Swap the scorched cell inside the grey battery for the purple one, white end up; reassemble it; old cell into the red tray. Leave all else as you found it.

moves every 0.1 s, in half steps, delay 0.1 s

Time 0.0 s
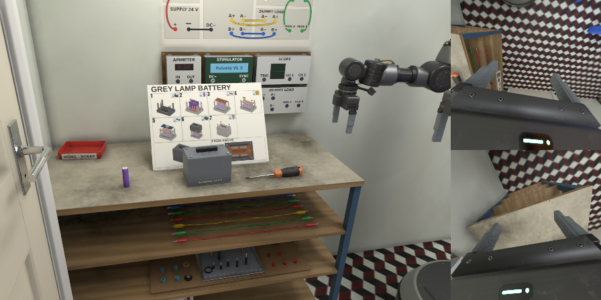C523 R611607562500600500513500401110e688557563 L634577438500600500513500401110e664487390

hold
R496496499
R481486496503498507500
R453466491506496516500
R420442484509492529500
R390412478511488540500
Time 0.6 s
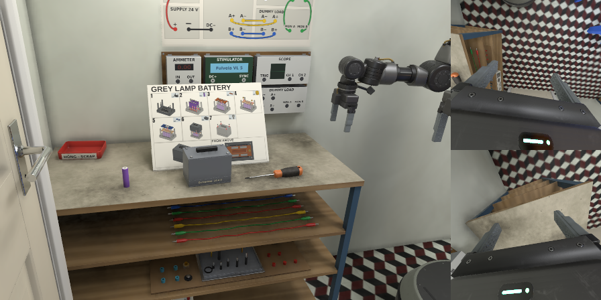C523 R605603561493600502514503401110e685555564 L634577438500600500513500401110e664487390

R367382466513484551500
R352350453516482560500
R347322439517478569500
R352298425518474574500e423440521
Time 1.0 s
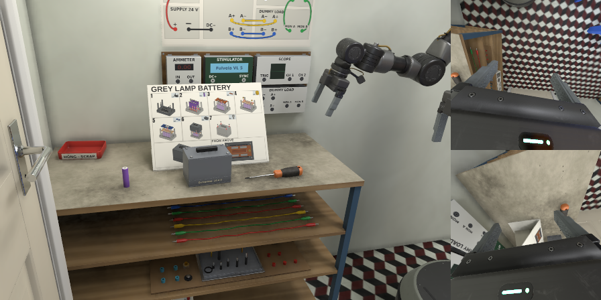C523 R579580553460591509521519404110e673547568 L634577438500600500513500401110e664487390

R367276411517470579500e424434520
R387264397518468582500
R416262388518466582500
R445272384517462579500e434418534
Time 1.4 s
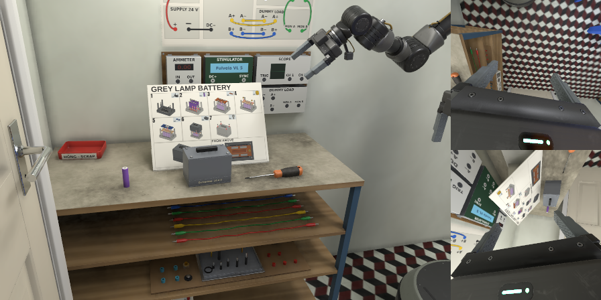C523 R555537536419558506523542412110e658533572 L634577438500600500513500401110e664487390

R474290385515460575500e442416537
R497312387517458569500e450416538
R517340394517460562500e457420536
R531368406516462553500e465426534
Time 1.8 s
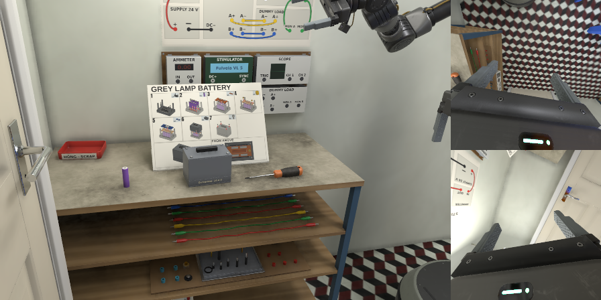C523 R550498515402515487519562424110e647517579 L634577438500600500513500401110e664487390

R537398421515466545500e472432532
R538420434512468538500e479438532
R535444451512474531500e485448528
R528462464509480521500e489460522
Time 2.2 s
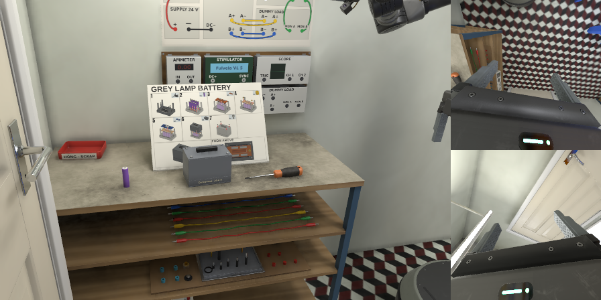C523 R557480500406489466515574434110e643505584 L634577438500600500513500401110e664487390

R522476476507486515500e492470514
R512488487504492508500
hold
hold
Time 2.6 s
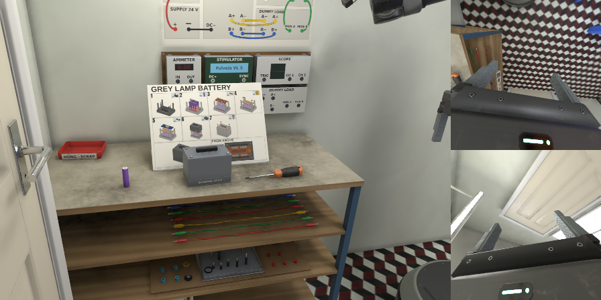C523 R560475496411483459513578439110e642501586 L634577438500600500513500401110e664487390

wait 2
R504500495502498501500
R515500476509492504500
R532504449520482507500
R554512421533470509500e490466503
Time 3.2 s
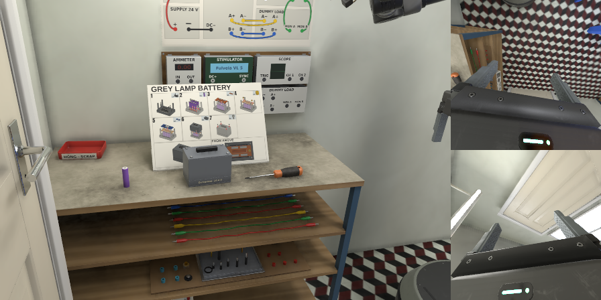C523 R562476493412483455514580442110e642500586 L634577438500600500513500401110e664487390

R580528400547460514500e487448508
R603552392560452516500e487442511
R625586395571444514500e487434511
R640618418582438512500e489426512
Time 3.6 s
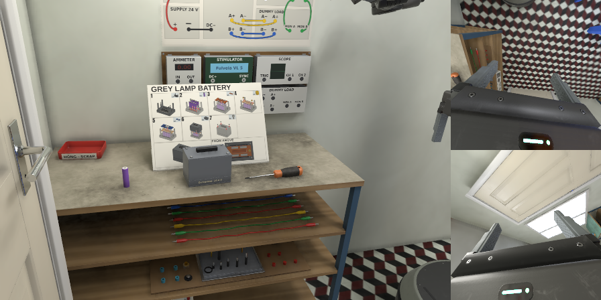C523 R578482474429495430517595475110e639490587 L634577438500600500513500401110e664487390

R648650459589434510500e491414516
R649674509597434506500e494412518
R643688566600438501500e497408518
R627684621602444495500e502406514
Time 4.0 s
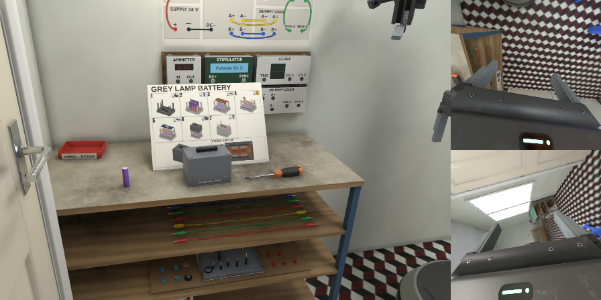C523 R605511468462538416508592538110e638475590 L634577438500600500513500401110e664487390

R611668671603452490500
R592638704601462486500
R576600717594470486500e512422511
R561566714585478485500e512428504
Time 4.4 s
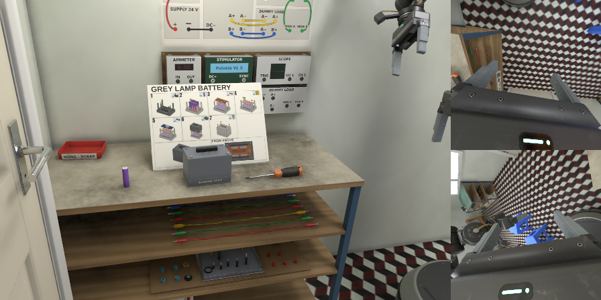C523 R626541500487585450493550586110e640460594 L634577438500600500513500401110e664487390

R549536695572486485500e513438507
R539516666559492486500e511452508
R528504626545496488500e509462501
R516498580530498492500e504480498
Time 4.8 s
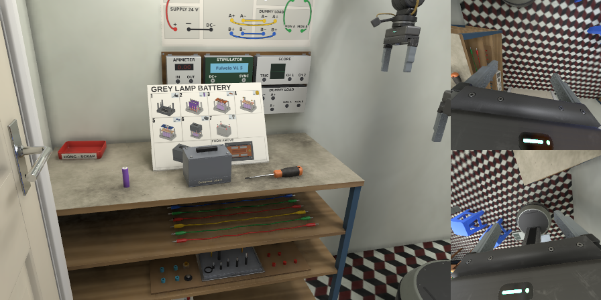C523 R635548535498599490488509599110e642450596 L634577438500600500513500401110e664487390

R508498537e502486494
Re500496497
R502500501
hold
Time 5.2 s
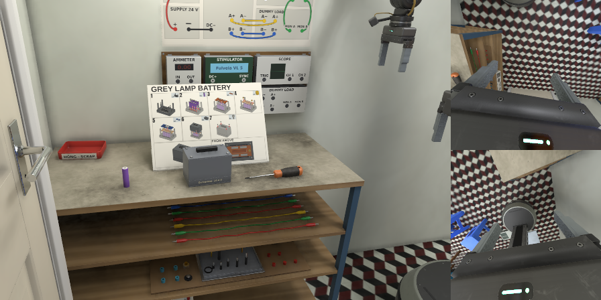C523 R636548542500600499487501599110e643449596 L634577438500600500513500401110e664487390

hold
R500500500500500500460 L512482521500528500460e487468515
R500500500500500500460 L525464545500558500460e477430525
R500500500500500500460 L534450562500580500460e472422539
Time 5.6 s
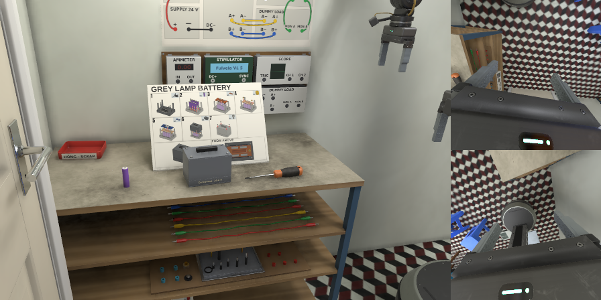C523 R636548542500600500487500599104e643449596 L635575440500600500502500400102e662481393

R502500504500500500460 L539448565500586500461e478438538
R502498501 L539444570500592500500e478434548
L540448568500592500500e478432558
L539444565498592499500
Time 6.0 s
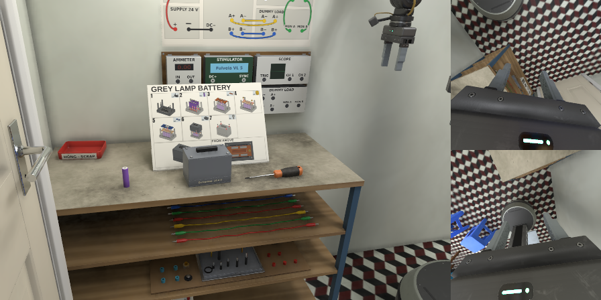C523 R637548543500600500487500599062e643449596 L642565453499600500447500415056e657469401

L539444565500592497500
L540446568500592497500
L538448567500590500500
L536452563500582500500e492452559
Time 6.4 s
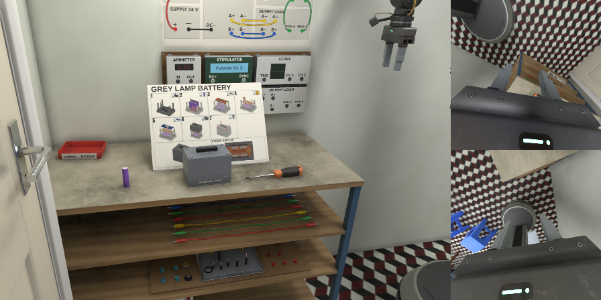C523 R636548542500600500487500599056e643449596 L649555465500600500408500461056e655459412

L529458553500570500500
L518472533501544498500
hold
L502498501500504500500
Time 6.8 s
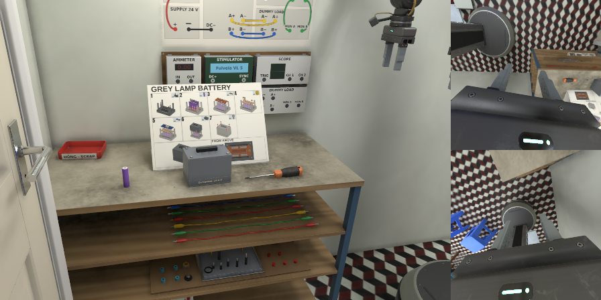C523 R637548543500600500487500599056e643449596 L654547474500600500400500500056e654453419

hold
hold
R500502500 L500502500
R502512501e500510497 L502512501e500512500
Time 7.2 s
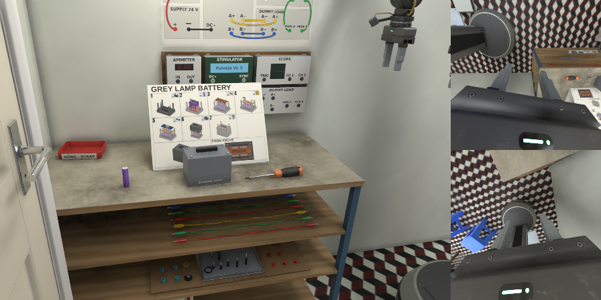C523 R636548542500600500487500599056e643449595 L654548474500600500400500501056e654453419

R500526500e498524499 L500526500e500526500
R500538500e500538500 L500540500e500540500
R498550499e498550499 L498550499e500548500
R500558500e498558499 L500558500e498556499
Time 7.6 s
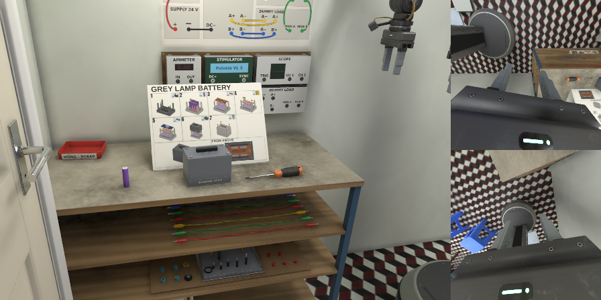C523 R637553542500600500487500599056e642455595 L654553474500600500400500501056e654460419

R500558500e498556499 L500556500e498556499
R499550502e500550500 L500550500e500552500
R500546500e500548500 L500546500e500546500
R500546500e500546500 L500546500e500546500
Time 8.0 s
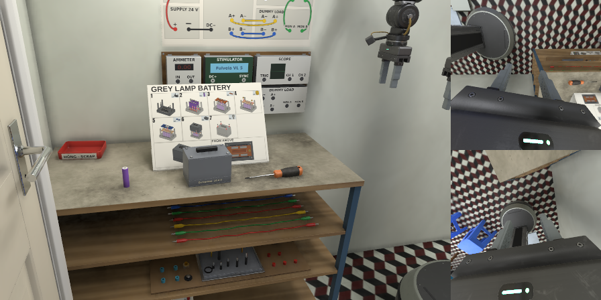C523 R636564542500600500487500599056e642466595 L654564474500600500400500501056e654470419

R500546500e500548500 L500548500e500546500
R500546500e500548500 L500548500e500548500
R500546500e500546500 L500546500e501546498
R502548501e500546500 L500546500e501548498
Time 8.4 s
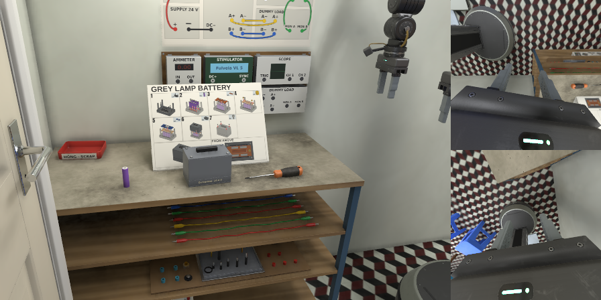C523 R636573542500600500487500599056e642475595 L654573474500600500400500501056e654479419

R502546501e500548500 L501546498e501548498
R500544500e500546500 L501546498e500546500
R500542500e498544499 L500542500e500542500
R500540500e500540497 L502538501e500538500
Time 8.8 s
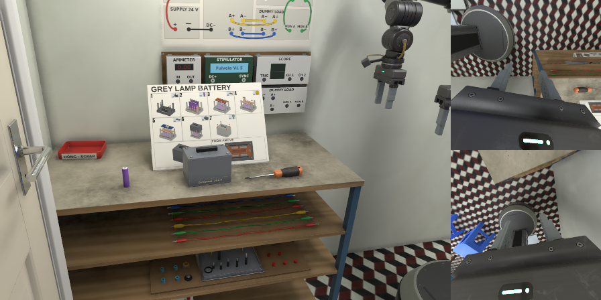C523 R636582542500600500487500599056e642483595 L654582474500600500400500501056e654488419

R500532500e503534500 L500532500e501534498
R501520498e503524500 L502522501e504524498
L500508500
hold
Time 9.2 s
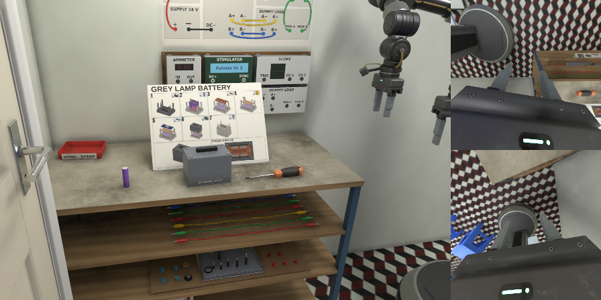C523 R636587542500600500487500599056e643488595 L654587474500600500400500501056e654493419

hold
hold
hold
hold
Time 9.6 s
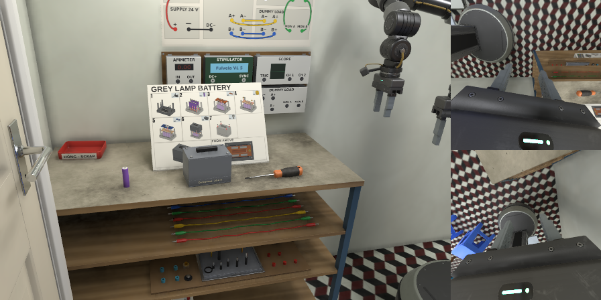C523 R636587542500600500487500599056e643488595 L654587474500600500400500501056e654493419

B503500506
B508500516
B515500529
L496502495 B521501542
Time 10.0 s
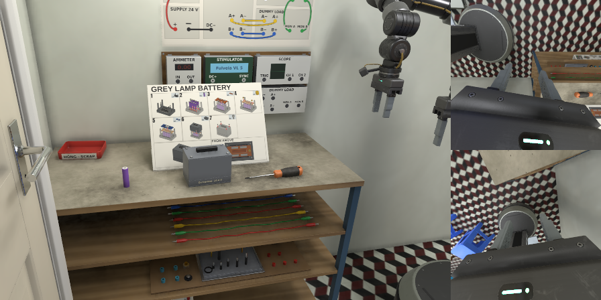C523 R632587537500600499483500599056e636488590 L653587470499600499400499497056e655493415

B527501554
R496502495 B532502562
B536502569
R500500497 L501500498 B539503576
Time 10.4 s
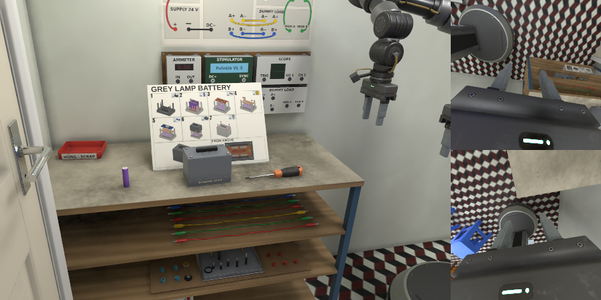C523 R615587512500600500466500594056e610488565 L647587450500600500402500479056e659493396

B541503579
B542503581
R501500496 B541503578
L503500500500498500500 B540503576
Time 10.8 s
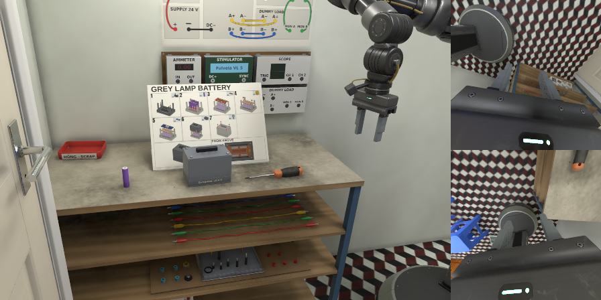C523 R599587475500600500445500584056e582488526 L645587422500600500410500457056e669493372

B537503571
B533502563
R502498504 B528502555
B523501544
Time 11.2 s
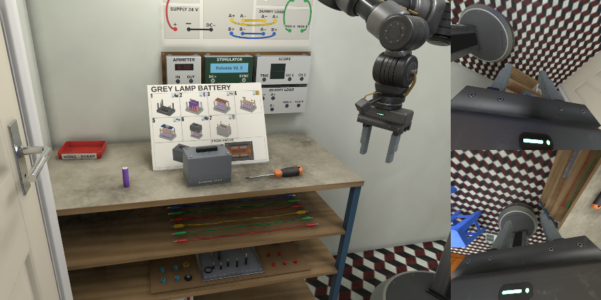C523 R594587443500600500431500572056e567488490 L649587399500600500420500440056e682493355

L500498503 B517501532
L499498504500502500500 B510501519
R501500506 B505500508
B505500499
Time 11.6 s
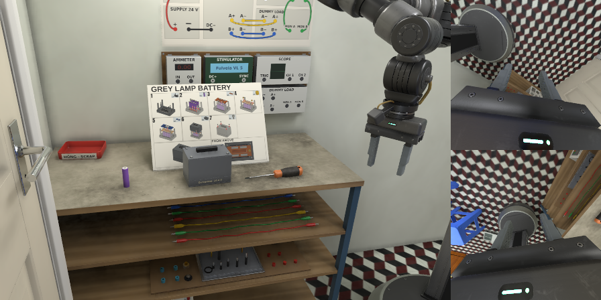C523 R593587432500600500426500567056e564488477 L651587392500600500423500436056e686493350

B511500493
R497500500 B519500488
B527500482
B535500477
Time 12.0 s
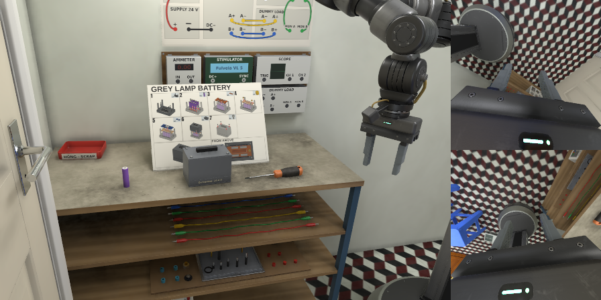C523 R587587431500600500428500569056e559488476 L644587389500600500421500438056e678493345

L496502499 B541499472
B548499468
B554498466
R497502500 B559498464
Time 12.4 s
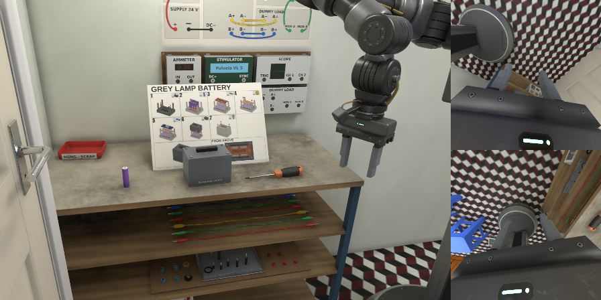C523 R570587428500600500434500575056e545488475 L623587381500600500416500445056e653493335

B563498461
B567498459
B571497456
B572497454
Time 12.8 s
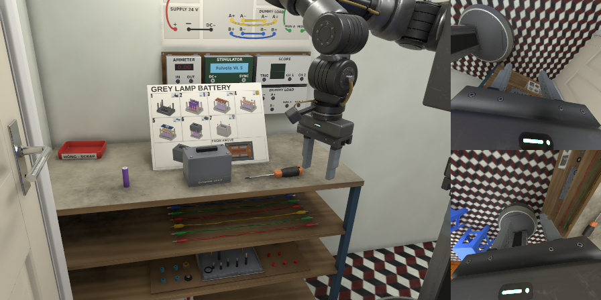C523 R545587425500600500444500583056e527488476 L592587373500600500411500455056e617493324

B574497454
L499500502 B576497454
B576497454
B575497454
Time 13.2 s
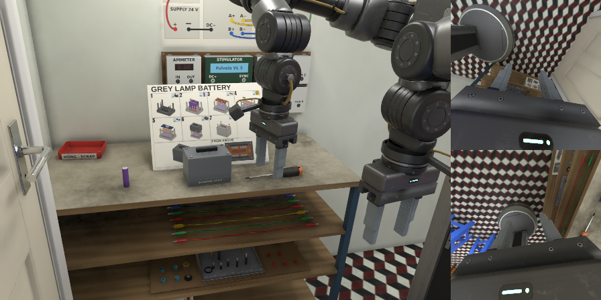C523 R517587426500600500455500589056e505488479 L557587368500600500405500468056e575493316

B572497456
B570497457
B568497459
B563497462
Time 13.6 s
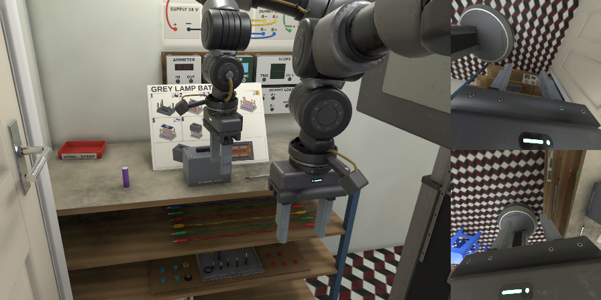C523 R491587431500600500467500594056e486488484 L523587368500600500402500480056e534493314

B559498465
B553498469
B547498472
B541498475
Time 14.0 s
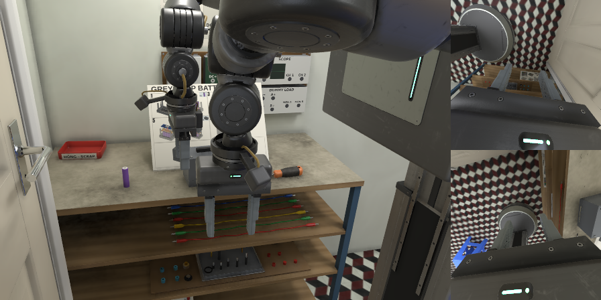C523 R471588436500600500476500597056e472488490 L496588370500600500401500490056e503493316

R504498501 B534499481
L503498500 B527499486
R502498497 B519499489
L504498498 B512499493
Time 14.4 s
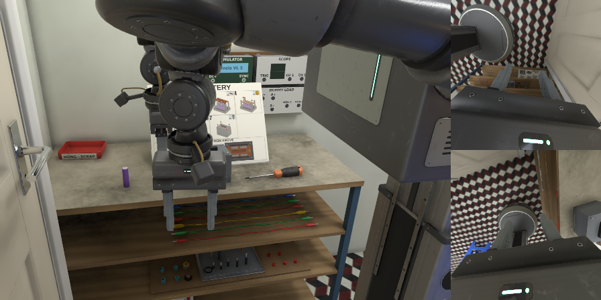C523 R461588440500600500481500598056e464488493 L483587373500600500400500494056e487493318

B505499497
B501499495
B500499488
B502499478
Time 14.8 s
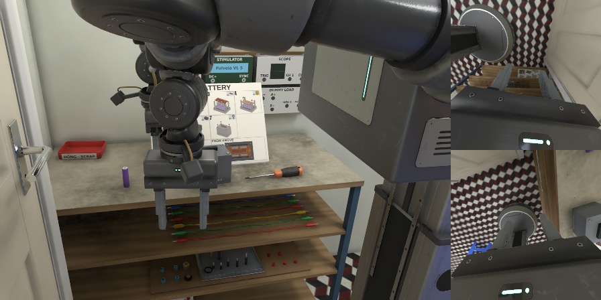C523 R461587441500600500483500598056e464488495 L482587374500600500400500496056e484493319

B504499470
R499502504 B505499463
B505499457
B506499450
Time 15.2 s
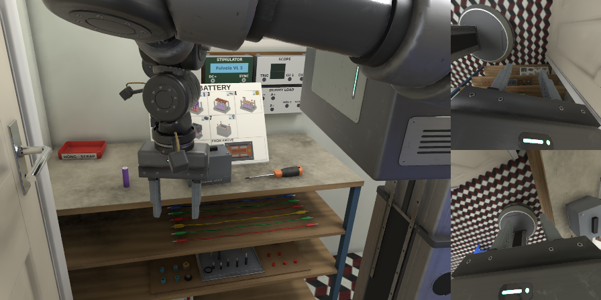C523 R463587453500600500493500600056e472488506 L477587384500600500400500506056e474493329

L502498501 B507499444
L500500503 B508499438
B508499433
B509499428
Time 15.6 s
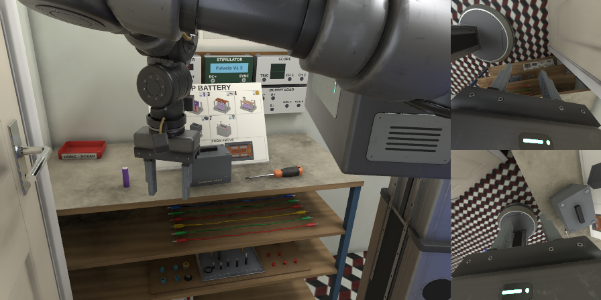C523 R470587473500600500511500599056e488488524 L471587403500600500403500524056e458493349

R500500503 B509499424
B510499420
B510498416
B510498415
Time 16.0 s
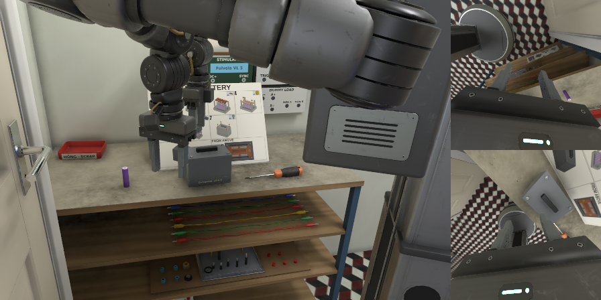C523 R484587497500600500533500594056e514488542 L469587428500600500411500546056e444493379

R502500501 B510498414
L502498501 B511498413
B511498413
B510498416
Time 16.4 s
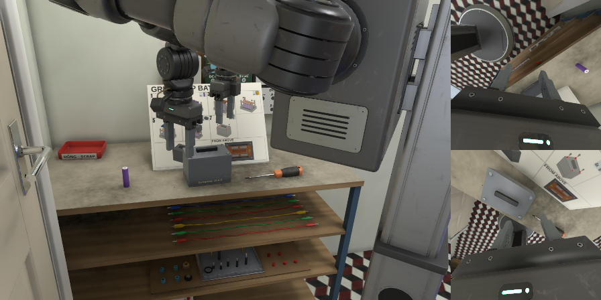C523 R505587518500600500556500583056e545488554 L474587455500600500425500566056e437493414

B509498417
B509498419
B509498420
B509498424
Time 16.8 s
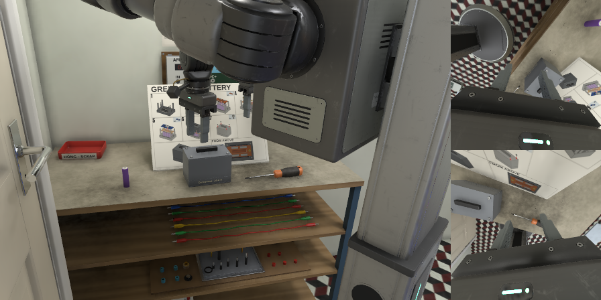C523 R530587533500600500574500567056e577488558 L484587479500600500443500582056e439493447

B508498429
B508498435
L498500496 B507498440
B506498446
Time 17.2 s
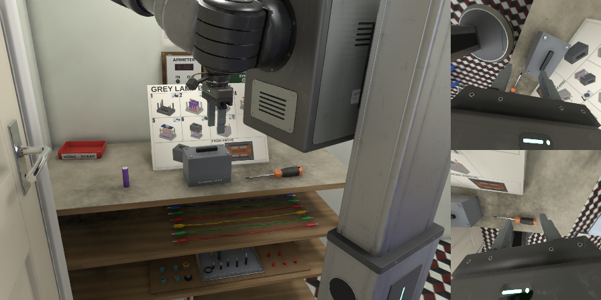C523 R552587540500600500586500552056e603488556 L496587496500600500460500592056e446493474

R498500499 B505498453
R497498498 B504498458
B503498466
B502498473
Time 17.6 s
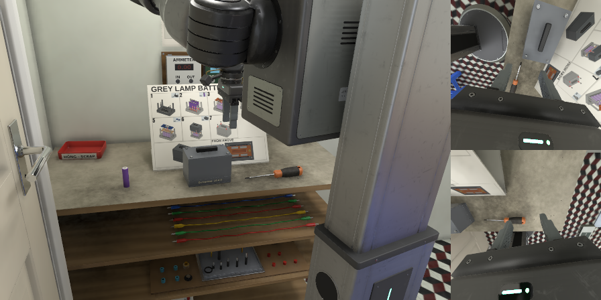C523 R565587542500600500591500541056e618488552 L505587505500600500471500596056e452493489

R498500499 B501498481
B500498489
L497500498
hold
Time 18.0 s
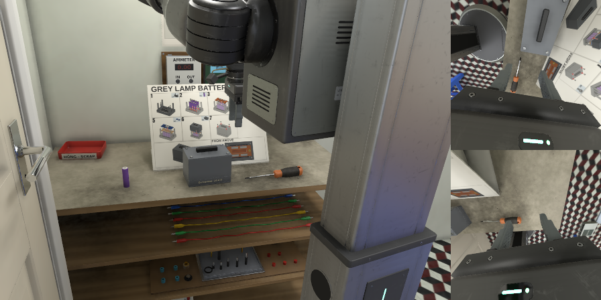C523 R569587542500600500592500538056e622488550 L508587508500600500475500597056e455493493

R498500499
hold
hold
hold
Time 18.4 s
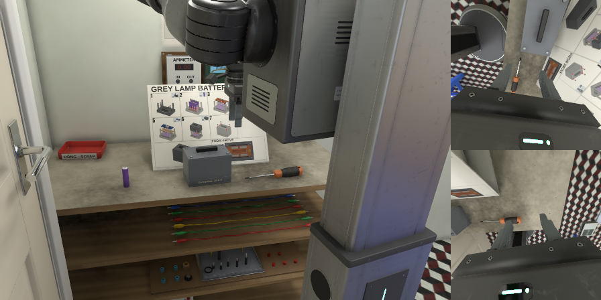C523 R569587542500600500593500538056e622489550 L508587507500600500475500597056e455493493

hold
hold
L525518503 B500500500
L551540507
L576560510
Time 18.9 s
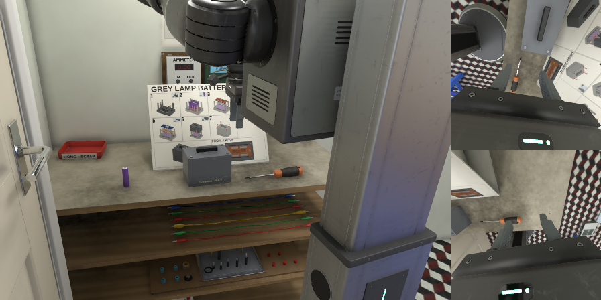C523 R569587542500600500593500538056e622489550 L512591508500600500475500597056e459496496

L587568513
L594572513
L594572513
Re500500500 L595572512e599558520
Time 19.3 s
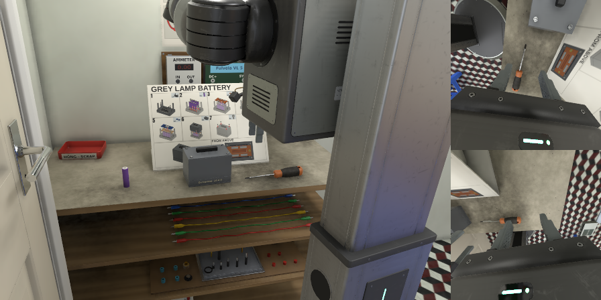C523 R569587542500600500593500538056e622489550 L529604511500600499475500597056e476508502

L592570512
L581562511
L563550508
L537528507
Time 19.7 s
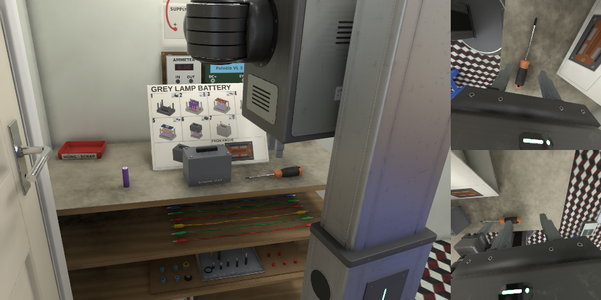C523 R570587542500600500593500538056e622488550 L545616513499600499475500597056e493518504

L515510503
hold
L498500499
hold
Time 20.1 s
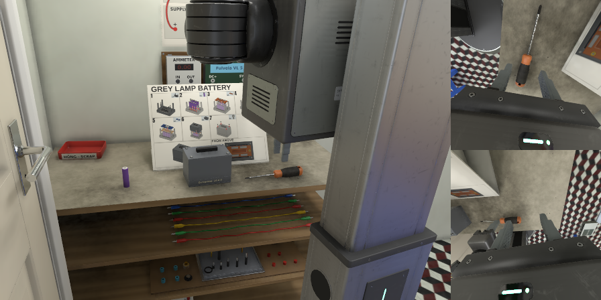C523 R569587542500600500593500538056e622488550 L547618513500600500475500597056e495519503

hold
hold
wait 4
L504520501500502500500
L509542504
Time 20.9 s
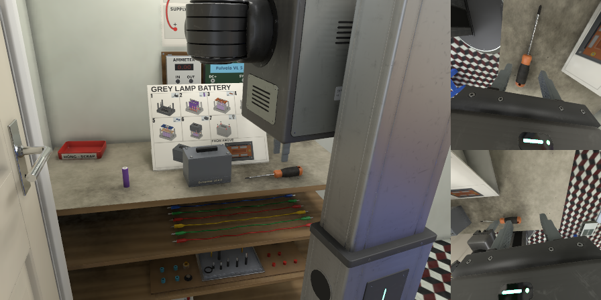C523 R569587542500600500593500538056e622488550 L547618513500600500475500597056e495520503

L509554504500504500500e510554493
L505548504e506554492
L503546500e498556489
L500544500e497554488
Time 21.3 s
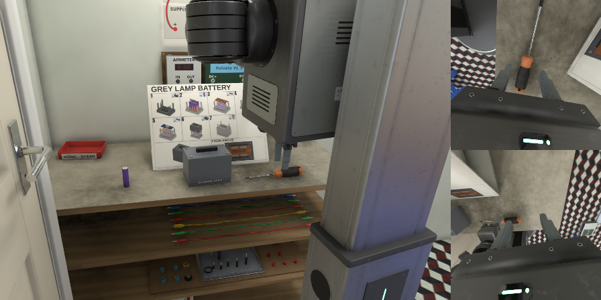C523 R569587542500600500593500538056e622488550 L548627514500600500477500597056e496530502

L500544500
L500538500
L500524500
hold
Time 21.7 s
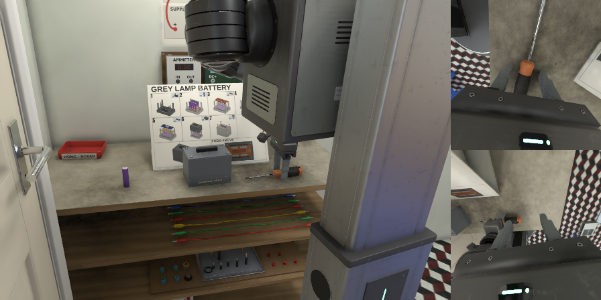C523 R569587542500600500593500538056e622489550 L548635514500600500477500597056e497537500

L500502500
hold
hold
L500498500500500500460
L500498500500500500460
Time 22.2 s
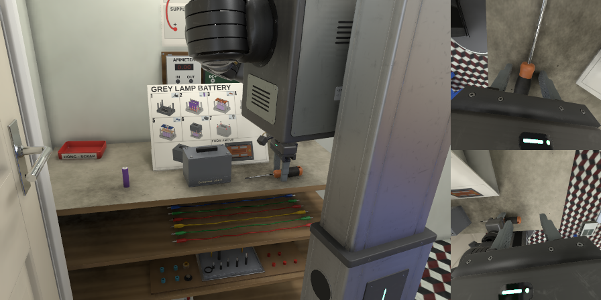C523 R569587542500600500593500538056e622488550 L548636514500600500477500597055e497537500

L500498500500500500460
L500500500501500498460
hold
hold
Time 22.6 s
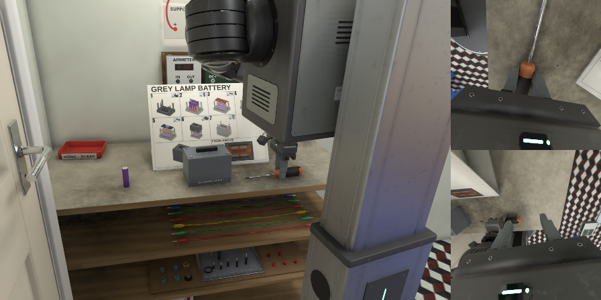C523 R569587542500600500593500538056e622488550 L548636514500600500477500597028e496537500

L500496500
L500486500
L500474500
L500466500
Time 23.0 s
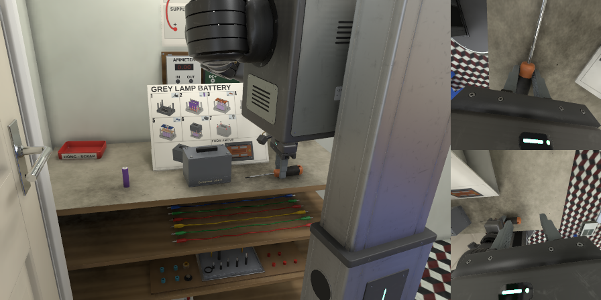C523 R569587542500600500593500538056e622489550 L548633514501600501477500597028e496536500

L498460499
L500454497499500502500
L500458500
L501476498
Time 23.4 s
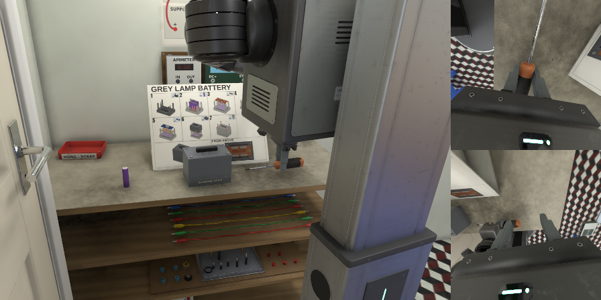C523 R569587542500600500593500538056e622488550 L548626514500600500477500597028e495531502

hold
hold
hold
L491466496503498492500
L481432492505496486500
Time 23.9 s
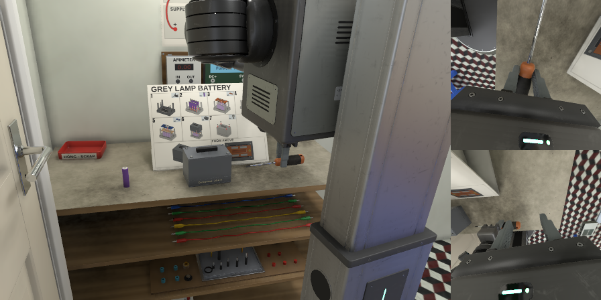C523 R569587542500600500593500538056e622489550 L548624514500600500477500597028e493530502

L471398489507496480500e404440503
L468388487508496479500e399432496
L466378485510496475500
R496496499499500502500 L469376485509494474500
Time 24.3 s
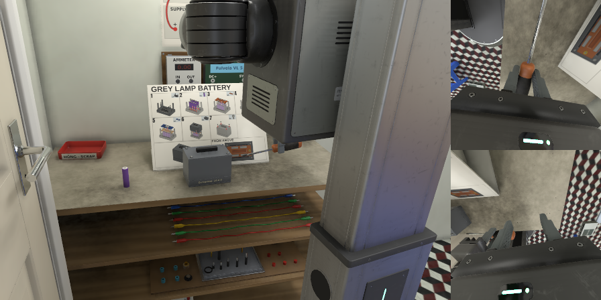C523 R569587542500600500593500538056e622489550 L543605512513599506474498596028e474518502

R475476497495500514500 L465376490507494473500
R447452494489500529500 L460380498508494471500
R424428492482500542500 L443398521510494465500
R409416489479500549500 L432424547512492459500
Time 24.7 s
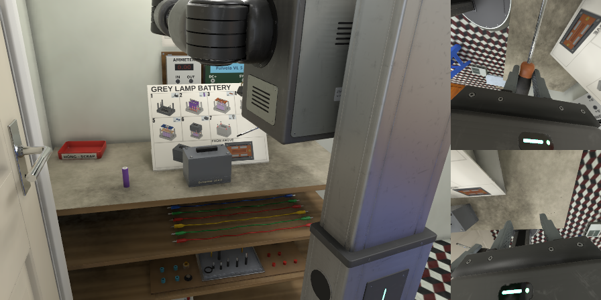C523 R563582542488599495592513538056e628488549 L536582510530594513469497595028e452508494

R402408489479500554500 L420454573512492457500
R399406489478500555500e549514493 L418478586512492457500e381554409
R401406490478500555500e540520496 L425492584510494463500
R404414490477500552500e523530502 L440494570509494470500
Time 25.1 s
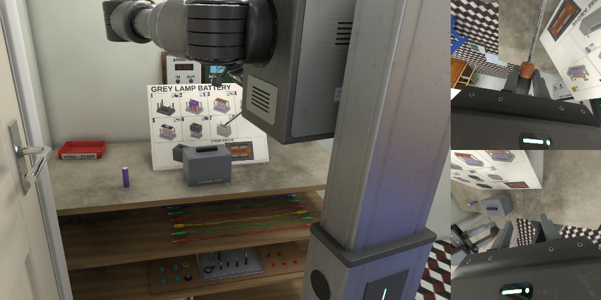C523 R545564539456588482581548533056e637490548 L521574524554582521464499593027e429517478

R411450483481500543500e499540509 L464496543507496480500
R421490480489500529500
R432526478494500515500 L498500503
R444542479
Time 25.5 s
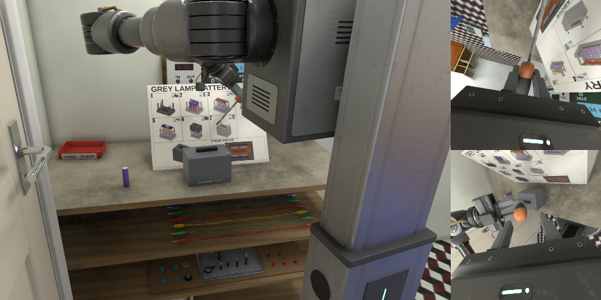C523 R528556536436572474566569528056e634497550 L515573531562574525462500593028e425520473

R456544483
R466540483
R469536485
R472532487
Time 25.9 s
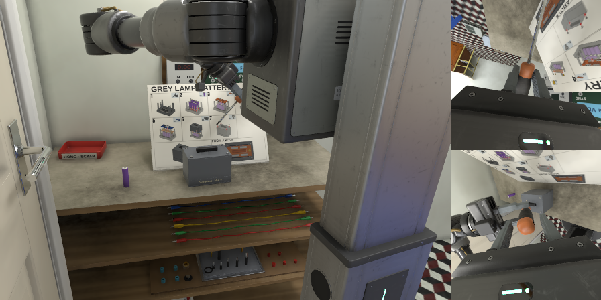C523 R520564533435571473565571527056e626502552 L515574531562574525462500593028e425520473

R481522492
hold
hold
hold
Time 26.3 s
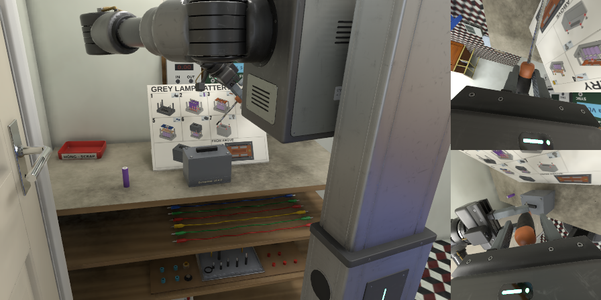C523 R516568532435571473566571527056e623504552 L515574531562574525462500593028e425520473

hold
hold
R498500499500500500460
R498500499500500500460
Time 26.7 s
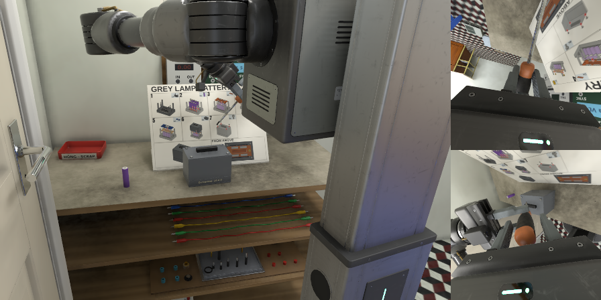C523 R517568532435571473565571527056e623504552 L515574531562574525462500593028e425520473

R500500500500500500460
hold
R501500498500500500460
hold
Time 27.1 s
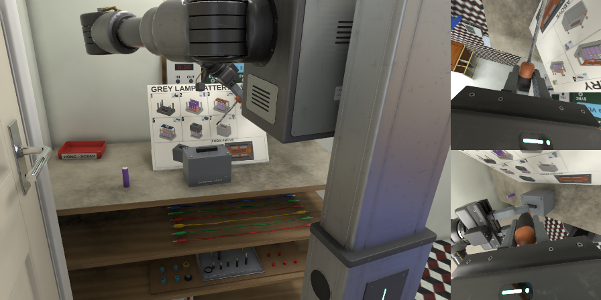C523 R517568532435571473565571527029e623504552 L515574531562574525462500593028e425520473

hold
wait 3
L500500500500500500528
hold
hold
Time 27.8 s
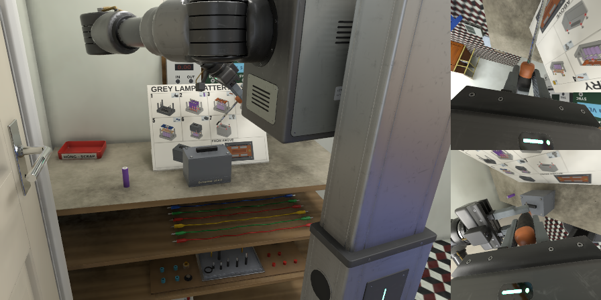C523 R517568532435571473566571527029e623504552 L515574531562574525462500593040e425520473

hold
hold
hold
L491488496
R500498500 L474466489
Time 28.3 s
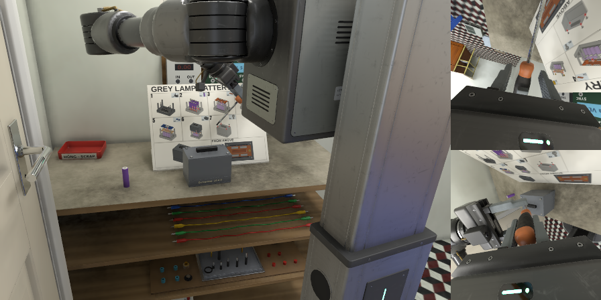C523 R517568532435571473566571527029e623504552 L515573531562574525462500593056e424520473

L456446483
L445434478500500503500
R498498499493510493500 L436432479497500508500
R496496495479528478500 L427432485494500515500
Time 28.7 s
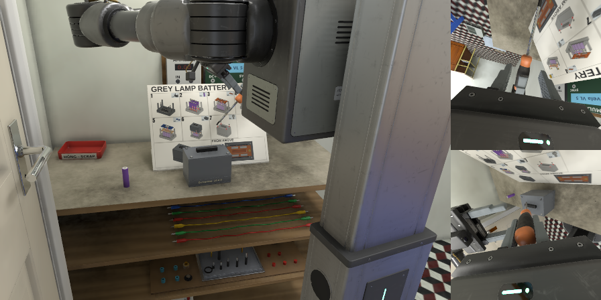C523 R516568532435571473567570525029e623504552 L505562527561575525462499593056e418512467

R493494493468548465500e454466499 L416436494489500526500
R491494491463560459500e444458496 L403440502483500537500
R491494491463568456500 L394442507480500545500e535372513
R494492491466572455500 L393440509479500549500e552352513
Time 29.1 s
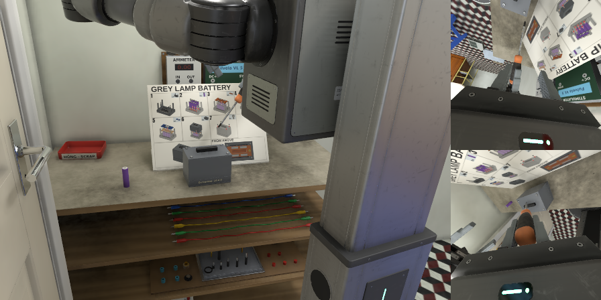C523 R515567530446581478584551483029e614497552 L487550527543588518462500593056e420493466

R494490491467574457500 L391438511478500551500e571344511
R494490488470574459500 L390438509480500552500e591346511
R494492488475576460500 L395440508481500548500e599364510
R493492490478578462500 L409446506485500541500e596390510
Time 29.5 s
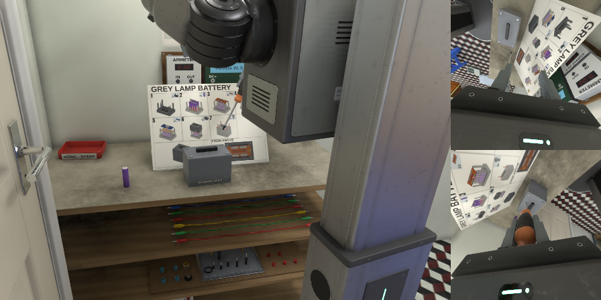C523 R514566528460590484573520435029e601491550 L467539529514599505463500593056e434466467

R493492490481582462500 L435462505488498531500e577426509
R493492490482584463500 L466480503
R493490490487584466500 L489494502
R491490491492584467500
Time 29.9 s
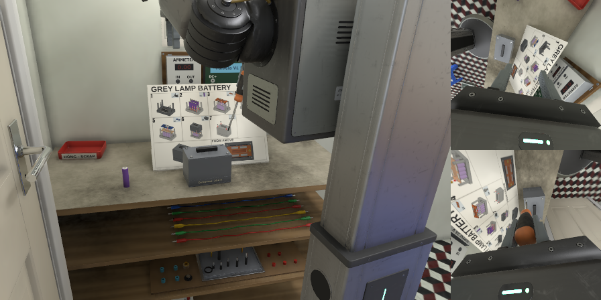C523 R513564527476597490530498405029e588486546 L458534529501600500462500592056e444456468

R491490489495584469500e429460461
R493490490498586469500e427444450
R494490491503582472500e433448449
R494490491505574476500e441460452
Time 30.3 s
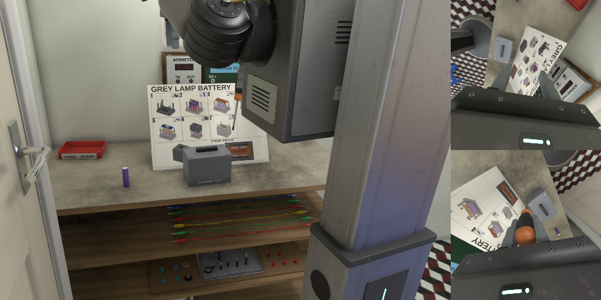C523 R511562525493600497474496404029e574478538 L458534529500600500462500592056e444456468

R496492492504554484500e458468462
R498496499503528492500e479478478
hold
hold
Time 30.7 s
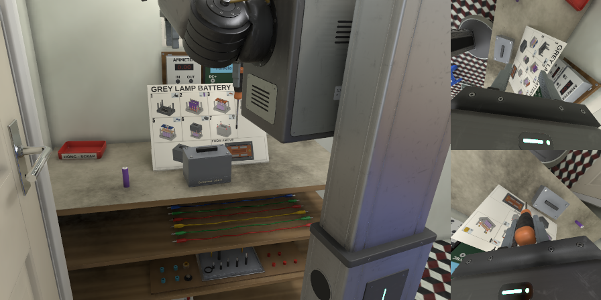C523 R510562524500600500451500413029e569473532 L458534529500600500462500592056e444456469

hold
R501498498 B500500501
B500500510
B500500527
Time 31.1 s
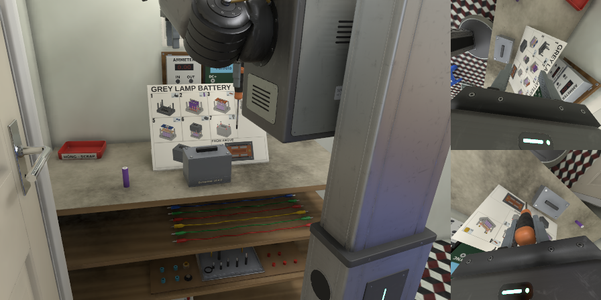C523 R510562524500600500452500412029e568473533 L458534529500600500461500592056e444456468

R497500498 L497500498 B500500546
B500500558
L493500493 B500500564
R497498498 B500500561
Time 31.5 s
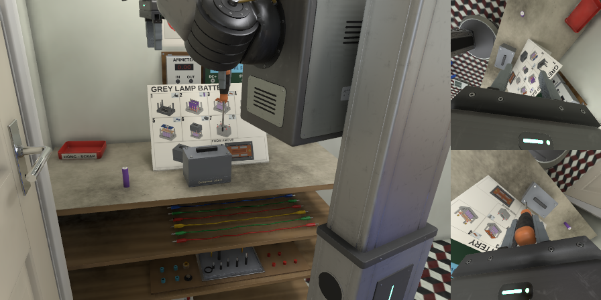C523 R494562514500600500466500406029e550473532 L441534511500600500447500585056e437456449

B500500552
B500500536
L506498505 B500500517
R505500504 L505500506
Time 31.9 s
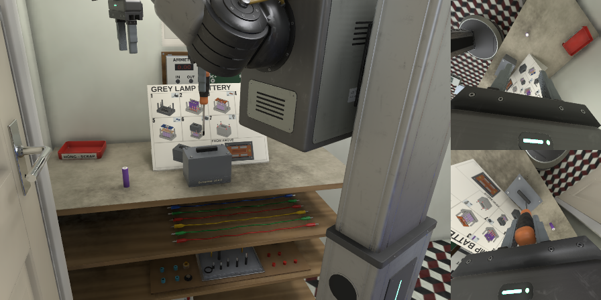C523 R483561506500600501477501403029e537473530 L431534497500600500438500579056e434456435

R505500504
L502500504
R500498500500502500500
hold
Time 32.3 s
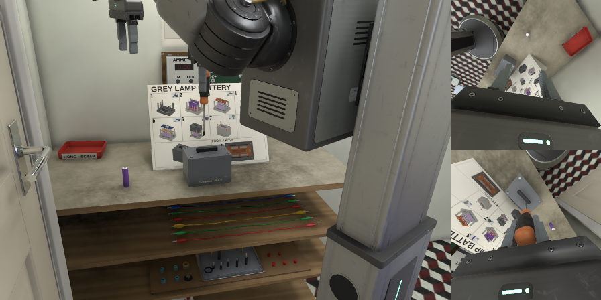C523 R484562507500600500477500403029e538473531 L432534498500600500438500579056e435456435

hold
hold
hold
R482514477
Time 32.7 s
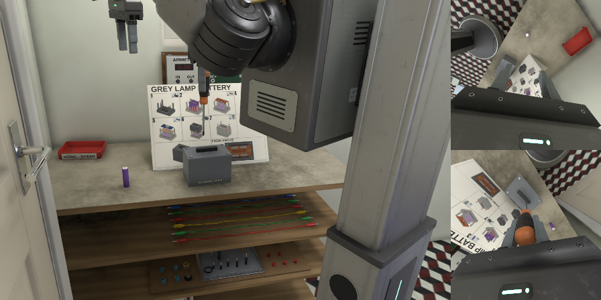C523 R484562507500600500476500403029e538473531 L432534498500600500438500579056e435456435

R461528452
R448538435
R450534442
R470522463
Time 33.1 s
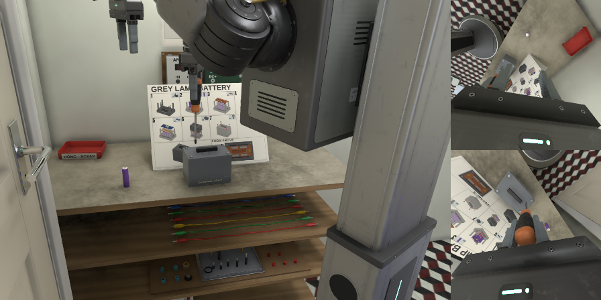C523 R476567497500600500476500403029e528479522 L432534498500600500438500579056e435456436

hold
hold
hold
hold
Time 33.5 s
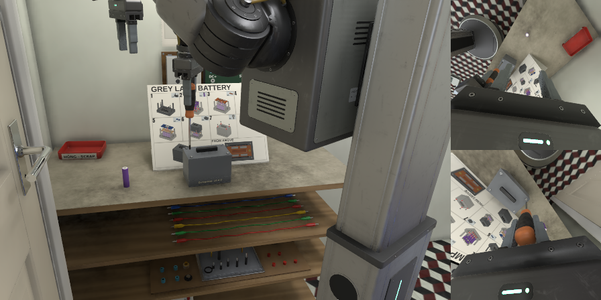C523 R474569495500600500476500403029e527480521 L432534498500600500438500579056e435456435

hold
hold
hold
hold
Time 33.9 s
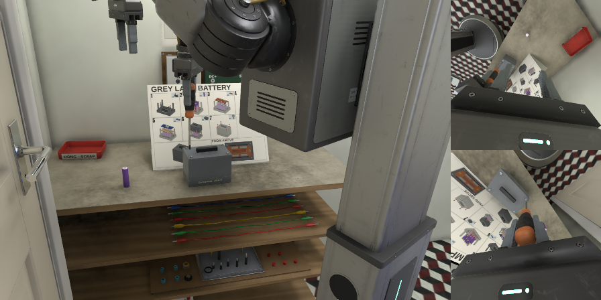C523 R474569495500600500476500403029e527480521 L432534498500600500438500579056e435456435

hold
R503514500500520500500
R504526498498536499500
R507530497498538499500
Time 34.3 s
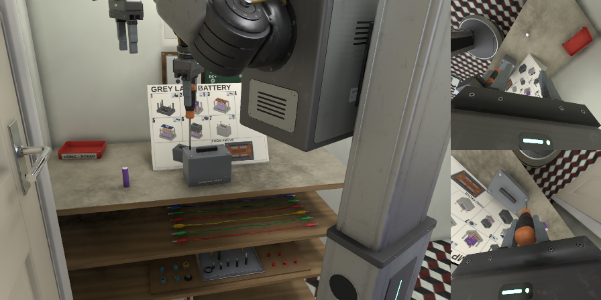C523 R475571495500600500465500406029e526482522 L432534498500600500438500579056e435456435

R506524499499526502500
R504520501500514500500e499510504
R503516500500506500500
R500510497
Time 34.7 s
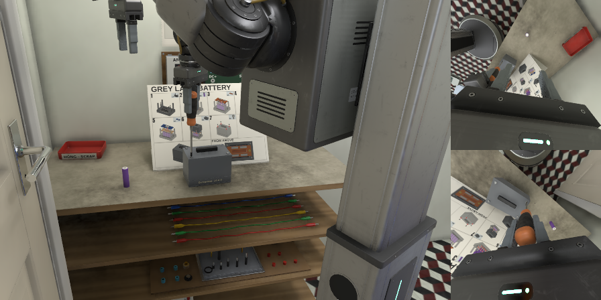C523 R475575495500600500454500411029e526485523 L432534498500600500438500579056e435456435

hold
hold
hold
R499506502497450500500
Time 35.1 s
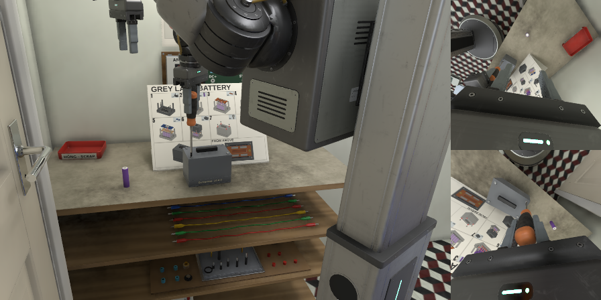C523 R475575495500600500453500412029e526485523 L432534498500600500438500579056e435456435

R500504503499400502500
R499504502500366500500e502470484
R499504502500362500500
R497504500500364500500
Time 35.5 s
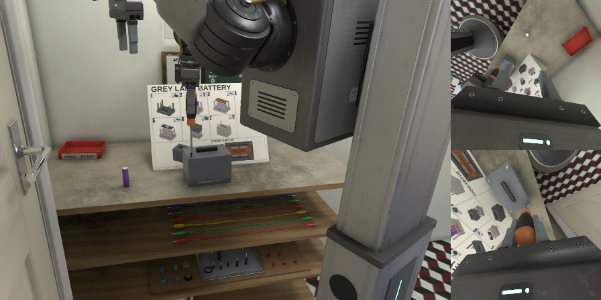C523 R475575495500600499526500403029e526480520 L432534498500600500438500579056e435456435

R497502500500364500500e498468476
R498502499502364501500
R498502499502364501500
R498502499502364501500e498486486
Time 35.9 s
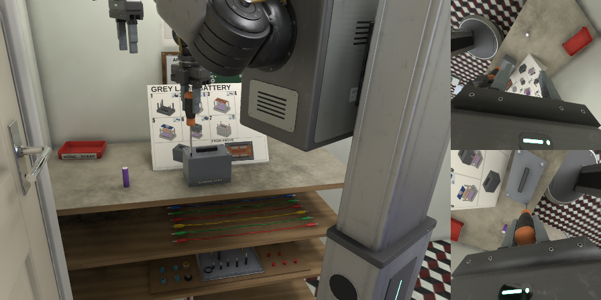C523 R475575495500600500591500459029e526474516 L432534498500600500438500579056e435456436

R497502500500364500500e497498493
R497502500500364500500e497506500
R498502499500366500500e498504499
R498502499500366503500e498502499
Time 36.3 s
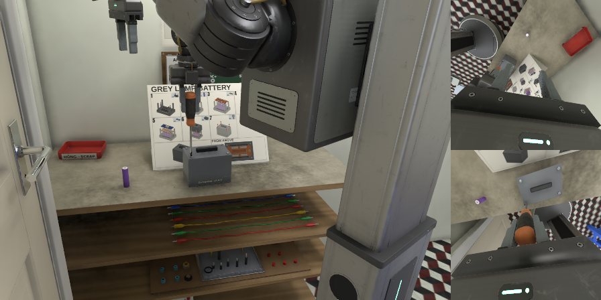C523 R474575495500600499589500546029e526474515 L432534498500600500438500579056e435456435

R500502497500364503500e499504502
R500502497500364500500
R500502497500366500500e498498496
R500502497500364500500e498502499
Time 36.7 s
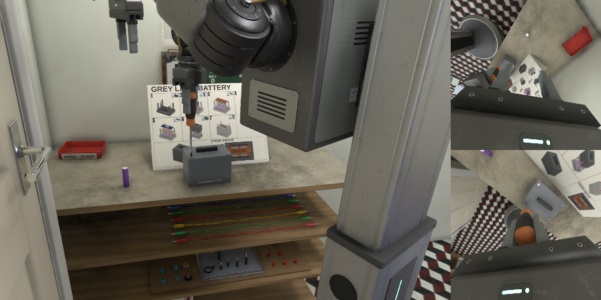C523 R474575495500600500519500598029e526473514 L432534498500600500438500579056e435456435

R501502498499364502500e501504506
R501502498499364502500e502502504
R503502500499364502500e503504507
R501502498499364502500
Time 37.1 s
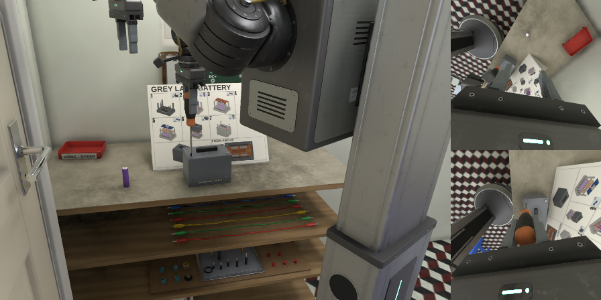C523 R475575494500600500435500576029e526474515 L432534498500600500438500579056e435456435

R500502500499374502500e502500504
R501502498500414500500
hold
R500502500
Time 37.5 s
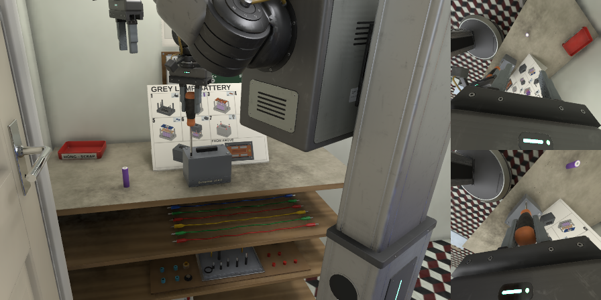C523 R475575494500600500403500526029e526473514 L432534498500600500438500579056e435456435

hold
hold
R498498499499510502500
R498494499499526502500
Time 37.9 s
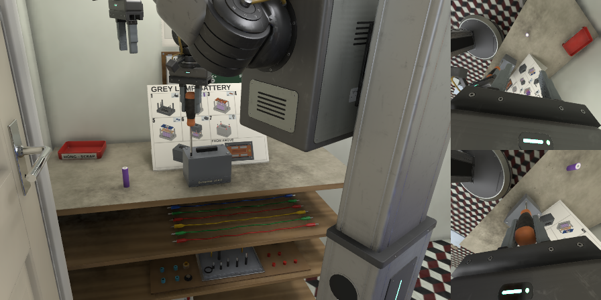C523 R475575494500600500404500527029e526473515 L432534498500600500438500579056e435456435

R497492498500566500500
R497494498500602500500
R499498502500628500500
R498500503500632500500
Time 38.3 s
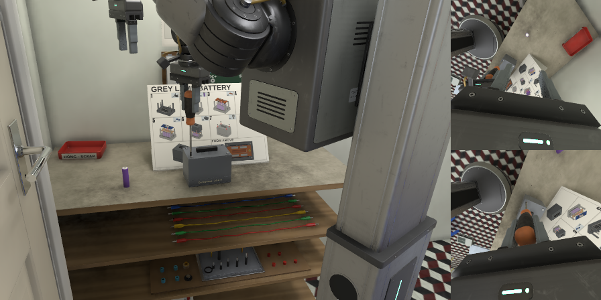C523 R474574494500600500435500576029e526477518 L432534498500600500438500579056e435456435

R498500503500632500500
R499500502500632500500
R500500503500634500500
R500500503500634500500e499518509
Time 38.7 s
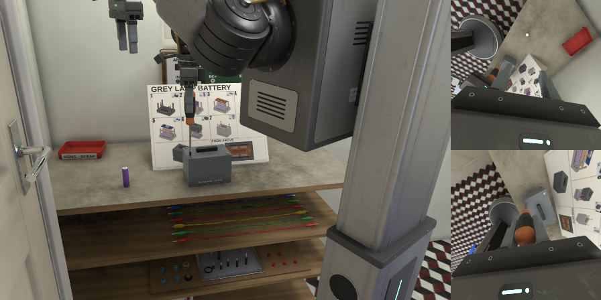C523 R474574495500600499516501599029e526484522 L432534498500600500438500579056e435456435

R502500504501634498500e499510504
R500498503501632498500e500498497
R502500501498632499500e500504503
R502500501500632500500e503498502
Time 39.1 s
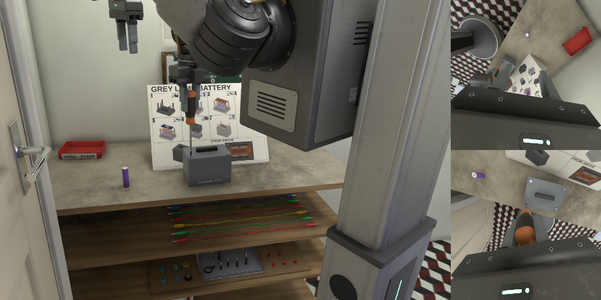C523 R474574495500600500586500551029e526485522 L432534498500600500438500579056e435456435

R503500502500634500500e500502503
R503498502500632500500e502498501
R504498501498632499500e502500504
R506500499498632499500e500498500
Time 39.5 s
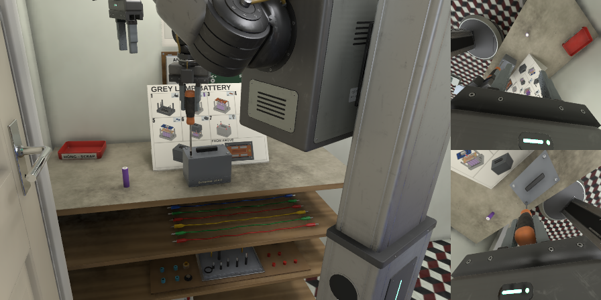C523 R474574496500600500594500466029e526485523 L432534498500600500438500579056e435456435

R504500498500634500500e500498500
R504500498501632498500e500500500
R502498497500632500500e501494498
R502498497498634499500
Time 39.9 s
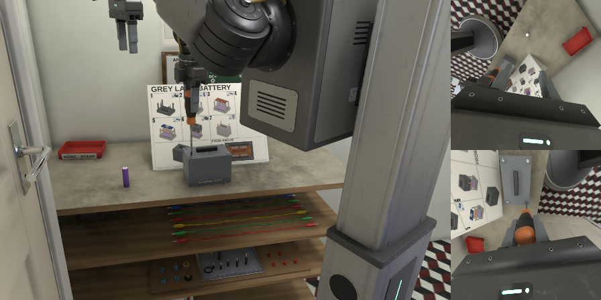C523 R475574495500600500533500406029e526485523 L432534498500600500438500579056e435456435

R501498498500634500500e500516507
R501500498498626499500e499506502
R501504498500584500500
R501508498500530500500
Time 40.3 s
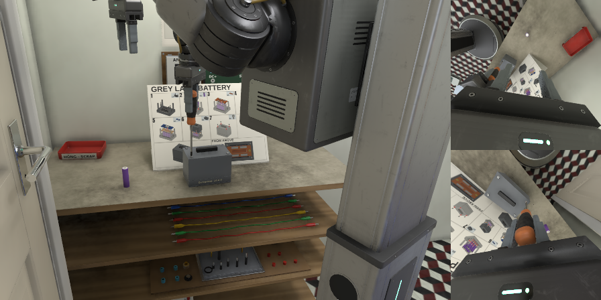C523 R475574495500600499457500410029e526486523 L432534498500600500438500579056e435456435

R500508500500458500500
R502504501500404500500
R500504503500372500500
R499504502500366500500
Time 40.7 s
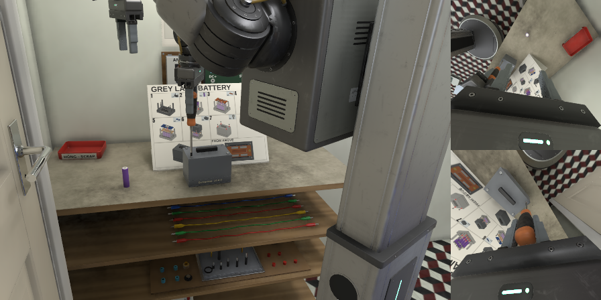C523 R475575495499600500504500400029e527483523 L432534498500600500438500579056e435456435

R499504502500364500500
R497504500500364500500e498470479
R497504500500364500500
R497504500502362501500
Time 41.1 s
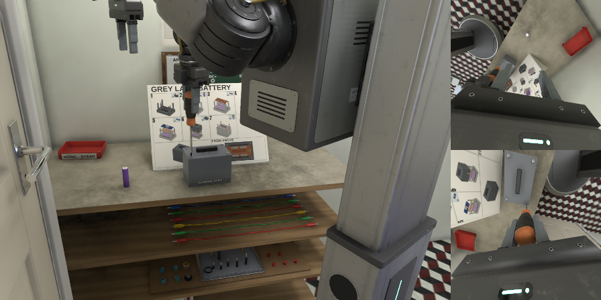C523 R475575496500600499580499440029e526478519 L432534498500600500438500579056e435456436

R498504499502362501500
R498504499502362501500e497482480
R497504500502362501500e495496489
R497504500500362500500
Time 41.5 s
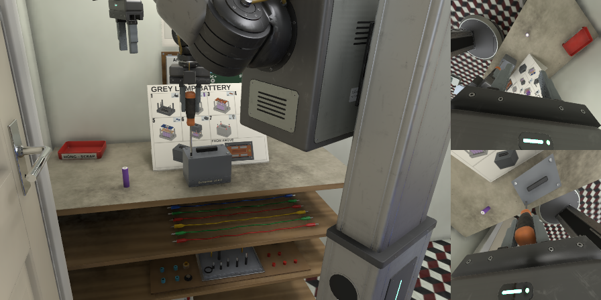C523 R474575495500600499597500525029e526474516 L432534498500600500438500579056e435456435

R498504499500364500500e498500496
R498504499500364503500e498502499
R500504497500364503500e498502499
R500504497499362502500e498502499
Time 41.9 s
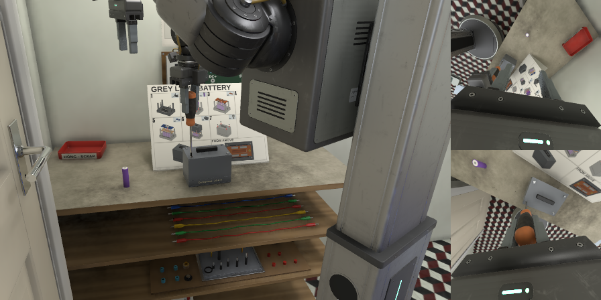C523 R474575495500600499541500591029e526474515 L432534498500600500438500579056e435456435

R500504497500362503500e499504502
R500502497499362502500e500502503
R500504497499362502500e500502503
R501504498499362502500e502498501
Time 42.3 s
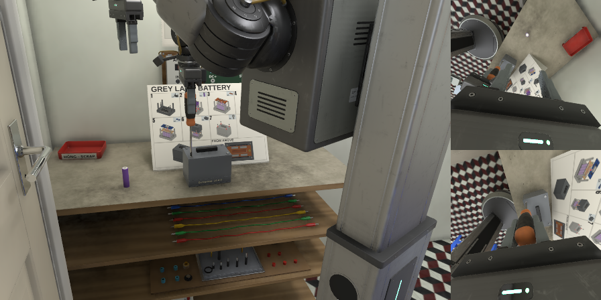C523 R474575495501600500454501589029e526474515 L432534498500600500438500579056e435456435

R502504497499364502500e502502504
R502502497499372502500
R501504498499414502500
R501504498499460502500
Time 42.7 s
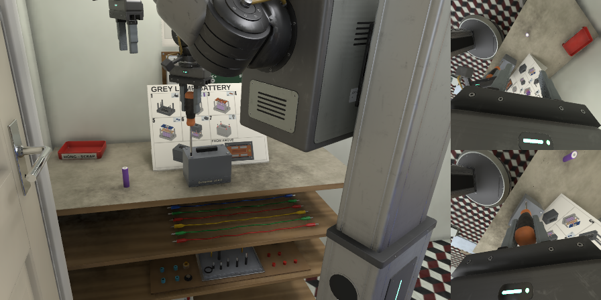C523 R475575494500600500405500530029e526472514 L432534498500600500438500579056e435456435

hold
hold
hold
R498498499498510499500
R498494499498526499500
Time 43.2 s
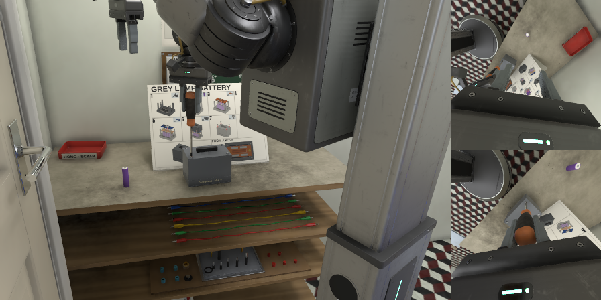C523 R475575494500600500403500526029e526472514 L432534498500600500438500579056e435456435

R498492499499564502500
R498494499499602502500
R499498502500626500500
R498500503498632499500
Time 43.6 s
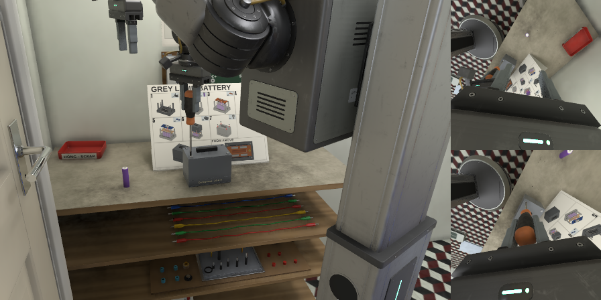C523 R474574494500600499426500568029e526476517 L432534498500600500438500579056e435456435

R498500503500632500500
R498500503501634498500
R499500502501632498500
R500500503500634500500
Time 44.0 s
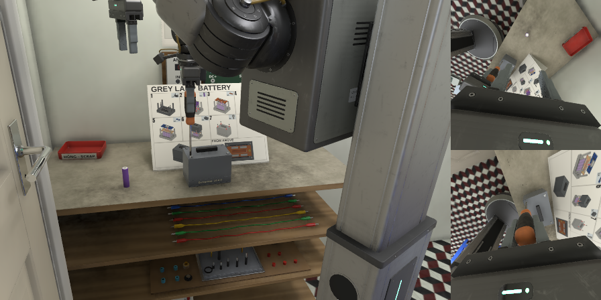C523 R474574495500600499505501600029e526482521 L432534498500600500438500579056e435456435

R502500501500634500500e500516510
R502500504500634500500e499508504
R502498501501632498500e500496497
R502500501500632500500e502500501
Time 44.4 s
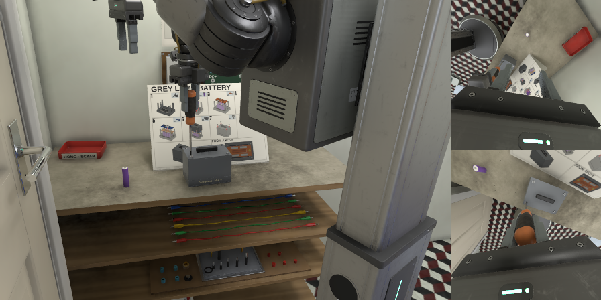C523 R474574495500600500581500559029e526485523 L432534498500600500438500579056e435456435

R503498500500632500500e502496501
R504500501498632499500e503496502
R504500501498632499500e500498500
R504500501498634499500e502498501
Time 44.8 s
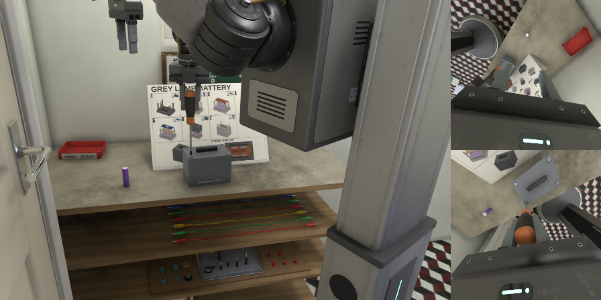C523 R474574496500600500597500477029e526484523 L432534498500600500438500579056e435456435

R504498498500634500500e500504503
R504498498501634498500e502500501
R504500498501634498500e499506502
R501498498500632500500e500498500
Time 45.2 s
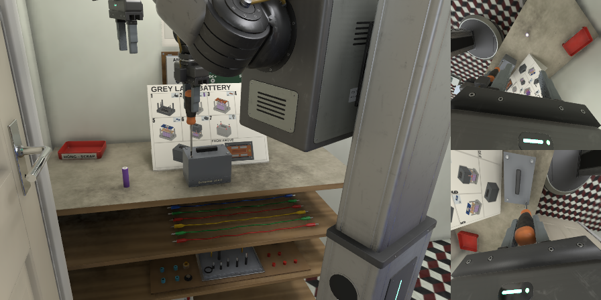C523 R475574495500600500543500410029e526485523 L432534498500600500438500579056e435456435

R501500496500632500500e500506503
R501500498500624500500
R501506498498584499500
R500508500500530500500
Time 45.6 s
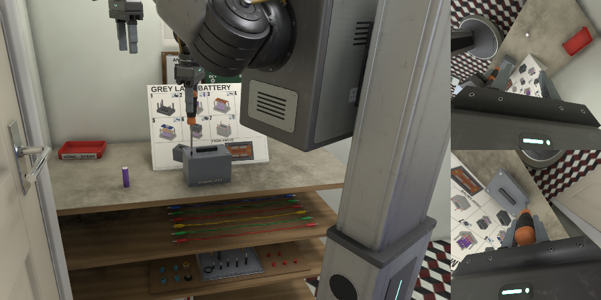C523 R475574495500600500462500408029e526487524 L432534498500600500438500579056e435456435

R500508500499460502500
R502506501500404500500e501476491
R500504503500372500500
R499504502500364500500
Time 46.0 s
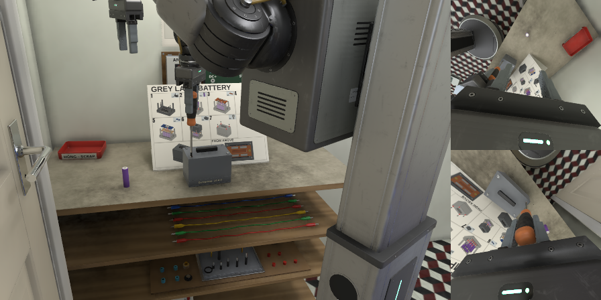C523 R475575495499600499492499400029e527484523 L432534498500600500438500579056e435456436

R499504502500364500500
R499502502500362500500
R497504500502364501500
R497504500502364501500
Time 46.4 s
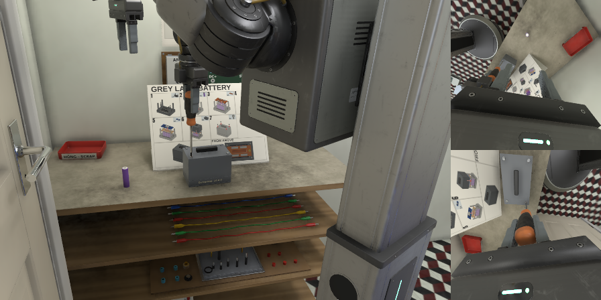C523 R475575496500600499573499432029e527479520 L432534498500600500438500579056e435456435

R497502500502364501500
R497502500502364501500e497468470
R497502498502364501500e496480478
R497504498502366501500e497492488
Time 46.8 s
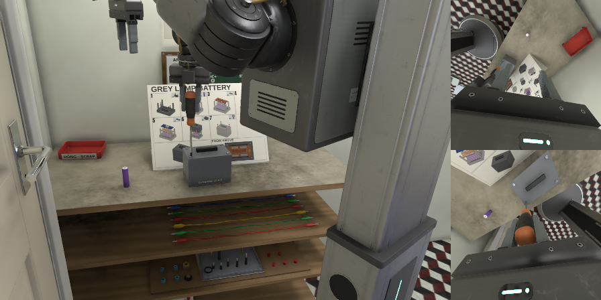C523 R474575495500600499599500515029e526474516 L432534498500600500438500579056e435456435

R497502498502366501500e496500495
R498502499499366502500e498500499
R498504499499364502500e498500499
R500504497499364502500e500498497
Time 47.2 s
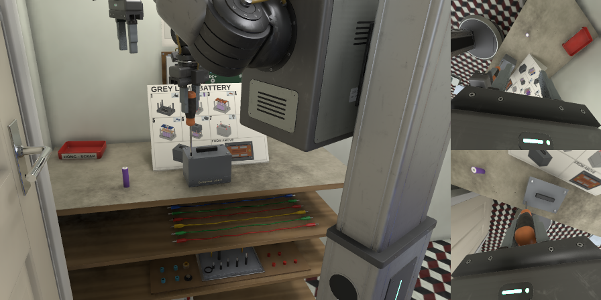C523 R474575495501600499551500586029e526474515 L432534498500600500438500579056e435456435

R500502497500364503500e498502499
R501502496500364503500e500504503
R500502497499366502500e500502503
R501502498499366502500e502500504
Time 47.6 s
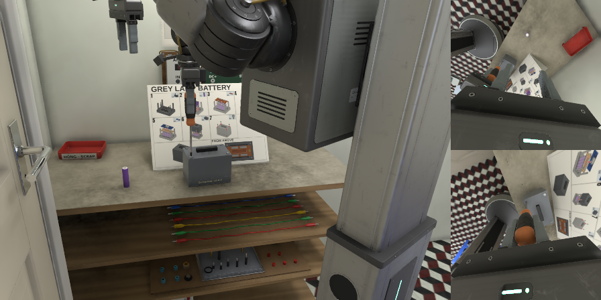C523 R474575494500600500464500593029e526474515 L432534498500600500438500579056e435456435

R501502498499364502500e500500503
R502502497499372502500e501506508
R501504498499414502500
R501504498499460502500
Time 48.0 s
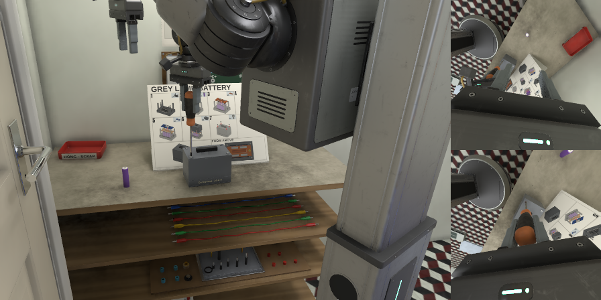C523 R475575494500600500406500534029e526474515 L432534498500600500438500579056e435456436

hold
hold
hold
R498498499498510499500
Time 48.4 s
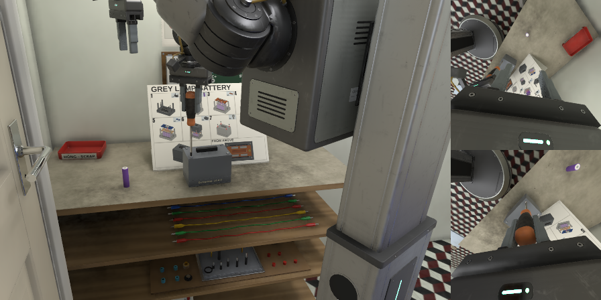C523 R475575494500600500403500525029e526473515 L432534498500600500438500579056e435456435

R498494499498528499500
R498492499498566499500
R498494499500604500500
R497498500500628500500
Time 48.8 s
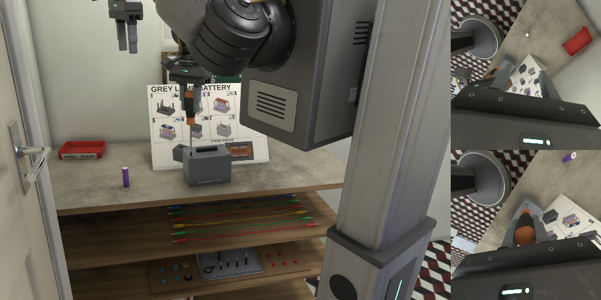C523 R474574494500600499419501559029e526476517 L432534498500600500438500579056e435456435

R498500503500634500500
R498500503500632500500
R498500503500632500500
R499500502501632498500
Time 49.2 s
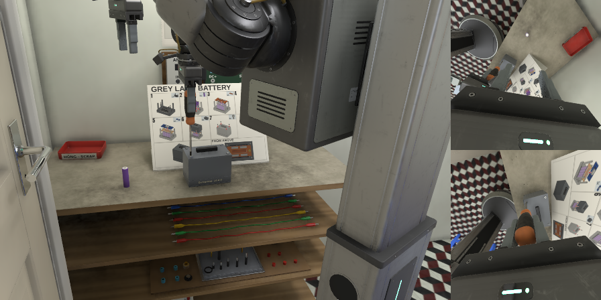C523 R474574495500600499495501600029e526482521 L432534498500600500438500579056e435456435

R500498503501632498500e500516507
R502498501500632500500e500506503
R500498503500632500500e502496501
R502500501500632500500e502498501
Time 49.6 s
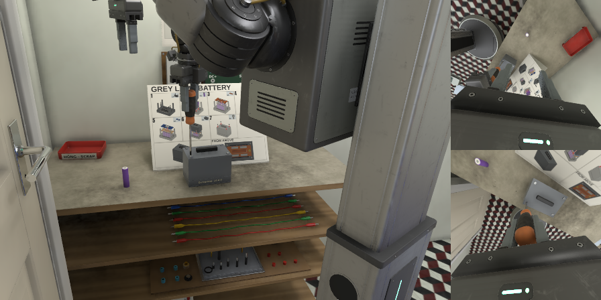C523 R474574495500600500573501568029e526485522 L432534498500600500438500579056e435456435

R503500502501634498500e500498500
R504500501501634498500e503494500
R504500501498634499500e502500504
R504500501500634500500e503496502
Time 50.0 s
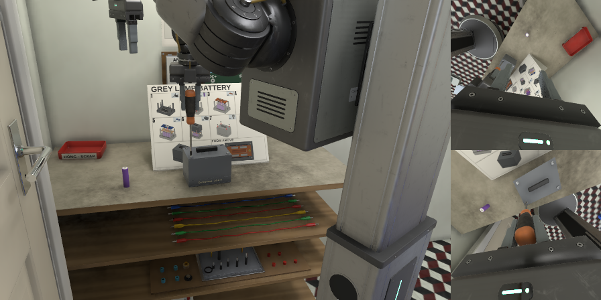C523 R474574496500600500599500486029e526484522 L432534498500600500438500579056e435456436

R503500500500632500500
R503498500500632500500e502500501
R504500498498634499500e502500501
R504498498498632499500e501492498
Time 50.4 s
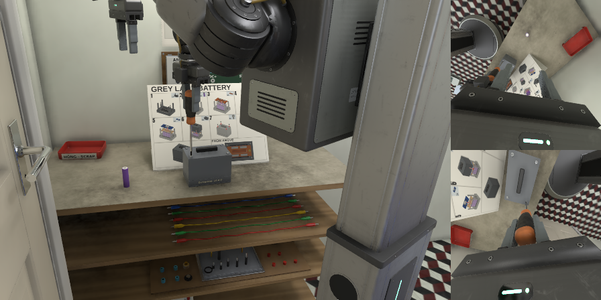C523 R475574496500600500553500415029e527485523 L432534498500600500438500579056e435456435

R502498497500632500500
R502498497500634500500e499504502
R501502498500626500500e499506502
R501504498500586500500
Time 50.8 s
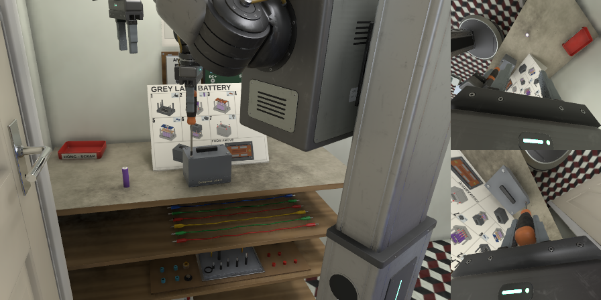C523 R475574495500600500469500405029e526485523 L432534498500600500438500579056e435456435

R500508497500530500500
R500506500500458500500
R500504503498404499500
R500504503500372500500
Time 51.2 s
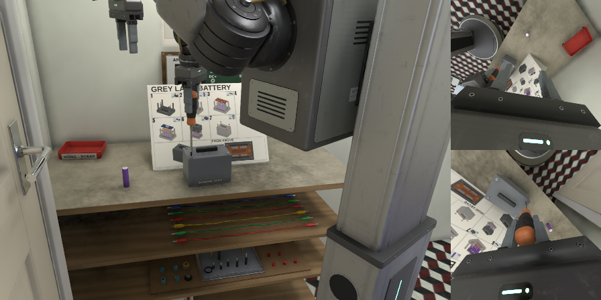C523 R475575495500600500481500402029e526485523 L432534498500600500438500579056e435456435

R500504503500364500500
R499504502500364500500
R499502502500362500500
R497504500502364501500e497466473
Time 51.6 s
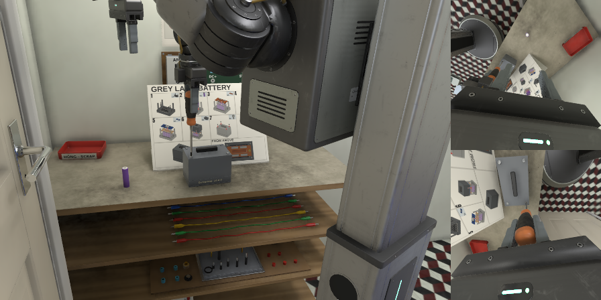C523 R475575496500600499565499424029e527480521 L432534498500600500438500579056e435456435

R497504500502364501500
R497504500502364501500
R496502499502364501500
R496502499502364501500e496488482
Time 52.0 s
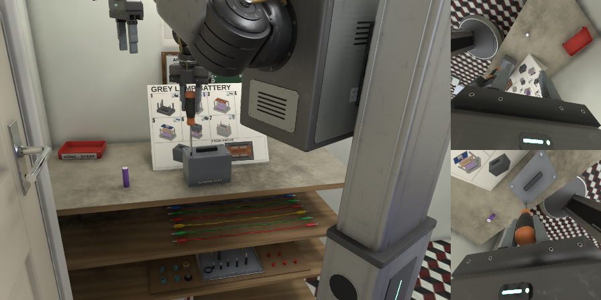C523 R474574495500600499600500504029e526474516 L432534498500600500438500579056e435456435

R497504498502366501500e496500492
R498504499500366503500e497506500
R498502499500364503500e497502500
R500504497499364502500e498502499
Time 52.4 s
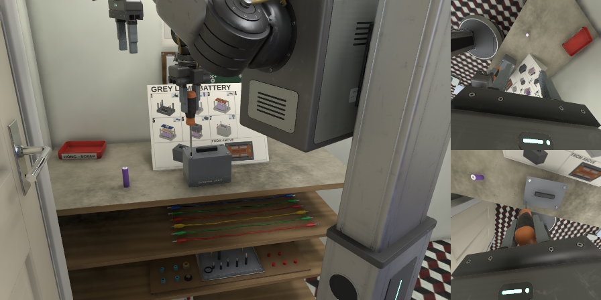C523 R474574495500600499560500580029e526474515 L432534498500600500438500579056e435456435

R498504496500364503500e497504500
R500504497500364503500e500500497
R500502497499364502500e500500500
R500502497499364502500e500502503
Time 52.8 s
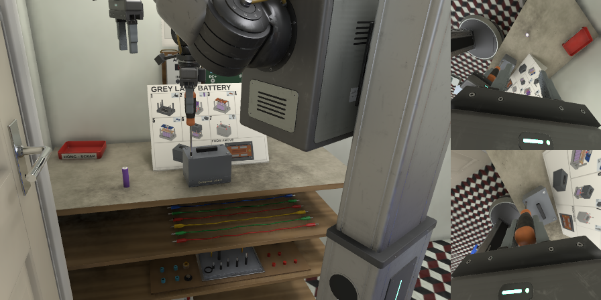C523 R474574495500600500475500597029e526473514 L432534498500600500438500579056e435456435

R502502497499364502500e500502503
R502502497499362502500e500500503
R502502497499372502500e500502503
R501504498499414502500
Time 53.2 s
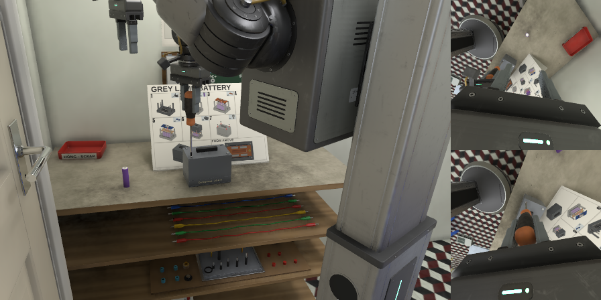C523 R475574494500600500409500542029e526473514 L432534498500600500438500579056e435456435

hold
hold
hold
R498498499498510499500
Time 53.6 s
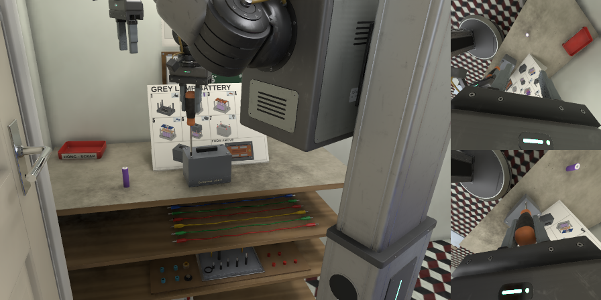C523 R475574494500600500403500525029e526473515 L432534498500600500438500579056e435456435

R498494499498526499500
R498492499500566500500
R498494499499604502500
R499498502500628500500
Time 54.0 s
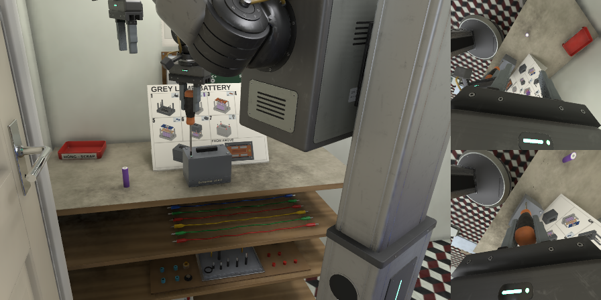C523 R474574494500600500419500559029e526475517 L432534498500600500438500579056e435456435

R498500503500632500500
R498500503500632500500
R499500502500632500500
R499498502500632500500
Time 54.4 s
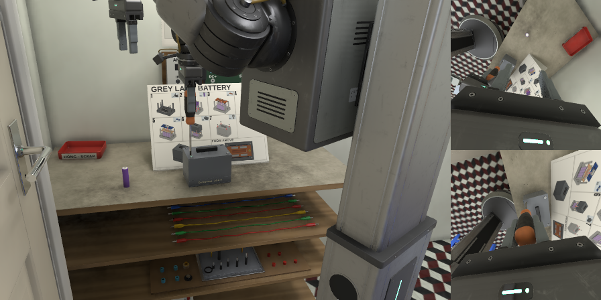C523 R474574495499600499494501600029e526482521 L432534498500600500438500579056e435456435

R500500503501634498500e497522508
R502500504500634497500e499506502
R502500504498632499500e500498500
R502498501500632500500e502502504
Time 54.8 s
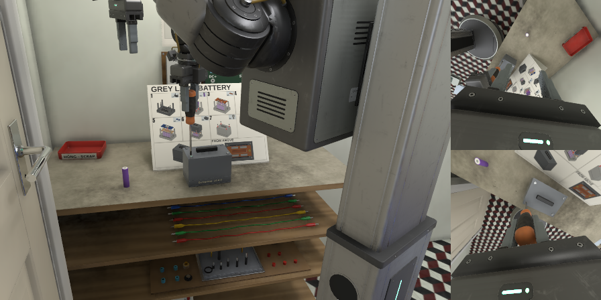C523 R474574495500600499574500568029e526484522 L432534498500600500438500579056e435456435

R502500501500632500500e502498501
R504500501501632498500
R503500502501632498500e502498501
R503500500500632500500e500502503
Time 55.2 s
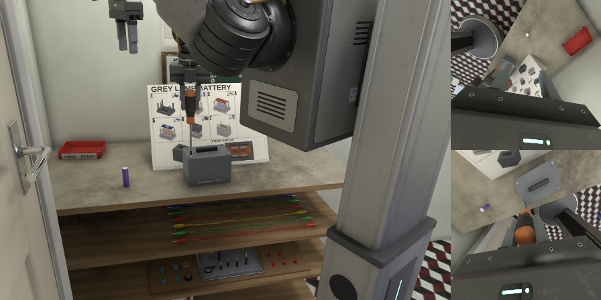C523 R474574496500600500599500487029e526485523 L432534498500600500438500579056e435456435

R503498500500632500500e503492500
R504500498498634499500e503498502
R504498498498634499500e502498501
R504498498500634500500e502496501
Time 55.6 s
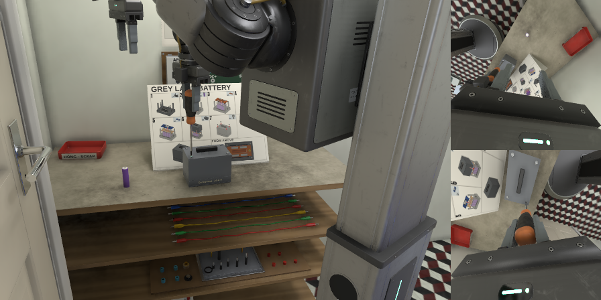C523 R475574495500600499553500415029e526484523 L432534498500600500438500579056e435456435

R504498498500632500500e500502503
R501500498500634500500
R500502497498626499500
R501506498498584499500
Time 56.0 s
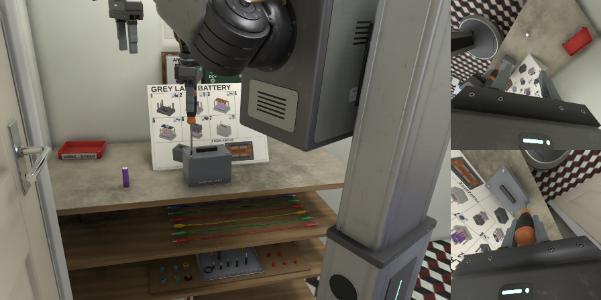C523 R475574495500600500469500405029e526487524 L432534498500600500438500579056e435456435

R501508498500530500500
R502506501500458500500
R500504500500404500500
R500504503500372500500
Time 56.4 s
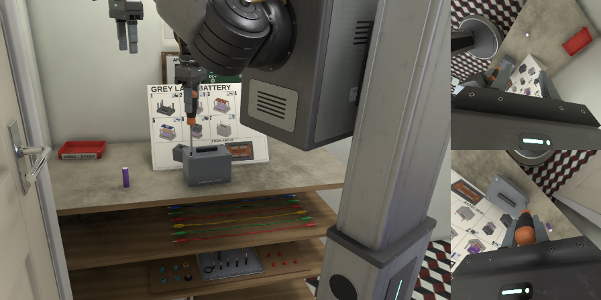C523 R475574495500600499481499402029e526488524 L432534498500600500438500579056e435456435

R499504502500364500500
R499504502500362500500e498468482
R499502502502362501500
R497504500502362501500
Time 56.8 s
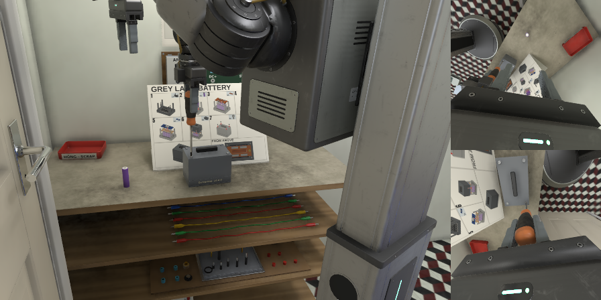C523 R475574496500600499565499424029e527482522 L432534498500600500438500579056e435456435

R497504500502364501500e497466473
R497504500502364501500
R497502500502364501500
R497502498502362501500
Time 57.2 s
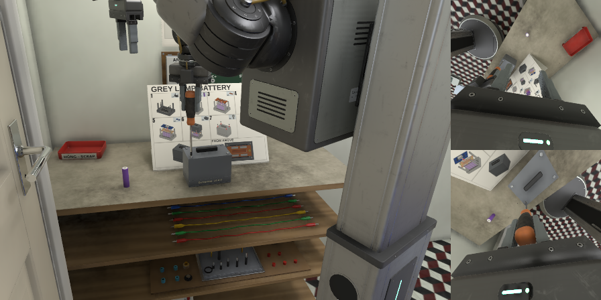C523 R475574495500600499600500504029e526476517 L432534498500600500438500579056e435456435

R497504498502364501500e496486482
R497504498502364501500e498500496
R497502498500366503500
R498504499499364502500e500498497
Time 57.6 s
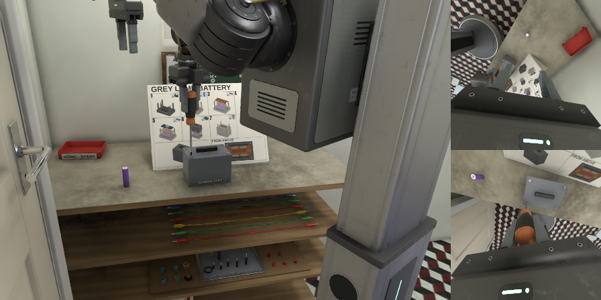C523 R474574495501600500560500580029e526474515 L432534498500600500438500579056e435456435

R500504497499364502500e500500500
R500502497500364503500e499506504
R500502497499364502500e499502502
R500502497499364502500e500502503
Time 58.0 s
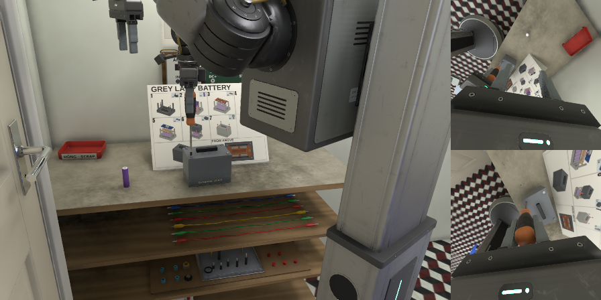C523 R474574495500600500475500597029e526473515 L432534498500600500438500579056e435456435

R502502497499364502500e500500500
R502502497499364502500e501504506
R503502500499374502500
R501504498499414502500
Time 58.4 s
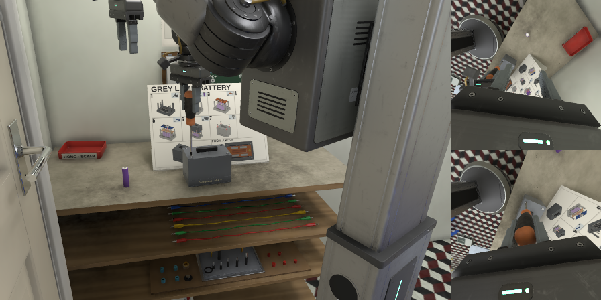C523 R475574494500600500409500542029e526473514 L432534498500600500438500579056e435456435

hold
R500504497500492500500
hold
hold
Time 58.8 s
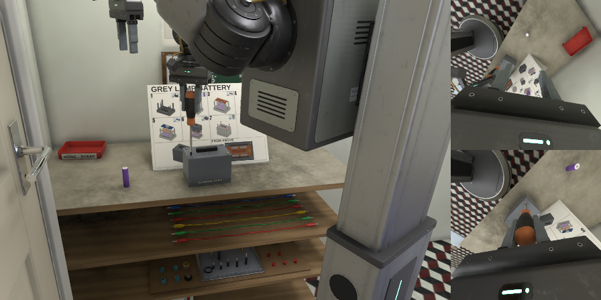C523 R475574494500600500403500525029e526472513 L432534498500600500438500579056e435456436

R500498500497510500500
R500494500497526500500
R498492499498566499500
R497494498498604499500
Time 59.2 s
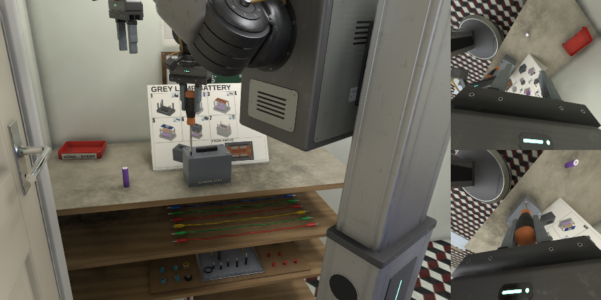C523 R475574494500600499409500542029e526473515 L432534498500600500438500579056e435456435

R497498500500628500500
R498500503500632500500
R498500503501632498500
R499500502501632498500
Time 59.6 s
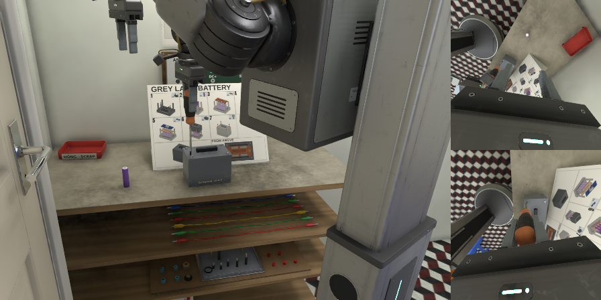C523 R474573495500600499473501596029e526479519 L432534498500600500438500579056e435456435

R499500502501632498500
R500498503500632500500
R500498503500632500500e501514508
R502500504500634500500e500504503
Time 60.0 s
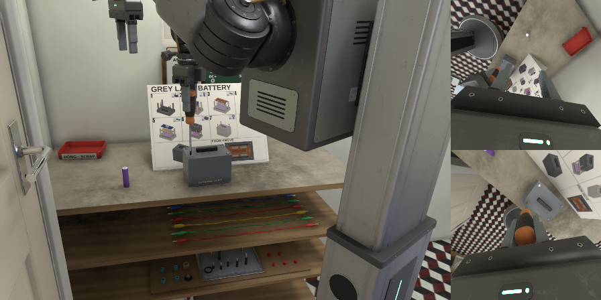C523 R474573495500600499557501582029e526485523 L432534498500600500438500579056e435456435

R503500502501634498500e501496498
R503500500501632498500e502498501
R503500500500632500500e502498501
R503500500500632500500e502496501
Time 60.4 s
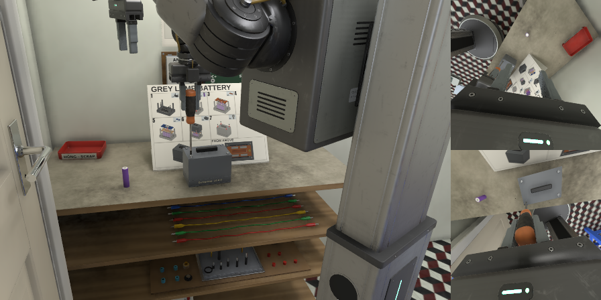C523 R474573495500600500600500509029e526484522 L432534498500600500438500579056e435456435

R504500501500634500500e502502504
R504498501498632499500e502498501
R504500501498634499500e502504504
R503498500500632500500e502498501
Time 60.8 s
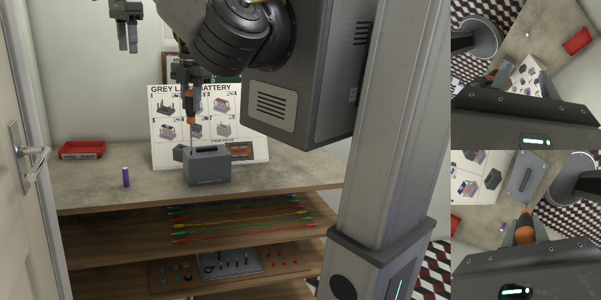C523 R475573496500600499570500429029e527484523 L432534498500600500438500579056e435456435

R502498497500632500500e500498500
R502498497500632500500e498498499
R502500497498634499500
R502502497498626499500e496520505
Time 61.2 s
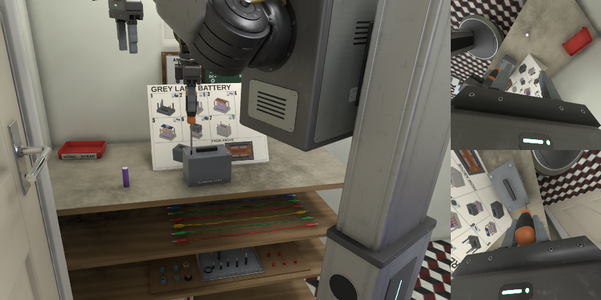C523 R475573495500600500490500400029e527485523 L432534498500600500438500579056e435456435

R501506498498586499500
R500508500500532500500
R500506500500458500500
R502504501500402500500
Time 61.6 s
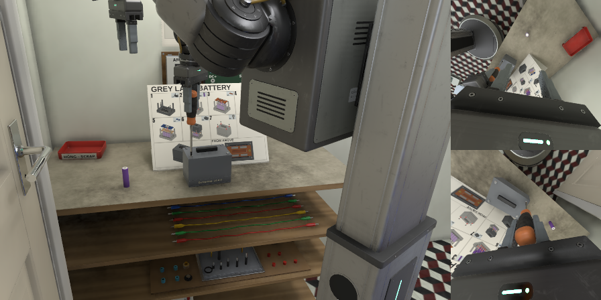C523 R475574495499600500463499407029e526487524 L432534498500600500438500579056e435456435

R500504503500372500500
R500504503500364500500
R499504502501364498500
R499502502502364501500
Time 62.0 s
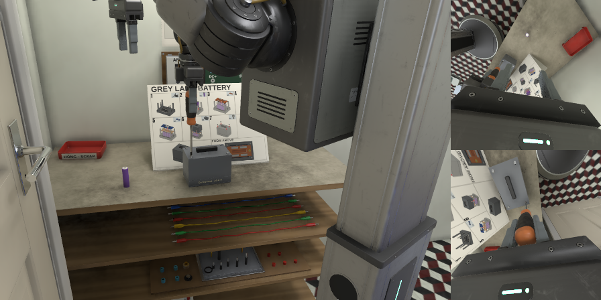C523 R475574495500600499546499411029e527482522 L432534498500600500438500579056e435456435

R497504500502362501500
R497504500502364501500e496470475
R496504499502364501500
R497504500502362501500
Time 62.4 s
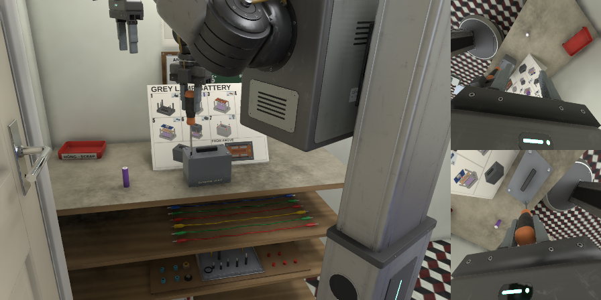C523 R475574495500600499598500480029e526477518 L432534498500600500438500579056e435456435

R496504499502362501500
R497504498502364501500e496488485
R497504498502364501500e497496493
R498502499500364503500e499504502
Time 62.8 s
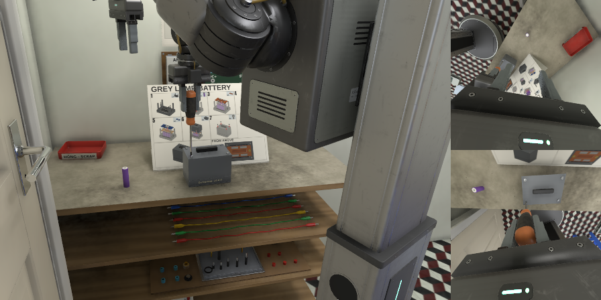C523 R474574495501600500576500565029e526474515 L432534498500600500438500579056e435456435

R498504499499364502500e500502500
R500504497499364502500e501498498
R500504497500364503500e498500499
R501502496500364503500e500500500
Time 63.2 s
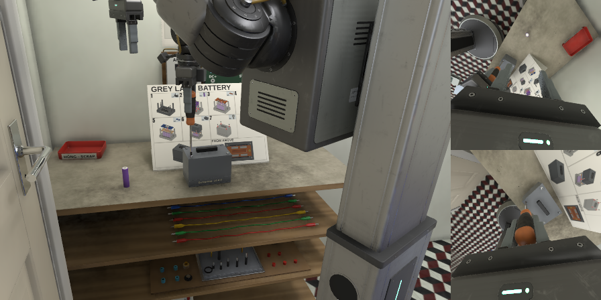C523 R474574495500600500497500600029e526473514 L432534498500600500438500579056e435456435

R500502497499364502500e499502502
R501502498499364502500e500500500
R501502498499364502500e500502503
R502504497499372502500e502502504
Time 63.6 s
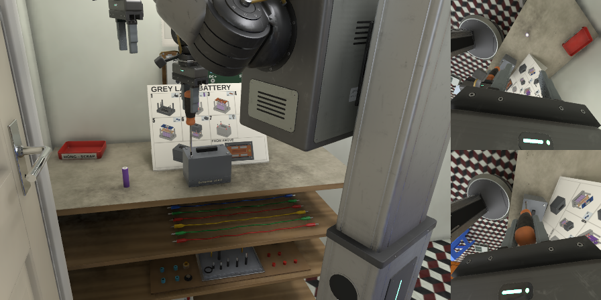C523 R474574494500600500420500560029e526473514 L432534498500600500438500579056e435456435

R501504498499414502500
hold
hold
hold
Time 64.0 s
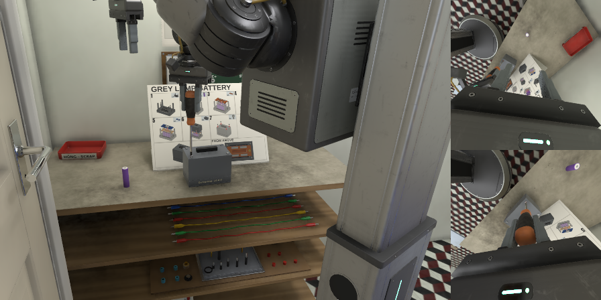C523 R475574494500600500403500526029e526472514 L432534498500600500438500579056e435456435

R500498497498510499500
R500494497500526500500
R498492499500564500500
R498494499499602502500
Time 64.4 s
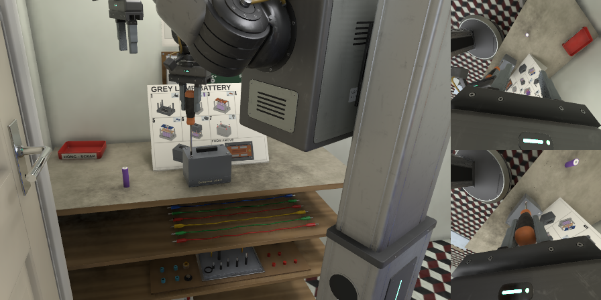C523 R474573494500600500410500543029e526473515 L432534498500600500438500579056e435456435

R499498502498626499500
R498500503500634500500
R498500503500632500500
R498500503500634500500
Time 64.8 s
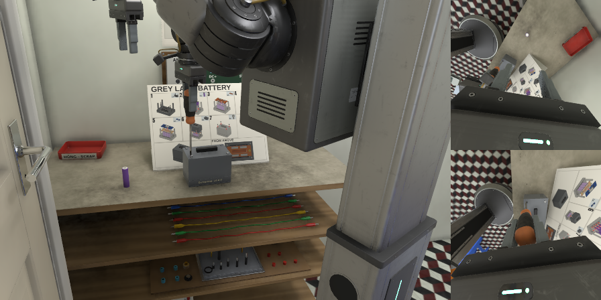C523 R474573495500600499472500596029e526480520 L432534498500600500438500579056e435456435

R500500503500634500500
R500500503501634498500e497526510
R500500503501632498500e498512503
R500500503500632497500e498498496
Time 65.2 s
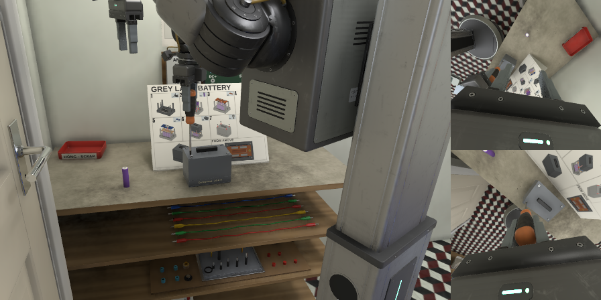C523 R474573495500600500557500582029e526485522 L432534498500600500438500579056e435456435

R502500501500632500500e502498501
R503498502500634500500e503496502
R504498501500634500500e502500504
R504500501498634499500e502496501
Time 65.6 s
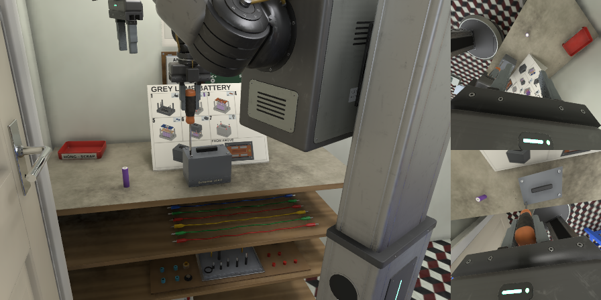C523 R474573496500600500600500508029e526484523 L432534498500600500438500579056e435456435

R504500501498632499500e502498501
R504500501501632498500e502500501
R504498498501634498500e502504504
R502498497500632500500e500502503
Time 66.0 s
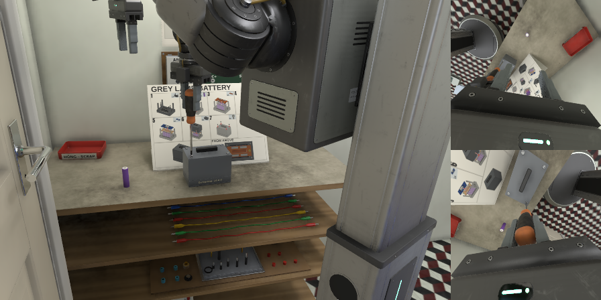C523 R475573496500600500570500429029e526484523 L432534498500600500438500579056e435456435

R502500497500632500500e502498501
R503500500500632500500e502500501
R502500497498634499500
R500500497498626499500e500506503
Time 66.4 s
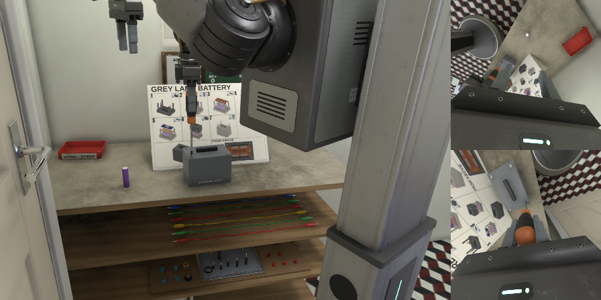C523 R475573495500600500490500401029e527485523 L432534498500600500438500579056e435456435

R500504497500584500500
R500508500500538500500
R501508498500508500500
hold
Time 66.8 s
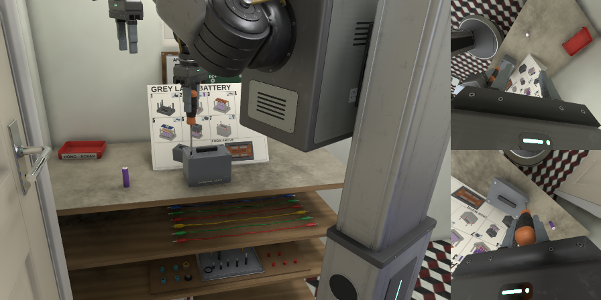C523 R475574495500600500454500411029e526486523 L432534498500600500438500579056e435456435

hold
hold
R502506501500450500500e501488496
R502504501500400500500
R500504503500366500500
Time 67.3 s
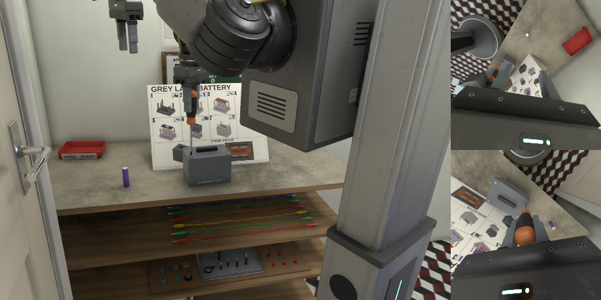C523 R475574495499600500470499405029e527484523 L432534498500600500438500579056e435456435

R500504503500364500500e500466480
R499504502500364500500
R499504502502364501500
R497504500503364500500
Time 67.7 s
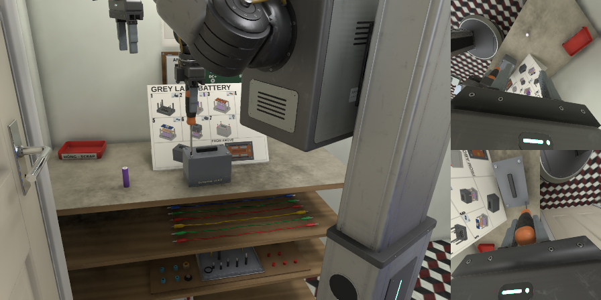C523 R475574495500600499555499417029e527477519 L432534498500600500438500579056e435456435

R497504500502364501500
R496504502502364501500
R497502500502364501500e497492488
R496504499502364501500
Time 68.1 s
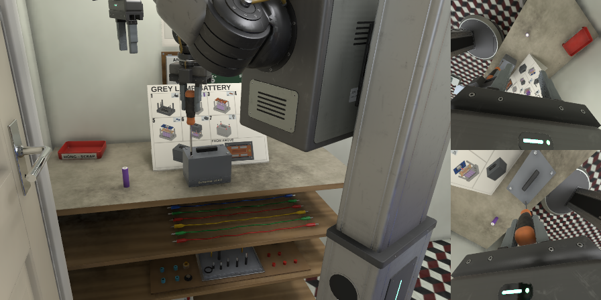C523 R475574495500600499600500491029e526473516 L432534498500600500438500579056e435456435

R496504499502366501500e497502498
R498504499500366503500e498502499
R498502499500366503500e499502502
R498504499499364502500e500504503
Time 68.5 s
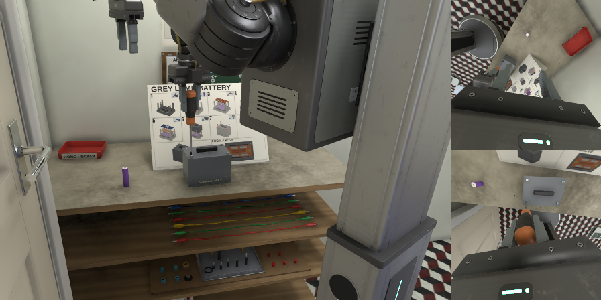C523 R474574495500600500570500572029e526473515 L432534498500600500438500579056e435456435

R498504496499364502500e497506500
R500504497500364503500e500502500
R501502496500364503500e500502503
R501502496499364502500e498500499
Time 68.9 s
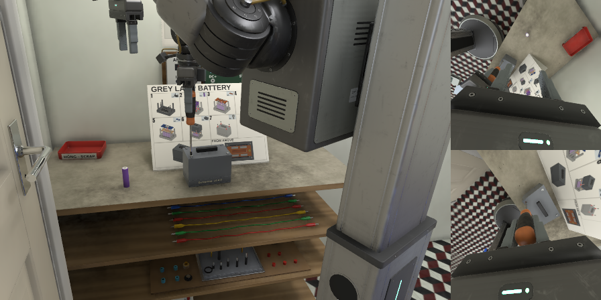C523 R474574495500600500488500599029e526473514 L432534498500600500438500579056e435456435

R501502498499366502500e500498500
R501502498499366502500e500500503
R504502498499364502500e501504506
R504502498500364500500e502500501
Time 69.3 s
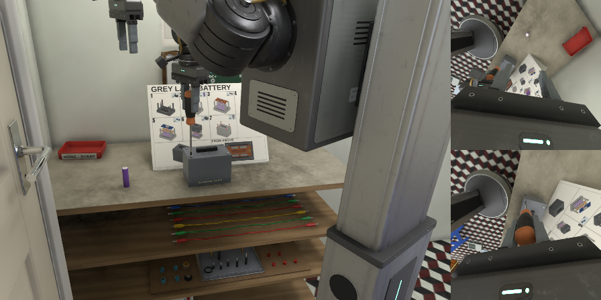C523 R474574494500600500415500553029e526473515 L432534498500600500438500579056e435456435

R503502500500364500500e502500501
R502502501500366500500
R503502502500374500500
R502502501500416500500
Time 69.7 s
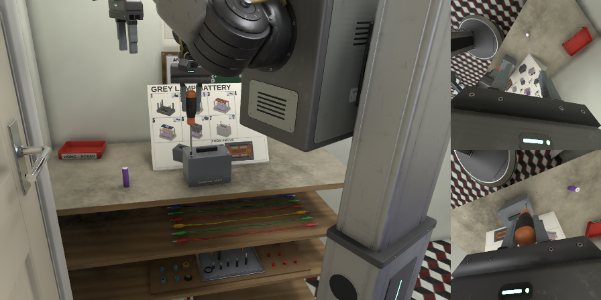C523 R475574494500600500405500467029e527471513 L432534498500600500438500579056e435456435

R503502500500460500500
hold
hold
hold
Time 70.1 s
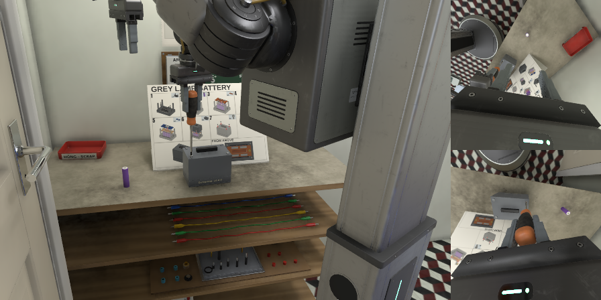C523 R475574494499600500418499443029e527469513 L432534498500600500438500579056e435456435

R500494500498512499500
R500486500498526499500
R500474500498562499500
R501468498501596498500
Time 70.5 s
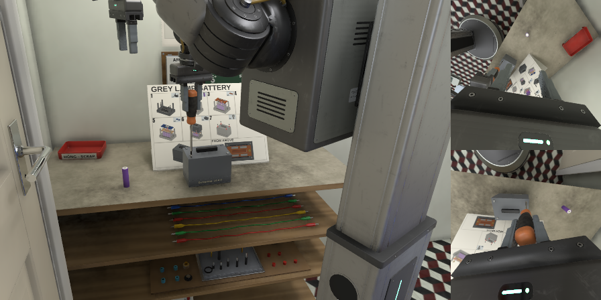C523 R475573495500600499412499452029e527469514 L432534498500600500438500579056e435456435

R500474500501618498500
R499484502500624500500
R498494506500622500500
R499498509500622500500
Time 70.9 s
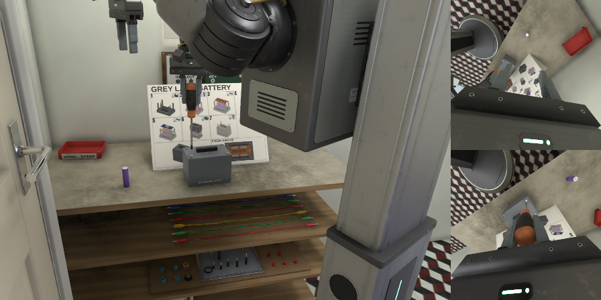C523 R475568495500600499403500526029e528472518 L432534498500600500438500579056e435456435

R497500510500622500500
R495500514500624500500
R496500516500622500500
R493500520500624500500
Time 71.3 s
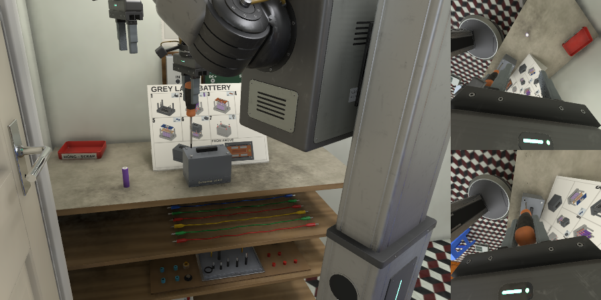C523 R474568497500600499453500588029e528478522 L432534498500600500438500579056e435456435

R494500523501622498500e500514507
R492500524500622497500e500504503
R491498526500622500500e502496501
R492498524500622500500e502502504
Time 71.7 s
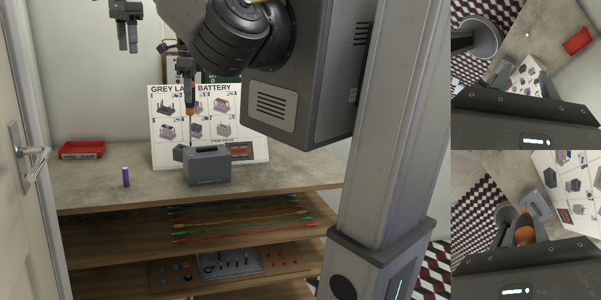C523 R473568502500600499532501595029e528480523 L432534498500600500438500579056e435456435

R492500524500622500500e500502503
R492500524500624500500e499504502
R492498524500624500500e499502502
R494500523501622498500e500504500
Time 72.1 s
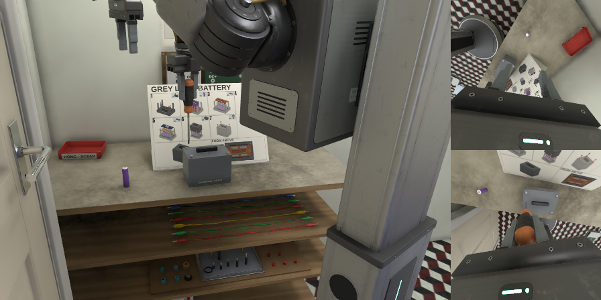C523 R471568506500600499591500542029e528481524 L432534498500600500438500579056e435456435

R495498521501622498500e499506502
R494500518500622500500e498500499
R494498515500624500500e500504503
R495500514500624500500e500502500
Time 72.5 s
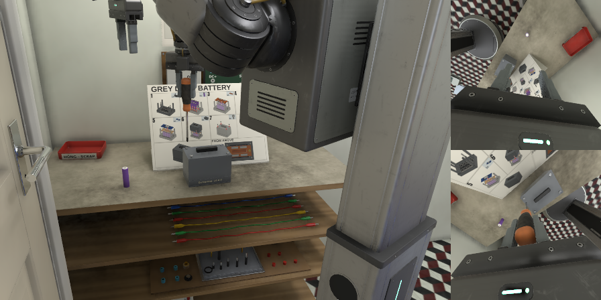C523 R470568510500600500593500463029e528482524 L432534498500600500438500579056e435456435

R497500508500622500500e500498497
R501500506500622500500e500498500
R500498503500622500500e500498500
R500498500500624500500e500500500
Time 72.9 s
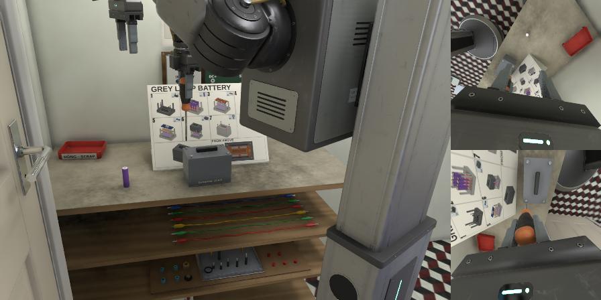C523 R470568512500600500536500407029e528482524 L432534498500600500438500579056e435456435

R500500500498622499500e499506502
R500500500498616499500
R500500500500578500500
hold
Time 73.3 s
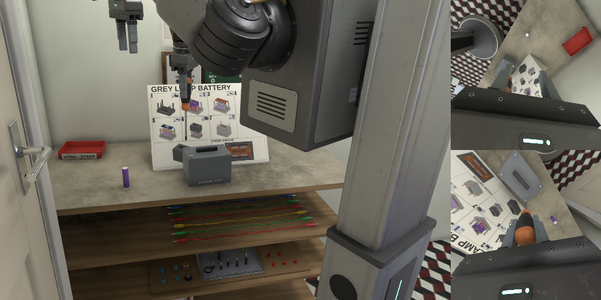C523 R469568512500600499460499408029e528484525 L432534498500600500438500579056e435456435

hold
R501498498
R501498498500500500500
hold
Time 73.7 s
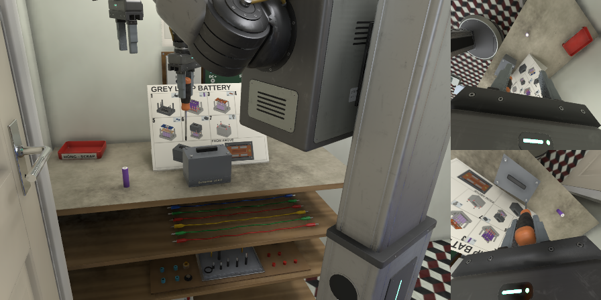C523 R469568512500600500453500411029e528484525 L432534498500600500438500579056e435456435

hold
hold
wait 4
R501512498500522500500
R502524497500540500500e496520505
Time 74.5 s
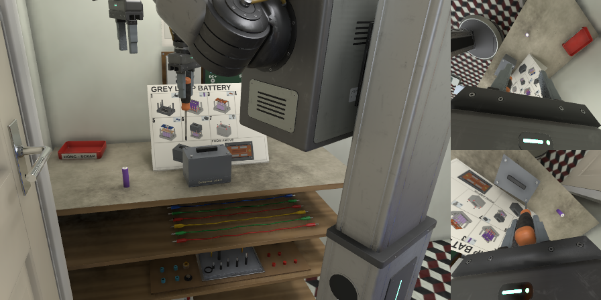C523 R469569512500600500450500413029e528485525 L432534498500600500438500579056e435456435

R504530495500544500500
R502524497500530500500
R501520498
R500516500500498500500
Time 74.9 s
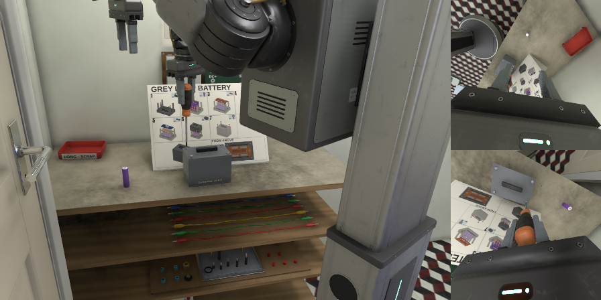C523 R470574511500600500432500426029e527489526 L432534498500600500438500579056e435456435

R502510501500452500500
R503504500500404500500
R503504502500372500500e503468490
R502504501498364499500
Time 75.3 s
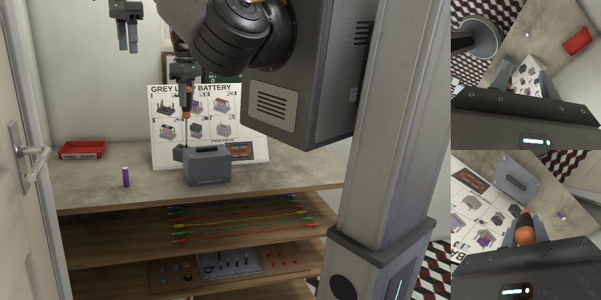C523 R470575511499600500476500403029e527486525 L432534498500600500438500579056e435456436

R500504503500362500500
R500504503501362498500
R500502503501364498500e496466475
R500502503501364498500e495476479
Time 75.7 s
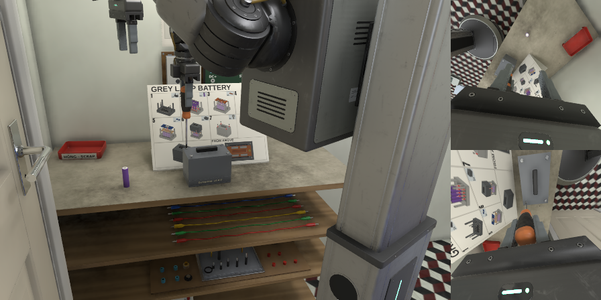C523 R470575512500600499561500421029e527480522 L432534498500600500438500579056e435456435

R499502502503364500500e496486485
R499502502503364500500e496498492
R498502503500364500500e496502495
R498502503500366500500e497504498
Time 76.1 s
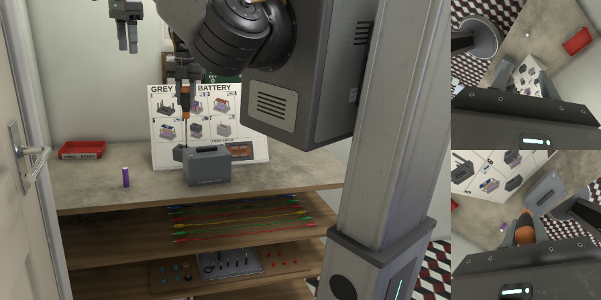C523 R469575512500600499600500499029e527479521 L432534498500600500438500579056e435456435

R498502503500366500500e497504498
R497502500502364501500e495504496
R498502499502364501500e497502498
R498502499502366501500e496500495
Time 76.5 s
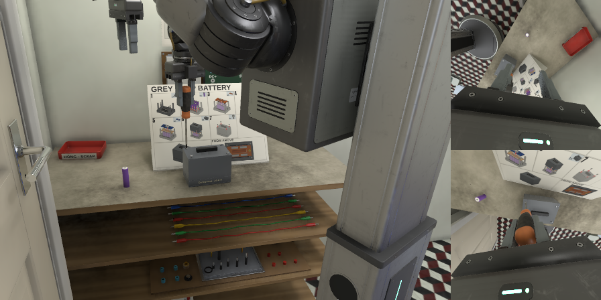C523 R469575512500600499563500578029e526479520 L432534498500600500438500579056e435456435

R498502499502366501500e498498496
R498502499500364503500e498502499
R500502497500364503500e499504502
R500502497499364502500e500500500
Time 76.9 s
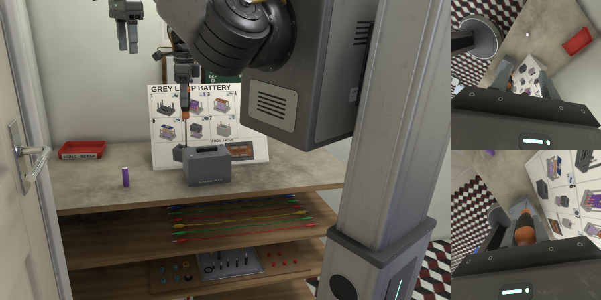C523 R469575511500600500479500598029e526479519 L432534498500600500438500579056e435456435

R500502497499364502500e500498500
R500502497499372502500e500502503
R500502497500414503500
hold
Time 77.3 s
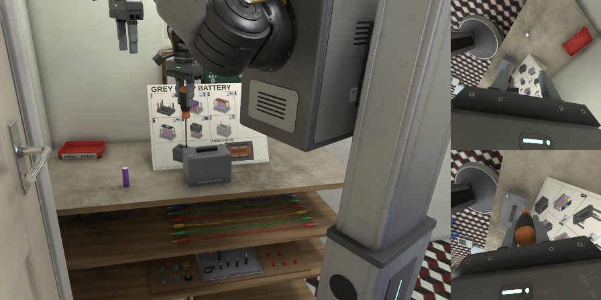C523 R469575511500600500416500554029e526479519 L432534498500600500438500579056e435456436

R500502500499492502500
hold
hold
R498498499500512500500
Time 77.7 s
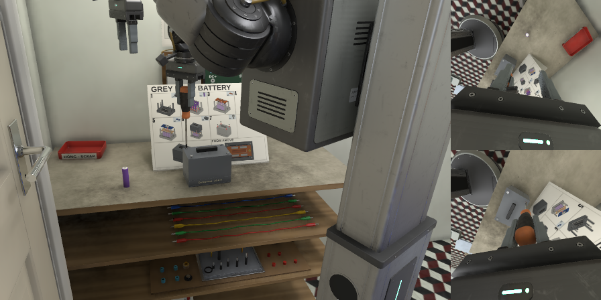C523 R469575511500600500413500550029e527478519 L432534498500600500438500579056e435456435

R498494499500528500500
R497492500500566500500
R498494503499602502500
R498498503499626502500
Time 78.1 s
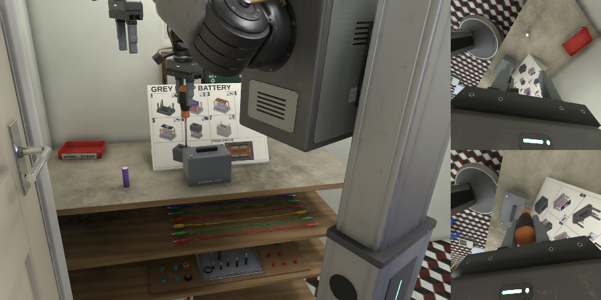C523 R469574511500600500438500579029e527481521 L432534498500600500438500579056e435456435

R499500504500632500500
R500500503501634498500
R500500503501632498500e500518507
R502498501500632500500e501508506
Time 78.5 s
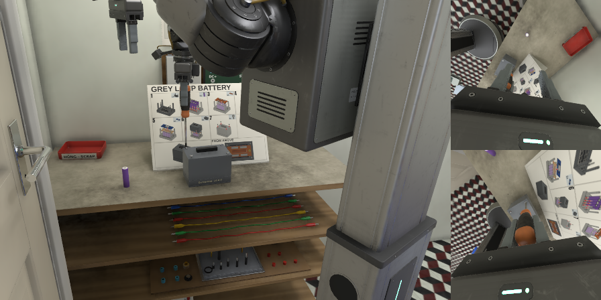C523 R469574512500600500521500598029e527486524 L432534498500600500438500579056e435456435

R503498502500632500500e502502504
R503500502500632500500e502502504
R503500502500632500500e502496501
R504500501500632500500e502496501
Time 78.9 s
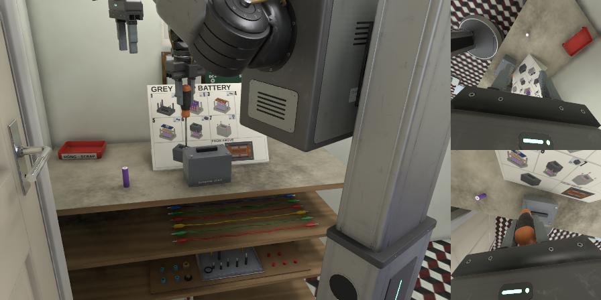C523 R469574512500600500589500546029e527487525 L432534498500600500438500579056e435456435

R504498498500632500500e503498502
R504498498498634499500e502498501
R503498500498634499500e502498501
R503500500500634500500e500498500
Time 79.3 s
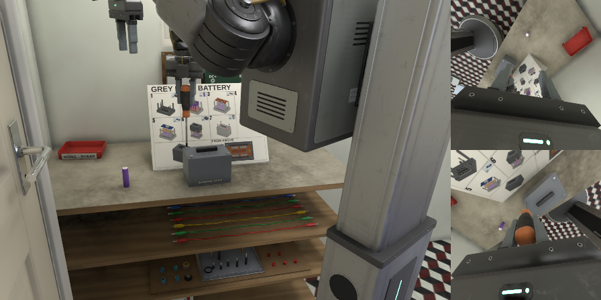C523 R470574512500600500592500461029e527486525 L432534498500600500438500579056e435456435

R502500497500634500500e500498500
R502500497500632500500e499504502
R502498497498634499500e499504502
R501500496498632499500e500500500
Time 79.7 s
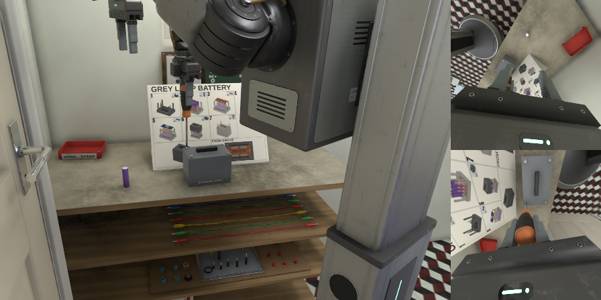C523 R470574512500600500528500404029e528487526 L432534498500600500438500579056e435456435

R500500497500632500500e498502499
R500500497501632498500
R500500497500626500500e498514503
R500504497500584500500
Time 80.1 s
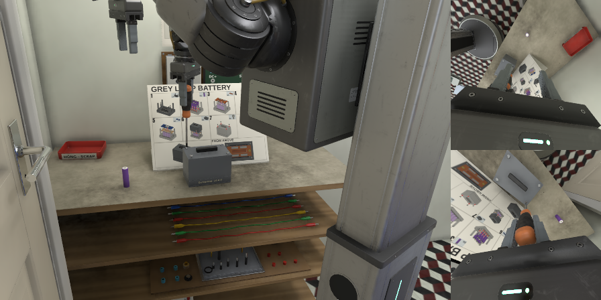C523 R470574511500600500446500416029e527488526 L432534498500600500438500579056e435456435

R500508500500530500500
R503508500500458500500e501488496
R503504502500404500500
R503504502500374500500
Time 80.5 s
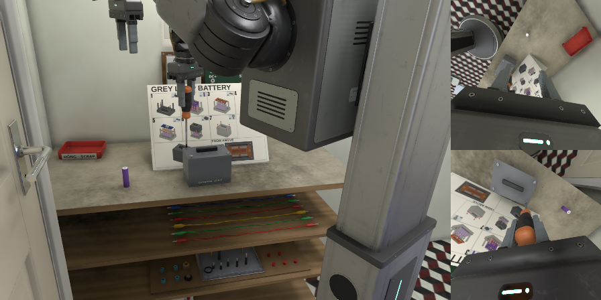C523 R470575511499600500456500410029e527486525 L432534498500600500438500579056e435456436

R502504501500366500500
R500504503501362498500
R500504503501362498500
R500504503501364498500
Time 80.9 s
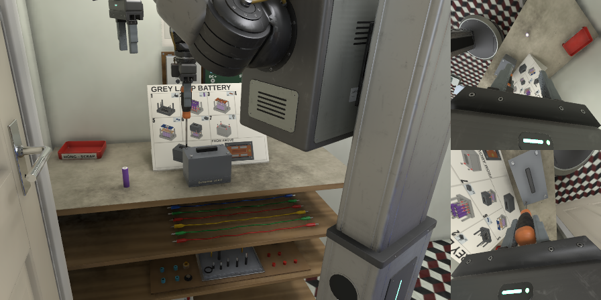C523 R470575512500600499543500410029e528481523 L432534498500600500438500579056e435456436

R500504503500364500500
R499504502500364500500e495490486
R499504502500362500500e496502495
R497504500503364500500e497506498
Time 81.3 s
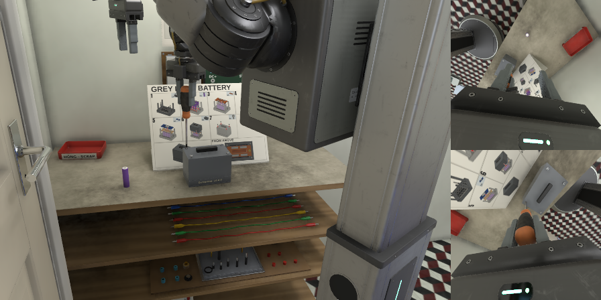C523 R470575512500600499597500476029e527479521 L432534498500600500438500579056e435456435

R497504500502362501500e495504496
R497504500502364501500e495502496
R497504500500364500500e498504499
R497504500502364501500e498504499
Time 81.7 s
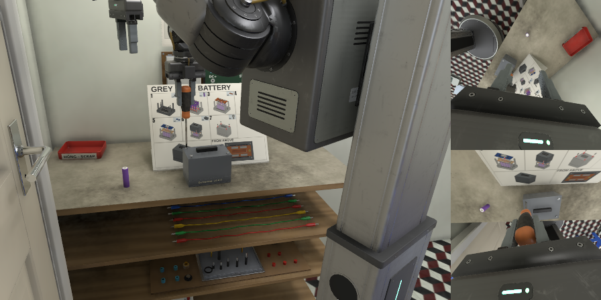C523 R469575512500600499579500561029e527479520 L432534498500600500438500579056e435456435

R498504499502364501500e498502499
R498504499500362503500e498500499
R498504499499364502500e498502499
R500504497499362502500e500502500
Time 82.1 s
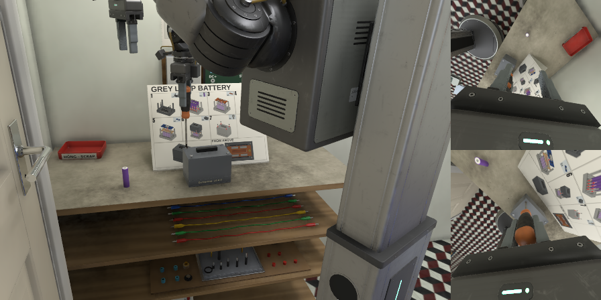C523 R469575512500600499502501600029e526479519 L432534498500600500438500579056e435456435

R500504497500362503500e498500499
R501504496500362503500e498498499
R500504497499372502500e500502503
R500504497500412500500
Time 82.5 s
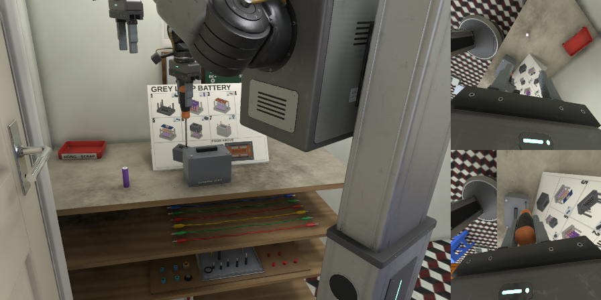C523 R469575511500600500424500565029e526478519 L432534498500600500438500579056e435456436

hold
hold
R500504500499498502500
hold
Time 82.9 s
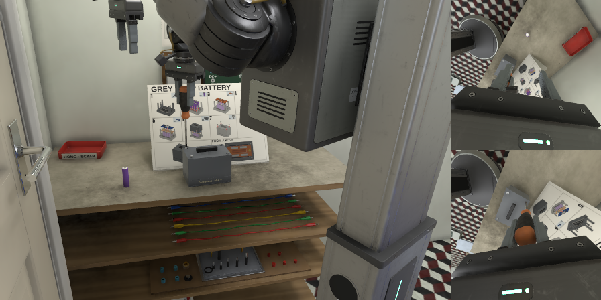C523 R469575511501600500414500551029e526478519 L432534498500600500438500579056e435456435

hold
R500498500500510500500
R498494499500526500500
R497492500500566500500
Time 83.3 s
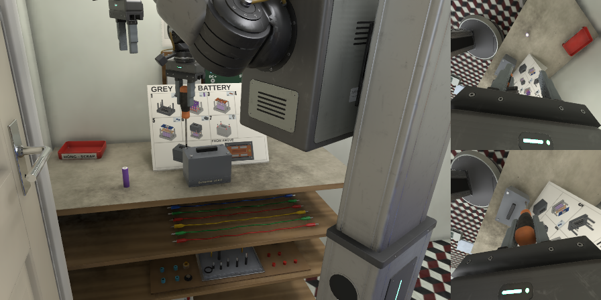C523 R469574511500600500417500556029e526478519 L432534498500600500438500579056e435456435

R497494500499602502500
R500498503500626500500
R501500506500632500500
R499500504500632500500
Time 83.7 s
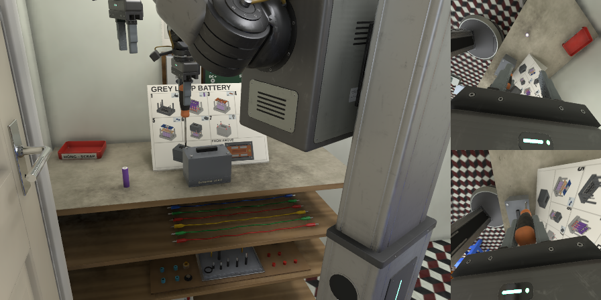C523 R469574512500600500478500598029e527483523 L432534498500600500438500579056e435456435

R500500503500632500500e499524512
R502500501501632498500e498514503
R503500502501632498500e502506504
R504498501500632500500e502496501
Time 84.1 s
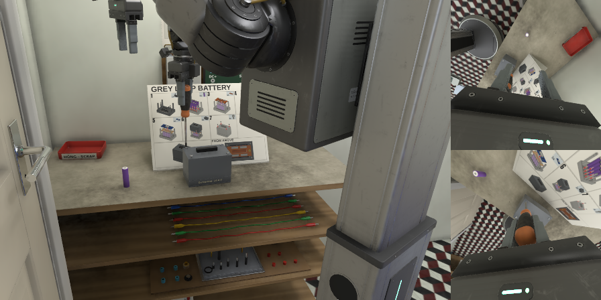C523 R469574512500600500561500579029e527487524 L432534498500600500438500579056e435456435

R503498502500632500500e503496502
R504500501500632500500e502498501
R503500500500632500500e502500501
R503500500500632500500e502498501
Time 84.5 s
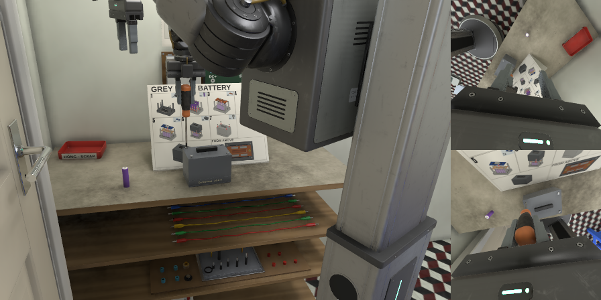C523 R469574512500600500600500504029e527486525 L432534498500600500438500579056e435456435

R503498500498632499500e500502503
R504498498498632499500e502496501
R504500498500632500500e502496501
R502500497500634500500e500498500
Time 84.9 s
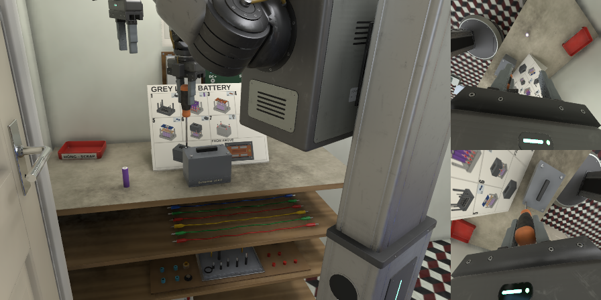C523 R470574512500600500567500425029e528486525 L432534498500600500438500579056e435456436

R501498496500632500500e500500500
R501498496500632500500e500496497
R501500496500634500500e498502499
R501500496500634500500
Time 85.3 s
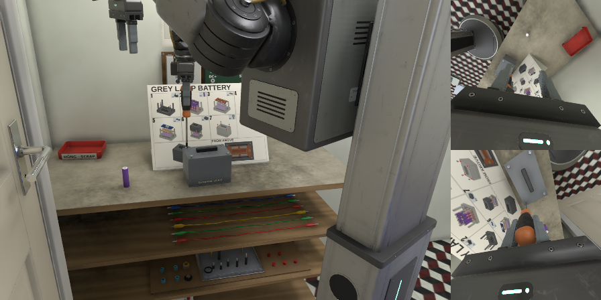C523 R470574511500600500485500401029e527486525 L432534498500600500438500579056e435456435

R500500497498624499500e498520506
R500504500498584499500
R500510500500530500500e498498496
R500508500502458501500e500484493
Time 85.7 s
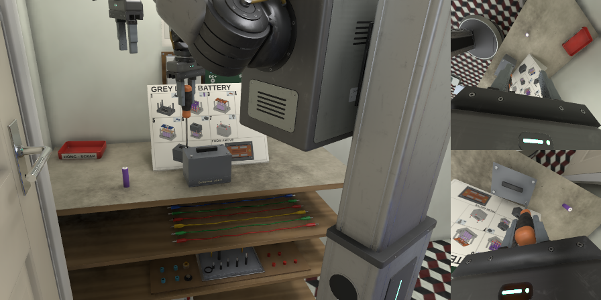C523 R470575511500600500433500426029e527489526 L432534498500600500438500579056e435456435

R503504500500404500500e501476491
R503504502500374500500
R502504504500364500500
R500502503500364500500
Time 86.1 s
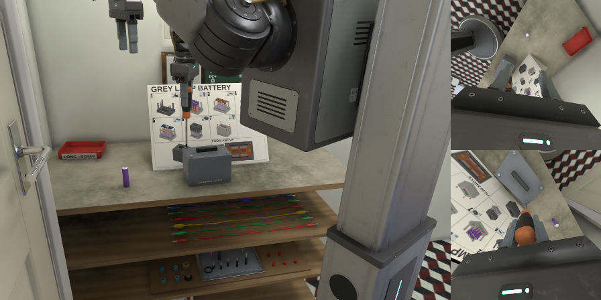C523 R470575512499600500499500400029e528484524 L432534498500600500438500579056e435456435

R500502503501364498500
R499502502501364498500
R499502502501364498500
R499502502500366500500e497490488
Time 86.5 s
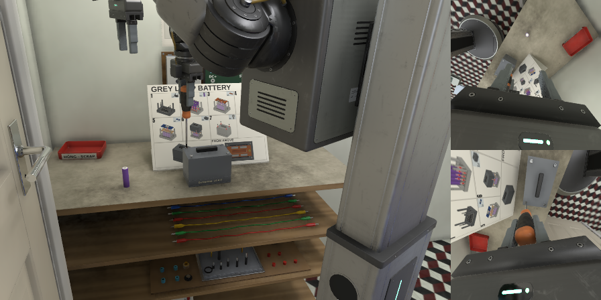C523 R470575512500600499577500437029e527479521 L432534498500600500438500579056e435456435

R499502502502364501500e498498496
R498502503500364500500e497506500
R498502503500364500500e496506499
R497502500500366500500e497504498
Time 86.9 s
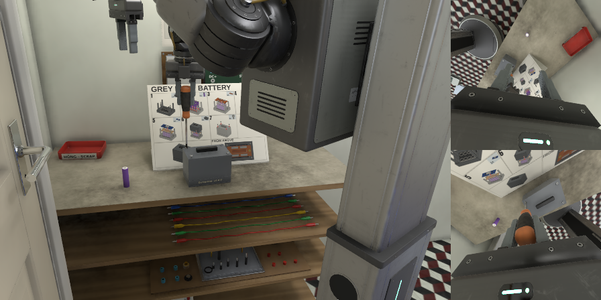C523 R469575512500600499598500521029e527479520 L432534498500600500438500579056e435456435

R498502499502364501500e498500496
R498502499502364501500e497504498
R498502499500364503500e499504502
R498502499499364502500e498500499
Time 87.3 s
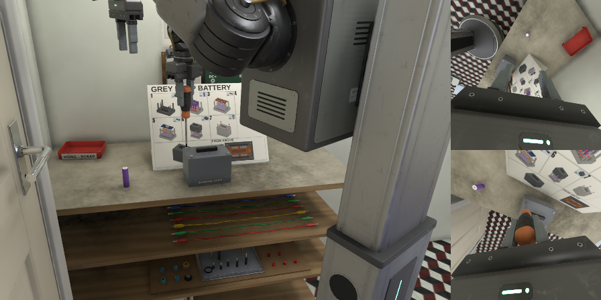C523 R469575512500600500544500590029e526479520 L432534498500600500438500579056e435456435

R498502499499366502500e500498497
R500502497502364501500e498502499
R500502497502364501500
R500502497499364502500e500498500
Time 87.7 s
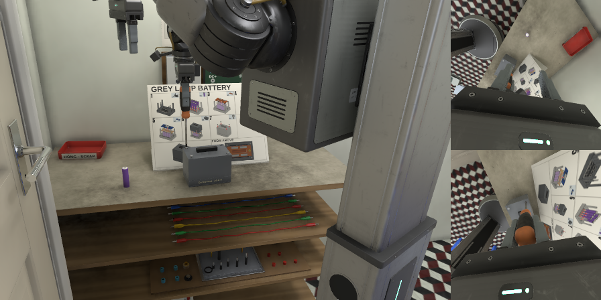C523 R469575511500600500458500591029e526478519 L432534498500600500438500579056e435456435

R501502498499372502500e501504506
R501502498499416502500
R500504500499462502500
hold
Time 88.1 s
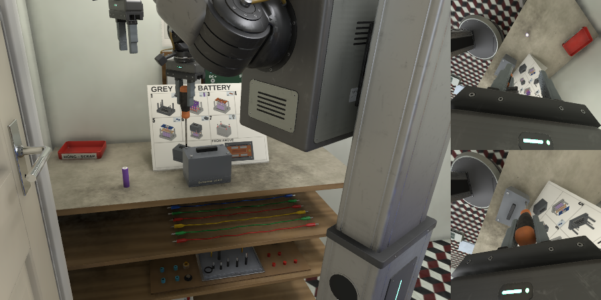C523 R469575511500600500414500550029e527478519 L432534498500600500438500579056e435456435

hold
hold
R498498499500510500500
R498494499500528500500
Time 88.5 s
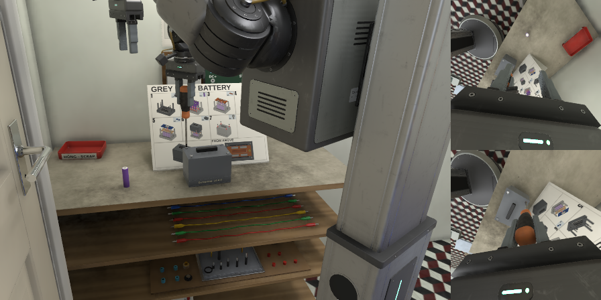C523 R469575511500600500414500551029e526478519 L432534498500600500438500579056e435456435

R497492500500566500500
R499494502499604502500
R500498503499626502500
R499500504500632500500
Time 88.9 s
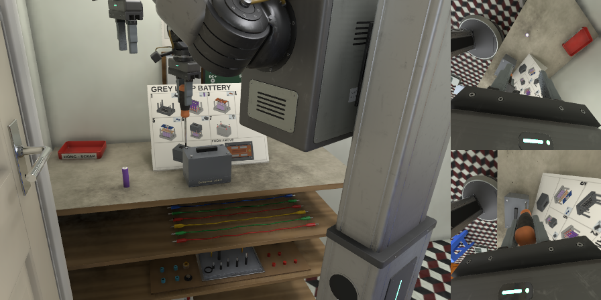C523 R469574511500600499457500590029e527482522 L432534498500600500438500579056e435456435

R499500504501632498500
R500500503501632498500e497524508
R502498501500634500500e501506506
R503498502500634500500e502500504
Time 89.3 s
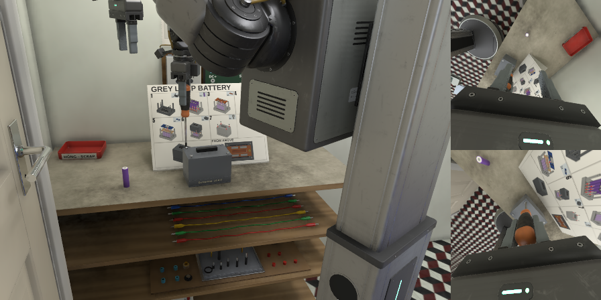C523 R469574512500600500542500591029e527486524 L432534498500600500438500579056e435456435

R503498502500632500500e502498501
R503500502500632500500e502498501
R504500501500632500500e502498501
R503498500500632500500e502502504
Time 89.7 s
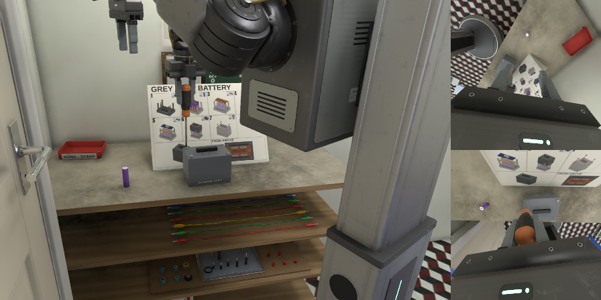C523 R469574512500600500597500526029e527486525 L432534498500600500438500579056e435456435

R504498498498632499500e502498501
R504498498498632499500e500496500
R504500498500634500500e502498501
R502500497500634500500e500500500
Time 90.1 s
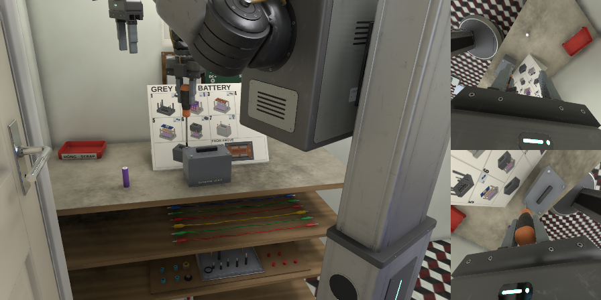C523 R470574512500600500582500442029e528486525 L432534498500600500438500579056e435456436

R502500497500634500500e500500500
R501498498498632499500e498500499
R501500496498632499500e498500499
R501500496500632500500
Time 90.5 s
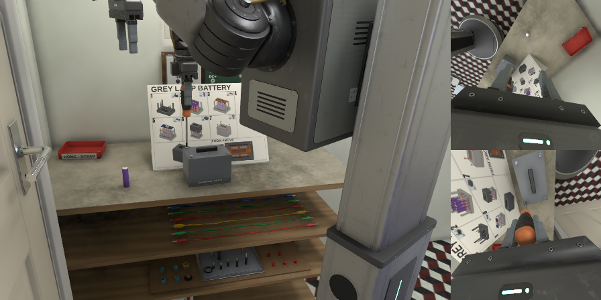C523 R470574512500600499507499400029e528486525 L432534498500600500438500579056e435456435

R501500496500634500500e499506502
R498500499500626500500
R500504500500584500500
R501508498500528500500
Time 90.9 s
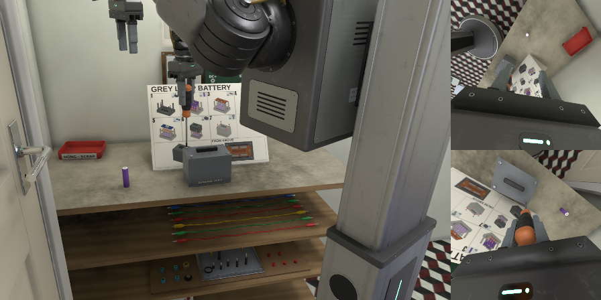C523 R470574511500600500435500424029e527489526 L432534498500600500438500579056e435456435

R502508501500458500500e499488494
R502504501500404500500
R502502501500374500500
R502502501500364500500
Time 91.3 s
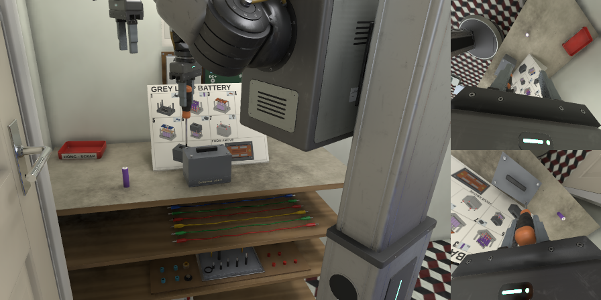C523 R470575511499600500477500403029e528485525 L432534498500600500438500579056e435456436

R500502503501364498500
R500502503501364498500
R500502503500364500500
R500502503500366500500
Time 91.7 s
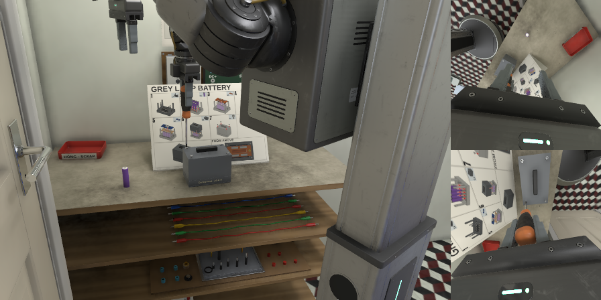C523 R470575512499600499562500421029e528480522 L432534498500600500438500579056e435456435

R498502503500364500500e495488486
R498502503503364500500e494496488
R497502500503366500500e495502494
R497502500502366501500e497504498
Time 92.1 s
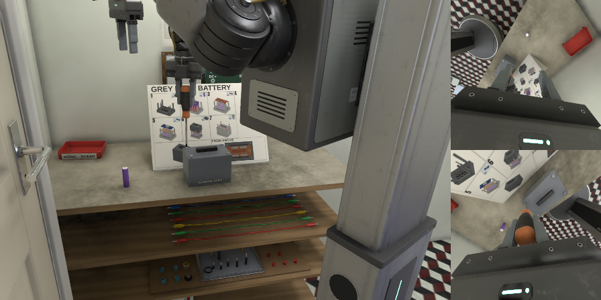C523 R469574512500600499600500499029e527478520 L432534498500600500438500579056e435456435

R497502500500366500500e496508499
R497502500500364500500
R497502500502364501500e498500496
R498502499500364503500e498500499
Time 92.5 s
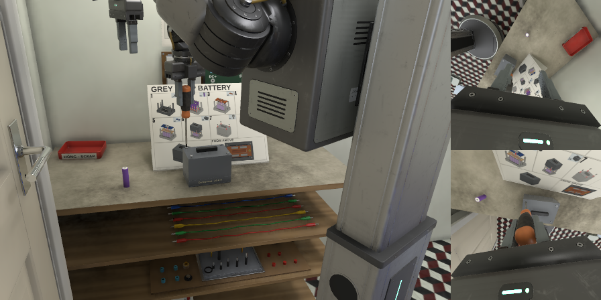C523 R469574512500600499563500578029e526478519 L432534498500600500438500579056e435456435

R498502499500366503500e499506504
R498502499499364502500e499502502
R498502499500366500500e499506502
R500502497500364500500
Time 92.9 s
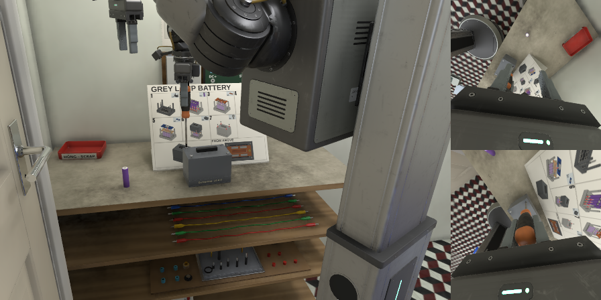C523 R469574512500600500478501598029e526479519 L432534498500600500438500579056e435456435

R501502496499366502500e500500500
R502502497499374502500e502498501
R501502498499414502500
hold
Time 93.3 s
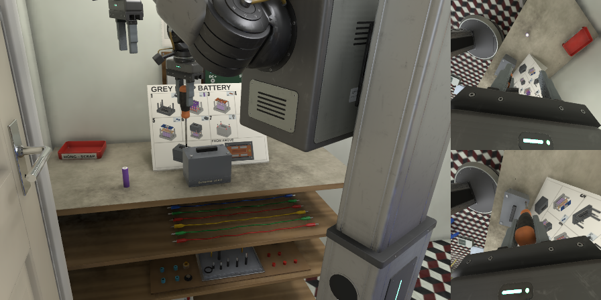C523 R469574511500600500416500554029e526478519 L432534498500600500438500579056e435456435

R500504500500492500500
hold
R498504499500500500500
hold
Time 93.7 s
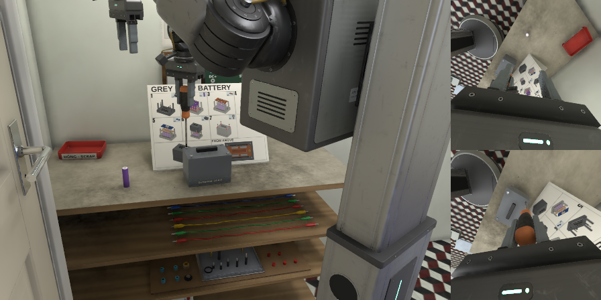C523 R469574511500600500413500550029e526477519 L432534498500600500438500579056e435456435

R500500500499506502500
R499496502499516502500
R499492502497546500500
R497492500498586499500
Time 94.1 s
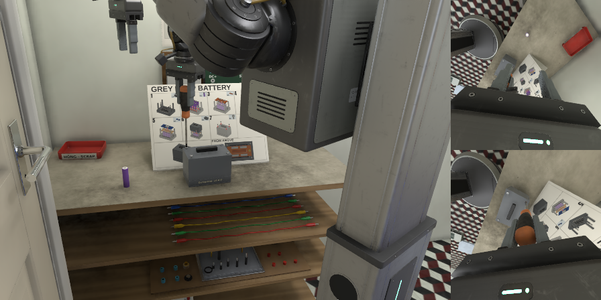C523 R469574511500600500420500560029e527478519 L432534498500600500438500579056e435456435

R499496502500618500500
R500500503501630498500
R499500504500632500500
R499500504500632500500
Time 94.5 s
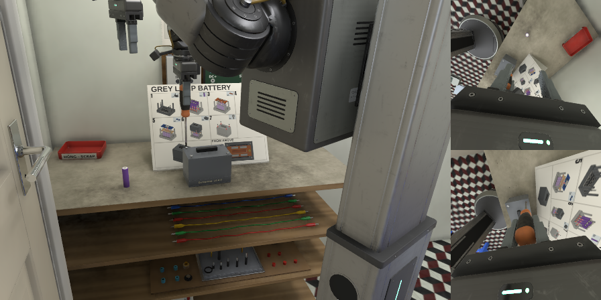C523 R469574512500600499488501599029e527484523 L432534498500600500438500579056e435456435

R502500504501634498500e500520510
R503498502501632498500e499504502
R502498501501632498500e500500500
R502498501500632500500e500498500
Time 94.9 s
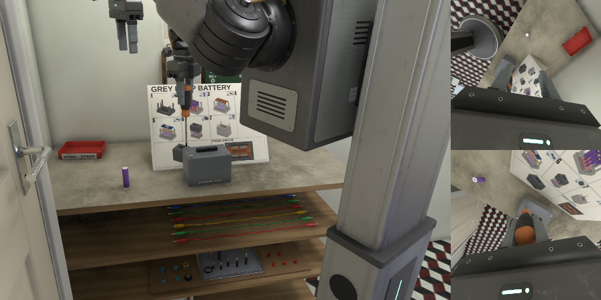C523 R469573512500600500569500573029e527486524 L432534498500600500438500579056e435456435

R503500500500634500500e503498502
R504500501500632500500e502500504
R504500501500632500500e502500504
R504498498500634500500e502498501
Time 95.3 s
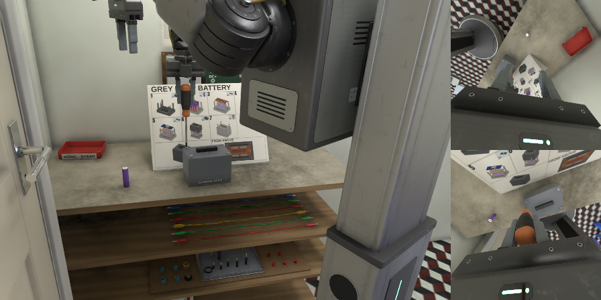C523 R469574512500600500600500493029e527486525 L432534498500600500438500579056e435456435

R504498498500634500500e502498501
R502498497500634500500e502500501
R502500497498632499500e500498500
R502500497498632499500e500500500
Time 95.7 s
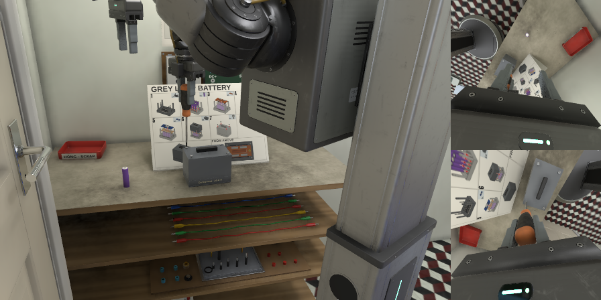C523 R470574512500600500558500418029e528486525 L432534498500600500438500579056e435456435

R502500497500632500500e498500499
R501500496500632500500e500496497
R500498497500634500500
R500498497498632499500
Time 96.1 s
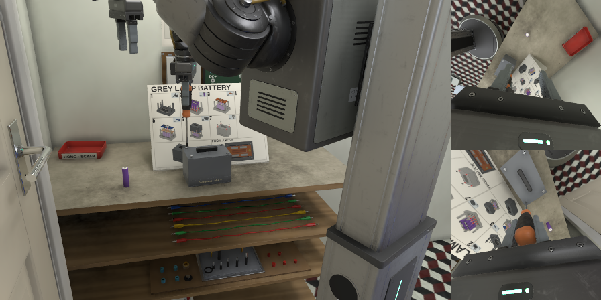C523 R470573511500600500474500403029e528486525 L432534498500600500438500579056e435456435

R500502497498606499500e499526509
R500508500500560500500
R500508500502494501500
R502508501502428501500
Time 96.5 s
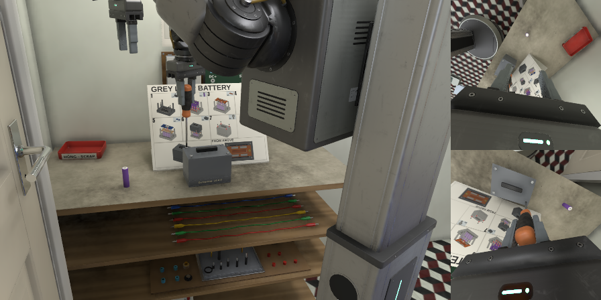C523 R470574511500600499435499424029e527489526 L432534498500600500438500579056e435456436

R500508503502384501500e500476490
R501508506500366500500
R499508504500362500500
R499508504502362501500
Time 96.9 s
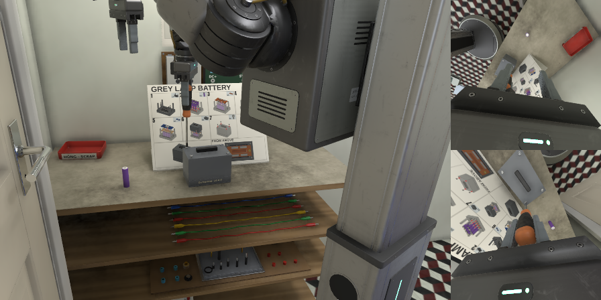C523 R470574512500600499509499400029e528484525 L432534498500600500438500579056e435456435

R498508503502362501500
R498508503502362501500
R496508502502362501500
R496508502500362500500
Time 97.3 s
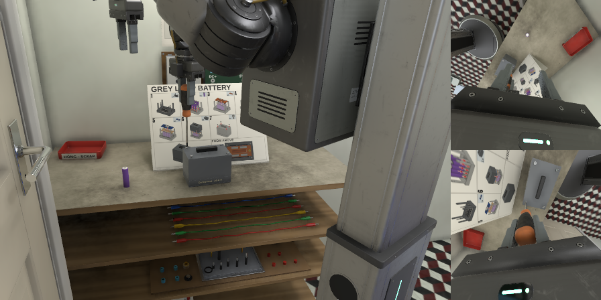C523 R470574512500600500584500445029e527479521 L432534498500600500438500579056e435456436

R497508500500362500500e497496493
R497508500499362502500e497506500
R497508500499362502500e499510504
R497508500499362502500e499506502
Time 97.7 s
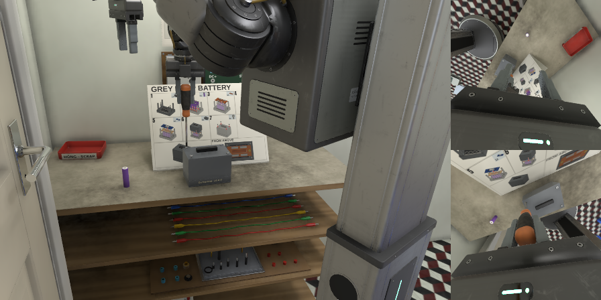C523 R469574512500600500595500531029e527478520 L432534498500600500438500579056e435456435

R497508498499362502500e497506500
R498508496500362500500e497506500
R498508496500360500500e497506500
R500508497500360500500e499506502
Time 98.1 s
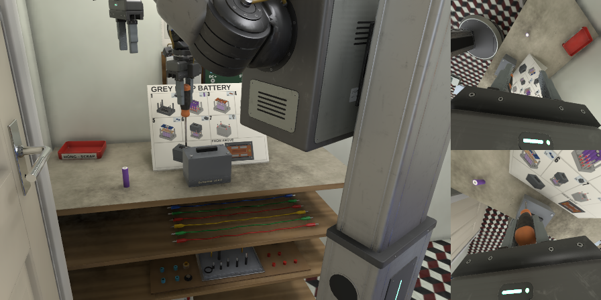C523 R469574512500600500536500593029e526478519 L432534498500600500438500579056e435456435

R501508498499360502500e501506506
R501508498499362502500e500500500
R502508497500364500500e500502500
R502508497500362500500e497502498
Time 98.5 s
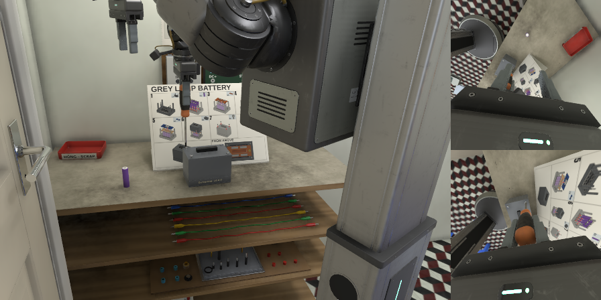C523 R469574511500600500449500586029e527478519 L432534498500600500438500579056e435456435

R501508498500388500500e498508503
R502508501498436499500e498510506
hold
hold
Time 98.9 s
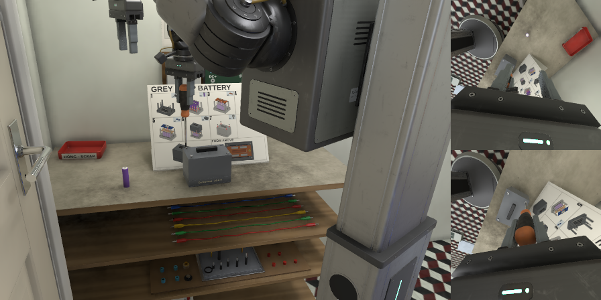C523 R469574511500600500414500551029e527478520 L432534498500600500438500579056e435456435

hold
R501502498500508500500
R500496500500524500500
R499496502500562500500
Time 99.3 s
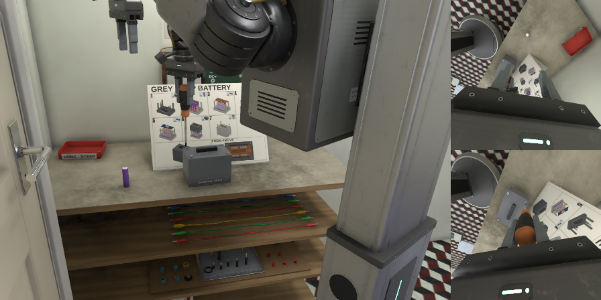C523 R469573511500600499418500557029e527479520 L432534498500600500438500579056e435456435

R499496504500600500500
R500498503501626498500
R500498503501632498500
R500500503500632500500
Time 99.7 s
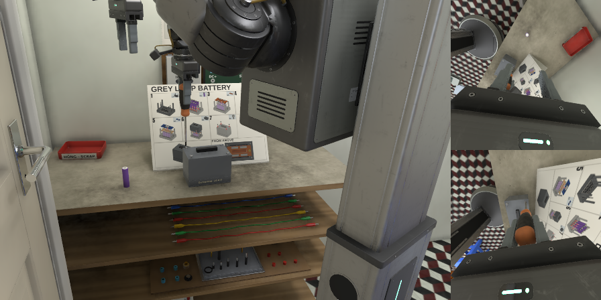C523 R469573512500600500477500597029e527484523 L432534498500600500438500579056e435456435

R500500503500632500500e501514508
R502500504500632500500e500504503
R503498502501634498500e501496498
R503498500500634500500e502502504
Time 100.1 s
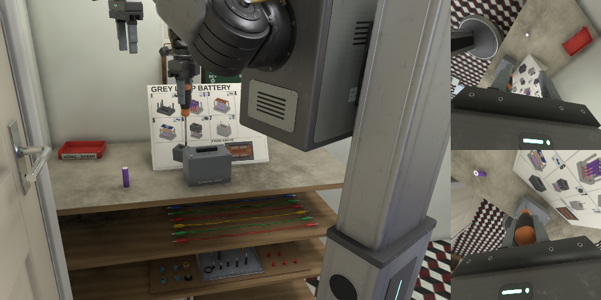C523 R469573512500600500561500580029e527486524 L432534498500600500438500579056e435456435

R503500500500634500500e502496501
R503500502500632500500e503496502
R504500501500632500500e502498501
R504500498500634500500e503498502
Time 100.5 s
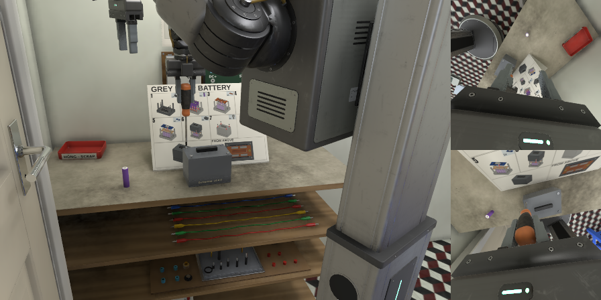C523 R469573512500600500600500504029e527486525 L432534498500600500438500579056e435456435

R504498498498634499500e502498501
R504498498498634499500e500502503
R502500497500632500500e502500501
R502500497500632500500e500498500
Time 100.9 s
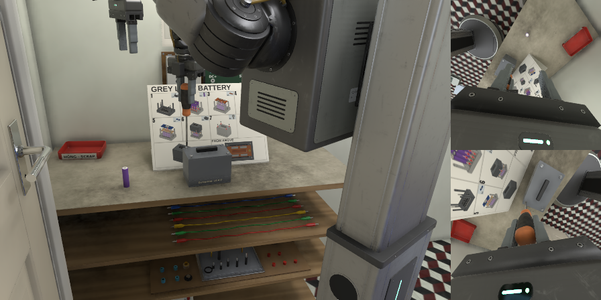C523 R470573512500600500567500425029e528486525 L432534498500600500438500579056e435456435

R501500498500632500500e500500500
R501498496498634499500e500500500
R501500496498634499500
R500498497500632500500e497506500
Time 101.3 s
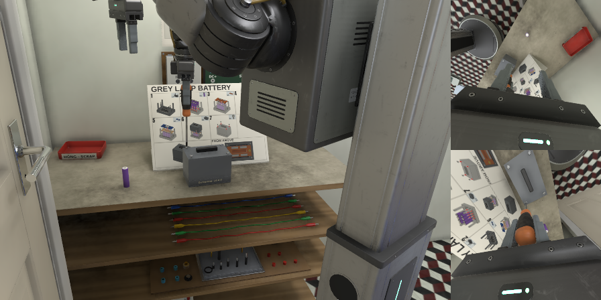C523 R470573511500600499485499401029e528486525 L432534498500600500438500579056e435456435

R500502497500626500500e497508500
R500506500500584500500
R501512498500530500500
R502508501500458500500
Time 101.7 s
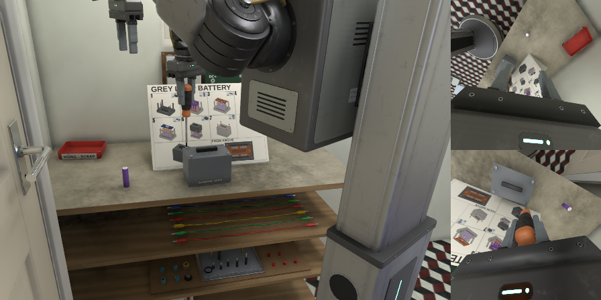C523 R470574511500600500433500426029e527488526 L432534498500600500438500579056e435456435

R502504501500404500500
R503504502500372500500
R502502501500364500500
R500502503501362498500
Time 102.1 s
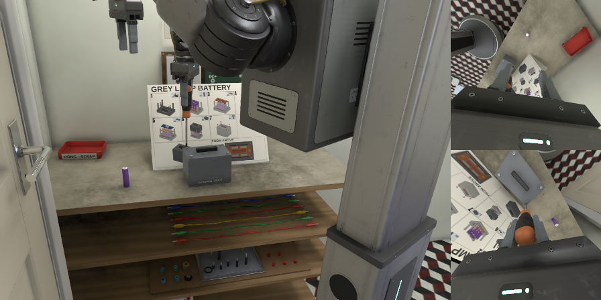C523 R470574512499600499499499400029e528484525 L432534498500600500438500579056e435456435

R500502503501364498500
R500502503501366498500e496468475
R500502503500366500500
R499502502500366500500e495488486
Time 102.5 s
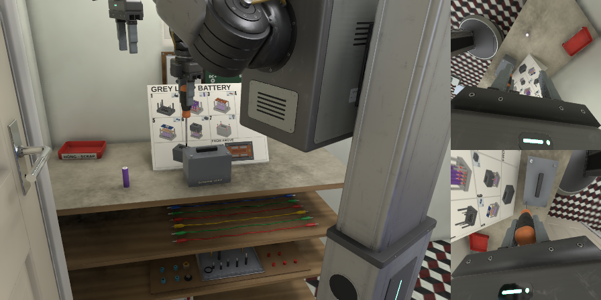C523 R470574512500600499578500437029e528478521 L432534498500600500438500579056e435456435

R499502502502364501500e495498494
R497502500502364501500e495500494
R496502502500364500500e495504496
R497502500502366501500e496508499
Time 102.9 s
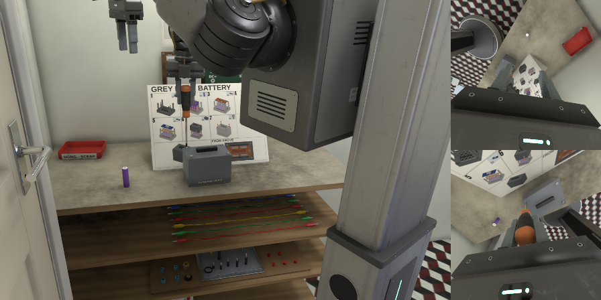C523 R469574512500600499598500522029e527478520 L432534498500600500438500579056e435456435

R497502500502366501500e497504498
R497502500500364503500e500498497
R497502500500366500500e497504498
R498502499502366501500e497506500
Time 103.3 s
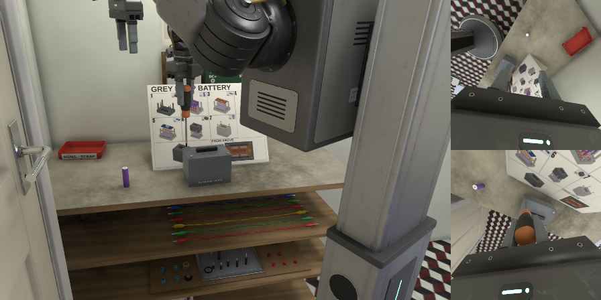C523 R469574512500600499544501590029e527478519 L432534498500600500438500579056e435456435

R500502497500366503500e499502502
R500502497499364502500e500500500
R500502497499364502500e500498497
R500502497499366502500e500500500
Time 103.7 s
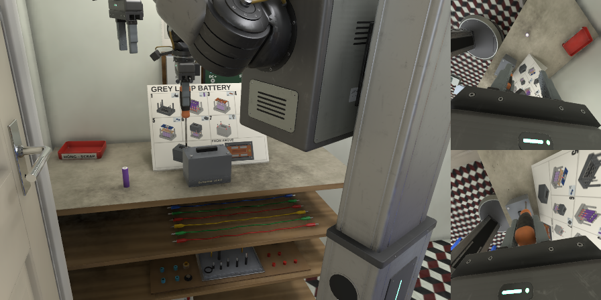C523 R469574511500600500458500591029e526478519 L432534498500600500438500579056e435456435

R500502497499372502500e500498500
R501502498499414502500
R501502498500460500500
hold
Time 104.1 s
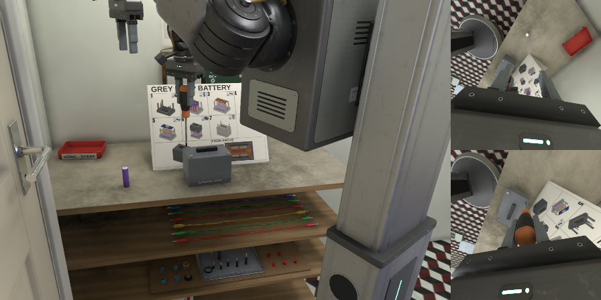C523 R469574511500600500414500550029e527477519 L432534498500600500438500579056e435456436

hold
hold
R500498500500512500500
R500494500500528500500
R497492500499566502500
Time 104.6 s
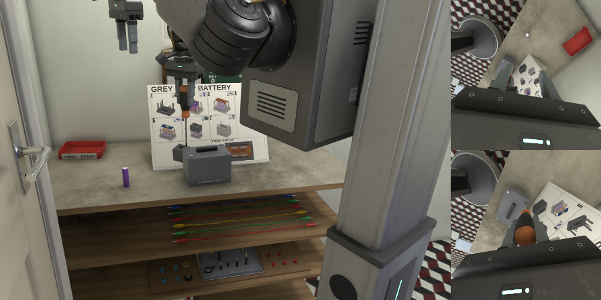C523 R469574511500600500415500553029e527477519 L432534498500600500438500579056e435456435

R497494500499604502500
R498498503500628500500
R501500506500632497500
R499500504500632500500
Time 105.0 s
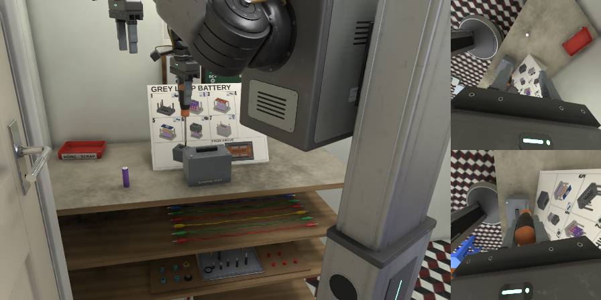C523 R469573511500600500467500595029e527483522 L432534498500600500438500579056e435456435

R500500503500632500500
R502500501500632500500e500514507
R503500502500632497500e500502500
R503498502501632498500e501494498
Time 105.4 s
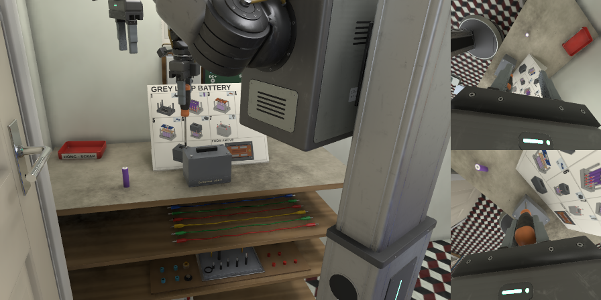C523 R469573512500600499552501585029e527486525 L432534498500600500438500579056e435456435

R503498502501632498500e502500501
R504498501500632500500e502500504
R504500501500632500500e503496502
R506498499500634500500e500500503
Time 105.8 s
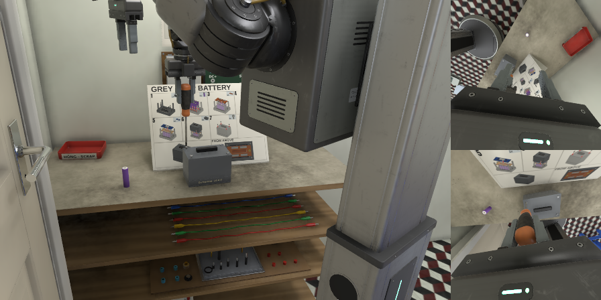C523 R469573512500600500599500515029e527486525 L432534498500600500438500579056e435456435

R504498498500632500500e500498500
R502500497500632500500e500498500
R501500498500632500500e501494498
R502500497498634499500e500500500
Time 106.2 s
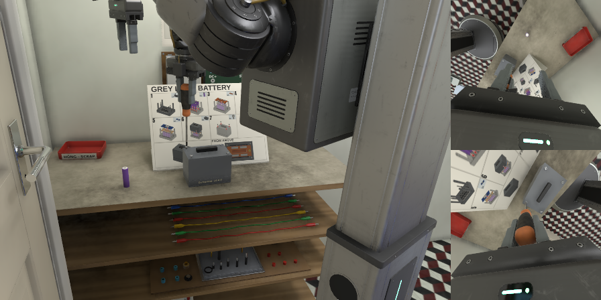C523 R470573512500600500575500433029e528486525 L432534498500600500438500579056e435456435

R502498497498634499500e502500501
R501498496498634499500e500506503
R501500496500632500500e498500499
R501500496500632500500
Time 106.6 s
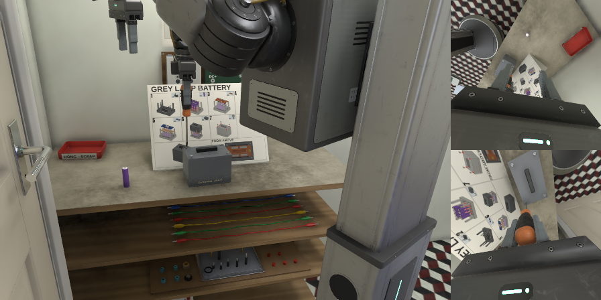C523 R470573511500600499496499400029e528486525 L432534498500600500438500579056e435456435

R500500497500624500500
R498504499500584500500
R500510500
R500508500500508500500
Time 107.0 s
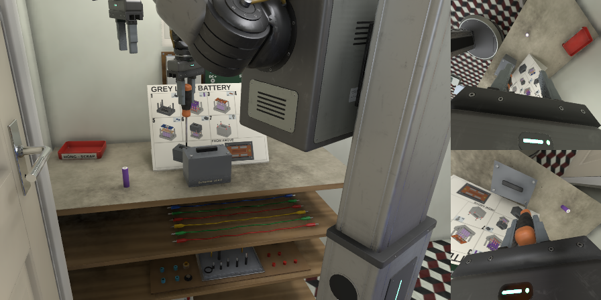C523 R470574511500600500433500426029e527490526 L432534498500600500438500579056e435456435

hold
hold
hold
R502504501498450499500e499488494
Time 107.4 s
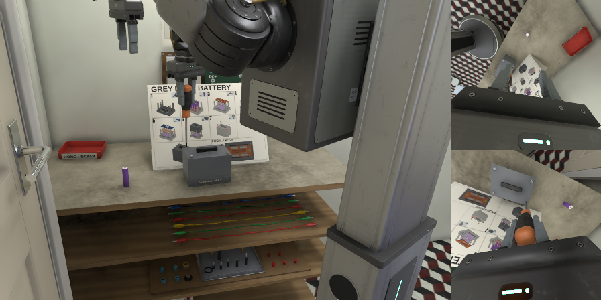C523 R470574511499600500432500427029e527490526 L432534498500600500438500579056e435456435

R502504501498400499500
R502504501500368500500e501466486
R502504501500364500500
R502502501502364501500
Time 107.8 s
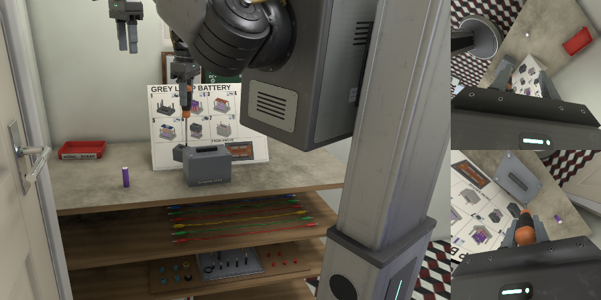C523 R470574512500600499487499401029e528484525 L432534498500600500438500579056e435456435

R500502503502364501500e497468480
R500502503501364498500
R499502504501366498500
R499502502502366501500e496484485
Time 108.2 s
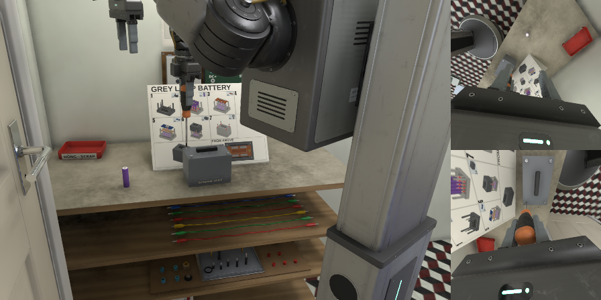C523 R470574512500600499570500428029e528478521 L432534498500600500438500579056e435456436

R499502502502366501500e496496492
R499502502502366501500e495504496
R496502502500366500500e496508499
R496502502500366500500e495504496
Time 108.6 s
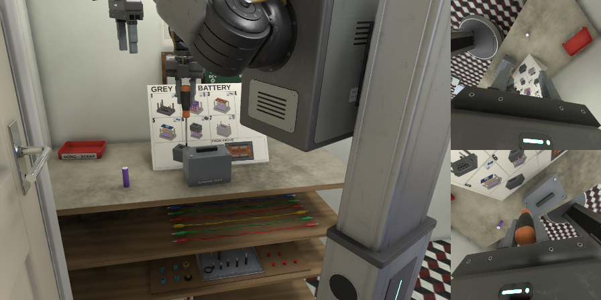C523 R469574512500600499600500509029e527478520 L432534498500600500438500579056e435456435

R497502500502364501500e496500495
R498502499502366501500e498502499
R498502499500366503500e498502499
R498502499500366503500e498500499
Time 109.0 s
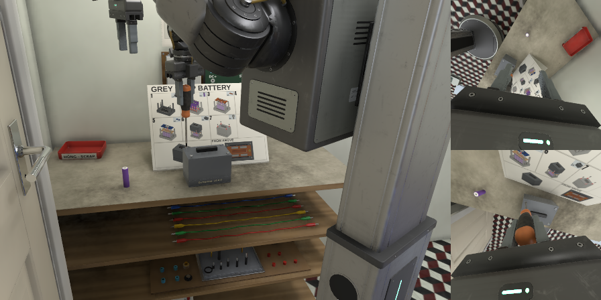C523 R469574512500600500556500583029e527478520 L432534498500600500438500579056e435456435

R498502499499364502500e498502499
R498502496502366501500e499506502
R500502497502366501500
R500502497499366502500e500498500
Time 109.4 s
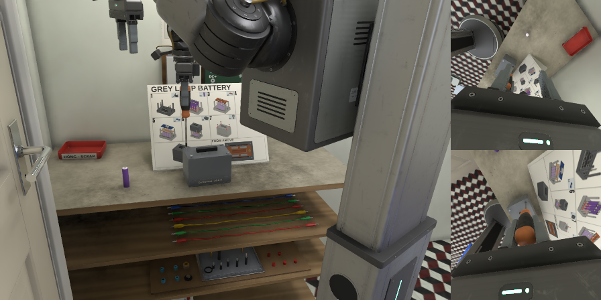C523 R469574511500600500470500595029e526478519 L432534498500600500438500579056e435456435

R501502498499366502500e502500504
R502502497499366502500e501504506
R504502498499364502500e502498501
R503502500500366500500
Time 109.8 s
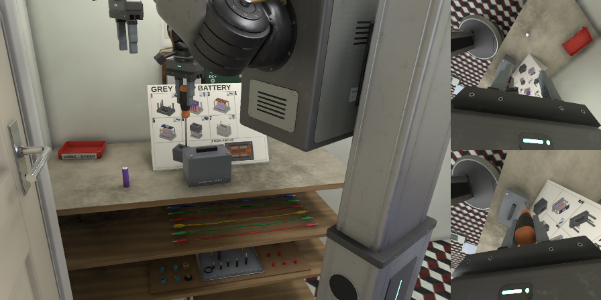C523 R469574511500600500407500537029e527477519 L432534498500600500438500579056e435456436

R503502500500374500500
R501502498500416500500
R501502498500460500500
hold
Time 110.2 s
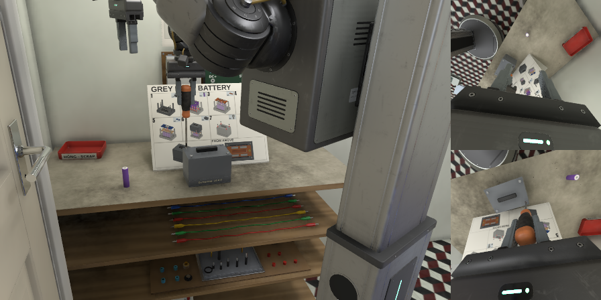C523 R470574511500600500405500468029e527474517 L432534498500600500438500579056e435456435

hold
R500498500498512499500
R500494500498528499500
R500492500498566499500
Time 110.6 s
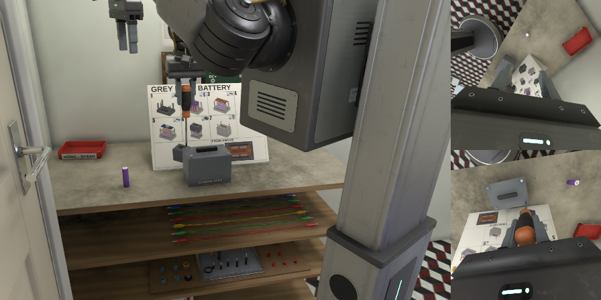C523 R469574511500600500405500470029e527474517 L432534498500600500438500579056e435456435

R498494499500602500500
R497498500500628500500
R497500500500632500500
R498500503500632500500
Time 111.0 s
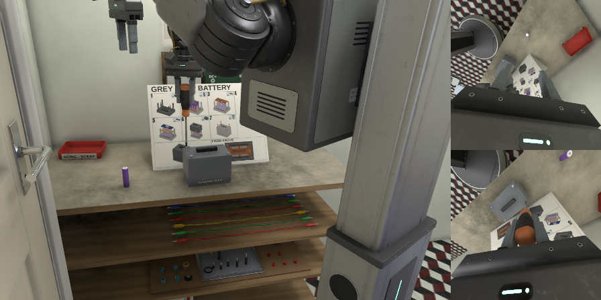C523 R469573511500600500407500536029e527479521 L432534498500600500438500579056e435456435

R498500503500632500500
R498498503500632500500
R500498503500632500500
R500500503501632498500e498518506
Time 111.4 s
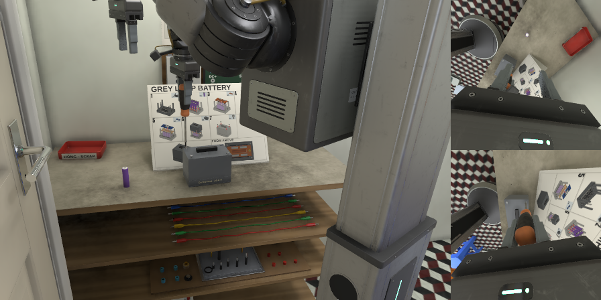C523 R469573512500600499469500595029e527486524 L432534498500600500438500579056e435456435

R502500504501632498500e498502499
R502500501501634498500e500496497
R502498501500634500500e503498502
R503498502500632500500e503496502
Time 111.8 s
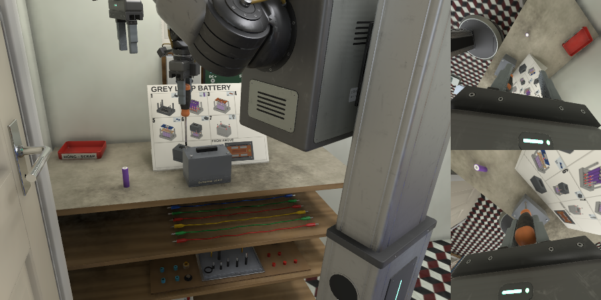C523 R469573512500600500553500585029e527486524 L432534498500600500438500579056e435456435

R503498502500632500500e503496502
R504500501500632500500e502500504
R504500498500634500500e502502504
R504500498500632500500e502496501
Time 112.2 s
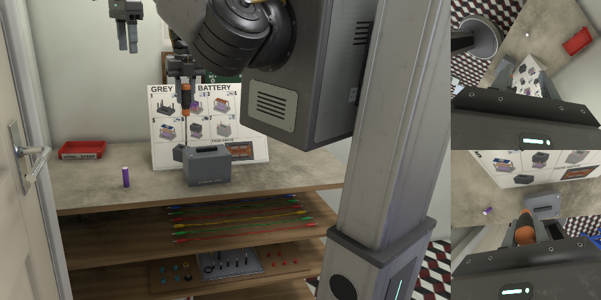C523 R469573512500600500599500513029e527486525 L432534498500600500438500579056e435456435

R503498500500634500500e502496501
R504498498498634499500e502498501
R502500497498634499500e501496498
R502500497500634500500e500500500
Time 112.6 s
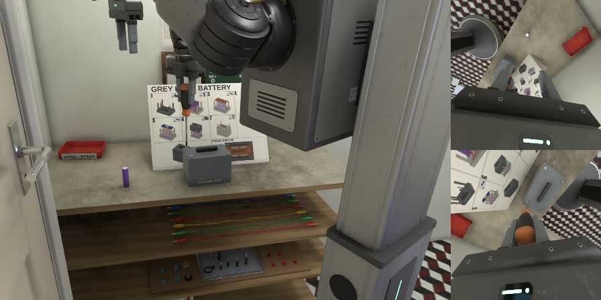C523 R470573512500600500573500432029e528485525 L432534498500600500438500579056e435456435

R502500497500624500500e500498500
R502504497500584500500
R501508498500530500500
R500508500500458500500
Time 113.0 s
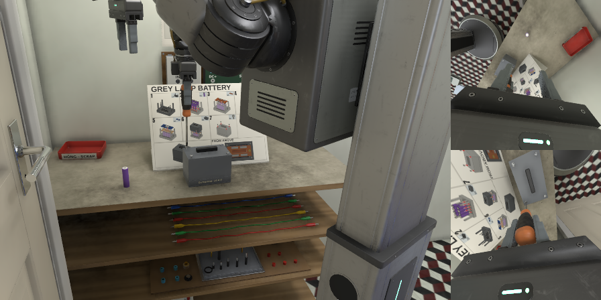C523 R470574512500600500513500401029e528486525 L432534498500600500438500579056e435456435

R500506503500404500500
R499506504501372498500
R499504504501364498500
R498504503501362498500
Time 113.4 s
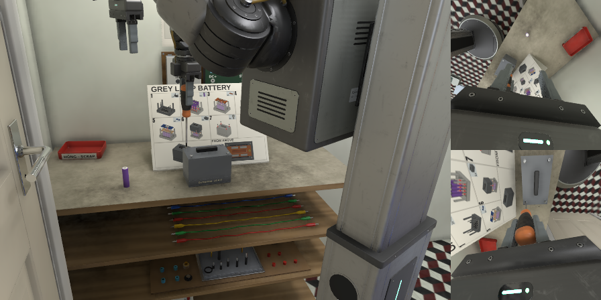C523 R470574512499600499567500425029e528482523 L432534498500600500438500579056e435456435

R498504503503360500500
R499504502502360501500
R499504502502364501500e497490488
R497502500502362501500e496500495
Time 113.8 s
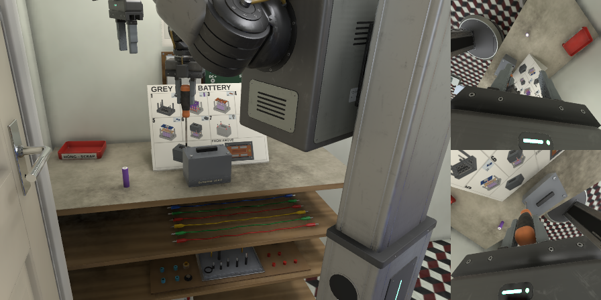C523 R469574512500600499600500506029e527478520 L432534498500600500438500579056e435456435

R496502499502360501500e495504496
R497500500500362500500e496500495
R500498500502364501500e500498497
R503496500502362501500e498500499
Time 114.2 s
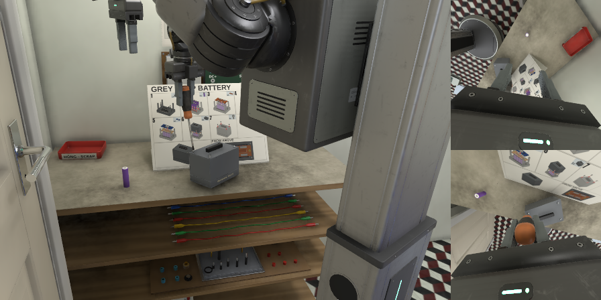C523 R468575511500600498557501582030e527479520 L432534498500600500438500579056e435456435

R500498503503362502500e496494492
R499500504503360502500e497494493
R498500506505362504500e497494493
R498498503505360506500e500498500
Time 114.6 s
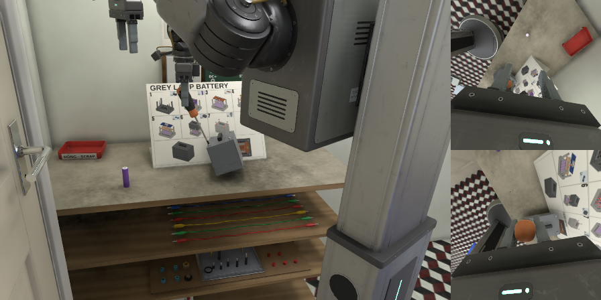C523 R469574511502600497473504596032e526479519 L432534498500600500438500579056e435456435

R498498503505360506500e502492497
R499502504505360506500e503494500
R500504507505360506500e503494500
R497504510504360508500
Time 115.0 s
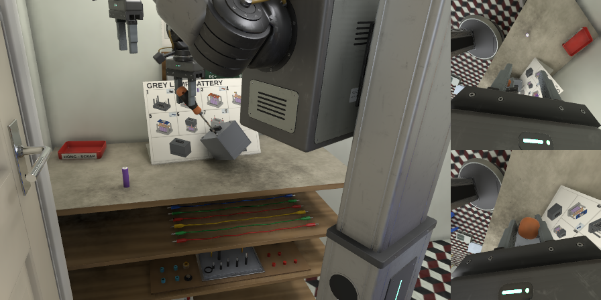C523 R470574509503600496409504540043e526479519 L432534497500600500438500579056e435456435

R496504519507362510500
R496506522510400510500
hold
R499502504505484506500
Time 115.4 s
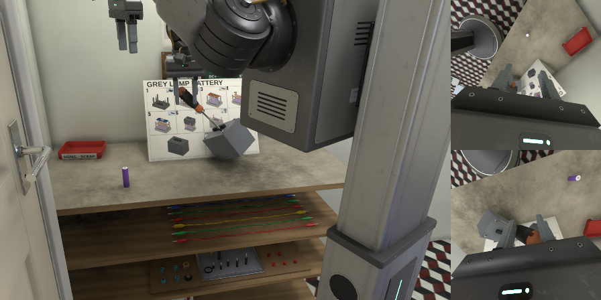C523 R470574511502600498404502471023e526475517 L432534498500600500438500579056e435456436

R500498500
hold
hold
hold
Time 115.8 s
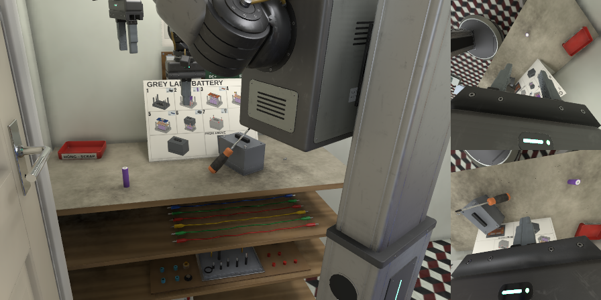C523 R470574511500600500405500468000e527475517 L432534498500600500438500579056e435456436

hold
hold
hold
hold
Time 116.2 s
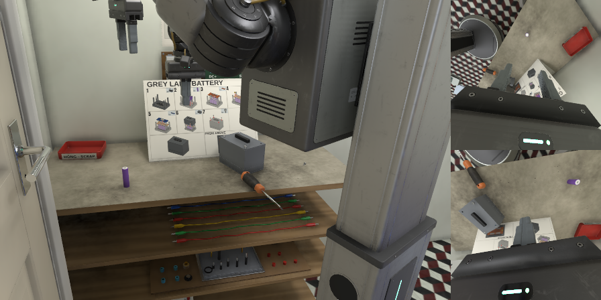C523 R470574511500600500405500468000e527475517 L432534498500600500438500579056e435456435

hold
hold
hold
hold
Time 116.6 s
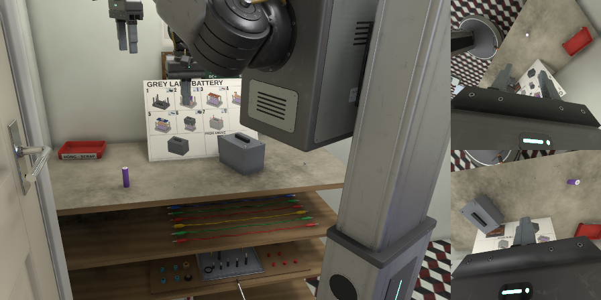C523 R470574511500600500405500468000e527475517 L432534498500600500438500579056e435456435

hold
hold
hold
hold
R519490508500530500540
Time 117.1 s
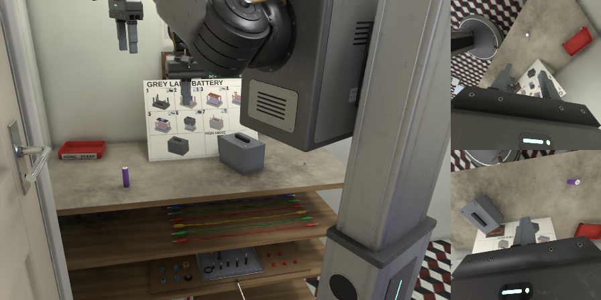C523 R470574511500600500405500468000e527475517 L432534498500600500438500579056e435456435

R537480517500562500500
R555468527500592500500
R562464530500606500500 L504502501
R567462533500614500500 L507522500498504499500
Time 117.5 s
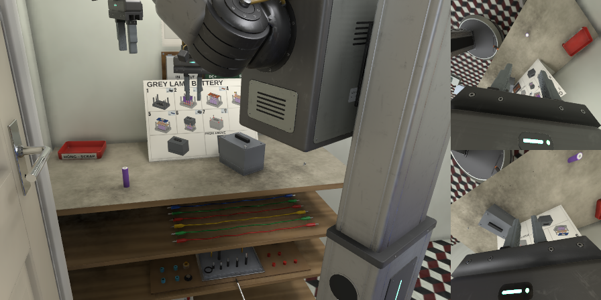C523 R478569515500600500402500519038e535472526 L432534498500600500438500579056e435456435

R567462533500616500500 L514546498494508498500
R567462533500618497500 L523580495491514496500
R567462533500618497500 L535602493487518493500
R567464533498618499500 L544616487489520492500
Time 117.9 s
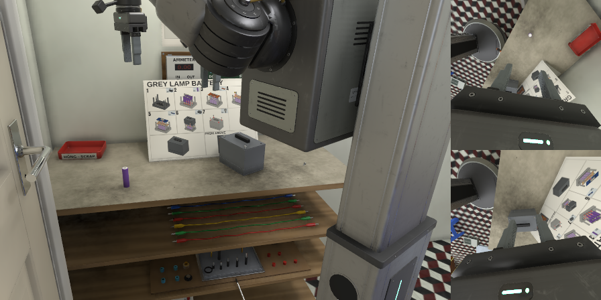C523 R491562521500600500443500582040e547470538 L436547497503600495445506583056e432463440

R567464533500618500500e568488542 L549616483490520490500e484560533
R567462533501618498500e568474529 L554612477491520489500
R568460532501618498500e569464520 L556606474491520489500
R568460532501616498500e571472521 L559604469492518487500
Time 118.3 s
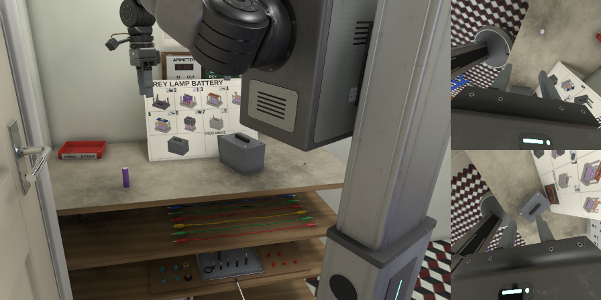C523 R504555528500600500518500598040e561466544 L446569493508599487457515589056e430475446

R565464532500614500500e571468514 L563602467491516486500
R556470528498598499500e561470507 L567600465492516484500
R544476522498578499500 L571594463493516483500
R525484510498546499500 L575590458494514481500
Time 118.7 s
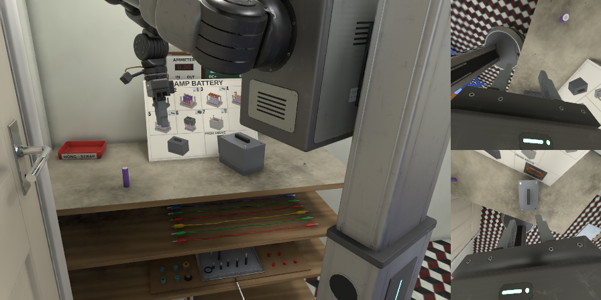C523 R515549533500600500575500566040e573461547 L459588487516597480469524592056e428489450

L578588453495514479500
R500498500 L579584451497512480500
L583582449496510478500
L586576449496508478500
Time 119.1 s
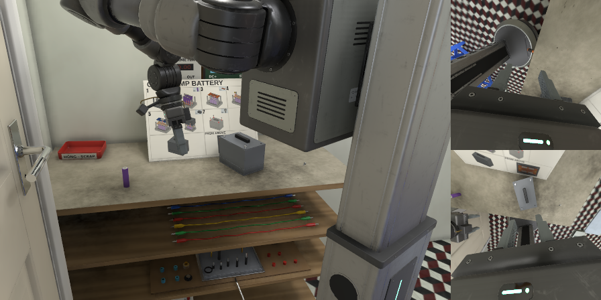C523 R516548534500600499580500560040e575461547 L474605478527593475481530593056e426504453

L590572447496506478500e502578504
L596566446498504476500
L596564446499500474500
L597562447497496473500
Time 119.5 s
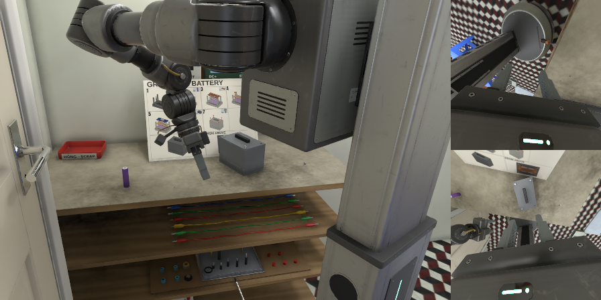C523 R516548534500600499580500560040e575461547 L492618467540587472489535593056e427520453

L599560448497494473500
L599560451498490472500e509598477
L596556456499486474500
L563538471500488483500
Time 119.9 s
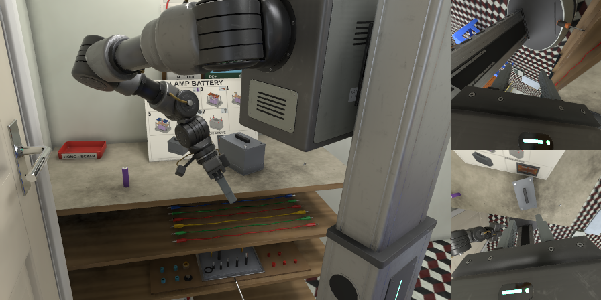C523 R516548534500600499580500560040e575461547 L511630458557578474490538592056e428539449

L528516488
hold
hold
hold
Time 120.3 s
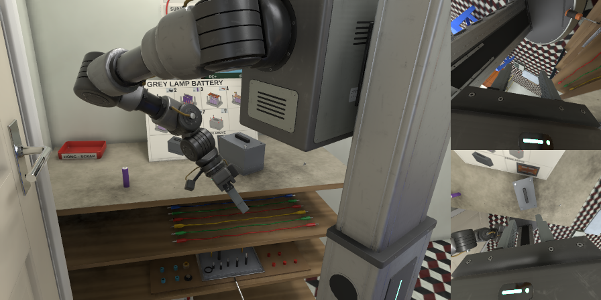C523 R516548534500600499580500560040e575461547 L514632456560576475488538592056e429543447

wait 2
R500500500
L514514495500494497500
L545542485499482487500
L567570479498470482500
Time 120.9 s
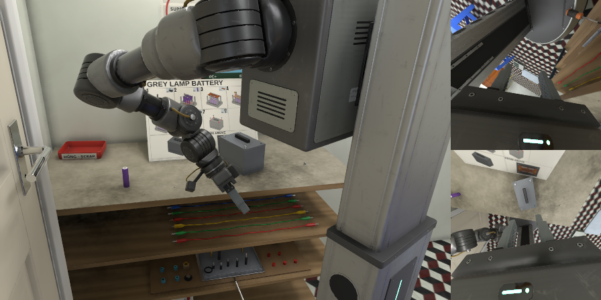C523 R516548534500600499580500560040e575461547 L517635456563574478486539591056e429547445

L566586481497462483500
L550592489498458489500
L532596493500456493500e523588428
L520598497502456497500
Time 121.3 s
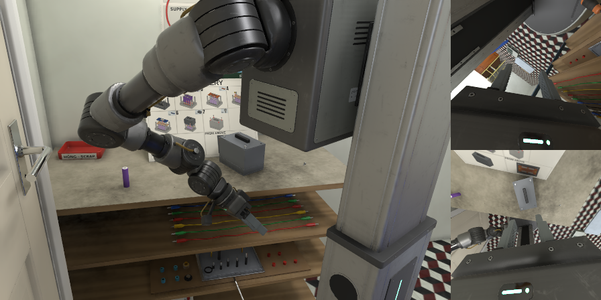C523 R516548534500600499580500560040e575461547 L528652453573568494467543584056e433567432

L511598498503456500500
L511594498502456501500
L512586501503456502500
L515576503504454501500
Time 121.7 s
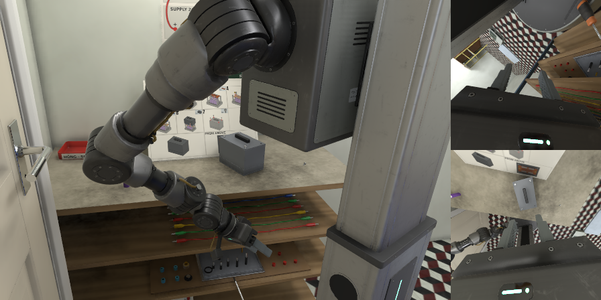C523 R516548534500600499580500560040e575461547 L530670453572568516445542572056e440581418

L517562510506454502500
L521550515507454500500
L525538523507456500500e555546448
L523528526507456500500e555540454
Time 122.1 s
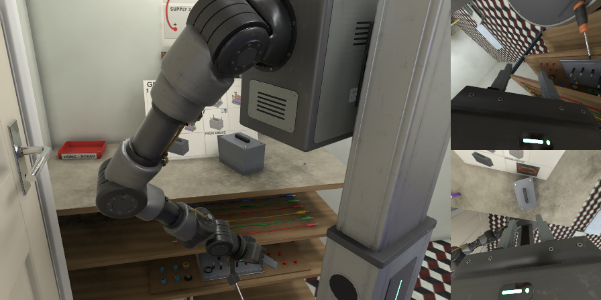C523 R516548534500600499580500560040e575461547 L534680455564567538426540555056e450591405

L519518531506456499500e555536458
L509512531506454499500e554532455
L504508532503454500500
L493508527502454501500
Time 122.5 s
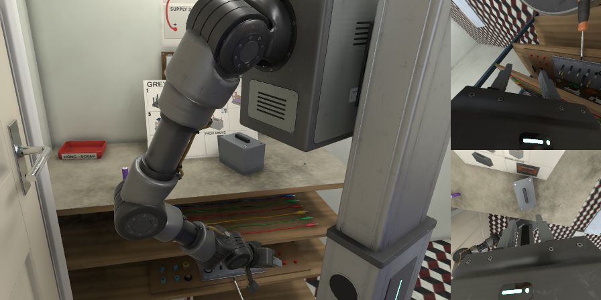C523 R516548534500600499580500560040e575461547 L537683461551565557414539532056e460597398

L485508521499456502500
L475510514498456503500
L468512507495456504500
L462514498493458503500
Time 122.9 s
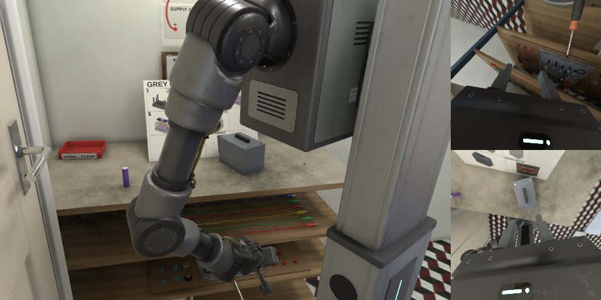C523 R516548534500600499580500560040e575461547 L533685464532567567408538506056e468601390

L458516487492460504500e527508470
L460518481492466504500
L470516481492476504500
L481510486495484504500
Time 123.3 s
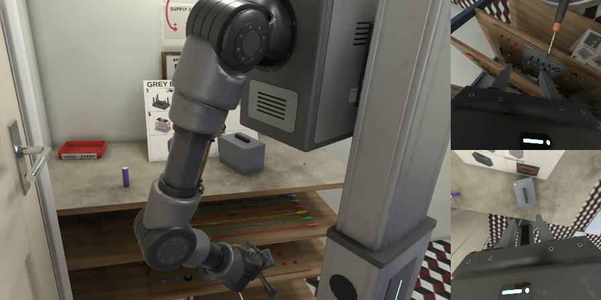C523 R516548534500600499580500560040e575461547 L526689461515571569408536483056e472602385

L489504495
hold
hold
hold
hold
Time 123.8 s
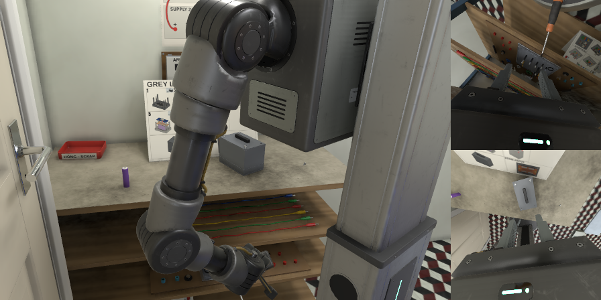C523 R516548534500600499580500560040e575461547 L524689460512572569408534480056e473602384

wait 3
R500502500 L500502500
R500510500e498508499 L500508500e498508499
R500522500e498520499 L500520500e498520499
R500534500e498534499 L501534498e498534499
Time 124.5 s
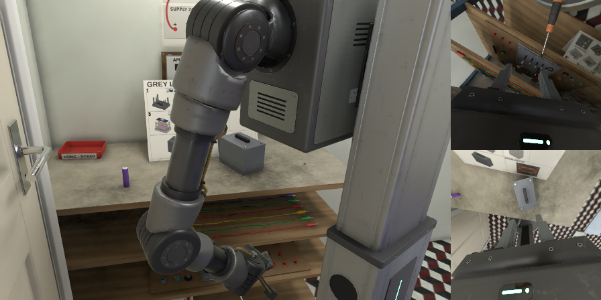C523 R516550534500600499580500560040e574463547 L524691460512572569408535480056e473604384

R500544500e500544500 L498546499e500542500
R500554500e498552503 L500554500e503548502
R500558500e498554503 L500558500e506550502
R500552500e499552502 L501554498e503548500
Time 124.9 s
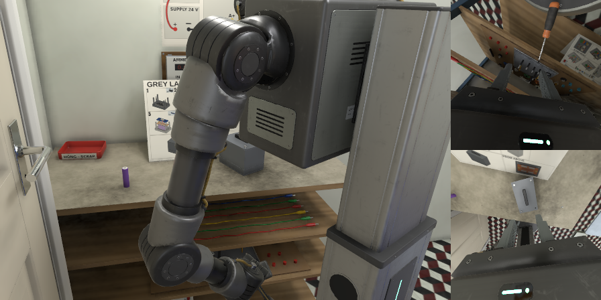C523 R516559534500600499580500560040e574472548 L524701460512572569408535480056e474613385

R501548498e500548500 L500548500e500548500
R501544498e500546500 L500544500e497546500
R500546500e500546500 L500546500e500546500
R500548500e499548502 L500548500e500546500
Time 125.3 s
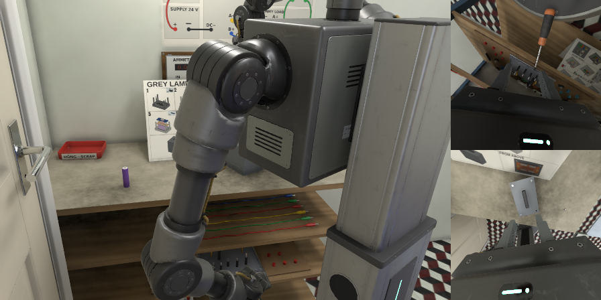C523 R516569534500600499580500560040e574481548 L524710460512572569408534480056e474622385

R500546500e498546499 L500546500e500546500
R500546500e500546500 L500546500e498546499
R500546500e500546500 L500546500e498546499
R500546500e500548500 L500546500e500546500
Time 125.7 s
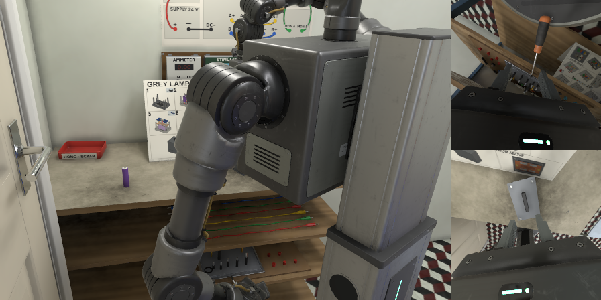C523 R516578534500600499580500560040e574490548 L524719460512572569408535480056e474631385

R500544500e500546500 L500544500e498546499
R500546500e500546500 L500546500e500546500
R500544500e501544498 L500544500e498546499
R500546500e500546500 L500546500e500546500
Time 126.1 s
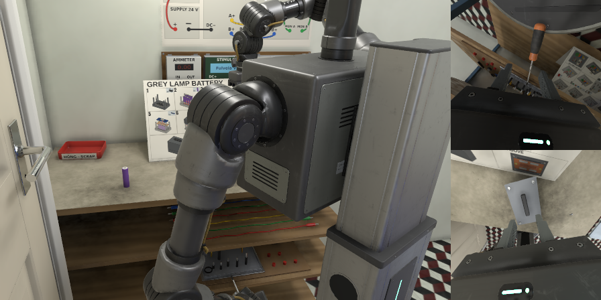C523 R516587534500600499580500560040e574499548 L524728460512572569408535480056e474640385

R500544500e500546500 L500546500e498546499
R501542498e501544498 L500542500e496546499
R500534500e504540495 L500534500e491546496
R500522500e502526497 L500522500e492532497
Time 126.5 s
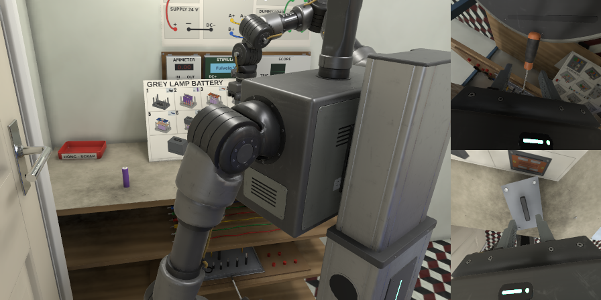C523 R516595534500600499580500560040e574508547 L524736460512572569408535480056e474648384

R500510500
hold
hold
hold
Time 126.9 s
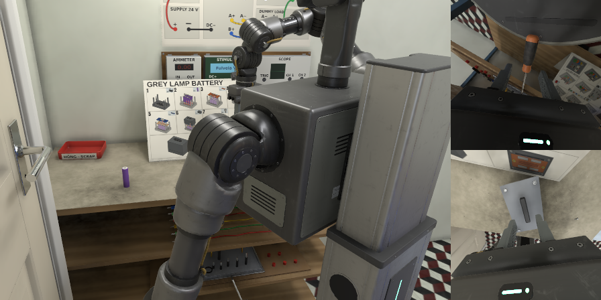C523 R516596534500600499580500560040e575509547 L524737460512572569408534480056e473650384

hold
L500502503500498500500
L496514519504492501500
L493526537509484504500
L492534549513482507500
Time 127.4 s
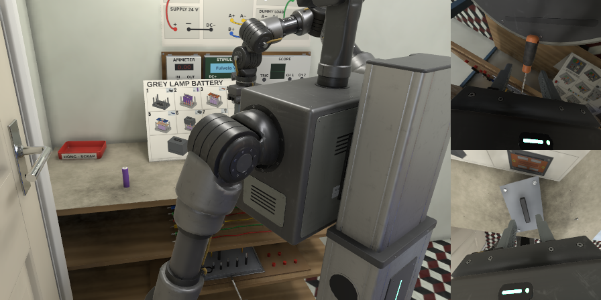C523 R516596534500600499580500560040e575509547 L524739462509571570409535477056e478652386

L495532548511482508500
L495530541506488505500
L498528538
L498530533
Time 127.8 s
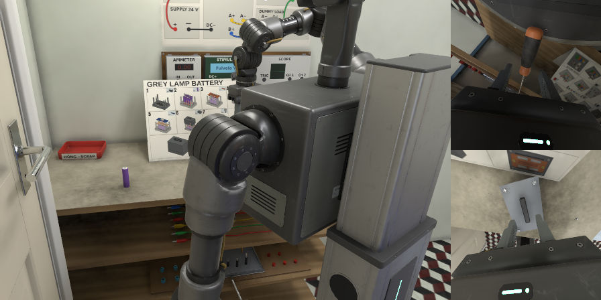C523 R516596534500600499580500560040e575509547 L523745471500566575410533470056e490654393

L501528530
L499518519
hold
hold
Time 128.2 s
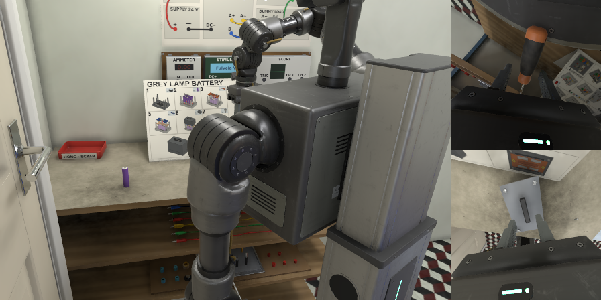C523 R516596534500600499580500560040e575509547 L523749476500566575410533470056e495654398

L500500500
hold
hold
L500500500500500500460
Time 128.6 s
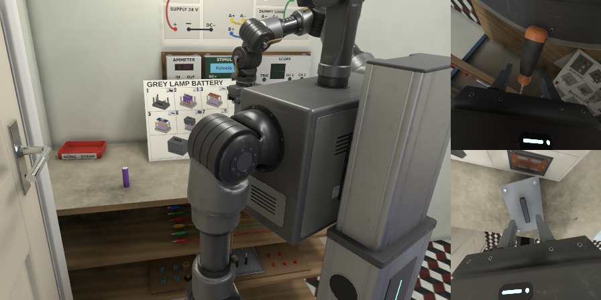C523 R516596534500600499580500560040e575509547 L523749476500566575410533470056e495654398

L500500500500500500460
L500500500500500500460
hold
L500500500500500500460
hold
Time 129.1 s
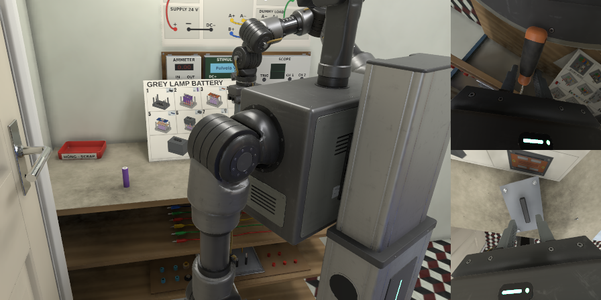C523 R516596534500600499580500560040e575509547 L523749476500566575410533470028e495654398

hold
hold
L501496496
L500490490
L500484483
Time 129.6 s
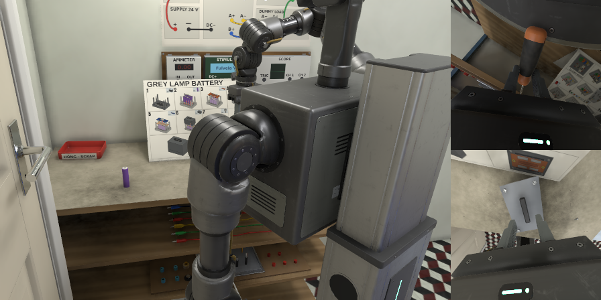C523 R516596534500600499580500560040e575509547 L523749475499567575410533470027e494654397

L501480478
L501476474
L501474468e468498472
L500476473
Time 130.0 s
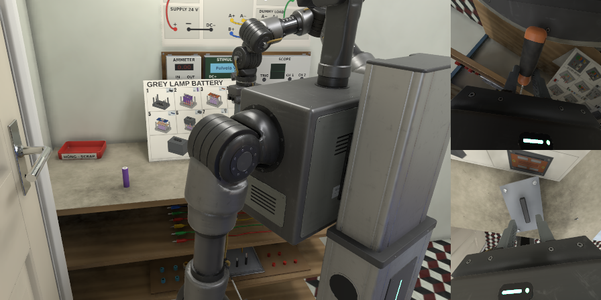C523 R516596534500600499580500560040e575509547 L523744470500567575410533470027e489653391

hold
hold
hold
hold
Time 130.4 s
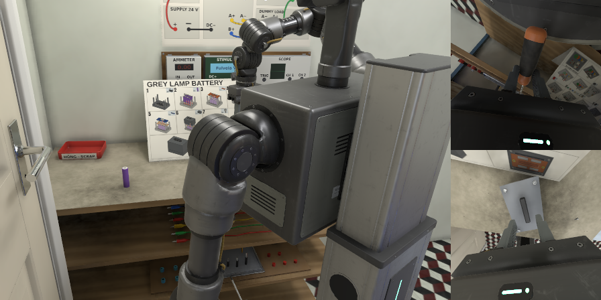C523 R516596534500600499580500560040e575509547 L523743468500566575410533470027e487653390

hold
L496490485500488500500
L491478471497476500500
L489472460497468500500
L486470461499466502500
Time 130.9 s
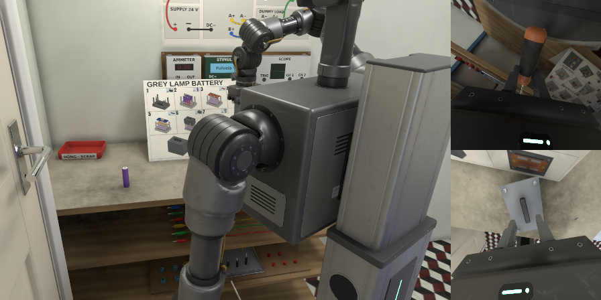C523 R516596534500600499580500560040e575509547 L522740465492567574414532461027e489653385

L488472459500466500500
L488470459502466501500
L488472462502466501500
L490474463503470502500
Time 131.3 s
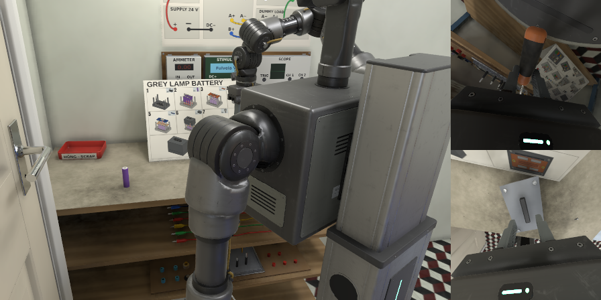C523 R516596534500600499580500560040e575509547 L519735457477567570424532444027e495653378

L493482475503480502500
L497492490502490501500
L498498499e501502506
hold
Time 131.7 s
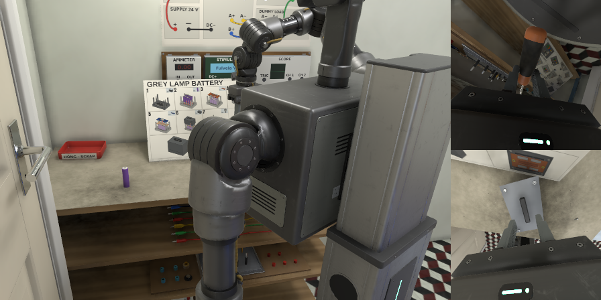C523 R516596534500600499580500560040e575509547 L518732453468566567431533435027e499653376

hold
hold
R500498500 L500498500
R500492500e498492499 L500492500e500492500
R500482500e498482499 L500482500e500482500
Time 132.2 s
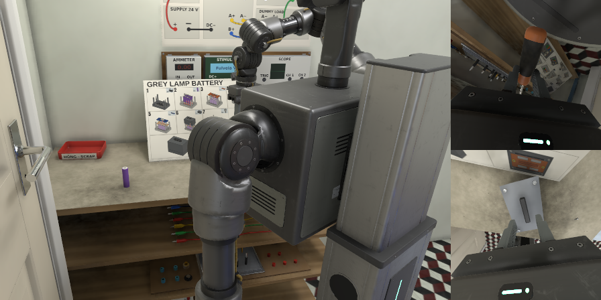C523 R516596534500600499580500560040e575509547 L518732453468567567431533435027e498653376

R500470500e498470499 L500470500e502468501
R501462498e499462502 L500462500e502460501
R500452500e500454500 L500452500e500454500
R500444500e501448498 L500444500e497452498
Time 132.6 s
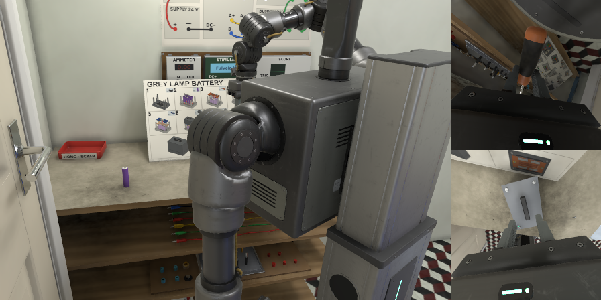C523 R516590534500600499580500560040e575502547 L518726453468567567431533435027e498646376

R500442500e502446497 L500442500e495452496
R501444498e501448498 L500444500e498452496
R501450498e498452499 L500450500e501452498
R500452500e498452499 L501452498e500452500
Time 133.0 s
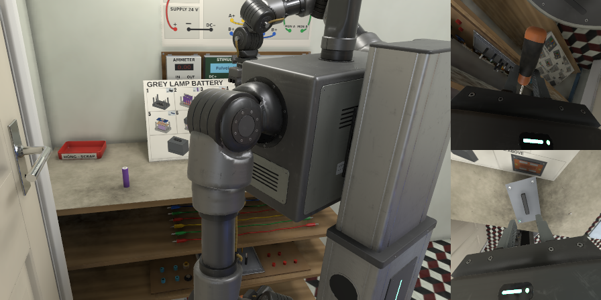C523 R516579534500600500580500560040e575492547 L518715453468567567431533435027e498636376

R500454500e498452499 L501452498e500452500
R500454500e498454499 L502454501e502452501
R500452500e500454500 L500452500e500452500
R500454500e499456502 L500454500e502454501
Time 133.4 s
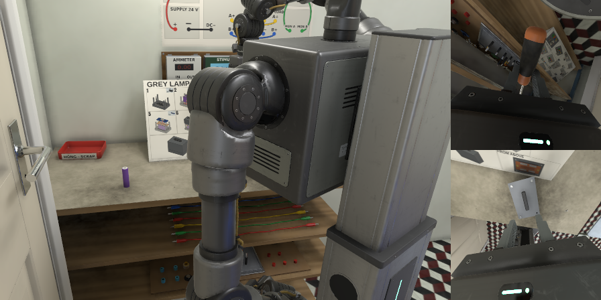C523 R516570534500600499580500560040e575483547 L518706453468567567431533435027e498627376

R500452500e500452500 L500452500e500452500
R500452500e498452499 L500452500e500452500
R500452500e498452499 L500452500e500452500
R500452500e498454499 L500452500e500454500
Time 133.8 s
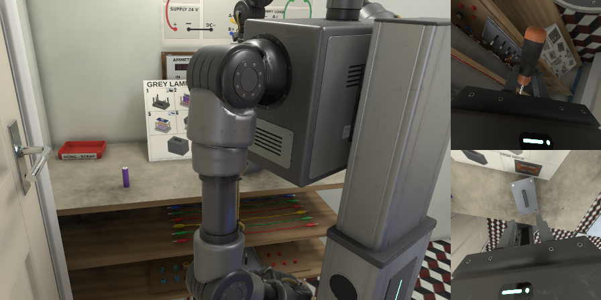C523 R516561534500600499580500560040e575474547 L518696453468567567431533435027e498618376

R500456500e500454500 L500454500e500454500
R500454500e500454500 L500452500e500454500
R501454498e500454500 L500452500e500452500
R501452498e500454500 L500454500e500452500
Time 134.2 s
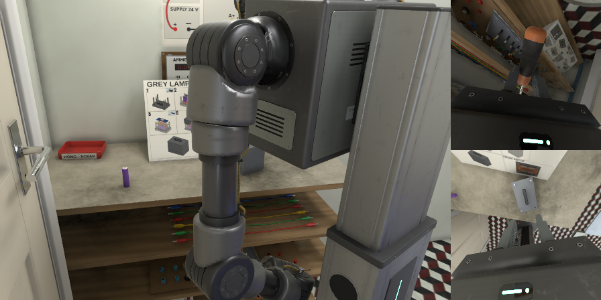C523 R516552534500600499580500560040e575465547 L518687453468567567431533435027e498609376

R500454500e497454500 L500456500e502454501
R500454500e498454499 L500454500e502454501
R500456500e498454499 L500454500e500454500
R500456500e500454500 L500454500e500454500
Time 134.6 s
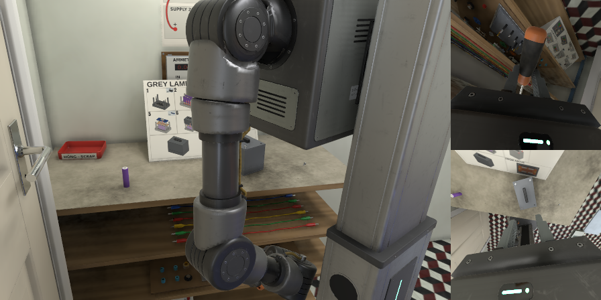C523 R516543534500600499580500560040e575456547 L518679453468567567431533435027e498600376

R500454500e500454500 L500454500e500454500
R500456500e499456502 L500456500e502454501
R500460500e498458503 L500460500e503454502
R500470500e495464504 L500468500e505458504
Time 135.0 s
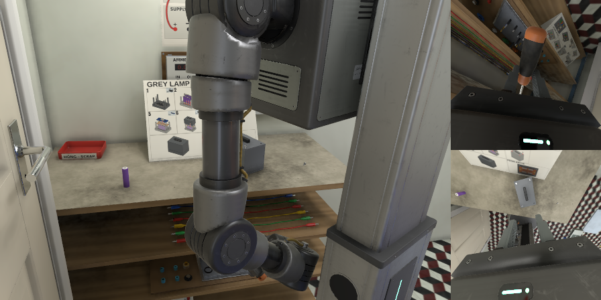C523 R516534534500600499580500560040e575447547 L518670453468567567431533435027e498591376

R500480500e496476502 L500480500e503472502
hold
hold
hold
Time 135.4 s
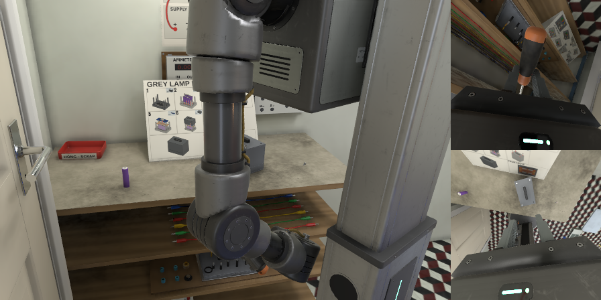C523 R516531534500600499580500560040e574444547 L518667453468567567431533435027e499588377

R500498500502500501482 L505502506503514500500
L512506511507528497500
L519514511509548491500
L525518503508562486500
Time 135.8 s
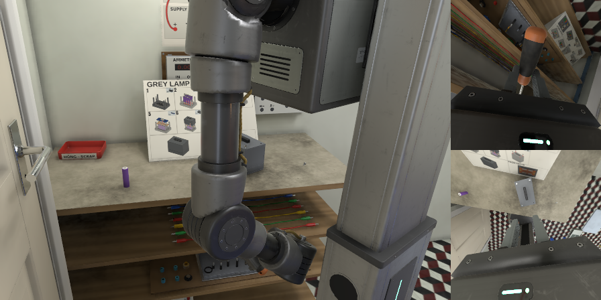C523 R516531534500600500580500560022e575444547 L520668455476565572425535444027e492588376

L529522484501570481500e377482510
L532520466496572478500e374476518
L529514449491570474500e376470524
R504504501498502499500 L528502441488570472500
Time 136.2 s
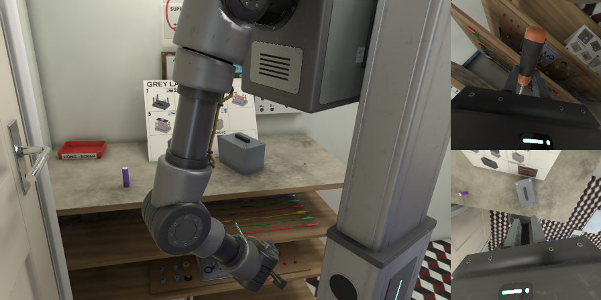C523 R516531534500600500580500560022e575444547 L525672452517565574413545481027e470584379

R519524501500512500500 L526484437483568468500
R536552504500524500500 L523468440481568469500
R554582507500534500500 L523446450479566470500
R567598509500542500500 L525426461481568472500e411446589
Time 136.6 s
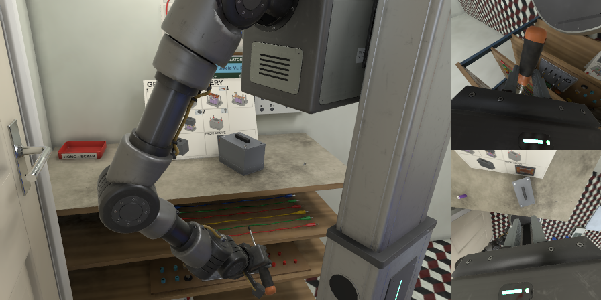C523 R520537534500600500586500552022e578450552 L530669440558564551422561512027e450576387

R573606508500546500500 L523402475483570476500e419440609
R573606508500546500500 L519388484487572481500e430434625
R571606507500546500500 L511376491492574487500e443426634
R571608507500548500500 L501372496495574494500e456418643
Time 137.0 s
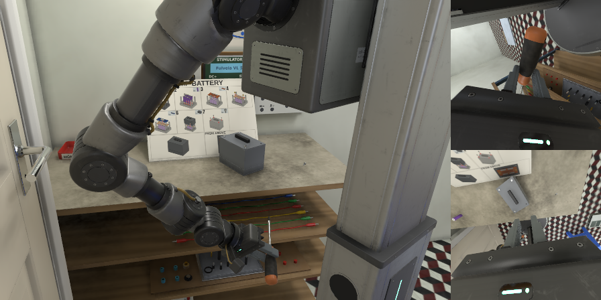C523 R534558536500600500597500524022e585464560 L534650435581557513442573536027e437564409

R571606507500548500500 L477378501498574503500e464404646
R573606508500546500500 L453390508499570514500e475392645
R574606507500546500500 L425410530502558524500e481384629
R573606505502546501500 L409432551502542531500e487386607
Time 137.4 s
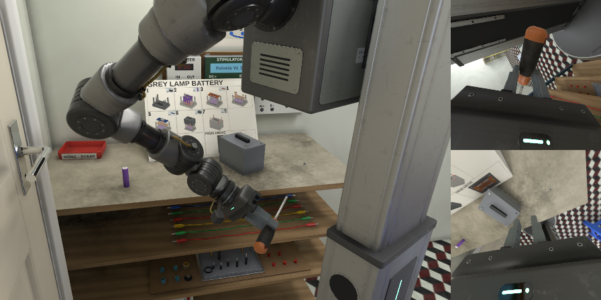C523 R547578537500600500600500493022e594481565 L528628436576561475461572558027e430544434

R571606507502546501500e562594510 L405456574505522533500e490398579
R571606507502546501500e574602504 L407470588508506533500e492412559
R571606507500546500500 L413478600509492531500e490426537
R571606507500546500500 L416482607509484529500e490436525
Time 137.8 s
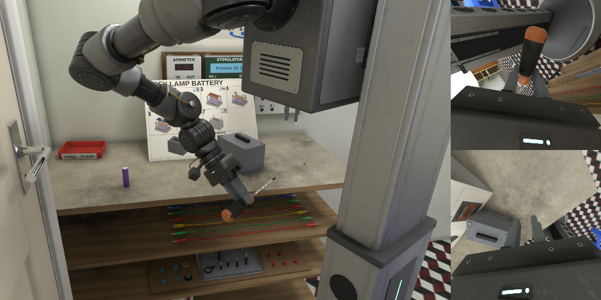C523 R561599539500600500593500463022e606499566 L511620450557576469454561565027e428527446

R569604507500546500500 L419484609511478525500e489446515
R564602507502542501500e572582478 L419484609514476522500e489452509
R546592504502530501500e555576478 L419480609515472521500e488456503
R526574501502516501500 L420476608514470518500e489460502
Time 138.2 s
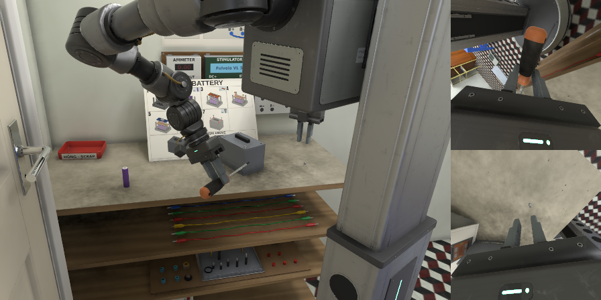C523 R574619540500600500578500438022e618514562 L495617471548586483436547561027e426517449

R507544500 L419472609516470516500e490464500
R500518500 L417468608517470514500e490466497
L416466602515468513500e491468499
L417460598516468512500e489468495
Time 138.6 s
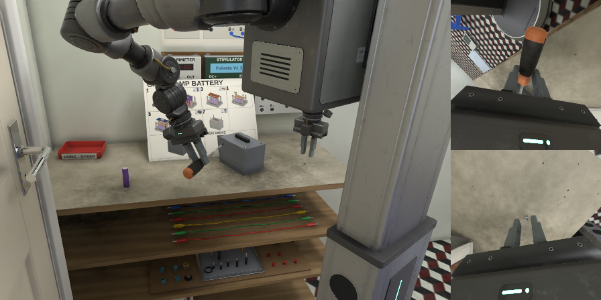C523 R576627540500600501575500434022e619518561 L480612492540592501421534551027e425511448

L420456590517470510500e490470497
L426456582516472509500
L443464562513478507500
L460474542509486504500
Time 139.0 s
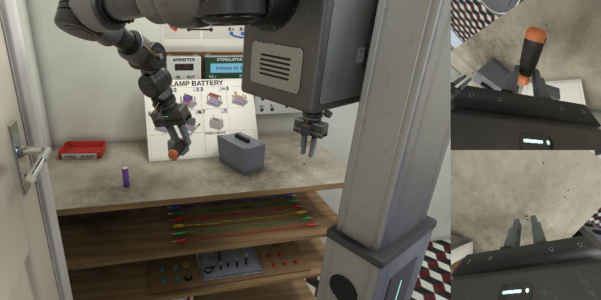C523 R576627540500600501575501434022e619518561 L465604509532593517410525537027e423506448

L480486520505492504500
hold
L500500500
hold
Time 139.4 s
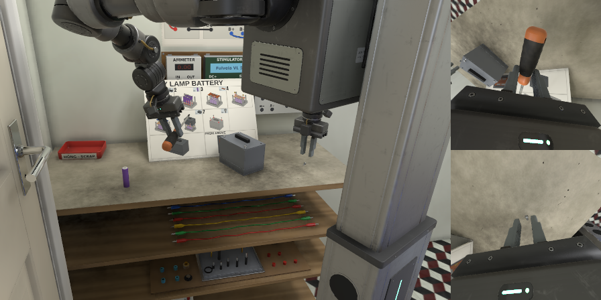C523 R576627540500600501575501434022e619518561 L461601513530593521408522533027e423505447

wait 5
L500498500
hold
R500502500
R500514500500496500500
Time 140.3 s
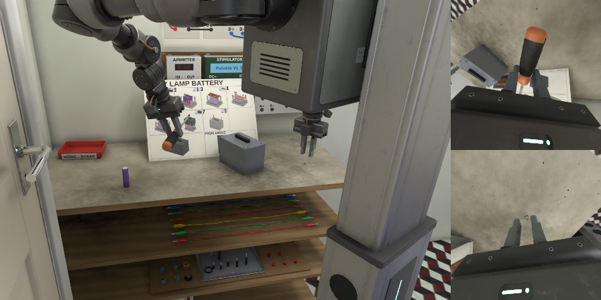C523 R576627540500600501575501434022e619518561 L461601513530593521408522533027e423505447

R498528499498492499500
R498536499498492499500
R497534500499492502500
R500528500
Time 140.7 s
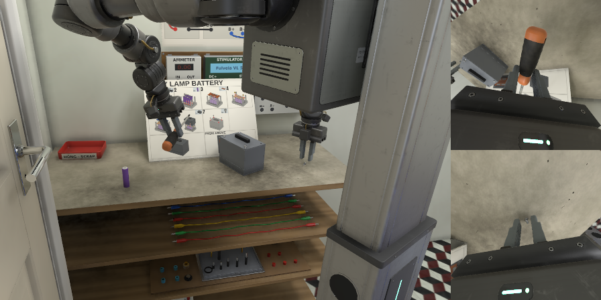C523 R575633540500600500579500438022e617522560 L461601513530593521408522533027e423505447

R500522500500498500500
R501514498
hold
hold
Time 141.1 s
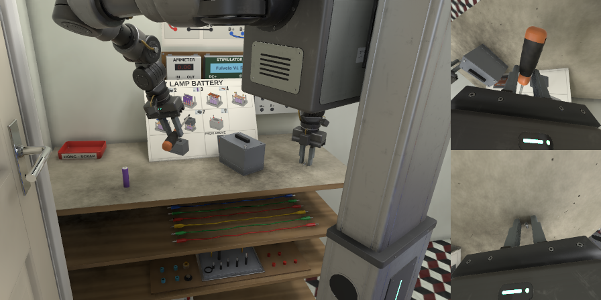C523 R576636540500600500579499439022e617524560 L461601513530593521408522533027e423505447

hold
R500500500500500500497
hold
hold
R500500500500500500497
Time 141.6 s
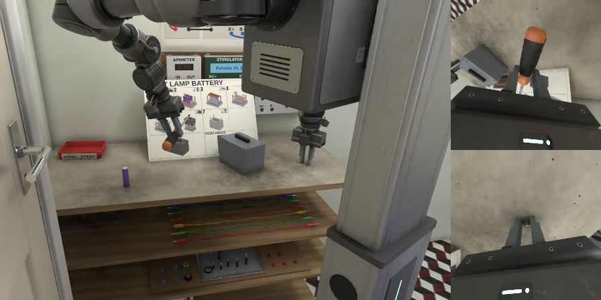C523 R576636540500600500579499439019e617524560 L461601513530593521408522533027e423505447

hold
R500500500500500500497
hold
R500500500500500500497
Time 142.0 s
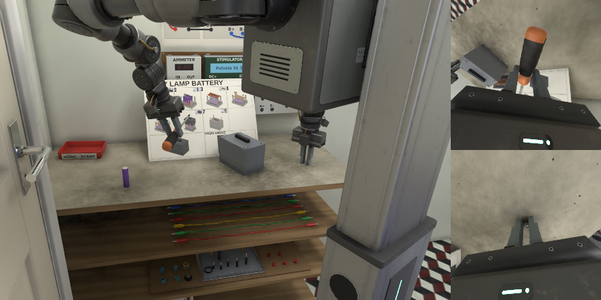C523 R576636540500600500579499439013e617524560 L461601513530593521408522533027e423505447

hold
R500500500500500500497
hold
hold
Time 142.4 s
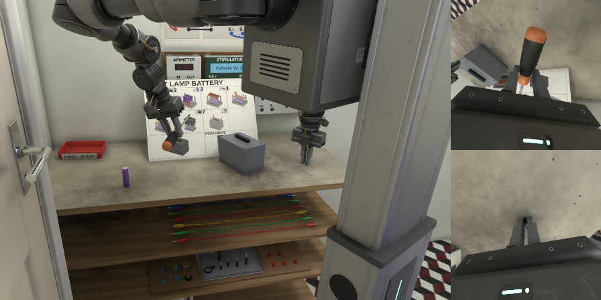C523 R576636540500600500579499439008e616524560 L461601513530593521408522533027e423505447

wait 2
R501480498
R497462500500498503500
R483446510500482507500
R469446519498464513500
R453448528498448520500
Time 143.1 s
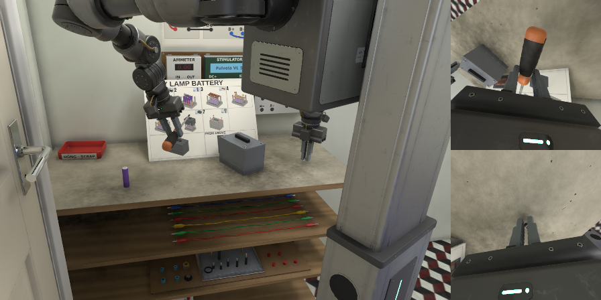C523 R574629541497600500583502444008e619518561 L461601513530593521408522533027e423505447

R448456524497440525500e524462505
R448458514496436529500
R450458501495438534500
R452458488494440540500
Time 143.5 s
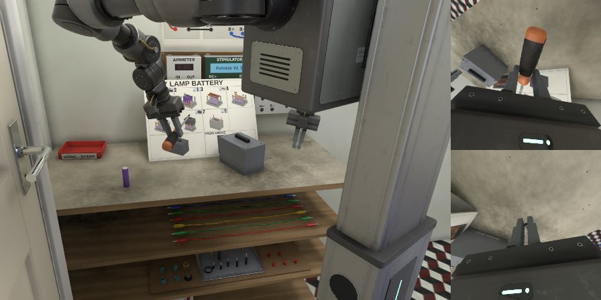C523 R564620545482598493597516480008e624512561 L461601513530593521408522533027e423505447

R456456478496444544500
R458454472496446546500
R461450469498448550500
R463450469501450553500
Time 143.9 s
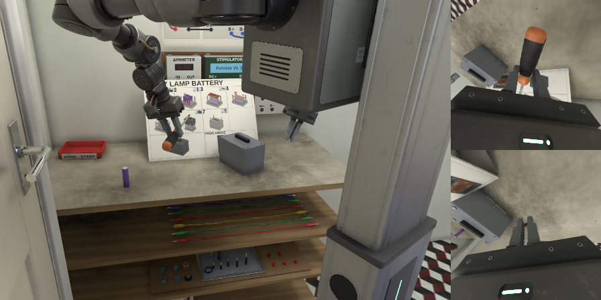C523 R556612541460589480589543515008e633511559 L461601513530593521408522533027e423505447

R469448468505454555500
R471446469509456556500e538496485
R474444471514458557500
R476446475518462557500
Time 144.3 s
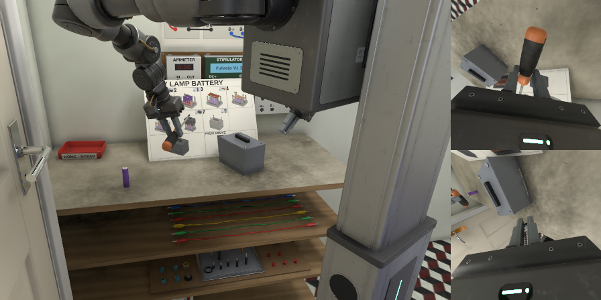C523 R549602535439572467560569541008e641510556 L461601513530593521408522533027e423505447

R479450478521464557500
R482454480525466558500
R484458484529468555500
R484468488534472556500
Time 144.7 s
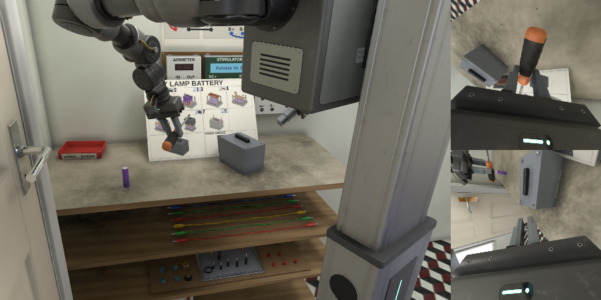C523 R545592531424552460520576562008e645512553 L461601513530593521408522533027e423505447

R483476490537474554500
R479490492543478553500
R473500493547480551500e478530504
R467518494549484548500
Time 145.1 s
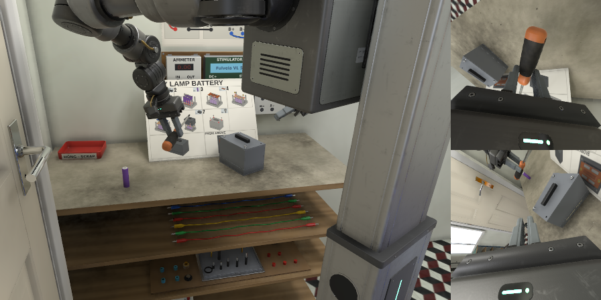C523 R542588530416534458483557580008e644517553 L461601513530593521408522533027e423505447

R461530492552486545500
R458542490551490542500
R459546488548492537500
R468546489539496528500
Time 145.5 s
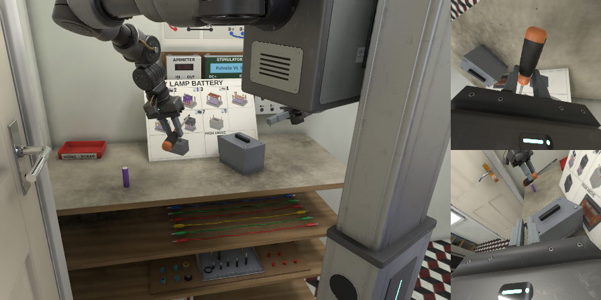C523 R534594528411523460464520591008e635528553 L461601513530593521408522533027e423505447

R477542491529500518500
R488538496516502509500
R495532496
R500528500500500500500
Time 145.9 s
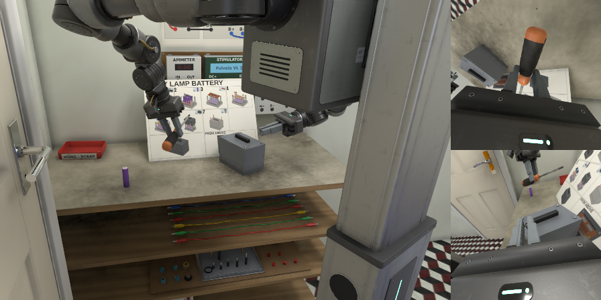C523 R530602527409519463462500592008e631535551 L461601513530593521408522533027e423505447

R500522500
R500516500
R500508500
R500504500
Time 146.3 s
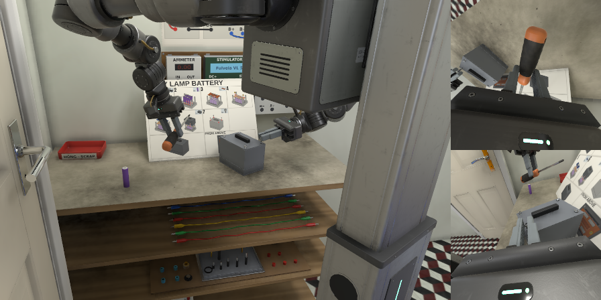C523 R530607527409519462462500592008e629538550 L461601513530593521408522533027e423505447

hold
hold
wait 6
R501500498501500496500
R500500497500500490500
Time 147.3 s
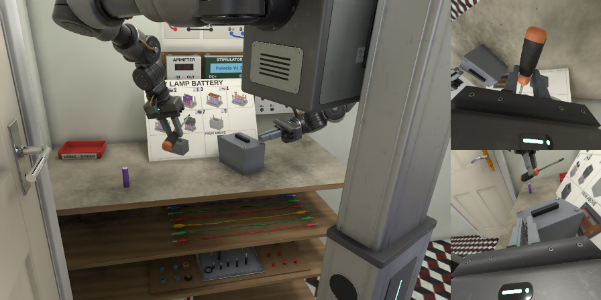C523 R530607527409520462462500592008e629538551 L461601513530593521408522533027e423505447

R500502497
hold
R500504500
hold
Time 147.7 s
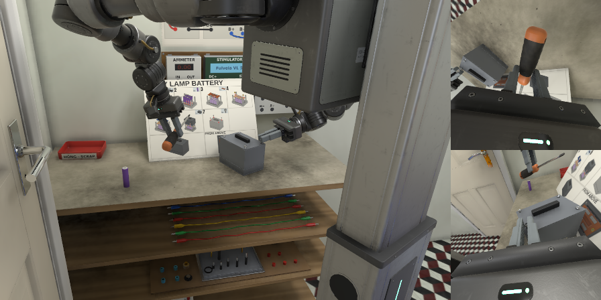C523 R530607526410523462462502592008e629536551 L461601513530593521408522533027e423505447

R500502500
hold
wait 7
R500500500501500498500
R500502500
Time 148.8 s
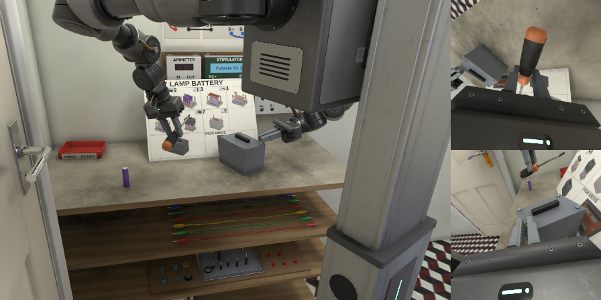C523 R530608527410523462462502592008e629537551 L461601513530593521408522533027e423505447

R500504500
R500506500
R500506500
hold
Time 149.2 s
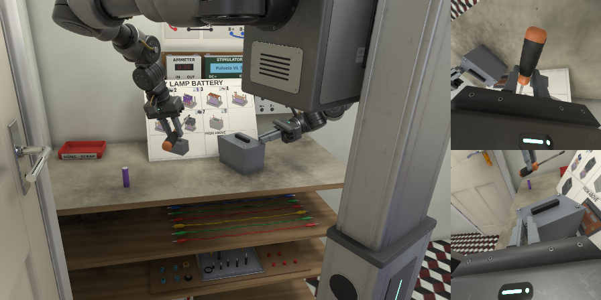C523 R530609527411524462462502592008e629537551 L461601513530593521408522533027e423505447

hold
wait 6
R500500500500500500532
hold
hold
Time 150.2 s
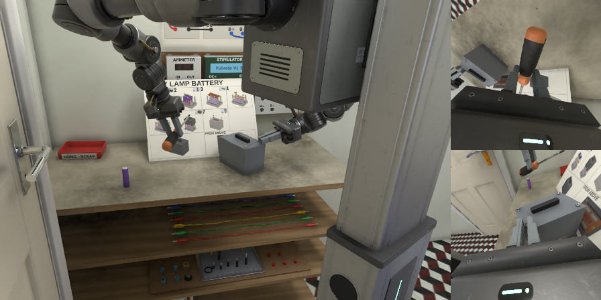C523 R530609527411524462462502592008e629537551 L461601513530593521408522533027e423505447

hold
hold
hold
R501498498
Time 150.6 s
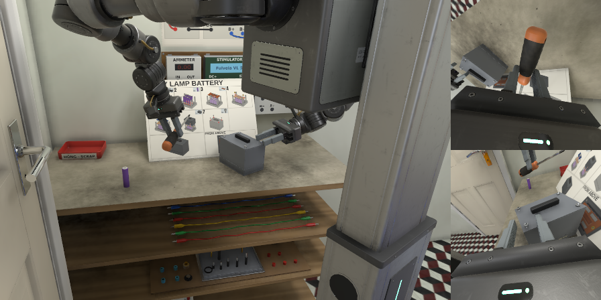C523 R530609527411524462462502592040e629537551 L461601513530593521408522533027e423505447

R501482498
R498464499498500499500e508470513
R493448503493504485500
R488446503487508466500
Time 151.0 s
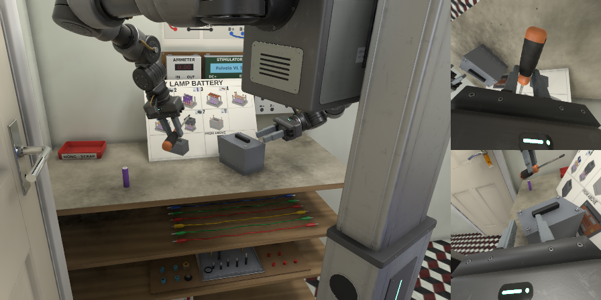C523 R530604527411526463463505593040e630532553 L461601513530593521408522533027e423505447

R482462504483516446500
R481484506477522432500
R480500508476530424500
R477504511479534423500e424436537
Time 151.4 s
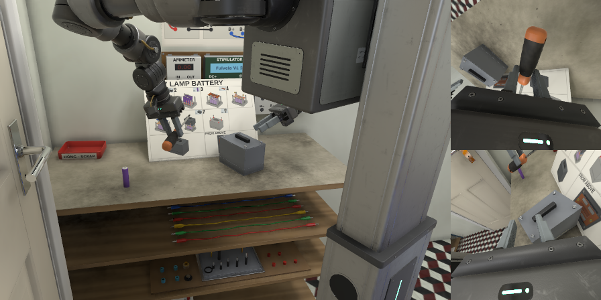C523 R527599528423556468483530594040e627519559 L461601513530593521408522533027e423505447

R477504511483540424500e397436537
R476504512487544426500e373434532
R477504511491550427500
R475504511495552428500
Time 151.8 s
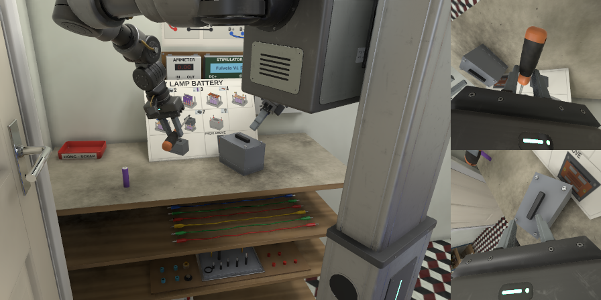C523 R522600530450584479527538589040e606507565 L461601513530593521408522533027e423505447

R475504511501556430500
R473504513506558433500
R475502511512556439500
R479502509514552446500
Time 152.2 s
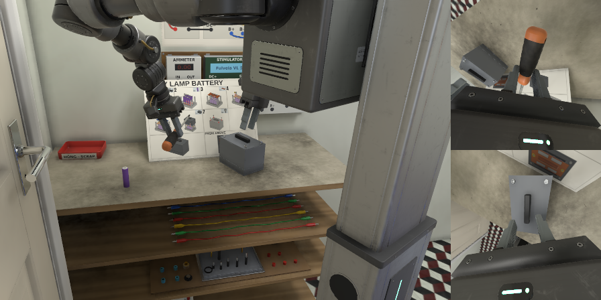C523 R518601533485599494569514571040e573498562 L461601513530593521408522533027e423505447

R485500504512534467500
R493500500506516485500
hold
hold
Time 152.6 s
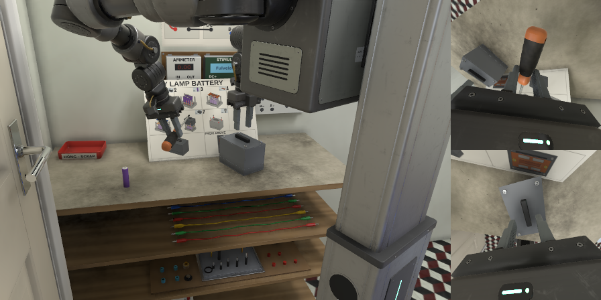C523 R516600534500600501580500560040e561497557 L461601513530593521408522533027e423505447

hold
hold
hold
R498502496
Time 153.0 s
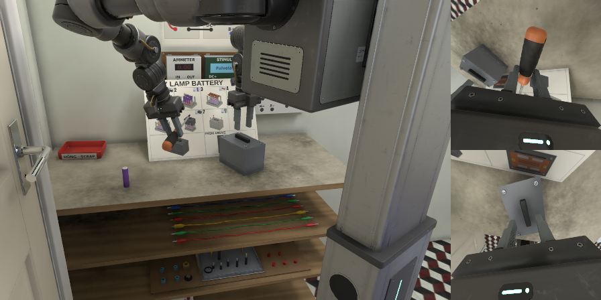C523 R516601534500600501580500560040e561497557 L461601513530593521408522533027e423505447

R500502497498500499500
hold
hold
hold
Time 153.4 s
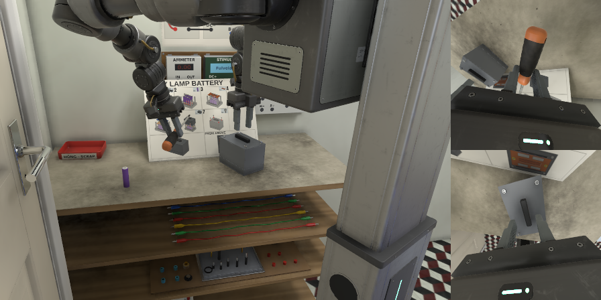C523 R516601533500600500580500560040e560497557 L461601513530593521408522533027e423505447

hold
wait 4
R502522501
R502544501502500501500
R503556502e490534493
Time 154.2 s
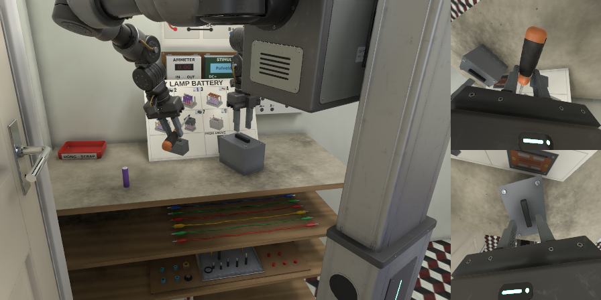C523 R516605533500600500580500560040e560500556 L461601513530593521408522533027e423505447

R500548503e490528493
R500530503e494518495
Re503514500
hold
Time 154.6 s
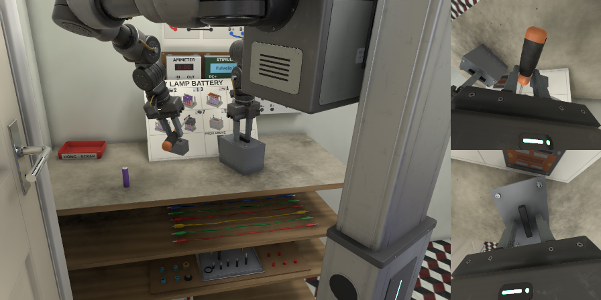C523 R516611534500600500580500560040e559504555 L461601513530593521408522533027e423505447

R501500498
hold
hold
hold
R502498501
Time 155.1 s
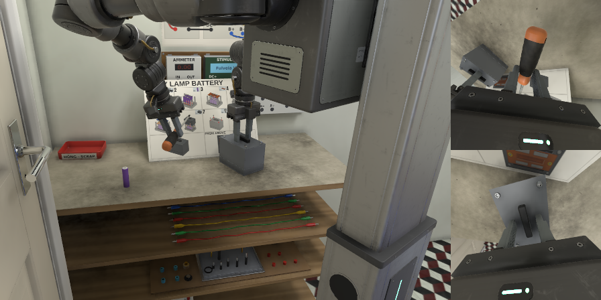C523 R516611534500600500580500560040e559505555 L461601513530593521408522533027e423505447

hold
R502498501
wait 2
R500498500500500500460
hold
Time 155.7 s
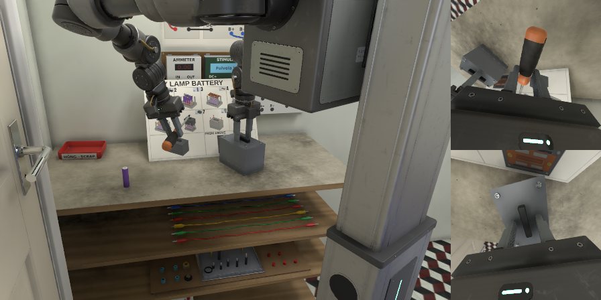C523 R516611534500600500580500560040e560505556 L461601513530593521408522533027e423505447

hold
hold
hold
hold
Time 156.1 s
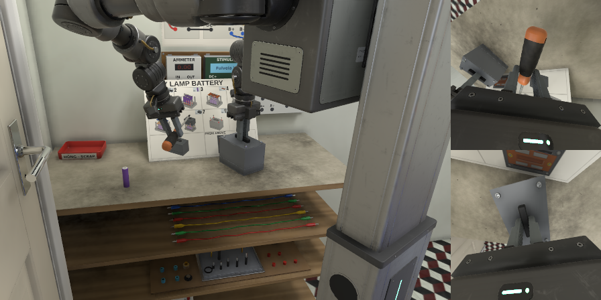C523 R516611534500600500580500560014e560505556 L461601513530593521408522533027e423505447

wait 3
R500496500
R500492500
R500488500
hold
R500488500
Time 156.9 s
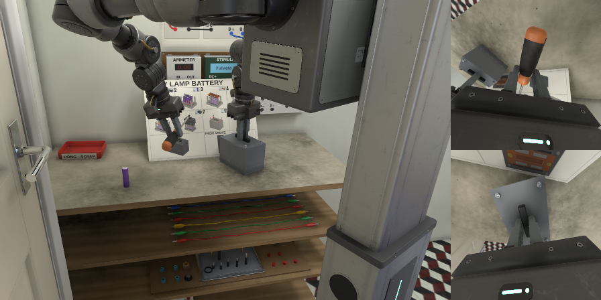C523 R516610534500600500580500560013e560504556 L461601513530593521408522533027e423505447

R500492500
hold
hold
R498494489
R499494477502502501500
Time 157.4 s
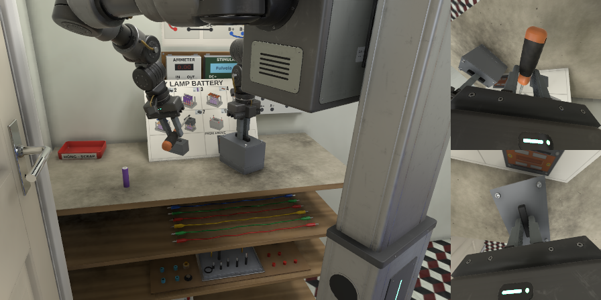C523 R516610534500600500580500560013e560504556 L461601513530593521408522533027e423505447

R493492468500512500500
R491494469500524500500
R483488473500536500500
R482490477500544500500
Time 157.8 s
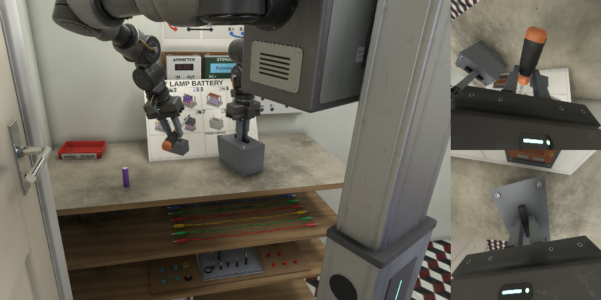C523 R515610529500600501586500551013e557505554 L461601513530593521408522533027e423505447

R478490479500550500500
R481496479500550500500e479508488
R479496478500550500500e478508486
R480494480500550500500e484512488
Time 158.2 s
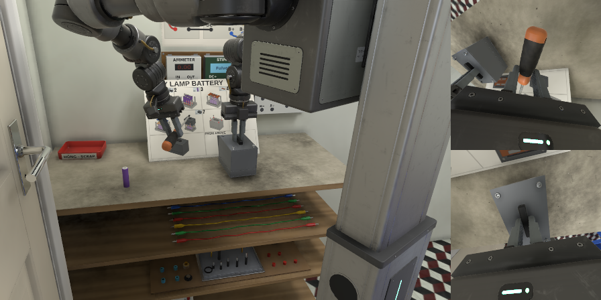C523 R511609525500600501598500521013e553507552 L461601513530593521408522533027e423505447

R480494480499550502500e482510487
R480494480499548502500
R481496479500548500500
R481494479500548500500
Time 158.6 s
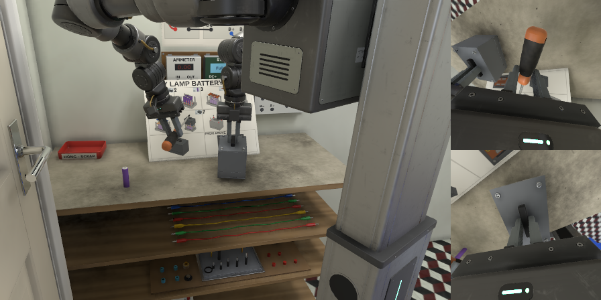C523 R507609521500600500599500488013e550510549 L461601513530593521408522533027e423505447

R479494478502550501500
R480494480502550501500
R478494479500550500500
R480496480499550502500
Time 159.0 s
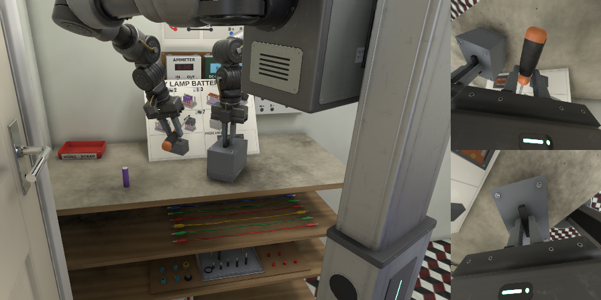C523 R503609517500600501590500456013e547513546 L461601513530593521408522533027e423505447

R478494479499550502500
R481496479500548500500
R479494478500548500500e477504481
R481494479500550500500e474492481
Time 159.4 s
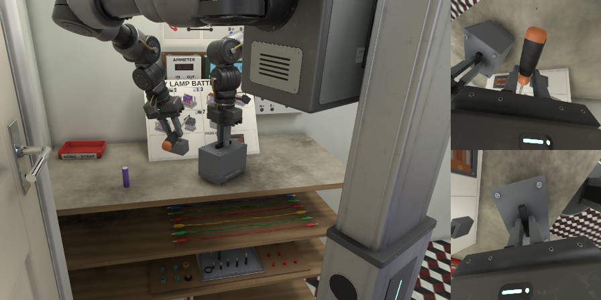C523 R498609514500600500570500429013e544516543 L461601513530593521408522533027e423505447

R478494479499550502500e476490482
R480494480500548500500e478498482
R483498483500542500500e484508484
R486500485500536500500e486512485
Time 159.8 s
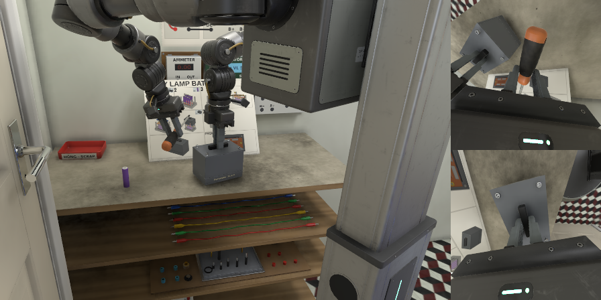C523 R494609510500600500543500410013e539516540 L461601513530593521408522533027e423505447

R491504491500524500500e494510491
R496506495e496506495
Re498500499
hold
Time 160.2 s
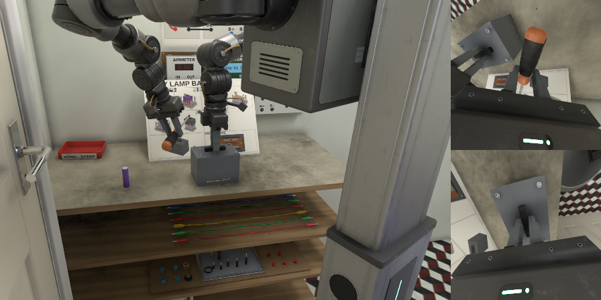C523 R493611509500600500530500405013e538517538 L461601513530593521408522533027e423505447

hold
hold
R503502500502500501540
R503502500502500501540
R501502498500500500540
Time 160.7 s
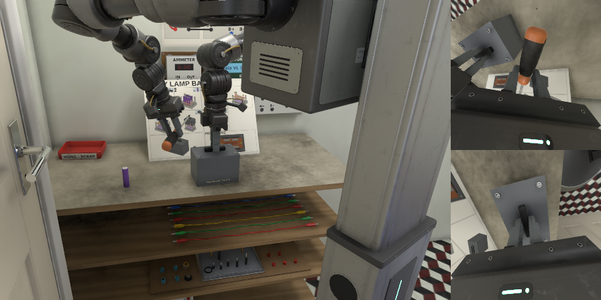C523 R493611508500600501530501405023e539517538 L461601513530593521408522533027e423505447

R500500500500500500526
hold
hold
R500484500
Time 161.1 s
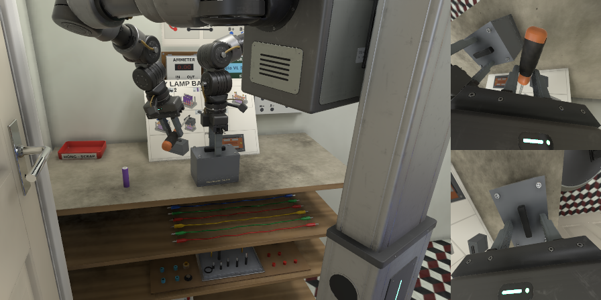C523 R493611508500600501530501405056e539517538 L461601513530593521408522533027e423505447

R500452500499498502500e497456510
R505428506495484506500e514426532
R516422519490460517500
R528434530486440527500e592458578
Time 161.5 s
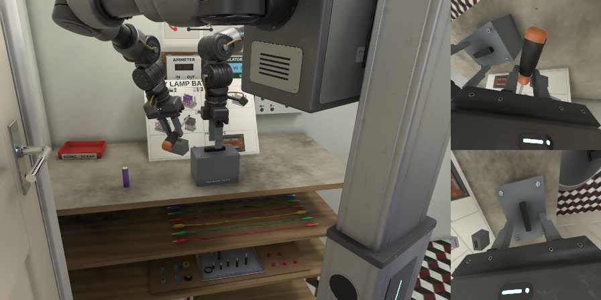C523 R493602509497600499536500407056e542507544 L461601513530593521408522533027e423505447

R530444537484430533500e622482583
R532454538488428538500e631492575
R530458537490428542500e634494564
R529458535495428545500e634490554
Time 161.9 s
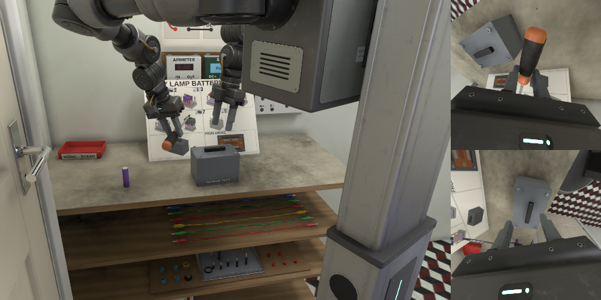C523 R499592516479597485573505432056e565504558 L461601513529593521408522533027e423505448

R528454537498428548500e630494542
R530454537503432551500e628498531 L504496501506514502500
R532454538506434553500 L515494503513538507500
R532456538509436556500 L523488506522560511500
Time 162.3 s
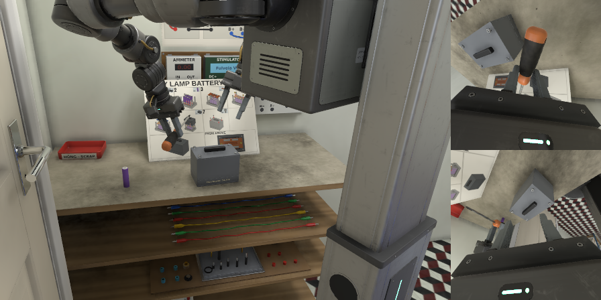C523 R504583523460587470590532471056e590503565 L461601513530593521410520538027e423504448

R532454538512440558500 L529486508527574514500e510472517
R530454537514444559500 L528486505530580517500e509468514
R530452537518446564500 L530486507532582518500e513466519
R529454535519450563500 L530484507532582518500e512474518
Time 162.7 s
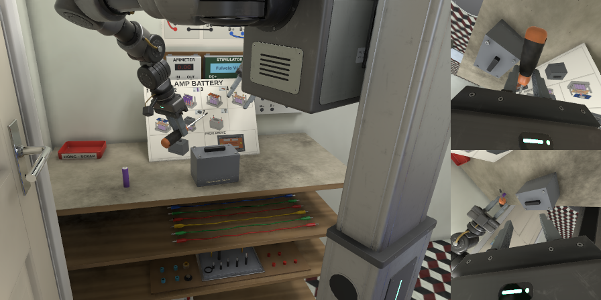C523 R510574530444571457576565509056e611504565 L467599514532592523438502579027e425499451

R528460533520458558500 L530484507532582518500e513470519
R520470524514470542500 L530486507533582519500e510476517
R511484513508486523500 L530486507533582519500e506492509
R502494504 L530486507533580519500
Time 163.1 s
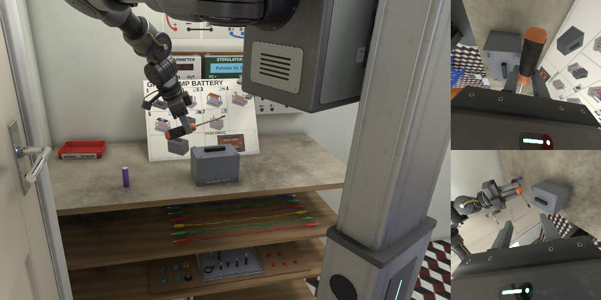C523 R515567536434555449544583533056e621505563 L473596516533591524489478597027e427495454

L528486505532580521500
L530484507532582521500e508488513
L529484508534582522500
L531486508535580520500
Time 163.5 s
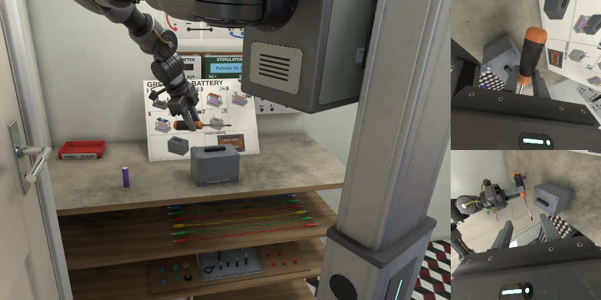C523 R515567536433555449543584534056e621505563 L478593517535590526543460581027e429493456

L530486507535580520500e509492509
L530486507535580520500e510492510
L530486507534580522500e509496509
L530484507535580523500e510494510
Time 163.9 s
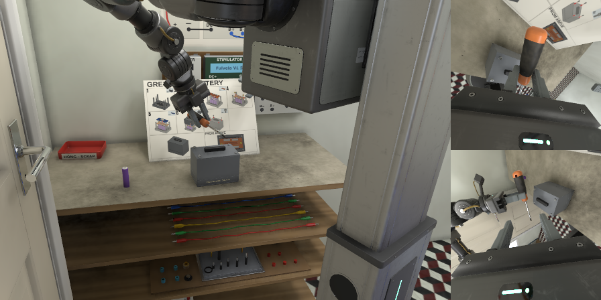C523 R515567536433555449543584533056e621505563 L484591519536589528582455536027e431491458

L531484508535580523500
L530484507536580521500
L530486507536580521500e510492510
L530486507537578524500e510494510
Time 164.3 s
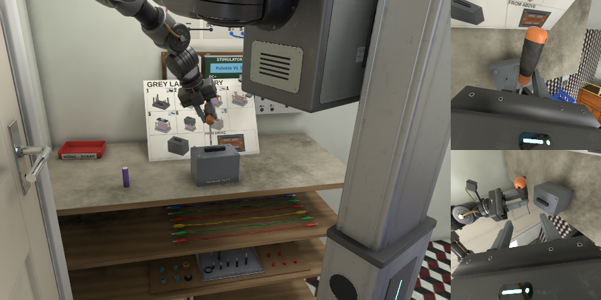C523 R515567536433555449543584533056e621505563 L490588520538588529592467479027e433489460

L530486507537578524500
R489508492 L528488505535574523500e512492511
R472522477 L525488506530566519500e506494505
R457536467 L519490504522546514500
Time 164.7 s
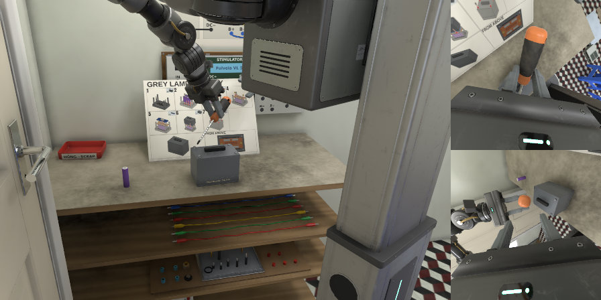C523 R514568535433555449543584533056e619506563 L495586521539587530572491431027e436487462

R451540462 L507496500513524507500
R451536465
R460532466 L498500499
R467528471
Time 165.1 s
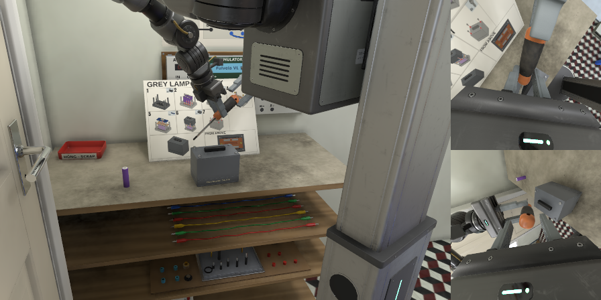C523 R505575528434555449543584533056e609513564 L497585522540586531561500421027e436487462

R470526473
R475522480
hold
R495502496
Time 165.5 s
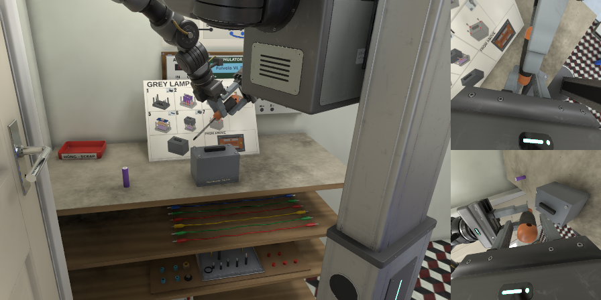C523 R500580524434555449543584533056e604516563 L497585522540586531561500421027e436487462

hold
hold
hold
R500500500500500500460
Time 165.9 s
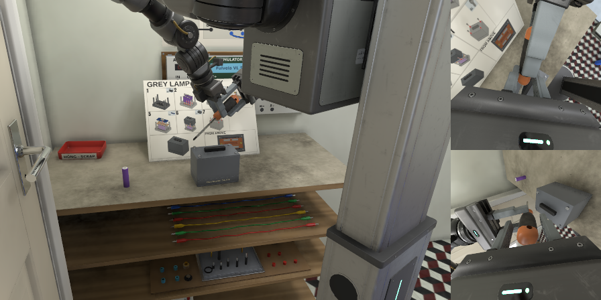C523 R499580524433555449543584533056e604516563 L497585522540586531561500421027e436487462

R500500500500500500460
R500500500500500500460
R500500500500500500460
hold
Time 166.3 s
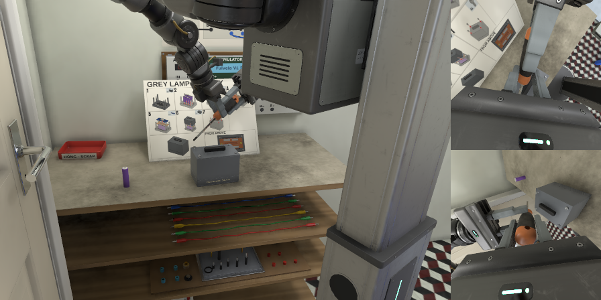C523 R499580524434555449543584533034e604516563 L497585522540586531561500421027e436487462

hold
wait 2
R498498499500500500510
hold
hold
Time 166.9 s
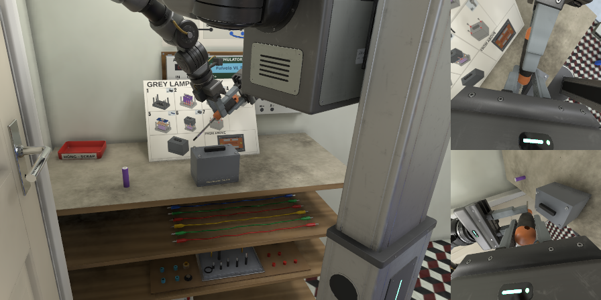C523 R499580524434555449543584534044e604516563 L497585522540586531561500421027e436487462

hold
R503500500484512488500e500496500
R503500500457534467500
R500500500449542461500
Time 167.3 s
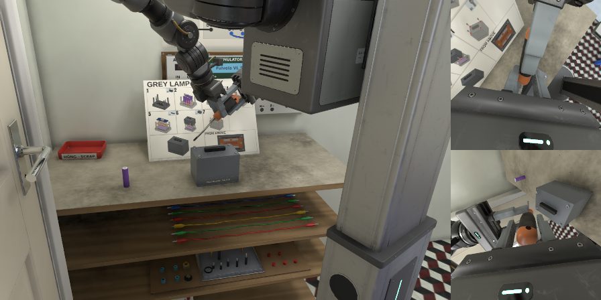C523 R499580524434555449553582520044e604516563 L497585522540586531561500421027e436487462

R500500500467528474500
hold
hold
hold
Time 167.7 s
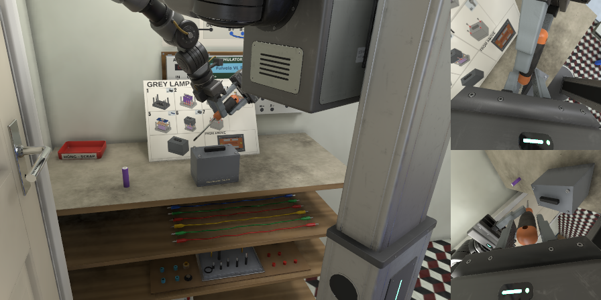C523 R499580524434555449563577501044e604517563 L497585522540586531561500421027e436487462

R500500497500500500460
R500500497500500500460
R500500500500500500460
R500498500502500501464
hold
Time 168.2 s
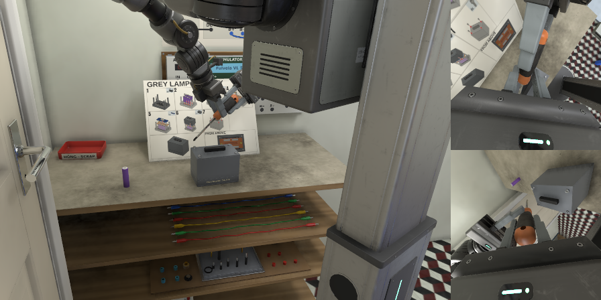C523 R499580524434555449564577501032e604517563 L497585522540586531561500421027e436487462

R498498499499500502500
hold
hold
hold
hold
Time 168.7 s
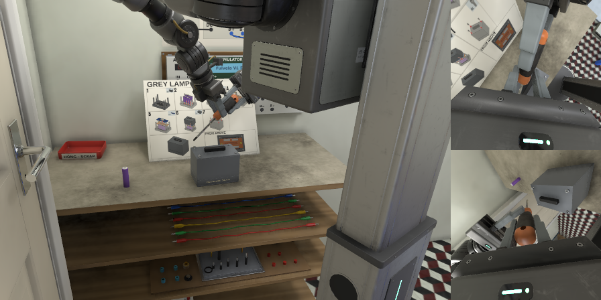C523 R499580524434555449564577501032e604517563 L497585522540586531561500421027e436487462

hold
L503502500500500500529
hold
hold
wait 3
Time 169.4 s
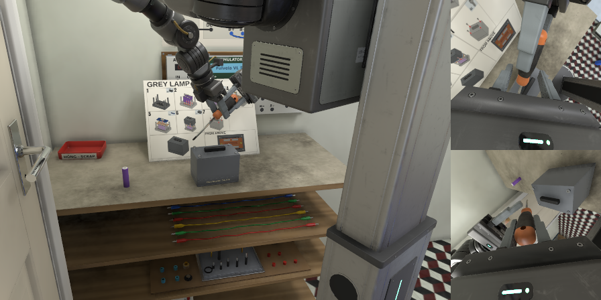C523 R499580524434554449563577500032e604517563 L497585522540586531561500421056e436487462

L492486494
L483462486
L472438477
L464426472499500502500
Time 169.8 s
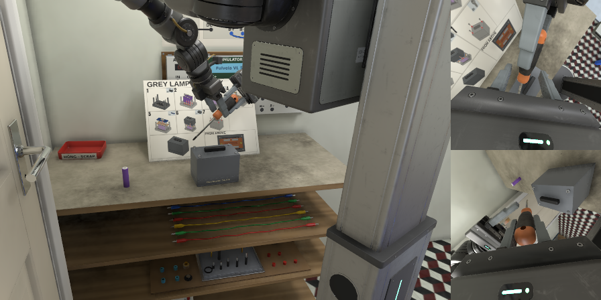C523 R499580524434554449563577500032e604517563 L495581520540586531561500421056e433482459

L452424471498500503500
L439430468494502508500
R500494500495508486500 L420440467489502512500
R503486500486524465500 L404454466484500518500
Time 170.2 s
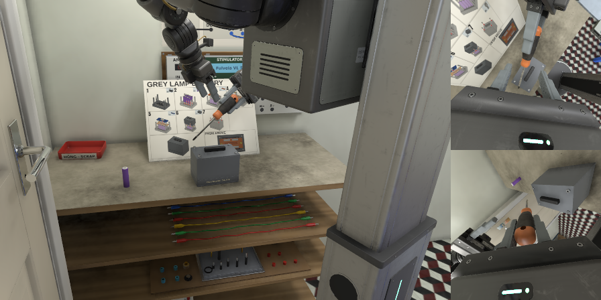C523 R499580524434555449564577500032e604517563 L485567514537588529561501421056e428469450

R502476497476544444500 L392460465482500522500e490450463
R504472495471560427500 L386464463480500525500
R504468495472570423500 L386464463480500525500e497464473
R504468495474576422500e420428504 L385466464481500526500e501468478
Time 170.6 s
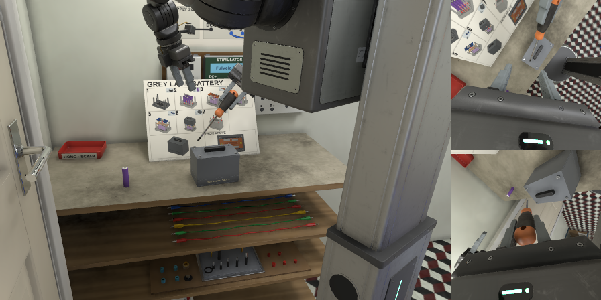C523 R500576523444571458583546467032e597508565 L465559508524595519561500421056e427460444

R507472497479582426500e414428497 L385466464480500525500e498478482
R507476497484588430500e407430489 L385464464480500525500e502478487
R508478496489592433500e402436482 L396466467481500523500e503484492
R508482496496596438500e395440474 L412472471485500521500e502492497
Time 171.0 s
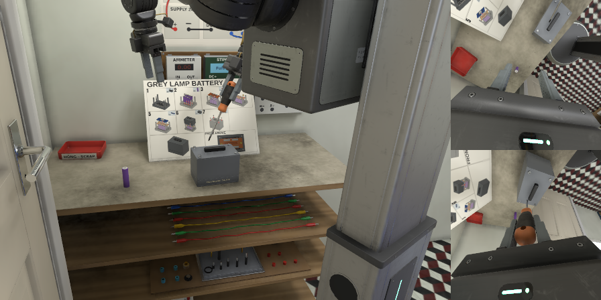C523 R501571523463589473562502421032e580495563 L443552501509599507561500421056e426456440

R506484495502598442500e392442465 L440482481489500515500
R507488493509602447500e387420451 L470492491
R506492495513596455500e396416445
R508494496516584464500e410424443 L498500499499500502500
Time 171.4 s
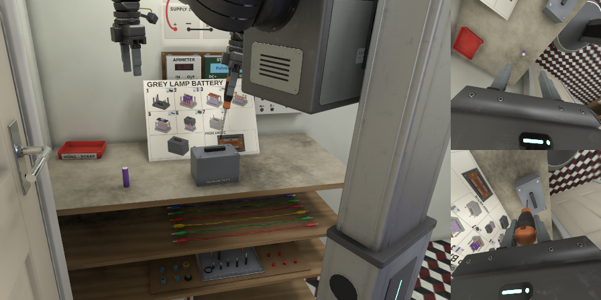C523 R502568522487599491499491400032e560481555 L433549498501600501561500421056e427455440

R507498497512562477500e438450456
R503498500507532487500
hold
R502500501
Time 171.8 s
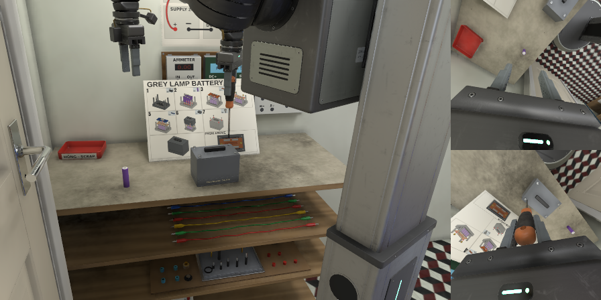C523 R503568521500600501464501407032e551475549 L433549498500600500561500421056e427455440

hold
hold
hold
R501500498
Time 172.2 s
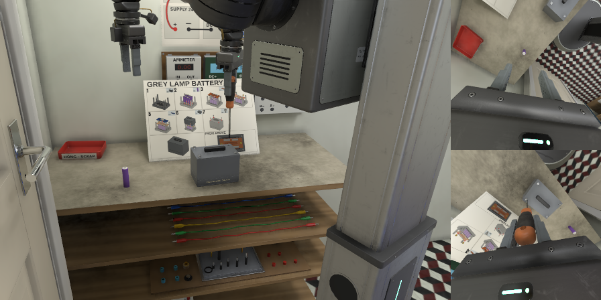C523 R503568521500600500464501407032e551475549 L433549498500600500561500421056e427455440

R501500498
hold
hold
hold
hold
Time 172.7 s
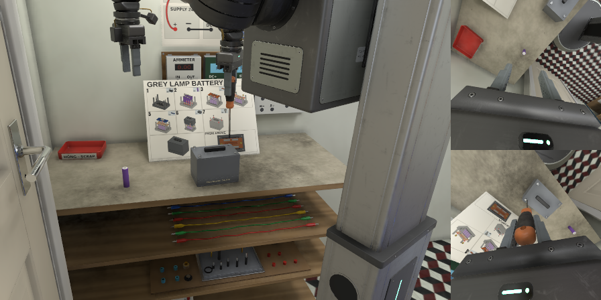C523 R503568521500600500464500407032e551475549 L433549498500600500561500421056e427455440

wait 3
R502512504500516500500
R503526510499530502500
R503532510499532502500
R501526508499522502500
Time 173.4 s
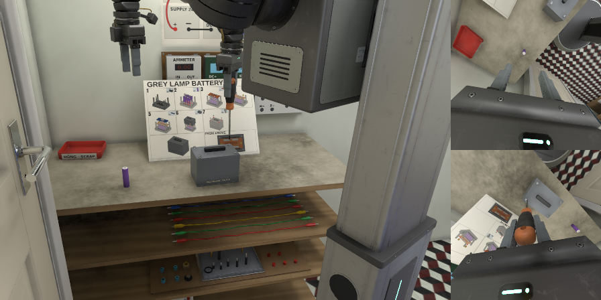C523 R504571522500600500453500412032e552479551 L433549498500600500561500421056e427455440

R499520504500512500500
R500516503
R501510498
hold
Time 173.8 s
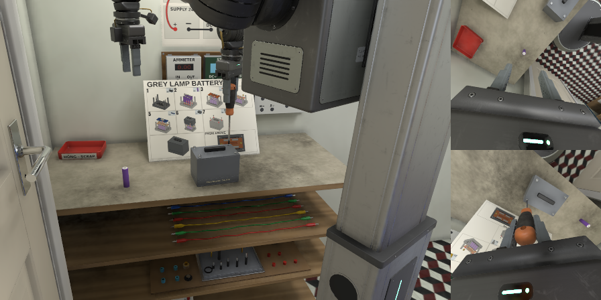C523 R503574523499600500446499416032e552481551 L433549498500600500561500421056e427455440

hold
hold
R498506499500450500500e491488491
R496504499501400498500
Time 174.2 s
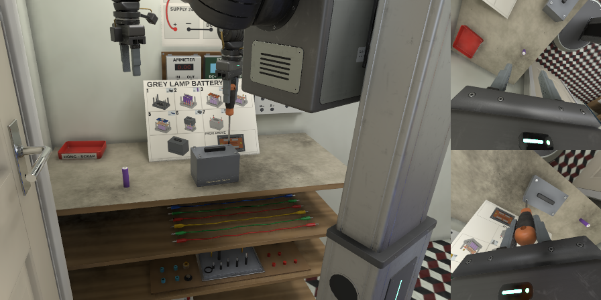C523 R504574523499600500447499415032e552480551 L433549498500600500561500421056e427455440

R495504496501366498500
R495504496503364500500
R498504496503362500500e484474484
R498504496502364501500
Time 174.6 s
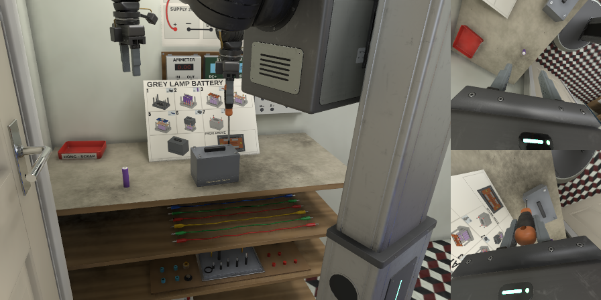C523 R502574522500600500528500404032e550476549 L433549498500600500561500421056e427455440

R499502494502362501500
R499502494503364502500e486474482
R501502496503364502500
R502502497502364501500
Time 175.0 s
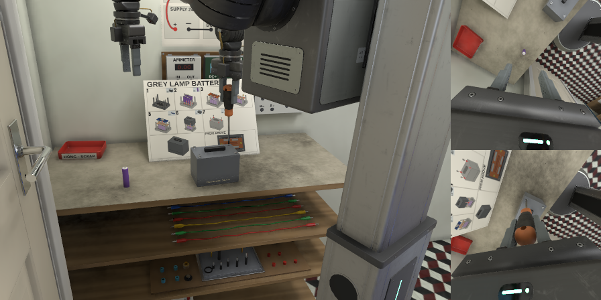C523 R503574521500600499593500462032e548471546 L433549498500600500561500421056e427455440

R502502497503364502500
R504502498503364502500e492474484
R504502498502364504500
R506502499500364503500
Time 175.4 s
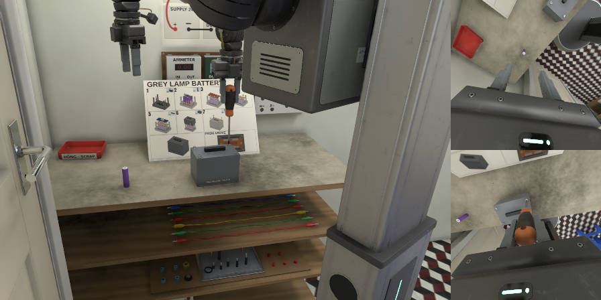C523 R504574520501600500587500549032e546466543 L433549498500600500561500421056e427456440

R504502501500366503500
R504502501500364503500e503492500
R503502502499364502500
R505502504499364502500e509506509
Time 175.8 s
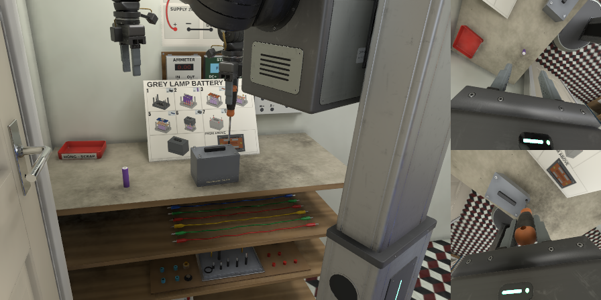C523 R505574520500600500517499599032e546464542 L433549498500600500561500421056e427455440

R504502505499364502500
R504502505499364502500e509508509
R501502506500364500500e505506506
R501502506500372500500
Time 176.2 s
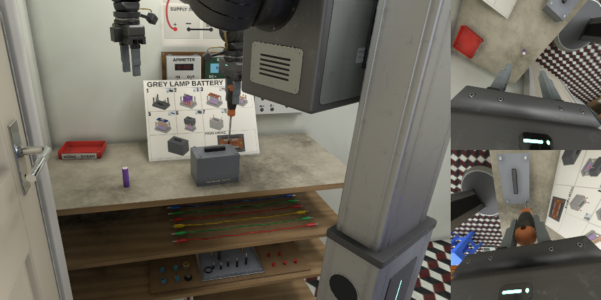C523 R505574521500600500433499574032e547464543 L433549498500600500561500421056e427455440

R499502504500414500500
R500502503498462499500
hold
hold
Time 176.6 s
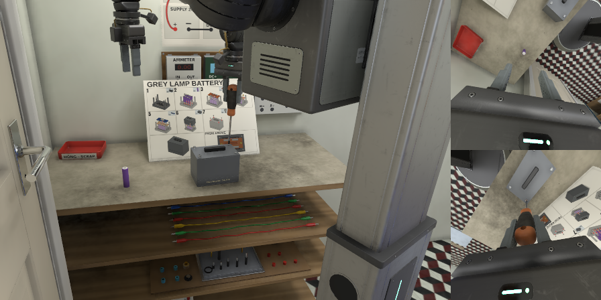C523 R505574522499600500406499533032e548464543 L433549498500600500561500421056e427455440

hold
R501498498500510500500
R502494497500526500500
R501492496500566500500
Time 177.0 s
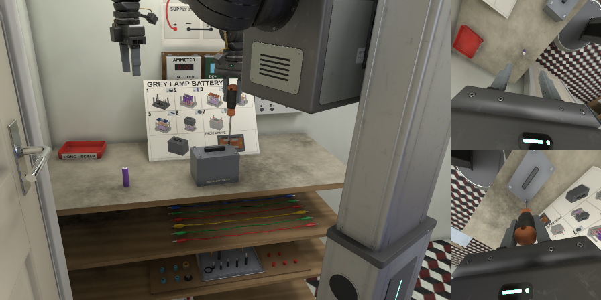C523 R505574522499600500408499539032e548464543 L433549498500600500561500421056e427456440

R500494493498604499500
R499498492500628500500e503518510
R497500493500632500500
R496500495500632500500
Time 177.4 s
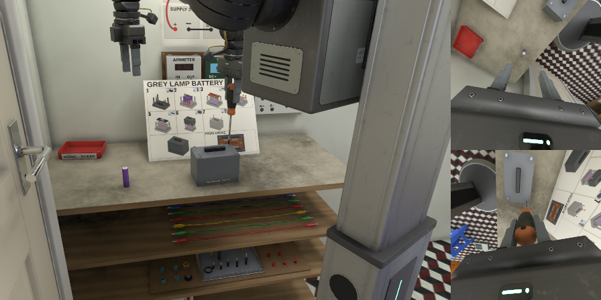C523 R505573521500600500459500591032e549467545 L433549498500600500561500421056e427455440

R495500496500634500500e501520508
R495500496500634500500
R495500496500632500500
R494498498500632500500
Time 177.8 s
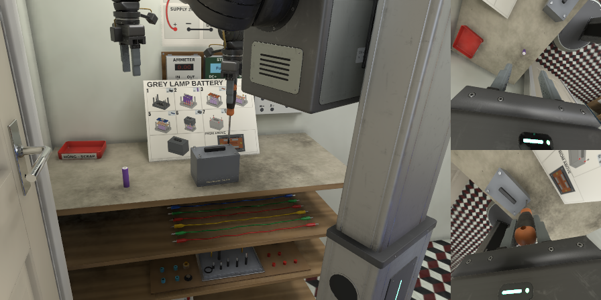C523 R504573520500600500545500589032e549471547 L433549498500600500561500421056e427455440

R493498500500632500500e499518504
R493500503500632500500
R493500503500632500500
R496500505500634500500
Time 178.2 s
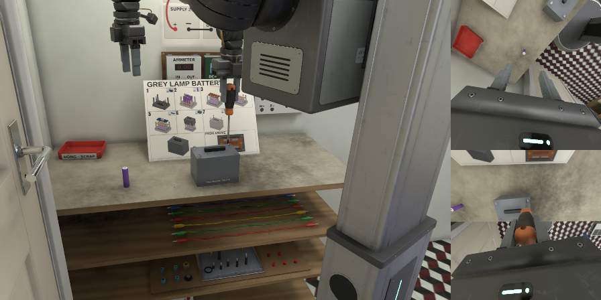C523 R503573520500600500597500523032e549476548 L433549498500600500561500421056e427456440

R495498506500632500500e506520509
R498500506500632500500e506520509
R498500506500632500500e504510505
R501500506500634500500e503500502
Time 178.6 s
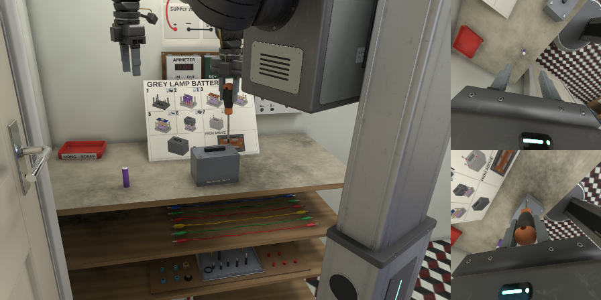C523 R502573521500600500580500439032e550480550 L433549498500600500561500421056e427455440

R503500507500634500500
R504498505500632500500e506498505
R506500505499634502500e504492501
R506498505499632502500e506494502
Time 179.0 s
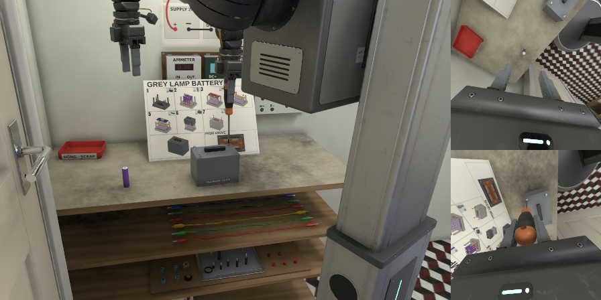C523 R503573523500600500504500400032e551479550 L433549498500600500561500421056e427455440

R508500503500626500500
R504504501498584499500
R503510500500530500500
R498508499500458500500
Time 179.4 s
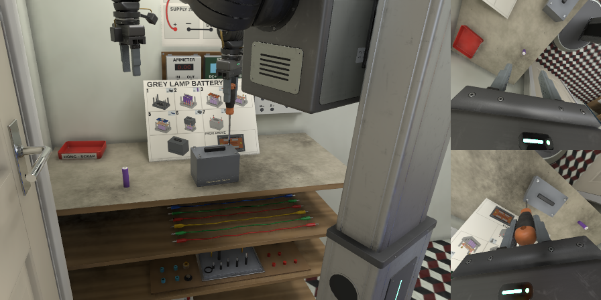C523 R504574523500600500448500414032e552481551 L433549498500600500561500421056e427455440

R495508496500404500500
R494508495500372500500e488482489
R494508495500364500500e488478489
R497506498500362500500e491484491
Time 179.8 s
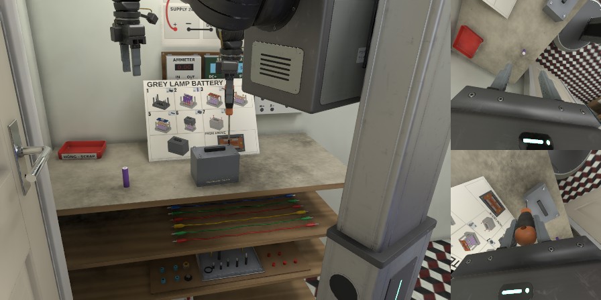C523 R503574522500600499517499401032e551478550 L433549498500600500561500421056e427455440

R497504498502362501500
R498504496503362502500
R499504494503362502500
R499504494503362502500e489476487
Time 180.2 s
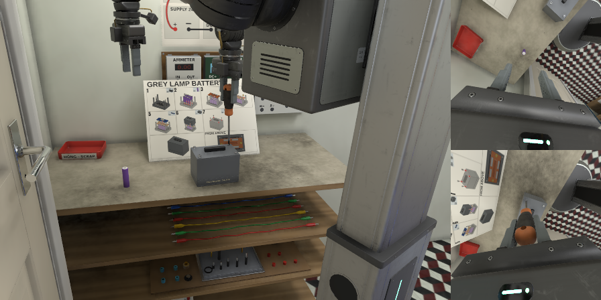C523 R503574521500600499588499452032e549475548 L433549498500600500561500421056e427455440

R501504496502362501500
R502502497500364503500
R504502495500364503500e497476490
R504502498500364503500
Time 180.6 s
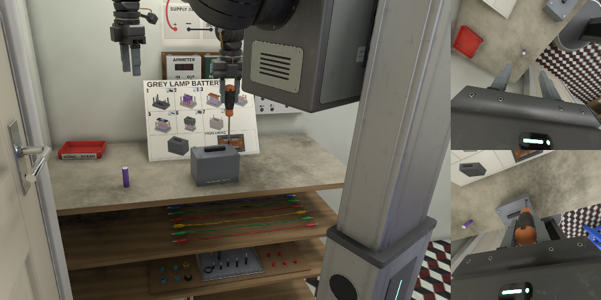C523 R503574520501600500592499539032e548471546 L433549498500600500561500421056e427455440

R504502498500364503500e495472486
R506502499499364502500
R504502501499364502500
R504502501499366502500
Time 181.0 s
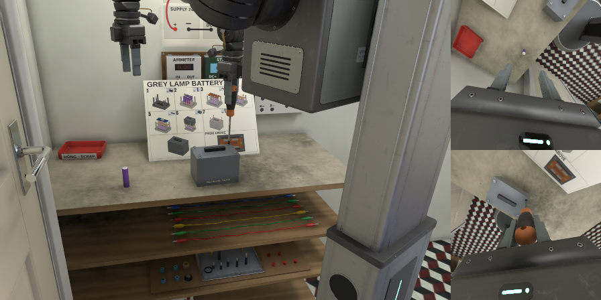C523 R505574520500600501527499596032e547466543 L433549498500600500561500421056e427455440

R505502504499364502500e504494501
R505502504499364502500
R502502504497366500500e506500505
R501502506498366499500e507506507
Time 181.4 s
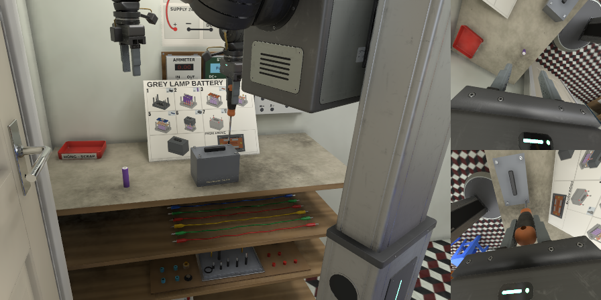C523 R505574521499600501442499581032e547464543 L433549498500600500561500421056e427455440

R501502506498372499500e507512510
R500502503498412499500
R502502501
hold
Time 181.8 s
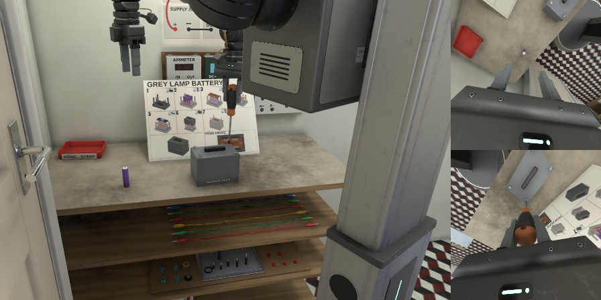C523 R505574522499600500406499533032e548465544 L433549498500600500561500421056e427455440

hold
R501498498498510499500
R502494497498526499500
R502492494498566499500
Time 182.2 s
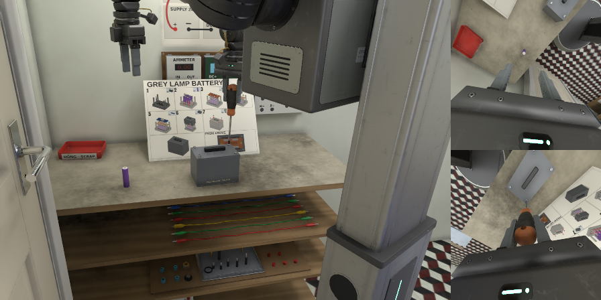C523 R505574522499600500408499539032e548465544 L433549498500600500561500421056e427455440

R502494494498602499500
R500498493500626500500
R497500493500632500500e503520510
R495500494500634500500
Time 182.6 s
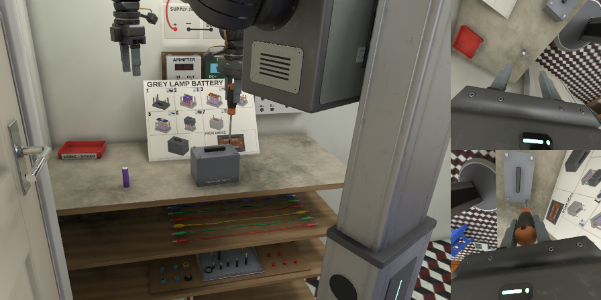C523 R505573521500600500459500591032e549468546 L433549498500600500561500421056e427455440

R494500495500634500500
R495500496500632500500
R494498498500632500500e501518506
R496498499500632500500
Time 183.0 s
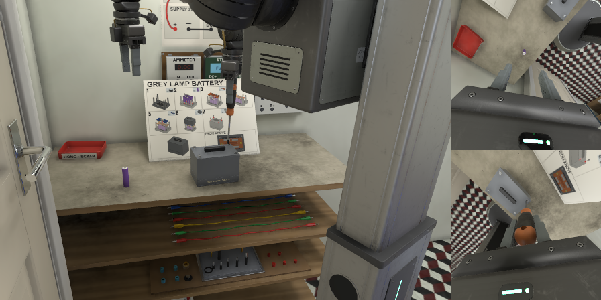C523 R504573520500600500544500590032e550473548 L433549498500600500561500421056e427455440

R494498501500634500500
R494500501500634500500
R492500504500634500500e501522506
R494500505500632500500e503520507
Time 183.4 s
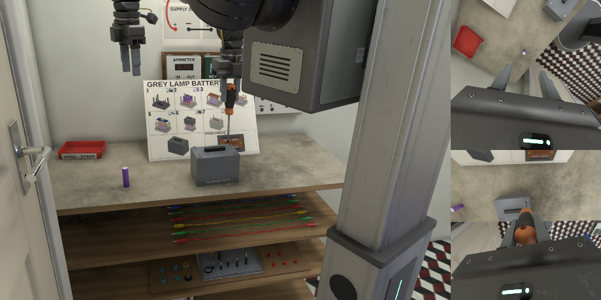C523 R503573520500600500597500523032e550477549 L433549498500600500561500421056e427455440

R496500505500632500500e504520508
R498500506500632500500e500502500
R501500506500632500500e502498501
R501498508500634500500
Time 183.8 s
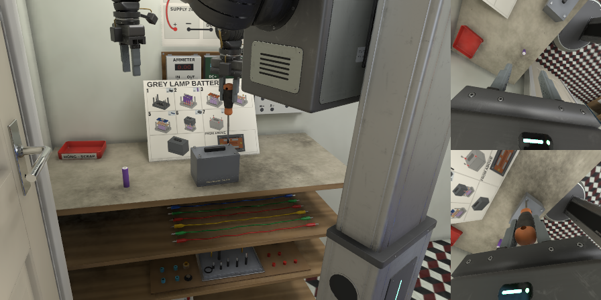C523 R502573522500600501579501439032e550479549 L433549498500600500561500421056e427456440

R504498505498634499500e505500504
R505502506498632499500e503494500
R504498505500632500500e506500505
R506498502500632500500
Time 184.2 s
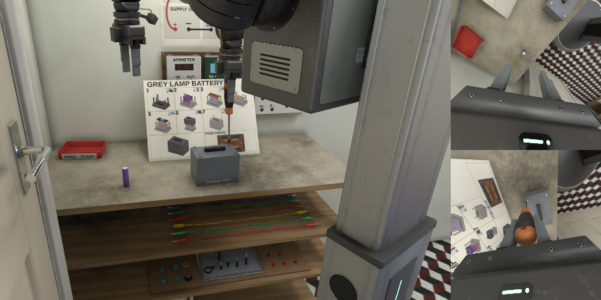C523 R503573523500600500503500400032e551479550 L433549498500600500561500421056e427456440

R506500502500624500500e509518509
R506506502500584500500
R502510501500530500500
R498508499500458500500
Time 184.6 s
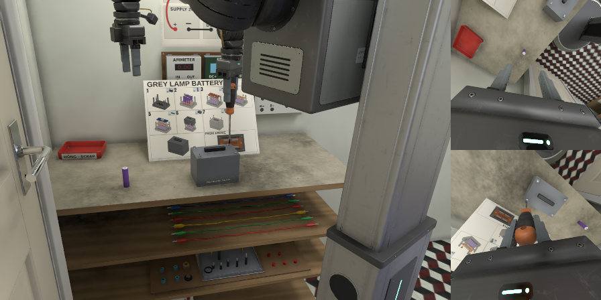C523 R504573523500600500448500414032e552482551 L433549498500600500561500421056e427455440

R495508496500404500500
R494508495500372500500e488482489
R494508495500364500500e490480490
R496508495500360500500e490480490
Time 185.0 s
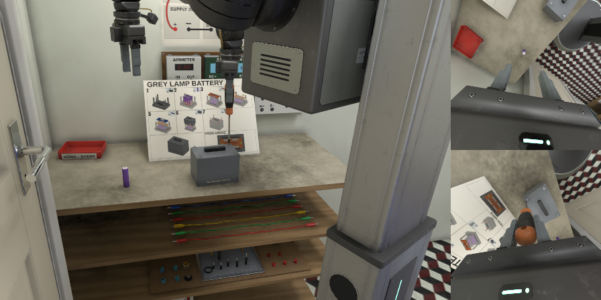C523 R503573522500600500516500401032e551479550 L433549498500600500561500421056e427456440

R497508493500360500500
R499508494500360500500
R500508493500362500500
R502508494500362500500
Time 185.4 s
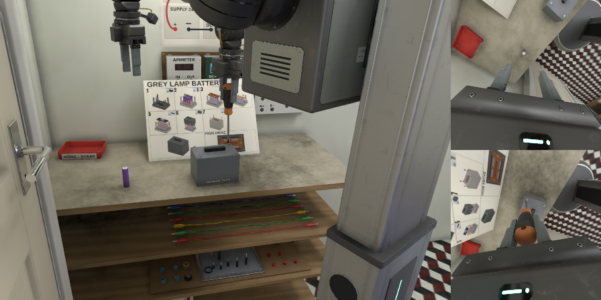C523 R502573521500600500588500452032e549475548 L433549498500600500561500421056e427455440

R504508495500362500500
R505508496500364500500
R505508496500362500500e492478487
R507508497500360500500
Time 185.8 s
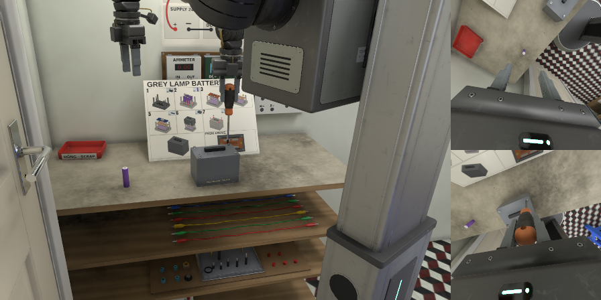C523 R503573520500600500593500538032e548471546 L433549498500600500561500421056e427455440

R507508500500360500500
R507508500502362501500
R508508503500364500500e494480488
R506508505502362501500e492480487
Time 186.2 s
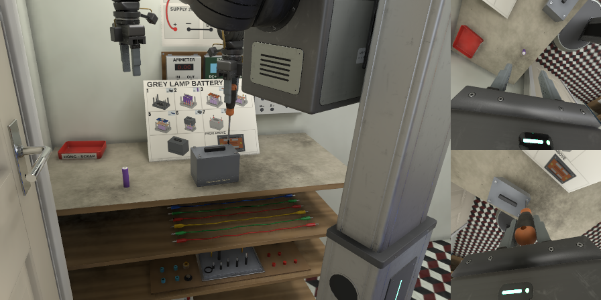C523 R505573520500600500528500596032e548467544 L433549498500600500561500421056e427455440

R505508506500362500500e494480488
R503508507502360501500e500500500
R501508508500360500500
R501508508500362500500
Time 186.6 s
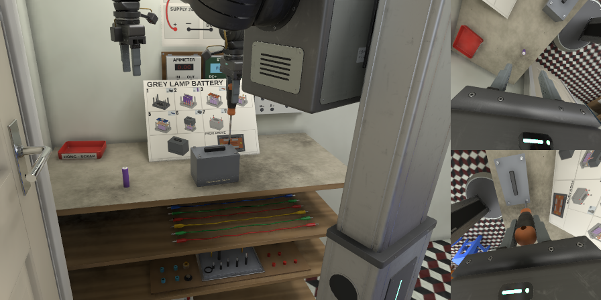C523 R505573521500600500442500582032e548464543 L433549498500600500561500421056e427455440

R501508508500370500500e498494496
R499508504502412501500e497500498
hold
R499508502500490500500
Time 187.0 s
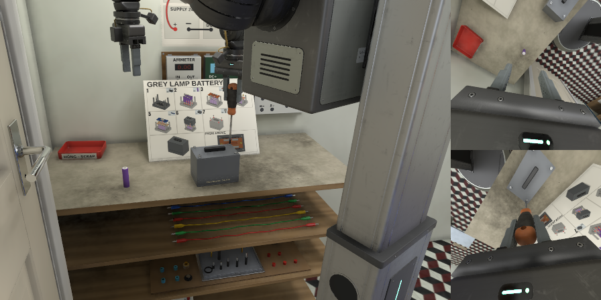C523 R506573522500600500406500534032e547463543 L433549498500600500561500421056e427455440

hold
hold
R500502500499508502500
R500496500500524500500
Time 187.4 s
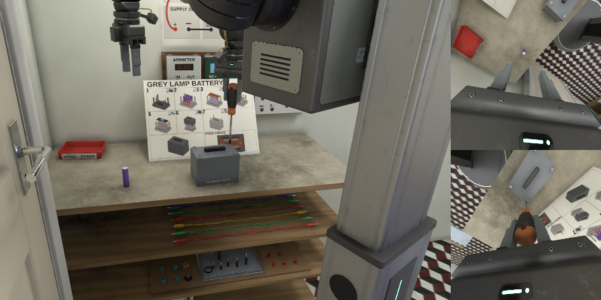C523 R506573522500600500406500535032e548463543 L433549498500600500561500421056e427455440

R500496497500564500500
R499496494500602500500
R499498492500626500500
R497498493500632500500e503518510
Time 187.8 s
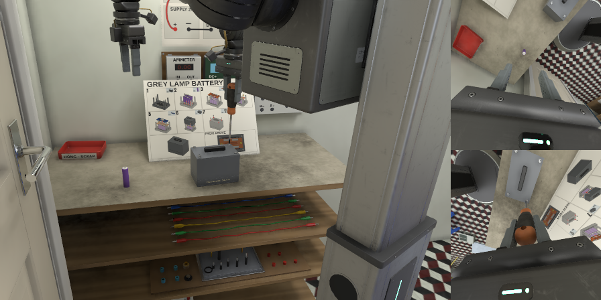C523 R505573521500600500440500580032e549466545 L433549498500600500561500421056e427455440

R496500495500634500500
R495500496500632500500
R495500496500632500500
R495500496500632500500e501522508
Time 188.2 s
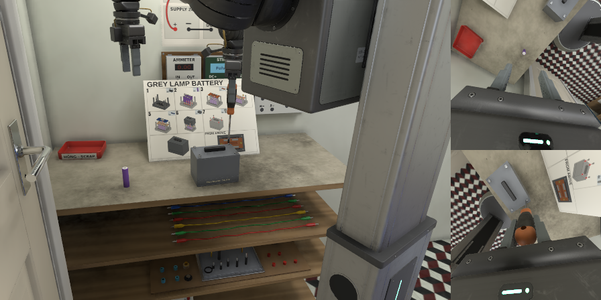C523 R504573520500600500524500597032e549470547 L433549498500600500561500421056e427455440

R494500498500632500500
R493500500500632500500e499518504
R493500503500634500500
R493498503500634500500
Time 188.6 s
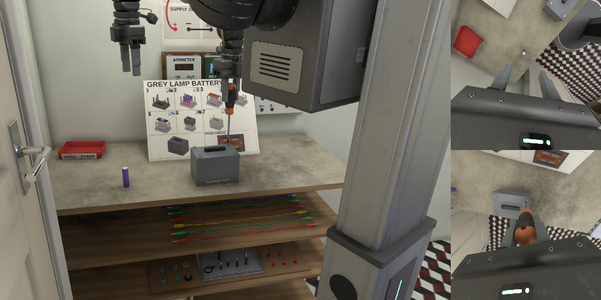C523 R503573520500600500590500544032e549474548 L433549498500600500561500421056e427455440

R496500505500634500500
R496500505500632500500e504520508
R498500506500632500500
R498498506500632500500e504510505
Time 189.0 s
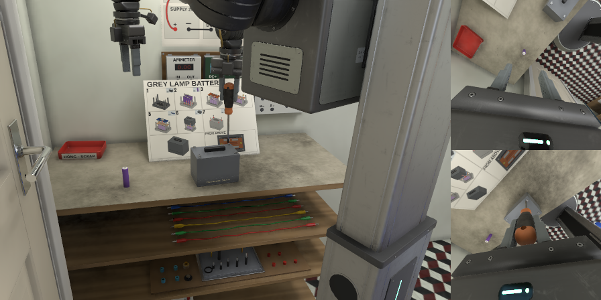C523 R502573521500600500591500458032e550479549 L433549498500600500561500421056e427455440

R501500506500634500500e503498502
R503500507500632500500
R504500505500632500500e506500505
R506500505499632502500e508494503
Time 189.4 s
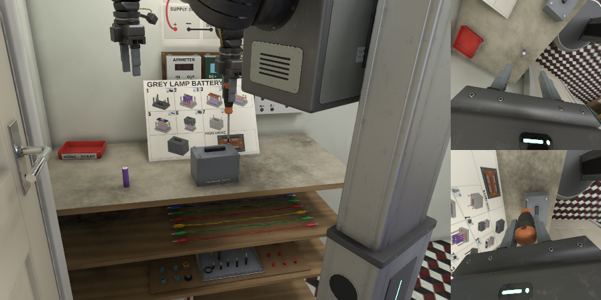C523 R503573522500600500526500403032e551480550 L433549498500600500561500421056e427455440

R506498505499634502500e506494502
R508500503498624499500
R504504501498584499500
R503512500500530500500
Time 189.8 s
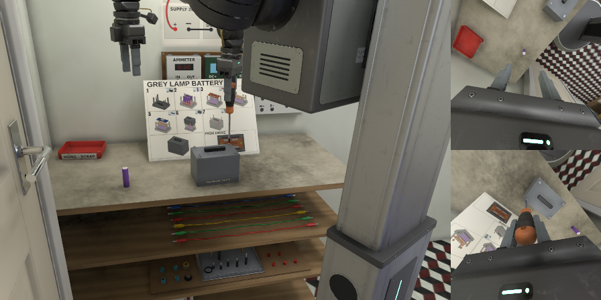C523 R504573523500600500450500413032e552480551 L433549498500600500561500421056e427455440

R497510498500458500500
R494508498502404501500
R492508497500372500500e490482490
R494508495499364502500e489476487
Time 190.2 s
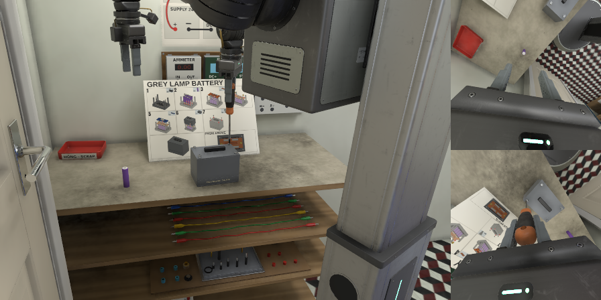C523 R503573523500600500495500400032e551479550 L433549498500600500561500421056e427455440

R496508495499362502500e493488493
R497508493499360502500
R499508492500362500500
R500508493500362500500
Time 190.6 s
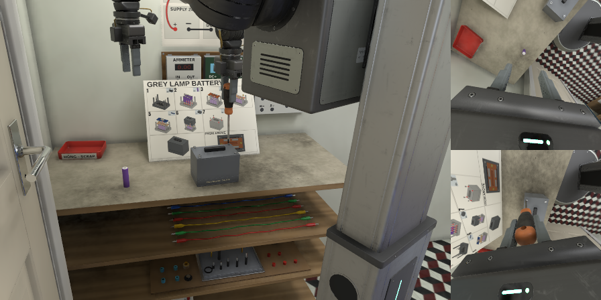C523 R502573522500600500574500433032e549475548 L433549498500600500561500421056e427455440

R503508492500362500500e491480489
R504508495500362500500e491474486
R505508494500362500500
R505508496500362500500
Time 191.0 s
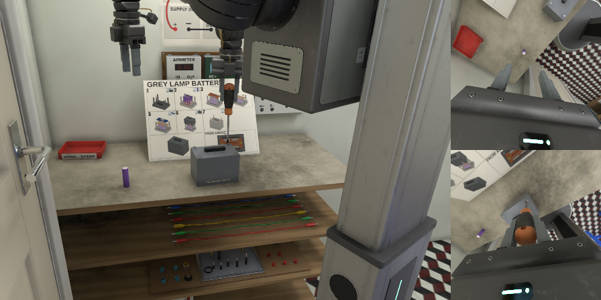C523 R503573520500600500599500516032e548470546 L433549498500600500561500421056e427455440

R507508497500362500500
R507508500500362500500e494480488
R507508500500362500500e494478488
R509508501500362500500e492476484
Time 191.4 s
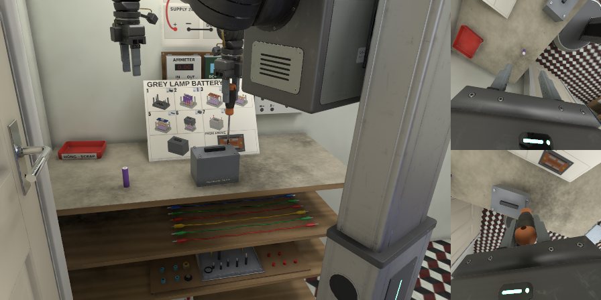C523 R504573520500600500548500587032e547466544 L433549498500600500561500421056e427455440

R508508503502362501500e495484489
R506508505502362501500e502500501
R504508508500362500500
R503508510500362500500e502506504
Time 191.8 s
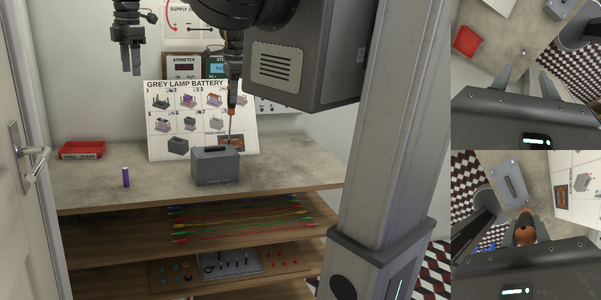C523 R505573520500600500462500593032e547464543 L433549498500600500561500421056e427455440

R501508508500362500500e502506504
R500508507502370501500e503512507
R498508506500412500500e503512507
R499508504500458500500e500508503
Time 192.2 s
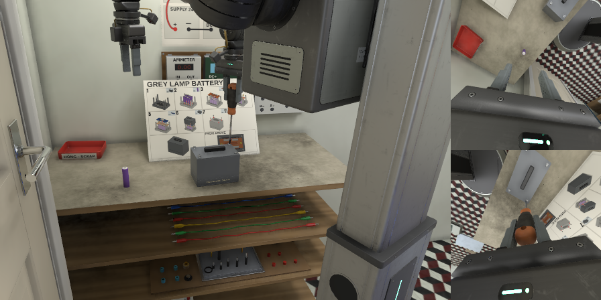C523 R505573522500600500408500538032e548464544 L433549498500600500561500421056e427455440

hold
hold
hold
R500502500502508501500
R500496500500524500500
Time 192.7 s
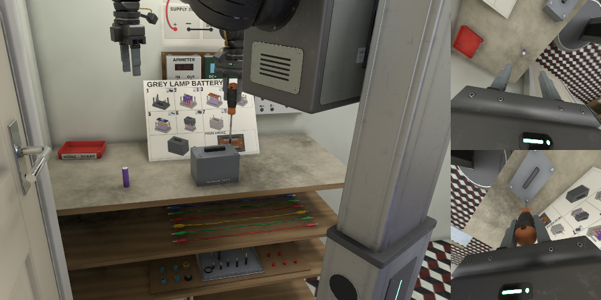C523 R505573522500600500406500534032e548464544 L433549498500600500561500421056e427455440

R500496497500564500500
R499496494500602500500
R500498493500626500500
R499498492500632500500e501518508
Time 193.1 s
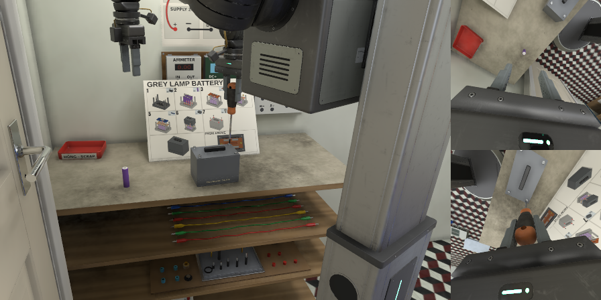C523 R505573521500600500432500573032e549467546 L433549498500600500561500421056e427455440

R497500493500632500500
R494500495500632500500
R492500497500632500500
R492498497500634500500e499518504
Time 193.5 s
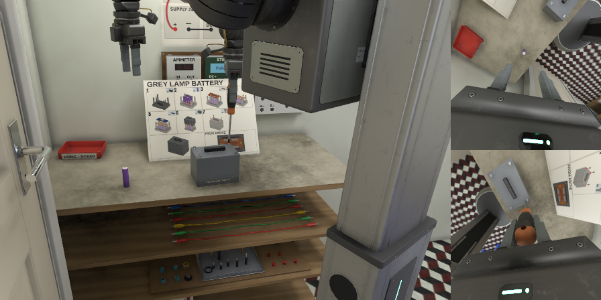C523 R505573520500600500513500599032e550471547 L433549498500600500561500421056e427455440

R494500498500634500500e499518504
R494500501500634500500
R496500502500632500500
R495500504500632500500
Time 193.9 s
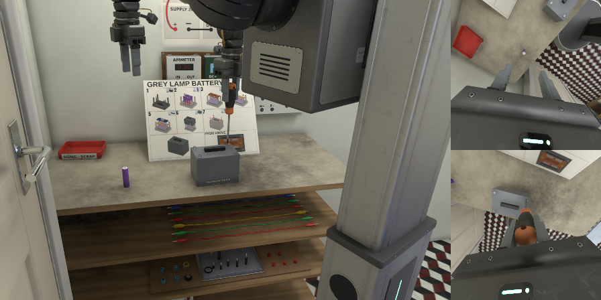C523 R503573520500600500585500553032e550475548 L433549498500600500561500421056e427455440

R495500506500632500500e503520507
R496500505500632500500e504518508
R498500506500632500500e504510505
R499500504500634500500e502500501
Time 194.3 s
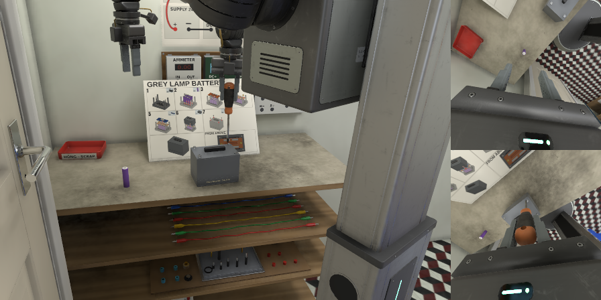C523 R502573521499600500595501469032e550479550 L433549498500600500561500421056e427455440

R501500506500634500500
R501498506498632499500e503492500
R504500505497632500500e506492502
R505498506500634500500
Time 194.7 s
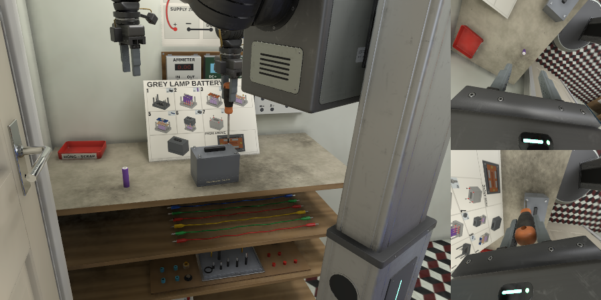C523 R502573522500600500536500407032e551478550 L433549498500600500561500421056e427456440

R508498503500634500500
R506500502500624500500e509518509
R504506501500584500500
R502510501500530500500
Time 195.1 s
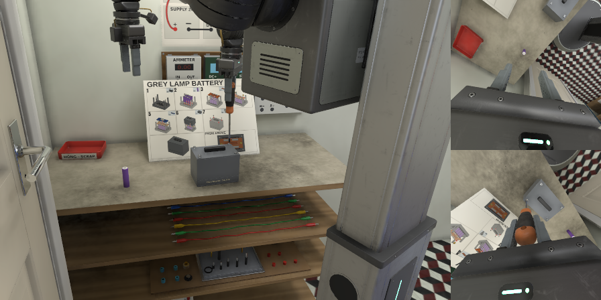C523 R504573523500600500455500411032e552481551 L433549498500600500561500421056e427456440

R498508499500458500500
R495508496500404500500
R494508495500372500500e488482489
R494508495500362500500e490480490
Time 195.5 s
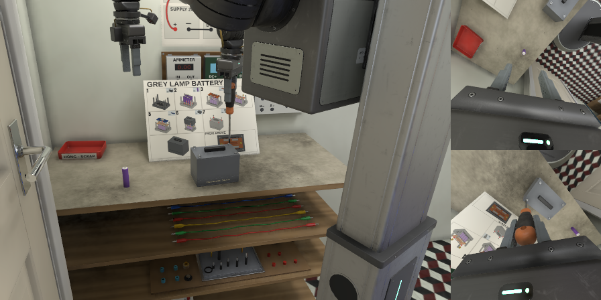C523 R503573523500600501484501401032e551479550 L433549498500600500561500421056e427456440

R496508495500362500500e491480491
R497508493500362500500e494492495
R499508494500362500500e493490493
R500508493500362500500
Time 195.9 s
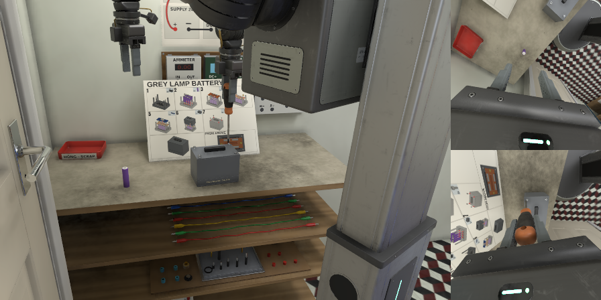C523 R502573522500600500567500425032e549476548 L433549498500600500561500421056e427455440

R502508494500362500500
R505508494500362500500
R505508496500362500500e493480490
R505508496500362500500e493478490
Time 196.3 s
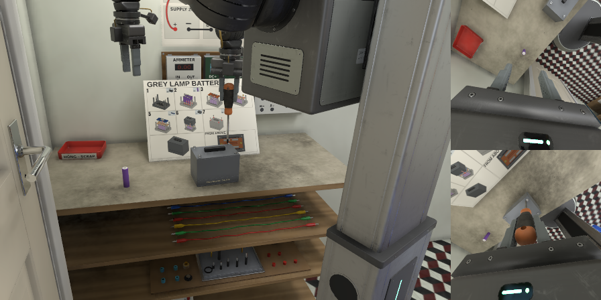C523 R503573520500600500600500505032e549472547 L433549498500600500561500421056e427456440

R507508497500362500500e492476487
R508508499502362501500e494478488
R507508500502362501500
R508508503500362500500
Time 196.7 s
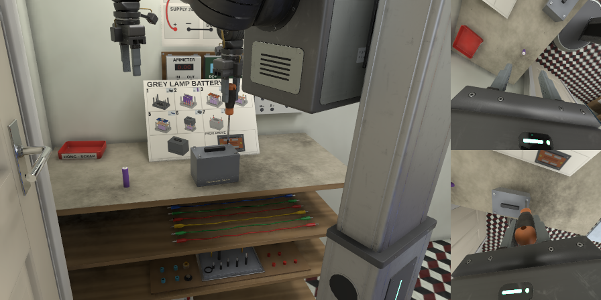C523 R504573520500600500558500581032e548467544 L433549498500600500561500421056e427455440

R505508506500362500500
R505508506500362500500e495482489
R504508505502360501500e498494496
R503508507502362501500e500500500
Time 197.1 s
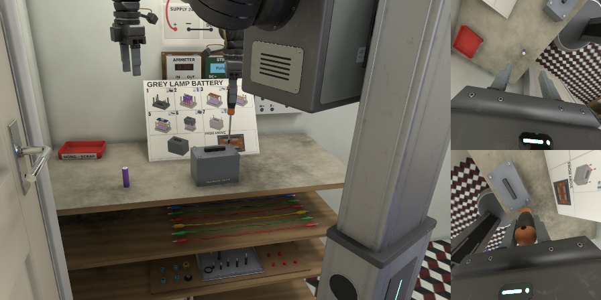C523 R505573520500600499472501596032e547463543 L433549498500600500561500421056e427455440

R501508508502362501500e502502501
R499508509500372500500e498500499
R498508506500412500500e498500499
R498508503500458500500e497504500
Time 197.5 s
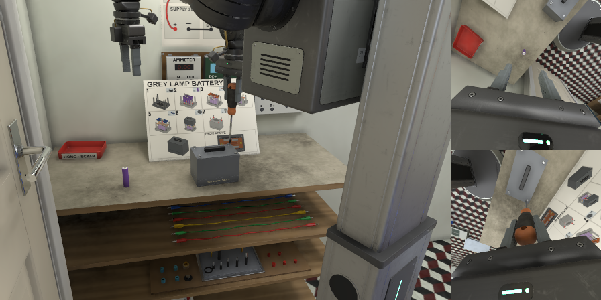C523 R506573522500600500409500542032e548463543 L433549498500600500561500421056e427455440

Re498500499
hold
hold
hold
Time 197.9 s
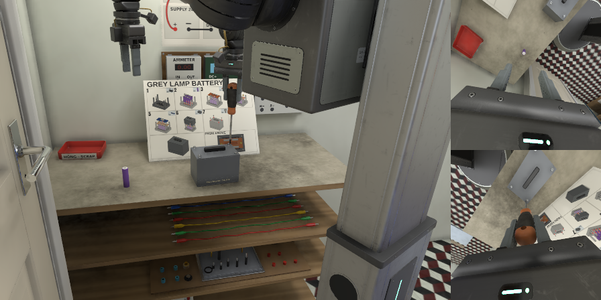C523 R505573522500600500406500534032e547462542 L433549498500600500561500421056e427455440

R500502500499508502500
R500496500499524502500
R500496497499564502500
R499496494500602500500
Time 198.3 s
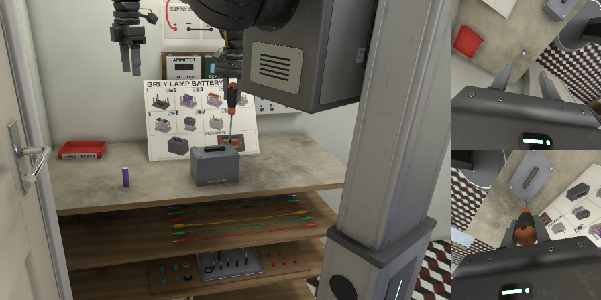C523 R505573522500600500410500544032e548463543 L433549498500600500561500421056e427455440

R500498493500626500500
R499498492500632500500e501520508
R496500495500632500500
R495500494500632500500
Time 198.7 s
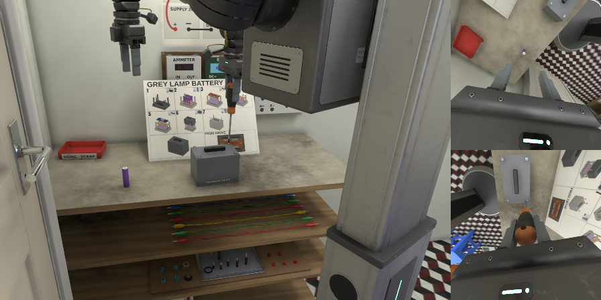C523 R505572520499600500470500595032e549467545 L433549498500600500561500421056e427455440

R495500496500632500500
R494500498500632500500e500522507
R493500500500632500500
R493500500500634500500
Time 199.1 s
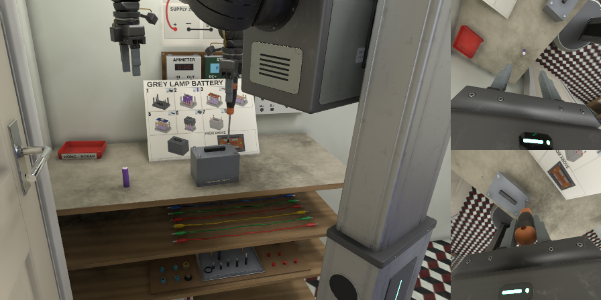C523 R504572520499600500554500584032e549472547 L433549498500600500561500421056e427455440

R494500501500632500500e499518504
R495500504500632500500
R496500505498632499500
R496498505498632499500
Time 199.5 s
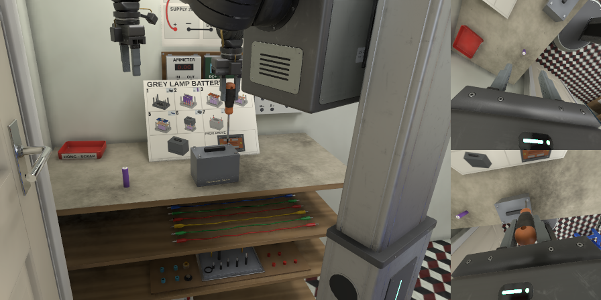C523 R503573520500600500599500512032e550476548 L433549498500600500561500421056e427455440

R498498506500634500500e506522509
R500500507500634500500e505514506
R501500506500634500500e505498504
R503500507500632500500e505500504
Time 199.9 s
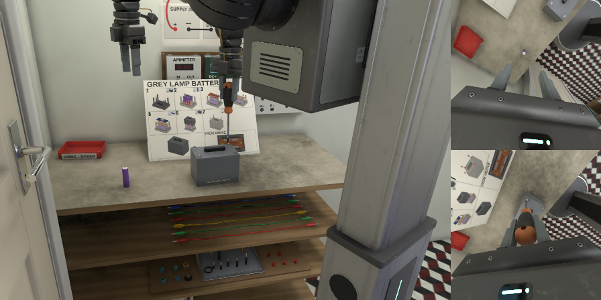C523 R502572522500600500572500431032e551479550 L433549498500600500561500421056e427455440

R504498505500632500500e505502504
R505500504500632500500e505498504
R506500505500632500500e506500505
R508500503500626500500e506506505
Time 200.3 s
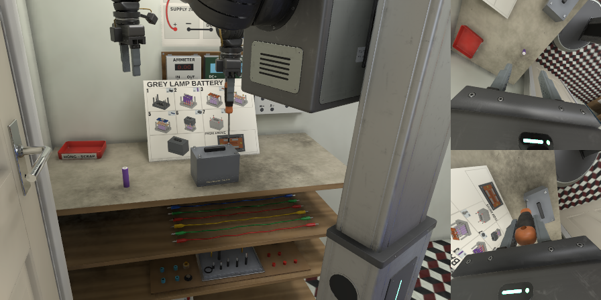C523 R503572523500600500493500400032e551478550 L433549498500600500561500421056e427455440

R504506501500586500500e507516507
R501510498500530500500
R496508499500458500500
R494506498500404500500e491484491
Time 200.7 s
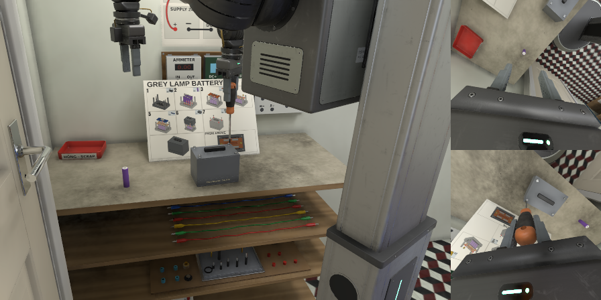C523 R504573523500600500450500413032e552480551 L433549498500600500561500421056e427455440

R494506498500372500500
R495506496500364500500
R496506495500362500500
R497506493500362500500
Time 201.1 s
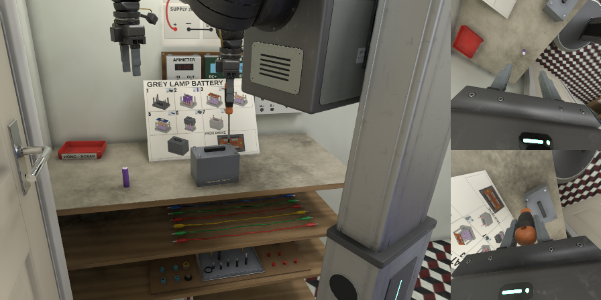C523 R503573522500600500528500404032e550476549 L433549498500600500561500421056e427456440

R499506492500362500500
R500506493500362500500
R502506494500360500500e491480489
R505506494500362500500
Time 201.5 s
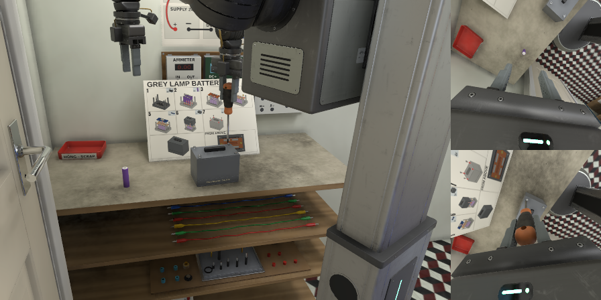C523 R502573521500600500592500462032e549473547 L433549498500600500561500421056e427455440

R506506495500362500500
R506506495500362500500e491478486
R507506497500362500500e492478487
R508506499500362500500
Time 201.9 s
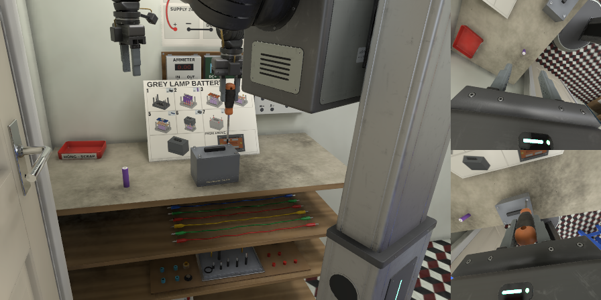C523 R503573520499600500588501548032e548468545 L433549498500600500561500421056e427455440

R507506500502362501500e493476485
R508506503502362501500
R506506505503362500500
R505506506503362500500e500500500
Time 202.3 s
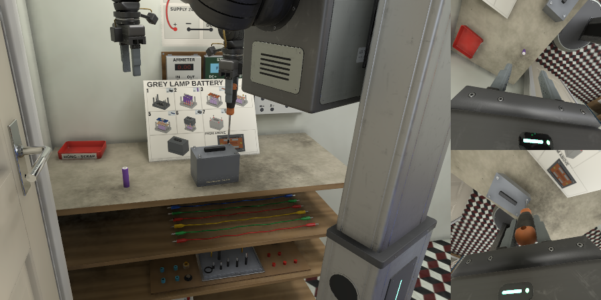C523 R505573520499600500517500599032e547463543 L433549498500600500561500421056e427455440

R503506507500362500500
R503506510500362500500
R501506508500362500500e500504503
R500506507502370501500e503512507
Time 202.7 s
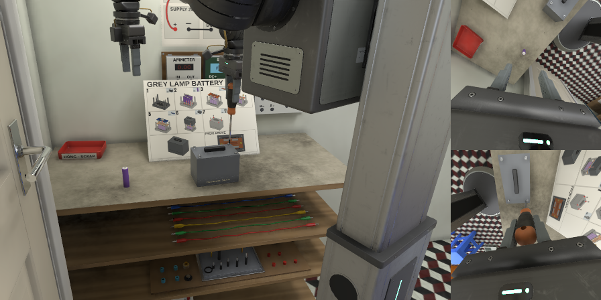C523 R506573521500600499434501575032e548463543 L433549498500600500561500421056e427455440

R499506504502412501500
R499506504499458502500
hold
hold
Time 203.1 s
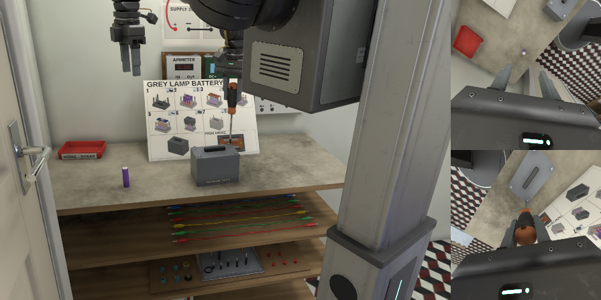C523 R506573522500600500406500534032e548464544 L433549498500600500561500421056e427455440

hold
R498502499502508501500
R498496499502524501500
R500496497500562500500
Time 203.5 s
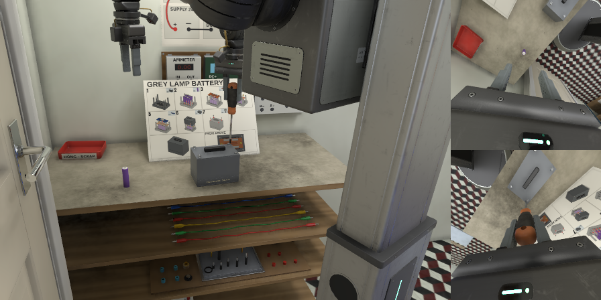C523 R506573522500600500407500537032e548464544 L433549498500600500561500421056e427455440

R499496494500602500500
R500498493500626500500
R497498493500632500500
R497500493500632500500e501520508
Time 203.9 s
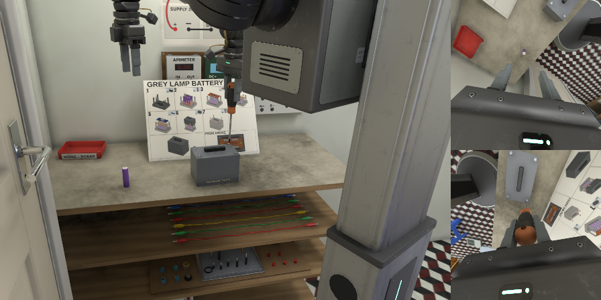C523 R505572521500600500450500586032e550468546 L433549498500600500561500421056e427455440

R495500494500634500500
R494500495500632500500
R492500497500632500500e501522508
R493500500500632500500e499518504
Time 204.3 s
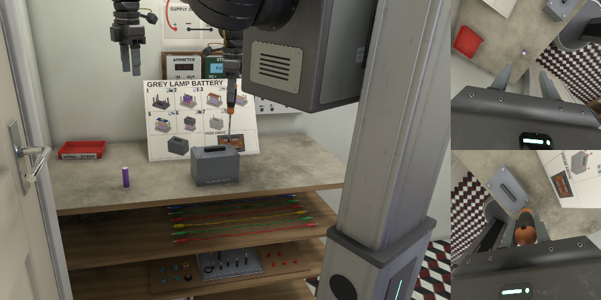C523 R504572520500600500535500594032e550472547 L433549498500600500561500421056e427455440

R494500501500632500500
R493498503500632500500
R495500504500634500500
R496500505500634500500e503520507
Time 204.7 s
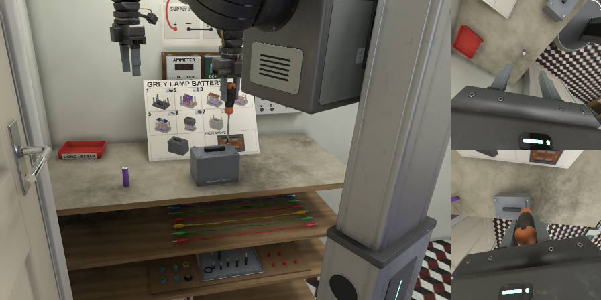C523 R503572520500600500594500533032e550476549 L433549498500600500561500421056e427455440

R496500505500632500500
R498498506500632500500e504510505
R498500506500632500500e502498501
R501500506500632500500
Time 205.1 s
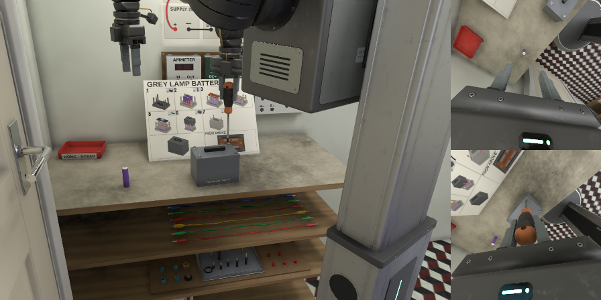C523 R502572521500600500585500448032e550478550 L433549498500600500561500421056e427455440

R503500507500632500500e505502504
R504498505499634502500e506494502
R506498505499634502500
R508498503500634500500
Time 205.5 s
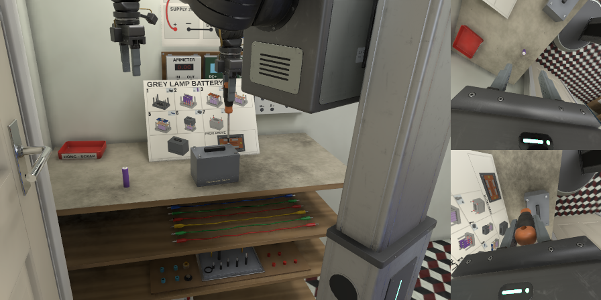C523 R503572523500600500515500401032e551478550 L433549498500600500561500421056e427455440

R506500502498624499500e507518507
R504506501498584499500
R502510501500538500500
hold
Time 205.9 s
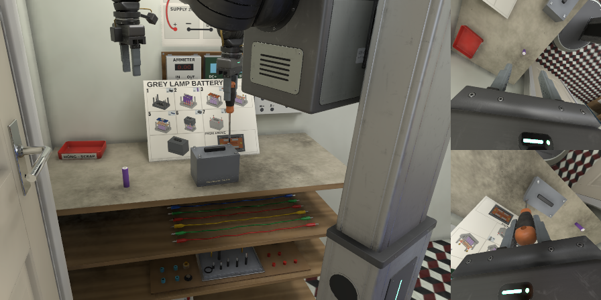C523 R504573523500600500448500415032e552481551 L433549498500600500561500421056e427455440

R500506500
hold
hold
R497506500500450500500
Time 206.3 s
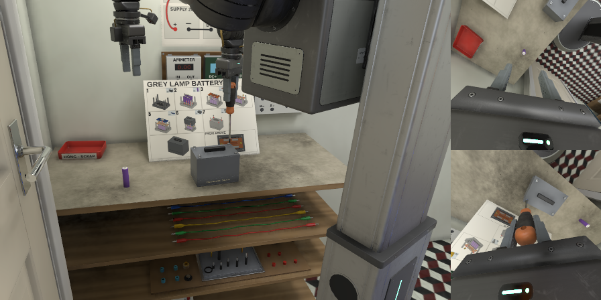C523 R504573523500600500447500415032e552481551 L433549498500600500561500421056e427456440

R496506499500400500500
R495506496500368500500e488480489
R495506494502364501500
R495506494500362500500
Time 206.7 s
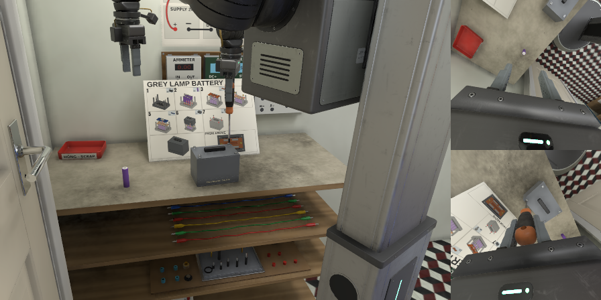C523 R503573523500600500505500400032e551478550 L433549498500600500561500421056e427455440

R497506493500362500500e488478486
R499506494500362500500
R500506493500362500500
R502506494500362500500
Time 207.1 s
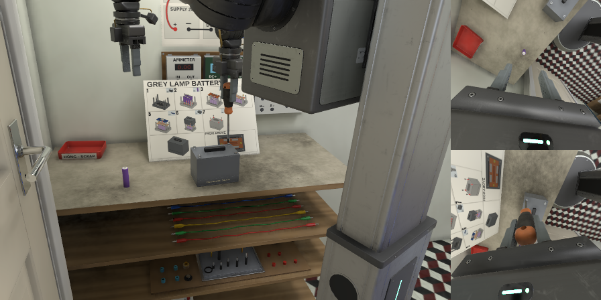C523 R502573521500600500581500441032e549473547 L433549498500600500561500421056e427456440

R503506492500362500500e491478489
R506506495500364500500e492476487
R506506495500362500500e492476487
R507506497500362500500e494480488
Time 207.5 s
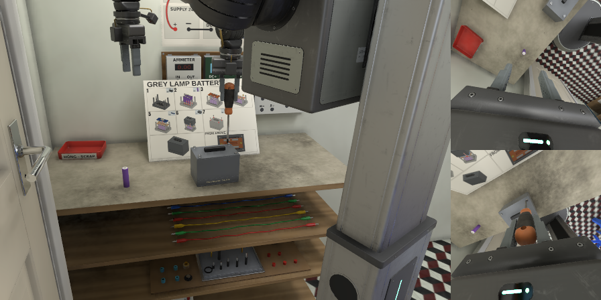C523 R503573520500600500596500527032e548469545 L433549498500600500561500421056e427456440

R508506499500364500500
R507506500500364500500
R508506503500364500500e493478485
R506506505500362500500e493480485
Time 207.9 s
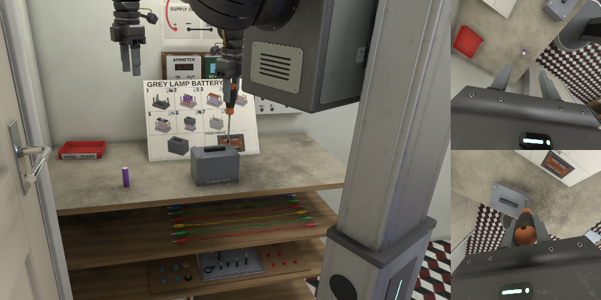C523 R504573520500600500541500591032e547464543 L433549498500600500561500421056e427455440

R506506505502362501500e501496498
R504506505502362501500
R503506507500364500500e504510508
R501506508500362500500
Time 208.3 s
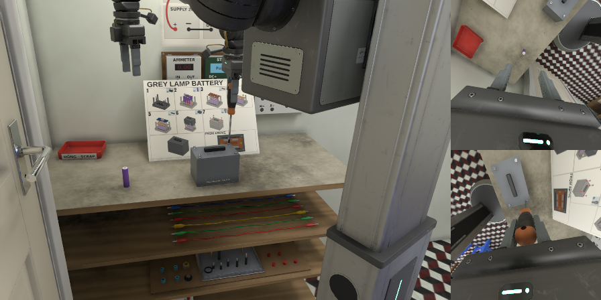C523 R505573521500600500454500589032e547463543 L433549498500600500561500421056e427455440

R501506508500364500500e502504504
R500506507500362500500e502506504
R497506508500362500500
R495506506500362500500
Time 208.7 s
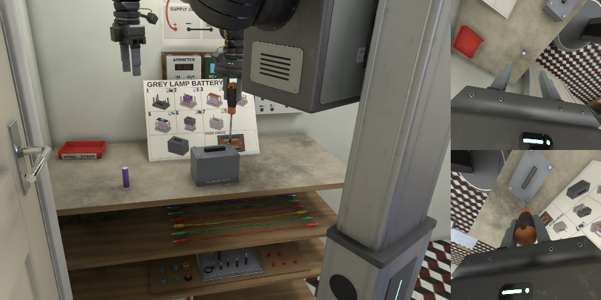C523 R505573522500600500402500520032e548463543 L433549498500600500561500421056e427456440

R495506506500372500500
R498506503502414501500
R499506502502460501500
hold
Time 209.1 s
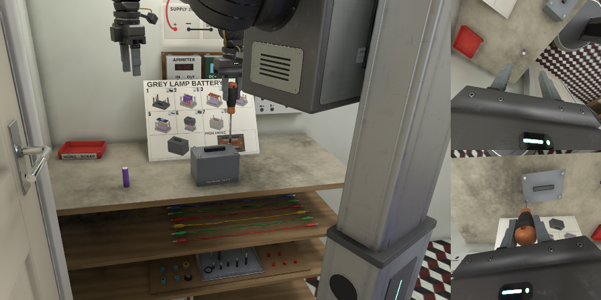C523 R505573523500600500412500452032e547461541 L433549498500600500561500421056e427455440

R500506500500496500500
hold
hold
R500506500
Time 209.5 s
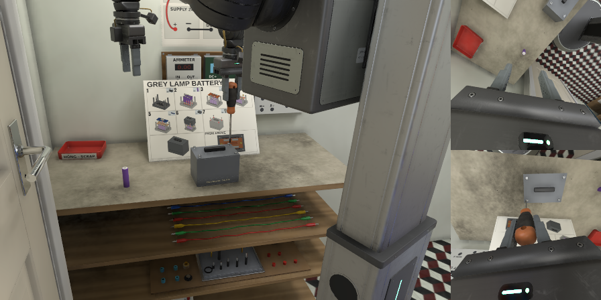C523 R505573523500600500413500450032e547461541 L433549498500600500561500421056e427455440

R500504500500502500500
R500498500500506500500
R500494500500510500500
R500488500500512500500
R500480500500534500500
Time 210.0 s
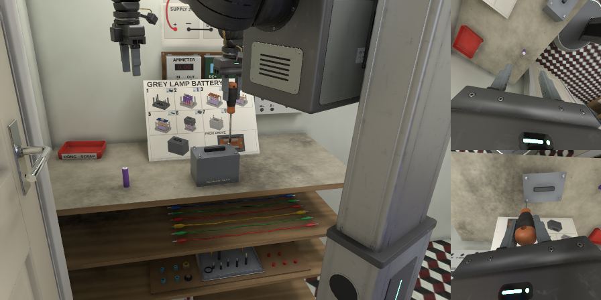C523 R504572523500600500411500455032e547461541 L433549498500600500561500421056e427455440

R501472498500572500500
R501474498500606500500
R501484498500620500500e512504511
R501496496500622500500e504510508
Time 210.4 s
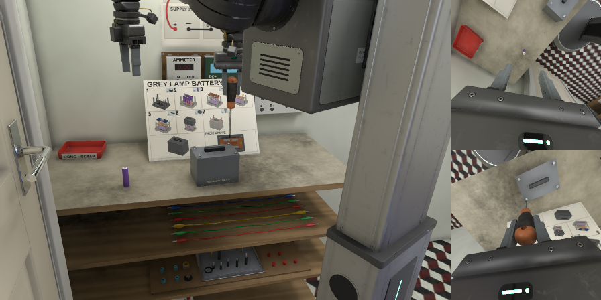C523 R505568523500600500400500503032e550460543 L433549498500600500561500421056e427455440

R502500494500622500500
R502500487500622500500
R504500484500622500500
R505500479500622500500
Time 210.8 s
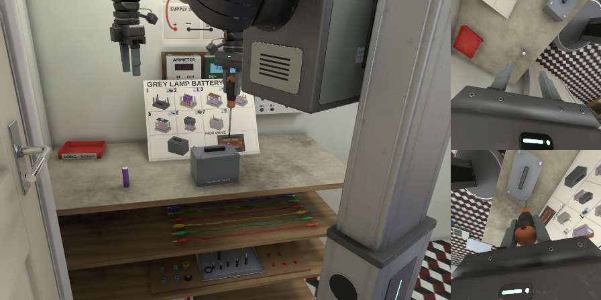C523 R505567521500600500434500575032e551464545 L433549498500600500561500421056e427455440

R505500476500622500500e496516505
R504500474500622500500e493512500
R504500474500622500500
R505500472500622500500
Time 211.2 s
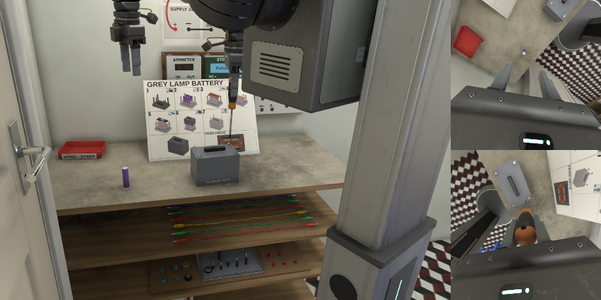C523 R506568517500600500509500600032e550467546 L433549498500600500561500421056e427455440

R505498472500622500500
R505500472500622500500e490514497
R505500472500622500500e490512497
R505500472500622500500e490512497
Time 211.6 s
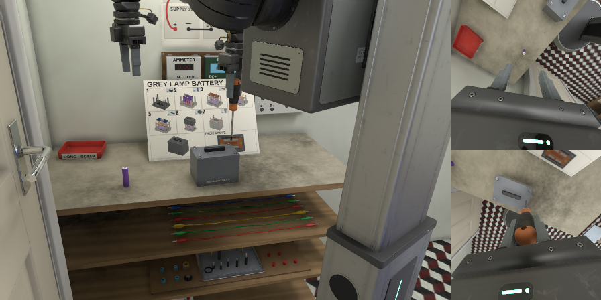C523 R507568511499600500578500562032e548470546 L433549498500600500561500421056e427455440

R506500475498622499500e493516500
R505500479498622499500e492514497
R503500482500622500500
R503498485500622500500
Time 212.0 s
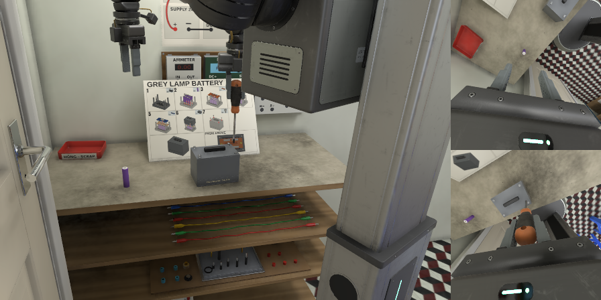C523 R508568507500600500599500487032e547473546 L433549498500600500561500421056e427455440

R504498488500624500500e496508499
R502500494498624499500e496490495
R500500497500622500500
R500500500500622500500e502496501
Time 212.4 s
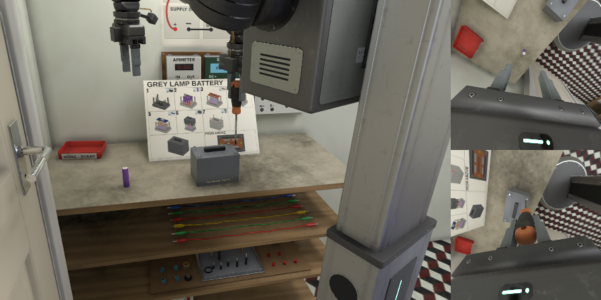C523 R508568505500600500558500418032e546473545 L433549498500600500561500421056e427455440

R501500498500622500500
R502498501500600500500
R500498500500554500500
hold
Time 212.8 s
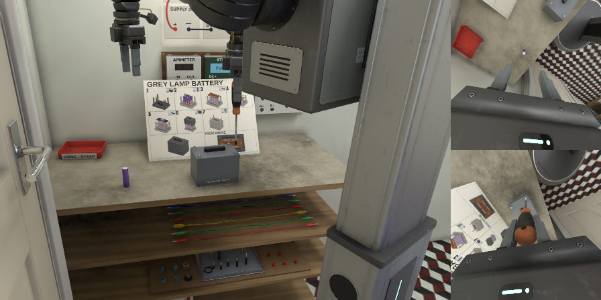C523 R508568505500600500490500400032e546474546 L433549498500600500561500421056e427455440

R501500498500502500500
R501500498
hold
hold
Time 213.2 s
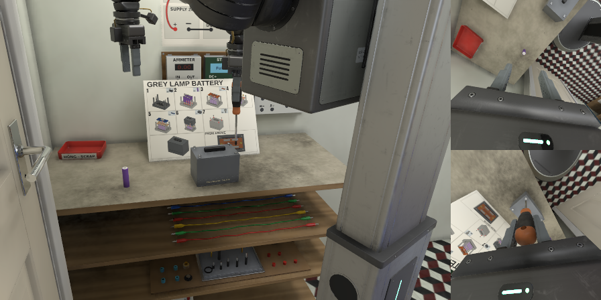C523 R508568505500600500487500401032e546474546 L433549498500600500561500421056e427455440

hold
hold
R502500501
hold
hold
hold
R500498500
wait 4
R500514500500516500500
R503528500500530500500
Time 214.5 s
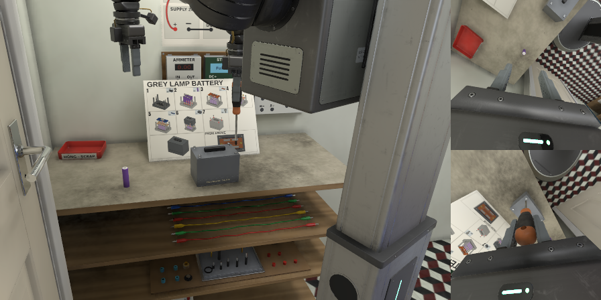C523 R508568505500600500485500401032e546475546 L433549498500600500561500421056e427455440

R503532500500530500500
R501524498499520502500
R500518500
R501516498500496500500
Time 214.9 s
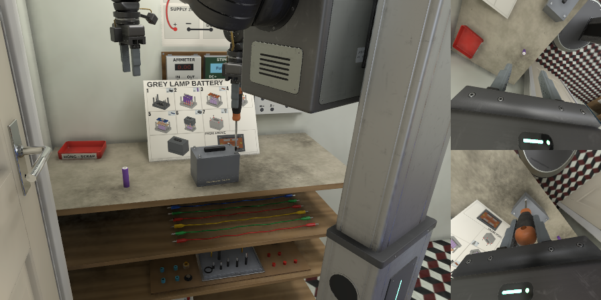C523 R508574505500600500470500405032e546480547 L433549498500600500561500421056e427455440

R501510498500452500500e497498498
R500504497500404500500e495488494
R500506497500372500500
R500506497500364500500e493486490
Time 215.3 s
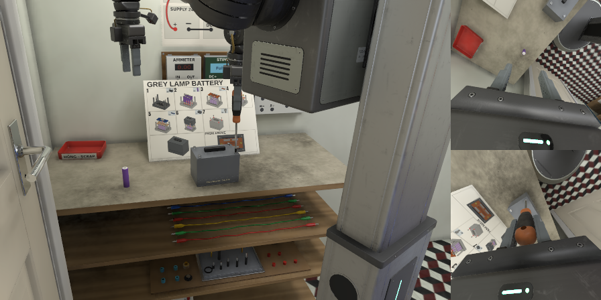C523 R508574505499600500520500402032e545478546 L433549498500600500561500421056e427455440

R501504498500364500500
R504504498500364500500
R504502498502362501500
R503502500502362501500e494482491
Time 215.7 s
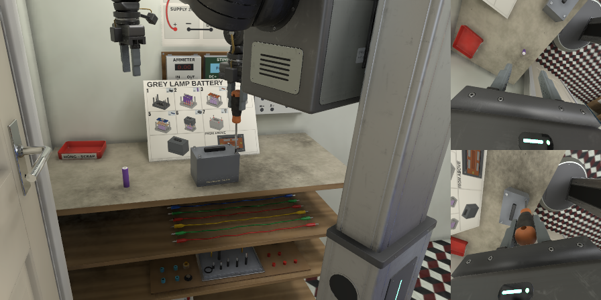C523 R509574504500600499589500454032e544476545 L433549498500600500561500421056e427455440

R503502500502364501500
R503504502502364501500
R503504502502364501500e496484492
R502502504502364501500
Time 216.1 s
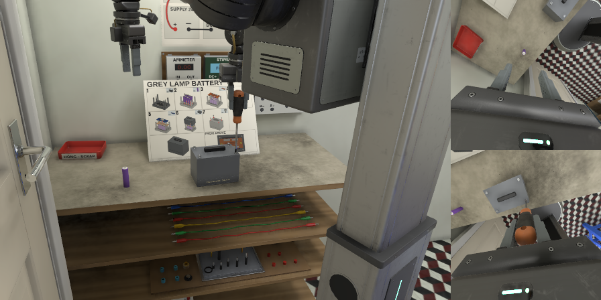C523 R509574504500600499591500540032e544473543 L433549498500600500561500421056e427455440

R502504504503362502500
R500504503503362502500e494484491
R499504504500364503500
R498502506500364503500
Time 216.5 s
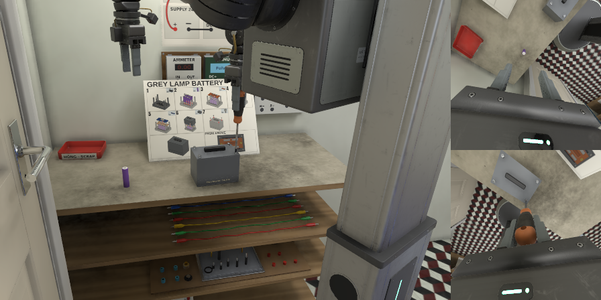C523 R510574504501600500525500597032e543469542 L433549498500600500561500421056e427455440

R498504506500364503500e497484490
R496504505500362503500
R496504502500362503500
R496502502500364503500e495486489
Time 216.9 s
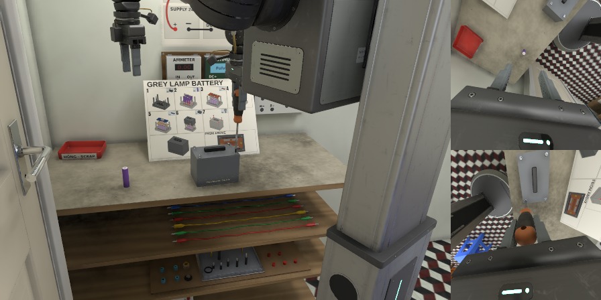C523 R510574505501600500440501580032e542466540 L433549498500600500561500421056e427455440

R496504502500362503500
R496504502499372502500
R496504499499414502500
R497504500499460502500
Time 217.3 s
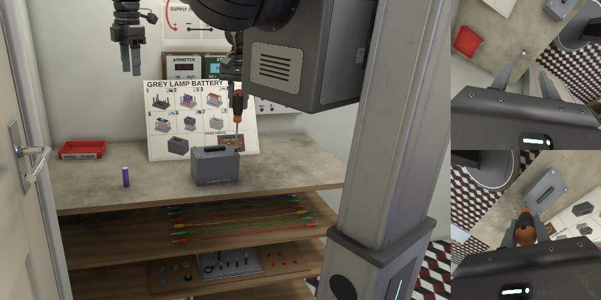C523 R509574506501600500401501514032e542464538 L433549498500600500561500421056e427456440

hold
hold
hold
R498498499499510502500
R498494499499526502500e503492500
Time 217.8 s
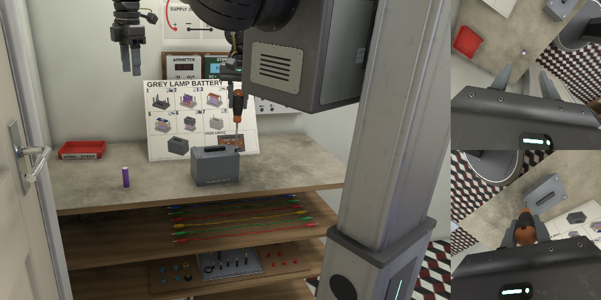C523 R509574506501600500400501509032e542464538 L433549498500600500561500421056e427456440

R500494497499566502500
R501494498500602503500
R502498497499626502500
R502498497499632502500e508514513
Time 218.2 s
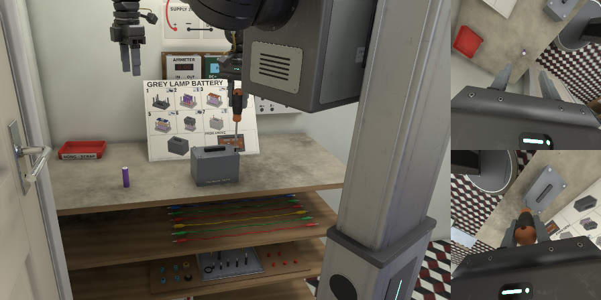C523 R509573505500600500416500554032e543464540 L433549498500600500561500421056e427455440

R501500498500634500500
R501500498501632498500
R501500496498632499500e501514506
R501500496500632500500
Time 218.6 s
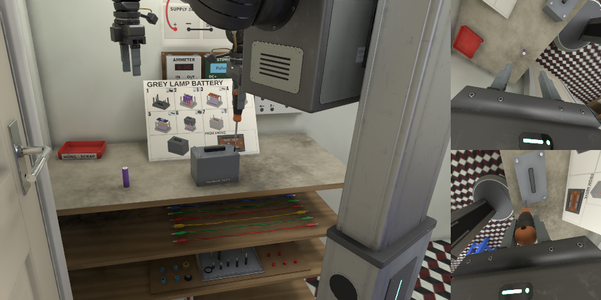C523 R510573505500600500488500599032e543467541 L433549498500600500561500421056e427455440

R500500497500634500500
R500500497500632500500
R498498499500634500500e503514507
R498500499500632500500
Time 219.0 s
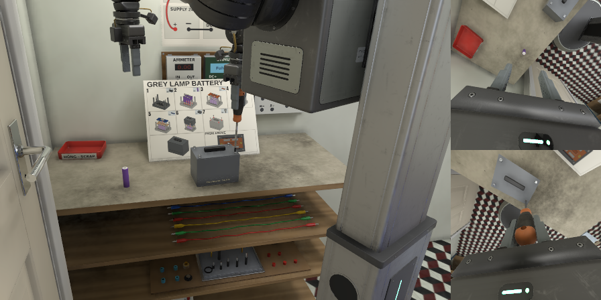C523 R509573504500600500569500572032e544470543 L433549498500600500561500421056e427455440

R497500498500632500500
R497500498498632499500e501514506
R497498500498634499500
R497500500500632500500
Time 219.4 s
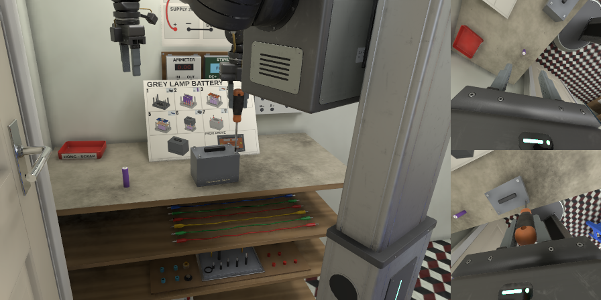C523 R509573504500600500600500493032e544473544 L433549498500600500561500421056e427455440

R499500502500632500500e502514504
R498500503500634500500
R498498503500634500500
R500500503498634499500e506518509
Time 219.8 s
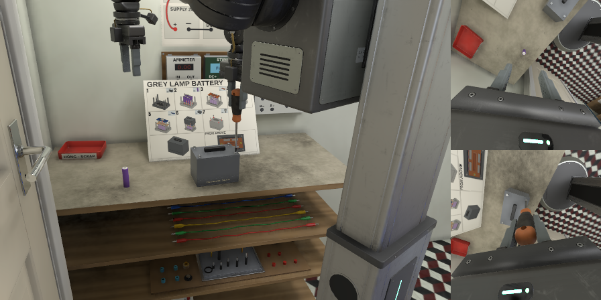C523 R508573505500600500558500418032e545476545 L433549498500600500561500421056e427455440

R500500503498632499500
R500500503500624500500
R502504501500584500500
R501508498500532500500e497506498
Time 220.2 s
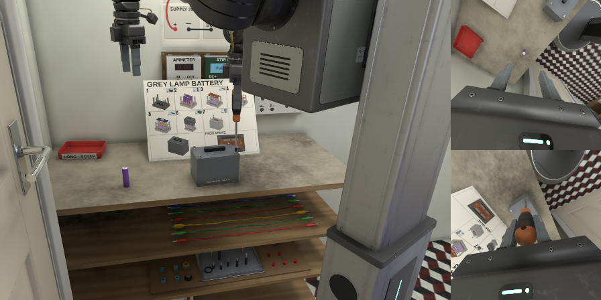C523 R508574505500600500478500402032e545480546 L433549498500600500561500421056e427455440

R501508498500458500500e495494494
R500504497500404500500e495488494
R500504497500372500500
R500504497500362500500
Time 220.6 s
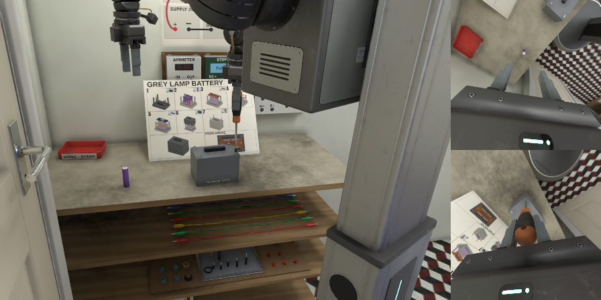C523 R508574505500600500509500400032e545478545 L433549498500600500561500421056e427455440

R502504497500362500500e494484491
R502504497500364500500
R504504498502362501500
R503504500502362501500e494482491
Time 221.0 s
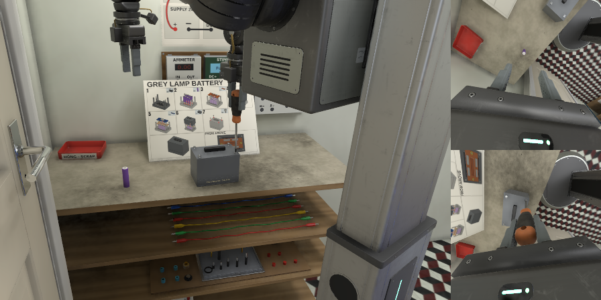C523 R508574504500600499583500444032e544475544 L433549498500600500561500421056e427456440

R504504501502362501500
R503504502502364501500
R503504502502362501500
R500504503502362501500e494484491
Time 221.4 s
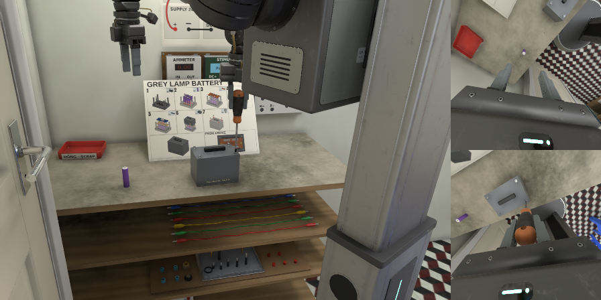C523 R509574504500600499595500530032e544472543 L433549498500600500561500421056e427455440

R500504503502362501500
R500504503502362501500
R499504504500364503500e499488494
R499504504500362503500
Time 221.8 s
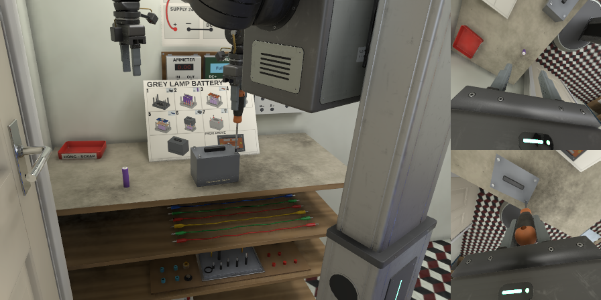C523 R510574504501600500536500593032e543469541 L433549498500600500561500421056e427455440

R499504504500362503500e497482490
R498504503500362503500
R496504505500362503500
R495504504500362503500e495484489
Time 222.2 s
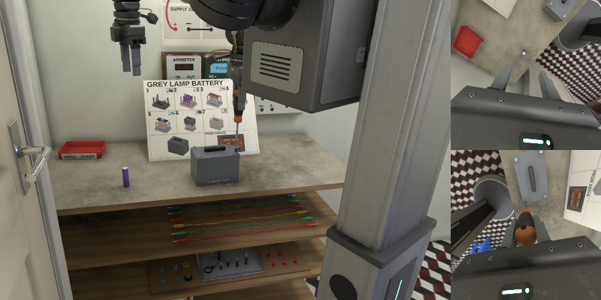C523 R510574505501600500450500586032e542466540 L433549498500600500561500421056e427455440

R496504502499362502500
R494504501499372502500
R497504500499414502500
R497504500499458502500
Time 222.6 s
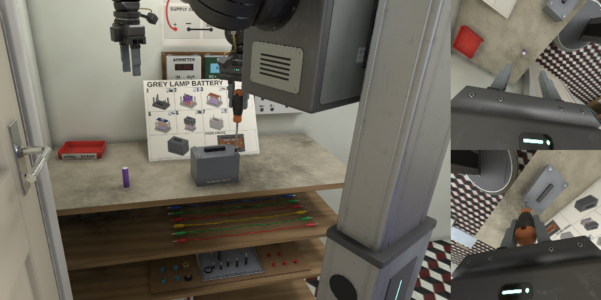C523 R509574506501600500402501518032e541463538 L433549498500600500561500421056e427455440

hold
R498504499
hold
R498500499500504503500
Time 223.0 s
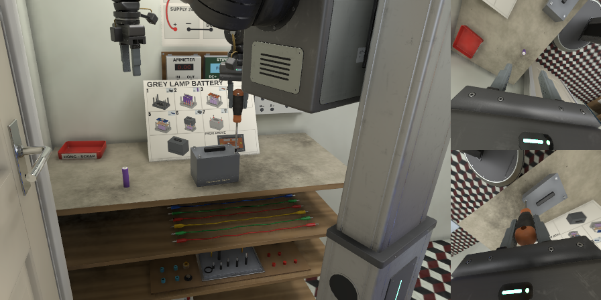C523 R509574506501600500400501509032e541463538 L433549498500600500561500421056e427455440

R498496499499514502500
R498494499499544502500
R501494498499584502500e507502507
R502496497500616503500
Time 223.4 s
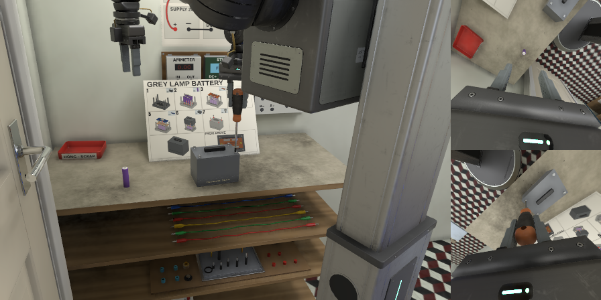C523 R509573506500600500407500536032e542463538 L433549498500600500561500421056e427455440

R504498498500630500500
R502500497500632500500
R501500498500632500500e503512507
R501500496500632500500
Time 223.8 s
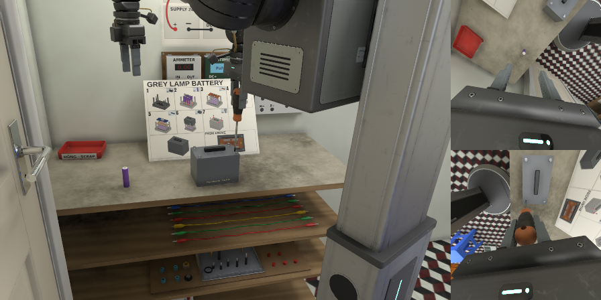C523 R510573505500600500467500594032e543466540 L433549498500600500561500421056e427455440

R501500496500634500500
R501500496500634500500
R500500497500634500500e501514506
R498500499498632499500
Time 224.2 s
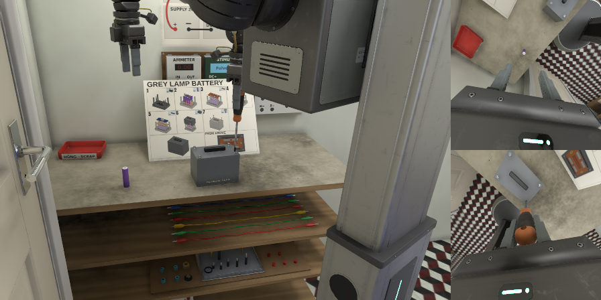C523 R510573504500600500552500586032e544469542 L433549498500600500561500421056e427455440

R497498498498632499500
R497498500500632500500e501514506
R498500499500632500500
R498500499500632500500
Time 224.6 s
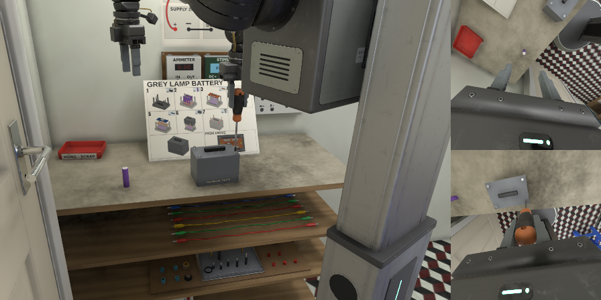C523 R509573504500600500599500515032e544472543 L433549498500600500561500421056e427455440

R497500500500634500500e503514507
R496500502500634500500
R499500502498634499500
R499500502498632499500e502514504
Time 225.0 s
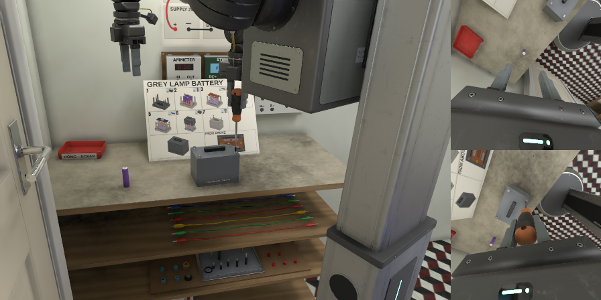C523 R508573504500600500574500433032e544475545 L433549498500600500561500421056e427455440

R499498502500632500500
R500500503500634500500
R500500503500632500500e506516509
R500502503500606500500
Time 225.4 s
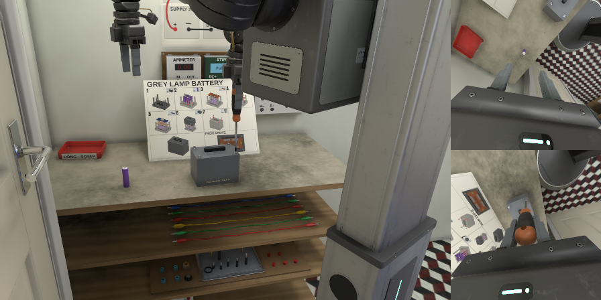C523 R508573505500600500496500400032e545478546 L433549498500600500561500421056e427455440

R500506500500560500500
R501508498500494500500
R500506497500428500500e495492494
R500506497500384500500
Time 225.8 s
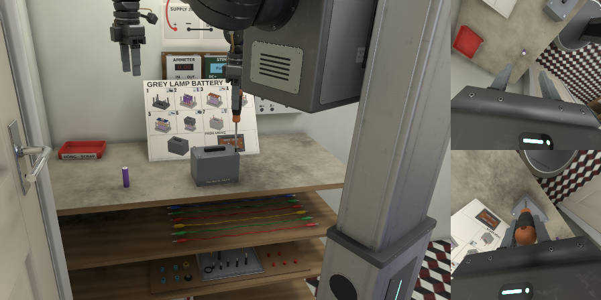C523 R508574505500600500488500401032e545479546 L433549498500600500561500421056e427455440

R500504497500366500500
R501504498500364500500
R501504498500364500500e496484495
R503504500500364500500
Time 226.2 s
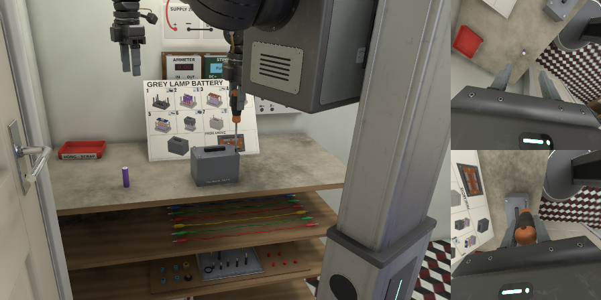C523 R508574504500600499569500428032e544476545 L433549498500600500561500421056e427455440

R503504500502364501500
R503504500502364501500e494484491
R503504500502362501500
R503504502502364501500
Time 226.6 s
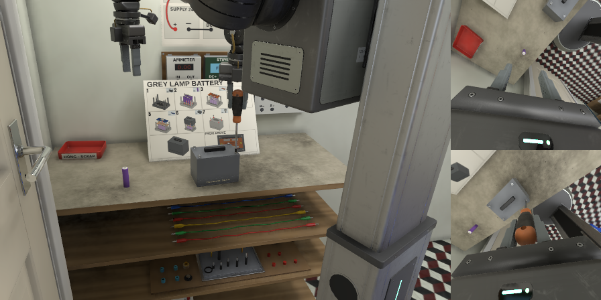C523 R509574504500600499600500509032e544472543 L433549498500600500561500421056e427455440

R503504502502362501500e496484492
R502504504500362503500
R502504504500364503500e497482490
R500504503500364503500
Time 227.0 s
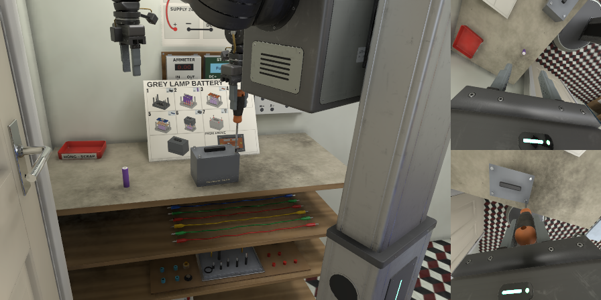C523 R510574504500600499555500583032e543469542 L433549498500600500561500421056e427455440

R499504504500364503500
R498504503500362503500
R498504503500364503500e495484489
R498504503500362503500
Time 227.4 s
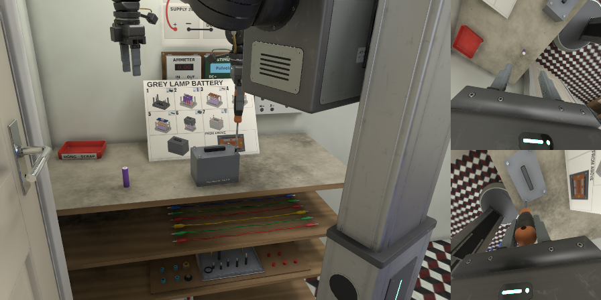C523 R510574505501600500470500595032e543466540 L433549498500600500561500421056e427455440

R498504503500362503500
R496504502500364503500e495486489
R494504501499364502500
R494504501499390502500
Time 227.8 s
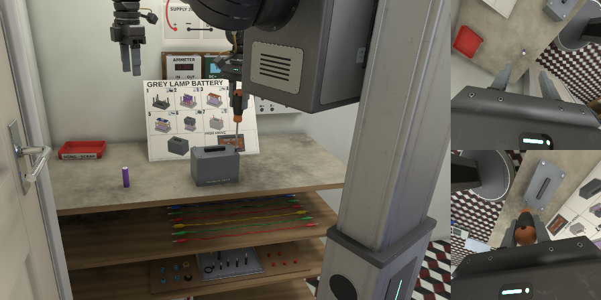C523 R510574505500600500407500536032e542463538 L433549498500600500561500421056e427455440

R497504500499438502500
R497504500499478502500
hold
hold
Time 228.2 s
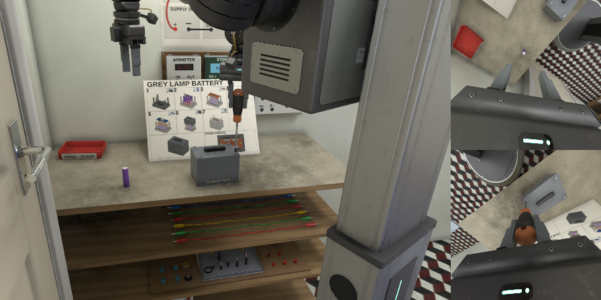C523 R509574506501600500400501509032e541462537 L433549498500600500561500421056e427455440

R498498499499510502500
R500494500499526502500
R501494498499564502500
R501494498500602503500e507506510
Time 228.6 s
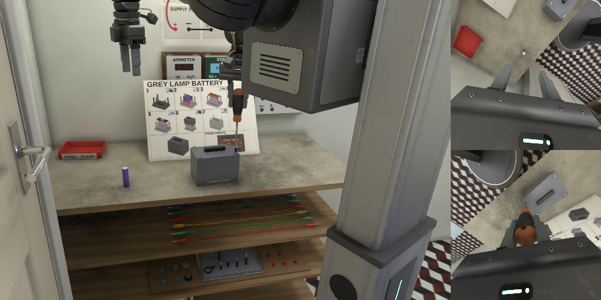C523 R509573506500600500404500527032e542462538 L433549498500600500561500421056e427455440

R502498497500626500500
R502500497500632500500e503510507
R502500497500634500500
R501500498500634500500
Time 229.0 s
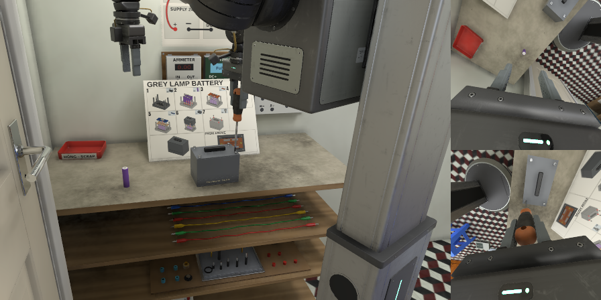C523 R510573505500600500457500590032e543465540 L433549498500600500561500421056e427456440

R500498497500632500500e501514508
R501500496500632500500
R500500497500632500500
R498500496500634500500e501514506
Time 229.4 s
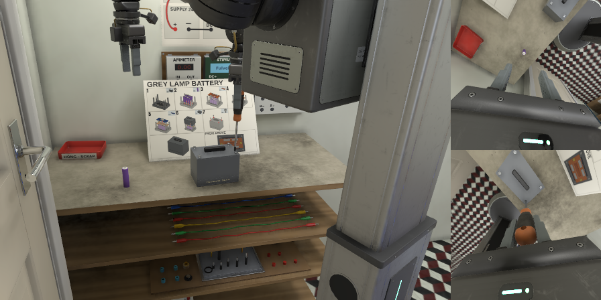C523 R510573504499600500542500591032e543468542 L433549498500600500561500421056e427455440

R498500499498634499500
R497498498500632500500
R498500499500634500500e501514506
R498500499500634500500
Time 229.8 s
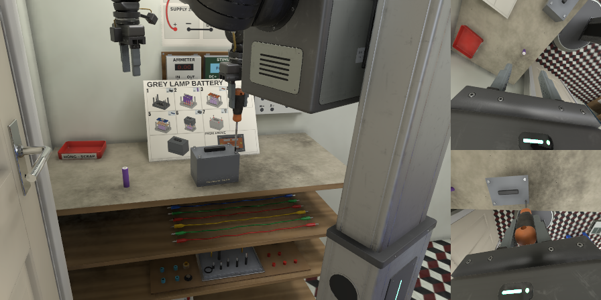C523 R509573504499600500597501526032e544471543 L433549498500600500561500421056e427455440

R497500500498632499500
R497500500498632499500e503514507
R496500502500634500500
R499500502500634500500
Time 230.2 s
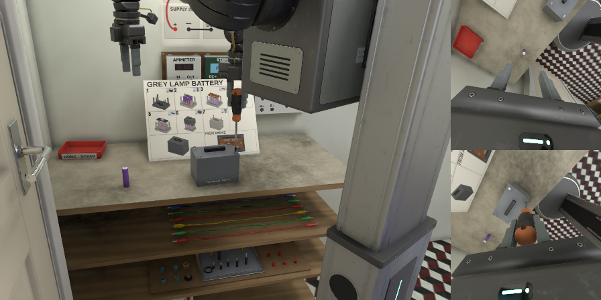C523 R508573504500600500581500442032e544474544 L433549498500600500561500421056e427455440

R499500502500632500500e504516508
R500498503500632500500
R500500503500632500500
R500500503498624499500e504516505
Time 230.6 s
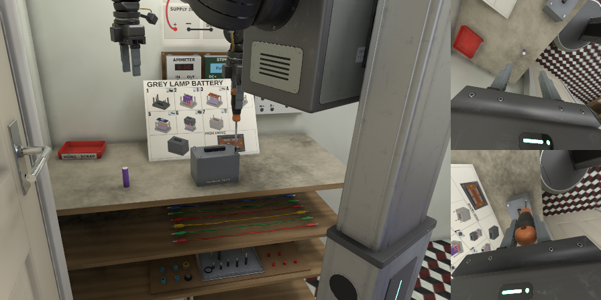C523 R508573505500600500506500400032e545477545 L433549498500600500561500421056e427455440

R502504501498584499500
R500508500500530500500
R500508497502458501500
R500506497500404500500e495490494
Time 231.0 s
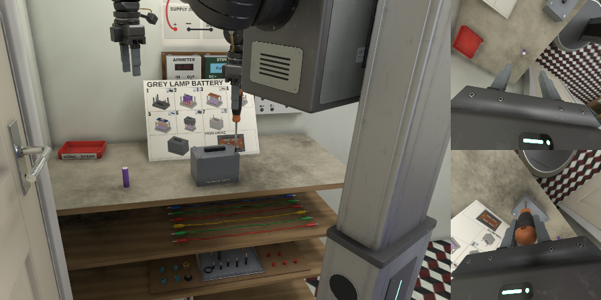C523 R508574505500600500479500402032e545478546 L433549498500600500561500421056e427455440

R500504497500372500500
R501504498500364500500
R502504497500364500500e496486495
R504504498500364500500
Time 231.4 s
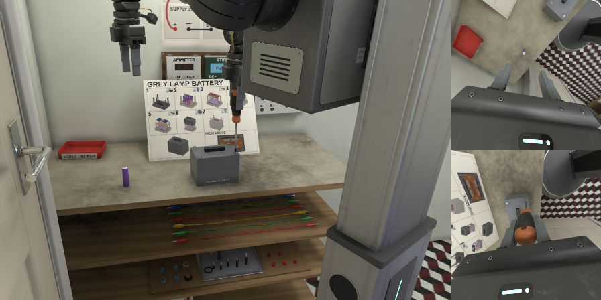C523 R508574504500600500561500421032e544476545 L433549498500600500561500421056e427455440

R503504500502364501500
R503504500502362501500e496482492
R502504501502362501500
R502504501502364501500
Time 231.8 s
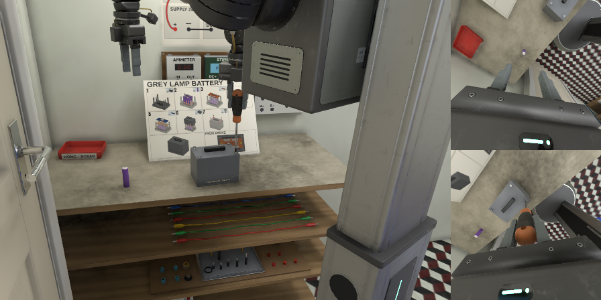C523 R509574504500600499600500497032e544472543 L433549498500600500561500421056e427455440

R502504501502362501500e494484491
R503504502502362501500
R502504504500362503500
R502504504500364503500e499484492
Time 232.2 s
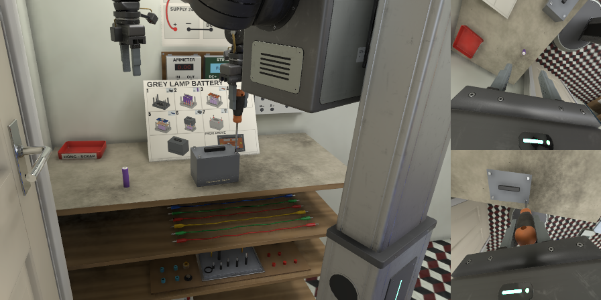C523 R510574504500600499564500577032e543469542 L433549498500600500561500421056e427455440

R499504504500364503500
R499504504500362503500
R498504503500364503500
R498504503500364503500e495484489
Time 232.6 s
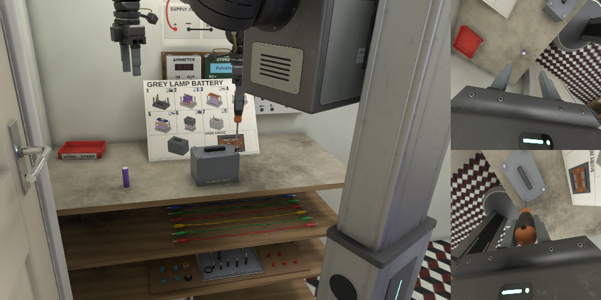C523 R510574505501600499481501598032e543466540 L433549498500600500561500421056e427456440

R496504502500362503500
R496504502500362503500
R496504502500362503500
R496504502499372502500e495486489
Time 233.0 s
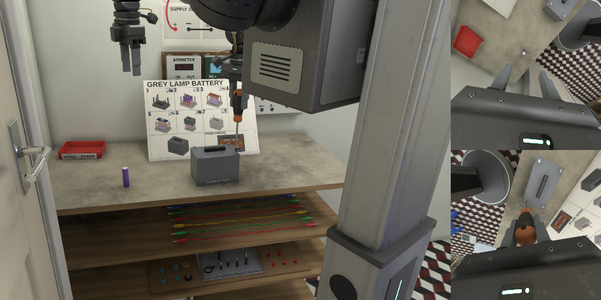C523 R510574505500600500411500546032e542463538 L433549498500600500561500421056e427455440

R496504502499412502500
hold
hold
hold
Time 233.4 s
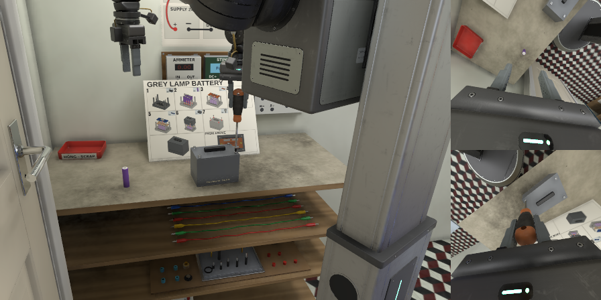C523 R509574506500600500400500509032e541461537 L433549498500600500561500421056e427455440

R498498499499508502500
R498494499499524502500
R500494500499564502500
R501494498499602502500
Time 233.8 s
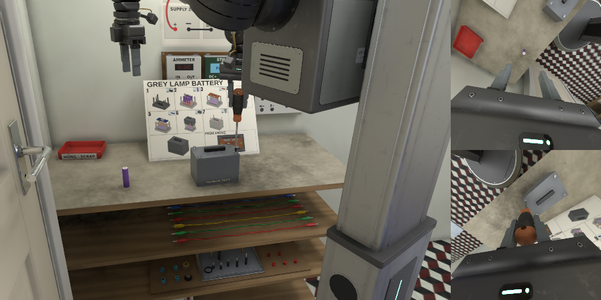C523 R509573506500600500404500527032e542461537 L433549498500600500561500421056e427455440

R502498497500626500500e505512511
R502500497500632500500
R502500497500634500500
R502500497500634500500e503514510
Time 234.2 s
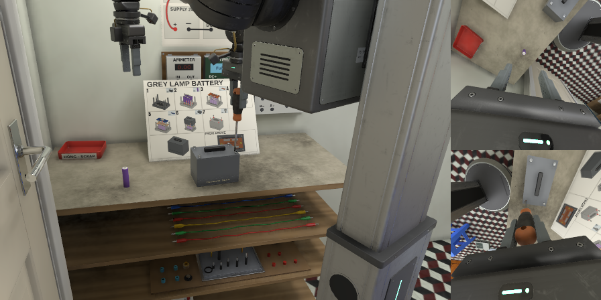C523 R510573505500600500457500590032e543465540 L433549498500600500561500421056e427455440

R500498497500632500500
R500500497500632500500
R500500497500634500500e501516506
R500500497500632500500
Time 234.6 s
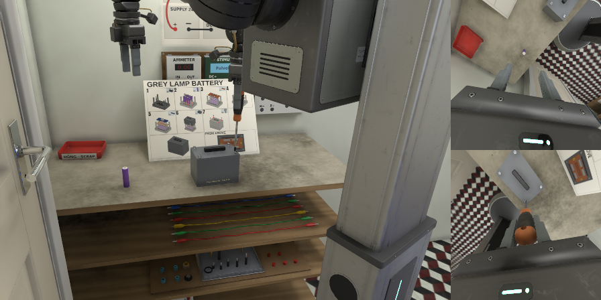C523 R509573505499600500542500591032e543467541 L433549498500600500561500421056e427455440

R500500497498632499500
R497500498498632499500e501514506
R497498500500634500500
R497498500500634500500
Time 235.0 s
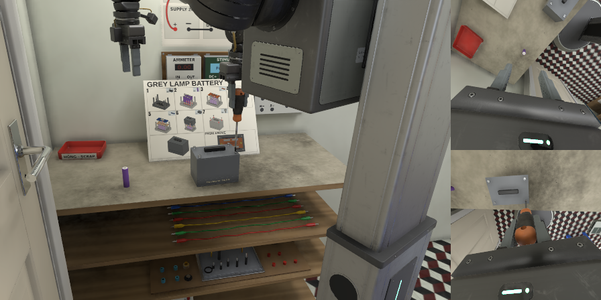C523 R509573504500600500597500526032e544470542 L433549498500600500561500421056e427455440

R498500499500634500500e501514506
R497500500498632499500
R497500500500632500500
R499500502500632500500
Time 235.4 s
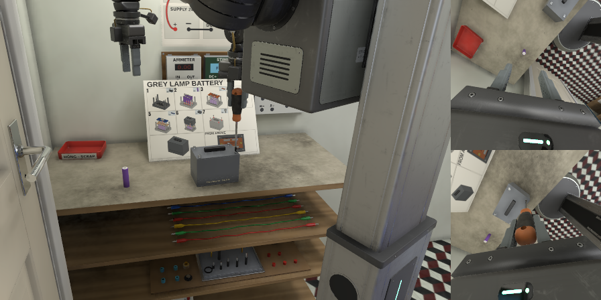C523 R508573504499600500581500442032e544473544 L433549498500600500561500421056e427455440

R499500502500634500500e504514508
R498498503498634499500
R500500503498632499500e504510505
R502500501498624499500
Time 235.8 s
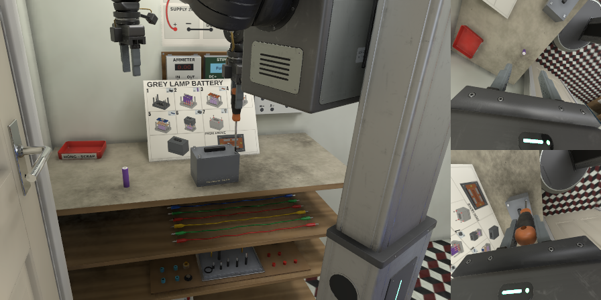C523 R508573505500600500506500400032e545476545 L433549498500600500561500421056e427455440

R502504501500582500500
R500508500500530500500
R500508500500458500500
R500506497500404500500
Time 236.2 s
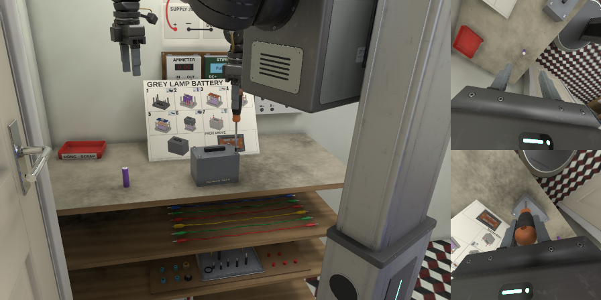C523 R508574505500600500479500402032e545478546 L433549498500600500561500421056e427455440

R501506496500372500500e495488494
R501504496500364500500
R502504497500362500500e494480491
R501504498500364500500
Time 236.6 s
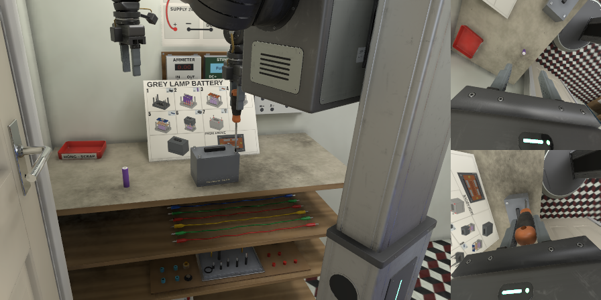C523 R508574504500600500560500420032e544475544 L433549498500600500561500421056e427455440

R503504500500362500500
R503504500502362501500e496484492
R504504501502364501500
R504504501502364501500
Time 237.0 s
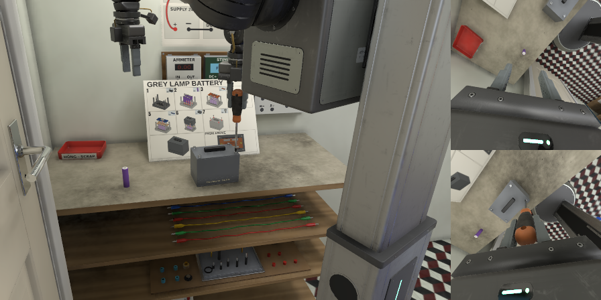C523 R509574504500600499600500497032e544472543 L433549498500600500561500421056e427456440

R503504502502364501500e496484492
R503504502502362501500
R500504503502364501500
R500504503502362501500e496484492
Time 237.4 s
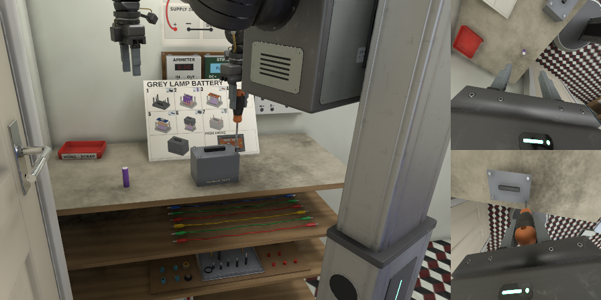C523 R510574504500600499565500576032e543469542 L433549498500600500561500421056e427455440

R499504504500362503500
R499504504500362503500e497482490
R499504504500362503500
R498504503500362503500
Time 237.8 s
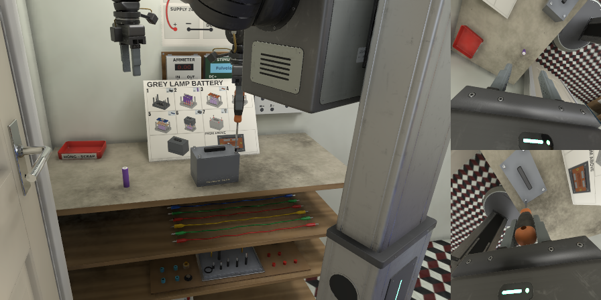C523 R510574505501600500480501598032e543465540 L433549498500600500561500421056e427455440

R498504503500364503500e495486489
R496504502500362503500
R496504502499362502500
R494504501499370502500
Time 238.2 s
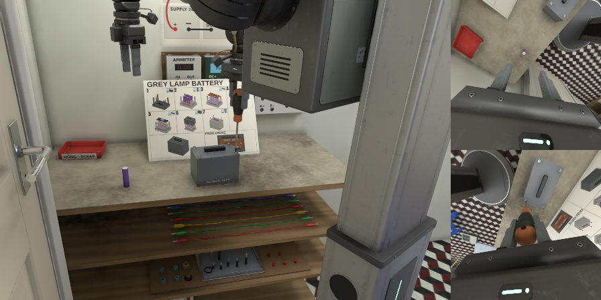C523 R510574505500600500411500546032e542462538 L433549498500600500561500421056e427455440

R496504502499412502500e497490493
hold
R498504499
hold
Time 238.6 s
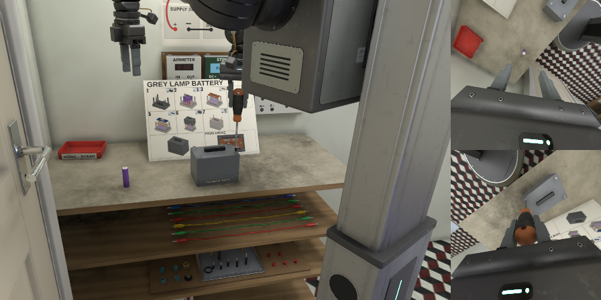C523 R509574506500600500400500510032e541461537 L433549498500600500561500421056e427455440

hold
R498498499499508502500
R498494499499524502500
R501494498499564502500
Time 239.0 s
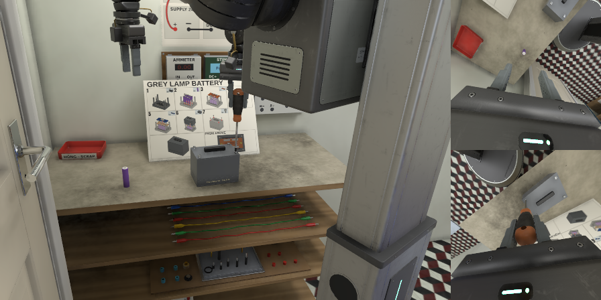C523 R509573506500600500401500516032e541461537 L433549498500600500561500421056e427455440

R501496498499602502500
R504498498499626502500e506512509
R502498497500632500500
R502500497500634500500
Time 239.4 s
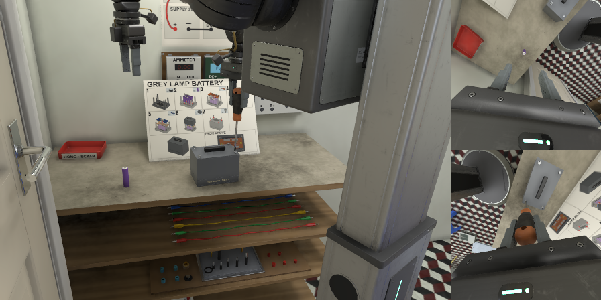C523 R510573505499600500438500579032e543463539 L433549498500600500561500421056e427455440

R501500496498632499500
R500500497500632500500e501516508
R500498497500632500500
R500500497500634500500
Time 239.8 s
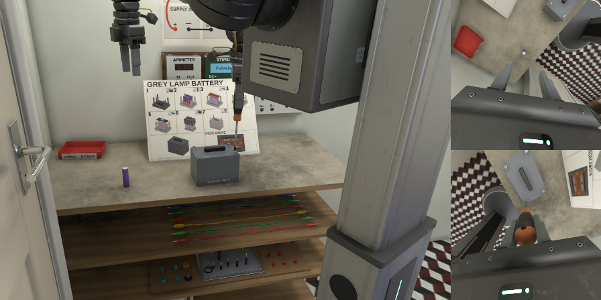C523 R509573505499600500521500598032e543466541 L433549498500600500561500421056e427455440

R500500497498632499500e501514506
R497500498498634499500
R498500499501634498500
R498500499501634498500e499516504
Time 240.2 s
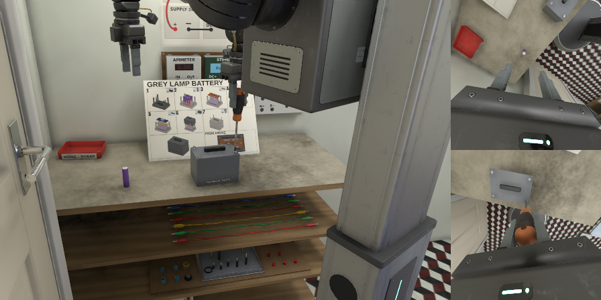C523 R509573504500600500589500546032e544469542 L433549498500600500561500421056e427455440

R497500500500632500500
R497500500500632500500e503512507
R497500500500634500500
R497500500500634500500
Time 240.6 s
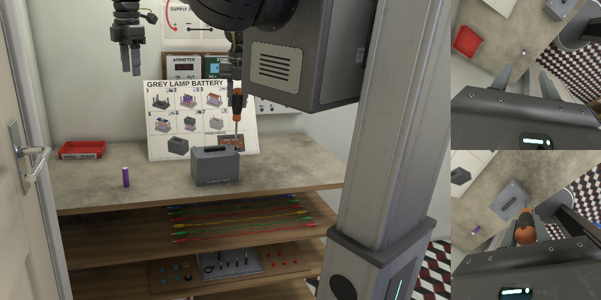C523 R509573504500600500592500461032e544472543 L433549498500600500561500421056e427455440

R499498502500634500500e504514508
R499498502498632499500
R500500503498632499500
R500500503500632500500e506516509
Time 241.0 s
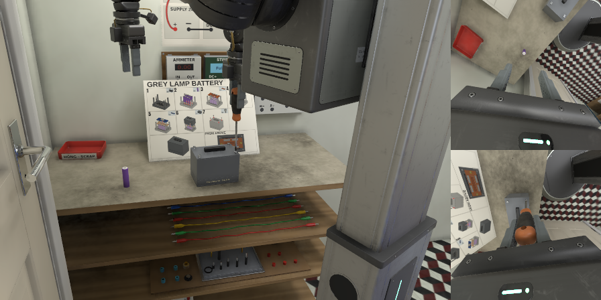C523 R508573505500600500529500404032e545475545 L433549498500600500561500421056e427455440

R500500503500626500500
R500504500500584500500
R500510500500528500500
R500508500500458500500e495494494
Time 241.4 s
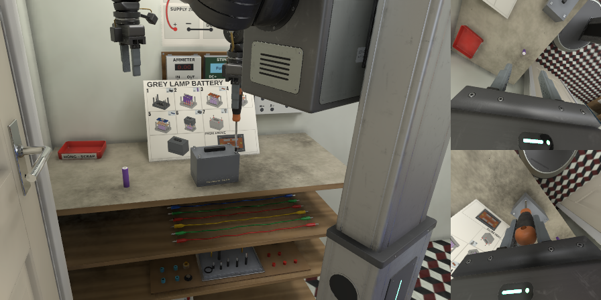C523 R508573505500600500471500404032e545478546 L433549498500600500561500421056e427455440

R500506497500404500500
R501504496500374500500
R501504496500364500500
R501504498500362500500e494484491
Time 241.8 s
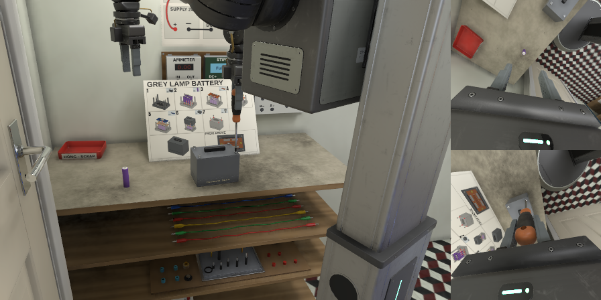C523 R508574504500600500541500409032e544475544 L433549498500600500561500421056e427455440

R503504500500364500500
R503504500502364501500
R503504500502362501500e496484492
R503504500502362501500
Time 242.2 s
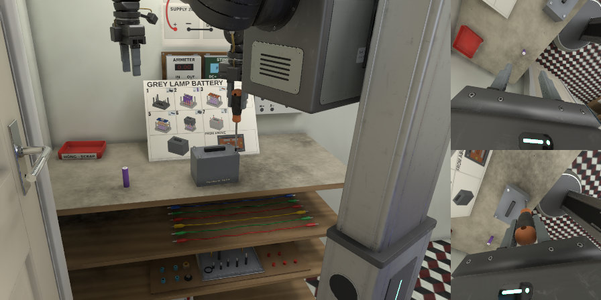C523 R509574504500600499597500475032e544472543 L433549498500600500561500421056e427455440

R503504502502362501500
R503504502502364501500e496484492
R503504502502362501500
R502504504502364501500
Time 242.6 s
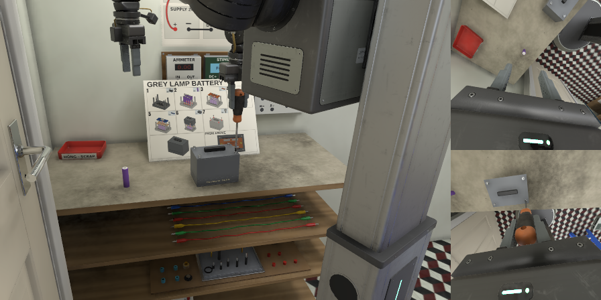C523 R509574504500600499580500560032e543469542 L433549498500600500561500421056e427455440

R500504503502362501500e496484492
R499504504500362503500
R499504504500362503500e497482490
R499504504500362503500
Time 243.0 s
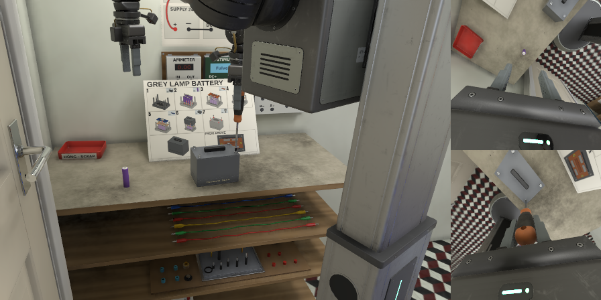C523 R510574505500600500503500600032e543466540 L433549498500600500561500421056e427455440

R498504503500364503500
R498504503500364503500e495486489
R495504504499362502500
R496504502499362502500
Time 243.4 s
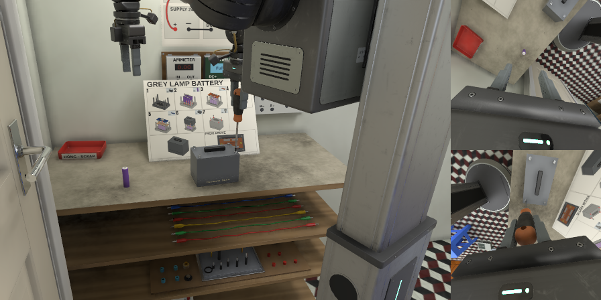C523 R510574505500600500424500564032e542462538 L433549498500600500561500421056e427455440

R494504501500372503500
R497504500500412503500e496492492
hold
R498504499499490502500
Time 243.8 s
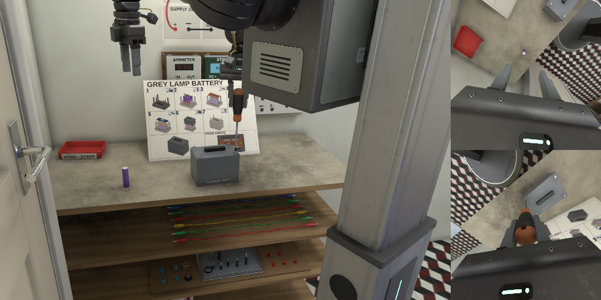C523 R509574506500600500401500510032e541461536 L433549498500600500561500421056e427455440

hold
hold
R498498499499508502500
R498494499499526502500
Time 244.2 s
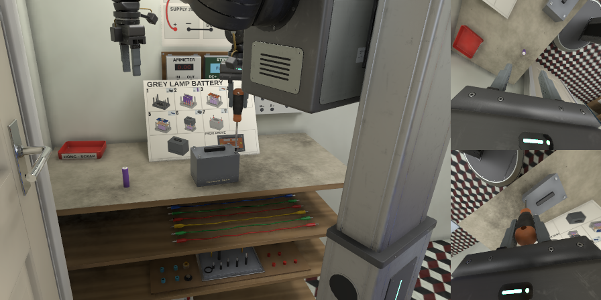C523 R509574506500600500401500511032e541461536 L433549498500600500561500421056e427455440

R500494500499564502500
R501496498499602502500e507508510
R504498498500626500500
R502498497500632500500
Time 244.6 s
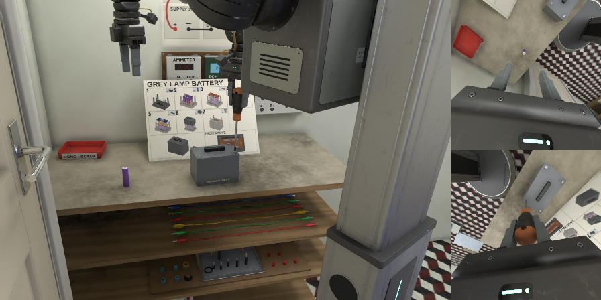C523 R509573505500600500422500563032e542462538 L433549498500600500561500421056e427455440

R502498497500632500500e503514510
R501500496500632500500
R501500496500634500500e501512506
R500500497500634500500
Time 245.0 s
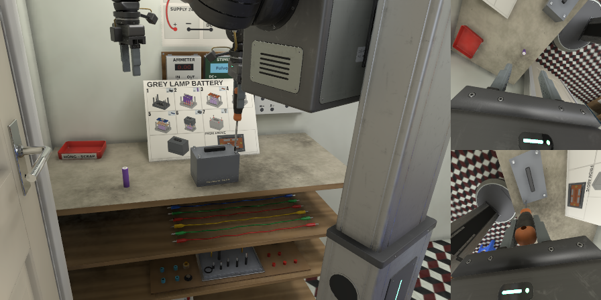C523 R510573505500600500499500600032e543465540 L433549498500600500561500421056e427455440

R500500497500632500500
R500500497498632499500e501514506
R497500498498632499500
R498498499500634500500
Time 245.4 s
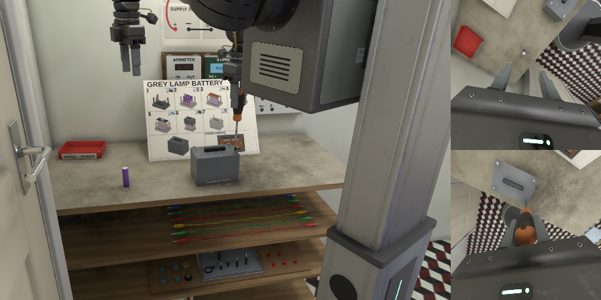C523 R509573504500600500576500564032e543467541 L433549498500600500561500421056e427455440

R498500499500634500500e501514506
R498500499500632500500
R497500500498632499500
R497498500500632500500
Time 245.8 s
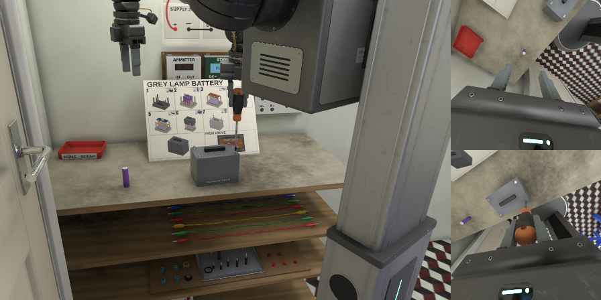C523 R509573504500600500598500482032e544471543 L433549498500600500561500421056e427455440

R498500503500634500500e501514506
R499500502500632500500
R499500502498632499500
R499500502498632499500e506516509
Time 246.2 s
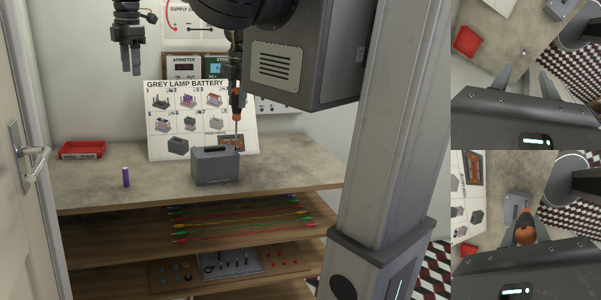C523 R508573505500600500548500413032e544474544 L433549498500600500561500421056e427455440

R500498503500632500500
R500500503500626500500
R502504501500584500500
R500510500500538500500
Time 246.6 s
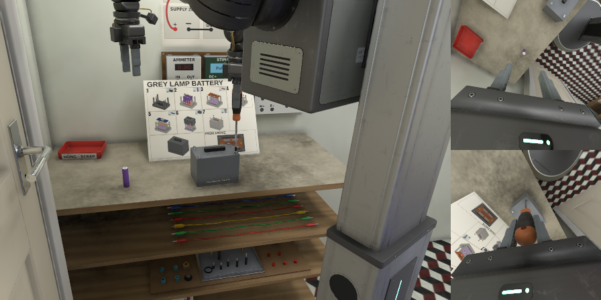C523 R508573505500600500473500404032e545477546 L433549498500600500561500421056e427455440

hold
hold
hold
hold
R500506500500450500500e496490495
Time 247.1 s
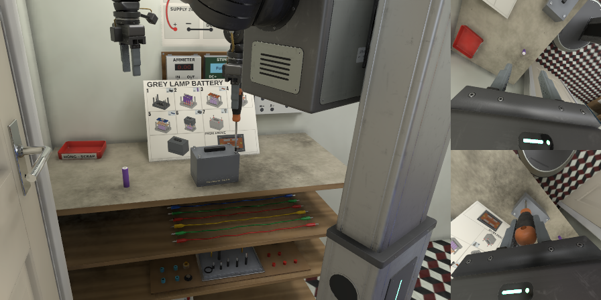C523 R508573505500600500469500405032e545478546 L433549498500600500561500421056e427455440

R500506497500400500500
R500506497500366500500
R500504497500364500500e493484490
R501504498500364500500
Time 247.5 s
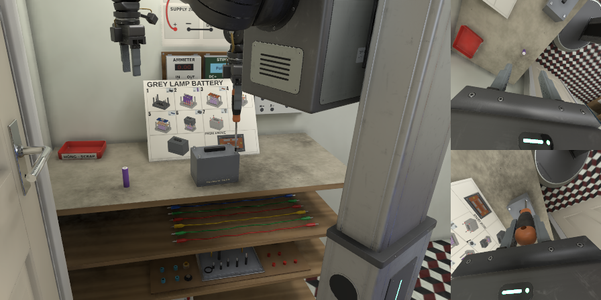C523 R508574505500600500531500405032e544475544 L433549498500600500561500421056e427455440

R502504497500366500500
R504504498502364501500
R503504500502364501500e496484492
R504504501502364501500
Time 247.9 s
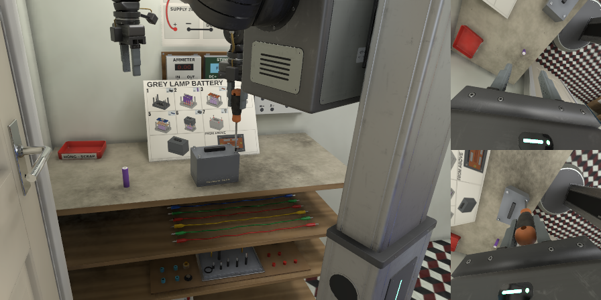C523 R509573504500600500593500464032e544472543 L433549498500600500561500421056e427455440

R502504501502364501500
R503504502502362501500e496486492
R502504504502364501500
R502504504502364501500e495482489
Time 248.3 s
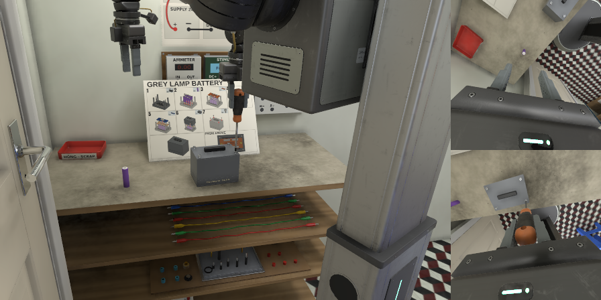C523 R509573504500600499587500550032e543469542 L433549498500600500561500421056e427455440

R500504503502364501500
R499504504502364501500
R499504504500364503500e495484489
R499504504500364503500
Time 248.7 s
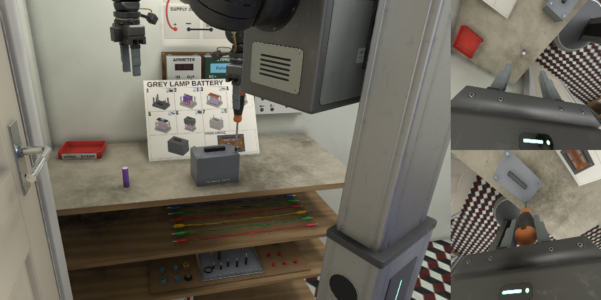C523 R510573504501600500516500599032e543465540 L433549498500600500561500421056e427455440

R499504504500364503500
R498504503500364503500
R498504503502364501500e494486488
R496504502502362501500
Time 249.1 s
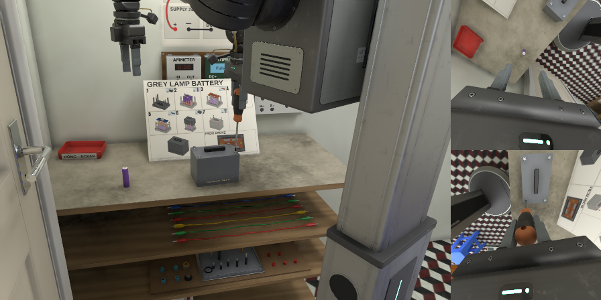C523 R510573505500600500433500575032e542463538 L433549498500600500561500421056e427455440

R496504502500362500500e492482484
R496504502499364502500
R494504501499364502500
R496504499499364502500e490486483
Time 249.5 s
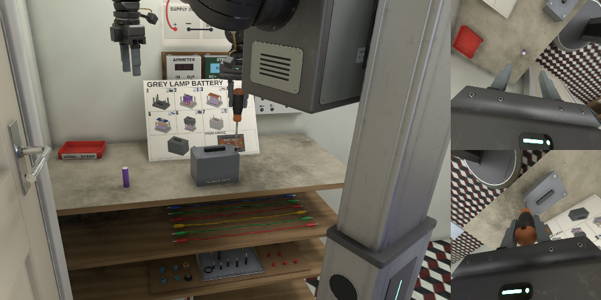C523 R509573506500600500400500494032e541460536 L433549498500600500561500421056e427455440

R496504499500372500500
R498504499502414501500
R498504499502460501500
hold
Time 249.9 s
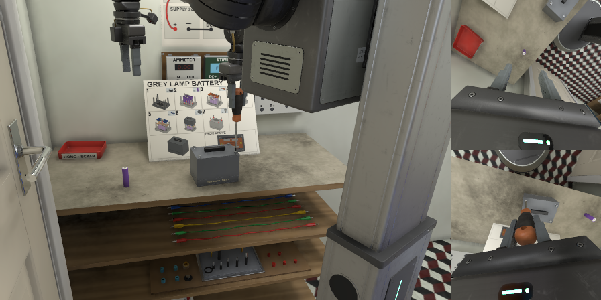C523 R509573505500600500427500432032e539457533 L433549498500600500561500421056e427455440

hold
hold
R500494500499508502500 L500500500500500500484
R500484500500518500500 L500500500
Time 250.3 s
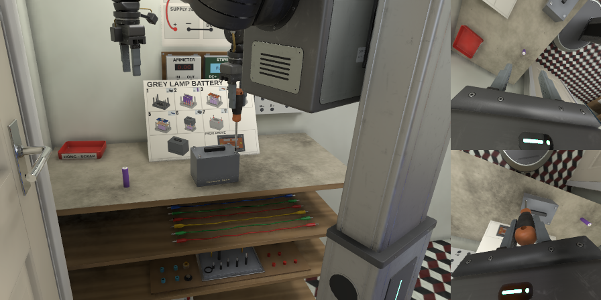C523 R509573505500600500428500431032e540457533 L433549498500600500561500421056e427455440

R502466501500526500500
R505454504500534500500
R511462508500556500500
R515478513500576500500
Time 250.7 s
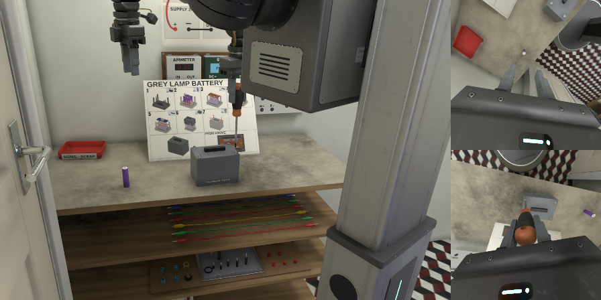C523 R509567506500600500416500446032e544452534 L433549498500600500561500421040e427455440

R518496516498590499500e520502520
R517502514498592499500e519506518
R517504514500594500500e516508519
R517504514500592500500e516510519
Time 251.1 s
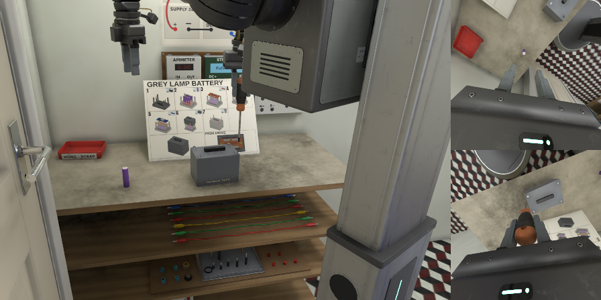C523 R512566509500600500400500501032e547453537 L433549498500600500561500421040e427455440

R517504514500592500500e516510519
R517506514500592500500e516512519
R517506514500592500500e517512517
R517506514500592500500e519510518
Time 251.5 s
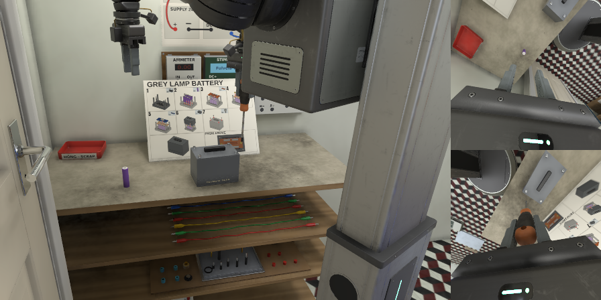C523 R515567511500600500419500558032e551455541 L433549498500600500561500421040e427455440

R519506514500594500500e519510518
R518504513500592500500e517510517 L504502501
R517504514500592500500e517510517 L522518504500504500500
R517504514500592500500e518510516 L543536506500508500500
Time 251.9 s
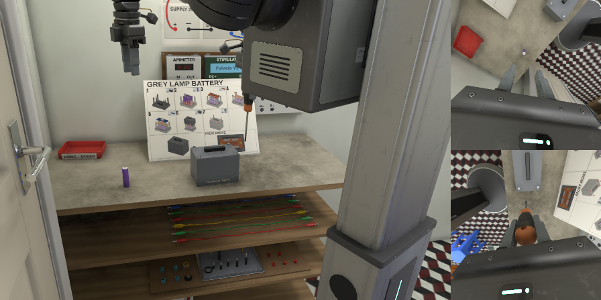C523 R519568514500600500468500595032e554457545 L434549498500600500561500421040e427456441

R518504516500592500500e518510516 L563556511500512500500
R518506516500592500500e518510516 L577568516500512500500
R517506514500592500500e518508516 L586574517500514500500
R517506514498592499500e518510513 L587574516500514500500
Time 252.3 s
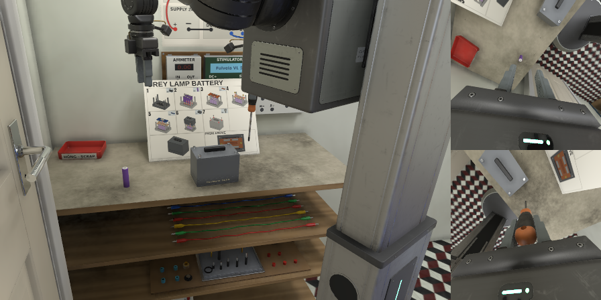C523 R522569517499600500528500596032e558459548 L446560500500600500555500416040e430463449

R517504514500592500500e519508514 L588574514500514500500
R517504514500592500500e519508514 L586574515500514500500
R517504514500594500500e519508514 L586574515500514500500
R517504514498594499500e521506512 L586574515501516498500
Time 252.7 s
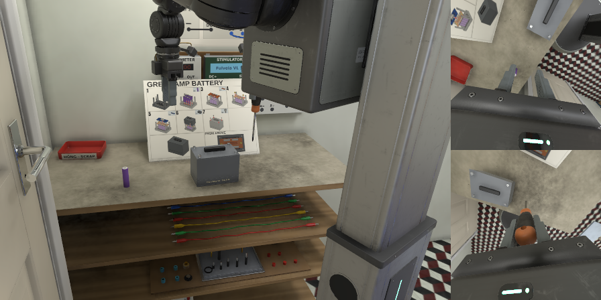C523 R525570520499600500578501562032e562461551 L462575503500600500547500411040e437472460

R517504514498592499500 L586574515501514498500
R518506513500592500500 L586574515502514501500
R518506513501592498500 L587574516502514501500
R518506513501592498500 L586572515500516500500
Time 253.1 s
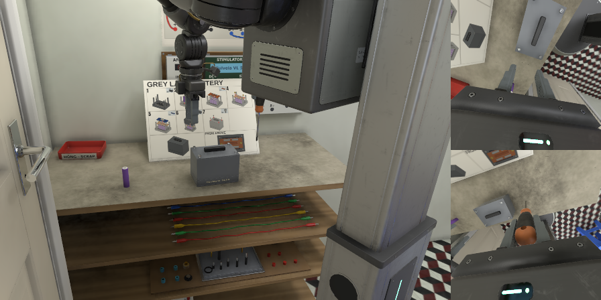C523 R528571523499600500600501505032e566463553 L479589506500600500538500407040e447484471

R517504514500592500500e519504508 L571560511500512500500
R517504514500594500500e527518517 L555546510500510500500
R517504514500592500500e532530523 L530526507
R515504513500594500500e531530522
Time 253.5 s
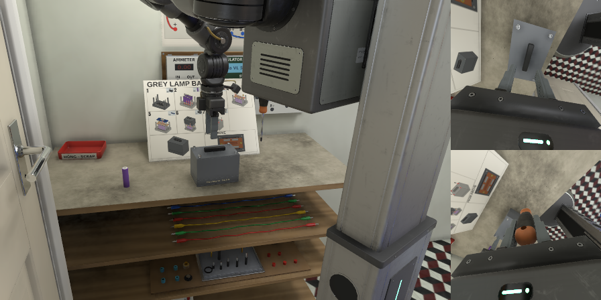C523 R532572526500600500585500447032e571466556 L491600509500600500530500405040e457492476

R517506514500592500500e527516514
R517506514500592500500e523508509
R517504514500592500500e523508509
R515502513500590500500e521506508
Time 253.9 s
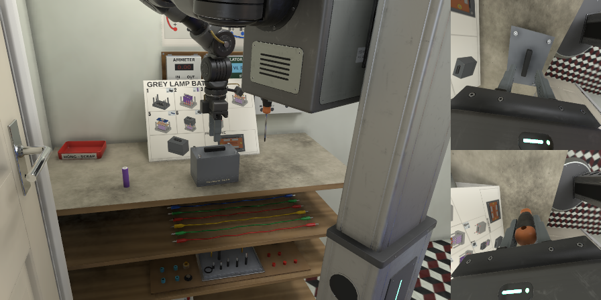C523 R535573528500600500538500408032e576469559 L492601509500600500530500405040e457493476

R513504512500578500500e519508508
R513504509500564500500e515504506 L501500498
R508502506500538500500
hold
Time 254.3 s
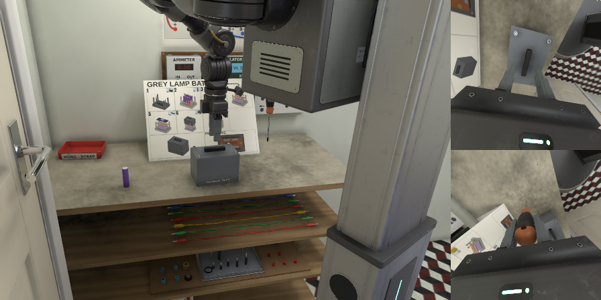C523 R537574531500600500490500400032e579470560 L492601509500600500530500405040e457492476

hold
R498498499
R498498499500500500500
hold
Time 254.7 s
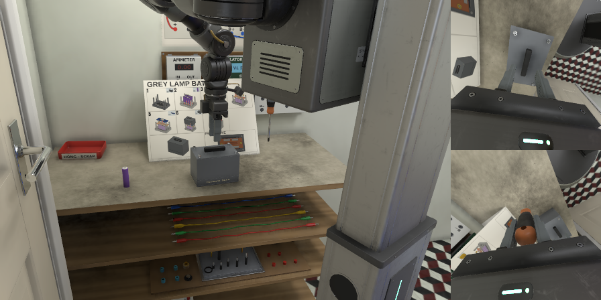C523 R537574531500600500487500401032e578470560 L492601509500600500530500405040e457492476

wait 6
L500520500
L500542500
R500500500 L503556500e504556501
L502552501e497558493
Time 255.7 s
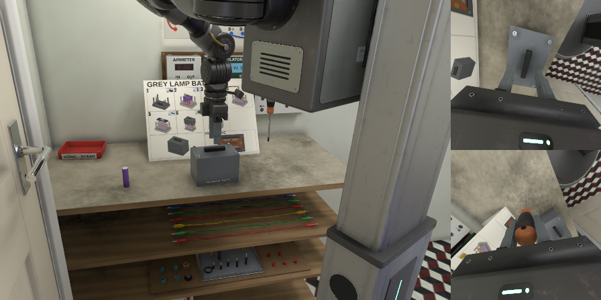C523 R537574531500600500487500401032e579470560 L492606509500600500530500405040e457498477

L503534500
hold
hold
hold
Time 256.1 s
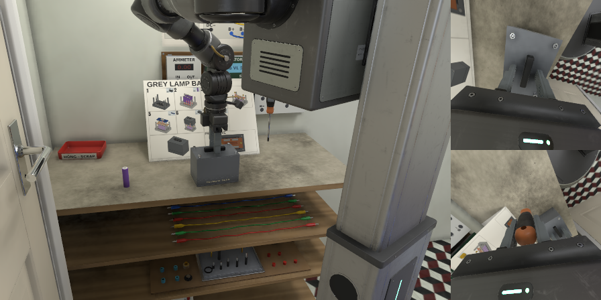C523 R537574531500600500487500401032e578470560 L493611509500600500530500405040e457503476

hold
L498500499500498500460
hold
L500500500
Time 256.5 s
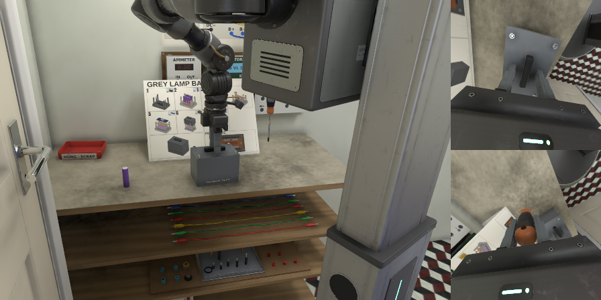C523 R537574531500600500487500401032e578470560 L492611509500600500531500405032e457503476

hold
hold
hold
hold
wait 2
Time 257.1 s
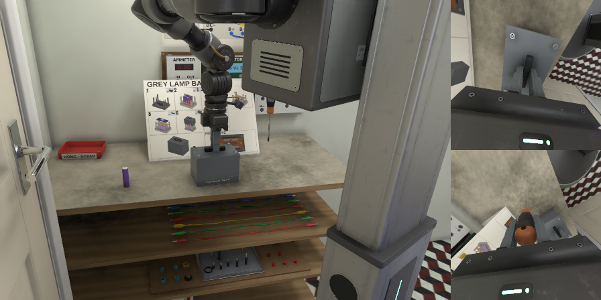C523 R537574531500600500487500401032e578470560 L493611509500600500531500405013e457503476

hold
L500498500
L500494500e492506497
L500492500e489510495
Le489512492
L498494499
hold
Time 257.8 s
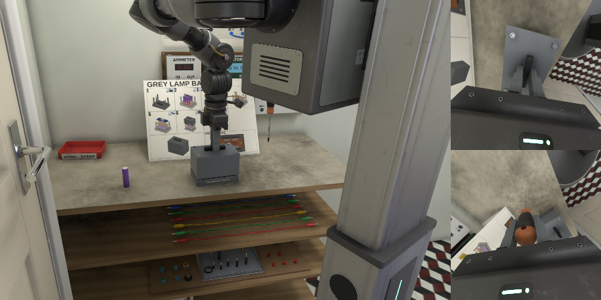C523 R537574531500600500487500401032e578470560 L493610509500600500531500405013e456505475

hold
L501496498
hold
hold
L500494500
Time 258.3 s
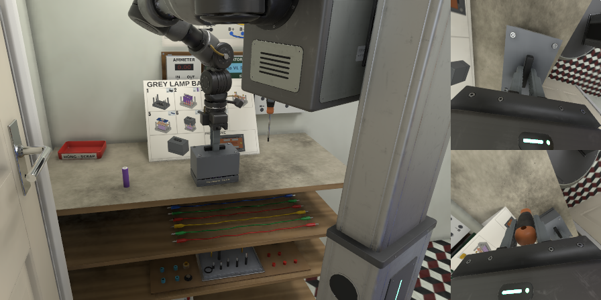C523 R537574531500600500487500401032e578470560 L492610509500600500531500405013e455505475

hold
L500494500
L500494500
hold
L500492500
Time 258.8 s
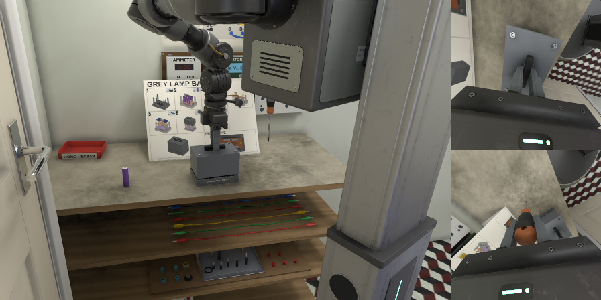C523 R537574531500600500487500401032e578470560 L493610509501600500531500405013e455505475

L498490499
L498488499
hold
hold
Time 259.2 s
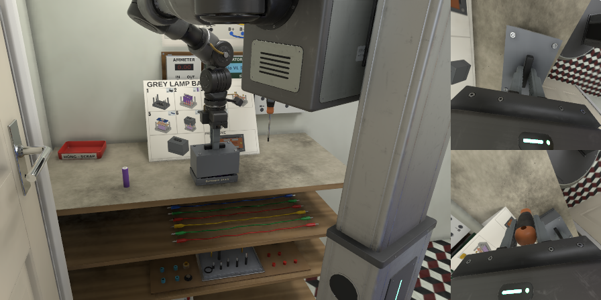C523 R537574531500600500487500401032e578470560 L492609509500600500531500405013e455504475

hold
hold
hold
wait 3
L501498498
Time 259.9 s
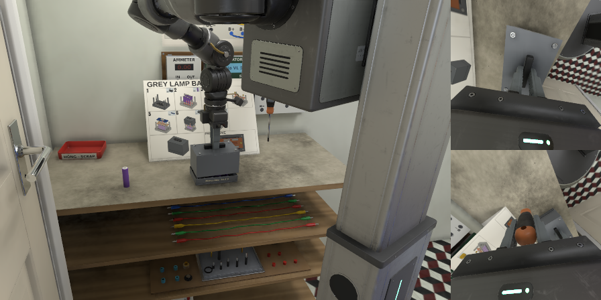C523 R537574531500600500487500401032e578470560 L492609509500600499531499405013e455504475

L501502498503500500500
L501504498
hold
L503500500500500500500
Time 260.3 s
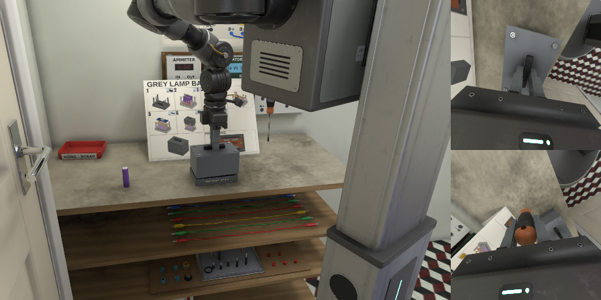C523 R537574531500600500487500401032e578470560 L492610509500600500531500405013e455505475

L503500500
L503500500
L503500500
L503500500
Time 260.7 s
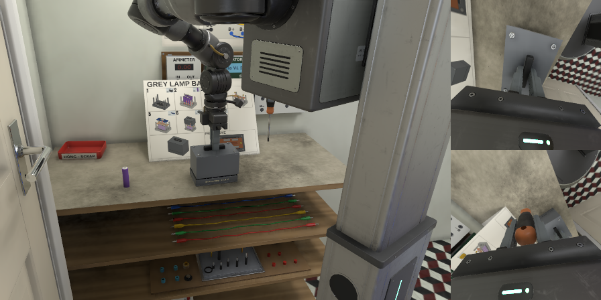C523 R537574531500600500487500401032e578470560 L492610509500600500531500405013e455505475

L503502500
hold
L503502500
hold
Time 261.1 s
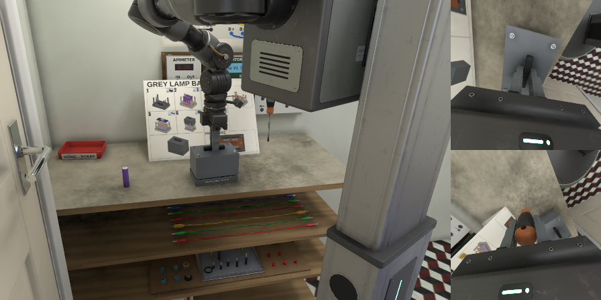C523 R537574531500600500487500401032e578470560 L492610509500600500531500405013e456505475

hold
hold
L504500498
hold
hold
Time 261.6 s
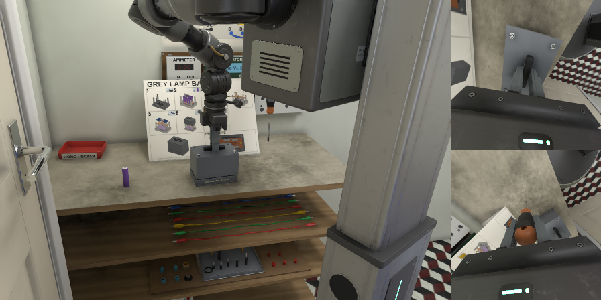C523 R537574531500600500487500401032e578470560 L492611509500600500531500405013e456505475

hold
hold
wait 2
L502500497
hold
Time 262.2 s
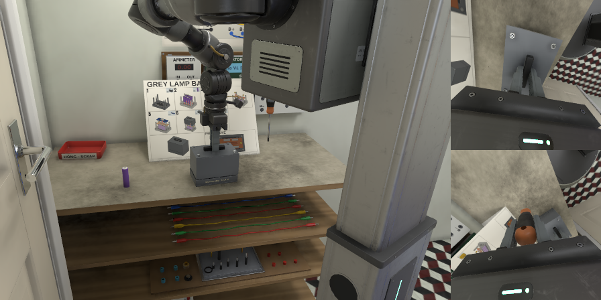C523 R537574531500600500487500401032e578470560 L492611509500600500531500405013e456505475

hold
L500500497
hold
hold
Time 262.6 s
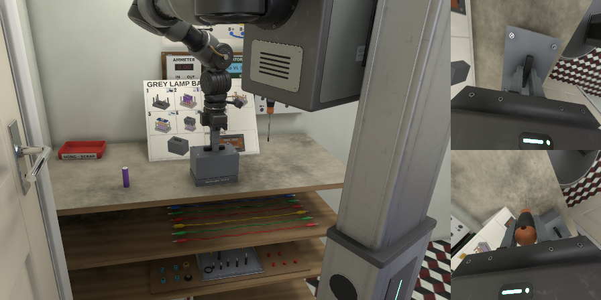C523 R537574531500600500487500401032e578470560 L492611509500600500530500405013e455505475

hold
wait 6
L498500499
L498502499
L498504499
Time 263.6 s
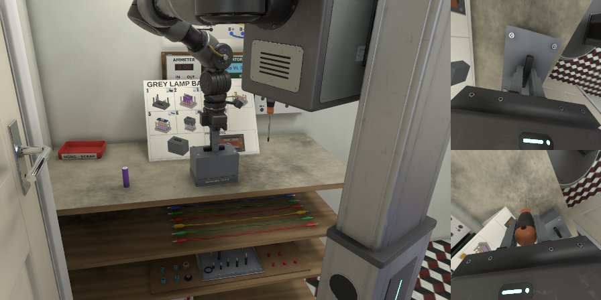C523 R537574531500600500487500401032e578470560 L492611509500600500530500405013e455506475

hold
hold
L501500498500500500527
hold
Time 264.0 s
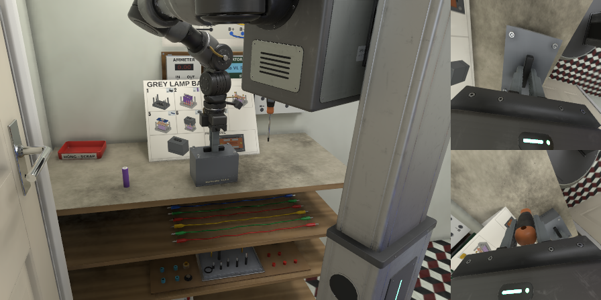C523 R537574531500600500487500401032e578470560 L492611509500600500530500405013e455506475

hold
L500500500
hold
hold
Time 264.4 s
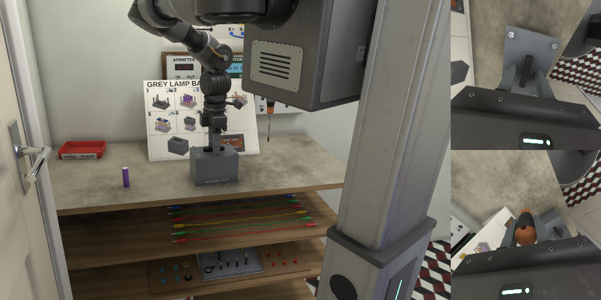C523 R537574531500600500487500401032e578470560 L492611509500600500530500405040e455506475

L500494500
L498466499
R494498498500502500500 L488436499
R468490489500506500500 L454432499
R435482480500510500500 L415452498
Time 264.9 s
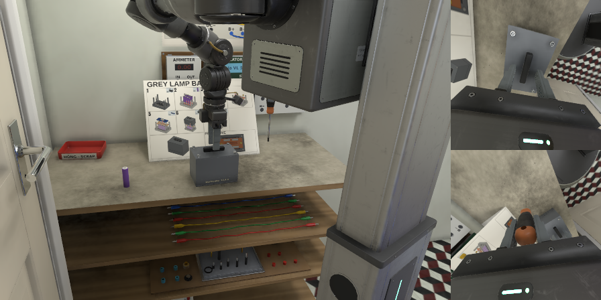C523 R537574531500600500486500401032e577470559 L491604509500600500530500405040e452499474

R401476473500514500500 L386476497
R380474468500518500500e407486458 L374488498
R375474464500520500500e401486449 L372494497
R377476466500518500500e403488443 L374492498
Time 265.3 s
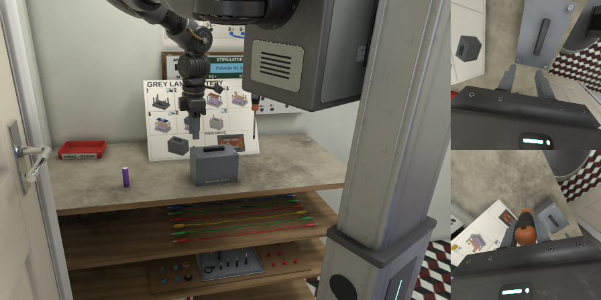C523 R518570526500600500476500403032e560467552 L470599508500600500531500405040e439494465

R379480467499518502500e408500443 L376490497
R380488465500518503500e410508440 L378492498
R377494466502520501500e409512432 L377494500
R379498467500520500500 L378496498
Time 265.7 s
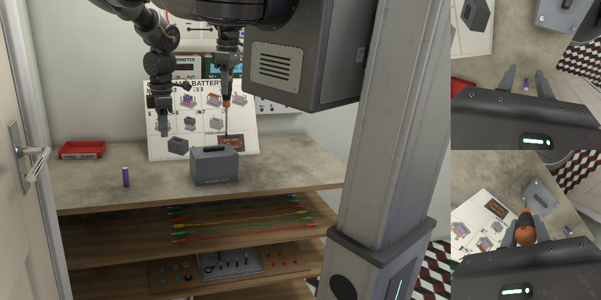C523 R495567519500600500465500406032e542468540 L446597508500600500530500405040e431493458

R392500469500516500500 L395496499
R411498476500514503500 L415494498
R449498485 L453496501
R481498496 L483496500
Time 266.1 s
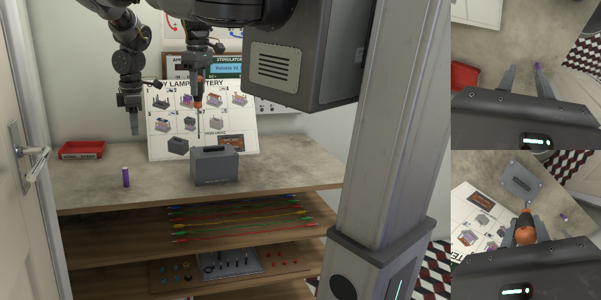C523 R475567514500600500455500411032e529472529 L426597508501600500530500405040e429493455

hold
hold
hold
hold
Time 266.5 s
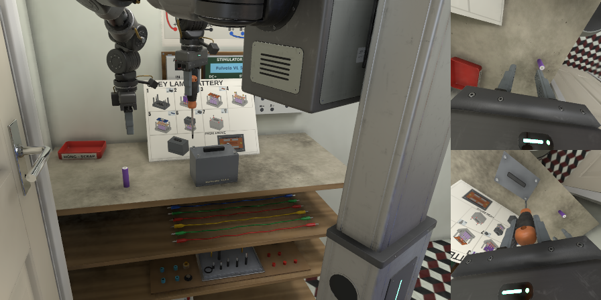C523 R474567514499600500454499411032e529472529 L426596508500600500530500405040e429493455

hold
hold
hold
hold
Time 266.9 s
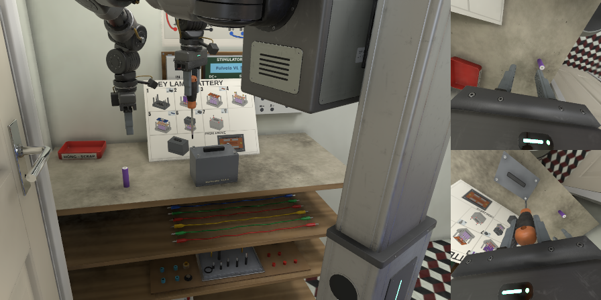C523 R474567514499600500454500411032e529472529 L425596508500600500530500405040e429493455

R504514498500516497500
R505528496500528497500e497540510
R505532496501528498500
R503526500500520500500
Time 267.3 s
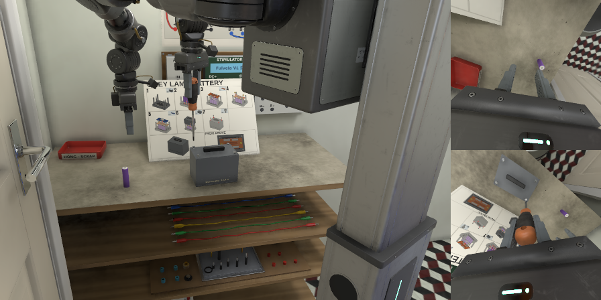C523 R474570513500600500445500417032e529477530 L426596508500600500530500405040e429493455

R503520500
R503516500500496500500
R501508498500450500500
R500508497500404500500
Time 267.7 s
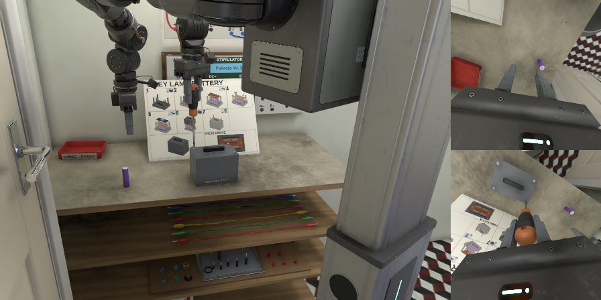C523 R475573513500600500442500418032e528479530 L426596508500600500530500405040e429493455

R500508497500372500500e493472483
R500508497500364500500e490464476
R501508498500362500500e493476483
R502508497500362500500e496492492
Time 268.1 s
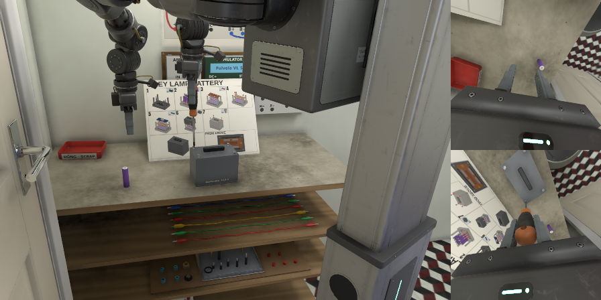C523 R475573513500600500519500402032e527473527 L426596508500600500530500405040e429493455

R502508497500364500500e497504498
R503508500498364499500e499508502
R503506502500366500500e498502499
R504504501501364498500e498498496
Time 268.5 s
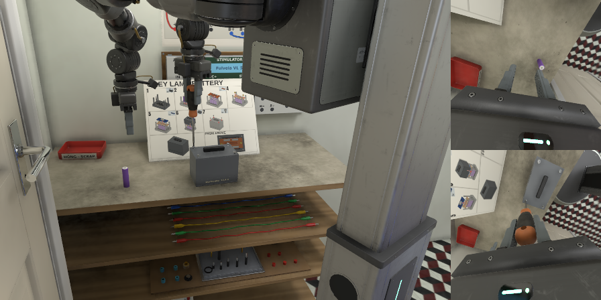C523 R475573512500600499588500453032e528473527 L426597508500600500530500405040e429493455

R504504501501364498500e498498496
R504504501501364498500e498502499
R505504504500364500500e500500500
R505504504500364500500e500500500
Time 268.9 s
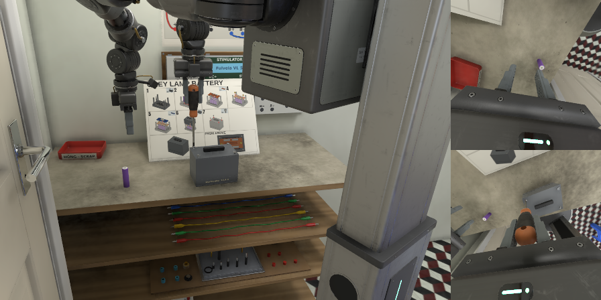C523 R475573512500600499592500539032e528472527 L426596508500600500530500405040e429493455

R502504504500364500500e500502500
R502504504502364501500e498500499
R500502503502364501500e498500499
R500502503502364501500e500500500
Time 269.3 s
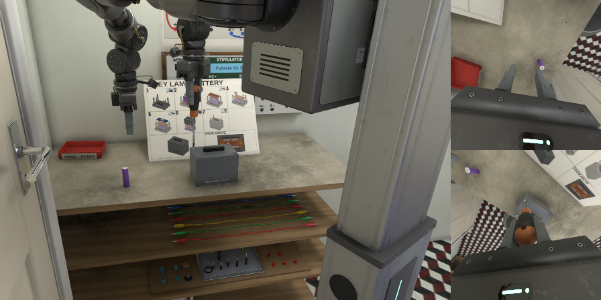C523 R476573513500600499527500596032e528472527 L426596508500600500530500405040e429493455

R500502503500364500500e498502499
R499502504500364500500e500496497
R498502503500364500500e498500499
R499502502500366500500e499506502
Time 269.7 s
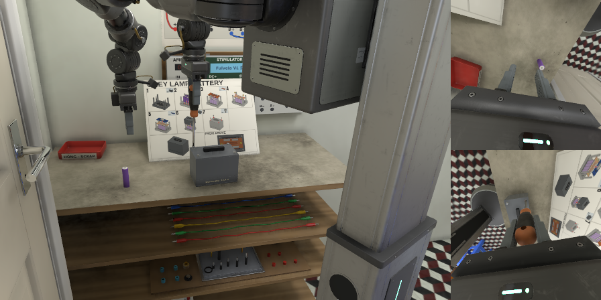C523 R476573513500600500442500581032e528472527 L426596508500600500530500405040e429493455

R497502500500366500500e500506503
R497502500498364499500e500498497
R497502500498364499500
R498502499500372500500
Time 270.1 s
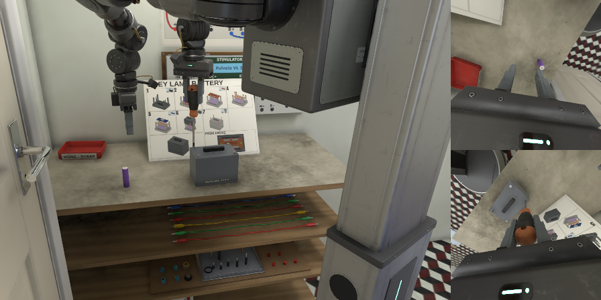C523 R475573514500600500400500506032e527471526 L426596508500600500530500405040e429493455

R501502498500414500500
R501502498
hold
R500502500498500499500
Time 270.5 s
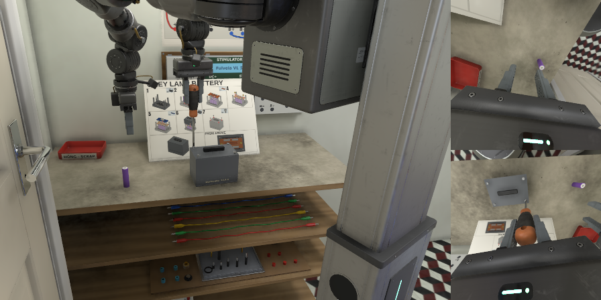C523 R475573513500600500409500458032e527468524 L426596508500600500530500405040e429493455

hold
hold
R501494498500510500500 L500500500
R503484500500516500500
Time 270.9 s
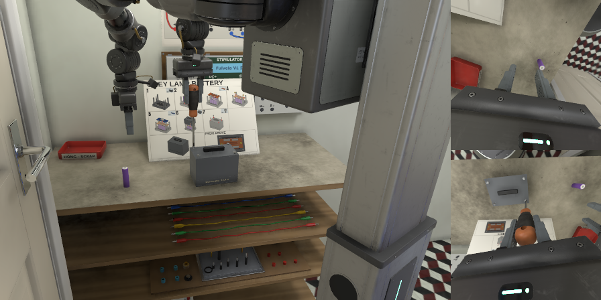C523 R475573513500600500409500458032e527469524 L426596508500600500530500405040e429493455

R504462501500516500500
R514446505 L507500500
R542444520500504500500 L534502500
R575452537 L569504500
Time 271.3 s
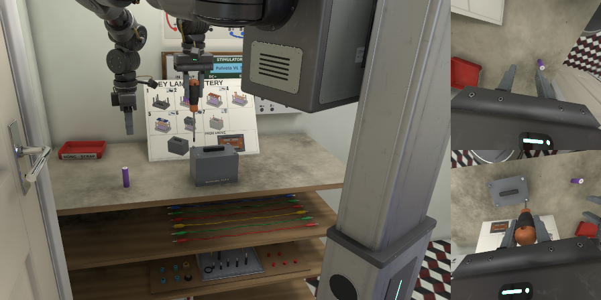C523 R476566514500600500406500465032e531462526 L426597508500600500531500405040e429493456

R597462550 L604506503
R605466553 L624506506
R605470553 L633506504
R604470550 L629506502
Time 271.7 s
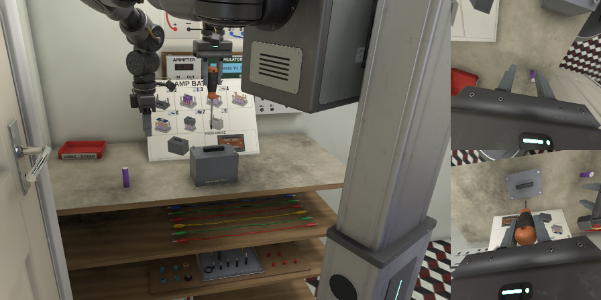C523 R494559523499600500406500466032e547454538 L446598508500600500530500405040e433493460

R603470549 L629508499
R603470549500500497500 L629508502
R603470552 L632508501
R600472550 L628508503
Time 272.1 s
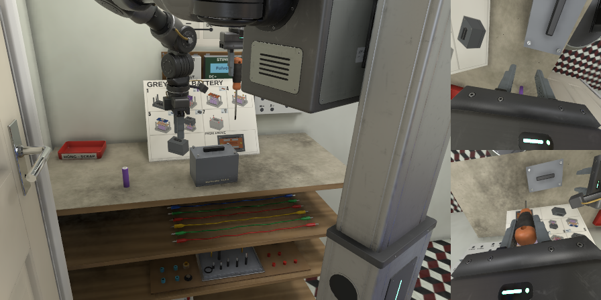C523 R514553532500600500406500466032e567448546 L470599508500600500531500405040e443496468

R586476542 L612506502500502500500
R565480532e576500525 L588506501
R537488517e546508518 L552502500
hold
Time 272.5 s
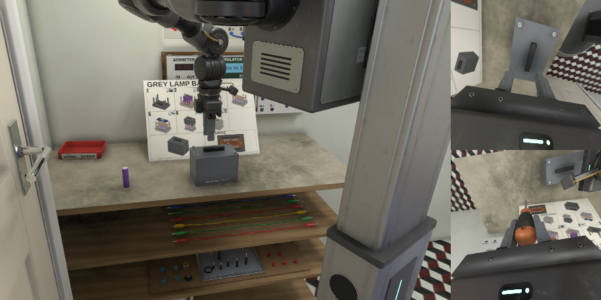C523 R529549540500600500406500466032e582447551 L491601509500600500530500404040e453499474

hold
hold
L498500499
hold
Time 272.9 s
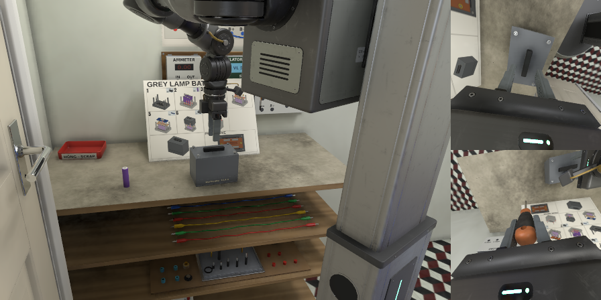C523 R530549540501600500406501466032e582447551 L491601509500600500530500405040e453499474

hold
R502498501
R502498501 L500500500
hold
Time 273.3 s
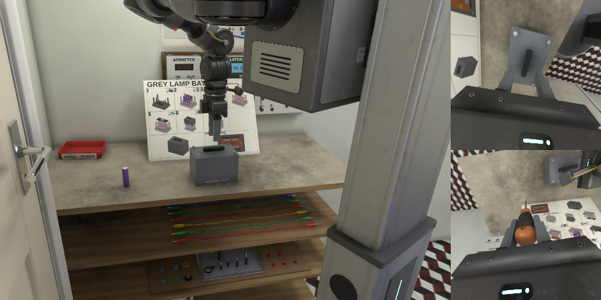C523 R530549541501600500406500466032e582447551 L492601509500600500530500405040e453499474

hold
hold
hold
hold
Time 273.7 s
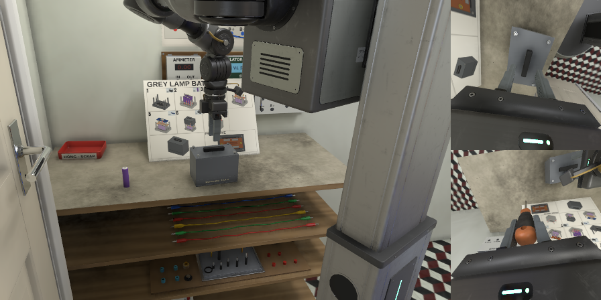C523 R530549541501600500406500466032e582447551 L492601509500600500530500405040e453499475

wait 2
L500522497
L501544496
L501558496
L500550500
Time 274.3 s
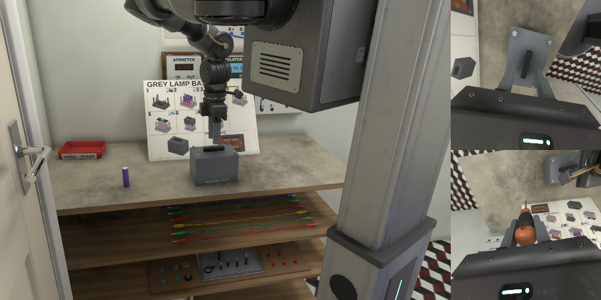C523 R530549541501600500406500466032e582447551 L492606508500600500530500405040e454504475

L500530500
L500512500
hold
hold
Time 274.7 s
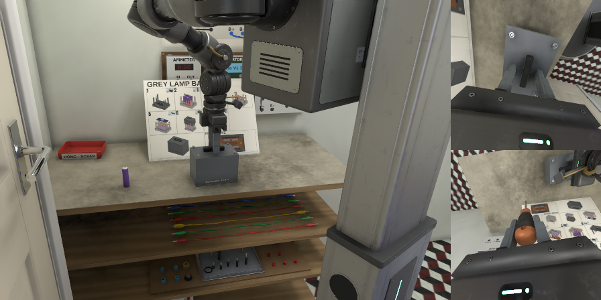C523 R530549541501600500406500466032e582447551 L492611509500600500530500405040e455507475

L500500500500500500460
hold
hold
hold
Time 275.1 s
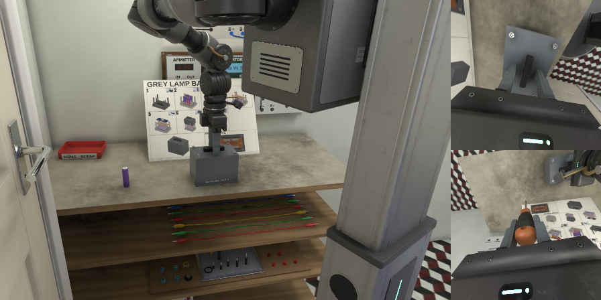C523 R530549541501600500406500466032e582447551 L492611509500600500530500405025e455507475

hold
hold
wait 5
L501496498
L501492498
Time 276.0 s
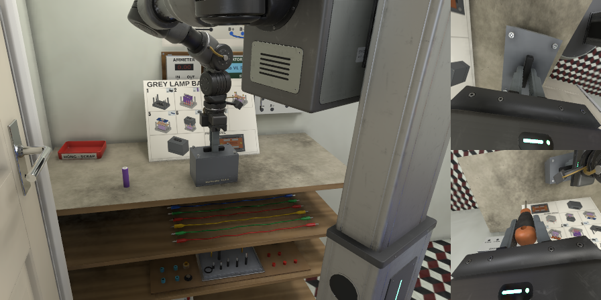C523 R530549541501600500406500466032e582447551 L492611509500600500530500405013e455507475

L500492500
hold
L498498499
L500496497
hold
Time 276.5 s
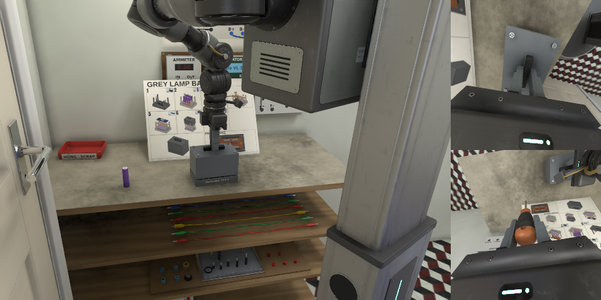C523 R530549541501600500406500466032e582447551 L492610509500600500530500405013e455506475

L500496500
hold
hold
L501494498
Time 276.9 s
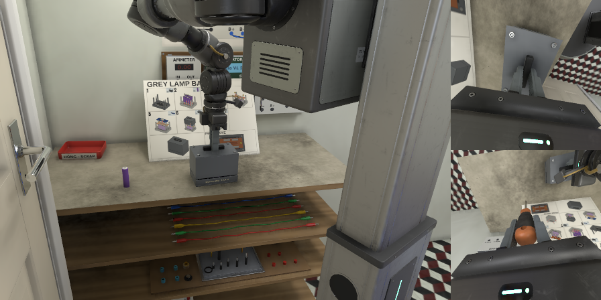C523 R530549541501600500406500466032e582447551 L492610509499600500530500405013e455506475

hold
hold
L500498500
hold
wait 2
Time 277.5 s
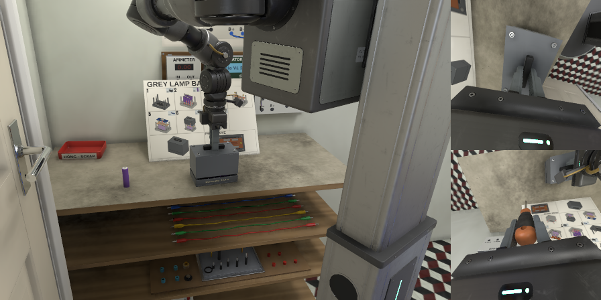C523 R530549541501600500406500466032e582447551 L492609509500600500530500405013e455505475

hold
L498498499
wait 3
L500486500
L500470500
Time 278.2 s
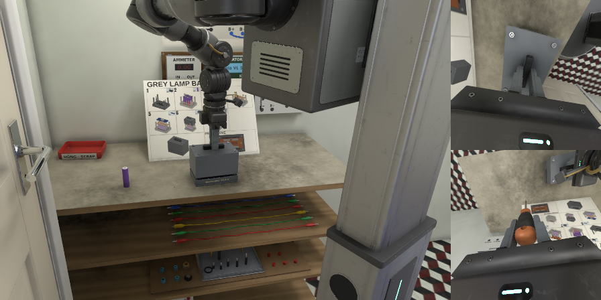C523 R530549541501600500406500466032e582447551 L492609508500600500530500405013e454505475

L500442500
L501420498e488436496
L501410498e490426497
L500418497
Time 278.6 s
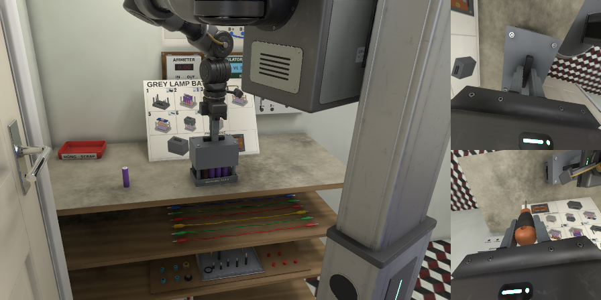C523 R530549541501600500406501466032e582447551 L492598509500600501530501405013e452495474

L500446500
hold
hold
hold
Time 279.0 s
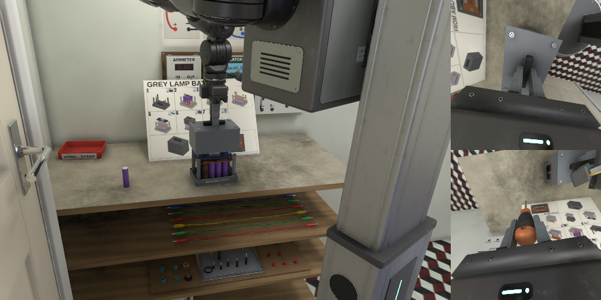C523 R530549541501600500406500466032e582447551 L492589508500600500530500405013e452489474

hold
L467498494500490500500
L433498491500478500500
L395498489500468500500
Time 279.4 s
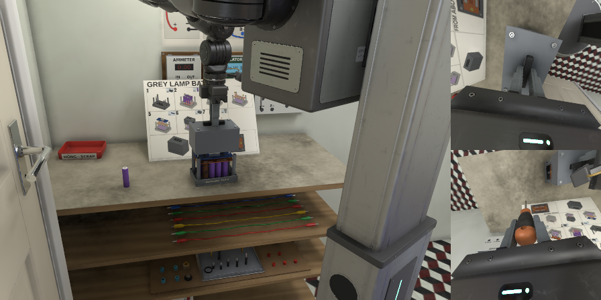C523 R531549541500600500406500466032e582447551 L488589508500600500533500406013e448489471

L380500485500466500500
L371500484500464500500
L373500485500462500500
L373498485500462500500
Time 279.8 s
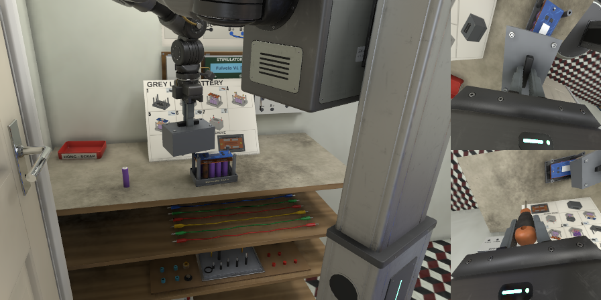C523 R530549541501600500406501466032e582447551 L465589506500600500554500416013e434489461

L374498483500462500500
L371498484502462501500
L373500485502462501500
L373508485499464502500
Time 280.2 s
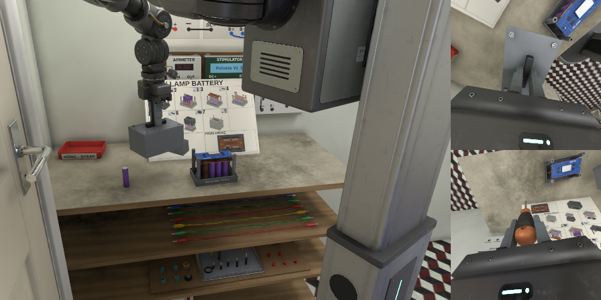C523 R530549541501600500406500466032e582447551 L441589503501600500574500432013e424490450

L374516486499466502500
L380532485499470502500
L383544488502472501500
L391560488502478501500
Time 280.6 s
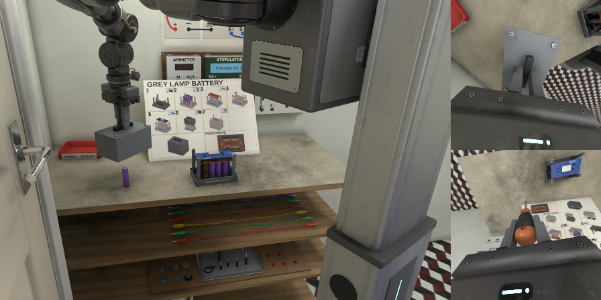C523 R530549541501600500406500466032e582447551 L417593500501600500587499450013e421495446

L398568488502482501500
L421572490500486500500
L447566494500490503500
L476562500500496503500
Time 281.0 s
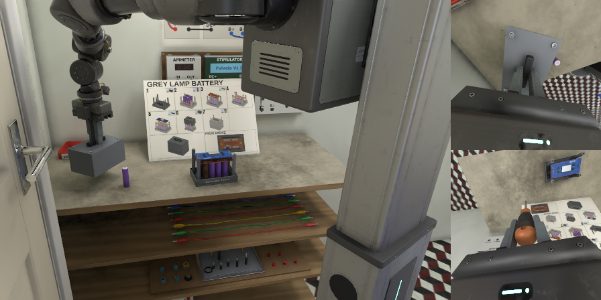C523 R530549541501600500406501466032e582447551 L399606498501600500592499461013e425508450

L492554501
L502542501
L503528500
L502514501
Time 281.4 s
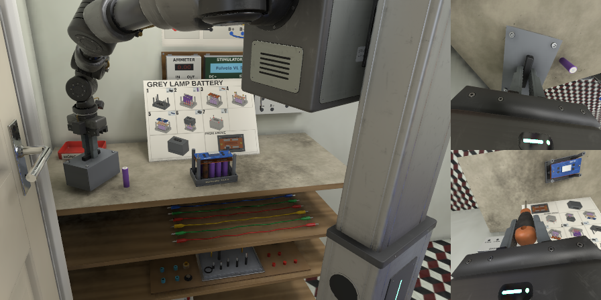C523 R530549541501600500406500466032e582447551 L397616498500600500592500462013e429516452

L502506501
hold
hold
hold
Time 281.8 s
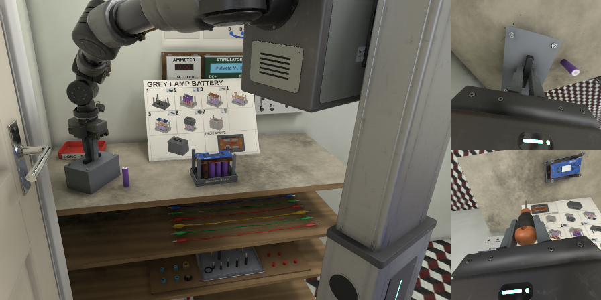C523 R530549541501600500406500466032e582447551 L397617498500600500592500462013e430517453

hold
L500500500500500500527
hold
hold
hold
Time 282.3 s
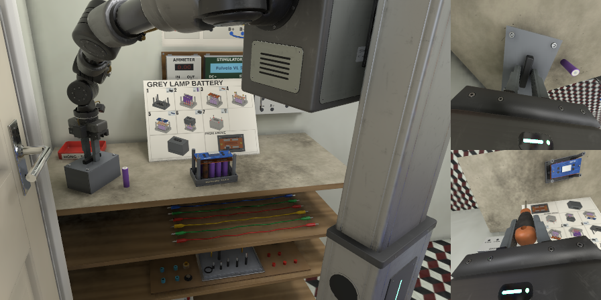C523 R530549541501600500406500466032e582447551 L397617498500600500592500462037e430517453

hold
hold
L501494498
L510470500500502500500
L526444501500506500500
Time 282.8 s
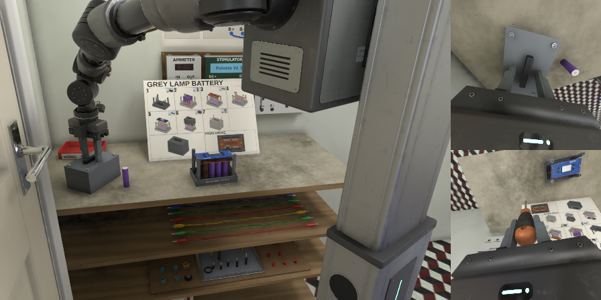C523 R530549541501600500406500466032e582447551 L397617498500600500592500462040e429515452

L564446507500516500500e462442470
L601468511500526500500e475462480
L624488513498534499500
L627492515498534499500
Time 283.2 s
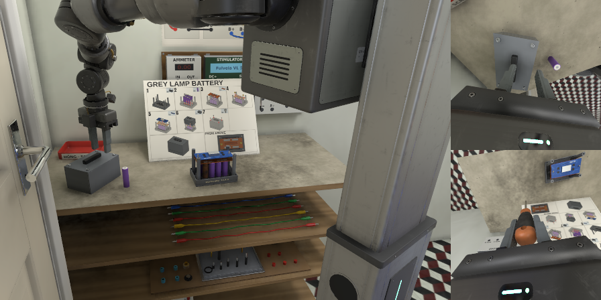C523 R530549541501600500406501466032e582447551 L411609499499600500587501451040e423506448

L627494515498534499500
L627494515501534498500
L630492515501534498500
L627492512500534500500
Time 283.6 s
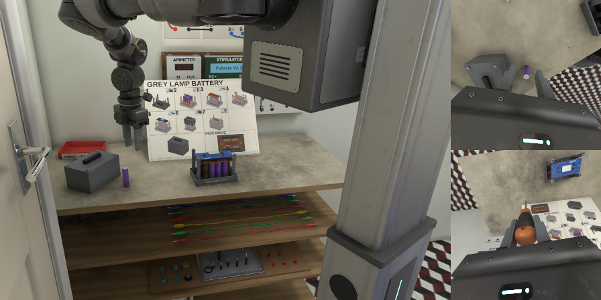C523 R530549541501600500406501466032e582447551 L435607502500600500573501432040e426504452

L628492513498534499500
L627494515498534499500
L627494515498532499500
L626494514500532500500
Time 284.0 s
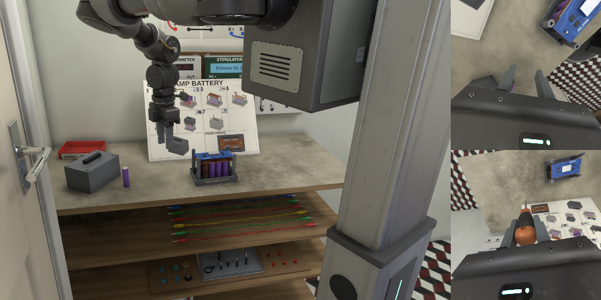C523 R530549541501600500406501466032e582447551 L460606505500600500556500417040e435504462

L626492514500534500500
L621492513500534500500
L608494511500528500500
L582496510500520500500
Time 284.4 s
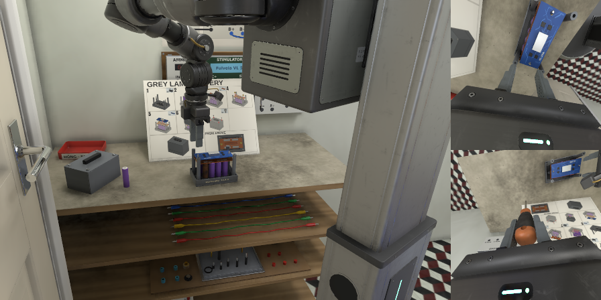C523 R530549541501600500406501466032e582447551 L483605508500600500537500407040e448504471

L546498504501512498500
L516498502
hold
L498500499
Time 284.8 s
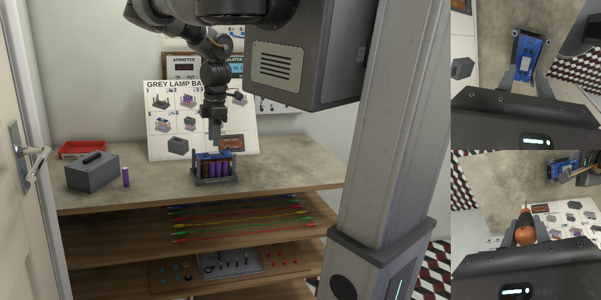C523 R530549541501600500406500466032e582447551 L492604508500600500530500405040e452504473

L500500500
hold
hold
L502500501
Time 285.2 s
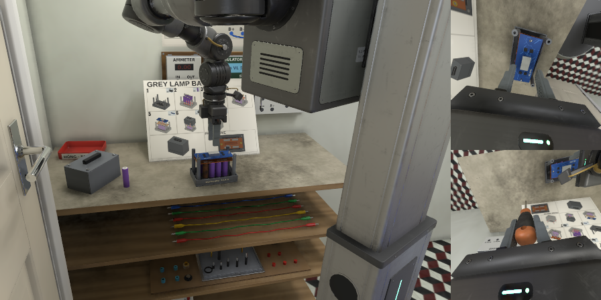C523 R530549541501600500406500466032e582447551 L492604509500600500530500405040e452504473

hold
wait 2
L500500500
hold
hold
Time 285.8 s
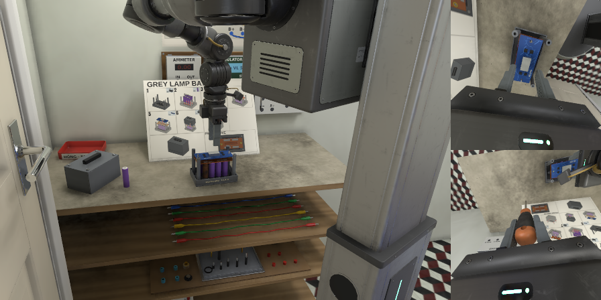C523 R530549541501600500406500466032e582447551 L492604509500600500530500405040e452504474

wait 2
L500520500
L500540500499500502500
L500554497
L498552499
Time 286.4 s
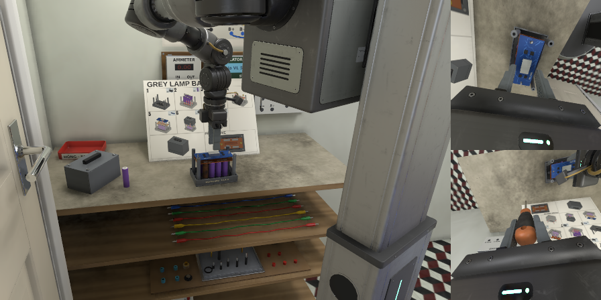C523 R530549541501600500406500466032e582447551 L492610509500600500530500405040e454509474

L500534500500502500500
L500514500
L500502500500500500500
hold
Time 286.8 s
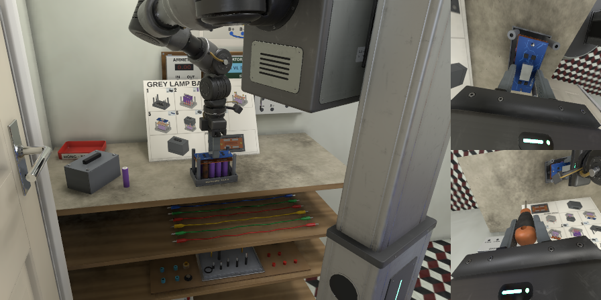C523 R530549541501600500406500466032e582447551 L492615509500600500530500405040e455512474

hold
L500498500500500500460
hold
hold
hold
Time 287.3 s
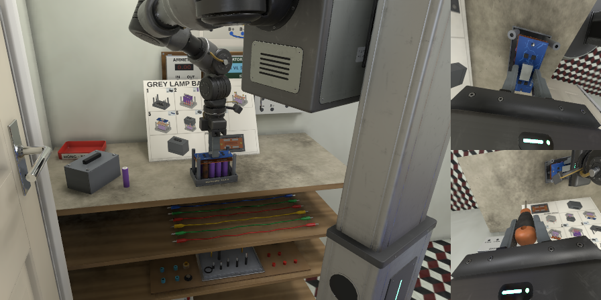C523 R530549541501600500406500466032e582447551 L492615509500600499530500405019e455512474

hold
hold
L501494498
L501482498
L500470500
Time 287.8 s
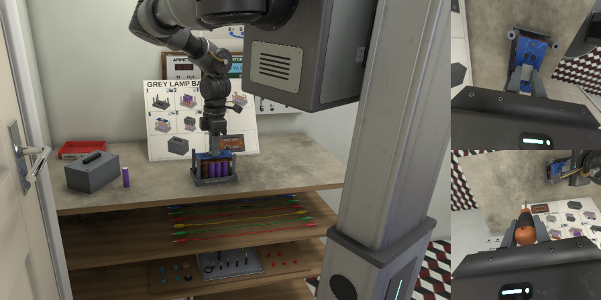C523 R530549541501600500406500466032e582447551 L492614509500600500530500405019e455511474

L500460500
L500464500
L500478500
hold
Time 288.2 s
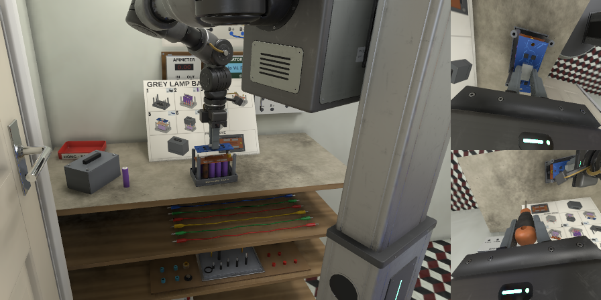C523 R530549541501600500406500466032e582447551 L492608509500600500530500405019e454507474

hold
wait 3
L500500497
hold
hold
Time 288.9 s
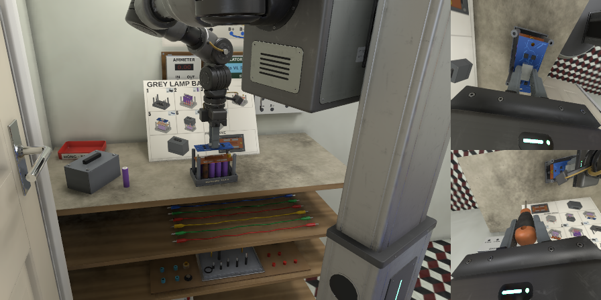C523 R530549541501600500406500466032e582447551 L492607509500600499530500405019e453507474

hold
L471478499
L441460497
L406454497
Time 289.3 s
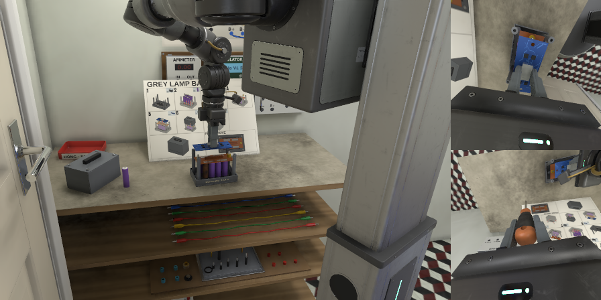C523 R530549541500600500406500466032e582447551 L487604509499600500530500405019e449503472

L390470495
L377490496
L377510496
L392542496
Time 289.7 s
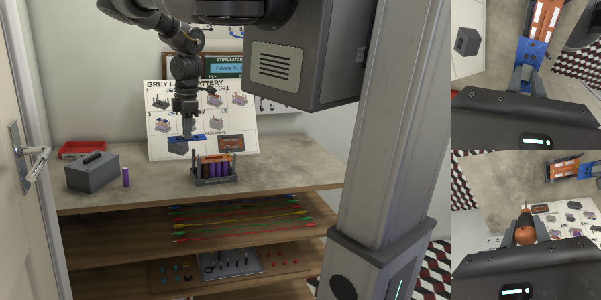C523 R530549541501600500406500466032e582447551 L465601508500600499530500405019e438499464

L409572496
L436598496
L455608497
L477600498
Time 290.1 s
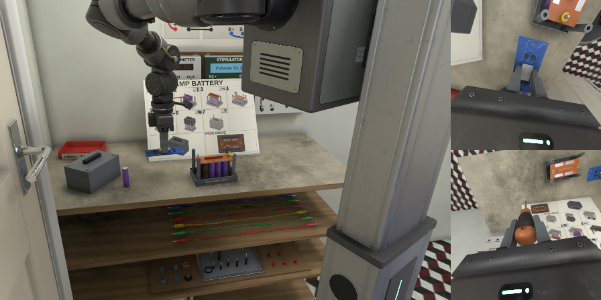C523 R530549541501600500406501466032e582447551 L450618507500600499530499405019e436510461

L488584499
L497566500
L500556500
L503542500
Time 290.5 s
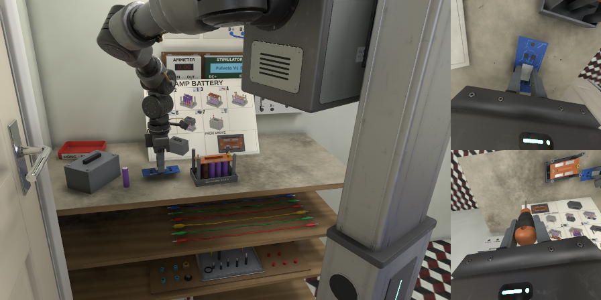C523 R530549541501600500406500466032e582447551 L449632507500600499530499405019e441521462

L501528498
L500514500
hold
hold
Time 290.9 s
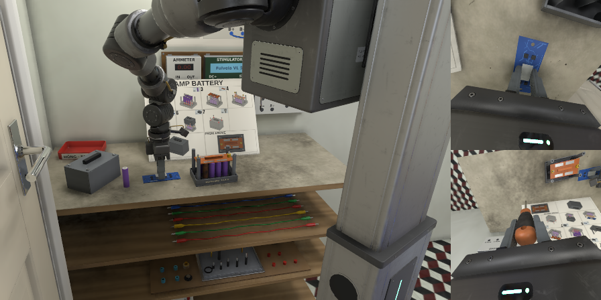C523 R530549541501600500406500466032e582447551 L449635507500600500530500405019e443524462

hold
L501502498500500500510
L501502498500500500509
hold
L500498500
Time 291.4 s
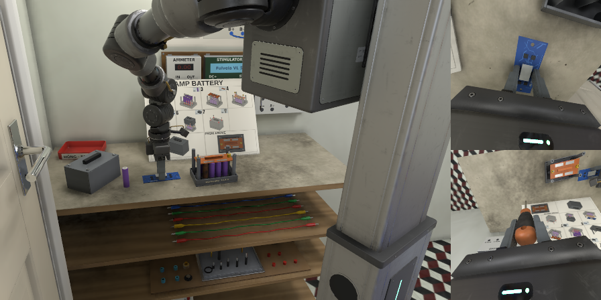C523 R530549541501600500406500466032e582447551 L449636507500600500530500405028e443524462

L500494500
L502468501
L506436502
L522410504
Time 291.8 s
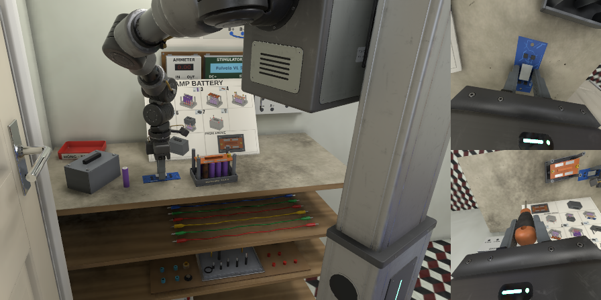C523 R530549541501600500406500466032e582447551 L449632507500600500530500405028e440520462

L542400500
L563404501
L578416502e508438520
L596440503
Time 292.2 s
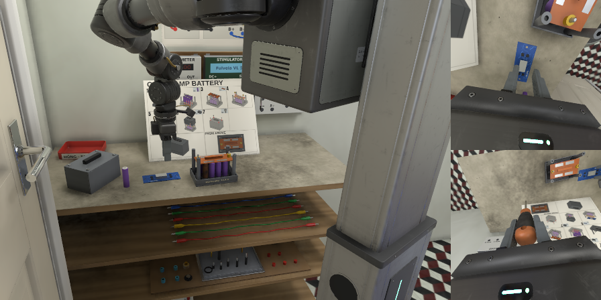C523 R530549541501600500406501466032e582447551 L457614507499600500530500405028e438507463

L606464503
L615484504
L613494505
L604500503
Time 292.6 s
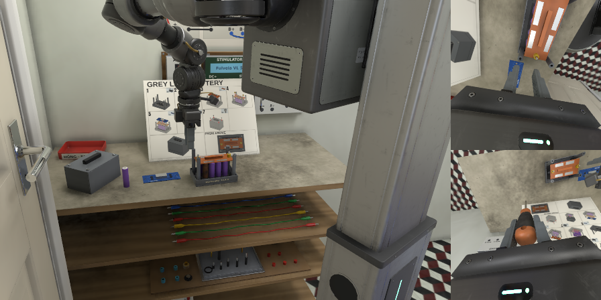C523 R530549541501600500406501466032e582447551 L478608508499600500530500405028e447505470

L583500501
L549500501
hold
hold
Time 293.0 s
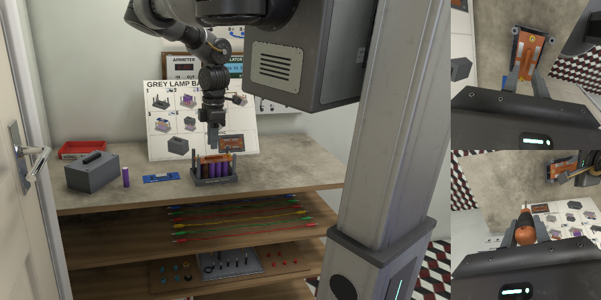C523 R530549541501600500406500466032e582447551 L492608508499600500530500405028e453507474

hold
hold
hold
hold
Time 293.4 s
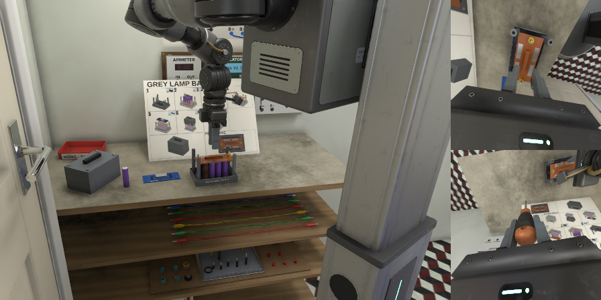C523 R530549541501600500406501466032e582447551 L491608508500600499530500405028e453507474

hold
hold
hold
L502522501
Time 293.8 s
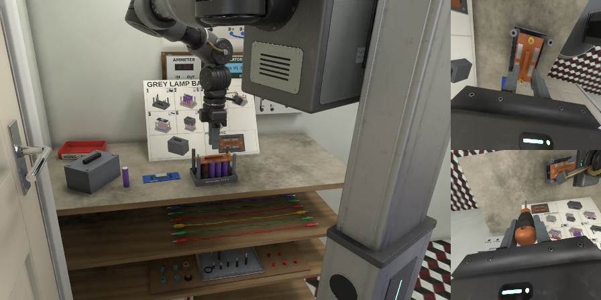C523 R530549541501600500406500466032e582447551 L491608508500600499530500405028e453507474

L502544504501500498500
L503556502
L502548501
L502530501
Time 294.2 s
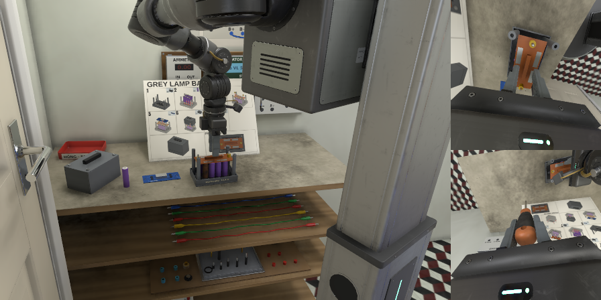C523 R530549541501600500406500466032e582447551 L492616509500600500530500405028e455513474

L500514500
hold
hold
hold
L500500500500500500497
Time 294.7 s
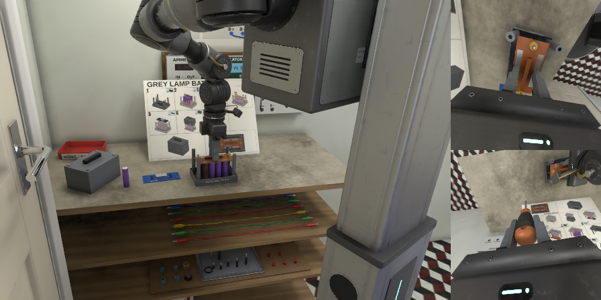C523 R530549541501600500406500466032e582447551 L492618509500600500530500405028e456514474

hold
L501498498500500500497
hold
L500498500500500500497
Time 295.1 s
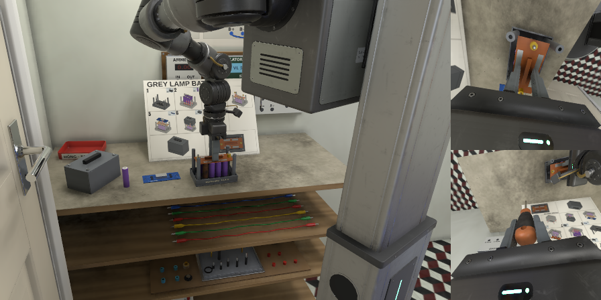C523 R530549541501600500406500466032e582447551 L492618509500600500530500405023e456514474

L500500500
L500500500500500500497
hold
L500500500500500500497
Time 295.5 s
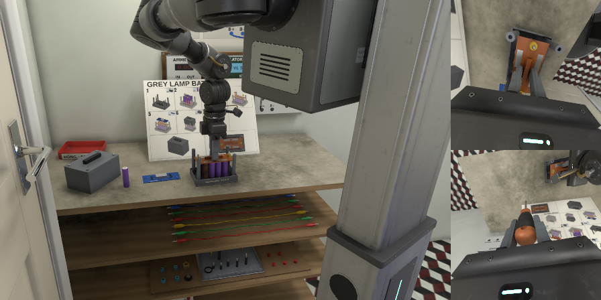C523 R530549541501600500406500466032e582447551 L492618509500600500530500405017e456514474

hold
L500500500500500500497
hold
L500500500500500500497
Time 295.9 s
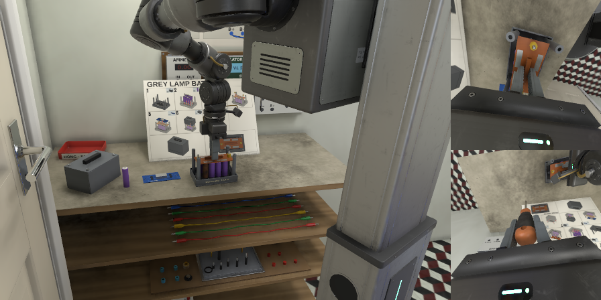C523 R530549541501600500406500466032e582447551 L492618509500600500530500405011e456514474

hold
L500500500500500500497
hold
L500494500
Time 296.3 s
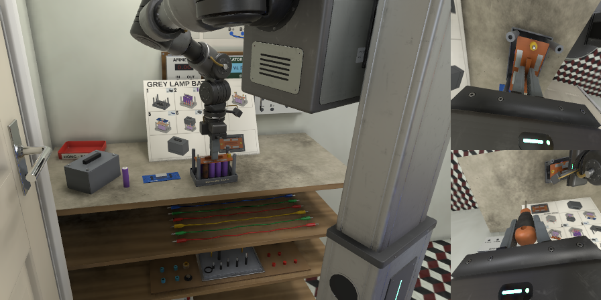C523 R530549541501600500406500466032e582447551 L492618509500600500530500405007e456514474

L500486500
L500474500
L500466500
L500460500
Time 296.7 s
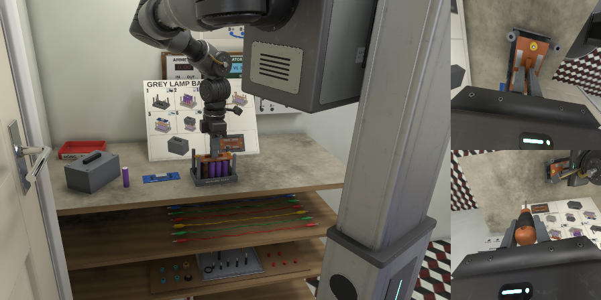C523 R530549541501600500406500466032e582447551 L492615509500600500530500405007e455511474

L500456500
L500460500
hold
L500492497
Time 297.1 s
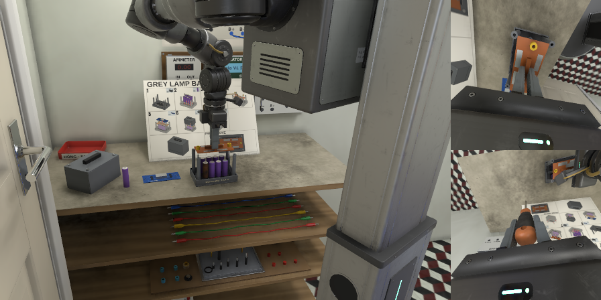C523 R530549541501600500406500466032e582447551 L492607509500600500530500405007e453506474

hold
hold
L480482490
L461466479
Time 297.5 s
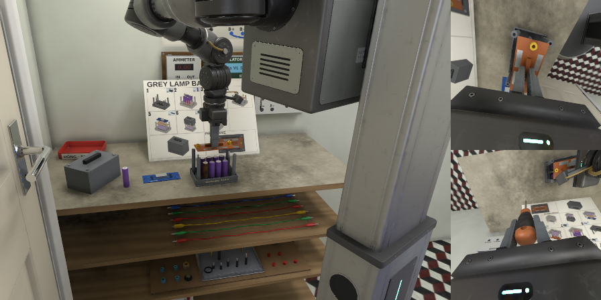C523 R530549541501600500406500466032e582447551 L492607509500600500530500405007e452506473

L442460468
L435470463
L428482460
L426490459
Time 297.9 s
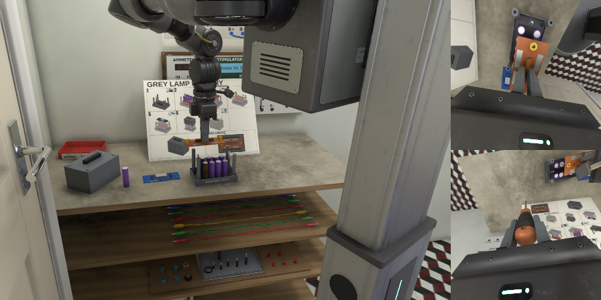C523 R530549541501600500406500466032e582447551 L481600503500600500530500405007e441500466

L427502457
L429512459
L434528462
L440544467
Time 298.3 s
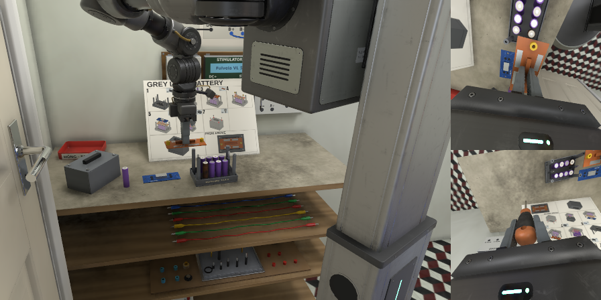C523 R530549541501600500406500466032e582447551 L467601495500600500530500405007e430500457

L454562475
L467572481
L478580486
L483580490
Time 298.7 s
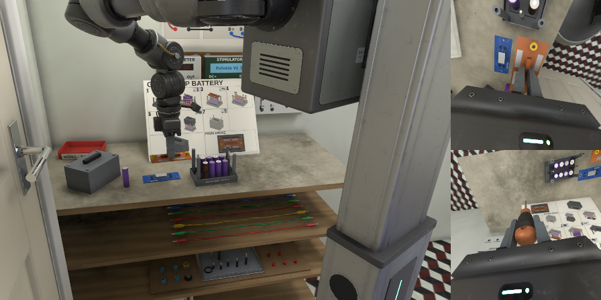C523 R530549541501600500406500466032e582447551 L458613491501600500530500405007e427509452

L487576493
L491570496
L495562496
L498552499
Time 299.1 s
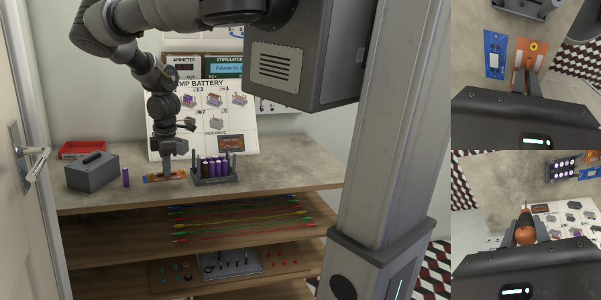C523 R530549541501600500406500466032e582447551 L456628489500600499530499405007e430519452

L502540501
L502528501
L501514498
hold
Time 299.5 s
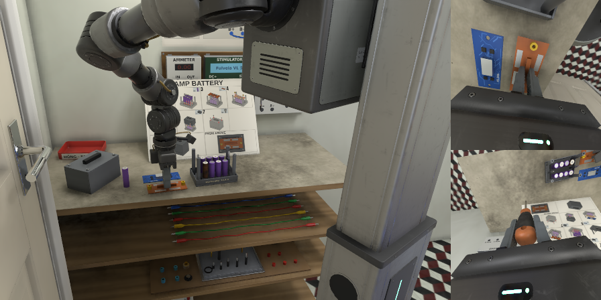C523 R530549541501600500406500466032e582447551 L456635489500600500530499405007e432523452

hold
L498500499500500500521
hold
hold
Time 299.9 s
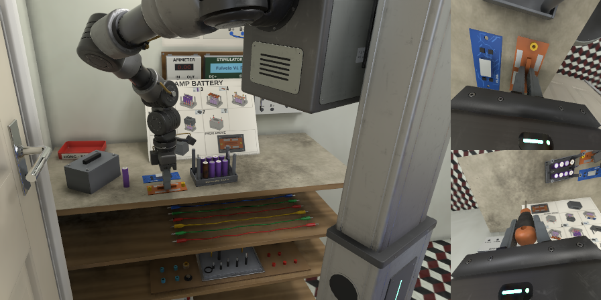C523 R530549541501600500406500466032e582447551 L456635489500600500530500404012e432523452

hold
hold
hold
L503482500
L504452501
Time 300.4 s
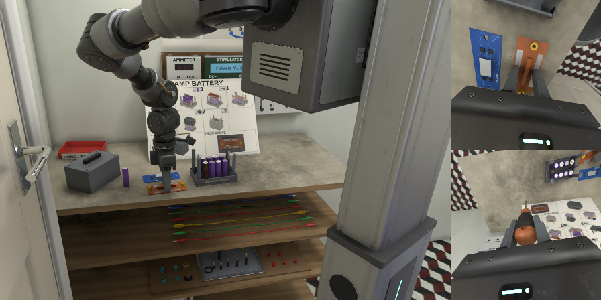C523 R530549541501600500406500466032e582447551 L456635489500600500530500405028e431523452

L511420505e482438504
L523402512e489426515
L545402520
L568412529
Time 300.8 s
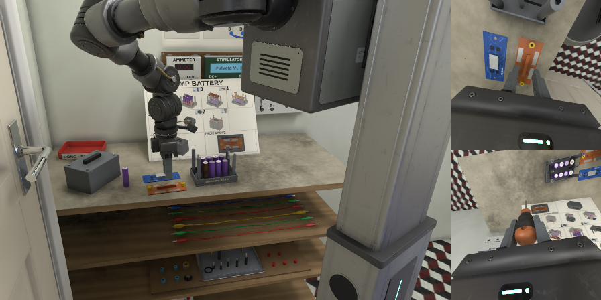C523 R530549541501600500406501466032e582447551 L459620491500600500530500405028e429511454

L585436536
L597462543
L598484541
L588496536
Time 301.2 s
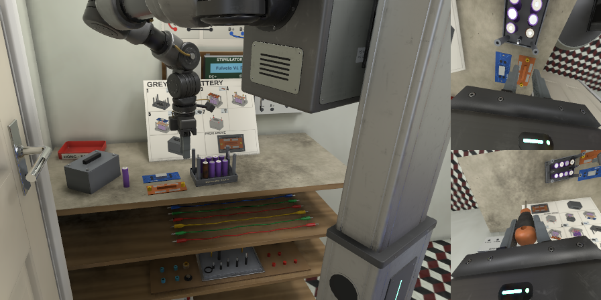C523 R530549541501600500406501466032e582447551 L475609498500600500530500405028e439507464

L563498526
L531498515
hold
hold
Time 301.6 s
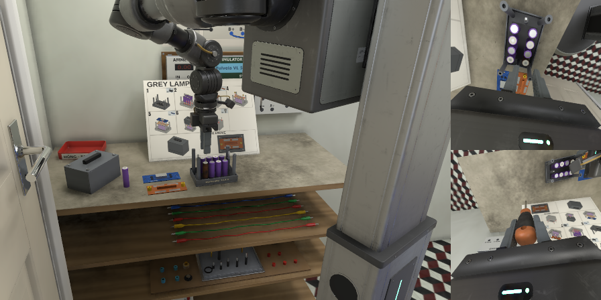C523 R530549541501600500406500466032e582447551 L486609502500600499530499405028e446508469

hold
hold
hold
hold
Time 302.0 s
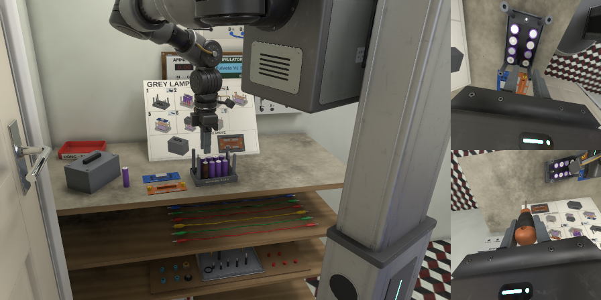C523 R530549541501600500406500466032e582447551 L485609502500600500530500405028e446508469

hold
hold
L498520499
L501538498
L501552498
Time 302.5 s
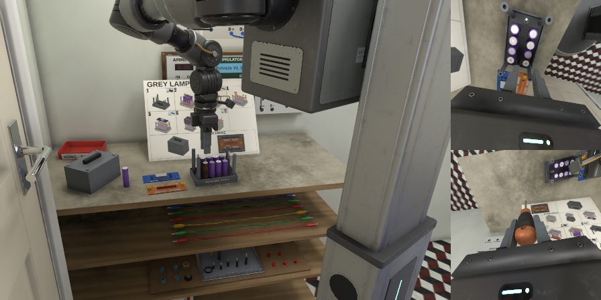C523 R530549541501600500406500466032e582447551 L485611502500600500530500405028e446510469

L501550498502500501500
L500550497
L501546498
L500530500
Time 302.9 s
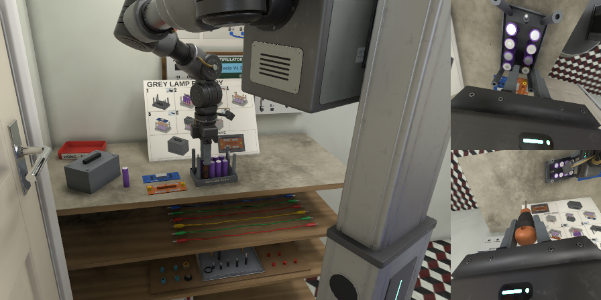C523 R530549541501600500406500466032e582447551 L485621502500600500530500405028e448517468

L500512500
hold
hold
hold
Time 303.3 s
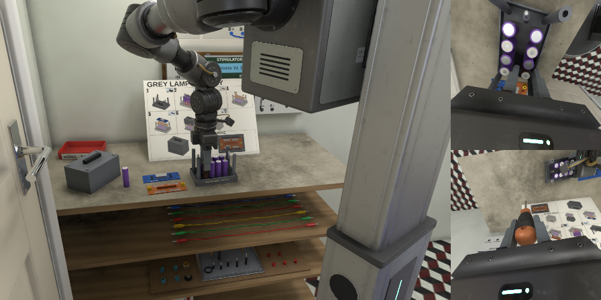C523 R530549541501600500406500466032e582447551 L485623502500600500530500405028e449518468

L500500500500500500472
hold
hold
hold
hold
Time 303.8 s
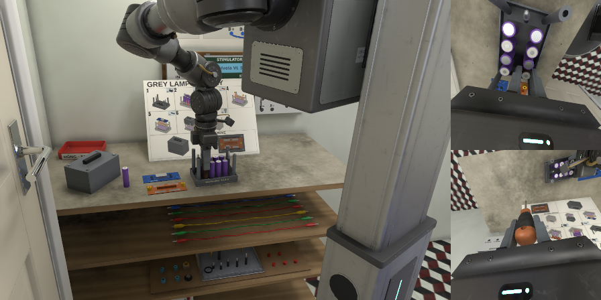C523 R530549541501600500406500466032e582447551 L485624502500600500530500405017e449518468

hold
L501492498
L500480500
L500462500
L500444500
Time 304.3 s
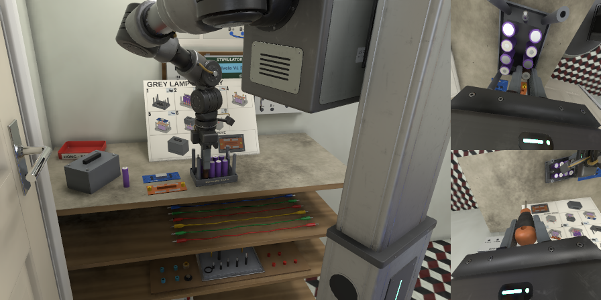C523 R530549541501600500406500466032e582447551 L485621502500600500530500405017e448516468

L500428500
L501414498
L501412498
L500418500
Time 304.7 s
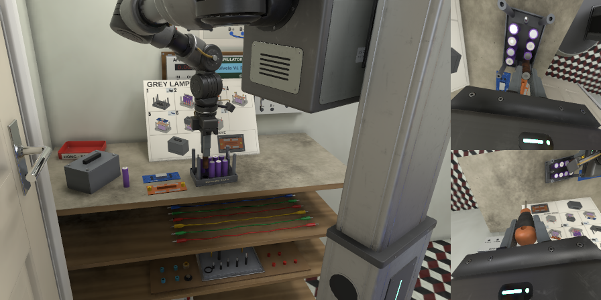C523 R530549541501600500406500466032e582447551 L485607502500600501530501405017e445505469

L500438500
L500468500
hold
hold
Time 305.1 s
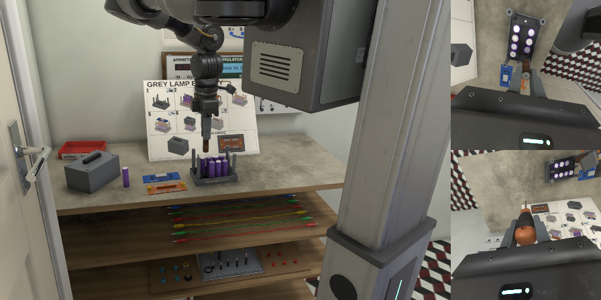C523 R530549541501600500406500466032e582447551 L485597502500600500530500405017e443500468

hold
hold
L489488526
L478478555
L466478584
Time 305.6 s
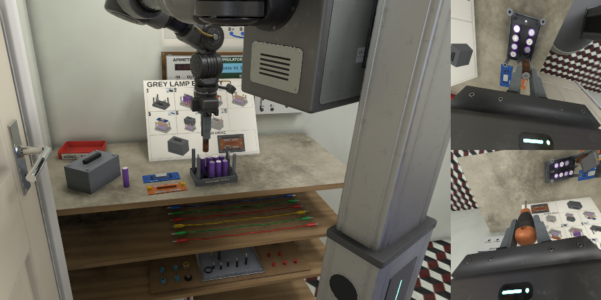C523 R530549541501600500406501466032e582447551 L484596505500600500530500405017e445498469

L464492595
L466528589
L471564571
L481592548
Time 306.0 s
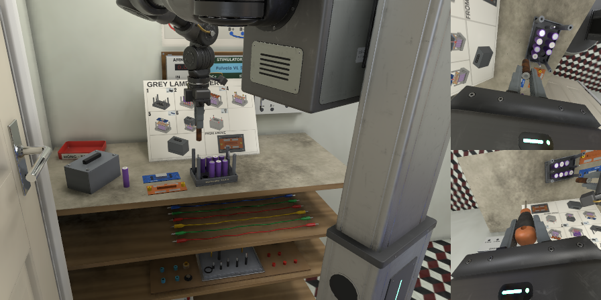C523 R530549541501600500406500466032e582447551 L478597521500600499530499405017e453501475

L487598532
L492588519
L496574509
L500558503
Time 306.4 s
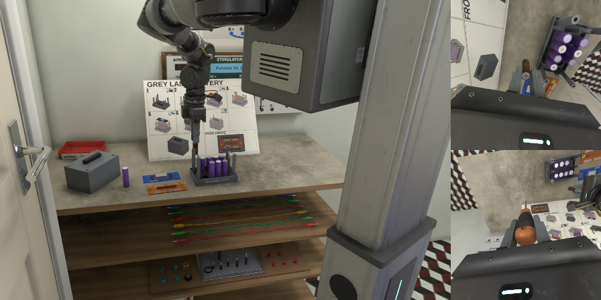C523 R530549541501600500406501466032e582447551 L475615527500600500530500405017e462514477

L500548500
L500536500
L498526499
L501514498
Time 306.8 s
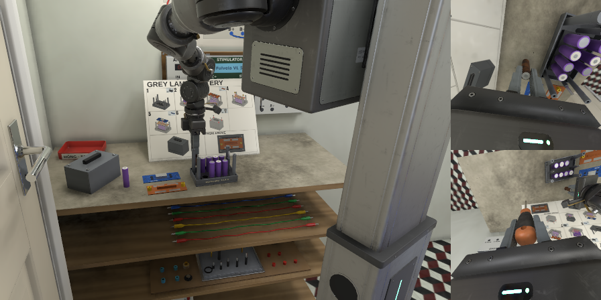C523 R530549541501600500406500466032e582447551 L475623528500600500530500405017e466520477

hold
hold
hold
L500500500500500500519
hold
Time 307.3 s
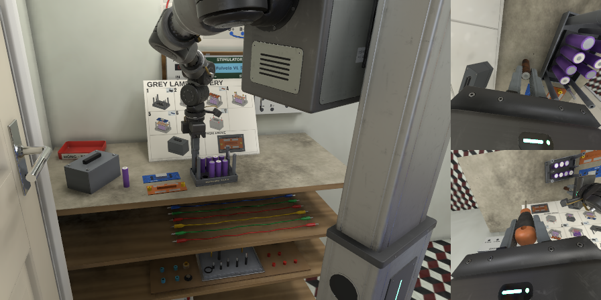C523 R530549541501600500406500466032e582447551 L475625528500600500530500405017e466521477

hold
hold
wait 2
L500494500
L500472500
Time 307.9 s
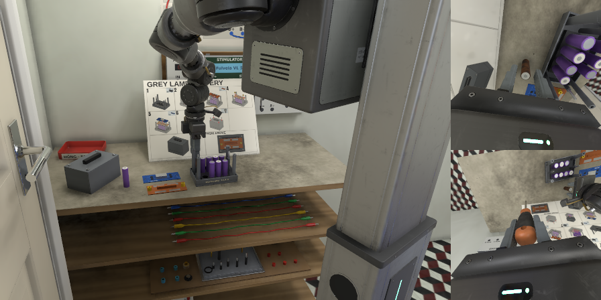C523 R530549541501600500406500466032e582447551 L475625528500600500530500405036e467520477

L498444499500498500500
L492420494500490500500
L481412486500482500500
L456432468500472500500
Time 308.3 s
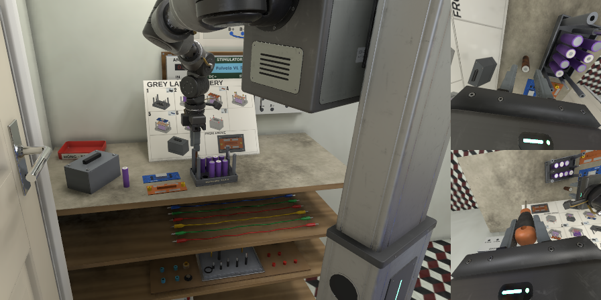C523 R530549541501600500406500466032e582447551 L474614527500600500533501406036e458510476

L431462453500468500500
L413488440498464499500
L412496441500466497500
L423500450498470499500
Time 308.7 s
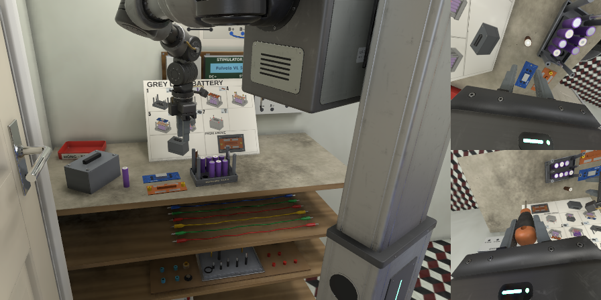C523 R530549541501600500406500466032e582447551 L461606518500600500553501415036e442507466

L440500460500478500500
L468500477500488500500
hold
hold
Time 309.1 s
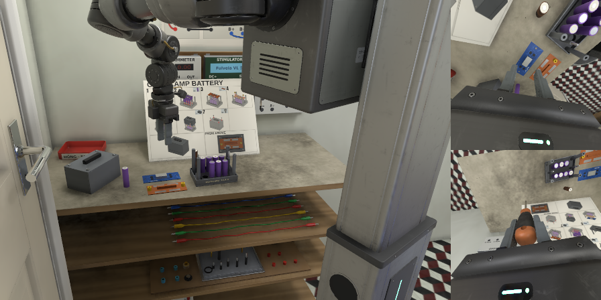C523 R530549541501600500406501466032e582447551 L451606512500600501563500423036e435507461

L500500500
hold
B500500505
B500500519
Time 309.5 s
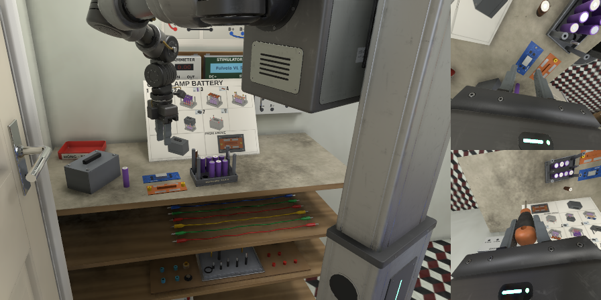C523 R530549541501600500406500466032e582447551 L451607512500600500563500423036e435507460

L498498499 B500500537
R495500496 L495500496500498500500 B500500547
B500500545
B500500532
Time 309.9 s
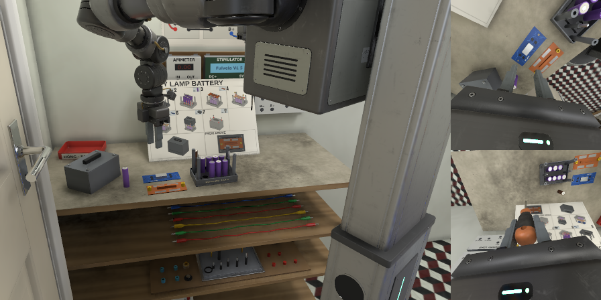C523 R518549537501600500410500456032e566447553 L442606500500600500571500430036e431506446

hold
R509498504 L509498504
L508498506
hold
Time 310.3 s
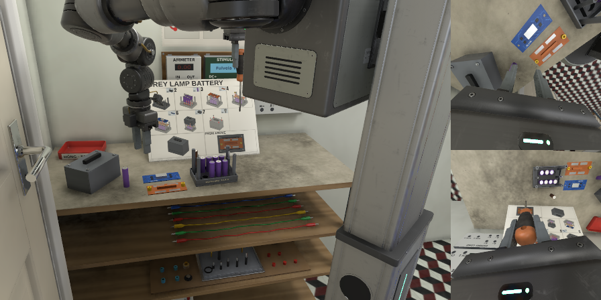C523 R513549535501600500412501453032e563447553 L439606495500600500574500433036e430507443

hold
hold
hold
hold
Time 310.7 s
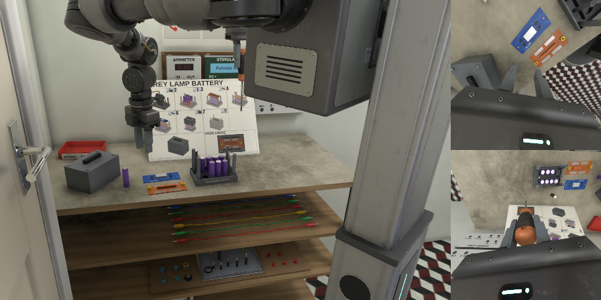C523 R513549535501600500412501453032e563447553 L439607495500600500574500433036e430507443

hold
L482500494
L458502487
L432506481
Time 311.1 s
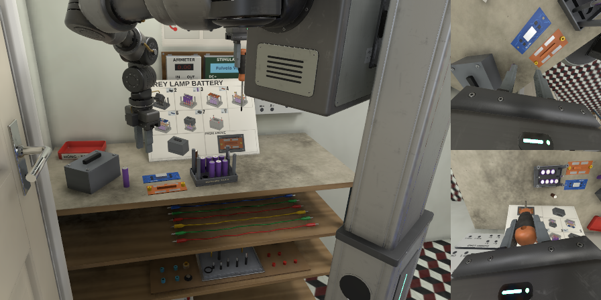C523 R513549535500600500412500453032e563447553 L437607495500600500574500433036e429506442

L428512480500502500500
L444524485
L471534492
L491526499
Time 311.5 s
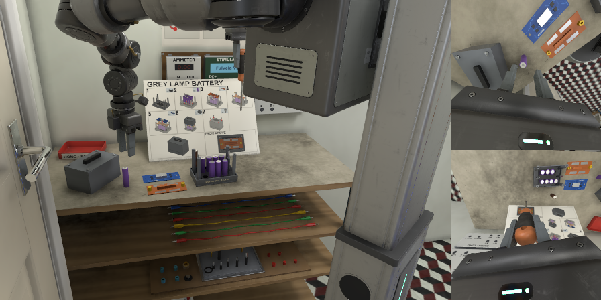C523 R513549535501600500412501453032e563447553 L425610491500600500573500432036e428509439

L498512499
hold
hold
hold
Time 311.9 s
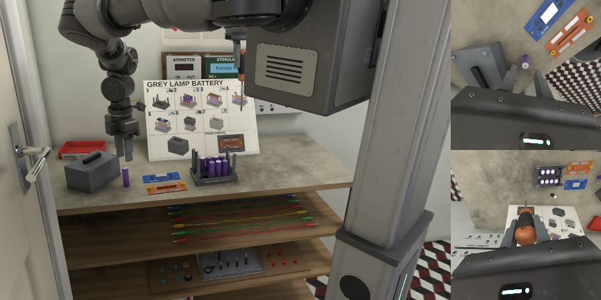C523 R513549535501600500412500453032e563447553 L425612491500600500573500432036e428510439

hold
hold
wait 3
L498516499
L498534499
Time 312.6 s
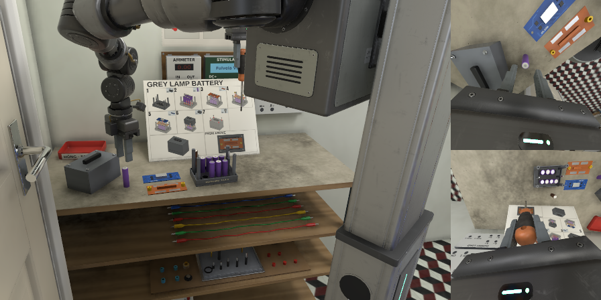C523 R513549535501600500412500453032e563447553 L425612491500600500573500432036e428510440

L498546499
L498542499
L498538499
L500534500
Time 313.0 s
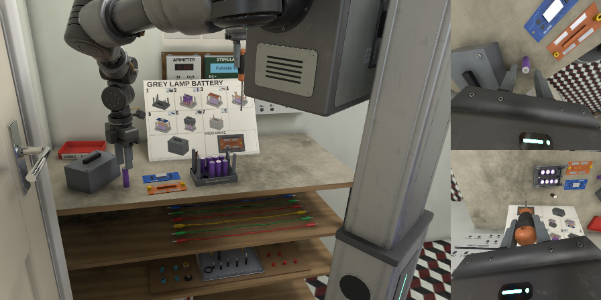C523 R513549535501600500412500453032e563447553 L424620491500600500573500432036e431516441

L500524500
hold
hold
hold
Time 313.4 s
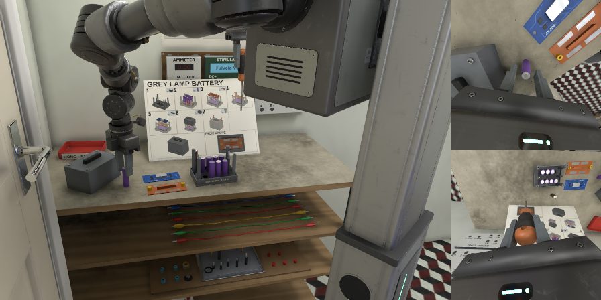C523 R513549535501600500412500453032e563447553 L424624491500600500573500432036e433519442

L500498500500498500464
hold
hold
hold
hold
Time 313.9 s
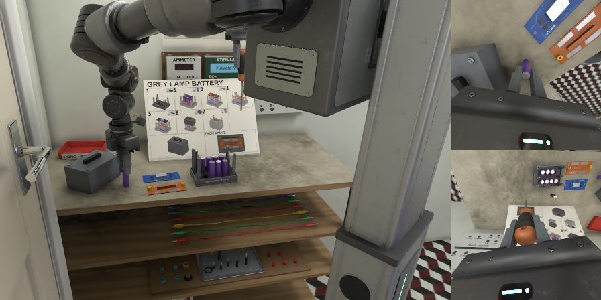C523 R513549535501600500412500453032e563447553 L424624491500600500574500433017e433519442

hold
L501498498
L501490498
L500480500
L500470500
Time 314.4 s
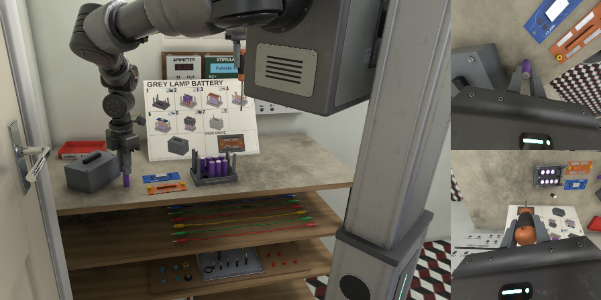C523 R513549535501600500412500453032e563447553 L424623491500600500574500433017e432517441

L500466500
L500474500
hold
hold
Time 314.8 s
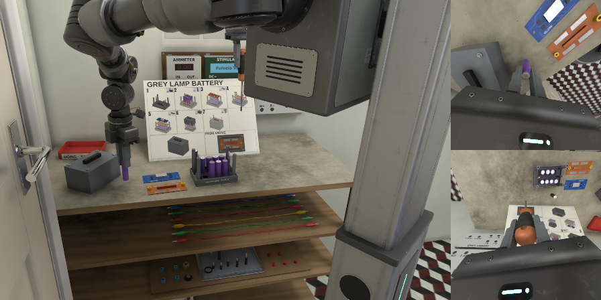C523 R513549535501600500412500453032e563447553 L424618491500600500574500433017e430514440

hold
L530486497500514500500
L560470492500528500500
L588456487500540500500
L598452484498544499500
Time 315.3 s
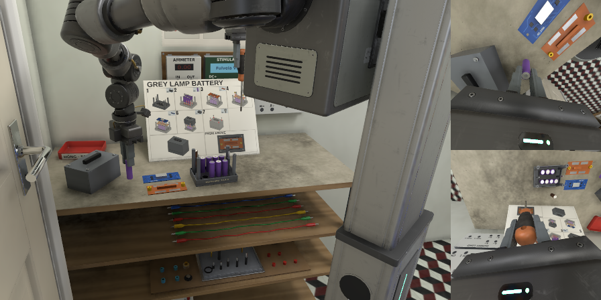C523 R513549535501600500412501453032e563447553 L431615490500600500566501425017e428510439

L594454486498542499500
L577462489498534499500
L546478494498520499500
hold
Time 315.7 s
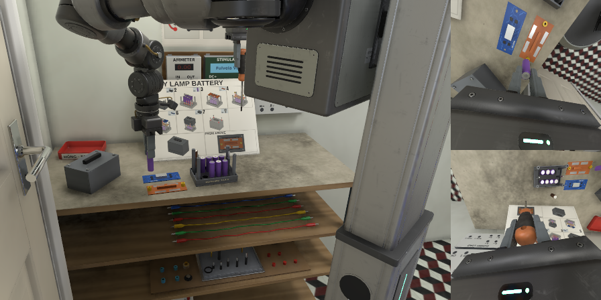C523 R513549535501600500412500453032e563447553 L447607488500600500545500411017e428504441

hold
hold
hold
B500500495
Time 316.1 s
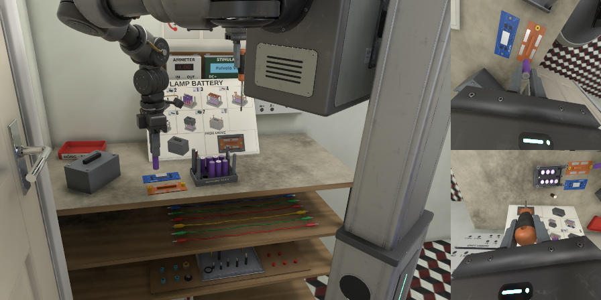C523 R513549535501600500412501453032e563447553 L449606488500600499543499410017e428504441

B500500481
L502500501 B500500463
B500500452
R508500503 L506498505 B500500455
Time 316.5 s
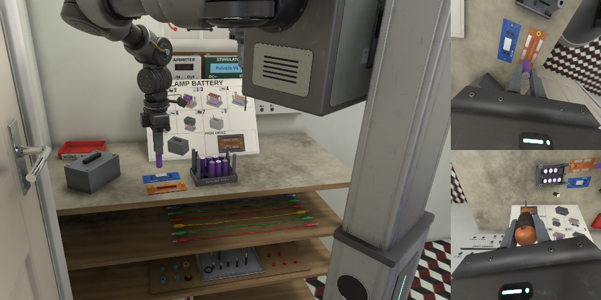C523 R521549538501600500409501459032e575447552 L453606495500600500537500407017e431504452

B500500471
R500498497
R490498493 L492500494
R489498495
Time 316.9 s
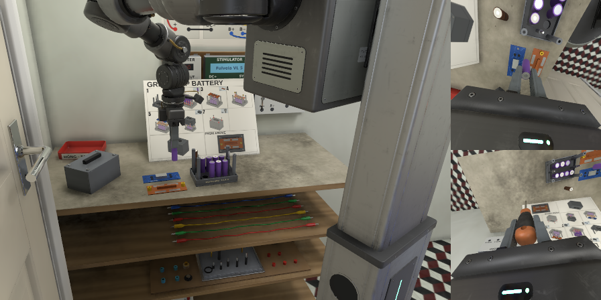C523 R531549541500600500406500466032e582447551 L460606503500600499530499405017e433504459

hold
hold
hold
hold
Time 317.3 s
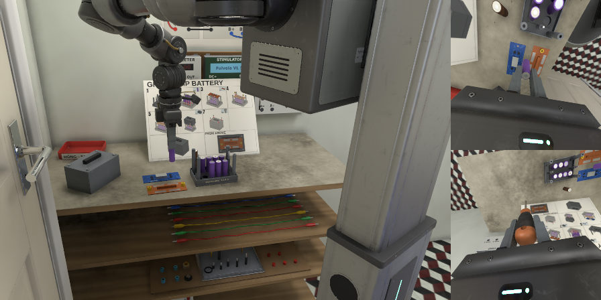C523 R530549541501600500406501466032e582447551 L459606502500600499531499405017e433504459

hold
hold
hold
hold
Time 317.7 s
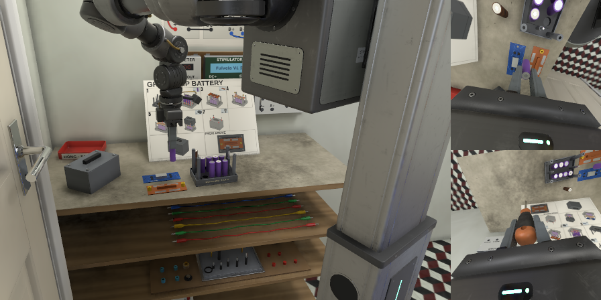C523 R529549540501600500406501466032e582447551 L459606502500600499531499405017e433504459

L522480501
L543462499
L567446499
L581446497
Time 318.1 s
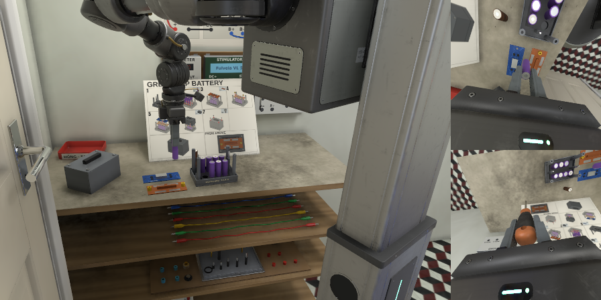C523 R530549541501600500406501466032e582447551 L464602502500600500531500405017e434500461

L594456499500502500500
L593476498
L574502499
L548520498
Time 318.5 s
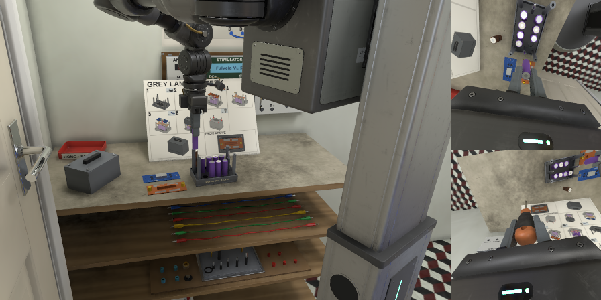C523 R530549541501600500406500466032e582447551 L481595502500600500530500405017e442498467

L523522499
hold
hold
hold
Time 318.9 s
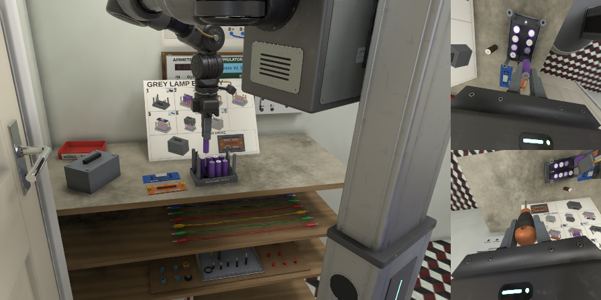C523 R530549541501600500406501466032e582447551 L486598502500600500530500405017e444501468

hold
hold
hold
hold
hold
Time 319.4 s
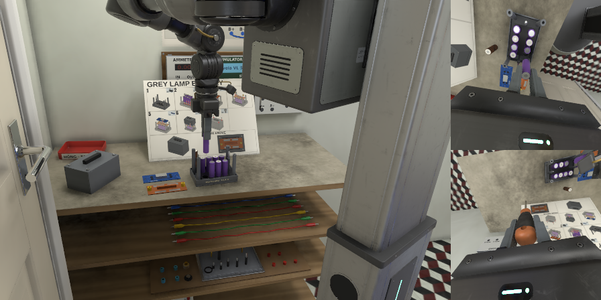C523 R530549541501600500406500466032e582447551 L486598502500600500530500405017e444501468

hold
L498518499
L497536498
L498552496
L498556499
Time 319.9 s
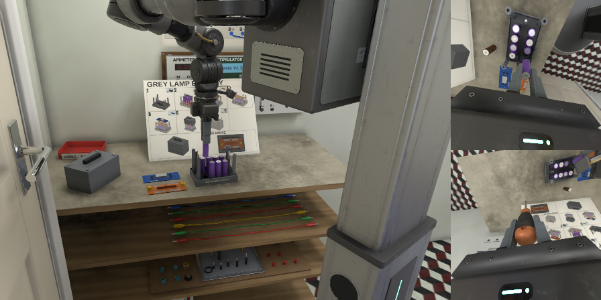C523 R530549541501600500406500466032e582447551 L485604502500600499530499405017e445505468

L500558500
L500558500
L500552500
L500544500
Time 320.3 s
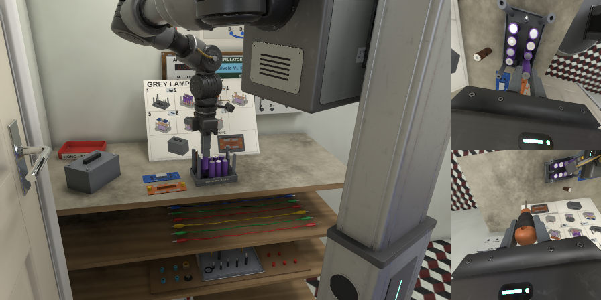C523 R530549541501600500406500466032e582447551 L485615502500600499530499405017e447513468

L501534498
L501524498
L500518500
L500518500
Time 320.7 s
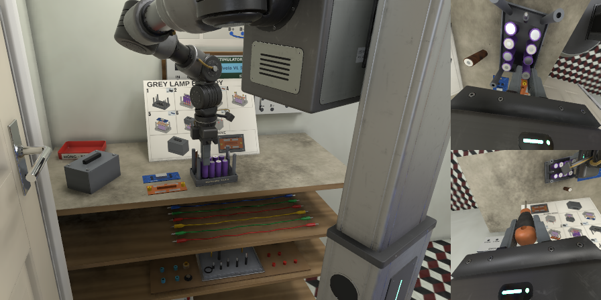C523 R530549541501600500406500466032e582447551 L485620502500600500530500405017e448517468

L500518500
L500516500
L500510500
hold
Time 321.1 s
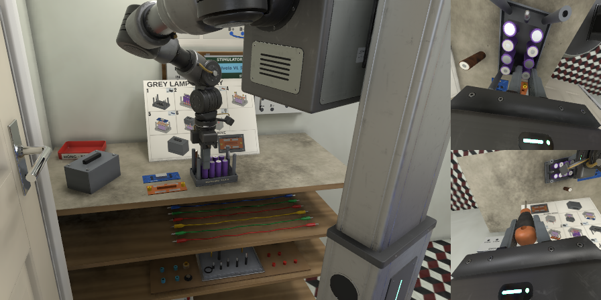C523 R530549541501600500406500466032e582447551 L485623502500600500530500405017e449519468

hold
L500502500500500500511
hold
hold
hold
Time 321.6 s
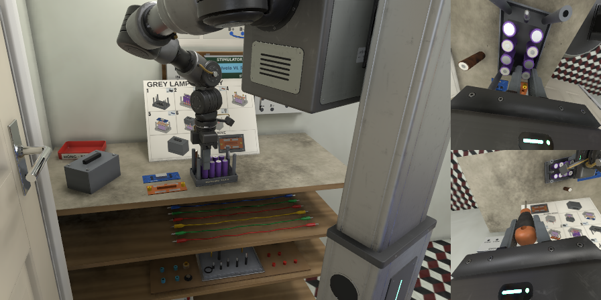C523 R530549541501600500406500466032e582447551 L485624502500600500530500405028e449519468

L500494500
L501470498
L498444499
L491420496
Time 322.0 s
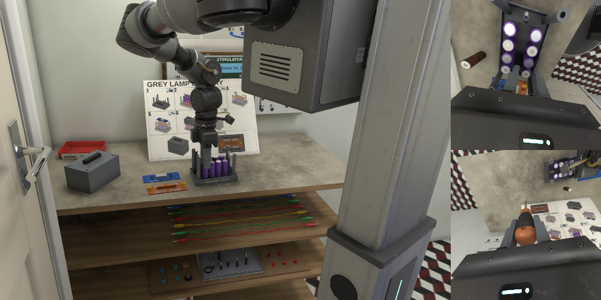C523 R530549541501600500406500466032e582447551 L485619502500600500530500405028e447516468

L478412489
L448436477
L420472464500500500500
L403510457
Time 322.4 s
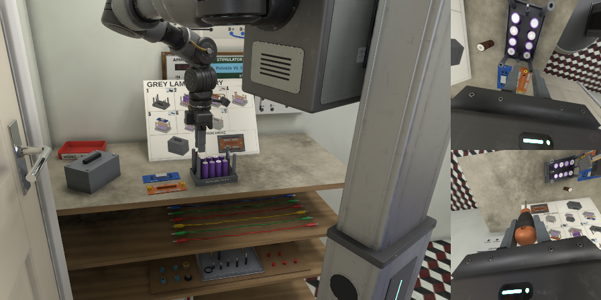C523 R530549541500600500406500466032e582447551 L477606498500600500530500405028e438506463

L406532457
L418556463
L433574469
L452578478
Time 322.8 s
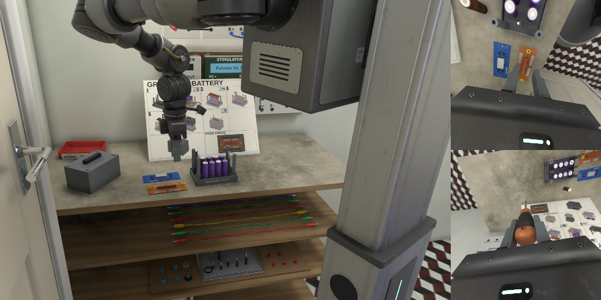C523 R530549540501600500406501466032e582447551 L460616491500600500530500405028e429511453

L467568484
L483540493
L492516497
hold
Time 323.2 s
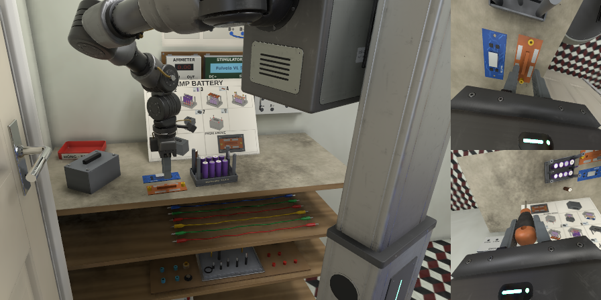C523 R530549541501600500406501466032e582447551 L456625489500600500530500405028e428517450

hold
hold
L500500500
hold
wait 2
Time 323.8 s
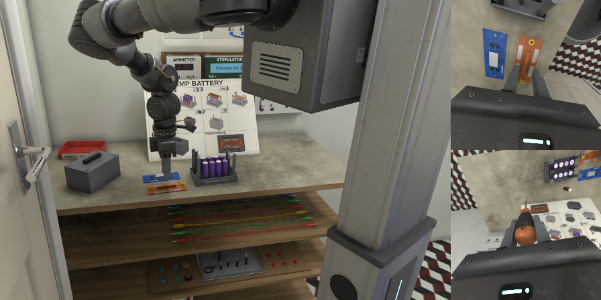C523 R530549541501600500406500466032e582447551 L456625489500600500530500405028e428517450

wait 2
L500520500
L500540500
L500556500
L500552500
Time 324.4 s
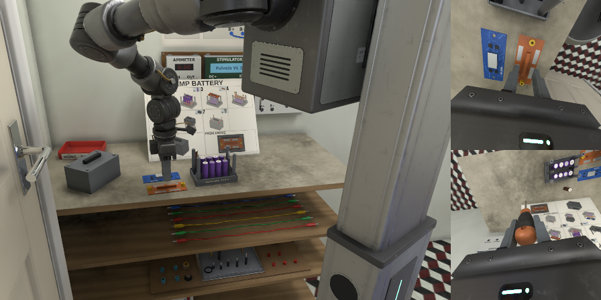C523 R530549540501600500406500466032e582447551 L456630489500600500530500405028e430521451

L500534500
L500514500
hold
hold
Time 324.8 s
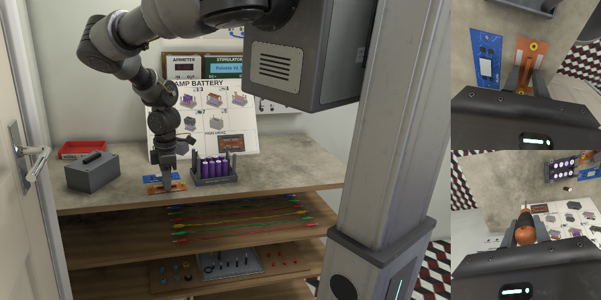C523 R530549541501600500406500466032e582447551 L456635489500600500530500405028e432524451

hold
L500498500501500498497
hold
hold
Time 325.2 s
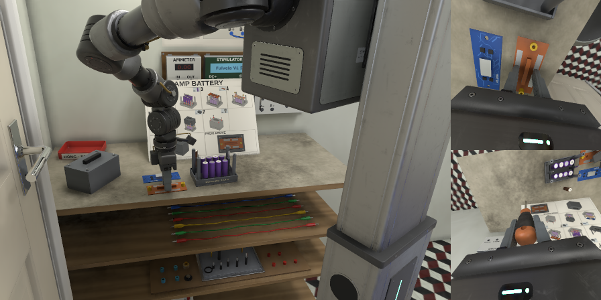C523 R530549541501600500406500466032e582447551 L456635489500600500530500405025e431524451

L500500500500500500497
hold
L500500500500500500497
hold
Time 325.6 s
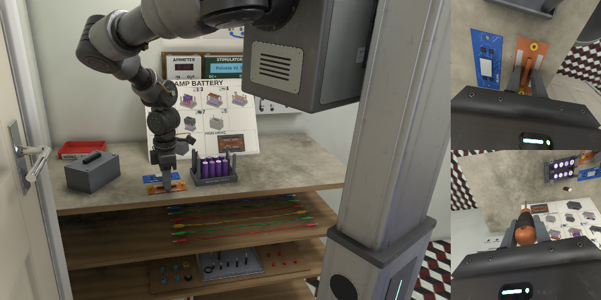C523 R530549541501600500406500466032e582447551 L456635489500600500530500405019e431524451

L501500498500500500497
hold
L501500498500500500497
L500500500
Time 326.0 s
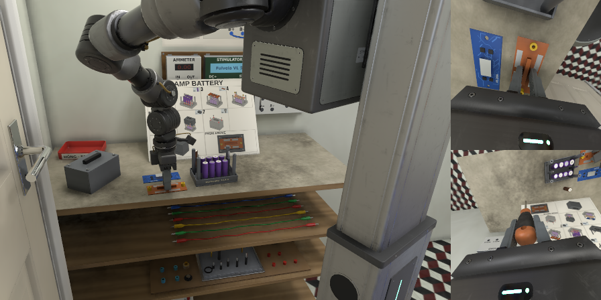C523 R530549541501600500406500466032e582447551 L456635489500600500530500405013e431524451

L500500500500500500497
hold
L500500500500500500497
hold
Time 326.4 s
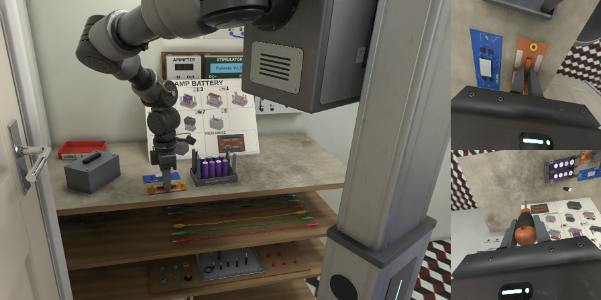C523 R530549541501600500406500466032e582447551 L456635489500600500530500405007e431524451

hold
L500494500
L500484500
L498472499
L500466500e490470503
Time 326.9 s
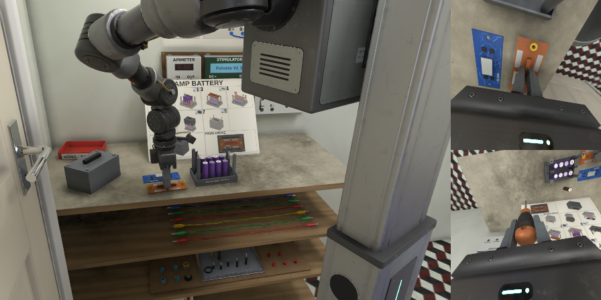C523 R530549541501600500406500466032e582447551 L456633489500600500530500405007e430523450

L500470500
hold
hold
hold
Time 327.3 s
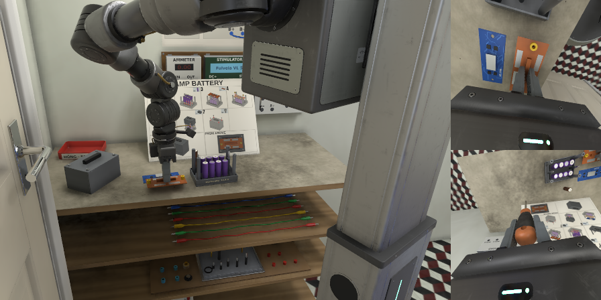C523 R530549541501600500406500466032e582447551 L456629489500600500530500405007e429519451

L506472502
L509446504
L511424508
L514422508
L517420507
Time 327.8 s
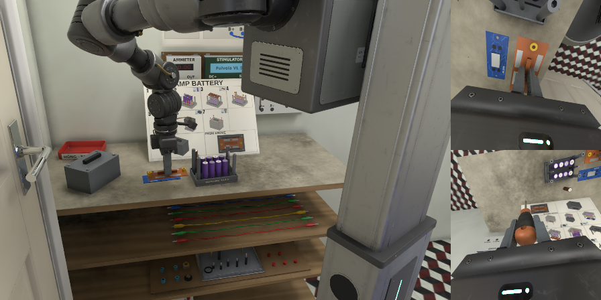C523 R530549541501600500406501466032e582447551 L458619490500600501530501405007e427511451

L520422510
L528428515
L541436522
L555452530
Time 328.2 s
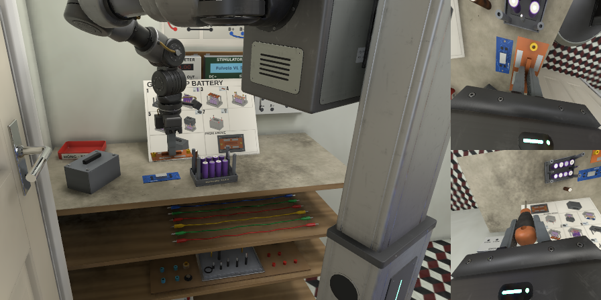C523 R530549540501600500406501466032e582447551 L462604493501600501530501405007e428502454

L564468534
L571482539
L571494539
L571504539
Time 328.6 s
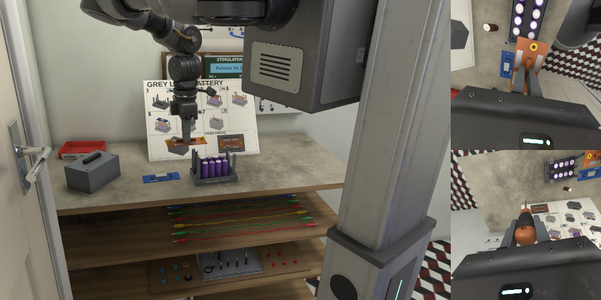C523 R530549541501600500406501466032e582447551 L474599499501600500530500405007e437500463

L571512539
L566524535
L558538532
L541548522
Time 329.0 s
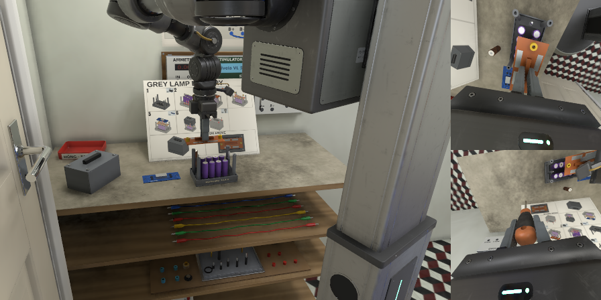C523 R530549541501600500406501466032e582447551 L487602506501600500530500405007e449505471

L523548512
L508532503
L502514501
hold
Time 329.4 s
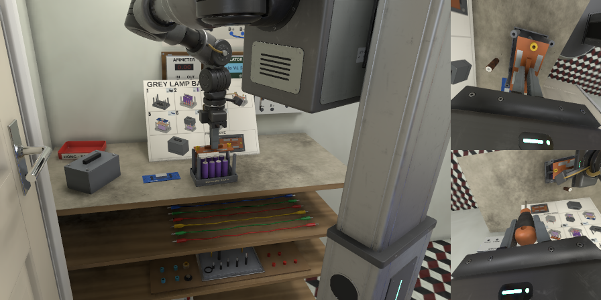C523 R530549541501600500406500466032e582447551 L492610509501600500530500405007e453510473

hold
hold
hold
hold
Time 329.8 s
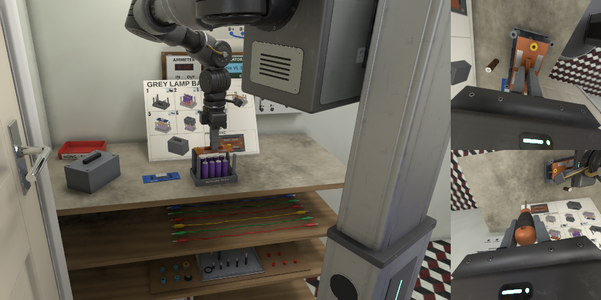C523 R530549541501600500406500466032e582447551 L492610509501600500530500405007e453510473

hold
hold
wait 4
R494514505500530500500
R488530513500564500500
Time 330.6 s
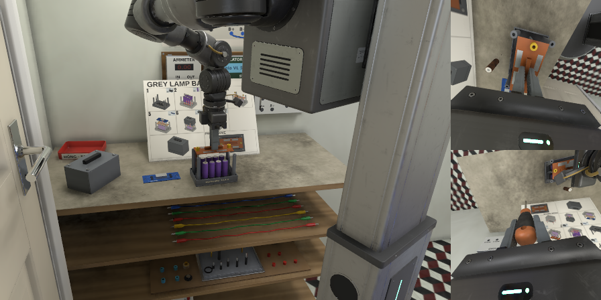C523 R529549541500600500405500470032e582448551 L492609509501600500530500405007e453510473

R483544520500592500500
R479548522502602501500
R479552522502608501500e484566526
R479552522502610501500
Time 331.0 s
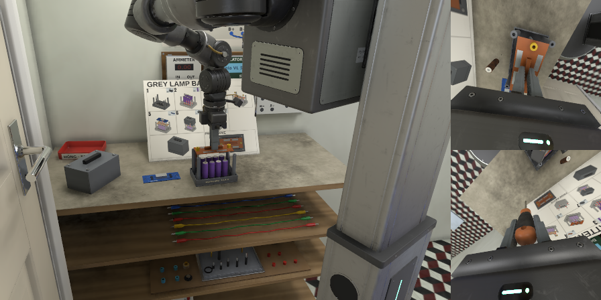C523 R526558545500600500406500534032e578457555 L492610509501600500530500405007e453510473

R479552522500610500500
R479552522500610500500
R479552522500610500500
R479552522502612501500
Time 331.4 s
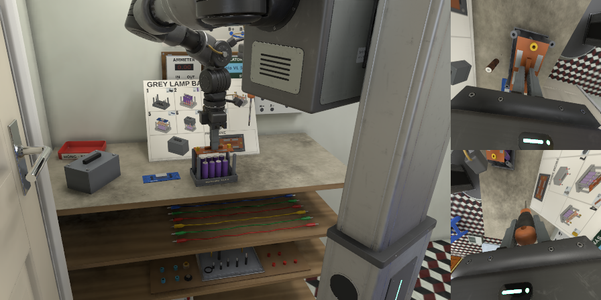C523 R522569549500600499453501588032e575470559 L492610509501600500530500405007e453510473

R479552522502612501500
R480552520502608501500
R483546520500596500500e483544503
R486536517500578500500
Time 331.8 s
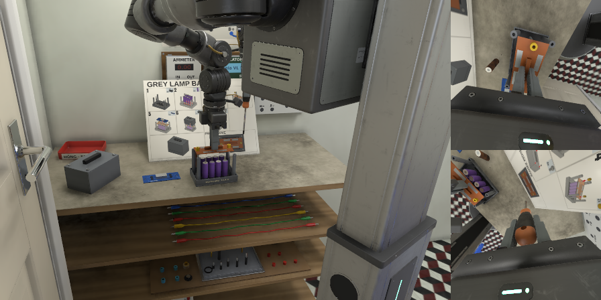C523 R518579553500600499522501598032e572480560 L492610509501600500530500405007e453510473

R490520510500548500500
hold
hold
hold
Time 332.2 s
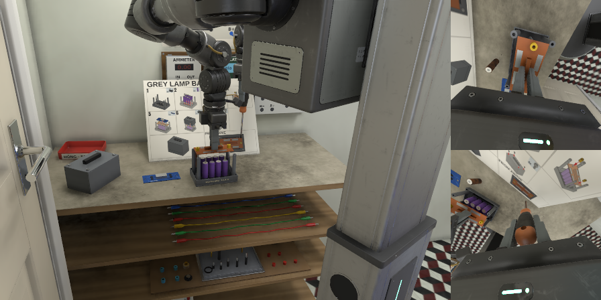C523 R517581555500600499542501591032e570483560 L492610509501600500530500405007e453510473

hold
hold
R498500499
hold
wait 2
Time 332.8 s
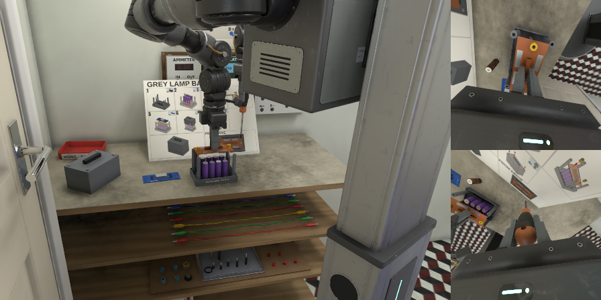C523 R517581555500600499542501591032e570483560 L492610509501600500530500405007e453510473

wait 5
L501504498
L501508498
L501512498
L502510501
L502510501
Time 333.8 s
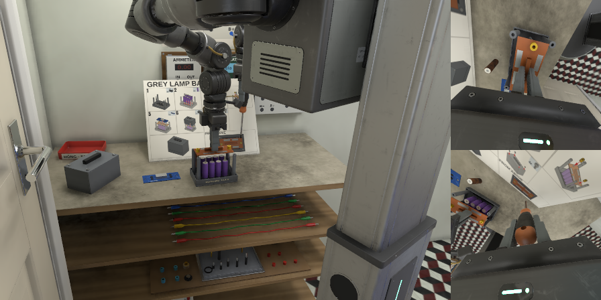C523 R517581555500600499542501591032e570483560 L492611509501600500530500405007e453511473

L502508501
hold
L500504500
hold
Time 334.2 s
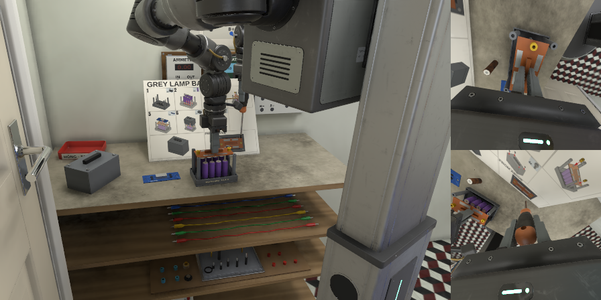C523 R517581555500600499542501591032e570483560 L492613509501600500530500405007e454512473

L500504500
hold
L500504500
hold
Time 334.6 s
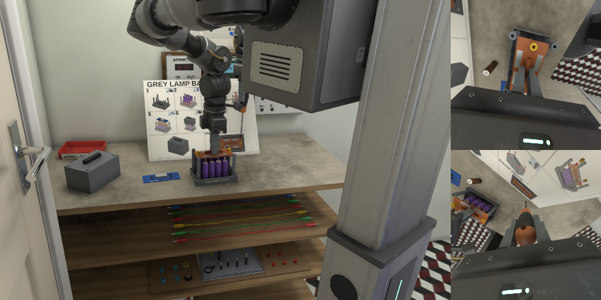C523 R517581555500600499542501591032e570483560 L492613509501600500530500405007e454512473

hold
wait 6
L502500501
L503504500
L503510500
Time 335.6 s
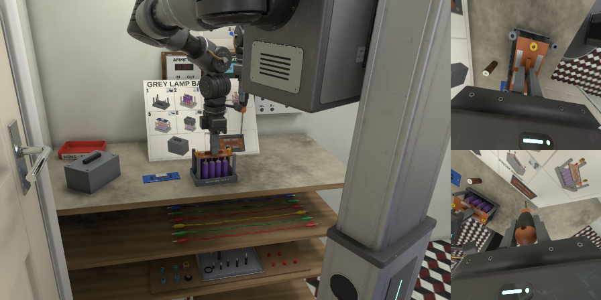C523 R517581555500600499542500591032e570483560 L492614509501600500530500405007e454513473

L501518498
L501520498
L501520498
L501514498
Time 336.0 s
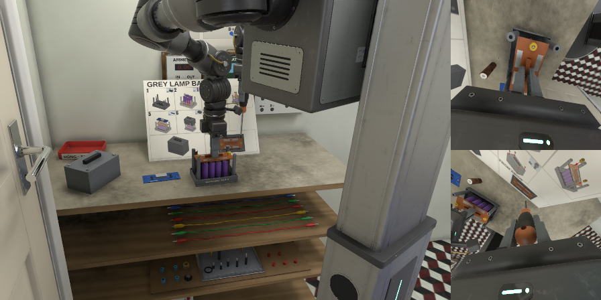C523 R517581555500600499542501591032e570483560 L492617509501600500530500405007e455515473

hold
L500500500
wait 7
L500500500500500500533
hold
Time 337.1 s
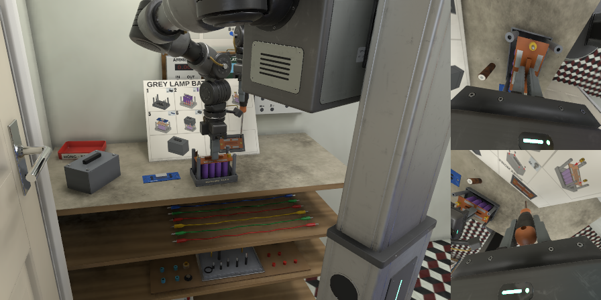C523 R517581555500600499542501591032e570483560 L492618509500600500530500405008e455516473

hold
hold
hold
hold
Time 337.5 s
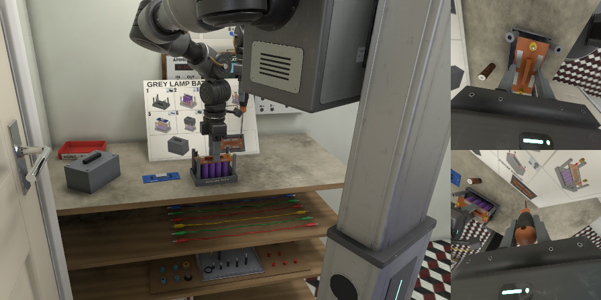C523 R517581555500600499542501591032e570483560 L492618509501600500530500405040e455516473

L498484499
L497454500
L478428499
L445424497
R500498497 L410442495
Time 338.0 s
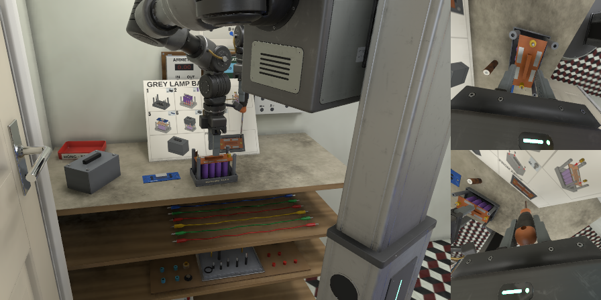C523 R517581555500600499542501591032e570483560 L490609509500600501530500405040e450508471

L391468493
L387502493
L393536495499500502500
L402566496
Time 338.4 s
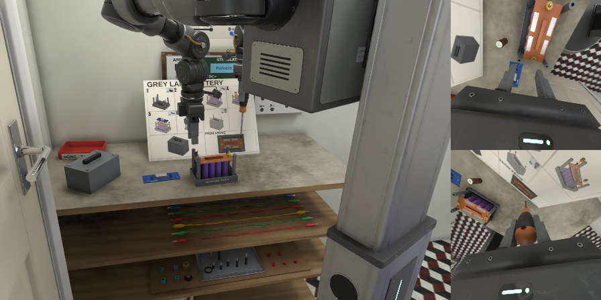C523 R516581554500600500542500591032e570483560 L470604508501600500530500405040e439504464

L414584497
L424586497
L435576495
L452554498
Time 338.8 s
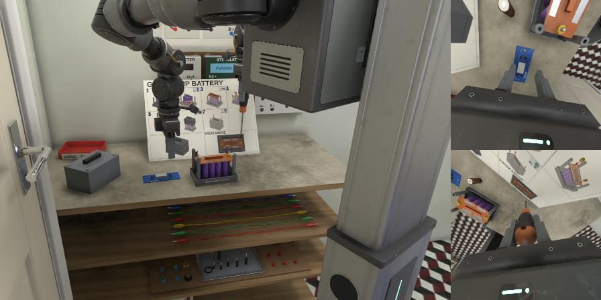C523 R517581555500600499542501591032e570483560 L453620507500600500530500405040e438514461

L477528498
hold
hold
hold
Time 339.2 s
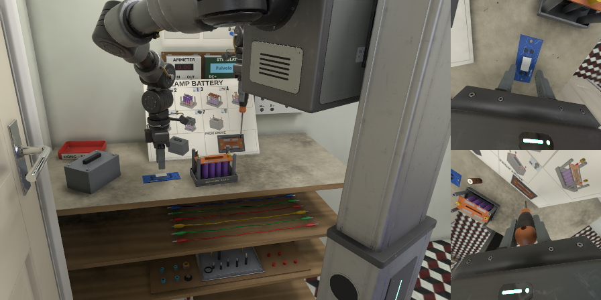C523 R517581554500600499542501591032e570483560 L449625507500600500530500405040e438517460

hold
hold
hold
hold
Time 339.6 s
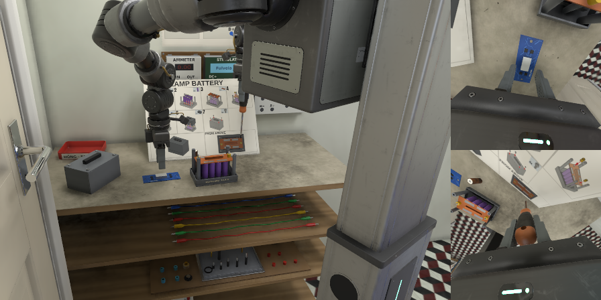C523 R517581554500600499542501591032e570483560 L449625507500600500530500405040e438517460

hold
L500520500
L500542500
L501556498
L498552499
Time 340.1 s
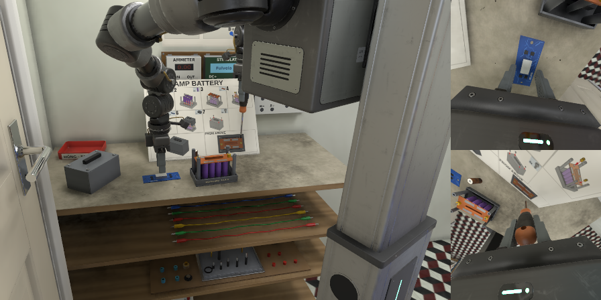C523 R517581554500600500542500591032e570483560 L449631507500600500530500405040e441522461

L500534500
hold
hold
hold
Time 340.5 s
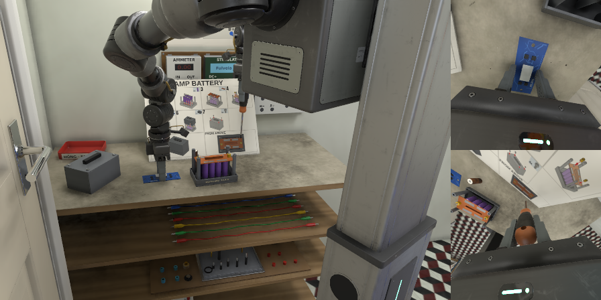C523 R517581554500600499542501591032e570483560 L449636507500600500530500405040e443525461

L500498500500500500460
hold
L501500498
hold
hold
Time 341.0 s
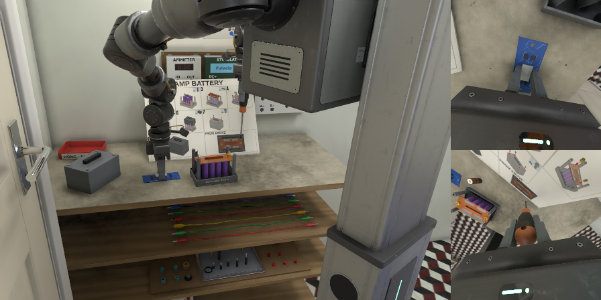C523 R517581554500600499542501591032e570483560 L449636507500600500530500405019e443525461

hold
L500494500
L500484500
L500474500
L498468499
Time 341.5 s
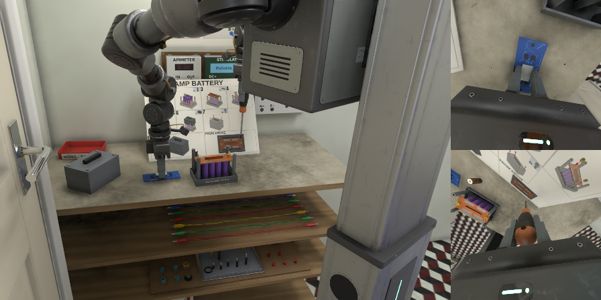C523 R517581555500600499542501591032e570483560 L449633507500600500530500405019e441523461

L498470499
hold
hold
hold
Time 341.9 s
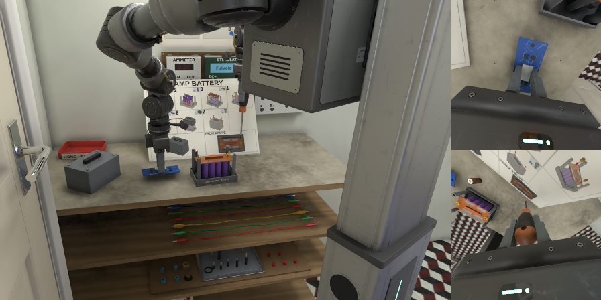C523 R517581554500600499542501591032e570483560 L449629507500600500530500405019e440520461

L507468500
L514436501
L520404502
L527394500
L542392503
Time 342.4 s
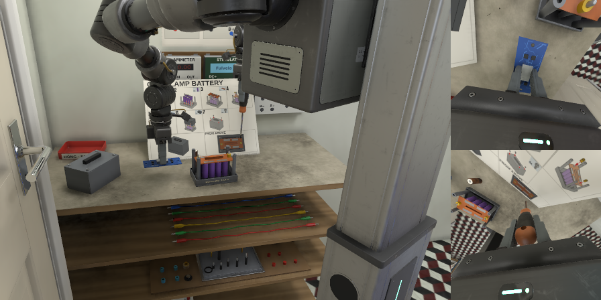C523 R517581554500600499542501591032e570483560 L451617507500600500530501405019e435509460

L559404503
L585430505
L603458505e537476534
L615484504e551496542
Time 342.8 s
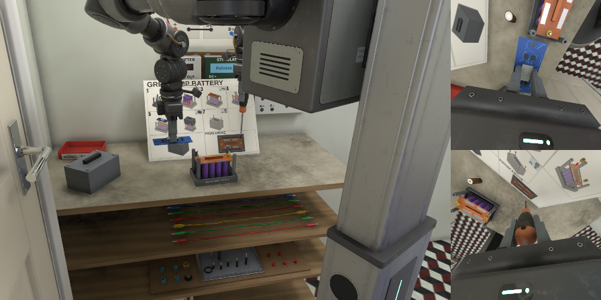C523 R516581554500600499542500591032e570483560 L464600508500600500530500405019e438500464

L617502505e562510547
L613524505e564524541
L595542504
L564552504
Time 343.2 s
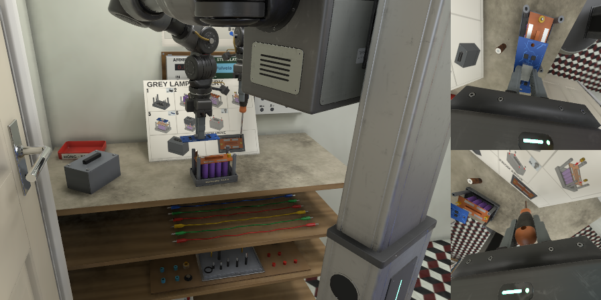C523 R517581554500600499542501591032e570483560 L485602509500600500530500405019e450504472

L534550500
L510532500
L503514500
hold
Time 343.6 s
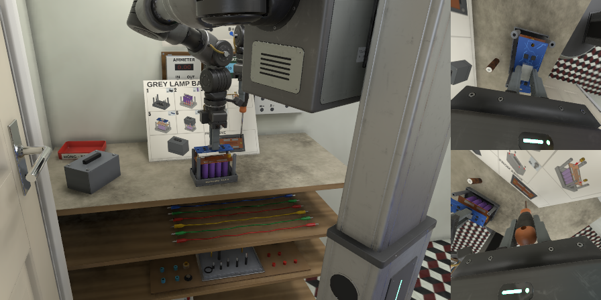C523 R517581555500600499542501591032e570483560 L492610509500600500530500405019e454509474

hold
hold
hold
hold
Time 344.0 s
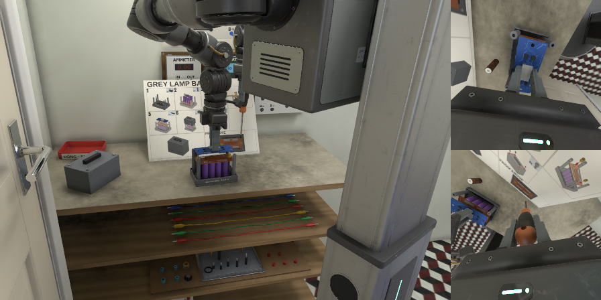C523 R517581555500600499542501591032e570483560 L492610509500600500530500405019e454509473

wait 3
L500504497500498500500
L500510497
L500514497
L498516499
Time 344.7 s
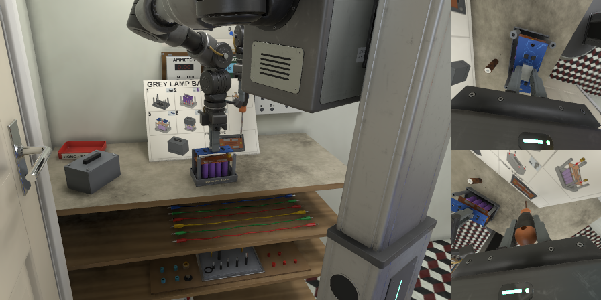C523 R517581554500600499542501591032e570483560 L492611509500600500531500405019e454511473

L500518500
L500518500
L500512500
hold
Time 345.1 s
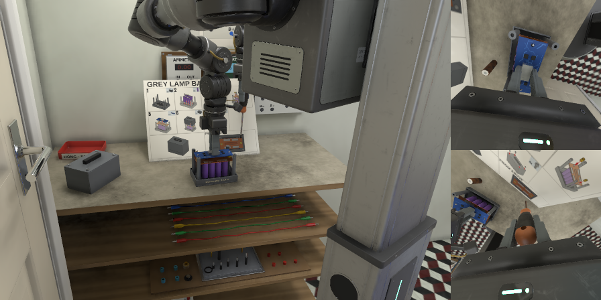C523 R517581554500600499542501591032e570483560 L492615509500600500531500405019e455513473

L500500500
hold
hold
L501500498500500500521
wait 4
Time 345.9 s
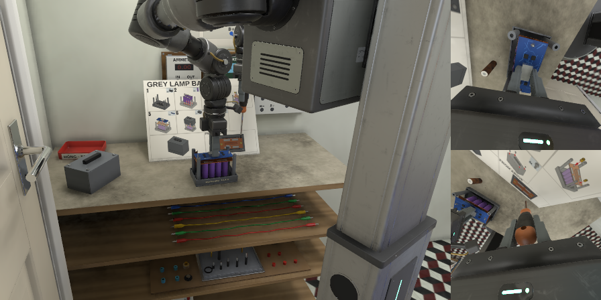C523 R517581554500600499542501591032e570483560 L492615509500600500531500405019e455513473

hold
hold
hold
L498482499
L497452500
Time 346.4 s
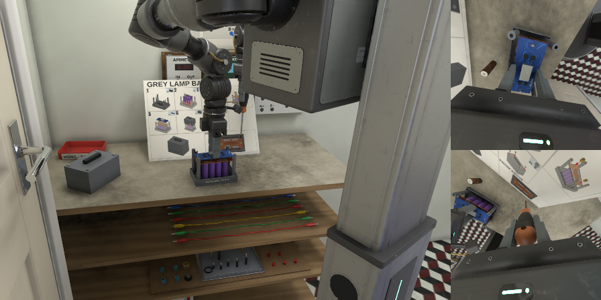C523 R517581554500600499542501591032e570483560 L492615509500600500531500405040e455512473

L477436498500494500500
L441446492500484500500
L406470487500476500500
L389490487500472500500
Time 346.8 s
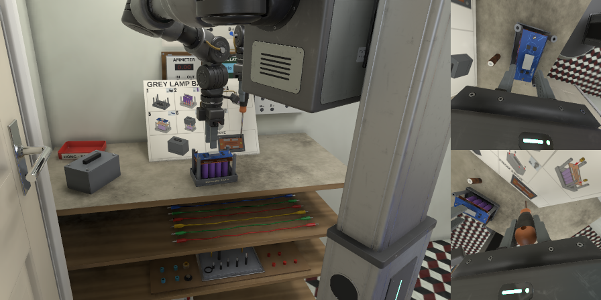C523 R517581555500600499542501591032e570483560 L485605508500600500537500407040e446505469

L383502485498470499500
L383504485500468500500
L384502486500468500500
L384502486500468500500
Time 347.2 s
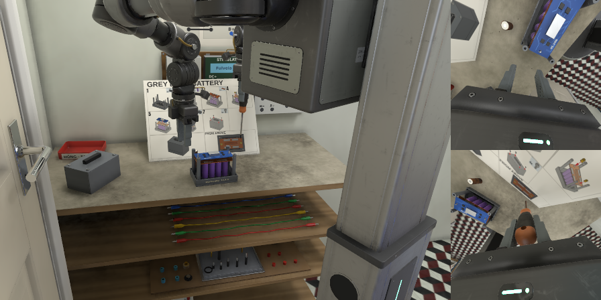C523 R516581554500600499542501591032e570483560 L463605505500600500554500416040e434504460

L383504485500470500500
L383504485500470500500
L383504485500470500500
L383504488502468501500
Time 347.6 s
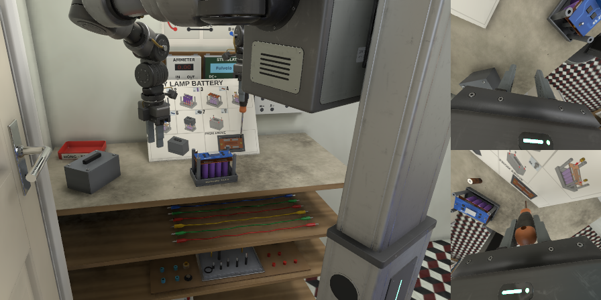C523 R517581554500600499542501591032e570483560 L440605503501600500570499429040e426505451

L384504486502468501500
L384504486500468500500
L383502485500470500500
L383504485499470502500
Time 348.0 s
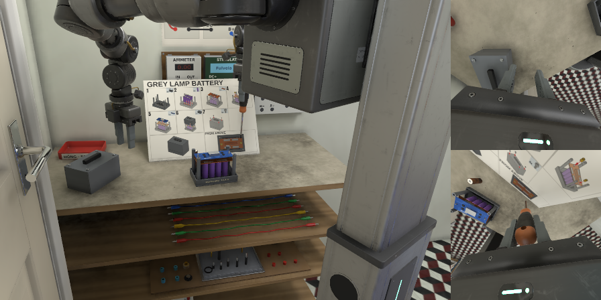C523 R517581554500600500542500591032e570483560 L418606500501600500584499445040e423506447

L396502487500472503500
L415502491500478503500
L445500495500486500500
L475502497
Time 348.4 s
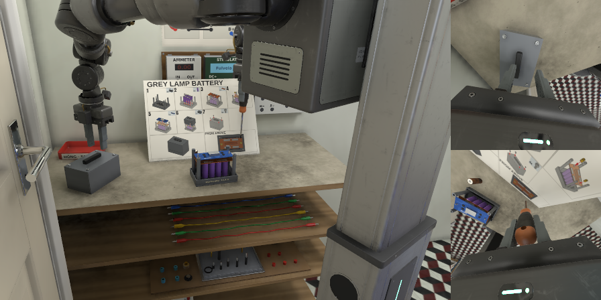C523 R516581554500600500542500591032e570483560 L399607498500600500592500460040e425509449

hold
hold
L500498500
hold
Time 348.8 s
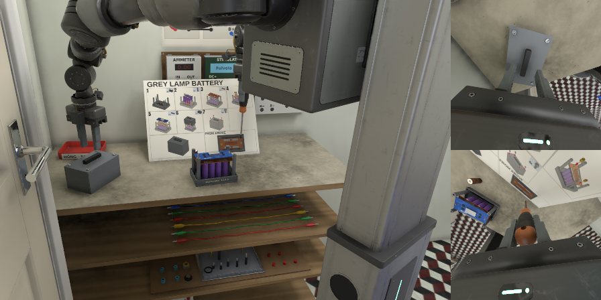C523 R517581554500600499542501591032e570483560 L397607498501600500592499462040e426510450

hold
hold
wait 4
L500520500
L500540500502500501500
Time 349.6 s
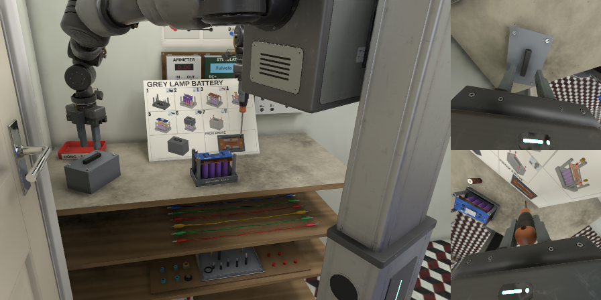C523 R517581554500600499542500591032e570483560 L397607498501600500592499462040e426510450

L502556501
L499552502500500503500
L499534502
hold
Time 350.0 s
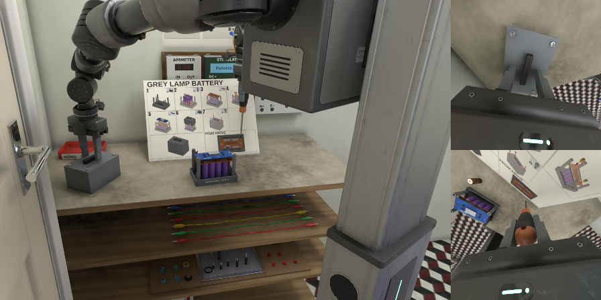C523 R516581554500600499542500591032e570483560 L397617498500600500592500462040e431518453

hold
hold
L500500500500500500460
hold
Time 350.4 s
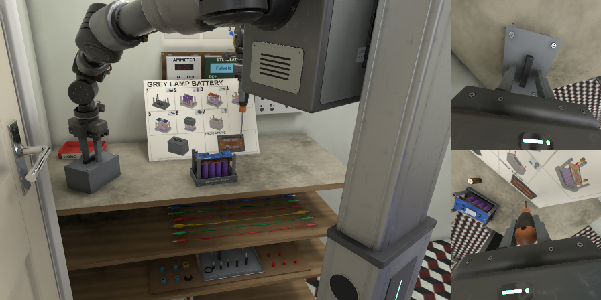C523 R517581554500600500542500591032e570483560 L397617498499600500592501462036e431519453

hold
hold
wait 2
L500494500
L500484500
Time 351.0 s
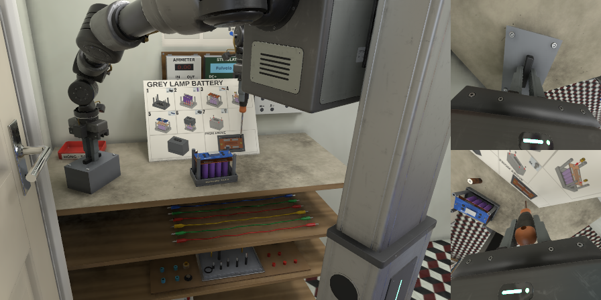C523 R517581554500600499542501591032e570483560 L397617498500600500592500462013e431519453

L500472500
L501464498
L500468497
L500480500
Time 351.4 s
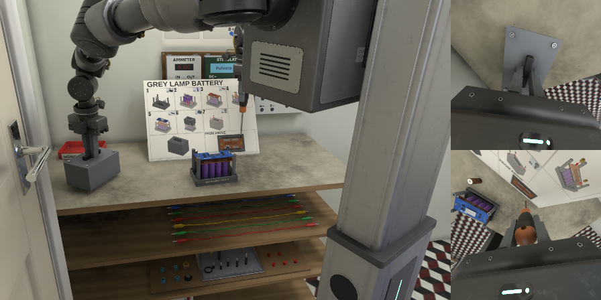C523 R517581554500600499542501591032e570483560 L397612498499600500592501462013e428514451

hold
hold
hold
hold
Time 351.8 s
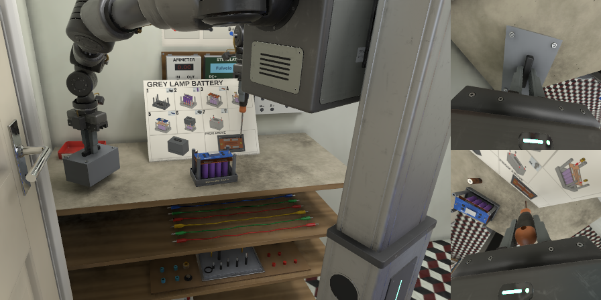C523 R517581555500600499542501591032e570483560 L397611498500600500592500462013e428513451

hold
hold
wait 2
L530484502500506500500
L563468506500516500500
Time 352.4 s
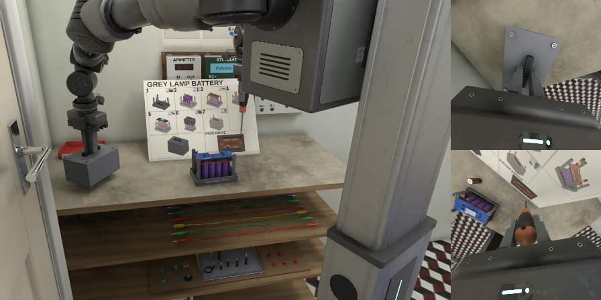C523 R516581555500600499542501591032e570483560 L399611498500600500592500461013e427512450

L593450511500524500500
L608444511501528498500
L617440512501530498500
L616442514498532499500
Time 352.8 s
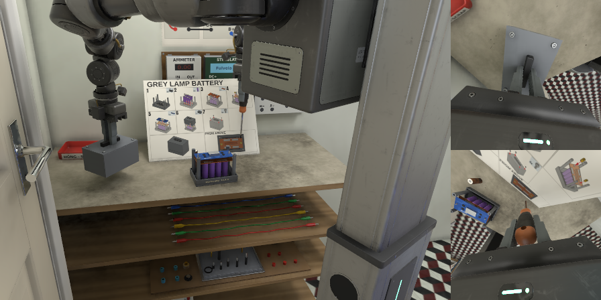C523 R517581554500600499542501591032e570483560 L418601500499600501584501446013e422503446

L616442514498532499500
L618446514498532499500
L621454513498532499500
L624464513498532499500
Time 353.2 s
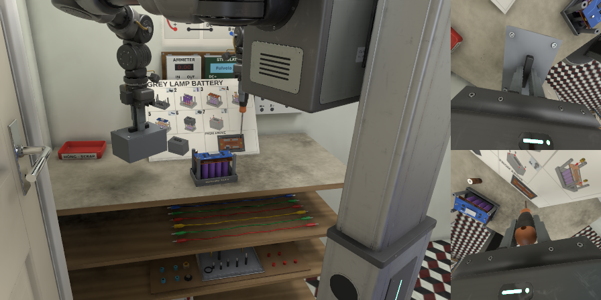C523 R517581554500600499542501591032e570483560 L440590503499600500570501429013e424495450

L627476515498532499500
L627486515500532500500e549486555
L629494516501534498500
L629498516500534497500
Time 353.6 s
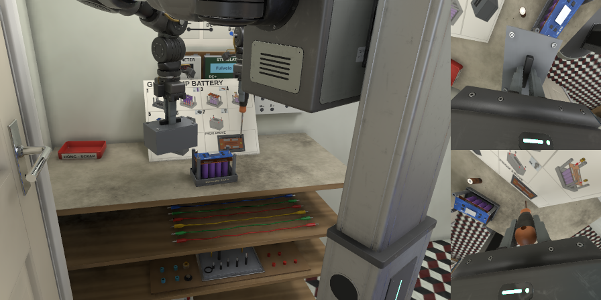C523 R516581555500600499542501591032e570483560 L464587506499600500553501415013e433493460

L630500515498534499500
L626500514500532500500
L598508511500526500500
L567516506501518498500
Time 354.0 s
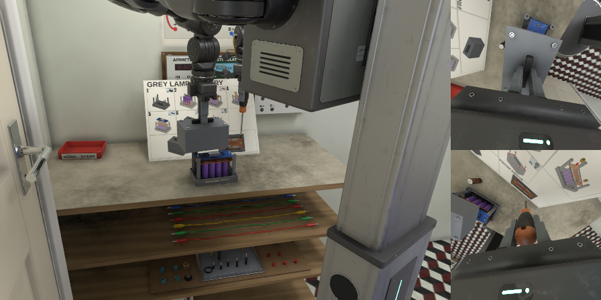C523 R517581555500600499542501591032e570483560 L487588509500600500534500406013e447494471

L535528503501510498500
L513536499
L500542500
L497544500
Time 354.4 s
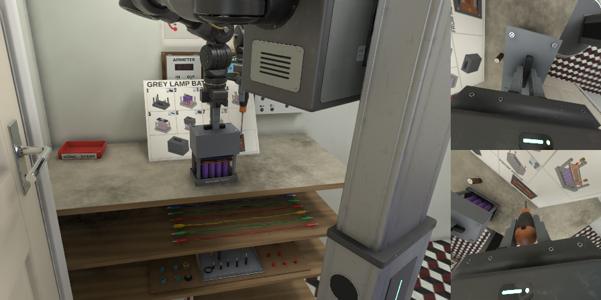C523 R516581554500600499542500591032e570483560 L492594509500600500530500405013e451499473

L500548500
L501552498
L501552498
L500550500
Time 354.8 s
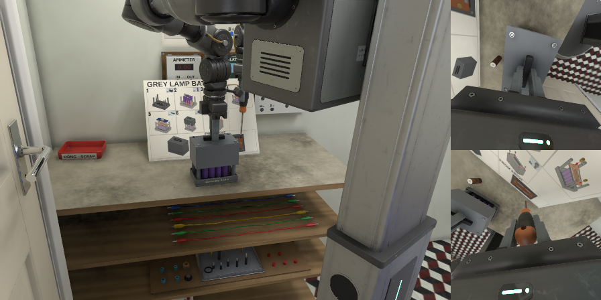C523 R517581555500600499542501591032e570483560 L492604509500600500530500405013e452506473

L500532500
L500512500
hold
hold
hold
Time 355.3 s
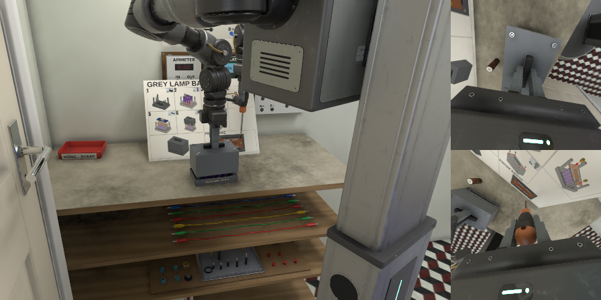C523 R517581554500600499542501591032e570483560 L492608509500600501530500405013e453509473

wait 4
L501500498
L500502497
L500504497
hold
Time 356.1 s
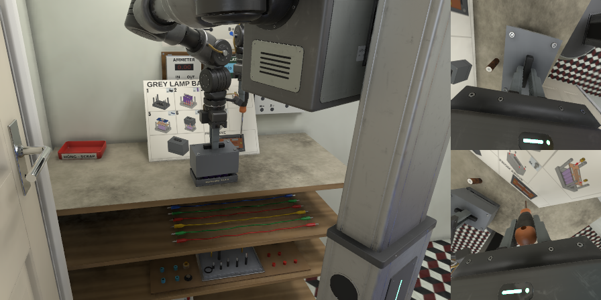C523 R517581554500600499542501591032e570483560 L492609509500600501530500405013e453509473

L500504500
L500504500
L501506498
L501506498
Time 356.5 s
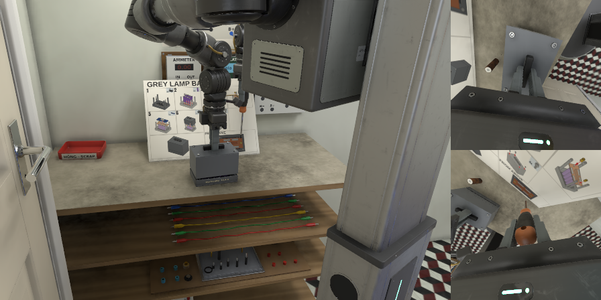C523 R517581554500600499542501591032e570483560 L492610509500600501530500405013e453510473

hold
L500502500
hold
hold
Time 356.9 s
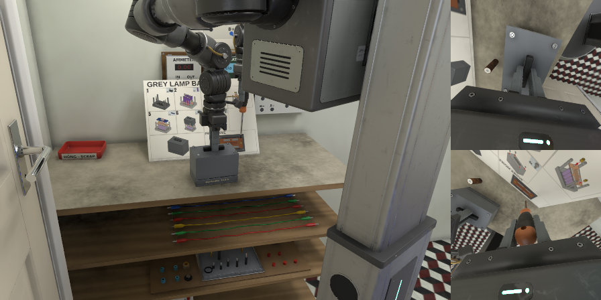C523 R517581554500600499542501591032e570483560 L492611509500600501530500405013e453511473

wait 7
L500502497
hold
hold
L500500500
hold
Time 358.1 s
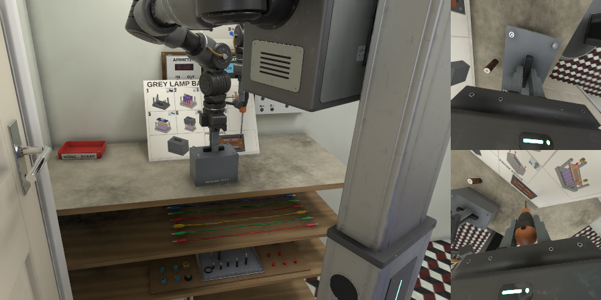C523 R517581554500600499542501591032e570483560 L492611509500600500530500405013e453511473

hold
L500500500500500500527
hold
hold
L501500498
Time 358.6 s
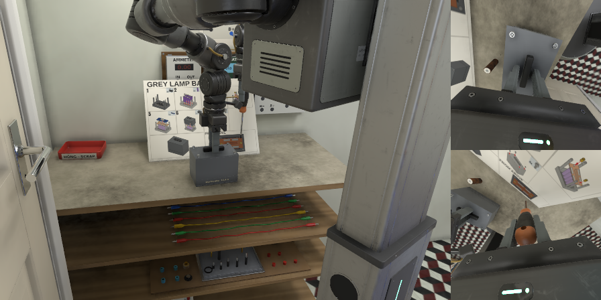C523 R517581554500600499542501591032e570483560 L492611509500600500530500405040e453511473

hold
hold
L498482499
L497448500
L473430500
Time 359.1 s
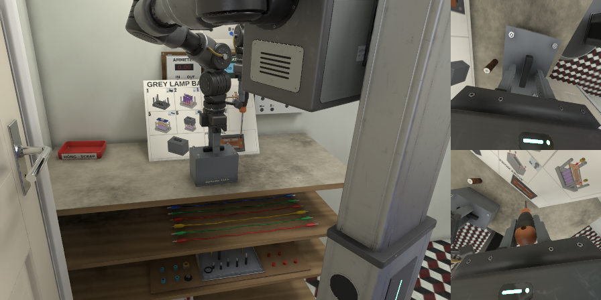C523 R517581555500600499542501591032e570483560 L492609508500600500530500405040e452508473

L434440499
R492492487502488501500 L395464499
R476482465503464500500 L378482498
R458468438501438498500 L374490498
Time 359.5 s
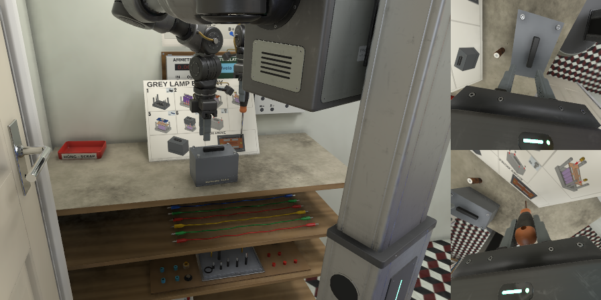C523 R516581553499600500538500593032e569482559 L478599509500600501530501405040e442501467

R448458421501420498500 L374492498
R444452410500412500500 L374492498499500502500
R443454408500408500500 L374492498
R442460406498406499500 L376492497
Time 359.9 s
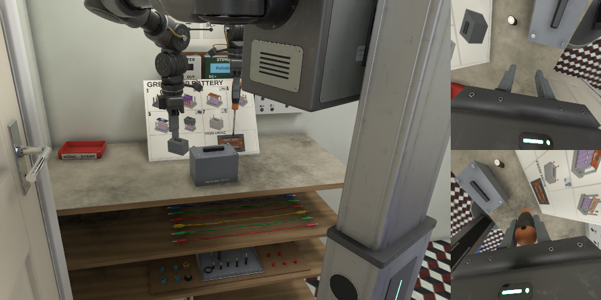C523 R506573538500600501486499599032e556474553 L454598508500600500530500405040e433498459

R440466405498404499500e427460440 L374492498
R438476404500404500500e426464435 L385494499
R440484402500404500500 L402494499500500500500
R438492401500402500500 L434494499
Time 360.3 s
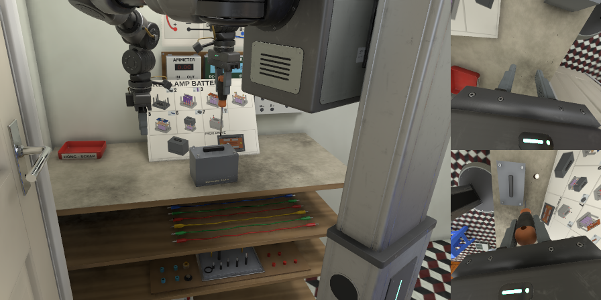C523 R495567520500600501430500571032e542467540 L431597508500600500530500405040e428497455

R440498402498402499500 L468496499
R444498410500410500500
R451498421500424500500
R466500444499446502500
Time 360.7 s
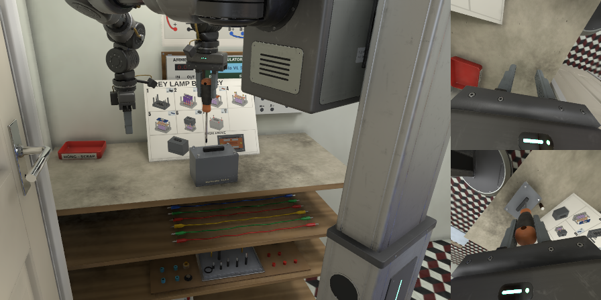C523 R483567502501600501401500517032e529465526 L425596508500600500530500405040e428497454

R484500474
R496500495499492502500
hold
hold
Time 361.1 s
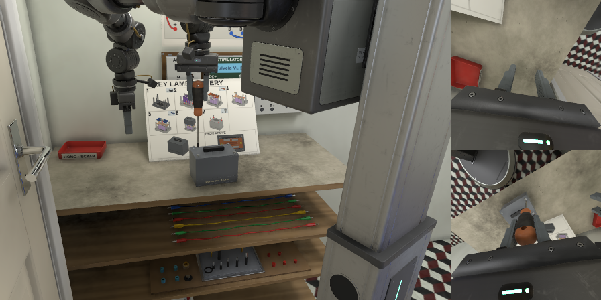C523 R480567497500600500400500499032e527465523 L425596508500600500530500405040e428497454

L500500500
hold
hold
hold
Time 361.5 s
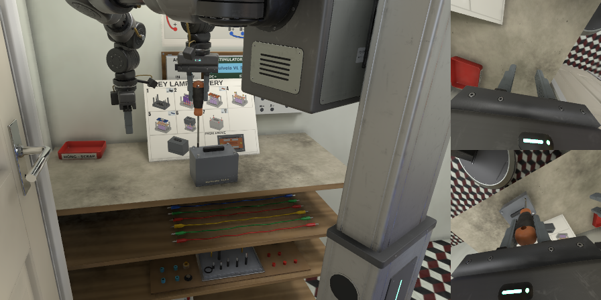C523 R480567497500600500400500499032e527465523 L425596508500600500530500405040e428497454

hold
R501516498500488500500
R502532497500478500500
R502538497500480500500
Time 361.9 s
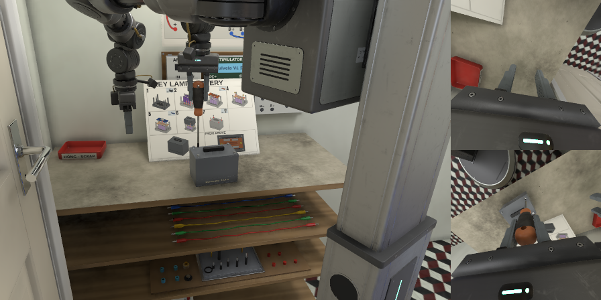C523 R480569497500600500400500495032e526467523 L425596508500600500530500405040e428497454

R501530498500498500500
R503516500500548500500
R503506500500596500500
R503502500500628500500
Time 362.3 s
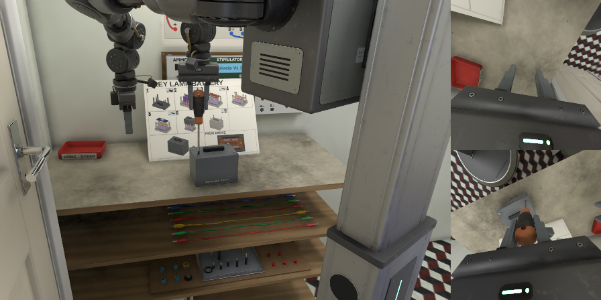C523 R480573497500600501400500507032e526472524 L425596508500600500530500405040e428497454

R503502500500636500500
R503502500499636502500
R503502500499638502500e506530516
R500502500500638500500
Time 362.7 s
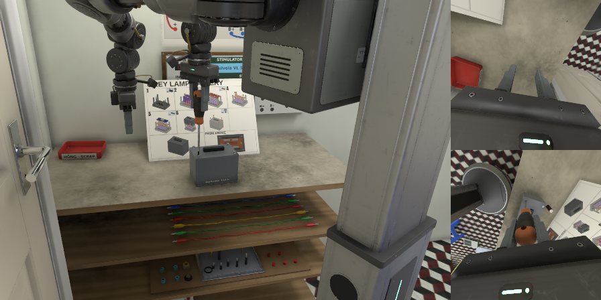C523 R481573496500600500442500581032e527478528 L425596508500600500530500405040e428497454

R500502500500636500500
R500502500502636501500e501516506
R500502500502636501500e498504499
R498502499502636501500e498492496
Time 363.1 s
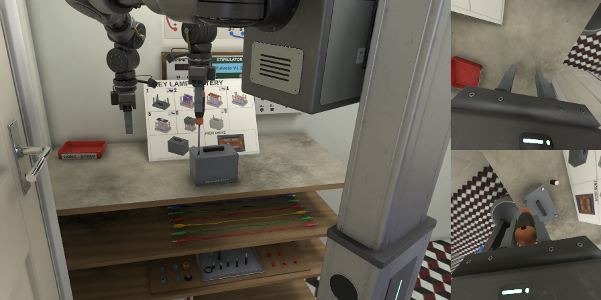C523 R481573496500600499528501596032e527481529 L425596508500600500530500405040e428497454

R498502499503636500500e494494491
R497502500503638500500e496498495
R499502502503636500500e496500495
R499502504503636500500e498502499
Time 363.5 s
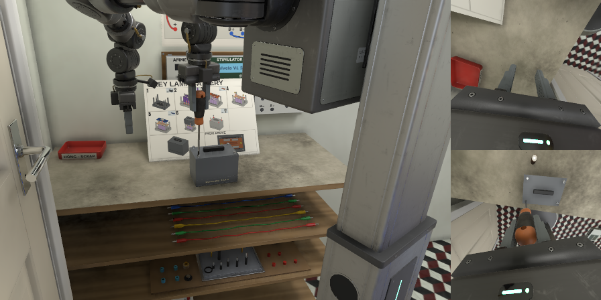C523 R481573495500600499593500538032e526481528 L425596508500600500530500405040e428497454

R499502504503636500500e496500495
R499502504501634498500e498504499
R500502503501634498500e496500495
R500502503501636498500e498502499
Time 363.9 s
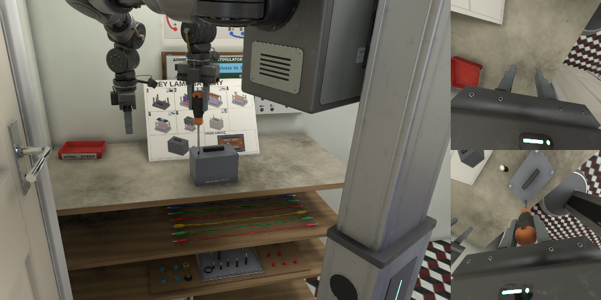C523 R480574495499600499587500452032e527481528 L425596508500600500530500405040e428497454

R500502503501636498500e496498495
R502502504501636498500e496500495
R502502504500626497500
R502502504500584497500
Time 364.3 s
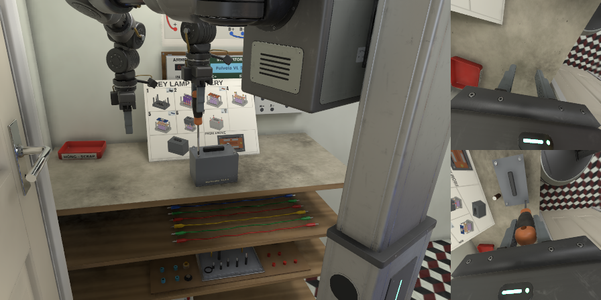C523 R480574496499600500516500401032e526482528 L425596508500600500530500405040e428497454

R503502502500538497500
hold
hold
hold
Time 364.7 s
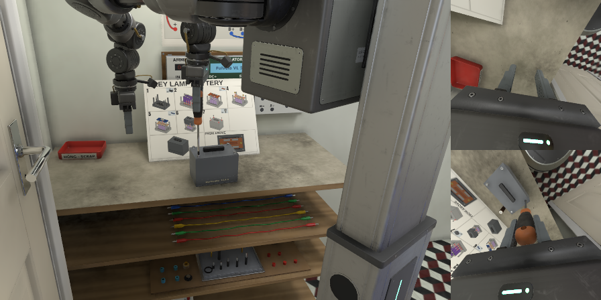C523 R480574496499600500489500401032e527483529 L425596508500600500530500405040e428497454

R503496500500490497500
R503492500500472497500 L500500500
R503492500500434497500
R502494497501396498500e495472486
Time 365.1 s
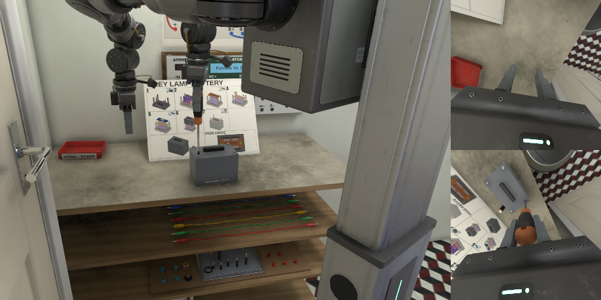C523 R480573496500600500501500400032e527481529 L425596508500600500530500405040e428497454

R502498497500374500500
R501498498500368500500e496460482
R501500498500368500500
R501498498500366500500
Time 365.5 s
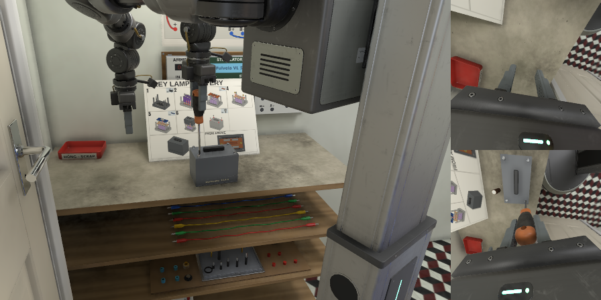C523 R480573496500600500573500432032e526475525 L425596508500600500530500405040e428497454

R503498500500368500500
R503498500500368500500e497466480
R504500501500368500500
R502500501500368500500e500484493
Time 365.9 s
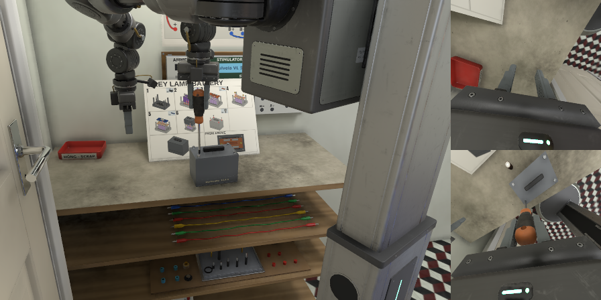C523 R481573496501600500599499513032e525469522 L425596508500600500530500405040e428497454

R502498501500368500500e502496501
R500498503499366502500e502498501
R502498504500366500500e502498501
R502500504500368500500
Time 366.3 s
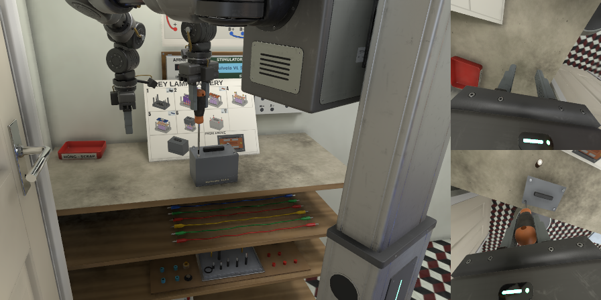C523 R481573496500600500553500585032e525468522 L425596508500600500530500405040e428497454

R502498501500368500500e500502503
R500500500500366500500e500500500
R500500500498366499500e500506503
R498500503500368500500e500502500
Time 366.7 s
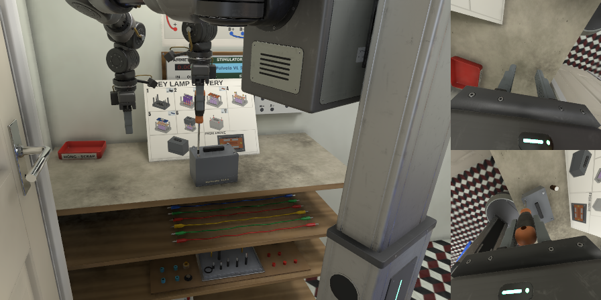C523 R481573496500600500468500595032e525468522 L425596508500600500530500405040e428497454

R498498503500368500500e500502503
R499498502500368500500e499504502
R500498500500368500500e498502499
R498500499500376500500e498502499
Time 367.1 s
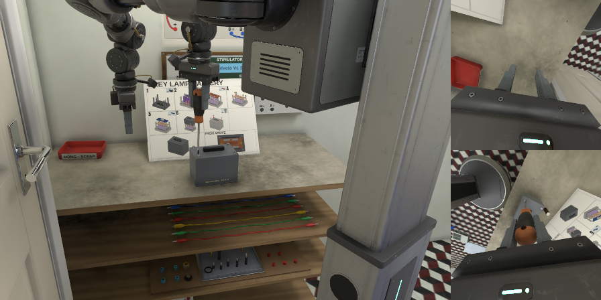C523 R481573497500600500407500536032e526468522 L425596508500600500530500405040e428497454

R498504499500416500500
R500510500500470500500
R503508500500542500500
R503504500500596500500
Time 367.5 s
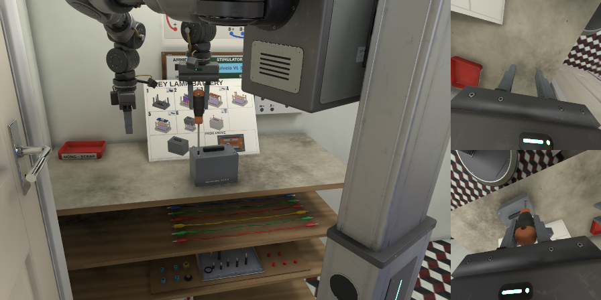C523 R480574497500600500400500493032e525469523 L425596508500600500530500405040e428497454

R503502500500628500500
R503502500500634500500
R503502500500636500500
R503502500500638500500e506528516
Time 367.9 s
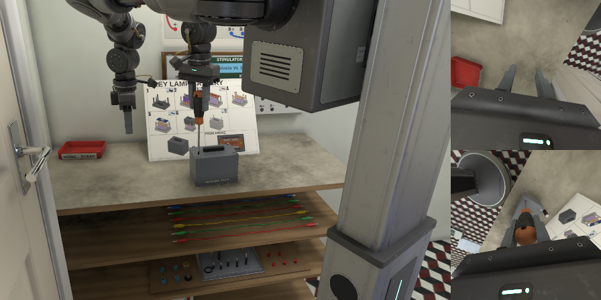C523 R481574496500600501426500567032e526476526 L425596508500600500530500405040e428497454

R501502498500636500500
R501502498502636501500
R500502500502636501500e501526508
R500502500502638501500e500508503
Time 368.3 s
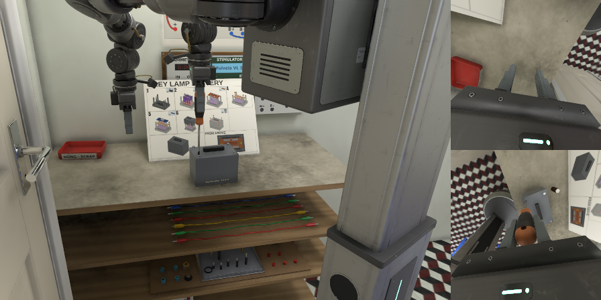C523 R481574496500600500506500600032e527481529 L425596508500600500530500405040e428497454

R499502502500638500500e498496496
R500502500503636500500e498494496
R500502500503634500500e496500495
R499502502503636500500e495504494
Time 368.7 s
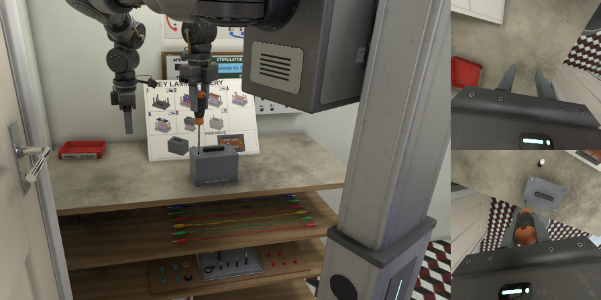C523 R481574495500600499582501558032e527481529 L425596508500600500530500405040e428497454

R499502502501636498500e495504494
R499502502501636498500e495502494
R500502503501636498500e496500495
R500502503502638497500e496498495
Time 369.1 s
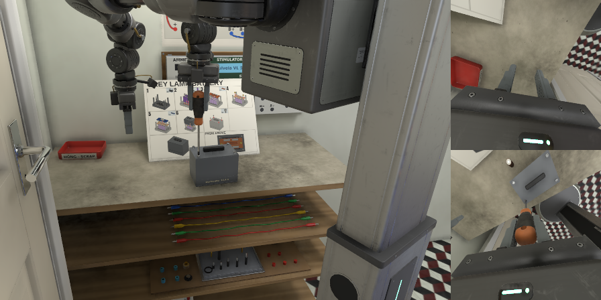C523 R480574495499600499596500472032e527481529 L425596508500600500530500405040e428497454

R500502503502634497500e496500495
R500502503502634497500e495502494
R502502504501636498500e496498495
R502502504501628498500e496500495
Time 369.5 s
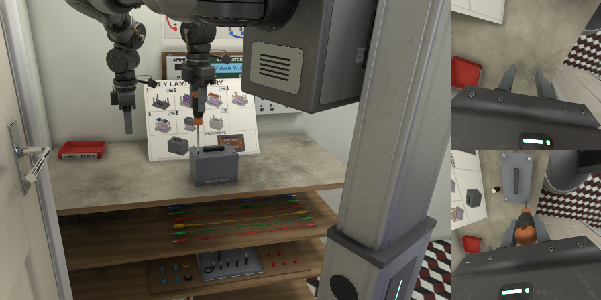C523 R480574496499600500538500407032e526481528 L425596508500600500530500405040e428497454

R503502502500584497500
R502502501500538497500
hold
hold
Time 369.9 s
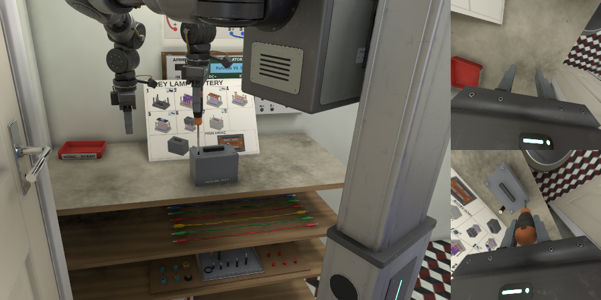C523 R480574496499600500490500401032e527482528 L425596508500600500530500405040e428497454

R503502500501500498500
hold
hold
hold
R503498500500490497500
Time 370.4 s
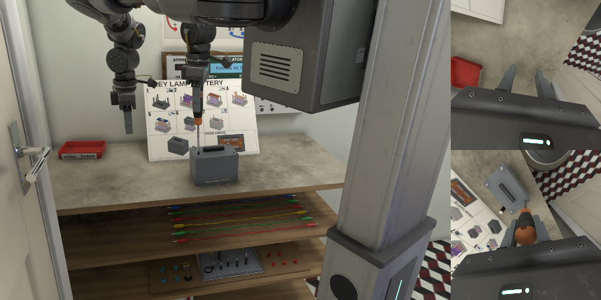C523 R480574496499600500489500401032e527482528 L425596508500600500530500405040e428497454

R503492500500472497500
R503492500501434498500
R504494498501396498500e494466484
R502498497500374500500
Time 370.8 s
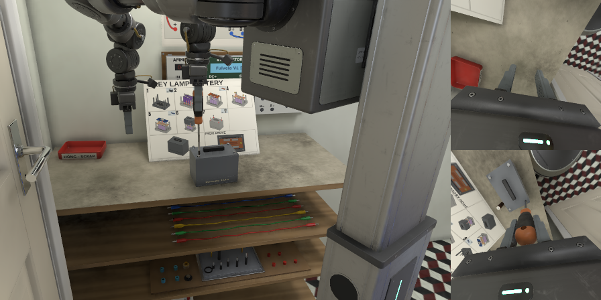C523 R480573496500600500527500404032e526478527 L425596508500600500530500405040e428497454

R501498496500368500500
R501498498500366500500
R503498500500368500500e497464480
R503498500500368500500
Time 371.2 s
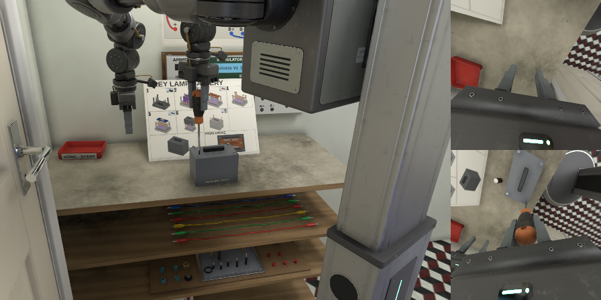C523 R480573496500600500591500459032e526472524 L425596508500600500530500405040e428497454

R503498500500368500500
R503498500500368500500e499484492
R503500502500366500500e502496501
R500500503500366500500
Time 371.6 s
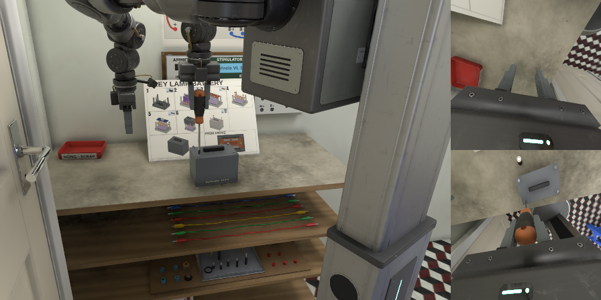C523 R481573496500600500590500544032e525468522 L425596508500600500530500405040e428497454

R500500503500366500500e502502504
R502498501500368500500
R502500501500368500500e503504507
R500498503500368500500e502498501
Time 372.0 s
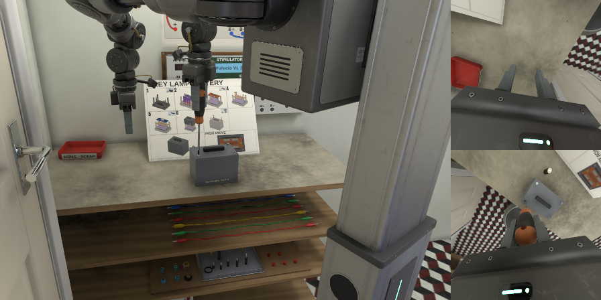C523 R481573496500600501523499597032e525467522 L425596508500600500530500405040e428497454

R500500503498366499500e502504504
R500498503498368499500e500502500
R499500502500368500500e500500500
R497498500500368500500e498502499
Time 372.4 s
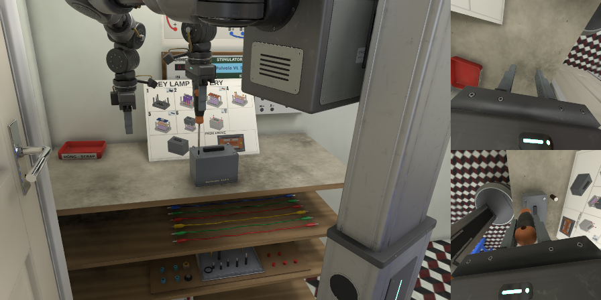C523 R481573497500600500440500580032e526468522 L425596508500600500530500405040e428497454

R497500500500366500500e500504503
R498498499500366500500e498502499
R500500500500374500500e500504503
R500504500500416500500
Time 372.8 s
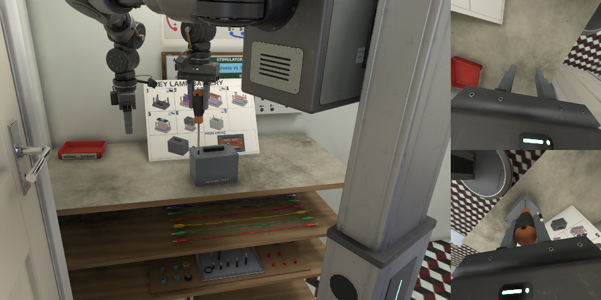C523 R480573497500600501400500505032e525468522 L425596508500600500530500405040e428497454

R500510500498470499500
R500508500500542500500
R503504500500596500500
R503502500500628500500
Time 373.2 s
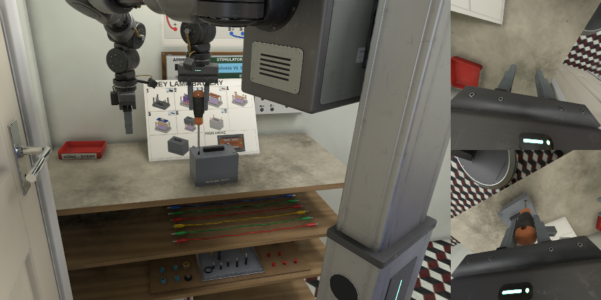C523 R480574497500600501402500518032e525471524 L425596508500600500530500405040e428497454

R503502500500636500500
R503502500500636500500
R503502500500638500500e506528516
R503502500502638501500
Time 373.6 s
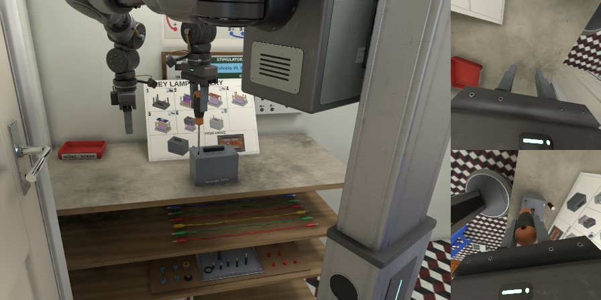C523 R481574496501600500452500587032e526478527 L425596508500600500530500405040e428497454

R501502498502638501500
R500502500502638501500e501516506
R500502500500636500500e500508503
R500502500502636501500e498494496
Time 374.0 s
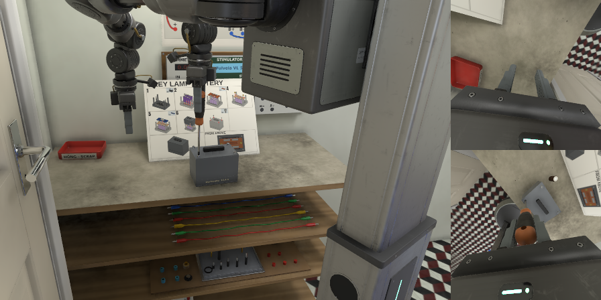C523 R481574496500600499539501592032e527481529 L425596508500600500530500405040e428497454

R500502500503634500500
R500502500503636500500e496500495
R499502502501636498500e495504494
R499502502501636498500e494492491
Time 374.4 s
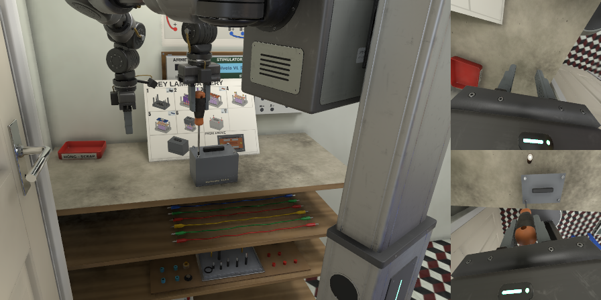C523 R481574495500600499596501527032e527481529 L425596508500600500530500405040e428497454

R499502502501634498500
R499502502504634498500e496498495
R500502503502636497500e495506494
R500502503501636498500e494496491
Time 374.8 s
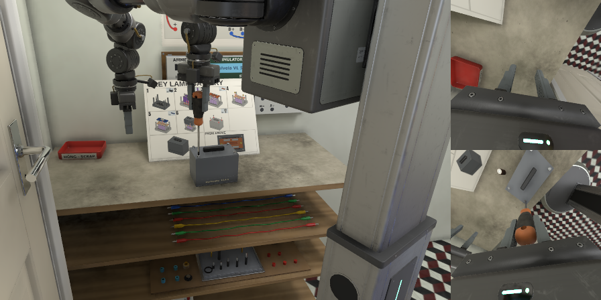C523 R480574496500600499582500442032e526482528 L425596508500600500530500405040e428497454

R500502503501636498500e496498495
R502502504501636498500e494494491
R502502504501626498500
R503502502501586498500
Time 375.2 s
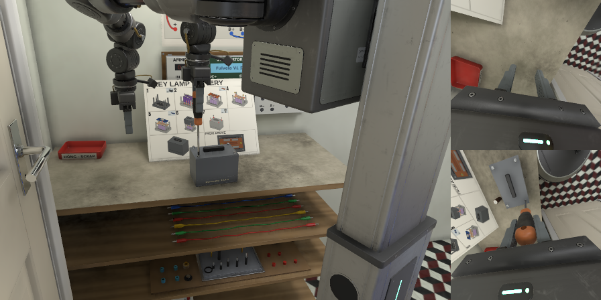C523 R480574496499600500507500400032e526481528 L425596508500600500530500405040e428497454

R502502501
R502502501500508497500
hold
hold
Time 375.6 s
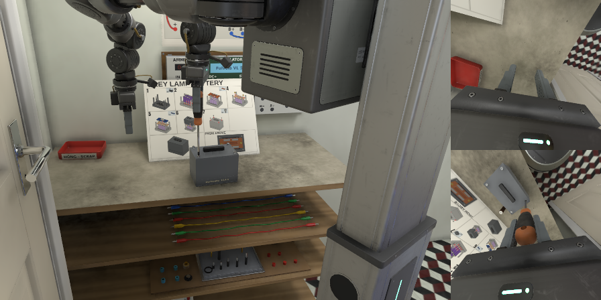C523 R480574496499600500489500401032e527483529 L425596508500600500530500405040e428497454

R503498500501490498500
R503492500501472498500
R503492500501434498500e499472492
R503494500501398498500e494464484
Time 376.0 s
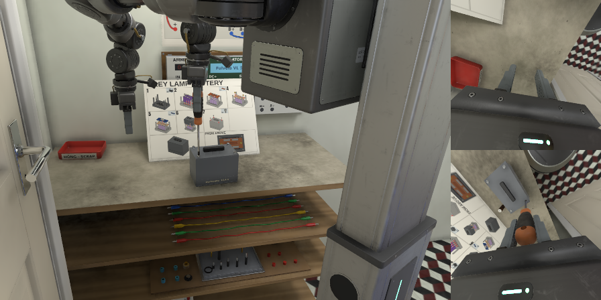C523 R480573496500600500508500400032e526481528 L425596508500600500530500405040e428497454

R502498497501374498500
R501498496500366500500
R501498496498366499500
R503498500498368499500e497466483
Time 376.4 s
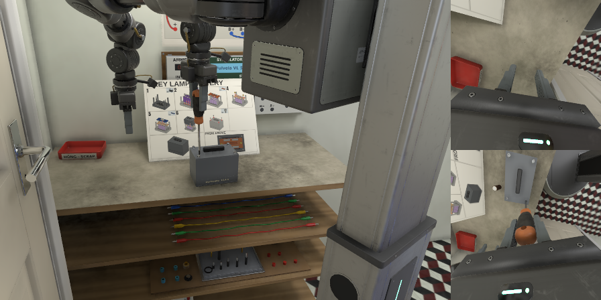C523 R480573496500600500580500441032e526475525 L425596508500600500530500405040e428497454

R502498501500368500500
R503498500500368500500
R503500500500366500500
R503500500500368500500e500484493
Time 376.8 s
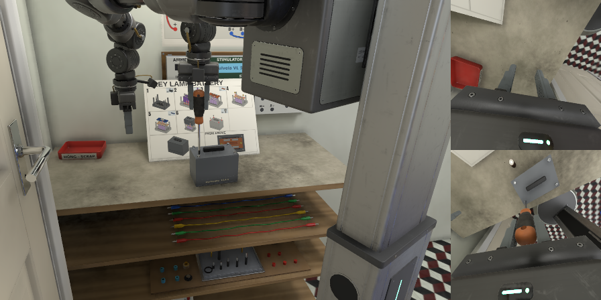C523 R481573496501600501597499524032e525469522 L425596508500600500530500405040e428497454

R503500502499368502500e502498501
R502498504500368500500e504500505
R502498504500368500500e502502504
R500498503500368500500e500502503
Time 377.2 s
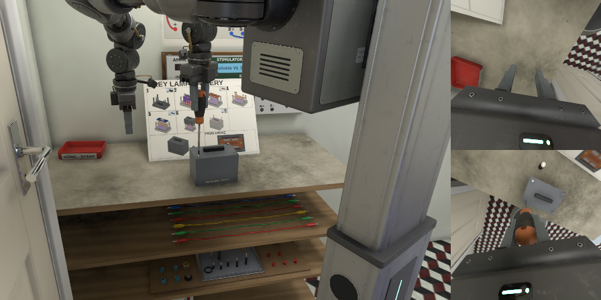C523 R481573496500600501544499590032e525468522 L425596508500600500530500405040e428497454

R500500500498368499500e500498500
R499500502500366500500e502502504
R499500502500366500500
R499498502500368500500e502500501
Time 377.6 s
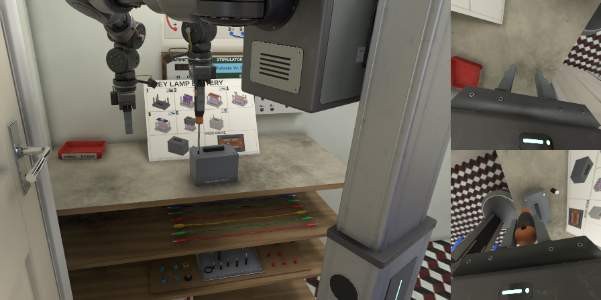C523 R481573496500600500458500591032e525468522 L425596508500600500530500405040e428497454

R499498502500368500500e500506503
R498498499498366499500e500506503
R499500502500366500500e499504502
R497500500500376500500
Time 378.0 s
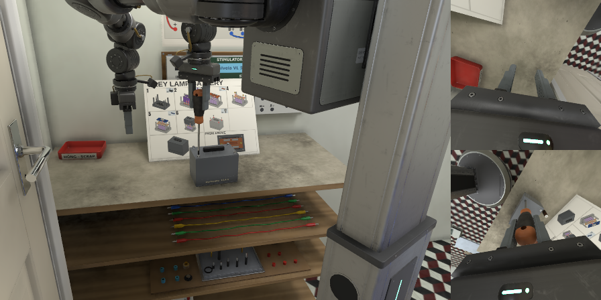C523 R480573497500600500403500526032e525468522 L425596508500600500530500405040e428497454

R500506500500416500500e498502499
R501508498500468500500e498518506
R501508498500540500500e502536518
R502504501500596500500e504540522
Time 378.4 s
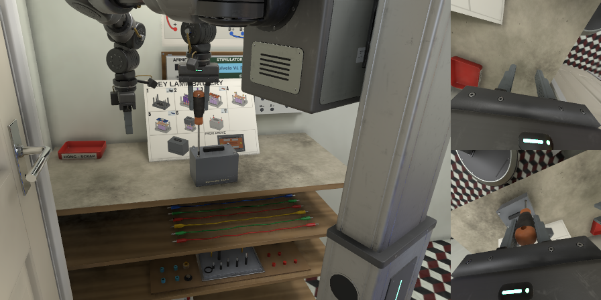C523 R480574496500600501400500499032e525471523 L425596508500600500530500405040e428497454

R502502501500628500500
R503502500500636500500
R503502500500638500500e506528516
R503502500500638500500
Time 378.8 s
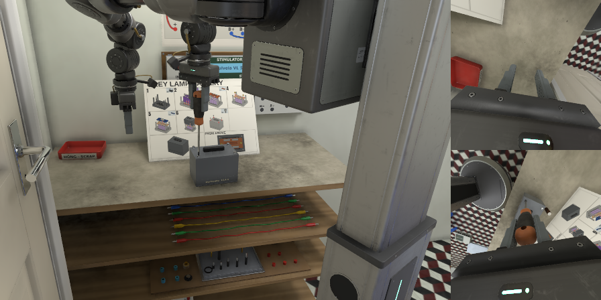C523 R481574496501600500434500575032e526478527 L425596508500600500530500405040e428497454

R503502500502636501500
R501502498502636501500e503522510
R500502500502636501500e500506503
R500502500500636500500e498496496
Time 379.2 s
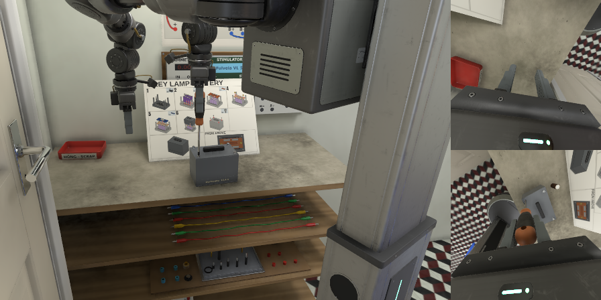C523 R481574496500600499517501598032e527481529 L425596508500600500530500405040e428497454

R500502500503636500500e496498495
R498502499503636500500e496498495
R500502500503636500500e495504494
R499502502503636500500e496500495
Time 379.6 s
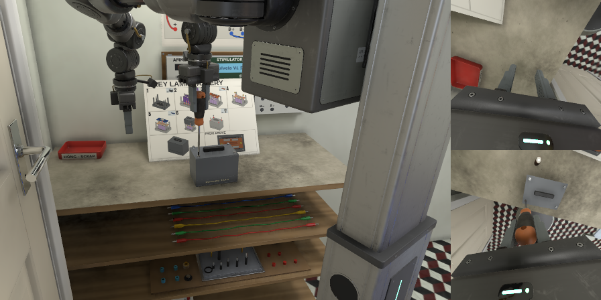C523 R481574495500600499588500548032e527481529 L425596508500600500530500405040e428497454

R499502502503636500500e496500495
R499502502501634498500e496498495
R499502502501634498500e496500495
R500502503501636498500e496500495
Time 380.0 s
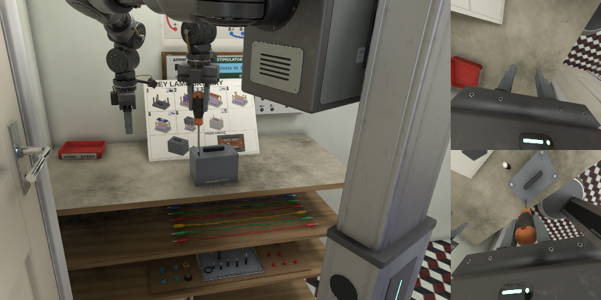C523 R480574495500600499592500461032e526481528 L425596508500600500530500405040e428497454

R500502503501636498500e498504499
R500502503501636498500e496498495
R500502503501636498500e495504494
R500502503501628498500
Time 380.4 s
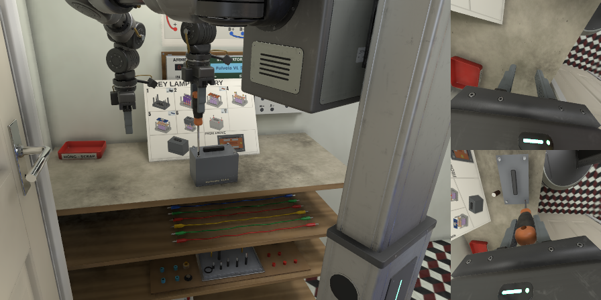C523 R480574496499600500528500404032e526481528 L425596508500600500530500405040e428497454

R502502501501586498500
R502502501500540497500
hold
hold
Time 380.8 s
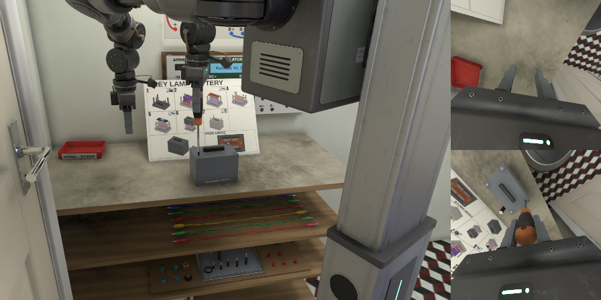C523 R480574496500600500489500401032e526484529 L425596508500600500530500405040e428497454

hold
R503498500501488498500e497482493
R503492500501472498500
R503492500501434498500
R504494498501398498500e494468484
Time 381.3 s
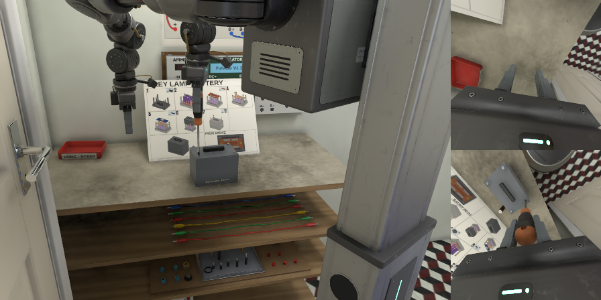C523 R480573496500600500500500400032e526480528 L425596508500600500530500405040e428497454

R502498497500372500500
R501498496500368500500
R501498498500366500500e496466482
R503498500500368500500
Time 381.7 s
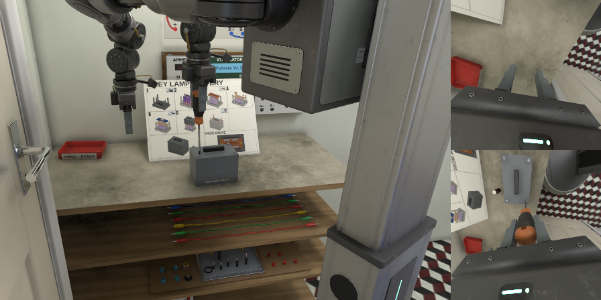C523 R480573496500600500573500432032e525474525 L425596508500600500530500405040e428497454

R503498500500368500500
R503498500498368499500
R503500500500368500500e500480490
R502500501500366500500e501490496
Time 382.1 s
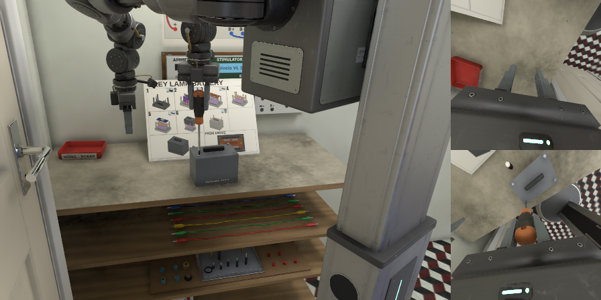C523 R481573496500600500599500513032e525469522 L425596508500600500530500405040e428497454

R502500501500368500500e502502504
R500498503500368500500
R500498503500368500500e502500504
R502498501500366500500e500500500
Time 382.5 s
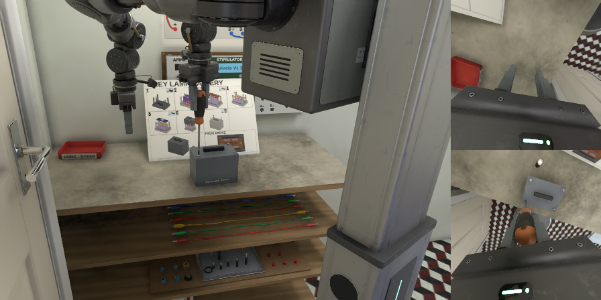C523 R481573496500600500554500584032e525468522 L425596508500600500530500405040e428497454

R500500503500366500500e502504504
R500500503500366500500e502502504
R500500503498368499500
R499498502498368499500e500500500
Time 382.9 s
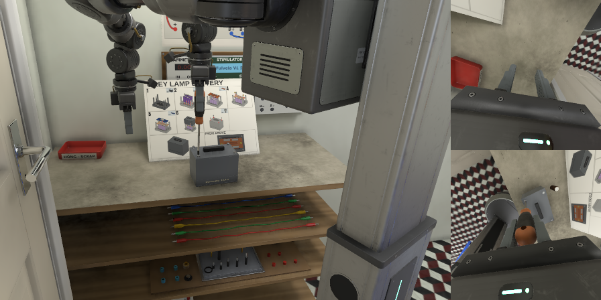C523 R481573496500600500468500595032e525468522 L425596508500600500530500405040e428497454

R499498502500368500500e500498497
R498498499500368500500e500504503
R499500502500368500500e498500499
R498500499500376500500e497504498
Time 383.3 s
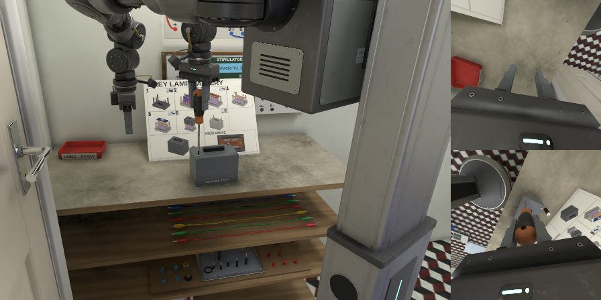C523 R481573497500600500407500537032e525468522 L425596508500600500530500405040e428497454

R500506500500414500500
R500508500500470500500
R502508501500542500500
R503504500500596500500
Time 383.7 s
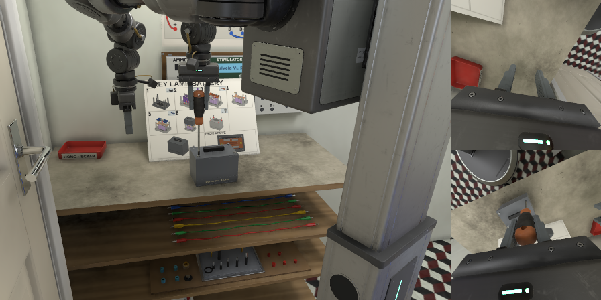C523 R480574497500600500400500492032e525470523 L425596508500600500530500405040e428497454

R503502500500628500500
R503502500500636500500
R503502500500638500500
R503502500500638500500e504530515
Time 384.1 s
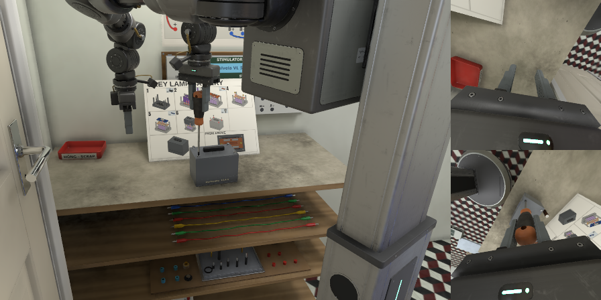C523 R481574496500600500425500567032e526476526 L425596508500600500530500405040e428497454

R501502498500638500500
R501502498502636501500e501524508
R500502500502638501500
R500502500502636501500e500510503
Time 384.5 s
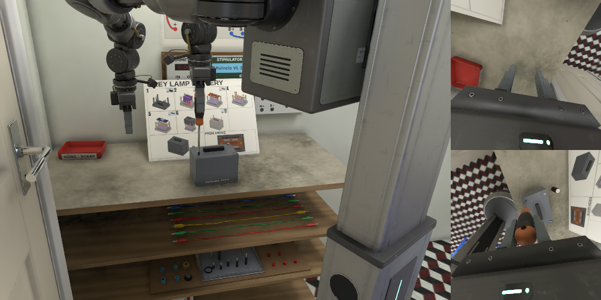C523 R481574496500600500506500600032e527481529 L425596508500600500530500405040e428497454

R500502500500638500500e498506499
R500502500503636500500e496496495
R500502500503636500500e496498495
R499502502503636500500e496498495
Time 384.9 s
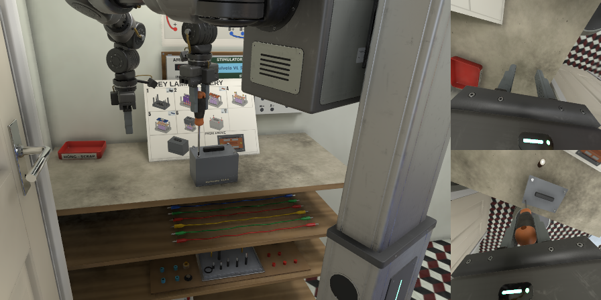C523 R481574496500600499582501557032e527481529 L425596508500600500530500405040e428497454

R499502502501636498500e496500495
R499502502501636498500e496498495
R499502502501636498500e496500495
R499502502501634498500e496500495
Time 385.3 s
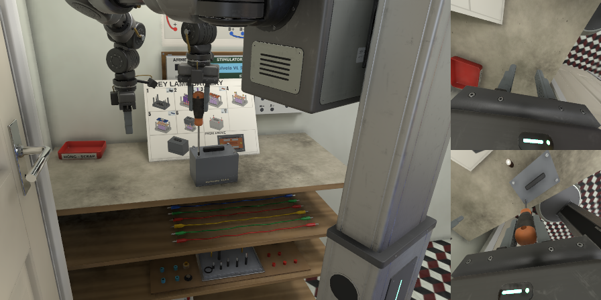C523 R480574496499600499596500471032e527481528 L425596508500600500530500405040e428497454

R500502503501634498500e496500495
R500502503501636498500e496500495
R500502503501636498500e498504499
R500502503500626497500e496500495
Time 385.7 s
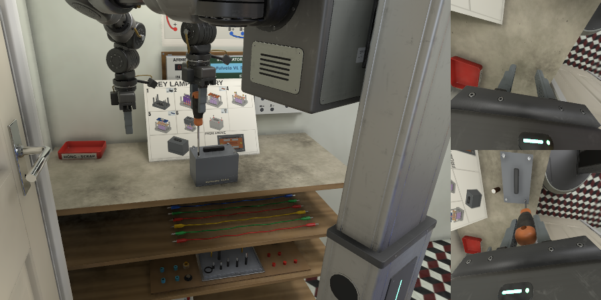C523 R480574496499600500537500407032e526482528 L425596508500600500530500405040e428497454

R502502501500584497500
R502502501501538498500
R503502500501508498500
hold
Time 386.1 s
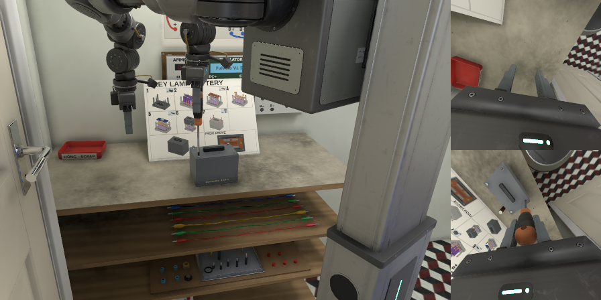C523 R480574496499600500489500401032e526481528 L425596508500600500530500405040e428497454

hold
R503498500500490497500
R503492500501472498500
R503492500501434498500
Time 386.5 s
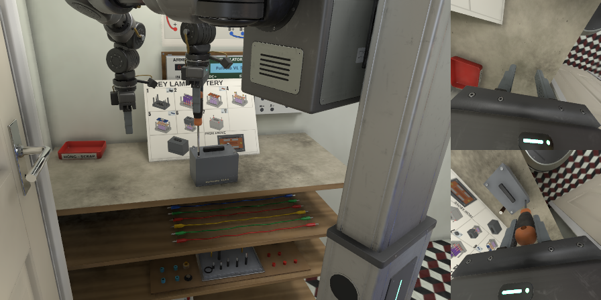C523 R480574496500600500492500400032e526481528 L425596508500600500530500405040e428497454

R504494498501396498500
R502498497500374500500e496466485
R502498497500368500500
R501498498500368500500
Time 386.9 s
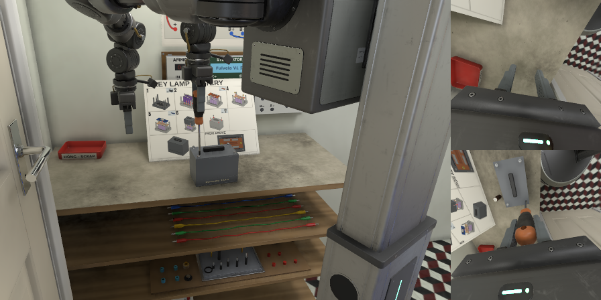C523 R480573496500600500556500417032e526475526 L425596508500600500530500405040e428497454

R501498498500368500500e497468483
R501500498500368500500
R503498500500368500500
R503498500500368500500e499486492
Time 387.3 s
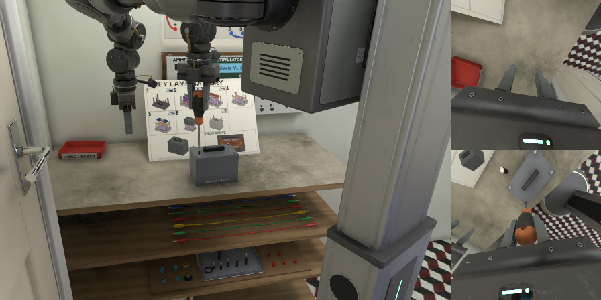C523 R480573496500600500600500491032e525469522 L425596508500600500530500405040e428497454

R503498502500368500500e502498501
R500500503500366500500
R502500504500366500500e500500500
R500498503500368500500e500502503
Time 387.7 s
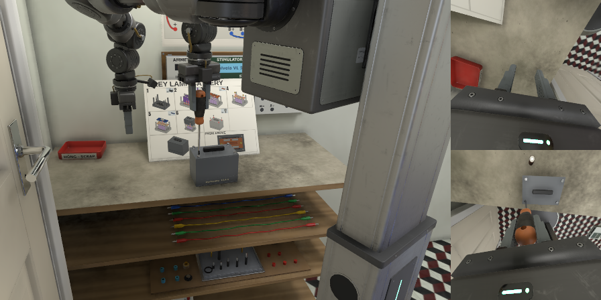C523 R481573496500600500570500571032e525468522 L425596508500600500530500405040e428497454

R502498501500368500500e503504507
R499500502500368500500e502502504
R500500503500368500500
R499500502498368499500e500502500
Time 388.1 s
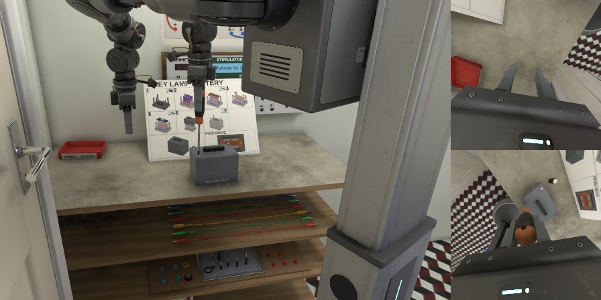C523 R481573496500600500491500600032e525469522 L425596508500600500530500405040e428497454

R500498500500366500500e500500500
R500498500500366500500e500504503
R499498502500366500500e500500500
R497500500500366500500e498498496
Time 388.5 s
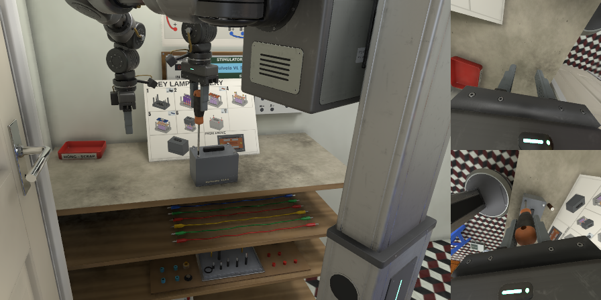C523 R481573497500600500417500556032e526469523 L425596508500600500530500405040e428497454

R498500499500374500500e499506502
R500504500500416500500
R500508500500470500500
R500508500500542500500
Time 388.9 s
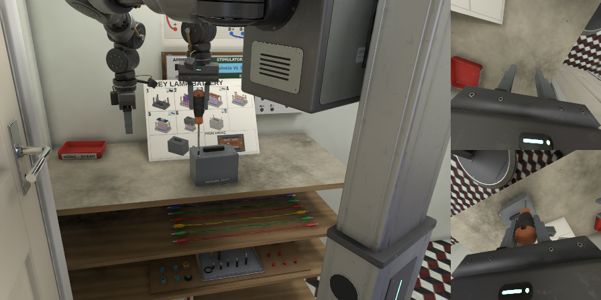C523 R480574497500600500400500490032e525470523 L425596508500600500530500405040e428497454

R503504500500596500500
R503502500500628500500
R503502500500634500500
R503502500500636500500
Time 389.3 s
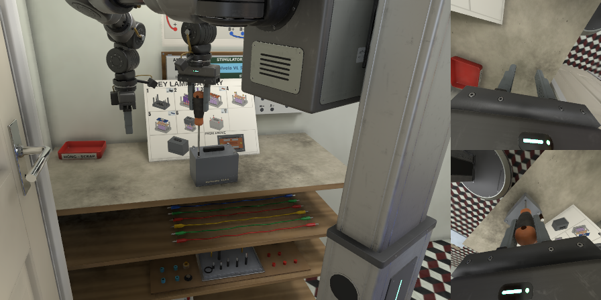C523 R481574496500600501413500549032e526475526 L425596508500600500530500405040e428497454

R503502500500636500500e506528516
R501502498500636500500
R501502498500636500500
R501502498502638501500e501518506
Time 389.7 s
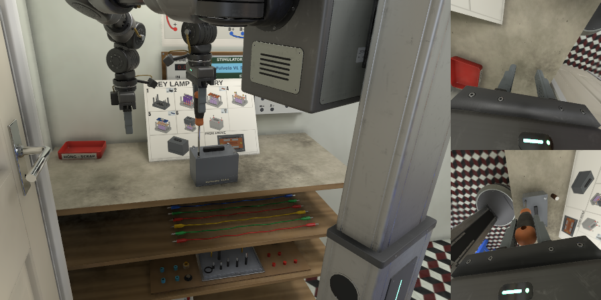C523 R481574496501600500483500599032e526481528 L425596508500600500530500405040e428497454

R500502500502638501500e500508503
R500502500502638501500e498496496
R500502500501634498500e496500495
R499502502501636498500e494496491
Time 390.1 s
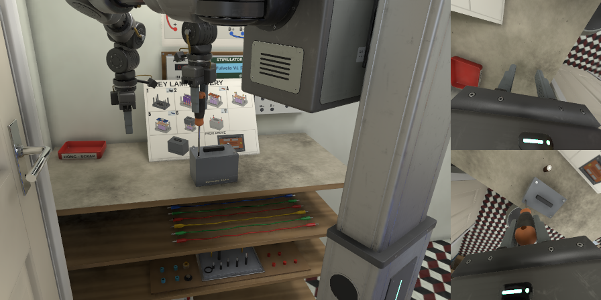C523 R481574496500600499567501574032e527482529 L425596508500600500530500405040e428497454

R499502502501634498500e496500495
R500502500503634500500e496498495
R500502500503636500500e495506494
R499502502501636498500e496498495
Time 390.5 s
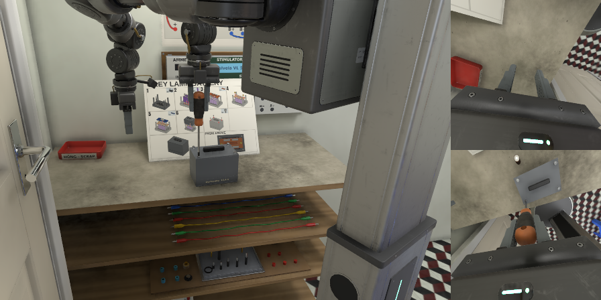C523 R480574495500600500600500494032e526482528 L425596508500600500530500405040e428497454

R499502504501636498500
R500502503501636498500e496498495
R500502503501636498500e496498495
R500502503501634498500e496490492
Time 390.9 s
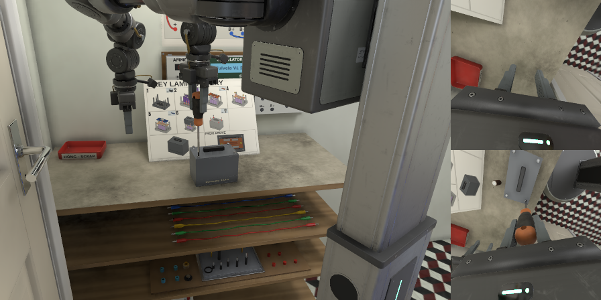C523 R480574496499600500557500418032e526482528 L425596508500600500530500405040e428497454

R500502503501626498500
R502502501501586498500
R502502501500540497500
hold
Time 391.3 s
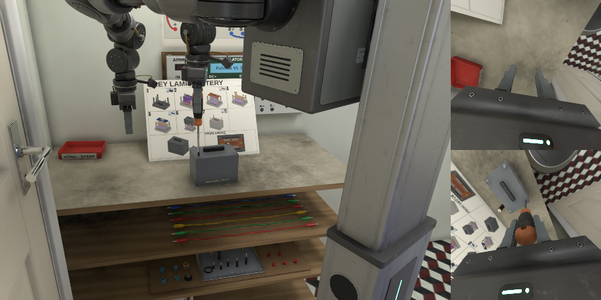C523 R480574496500600500491500400032e526483528 L425596508500600500530500405040e428497454

hold
hold
R503498500501488498500
R503492500501472498500
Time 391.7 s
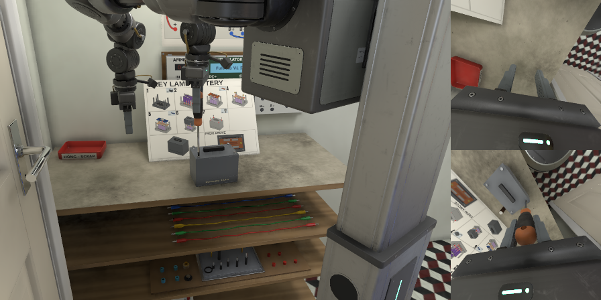C523 R480574496500600500491500400032e526483528 L425596508500600500530500405040e428497454

R503492500501434498500e497474490
R503494500500398497500e497466488
R502498497498374499500
R501498496500368500500
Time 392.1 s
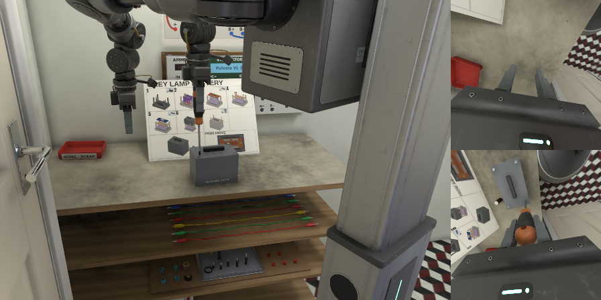C523 R480573496501600500547500412032e526478527 L425596508500600500530500405040e428497454

R501498498500368500500e499466487
R503498500500368500500
R503498500500366500500e498462482
R503500500500368500500
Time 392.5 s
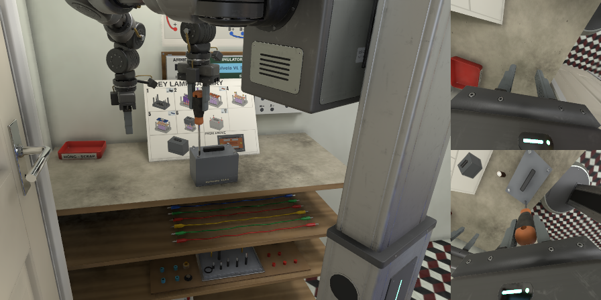C523 R480573496500600500598500480032e525472524 L425596508500600500530500405040e428497454

R503498500500366500500e498482489
R502498501500368500500
R502498501498368499500e504498505
R502500504498368499500
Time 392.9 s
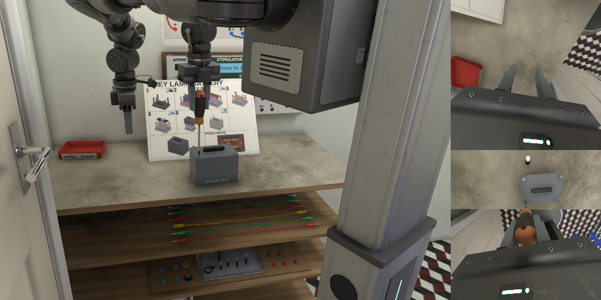C523 R481573496500600501578499563032e525469522 L425596508500600500530500405040e428497454

R500500503500368500500e502500504
R500500503500366500500e502500501
R500498500500368500500e502504504
R500498503500368500500e502504504
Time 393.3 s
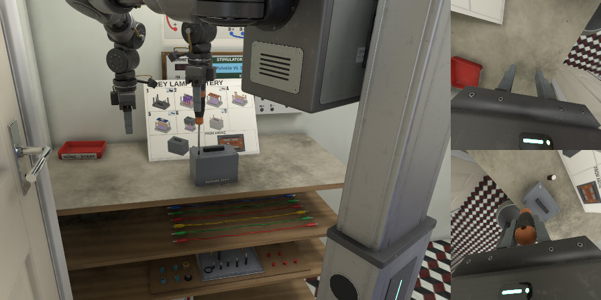C523 R481573496500600500501500600032e525469522 L425596508500600500530500405040e428497454

R499498502500368500500e502500504
R499500502498366499500e500500500
R499500502498368499500e498502499
R500500500500366500500e498498496
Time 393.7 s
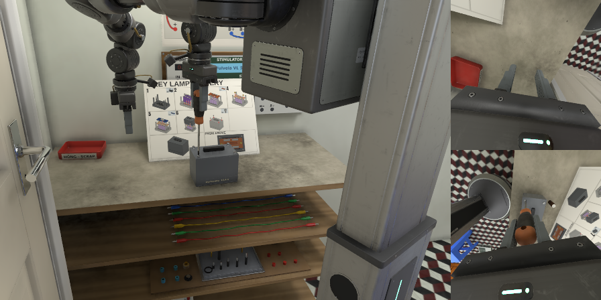C523 R481573497500600500424500565032e525469522 L425596508500600500530500405040e428497454

R498500499500366500500e500502503
R498500499500374500500
R500504500498416499500e498504499
R500508500500470500500e500516507
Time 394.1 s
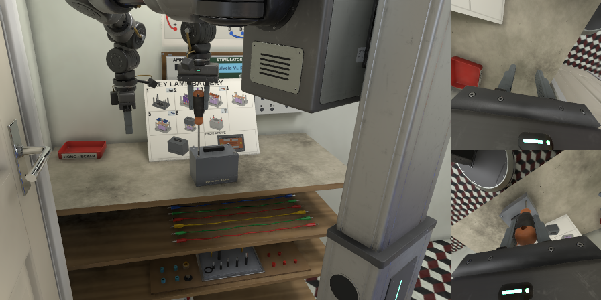C523 R480574497500600500400500492032e525469522 L425596508500600500530500405040e428497454

R500508500500542500500e502536518
R503504500500596500500
R503502500500626500500
R503502500499634502500
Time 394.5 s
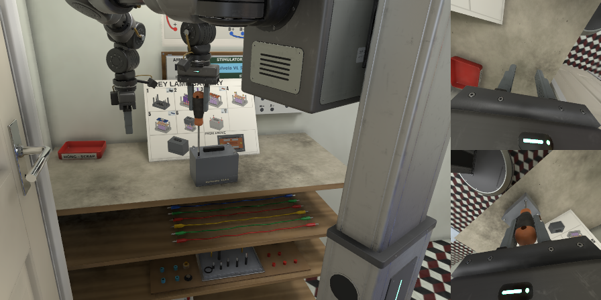C523 R481574496500600501408500538032e526475525 L425596508500600500530500405040e428497454

R503502500499636502500e506528516
R503502500500634500500
R501502498500634500500
R501502498500634500500e503522510
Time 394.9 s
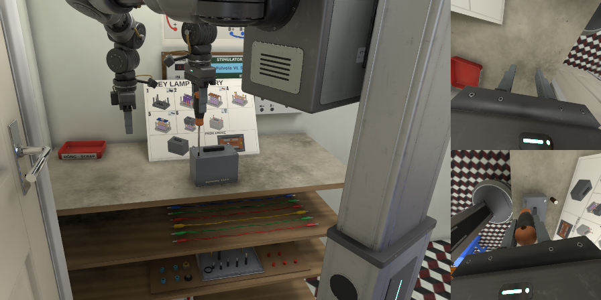C523 R481574496500600500471500596032e527480528 L425596508500600500530500405040e428497454

R500502500500636500500e500510503
R500502500502636501500e498504499
R500502500503636500500e496500495
R500502500503634500500e496500495
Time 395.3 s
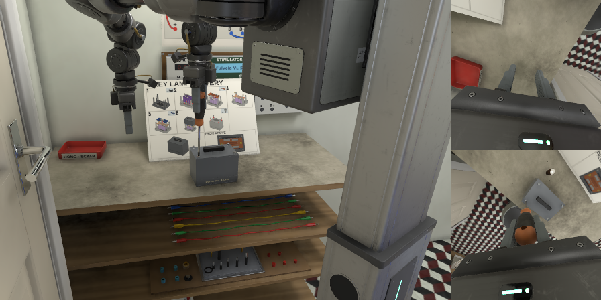C523 R481574496500600499557501582032e527482529 L425596508500600500530500405040e428497454

R500502500501634498500e496498495
R500502500503634500500e495504494
R499502502501634498500e496500495
R499502502501634498500e494496491
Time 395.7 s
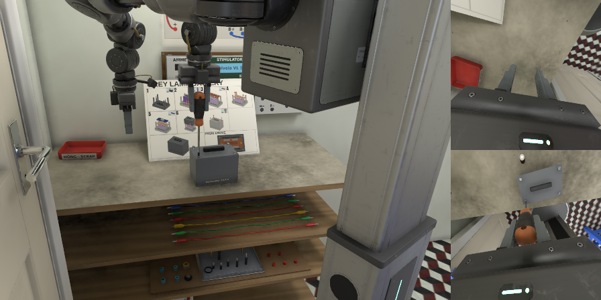C523 R480574495500600499600500508032e527482529 L425596508500600500530500405040e428497454

R499502502501634498500e496498495
R500502500501634498500e496498495
R500502503501634498500e495504494
R500502503501626498500e498504499
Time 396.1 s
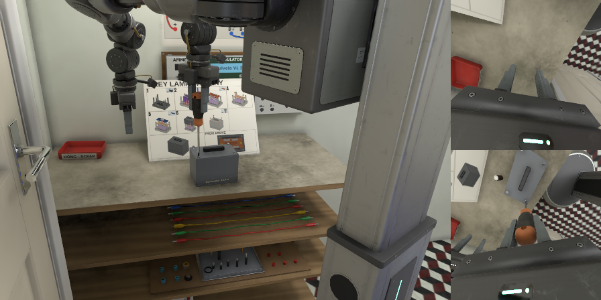C523 R480574496499600500569500428032e526481528 L425596508500600500530500405040e428497454

R500502503501586498500
hold
hold
hold
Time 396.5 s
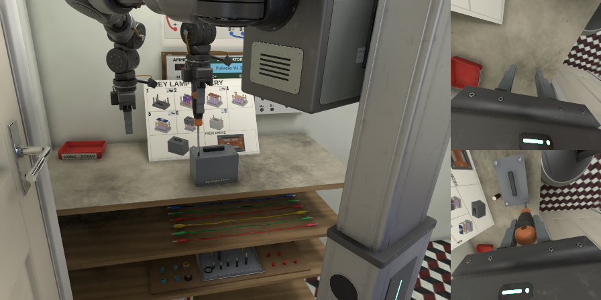C523 R480574496499600500539500408032e526482528 L425596508500600500530500405040e428497454

R502494501501494498500
R502484501501478498500
R502472501501438498500e500460490
R501464498501402498500e501446486
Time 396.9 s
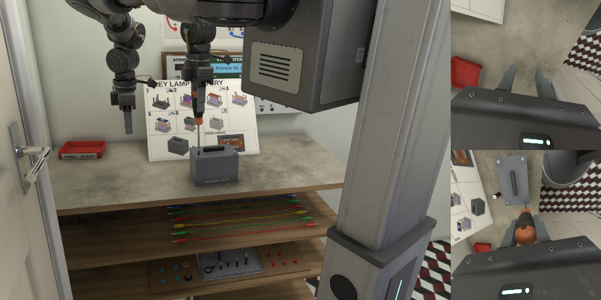C523 R480572496500600500553500415032e526479528 L425596508500600500530500405040e428497454

R500466500500380500500e503442485
R498470503500376500500
R497482510500376500500
R496492516500376500500
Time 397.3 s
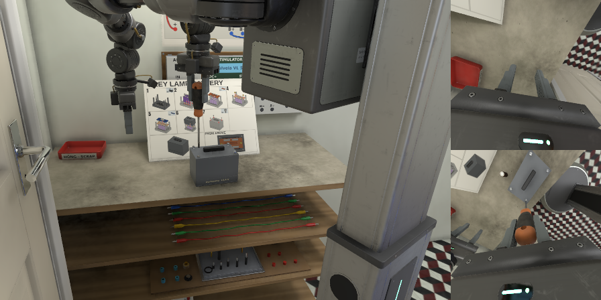C523 R480567497500600501598500479032e527469525 L425596508500600500530500405040e428497454

R494498523498374499500e502468487
R491498526500374500500e502466484
R492498529500376500500e501476488
R492498531500376500500e503490500
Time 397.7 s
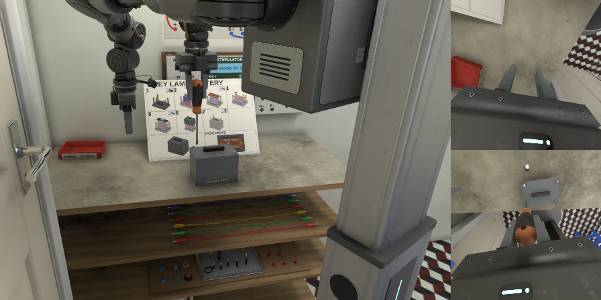C523 R478566501500600500581499559032e527464523 L425596508500600500530500405040e428497454

R491500533500376500500e505498506
R490500535499374502500e506502509
R491500533500374500500e506504509
R491498533500374500500e505508511
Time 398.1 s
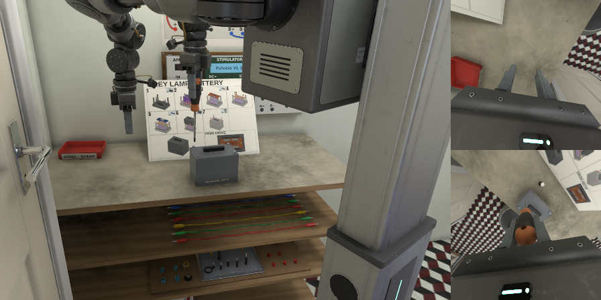C523 R476566508500600500512500599032e528464524 L425596508500600500530500405040e428497454

R493498527500376500500e503506507
R492500524500376500500e502502504
R494500518500374500500e502504504
R497500515500374500500e501508506
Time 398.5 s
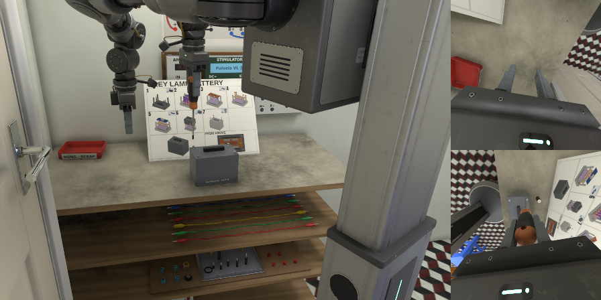C523 R475566513500600500435500576032e528465525 L425596508500600500530500405040e428497454

R499500509500374500500e501506506
R499498504500374500500e500498500
R500498500500374500500
R501498498500382500500
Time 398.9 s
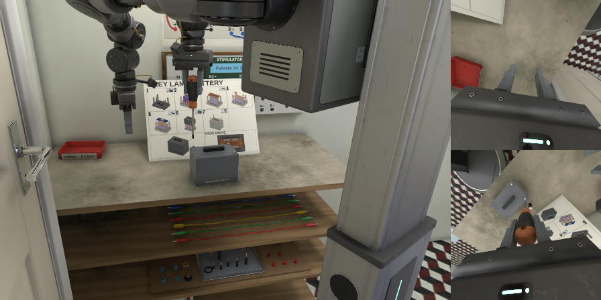C523 R475567514500600500400500503032e528465525 L425596508500600500530500405040e428497454

R500498500500420500500
hold
hold
R500500500500500500500
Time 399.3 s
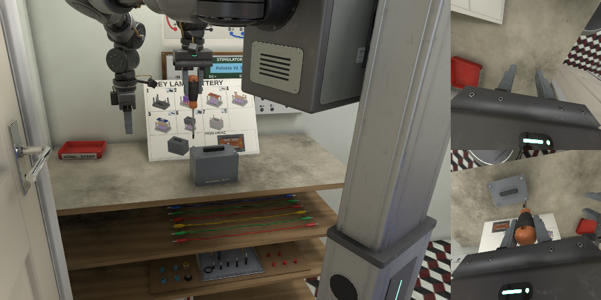C523 R475566514500600500405500469032e528463523 L425596508500600500530500405040e428497454

hold
hold
hold
hold
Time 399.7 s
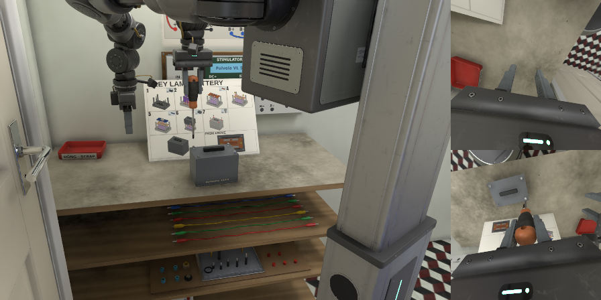C523 R475567514500600500405500469032e528463523 L425596508500600500530500405040e428497454

hold
R502498501
R501504498500492500500
R502518497500478500500
R502530494500470500500
R502528497500476500500
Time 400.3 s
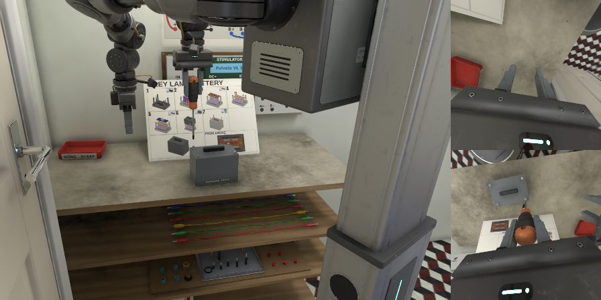C523 R475569514500600500408500460032e527464522 L425596508500600500530500405040e428497454

R501522498500486500500
R501518498500494500500
R501514498500520500500
R502506501500568500500
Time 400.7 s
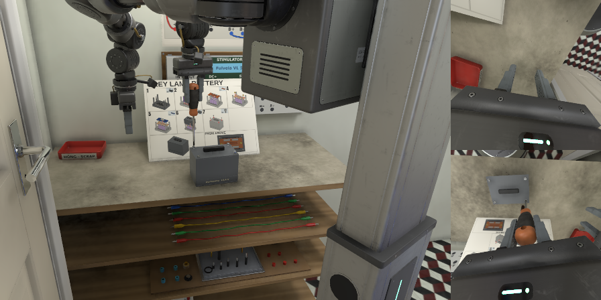C523 R475573513500600500412500453032e526466522 L425596508500600500530500405040e428497454

R503502500500612500500
R502502501500632500500
R502502501499636502500
R502502501499636502500
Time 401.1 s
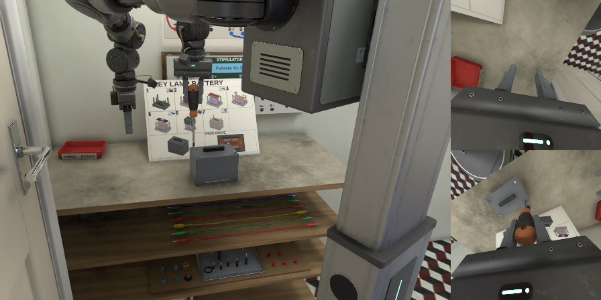C523 R475573513500600501402500521032e527472527 L425596508500600500530500405040e428497454

R503502500499636502500
R502502501499638502500
R502502501499636502500
R500502500500636500500
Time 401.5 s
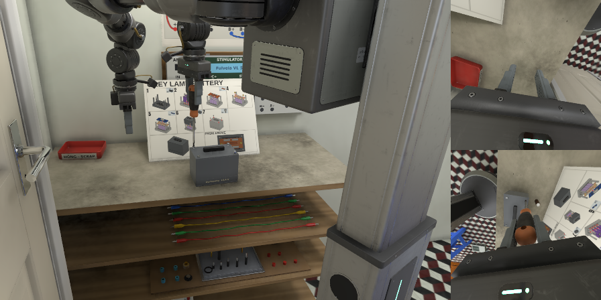C523 R476573513500600500456500590032e529479531 L425596508500600500530500405040e428497454

R500502500500636500500e501522506
R500502500500638500500
R500502500502636501500e498502499
R500502500503636500500e495496494
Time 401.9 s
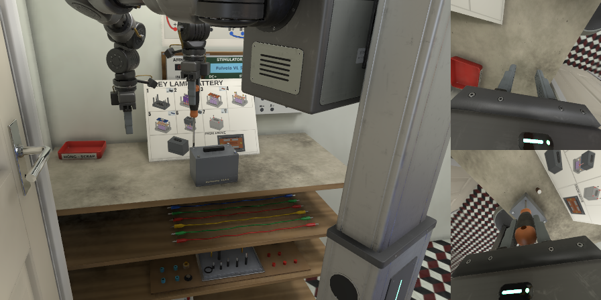C523 R476573513500600499543501590032e530483533 L425596508500600500530500405040e428497454

R500502500503634500500e496496495
R500502500501636498500e495500494
R499502502501636498500e497508498
R499502502501636498500e495500494
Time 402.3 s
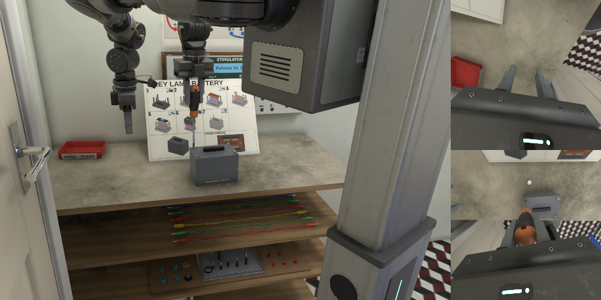C523 R475573512500600499597501524032e529482532 L425596508500600500530500405040e428497454

R500502503501636498500e495498494
R502502501501636498500e495500494
R502502501501636498500e495500494
R502502501501636498500e495502494
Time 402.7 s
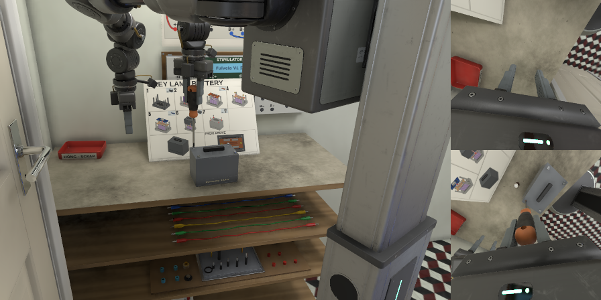C523 R475574512499600499579500439032e529482532 L425596508500600500530500405040e428497454

R500502503500612497500e496496495
R502502501500566497500
hold
R503502500501504498500
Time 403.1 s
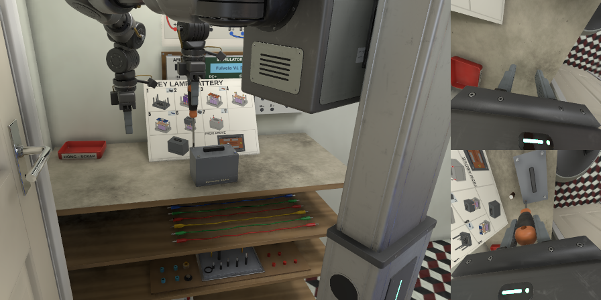C523 R475574513499600500528500404032e529482532 L425596508500600500530500405040e428497454

hold
hold
R503496500501488498500
R503492500501472498500
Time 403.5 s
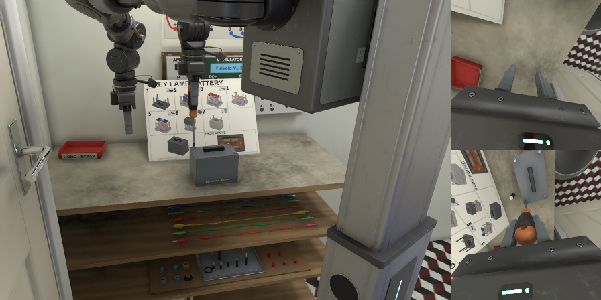C523 R475574513499600500527500404032e529482532 L425596508500600500530500405040e428497454

R503492500501434498500
R503494500501398498500e493470485
R501498498501374498500
R501498498500370500500
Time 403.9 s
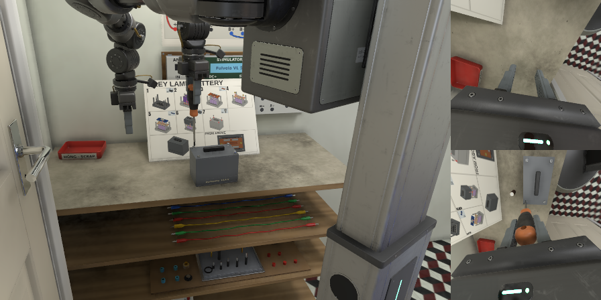C523 R475573513500600500570500428032e528477530 L425596508500600500530500405040e428497454

R501498498500368500500e496464482
R502498501500368500500
R502498501500366500500e498474486
R503498500500366500500e501492498
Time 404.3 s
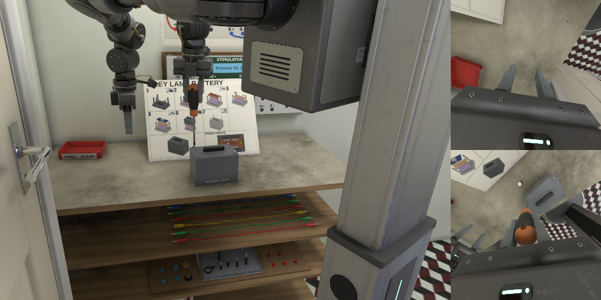C523 R475573513500600500600500507032e528471527 L425596508500600500530500405040e428497454

R502498501500368500500
R500500503500368500500e502498501
R500500503500368500500e502502504
R500500500500368500500e502504504
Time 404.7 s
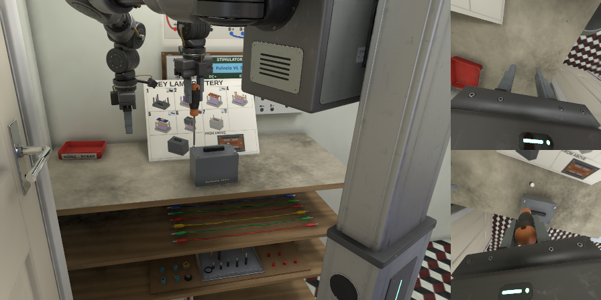C523 R476573513500600500558500581032e528471527 L425596508500600500530500405040e428497454

R499498502500366500500e500500500
R499498502500366500500e502500501
R500498500500366500500e502498501
R500500500500368500500e502498501
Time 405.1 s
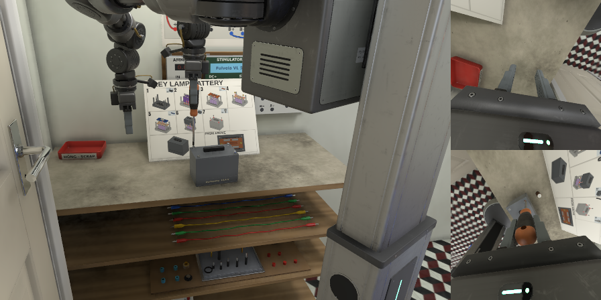C523 R475572513500600500474500596032e528471527 L425596508500600500530500405040e428497454

R499500502500368500500e500500500
R499500502500366500500e500500500
R500498500500366500500e498496496
R500498500500368500500e498496496
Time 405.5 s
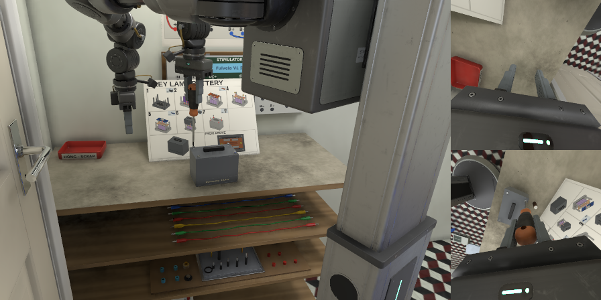C523 R475573513500600500409500541032e528470527 L425596508500600500530500405040e428497454

R498498499500368500500
R498500499500376500500
R500504497500416500500
R500508500500470500500
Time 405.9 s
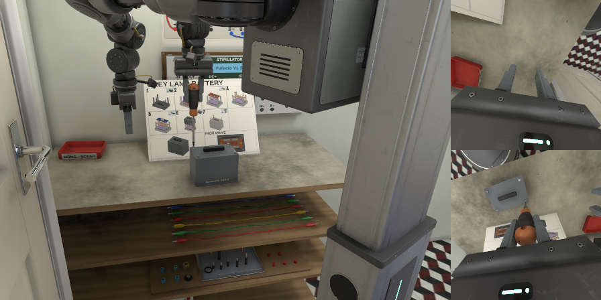C523 R475573513500600500408500460032e527467524 L425596508500600500530500405040e428497454

R503508500500542500500
R502504501500596500500
R502502501498626499500
R502502501498636499500
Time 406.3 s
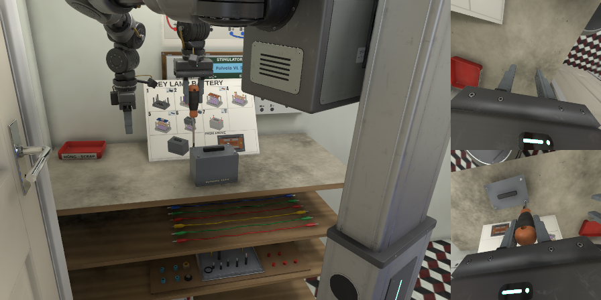C523 R475574513500600501400500490032e527471526 L425596508500600500530500405040e428497454

R503502500500638500500
R503502500500636500500
R503502500499636502500
R503502500499636502500
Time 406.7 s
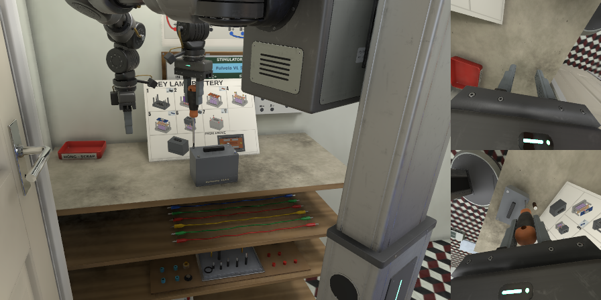C523 R475574513501600500430500572032e529478530 L425596508500600500530500405040e428497454

R502502501500636500500e505530514
R500502500500636500500e503518507
R500502500500636500500e500510503
R501502498503636500500e500502500
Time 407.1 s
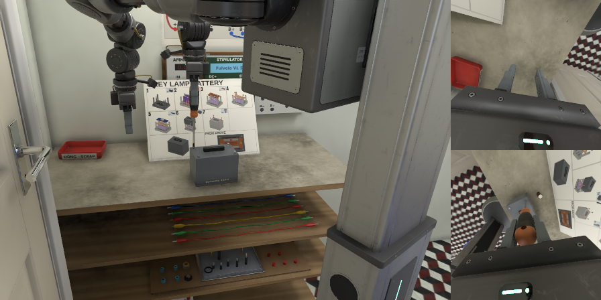C523 R476574513500600499513501599032e529482532 L425596508500600500530500405040e428497454

R500502500503636500500e496498495
R500502500503634500500e496498495
R500502500501634498500e495500494
R500502500501634498500e497506498
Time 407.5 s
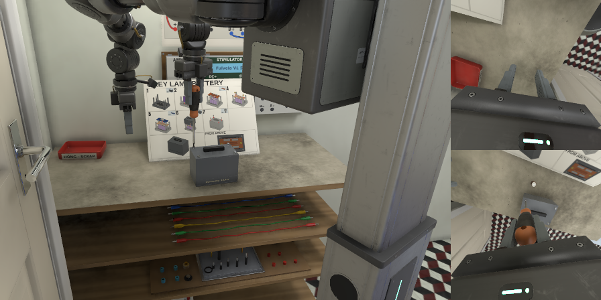C523 R476574512500600499585501552032e529482532 L425596508500600500530500405040e428497454

R499502502501636498500e495500494
R499502502501636498500e496496495
R500502503501636498500e495500494
R502502501501636498500e495498494
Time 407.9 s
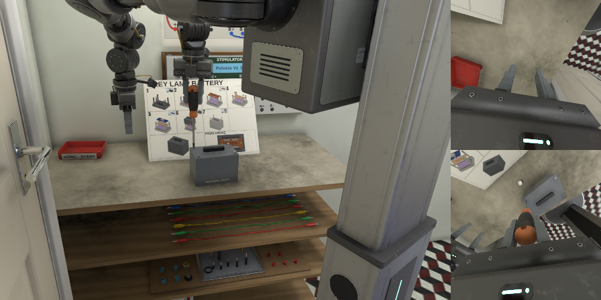C523 R475574512499600499594500466032e529482532 L425596508500600500530500405040e428497454

R502502501501636498500
R502502501501626498500e495500494
R502502501500586497500
R502502501500540497500
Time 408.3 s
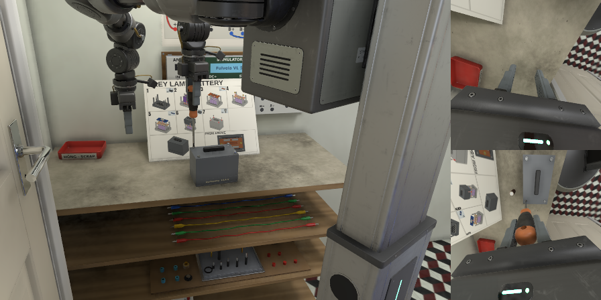C523 R475574513499600500536500407032e529482532 L425596508500600500530500405040e428497454

hold
hold
hold
R503496500501488498500
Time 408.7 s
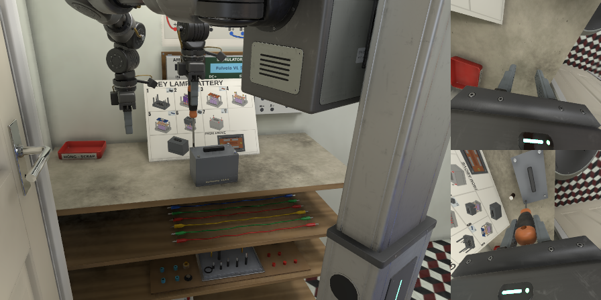C523 R475574513499600500527500404032e529483532 L425596508500600500530500405040e428497454

R503492500501472498500
R503492500501434498500
R503494500501398498500e493468485
R501498498500374500500
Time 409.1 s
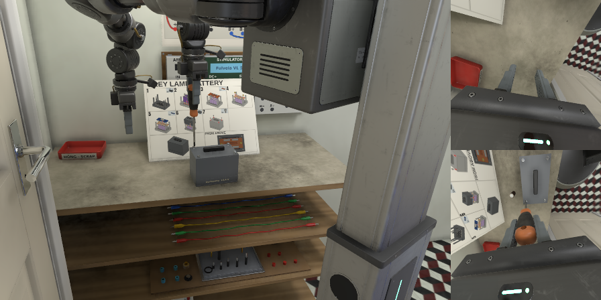C523 R475573513500600500561500421032e529479531 L425596508500600500530500405040e428497454

R501498498500368500500
R501500498500366500500e496464482
R503498500500366500500
R502498501500366500500e498474486
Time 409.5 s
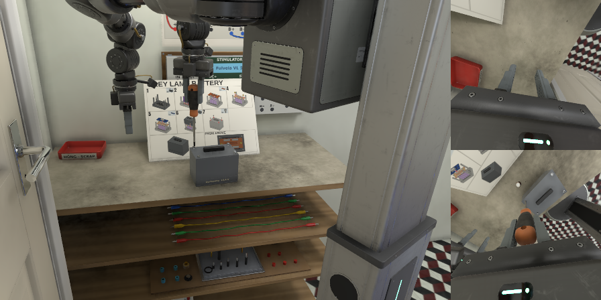C523 R475573513500600500600500496032e528473527 L425596508500600500530500405040e428497454

R502498501500368500500e501486496
R502500501500368500500e500494497
R502498501500368500500e502498501
R502500501500366500500e502504504
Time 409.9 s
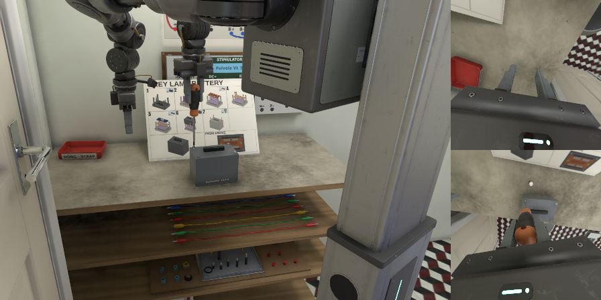C523 R476573513500600500567500574032e528471526 L425596508500600500530500405040e428497454

R499498502500366500500e502500501
R499498502500368500500e502498501
R499498502500368500500e502498501
R500500500500368500500e502498501
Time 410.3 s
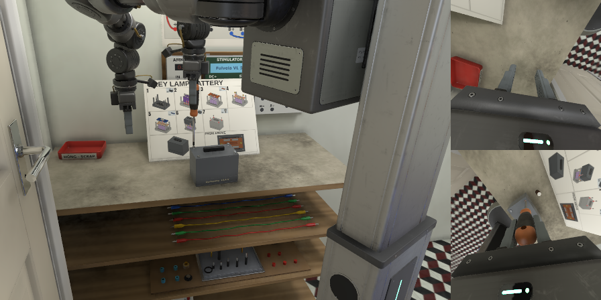C523 R476573513500600500485500599032e528471527 L425596508500600500530500405040e428497454

R499500502500368500500e500500500
R499500502500366500500e500500500
R499498502498366499500e500500500
R500500500498366499500e500496497
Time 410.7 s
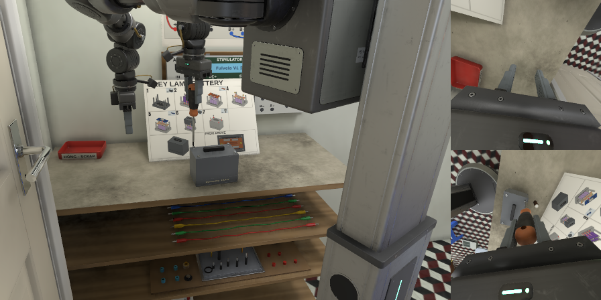C523 R475573513500600500414500551032e528471527 L425596508500600500530500405040e428497454

R498498499500368500500
R500498497500368500500
R500498497500374500500
R501504498500416500500
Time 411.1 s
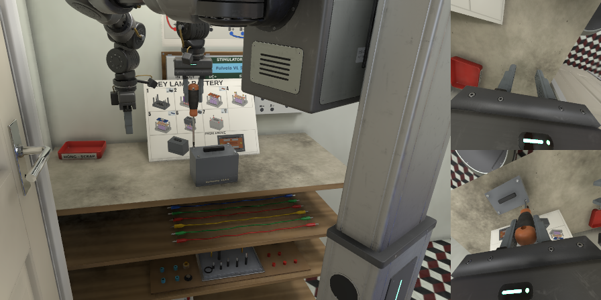C523 R475573513500600500405500468032e527467523 L425596508500600500530500405040e428497454

R500510500500470500500
R502508501500542500500
R502504501498596499500
R502502501500628500500
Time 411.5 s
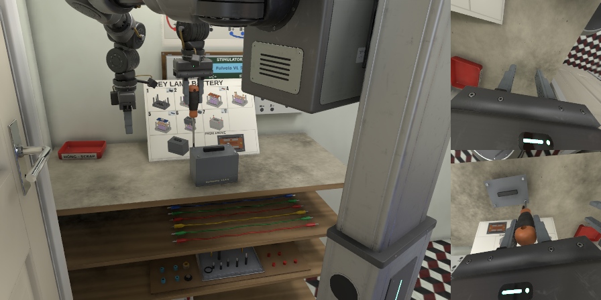C523 R475574513500600500402500479032e527469524 L425596508500600500530500405040e428497454

R503502500500636500500
R503502500499638502500
R503502500499638502500
R502502501499638502500
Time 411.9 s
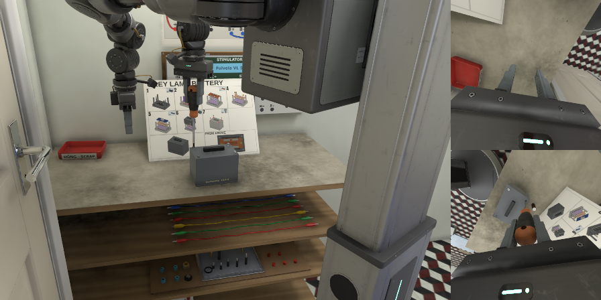C523 R476574513500600501423500563032e528475529 L425596508500600500530500405040e428497454

R502502501499636502500
R500502500500636500500e505528514
R500502500500636500500
R500502500500638500500e501520506
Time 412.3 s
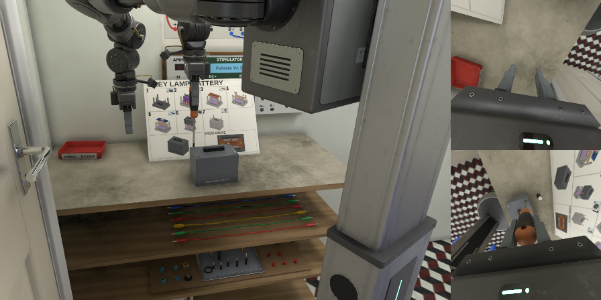C523 R476574513500600500502500600032e529481531 L425596508500600500530500405040e428497454

R500502500502636501500e500512503
R500502500502636501500e498502499
R500502500503634500500e498504499
R500502500503634500500e498504499
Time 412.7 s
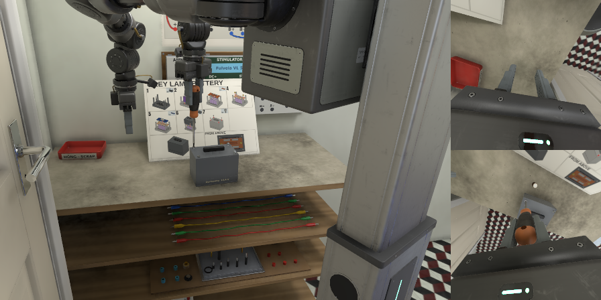C523 R476574512500600499579501561032e529483532 L425596508500600500530500405040e428497454

R500502500501636498500e496498495
R499502502501636498500e496498495
R499502502501636498500e496498495
R502502501501636498500e495500494
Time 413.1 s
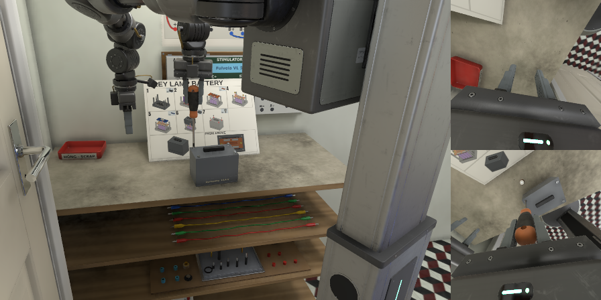C523 R475574512500600499597500476032e529483532 L425596508500600500530500405040e428497454

R502502501501634498500e498502499
R502502501501636498500e497504498
R500502503500628497500e497508498
R502502501500586497500
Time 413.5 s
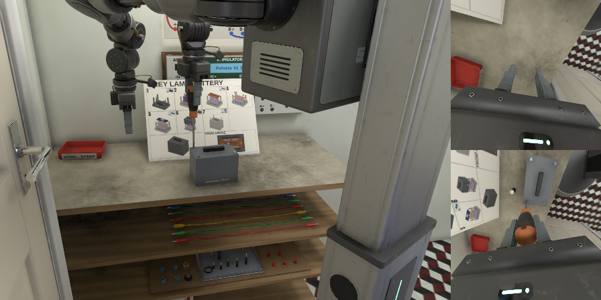C523 R475574513499600500543500410032e529483532 L425596508500600500530500405040e428497454

R502502501500538497500
R503502500501508498500
hold
hold
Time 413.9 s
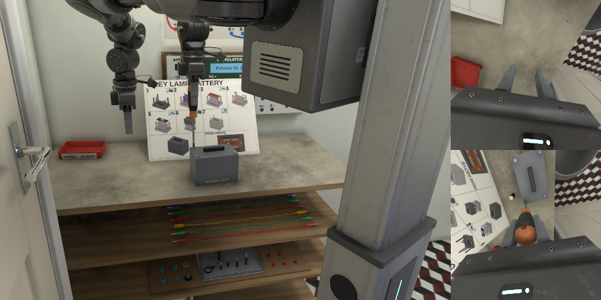C523 R475574513499600500527500404032e529484532 L425596508500600500530500405040e428497454

hold
R503496500500488497500
R503492500500472497500
R503492500501434498500
R503494500501398498500e495466486
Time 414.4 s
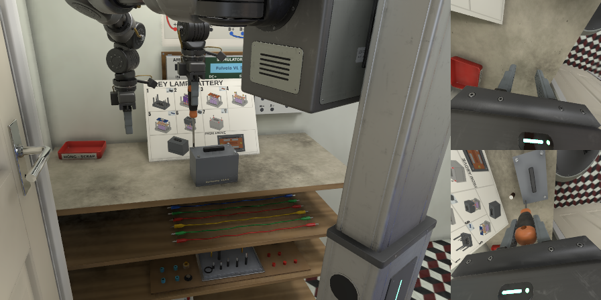C523 R475573513500600500538500408032e529482532 L425596508500600500530500405040e428497454

R502498497500374500500
R501498498500368500500
R501498498500368500500
R502498501500368500500e496464482
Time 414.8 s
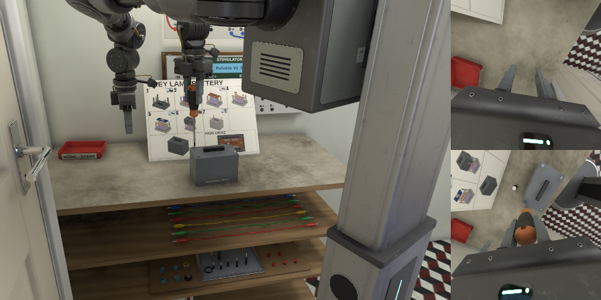C523 R475573512500600500593500464032e528476529 L425596508500600500530500405040e428497454

R502498501500366500500
R502498501500368500500e498478489
R502498501499368502500e501492498
R502500501499368502500e502496501
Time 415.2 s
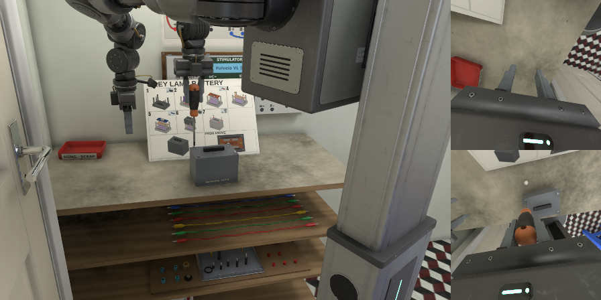C523 R476573513501600500587499549032e528471527 L425596508500600500530500405040e428497454

R500500503500368500500e502498501
R500498503500368500500e500504503
R500500500500368500500e502500501
R500500500500368500500e500500500
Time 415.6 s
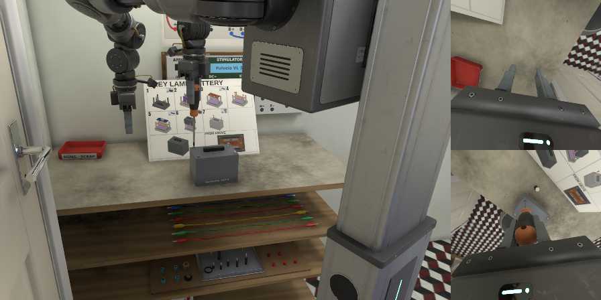C523 R476573513500600500518500598032e528471527 L425596508500600500530500405040e428497454

R500500500500366500500e500500500
R499498502500366500500e502500501
R499498502500368500500e500496497
R499498502500366500500e500500500
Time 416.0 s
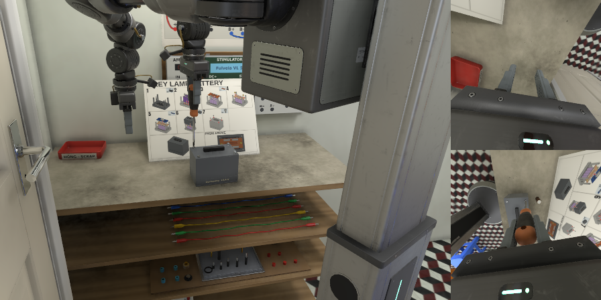C523 R475573513500600500436500576032e528471527 L425596508500600500530500405040e428497454

R500498500500368500500e500500500
R498500499500368500500
R498500499500368500500
R498500499500374500500
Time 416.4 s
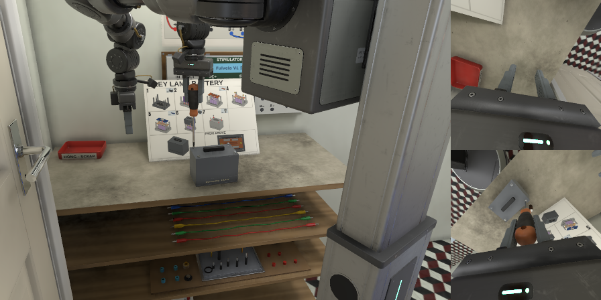C523 R475573513500600500400500499032e527469525 L425596508500600500530500405040e428497454

R501504498500416500500
R501508498500470500500
R502508501500542500500
R502504501498596499500
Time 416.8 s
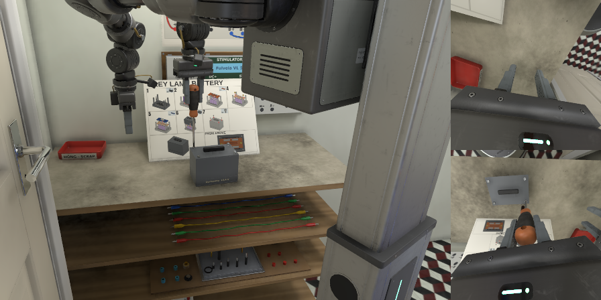C523 R475574513500600501410500456032e526468523 L425596508500600500530500405040e428497454

R502502501498628499500
R502502501500634500500
R503502500499636502500
R503502500499636502500
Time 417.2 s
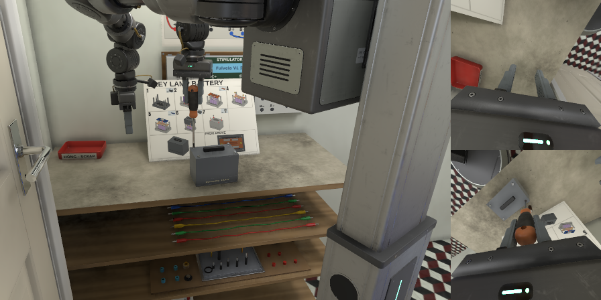C523 R475574513501600501406500534032e528474528 L425596508500600500530500405040e428497454

R503502500499638502500
R502502501500636500500
R500502500500636500500e505530514
R500502500500636500500
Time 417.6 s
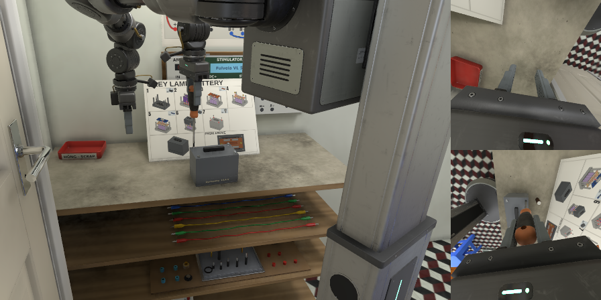C523 R476574513500600500468500595032e529481531 L425596508500600500530500405040e428497454

R501502498502636501500e503516507
R500502500502634501500e500500500
R500502500502634501500e500500500
R500502500500636500500e500500500
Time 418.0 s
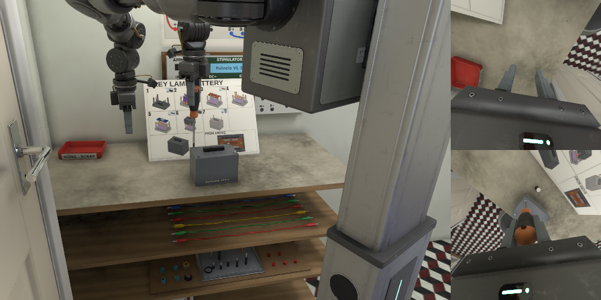C523 R476574513500600499554501584032e529482532 L425596508500600500530500405040e428497454

R500502500501638498500e498504499
R499502502501634498500e495500494
R500502500501634498500e495500494
R500502500501636498500e495500494
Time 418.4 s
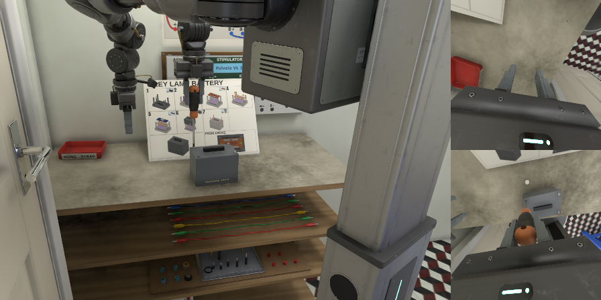C523 R475574512500600499599500510032e529483532 L425596508500600500530500405040e428497454

R500502500501636498500e495500494
R500502503501636498500e497506498
R500502503501636498500e498504499
R500502503501628498500e496496495
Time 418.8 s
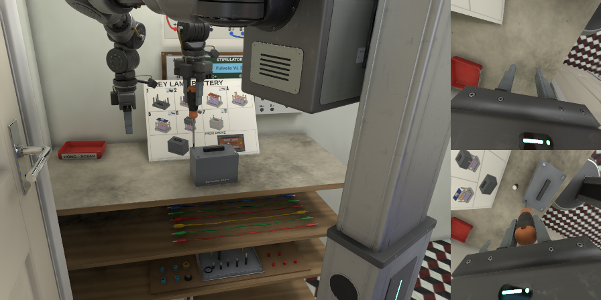C523 R475574512499600500570500428032e529483532 L425596508500600500530500405040e428497454

R502502501500586497500
hold
R503502500501508498500
Re498494496
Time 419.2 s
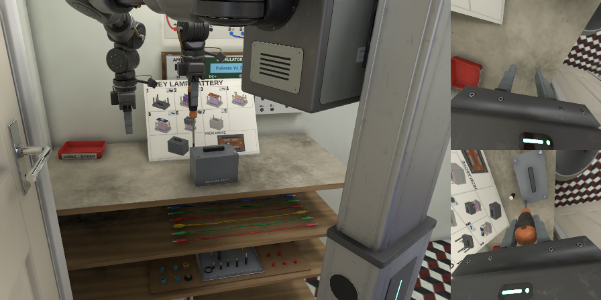C523 R475574513499600500527500404032e529483532 L425596508500600500530500405040e428497454

hold
hold
hold
R502498501500488497500
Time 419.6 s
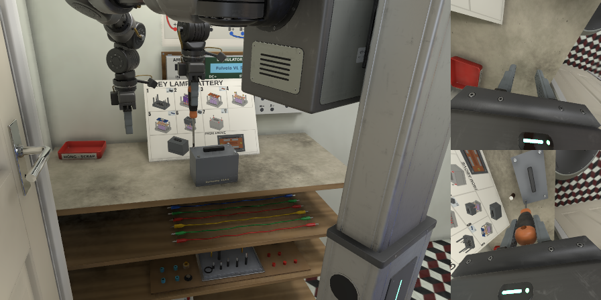C523 R475574513499600500527500404032e529482532 L425596508500600500530500405040e428497454

R503492500500472497500
R503492500501434498500
R504494498501398498500
R501496498500374500500e494464484
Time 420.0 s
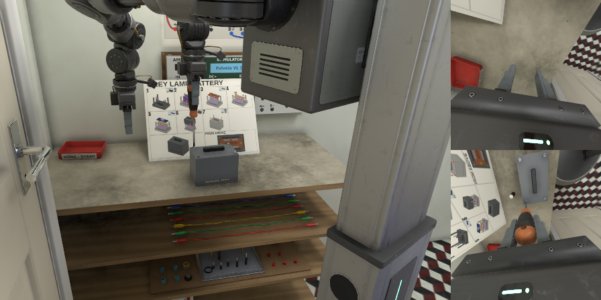C523 R475573513500600500552500415032e529479531 L425596508500600500530500405040e428497454

R501498498500368500500
R500498500500366500500
R503500500500366500500
R502498501500368500500e500478490
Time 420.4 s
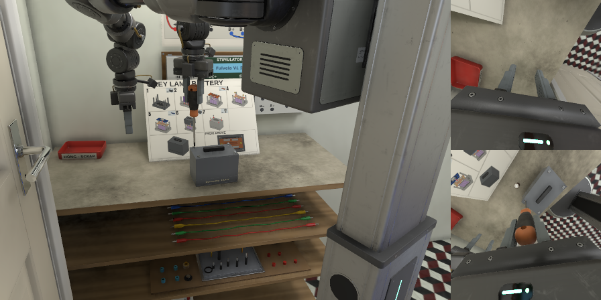C523 R475573512500600500599500486032e528473527 L425596508500600500530500405040e428497454

R502498501500368500500e501492498
R502500501500368500500e502498501
R502500501499368502500e502496501
R502500501499368502500e503496502
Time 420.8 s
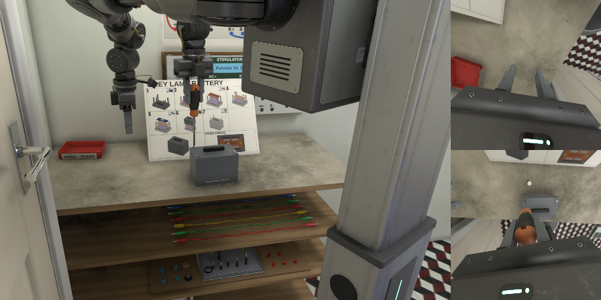C523 R476573513500600500574499567032e528471527 L425596508500600500530500405040e428497454

R500498503500368500500e502502504
R499498502500368500500e500500500
R499498502500366500500e500500500
R500500500500368500500e500502500
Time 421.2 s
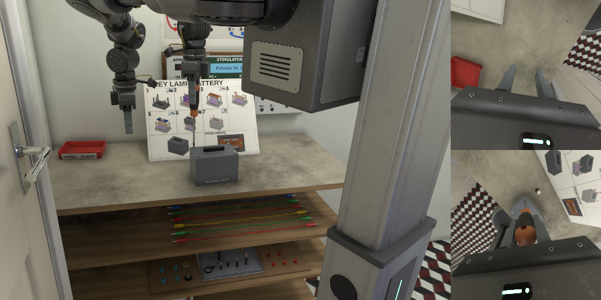C523 R476573513500600500496500600032e528471527 L425596508500600500530500405040e428497454

R500498500500366500500e500500500
R500500500500368500500e500500500
R499498502500366500500e498500499
R499500502500366500500e498502499
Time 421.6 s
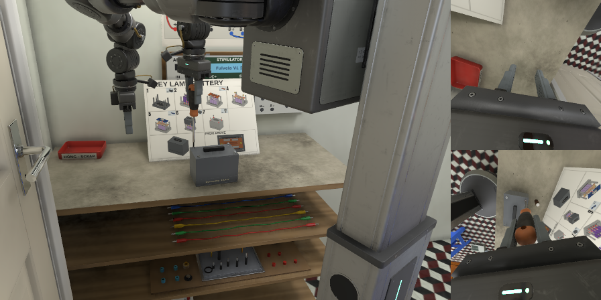C523 R475573513500600500420500560032e528471527 L425596508500600500530500405040e428497454

R498498499500368500500e498496496
R498500499500368500500
R500500497500376500500
R501504498500416500500
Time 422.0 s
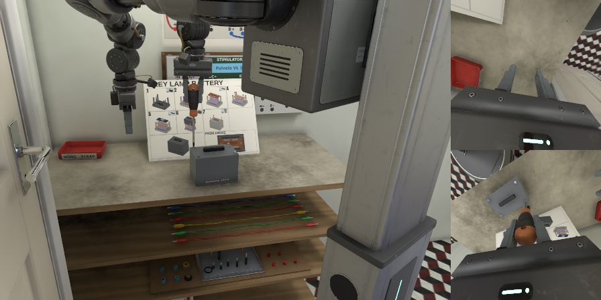C523 R475573513500600500403500478032e527469525 L425596508500600500530500405040e428497454

R501508498500470500500
R502508501500542500500
R502506501498596499500
R502502501498626499500
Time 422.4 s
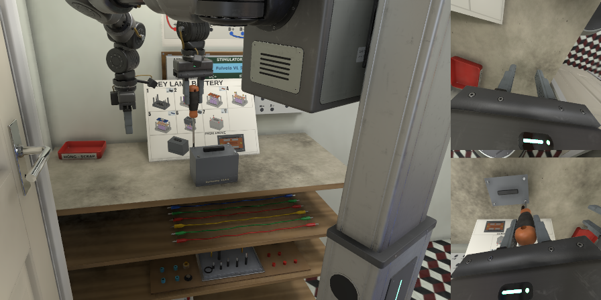C523 R475574513500600501405500470032e527471525 L425596508500600500530500405040e428497454

R502502501497634500500
R503502500500636500500
R503502500500638500500
R503502500500638500500
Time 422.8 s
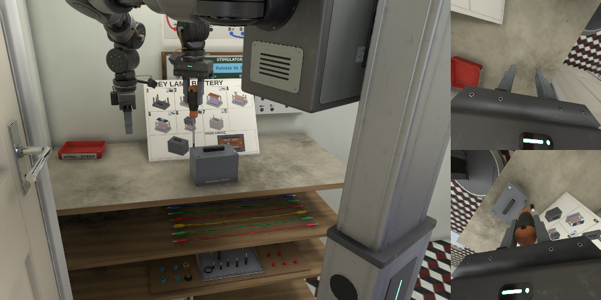C523 R475574513500600500416500554032e528477529 L425596508500600500530500405040e428497454

R503502500499636502500e505528514
R502502501499636502500
R500502500500636500500e503518507
R500502500500636500500e500514503
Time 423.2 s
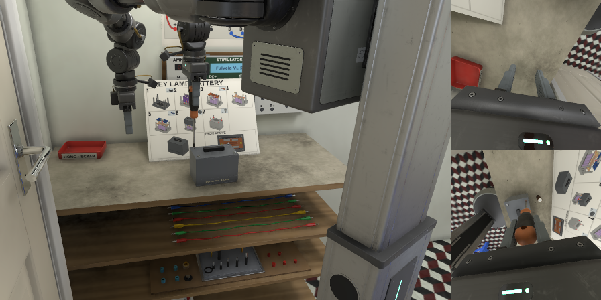C523 R476574513500600500490500599032e529482532 L425596508500600500530500405040e428497454

R501502498503638500500e498504499
R501502498503636500500e498504499
R500502500503634500500e498502499
R500502500500634500500e496496495
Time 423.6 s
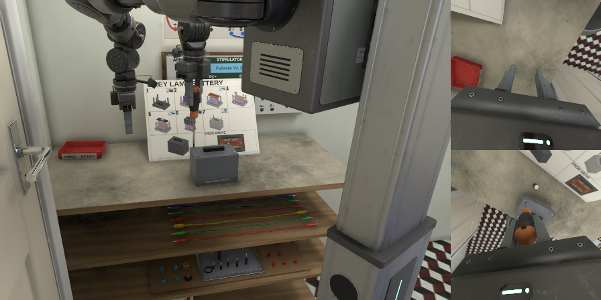C523 R476574512500600500572500570032e529483532 L425596508500600500530500405040e428497454

R499502502501636498500
R499502502501636498500e495500494
R500502500501636498500e498504499
R502502501501634498500e496496495
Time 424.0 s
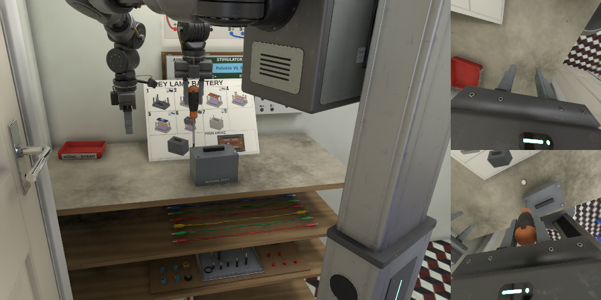C523 R475574512500600499599500487032e529483532 L425596508500600500530500405040e428497454

R502502501501634498500e496496495
R500502503501636498500e495500494
R502502501501628498500e495500494
R502502501500586497500
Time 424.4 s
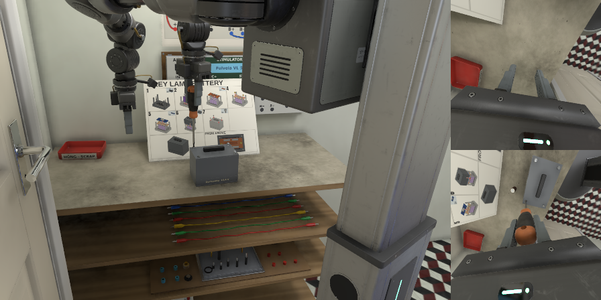C523 R475574513499600500552500415032e529483532 L425596508500600500530500405040e428497454

hold
R502502501500508497500
hold
hold
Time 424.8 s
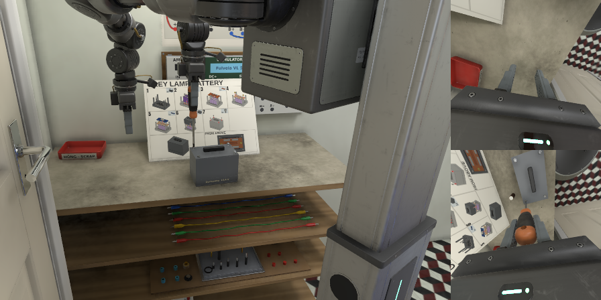C523 R475574513499600500527500404032e529483532 L425596508500600500530500405040e428497454

R503498500501488498500
R503492500501472498500
R503492500501434498500
R504494498501398498500e495468486
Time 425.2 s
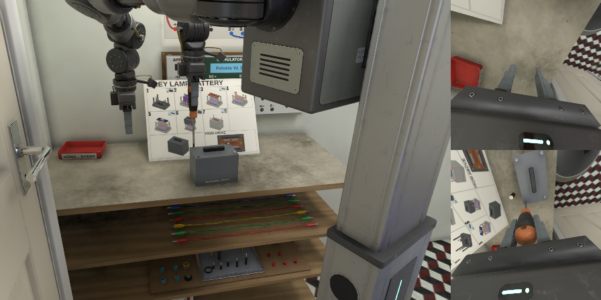C523 R475574513500600500538500407032e529481532 L425596508500600500530500405040e428497454

R502498497500374500500
R501498498500368500500e496458482
R500498500500366500500
R502498501500366500500
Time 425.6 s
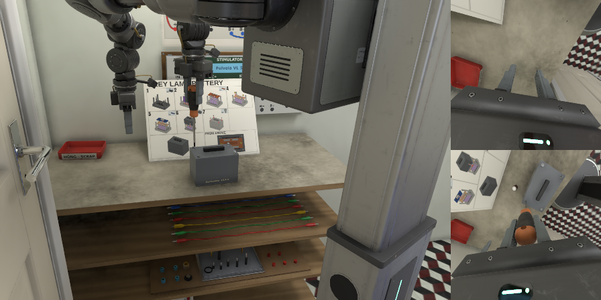C523 R475573513500600500593500464032e528474528 L425596508500600500530500405040e428497454

R502498501500366500500e500476490
R503498500500366500500e501486496
R502500501500368500500e501494498
R502500501500368500500e502498501
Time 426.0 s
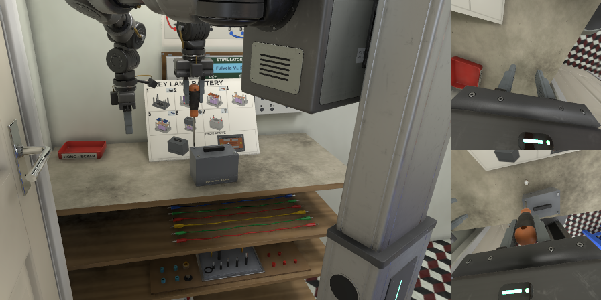C523 R476573513500600500587500549032e528471527 L425596508500600500530500405040e428497454

R500500503500368500500e502498501
R499498502500368500500e502498501
R499498502500368500500e500504503
R500498500500366500500e502504504
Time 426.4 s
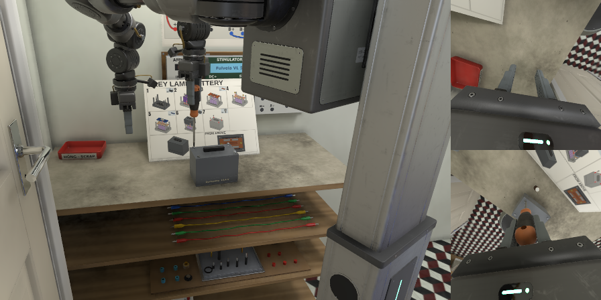C523 R476573513500600500518500598032e528471527 L425596508500600500530500405040e428497454

R502500501500368500500e502504504
R499500502500368500500e500500500
R499498502500368500500e500500500
R497498500498368499500e498500499
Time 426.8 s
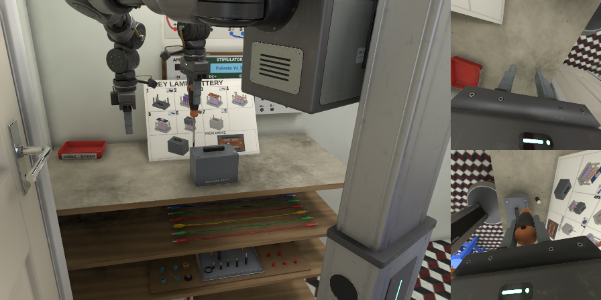C523 R475573513500600500436500576032e528471527 L425596508500600500530500405040e428497454

R500500500498366499500e500500500
R498500499500366500500e500500500
R500500497500366500500
R500500497500376500500
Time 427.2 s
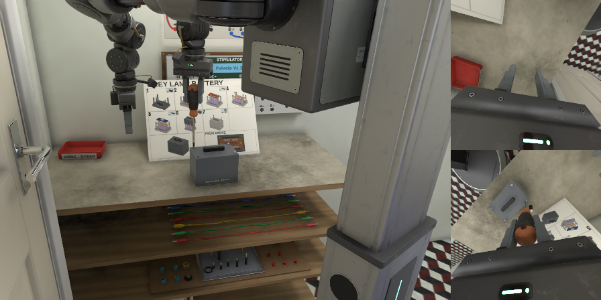C523 R475573513500600500400500498032e527471526 L425596508500600500530500405040e428497454

R500504500500416500500
R500508500500470500500
R500506500500542500500
R503504500500596500500
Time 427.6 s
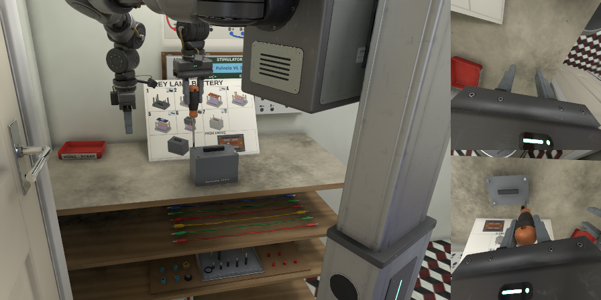C523 R475574513500600500410500456032e527470525 L425596508500600500530500405040e428497454

R502502501500628500500
R502502501499634502500
R503502500499638502500
R503502500499638502500
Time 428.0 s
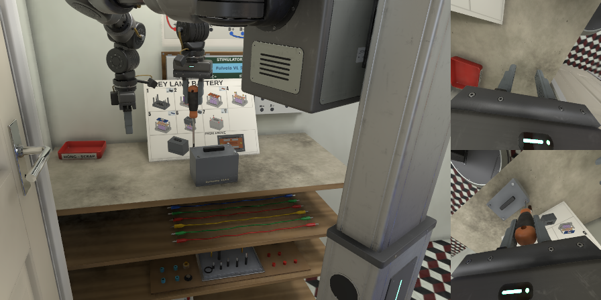C523 R475574513500600501406500534032e528476529 L425596508500600500530500405040e428497454

R502502501499636502500
R502502501500636500500e507528515
R500502500500638500500
R501502498500636500500e500510503
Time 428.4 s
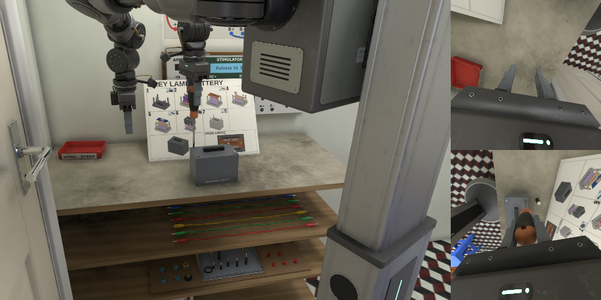C523 R476574513500600500468500595032e529482532 L425596508500600500530500405040e428497454

R501502498500636500500
R501502498502636501500e500500500
R500502500500634500500e496496495
R500502500500636500500
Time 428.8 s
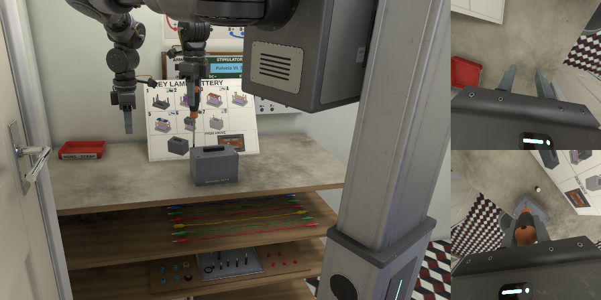C523 R476574513500600500554500584032e529483532 L425596508500600500530500405040e428497454

R500502500501636498500e498502499
R500502500501636498500e495502494
R499502502501636498500e495500494
R500502500501636498500e496498495
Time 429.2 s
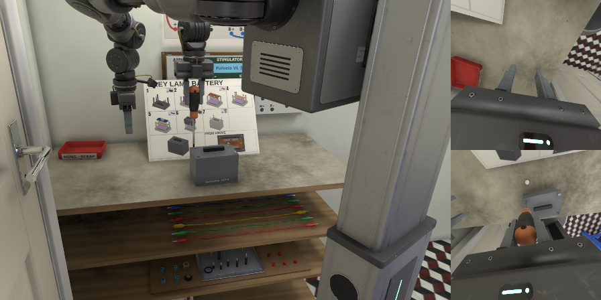C523 R475574512500600499599501510032e529483532 L425596508500600500530500405040e428497454

R500502500501636498500e495500494
R500502500501634498500e495500494
R499502502501636498500e495502494
R500502503500628497500e498504499
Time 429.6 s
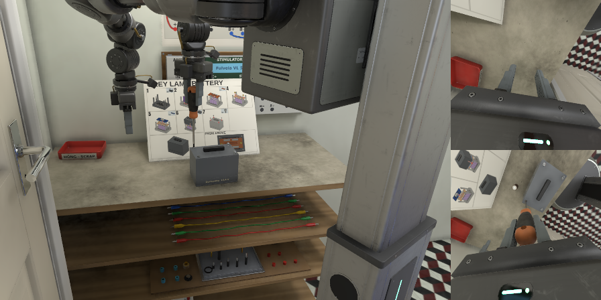C523 R475574512499600500570501428032e529483532 L425596508500600500530500405040e428497454

R502502501500586497500
hold
R503502500501508498500
hold
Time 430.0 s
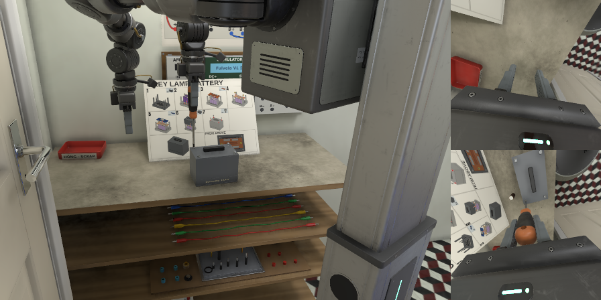C523 R475574513500600500527500404032e529484532 L425596508500600500530500405040e428497454

hold
hold
R503498500500488497500
R503492500500472497500
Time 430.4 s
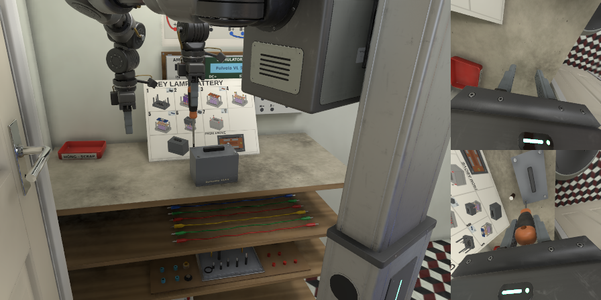C523 R475574513499600500529500404032e529484532 L425596508500600500530500405040e428497454

R503492500501434498500e495474489
R503494500501398498500e497464488
R502496497500374500500
R503496500500368500500
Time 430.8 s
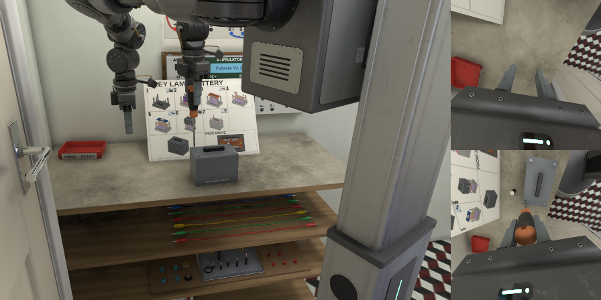C523 R475573513500600500577500436032e528478530 L425596508500600500530500405040e428497454

R503498500500368500500
R502500501500366500500e496464482
R502500501500366500500
R502498501500368500500e499482492
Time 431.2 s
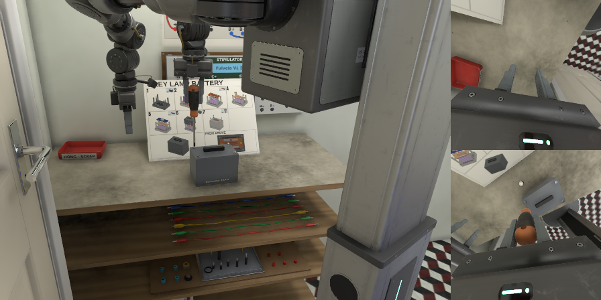C523 R476573513500600500598500518032e528472527 L425596508500600500530500405040e428497454

R503498500500366500500e502496501
R502498501500368500500e502502504
R500500503500368500500e500500500
R499500502500368500500e500500500
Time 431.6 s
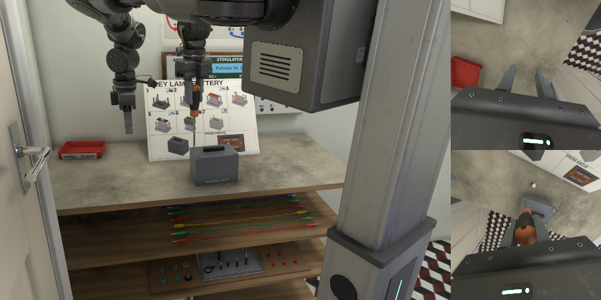C523 R476573513500600500549499587032e528471527 L425596508500600500530500405040e428497454

R499500502500366500500e502500501
R500498500500366500500e500498500
R499498502500368500500e500498500
R499498502498368499500e500500500
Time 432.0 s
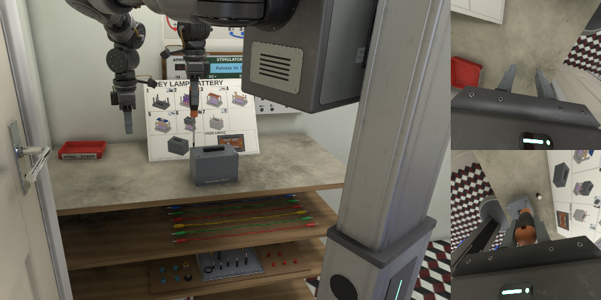C523 R476573513500600500463500593032e528471527 L425596508500600500530500405040e428497454

R499500502498368499500e500506503
R500500500500366500500e500502500
R500500500500366500500e500500500
R498500499500366500500
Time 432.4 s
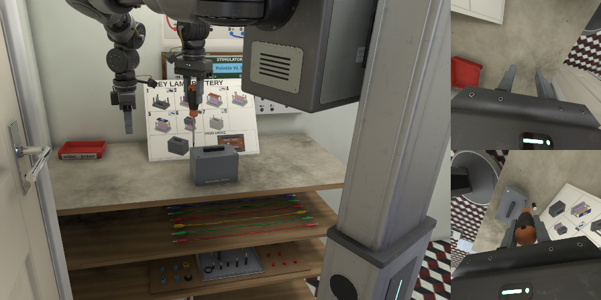C523 R475573513500600500405500531032e528472527 L425596508500600500530500405040e428497454

R498498499500368500500
R498500499500376500500
R501504498500416500500
R500508500500470500500
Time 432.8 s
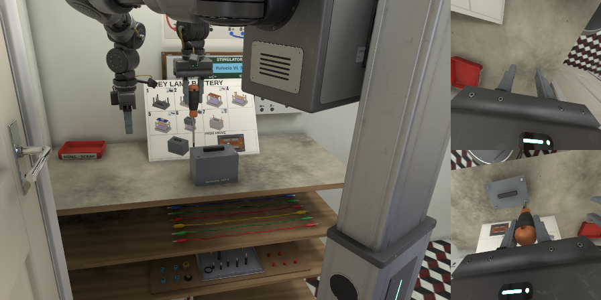C523 R475574513500600500410500456032e526468523 L425596508500600500530500405040e428497454

R502508501500540500500
R502504501500594500500
R502502501500628500500
R502502501500634500500
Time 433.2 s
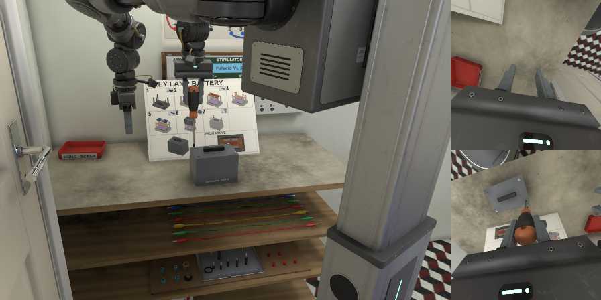C523 R475574513500600501400500501032e527471526 L425596508500600500530500405040e428497454

R503502500499634502500
R503502500499636502500
R503502500499636502500
R502502501500636500500
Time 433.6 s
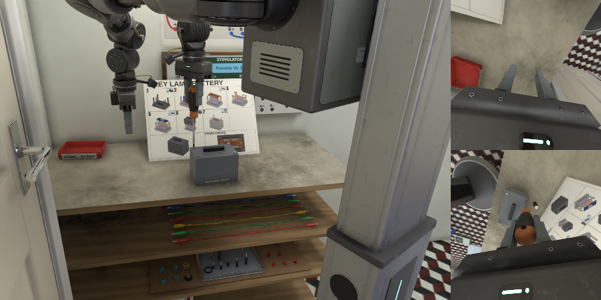C523 R476574513500600500438500578032e528478530 L425596508500600500530500405040e428497454

R500502500500634500500e503526510
R500502500500634500500
R503502500500634500500e504516508
R503502500500636500500e500512503
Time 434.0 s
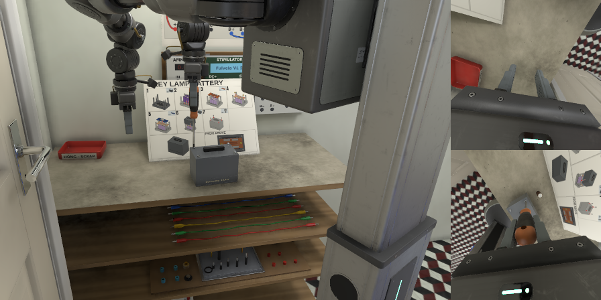C523 R476574513500600500521500598032e529483532 L425596508500600500530500405040e428497454

R500502500500634500500e500500500
R500502500501634498500e496496495
R500502500501634498500e496498495
R501502498501634498500e496498495
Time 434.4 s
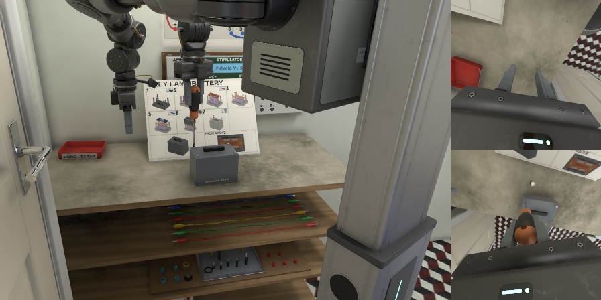C523 R475574513500600499589501545032e529483532 L425596508500600500530500405040e428497454

R500502500501634498500
R500502500501632498500e497506498
R500502500501634498500e497504498
R500502500501628498500e496496495
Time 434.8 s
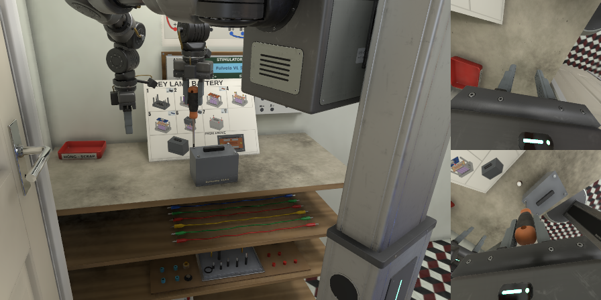C523 R475574512499600500592500460032e529483532 L425596508500600500530500405040e428497454

R500502500501588498500
hold
hold
hold
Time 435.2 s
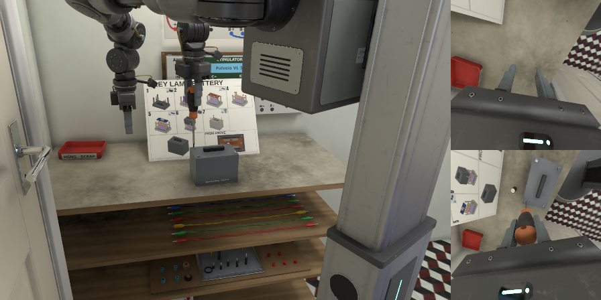C523 R475574512500600500571500429032e529483532 L425596508500600500530500405040e428497454

R502494501498494499500
R502484501498478499500
R502472501501442498500
R503464500501406498500
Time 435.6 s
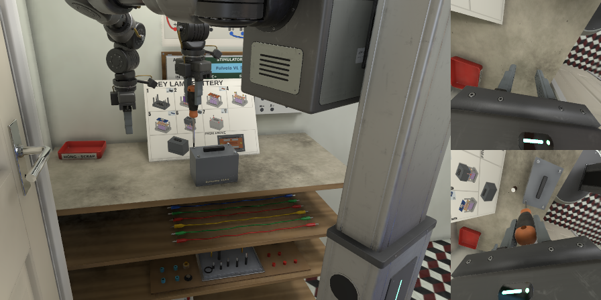C523 R475572513500600500581500441032e529481532 L425596508500600500530500405040e428497454

R509466501500384500500e506444492
R516470504500380500500e516440499
R532482511500380500500
R543492516500380500500
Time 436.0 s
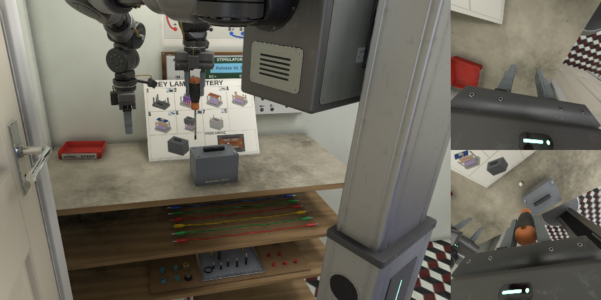C523 R478567513500600501599500515032e531470531 L425596508500600500530500405040e428497454

R552498520498380499500
R558498522500380500500
R564498521500378500500e541458522
R564498521500380500500e540458519
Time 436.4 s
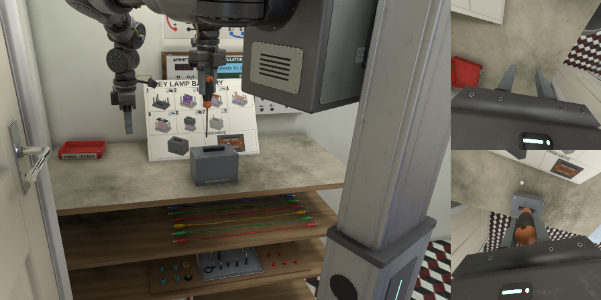C523 R489567517500600501558500582032e538464535 L425596508500600500530500405040e428497454

R561498522498380499500e539464518
R559500520498380499500e540478524
R550500516498380499500e537488524
R541498515500380500500e530492519
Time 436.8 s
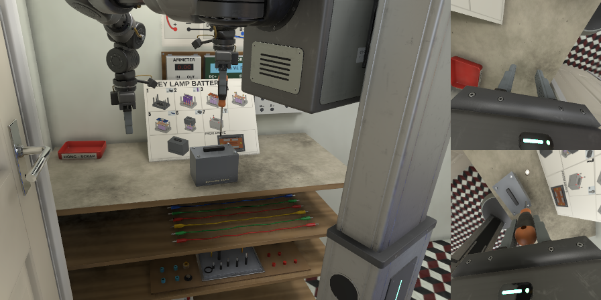C523 R500567521500600500482500598032e546458539 L425596508500600500530500405040e428497454

R526498511500380500500e522500518
R515498506500380500500
R507500500500378500500e505500504
R501500498500386500500e502504501
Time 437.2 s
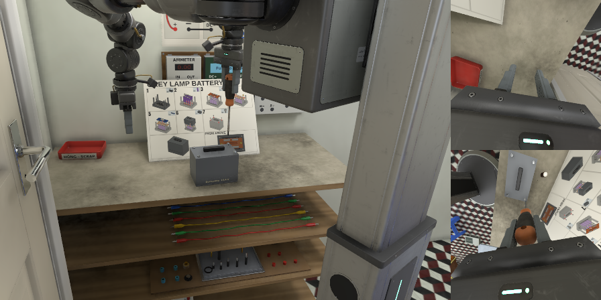C523 R504566523500600500417500555032e549458542 L425596508500600500530500405040e428497454

R500500500500424500500
hold
hold
R501500498500500500500
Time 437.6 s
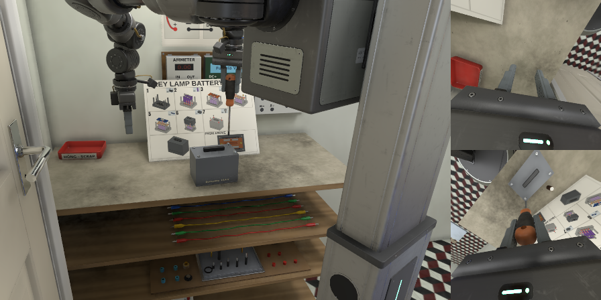C523 R504566523500600500403500525032e549458542 L425596508500600500530500405040e428497454

hold
hold
R498498499
hold
hold
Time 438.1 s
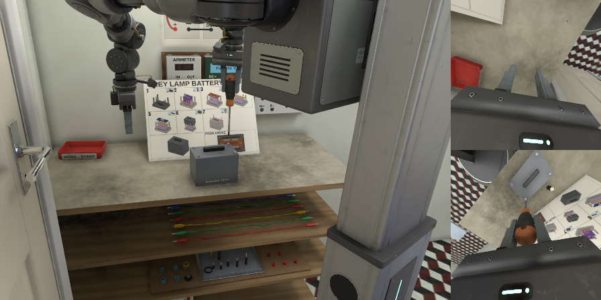C523 R504566523500600500403500525032e549458542 L425596508500600500530500405040e428497454

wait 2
R501514498
R501528496
R501532496
R500526497
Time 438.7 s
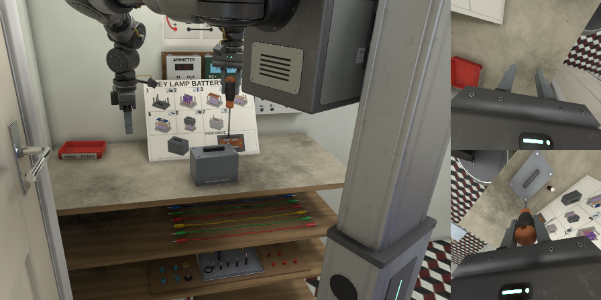C523 R504570522500600500403500525032e548461542 L425596508500600500530500405040e428497454

R500520497
R501516498500508500500
R501510498500550500500
R501504498500596500500
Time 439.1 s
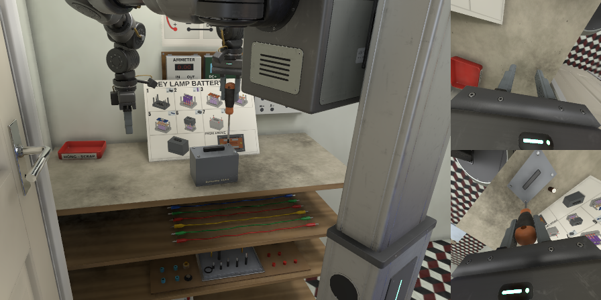C523 R504573522500600500404500529032e547464543 L425596508500600500530500405040e428497454

R502504501500626500500
R502504501499636502500e510524517
R502504501499636502500
R502504501502636501500
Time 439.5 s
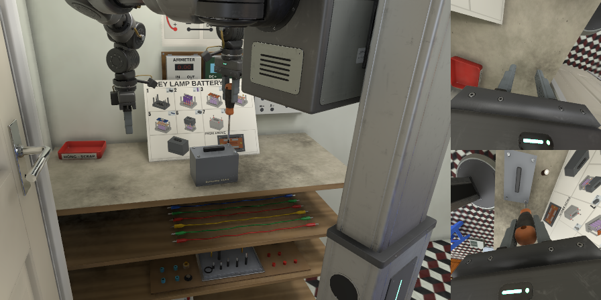C523 R504573522500600500454500589032e548468546 L425596508500600500530500405040e428497454

R500504500502636501500
R500504500500638500500
R502504501500636500500e504522508
R502504501500636500500
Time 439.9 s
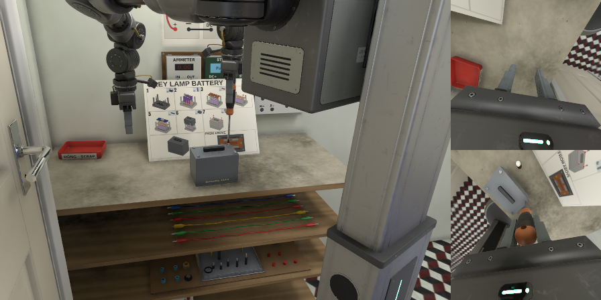C523 R504573521500600500541500591032e550473548 L425596508500600500530500405040e428497454

R502504501502636501500
R500504500503638500500
R500504503501638498500
R500504503501636498500e501522506
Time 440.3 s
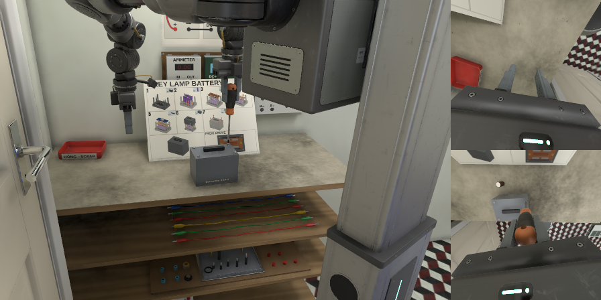C523 R504573521500600500597500525032e551478550 L425596508500600500530500405040e428497454

R500504503501636498500
R502504501501636498500e495498496
R502504501501636498500
R502504501501638498500e497498498
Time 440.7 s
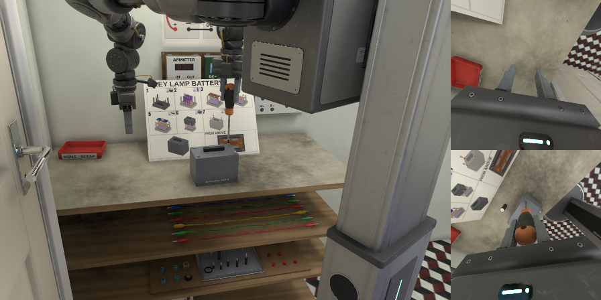C523 R503573521499600500580500440032e551479550 L425596508500600500530500405040e428497454

R502504501501636498500e495496496
R503504502498636499500
R503504502498636499500e500512503
R502504501500628497500
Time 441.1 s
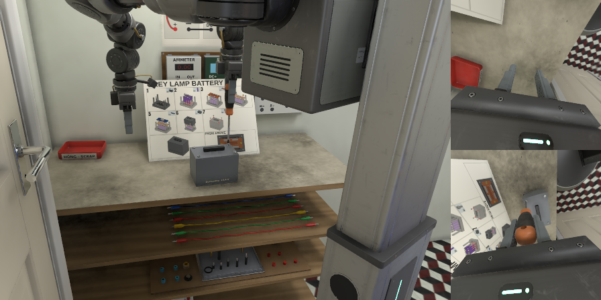C523 R503573521499600500503500400032e551480551 L425596508500600500530500405040e428497454

R502504501500588497500
hold
hold
hold
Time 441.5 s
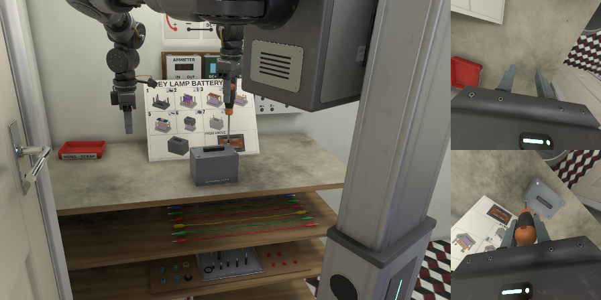C523 R503573522500600500455500411032e551482551 L425596508500600500530500405040e428497455

R503498500498492499500
R503494500498476499500
R503494500500436497500
R502494497501398498500e493474490
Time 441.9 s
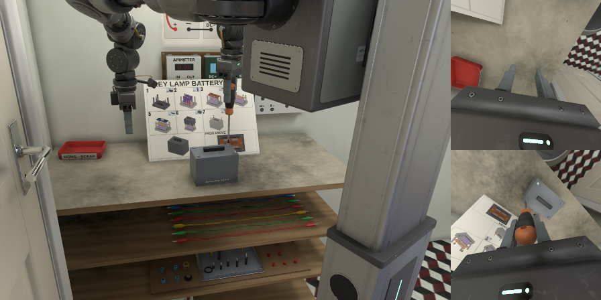C523 R503573522499600500465500406032e551481551 L425596508500600500530500405040e428497454

R501498498501374498500
R503498500501368498500
R502498501501368498500e496476492
R502498501500368500500
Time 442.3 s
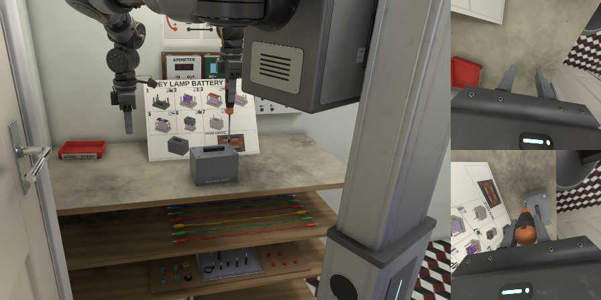C523 R504573521501600500544500410032e550476549 L425596508500600500530500405040e428497454

R500498500500366500500
R501500498500368500500e496476492
R501500498500368500500
R502500501500368500500
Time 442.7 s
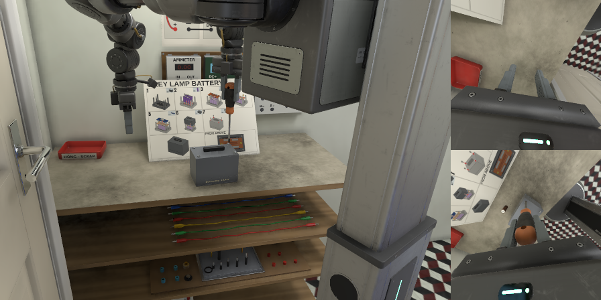C523 R504573521500600501597500477032e549472548 L425596508500600500530500405040e428497454

R502498501500368500500e497478490
R500498503500368500500
R502500501500368500500e493472485
R500500500500366500500
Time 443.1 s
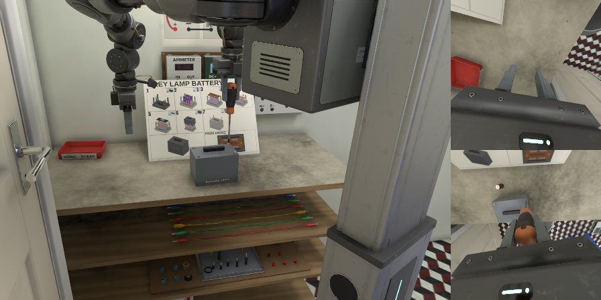C523 R504573522500600501580500560032e548468546 L425596508500600500530500405040e428497454

R500498500500366500500
R500498500500366500500e492476484
R499500502500368500500
R500500500500368500500e496494495
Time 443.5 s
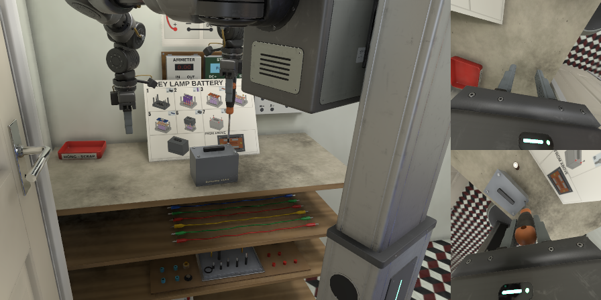C523 R504573522500600500505500600032e547463543 L425596508500600500530500405040e428497454

R500500500500366500500
R500498500500368500500e502504501
R499498502500368500500e498502499
R498500499500376500500
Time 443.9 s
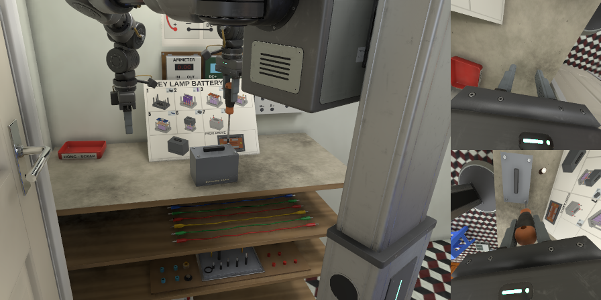C523 R504573522500600500426500567032e547463543 L425596508500600500530500405040e428497454

R500504500500416500500
R501510498501470498500
R501508498500542500500
R500504500500596500500
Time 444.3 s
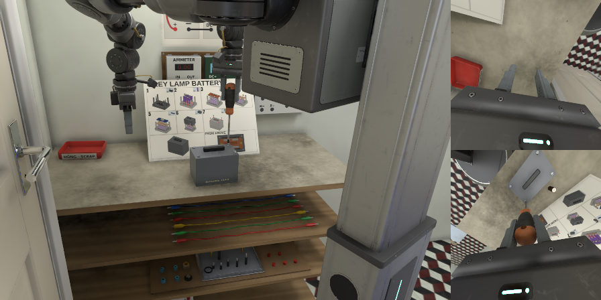C523 R504573522500600501404500529032e546463542 L425596508500600500530500405040e428497454

R502504501500628500500
R502504501499636502500e510526517
R502504501499638502500
R502504501500638500500
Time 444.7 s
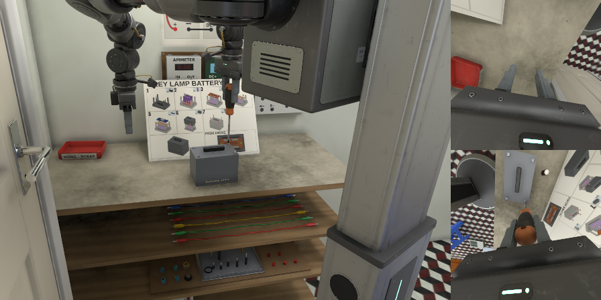C523 R504574522500600500454500589032e548468545 L425596508500600500530500405040e428497454

R500504500500638500500
R500504500500638500500e506526512
R502504501502638501500
R502504501502638501500
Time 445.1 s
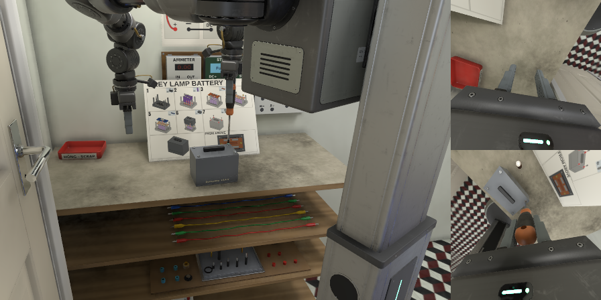C523 R504574521500600500541500591032e549473548 L425596508500600500530500405040e428497454

R502504501502638501500e504524508
R500504503501638498500
R500504503501638498500e497510500
R500504503501638498500
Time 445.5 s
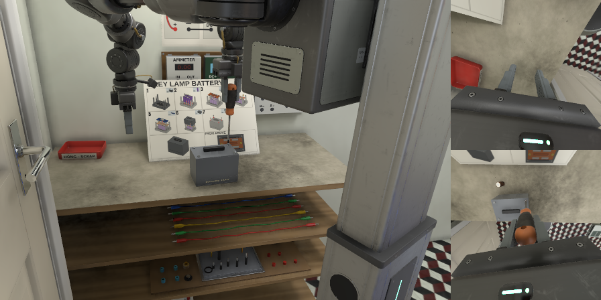C523 R504574521500600500597501525032e551476550 L425596508500600500530500405040e428497454

R502504501501638498500
R502504501501638498500e499524504
R502504501501638498500
R502504501501636498500e495498496
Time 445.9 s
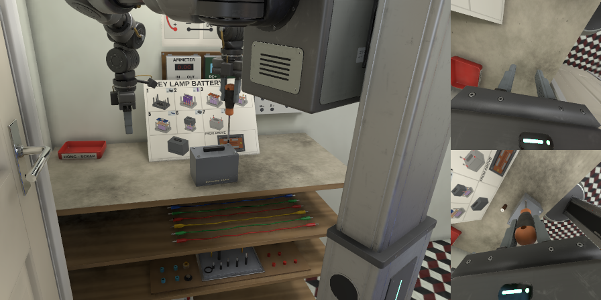C523 R503574521499600500580501440032e551480551 L425596508500600500530500405040e428497454

R502504501500636497500
R502504501500638497500e497504498
R502504501500638497500e499512502
R503504502498628499500
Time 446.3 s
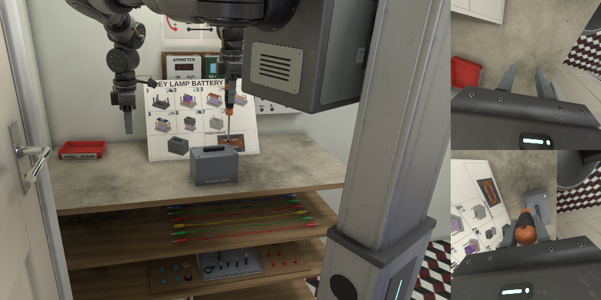C523 R503574521500600501503501400032e551480550 L425596508500600500530500405040e428497454

R503504502498586499500e502510504
R503504500498540499500
hold
hold
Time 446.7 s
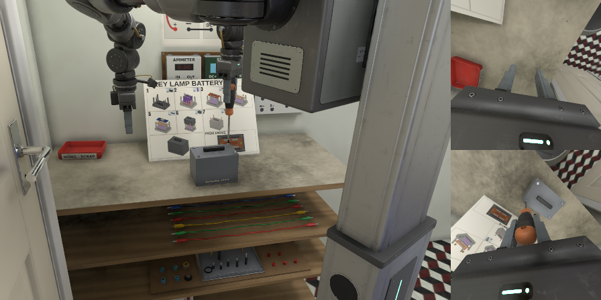C523 R503574522499600500455500411032e551481551 L425596508500600500530500405040e428497455

hold
R503498500500492497500
R503494500498476499500
R503494500498436499500
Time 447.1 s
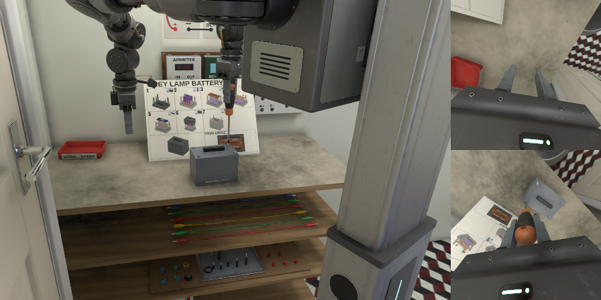C523 R503574522500600501458500409032e551481551 L425596508500600500530500405040e428497454

R503494500500398497500e494474491
R501498498501374498500
R501498498501368498500
R501498498500366500500
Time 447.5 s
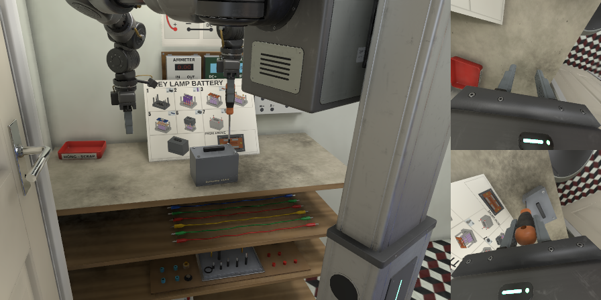C523 R504573521500600500522500403032e550477549 L425596508500600500530500405040e428497454

R502498501500366500500e497476493
R502500501500366500500
R502500501500366500500e494472488
R501500498500368500500
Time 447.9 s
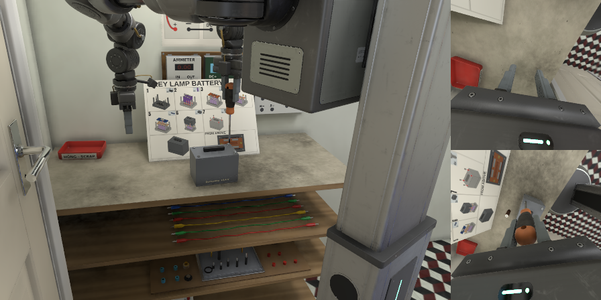C523 R504573522501600500590500456032e549473548 L425596508500600500530500405040e428497454

R500498500500368500500
R500498500500368500500e495476489
R500500503500368500500
R502500501500366500500e492472484
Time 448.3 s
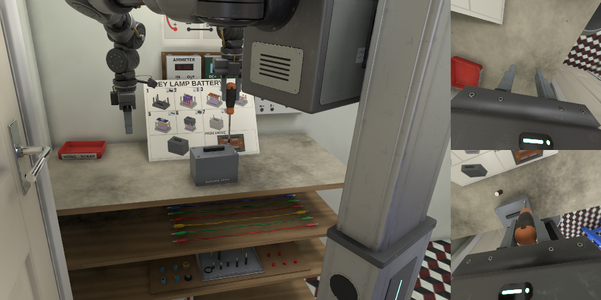C523 R504573522500600500591499541032e548468545 L425596508500600500530500405040e428497454

R500500500500366500500
R500498500500366500500
R500498500500366500500
R499500502500368500500e497490493
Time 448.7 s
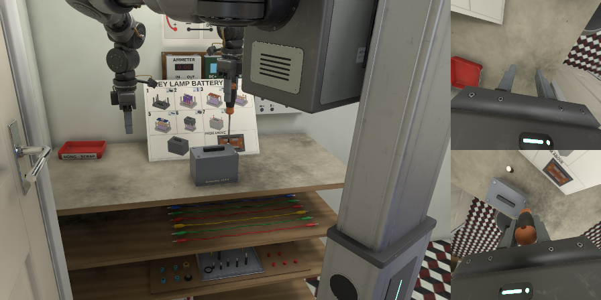C523 R504573522500600501527499596032e547464543 L425596508500600500530500405040e428497454

R500500500498366499500
R500500500498368499500e500500500
R500498500500368500500e502504504
R500500500500368500500
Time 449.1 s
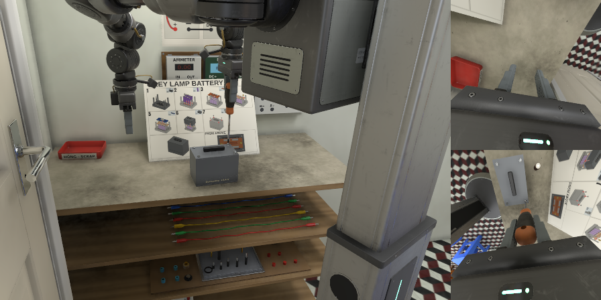C523 R504573522500600500443500582032e547463543 L425596508500600500530500405040e428497454

R500500500500374500500e500506503
R500504500500414500500
R500508500500470500500
R500508500500542500500
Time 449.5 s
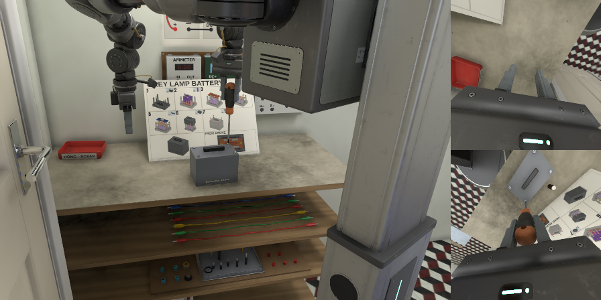C523 R504573522500600500404500526032e547464543 L425596508500600500530500405040e428497454

R500506500500596500500
R502506501500628500500
R502506501499636502500
R502506501500638500500
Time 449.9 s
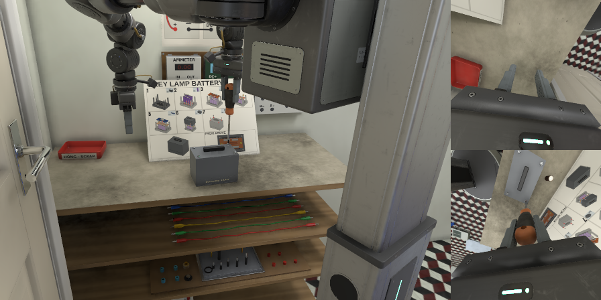C523 R504573522500600500436500576032e548469546 L425596508500600500530500405040e428497454

R502506501500638500500
R502506501500640500500e505526511
R502506501502638501500
R500504500502636501500
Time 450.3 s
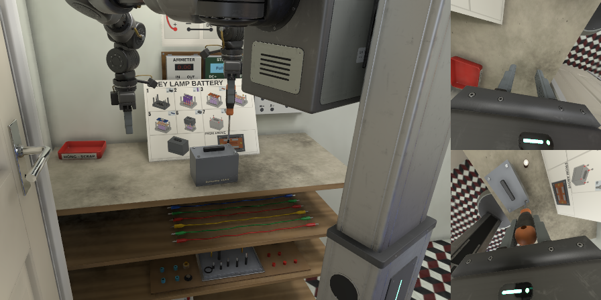C523 R504574522500600500520500598032e550473548 L425596508500600500530500405040e428497454

R500504500503636500500
R502504501501638498500e499512502
R502504501500638500500
R502504501500638500500
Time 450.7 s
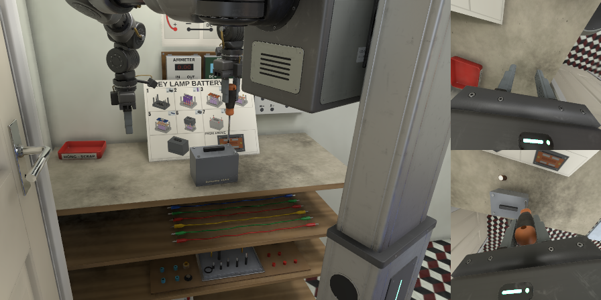C523 R504574521500600499589500546032e551477550 L425596508500600500530500405040e428497454

R502504501501638498500e501524506
R500504503501638498500
R502504501501638498500e494500495
R502504501501636498500
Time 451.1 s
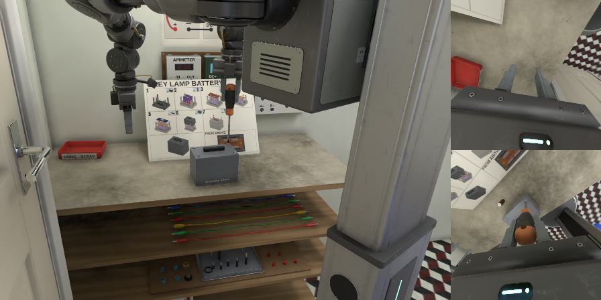C523 R504574521499600500591500459032e551480551 L425596508500600500530500405040e428497454

R502504501501636498500e495502496
R502504501500638497500e494500495
R500504503500638497500e494496495
R502504501500638497500
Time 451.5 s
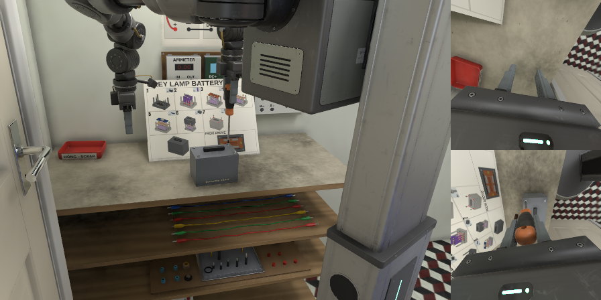C523 R503574521499600500525500403032e551479550 L425596508500600500530500405040e428497454

R502504501501630498500
R503504500500586500500
R502504501498542499500
hold
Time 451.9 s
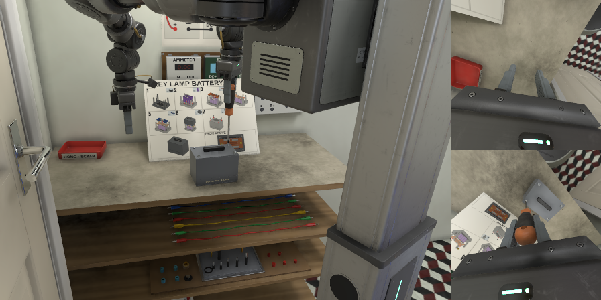C523 R503574522499600501457500410032e551482551 L425596508500600500530500405040e428497454

hold
hold
R503498500501490498500
R503494500501474498500e496482495
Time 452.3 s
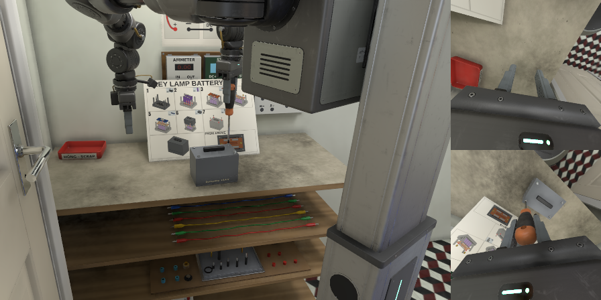C523 R503574522500600500455500411032e551482551 L425596508500600500530500405040e428497454

R503494500498436499500
R503494500500400497500
R501498498501376498500
R501498498501368498500e491472489
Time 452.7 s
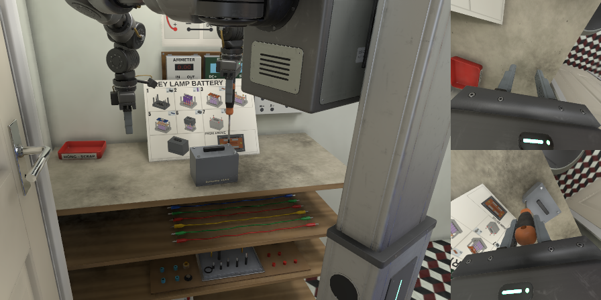C523 R504573522500600500501500400032e551479550 L425596508500600500530500405040e428497454

R501500498500366500500
R500498500500366500500
R503500500500368500500e496478492
R502498501500368500500
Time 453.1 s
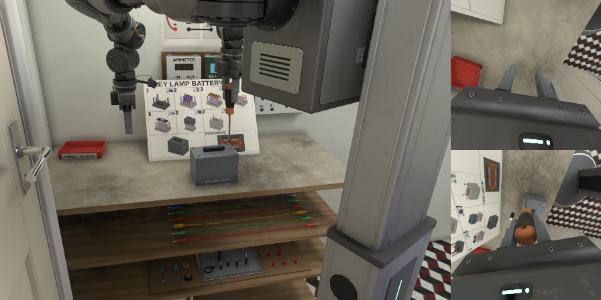C523 R504573521500600500578500438032e550474548 L425596508500600500530500405040e428497454

R502500501500368500500
R500500500500368500500e495476489
R500498500500368500500
R502498501500368500500
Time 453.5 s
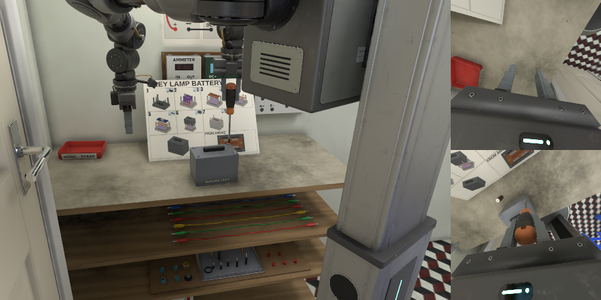C523 R504573522500600500598500520032e549469546 L425596508500600500530500405040e428497454

R500500500500366500500e494478488
R500500500500366500500
R500500500500368500500e490474483
R499498502500368500500
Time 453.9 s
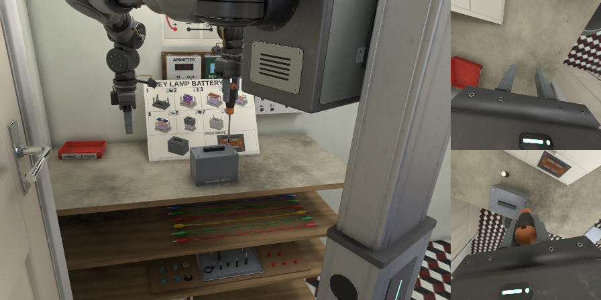C523 R504573522500600500547500588032e547465544 L425596508500600500530500405040e428497454

R499498502500368500500e497488493
R499498502500366500500
R500500500500366500500e500496497
R500500500500368500500e502506504
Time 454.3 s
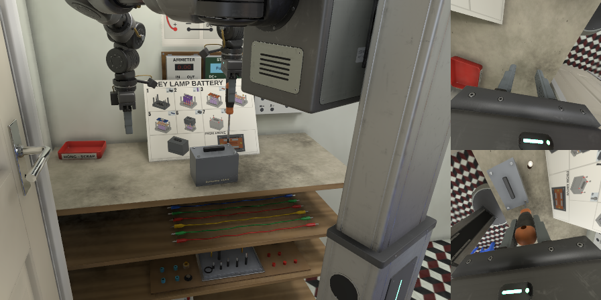C523 R504573522500600500462500592032e547463542 L425596508500600500530500405040e428497454

R501500498498368499500
R500500500498376499500
R500504500500414500500e499506502
R500508500500470500500
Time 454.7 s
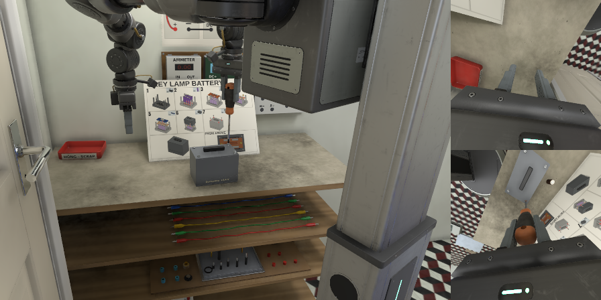C523 R504573522500600500406500533032e547463542 L425596508500600500530500405040e428497454

R501508498500542500500
R502506501500596500500
R502506501500628500500
R502506501500638500500
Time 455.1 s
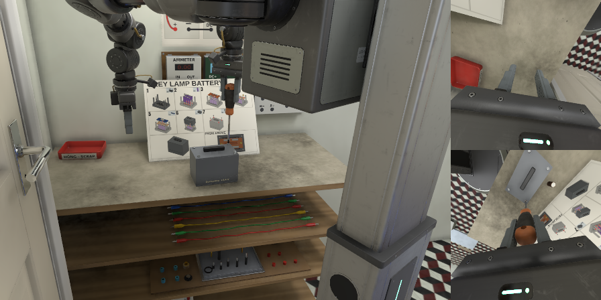C523 R504574522500600500420500560032e548468545 L425596508500600500530500405040e428497454

R502506501500638500500
R502506501500638500500
R502506501500638500500e506526512
R502506501502638501500
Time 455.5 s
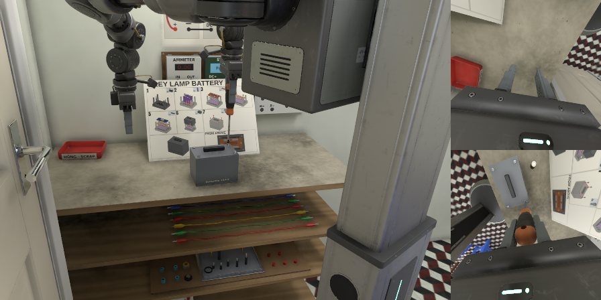C523 R504574522500600500497500600032e550473548 L425596508500600500530500405040e428497454

R502506501502638501500
R502506501501638498500e503522507
R502506501501638498500e499512502
R502506501501638498500
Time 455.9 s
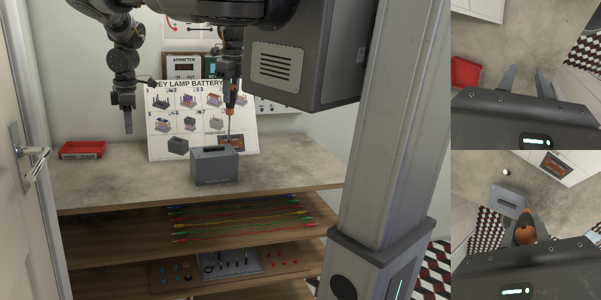C523 R504574521500600499576501565032e551476549 L425596508500600500530500405040e428497454

R502506501501638498500
R502506501501638498500e499524504
R502506501501638498500
R502506501501638498500e494498495
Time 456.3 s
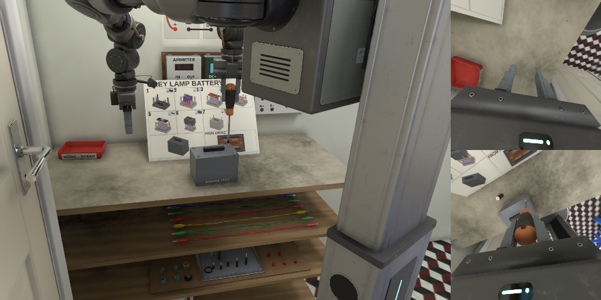C523 R504574521499600500598501481032e551480551 L425596508500600500530500405040e428497454

R502506501501638498500
R502506501501638498500e497508500
R502506501500638497500e494500495
R500506503498638499500
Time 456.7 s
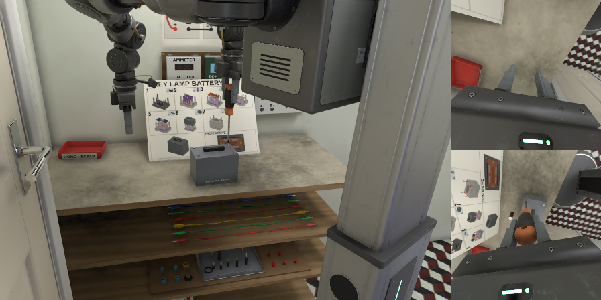C523 R503574521499600501546501411032e551480550 L425596508500600500530500405040e428497454

R502506501498638499500e499512502
R502504501501630498500
R502504501498590499500
hold
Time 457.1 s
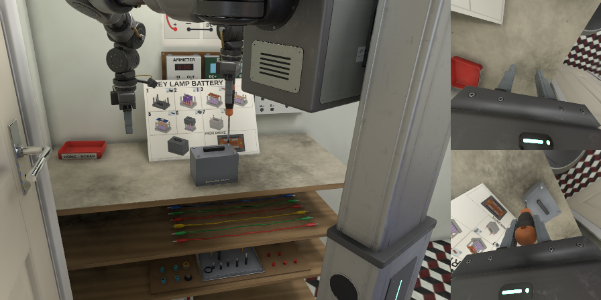C523 R503574521500600501463501407032e551482551 L425596508500600500530500405040e428497455

hold
hold
hold
R501498498501492498500
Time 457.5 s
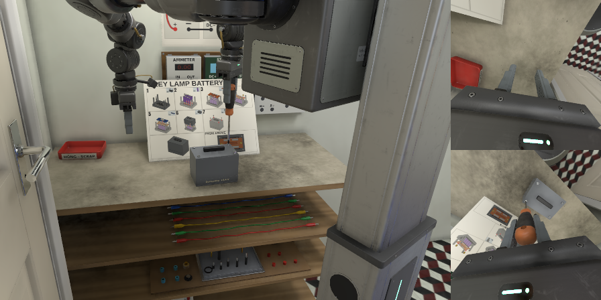C523 R503574522499600500455500411032e551482551 L425596508500600500530500405040e428497455

R501494498501476498500
R501494498500436497500e498478496
R503494500498398499500
R503498500500374500500
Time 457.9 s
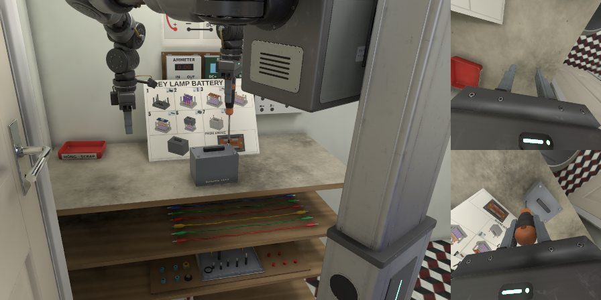C523 R503573521500600500491500400032e551480551 L425596508500600500530500405040e428497454

R503498500502368501500e496476492
R501500498501366498500
R500498500500368500500
R500498500500368500500e496478492
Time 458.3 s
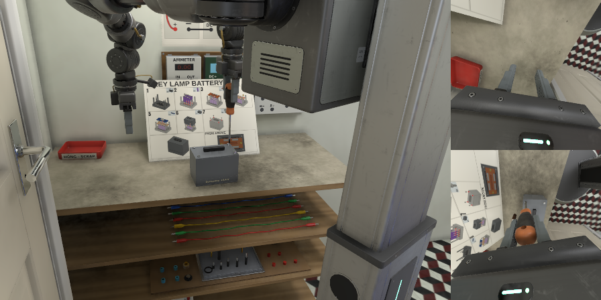C523 R504573521500600500571500429032e550476549 L425596508500600500530500405040e428497454

R502500501500368500500
R501500498500366500500e492472487
R501500498500368500500
R502498501500368500500
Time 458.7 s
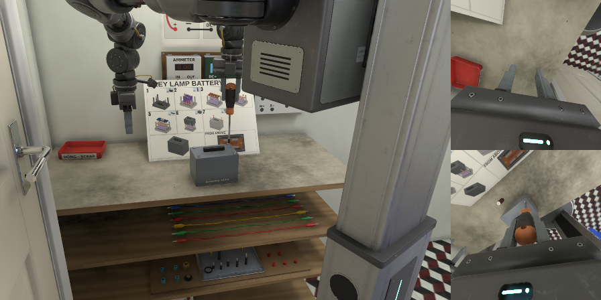C523 R504573521500600500600500509032e549471547 L425596508500600500530500405040e428497454

R500498503500368500500e495478489
R499500502500366500500
R500500500500368500500e492474484
R500500500500366500500
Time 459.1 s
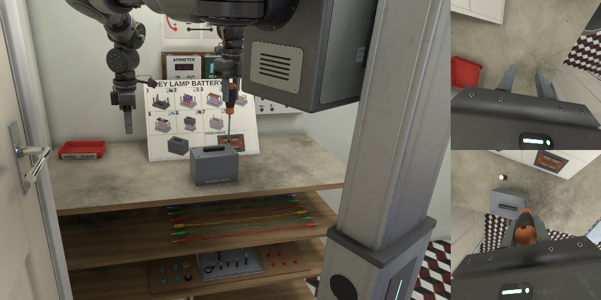C523 R504573522500600500556500583032e548467545 L425596508500600500530500405040e428497454

R500498500500368500500
R500498500500368500500
R499498502500366500500e498494496
R499498502500366500500
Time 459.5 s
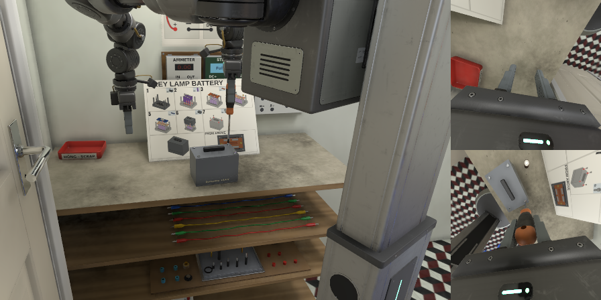C523 R504573522500600501472499596032e547463543 L425596508500600500530500405040e428497454

R500500500498366499500e500504503
R500500500500368500500
R501502498500376500500
R500504500500416500500
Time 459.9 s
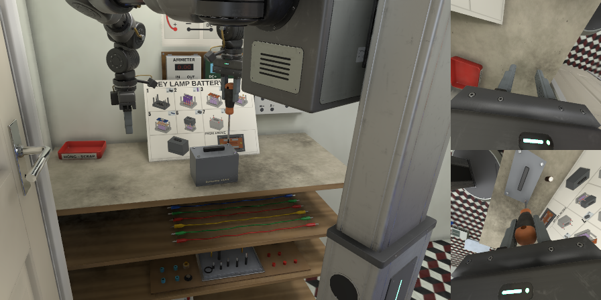C523 R504573522500600500409500541032e546463542 L425596508500600500530500405040e428497454

R501508498500470500500
R500506500500542500500
R500504500500596500500
R502504501500626500500
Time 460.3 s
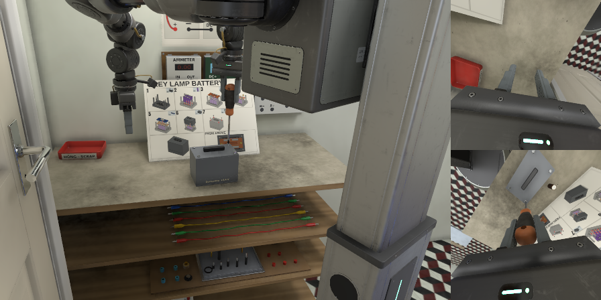C523 R504574522500600501414500552032e546464543 L425596508500600500530500405040e428497454

R502504501499636502500
R502504501499638502500
R502504501500640500500e508524513
R502504501500638500500
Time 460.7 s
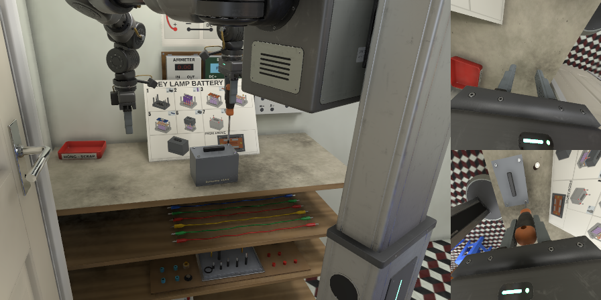C523 R504574522500600500486500599032e548469546 L425596508500600500530500405040e428497454

R500504500500638500500
R500504500500638500500
R500504500500638500500e505526511
R502504501500638500500
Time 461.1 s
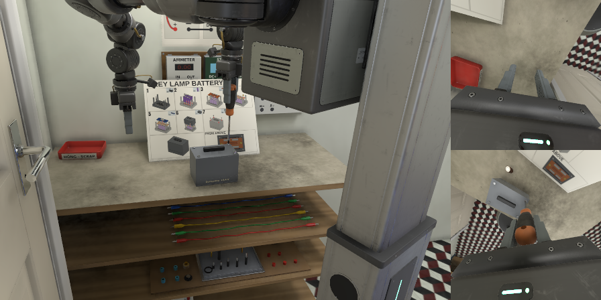C523 R504574521500600500569500572032e550474548 L425596508500600500530500405040e428497454

R502504501501636498500
R502504501501638498500e499514502
R502504501501638498500
R502504501501638498500
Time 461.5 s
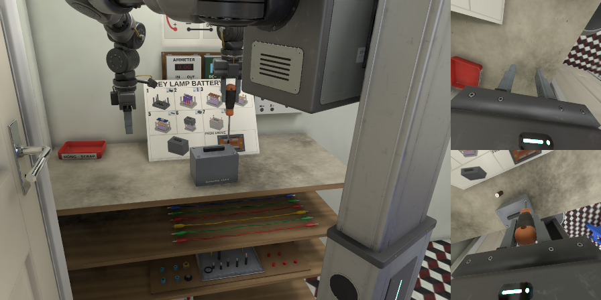C523 R504574521500600500600500492032e551477550 L425596508500600500530500405040e428497454

R502504501501638498500e499522504
R502504501501636498500
R502504501501638498500e495500496
R502504501501638498500
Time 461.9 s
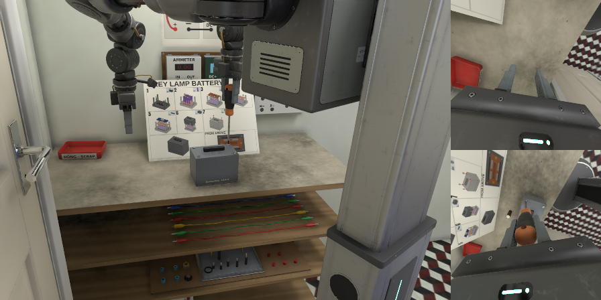C523 R503574521499600500556501417032e551480550 L425596508500600500530500405040e428497454

R502504501498638499500e498504499
R502504501498638499500
R502504501498628499500e502508504
R502504501498588499500
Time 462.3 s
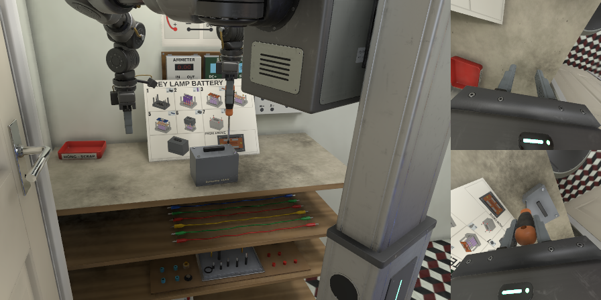C523 R503574521500600500472500404032e551481551 L425596508500600500530500405040e428497454

R502504501498542499500
hold
hold
R503498500500492500500
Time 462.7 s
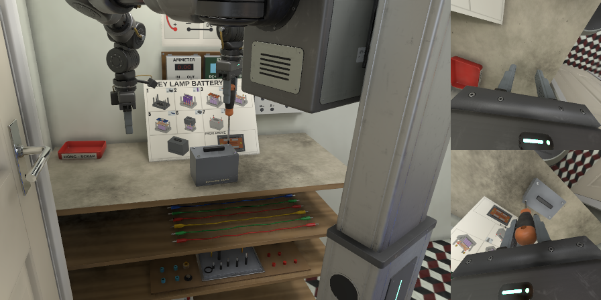C523 R503574522500600500455500411032e551481551 L425596508500600500530500405040e428497454

R503494500500476500500
R501494498501436498500
R501494498500398497500e491474489
R501498498501374498500
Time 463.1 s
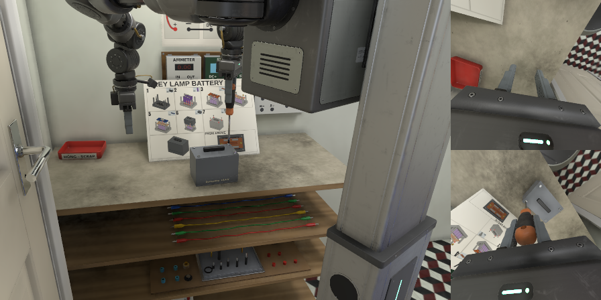C523 R504573521500600500491500400032e551479550 L425596508500600500530500405040e428497454

R500498500501368498500
R501500498500368500500
R500500500500368500500e496476492
R503500500500368500500
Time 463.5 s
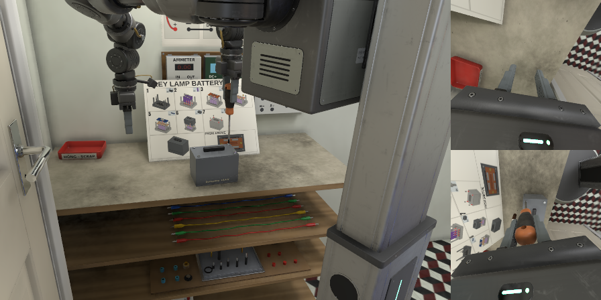C523 R504573521500600500570500429032e550475549 L425596508500600500530500405040e428497454

R502498501500366500500
R503498500501366498500e494474488
R502498501501368498500
R502498501501368498500
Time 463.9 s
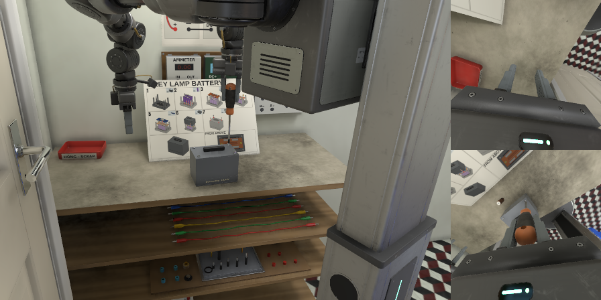C523 R504573522500600501600500509032e549470547 L425596508500600500530500405040e428497454

R500500500500366500500e494476488
R500500503500368500500
R502500501499368502500
R500498500498368499500e493476485
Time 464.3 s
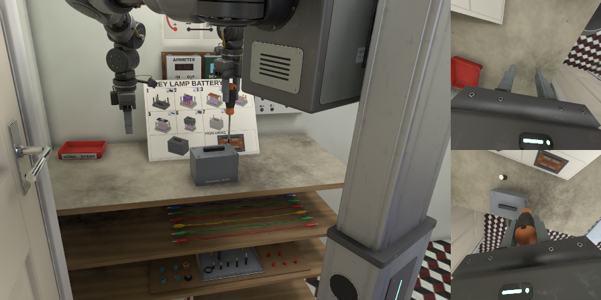C523 R504573522500600501556499583032e548466544 L425596508500600500530500405040e428497454

R500498500500368500500
R497498500500368500500e496490492
R498498499500368500500
R500500500498366499500e498500499
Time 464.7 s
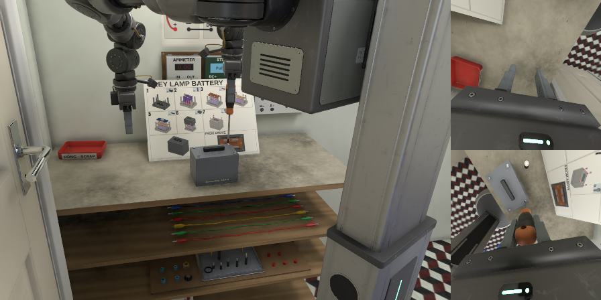C523 R504573522500600500472500596032e547463542 L425596508500600500530500405040e428497454

R502500501500368500500e500504503
R500500500500368500500
R500500500500376500500e502506504
R500504500500416500500
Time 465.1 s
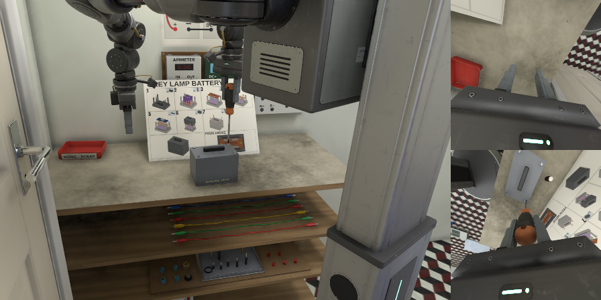C523 R504573522500600500409500541032e546463542 L425596508500600500530500405040e428497454

R500510500500470500500
R500508500500540500500
R500504500500596500500
R502504501500628500500
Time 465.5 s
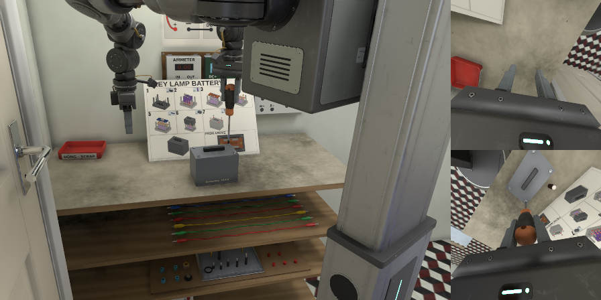C523 R504574522500600500414500552032e547466544 L425596508500600500530500405040e428497454

R502504501500636500500
R502504501500636500500
R502504501500638500500
R502504501500638500500e508526513
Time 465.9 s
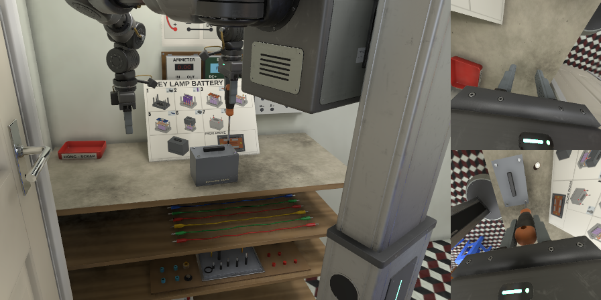C523 R504574522500600500486500599032e549472547 L425596508500600500530500405040e428497454

R502504501502638501500
R500504500502638501500
R500504500503638500500e501520506
R500504500501638498500e497510500
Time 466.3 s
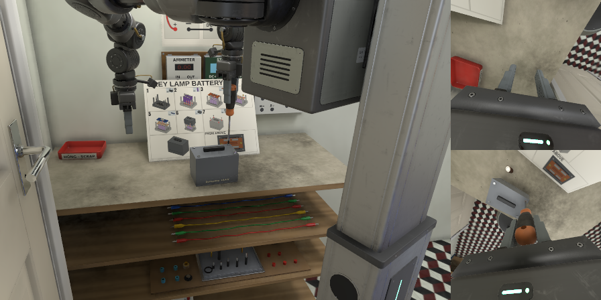C523 R504574521500600500569500573032e550476549 L425596508500600500530500405040e428497454

R502504501501638498500
R502504501501636498500
R502504501501638498500e503522507
R502504501501638498500
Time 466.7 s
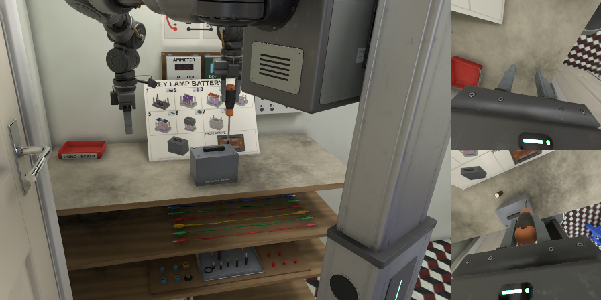C523 R504574521500600500600500492032e551479550 L425596508500600500530500405040e428497454

R502504501501638498500e499508502
R502504501501638498500e495500496
R502504501501638498500
R502504501501638498500e495498496
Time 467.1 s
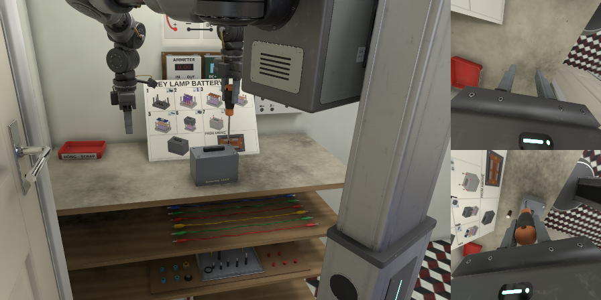C523 R503574521499600500556500417032e551480551 L425596508500600500530500405040e428497454

R502504501501638498500e495496496
R502504501498636499500
R502504501498628499500
R502504501498588499500
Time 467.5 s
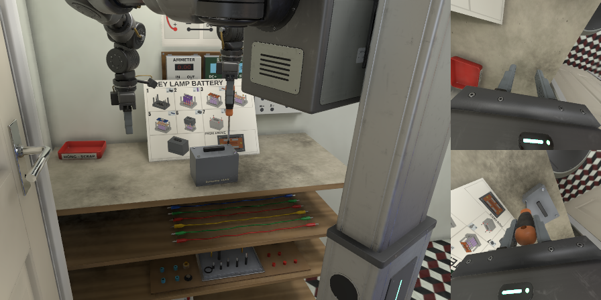C523 R503574521499600500472500404032e551481551 L425596508500600500530500405040e428497454

hold
hold
R501504498501502498500
hold
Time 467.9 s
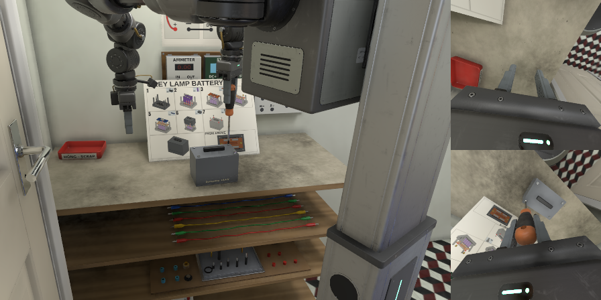C523 R503574522499600500455500411032e551483551 L425596508500600500530500405040e428497454

hold
hold
R502498501498492499500e498488496
R502494501498476499500
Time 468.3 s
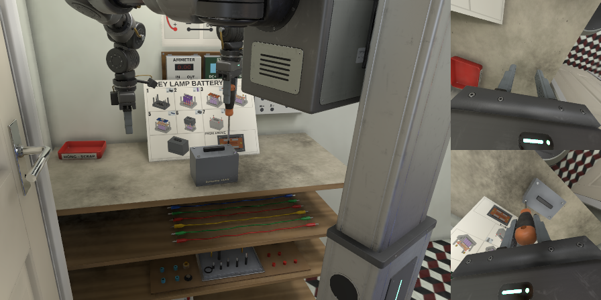C523 R503574522500600500456500410032e551482551 L425596508500600500530500405040e428497454

R503494500498436499500
R502494497501398498500
R501496498501374498500
R501498498501368498500e491472489
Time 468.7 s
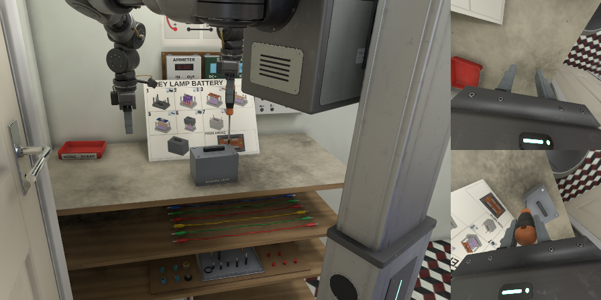C523 R504573521500600500513500401032e551479550 L425596508500600500530500405040e428497454

R500500500500368500500
R500500500500366500500
R503500500500368500500e497478493
R503498500500368500500
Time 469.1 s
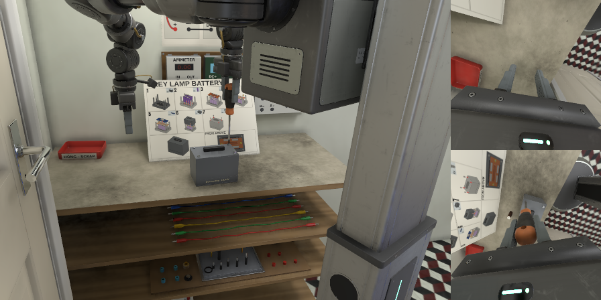C523 R504573521500600500584500446032e550474548 L425596508500600500530500405040e428497454

R502498501500368500500
R502500501500368500500e495474489
R500500500500366500500
R502500501500366500500
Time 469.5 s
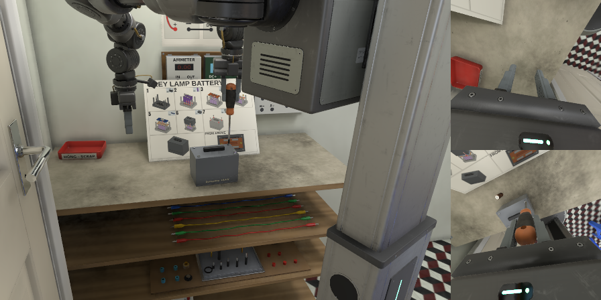C523 R504573522500600500595500531032e549469546 L425596508500600500530500405040e428497454

R500500500500368500500
R499500502500368500500e492474484
R499498502500368500500
R499498502500366500500
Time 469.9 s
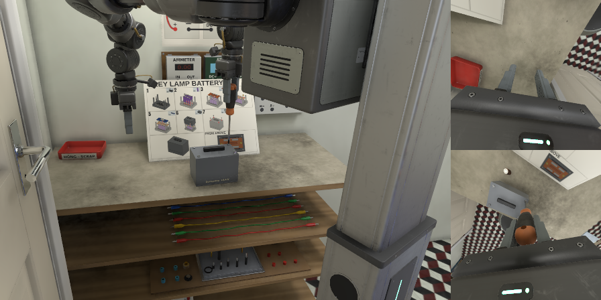C523 R504573522500600500538500593032e547465544 L425596508500600500530500405040e428497454

R500498500500366500500e498494496
R500498500500366500500
R502500501500368500500e500500500
R500500500500366500500e500502500
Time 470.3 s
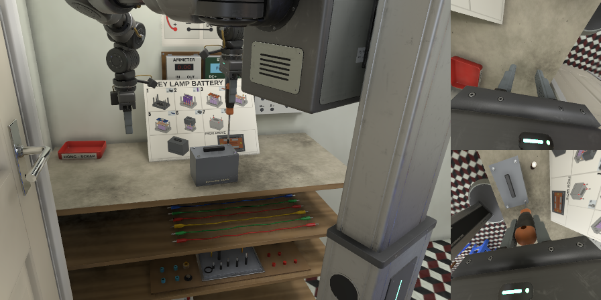C523 R504573522500600500452500588032e547463542 L425596508500600500530500405040e428497454

R500500500500366500500
R498500499500374500500e500506503
R500504500500416500500
R501510498498470499500
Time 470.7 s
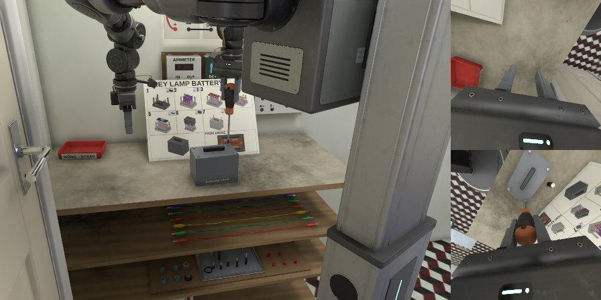C523 R504574522500600500404500529032e547464543 L425596508500600500530500405040e428497454

R500508500500540500500
R500506500500594500500
R500504500500626500500
R502504501500636500500
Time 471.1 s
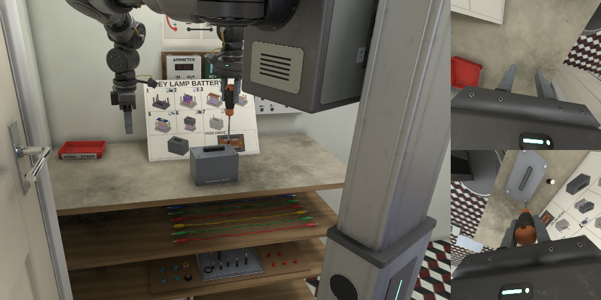C523 R504574522500600500427500568032e548468545 L425596508500600500530500405040e428497454

R502504501500636500500
R502504501500638500500
R502504501500636500500
R502504501502636501500e504520508
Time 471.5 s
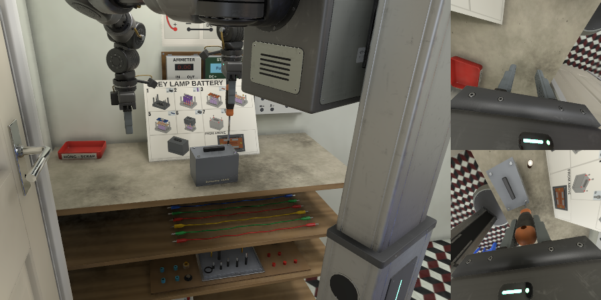C523 R504574522500600500507500600032e549473548 L425596508500600500530500405040e428497454

R502504501500636500500
R502504501501636498500
R500504500501636498500e501518506
R500504500501636498500
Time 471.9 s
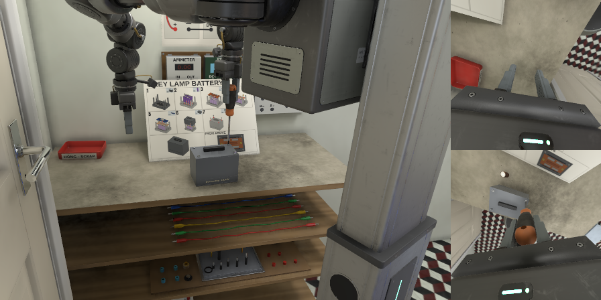C523 R504574522500600499582500558032e551477550 L425596508500600500530500405040e428497454

R503504500501636498500e499514502
R503504500501636498500
R502504501501636498500
R502504501501636498500e497510500
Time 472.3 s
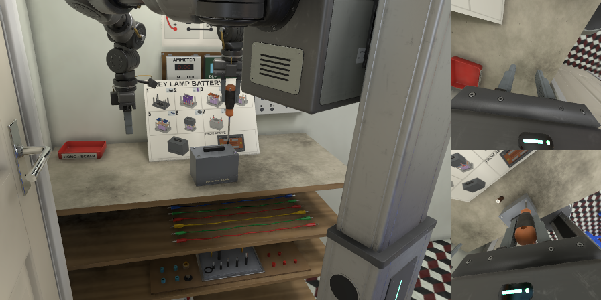C523 R504574521499600500596501472032e551480551 L425596508500600500530500405040e428497454

R502504501501634498500e494496495
R502504501501636498500
R502504501501636498500e495500496
R502504501498628499500e497498498
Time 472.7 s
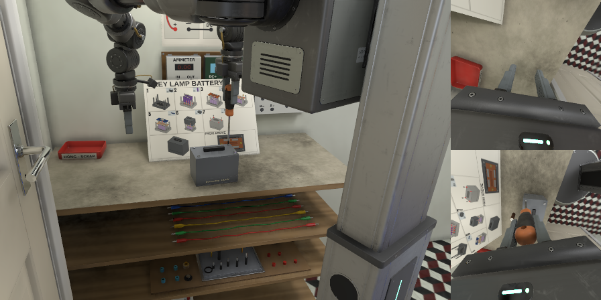C523 R503574521499600501539501408032e551481551 L425596508500600500530500405040e428497454

R502504501498586499500
R502504501500540497500
hold
hold
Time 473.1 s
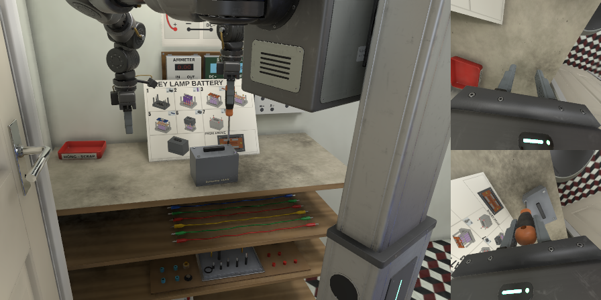C523 R503574522500600500502500400032e551480550 L425596508500600500530500405040e428497454

hold
R503504500500522500500
R503504500500540500500
R502504501500536500500
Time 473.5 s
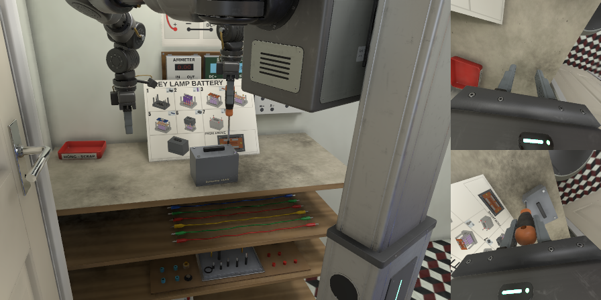C523 R503574521499600501490500400032e551481551 L425596508500600500530500405040e428497454

hold
hold
hold
R501498498500492497500
R501494498500476497500
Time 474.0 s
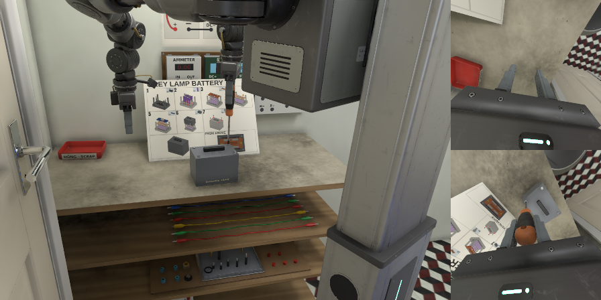C523 R503574522499600500483500401032e551481551 L425596508500600500530500405040e428497454

R503492500501438498500e494478491
R503494500500400500500e497476493
R503496500500378500500
R501498498500372500500
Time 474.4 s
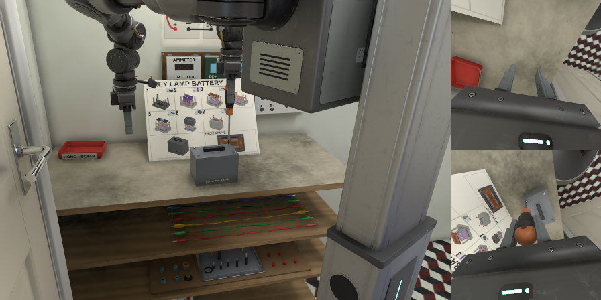C523 R504573521500600500530500405032e551477550 L425596508500600500530500405040e428497454

R500500500500372500500e494478491
R500500500500372500500
R502500501500372500500
R503500500500380500500e494476488
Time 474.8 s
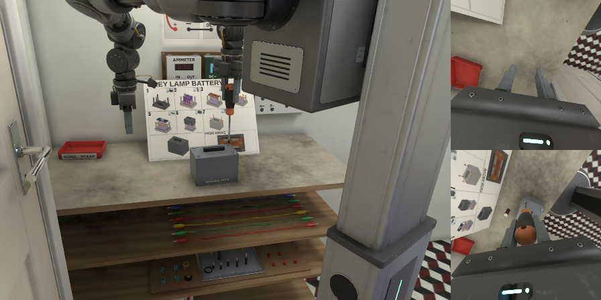C523 R504574522500600500591500459032e550474548 L425596508500600500530500405040e428497454

R501504498500420500500
R500508500500470500500
R500508500500536500500
R502506501501586498500
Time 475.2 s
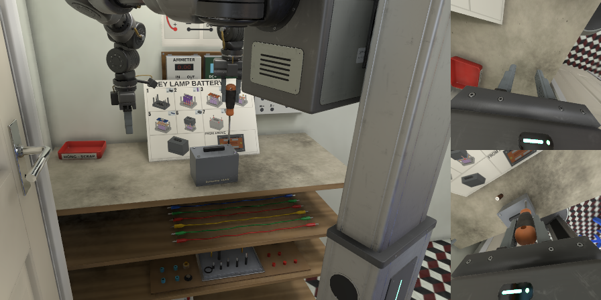C523 R504574521500600500600500501032e549472548 L425596508500600500530500405040e428497454

R502504501501614498500
R502504501500622500500e503522507
R502504501500622500500
R502504501500622500500
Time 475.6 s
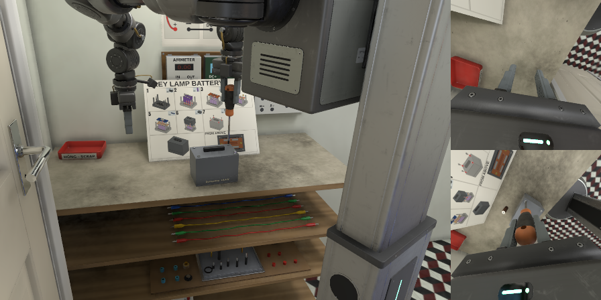C523 R504574521499600500576501435032e550476549 L425596508500600500530500405040e428497454

R500504503498622499500
R500504503498616499500e499520502
R502504501500578497500
R501504498501538498500
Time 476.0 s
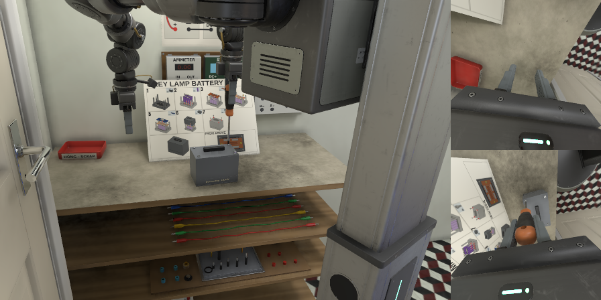C523 R503574522500600500510500401032e551479550 L425596508500600500530500405040e428497454

hold
hold
R502504501
R502504501498512499500
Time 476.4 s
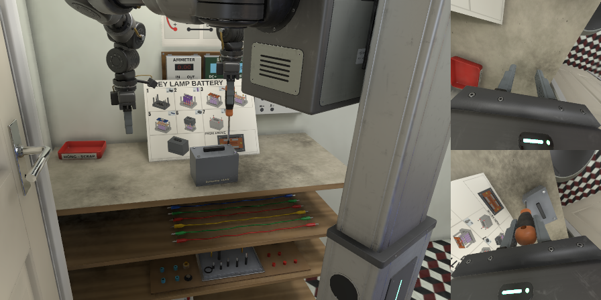C523 R503574521500600501502501400032e550480550 L425596508500600500530500405040e428497454

R502504501500532500500
R502504501500538500500
R502504501500526500500
hold
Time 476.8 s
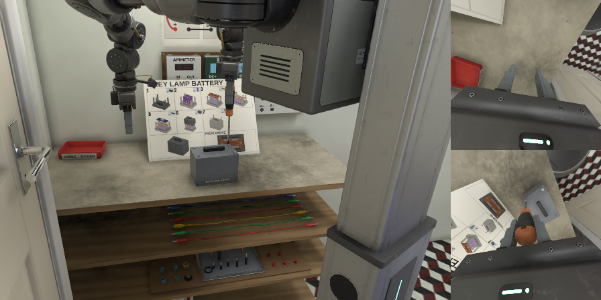C523 R503574521500600500485500401032e551481551 L425596508500600500530500405040e428497454

hold
hold
R500498500501490498500
R500494500501474498500
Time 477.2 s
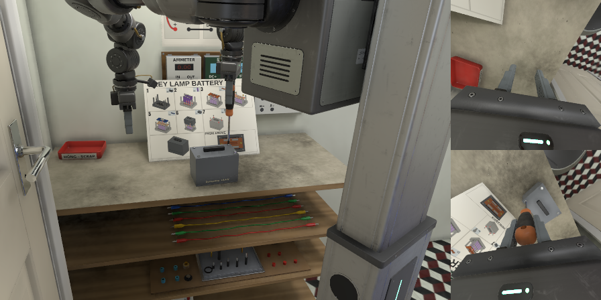C523 R503574521500600500485500401032e551481551 L425596508500600500530500405040e428497454

R503492500501438498500
R503494500498402499500
R503498500498378499500e496474492
R501500498500374500500
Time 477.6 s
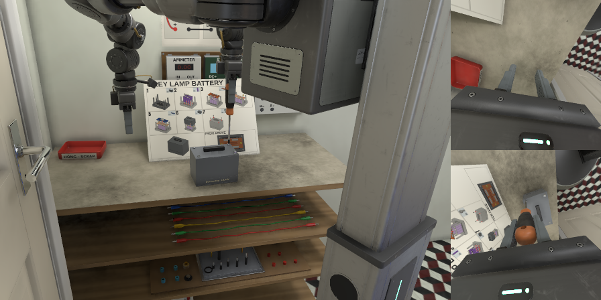C523 R504574521500600500539500408032e551478550 L425596508500600500530500405040e428497454

R500498500502372501500
R501500498500372500500
R500498500500370500500e496478492
R502500501500380500500
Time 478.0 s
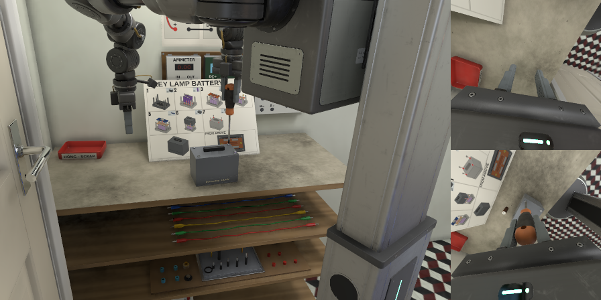C523 R504574521500600500595500469032e550474548 L425596508500600500530500405040e428497454

R502504501500420500500
R500510500500472500500
R500510500500536500500
R500510500500584500500e501518506
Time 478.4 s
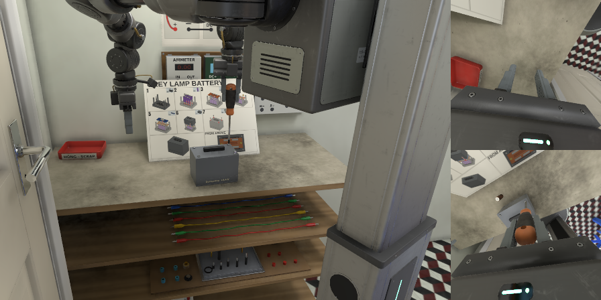C523 R504574521500600501600500496032e549473548 L425596508500600500530500405040e428497454

R500510500499614502500e504522508
R499510502499622502500e504524508
R500510500499624502500e506526509
R500510500500624500500
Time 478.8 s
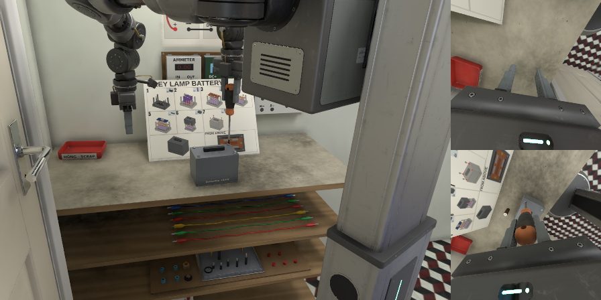C523 R503574521500600500570501428032e550476549 L425596508500600500530500405040e428497454

R502506501500624500500
R502506501501616498500
R502506501498578499500
R502506501498536499500
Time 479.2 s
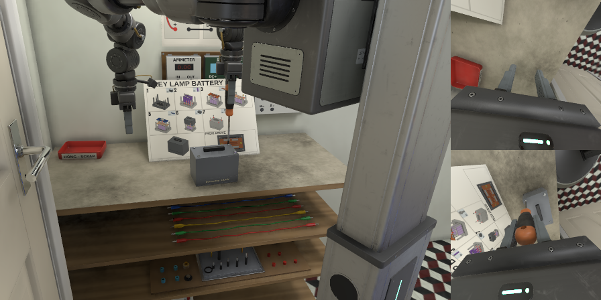C523 R503574521500600501506501400032e551480550 L425596508500600500530500405040e428497454

hold
hold
hold
R502506501498522499500
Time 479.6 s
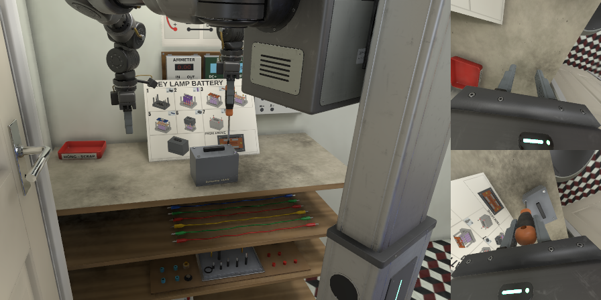C523 R503574521500600501502501400032e551480550 L425596508500600500530500405040e428497454

R502506501498540499500
R502506501498536499500
hold
hold
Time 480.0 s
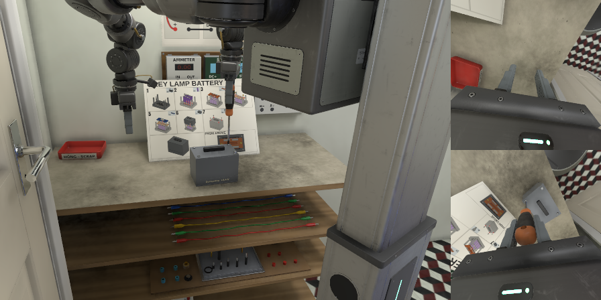C523 R503574522500600500484500401032e551481551 L425596508500600500530500405040e428497454

hold
R503500500501492498500
R503494500500476500500e498486496
R503492500498438499500
R503494500500402497500
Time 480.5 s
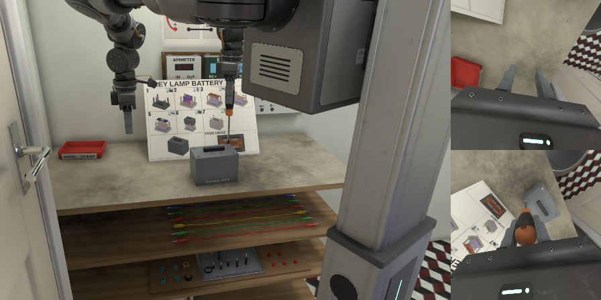C523 R504574522500600500494500400032e551480550 L425596508500600500530500405040e428497454

R501498498501378498500e493480493
R501498498500372500500
R500498500500372500500e497476493
R500500500500372500500
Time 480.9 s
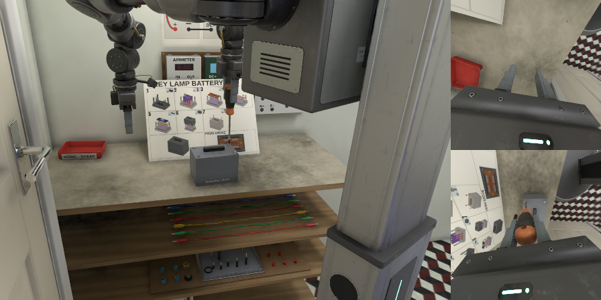C523 R504573521500600500566500425032e550476549 L425596508500600500530500405040e428497454

R502500501500372500500e494474488
R500500500500380500500
R502504501500418500500
R500508500500470500500
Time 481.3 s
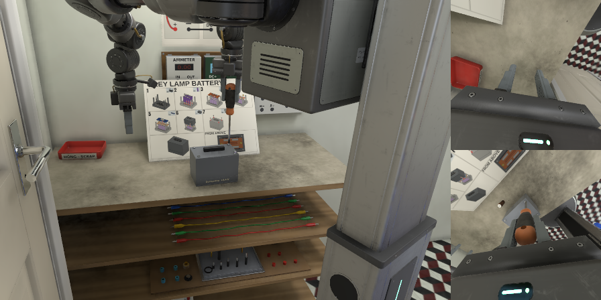C523 R504574522500600500600500496032e549472547 L425596508500600500530500405040e428497454

R500508500500536500500
R500508500499586502500e503518507
R500508500499614502500
R500508500499622502500
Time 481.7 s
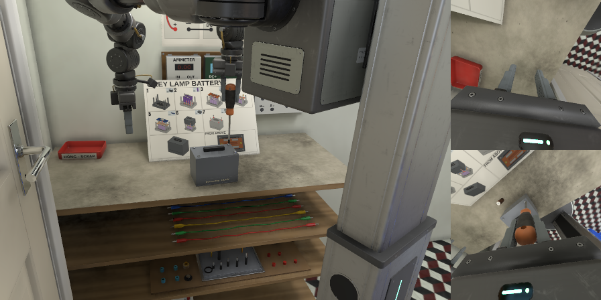C523 R504574521500600501595500470032e549474548 L425596508500600500530500405040e428497454

R500508500500624500500
R500506500498622499500e503524507
R502504501501622498500
R502504501500614500500
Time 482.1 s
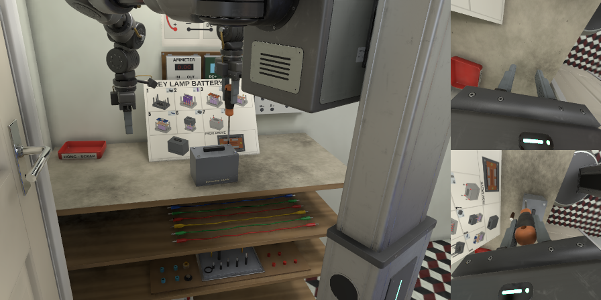C523 R503574521500600500545500411032e550478550 L425596508500600500530500405040e428497454

R502504501500578500500
R502504501
hold
hold
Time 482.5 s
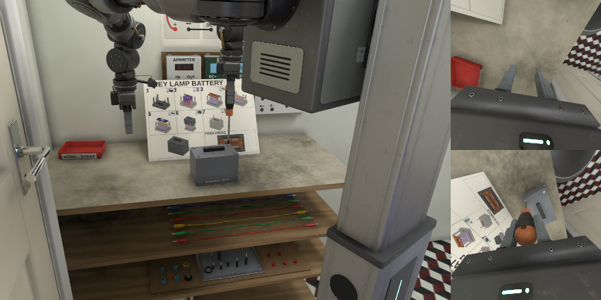C523 R503574521499600500503500400032e551480551 L425596508500600500530500405040e428497454

R502504501498522499500
R502504501498540499500
R502504501498536499500
R501504498501518498500
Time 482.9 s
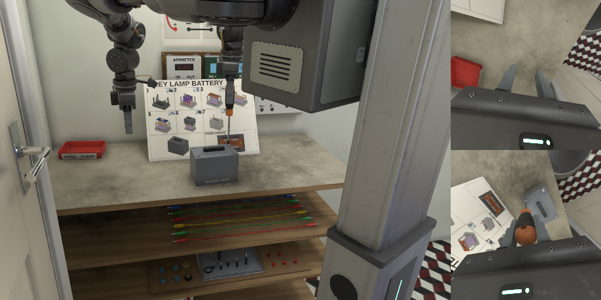C523 R503574522499600500487500401032e551482551 L425596508500600500530500405040e428497454

hold
hold
hold
R502498501498490499500
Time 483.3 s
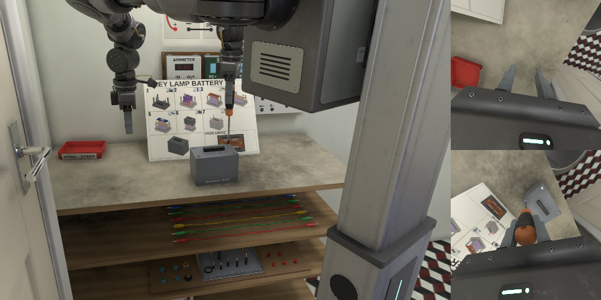C523 R503574521500600501483501401032e551482551 L425596508500600500530500405040e428497454

R502494501498474499500e501486498
R503494500498438499500
R501494498500402500500
R501496498500378500500e496476492
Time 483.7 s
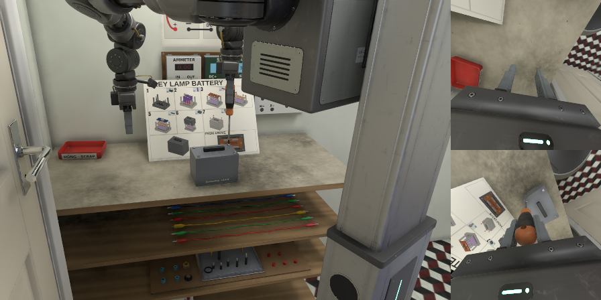C523 R504574521500600500510500400032e551479550 L425596508500600500530500405040e428497454

R503498500500372500500
R502500501500372500500
R500500500500372500500e494476491
R502500501500372500500
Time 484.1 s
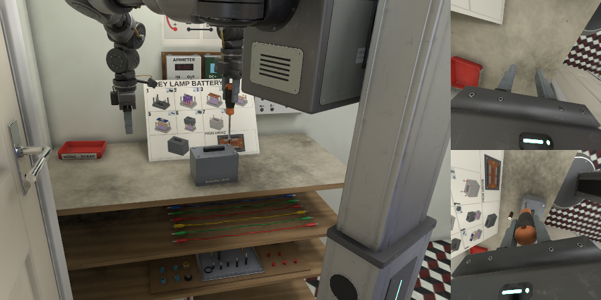C523 R504573522500600500581500441032e550475549 L425596508500600500530500405040e428497454

R501498498500380500500
R501504498500420500500
R500508500500472500500
R499508502500536500500
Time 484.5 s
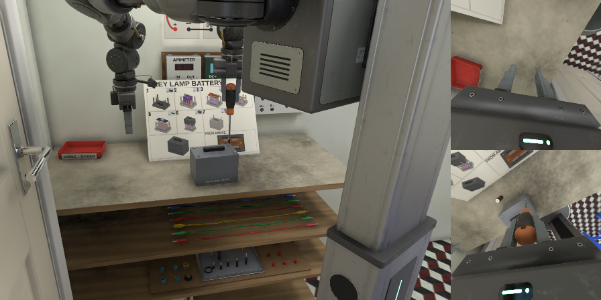C523 R504574521501600500600499503032e549473548 L425596508500600500530500405040e428497454

R500508500502584501500e503518507
R500508500500614503500e504522508
R500508500499622502500e504522508
R499508502499624502500
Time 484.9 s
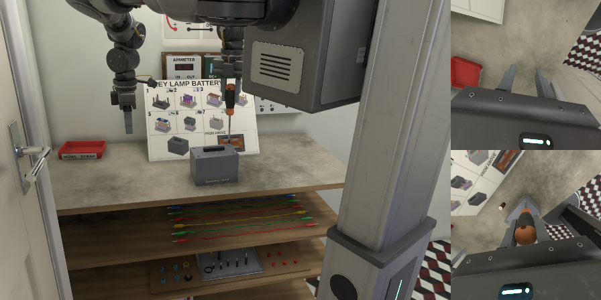C523 R504574521500600501588501452032e550475549 L425596508500600500530500405040e428497454

R499508502498624499500
R500508500500624500500
R502504501498614499500e502520504
R502504501500578500500
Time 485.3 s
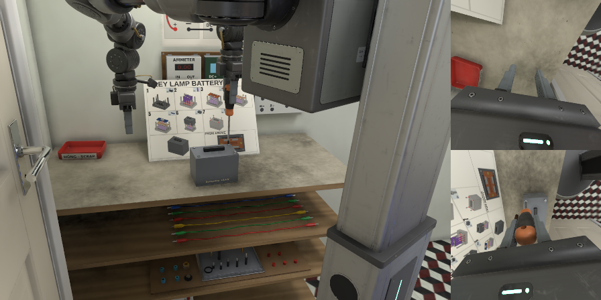C523 R503574521500600500527501404032e551480550 L425596508500600500530500405040e428497454

hold
hold
hold
R502504501498522499500
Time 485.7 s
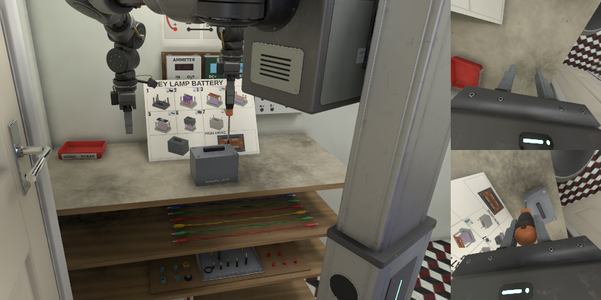C523 R503574521499600500503500400032e551480550 L425596508500600500530500405040e428497454

R502504501498540499500
R502504501500536500500
R501504498500518500500
hold
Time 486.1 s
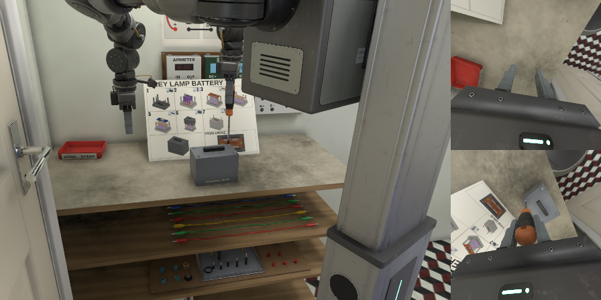C523 R503574522499600500484500401032e551481551 L425596508500600500530500405040e428497454

hold
R500504500
R500500500498496499500
R502496501498486499500
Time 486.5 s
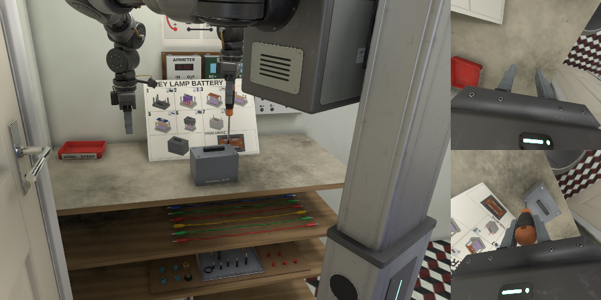C523 R503574521499600501483500401032e551481551 L425596508500600500530500405040e428497454

R503494500498458499500
R501494498501418498500
R501496498501388498500e491478491
R501498498500374500500
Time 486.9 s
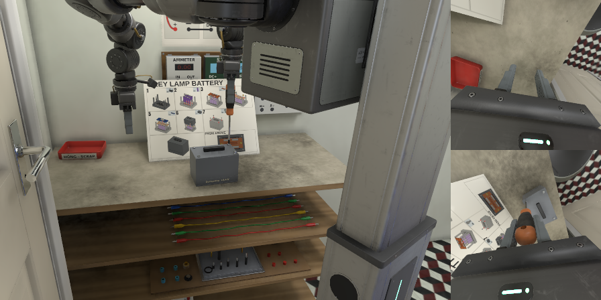C523 R504573521500600500520500402032e550479550 L425596508500600500530500405040e428497454

R502498501500372500500e499474494
R502500501500372500500
R500498500500372500500e494472488
R501498498500372500500
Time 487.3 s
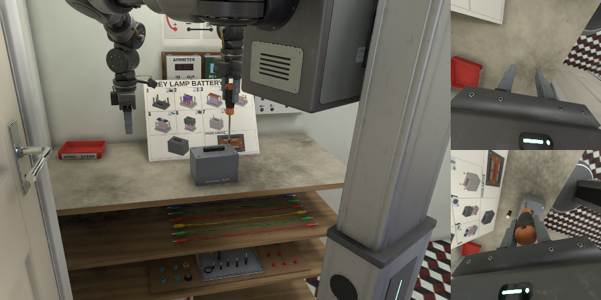C523 R504573522500600500586500449032e550475549 L425596508500600500530500405040e428497454

R501500498500396500500
R500506500500442500500
R500510500500504500500
R499508502500564500500
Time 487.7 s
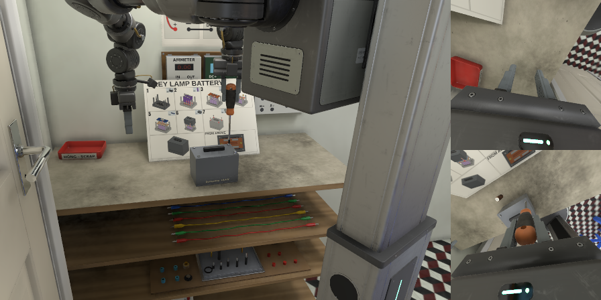C523 R504574521501600500600499504032e549473548 L425596508500600500530500405040e428497454

R500508500500604503500e504520508
R499508502499620502500e506522509
R500508500500622500500e503522507
R500504503498622499500e503524507
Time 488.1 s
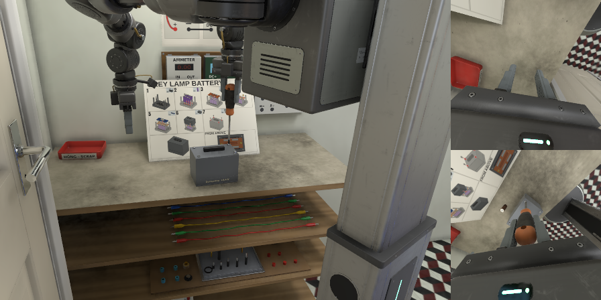C523 R503574521499600500582501443032e550476549 L425596508500600500530500405040e428497454

R502504501500622500500
R502504501500624500500
R502504501501600498500
R502504501498556499500
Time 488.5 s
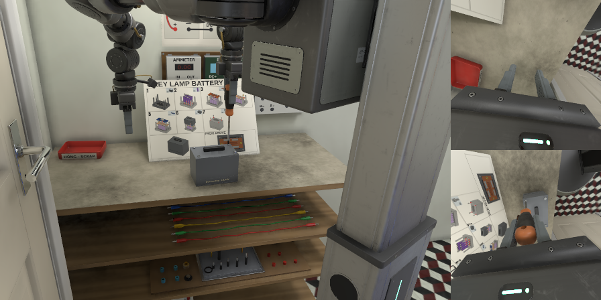C523 R503574521499600501517501401032e551480550 L425596508500600500530500405040e428497454

hold
hold
hold
R501504498501522498500
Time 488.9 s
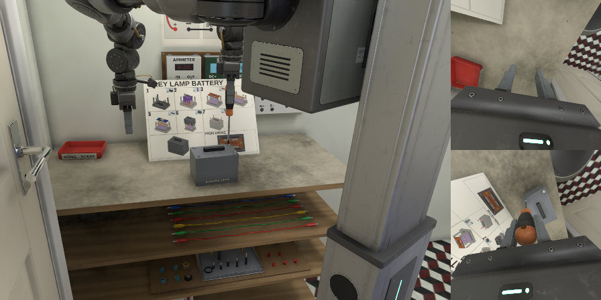C523 R503574522499600500502500400032e551481551 L425596508500600500530500405040e428497454

R501504498501540498500
R500504500500536497500
R502504501
hold
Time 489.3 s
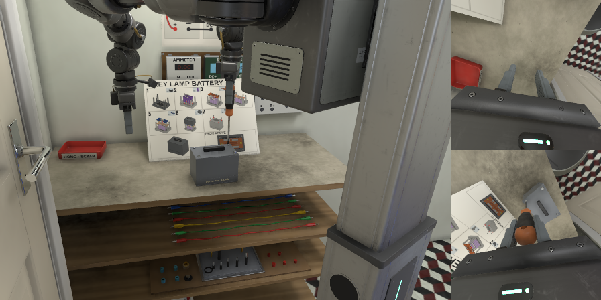C523 R503574521500600501484501401032e551482551 L425596508500600500530500405040e428497454

R503504500500502500500
hold
hold
hold
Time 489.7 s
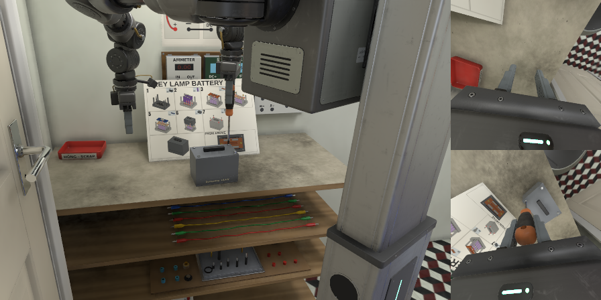C523 R503574521500600501483501402032e551482551 L425596508500600500530500405040e428497454

R502498501498490499500e498488496
R503494500498474499500
R503492500500436500500
R501494498501400498500
R501498498501380498500
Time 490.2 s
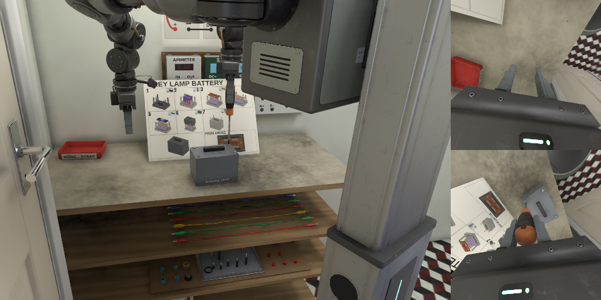C523 R504573522500600500510500401032e551479550 L425596508500600500530500405040e428497454

R501500498500374500500e494478491
R500500500500372500500
R502498501500372500500
R503498500500370500500
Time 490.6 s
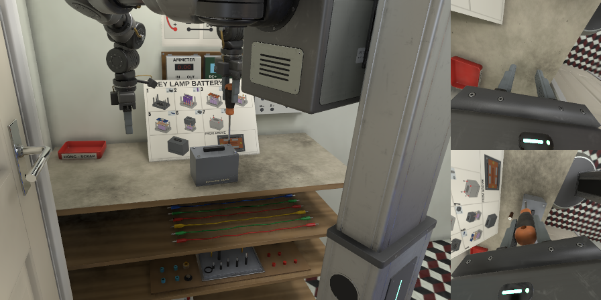C523 R504573521500600500581500441032e550475549 L425596508500600500530500405040e428497454

R501498498500380500500e496478492
R502504501500418500500
R500508500500470500500
R500508500500538500500
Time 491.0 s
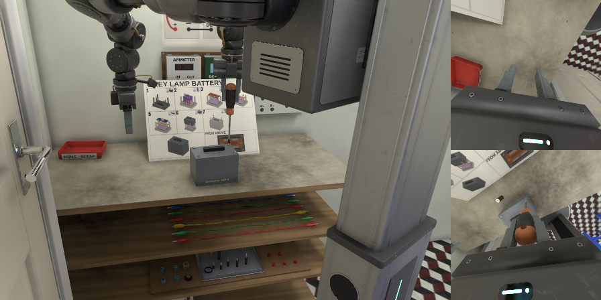C523 R504574521500600500600500504032e549473548 L425596508500600500530500405040e428497454

R500508500500586500500
R500508500499614502500e504522508
R502504501500620500500
R502504501501622498500
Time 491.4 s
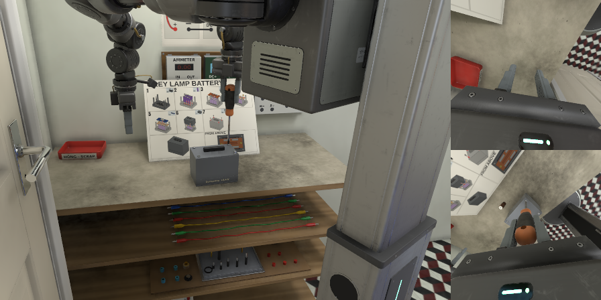C523 R504574521499600500588501452032e550476549 L425596508500600500530500405040e428497454

R500504500501622498500
R500502503498622499500e500522503
R500502503498616499500
R502502501498580499500
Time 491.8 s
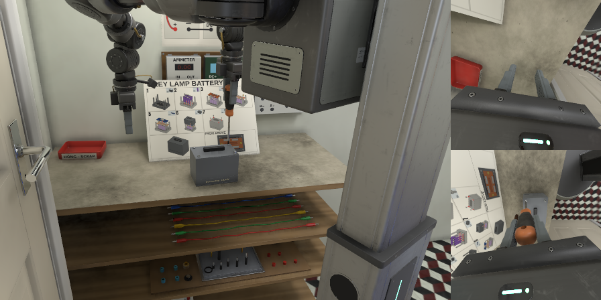C523 R503574521500600500527500404032e551480550 L425596508500600500530500405040e428497454

hold
R503502500500510500500
hold
hold
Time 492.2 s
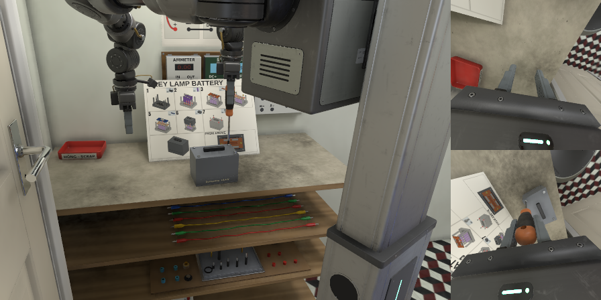C523 R503574521499600501503501400032e551481551 L425596508500600500530500405040e428497454

R500502500
R500502500500514497500
R500502500500534497500
R500502500500540500500
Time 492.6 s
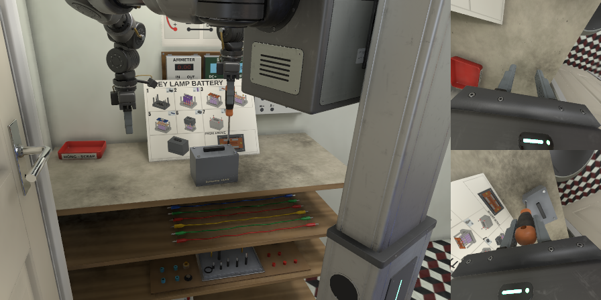C523 R503574521500600501495501400032e551481551 L425596508500600500530500405040e428497454

R502502501500528500500
hold
hold
hold
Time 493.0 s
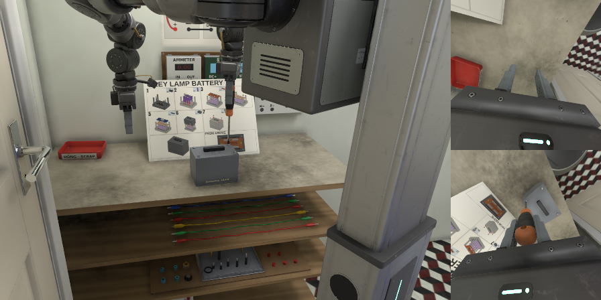C523 R503574521499600500484500401032e551482551 L425596508500600500530500405040e428497454

R500494500498494499500
R500486500500478500500e497468493
R500472500501440498500e495442486
R501464498501404498500e494432481
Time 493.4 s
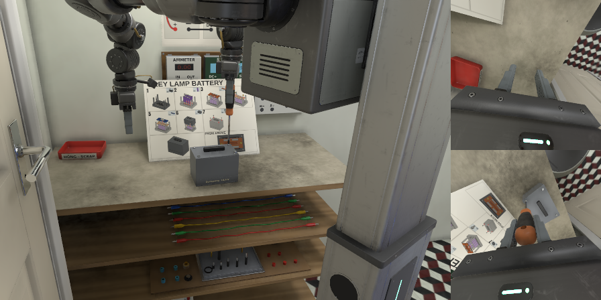C523 R503572522500600500500500400032e551477550 L425596508500600500530500405040e428497454

R501466496498382499500
R501470496498376499500
R502482497500376500500
R503492492500376500500
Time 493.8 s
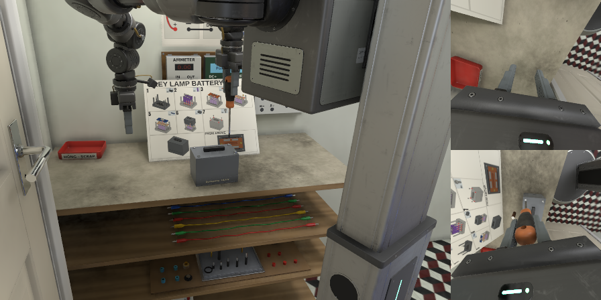C523 R504567521500600500572500430032e551469547 L425596508500600500530500405040e428497454

R505498486500376500500
R506500482500376500500
R505500479500376500500
R506498477500378500500
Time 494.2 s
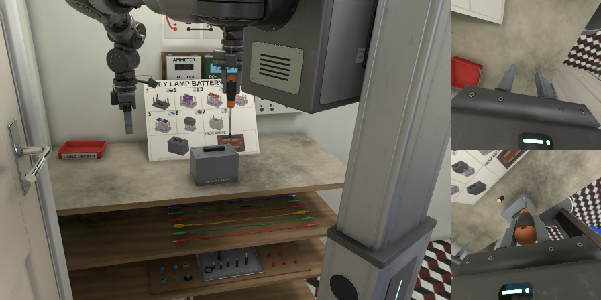C523 R504567518500600500600500505032e550466546 L425596508500600500530500405040e428497454

R508498476500376500500e491480486
R509500477500376500500e490476483
R508500476500376500500e488478482
R508498476500378500500e488480482
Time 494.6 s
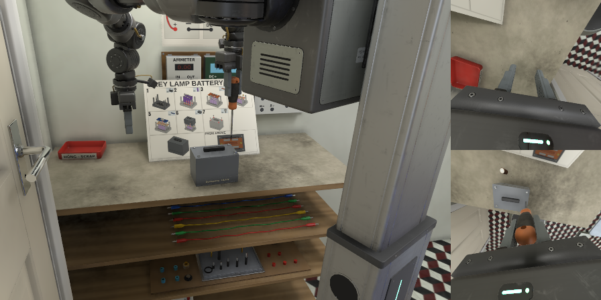C523 R506567514500600501564500577032e547462543 L425596508500600500530500405040e428497454

R507498473498376499500e488482482
R508498476498378499500e490482483
R508500479500378500500e490484483
R507500480500378500500e488482482
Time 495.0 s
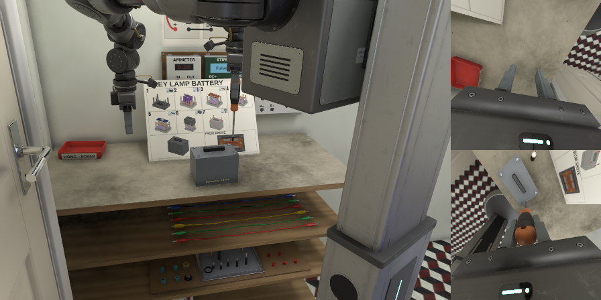C523 R507567509500600500488500599032e545459539 L425596508500600500530500405040e428497454

R506500482500376500500
R504498484498376499500
R504500488498376499500
R503498492500376500500e495484486
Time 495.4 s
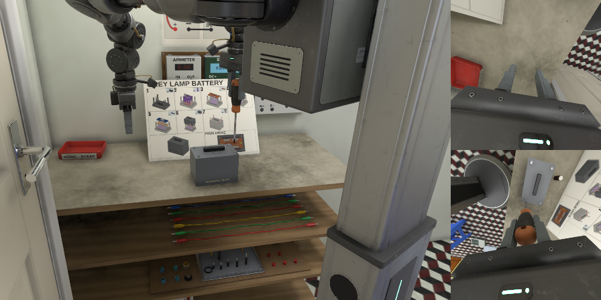C523 R508567506500600500419500559032e543456536 L425596508500600500530500405040e428497454

R502500497500376500500e494482484
R501498498500376500500
R501500498498376499500
R500498500500384500500
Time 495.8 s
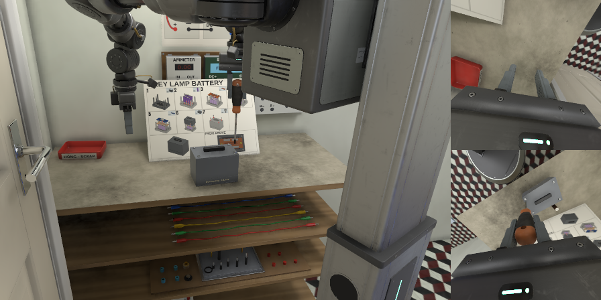C523 R508567505500600500402500481032e543453534 L425596508500600500530500405040e428497454

R499500502500422500500
R500500500500464500500
hold
hold
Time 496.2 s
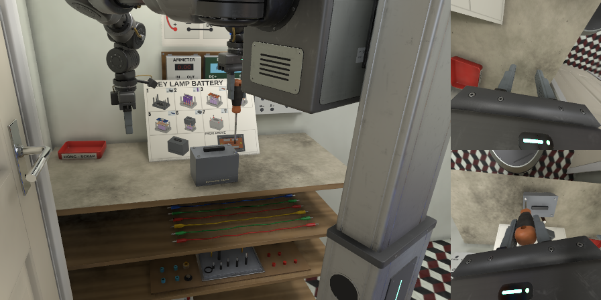C523 R508567505500600500414500449032e542453533 L425596508500600500530500405040e428497454

R500498500500500500500
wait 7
R502514497500502500500
R504526495500506500500e487518498
R504532495500506500500e484522498
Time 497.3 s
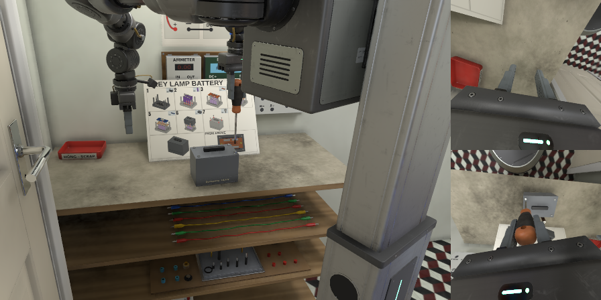C523 R508568505500600500414500449032e541455533 L425596508500600500530500405040e428497454

R501524498502506501500
R501520498
R501516498500510500500
R500510500499550502500
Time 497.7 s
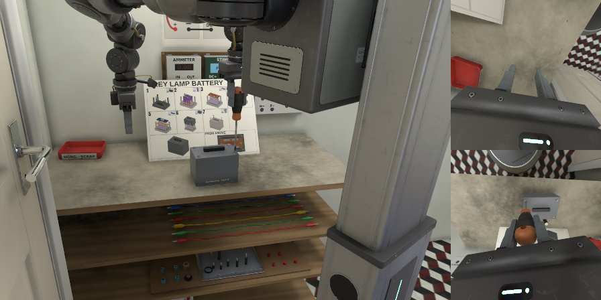C523 R509573505500600501412500452032e539458533 L425596508500600500530500405040e428497454

R500504500499596502500
R500504500499626502500e505516514
R500504500499634502500
R500504500499636502500
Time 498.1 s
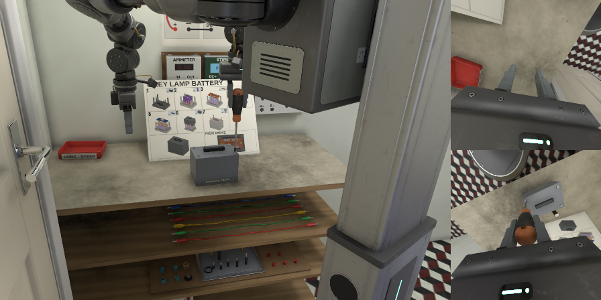C523 R509573505500600500401500512032e540460536 L425596508500600500530500405040e428497454

R499504502499636502500
R499504502499638502500e507518515
R499504502499638502500
R499504502502636501500
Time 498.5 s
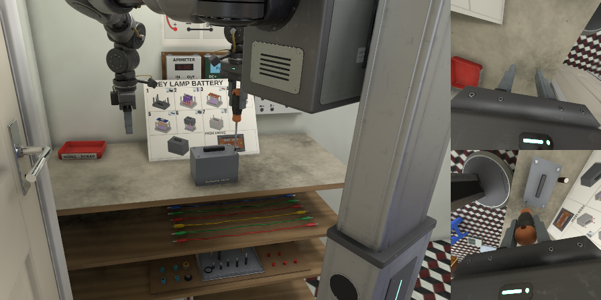C523 R509573505500600500447500585032e541463538 L425596508500600500530500405040e428497454

R499504502502636501500e503518512
R499504502502636501500
R500504503500638503500
R500504503502638501500e505518511
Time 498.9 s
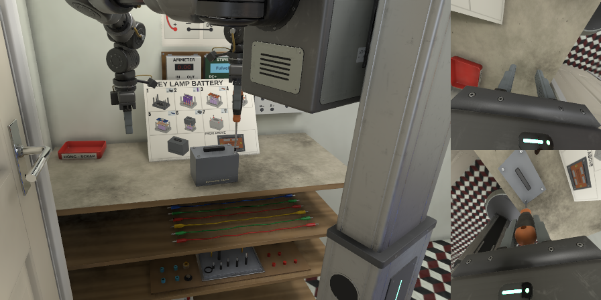C523 R509573505500600500533500594032e542467541 L425596508500600500530500405040e428497454

R500504503502638501500
R500504503500636500500
R500504503500636500500e503516507
R500504503500636500500
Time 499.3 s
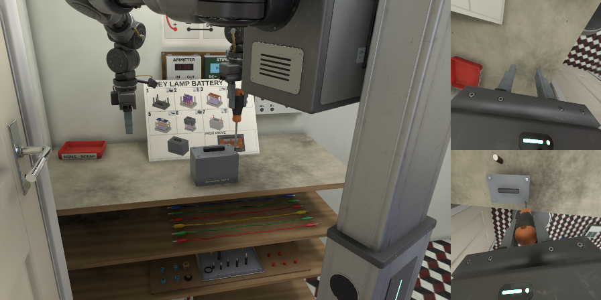C523 R509573505500600499595501533032e544470543 L425596508500600500530500405040e428497454

R502504501501636498500
R500504500501638498500
R500504500501638498500e498516503
R502504501501636498500
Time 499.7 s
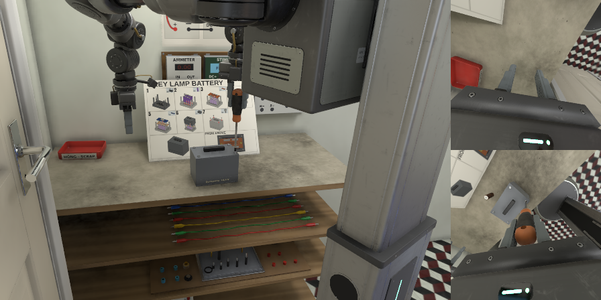C523 R509573504499600500584500446032e544473544 L425596508500600500530500405040e428497454

R502504501500628500500
R502504501500586500500
hold
hold
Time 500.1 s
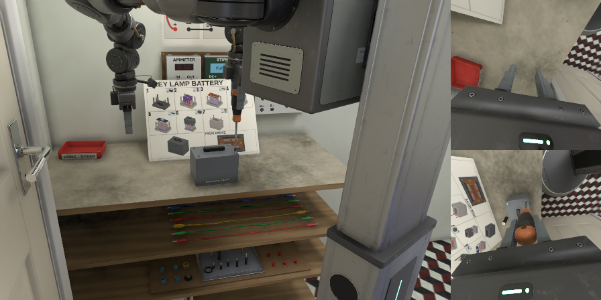C523 R509573504499600500530500405032e544476545 L425596508500600500530500405040e428497454

R502504501501502498500
hold
hold
hold
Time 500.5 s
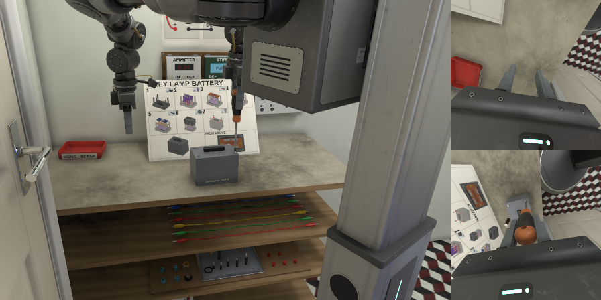C523 R509573504499600500528501404032e544476545 L425596508500600500530500405040e428497454

R502498501500490500500
R502494501500474500500e501488498
R502492501501436498500
R502494501501398498500
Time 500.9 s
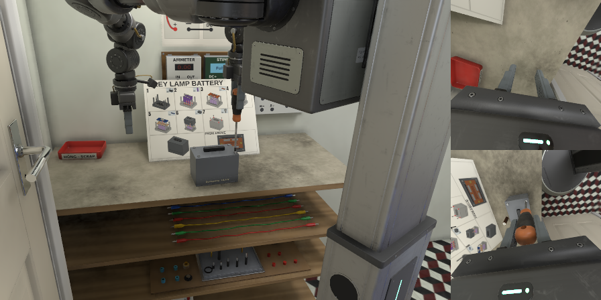C523 R509573505499600500545500411032e544474545 L425596508500600500530500405040e428497454

R500498500501374498500e496482492
R500500500500368500500
R500500500500368500500e495480489
R500498500500368500500
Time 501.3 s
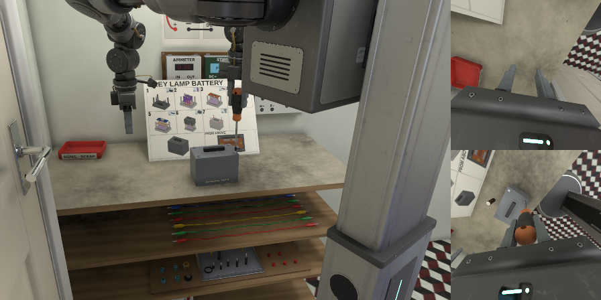C523 R509573505500600500597500474032e544471543 L425596508500600500530500405040e428497454

R500498500500366500500
R500500500500366500500e497484493
R500500500500366500500
R499498502500368500500
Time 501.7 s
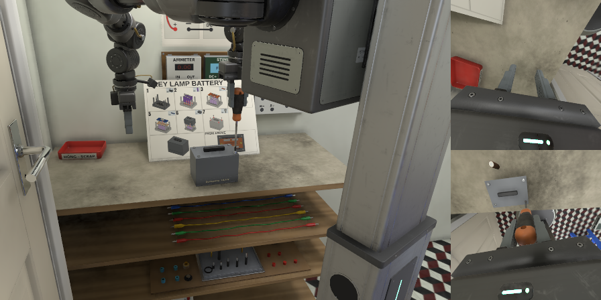C523 R509573505500600500581500559032e543468542 L425596508500600500530500405040e428497454

R500498500500368500500e497484490
R500500500500368500500
R500500500502368501500
R500498500500368500500e495482489
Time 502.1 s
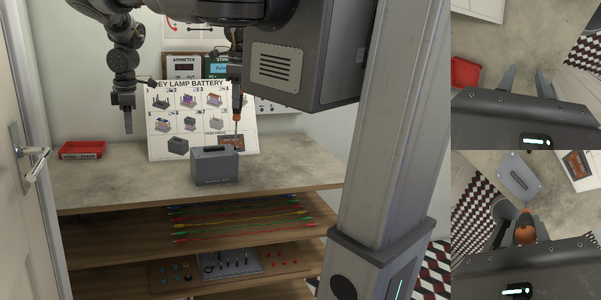C523 R509573505500600500507500600032e542465540 L425596508500600500530500405040e428497454

R500498500500368500500
R500500500500368500500
R500500500500366500500e495484486
R501500498500366500500
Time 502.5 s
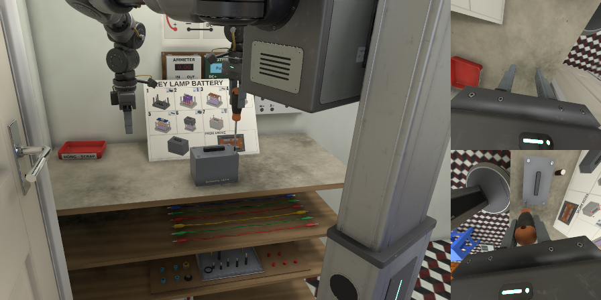C523 R509573505500600500427500569032e541462538 L425596508500600500530500405040e428497454

R500498497500368500500
R501498498500366500500e495484486
R500498500500368500500
R502500501500374500500
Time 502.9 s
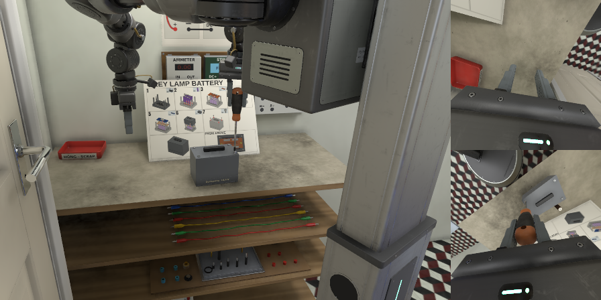C523 R509573505500600500401500487032e540459535 L425596508500600500530500405040e428497454

R501504498500416500500
R501510498500470500500
R500508500500542500500e496508499
R500504500500596500500e499512504
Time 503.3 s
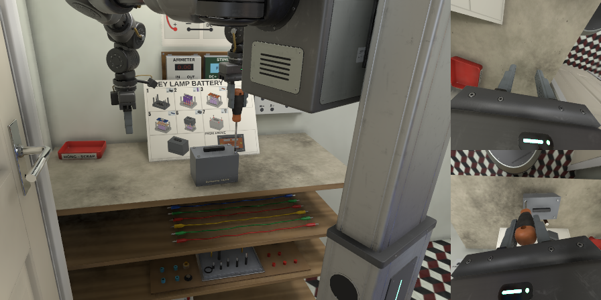C523 R509573505500600500408500461032e540459534 L425596508500600500530500405040e428497454

R500504500500628500500
R500504500499638502500
R499504502499638502500e507518517
R499504502499638502500
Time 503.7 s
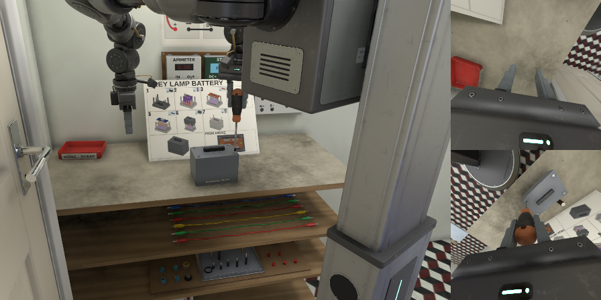C523 R509574505500600501410500544032e541462537 L425596508500600500530500405040e428497454

R499504502499638502500
R499504502499638502500e508520516
R499504502499638502500
R499504502502638501500
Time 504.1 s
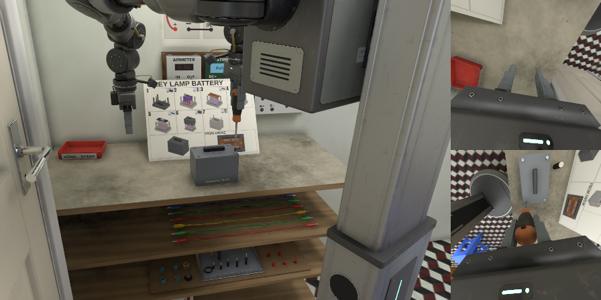C523 R509574505501600500478500598032e542465539 L425596508500600500530500405040e428497454

R500504500502638501500e503516510
R502504501502638501500
R500504503502638501500
R500504503502636501500
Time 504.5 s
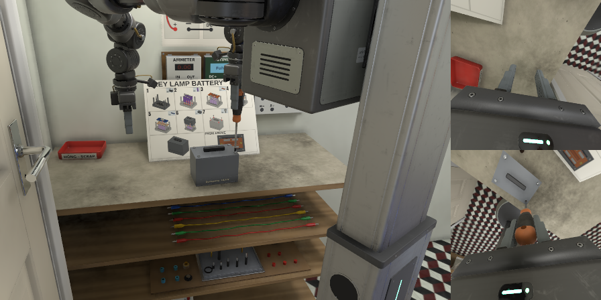C523 R509574505500600500563500578032e543468541 L425596508500600500530500405040e428497454

R500504503500638500500e505518511
R500504503500638500500
R500504503500638500500
R502504501503638500500e499516504
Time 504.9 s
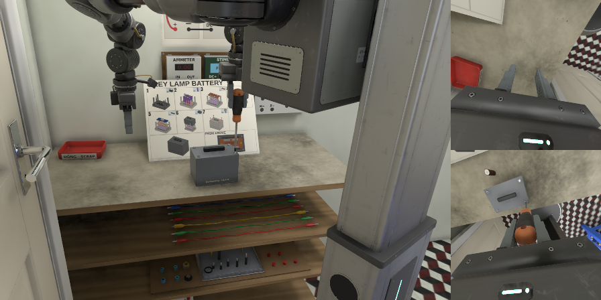C523 R509574505500600499600500500032e544472543 L425596508500600500530500405040e428497454

R502504501501638498500
R502504501501636498500
R502504501500638500500e501518506
R502504501500630500500
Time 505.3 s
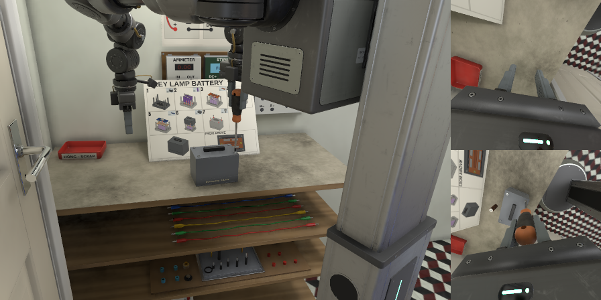C523 R509574504499600500562500422032e544474544 L425596508500600500530500405040e428497454

R502504501500588500500
hold
R502504501500510497500
hold
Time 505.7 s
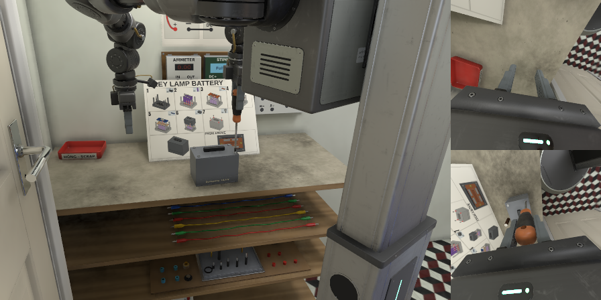C523 R509574504499600500529500404032e544476545 L425596508500600500530500405040e428497454

R502504501
hold
R502500501500496500500
R502496501500486500500
R502494501500458500500
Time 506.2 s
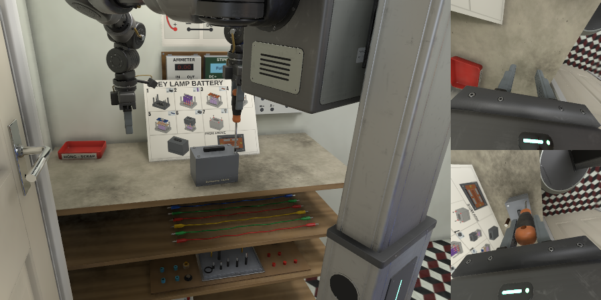C523 R509574505499600500530500405032e545476545 L425596508500600500530500405040e428497454

R502494501501416498500e497482493
R502496501501384498500
R500498500501370498500
R500498500500368500500e496482492
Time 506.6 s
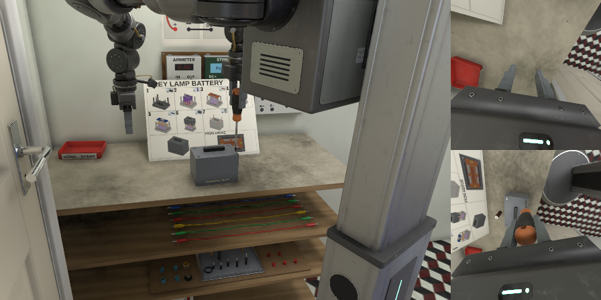C523 R509573505500600500577500436032e544473544 L425596508500600500530500405040e428497454

R500500500500366500500
R500498500500366500500
R500500500500366500500e499484494
R500498500500368500500
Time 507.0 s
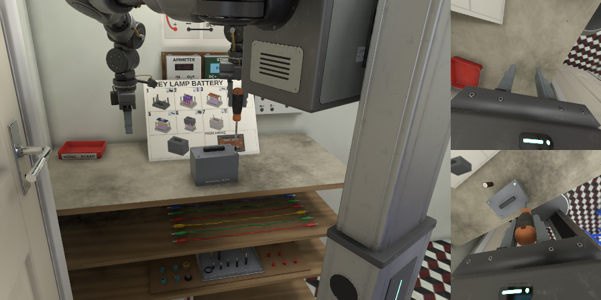C523 R509573505500600500598500518032e543470542 L425596508500600500530500405040e428497454

R500500500500368500500
R500498500500368500500e497482490
R500500500500368500500
R500498500499368502500
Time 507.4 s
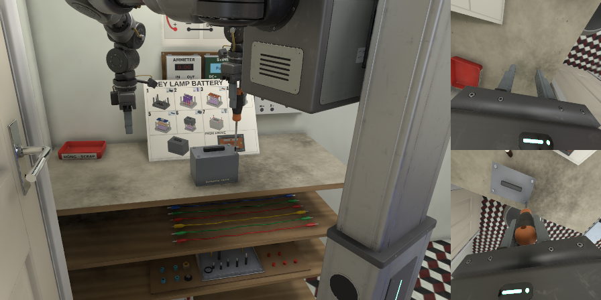C523 R509573505500600500549500587032e543467541 L425596508500600500530500405040e428497454

R500500500500368500500e495482489
R500498500500366500500
R500500500500366500500
R498498499500366500500e495484489
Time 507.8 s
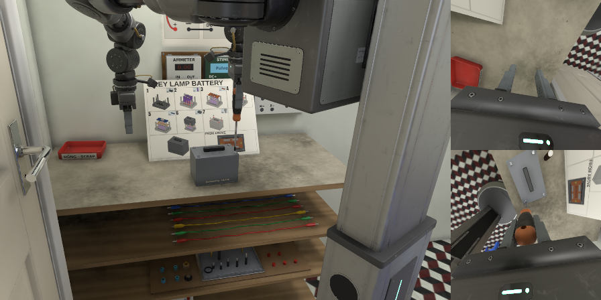C523 R509573505500600500463500593032e542464539 L425596508500600500530500405040e428497454

R500500500500368500500
R501500498500368500500
R501500498500366500500e495484486
R500498500500366500500
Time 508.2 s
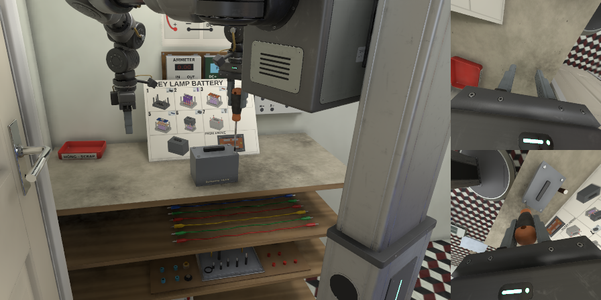C523 R509573505500600500405500531032e541461537 L425596508500600500530500405040e428497454

R500498500500366500500
R501502498500394500500
R501506498500442500500
R500508500500508500500e494504495
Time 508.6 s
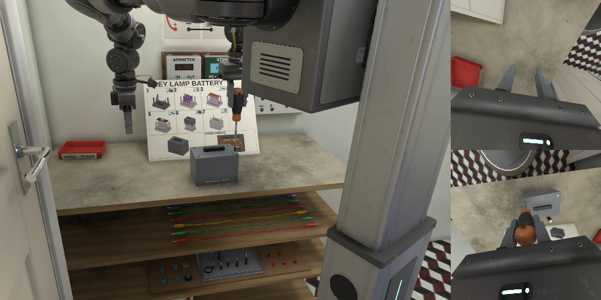C523 R509573505499600500411500455032e540459535 L425596508500600500530500405040e428497454

R500506500500572500500e498510503
R500506500500614500500
R500504500500632500500
R499504502499638502500e507518515
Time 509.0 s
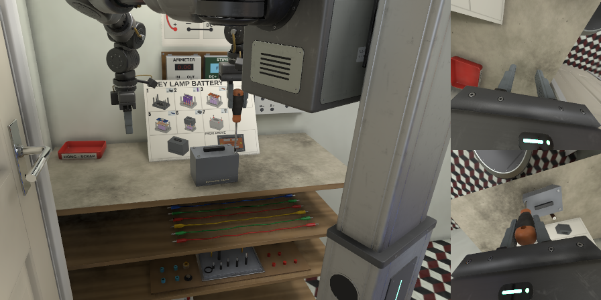C523 R509574505500600501400500500032e540461536 L425596508500600500530500405040e428497454

R500504503499638502500
R499504502499638502500
R500504500499638502500e507522515
R500504500502638501500
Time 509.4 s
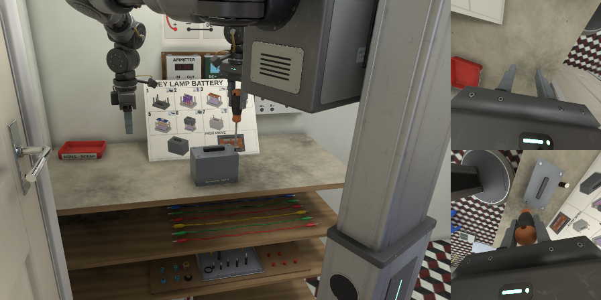C523 R509574505500600500438500579032e541465539 L425596508500600500530500405040e428497454

R500504500502636501500
R499504502500638500500e505516511
R500504503499636502500
R500504503500638503500
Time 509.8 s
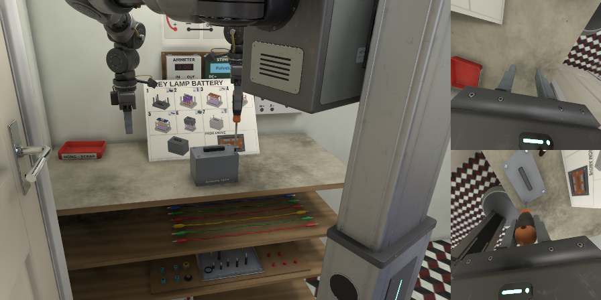C523 R509574505501600500523500597032e542467541 L425596508500600500530500405040e428497454

R502504501502636501500
R499504502502638501500e501518508
R500504503500638500500
R500504503500636500500
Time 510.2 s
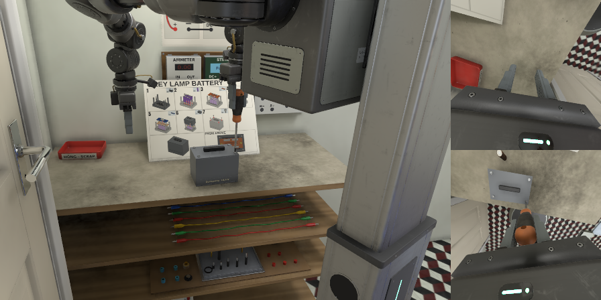C523 R509574505500600500590500543032e543471543 L425596508500600500530500405040e428497454

R502504501500638500500e503518507
R502504501501638498500
R500504500501636498500
R500504500501636498500e498520503
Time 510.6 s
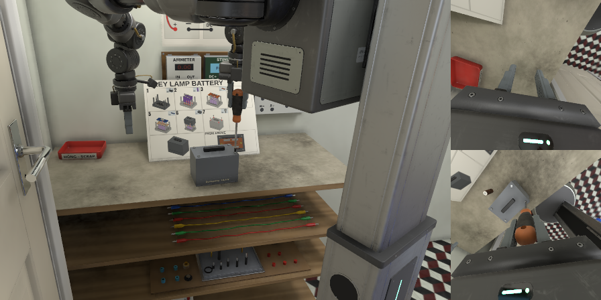C523 R509574505499600500590500456032e544474544 L425596508500600500530500405040e428497454

R502504501500638500500
R502504501500610500500
R502504501500564500500
hold
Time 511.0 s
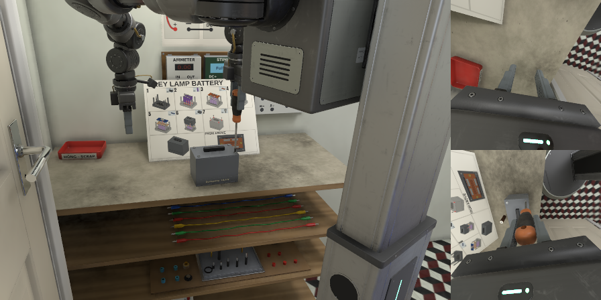C523 R509574504499600500532500405032e544477545 L425596508500600500530500405040e428497454

hold
hold
R502498501501490498500
R502494501500474500500e501488498
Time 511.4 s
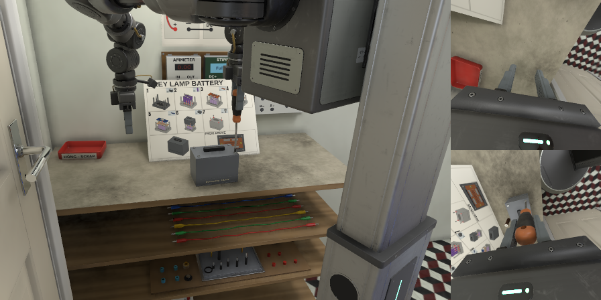C523 R509574504499600500529500404032e545477545 L425596508500600500530500405040e428497454

R502492501501436498500
R502494501501398498500
R500498500501374498500e496482492
R499500502500368500500
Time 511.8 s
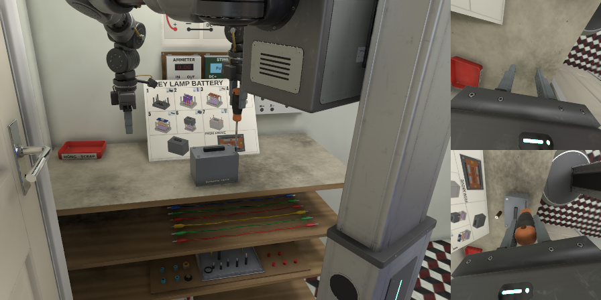C523 R509573505500600500577500436032e544474544 L425596508500600500530500405040e428497454

R499500502500368500500
R502500501500368500500e499482494
R500498500500368500500
R500498500500368500500
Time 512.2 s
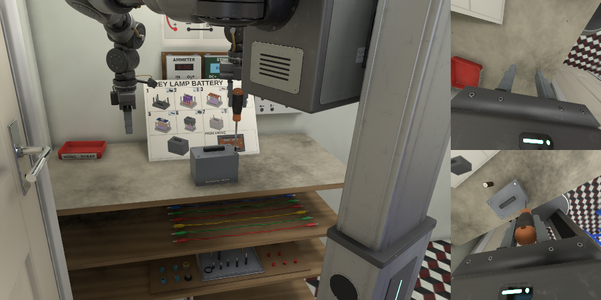C523 R509573505500600500598500518032e544471543 L425596508500600500530500405040e428497454

R498500499500366500500e497484493
R500500500500366500500
R500500500500368500500
R500498500500368500500e495482489
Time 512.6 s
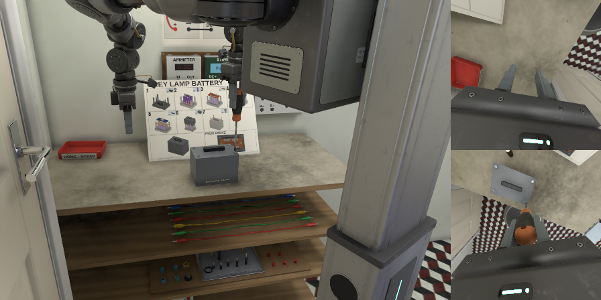C523 R509573505500600500548500588032e543468542 L425596508500600500530500405040e428497454

R500498500500368500500
R500498500500366500500
R500500497500368500500e495484489
R501500498500368500500
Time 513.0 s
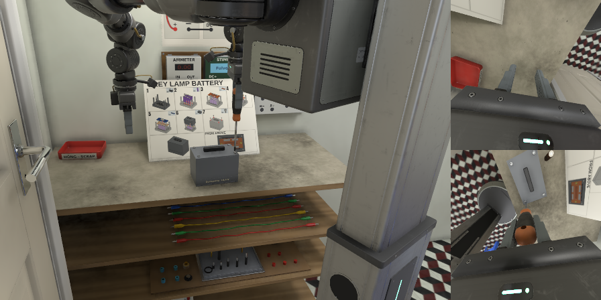C523 R509573505500600500463500593032e542465539 L425596508500600500530500405040e428497454

R500500500500368500500
R500498500500368500500e495482486
R500498500500366500500
R501498498500366500500
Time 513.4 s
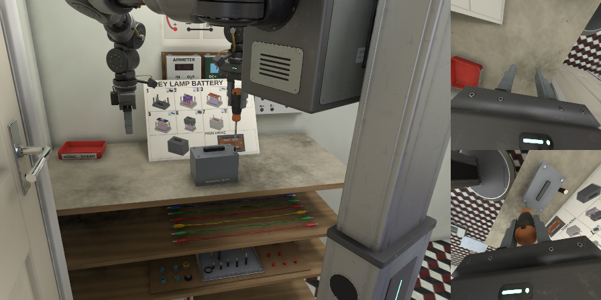C523 R509573505500600500405500531032e541462537 L425596508500600500530500405040e428497454

R501500498500368500500e495484486
R501500498500376500500
R500504500500416500500
R500508500500470500500
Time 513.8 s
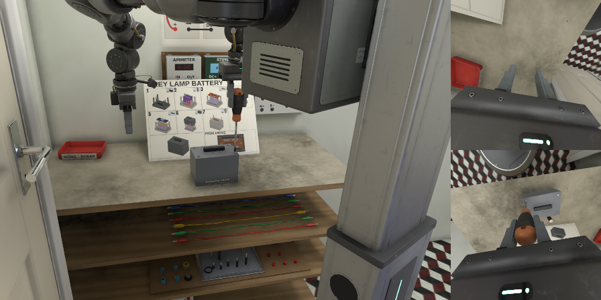C523 R509573505500600500410500455032e540459535 L425596508500600500530500405040e428497454

R500508500500542500500
R500504500500596500500
R500504500500628500500e506518516
R500504500499636502500
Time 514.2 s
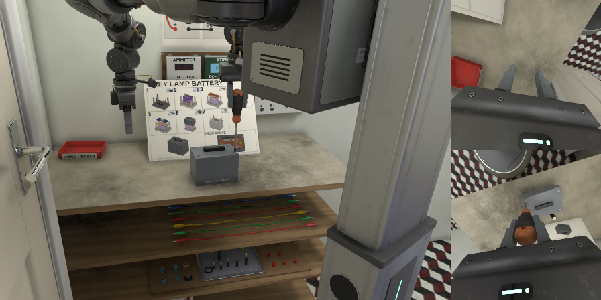C523 R509574505500600501400500501032e540462536 L425596508500600500530500405040e428497454

R502504501499636502500e507516515
R499504502499636502500
R499504502499636502500
R499504502500638500500e505522514
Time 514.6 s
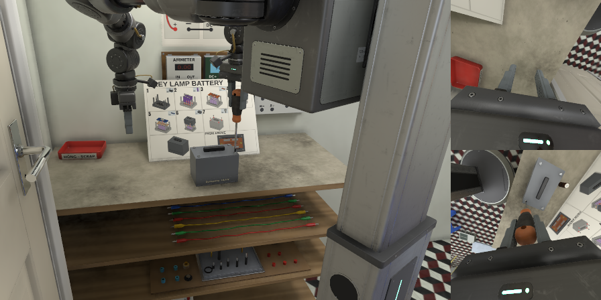C523 R509574505500600500438500578032e541465539 L425596508500600500530500405040e428497454

R500504500499638502500
R502504501500638503500e506518512
R502504501502638501500
R499504502500638500500
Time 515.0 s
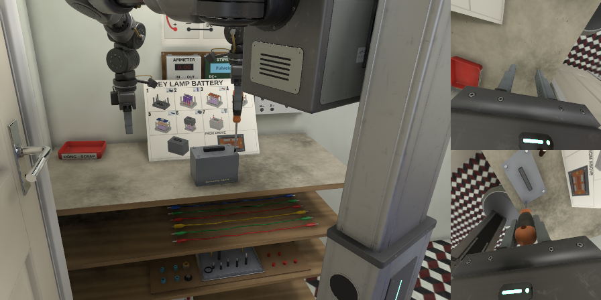C523 R509574505500600500522500597032e543468541 L425596508500600500530500405040e428497454

R499504502500638500500e503520510
R500504503502636501500
R502504501502636501500e503514507
R502504501502638501500
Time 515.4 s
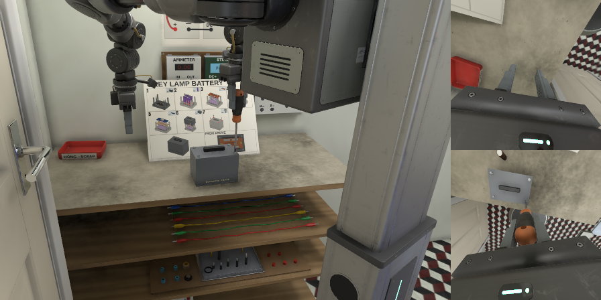C523 R509574505500600500590500543032e544471543 L425596508500600500530500405040e428497454

R502504501500638500500
R500504503500638500500e501518506
R500504503500638500500
R500504500501638498500
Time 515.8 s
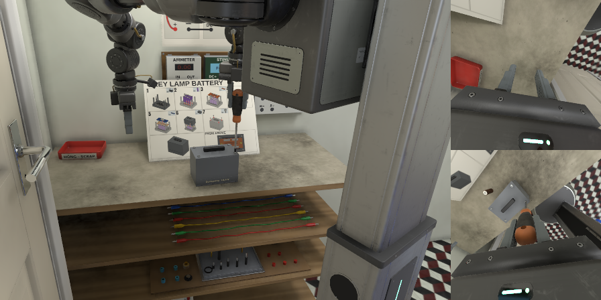C523 R509574505499600500590500456032e544474544 L425596508500600500530500405040e428497454

R500504500501638498500
R502504501500630500500e500516503
R502504501500588500500
R502504501500540500500
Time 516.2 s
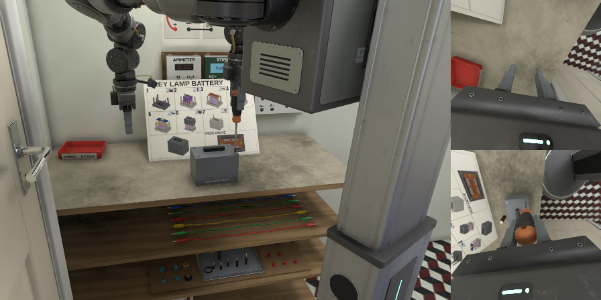C523 R509574504499600500532500405032e544477545 L425596508500600500530500405040e428497454

hold
hold
hold
R502498501500492500500
R502494501500476500500
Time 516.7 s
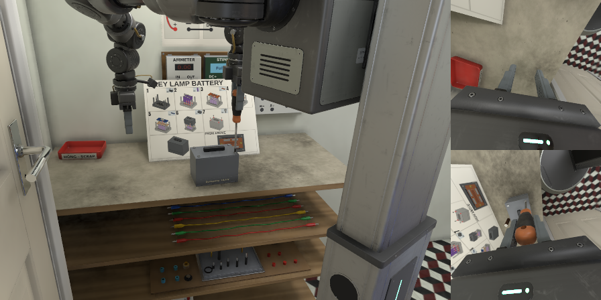C523 R509574504499600500530500404032e544477545 L425596508500600500530500405040e428497454

R502492501500436500500
R502496501501398498500
R500498500501374498500e494480491
R500500500501368498500
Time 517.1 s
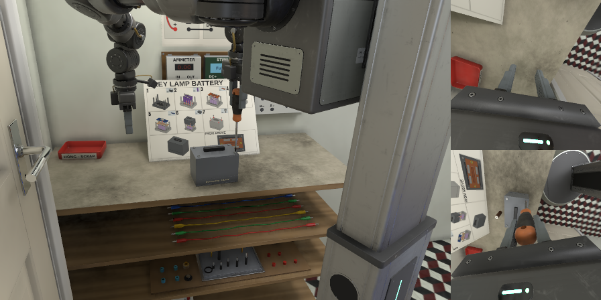C523 R509573505500600500577500436032e544475545 L425596508500600500530500405040e428497454

R499498502500368500500
R502500501500368500500e499484494
R502498501500368500500
R500498500500366500500
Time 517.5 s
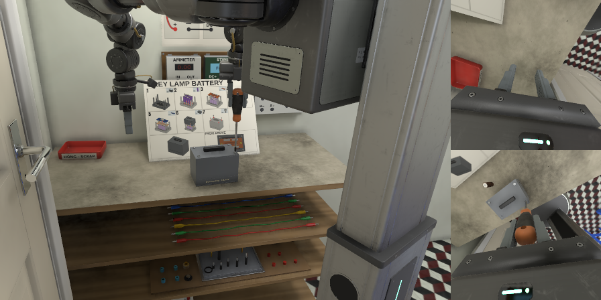C523 R509573505500600500598500518032e544471543 L425596508500600500530500405040e428497454

R498500499500368500500e496484492
R498500499500366500500
R500500500500366500500
R500498500500366500500e497482490
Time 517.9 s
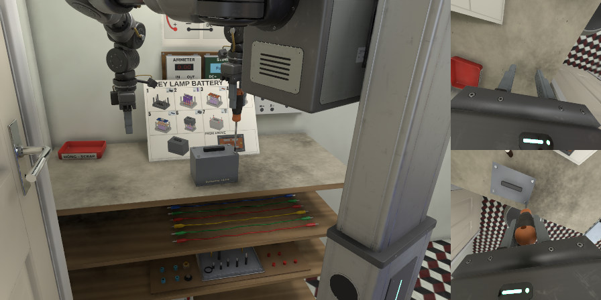C523 R509573505500600500549500587032e543468542 L425596508500600500530500405040e428497454

R500498500500366500500
R500498500500368500500
R500500500500368500500e497484490
R500500500500368500500
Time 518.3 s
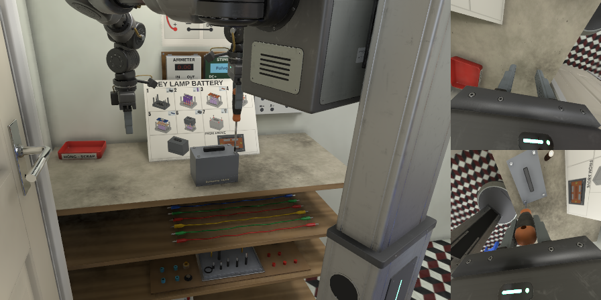C523 R509573505500600500463500593032e542465540 L425596508500600500530500405040e428497454

R500500500500368500500
R498498499500368500500e495482489
R501498498500368500500
R501498498500366500500
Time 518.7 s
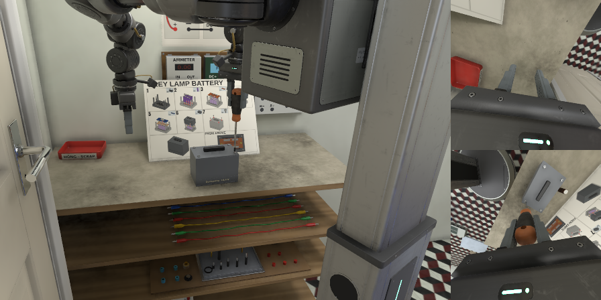C523 R508573505500600500405500532032e541462537 L425596508500600500530500405040e428497454

R501500498500366500500e495484486
R500500500500376500500
R500504500500416500500
R501508498500470500500
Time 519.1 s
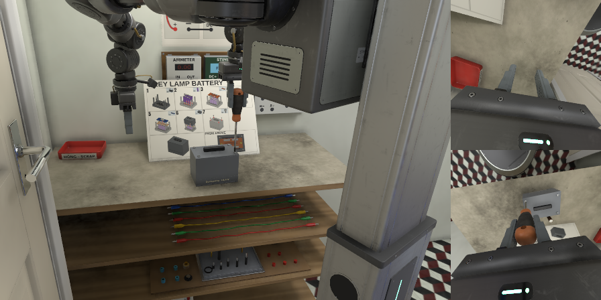C523 R509573505499600500410500456032e540460535 L425596508500600500530500405040e428497454

R500508500500540500500
R500504500500596500500
R500504500500628500500e503516512
R500504500499636502500
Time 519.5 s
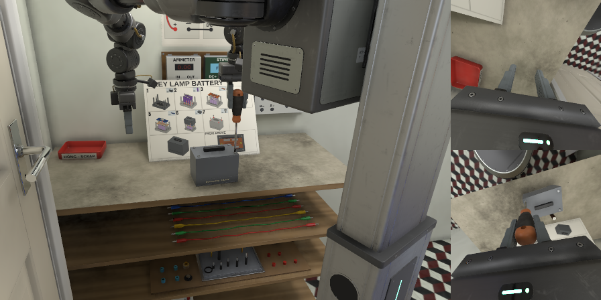C523 R509574505500600501400500501032e540462537 L425596508500600500530500405040e428497454

R500504500499636502500
R499504502499638502500e507520515
R499504502499638502500
R499504502499638502500
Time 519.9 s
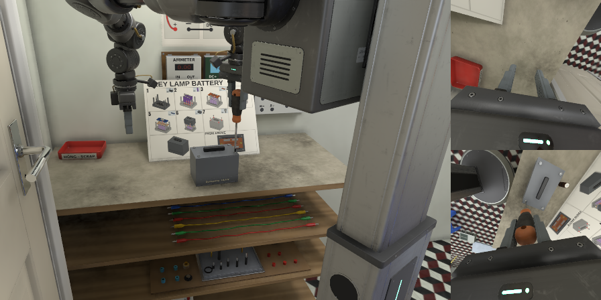C523 R509574505500600500438500578032e541465539 L425596508500600500530500405040e428497454

R500504500499638502500e506518512
R502504501500638503500
R500504500502636501500
R499504502500638500500
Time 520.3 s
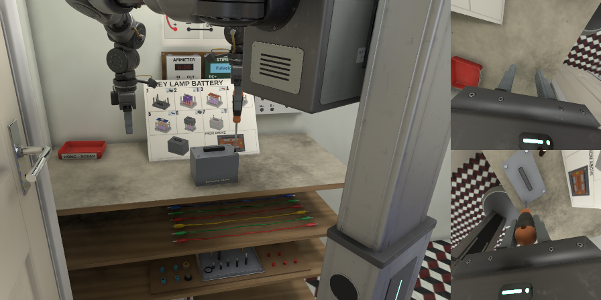C523 R509574505500600500523500597032e543468541 L425596508500600500530500405040e428497454

R499504502500638500500e503520510
R500504503502638501500
R502504501502636501500
R502504501502636501500e505518511
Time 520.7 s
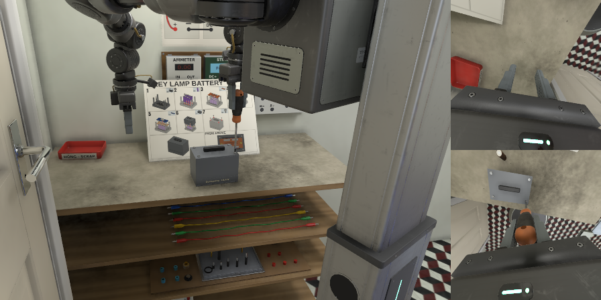C523 R509574505500600500590500543032e543472543 L425596508500600500530500405040e428497454

R502504501500638500500
R500504503500638500500
R502504501500638500500e503518507
R502504501501638498500
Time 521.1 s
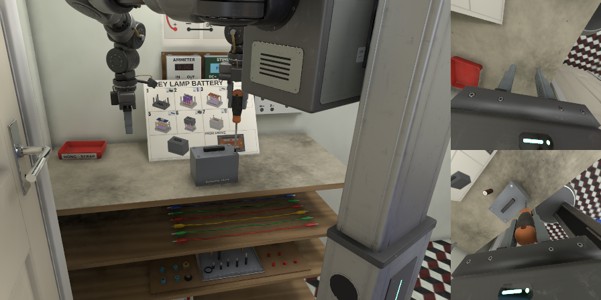C523 R509574505499600500590500457032e544475545 L425596508500600500530500405040e428497454

R502504501501638498500
R502504501501628498500e501516506
R502504501500588500500
hold
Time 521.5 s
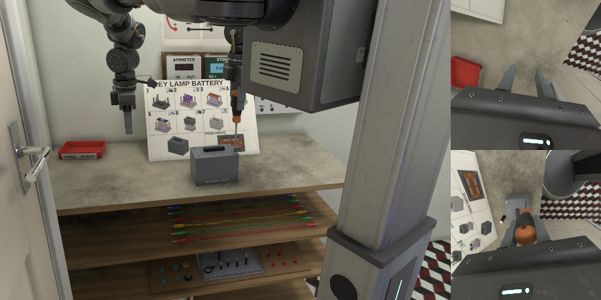C523 R509574505499600500532500405032e545477546 L425596508500600500530500405040e428497454

hold
hold
R502498501501492498500
R502494501501476498500
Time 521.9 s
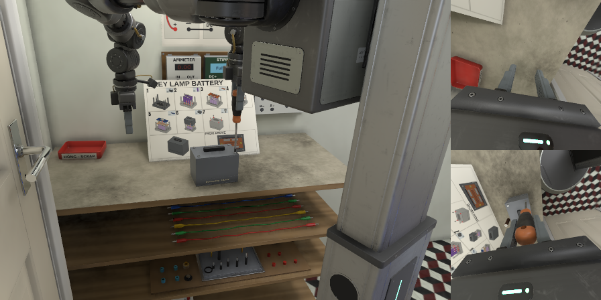C523 R509574505499600500530500404032e545478546 L425596508500600500530500405040e428497454

R502492501501436498500
R502494501501398498500e496480492
R500498500500374500500
R500500500500368500500
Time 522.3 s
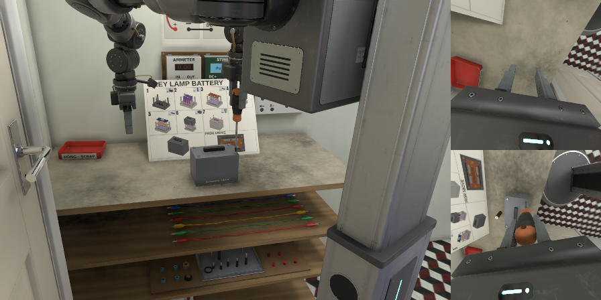C523 R509573505500600500577500436032e544475545 L425596508500600500530500405040e428497454

R500500500500368500500e497484493
R500498500500368500500
R500498500500366500500
R500500500500368500500e497484493
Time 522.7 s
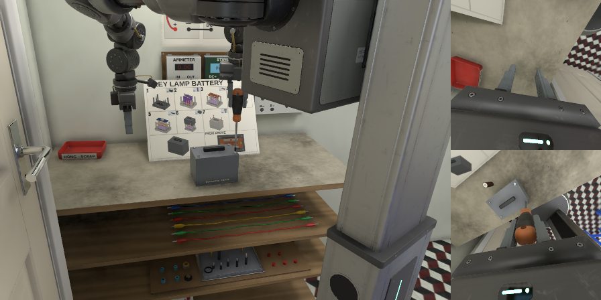C523 R509573505500600500598500518032e544472544 L425596508500600500530500405040e428497454

R500500500500368500500
R500500500500368500500
R500498500500366500500e497482490
R500498500500368500500
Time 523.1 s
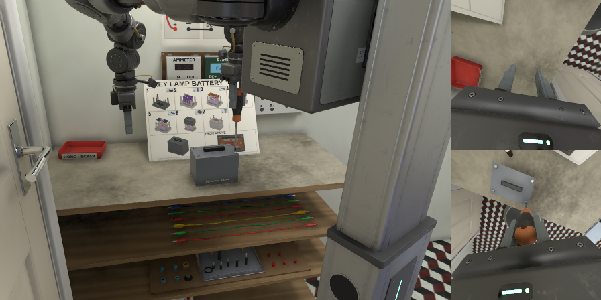C523 R509573505500600500549500587032e543469542 L425596508500600500530500405040e428497454

R500498500500366500500
R500500500500368500500e497484493
R500500500500368500500
R500498500500368500500
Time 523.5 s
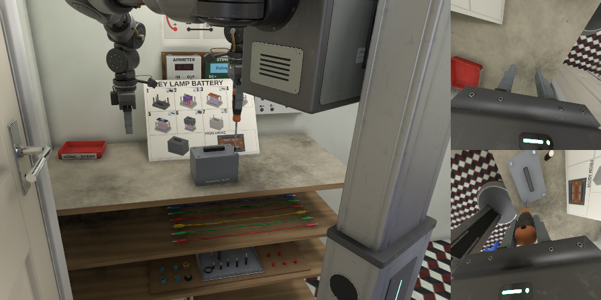C523 R509573505500600500463500593032e542466540 L425596508500600500530500405040e428497454

R500500500500368500500e495482486
R500500500500366500500
R500498497500368500500
R500498497500366500500
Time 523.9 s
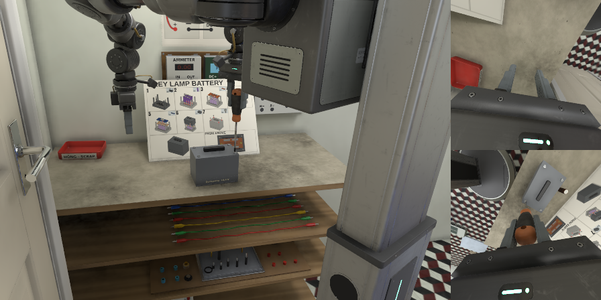C523 R509573505500600500405500531032e541463538 L425596508500600500530500405040e428497454

R501500498500366500500e493482485
R502500501500374500500
R500504500500416500500
R501508498500470500500
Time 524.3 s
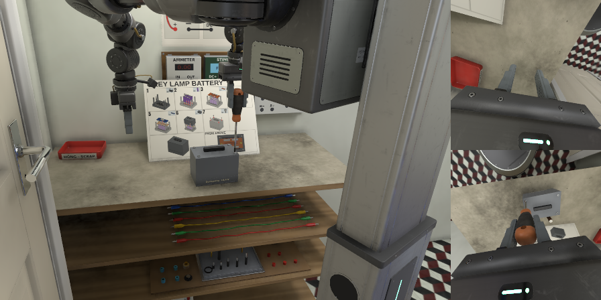C523 R509574505500600500411500455032e540460536 L425596508500600500530500405040e428497454

R500508500500542500500
R500504500500596500500
R500504500500628500500
R500504500499636502500e507518515
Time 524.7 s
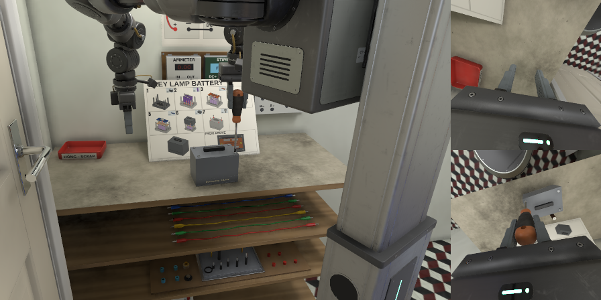C523 R509574505500600501400500501032e540463537 L425596508500600500530500405040e428497454

R500504503499636502500
R499504502499638502500
R499504502499638502500e507520515
R499504502499638502500
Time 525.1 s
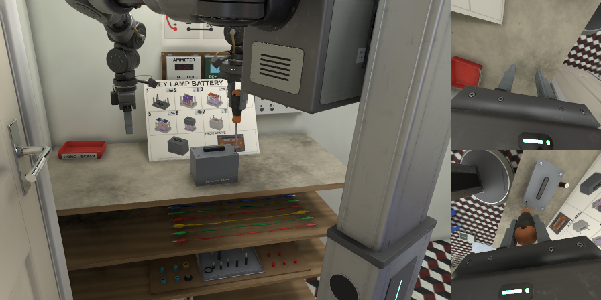C523 R509574505500600500438500578032e541466539 L425596508500600500530500405040e428497454

R500504500499638502500
R500504500502638501500e503518510
R500504500502638501500
R500504500502638501500
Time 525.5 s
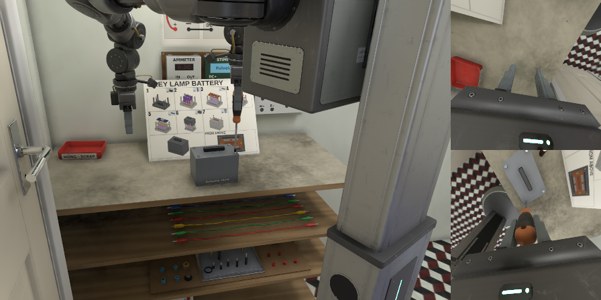C523 R509574505500600500523500597032e542469541 L425596508500600500530500405040e428497454

R500504503500636500500e506518512
R500504503499636502500
R500504503500638500500
R502504501502636501500e501518506
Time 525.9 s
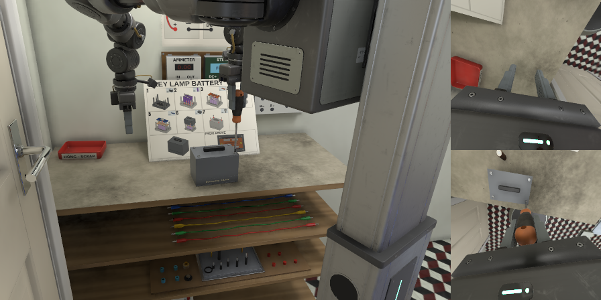C523 R509574505500600499590500543032e544472544 L425596508500600500530500405040e428497454

R502504501502638501500
R502504501500638500500
R500504500501638498500e499516504
R500504503500638500500
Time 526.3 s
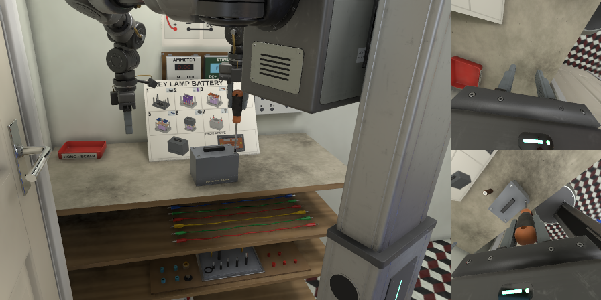C523 R509574505500600500590500456032e544475545 L425596508500600500530500405040e428497454

R502504501500636500500
R502504501500630500500
R502504501501588498500
hold
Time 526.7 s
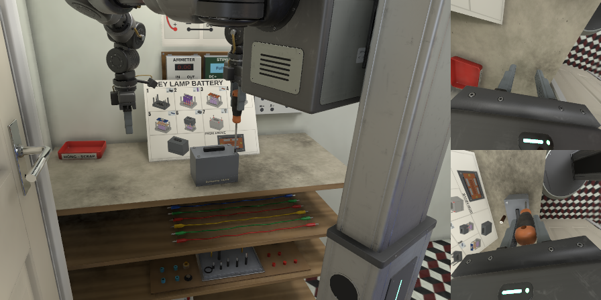C523 R509574505499600500532500405032e545479546 L425596508500600500530500405040e428497454

R502504501500510500500
hold
hold
R502498501501492498500e495492494
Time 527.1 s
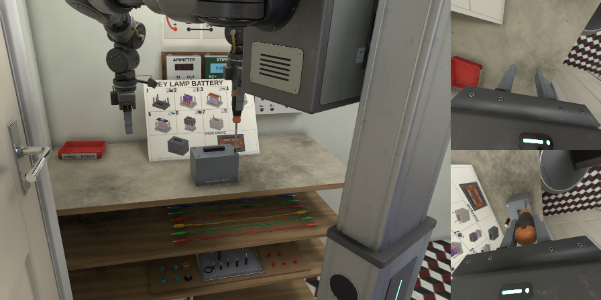C523 R509574505499600500528500404032e545479546 L425596508500600500530500405040e428497454

R502494501501474498500e498486496
R502494501501436498500
R502496501501398498500
R500498500500374500500e496480492
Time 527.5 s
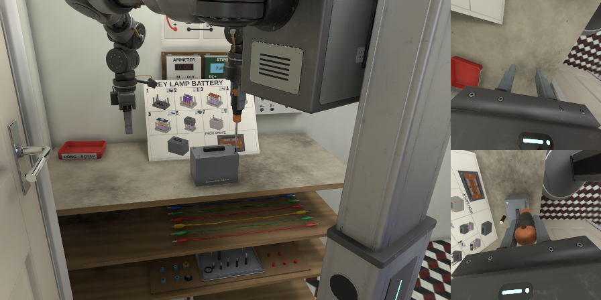C523 R509574505500600500561500421032e545477545 L425596508500600500530500405040e428497454

R500498500502368501500
R500498500502368501500
R500498500500368500500
R499498502500368500500e499484494
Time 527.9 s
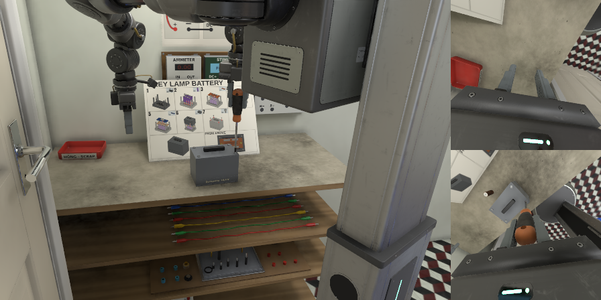C523 R509573505500600500600500497032e544473544 L425596508500600500530500405040e428497454

R499500502500368500500
R500500500500368500500
R500500500500368500500e495482489
R500498500500366500500
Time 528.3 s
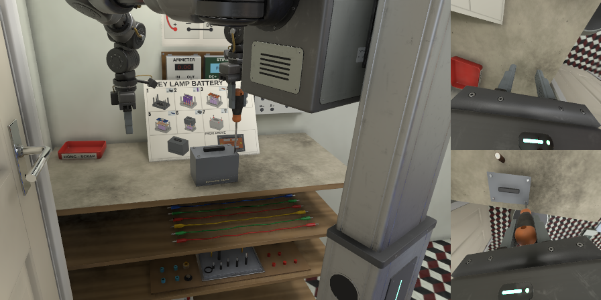C523 R509574505500600500567500574032e543471543 L425596508500600500530500405040e428497454

R500498500500366500500
R500498500500368500500
R500500500500366500500e495482489
R500500500500368500500
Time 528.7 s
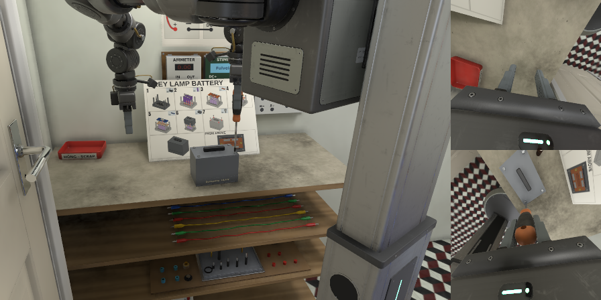C523 R509573505500600500485500599032e543468541 L425596508500600500530500405040e428497454

R501500498500366500500
R500498497500366500500e495482489
R501498498500368500500
R500498500500368500500
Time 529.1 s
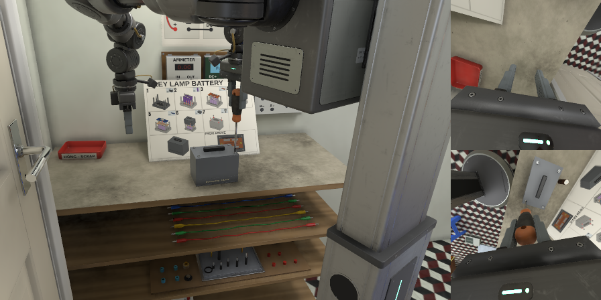C523 R509573505500600500414500551032e542464539 L425596508500600500530500405040e428497454

R500500500500368500500e495484489
R500500500500366500500
R501500498500374500500
R501504498500416500500
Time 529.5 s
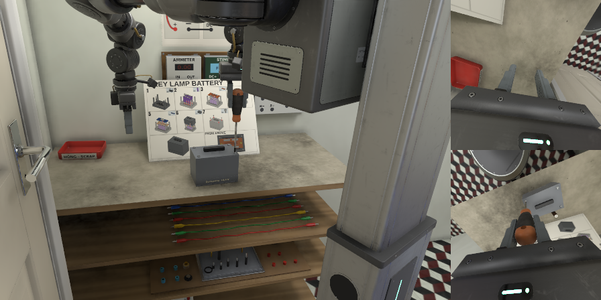C523 R509574505500600500405500467032e541462537 L425596508500600500530500405040e428497454

R500508500500470500500
R500508500500542500500e497508500
R500506500500596500500e501514508
R500504500500626500500
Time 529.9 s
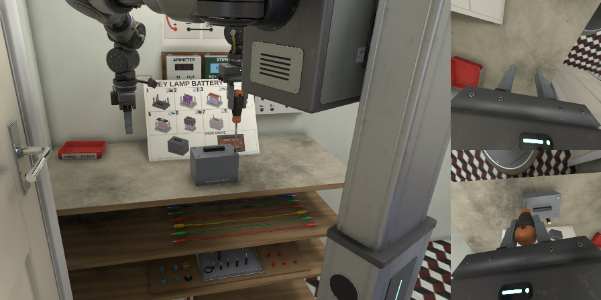C523 R509574505500600501402500479032e540462537 L425596508500600500530500405040e428497454

R499504502499634502500e507518515
R500504503499636502500
R502504501499636502500
R500504500499636502500
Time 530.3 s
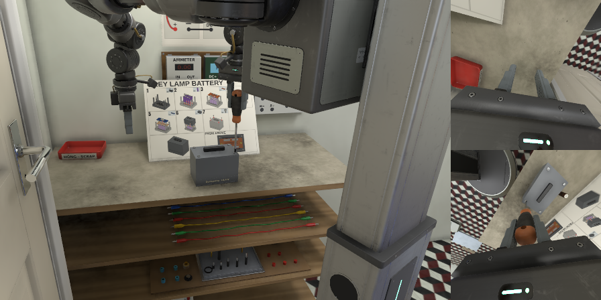C523 R509574505500600500422500562032e542466539 L425596508500600500530500405040e428497454

R500504500500636500500e503516510
R499504502500638500500
R500504500500638500500
R500504500502636501500
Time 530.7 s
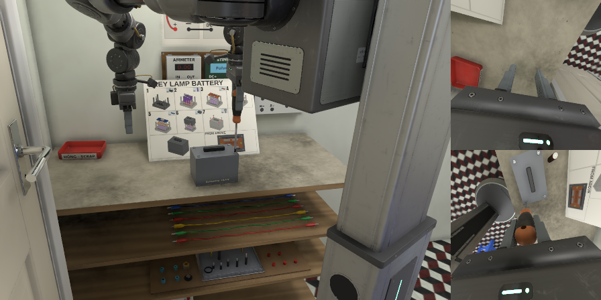C523 R509574505501600500499500600032e542469541 L425596508500600500530500405040e428497454

R502504501502636501500e505518511
R500504503500636503500
R500504503502636501500
R502504501502636501500e501516506
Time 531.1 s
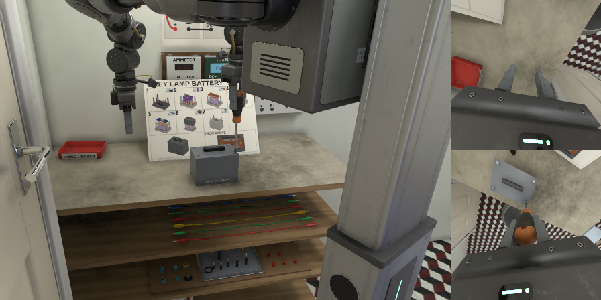C523 R509574505500600500577500564032e544472543 L425596508500600500530500405040e428497454

R502504501500636500500
R502504501500636500500
R500504500501636498500
R500504500501636498500e499516504
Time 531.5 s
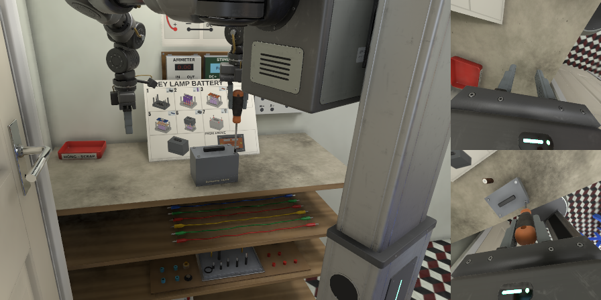C523 R509574505500600500598500482032e544475545 L425596508500600500530500405040e428497454

R502504501500630500500
R502504501500590500500
hold
hold
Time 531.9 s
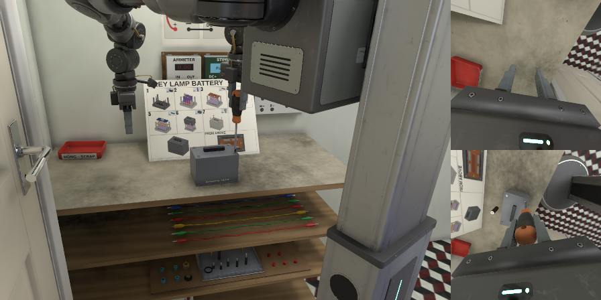C523 R509574505499600500571500430032e545477545 L425596508500600500530500405040e428497454

hold
R502496501501496498500 L500500500500500500516
R502486501500488500500
R500466503499484502500
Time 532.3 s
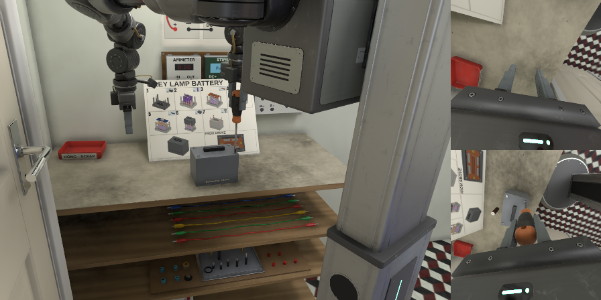C523 R509574505499600500573500432032e545477546 L425596508500600500530500405051e428497454

R499450504496482505500 L504496501
R493456510489466519500e557474531 L528486503504496495500
R488472516481446533500 L557472506508490489500
R486494527480434545500 L586458510512486484500
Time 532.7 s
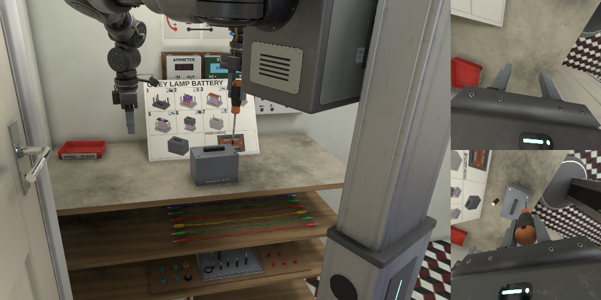C523 R507566506490599492586505450032e555472551 L429594508503600502533501406056e427496453

R484508533481432550500 L604448513514484481500
R484520536486434554500 L611444513514482478500e479482475
R482526536491438557500 L609444512513482475500e485482479
R482532536496440561500 L611444511513482475500e486490482
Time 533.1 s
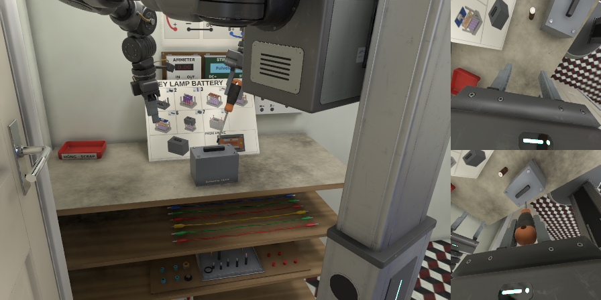C523 R504569513465589472594534489032e578486563 L450584511515598512544504410056e423492448

R482534539499442563500 L609444512513482475500
R482536542504444567500 L611444513511482474500
R484536543507450569500e578580502 L611444513511484474500
R485534541508456567500 L611448513511484474500
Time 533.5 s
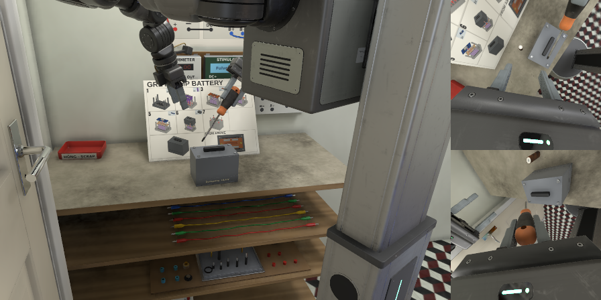C523 R501575520444570456569569521032e596503566 L471573514529593523555503416056e421492446

R487528535508464560500 L606458514510484475500
R492518521506478539500 L589492517507488480500
L568524522504494488500
R499502502 L548550522502498494500
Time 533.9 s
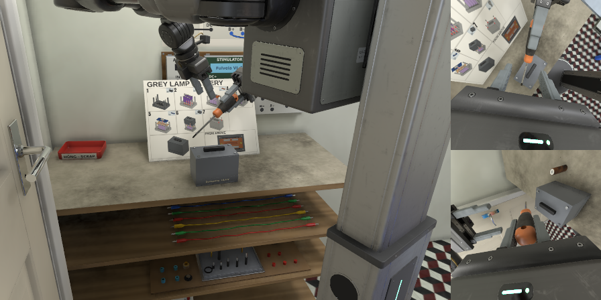C523 R499579525434555448543584534032e601511565 L488570517538588530561500421056e424497449

L532556521
L523552516
R501500498499500502500 L521546515
L519540514
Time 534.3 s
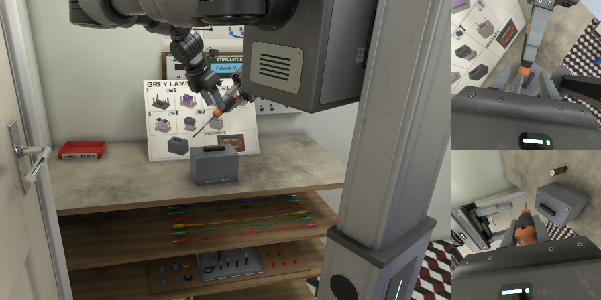C523 R499579525434555448543584534032e601511564 L494580521539587530562500421056e428504454

L516538512
L511524508
hold
hold
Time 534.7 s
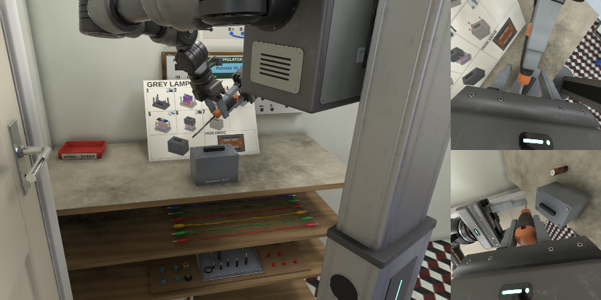C523 R499579525434554448542584534032e602512564 L496585523539587530562500421056e431508456

hold
hold
L500500500500500500460
L500500500500500500460
L500500500500500500460
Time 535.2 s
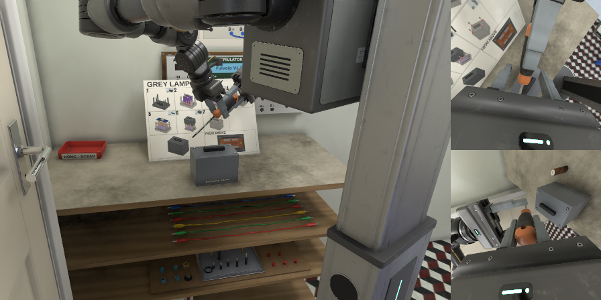C523 R499579525434554448542584534032e602512564 L496585522539587530562500421055e431508456

L500500500500500500460
L500500500500500500466
hold
hold
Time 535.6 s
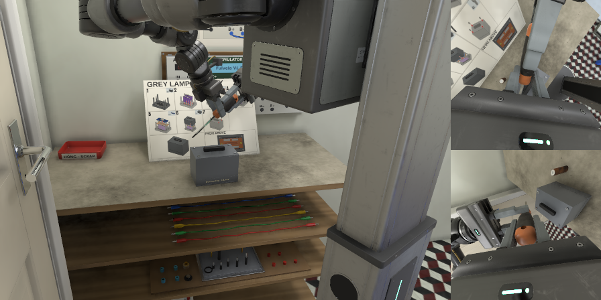C523 R499579525434554448543584534032e602512564 L496585523539587530562500421024e431508456

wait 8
R500498500500500500524
hold
hold
hold
hold
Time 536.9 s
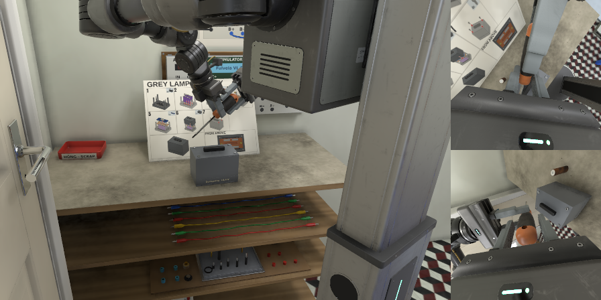C523 R499579525434554448543584534055e602511564 L496585522539587530562500421024e431508456

hold
R510492507
R530476524
R550458541504500495500 L501498498
R562448547512500487500
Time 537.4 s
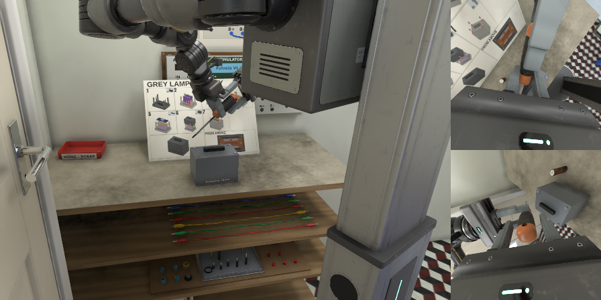C523 R502577528434554448543584534056e607508565 L496585523539587530562500421024e431508456

R560448543524498470500 L494504491492494504500
R547456534539498449500 L477520471478482514500
R534464525551498433500e408360501 L461534452464468526500
R525470520558500426500e358352484 L450542439455460534500
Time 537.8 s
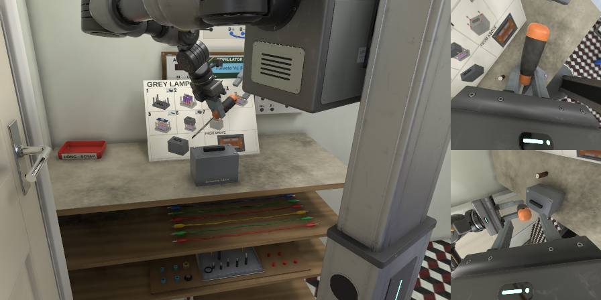C523 R513567536449576460560565547056e604488566 L494587519532591525567496426024e433506458

R522472521561500426500 L450542437456456537500
R520474520557500430500 L454538440460458538500e555480550
R517476514545500444500 L464528454472468532500e548480542
R510486507526500467500 L479514475485482521500
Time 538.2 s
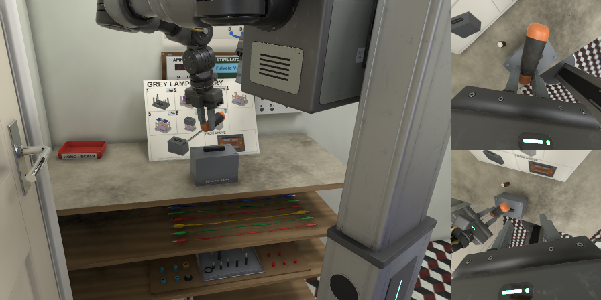C523 R517562539490599492578512562056e575466558 L485595508506600504586497448024e442503467

L493502493494494508500
R502500501502500497500 L501500498
hold
hold
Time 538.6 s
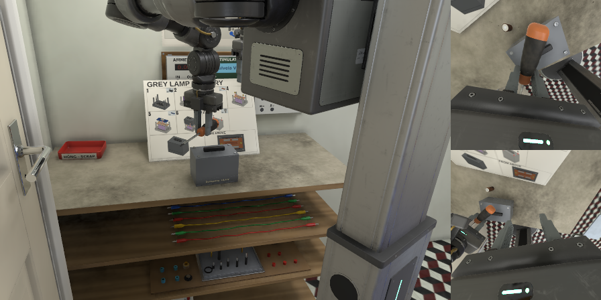C523 R518561540500600500579500562056e571464556 L483596506500600500588500453024e444502468

B500500495
B500500486
B500500474
R506500502 L505498504 B500500463
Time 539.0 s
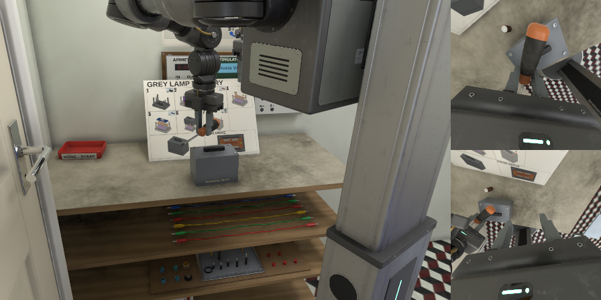C523 R520561540500600500580500560056e576464555 L485596508500600500587500450024e445502472

B500500452
B500500443
L503498500 B500500435
R501500498 B500500429
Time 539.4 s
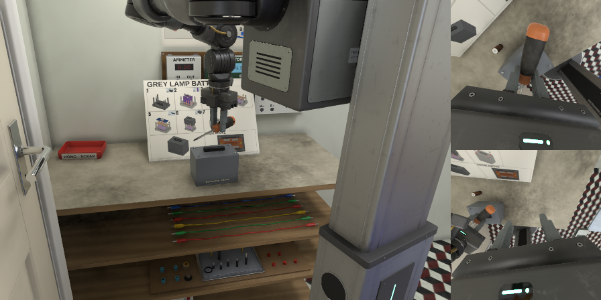C523 R539561545500600500588500548056e597464551 L499596518500600500579500438024e456502490

B500500423
R503500500 L503500500 B500500420
B500500417
B500500417
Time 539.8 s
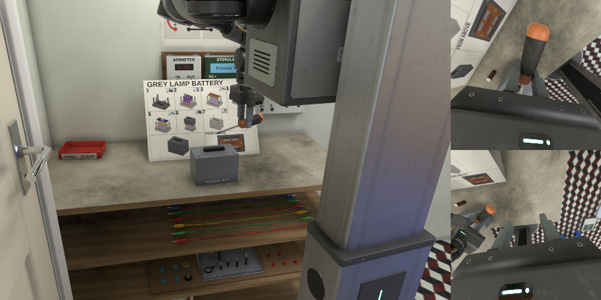C523 R568561547500600500596500527056e627464539 L524596529500600500563500422024e475502512

B500500418
B500500420
B500500426
B500500431
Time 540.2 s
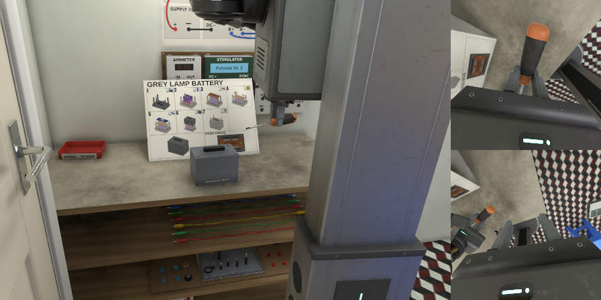C523 R598561541500600500600500504056e653464521 L551596535500600500543500410024e499502529

B500500439
B500500448
L497498500 B500500458
B500500468
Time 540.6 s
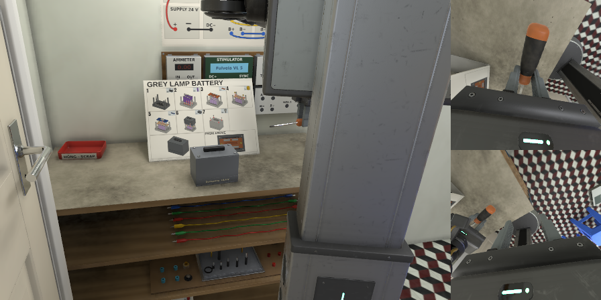C523 R619561533500600500599500487056e668464505 L571596535500600500528500404024e517502537

R496500502 B500500479
R496500502 L497500500 B500500491
L494500501
hold
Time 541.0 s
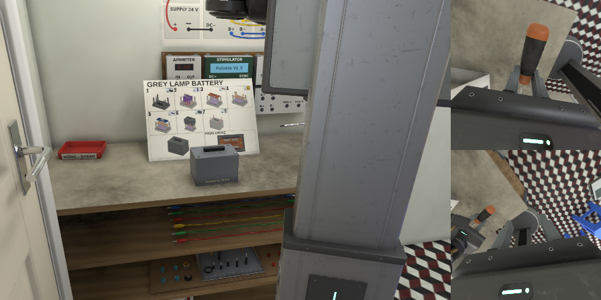C523 R625561530500600500598500482056e671464501 L577596534500600500523500403024e521502539

R497498500
hold
hold
hold
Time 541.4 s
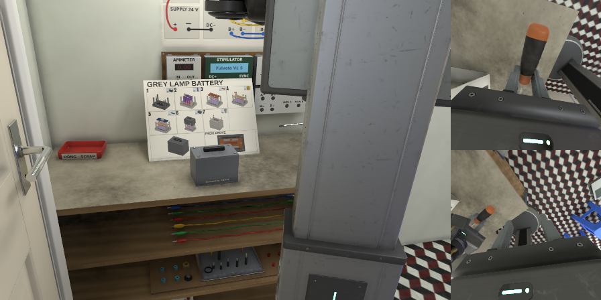C523 R624561531500600500598500482056e671464501 L576596534500600500523500403024e521502539

hold
L479518485
L456540468
L435560451
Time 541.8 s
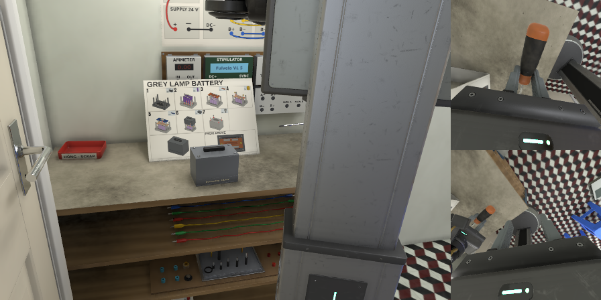C523 R624561531500600500598500482056e671464502 L574598533500600500523500403024e518505539

L427566447
L422570444500498500500
L422572441
L428572443
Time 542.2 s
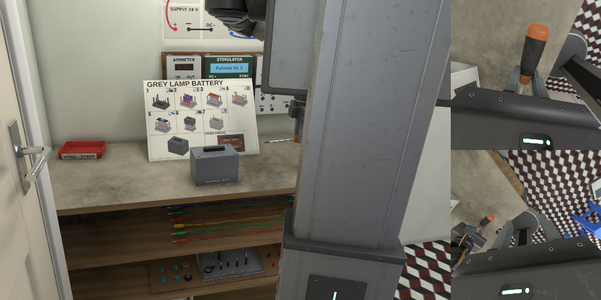C523 R624561531500600500598500482056e671464502 L560611523500600500523500403024e507516539

L435572451
L455572467
L474570481
L491560491
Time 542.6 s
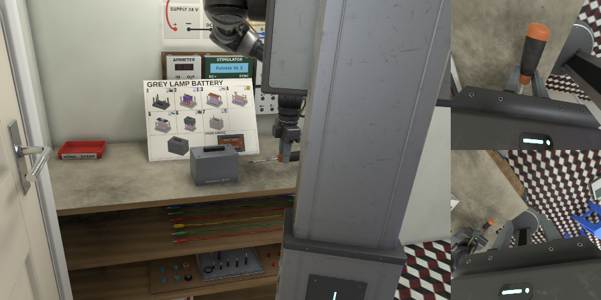C523 R624561530500600500598500482056e671464501 L549625514500600500523500403024e500527536

L498550496
L500536500
L500528500
L500514500
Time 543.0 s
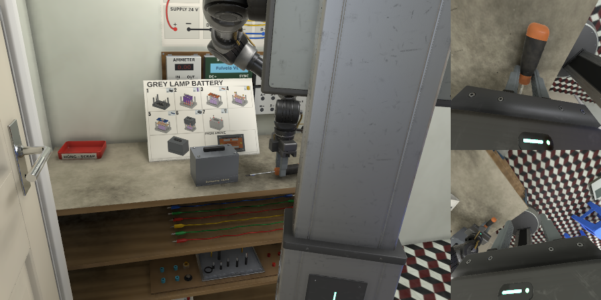C523 R624561531500600500598500482056e671464502 L548635514500600500523500403024e500533533

hold
hold
hold
L500502500500500500520
hold
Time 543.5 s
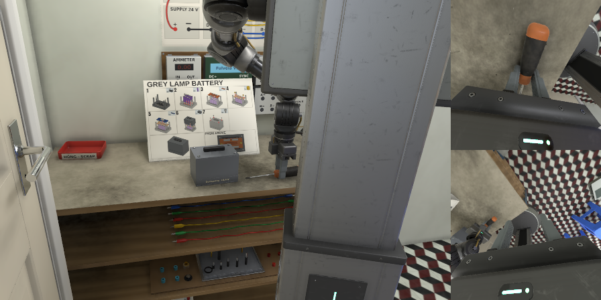C523 R624561530500600500598500482056e671464502 L548635514500600500524500403024e500533533

hold
hold
L500482500
L500450500500498500500
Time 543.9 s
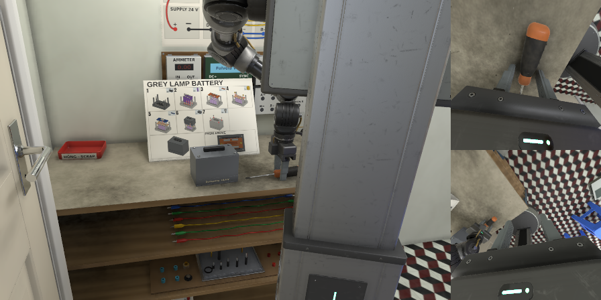C523 R624561531500600500598500482056e671464502 L548636514500600500524500403044e500533533

L490424503500482500500e485446521
L469414505500458500500e465440522
L453422508500434500500
L443436508500420500500
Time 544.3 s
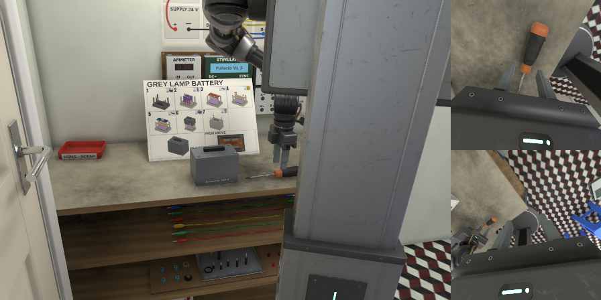C523 R624561531500600500598500482056e671464501 L545622514500600500540500408044e494522537

L441448510498416499500
L439452510499412502500
L441456510499416502500
L447458509499422502500
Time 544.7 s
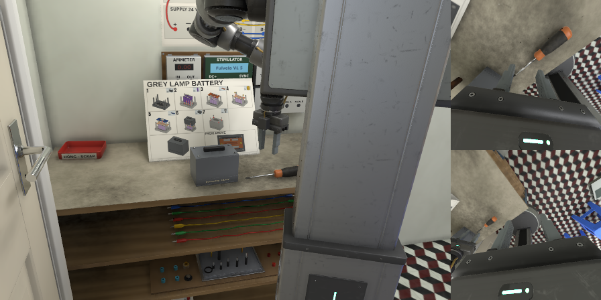C523 R624561531500600500598500482056e671464501 L534611516500600500582500443044e481517537

L461470506500442500500
L479484505500468500500
L494496501
hold
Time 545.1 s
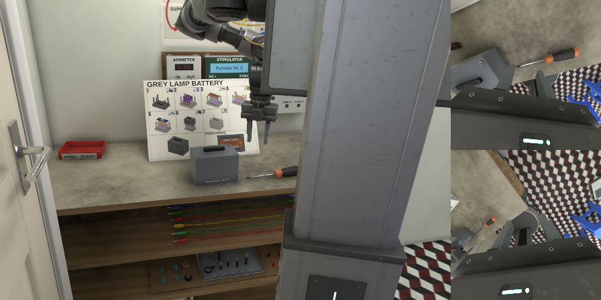C523 R624561530500600500598500482056e671464501 L527607517501600500596500474044e474514536

hold
hold
hold
R498504499 L498504499
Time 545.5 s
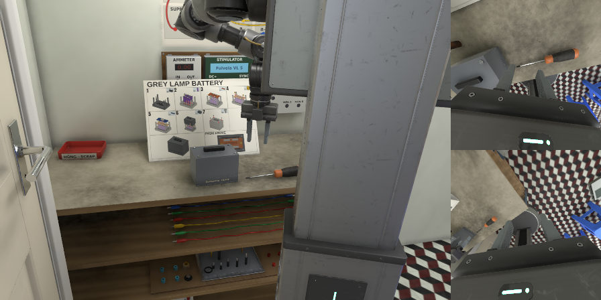C523 R624561531500600500598500482056e671464501 L527606517500600500596500474044e475514536

R500516500e500516500 L500516500e503510502
R500534500e500534500 L500534500e503528502
R502550501e500550500 L500550500e502546501
R500558500e500556503 L500558500e500556500
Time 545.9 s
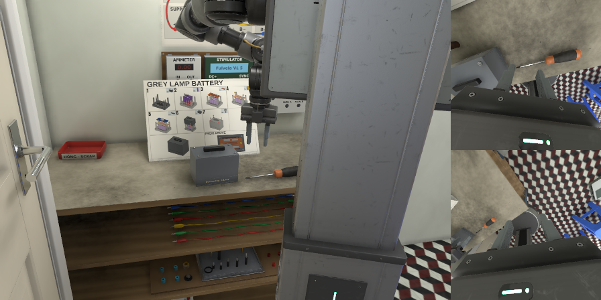C523 R624565530500600500598500482056e671470502 L527611517500600500596500474044e475519536

R500558500e500556503 L500560500e500556497
R500550500e500550503 L500550500e500550500
R500538500e500540497 L500538500e499540502
Re501524496 L500520500e500524503
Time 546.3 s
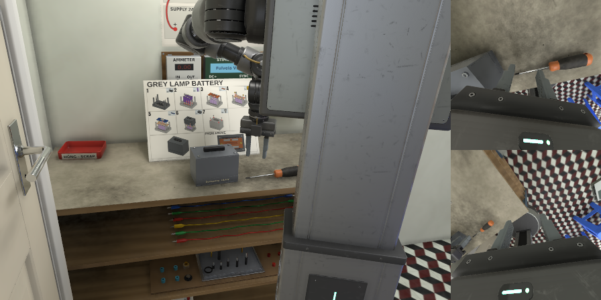C523 R624576531500600500598500482056e671480502 L527622517500600500596500473044e475528536

R500506500
hold
hold
hold
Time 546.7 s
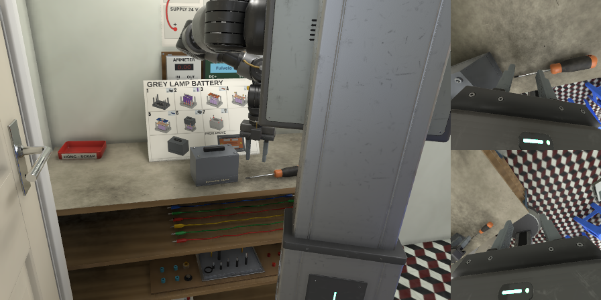C523 R624577531500600500598500482056e671481502 L527623518500600500596500473044e475529536

hold
L500468500e509460509
L497434500e508424513
L488402503
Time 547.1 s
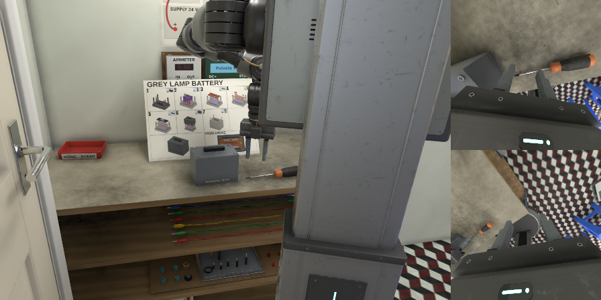C523 R624578531500600500598500482056e671481502 L527618518500600500596500473044e476523537

Re500502500 L472398505e471396499
L437422512e435406480
R498500499 L407458517
L386490521
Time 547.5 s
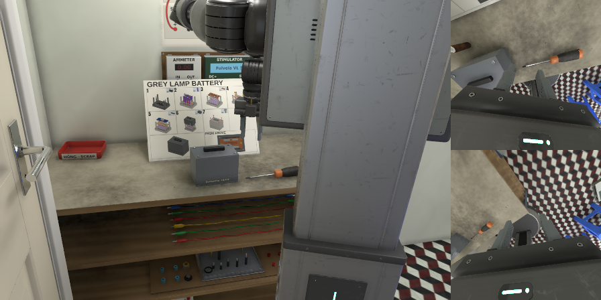C523 R624578531500600500598500482056e671481502 L517603520500600501596500473044e465506534

L380508522
L380516522
L382518521
L383518522
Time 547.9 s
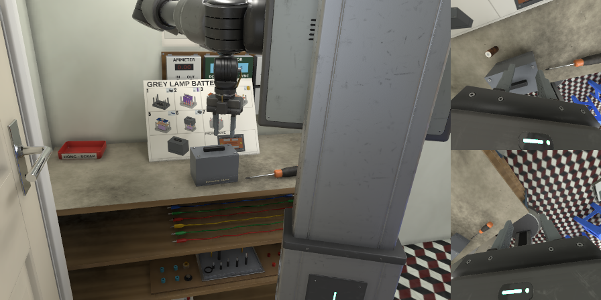C523 R624578531500600500598500482056e671481502 L494605524501600500596499473044e440508520

L389520521
L410532516
L440542511
L471534506
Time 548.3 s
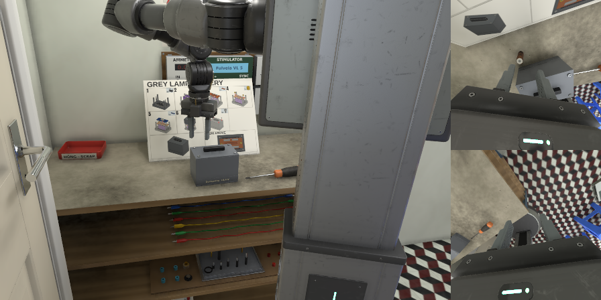C523 R624578530500600500598500482056e671481502 L476611527501600500596499473044e427512507

hold
hold
hold
hold
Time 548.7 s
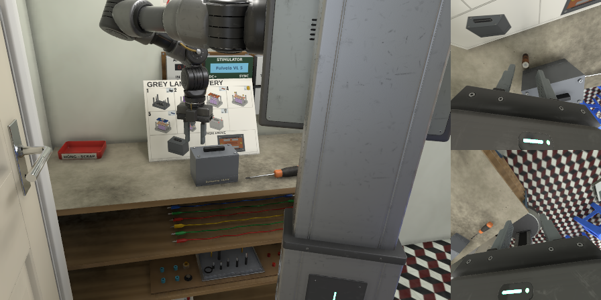C523 R624578531500600500598500482056e671481502 L475612528500600500596500473044e427513507

hold
hold
L502500501
L502500501
hold
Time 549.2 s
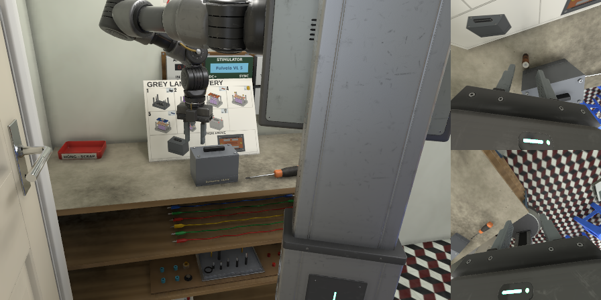C523 R624578531500600500598500482056e671481502 L475612528500600500596500473044e427513507

hold
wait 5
L500516500
L500530500
L498542499499500502500
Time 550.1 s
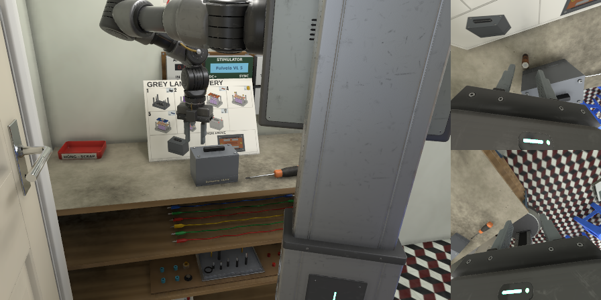C523 R624578530500600500598500482056e671481502 L475614528500600500596500473044e427514508

L498540499
L501540498
L501536498
L500524500
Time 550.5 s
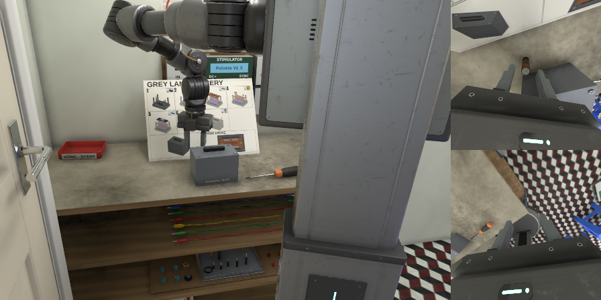C523 R624578531500600500598500482056e671481502 L475622528499600500596500474044e429519509

hold
L500502500
hold
hold
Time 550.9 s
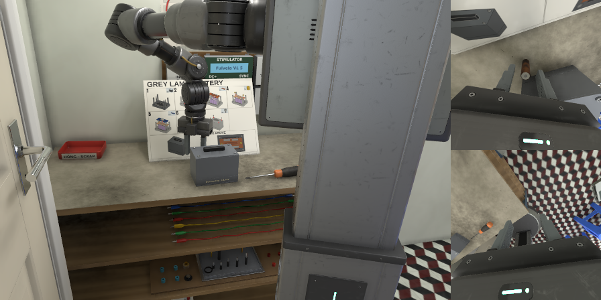C523 R624578531500600500598500482056e671481502 L475624528500600500596500473044e429519509

hold
L500500500500500500460
L500500500500500500460
L500500500500500500460
L500498500500500500468
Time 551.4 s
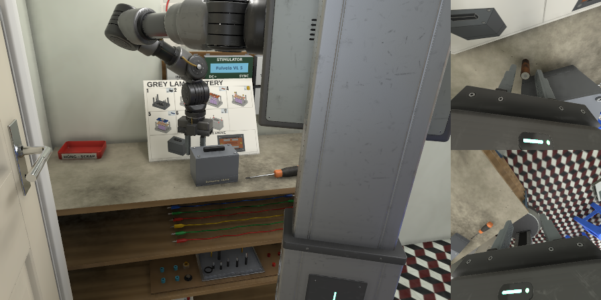C523 R624578531500600500598500482056e671481502 L475625528500600500596500473024e429519509

hold
hold
hold
L500490500
L500480500
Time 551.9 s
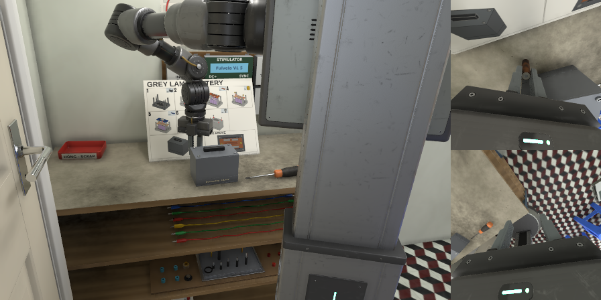C523 R624578531500600500598500482056e671481502 L475624528500600500596500473017e429519509

L500468500
L501466498e497478498
L501476498
hold
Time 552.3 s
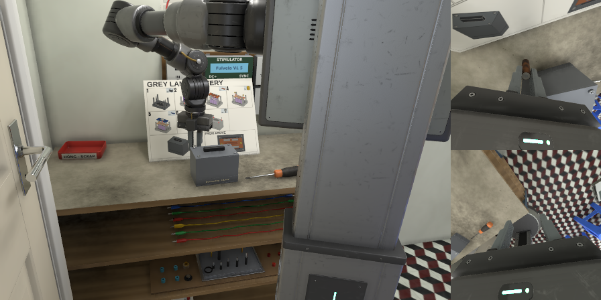C523 R624578531500600500598500482056e671481502 L475619528500600500596500473017e428516508

L500498500
hold
hold
L468494497500486500500
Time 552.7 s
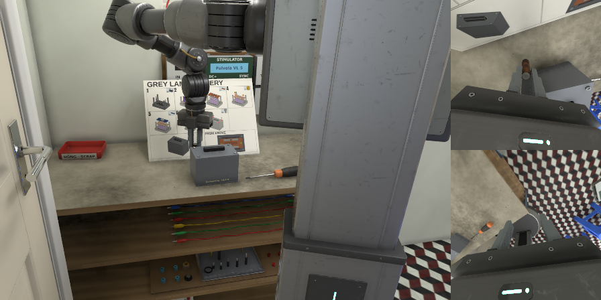C523 R624578531500600500598500482056e671481502 L475618528500600500596500473017e428516509

L431488493500470500500
L396482487500454500500
L381480484500448500500
L376480484500444500500
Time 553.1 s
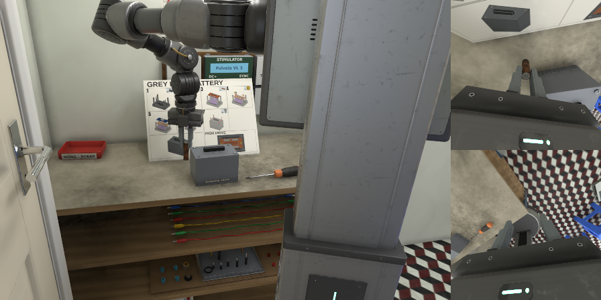C523 R624578531500600500598500482056e671481502 L462616526500600500600500494017e418514494

L374480486500444500500
L375480492502444501500
L376484502500444503500
L375488516500446503500
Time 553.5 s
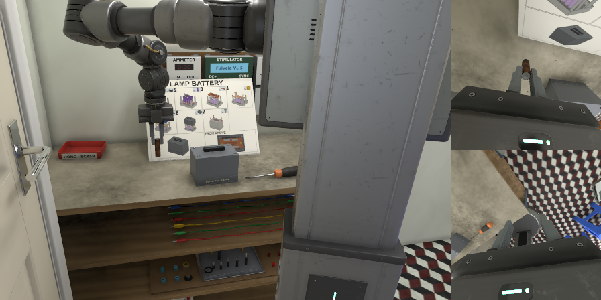C523 R624578531500600500598500482056e671481502 L438612524500600500595500531017e410514477

L377492530499450502500
L381496542500454500500
L383498549499456502500
L385500553500456503500e516496553
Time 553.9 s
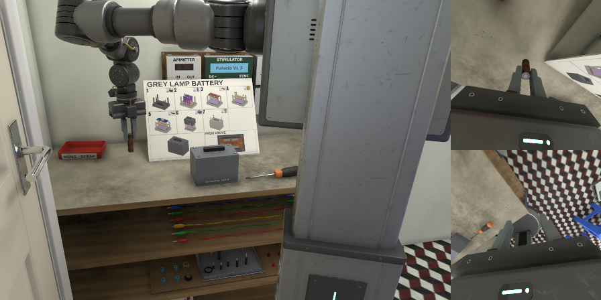C523 R624578531500600500598500482056e671481502 L414611530501600499580500560017e410514477

L387498554500456503500e527498569
L386498556500456503500e540506585
L388500553500458503500e553520605
L402502548500464503500e568538611
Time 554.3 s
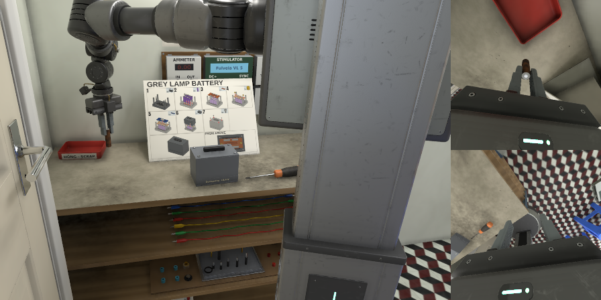C523 R624578530500600500598500482056e671481502 L392611540501600499558500581017e417515493

L420502539500470503500e579560609
L452500529500482503500
L481496516
hold
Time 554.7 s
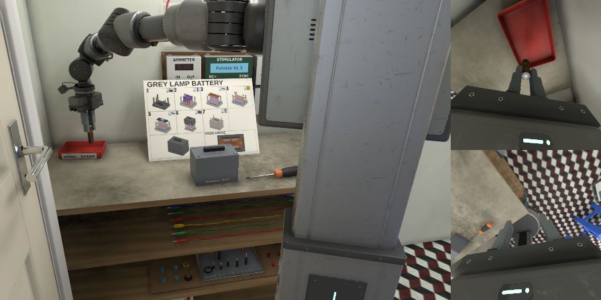C523 R624578531500600500598500482056e671481502 L379611546500600500543500590017e429524508

hold
hold
hold
hold
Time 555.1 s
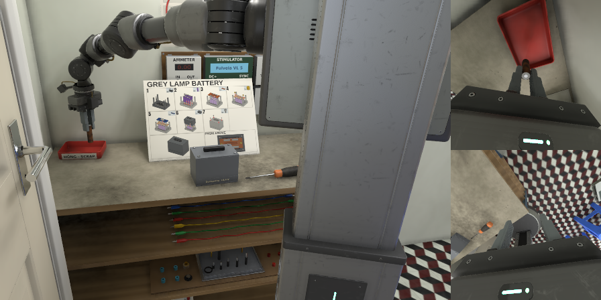C523 R624578530500600500598500482056e671481502 L379611546500600500543500590017e429524508

hold
hold
hold
L499524502
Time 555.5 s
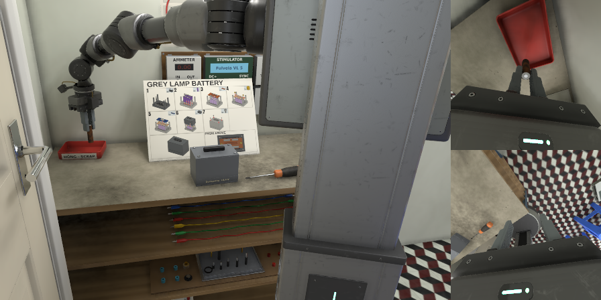C523 R624578531500600500598500482056e671481502 L379611547500600500543500590017e429524508

L500548503
L500558503500500500500
L500550503
L497536500502498501500
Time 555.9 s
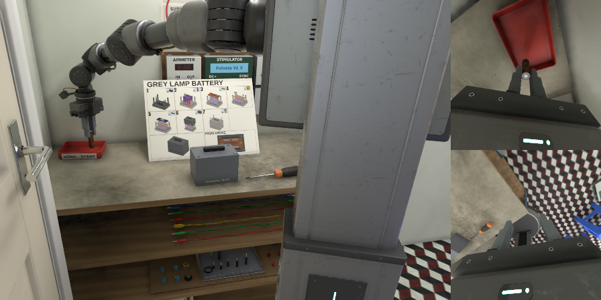C523 R624578531500600500598500482056e671481502 L379619547500600499543500590017e432533509

L500526500
hold
hold
L500500500
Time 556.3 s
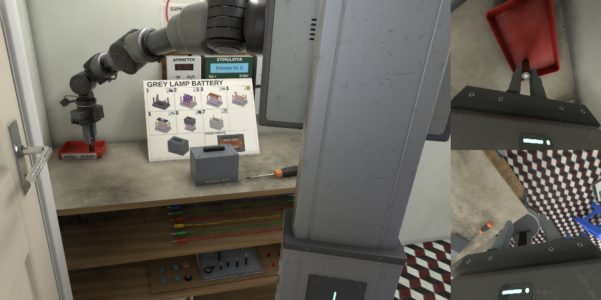C523 R624578531500600500598500482056e671481502 L379623547500600500543500590017e432536508

hold
hold
R500500500500500500478 L500500500500500500523
L500500500
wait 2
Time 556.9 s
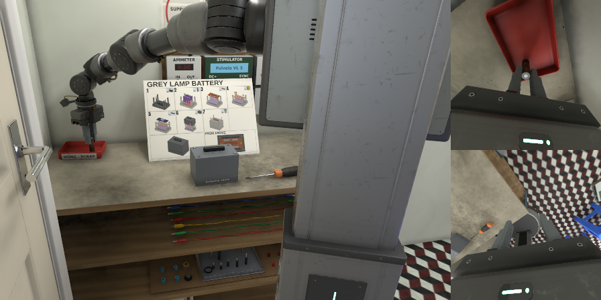C523 R624578531500600500598500482048e671481502 L379623547500600500543500590030e432536508

hold
hold
R501498498500488500500 L500480500
R501498498500466500500 L500446500
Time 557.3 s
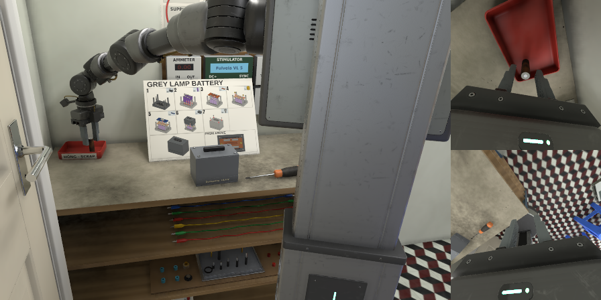C523 R624578531500600500598500483034e671481502 L379623547500600500543500590040e432535508

R501500498500446500500 L512422497
R501500498500436500500 L540418492
R501500498500434500500 L573426488
R500498500500430500500e491486499 L598438487
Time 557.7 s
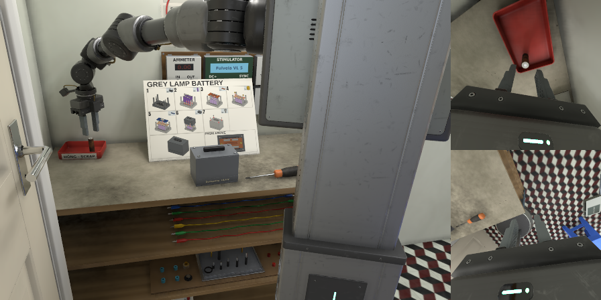C523 R624578531500600500598500517034e671480502 L383611547500600500542500591040e422518501

R500500500500430500500 L614450486
R500498500500434500500 L624460486
R502502501500446500500 L627464485
R502500501500468500500 L627466485
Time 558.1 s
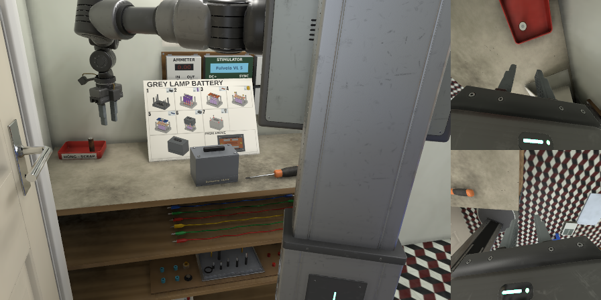C523 R624578530500600500581500558034e669478501 L404601544499600501543500590040e414512486

L627466485
L625468484
L627468485
L630470487e513486527
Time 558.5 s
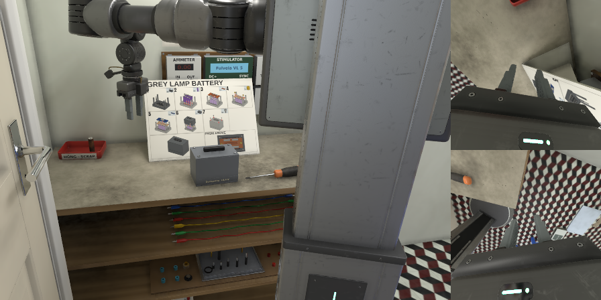C523 R624578530500600500575500566034e669478501 L427595541499600501543500590040e413511485

L632474494e521476542
L630484505e533462561
L632494516e547454578
R500500500 L626502527e562460592
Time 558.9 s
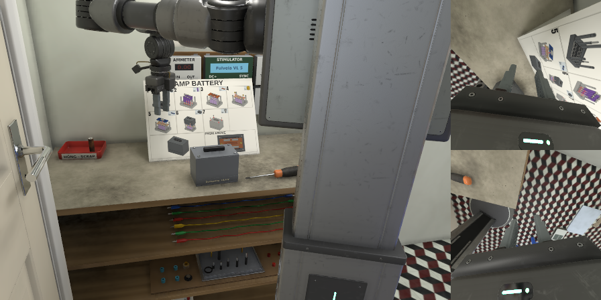C523 R624578530500600500575500566034e669478501 L452590541499600501543500590040e419505496

L624510533e572472596
L624516537
L622516539
L624514540
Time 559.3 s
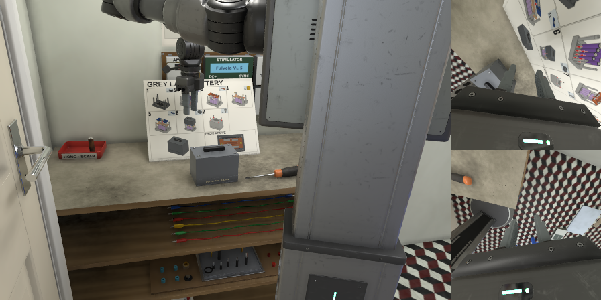C523 R624578531500600500575500566034e669478501 L475592547499600500543500590040e434501514

L625514538
L624514537
L616514537e604504565
L601510534
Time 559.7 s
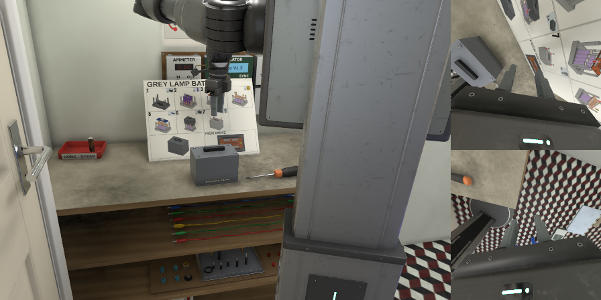C523 R624578531500600500575500566034e669478501 L499595555500600500543500591040e454503529

L576508525
L541504512
R498498499
hold
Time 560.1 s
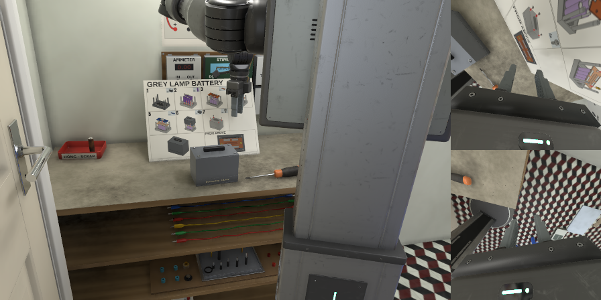C523 R624578531500600500575500566034e669478501 L512597559500600500542500591040e463503533

hold
L500500500
hold
hold
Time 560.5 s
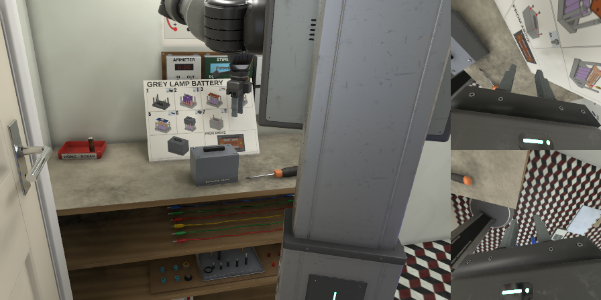C523 R624578531500600500575500566034e669478501 L512597559500600500543500591040e463503533

R503500500
hold
hold
hold
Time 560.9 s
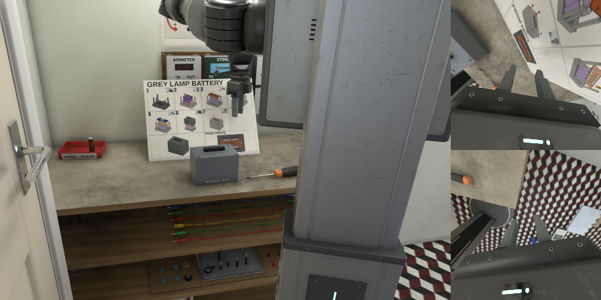C523 R624578531500600500575500566034e669478501 L512597559500600500543500590040e463503533

B500500501
B500500509
B500500522
R497500500 B500500538
R494500501500498500500 L496500499 B500500550
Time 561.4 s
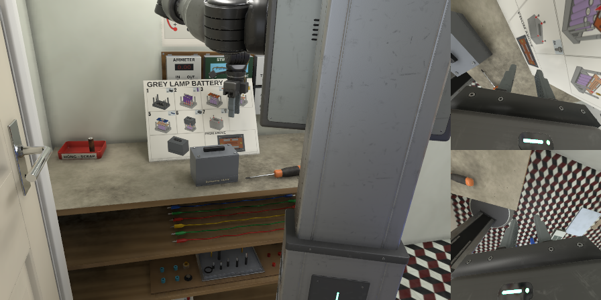C523 R619578534500600500572500570034e665478507 L505596556500600500538500593040e456503528

L494500498 B500500562
R494498501 B500500569
B500500575
B500500578
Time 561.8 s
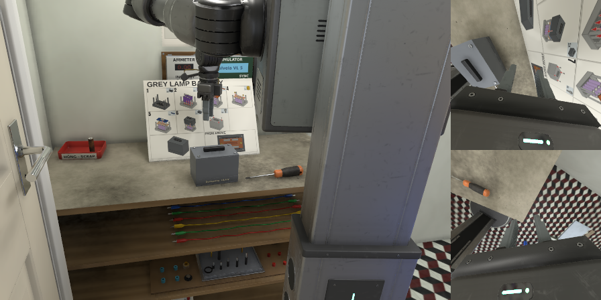C523 R594578543500600500556500583034e645478526 L478597542500600500519500598040e437503505

L498500499 B500500578
B500500575
B500500569
B500500559
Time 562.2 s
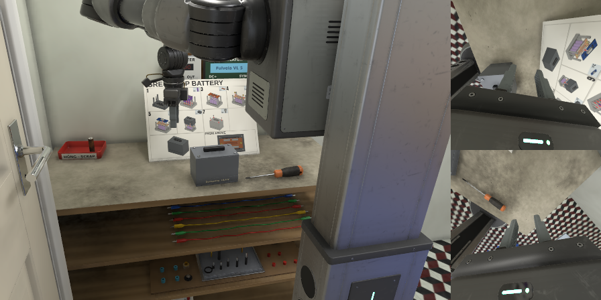C523 R566578547500600500537500593034e620478541 L453597521500600500498500600040e421503477

B500500549
L503498502 B500500536
R504502501 B500500523
hold
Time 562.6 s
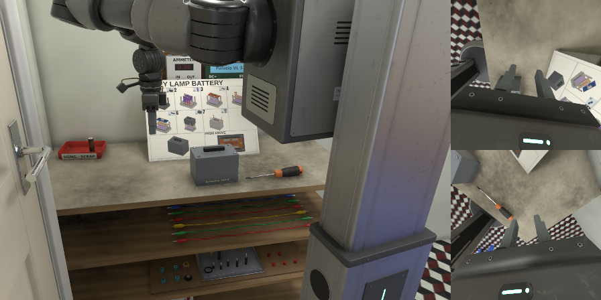C523 R551578547500600500527500596034e605478547 L442597509500600500486500599040e415503461

R506500502 L505500504
R504500501
hold
hold
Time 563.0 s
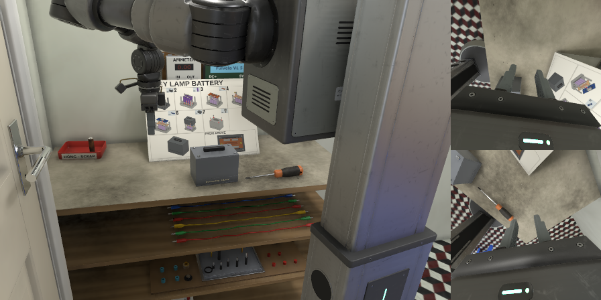C523 R552578547500600500526500596034e606478547 L443597509500600500486500599040e415503461

hold
R495508504497500515500
R494516508492500531500
R495524514490500542500
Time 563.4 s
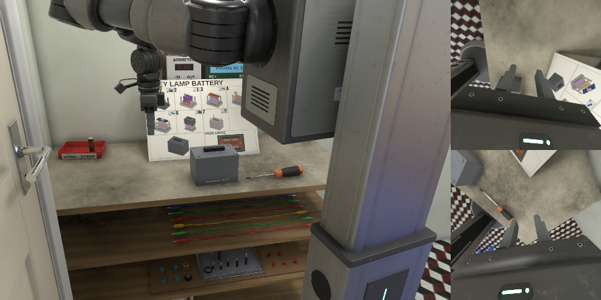C523 R551579547492600498526504596034e612481549 L442597509500600500486500599040e415503461

R494526518488500543500
R493530520490500542500
R489532519490500542500
R489534519490502542500
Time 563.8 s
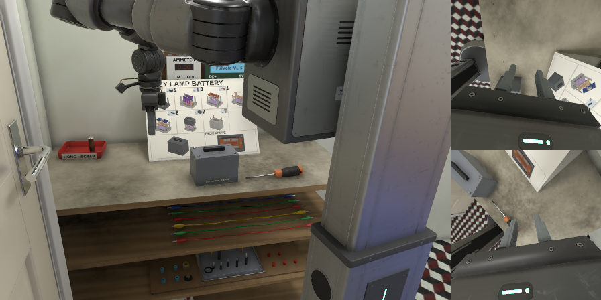C523 R549585551465593491523518596034e630493550 L443597509500600500486500599040e415503461

R492534521488502543500
R494536525488500543500
R496538526488500543500
R493538527490500542500e544574487
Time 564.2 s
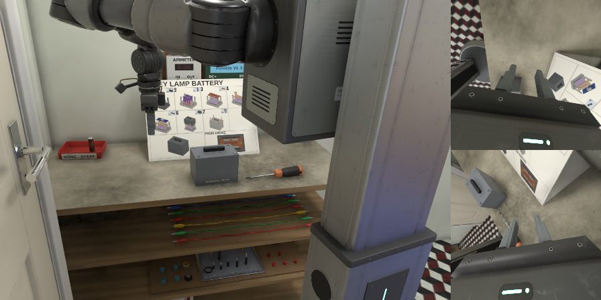C523 R548592556441579484516531594034e643508549 L443597509500600500486500599040e415503461

R493538527490502542500e534574487
R493536527490502542500
R496538526488502543500
R497536528490500545500
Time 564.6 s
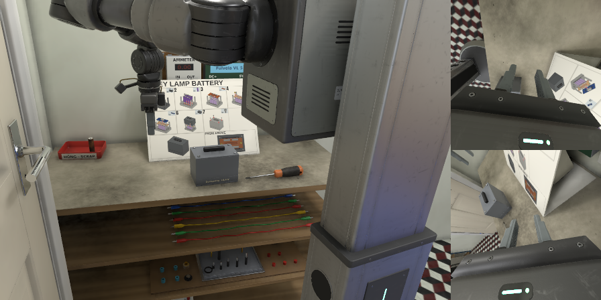C523 R547599561422559480507541591034e648523546 L442597509500600500486500599040e415503461

R499536526490500545500
R497534525491500543500
R495532524490502542500
R495528524490502542500
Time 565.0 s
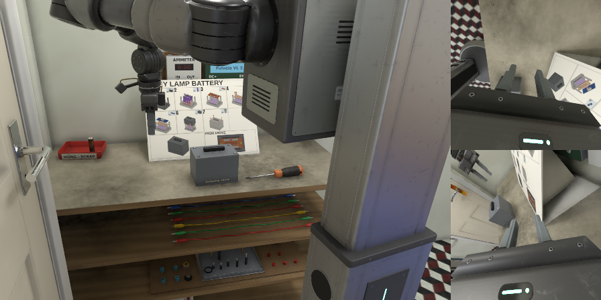C523 R546605566409533477495547588034e647540543 L443597509500600500486500599040e415503461

R499526522490502542500
R500524520490500542500
R500522517489500539500
R498522516493502527500
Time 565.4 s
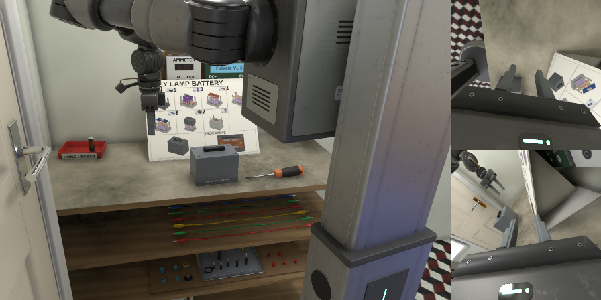C523 R546610570403506475481550585034e639560536 L443597509500600500486500599040e415503461

R499520514
R499514509499502504500
hold
hold
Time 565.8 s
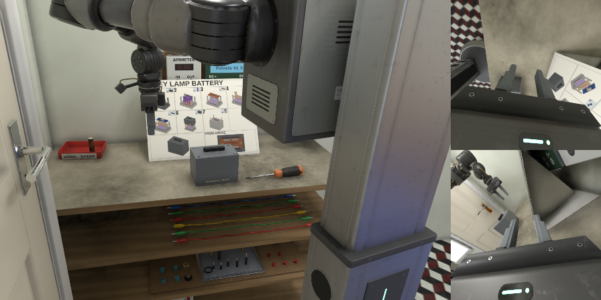C523 R546613572403500476479550584034e633566533 L443597509500600500486500599040e415503461

hold
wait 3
R497498500
hold
hold
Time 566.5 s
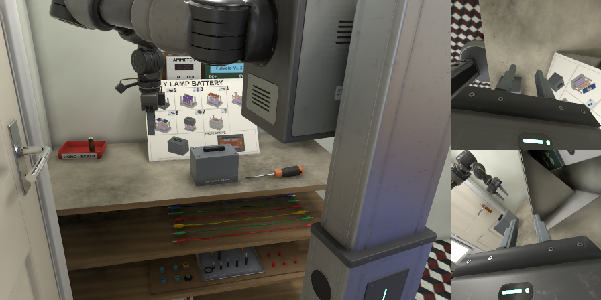C523 R546613572403500476479550584034e633566533 L443597509500600500486500599040e415503461

hold
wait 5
R476504500
R453508501498498499500
R434510499
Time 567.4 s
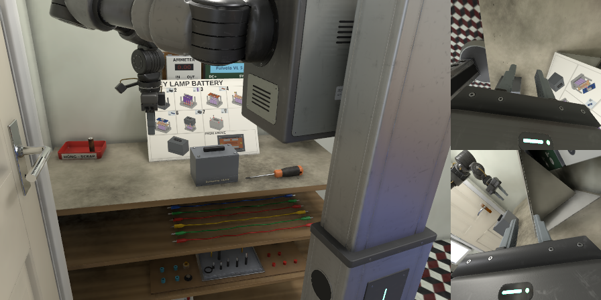C523 R542613572403500476479550584034e629567534 L443597509500600500486500599040e415503461

R435508498
R440506491
R447502489
R448500487
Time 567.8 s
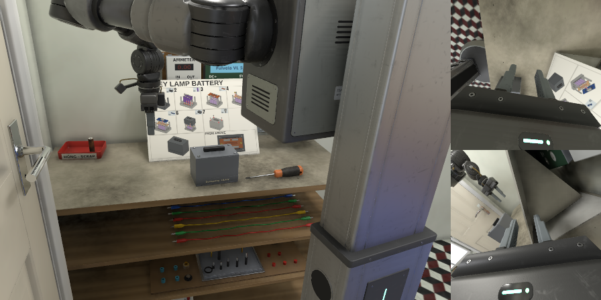C523 R530615571403500475479551583034e619569534 L442597509500600500486500599040e415503461

R448500487
R446500486
R452500488
R467498491
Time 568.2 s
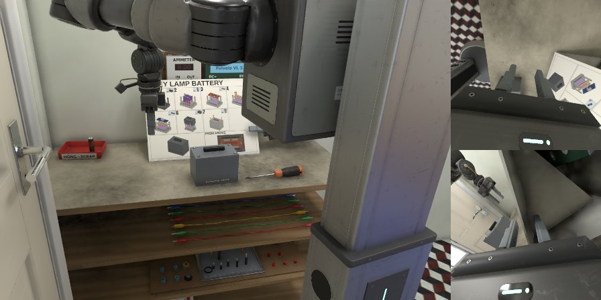C523 R520615568403500475479551583034e613569533 L442597509500600500486500599040e415503461

hold
hold
hold
hold
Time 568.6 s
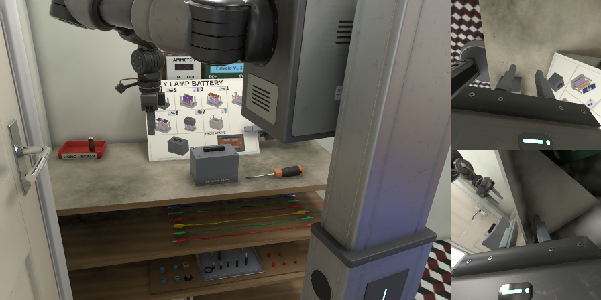C523 R518615568403500475479551584034e612569533 L443597509500600500486500599040e415503461

hold
R500500500500500500466
hold
hold
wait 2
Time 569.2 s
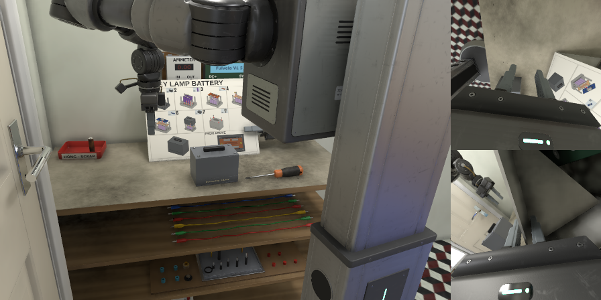C523 R518615568403500475479551584005e612569533 L443597509500600500486500599040e415503461

hold
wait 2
R502498494
R505498489
R508498481
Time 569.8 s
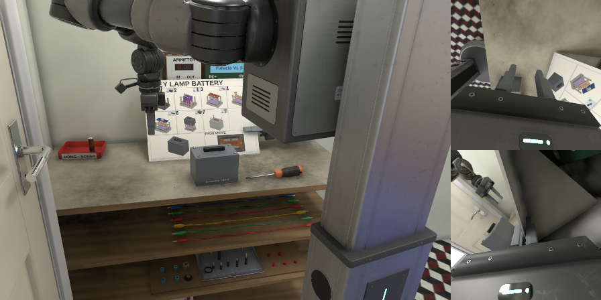C523 R519615567403501476479550584003e614569534 L442597509500600500486500599040e415503461

R511498478
R511498474
R513498472499500502500
R514498471
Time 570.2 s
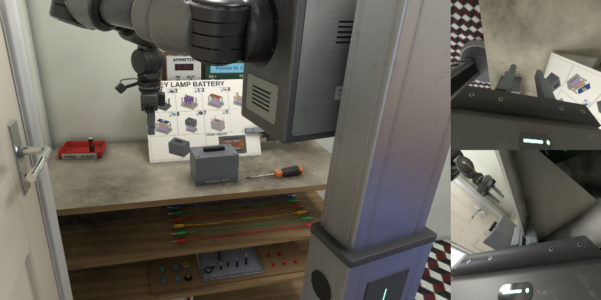C523 R520615563403501476480550584003e620569534 L443597509500600500486500599040e415503461

R513498468
R513498468
R513498468
R512498469499500502500
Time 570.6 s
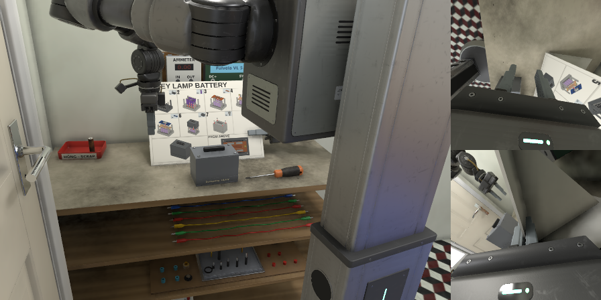C523 R523615558403501477480550584003e626568533 L443597509500600500486500599040e415503461

R514498471
R513498472
R512498477
R508498479
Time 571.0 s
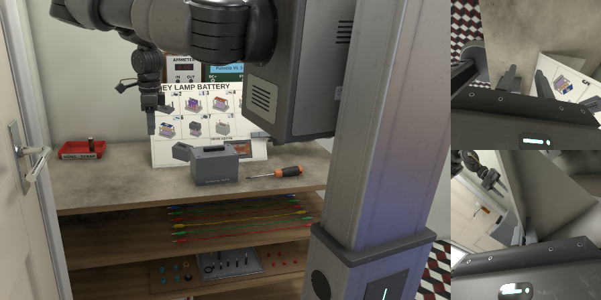C523 R525615552403501477481550584003e631568533 L443597509500600500486500599040e415503461

R507500483
hold
hold
hold
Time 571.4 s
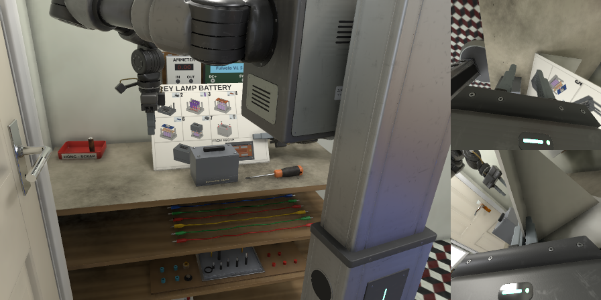C523 R526615550403501477480550584003e633567532 L443597509500600500486500599040e415503461

hold
hold
R501500498
hold
hold
R501500498499500502517
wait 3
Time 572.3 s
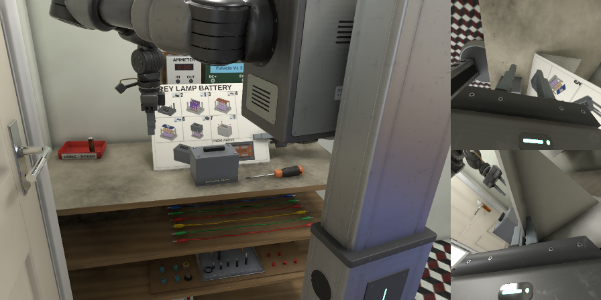C523 R526615550403501477480550584012e633568532 L443597509500600500486500599040e415503461

hold
hold
R510500503
R530500507
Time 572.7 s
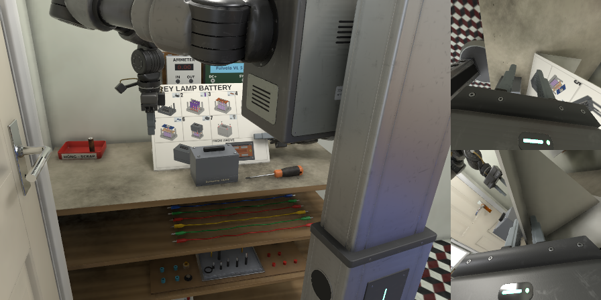C523 R527615550403500477480550584020e633568532 L443597509500600500486500599040e415503461

R549500511
R558498512
R561498514
R561494514500500500500
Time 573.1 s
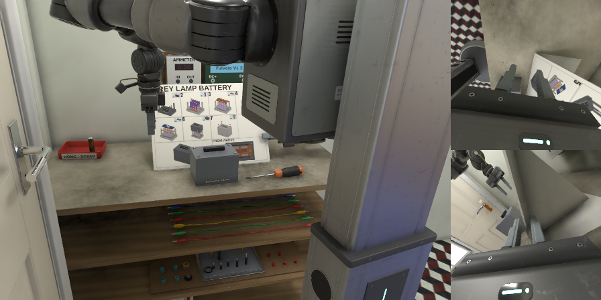C523 R537615552403500477480550584020e640566531 L443597509500600500486500599040e415503461

R561490514
R558486515
R546488511
R525492506
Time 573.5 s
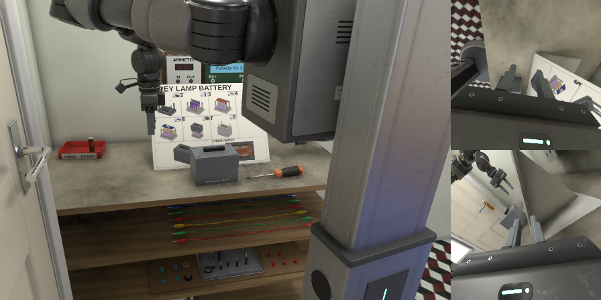C523 R548613555403500477480550584020e647563531 L443597509500600500486500599040e415503461

hold
hold
hold
hold
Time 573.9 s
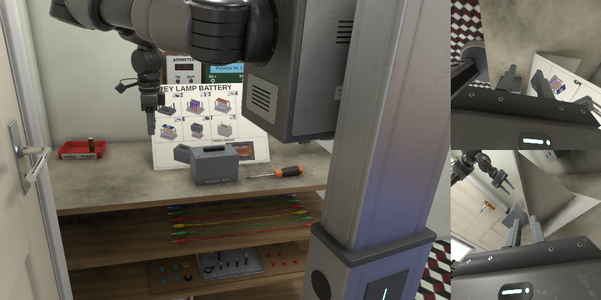C523 R549612555403500477480550584020e648563530 L443597509500600500486500599040e415503461

hold
R500492500 L500492500
R500480500e500478503 L500480500e500480500
R500464500e500462503 L500464500e500464500
R501450498e502450501 L500450500e500452500
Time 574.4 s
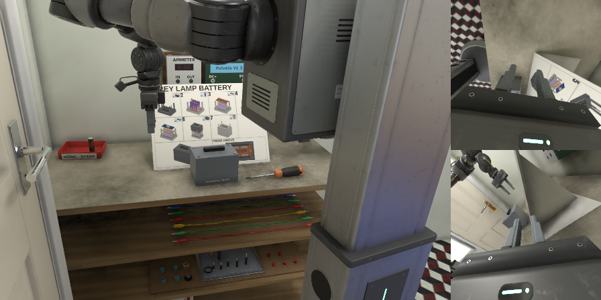C523 R549609555403500477480550584020e648559531 L442593509500600500486500599040e415500461

R500442497e506444502 L501442498e498448499
R500446500e503446502 L501444498e498448499
R500452500e502452501 L500450500e500452500
R500456500e500456500 L500456500e500456500
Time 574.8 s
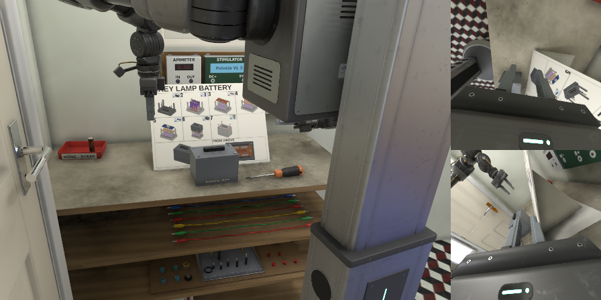C523 R549598555403500477480550584020e649549531 L443583509500600500486500599040e415490461

R500454500e503454500 L500454500e500456500
R500456500e500456500 L500458500e500456500
R500458500e500456500 L500458500e500458500
R500458500e498458499 L500460500e500458500
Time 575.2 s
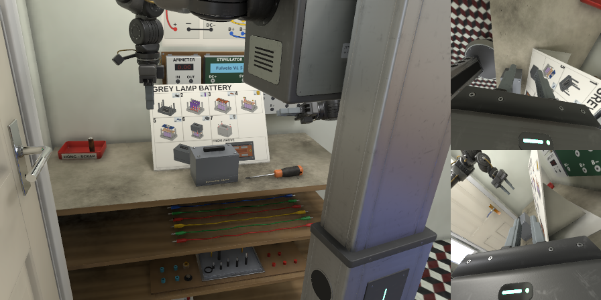C523 R549590555403500477480550584020e649541531 L443574509500600500486500599040e415482461

R500456500e500454500 L500456500e500456500
R500456500e500454500 L500456500e500454500
R500456500e500456500 L500456500e500456500
R501464498e497462498 L501464498e500462500
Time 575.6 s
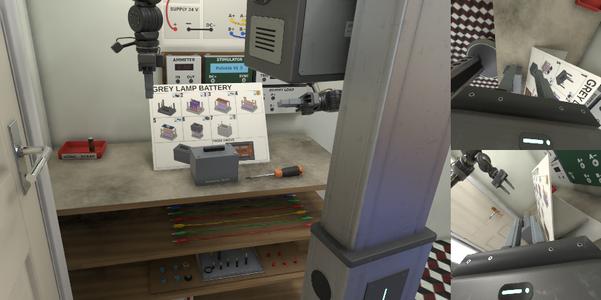C523 R549582555403500477480550584020e649532531 L443566509500600500486500599040e415473461

R501478498e495472496 L501478498e499472502
hold
hold
hold
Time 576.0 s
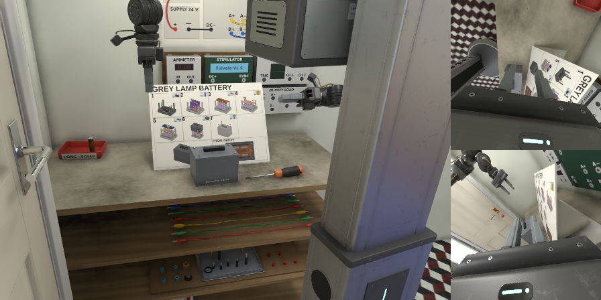C523 R549579555403500477480550584020e648529531 L443564509500600500486500599040e415470461

hold
R500498500
R500500497501498498494
R499508487502492487500 L500498500
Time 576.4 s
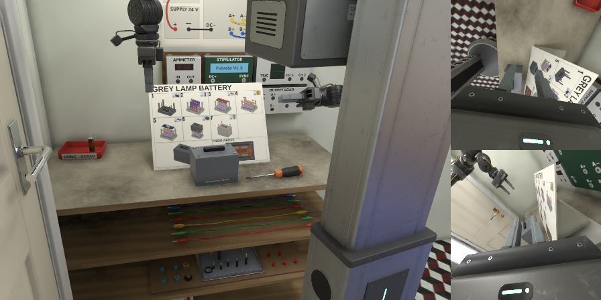C523 R549579555403500477480550584020e648529531 L443563509500600500486500599040e415470461

R499518477506486475500
R501526468508480464500
R504534461510478463500
R503536455510478463500
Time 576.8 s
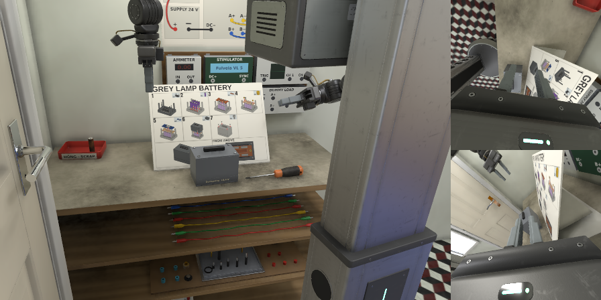C523 R549584549408520466480551584014e647519538 L443563509500600500486500599040e415470461

R503540451507478463500
R500542448508478461500
R500548446508478461500
R495550445510478463500
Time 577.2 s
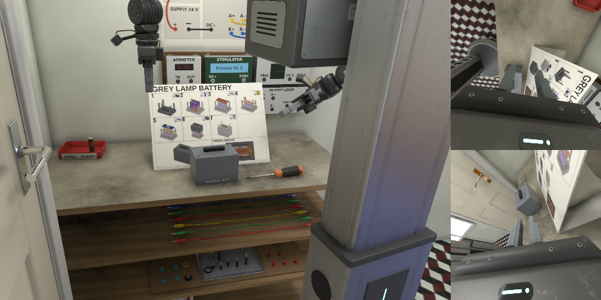C523 R549592539421543456481551584014e641510544 L443563509500600500486500599040e415470461

R494552447508478464500
R490552449508478464500e433490518
R488554452508480464500e426500513
R483556456510478463500e413502511
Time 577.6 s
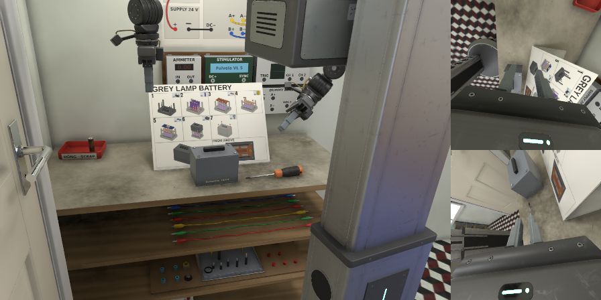C523 R547602529440562449481551584014e628508547 L443563509500600500486500599040e415470461

R480558459510478463500e402508506
R475556462510478463500e395516499
R475554462508480461500
R475552467510480463500
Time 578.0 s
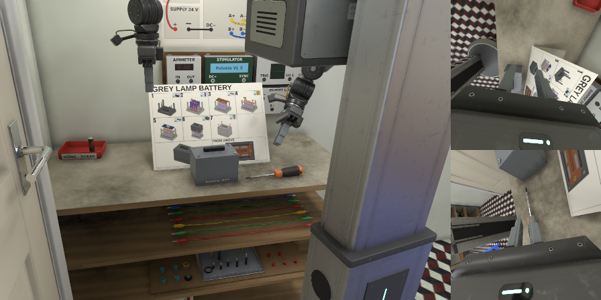C523 R543613522465577446482551584014e609511547 L443563509500600500486500599040e415470461

R475550472510478463500e379524472
R478546476508478464500
R481540479508480464500e381532454
R486536482510480463500e376526443
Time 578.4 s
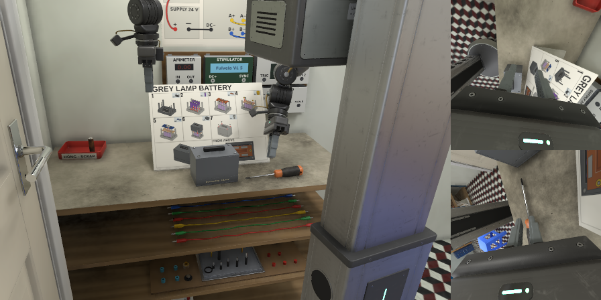C523 R539622517492585448482550585014e586516541 L443563509500600500486500599040e415470461

R488528486508480464500e381526432
R493516490505486476500e419518449
Re466510475
hold
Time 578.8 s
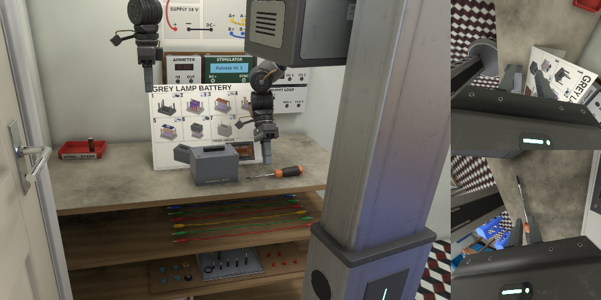C523 R537626515511586451483550585014e570519532 L442563509500600500486500599040e415470461

hold
hold
hold
hold
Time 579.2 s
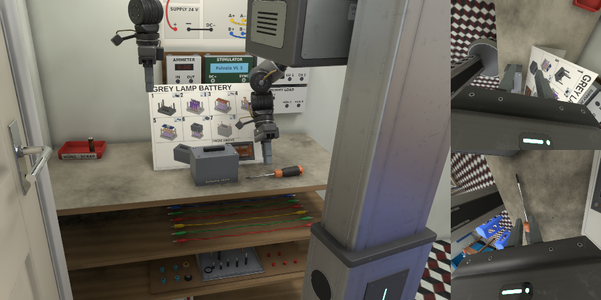C523 R537626515511586451482550585014e570519532 L443563509500600500486500599040e415470461

L498500499
hold
hold
hold
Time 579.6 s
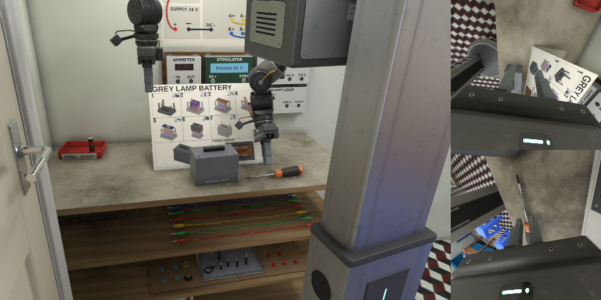C523 R537626515511586451482550585014e570519532 L443563509500600500486500599040e415470461

R501514491
R504528484502502501500
R506534477
R506528482502504501500
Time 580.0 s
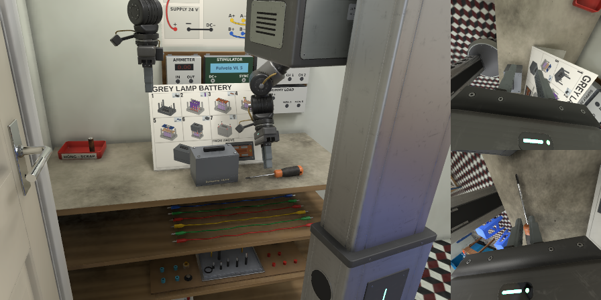C523 R538630513510587451483550585014e571522530 L442563509500600500486500599040e415470461

R503524485e502526484
R503520490e501524486
Re498518489
hold
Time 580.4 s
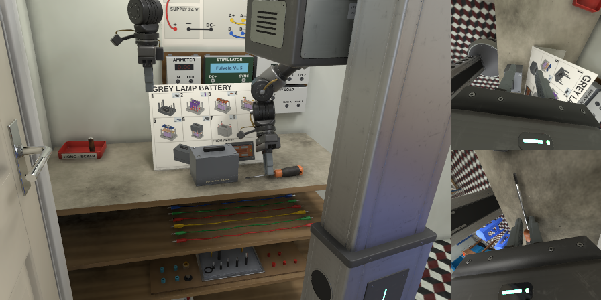C523 R539634511510587451484550585014e571527528 L443563509500600500486500599040e415470461

hold
hold
R501500498500500500486
hold
hold
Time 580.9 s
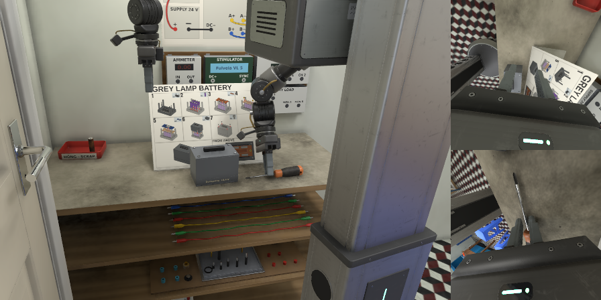C523 R539634510510587451484549585006e571527528 L443563509500600500486500599040e415470461

hold
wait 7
R500500500512498501500
R499500502525498503500
R499500502534498507500
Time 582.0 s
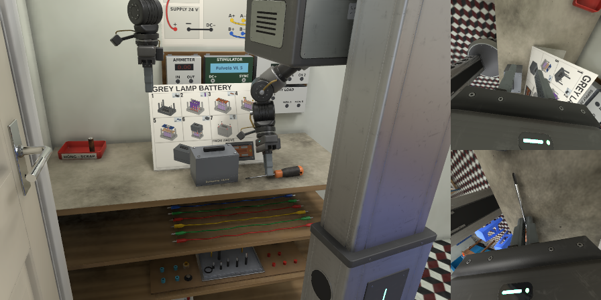C523 R538634510510589455483546587005e573526530 L443563509500600500486500599040e415470461

R500498503535500510500
R500498503535498510500
R499498502533498509500
R498498499534498507500
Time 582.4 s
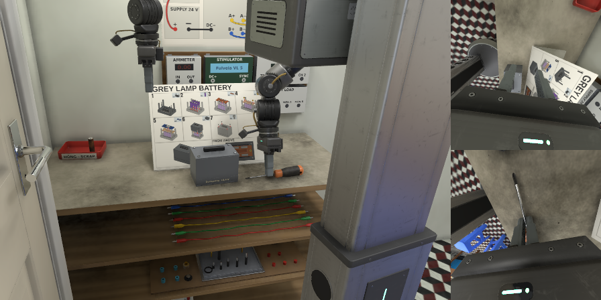C523 R538634511505597477480523595005e579524534 L443563509500600500486500599040e415470461

R500498500534498507500
R500498500536498508500
R500498503536498508500
R500498500534498507500e495516489
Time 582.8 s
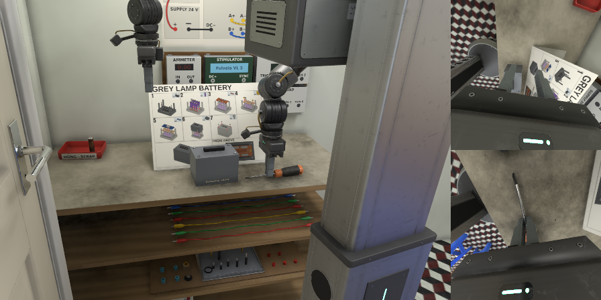C523 R538634511500600500478500598005e579524534 L443563509500600500486500599040e415470461

R500498500534498507500e502526484
R500498500534498507500
R499498502536500508500
R500500500536500508500e493534473
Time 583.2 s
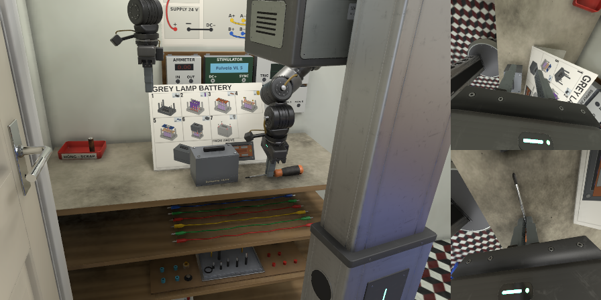C523 R538633512494597523478477595005e578528530 L443563509500600500486500599040e415470461

R500500500536498508500e501544468
R502500501536498508500
R500500503536498508500
R500498503536498508500
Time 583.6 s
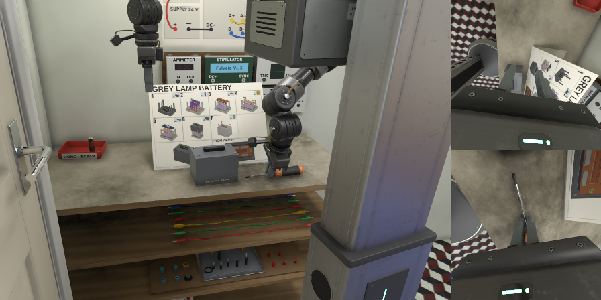C523 R538633512488589544479454586005e577536524 L443563509500600500486500599040e415470461

R499498502536498508500
R498500499536498508500
R500500500533500506500
R501500498522500504500
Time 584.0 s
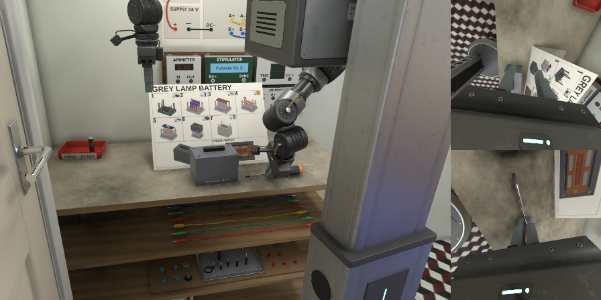C523 R538633512483576563481435573005e576544515 L442563509500600500486500599040e415470461

hold
R502500501
hold
hold
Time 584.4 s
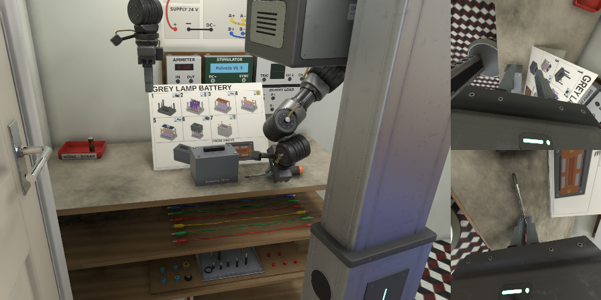C523 R538633512482571568482429568005e576546513 L443563509500600500486500599040e415470461

hold
R502500501500500500510
R502500501500500500508
hold
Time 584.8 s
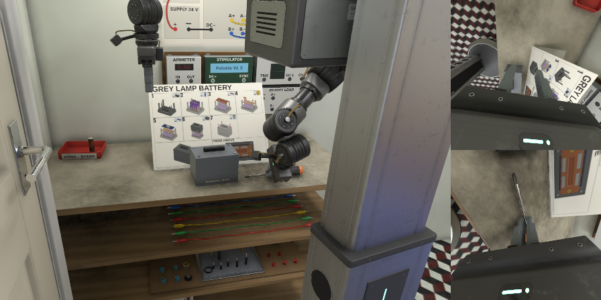C523 R538633512482571568482429569014e576546513 L443563509500600500486500599040e415470461

hold
R501500498
R502494494
R503488490e527516497
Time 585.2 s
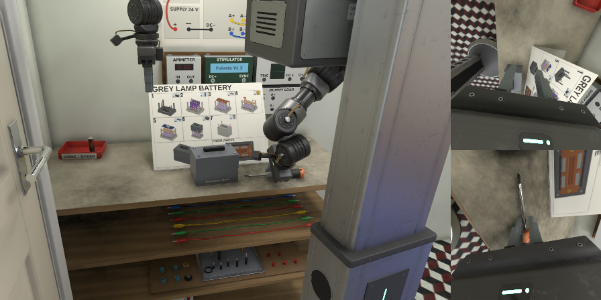C523 R538633512482571568482429569013e577547513 L443563509500600500486500599040e415470461

R502484487e537520497
R504484488e541520498
R508474496494500498500e555518505
R512462504487500498500e576522510
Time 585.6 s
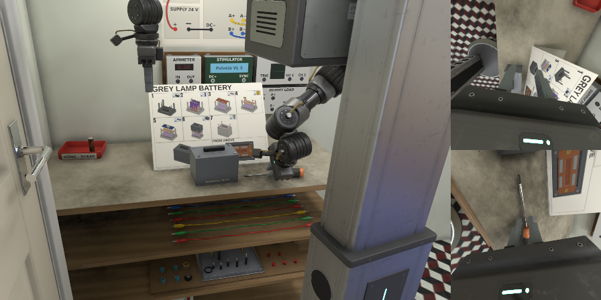C523 R539629510483572567482431570013e585550512 L443563509500600500486500599040e415470461

R513450512481500496500e600528505
R514444515479500495500e614540481
R514440518479502495500e616552448
R514442518479502495500e601560415
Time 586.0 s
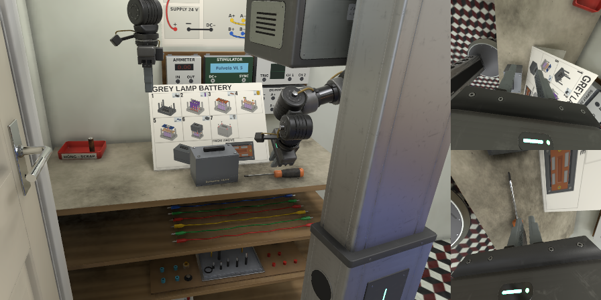C523 R541619512486581557480442579013e606558509 L443563509500600500486500599040e415470461

R513444519481500496500e577562386
R515444521481500496500e548560362
R515442521482500494500e513552345
R517452514485502494500e485534363
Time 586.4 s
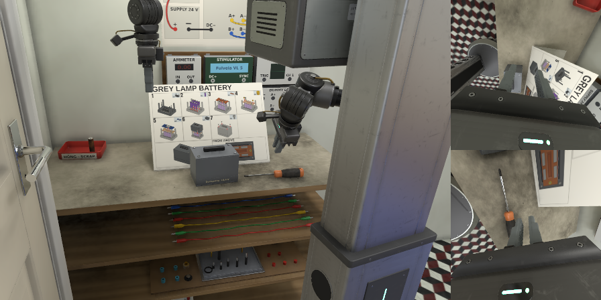C523 R544609516489589545478454586013e616569483 L443563509500600500486500599040e415470461

R513472507491500496500
hold
hold
hold
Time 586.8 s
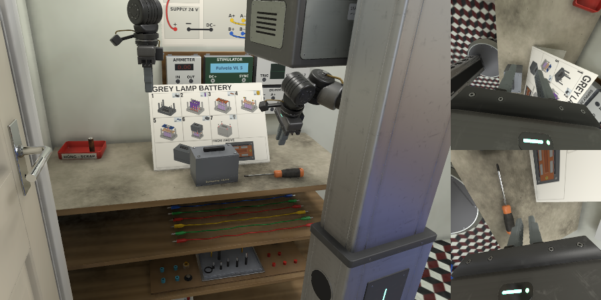C523 R546605517491591541477458588013e613572473 L443563509500600500486500599040e415470461

hold
hold
hold
hold
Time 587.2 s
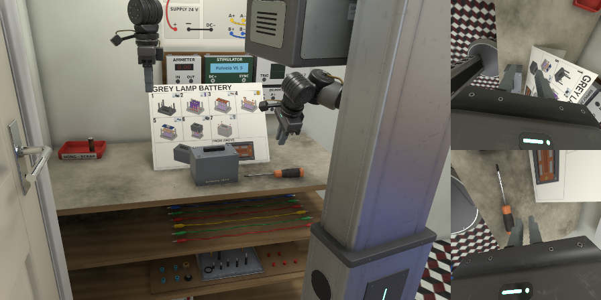C523 R546605517491591541478458588013e613572473 L443563509500600500486500599040e415470461

hold
hold
hold
hold
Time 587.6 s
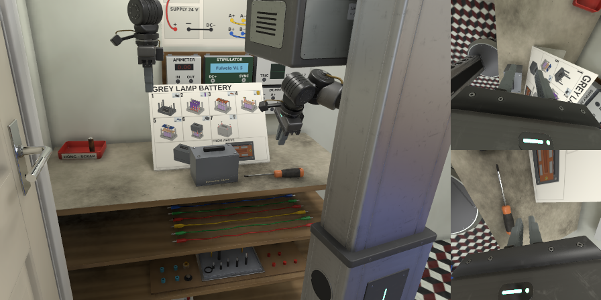C523 R546605517491591541478458588013e613572473 L443563509500600500486500599040e415470461

hold
hold
hold
hold
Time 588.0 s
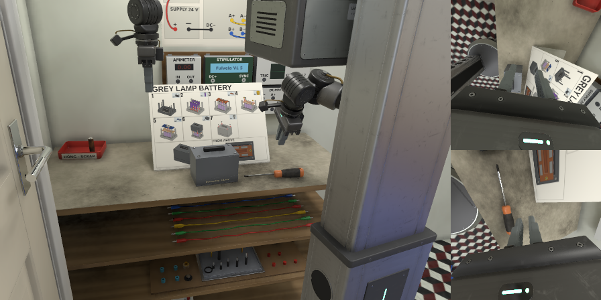C523 R546605517491591541478458588013e613572473 L443563509500600500486500599040e415470461

hold
hold
hold
hold
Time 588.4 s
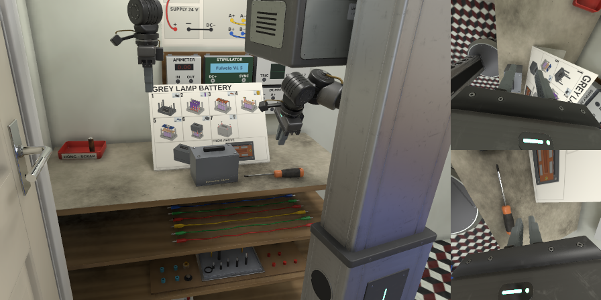C523 R546605517491591541478458588013e613572473 L443563509500600500486500599040e415470461

done
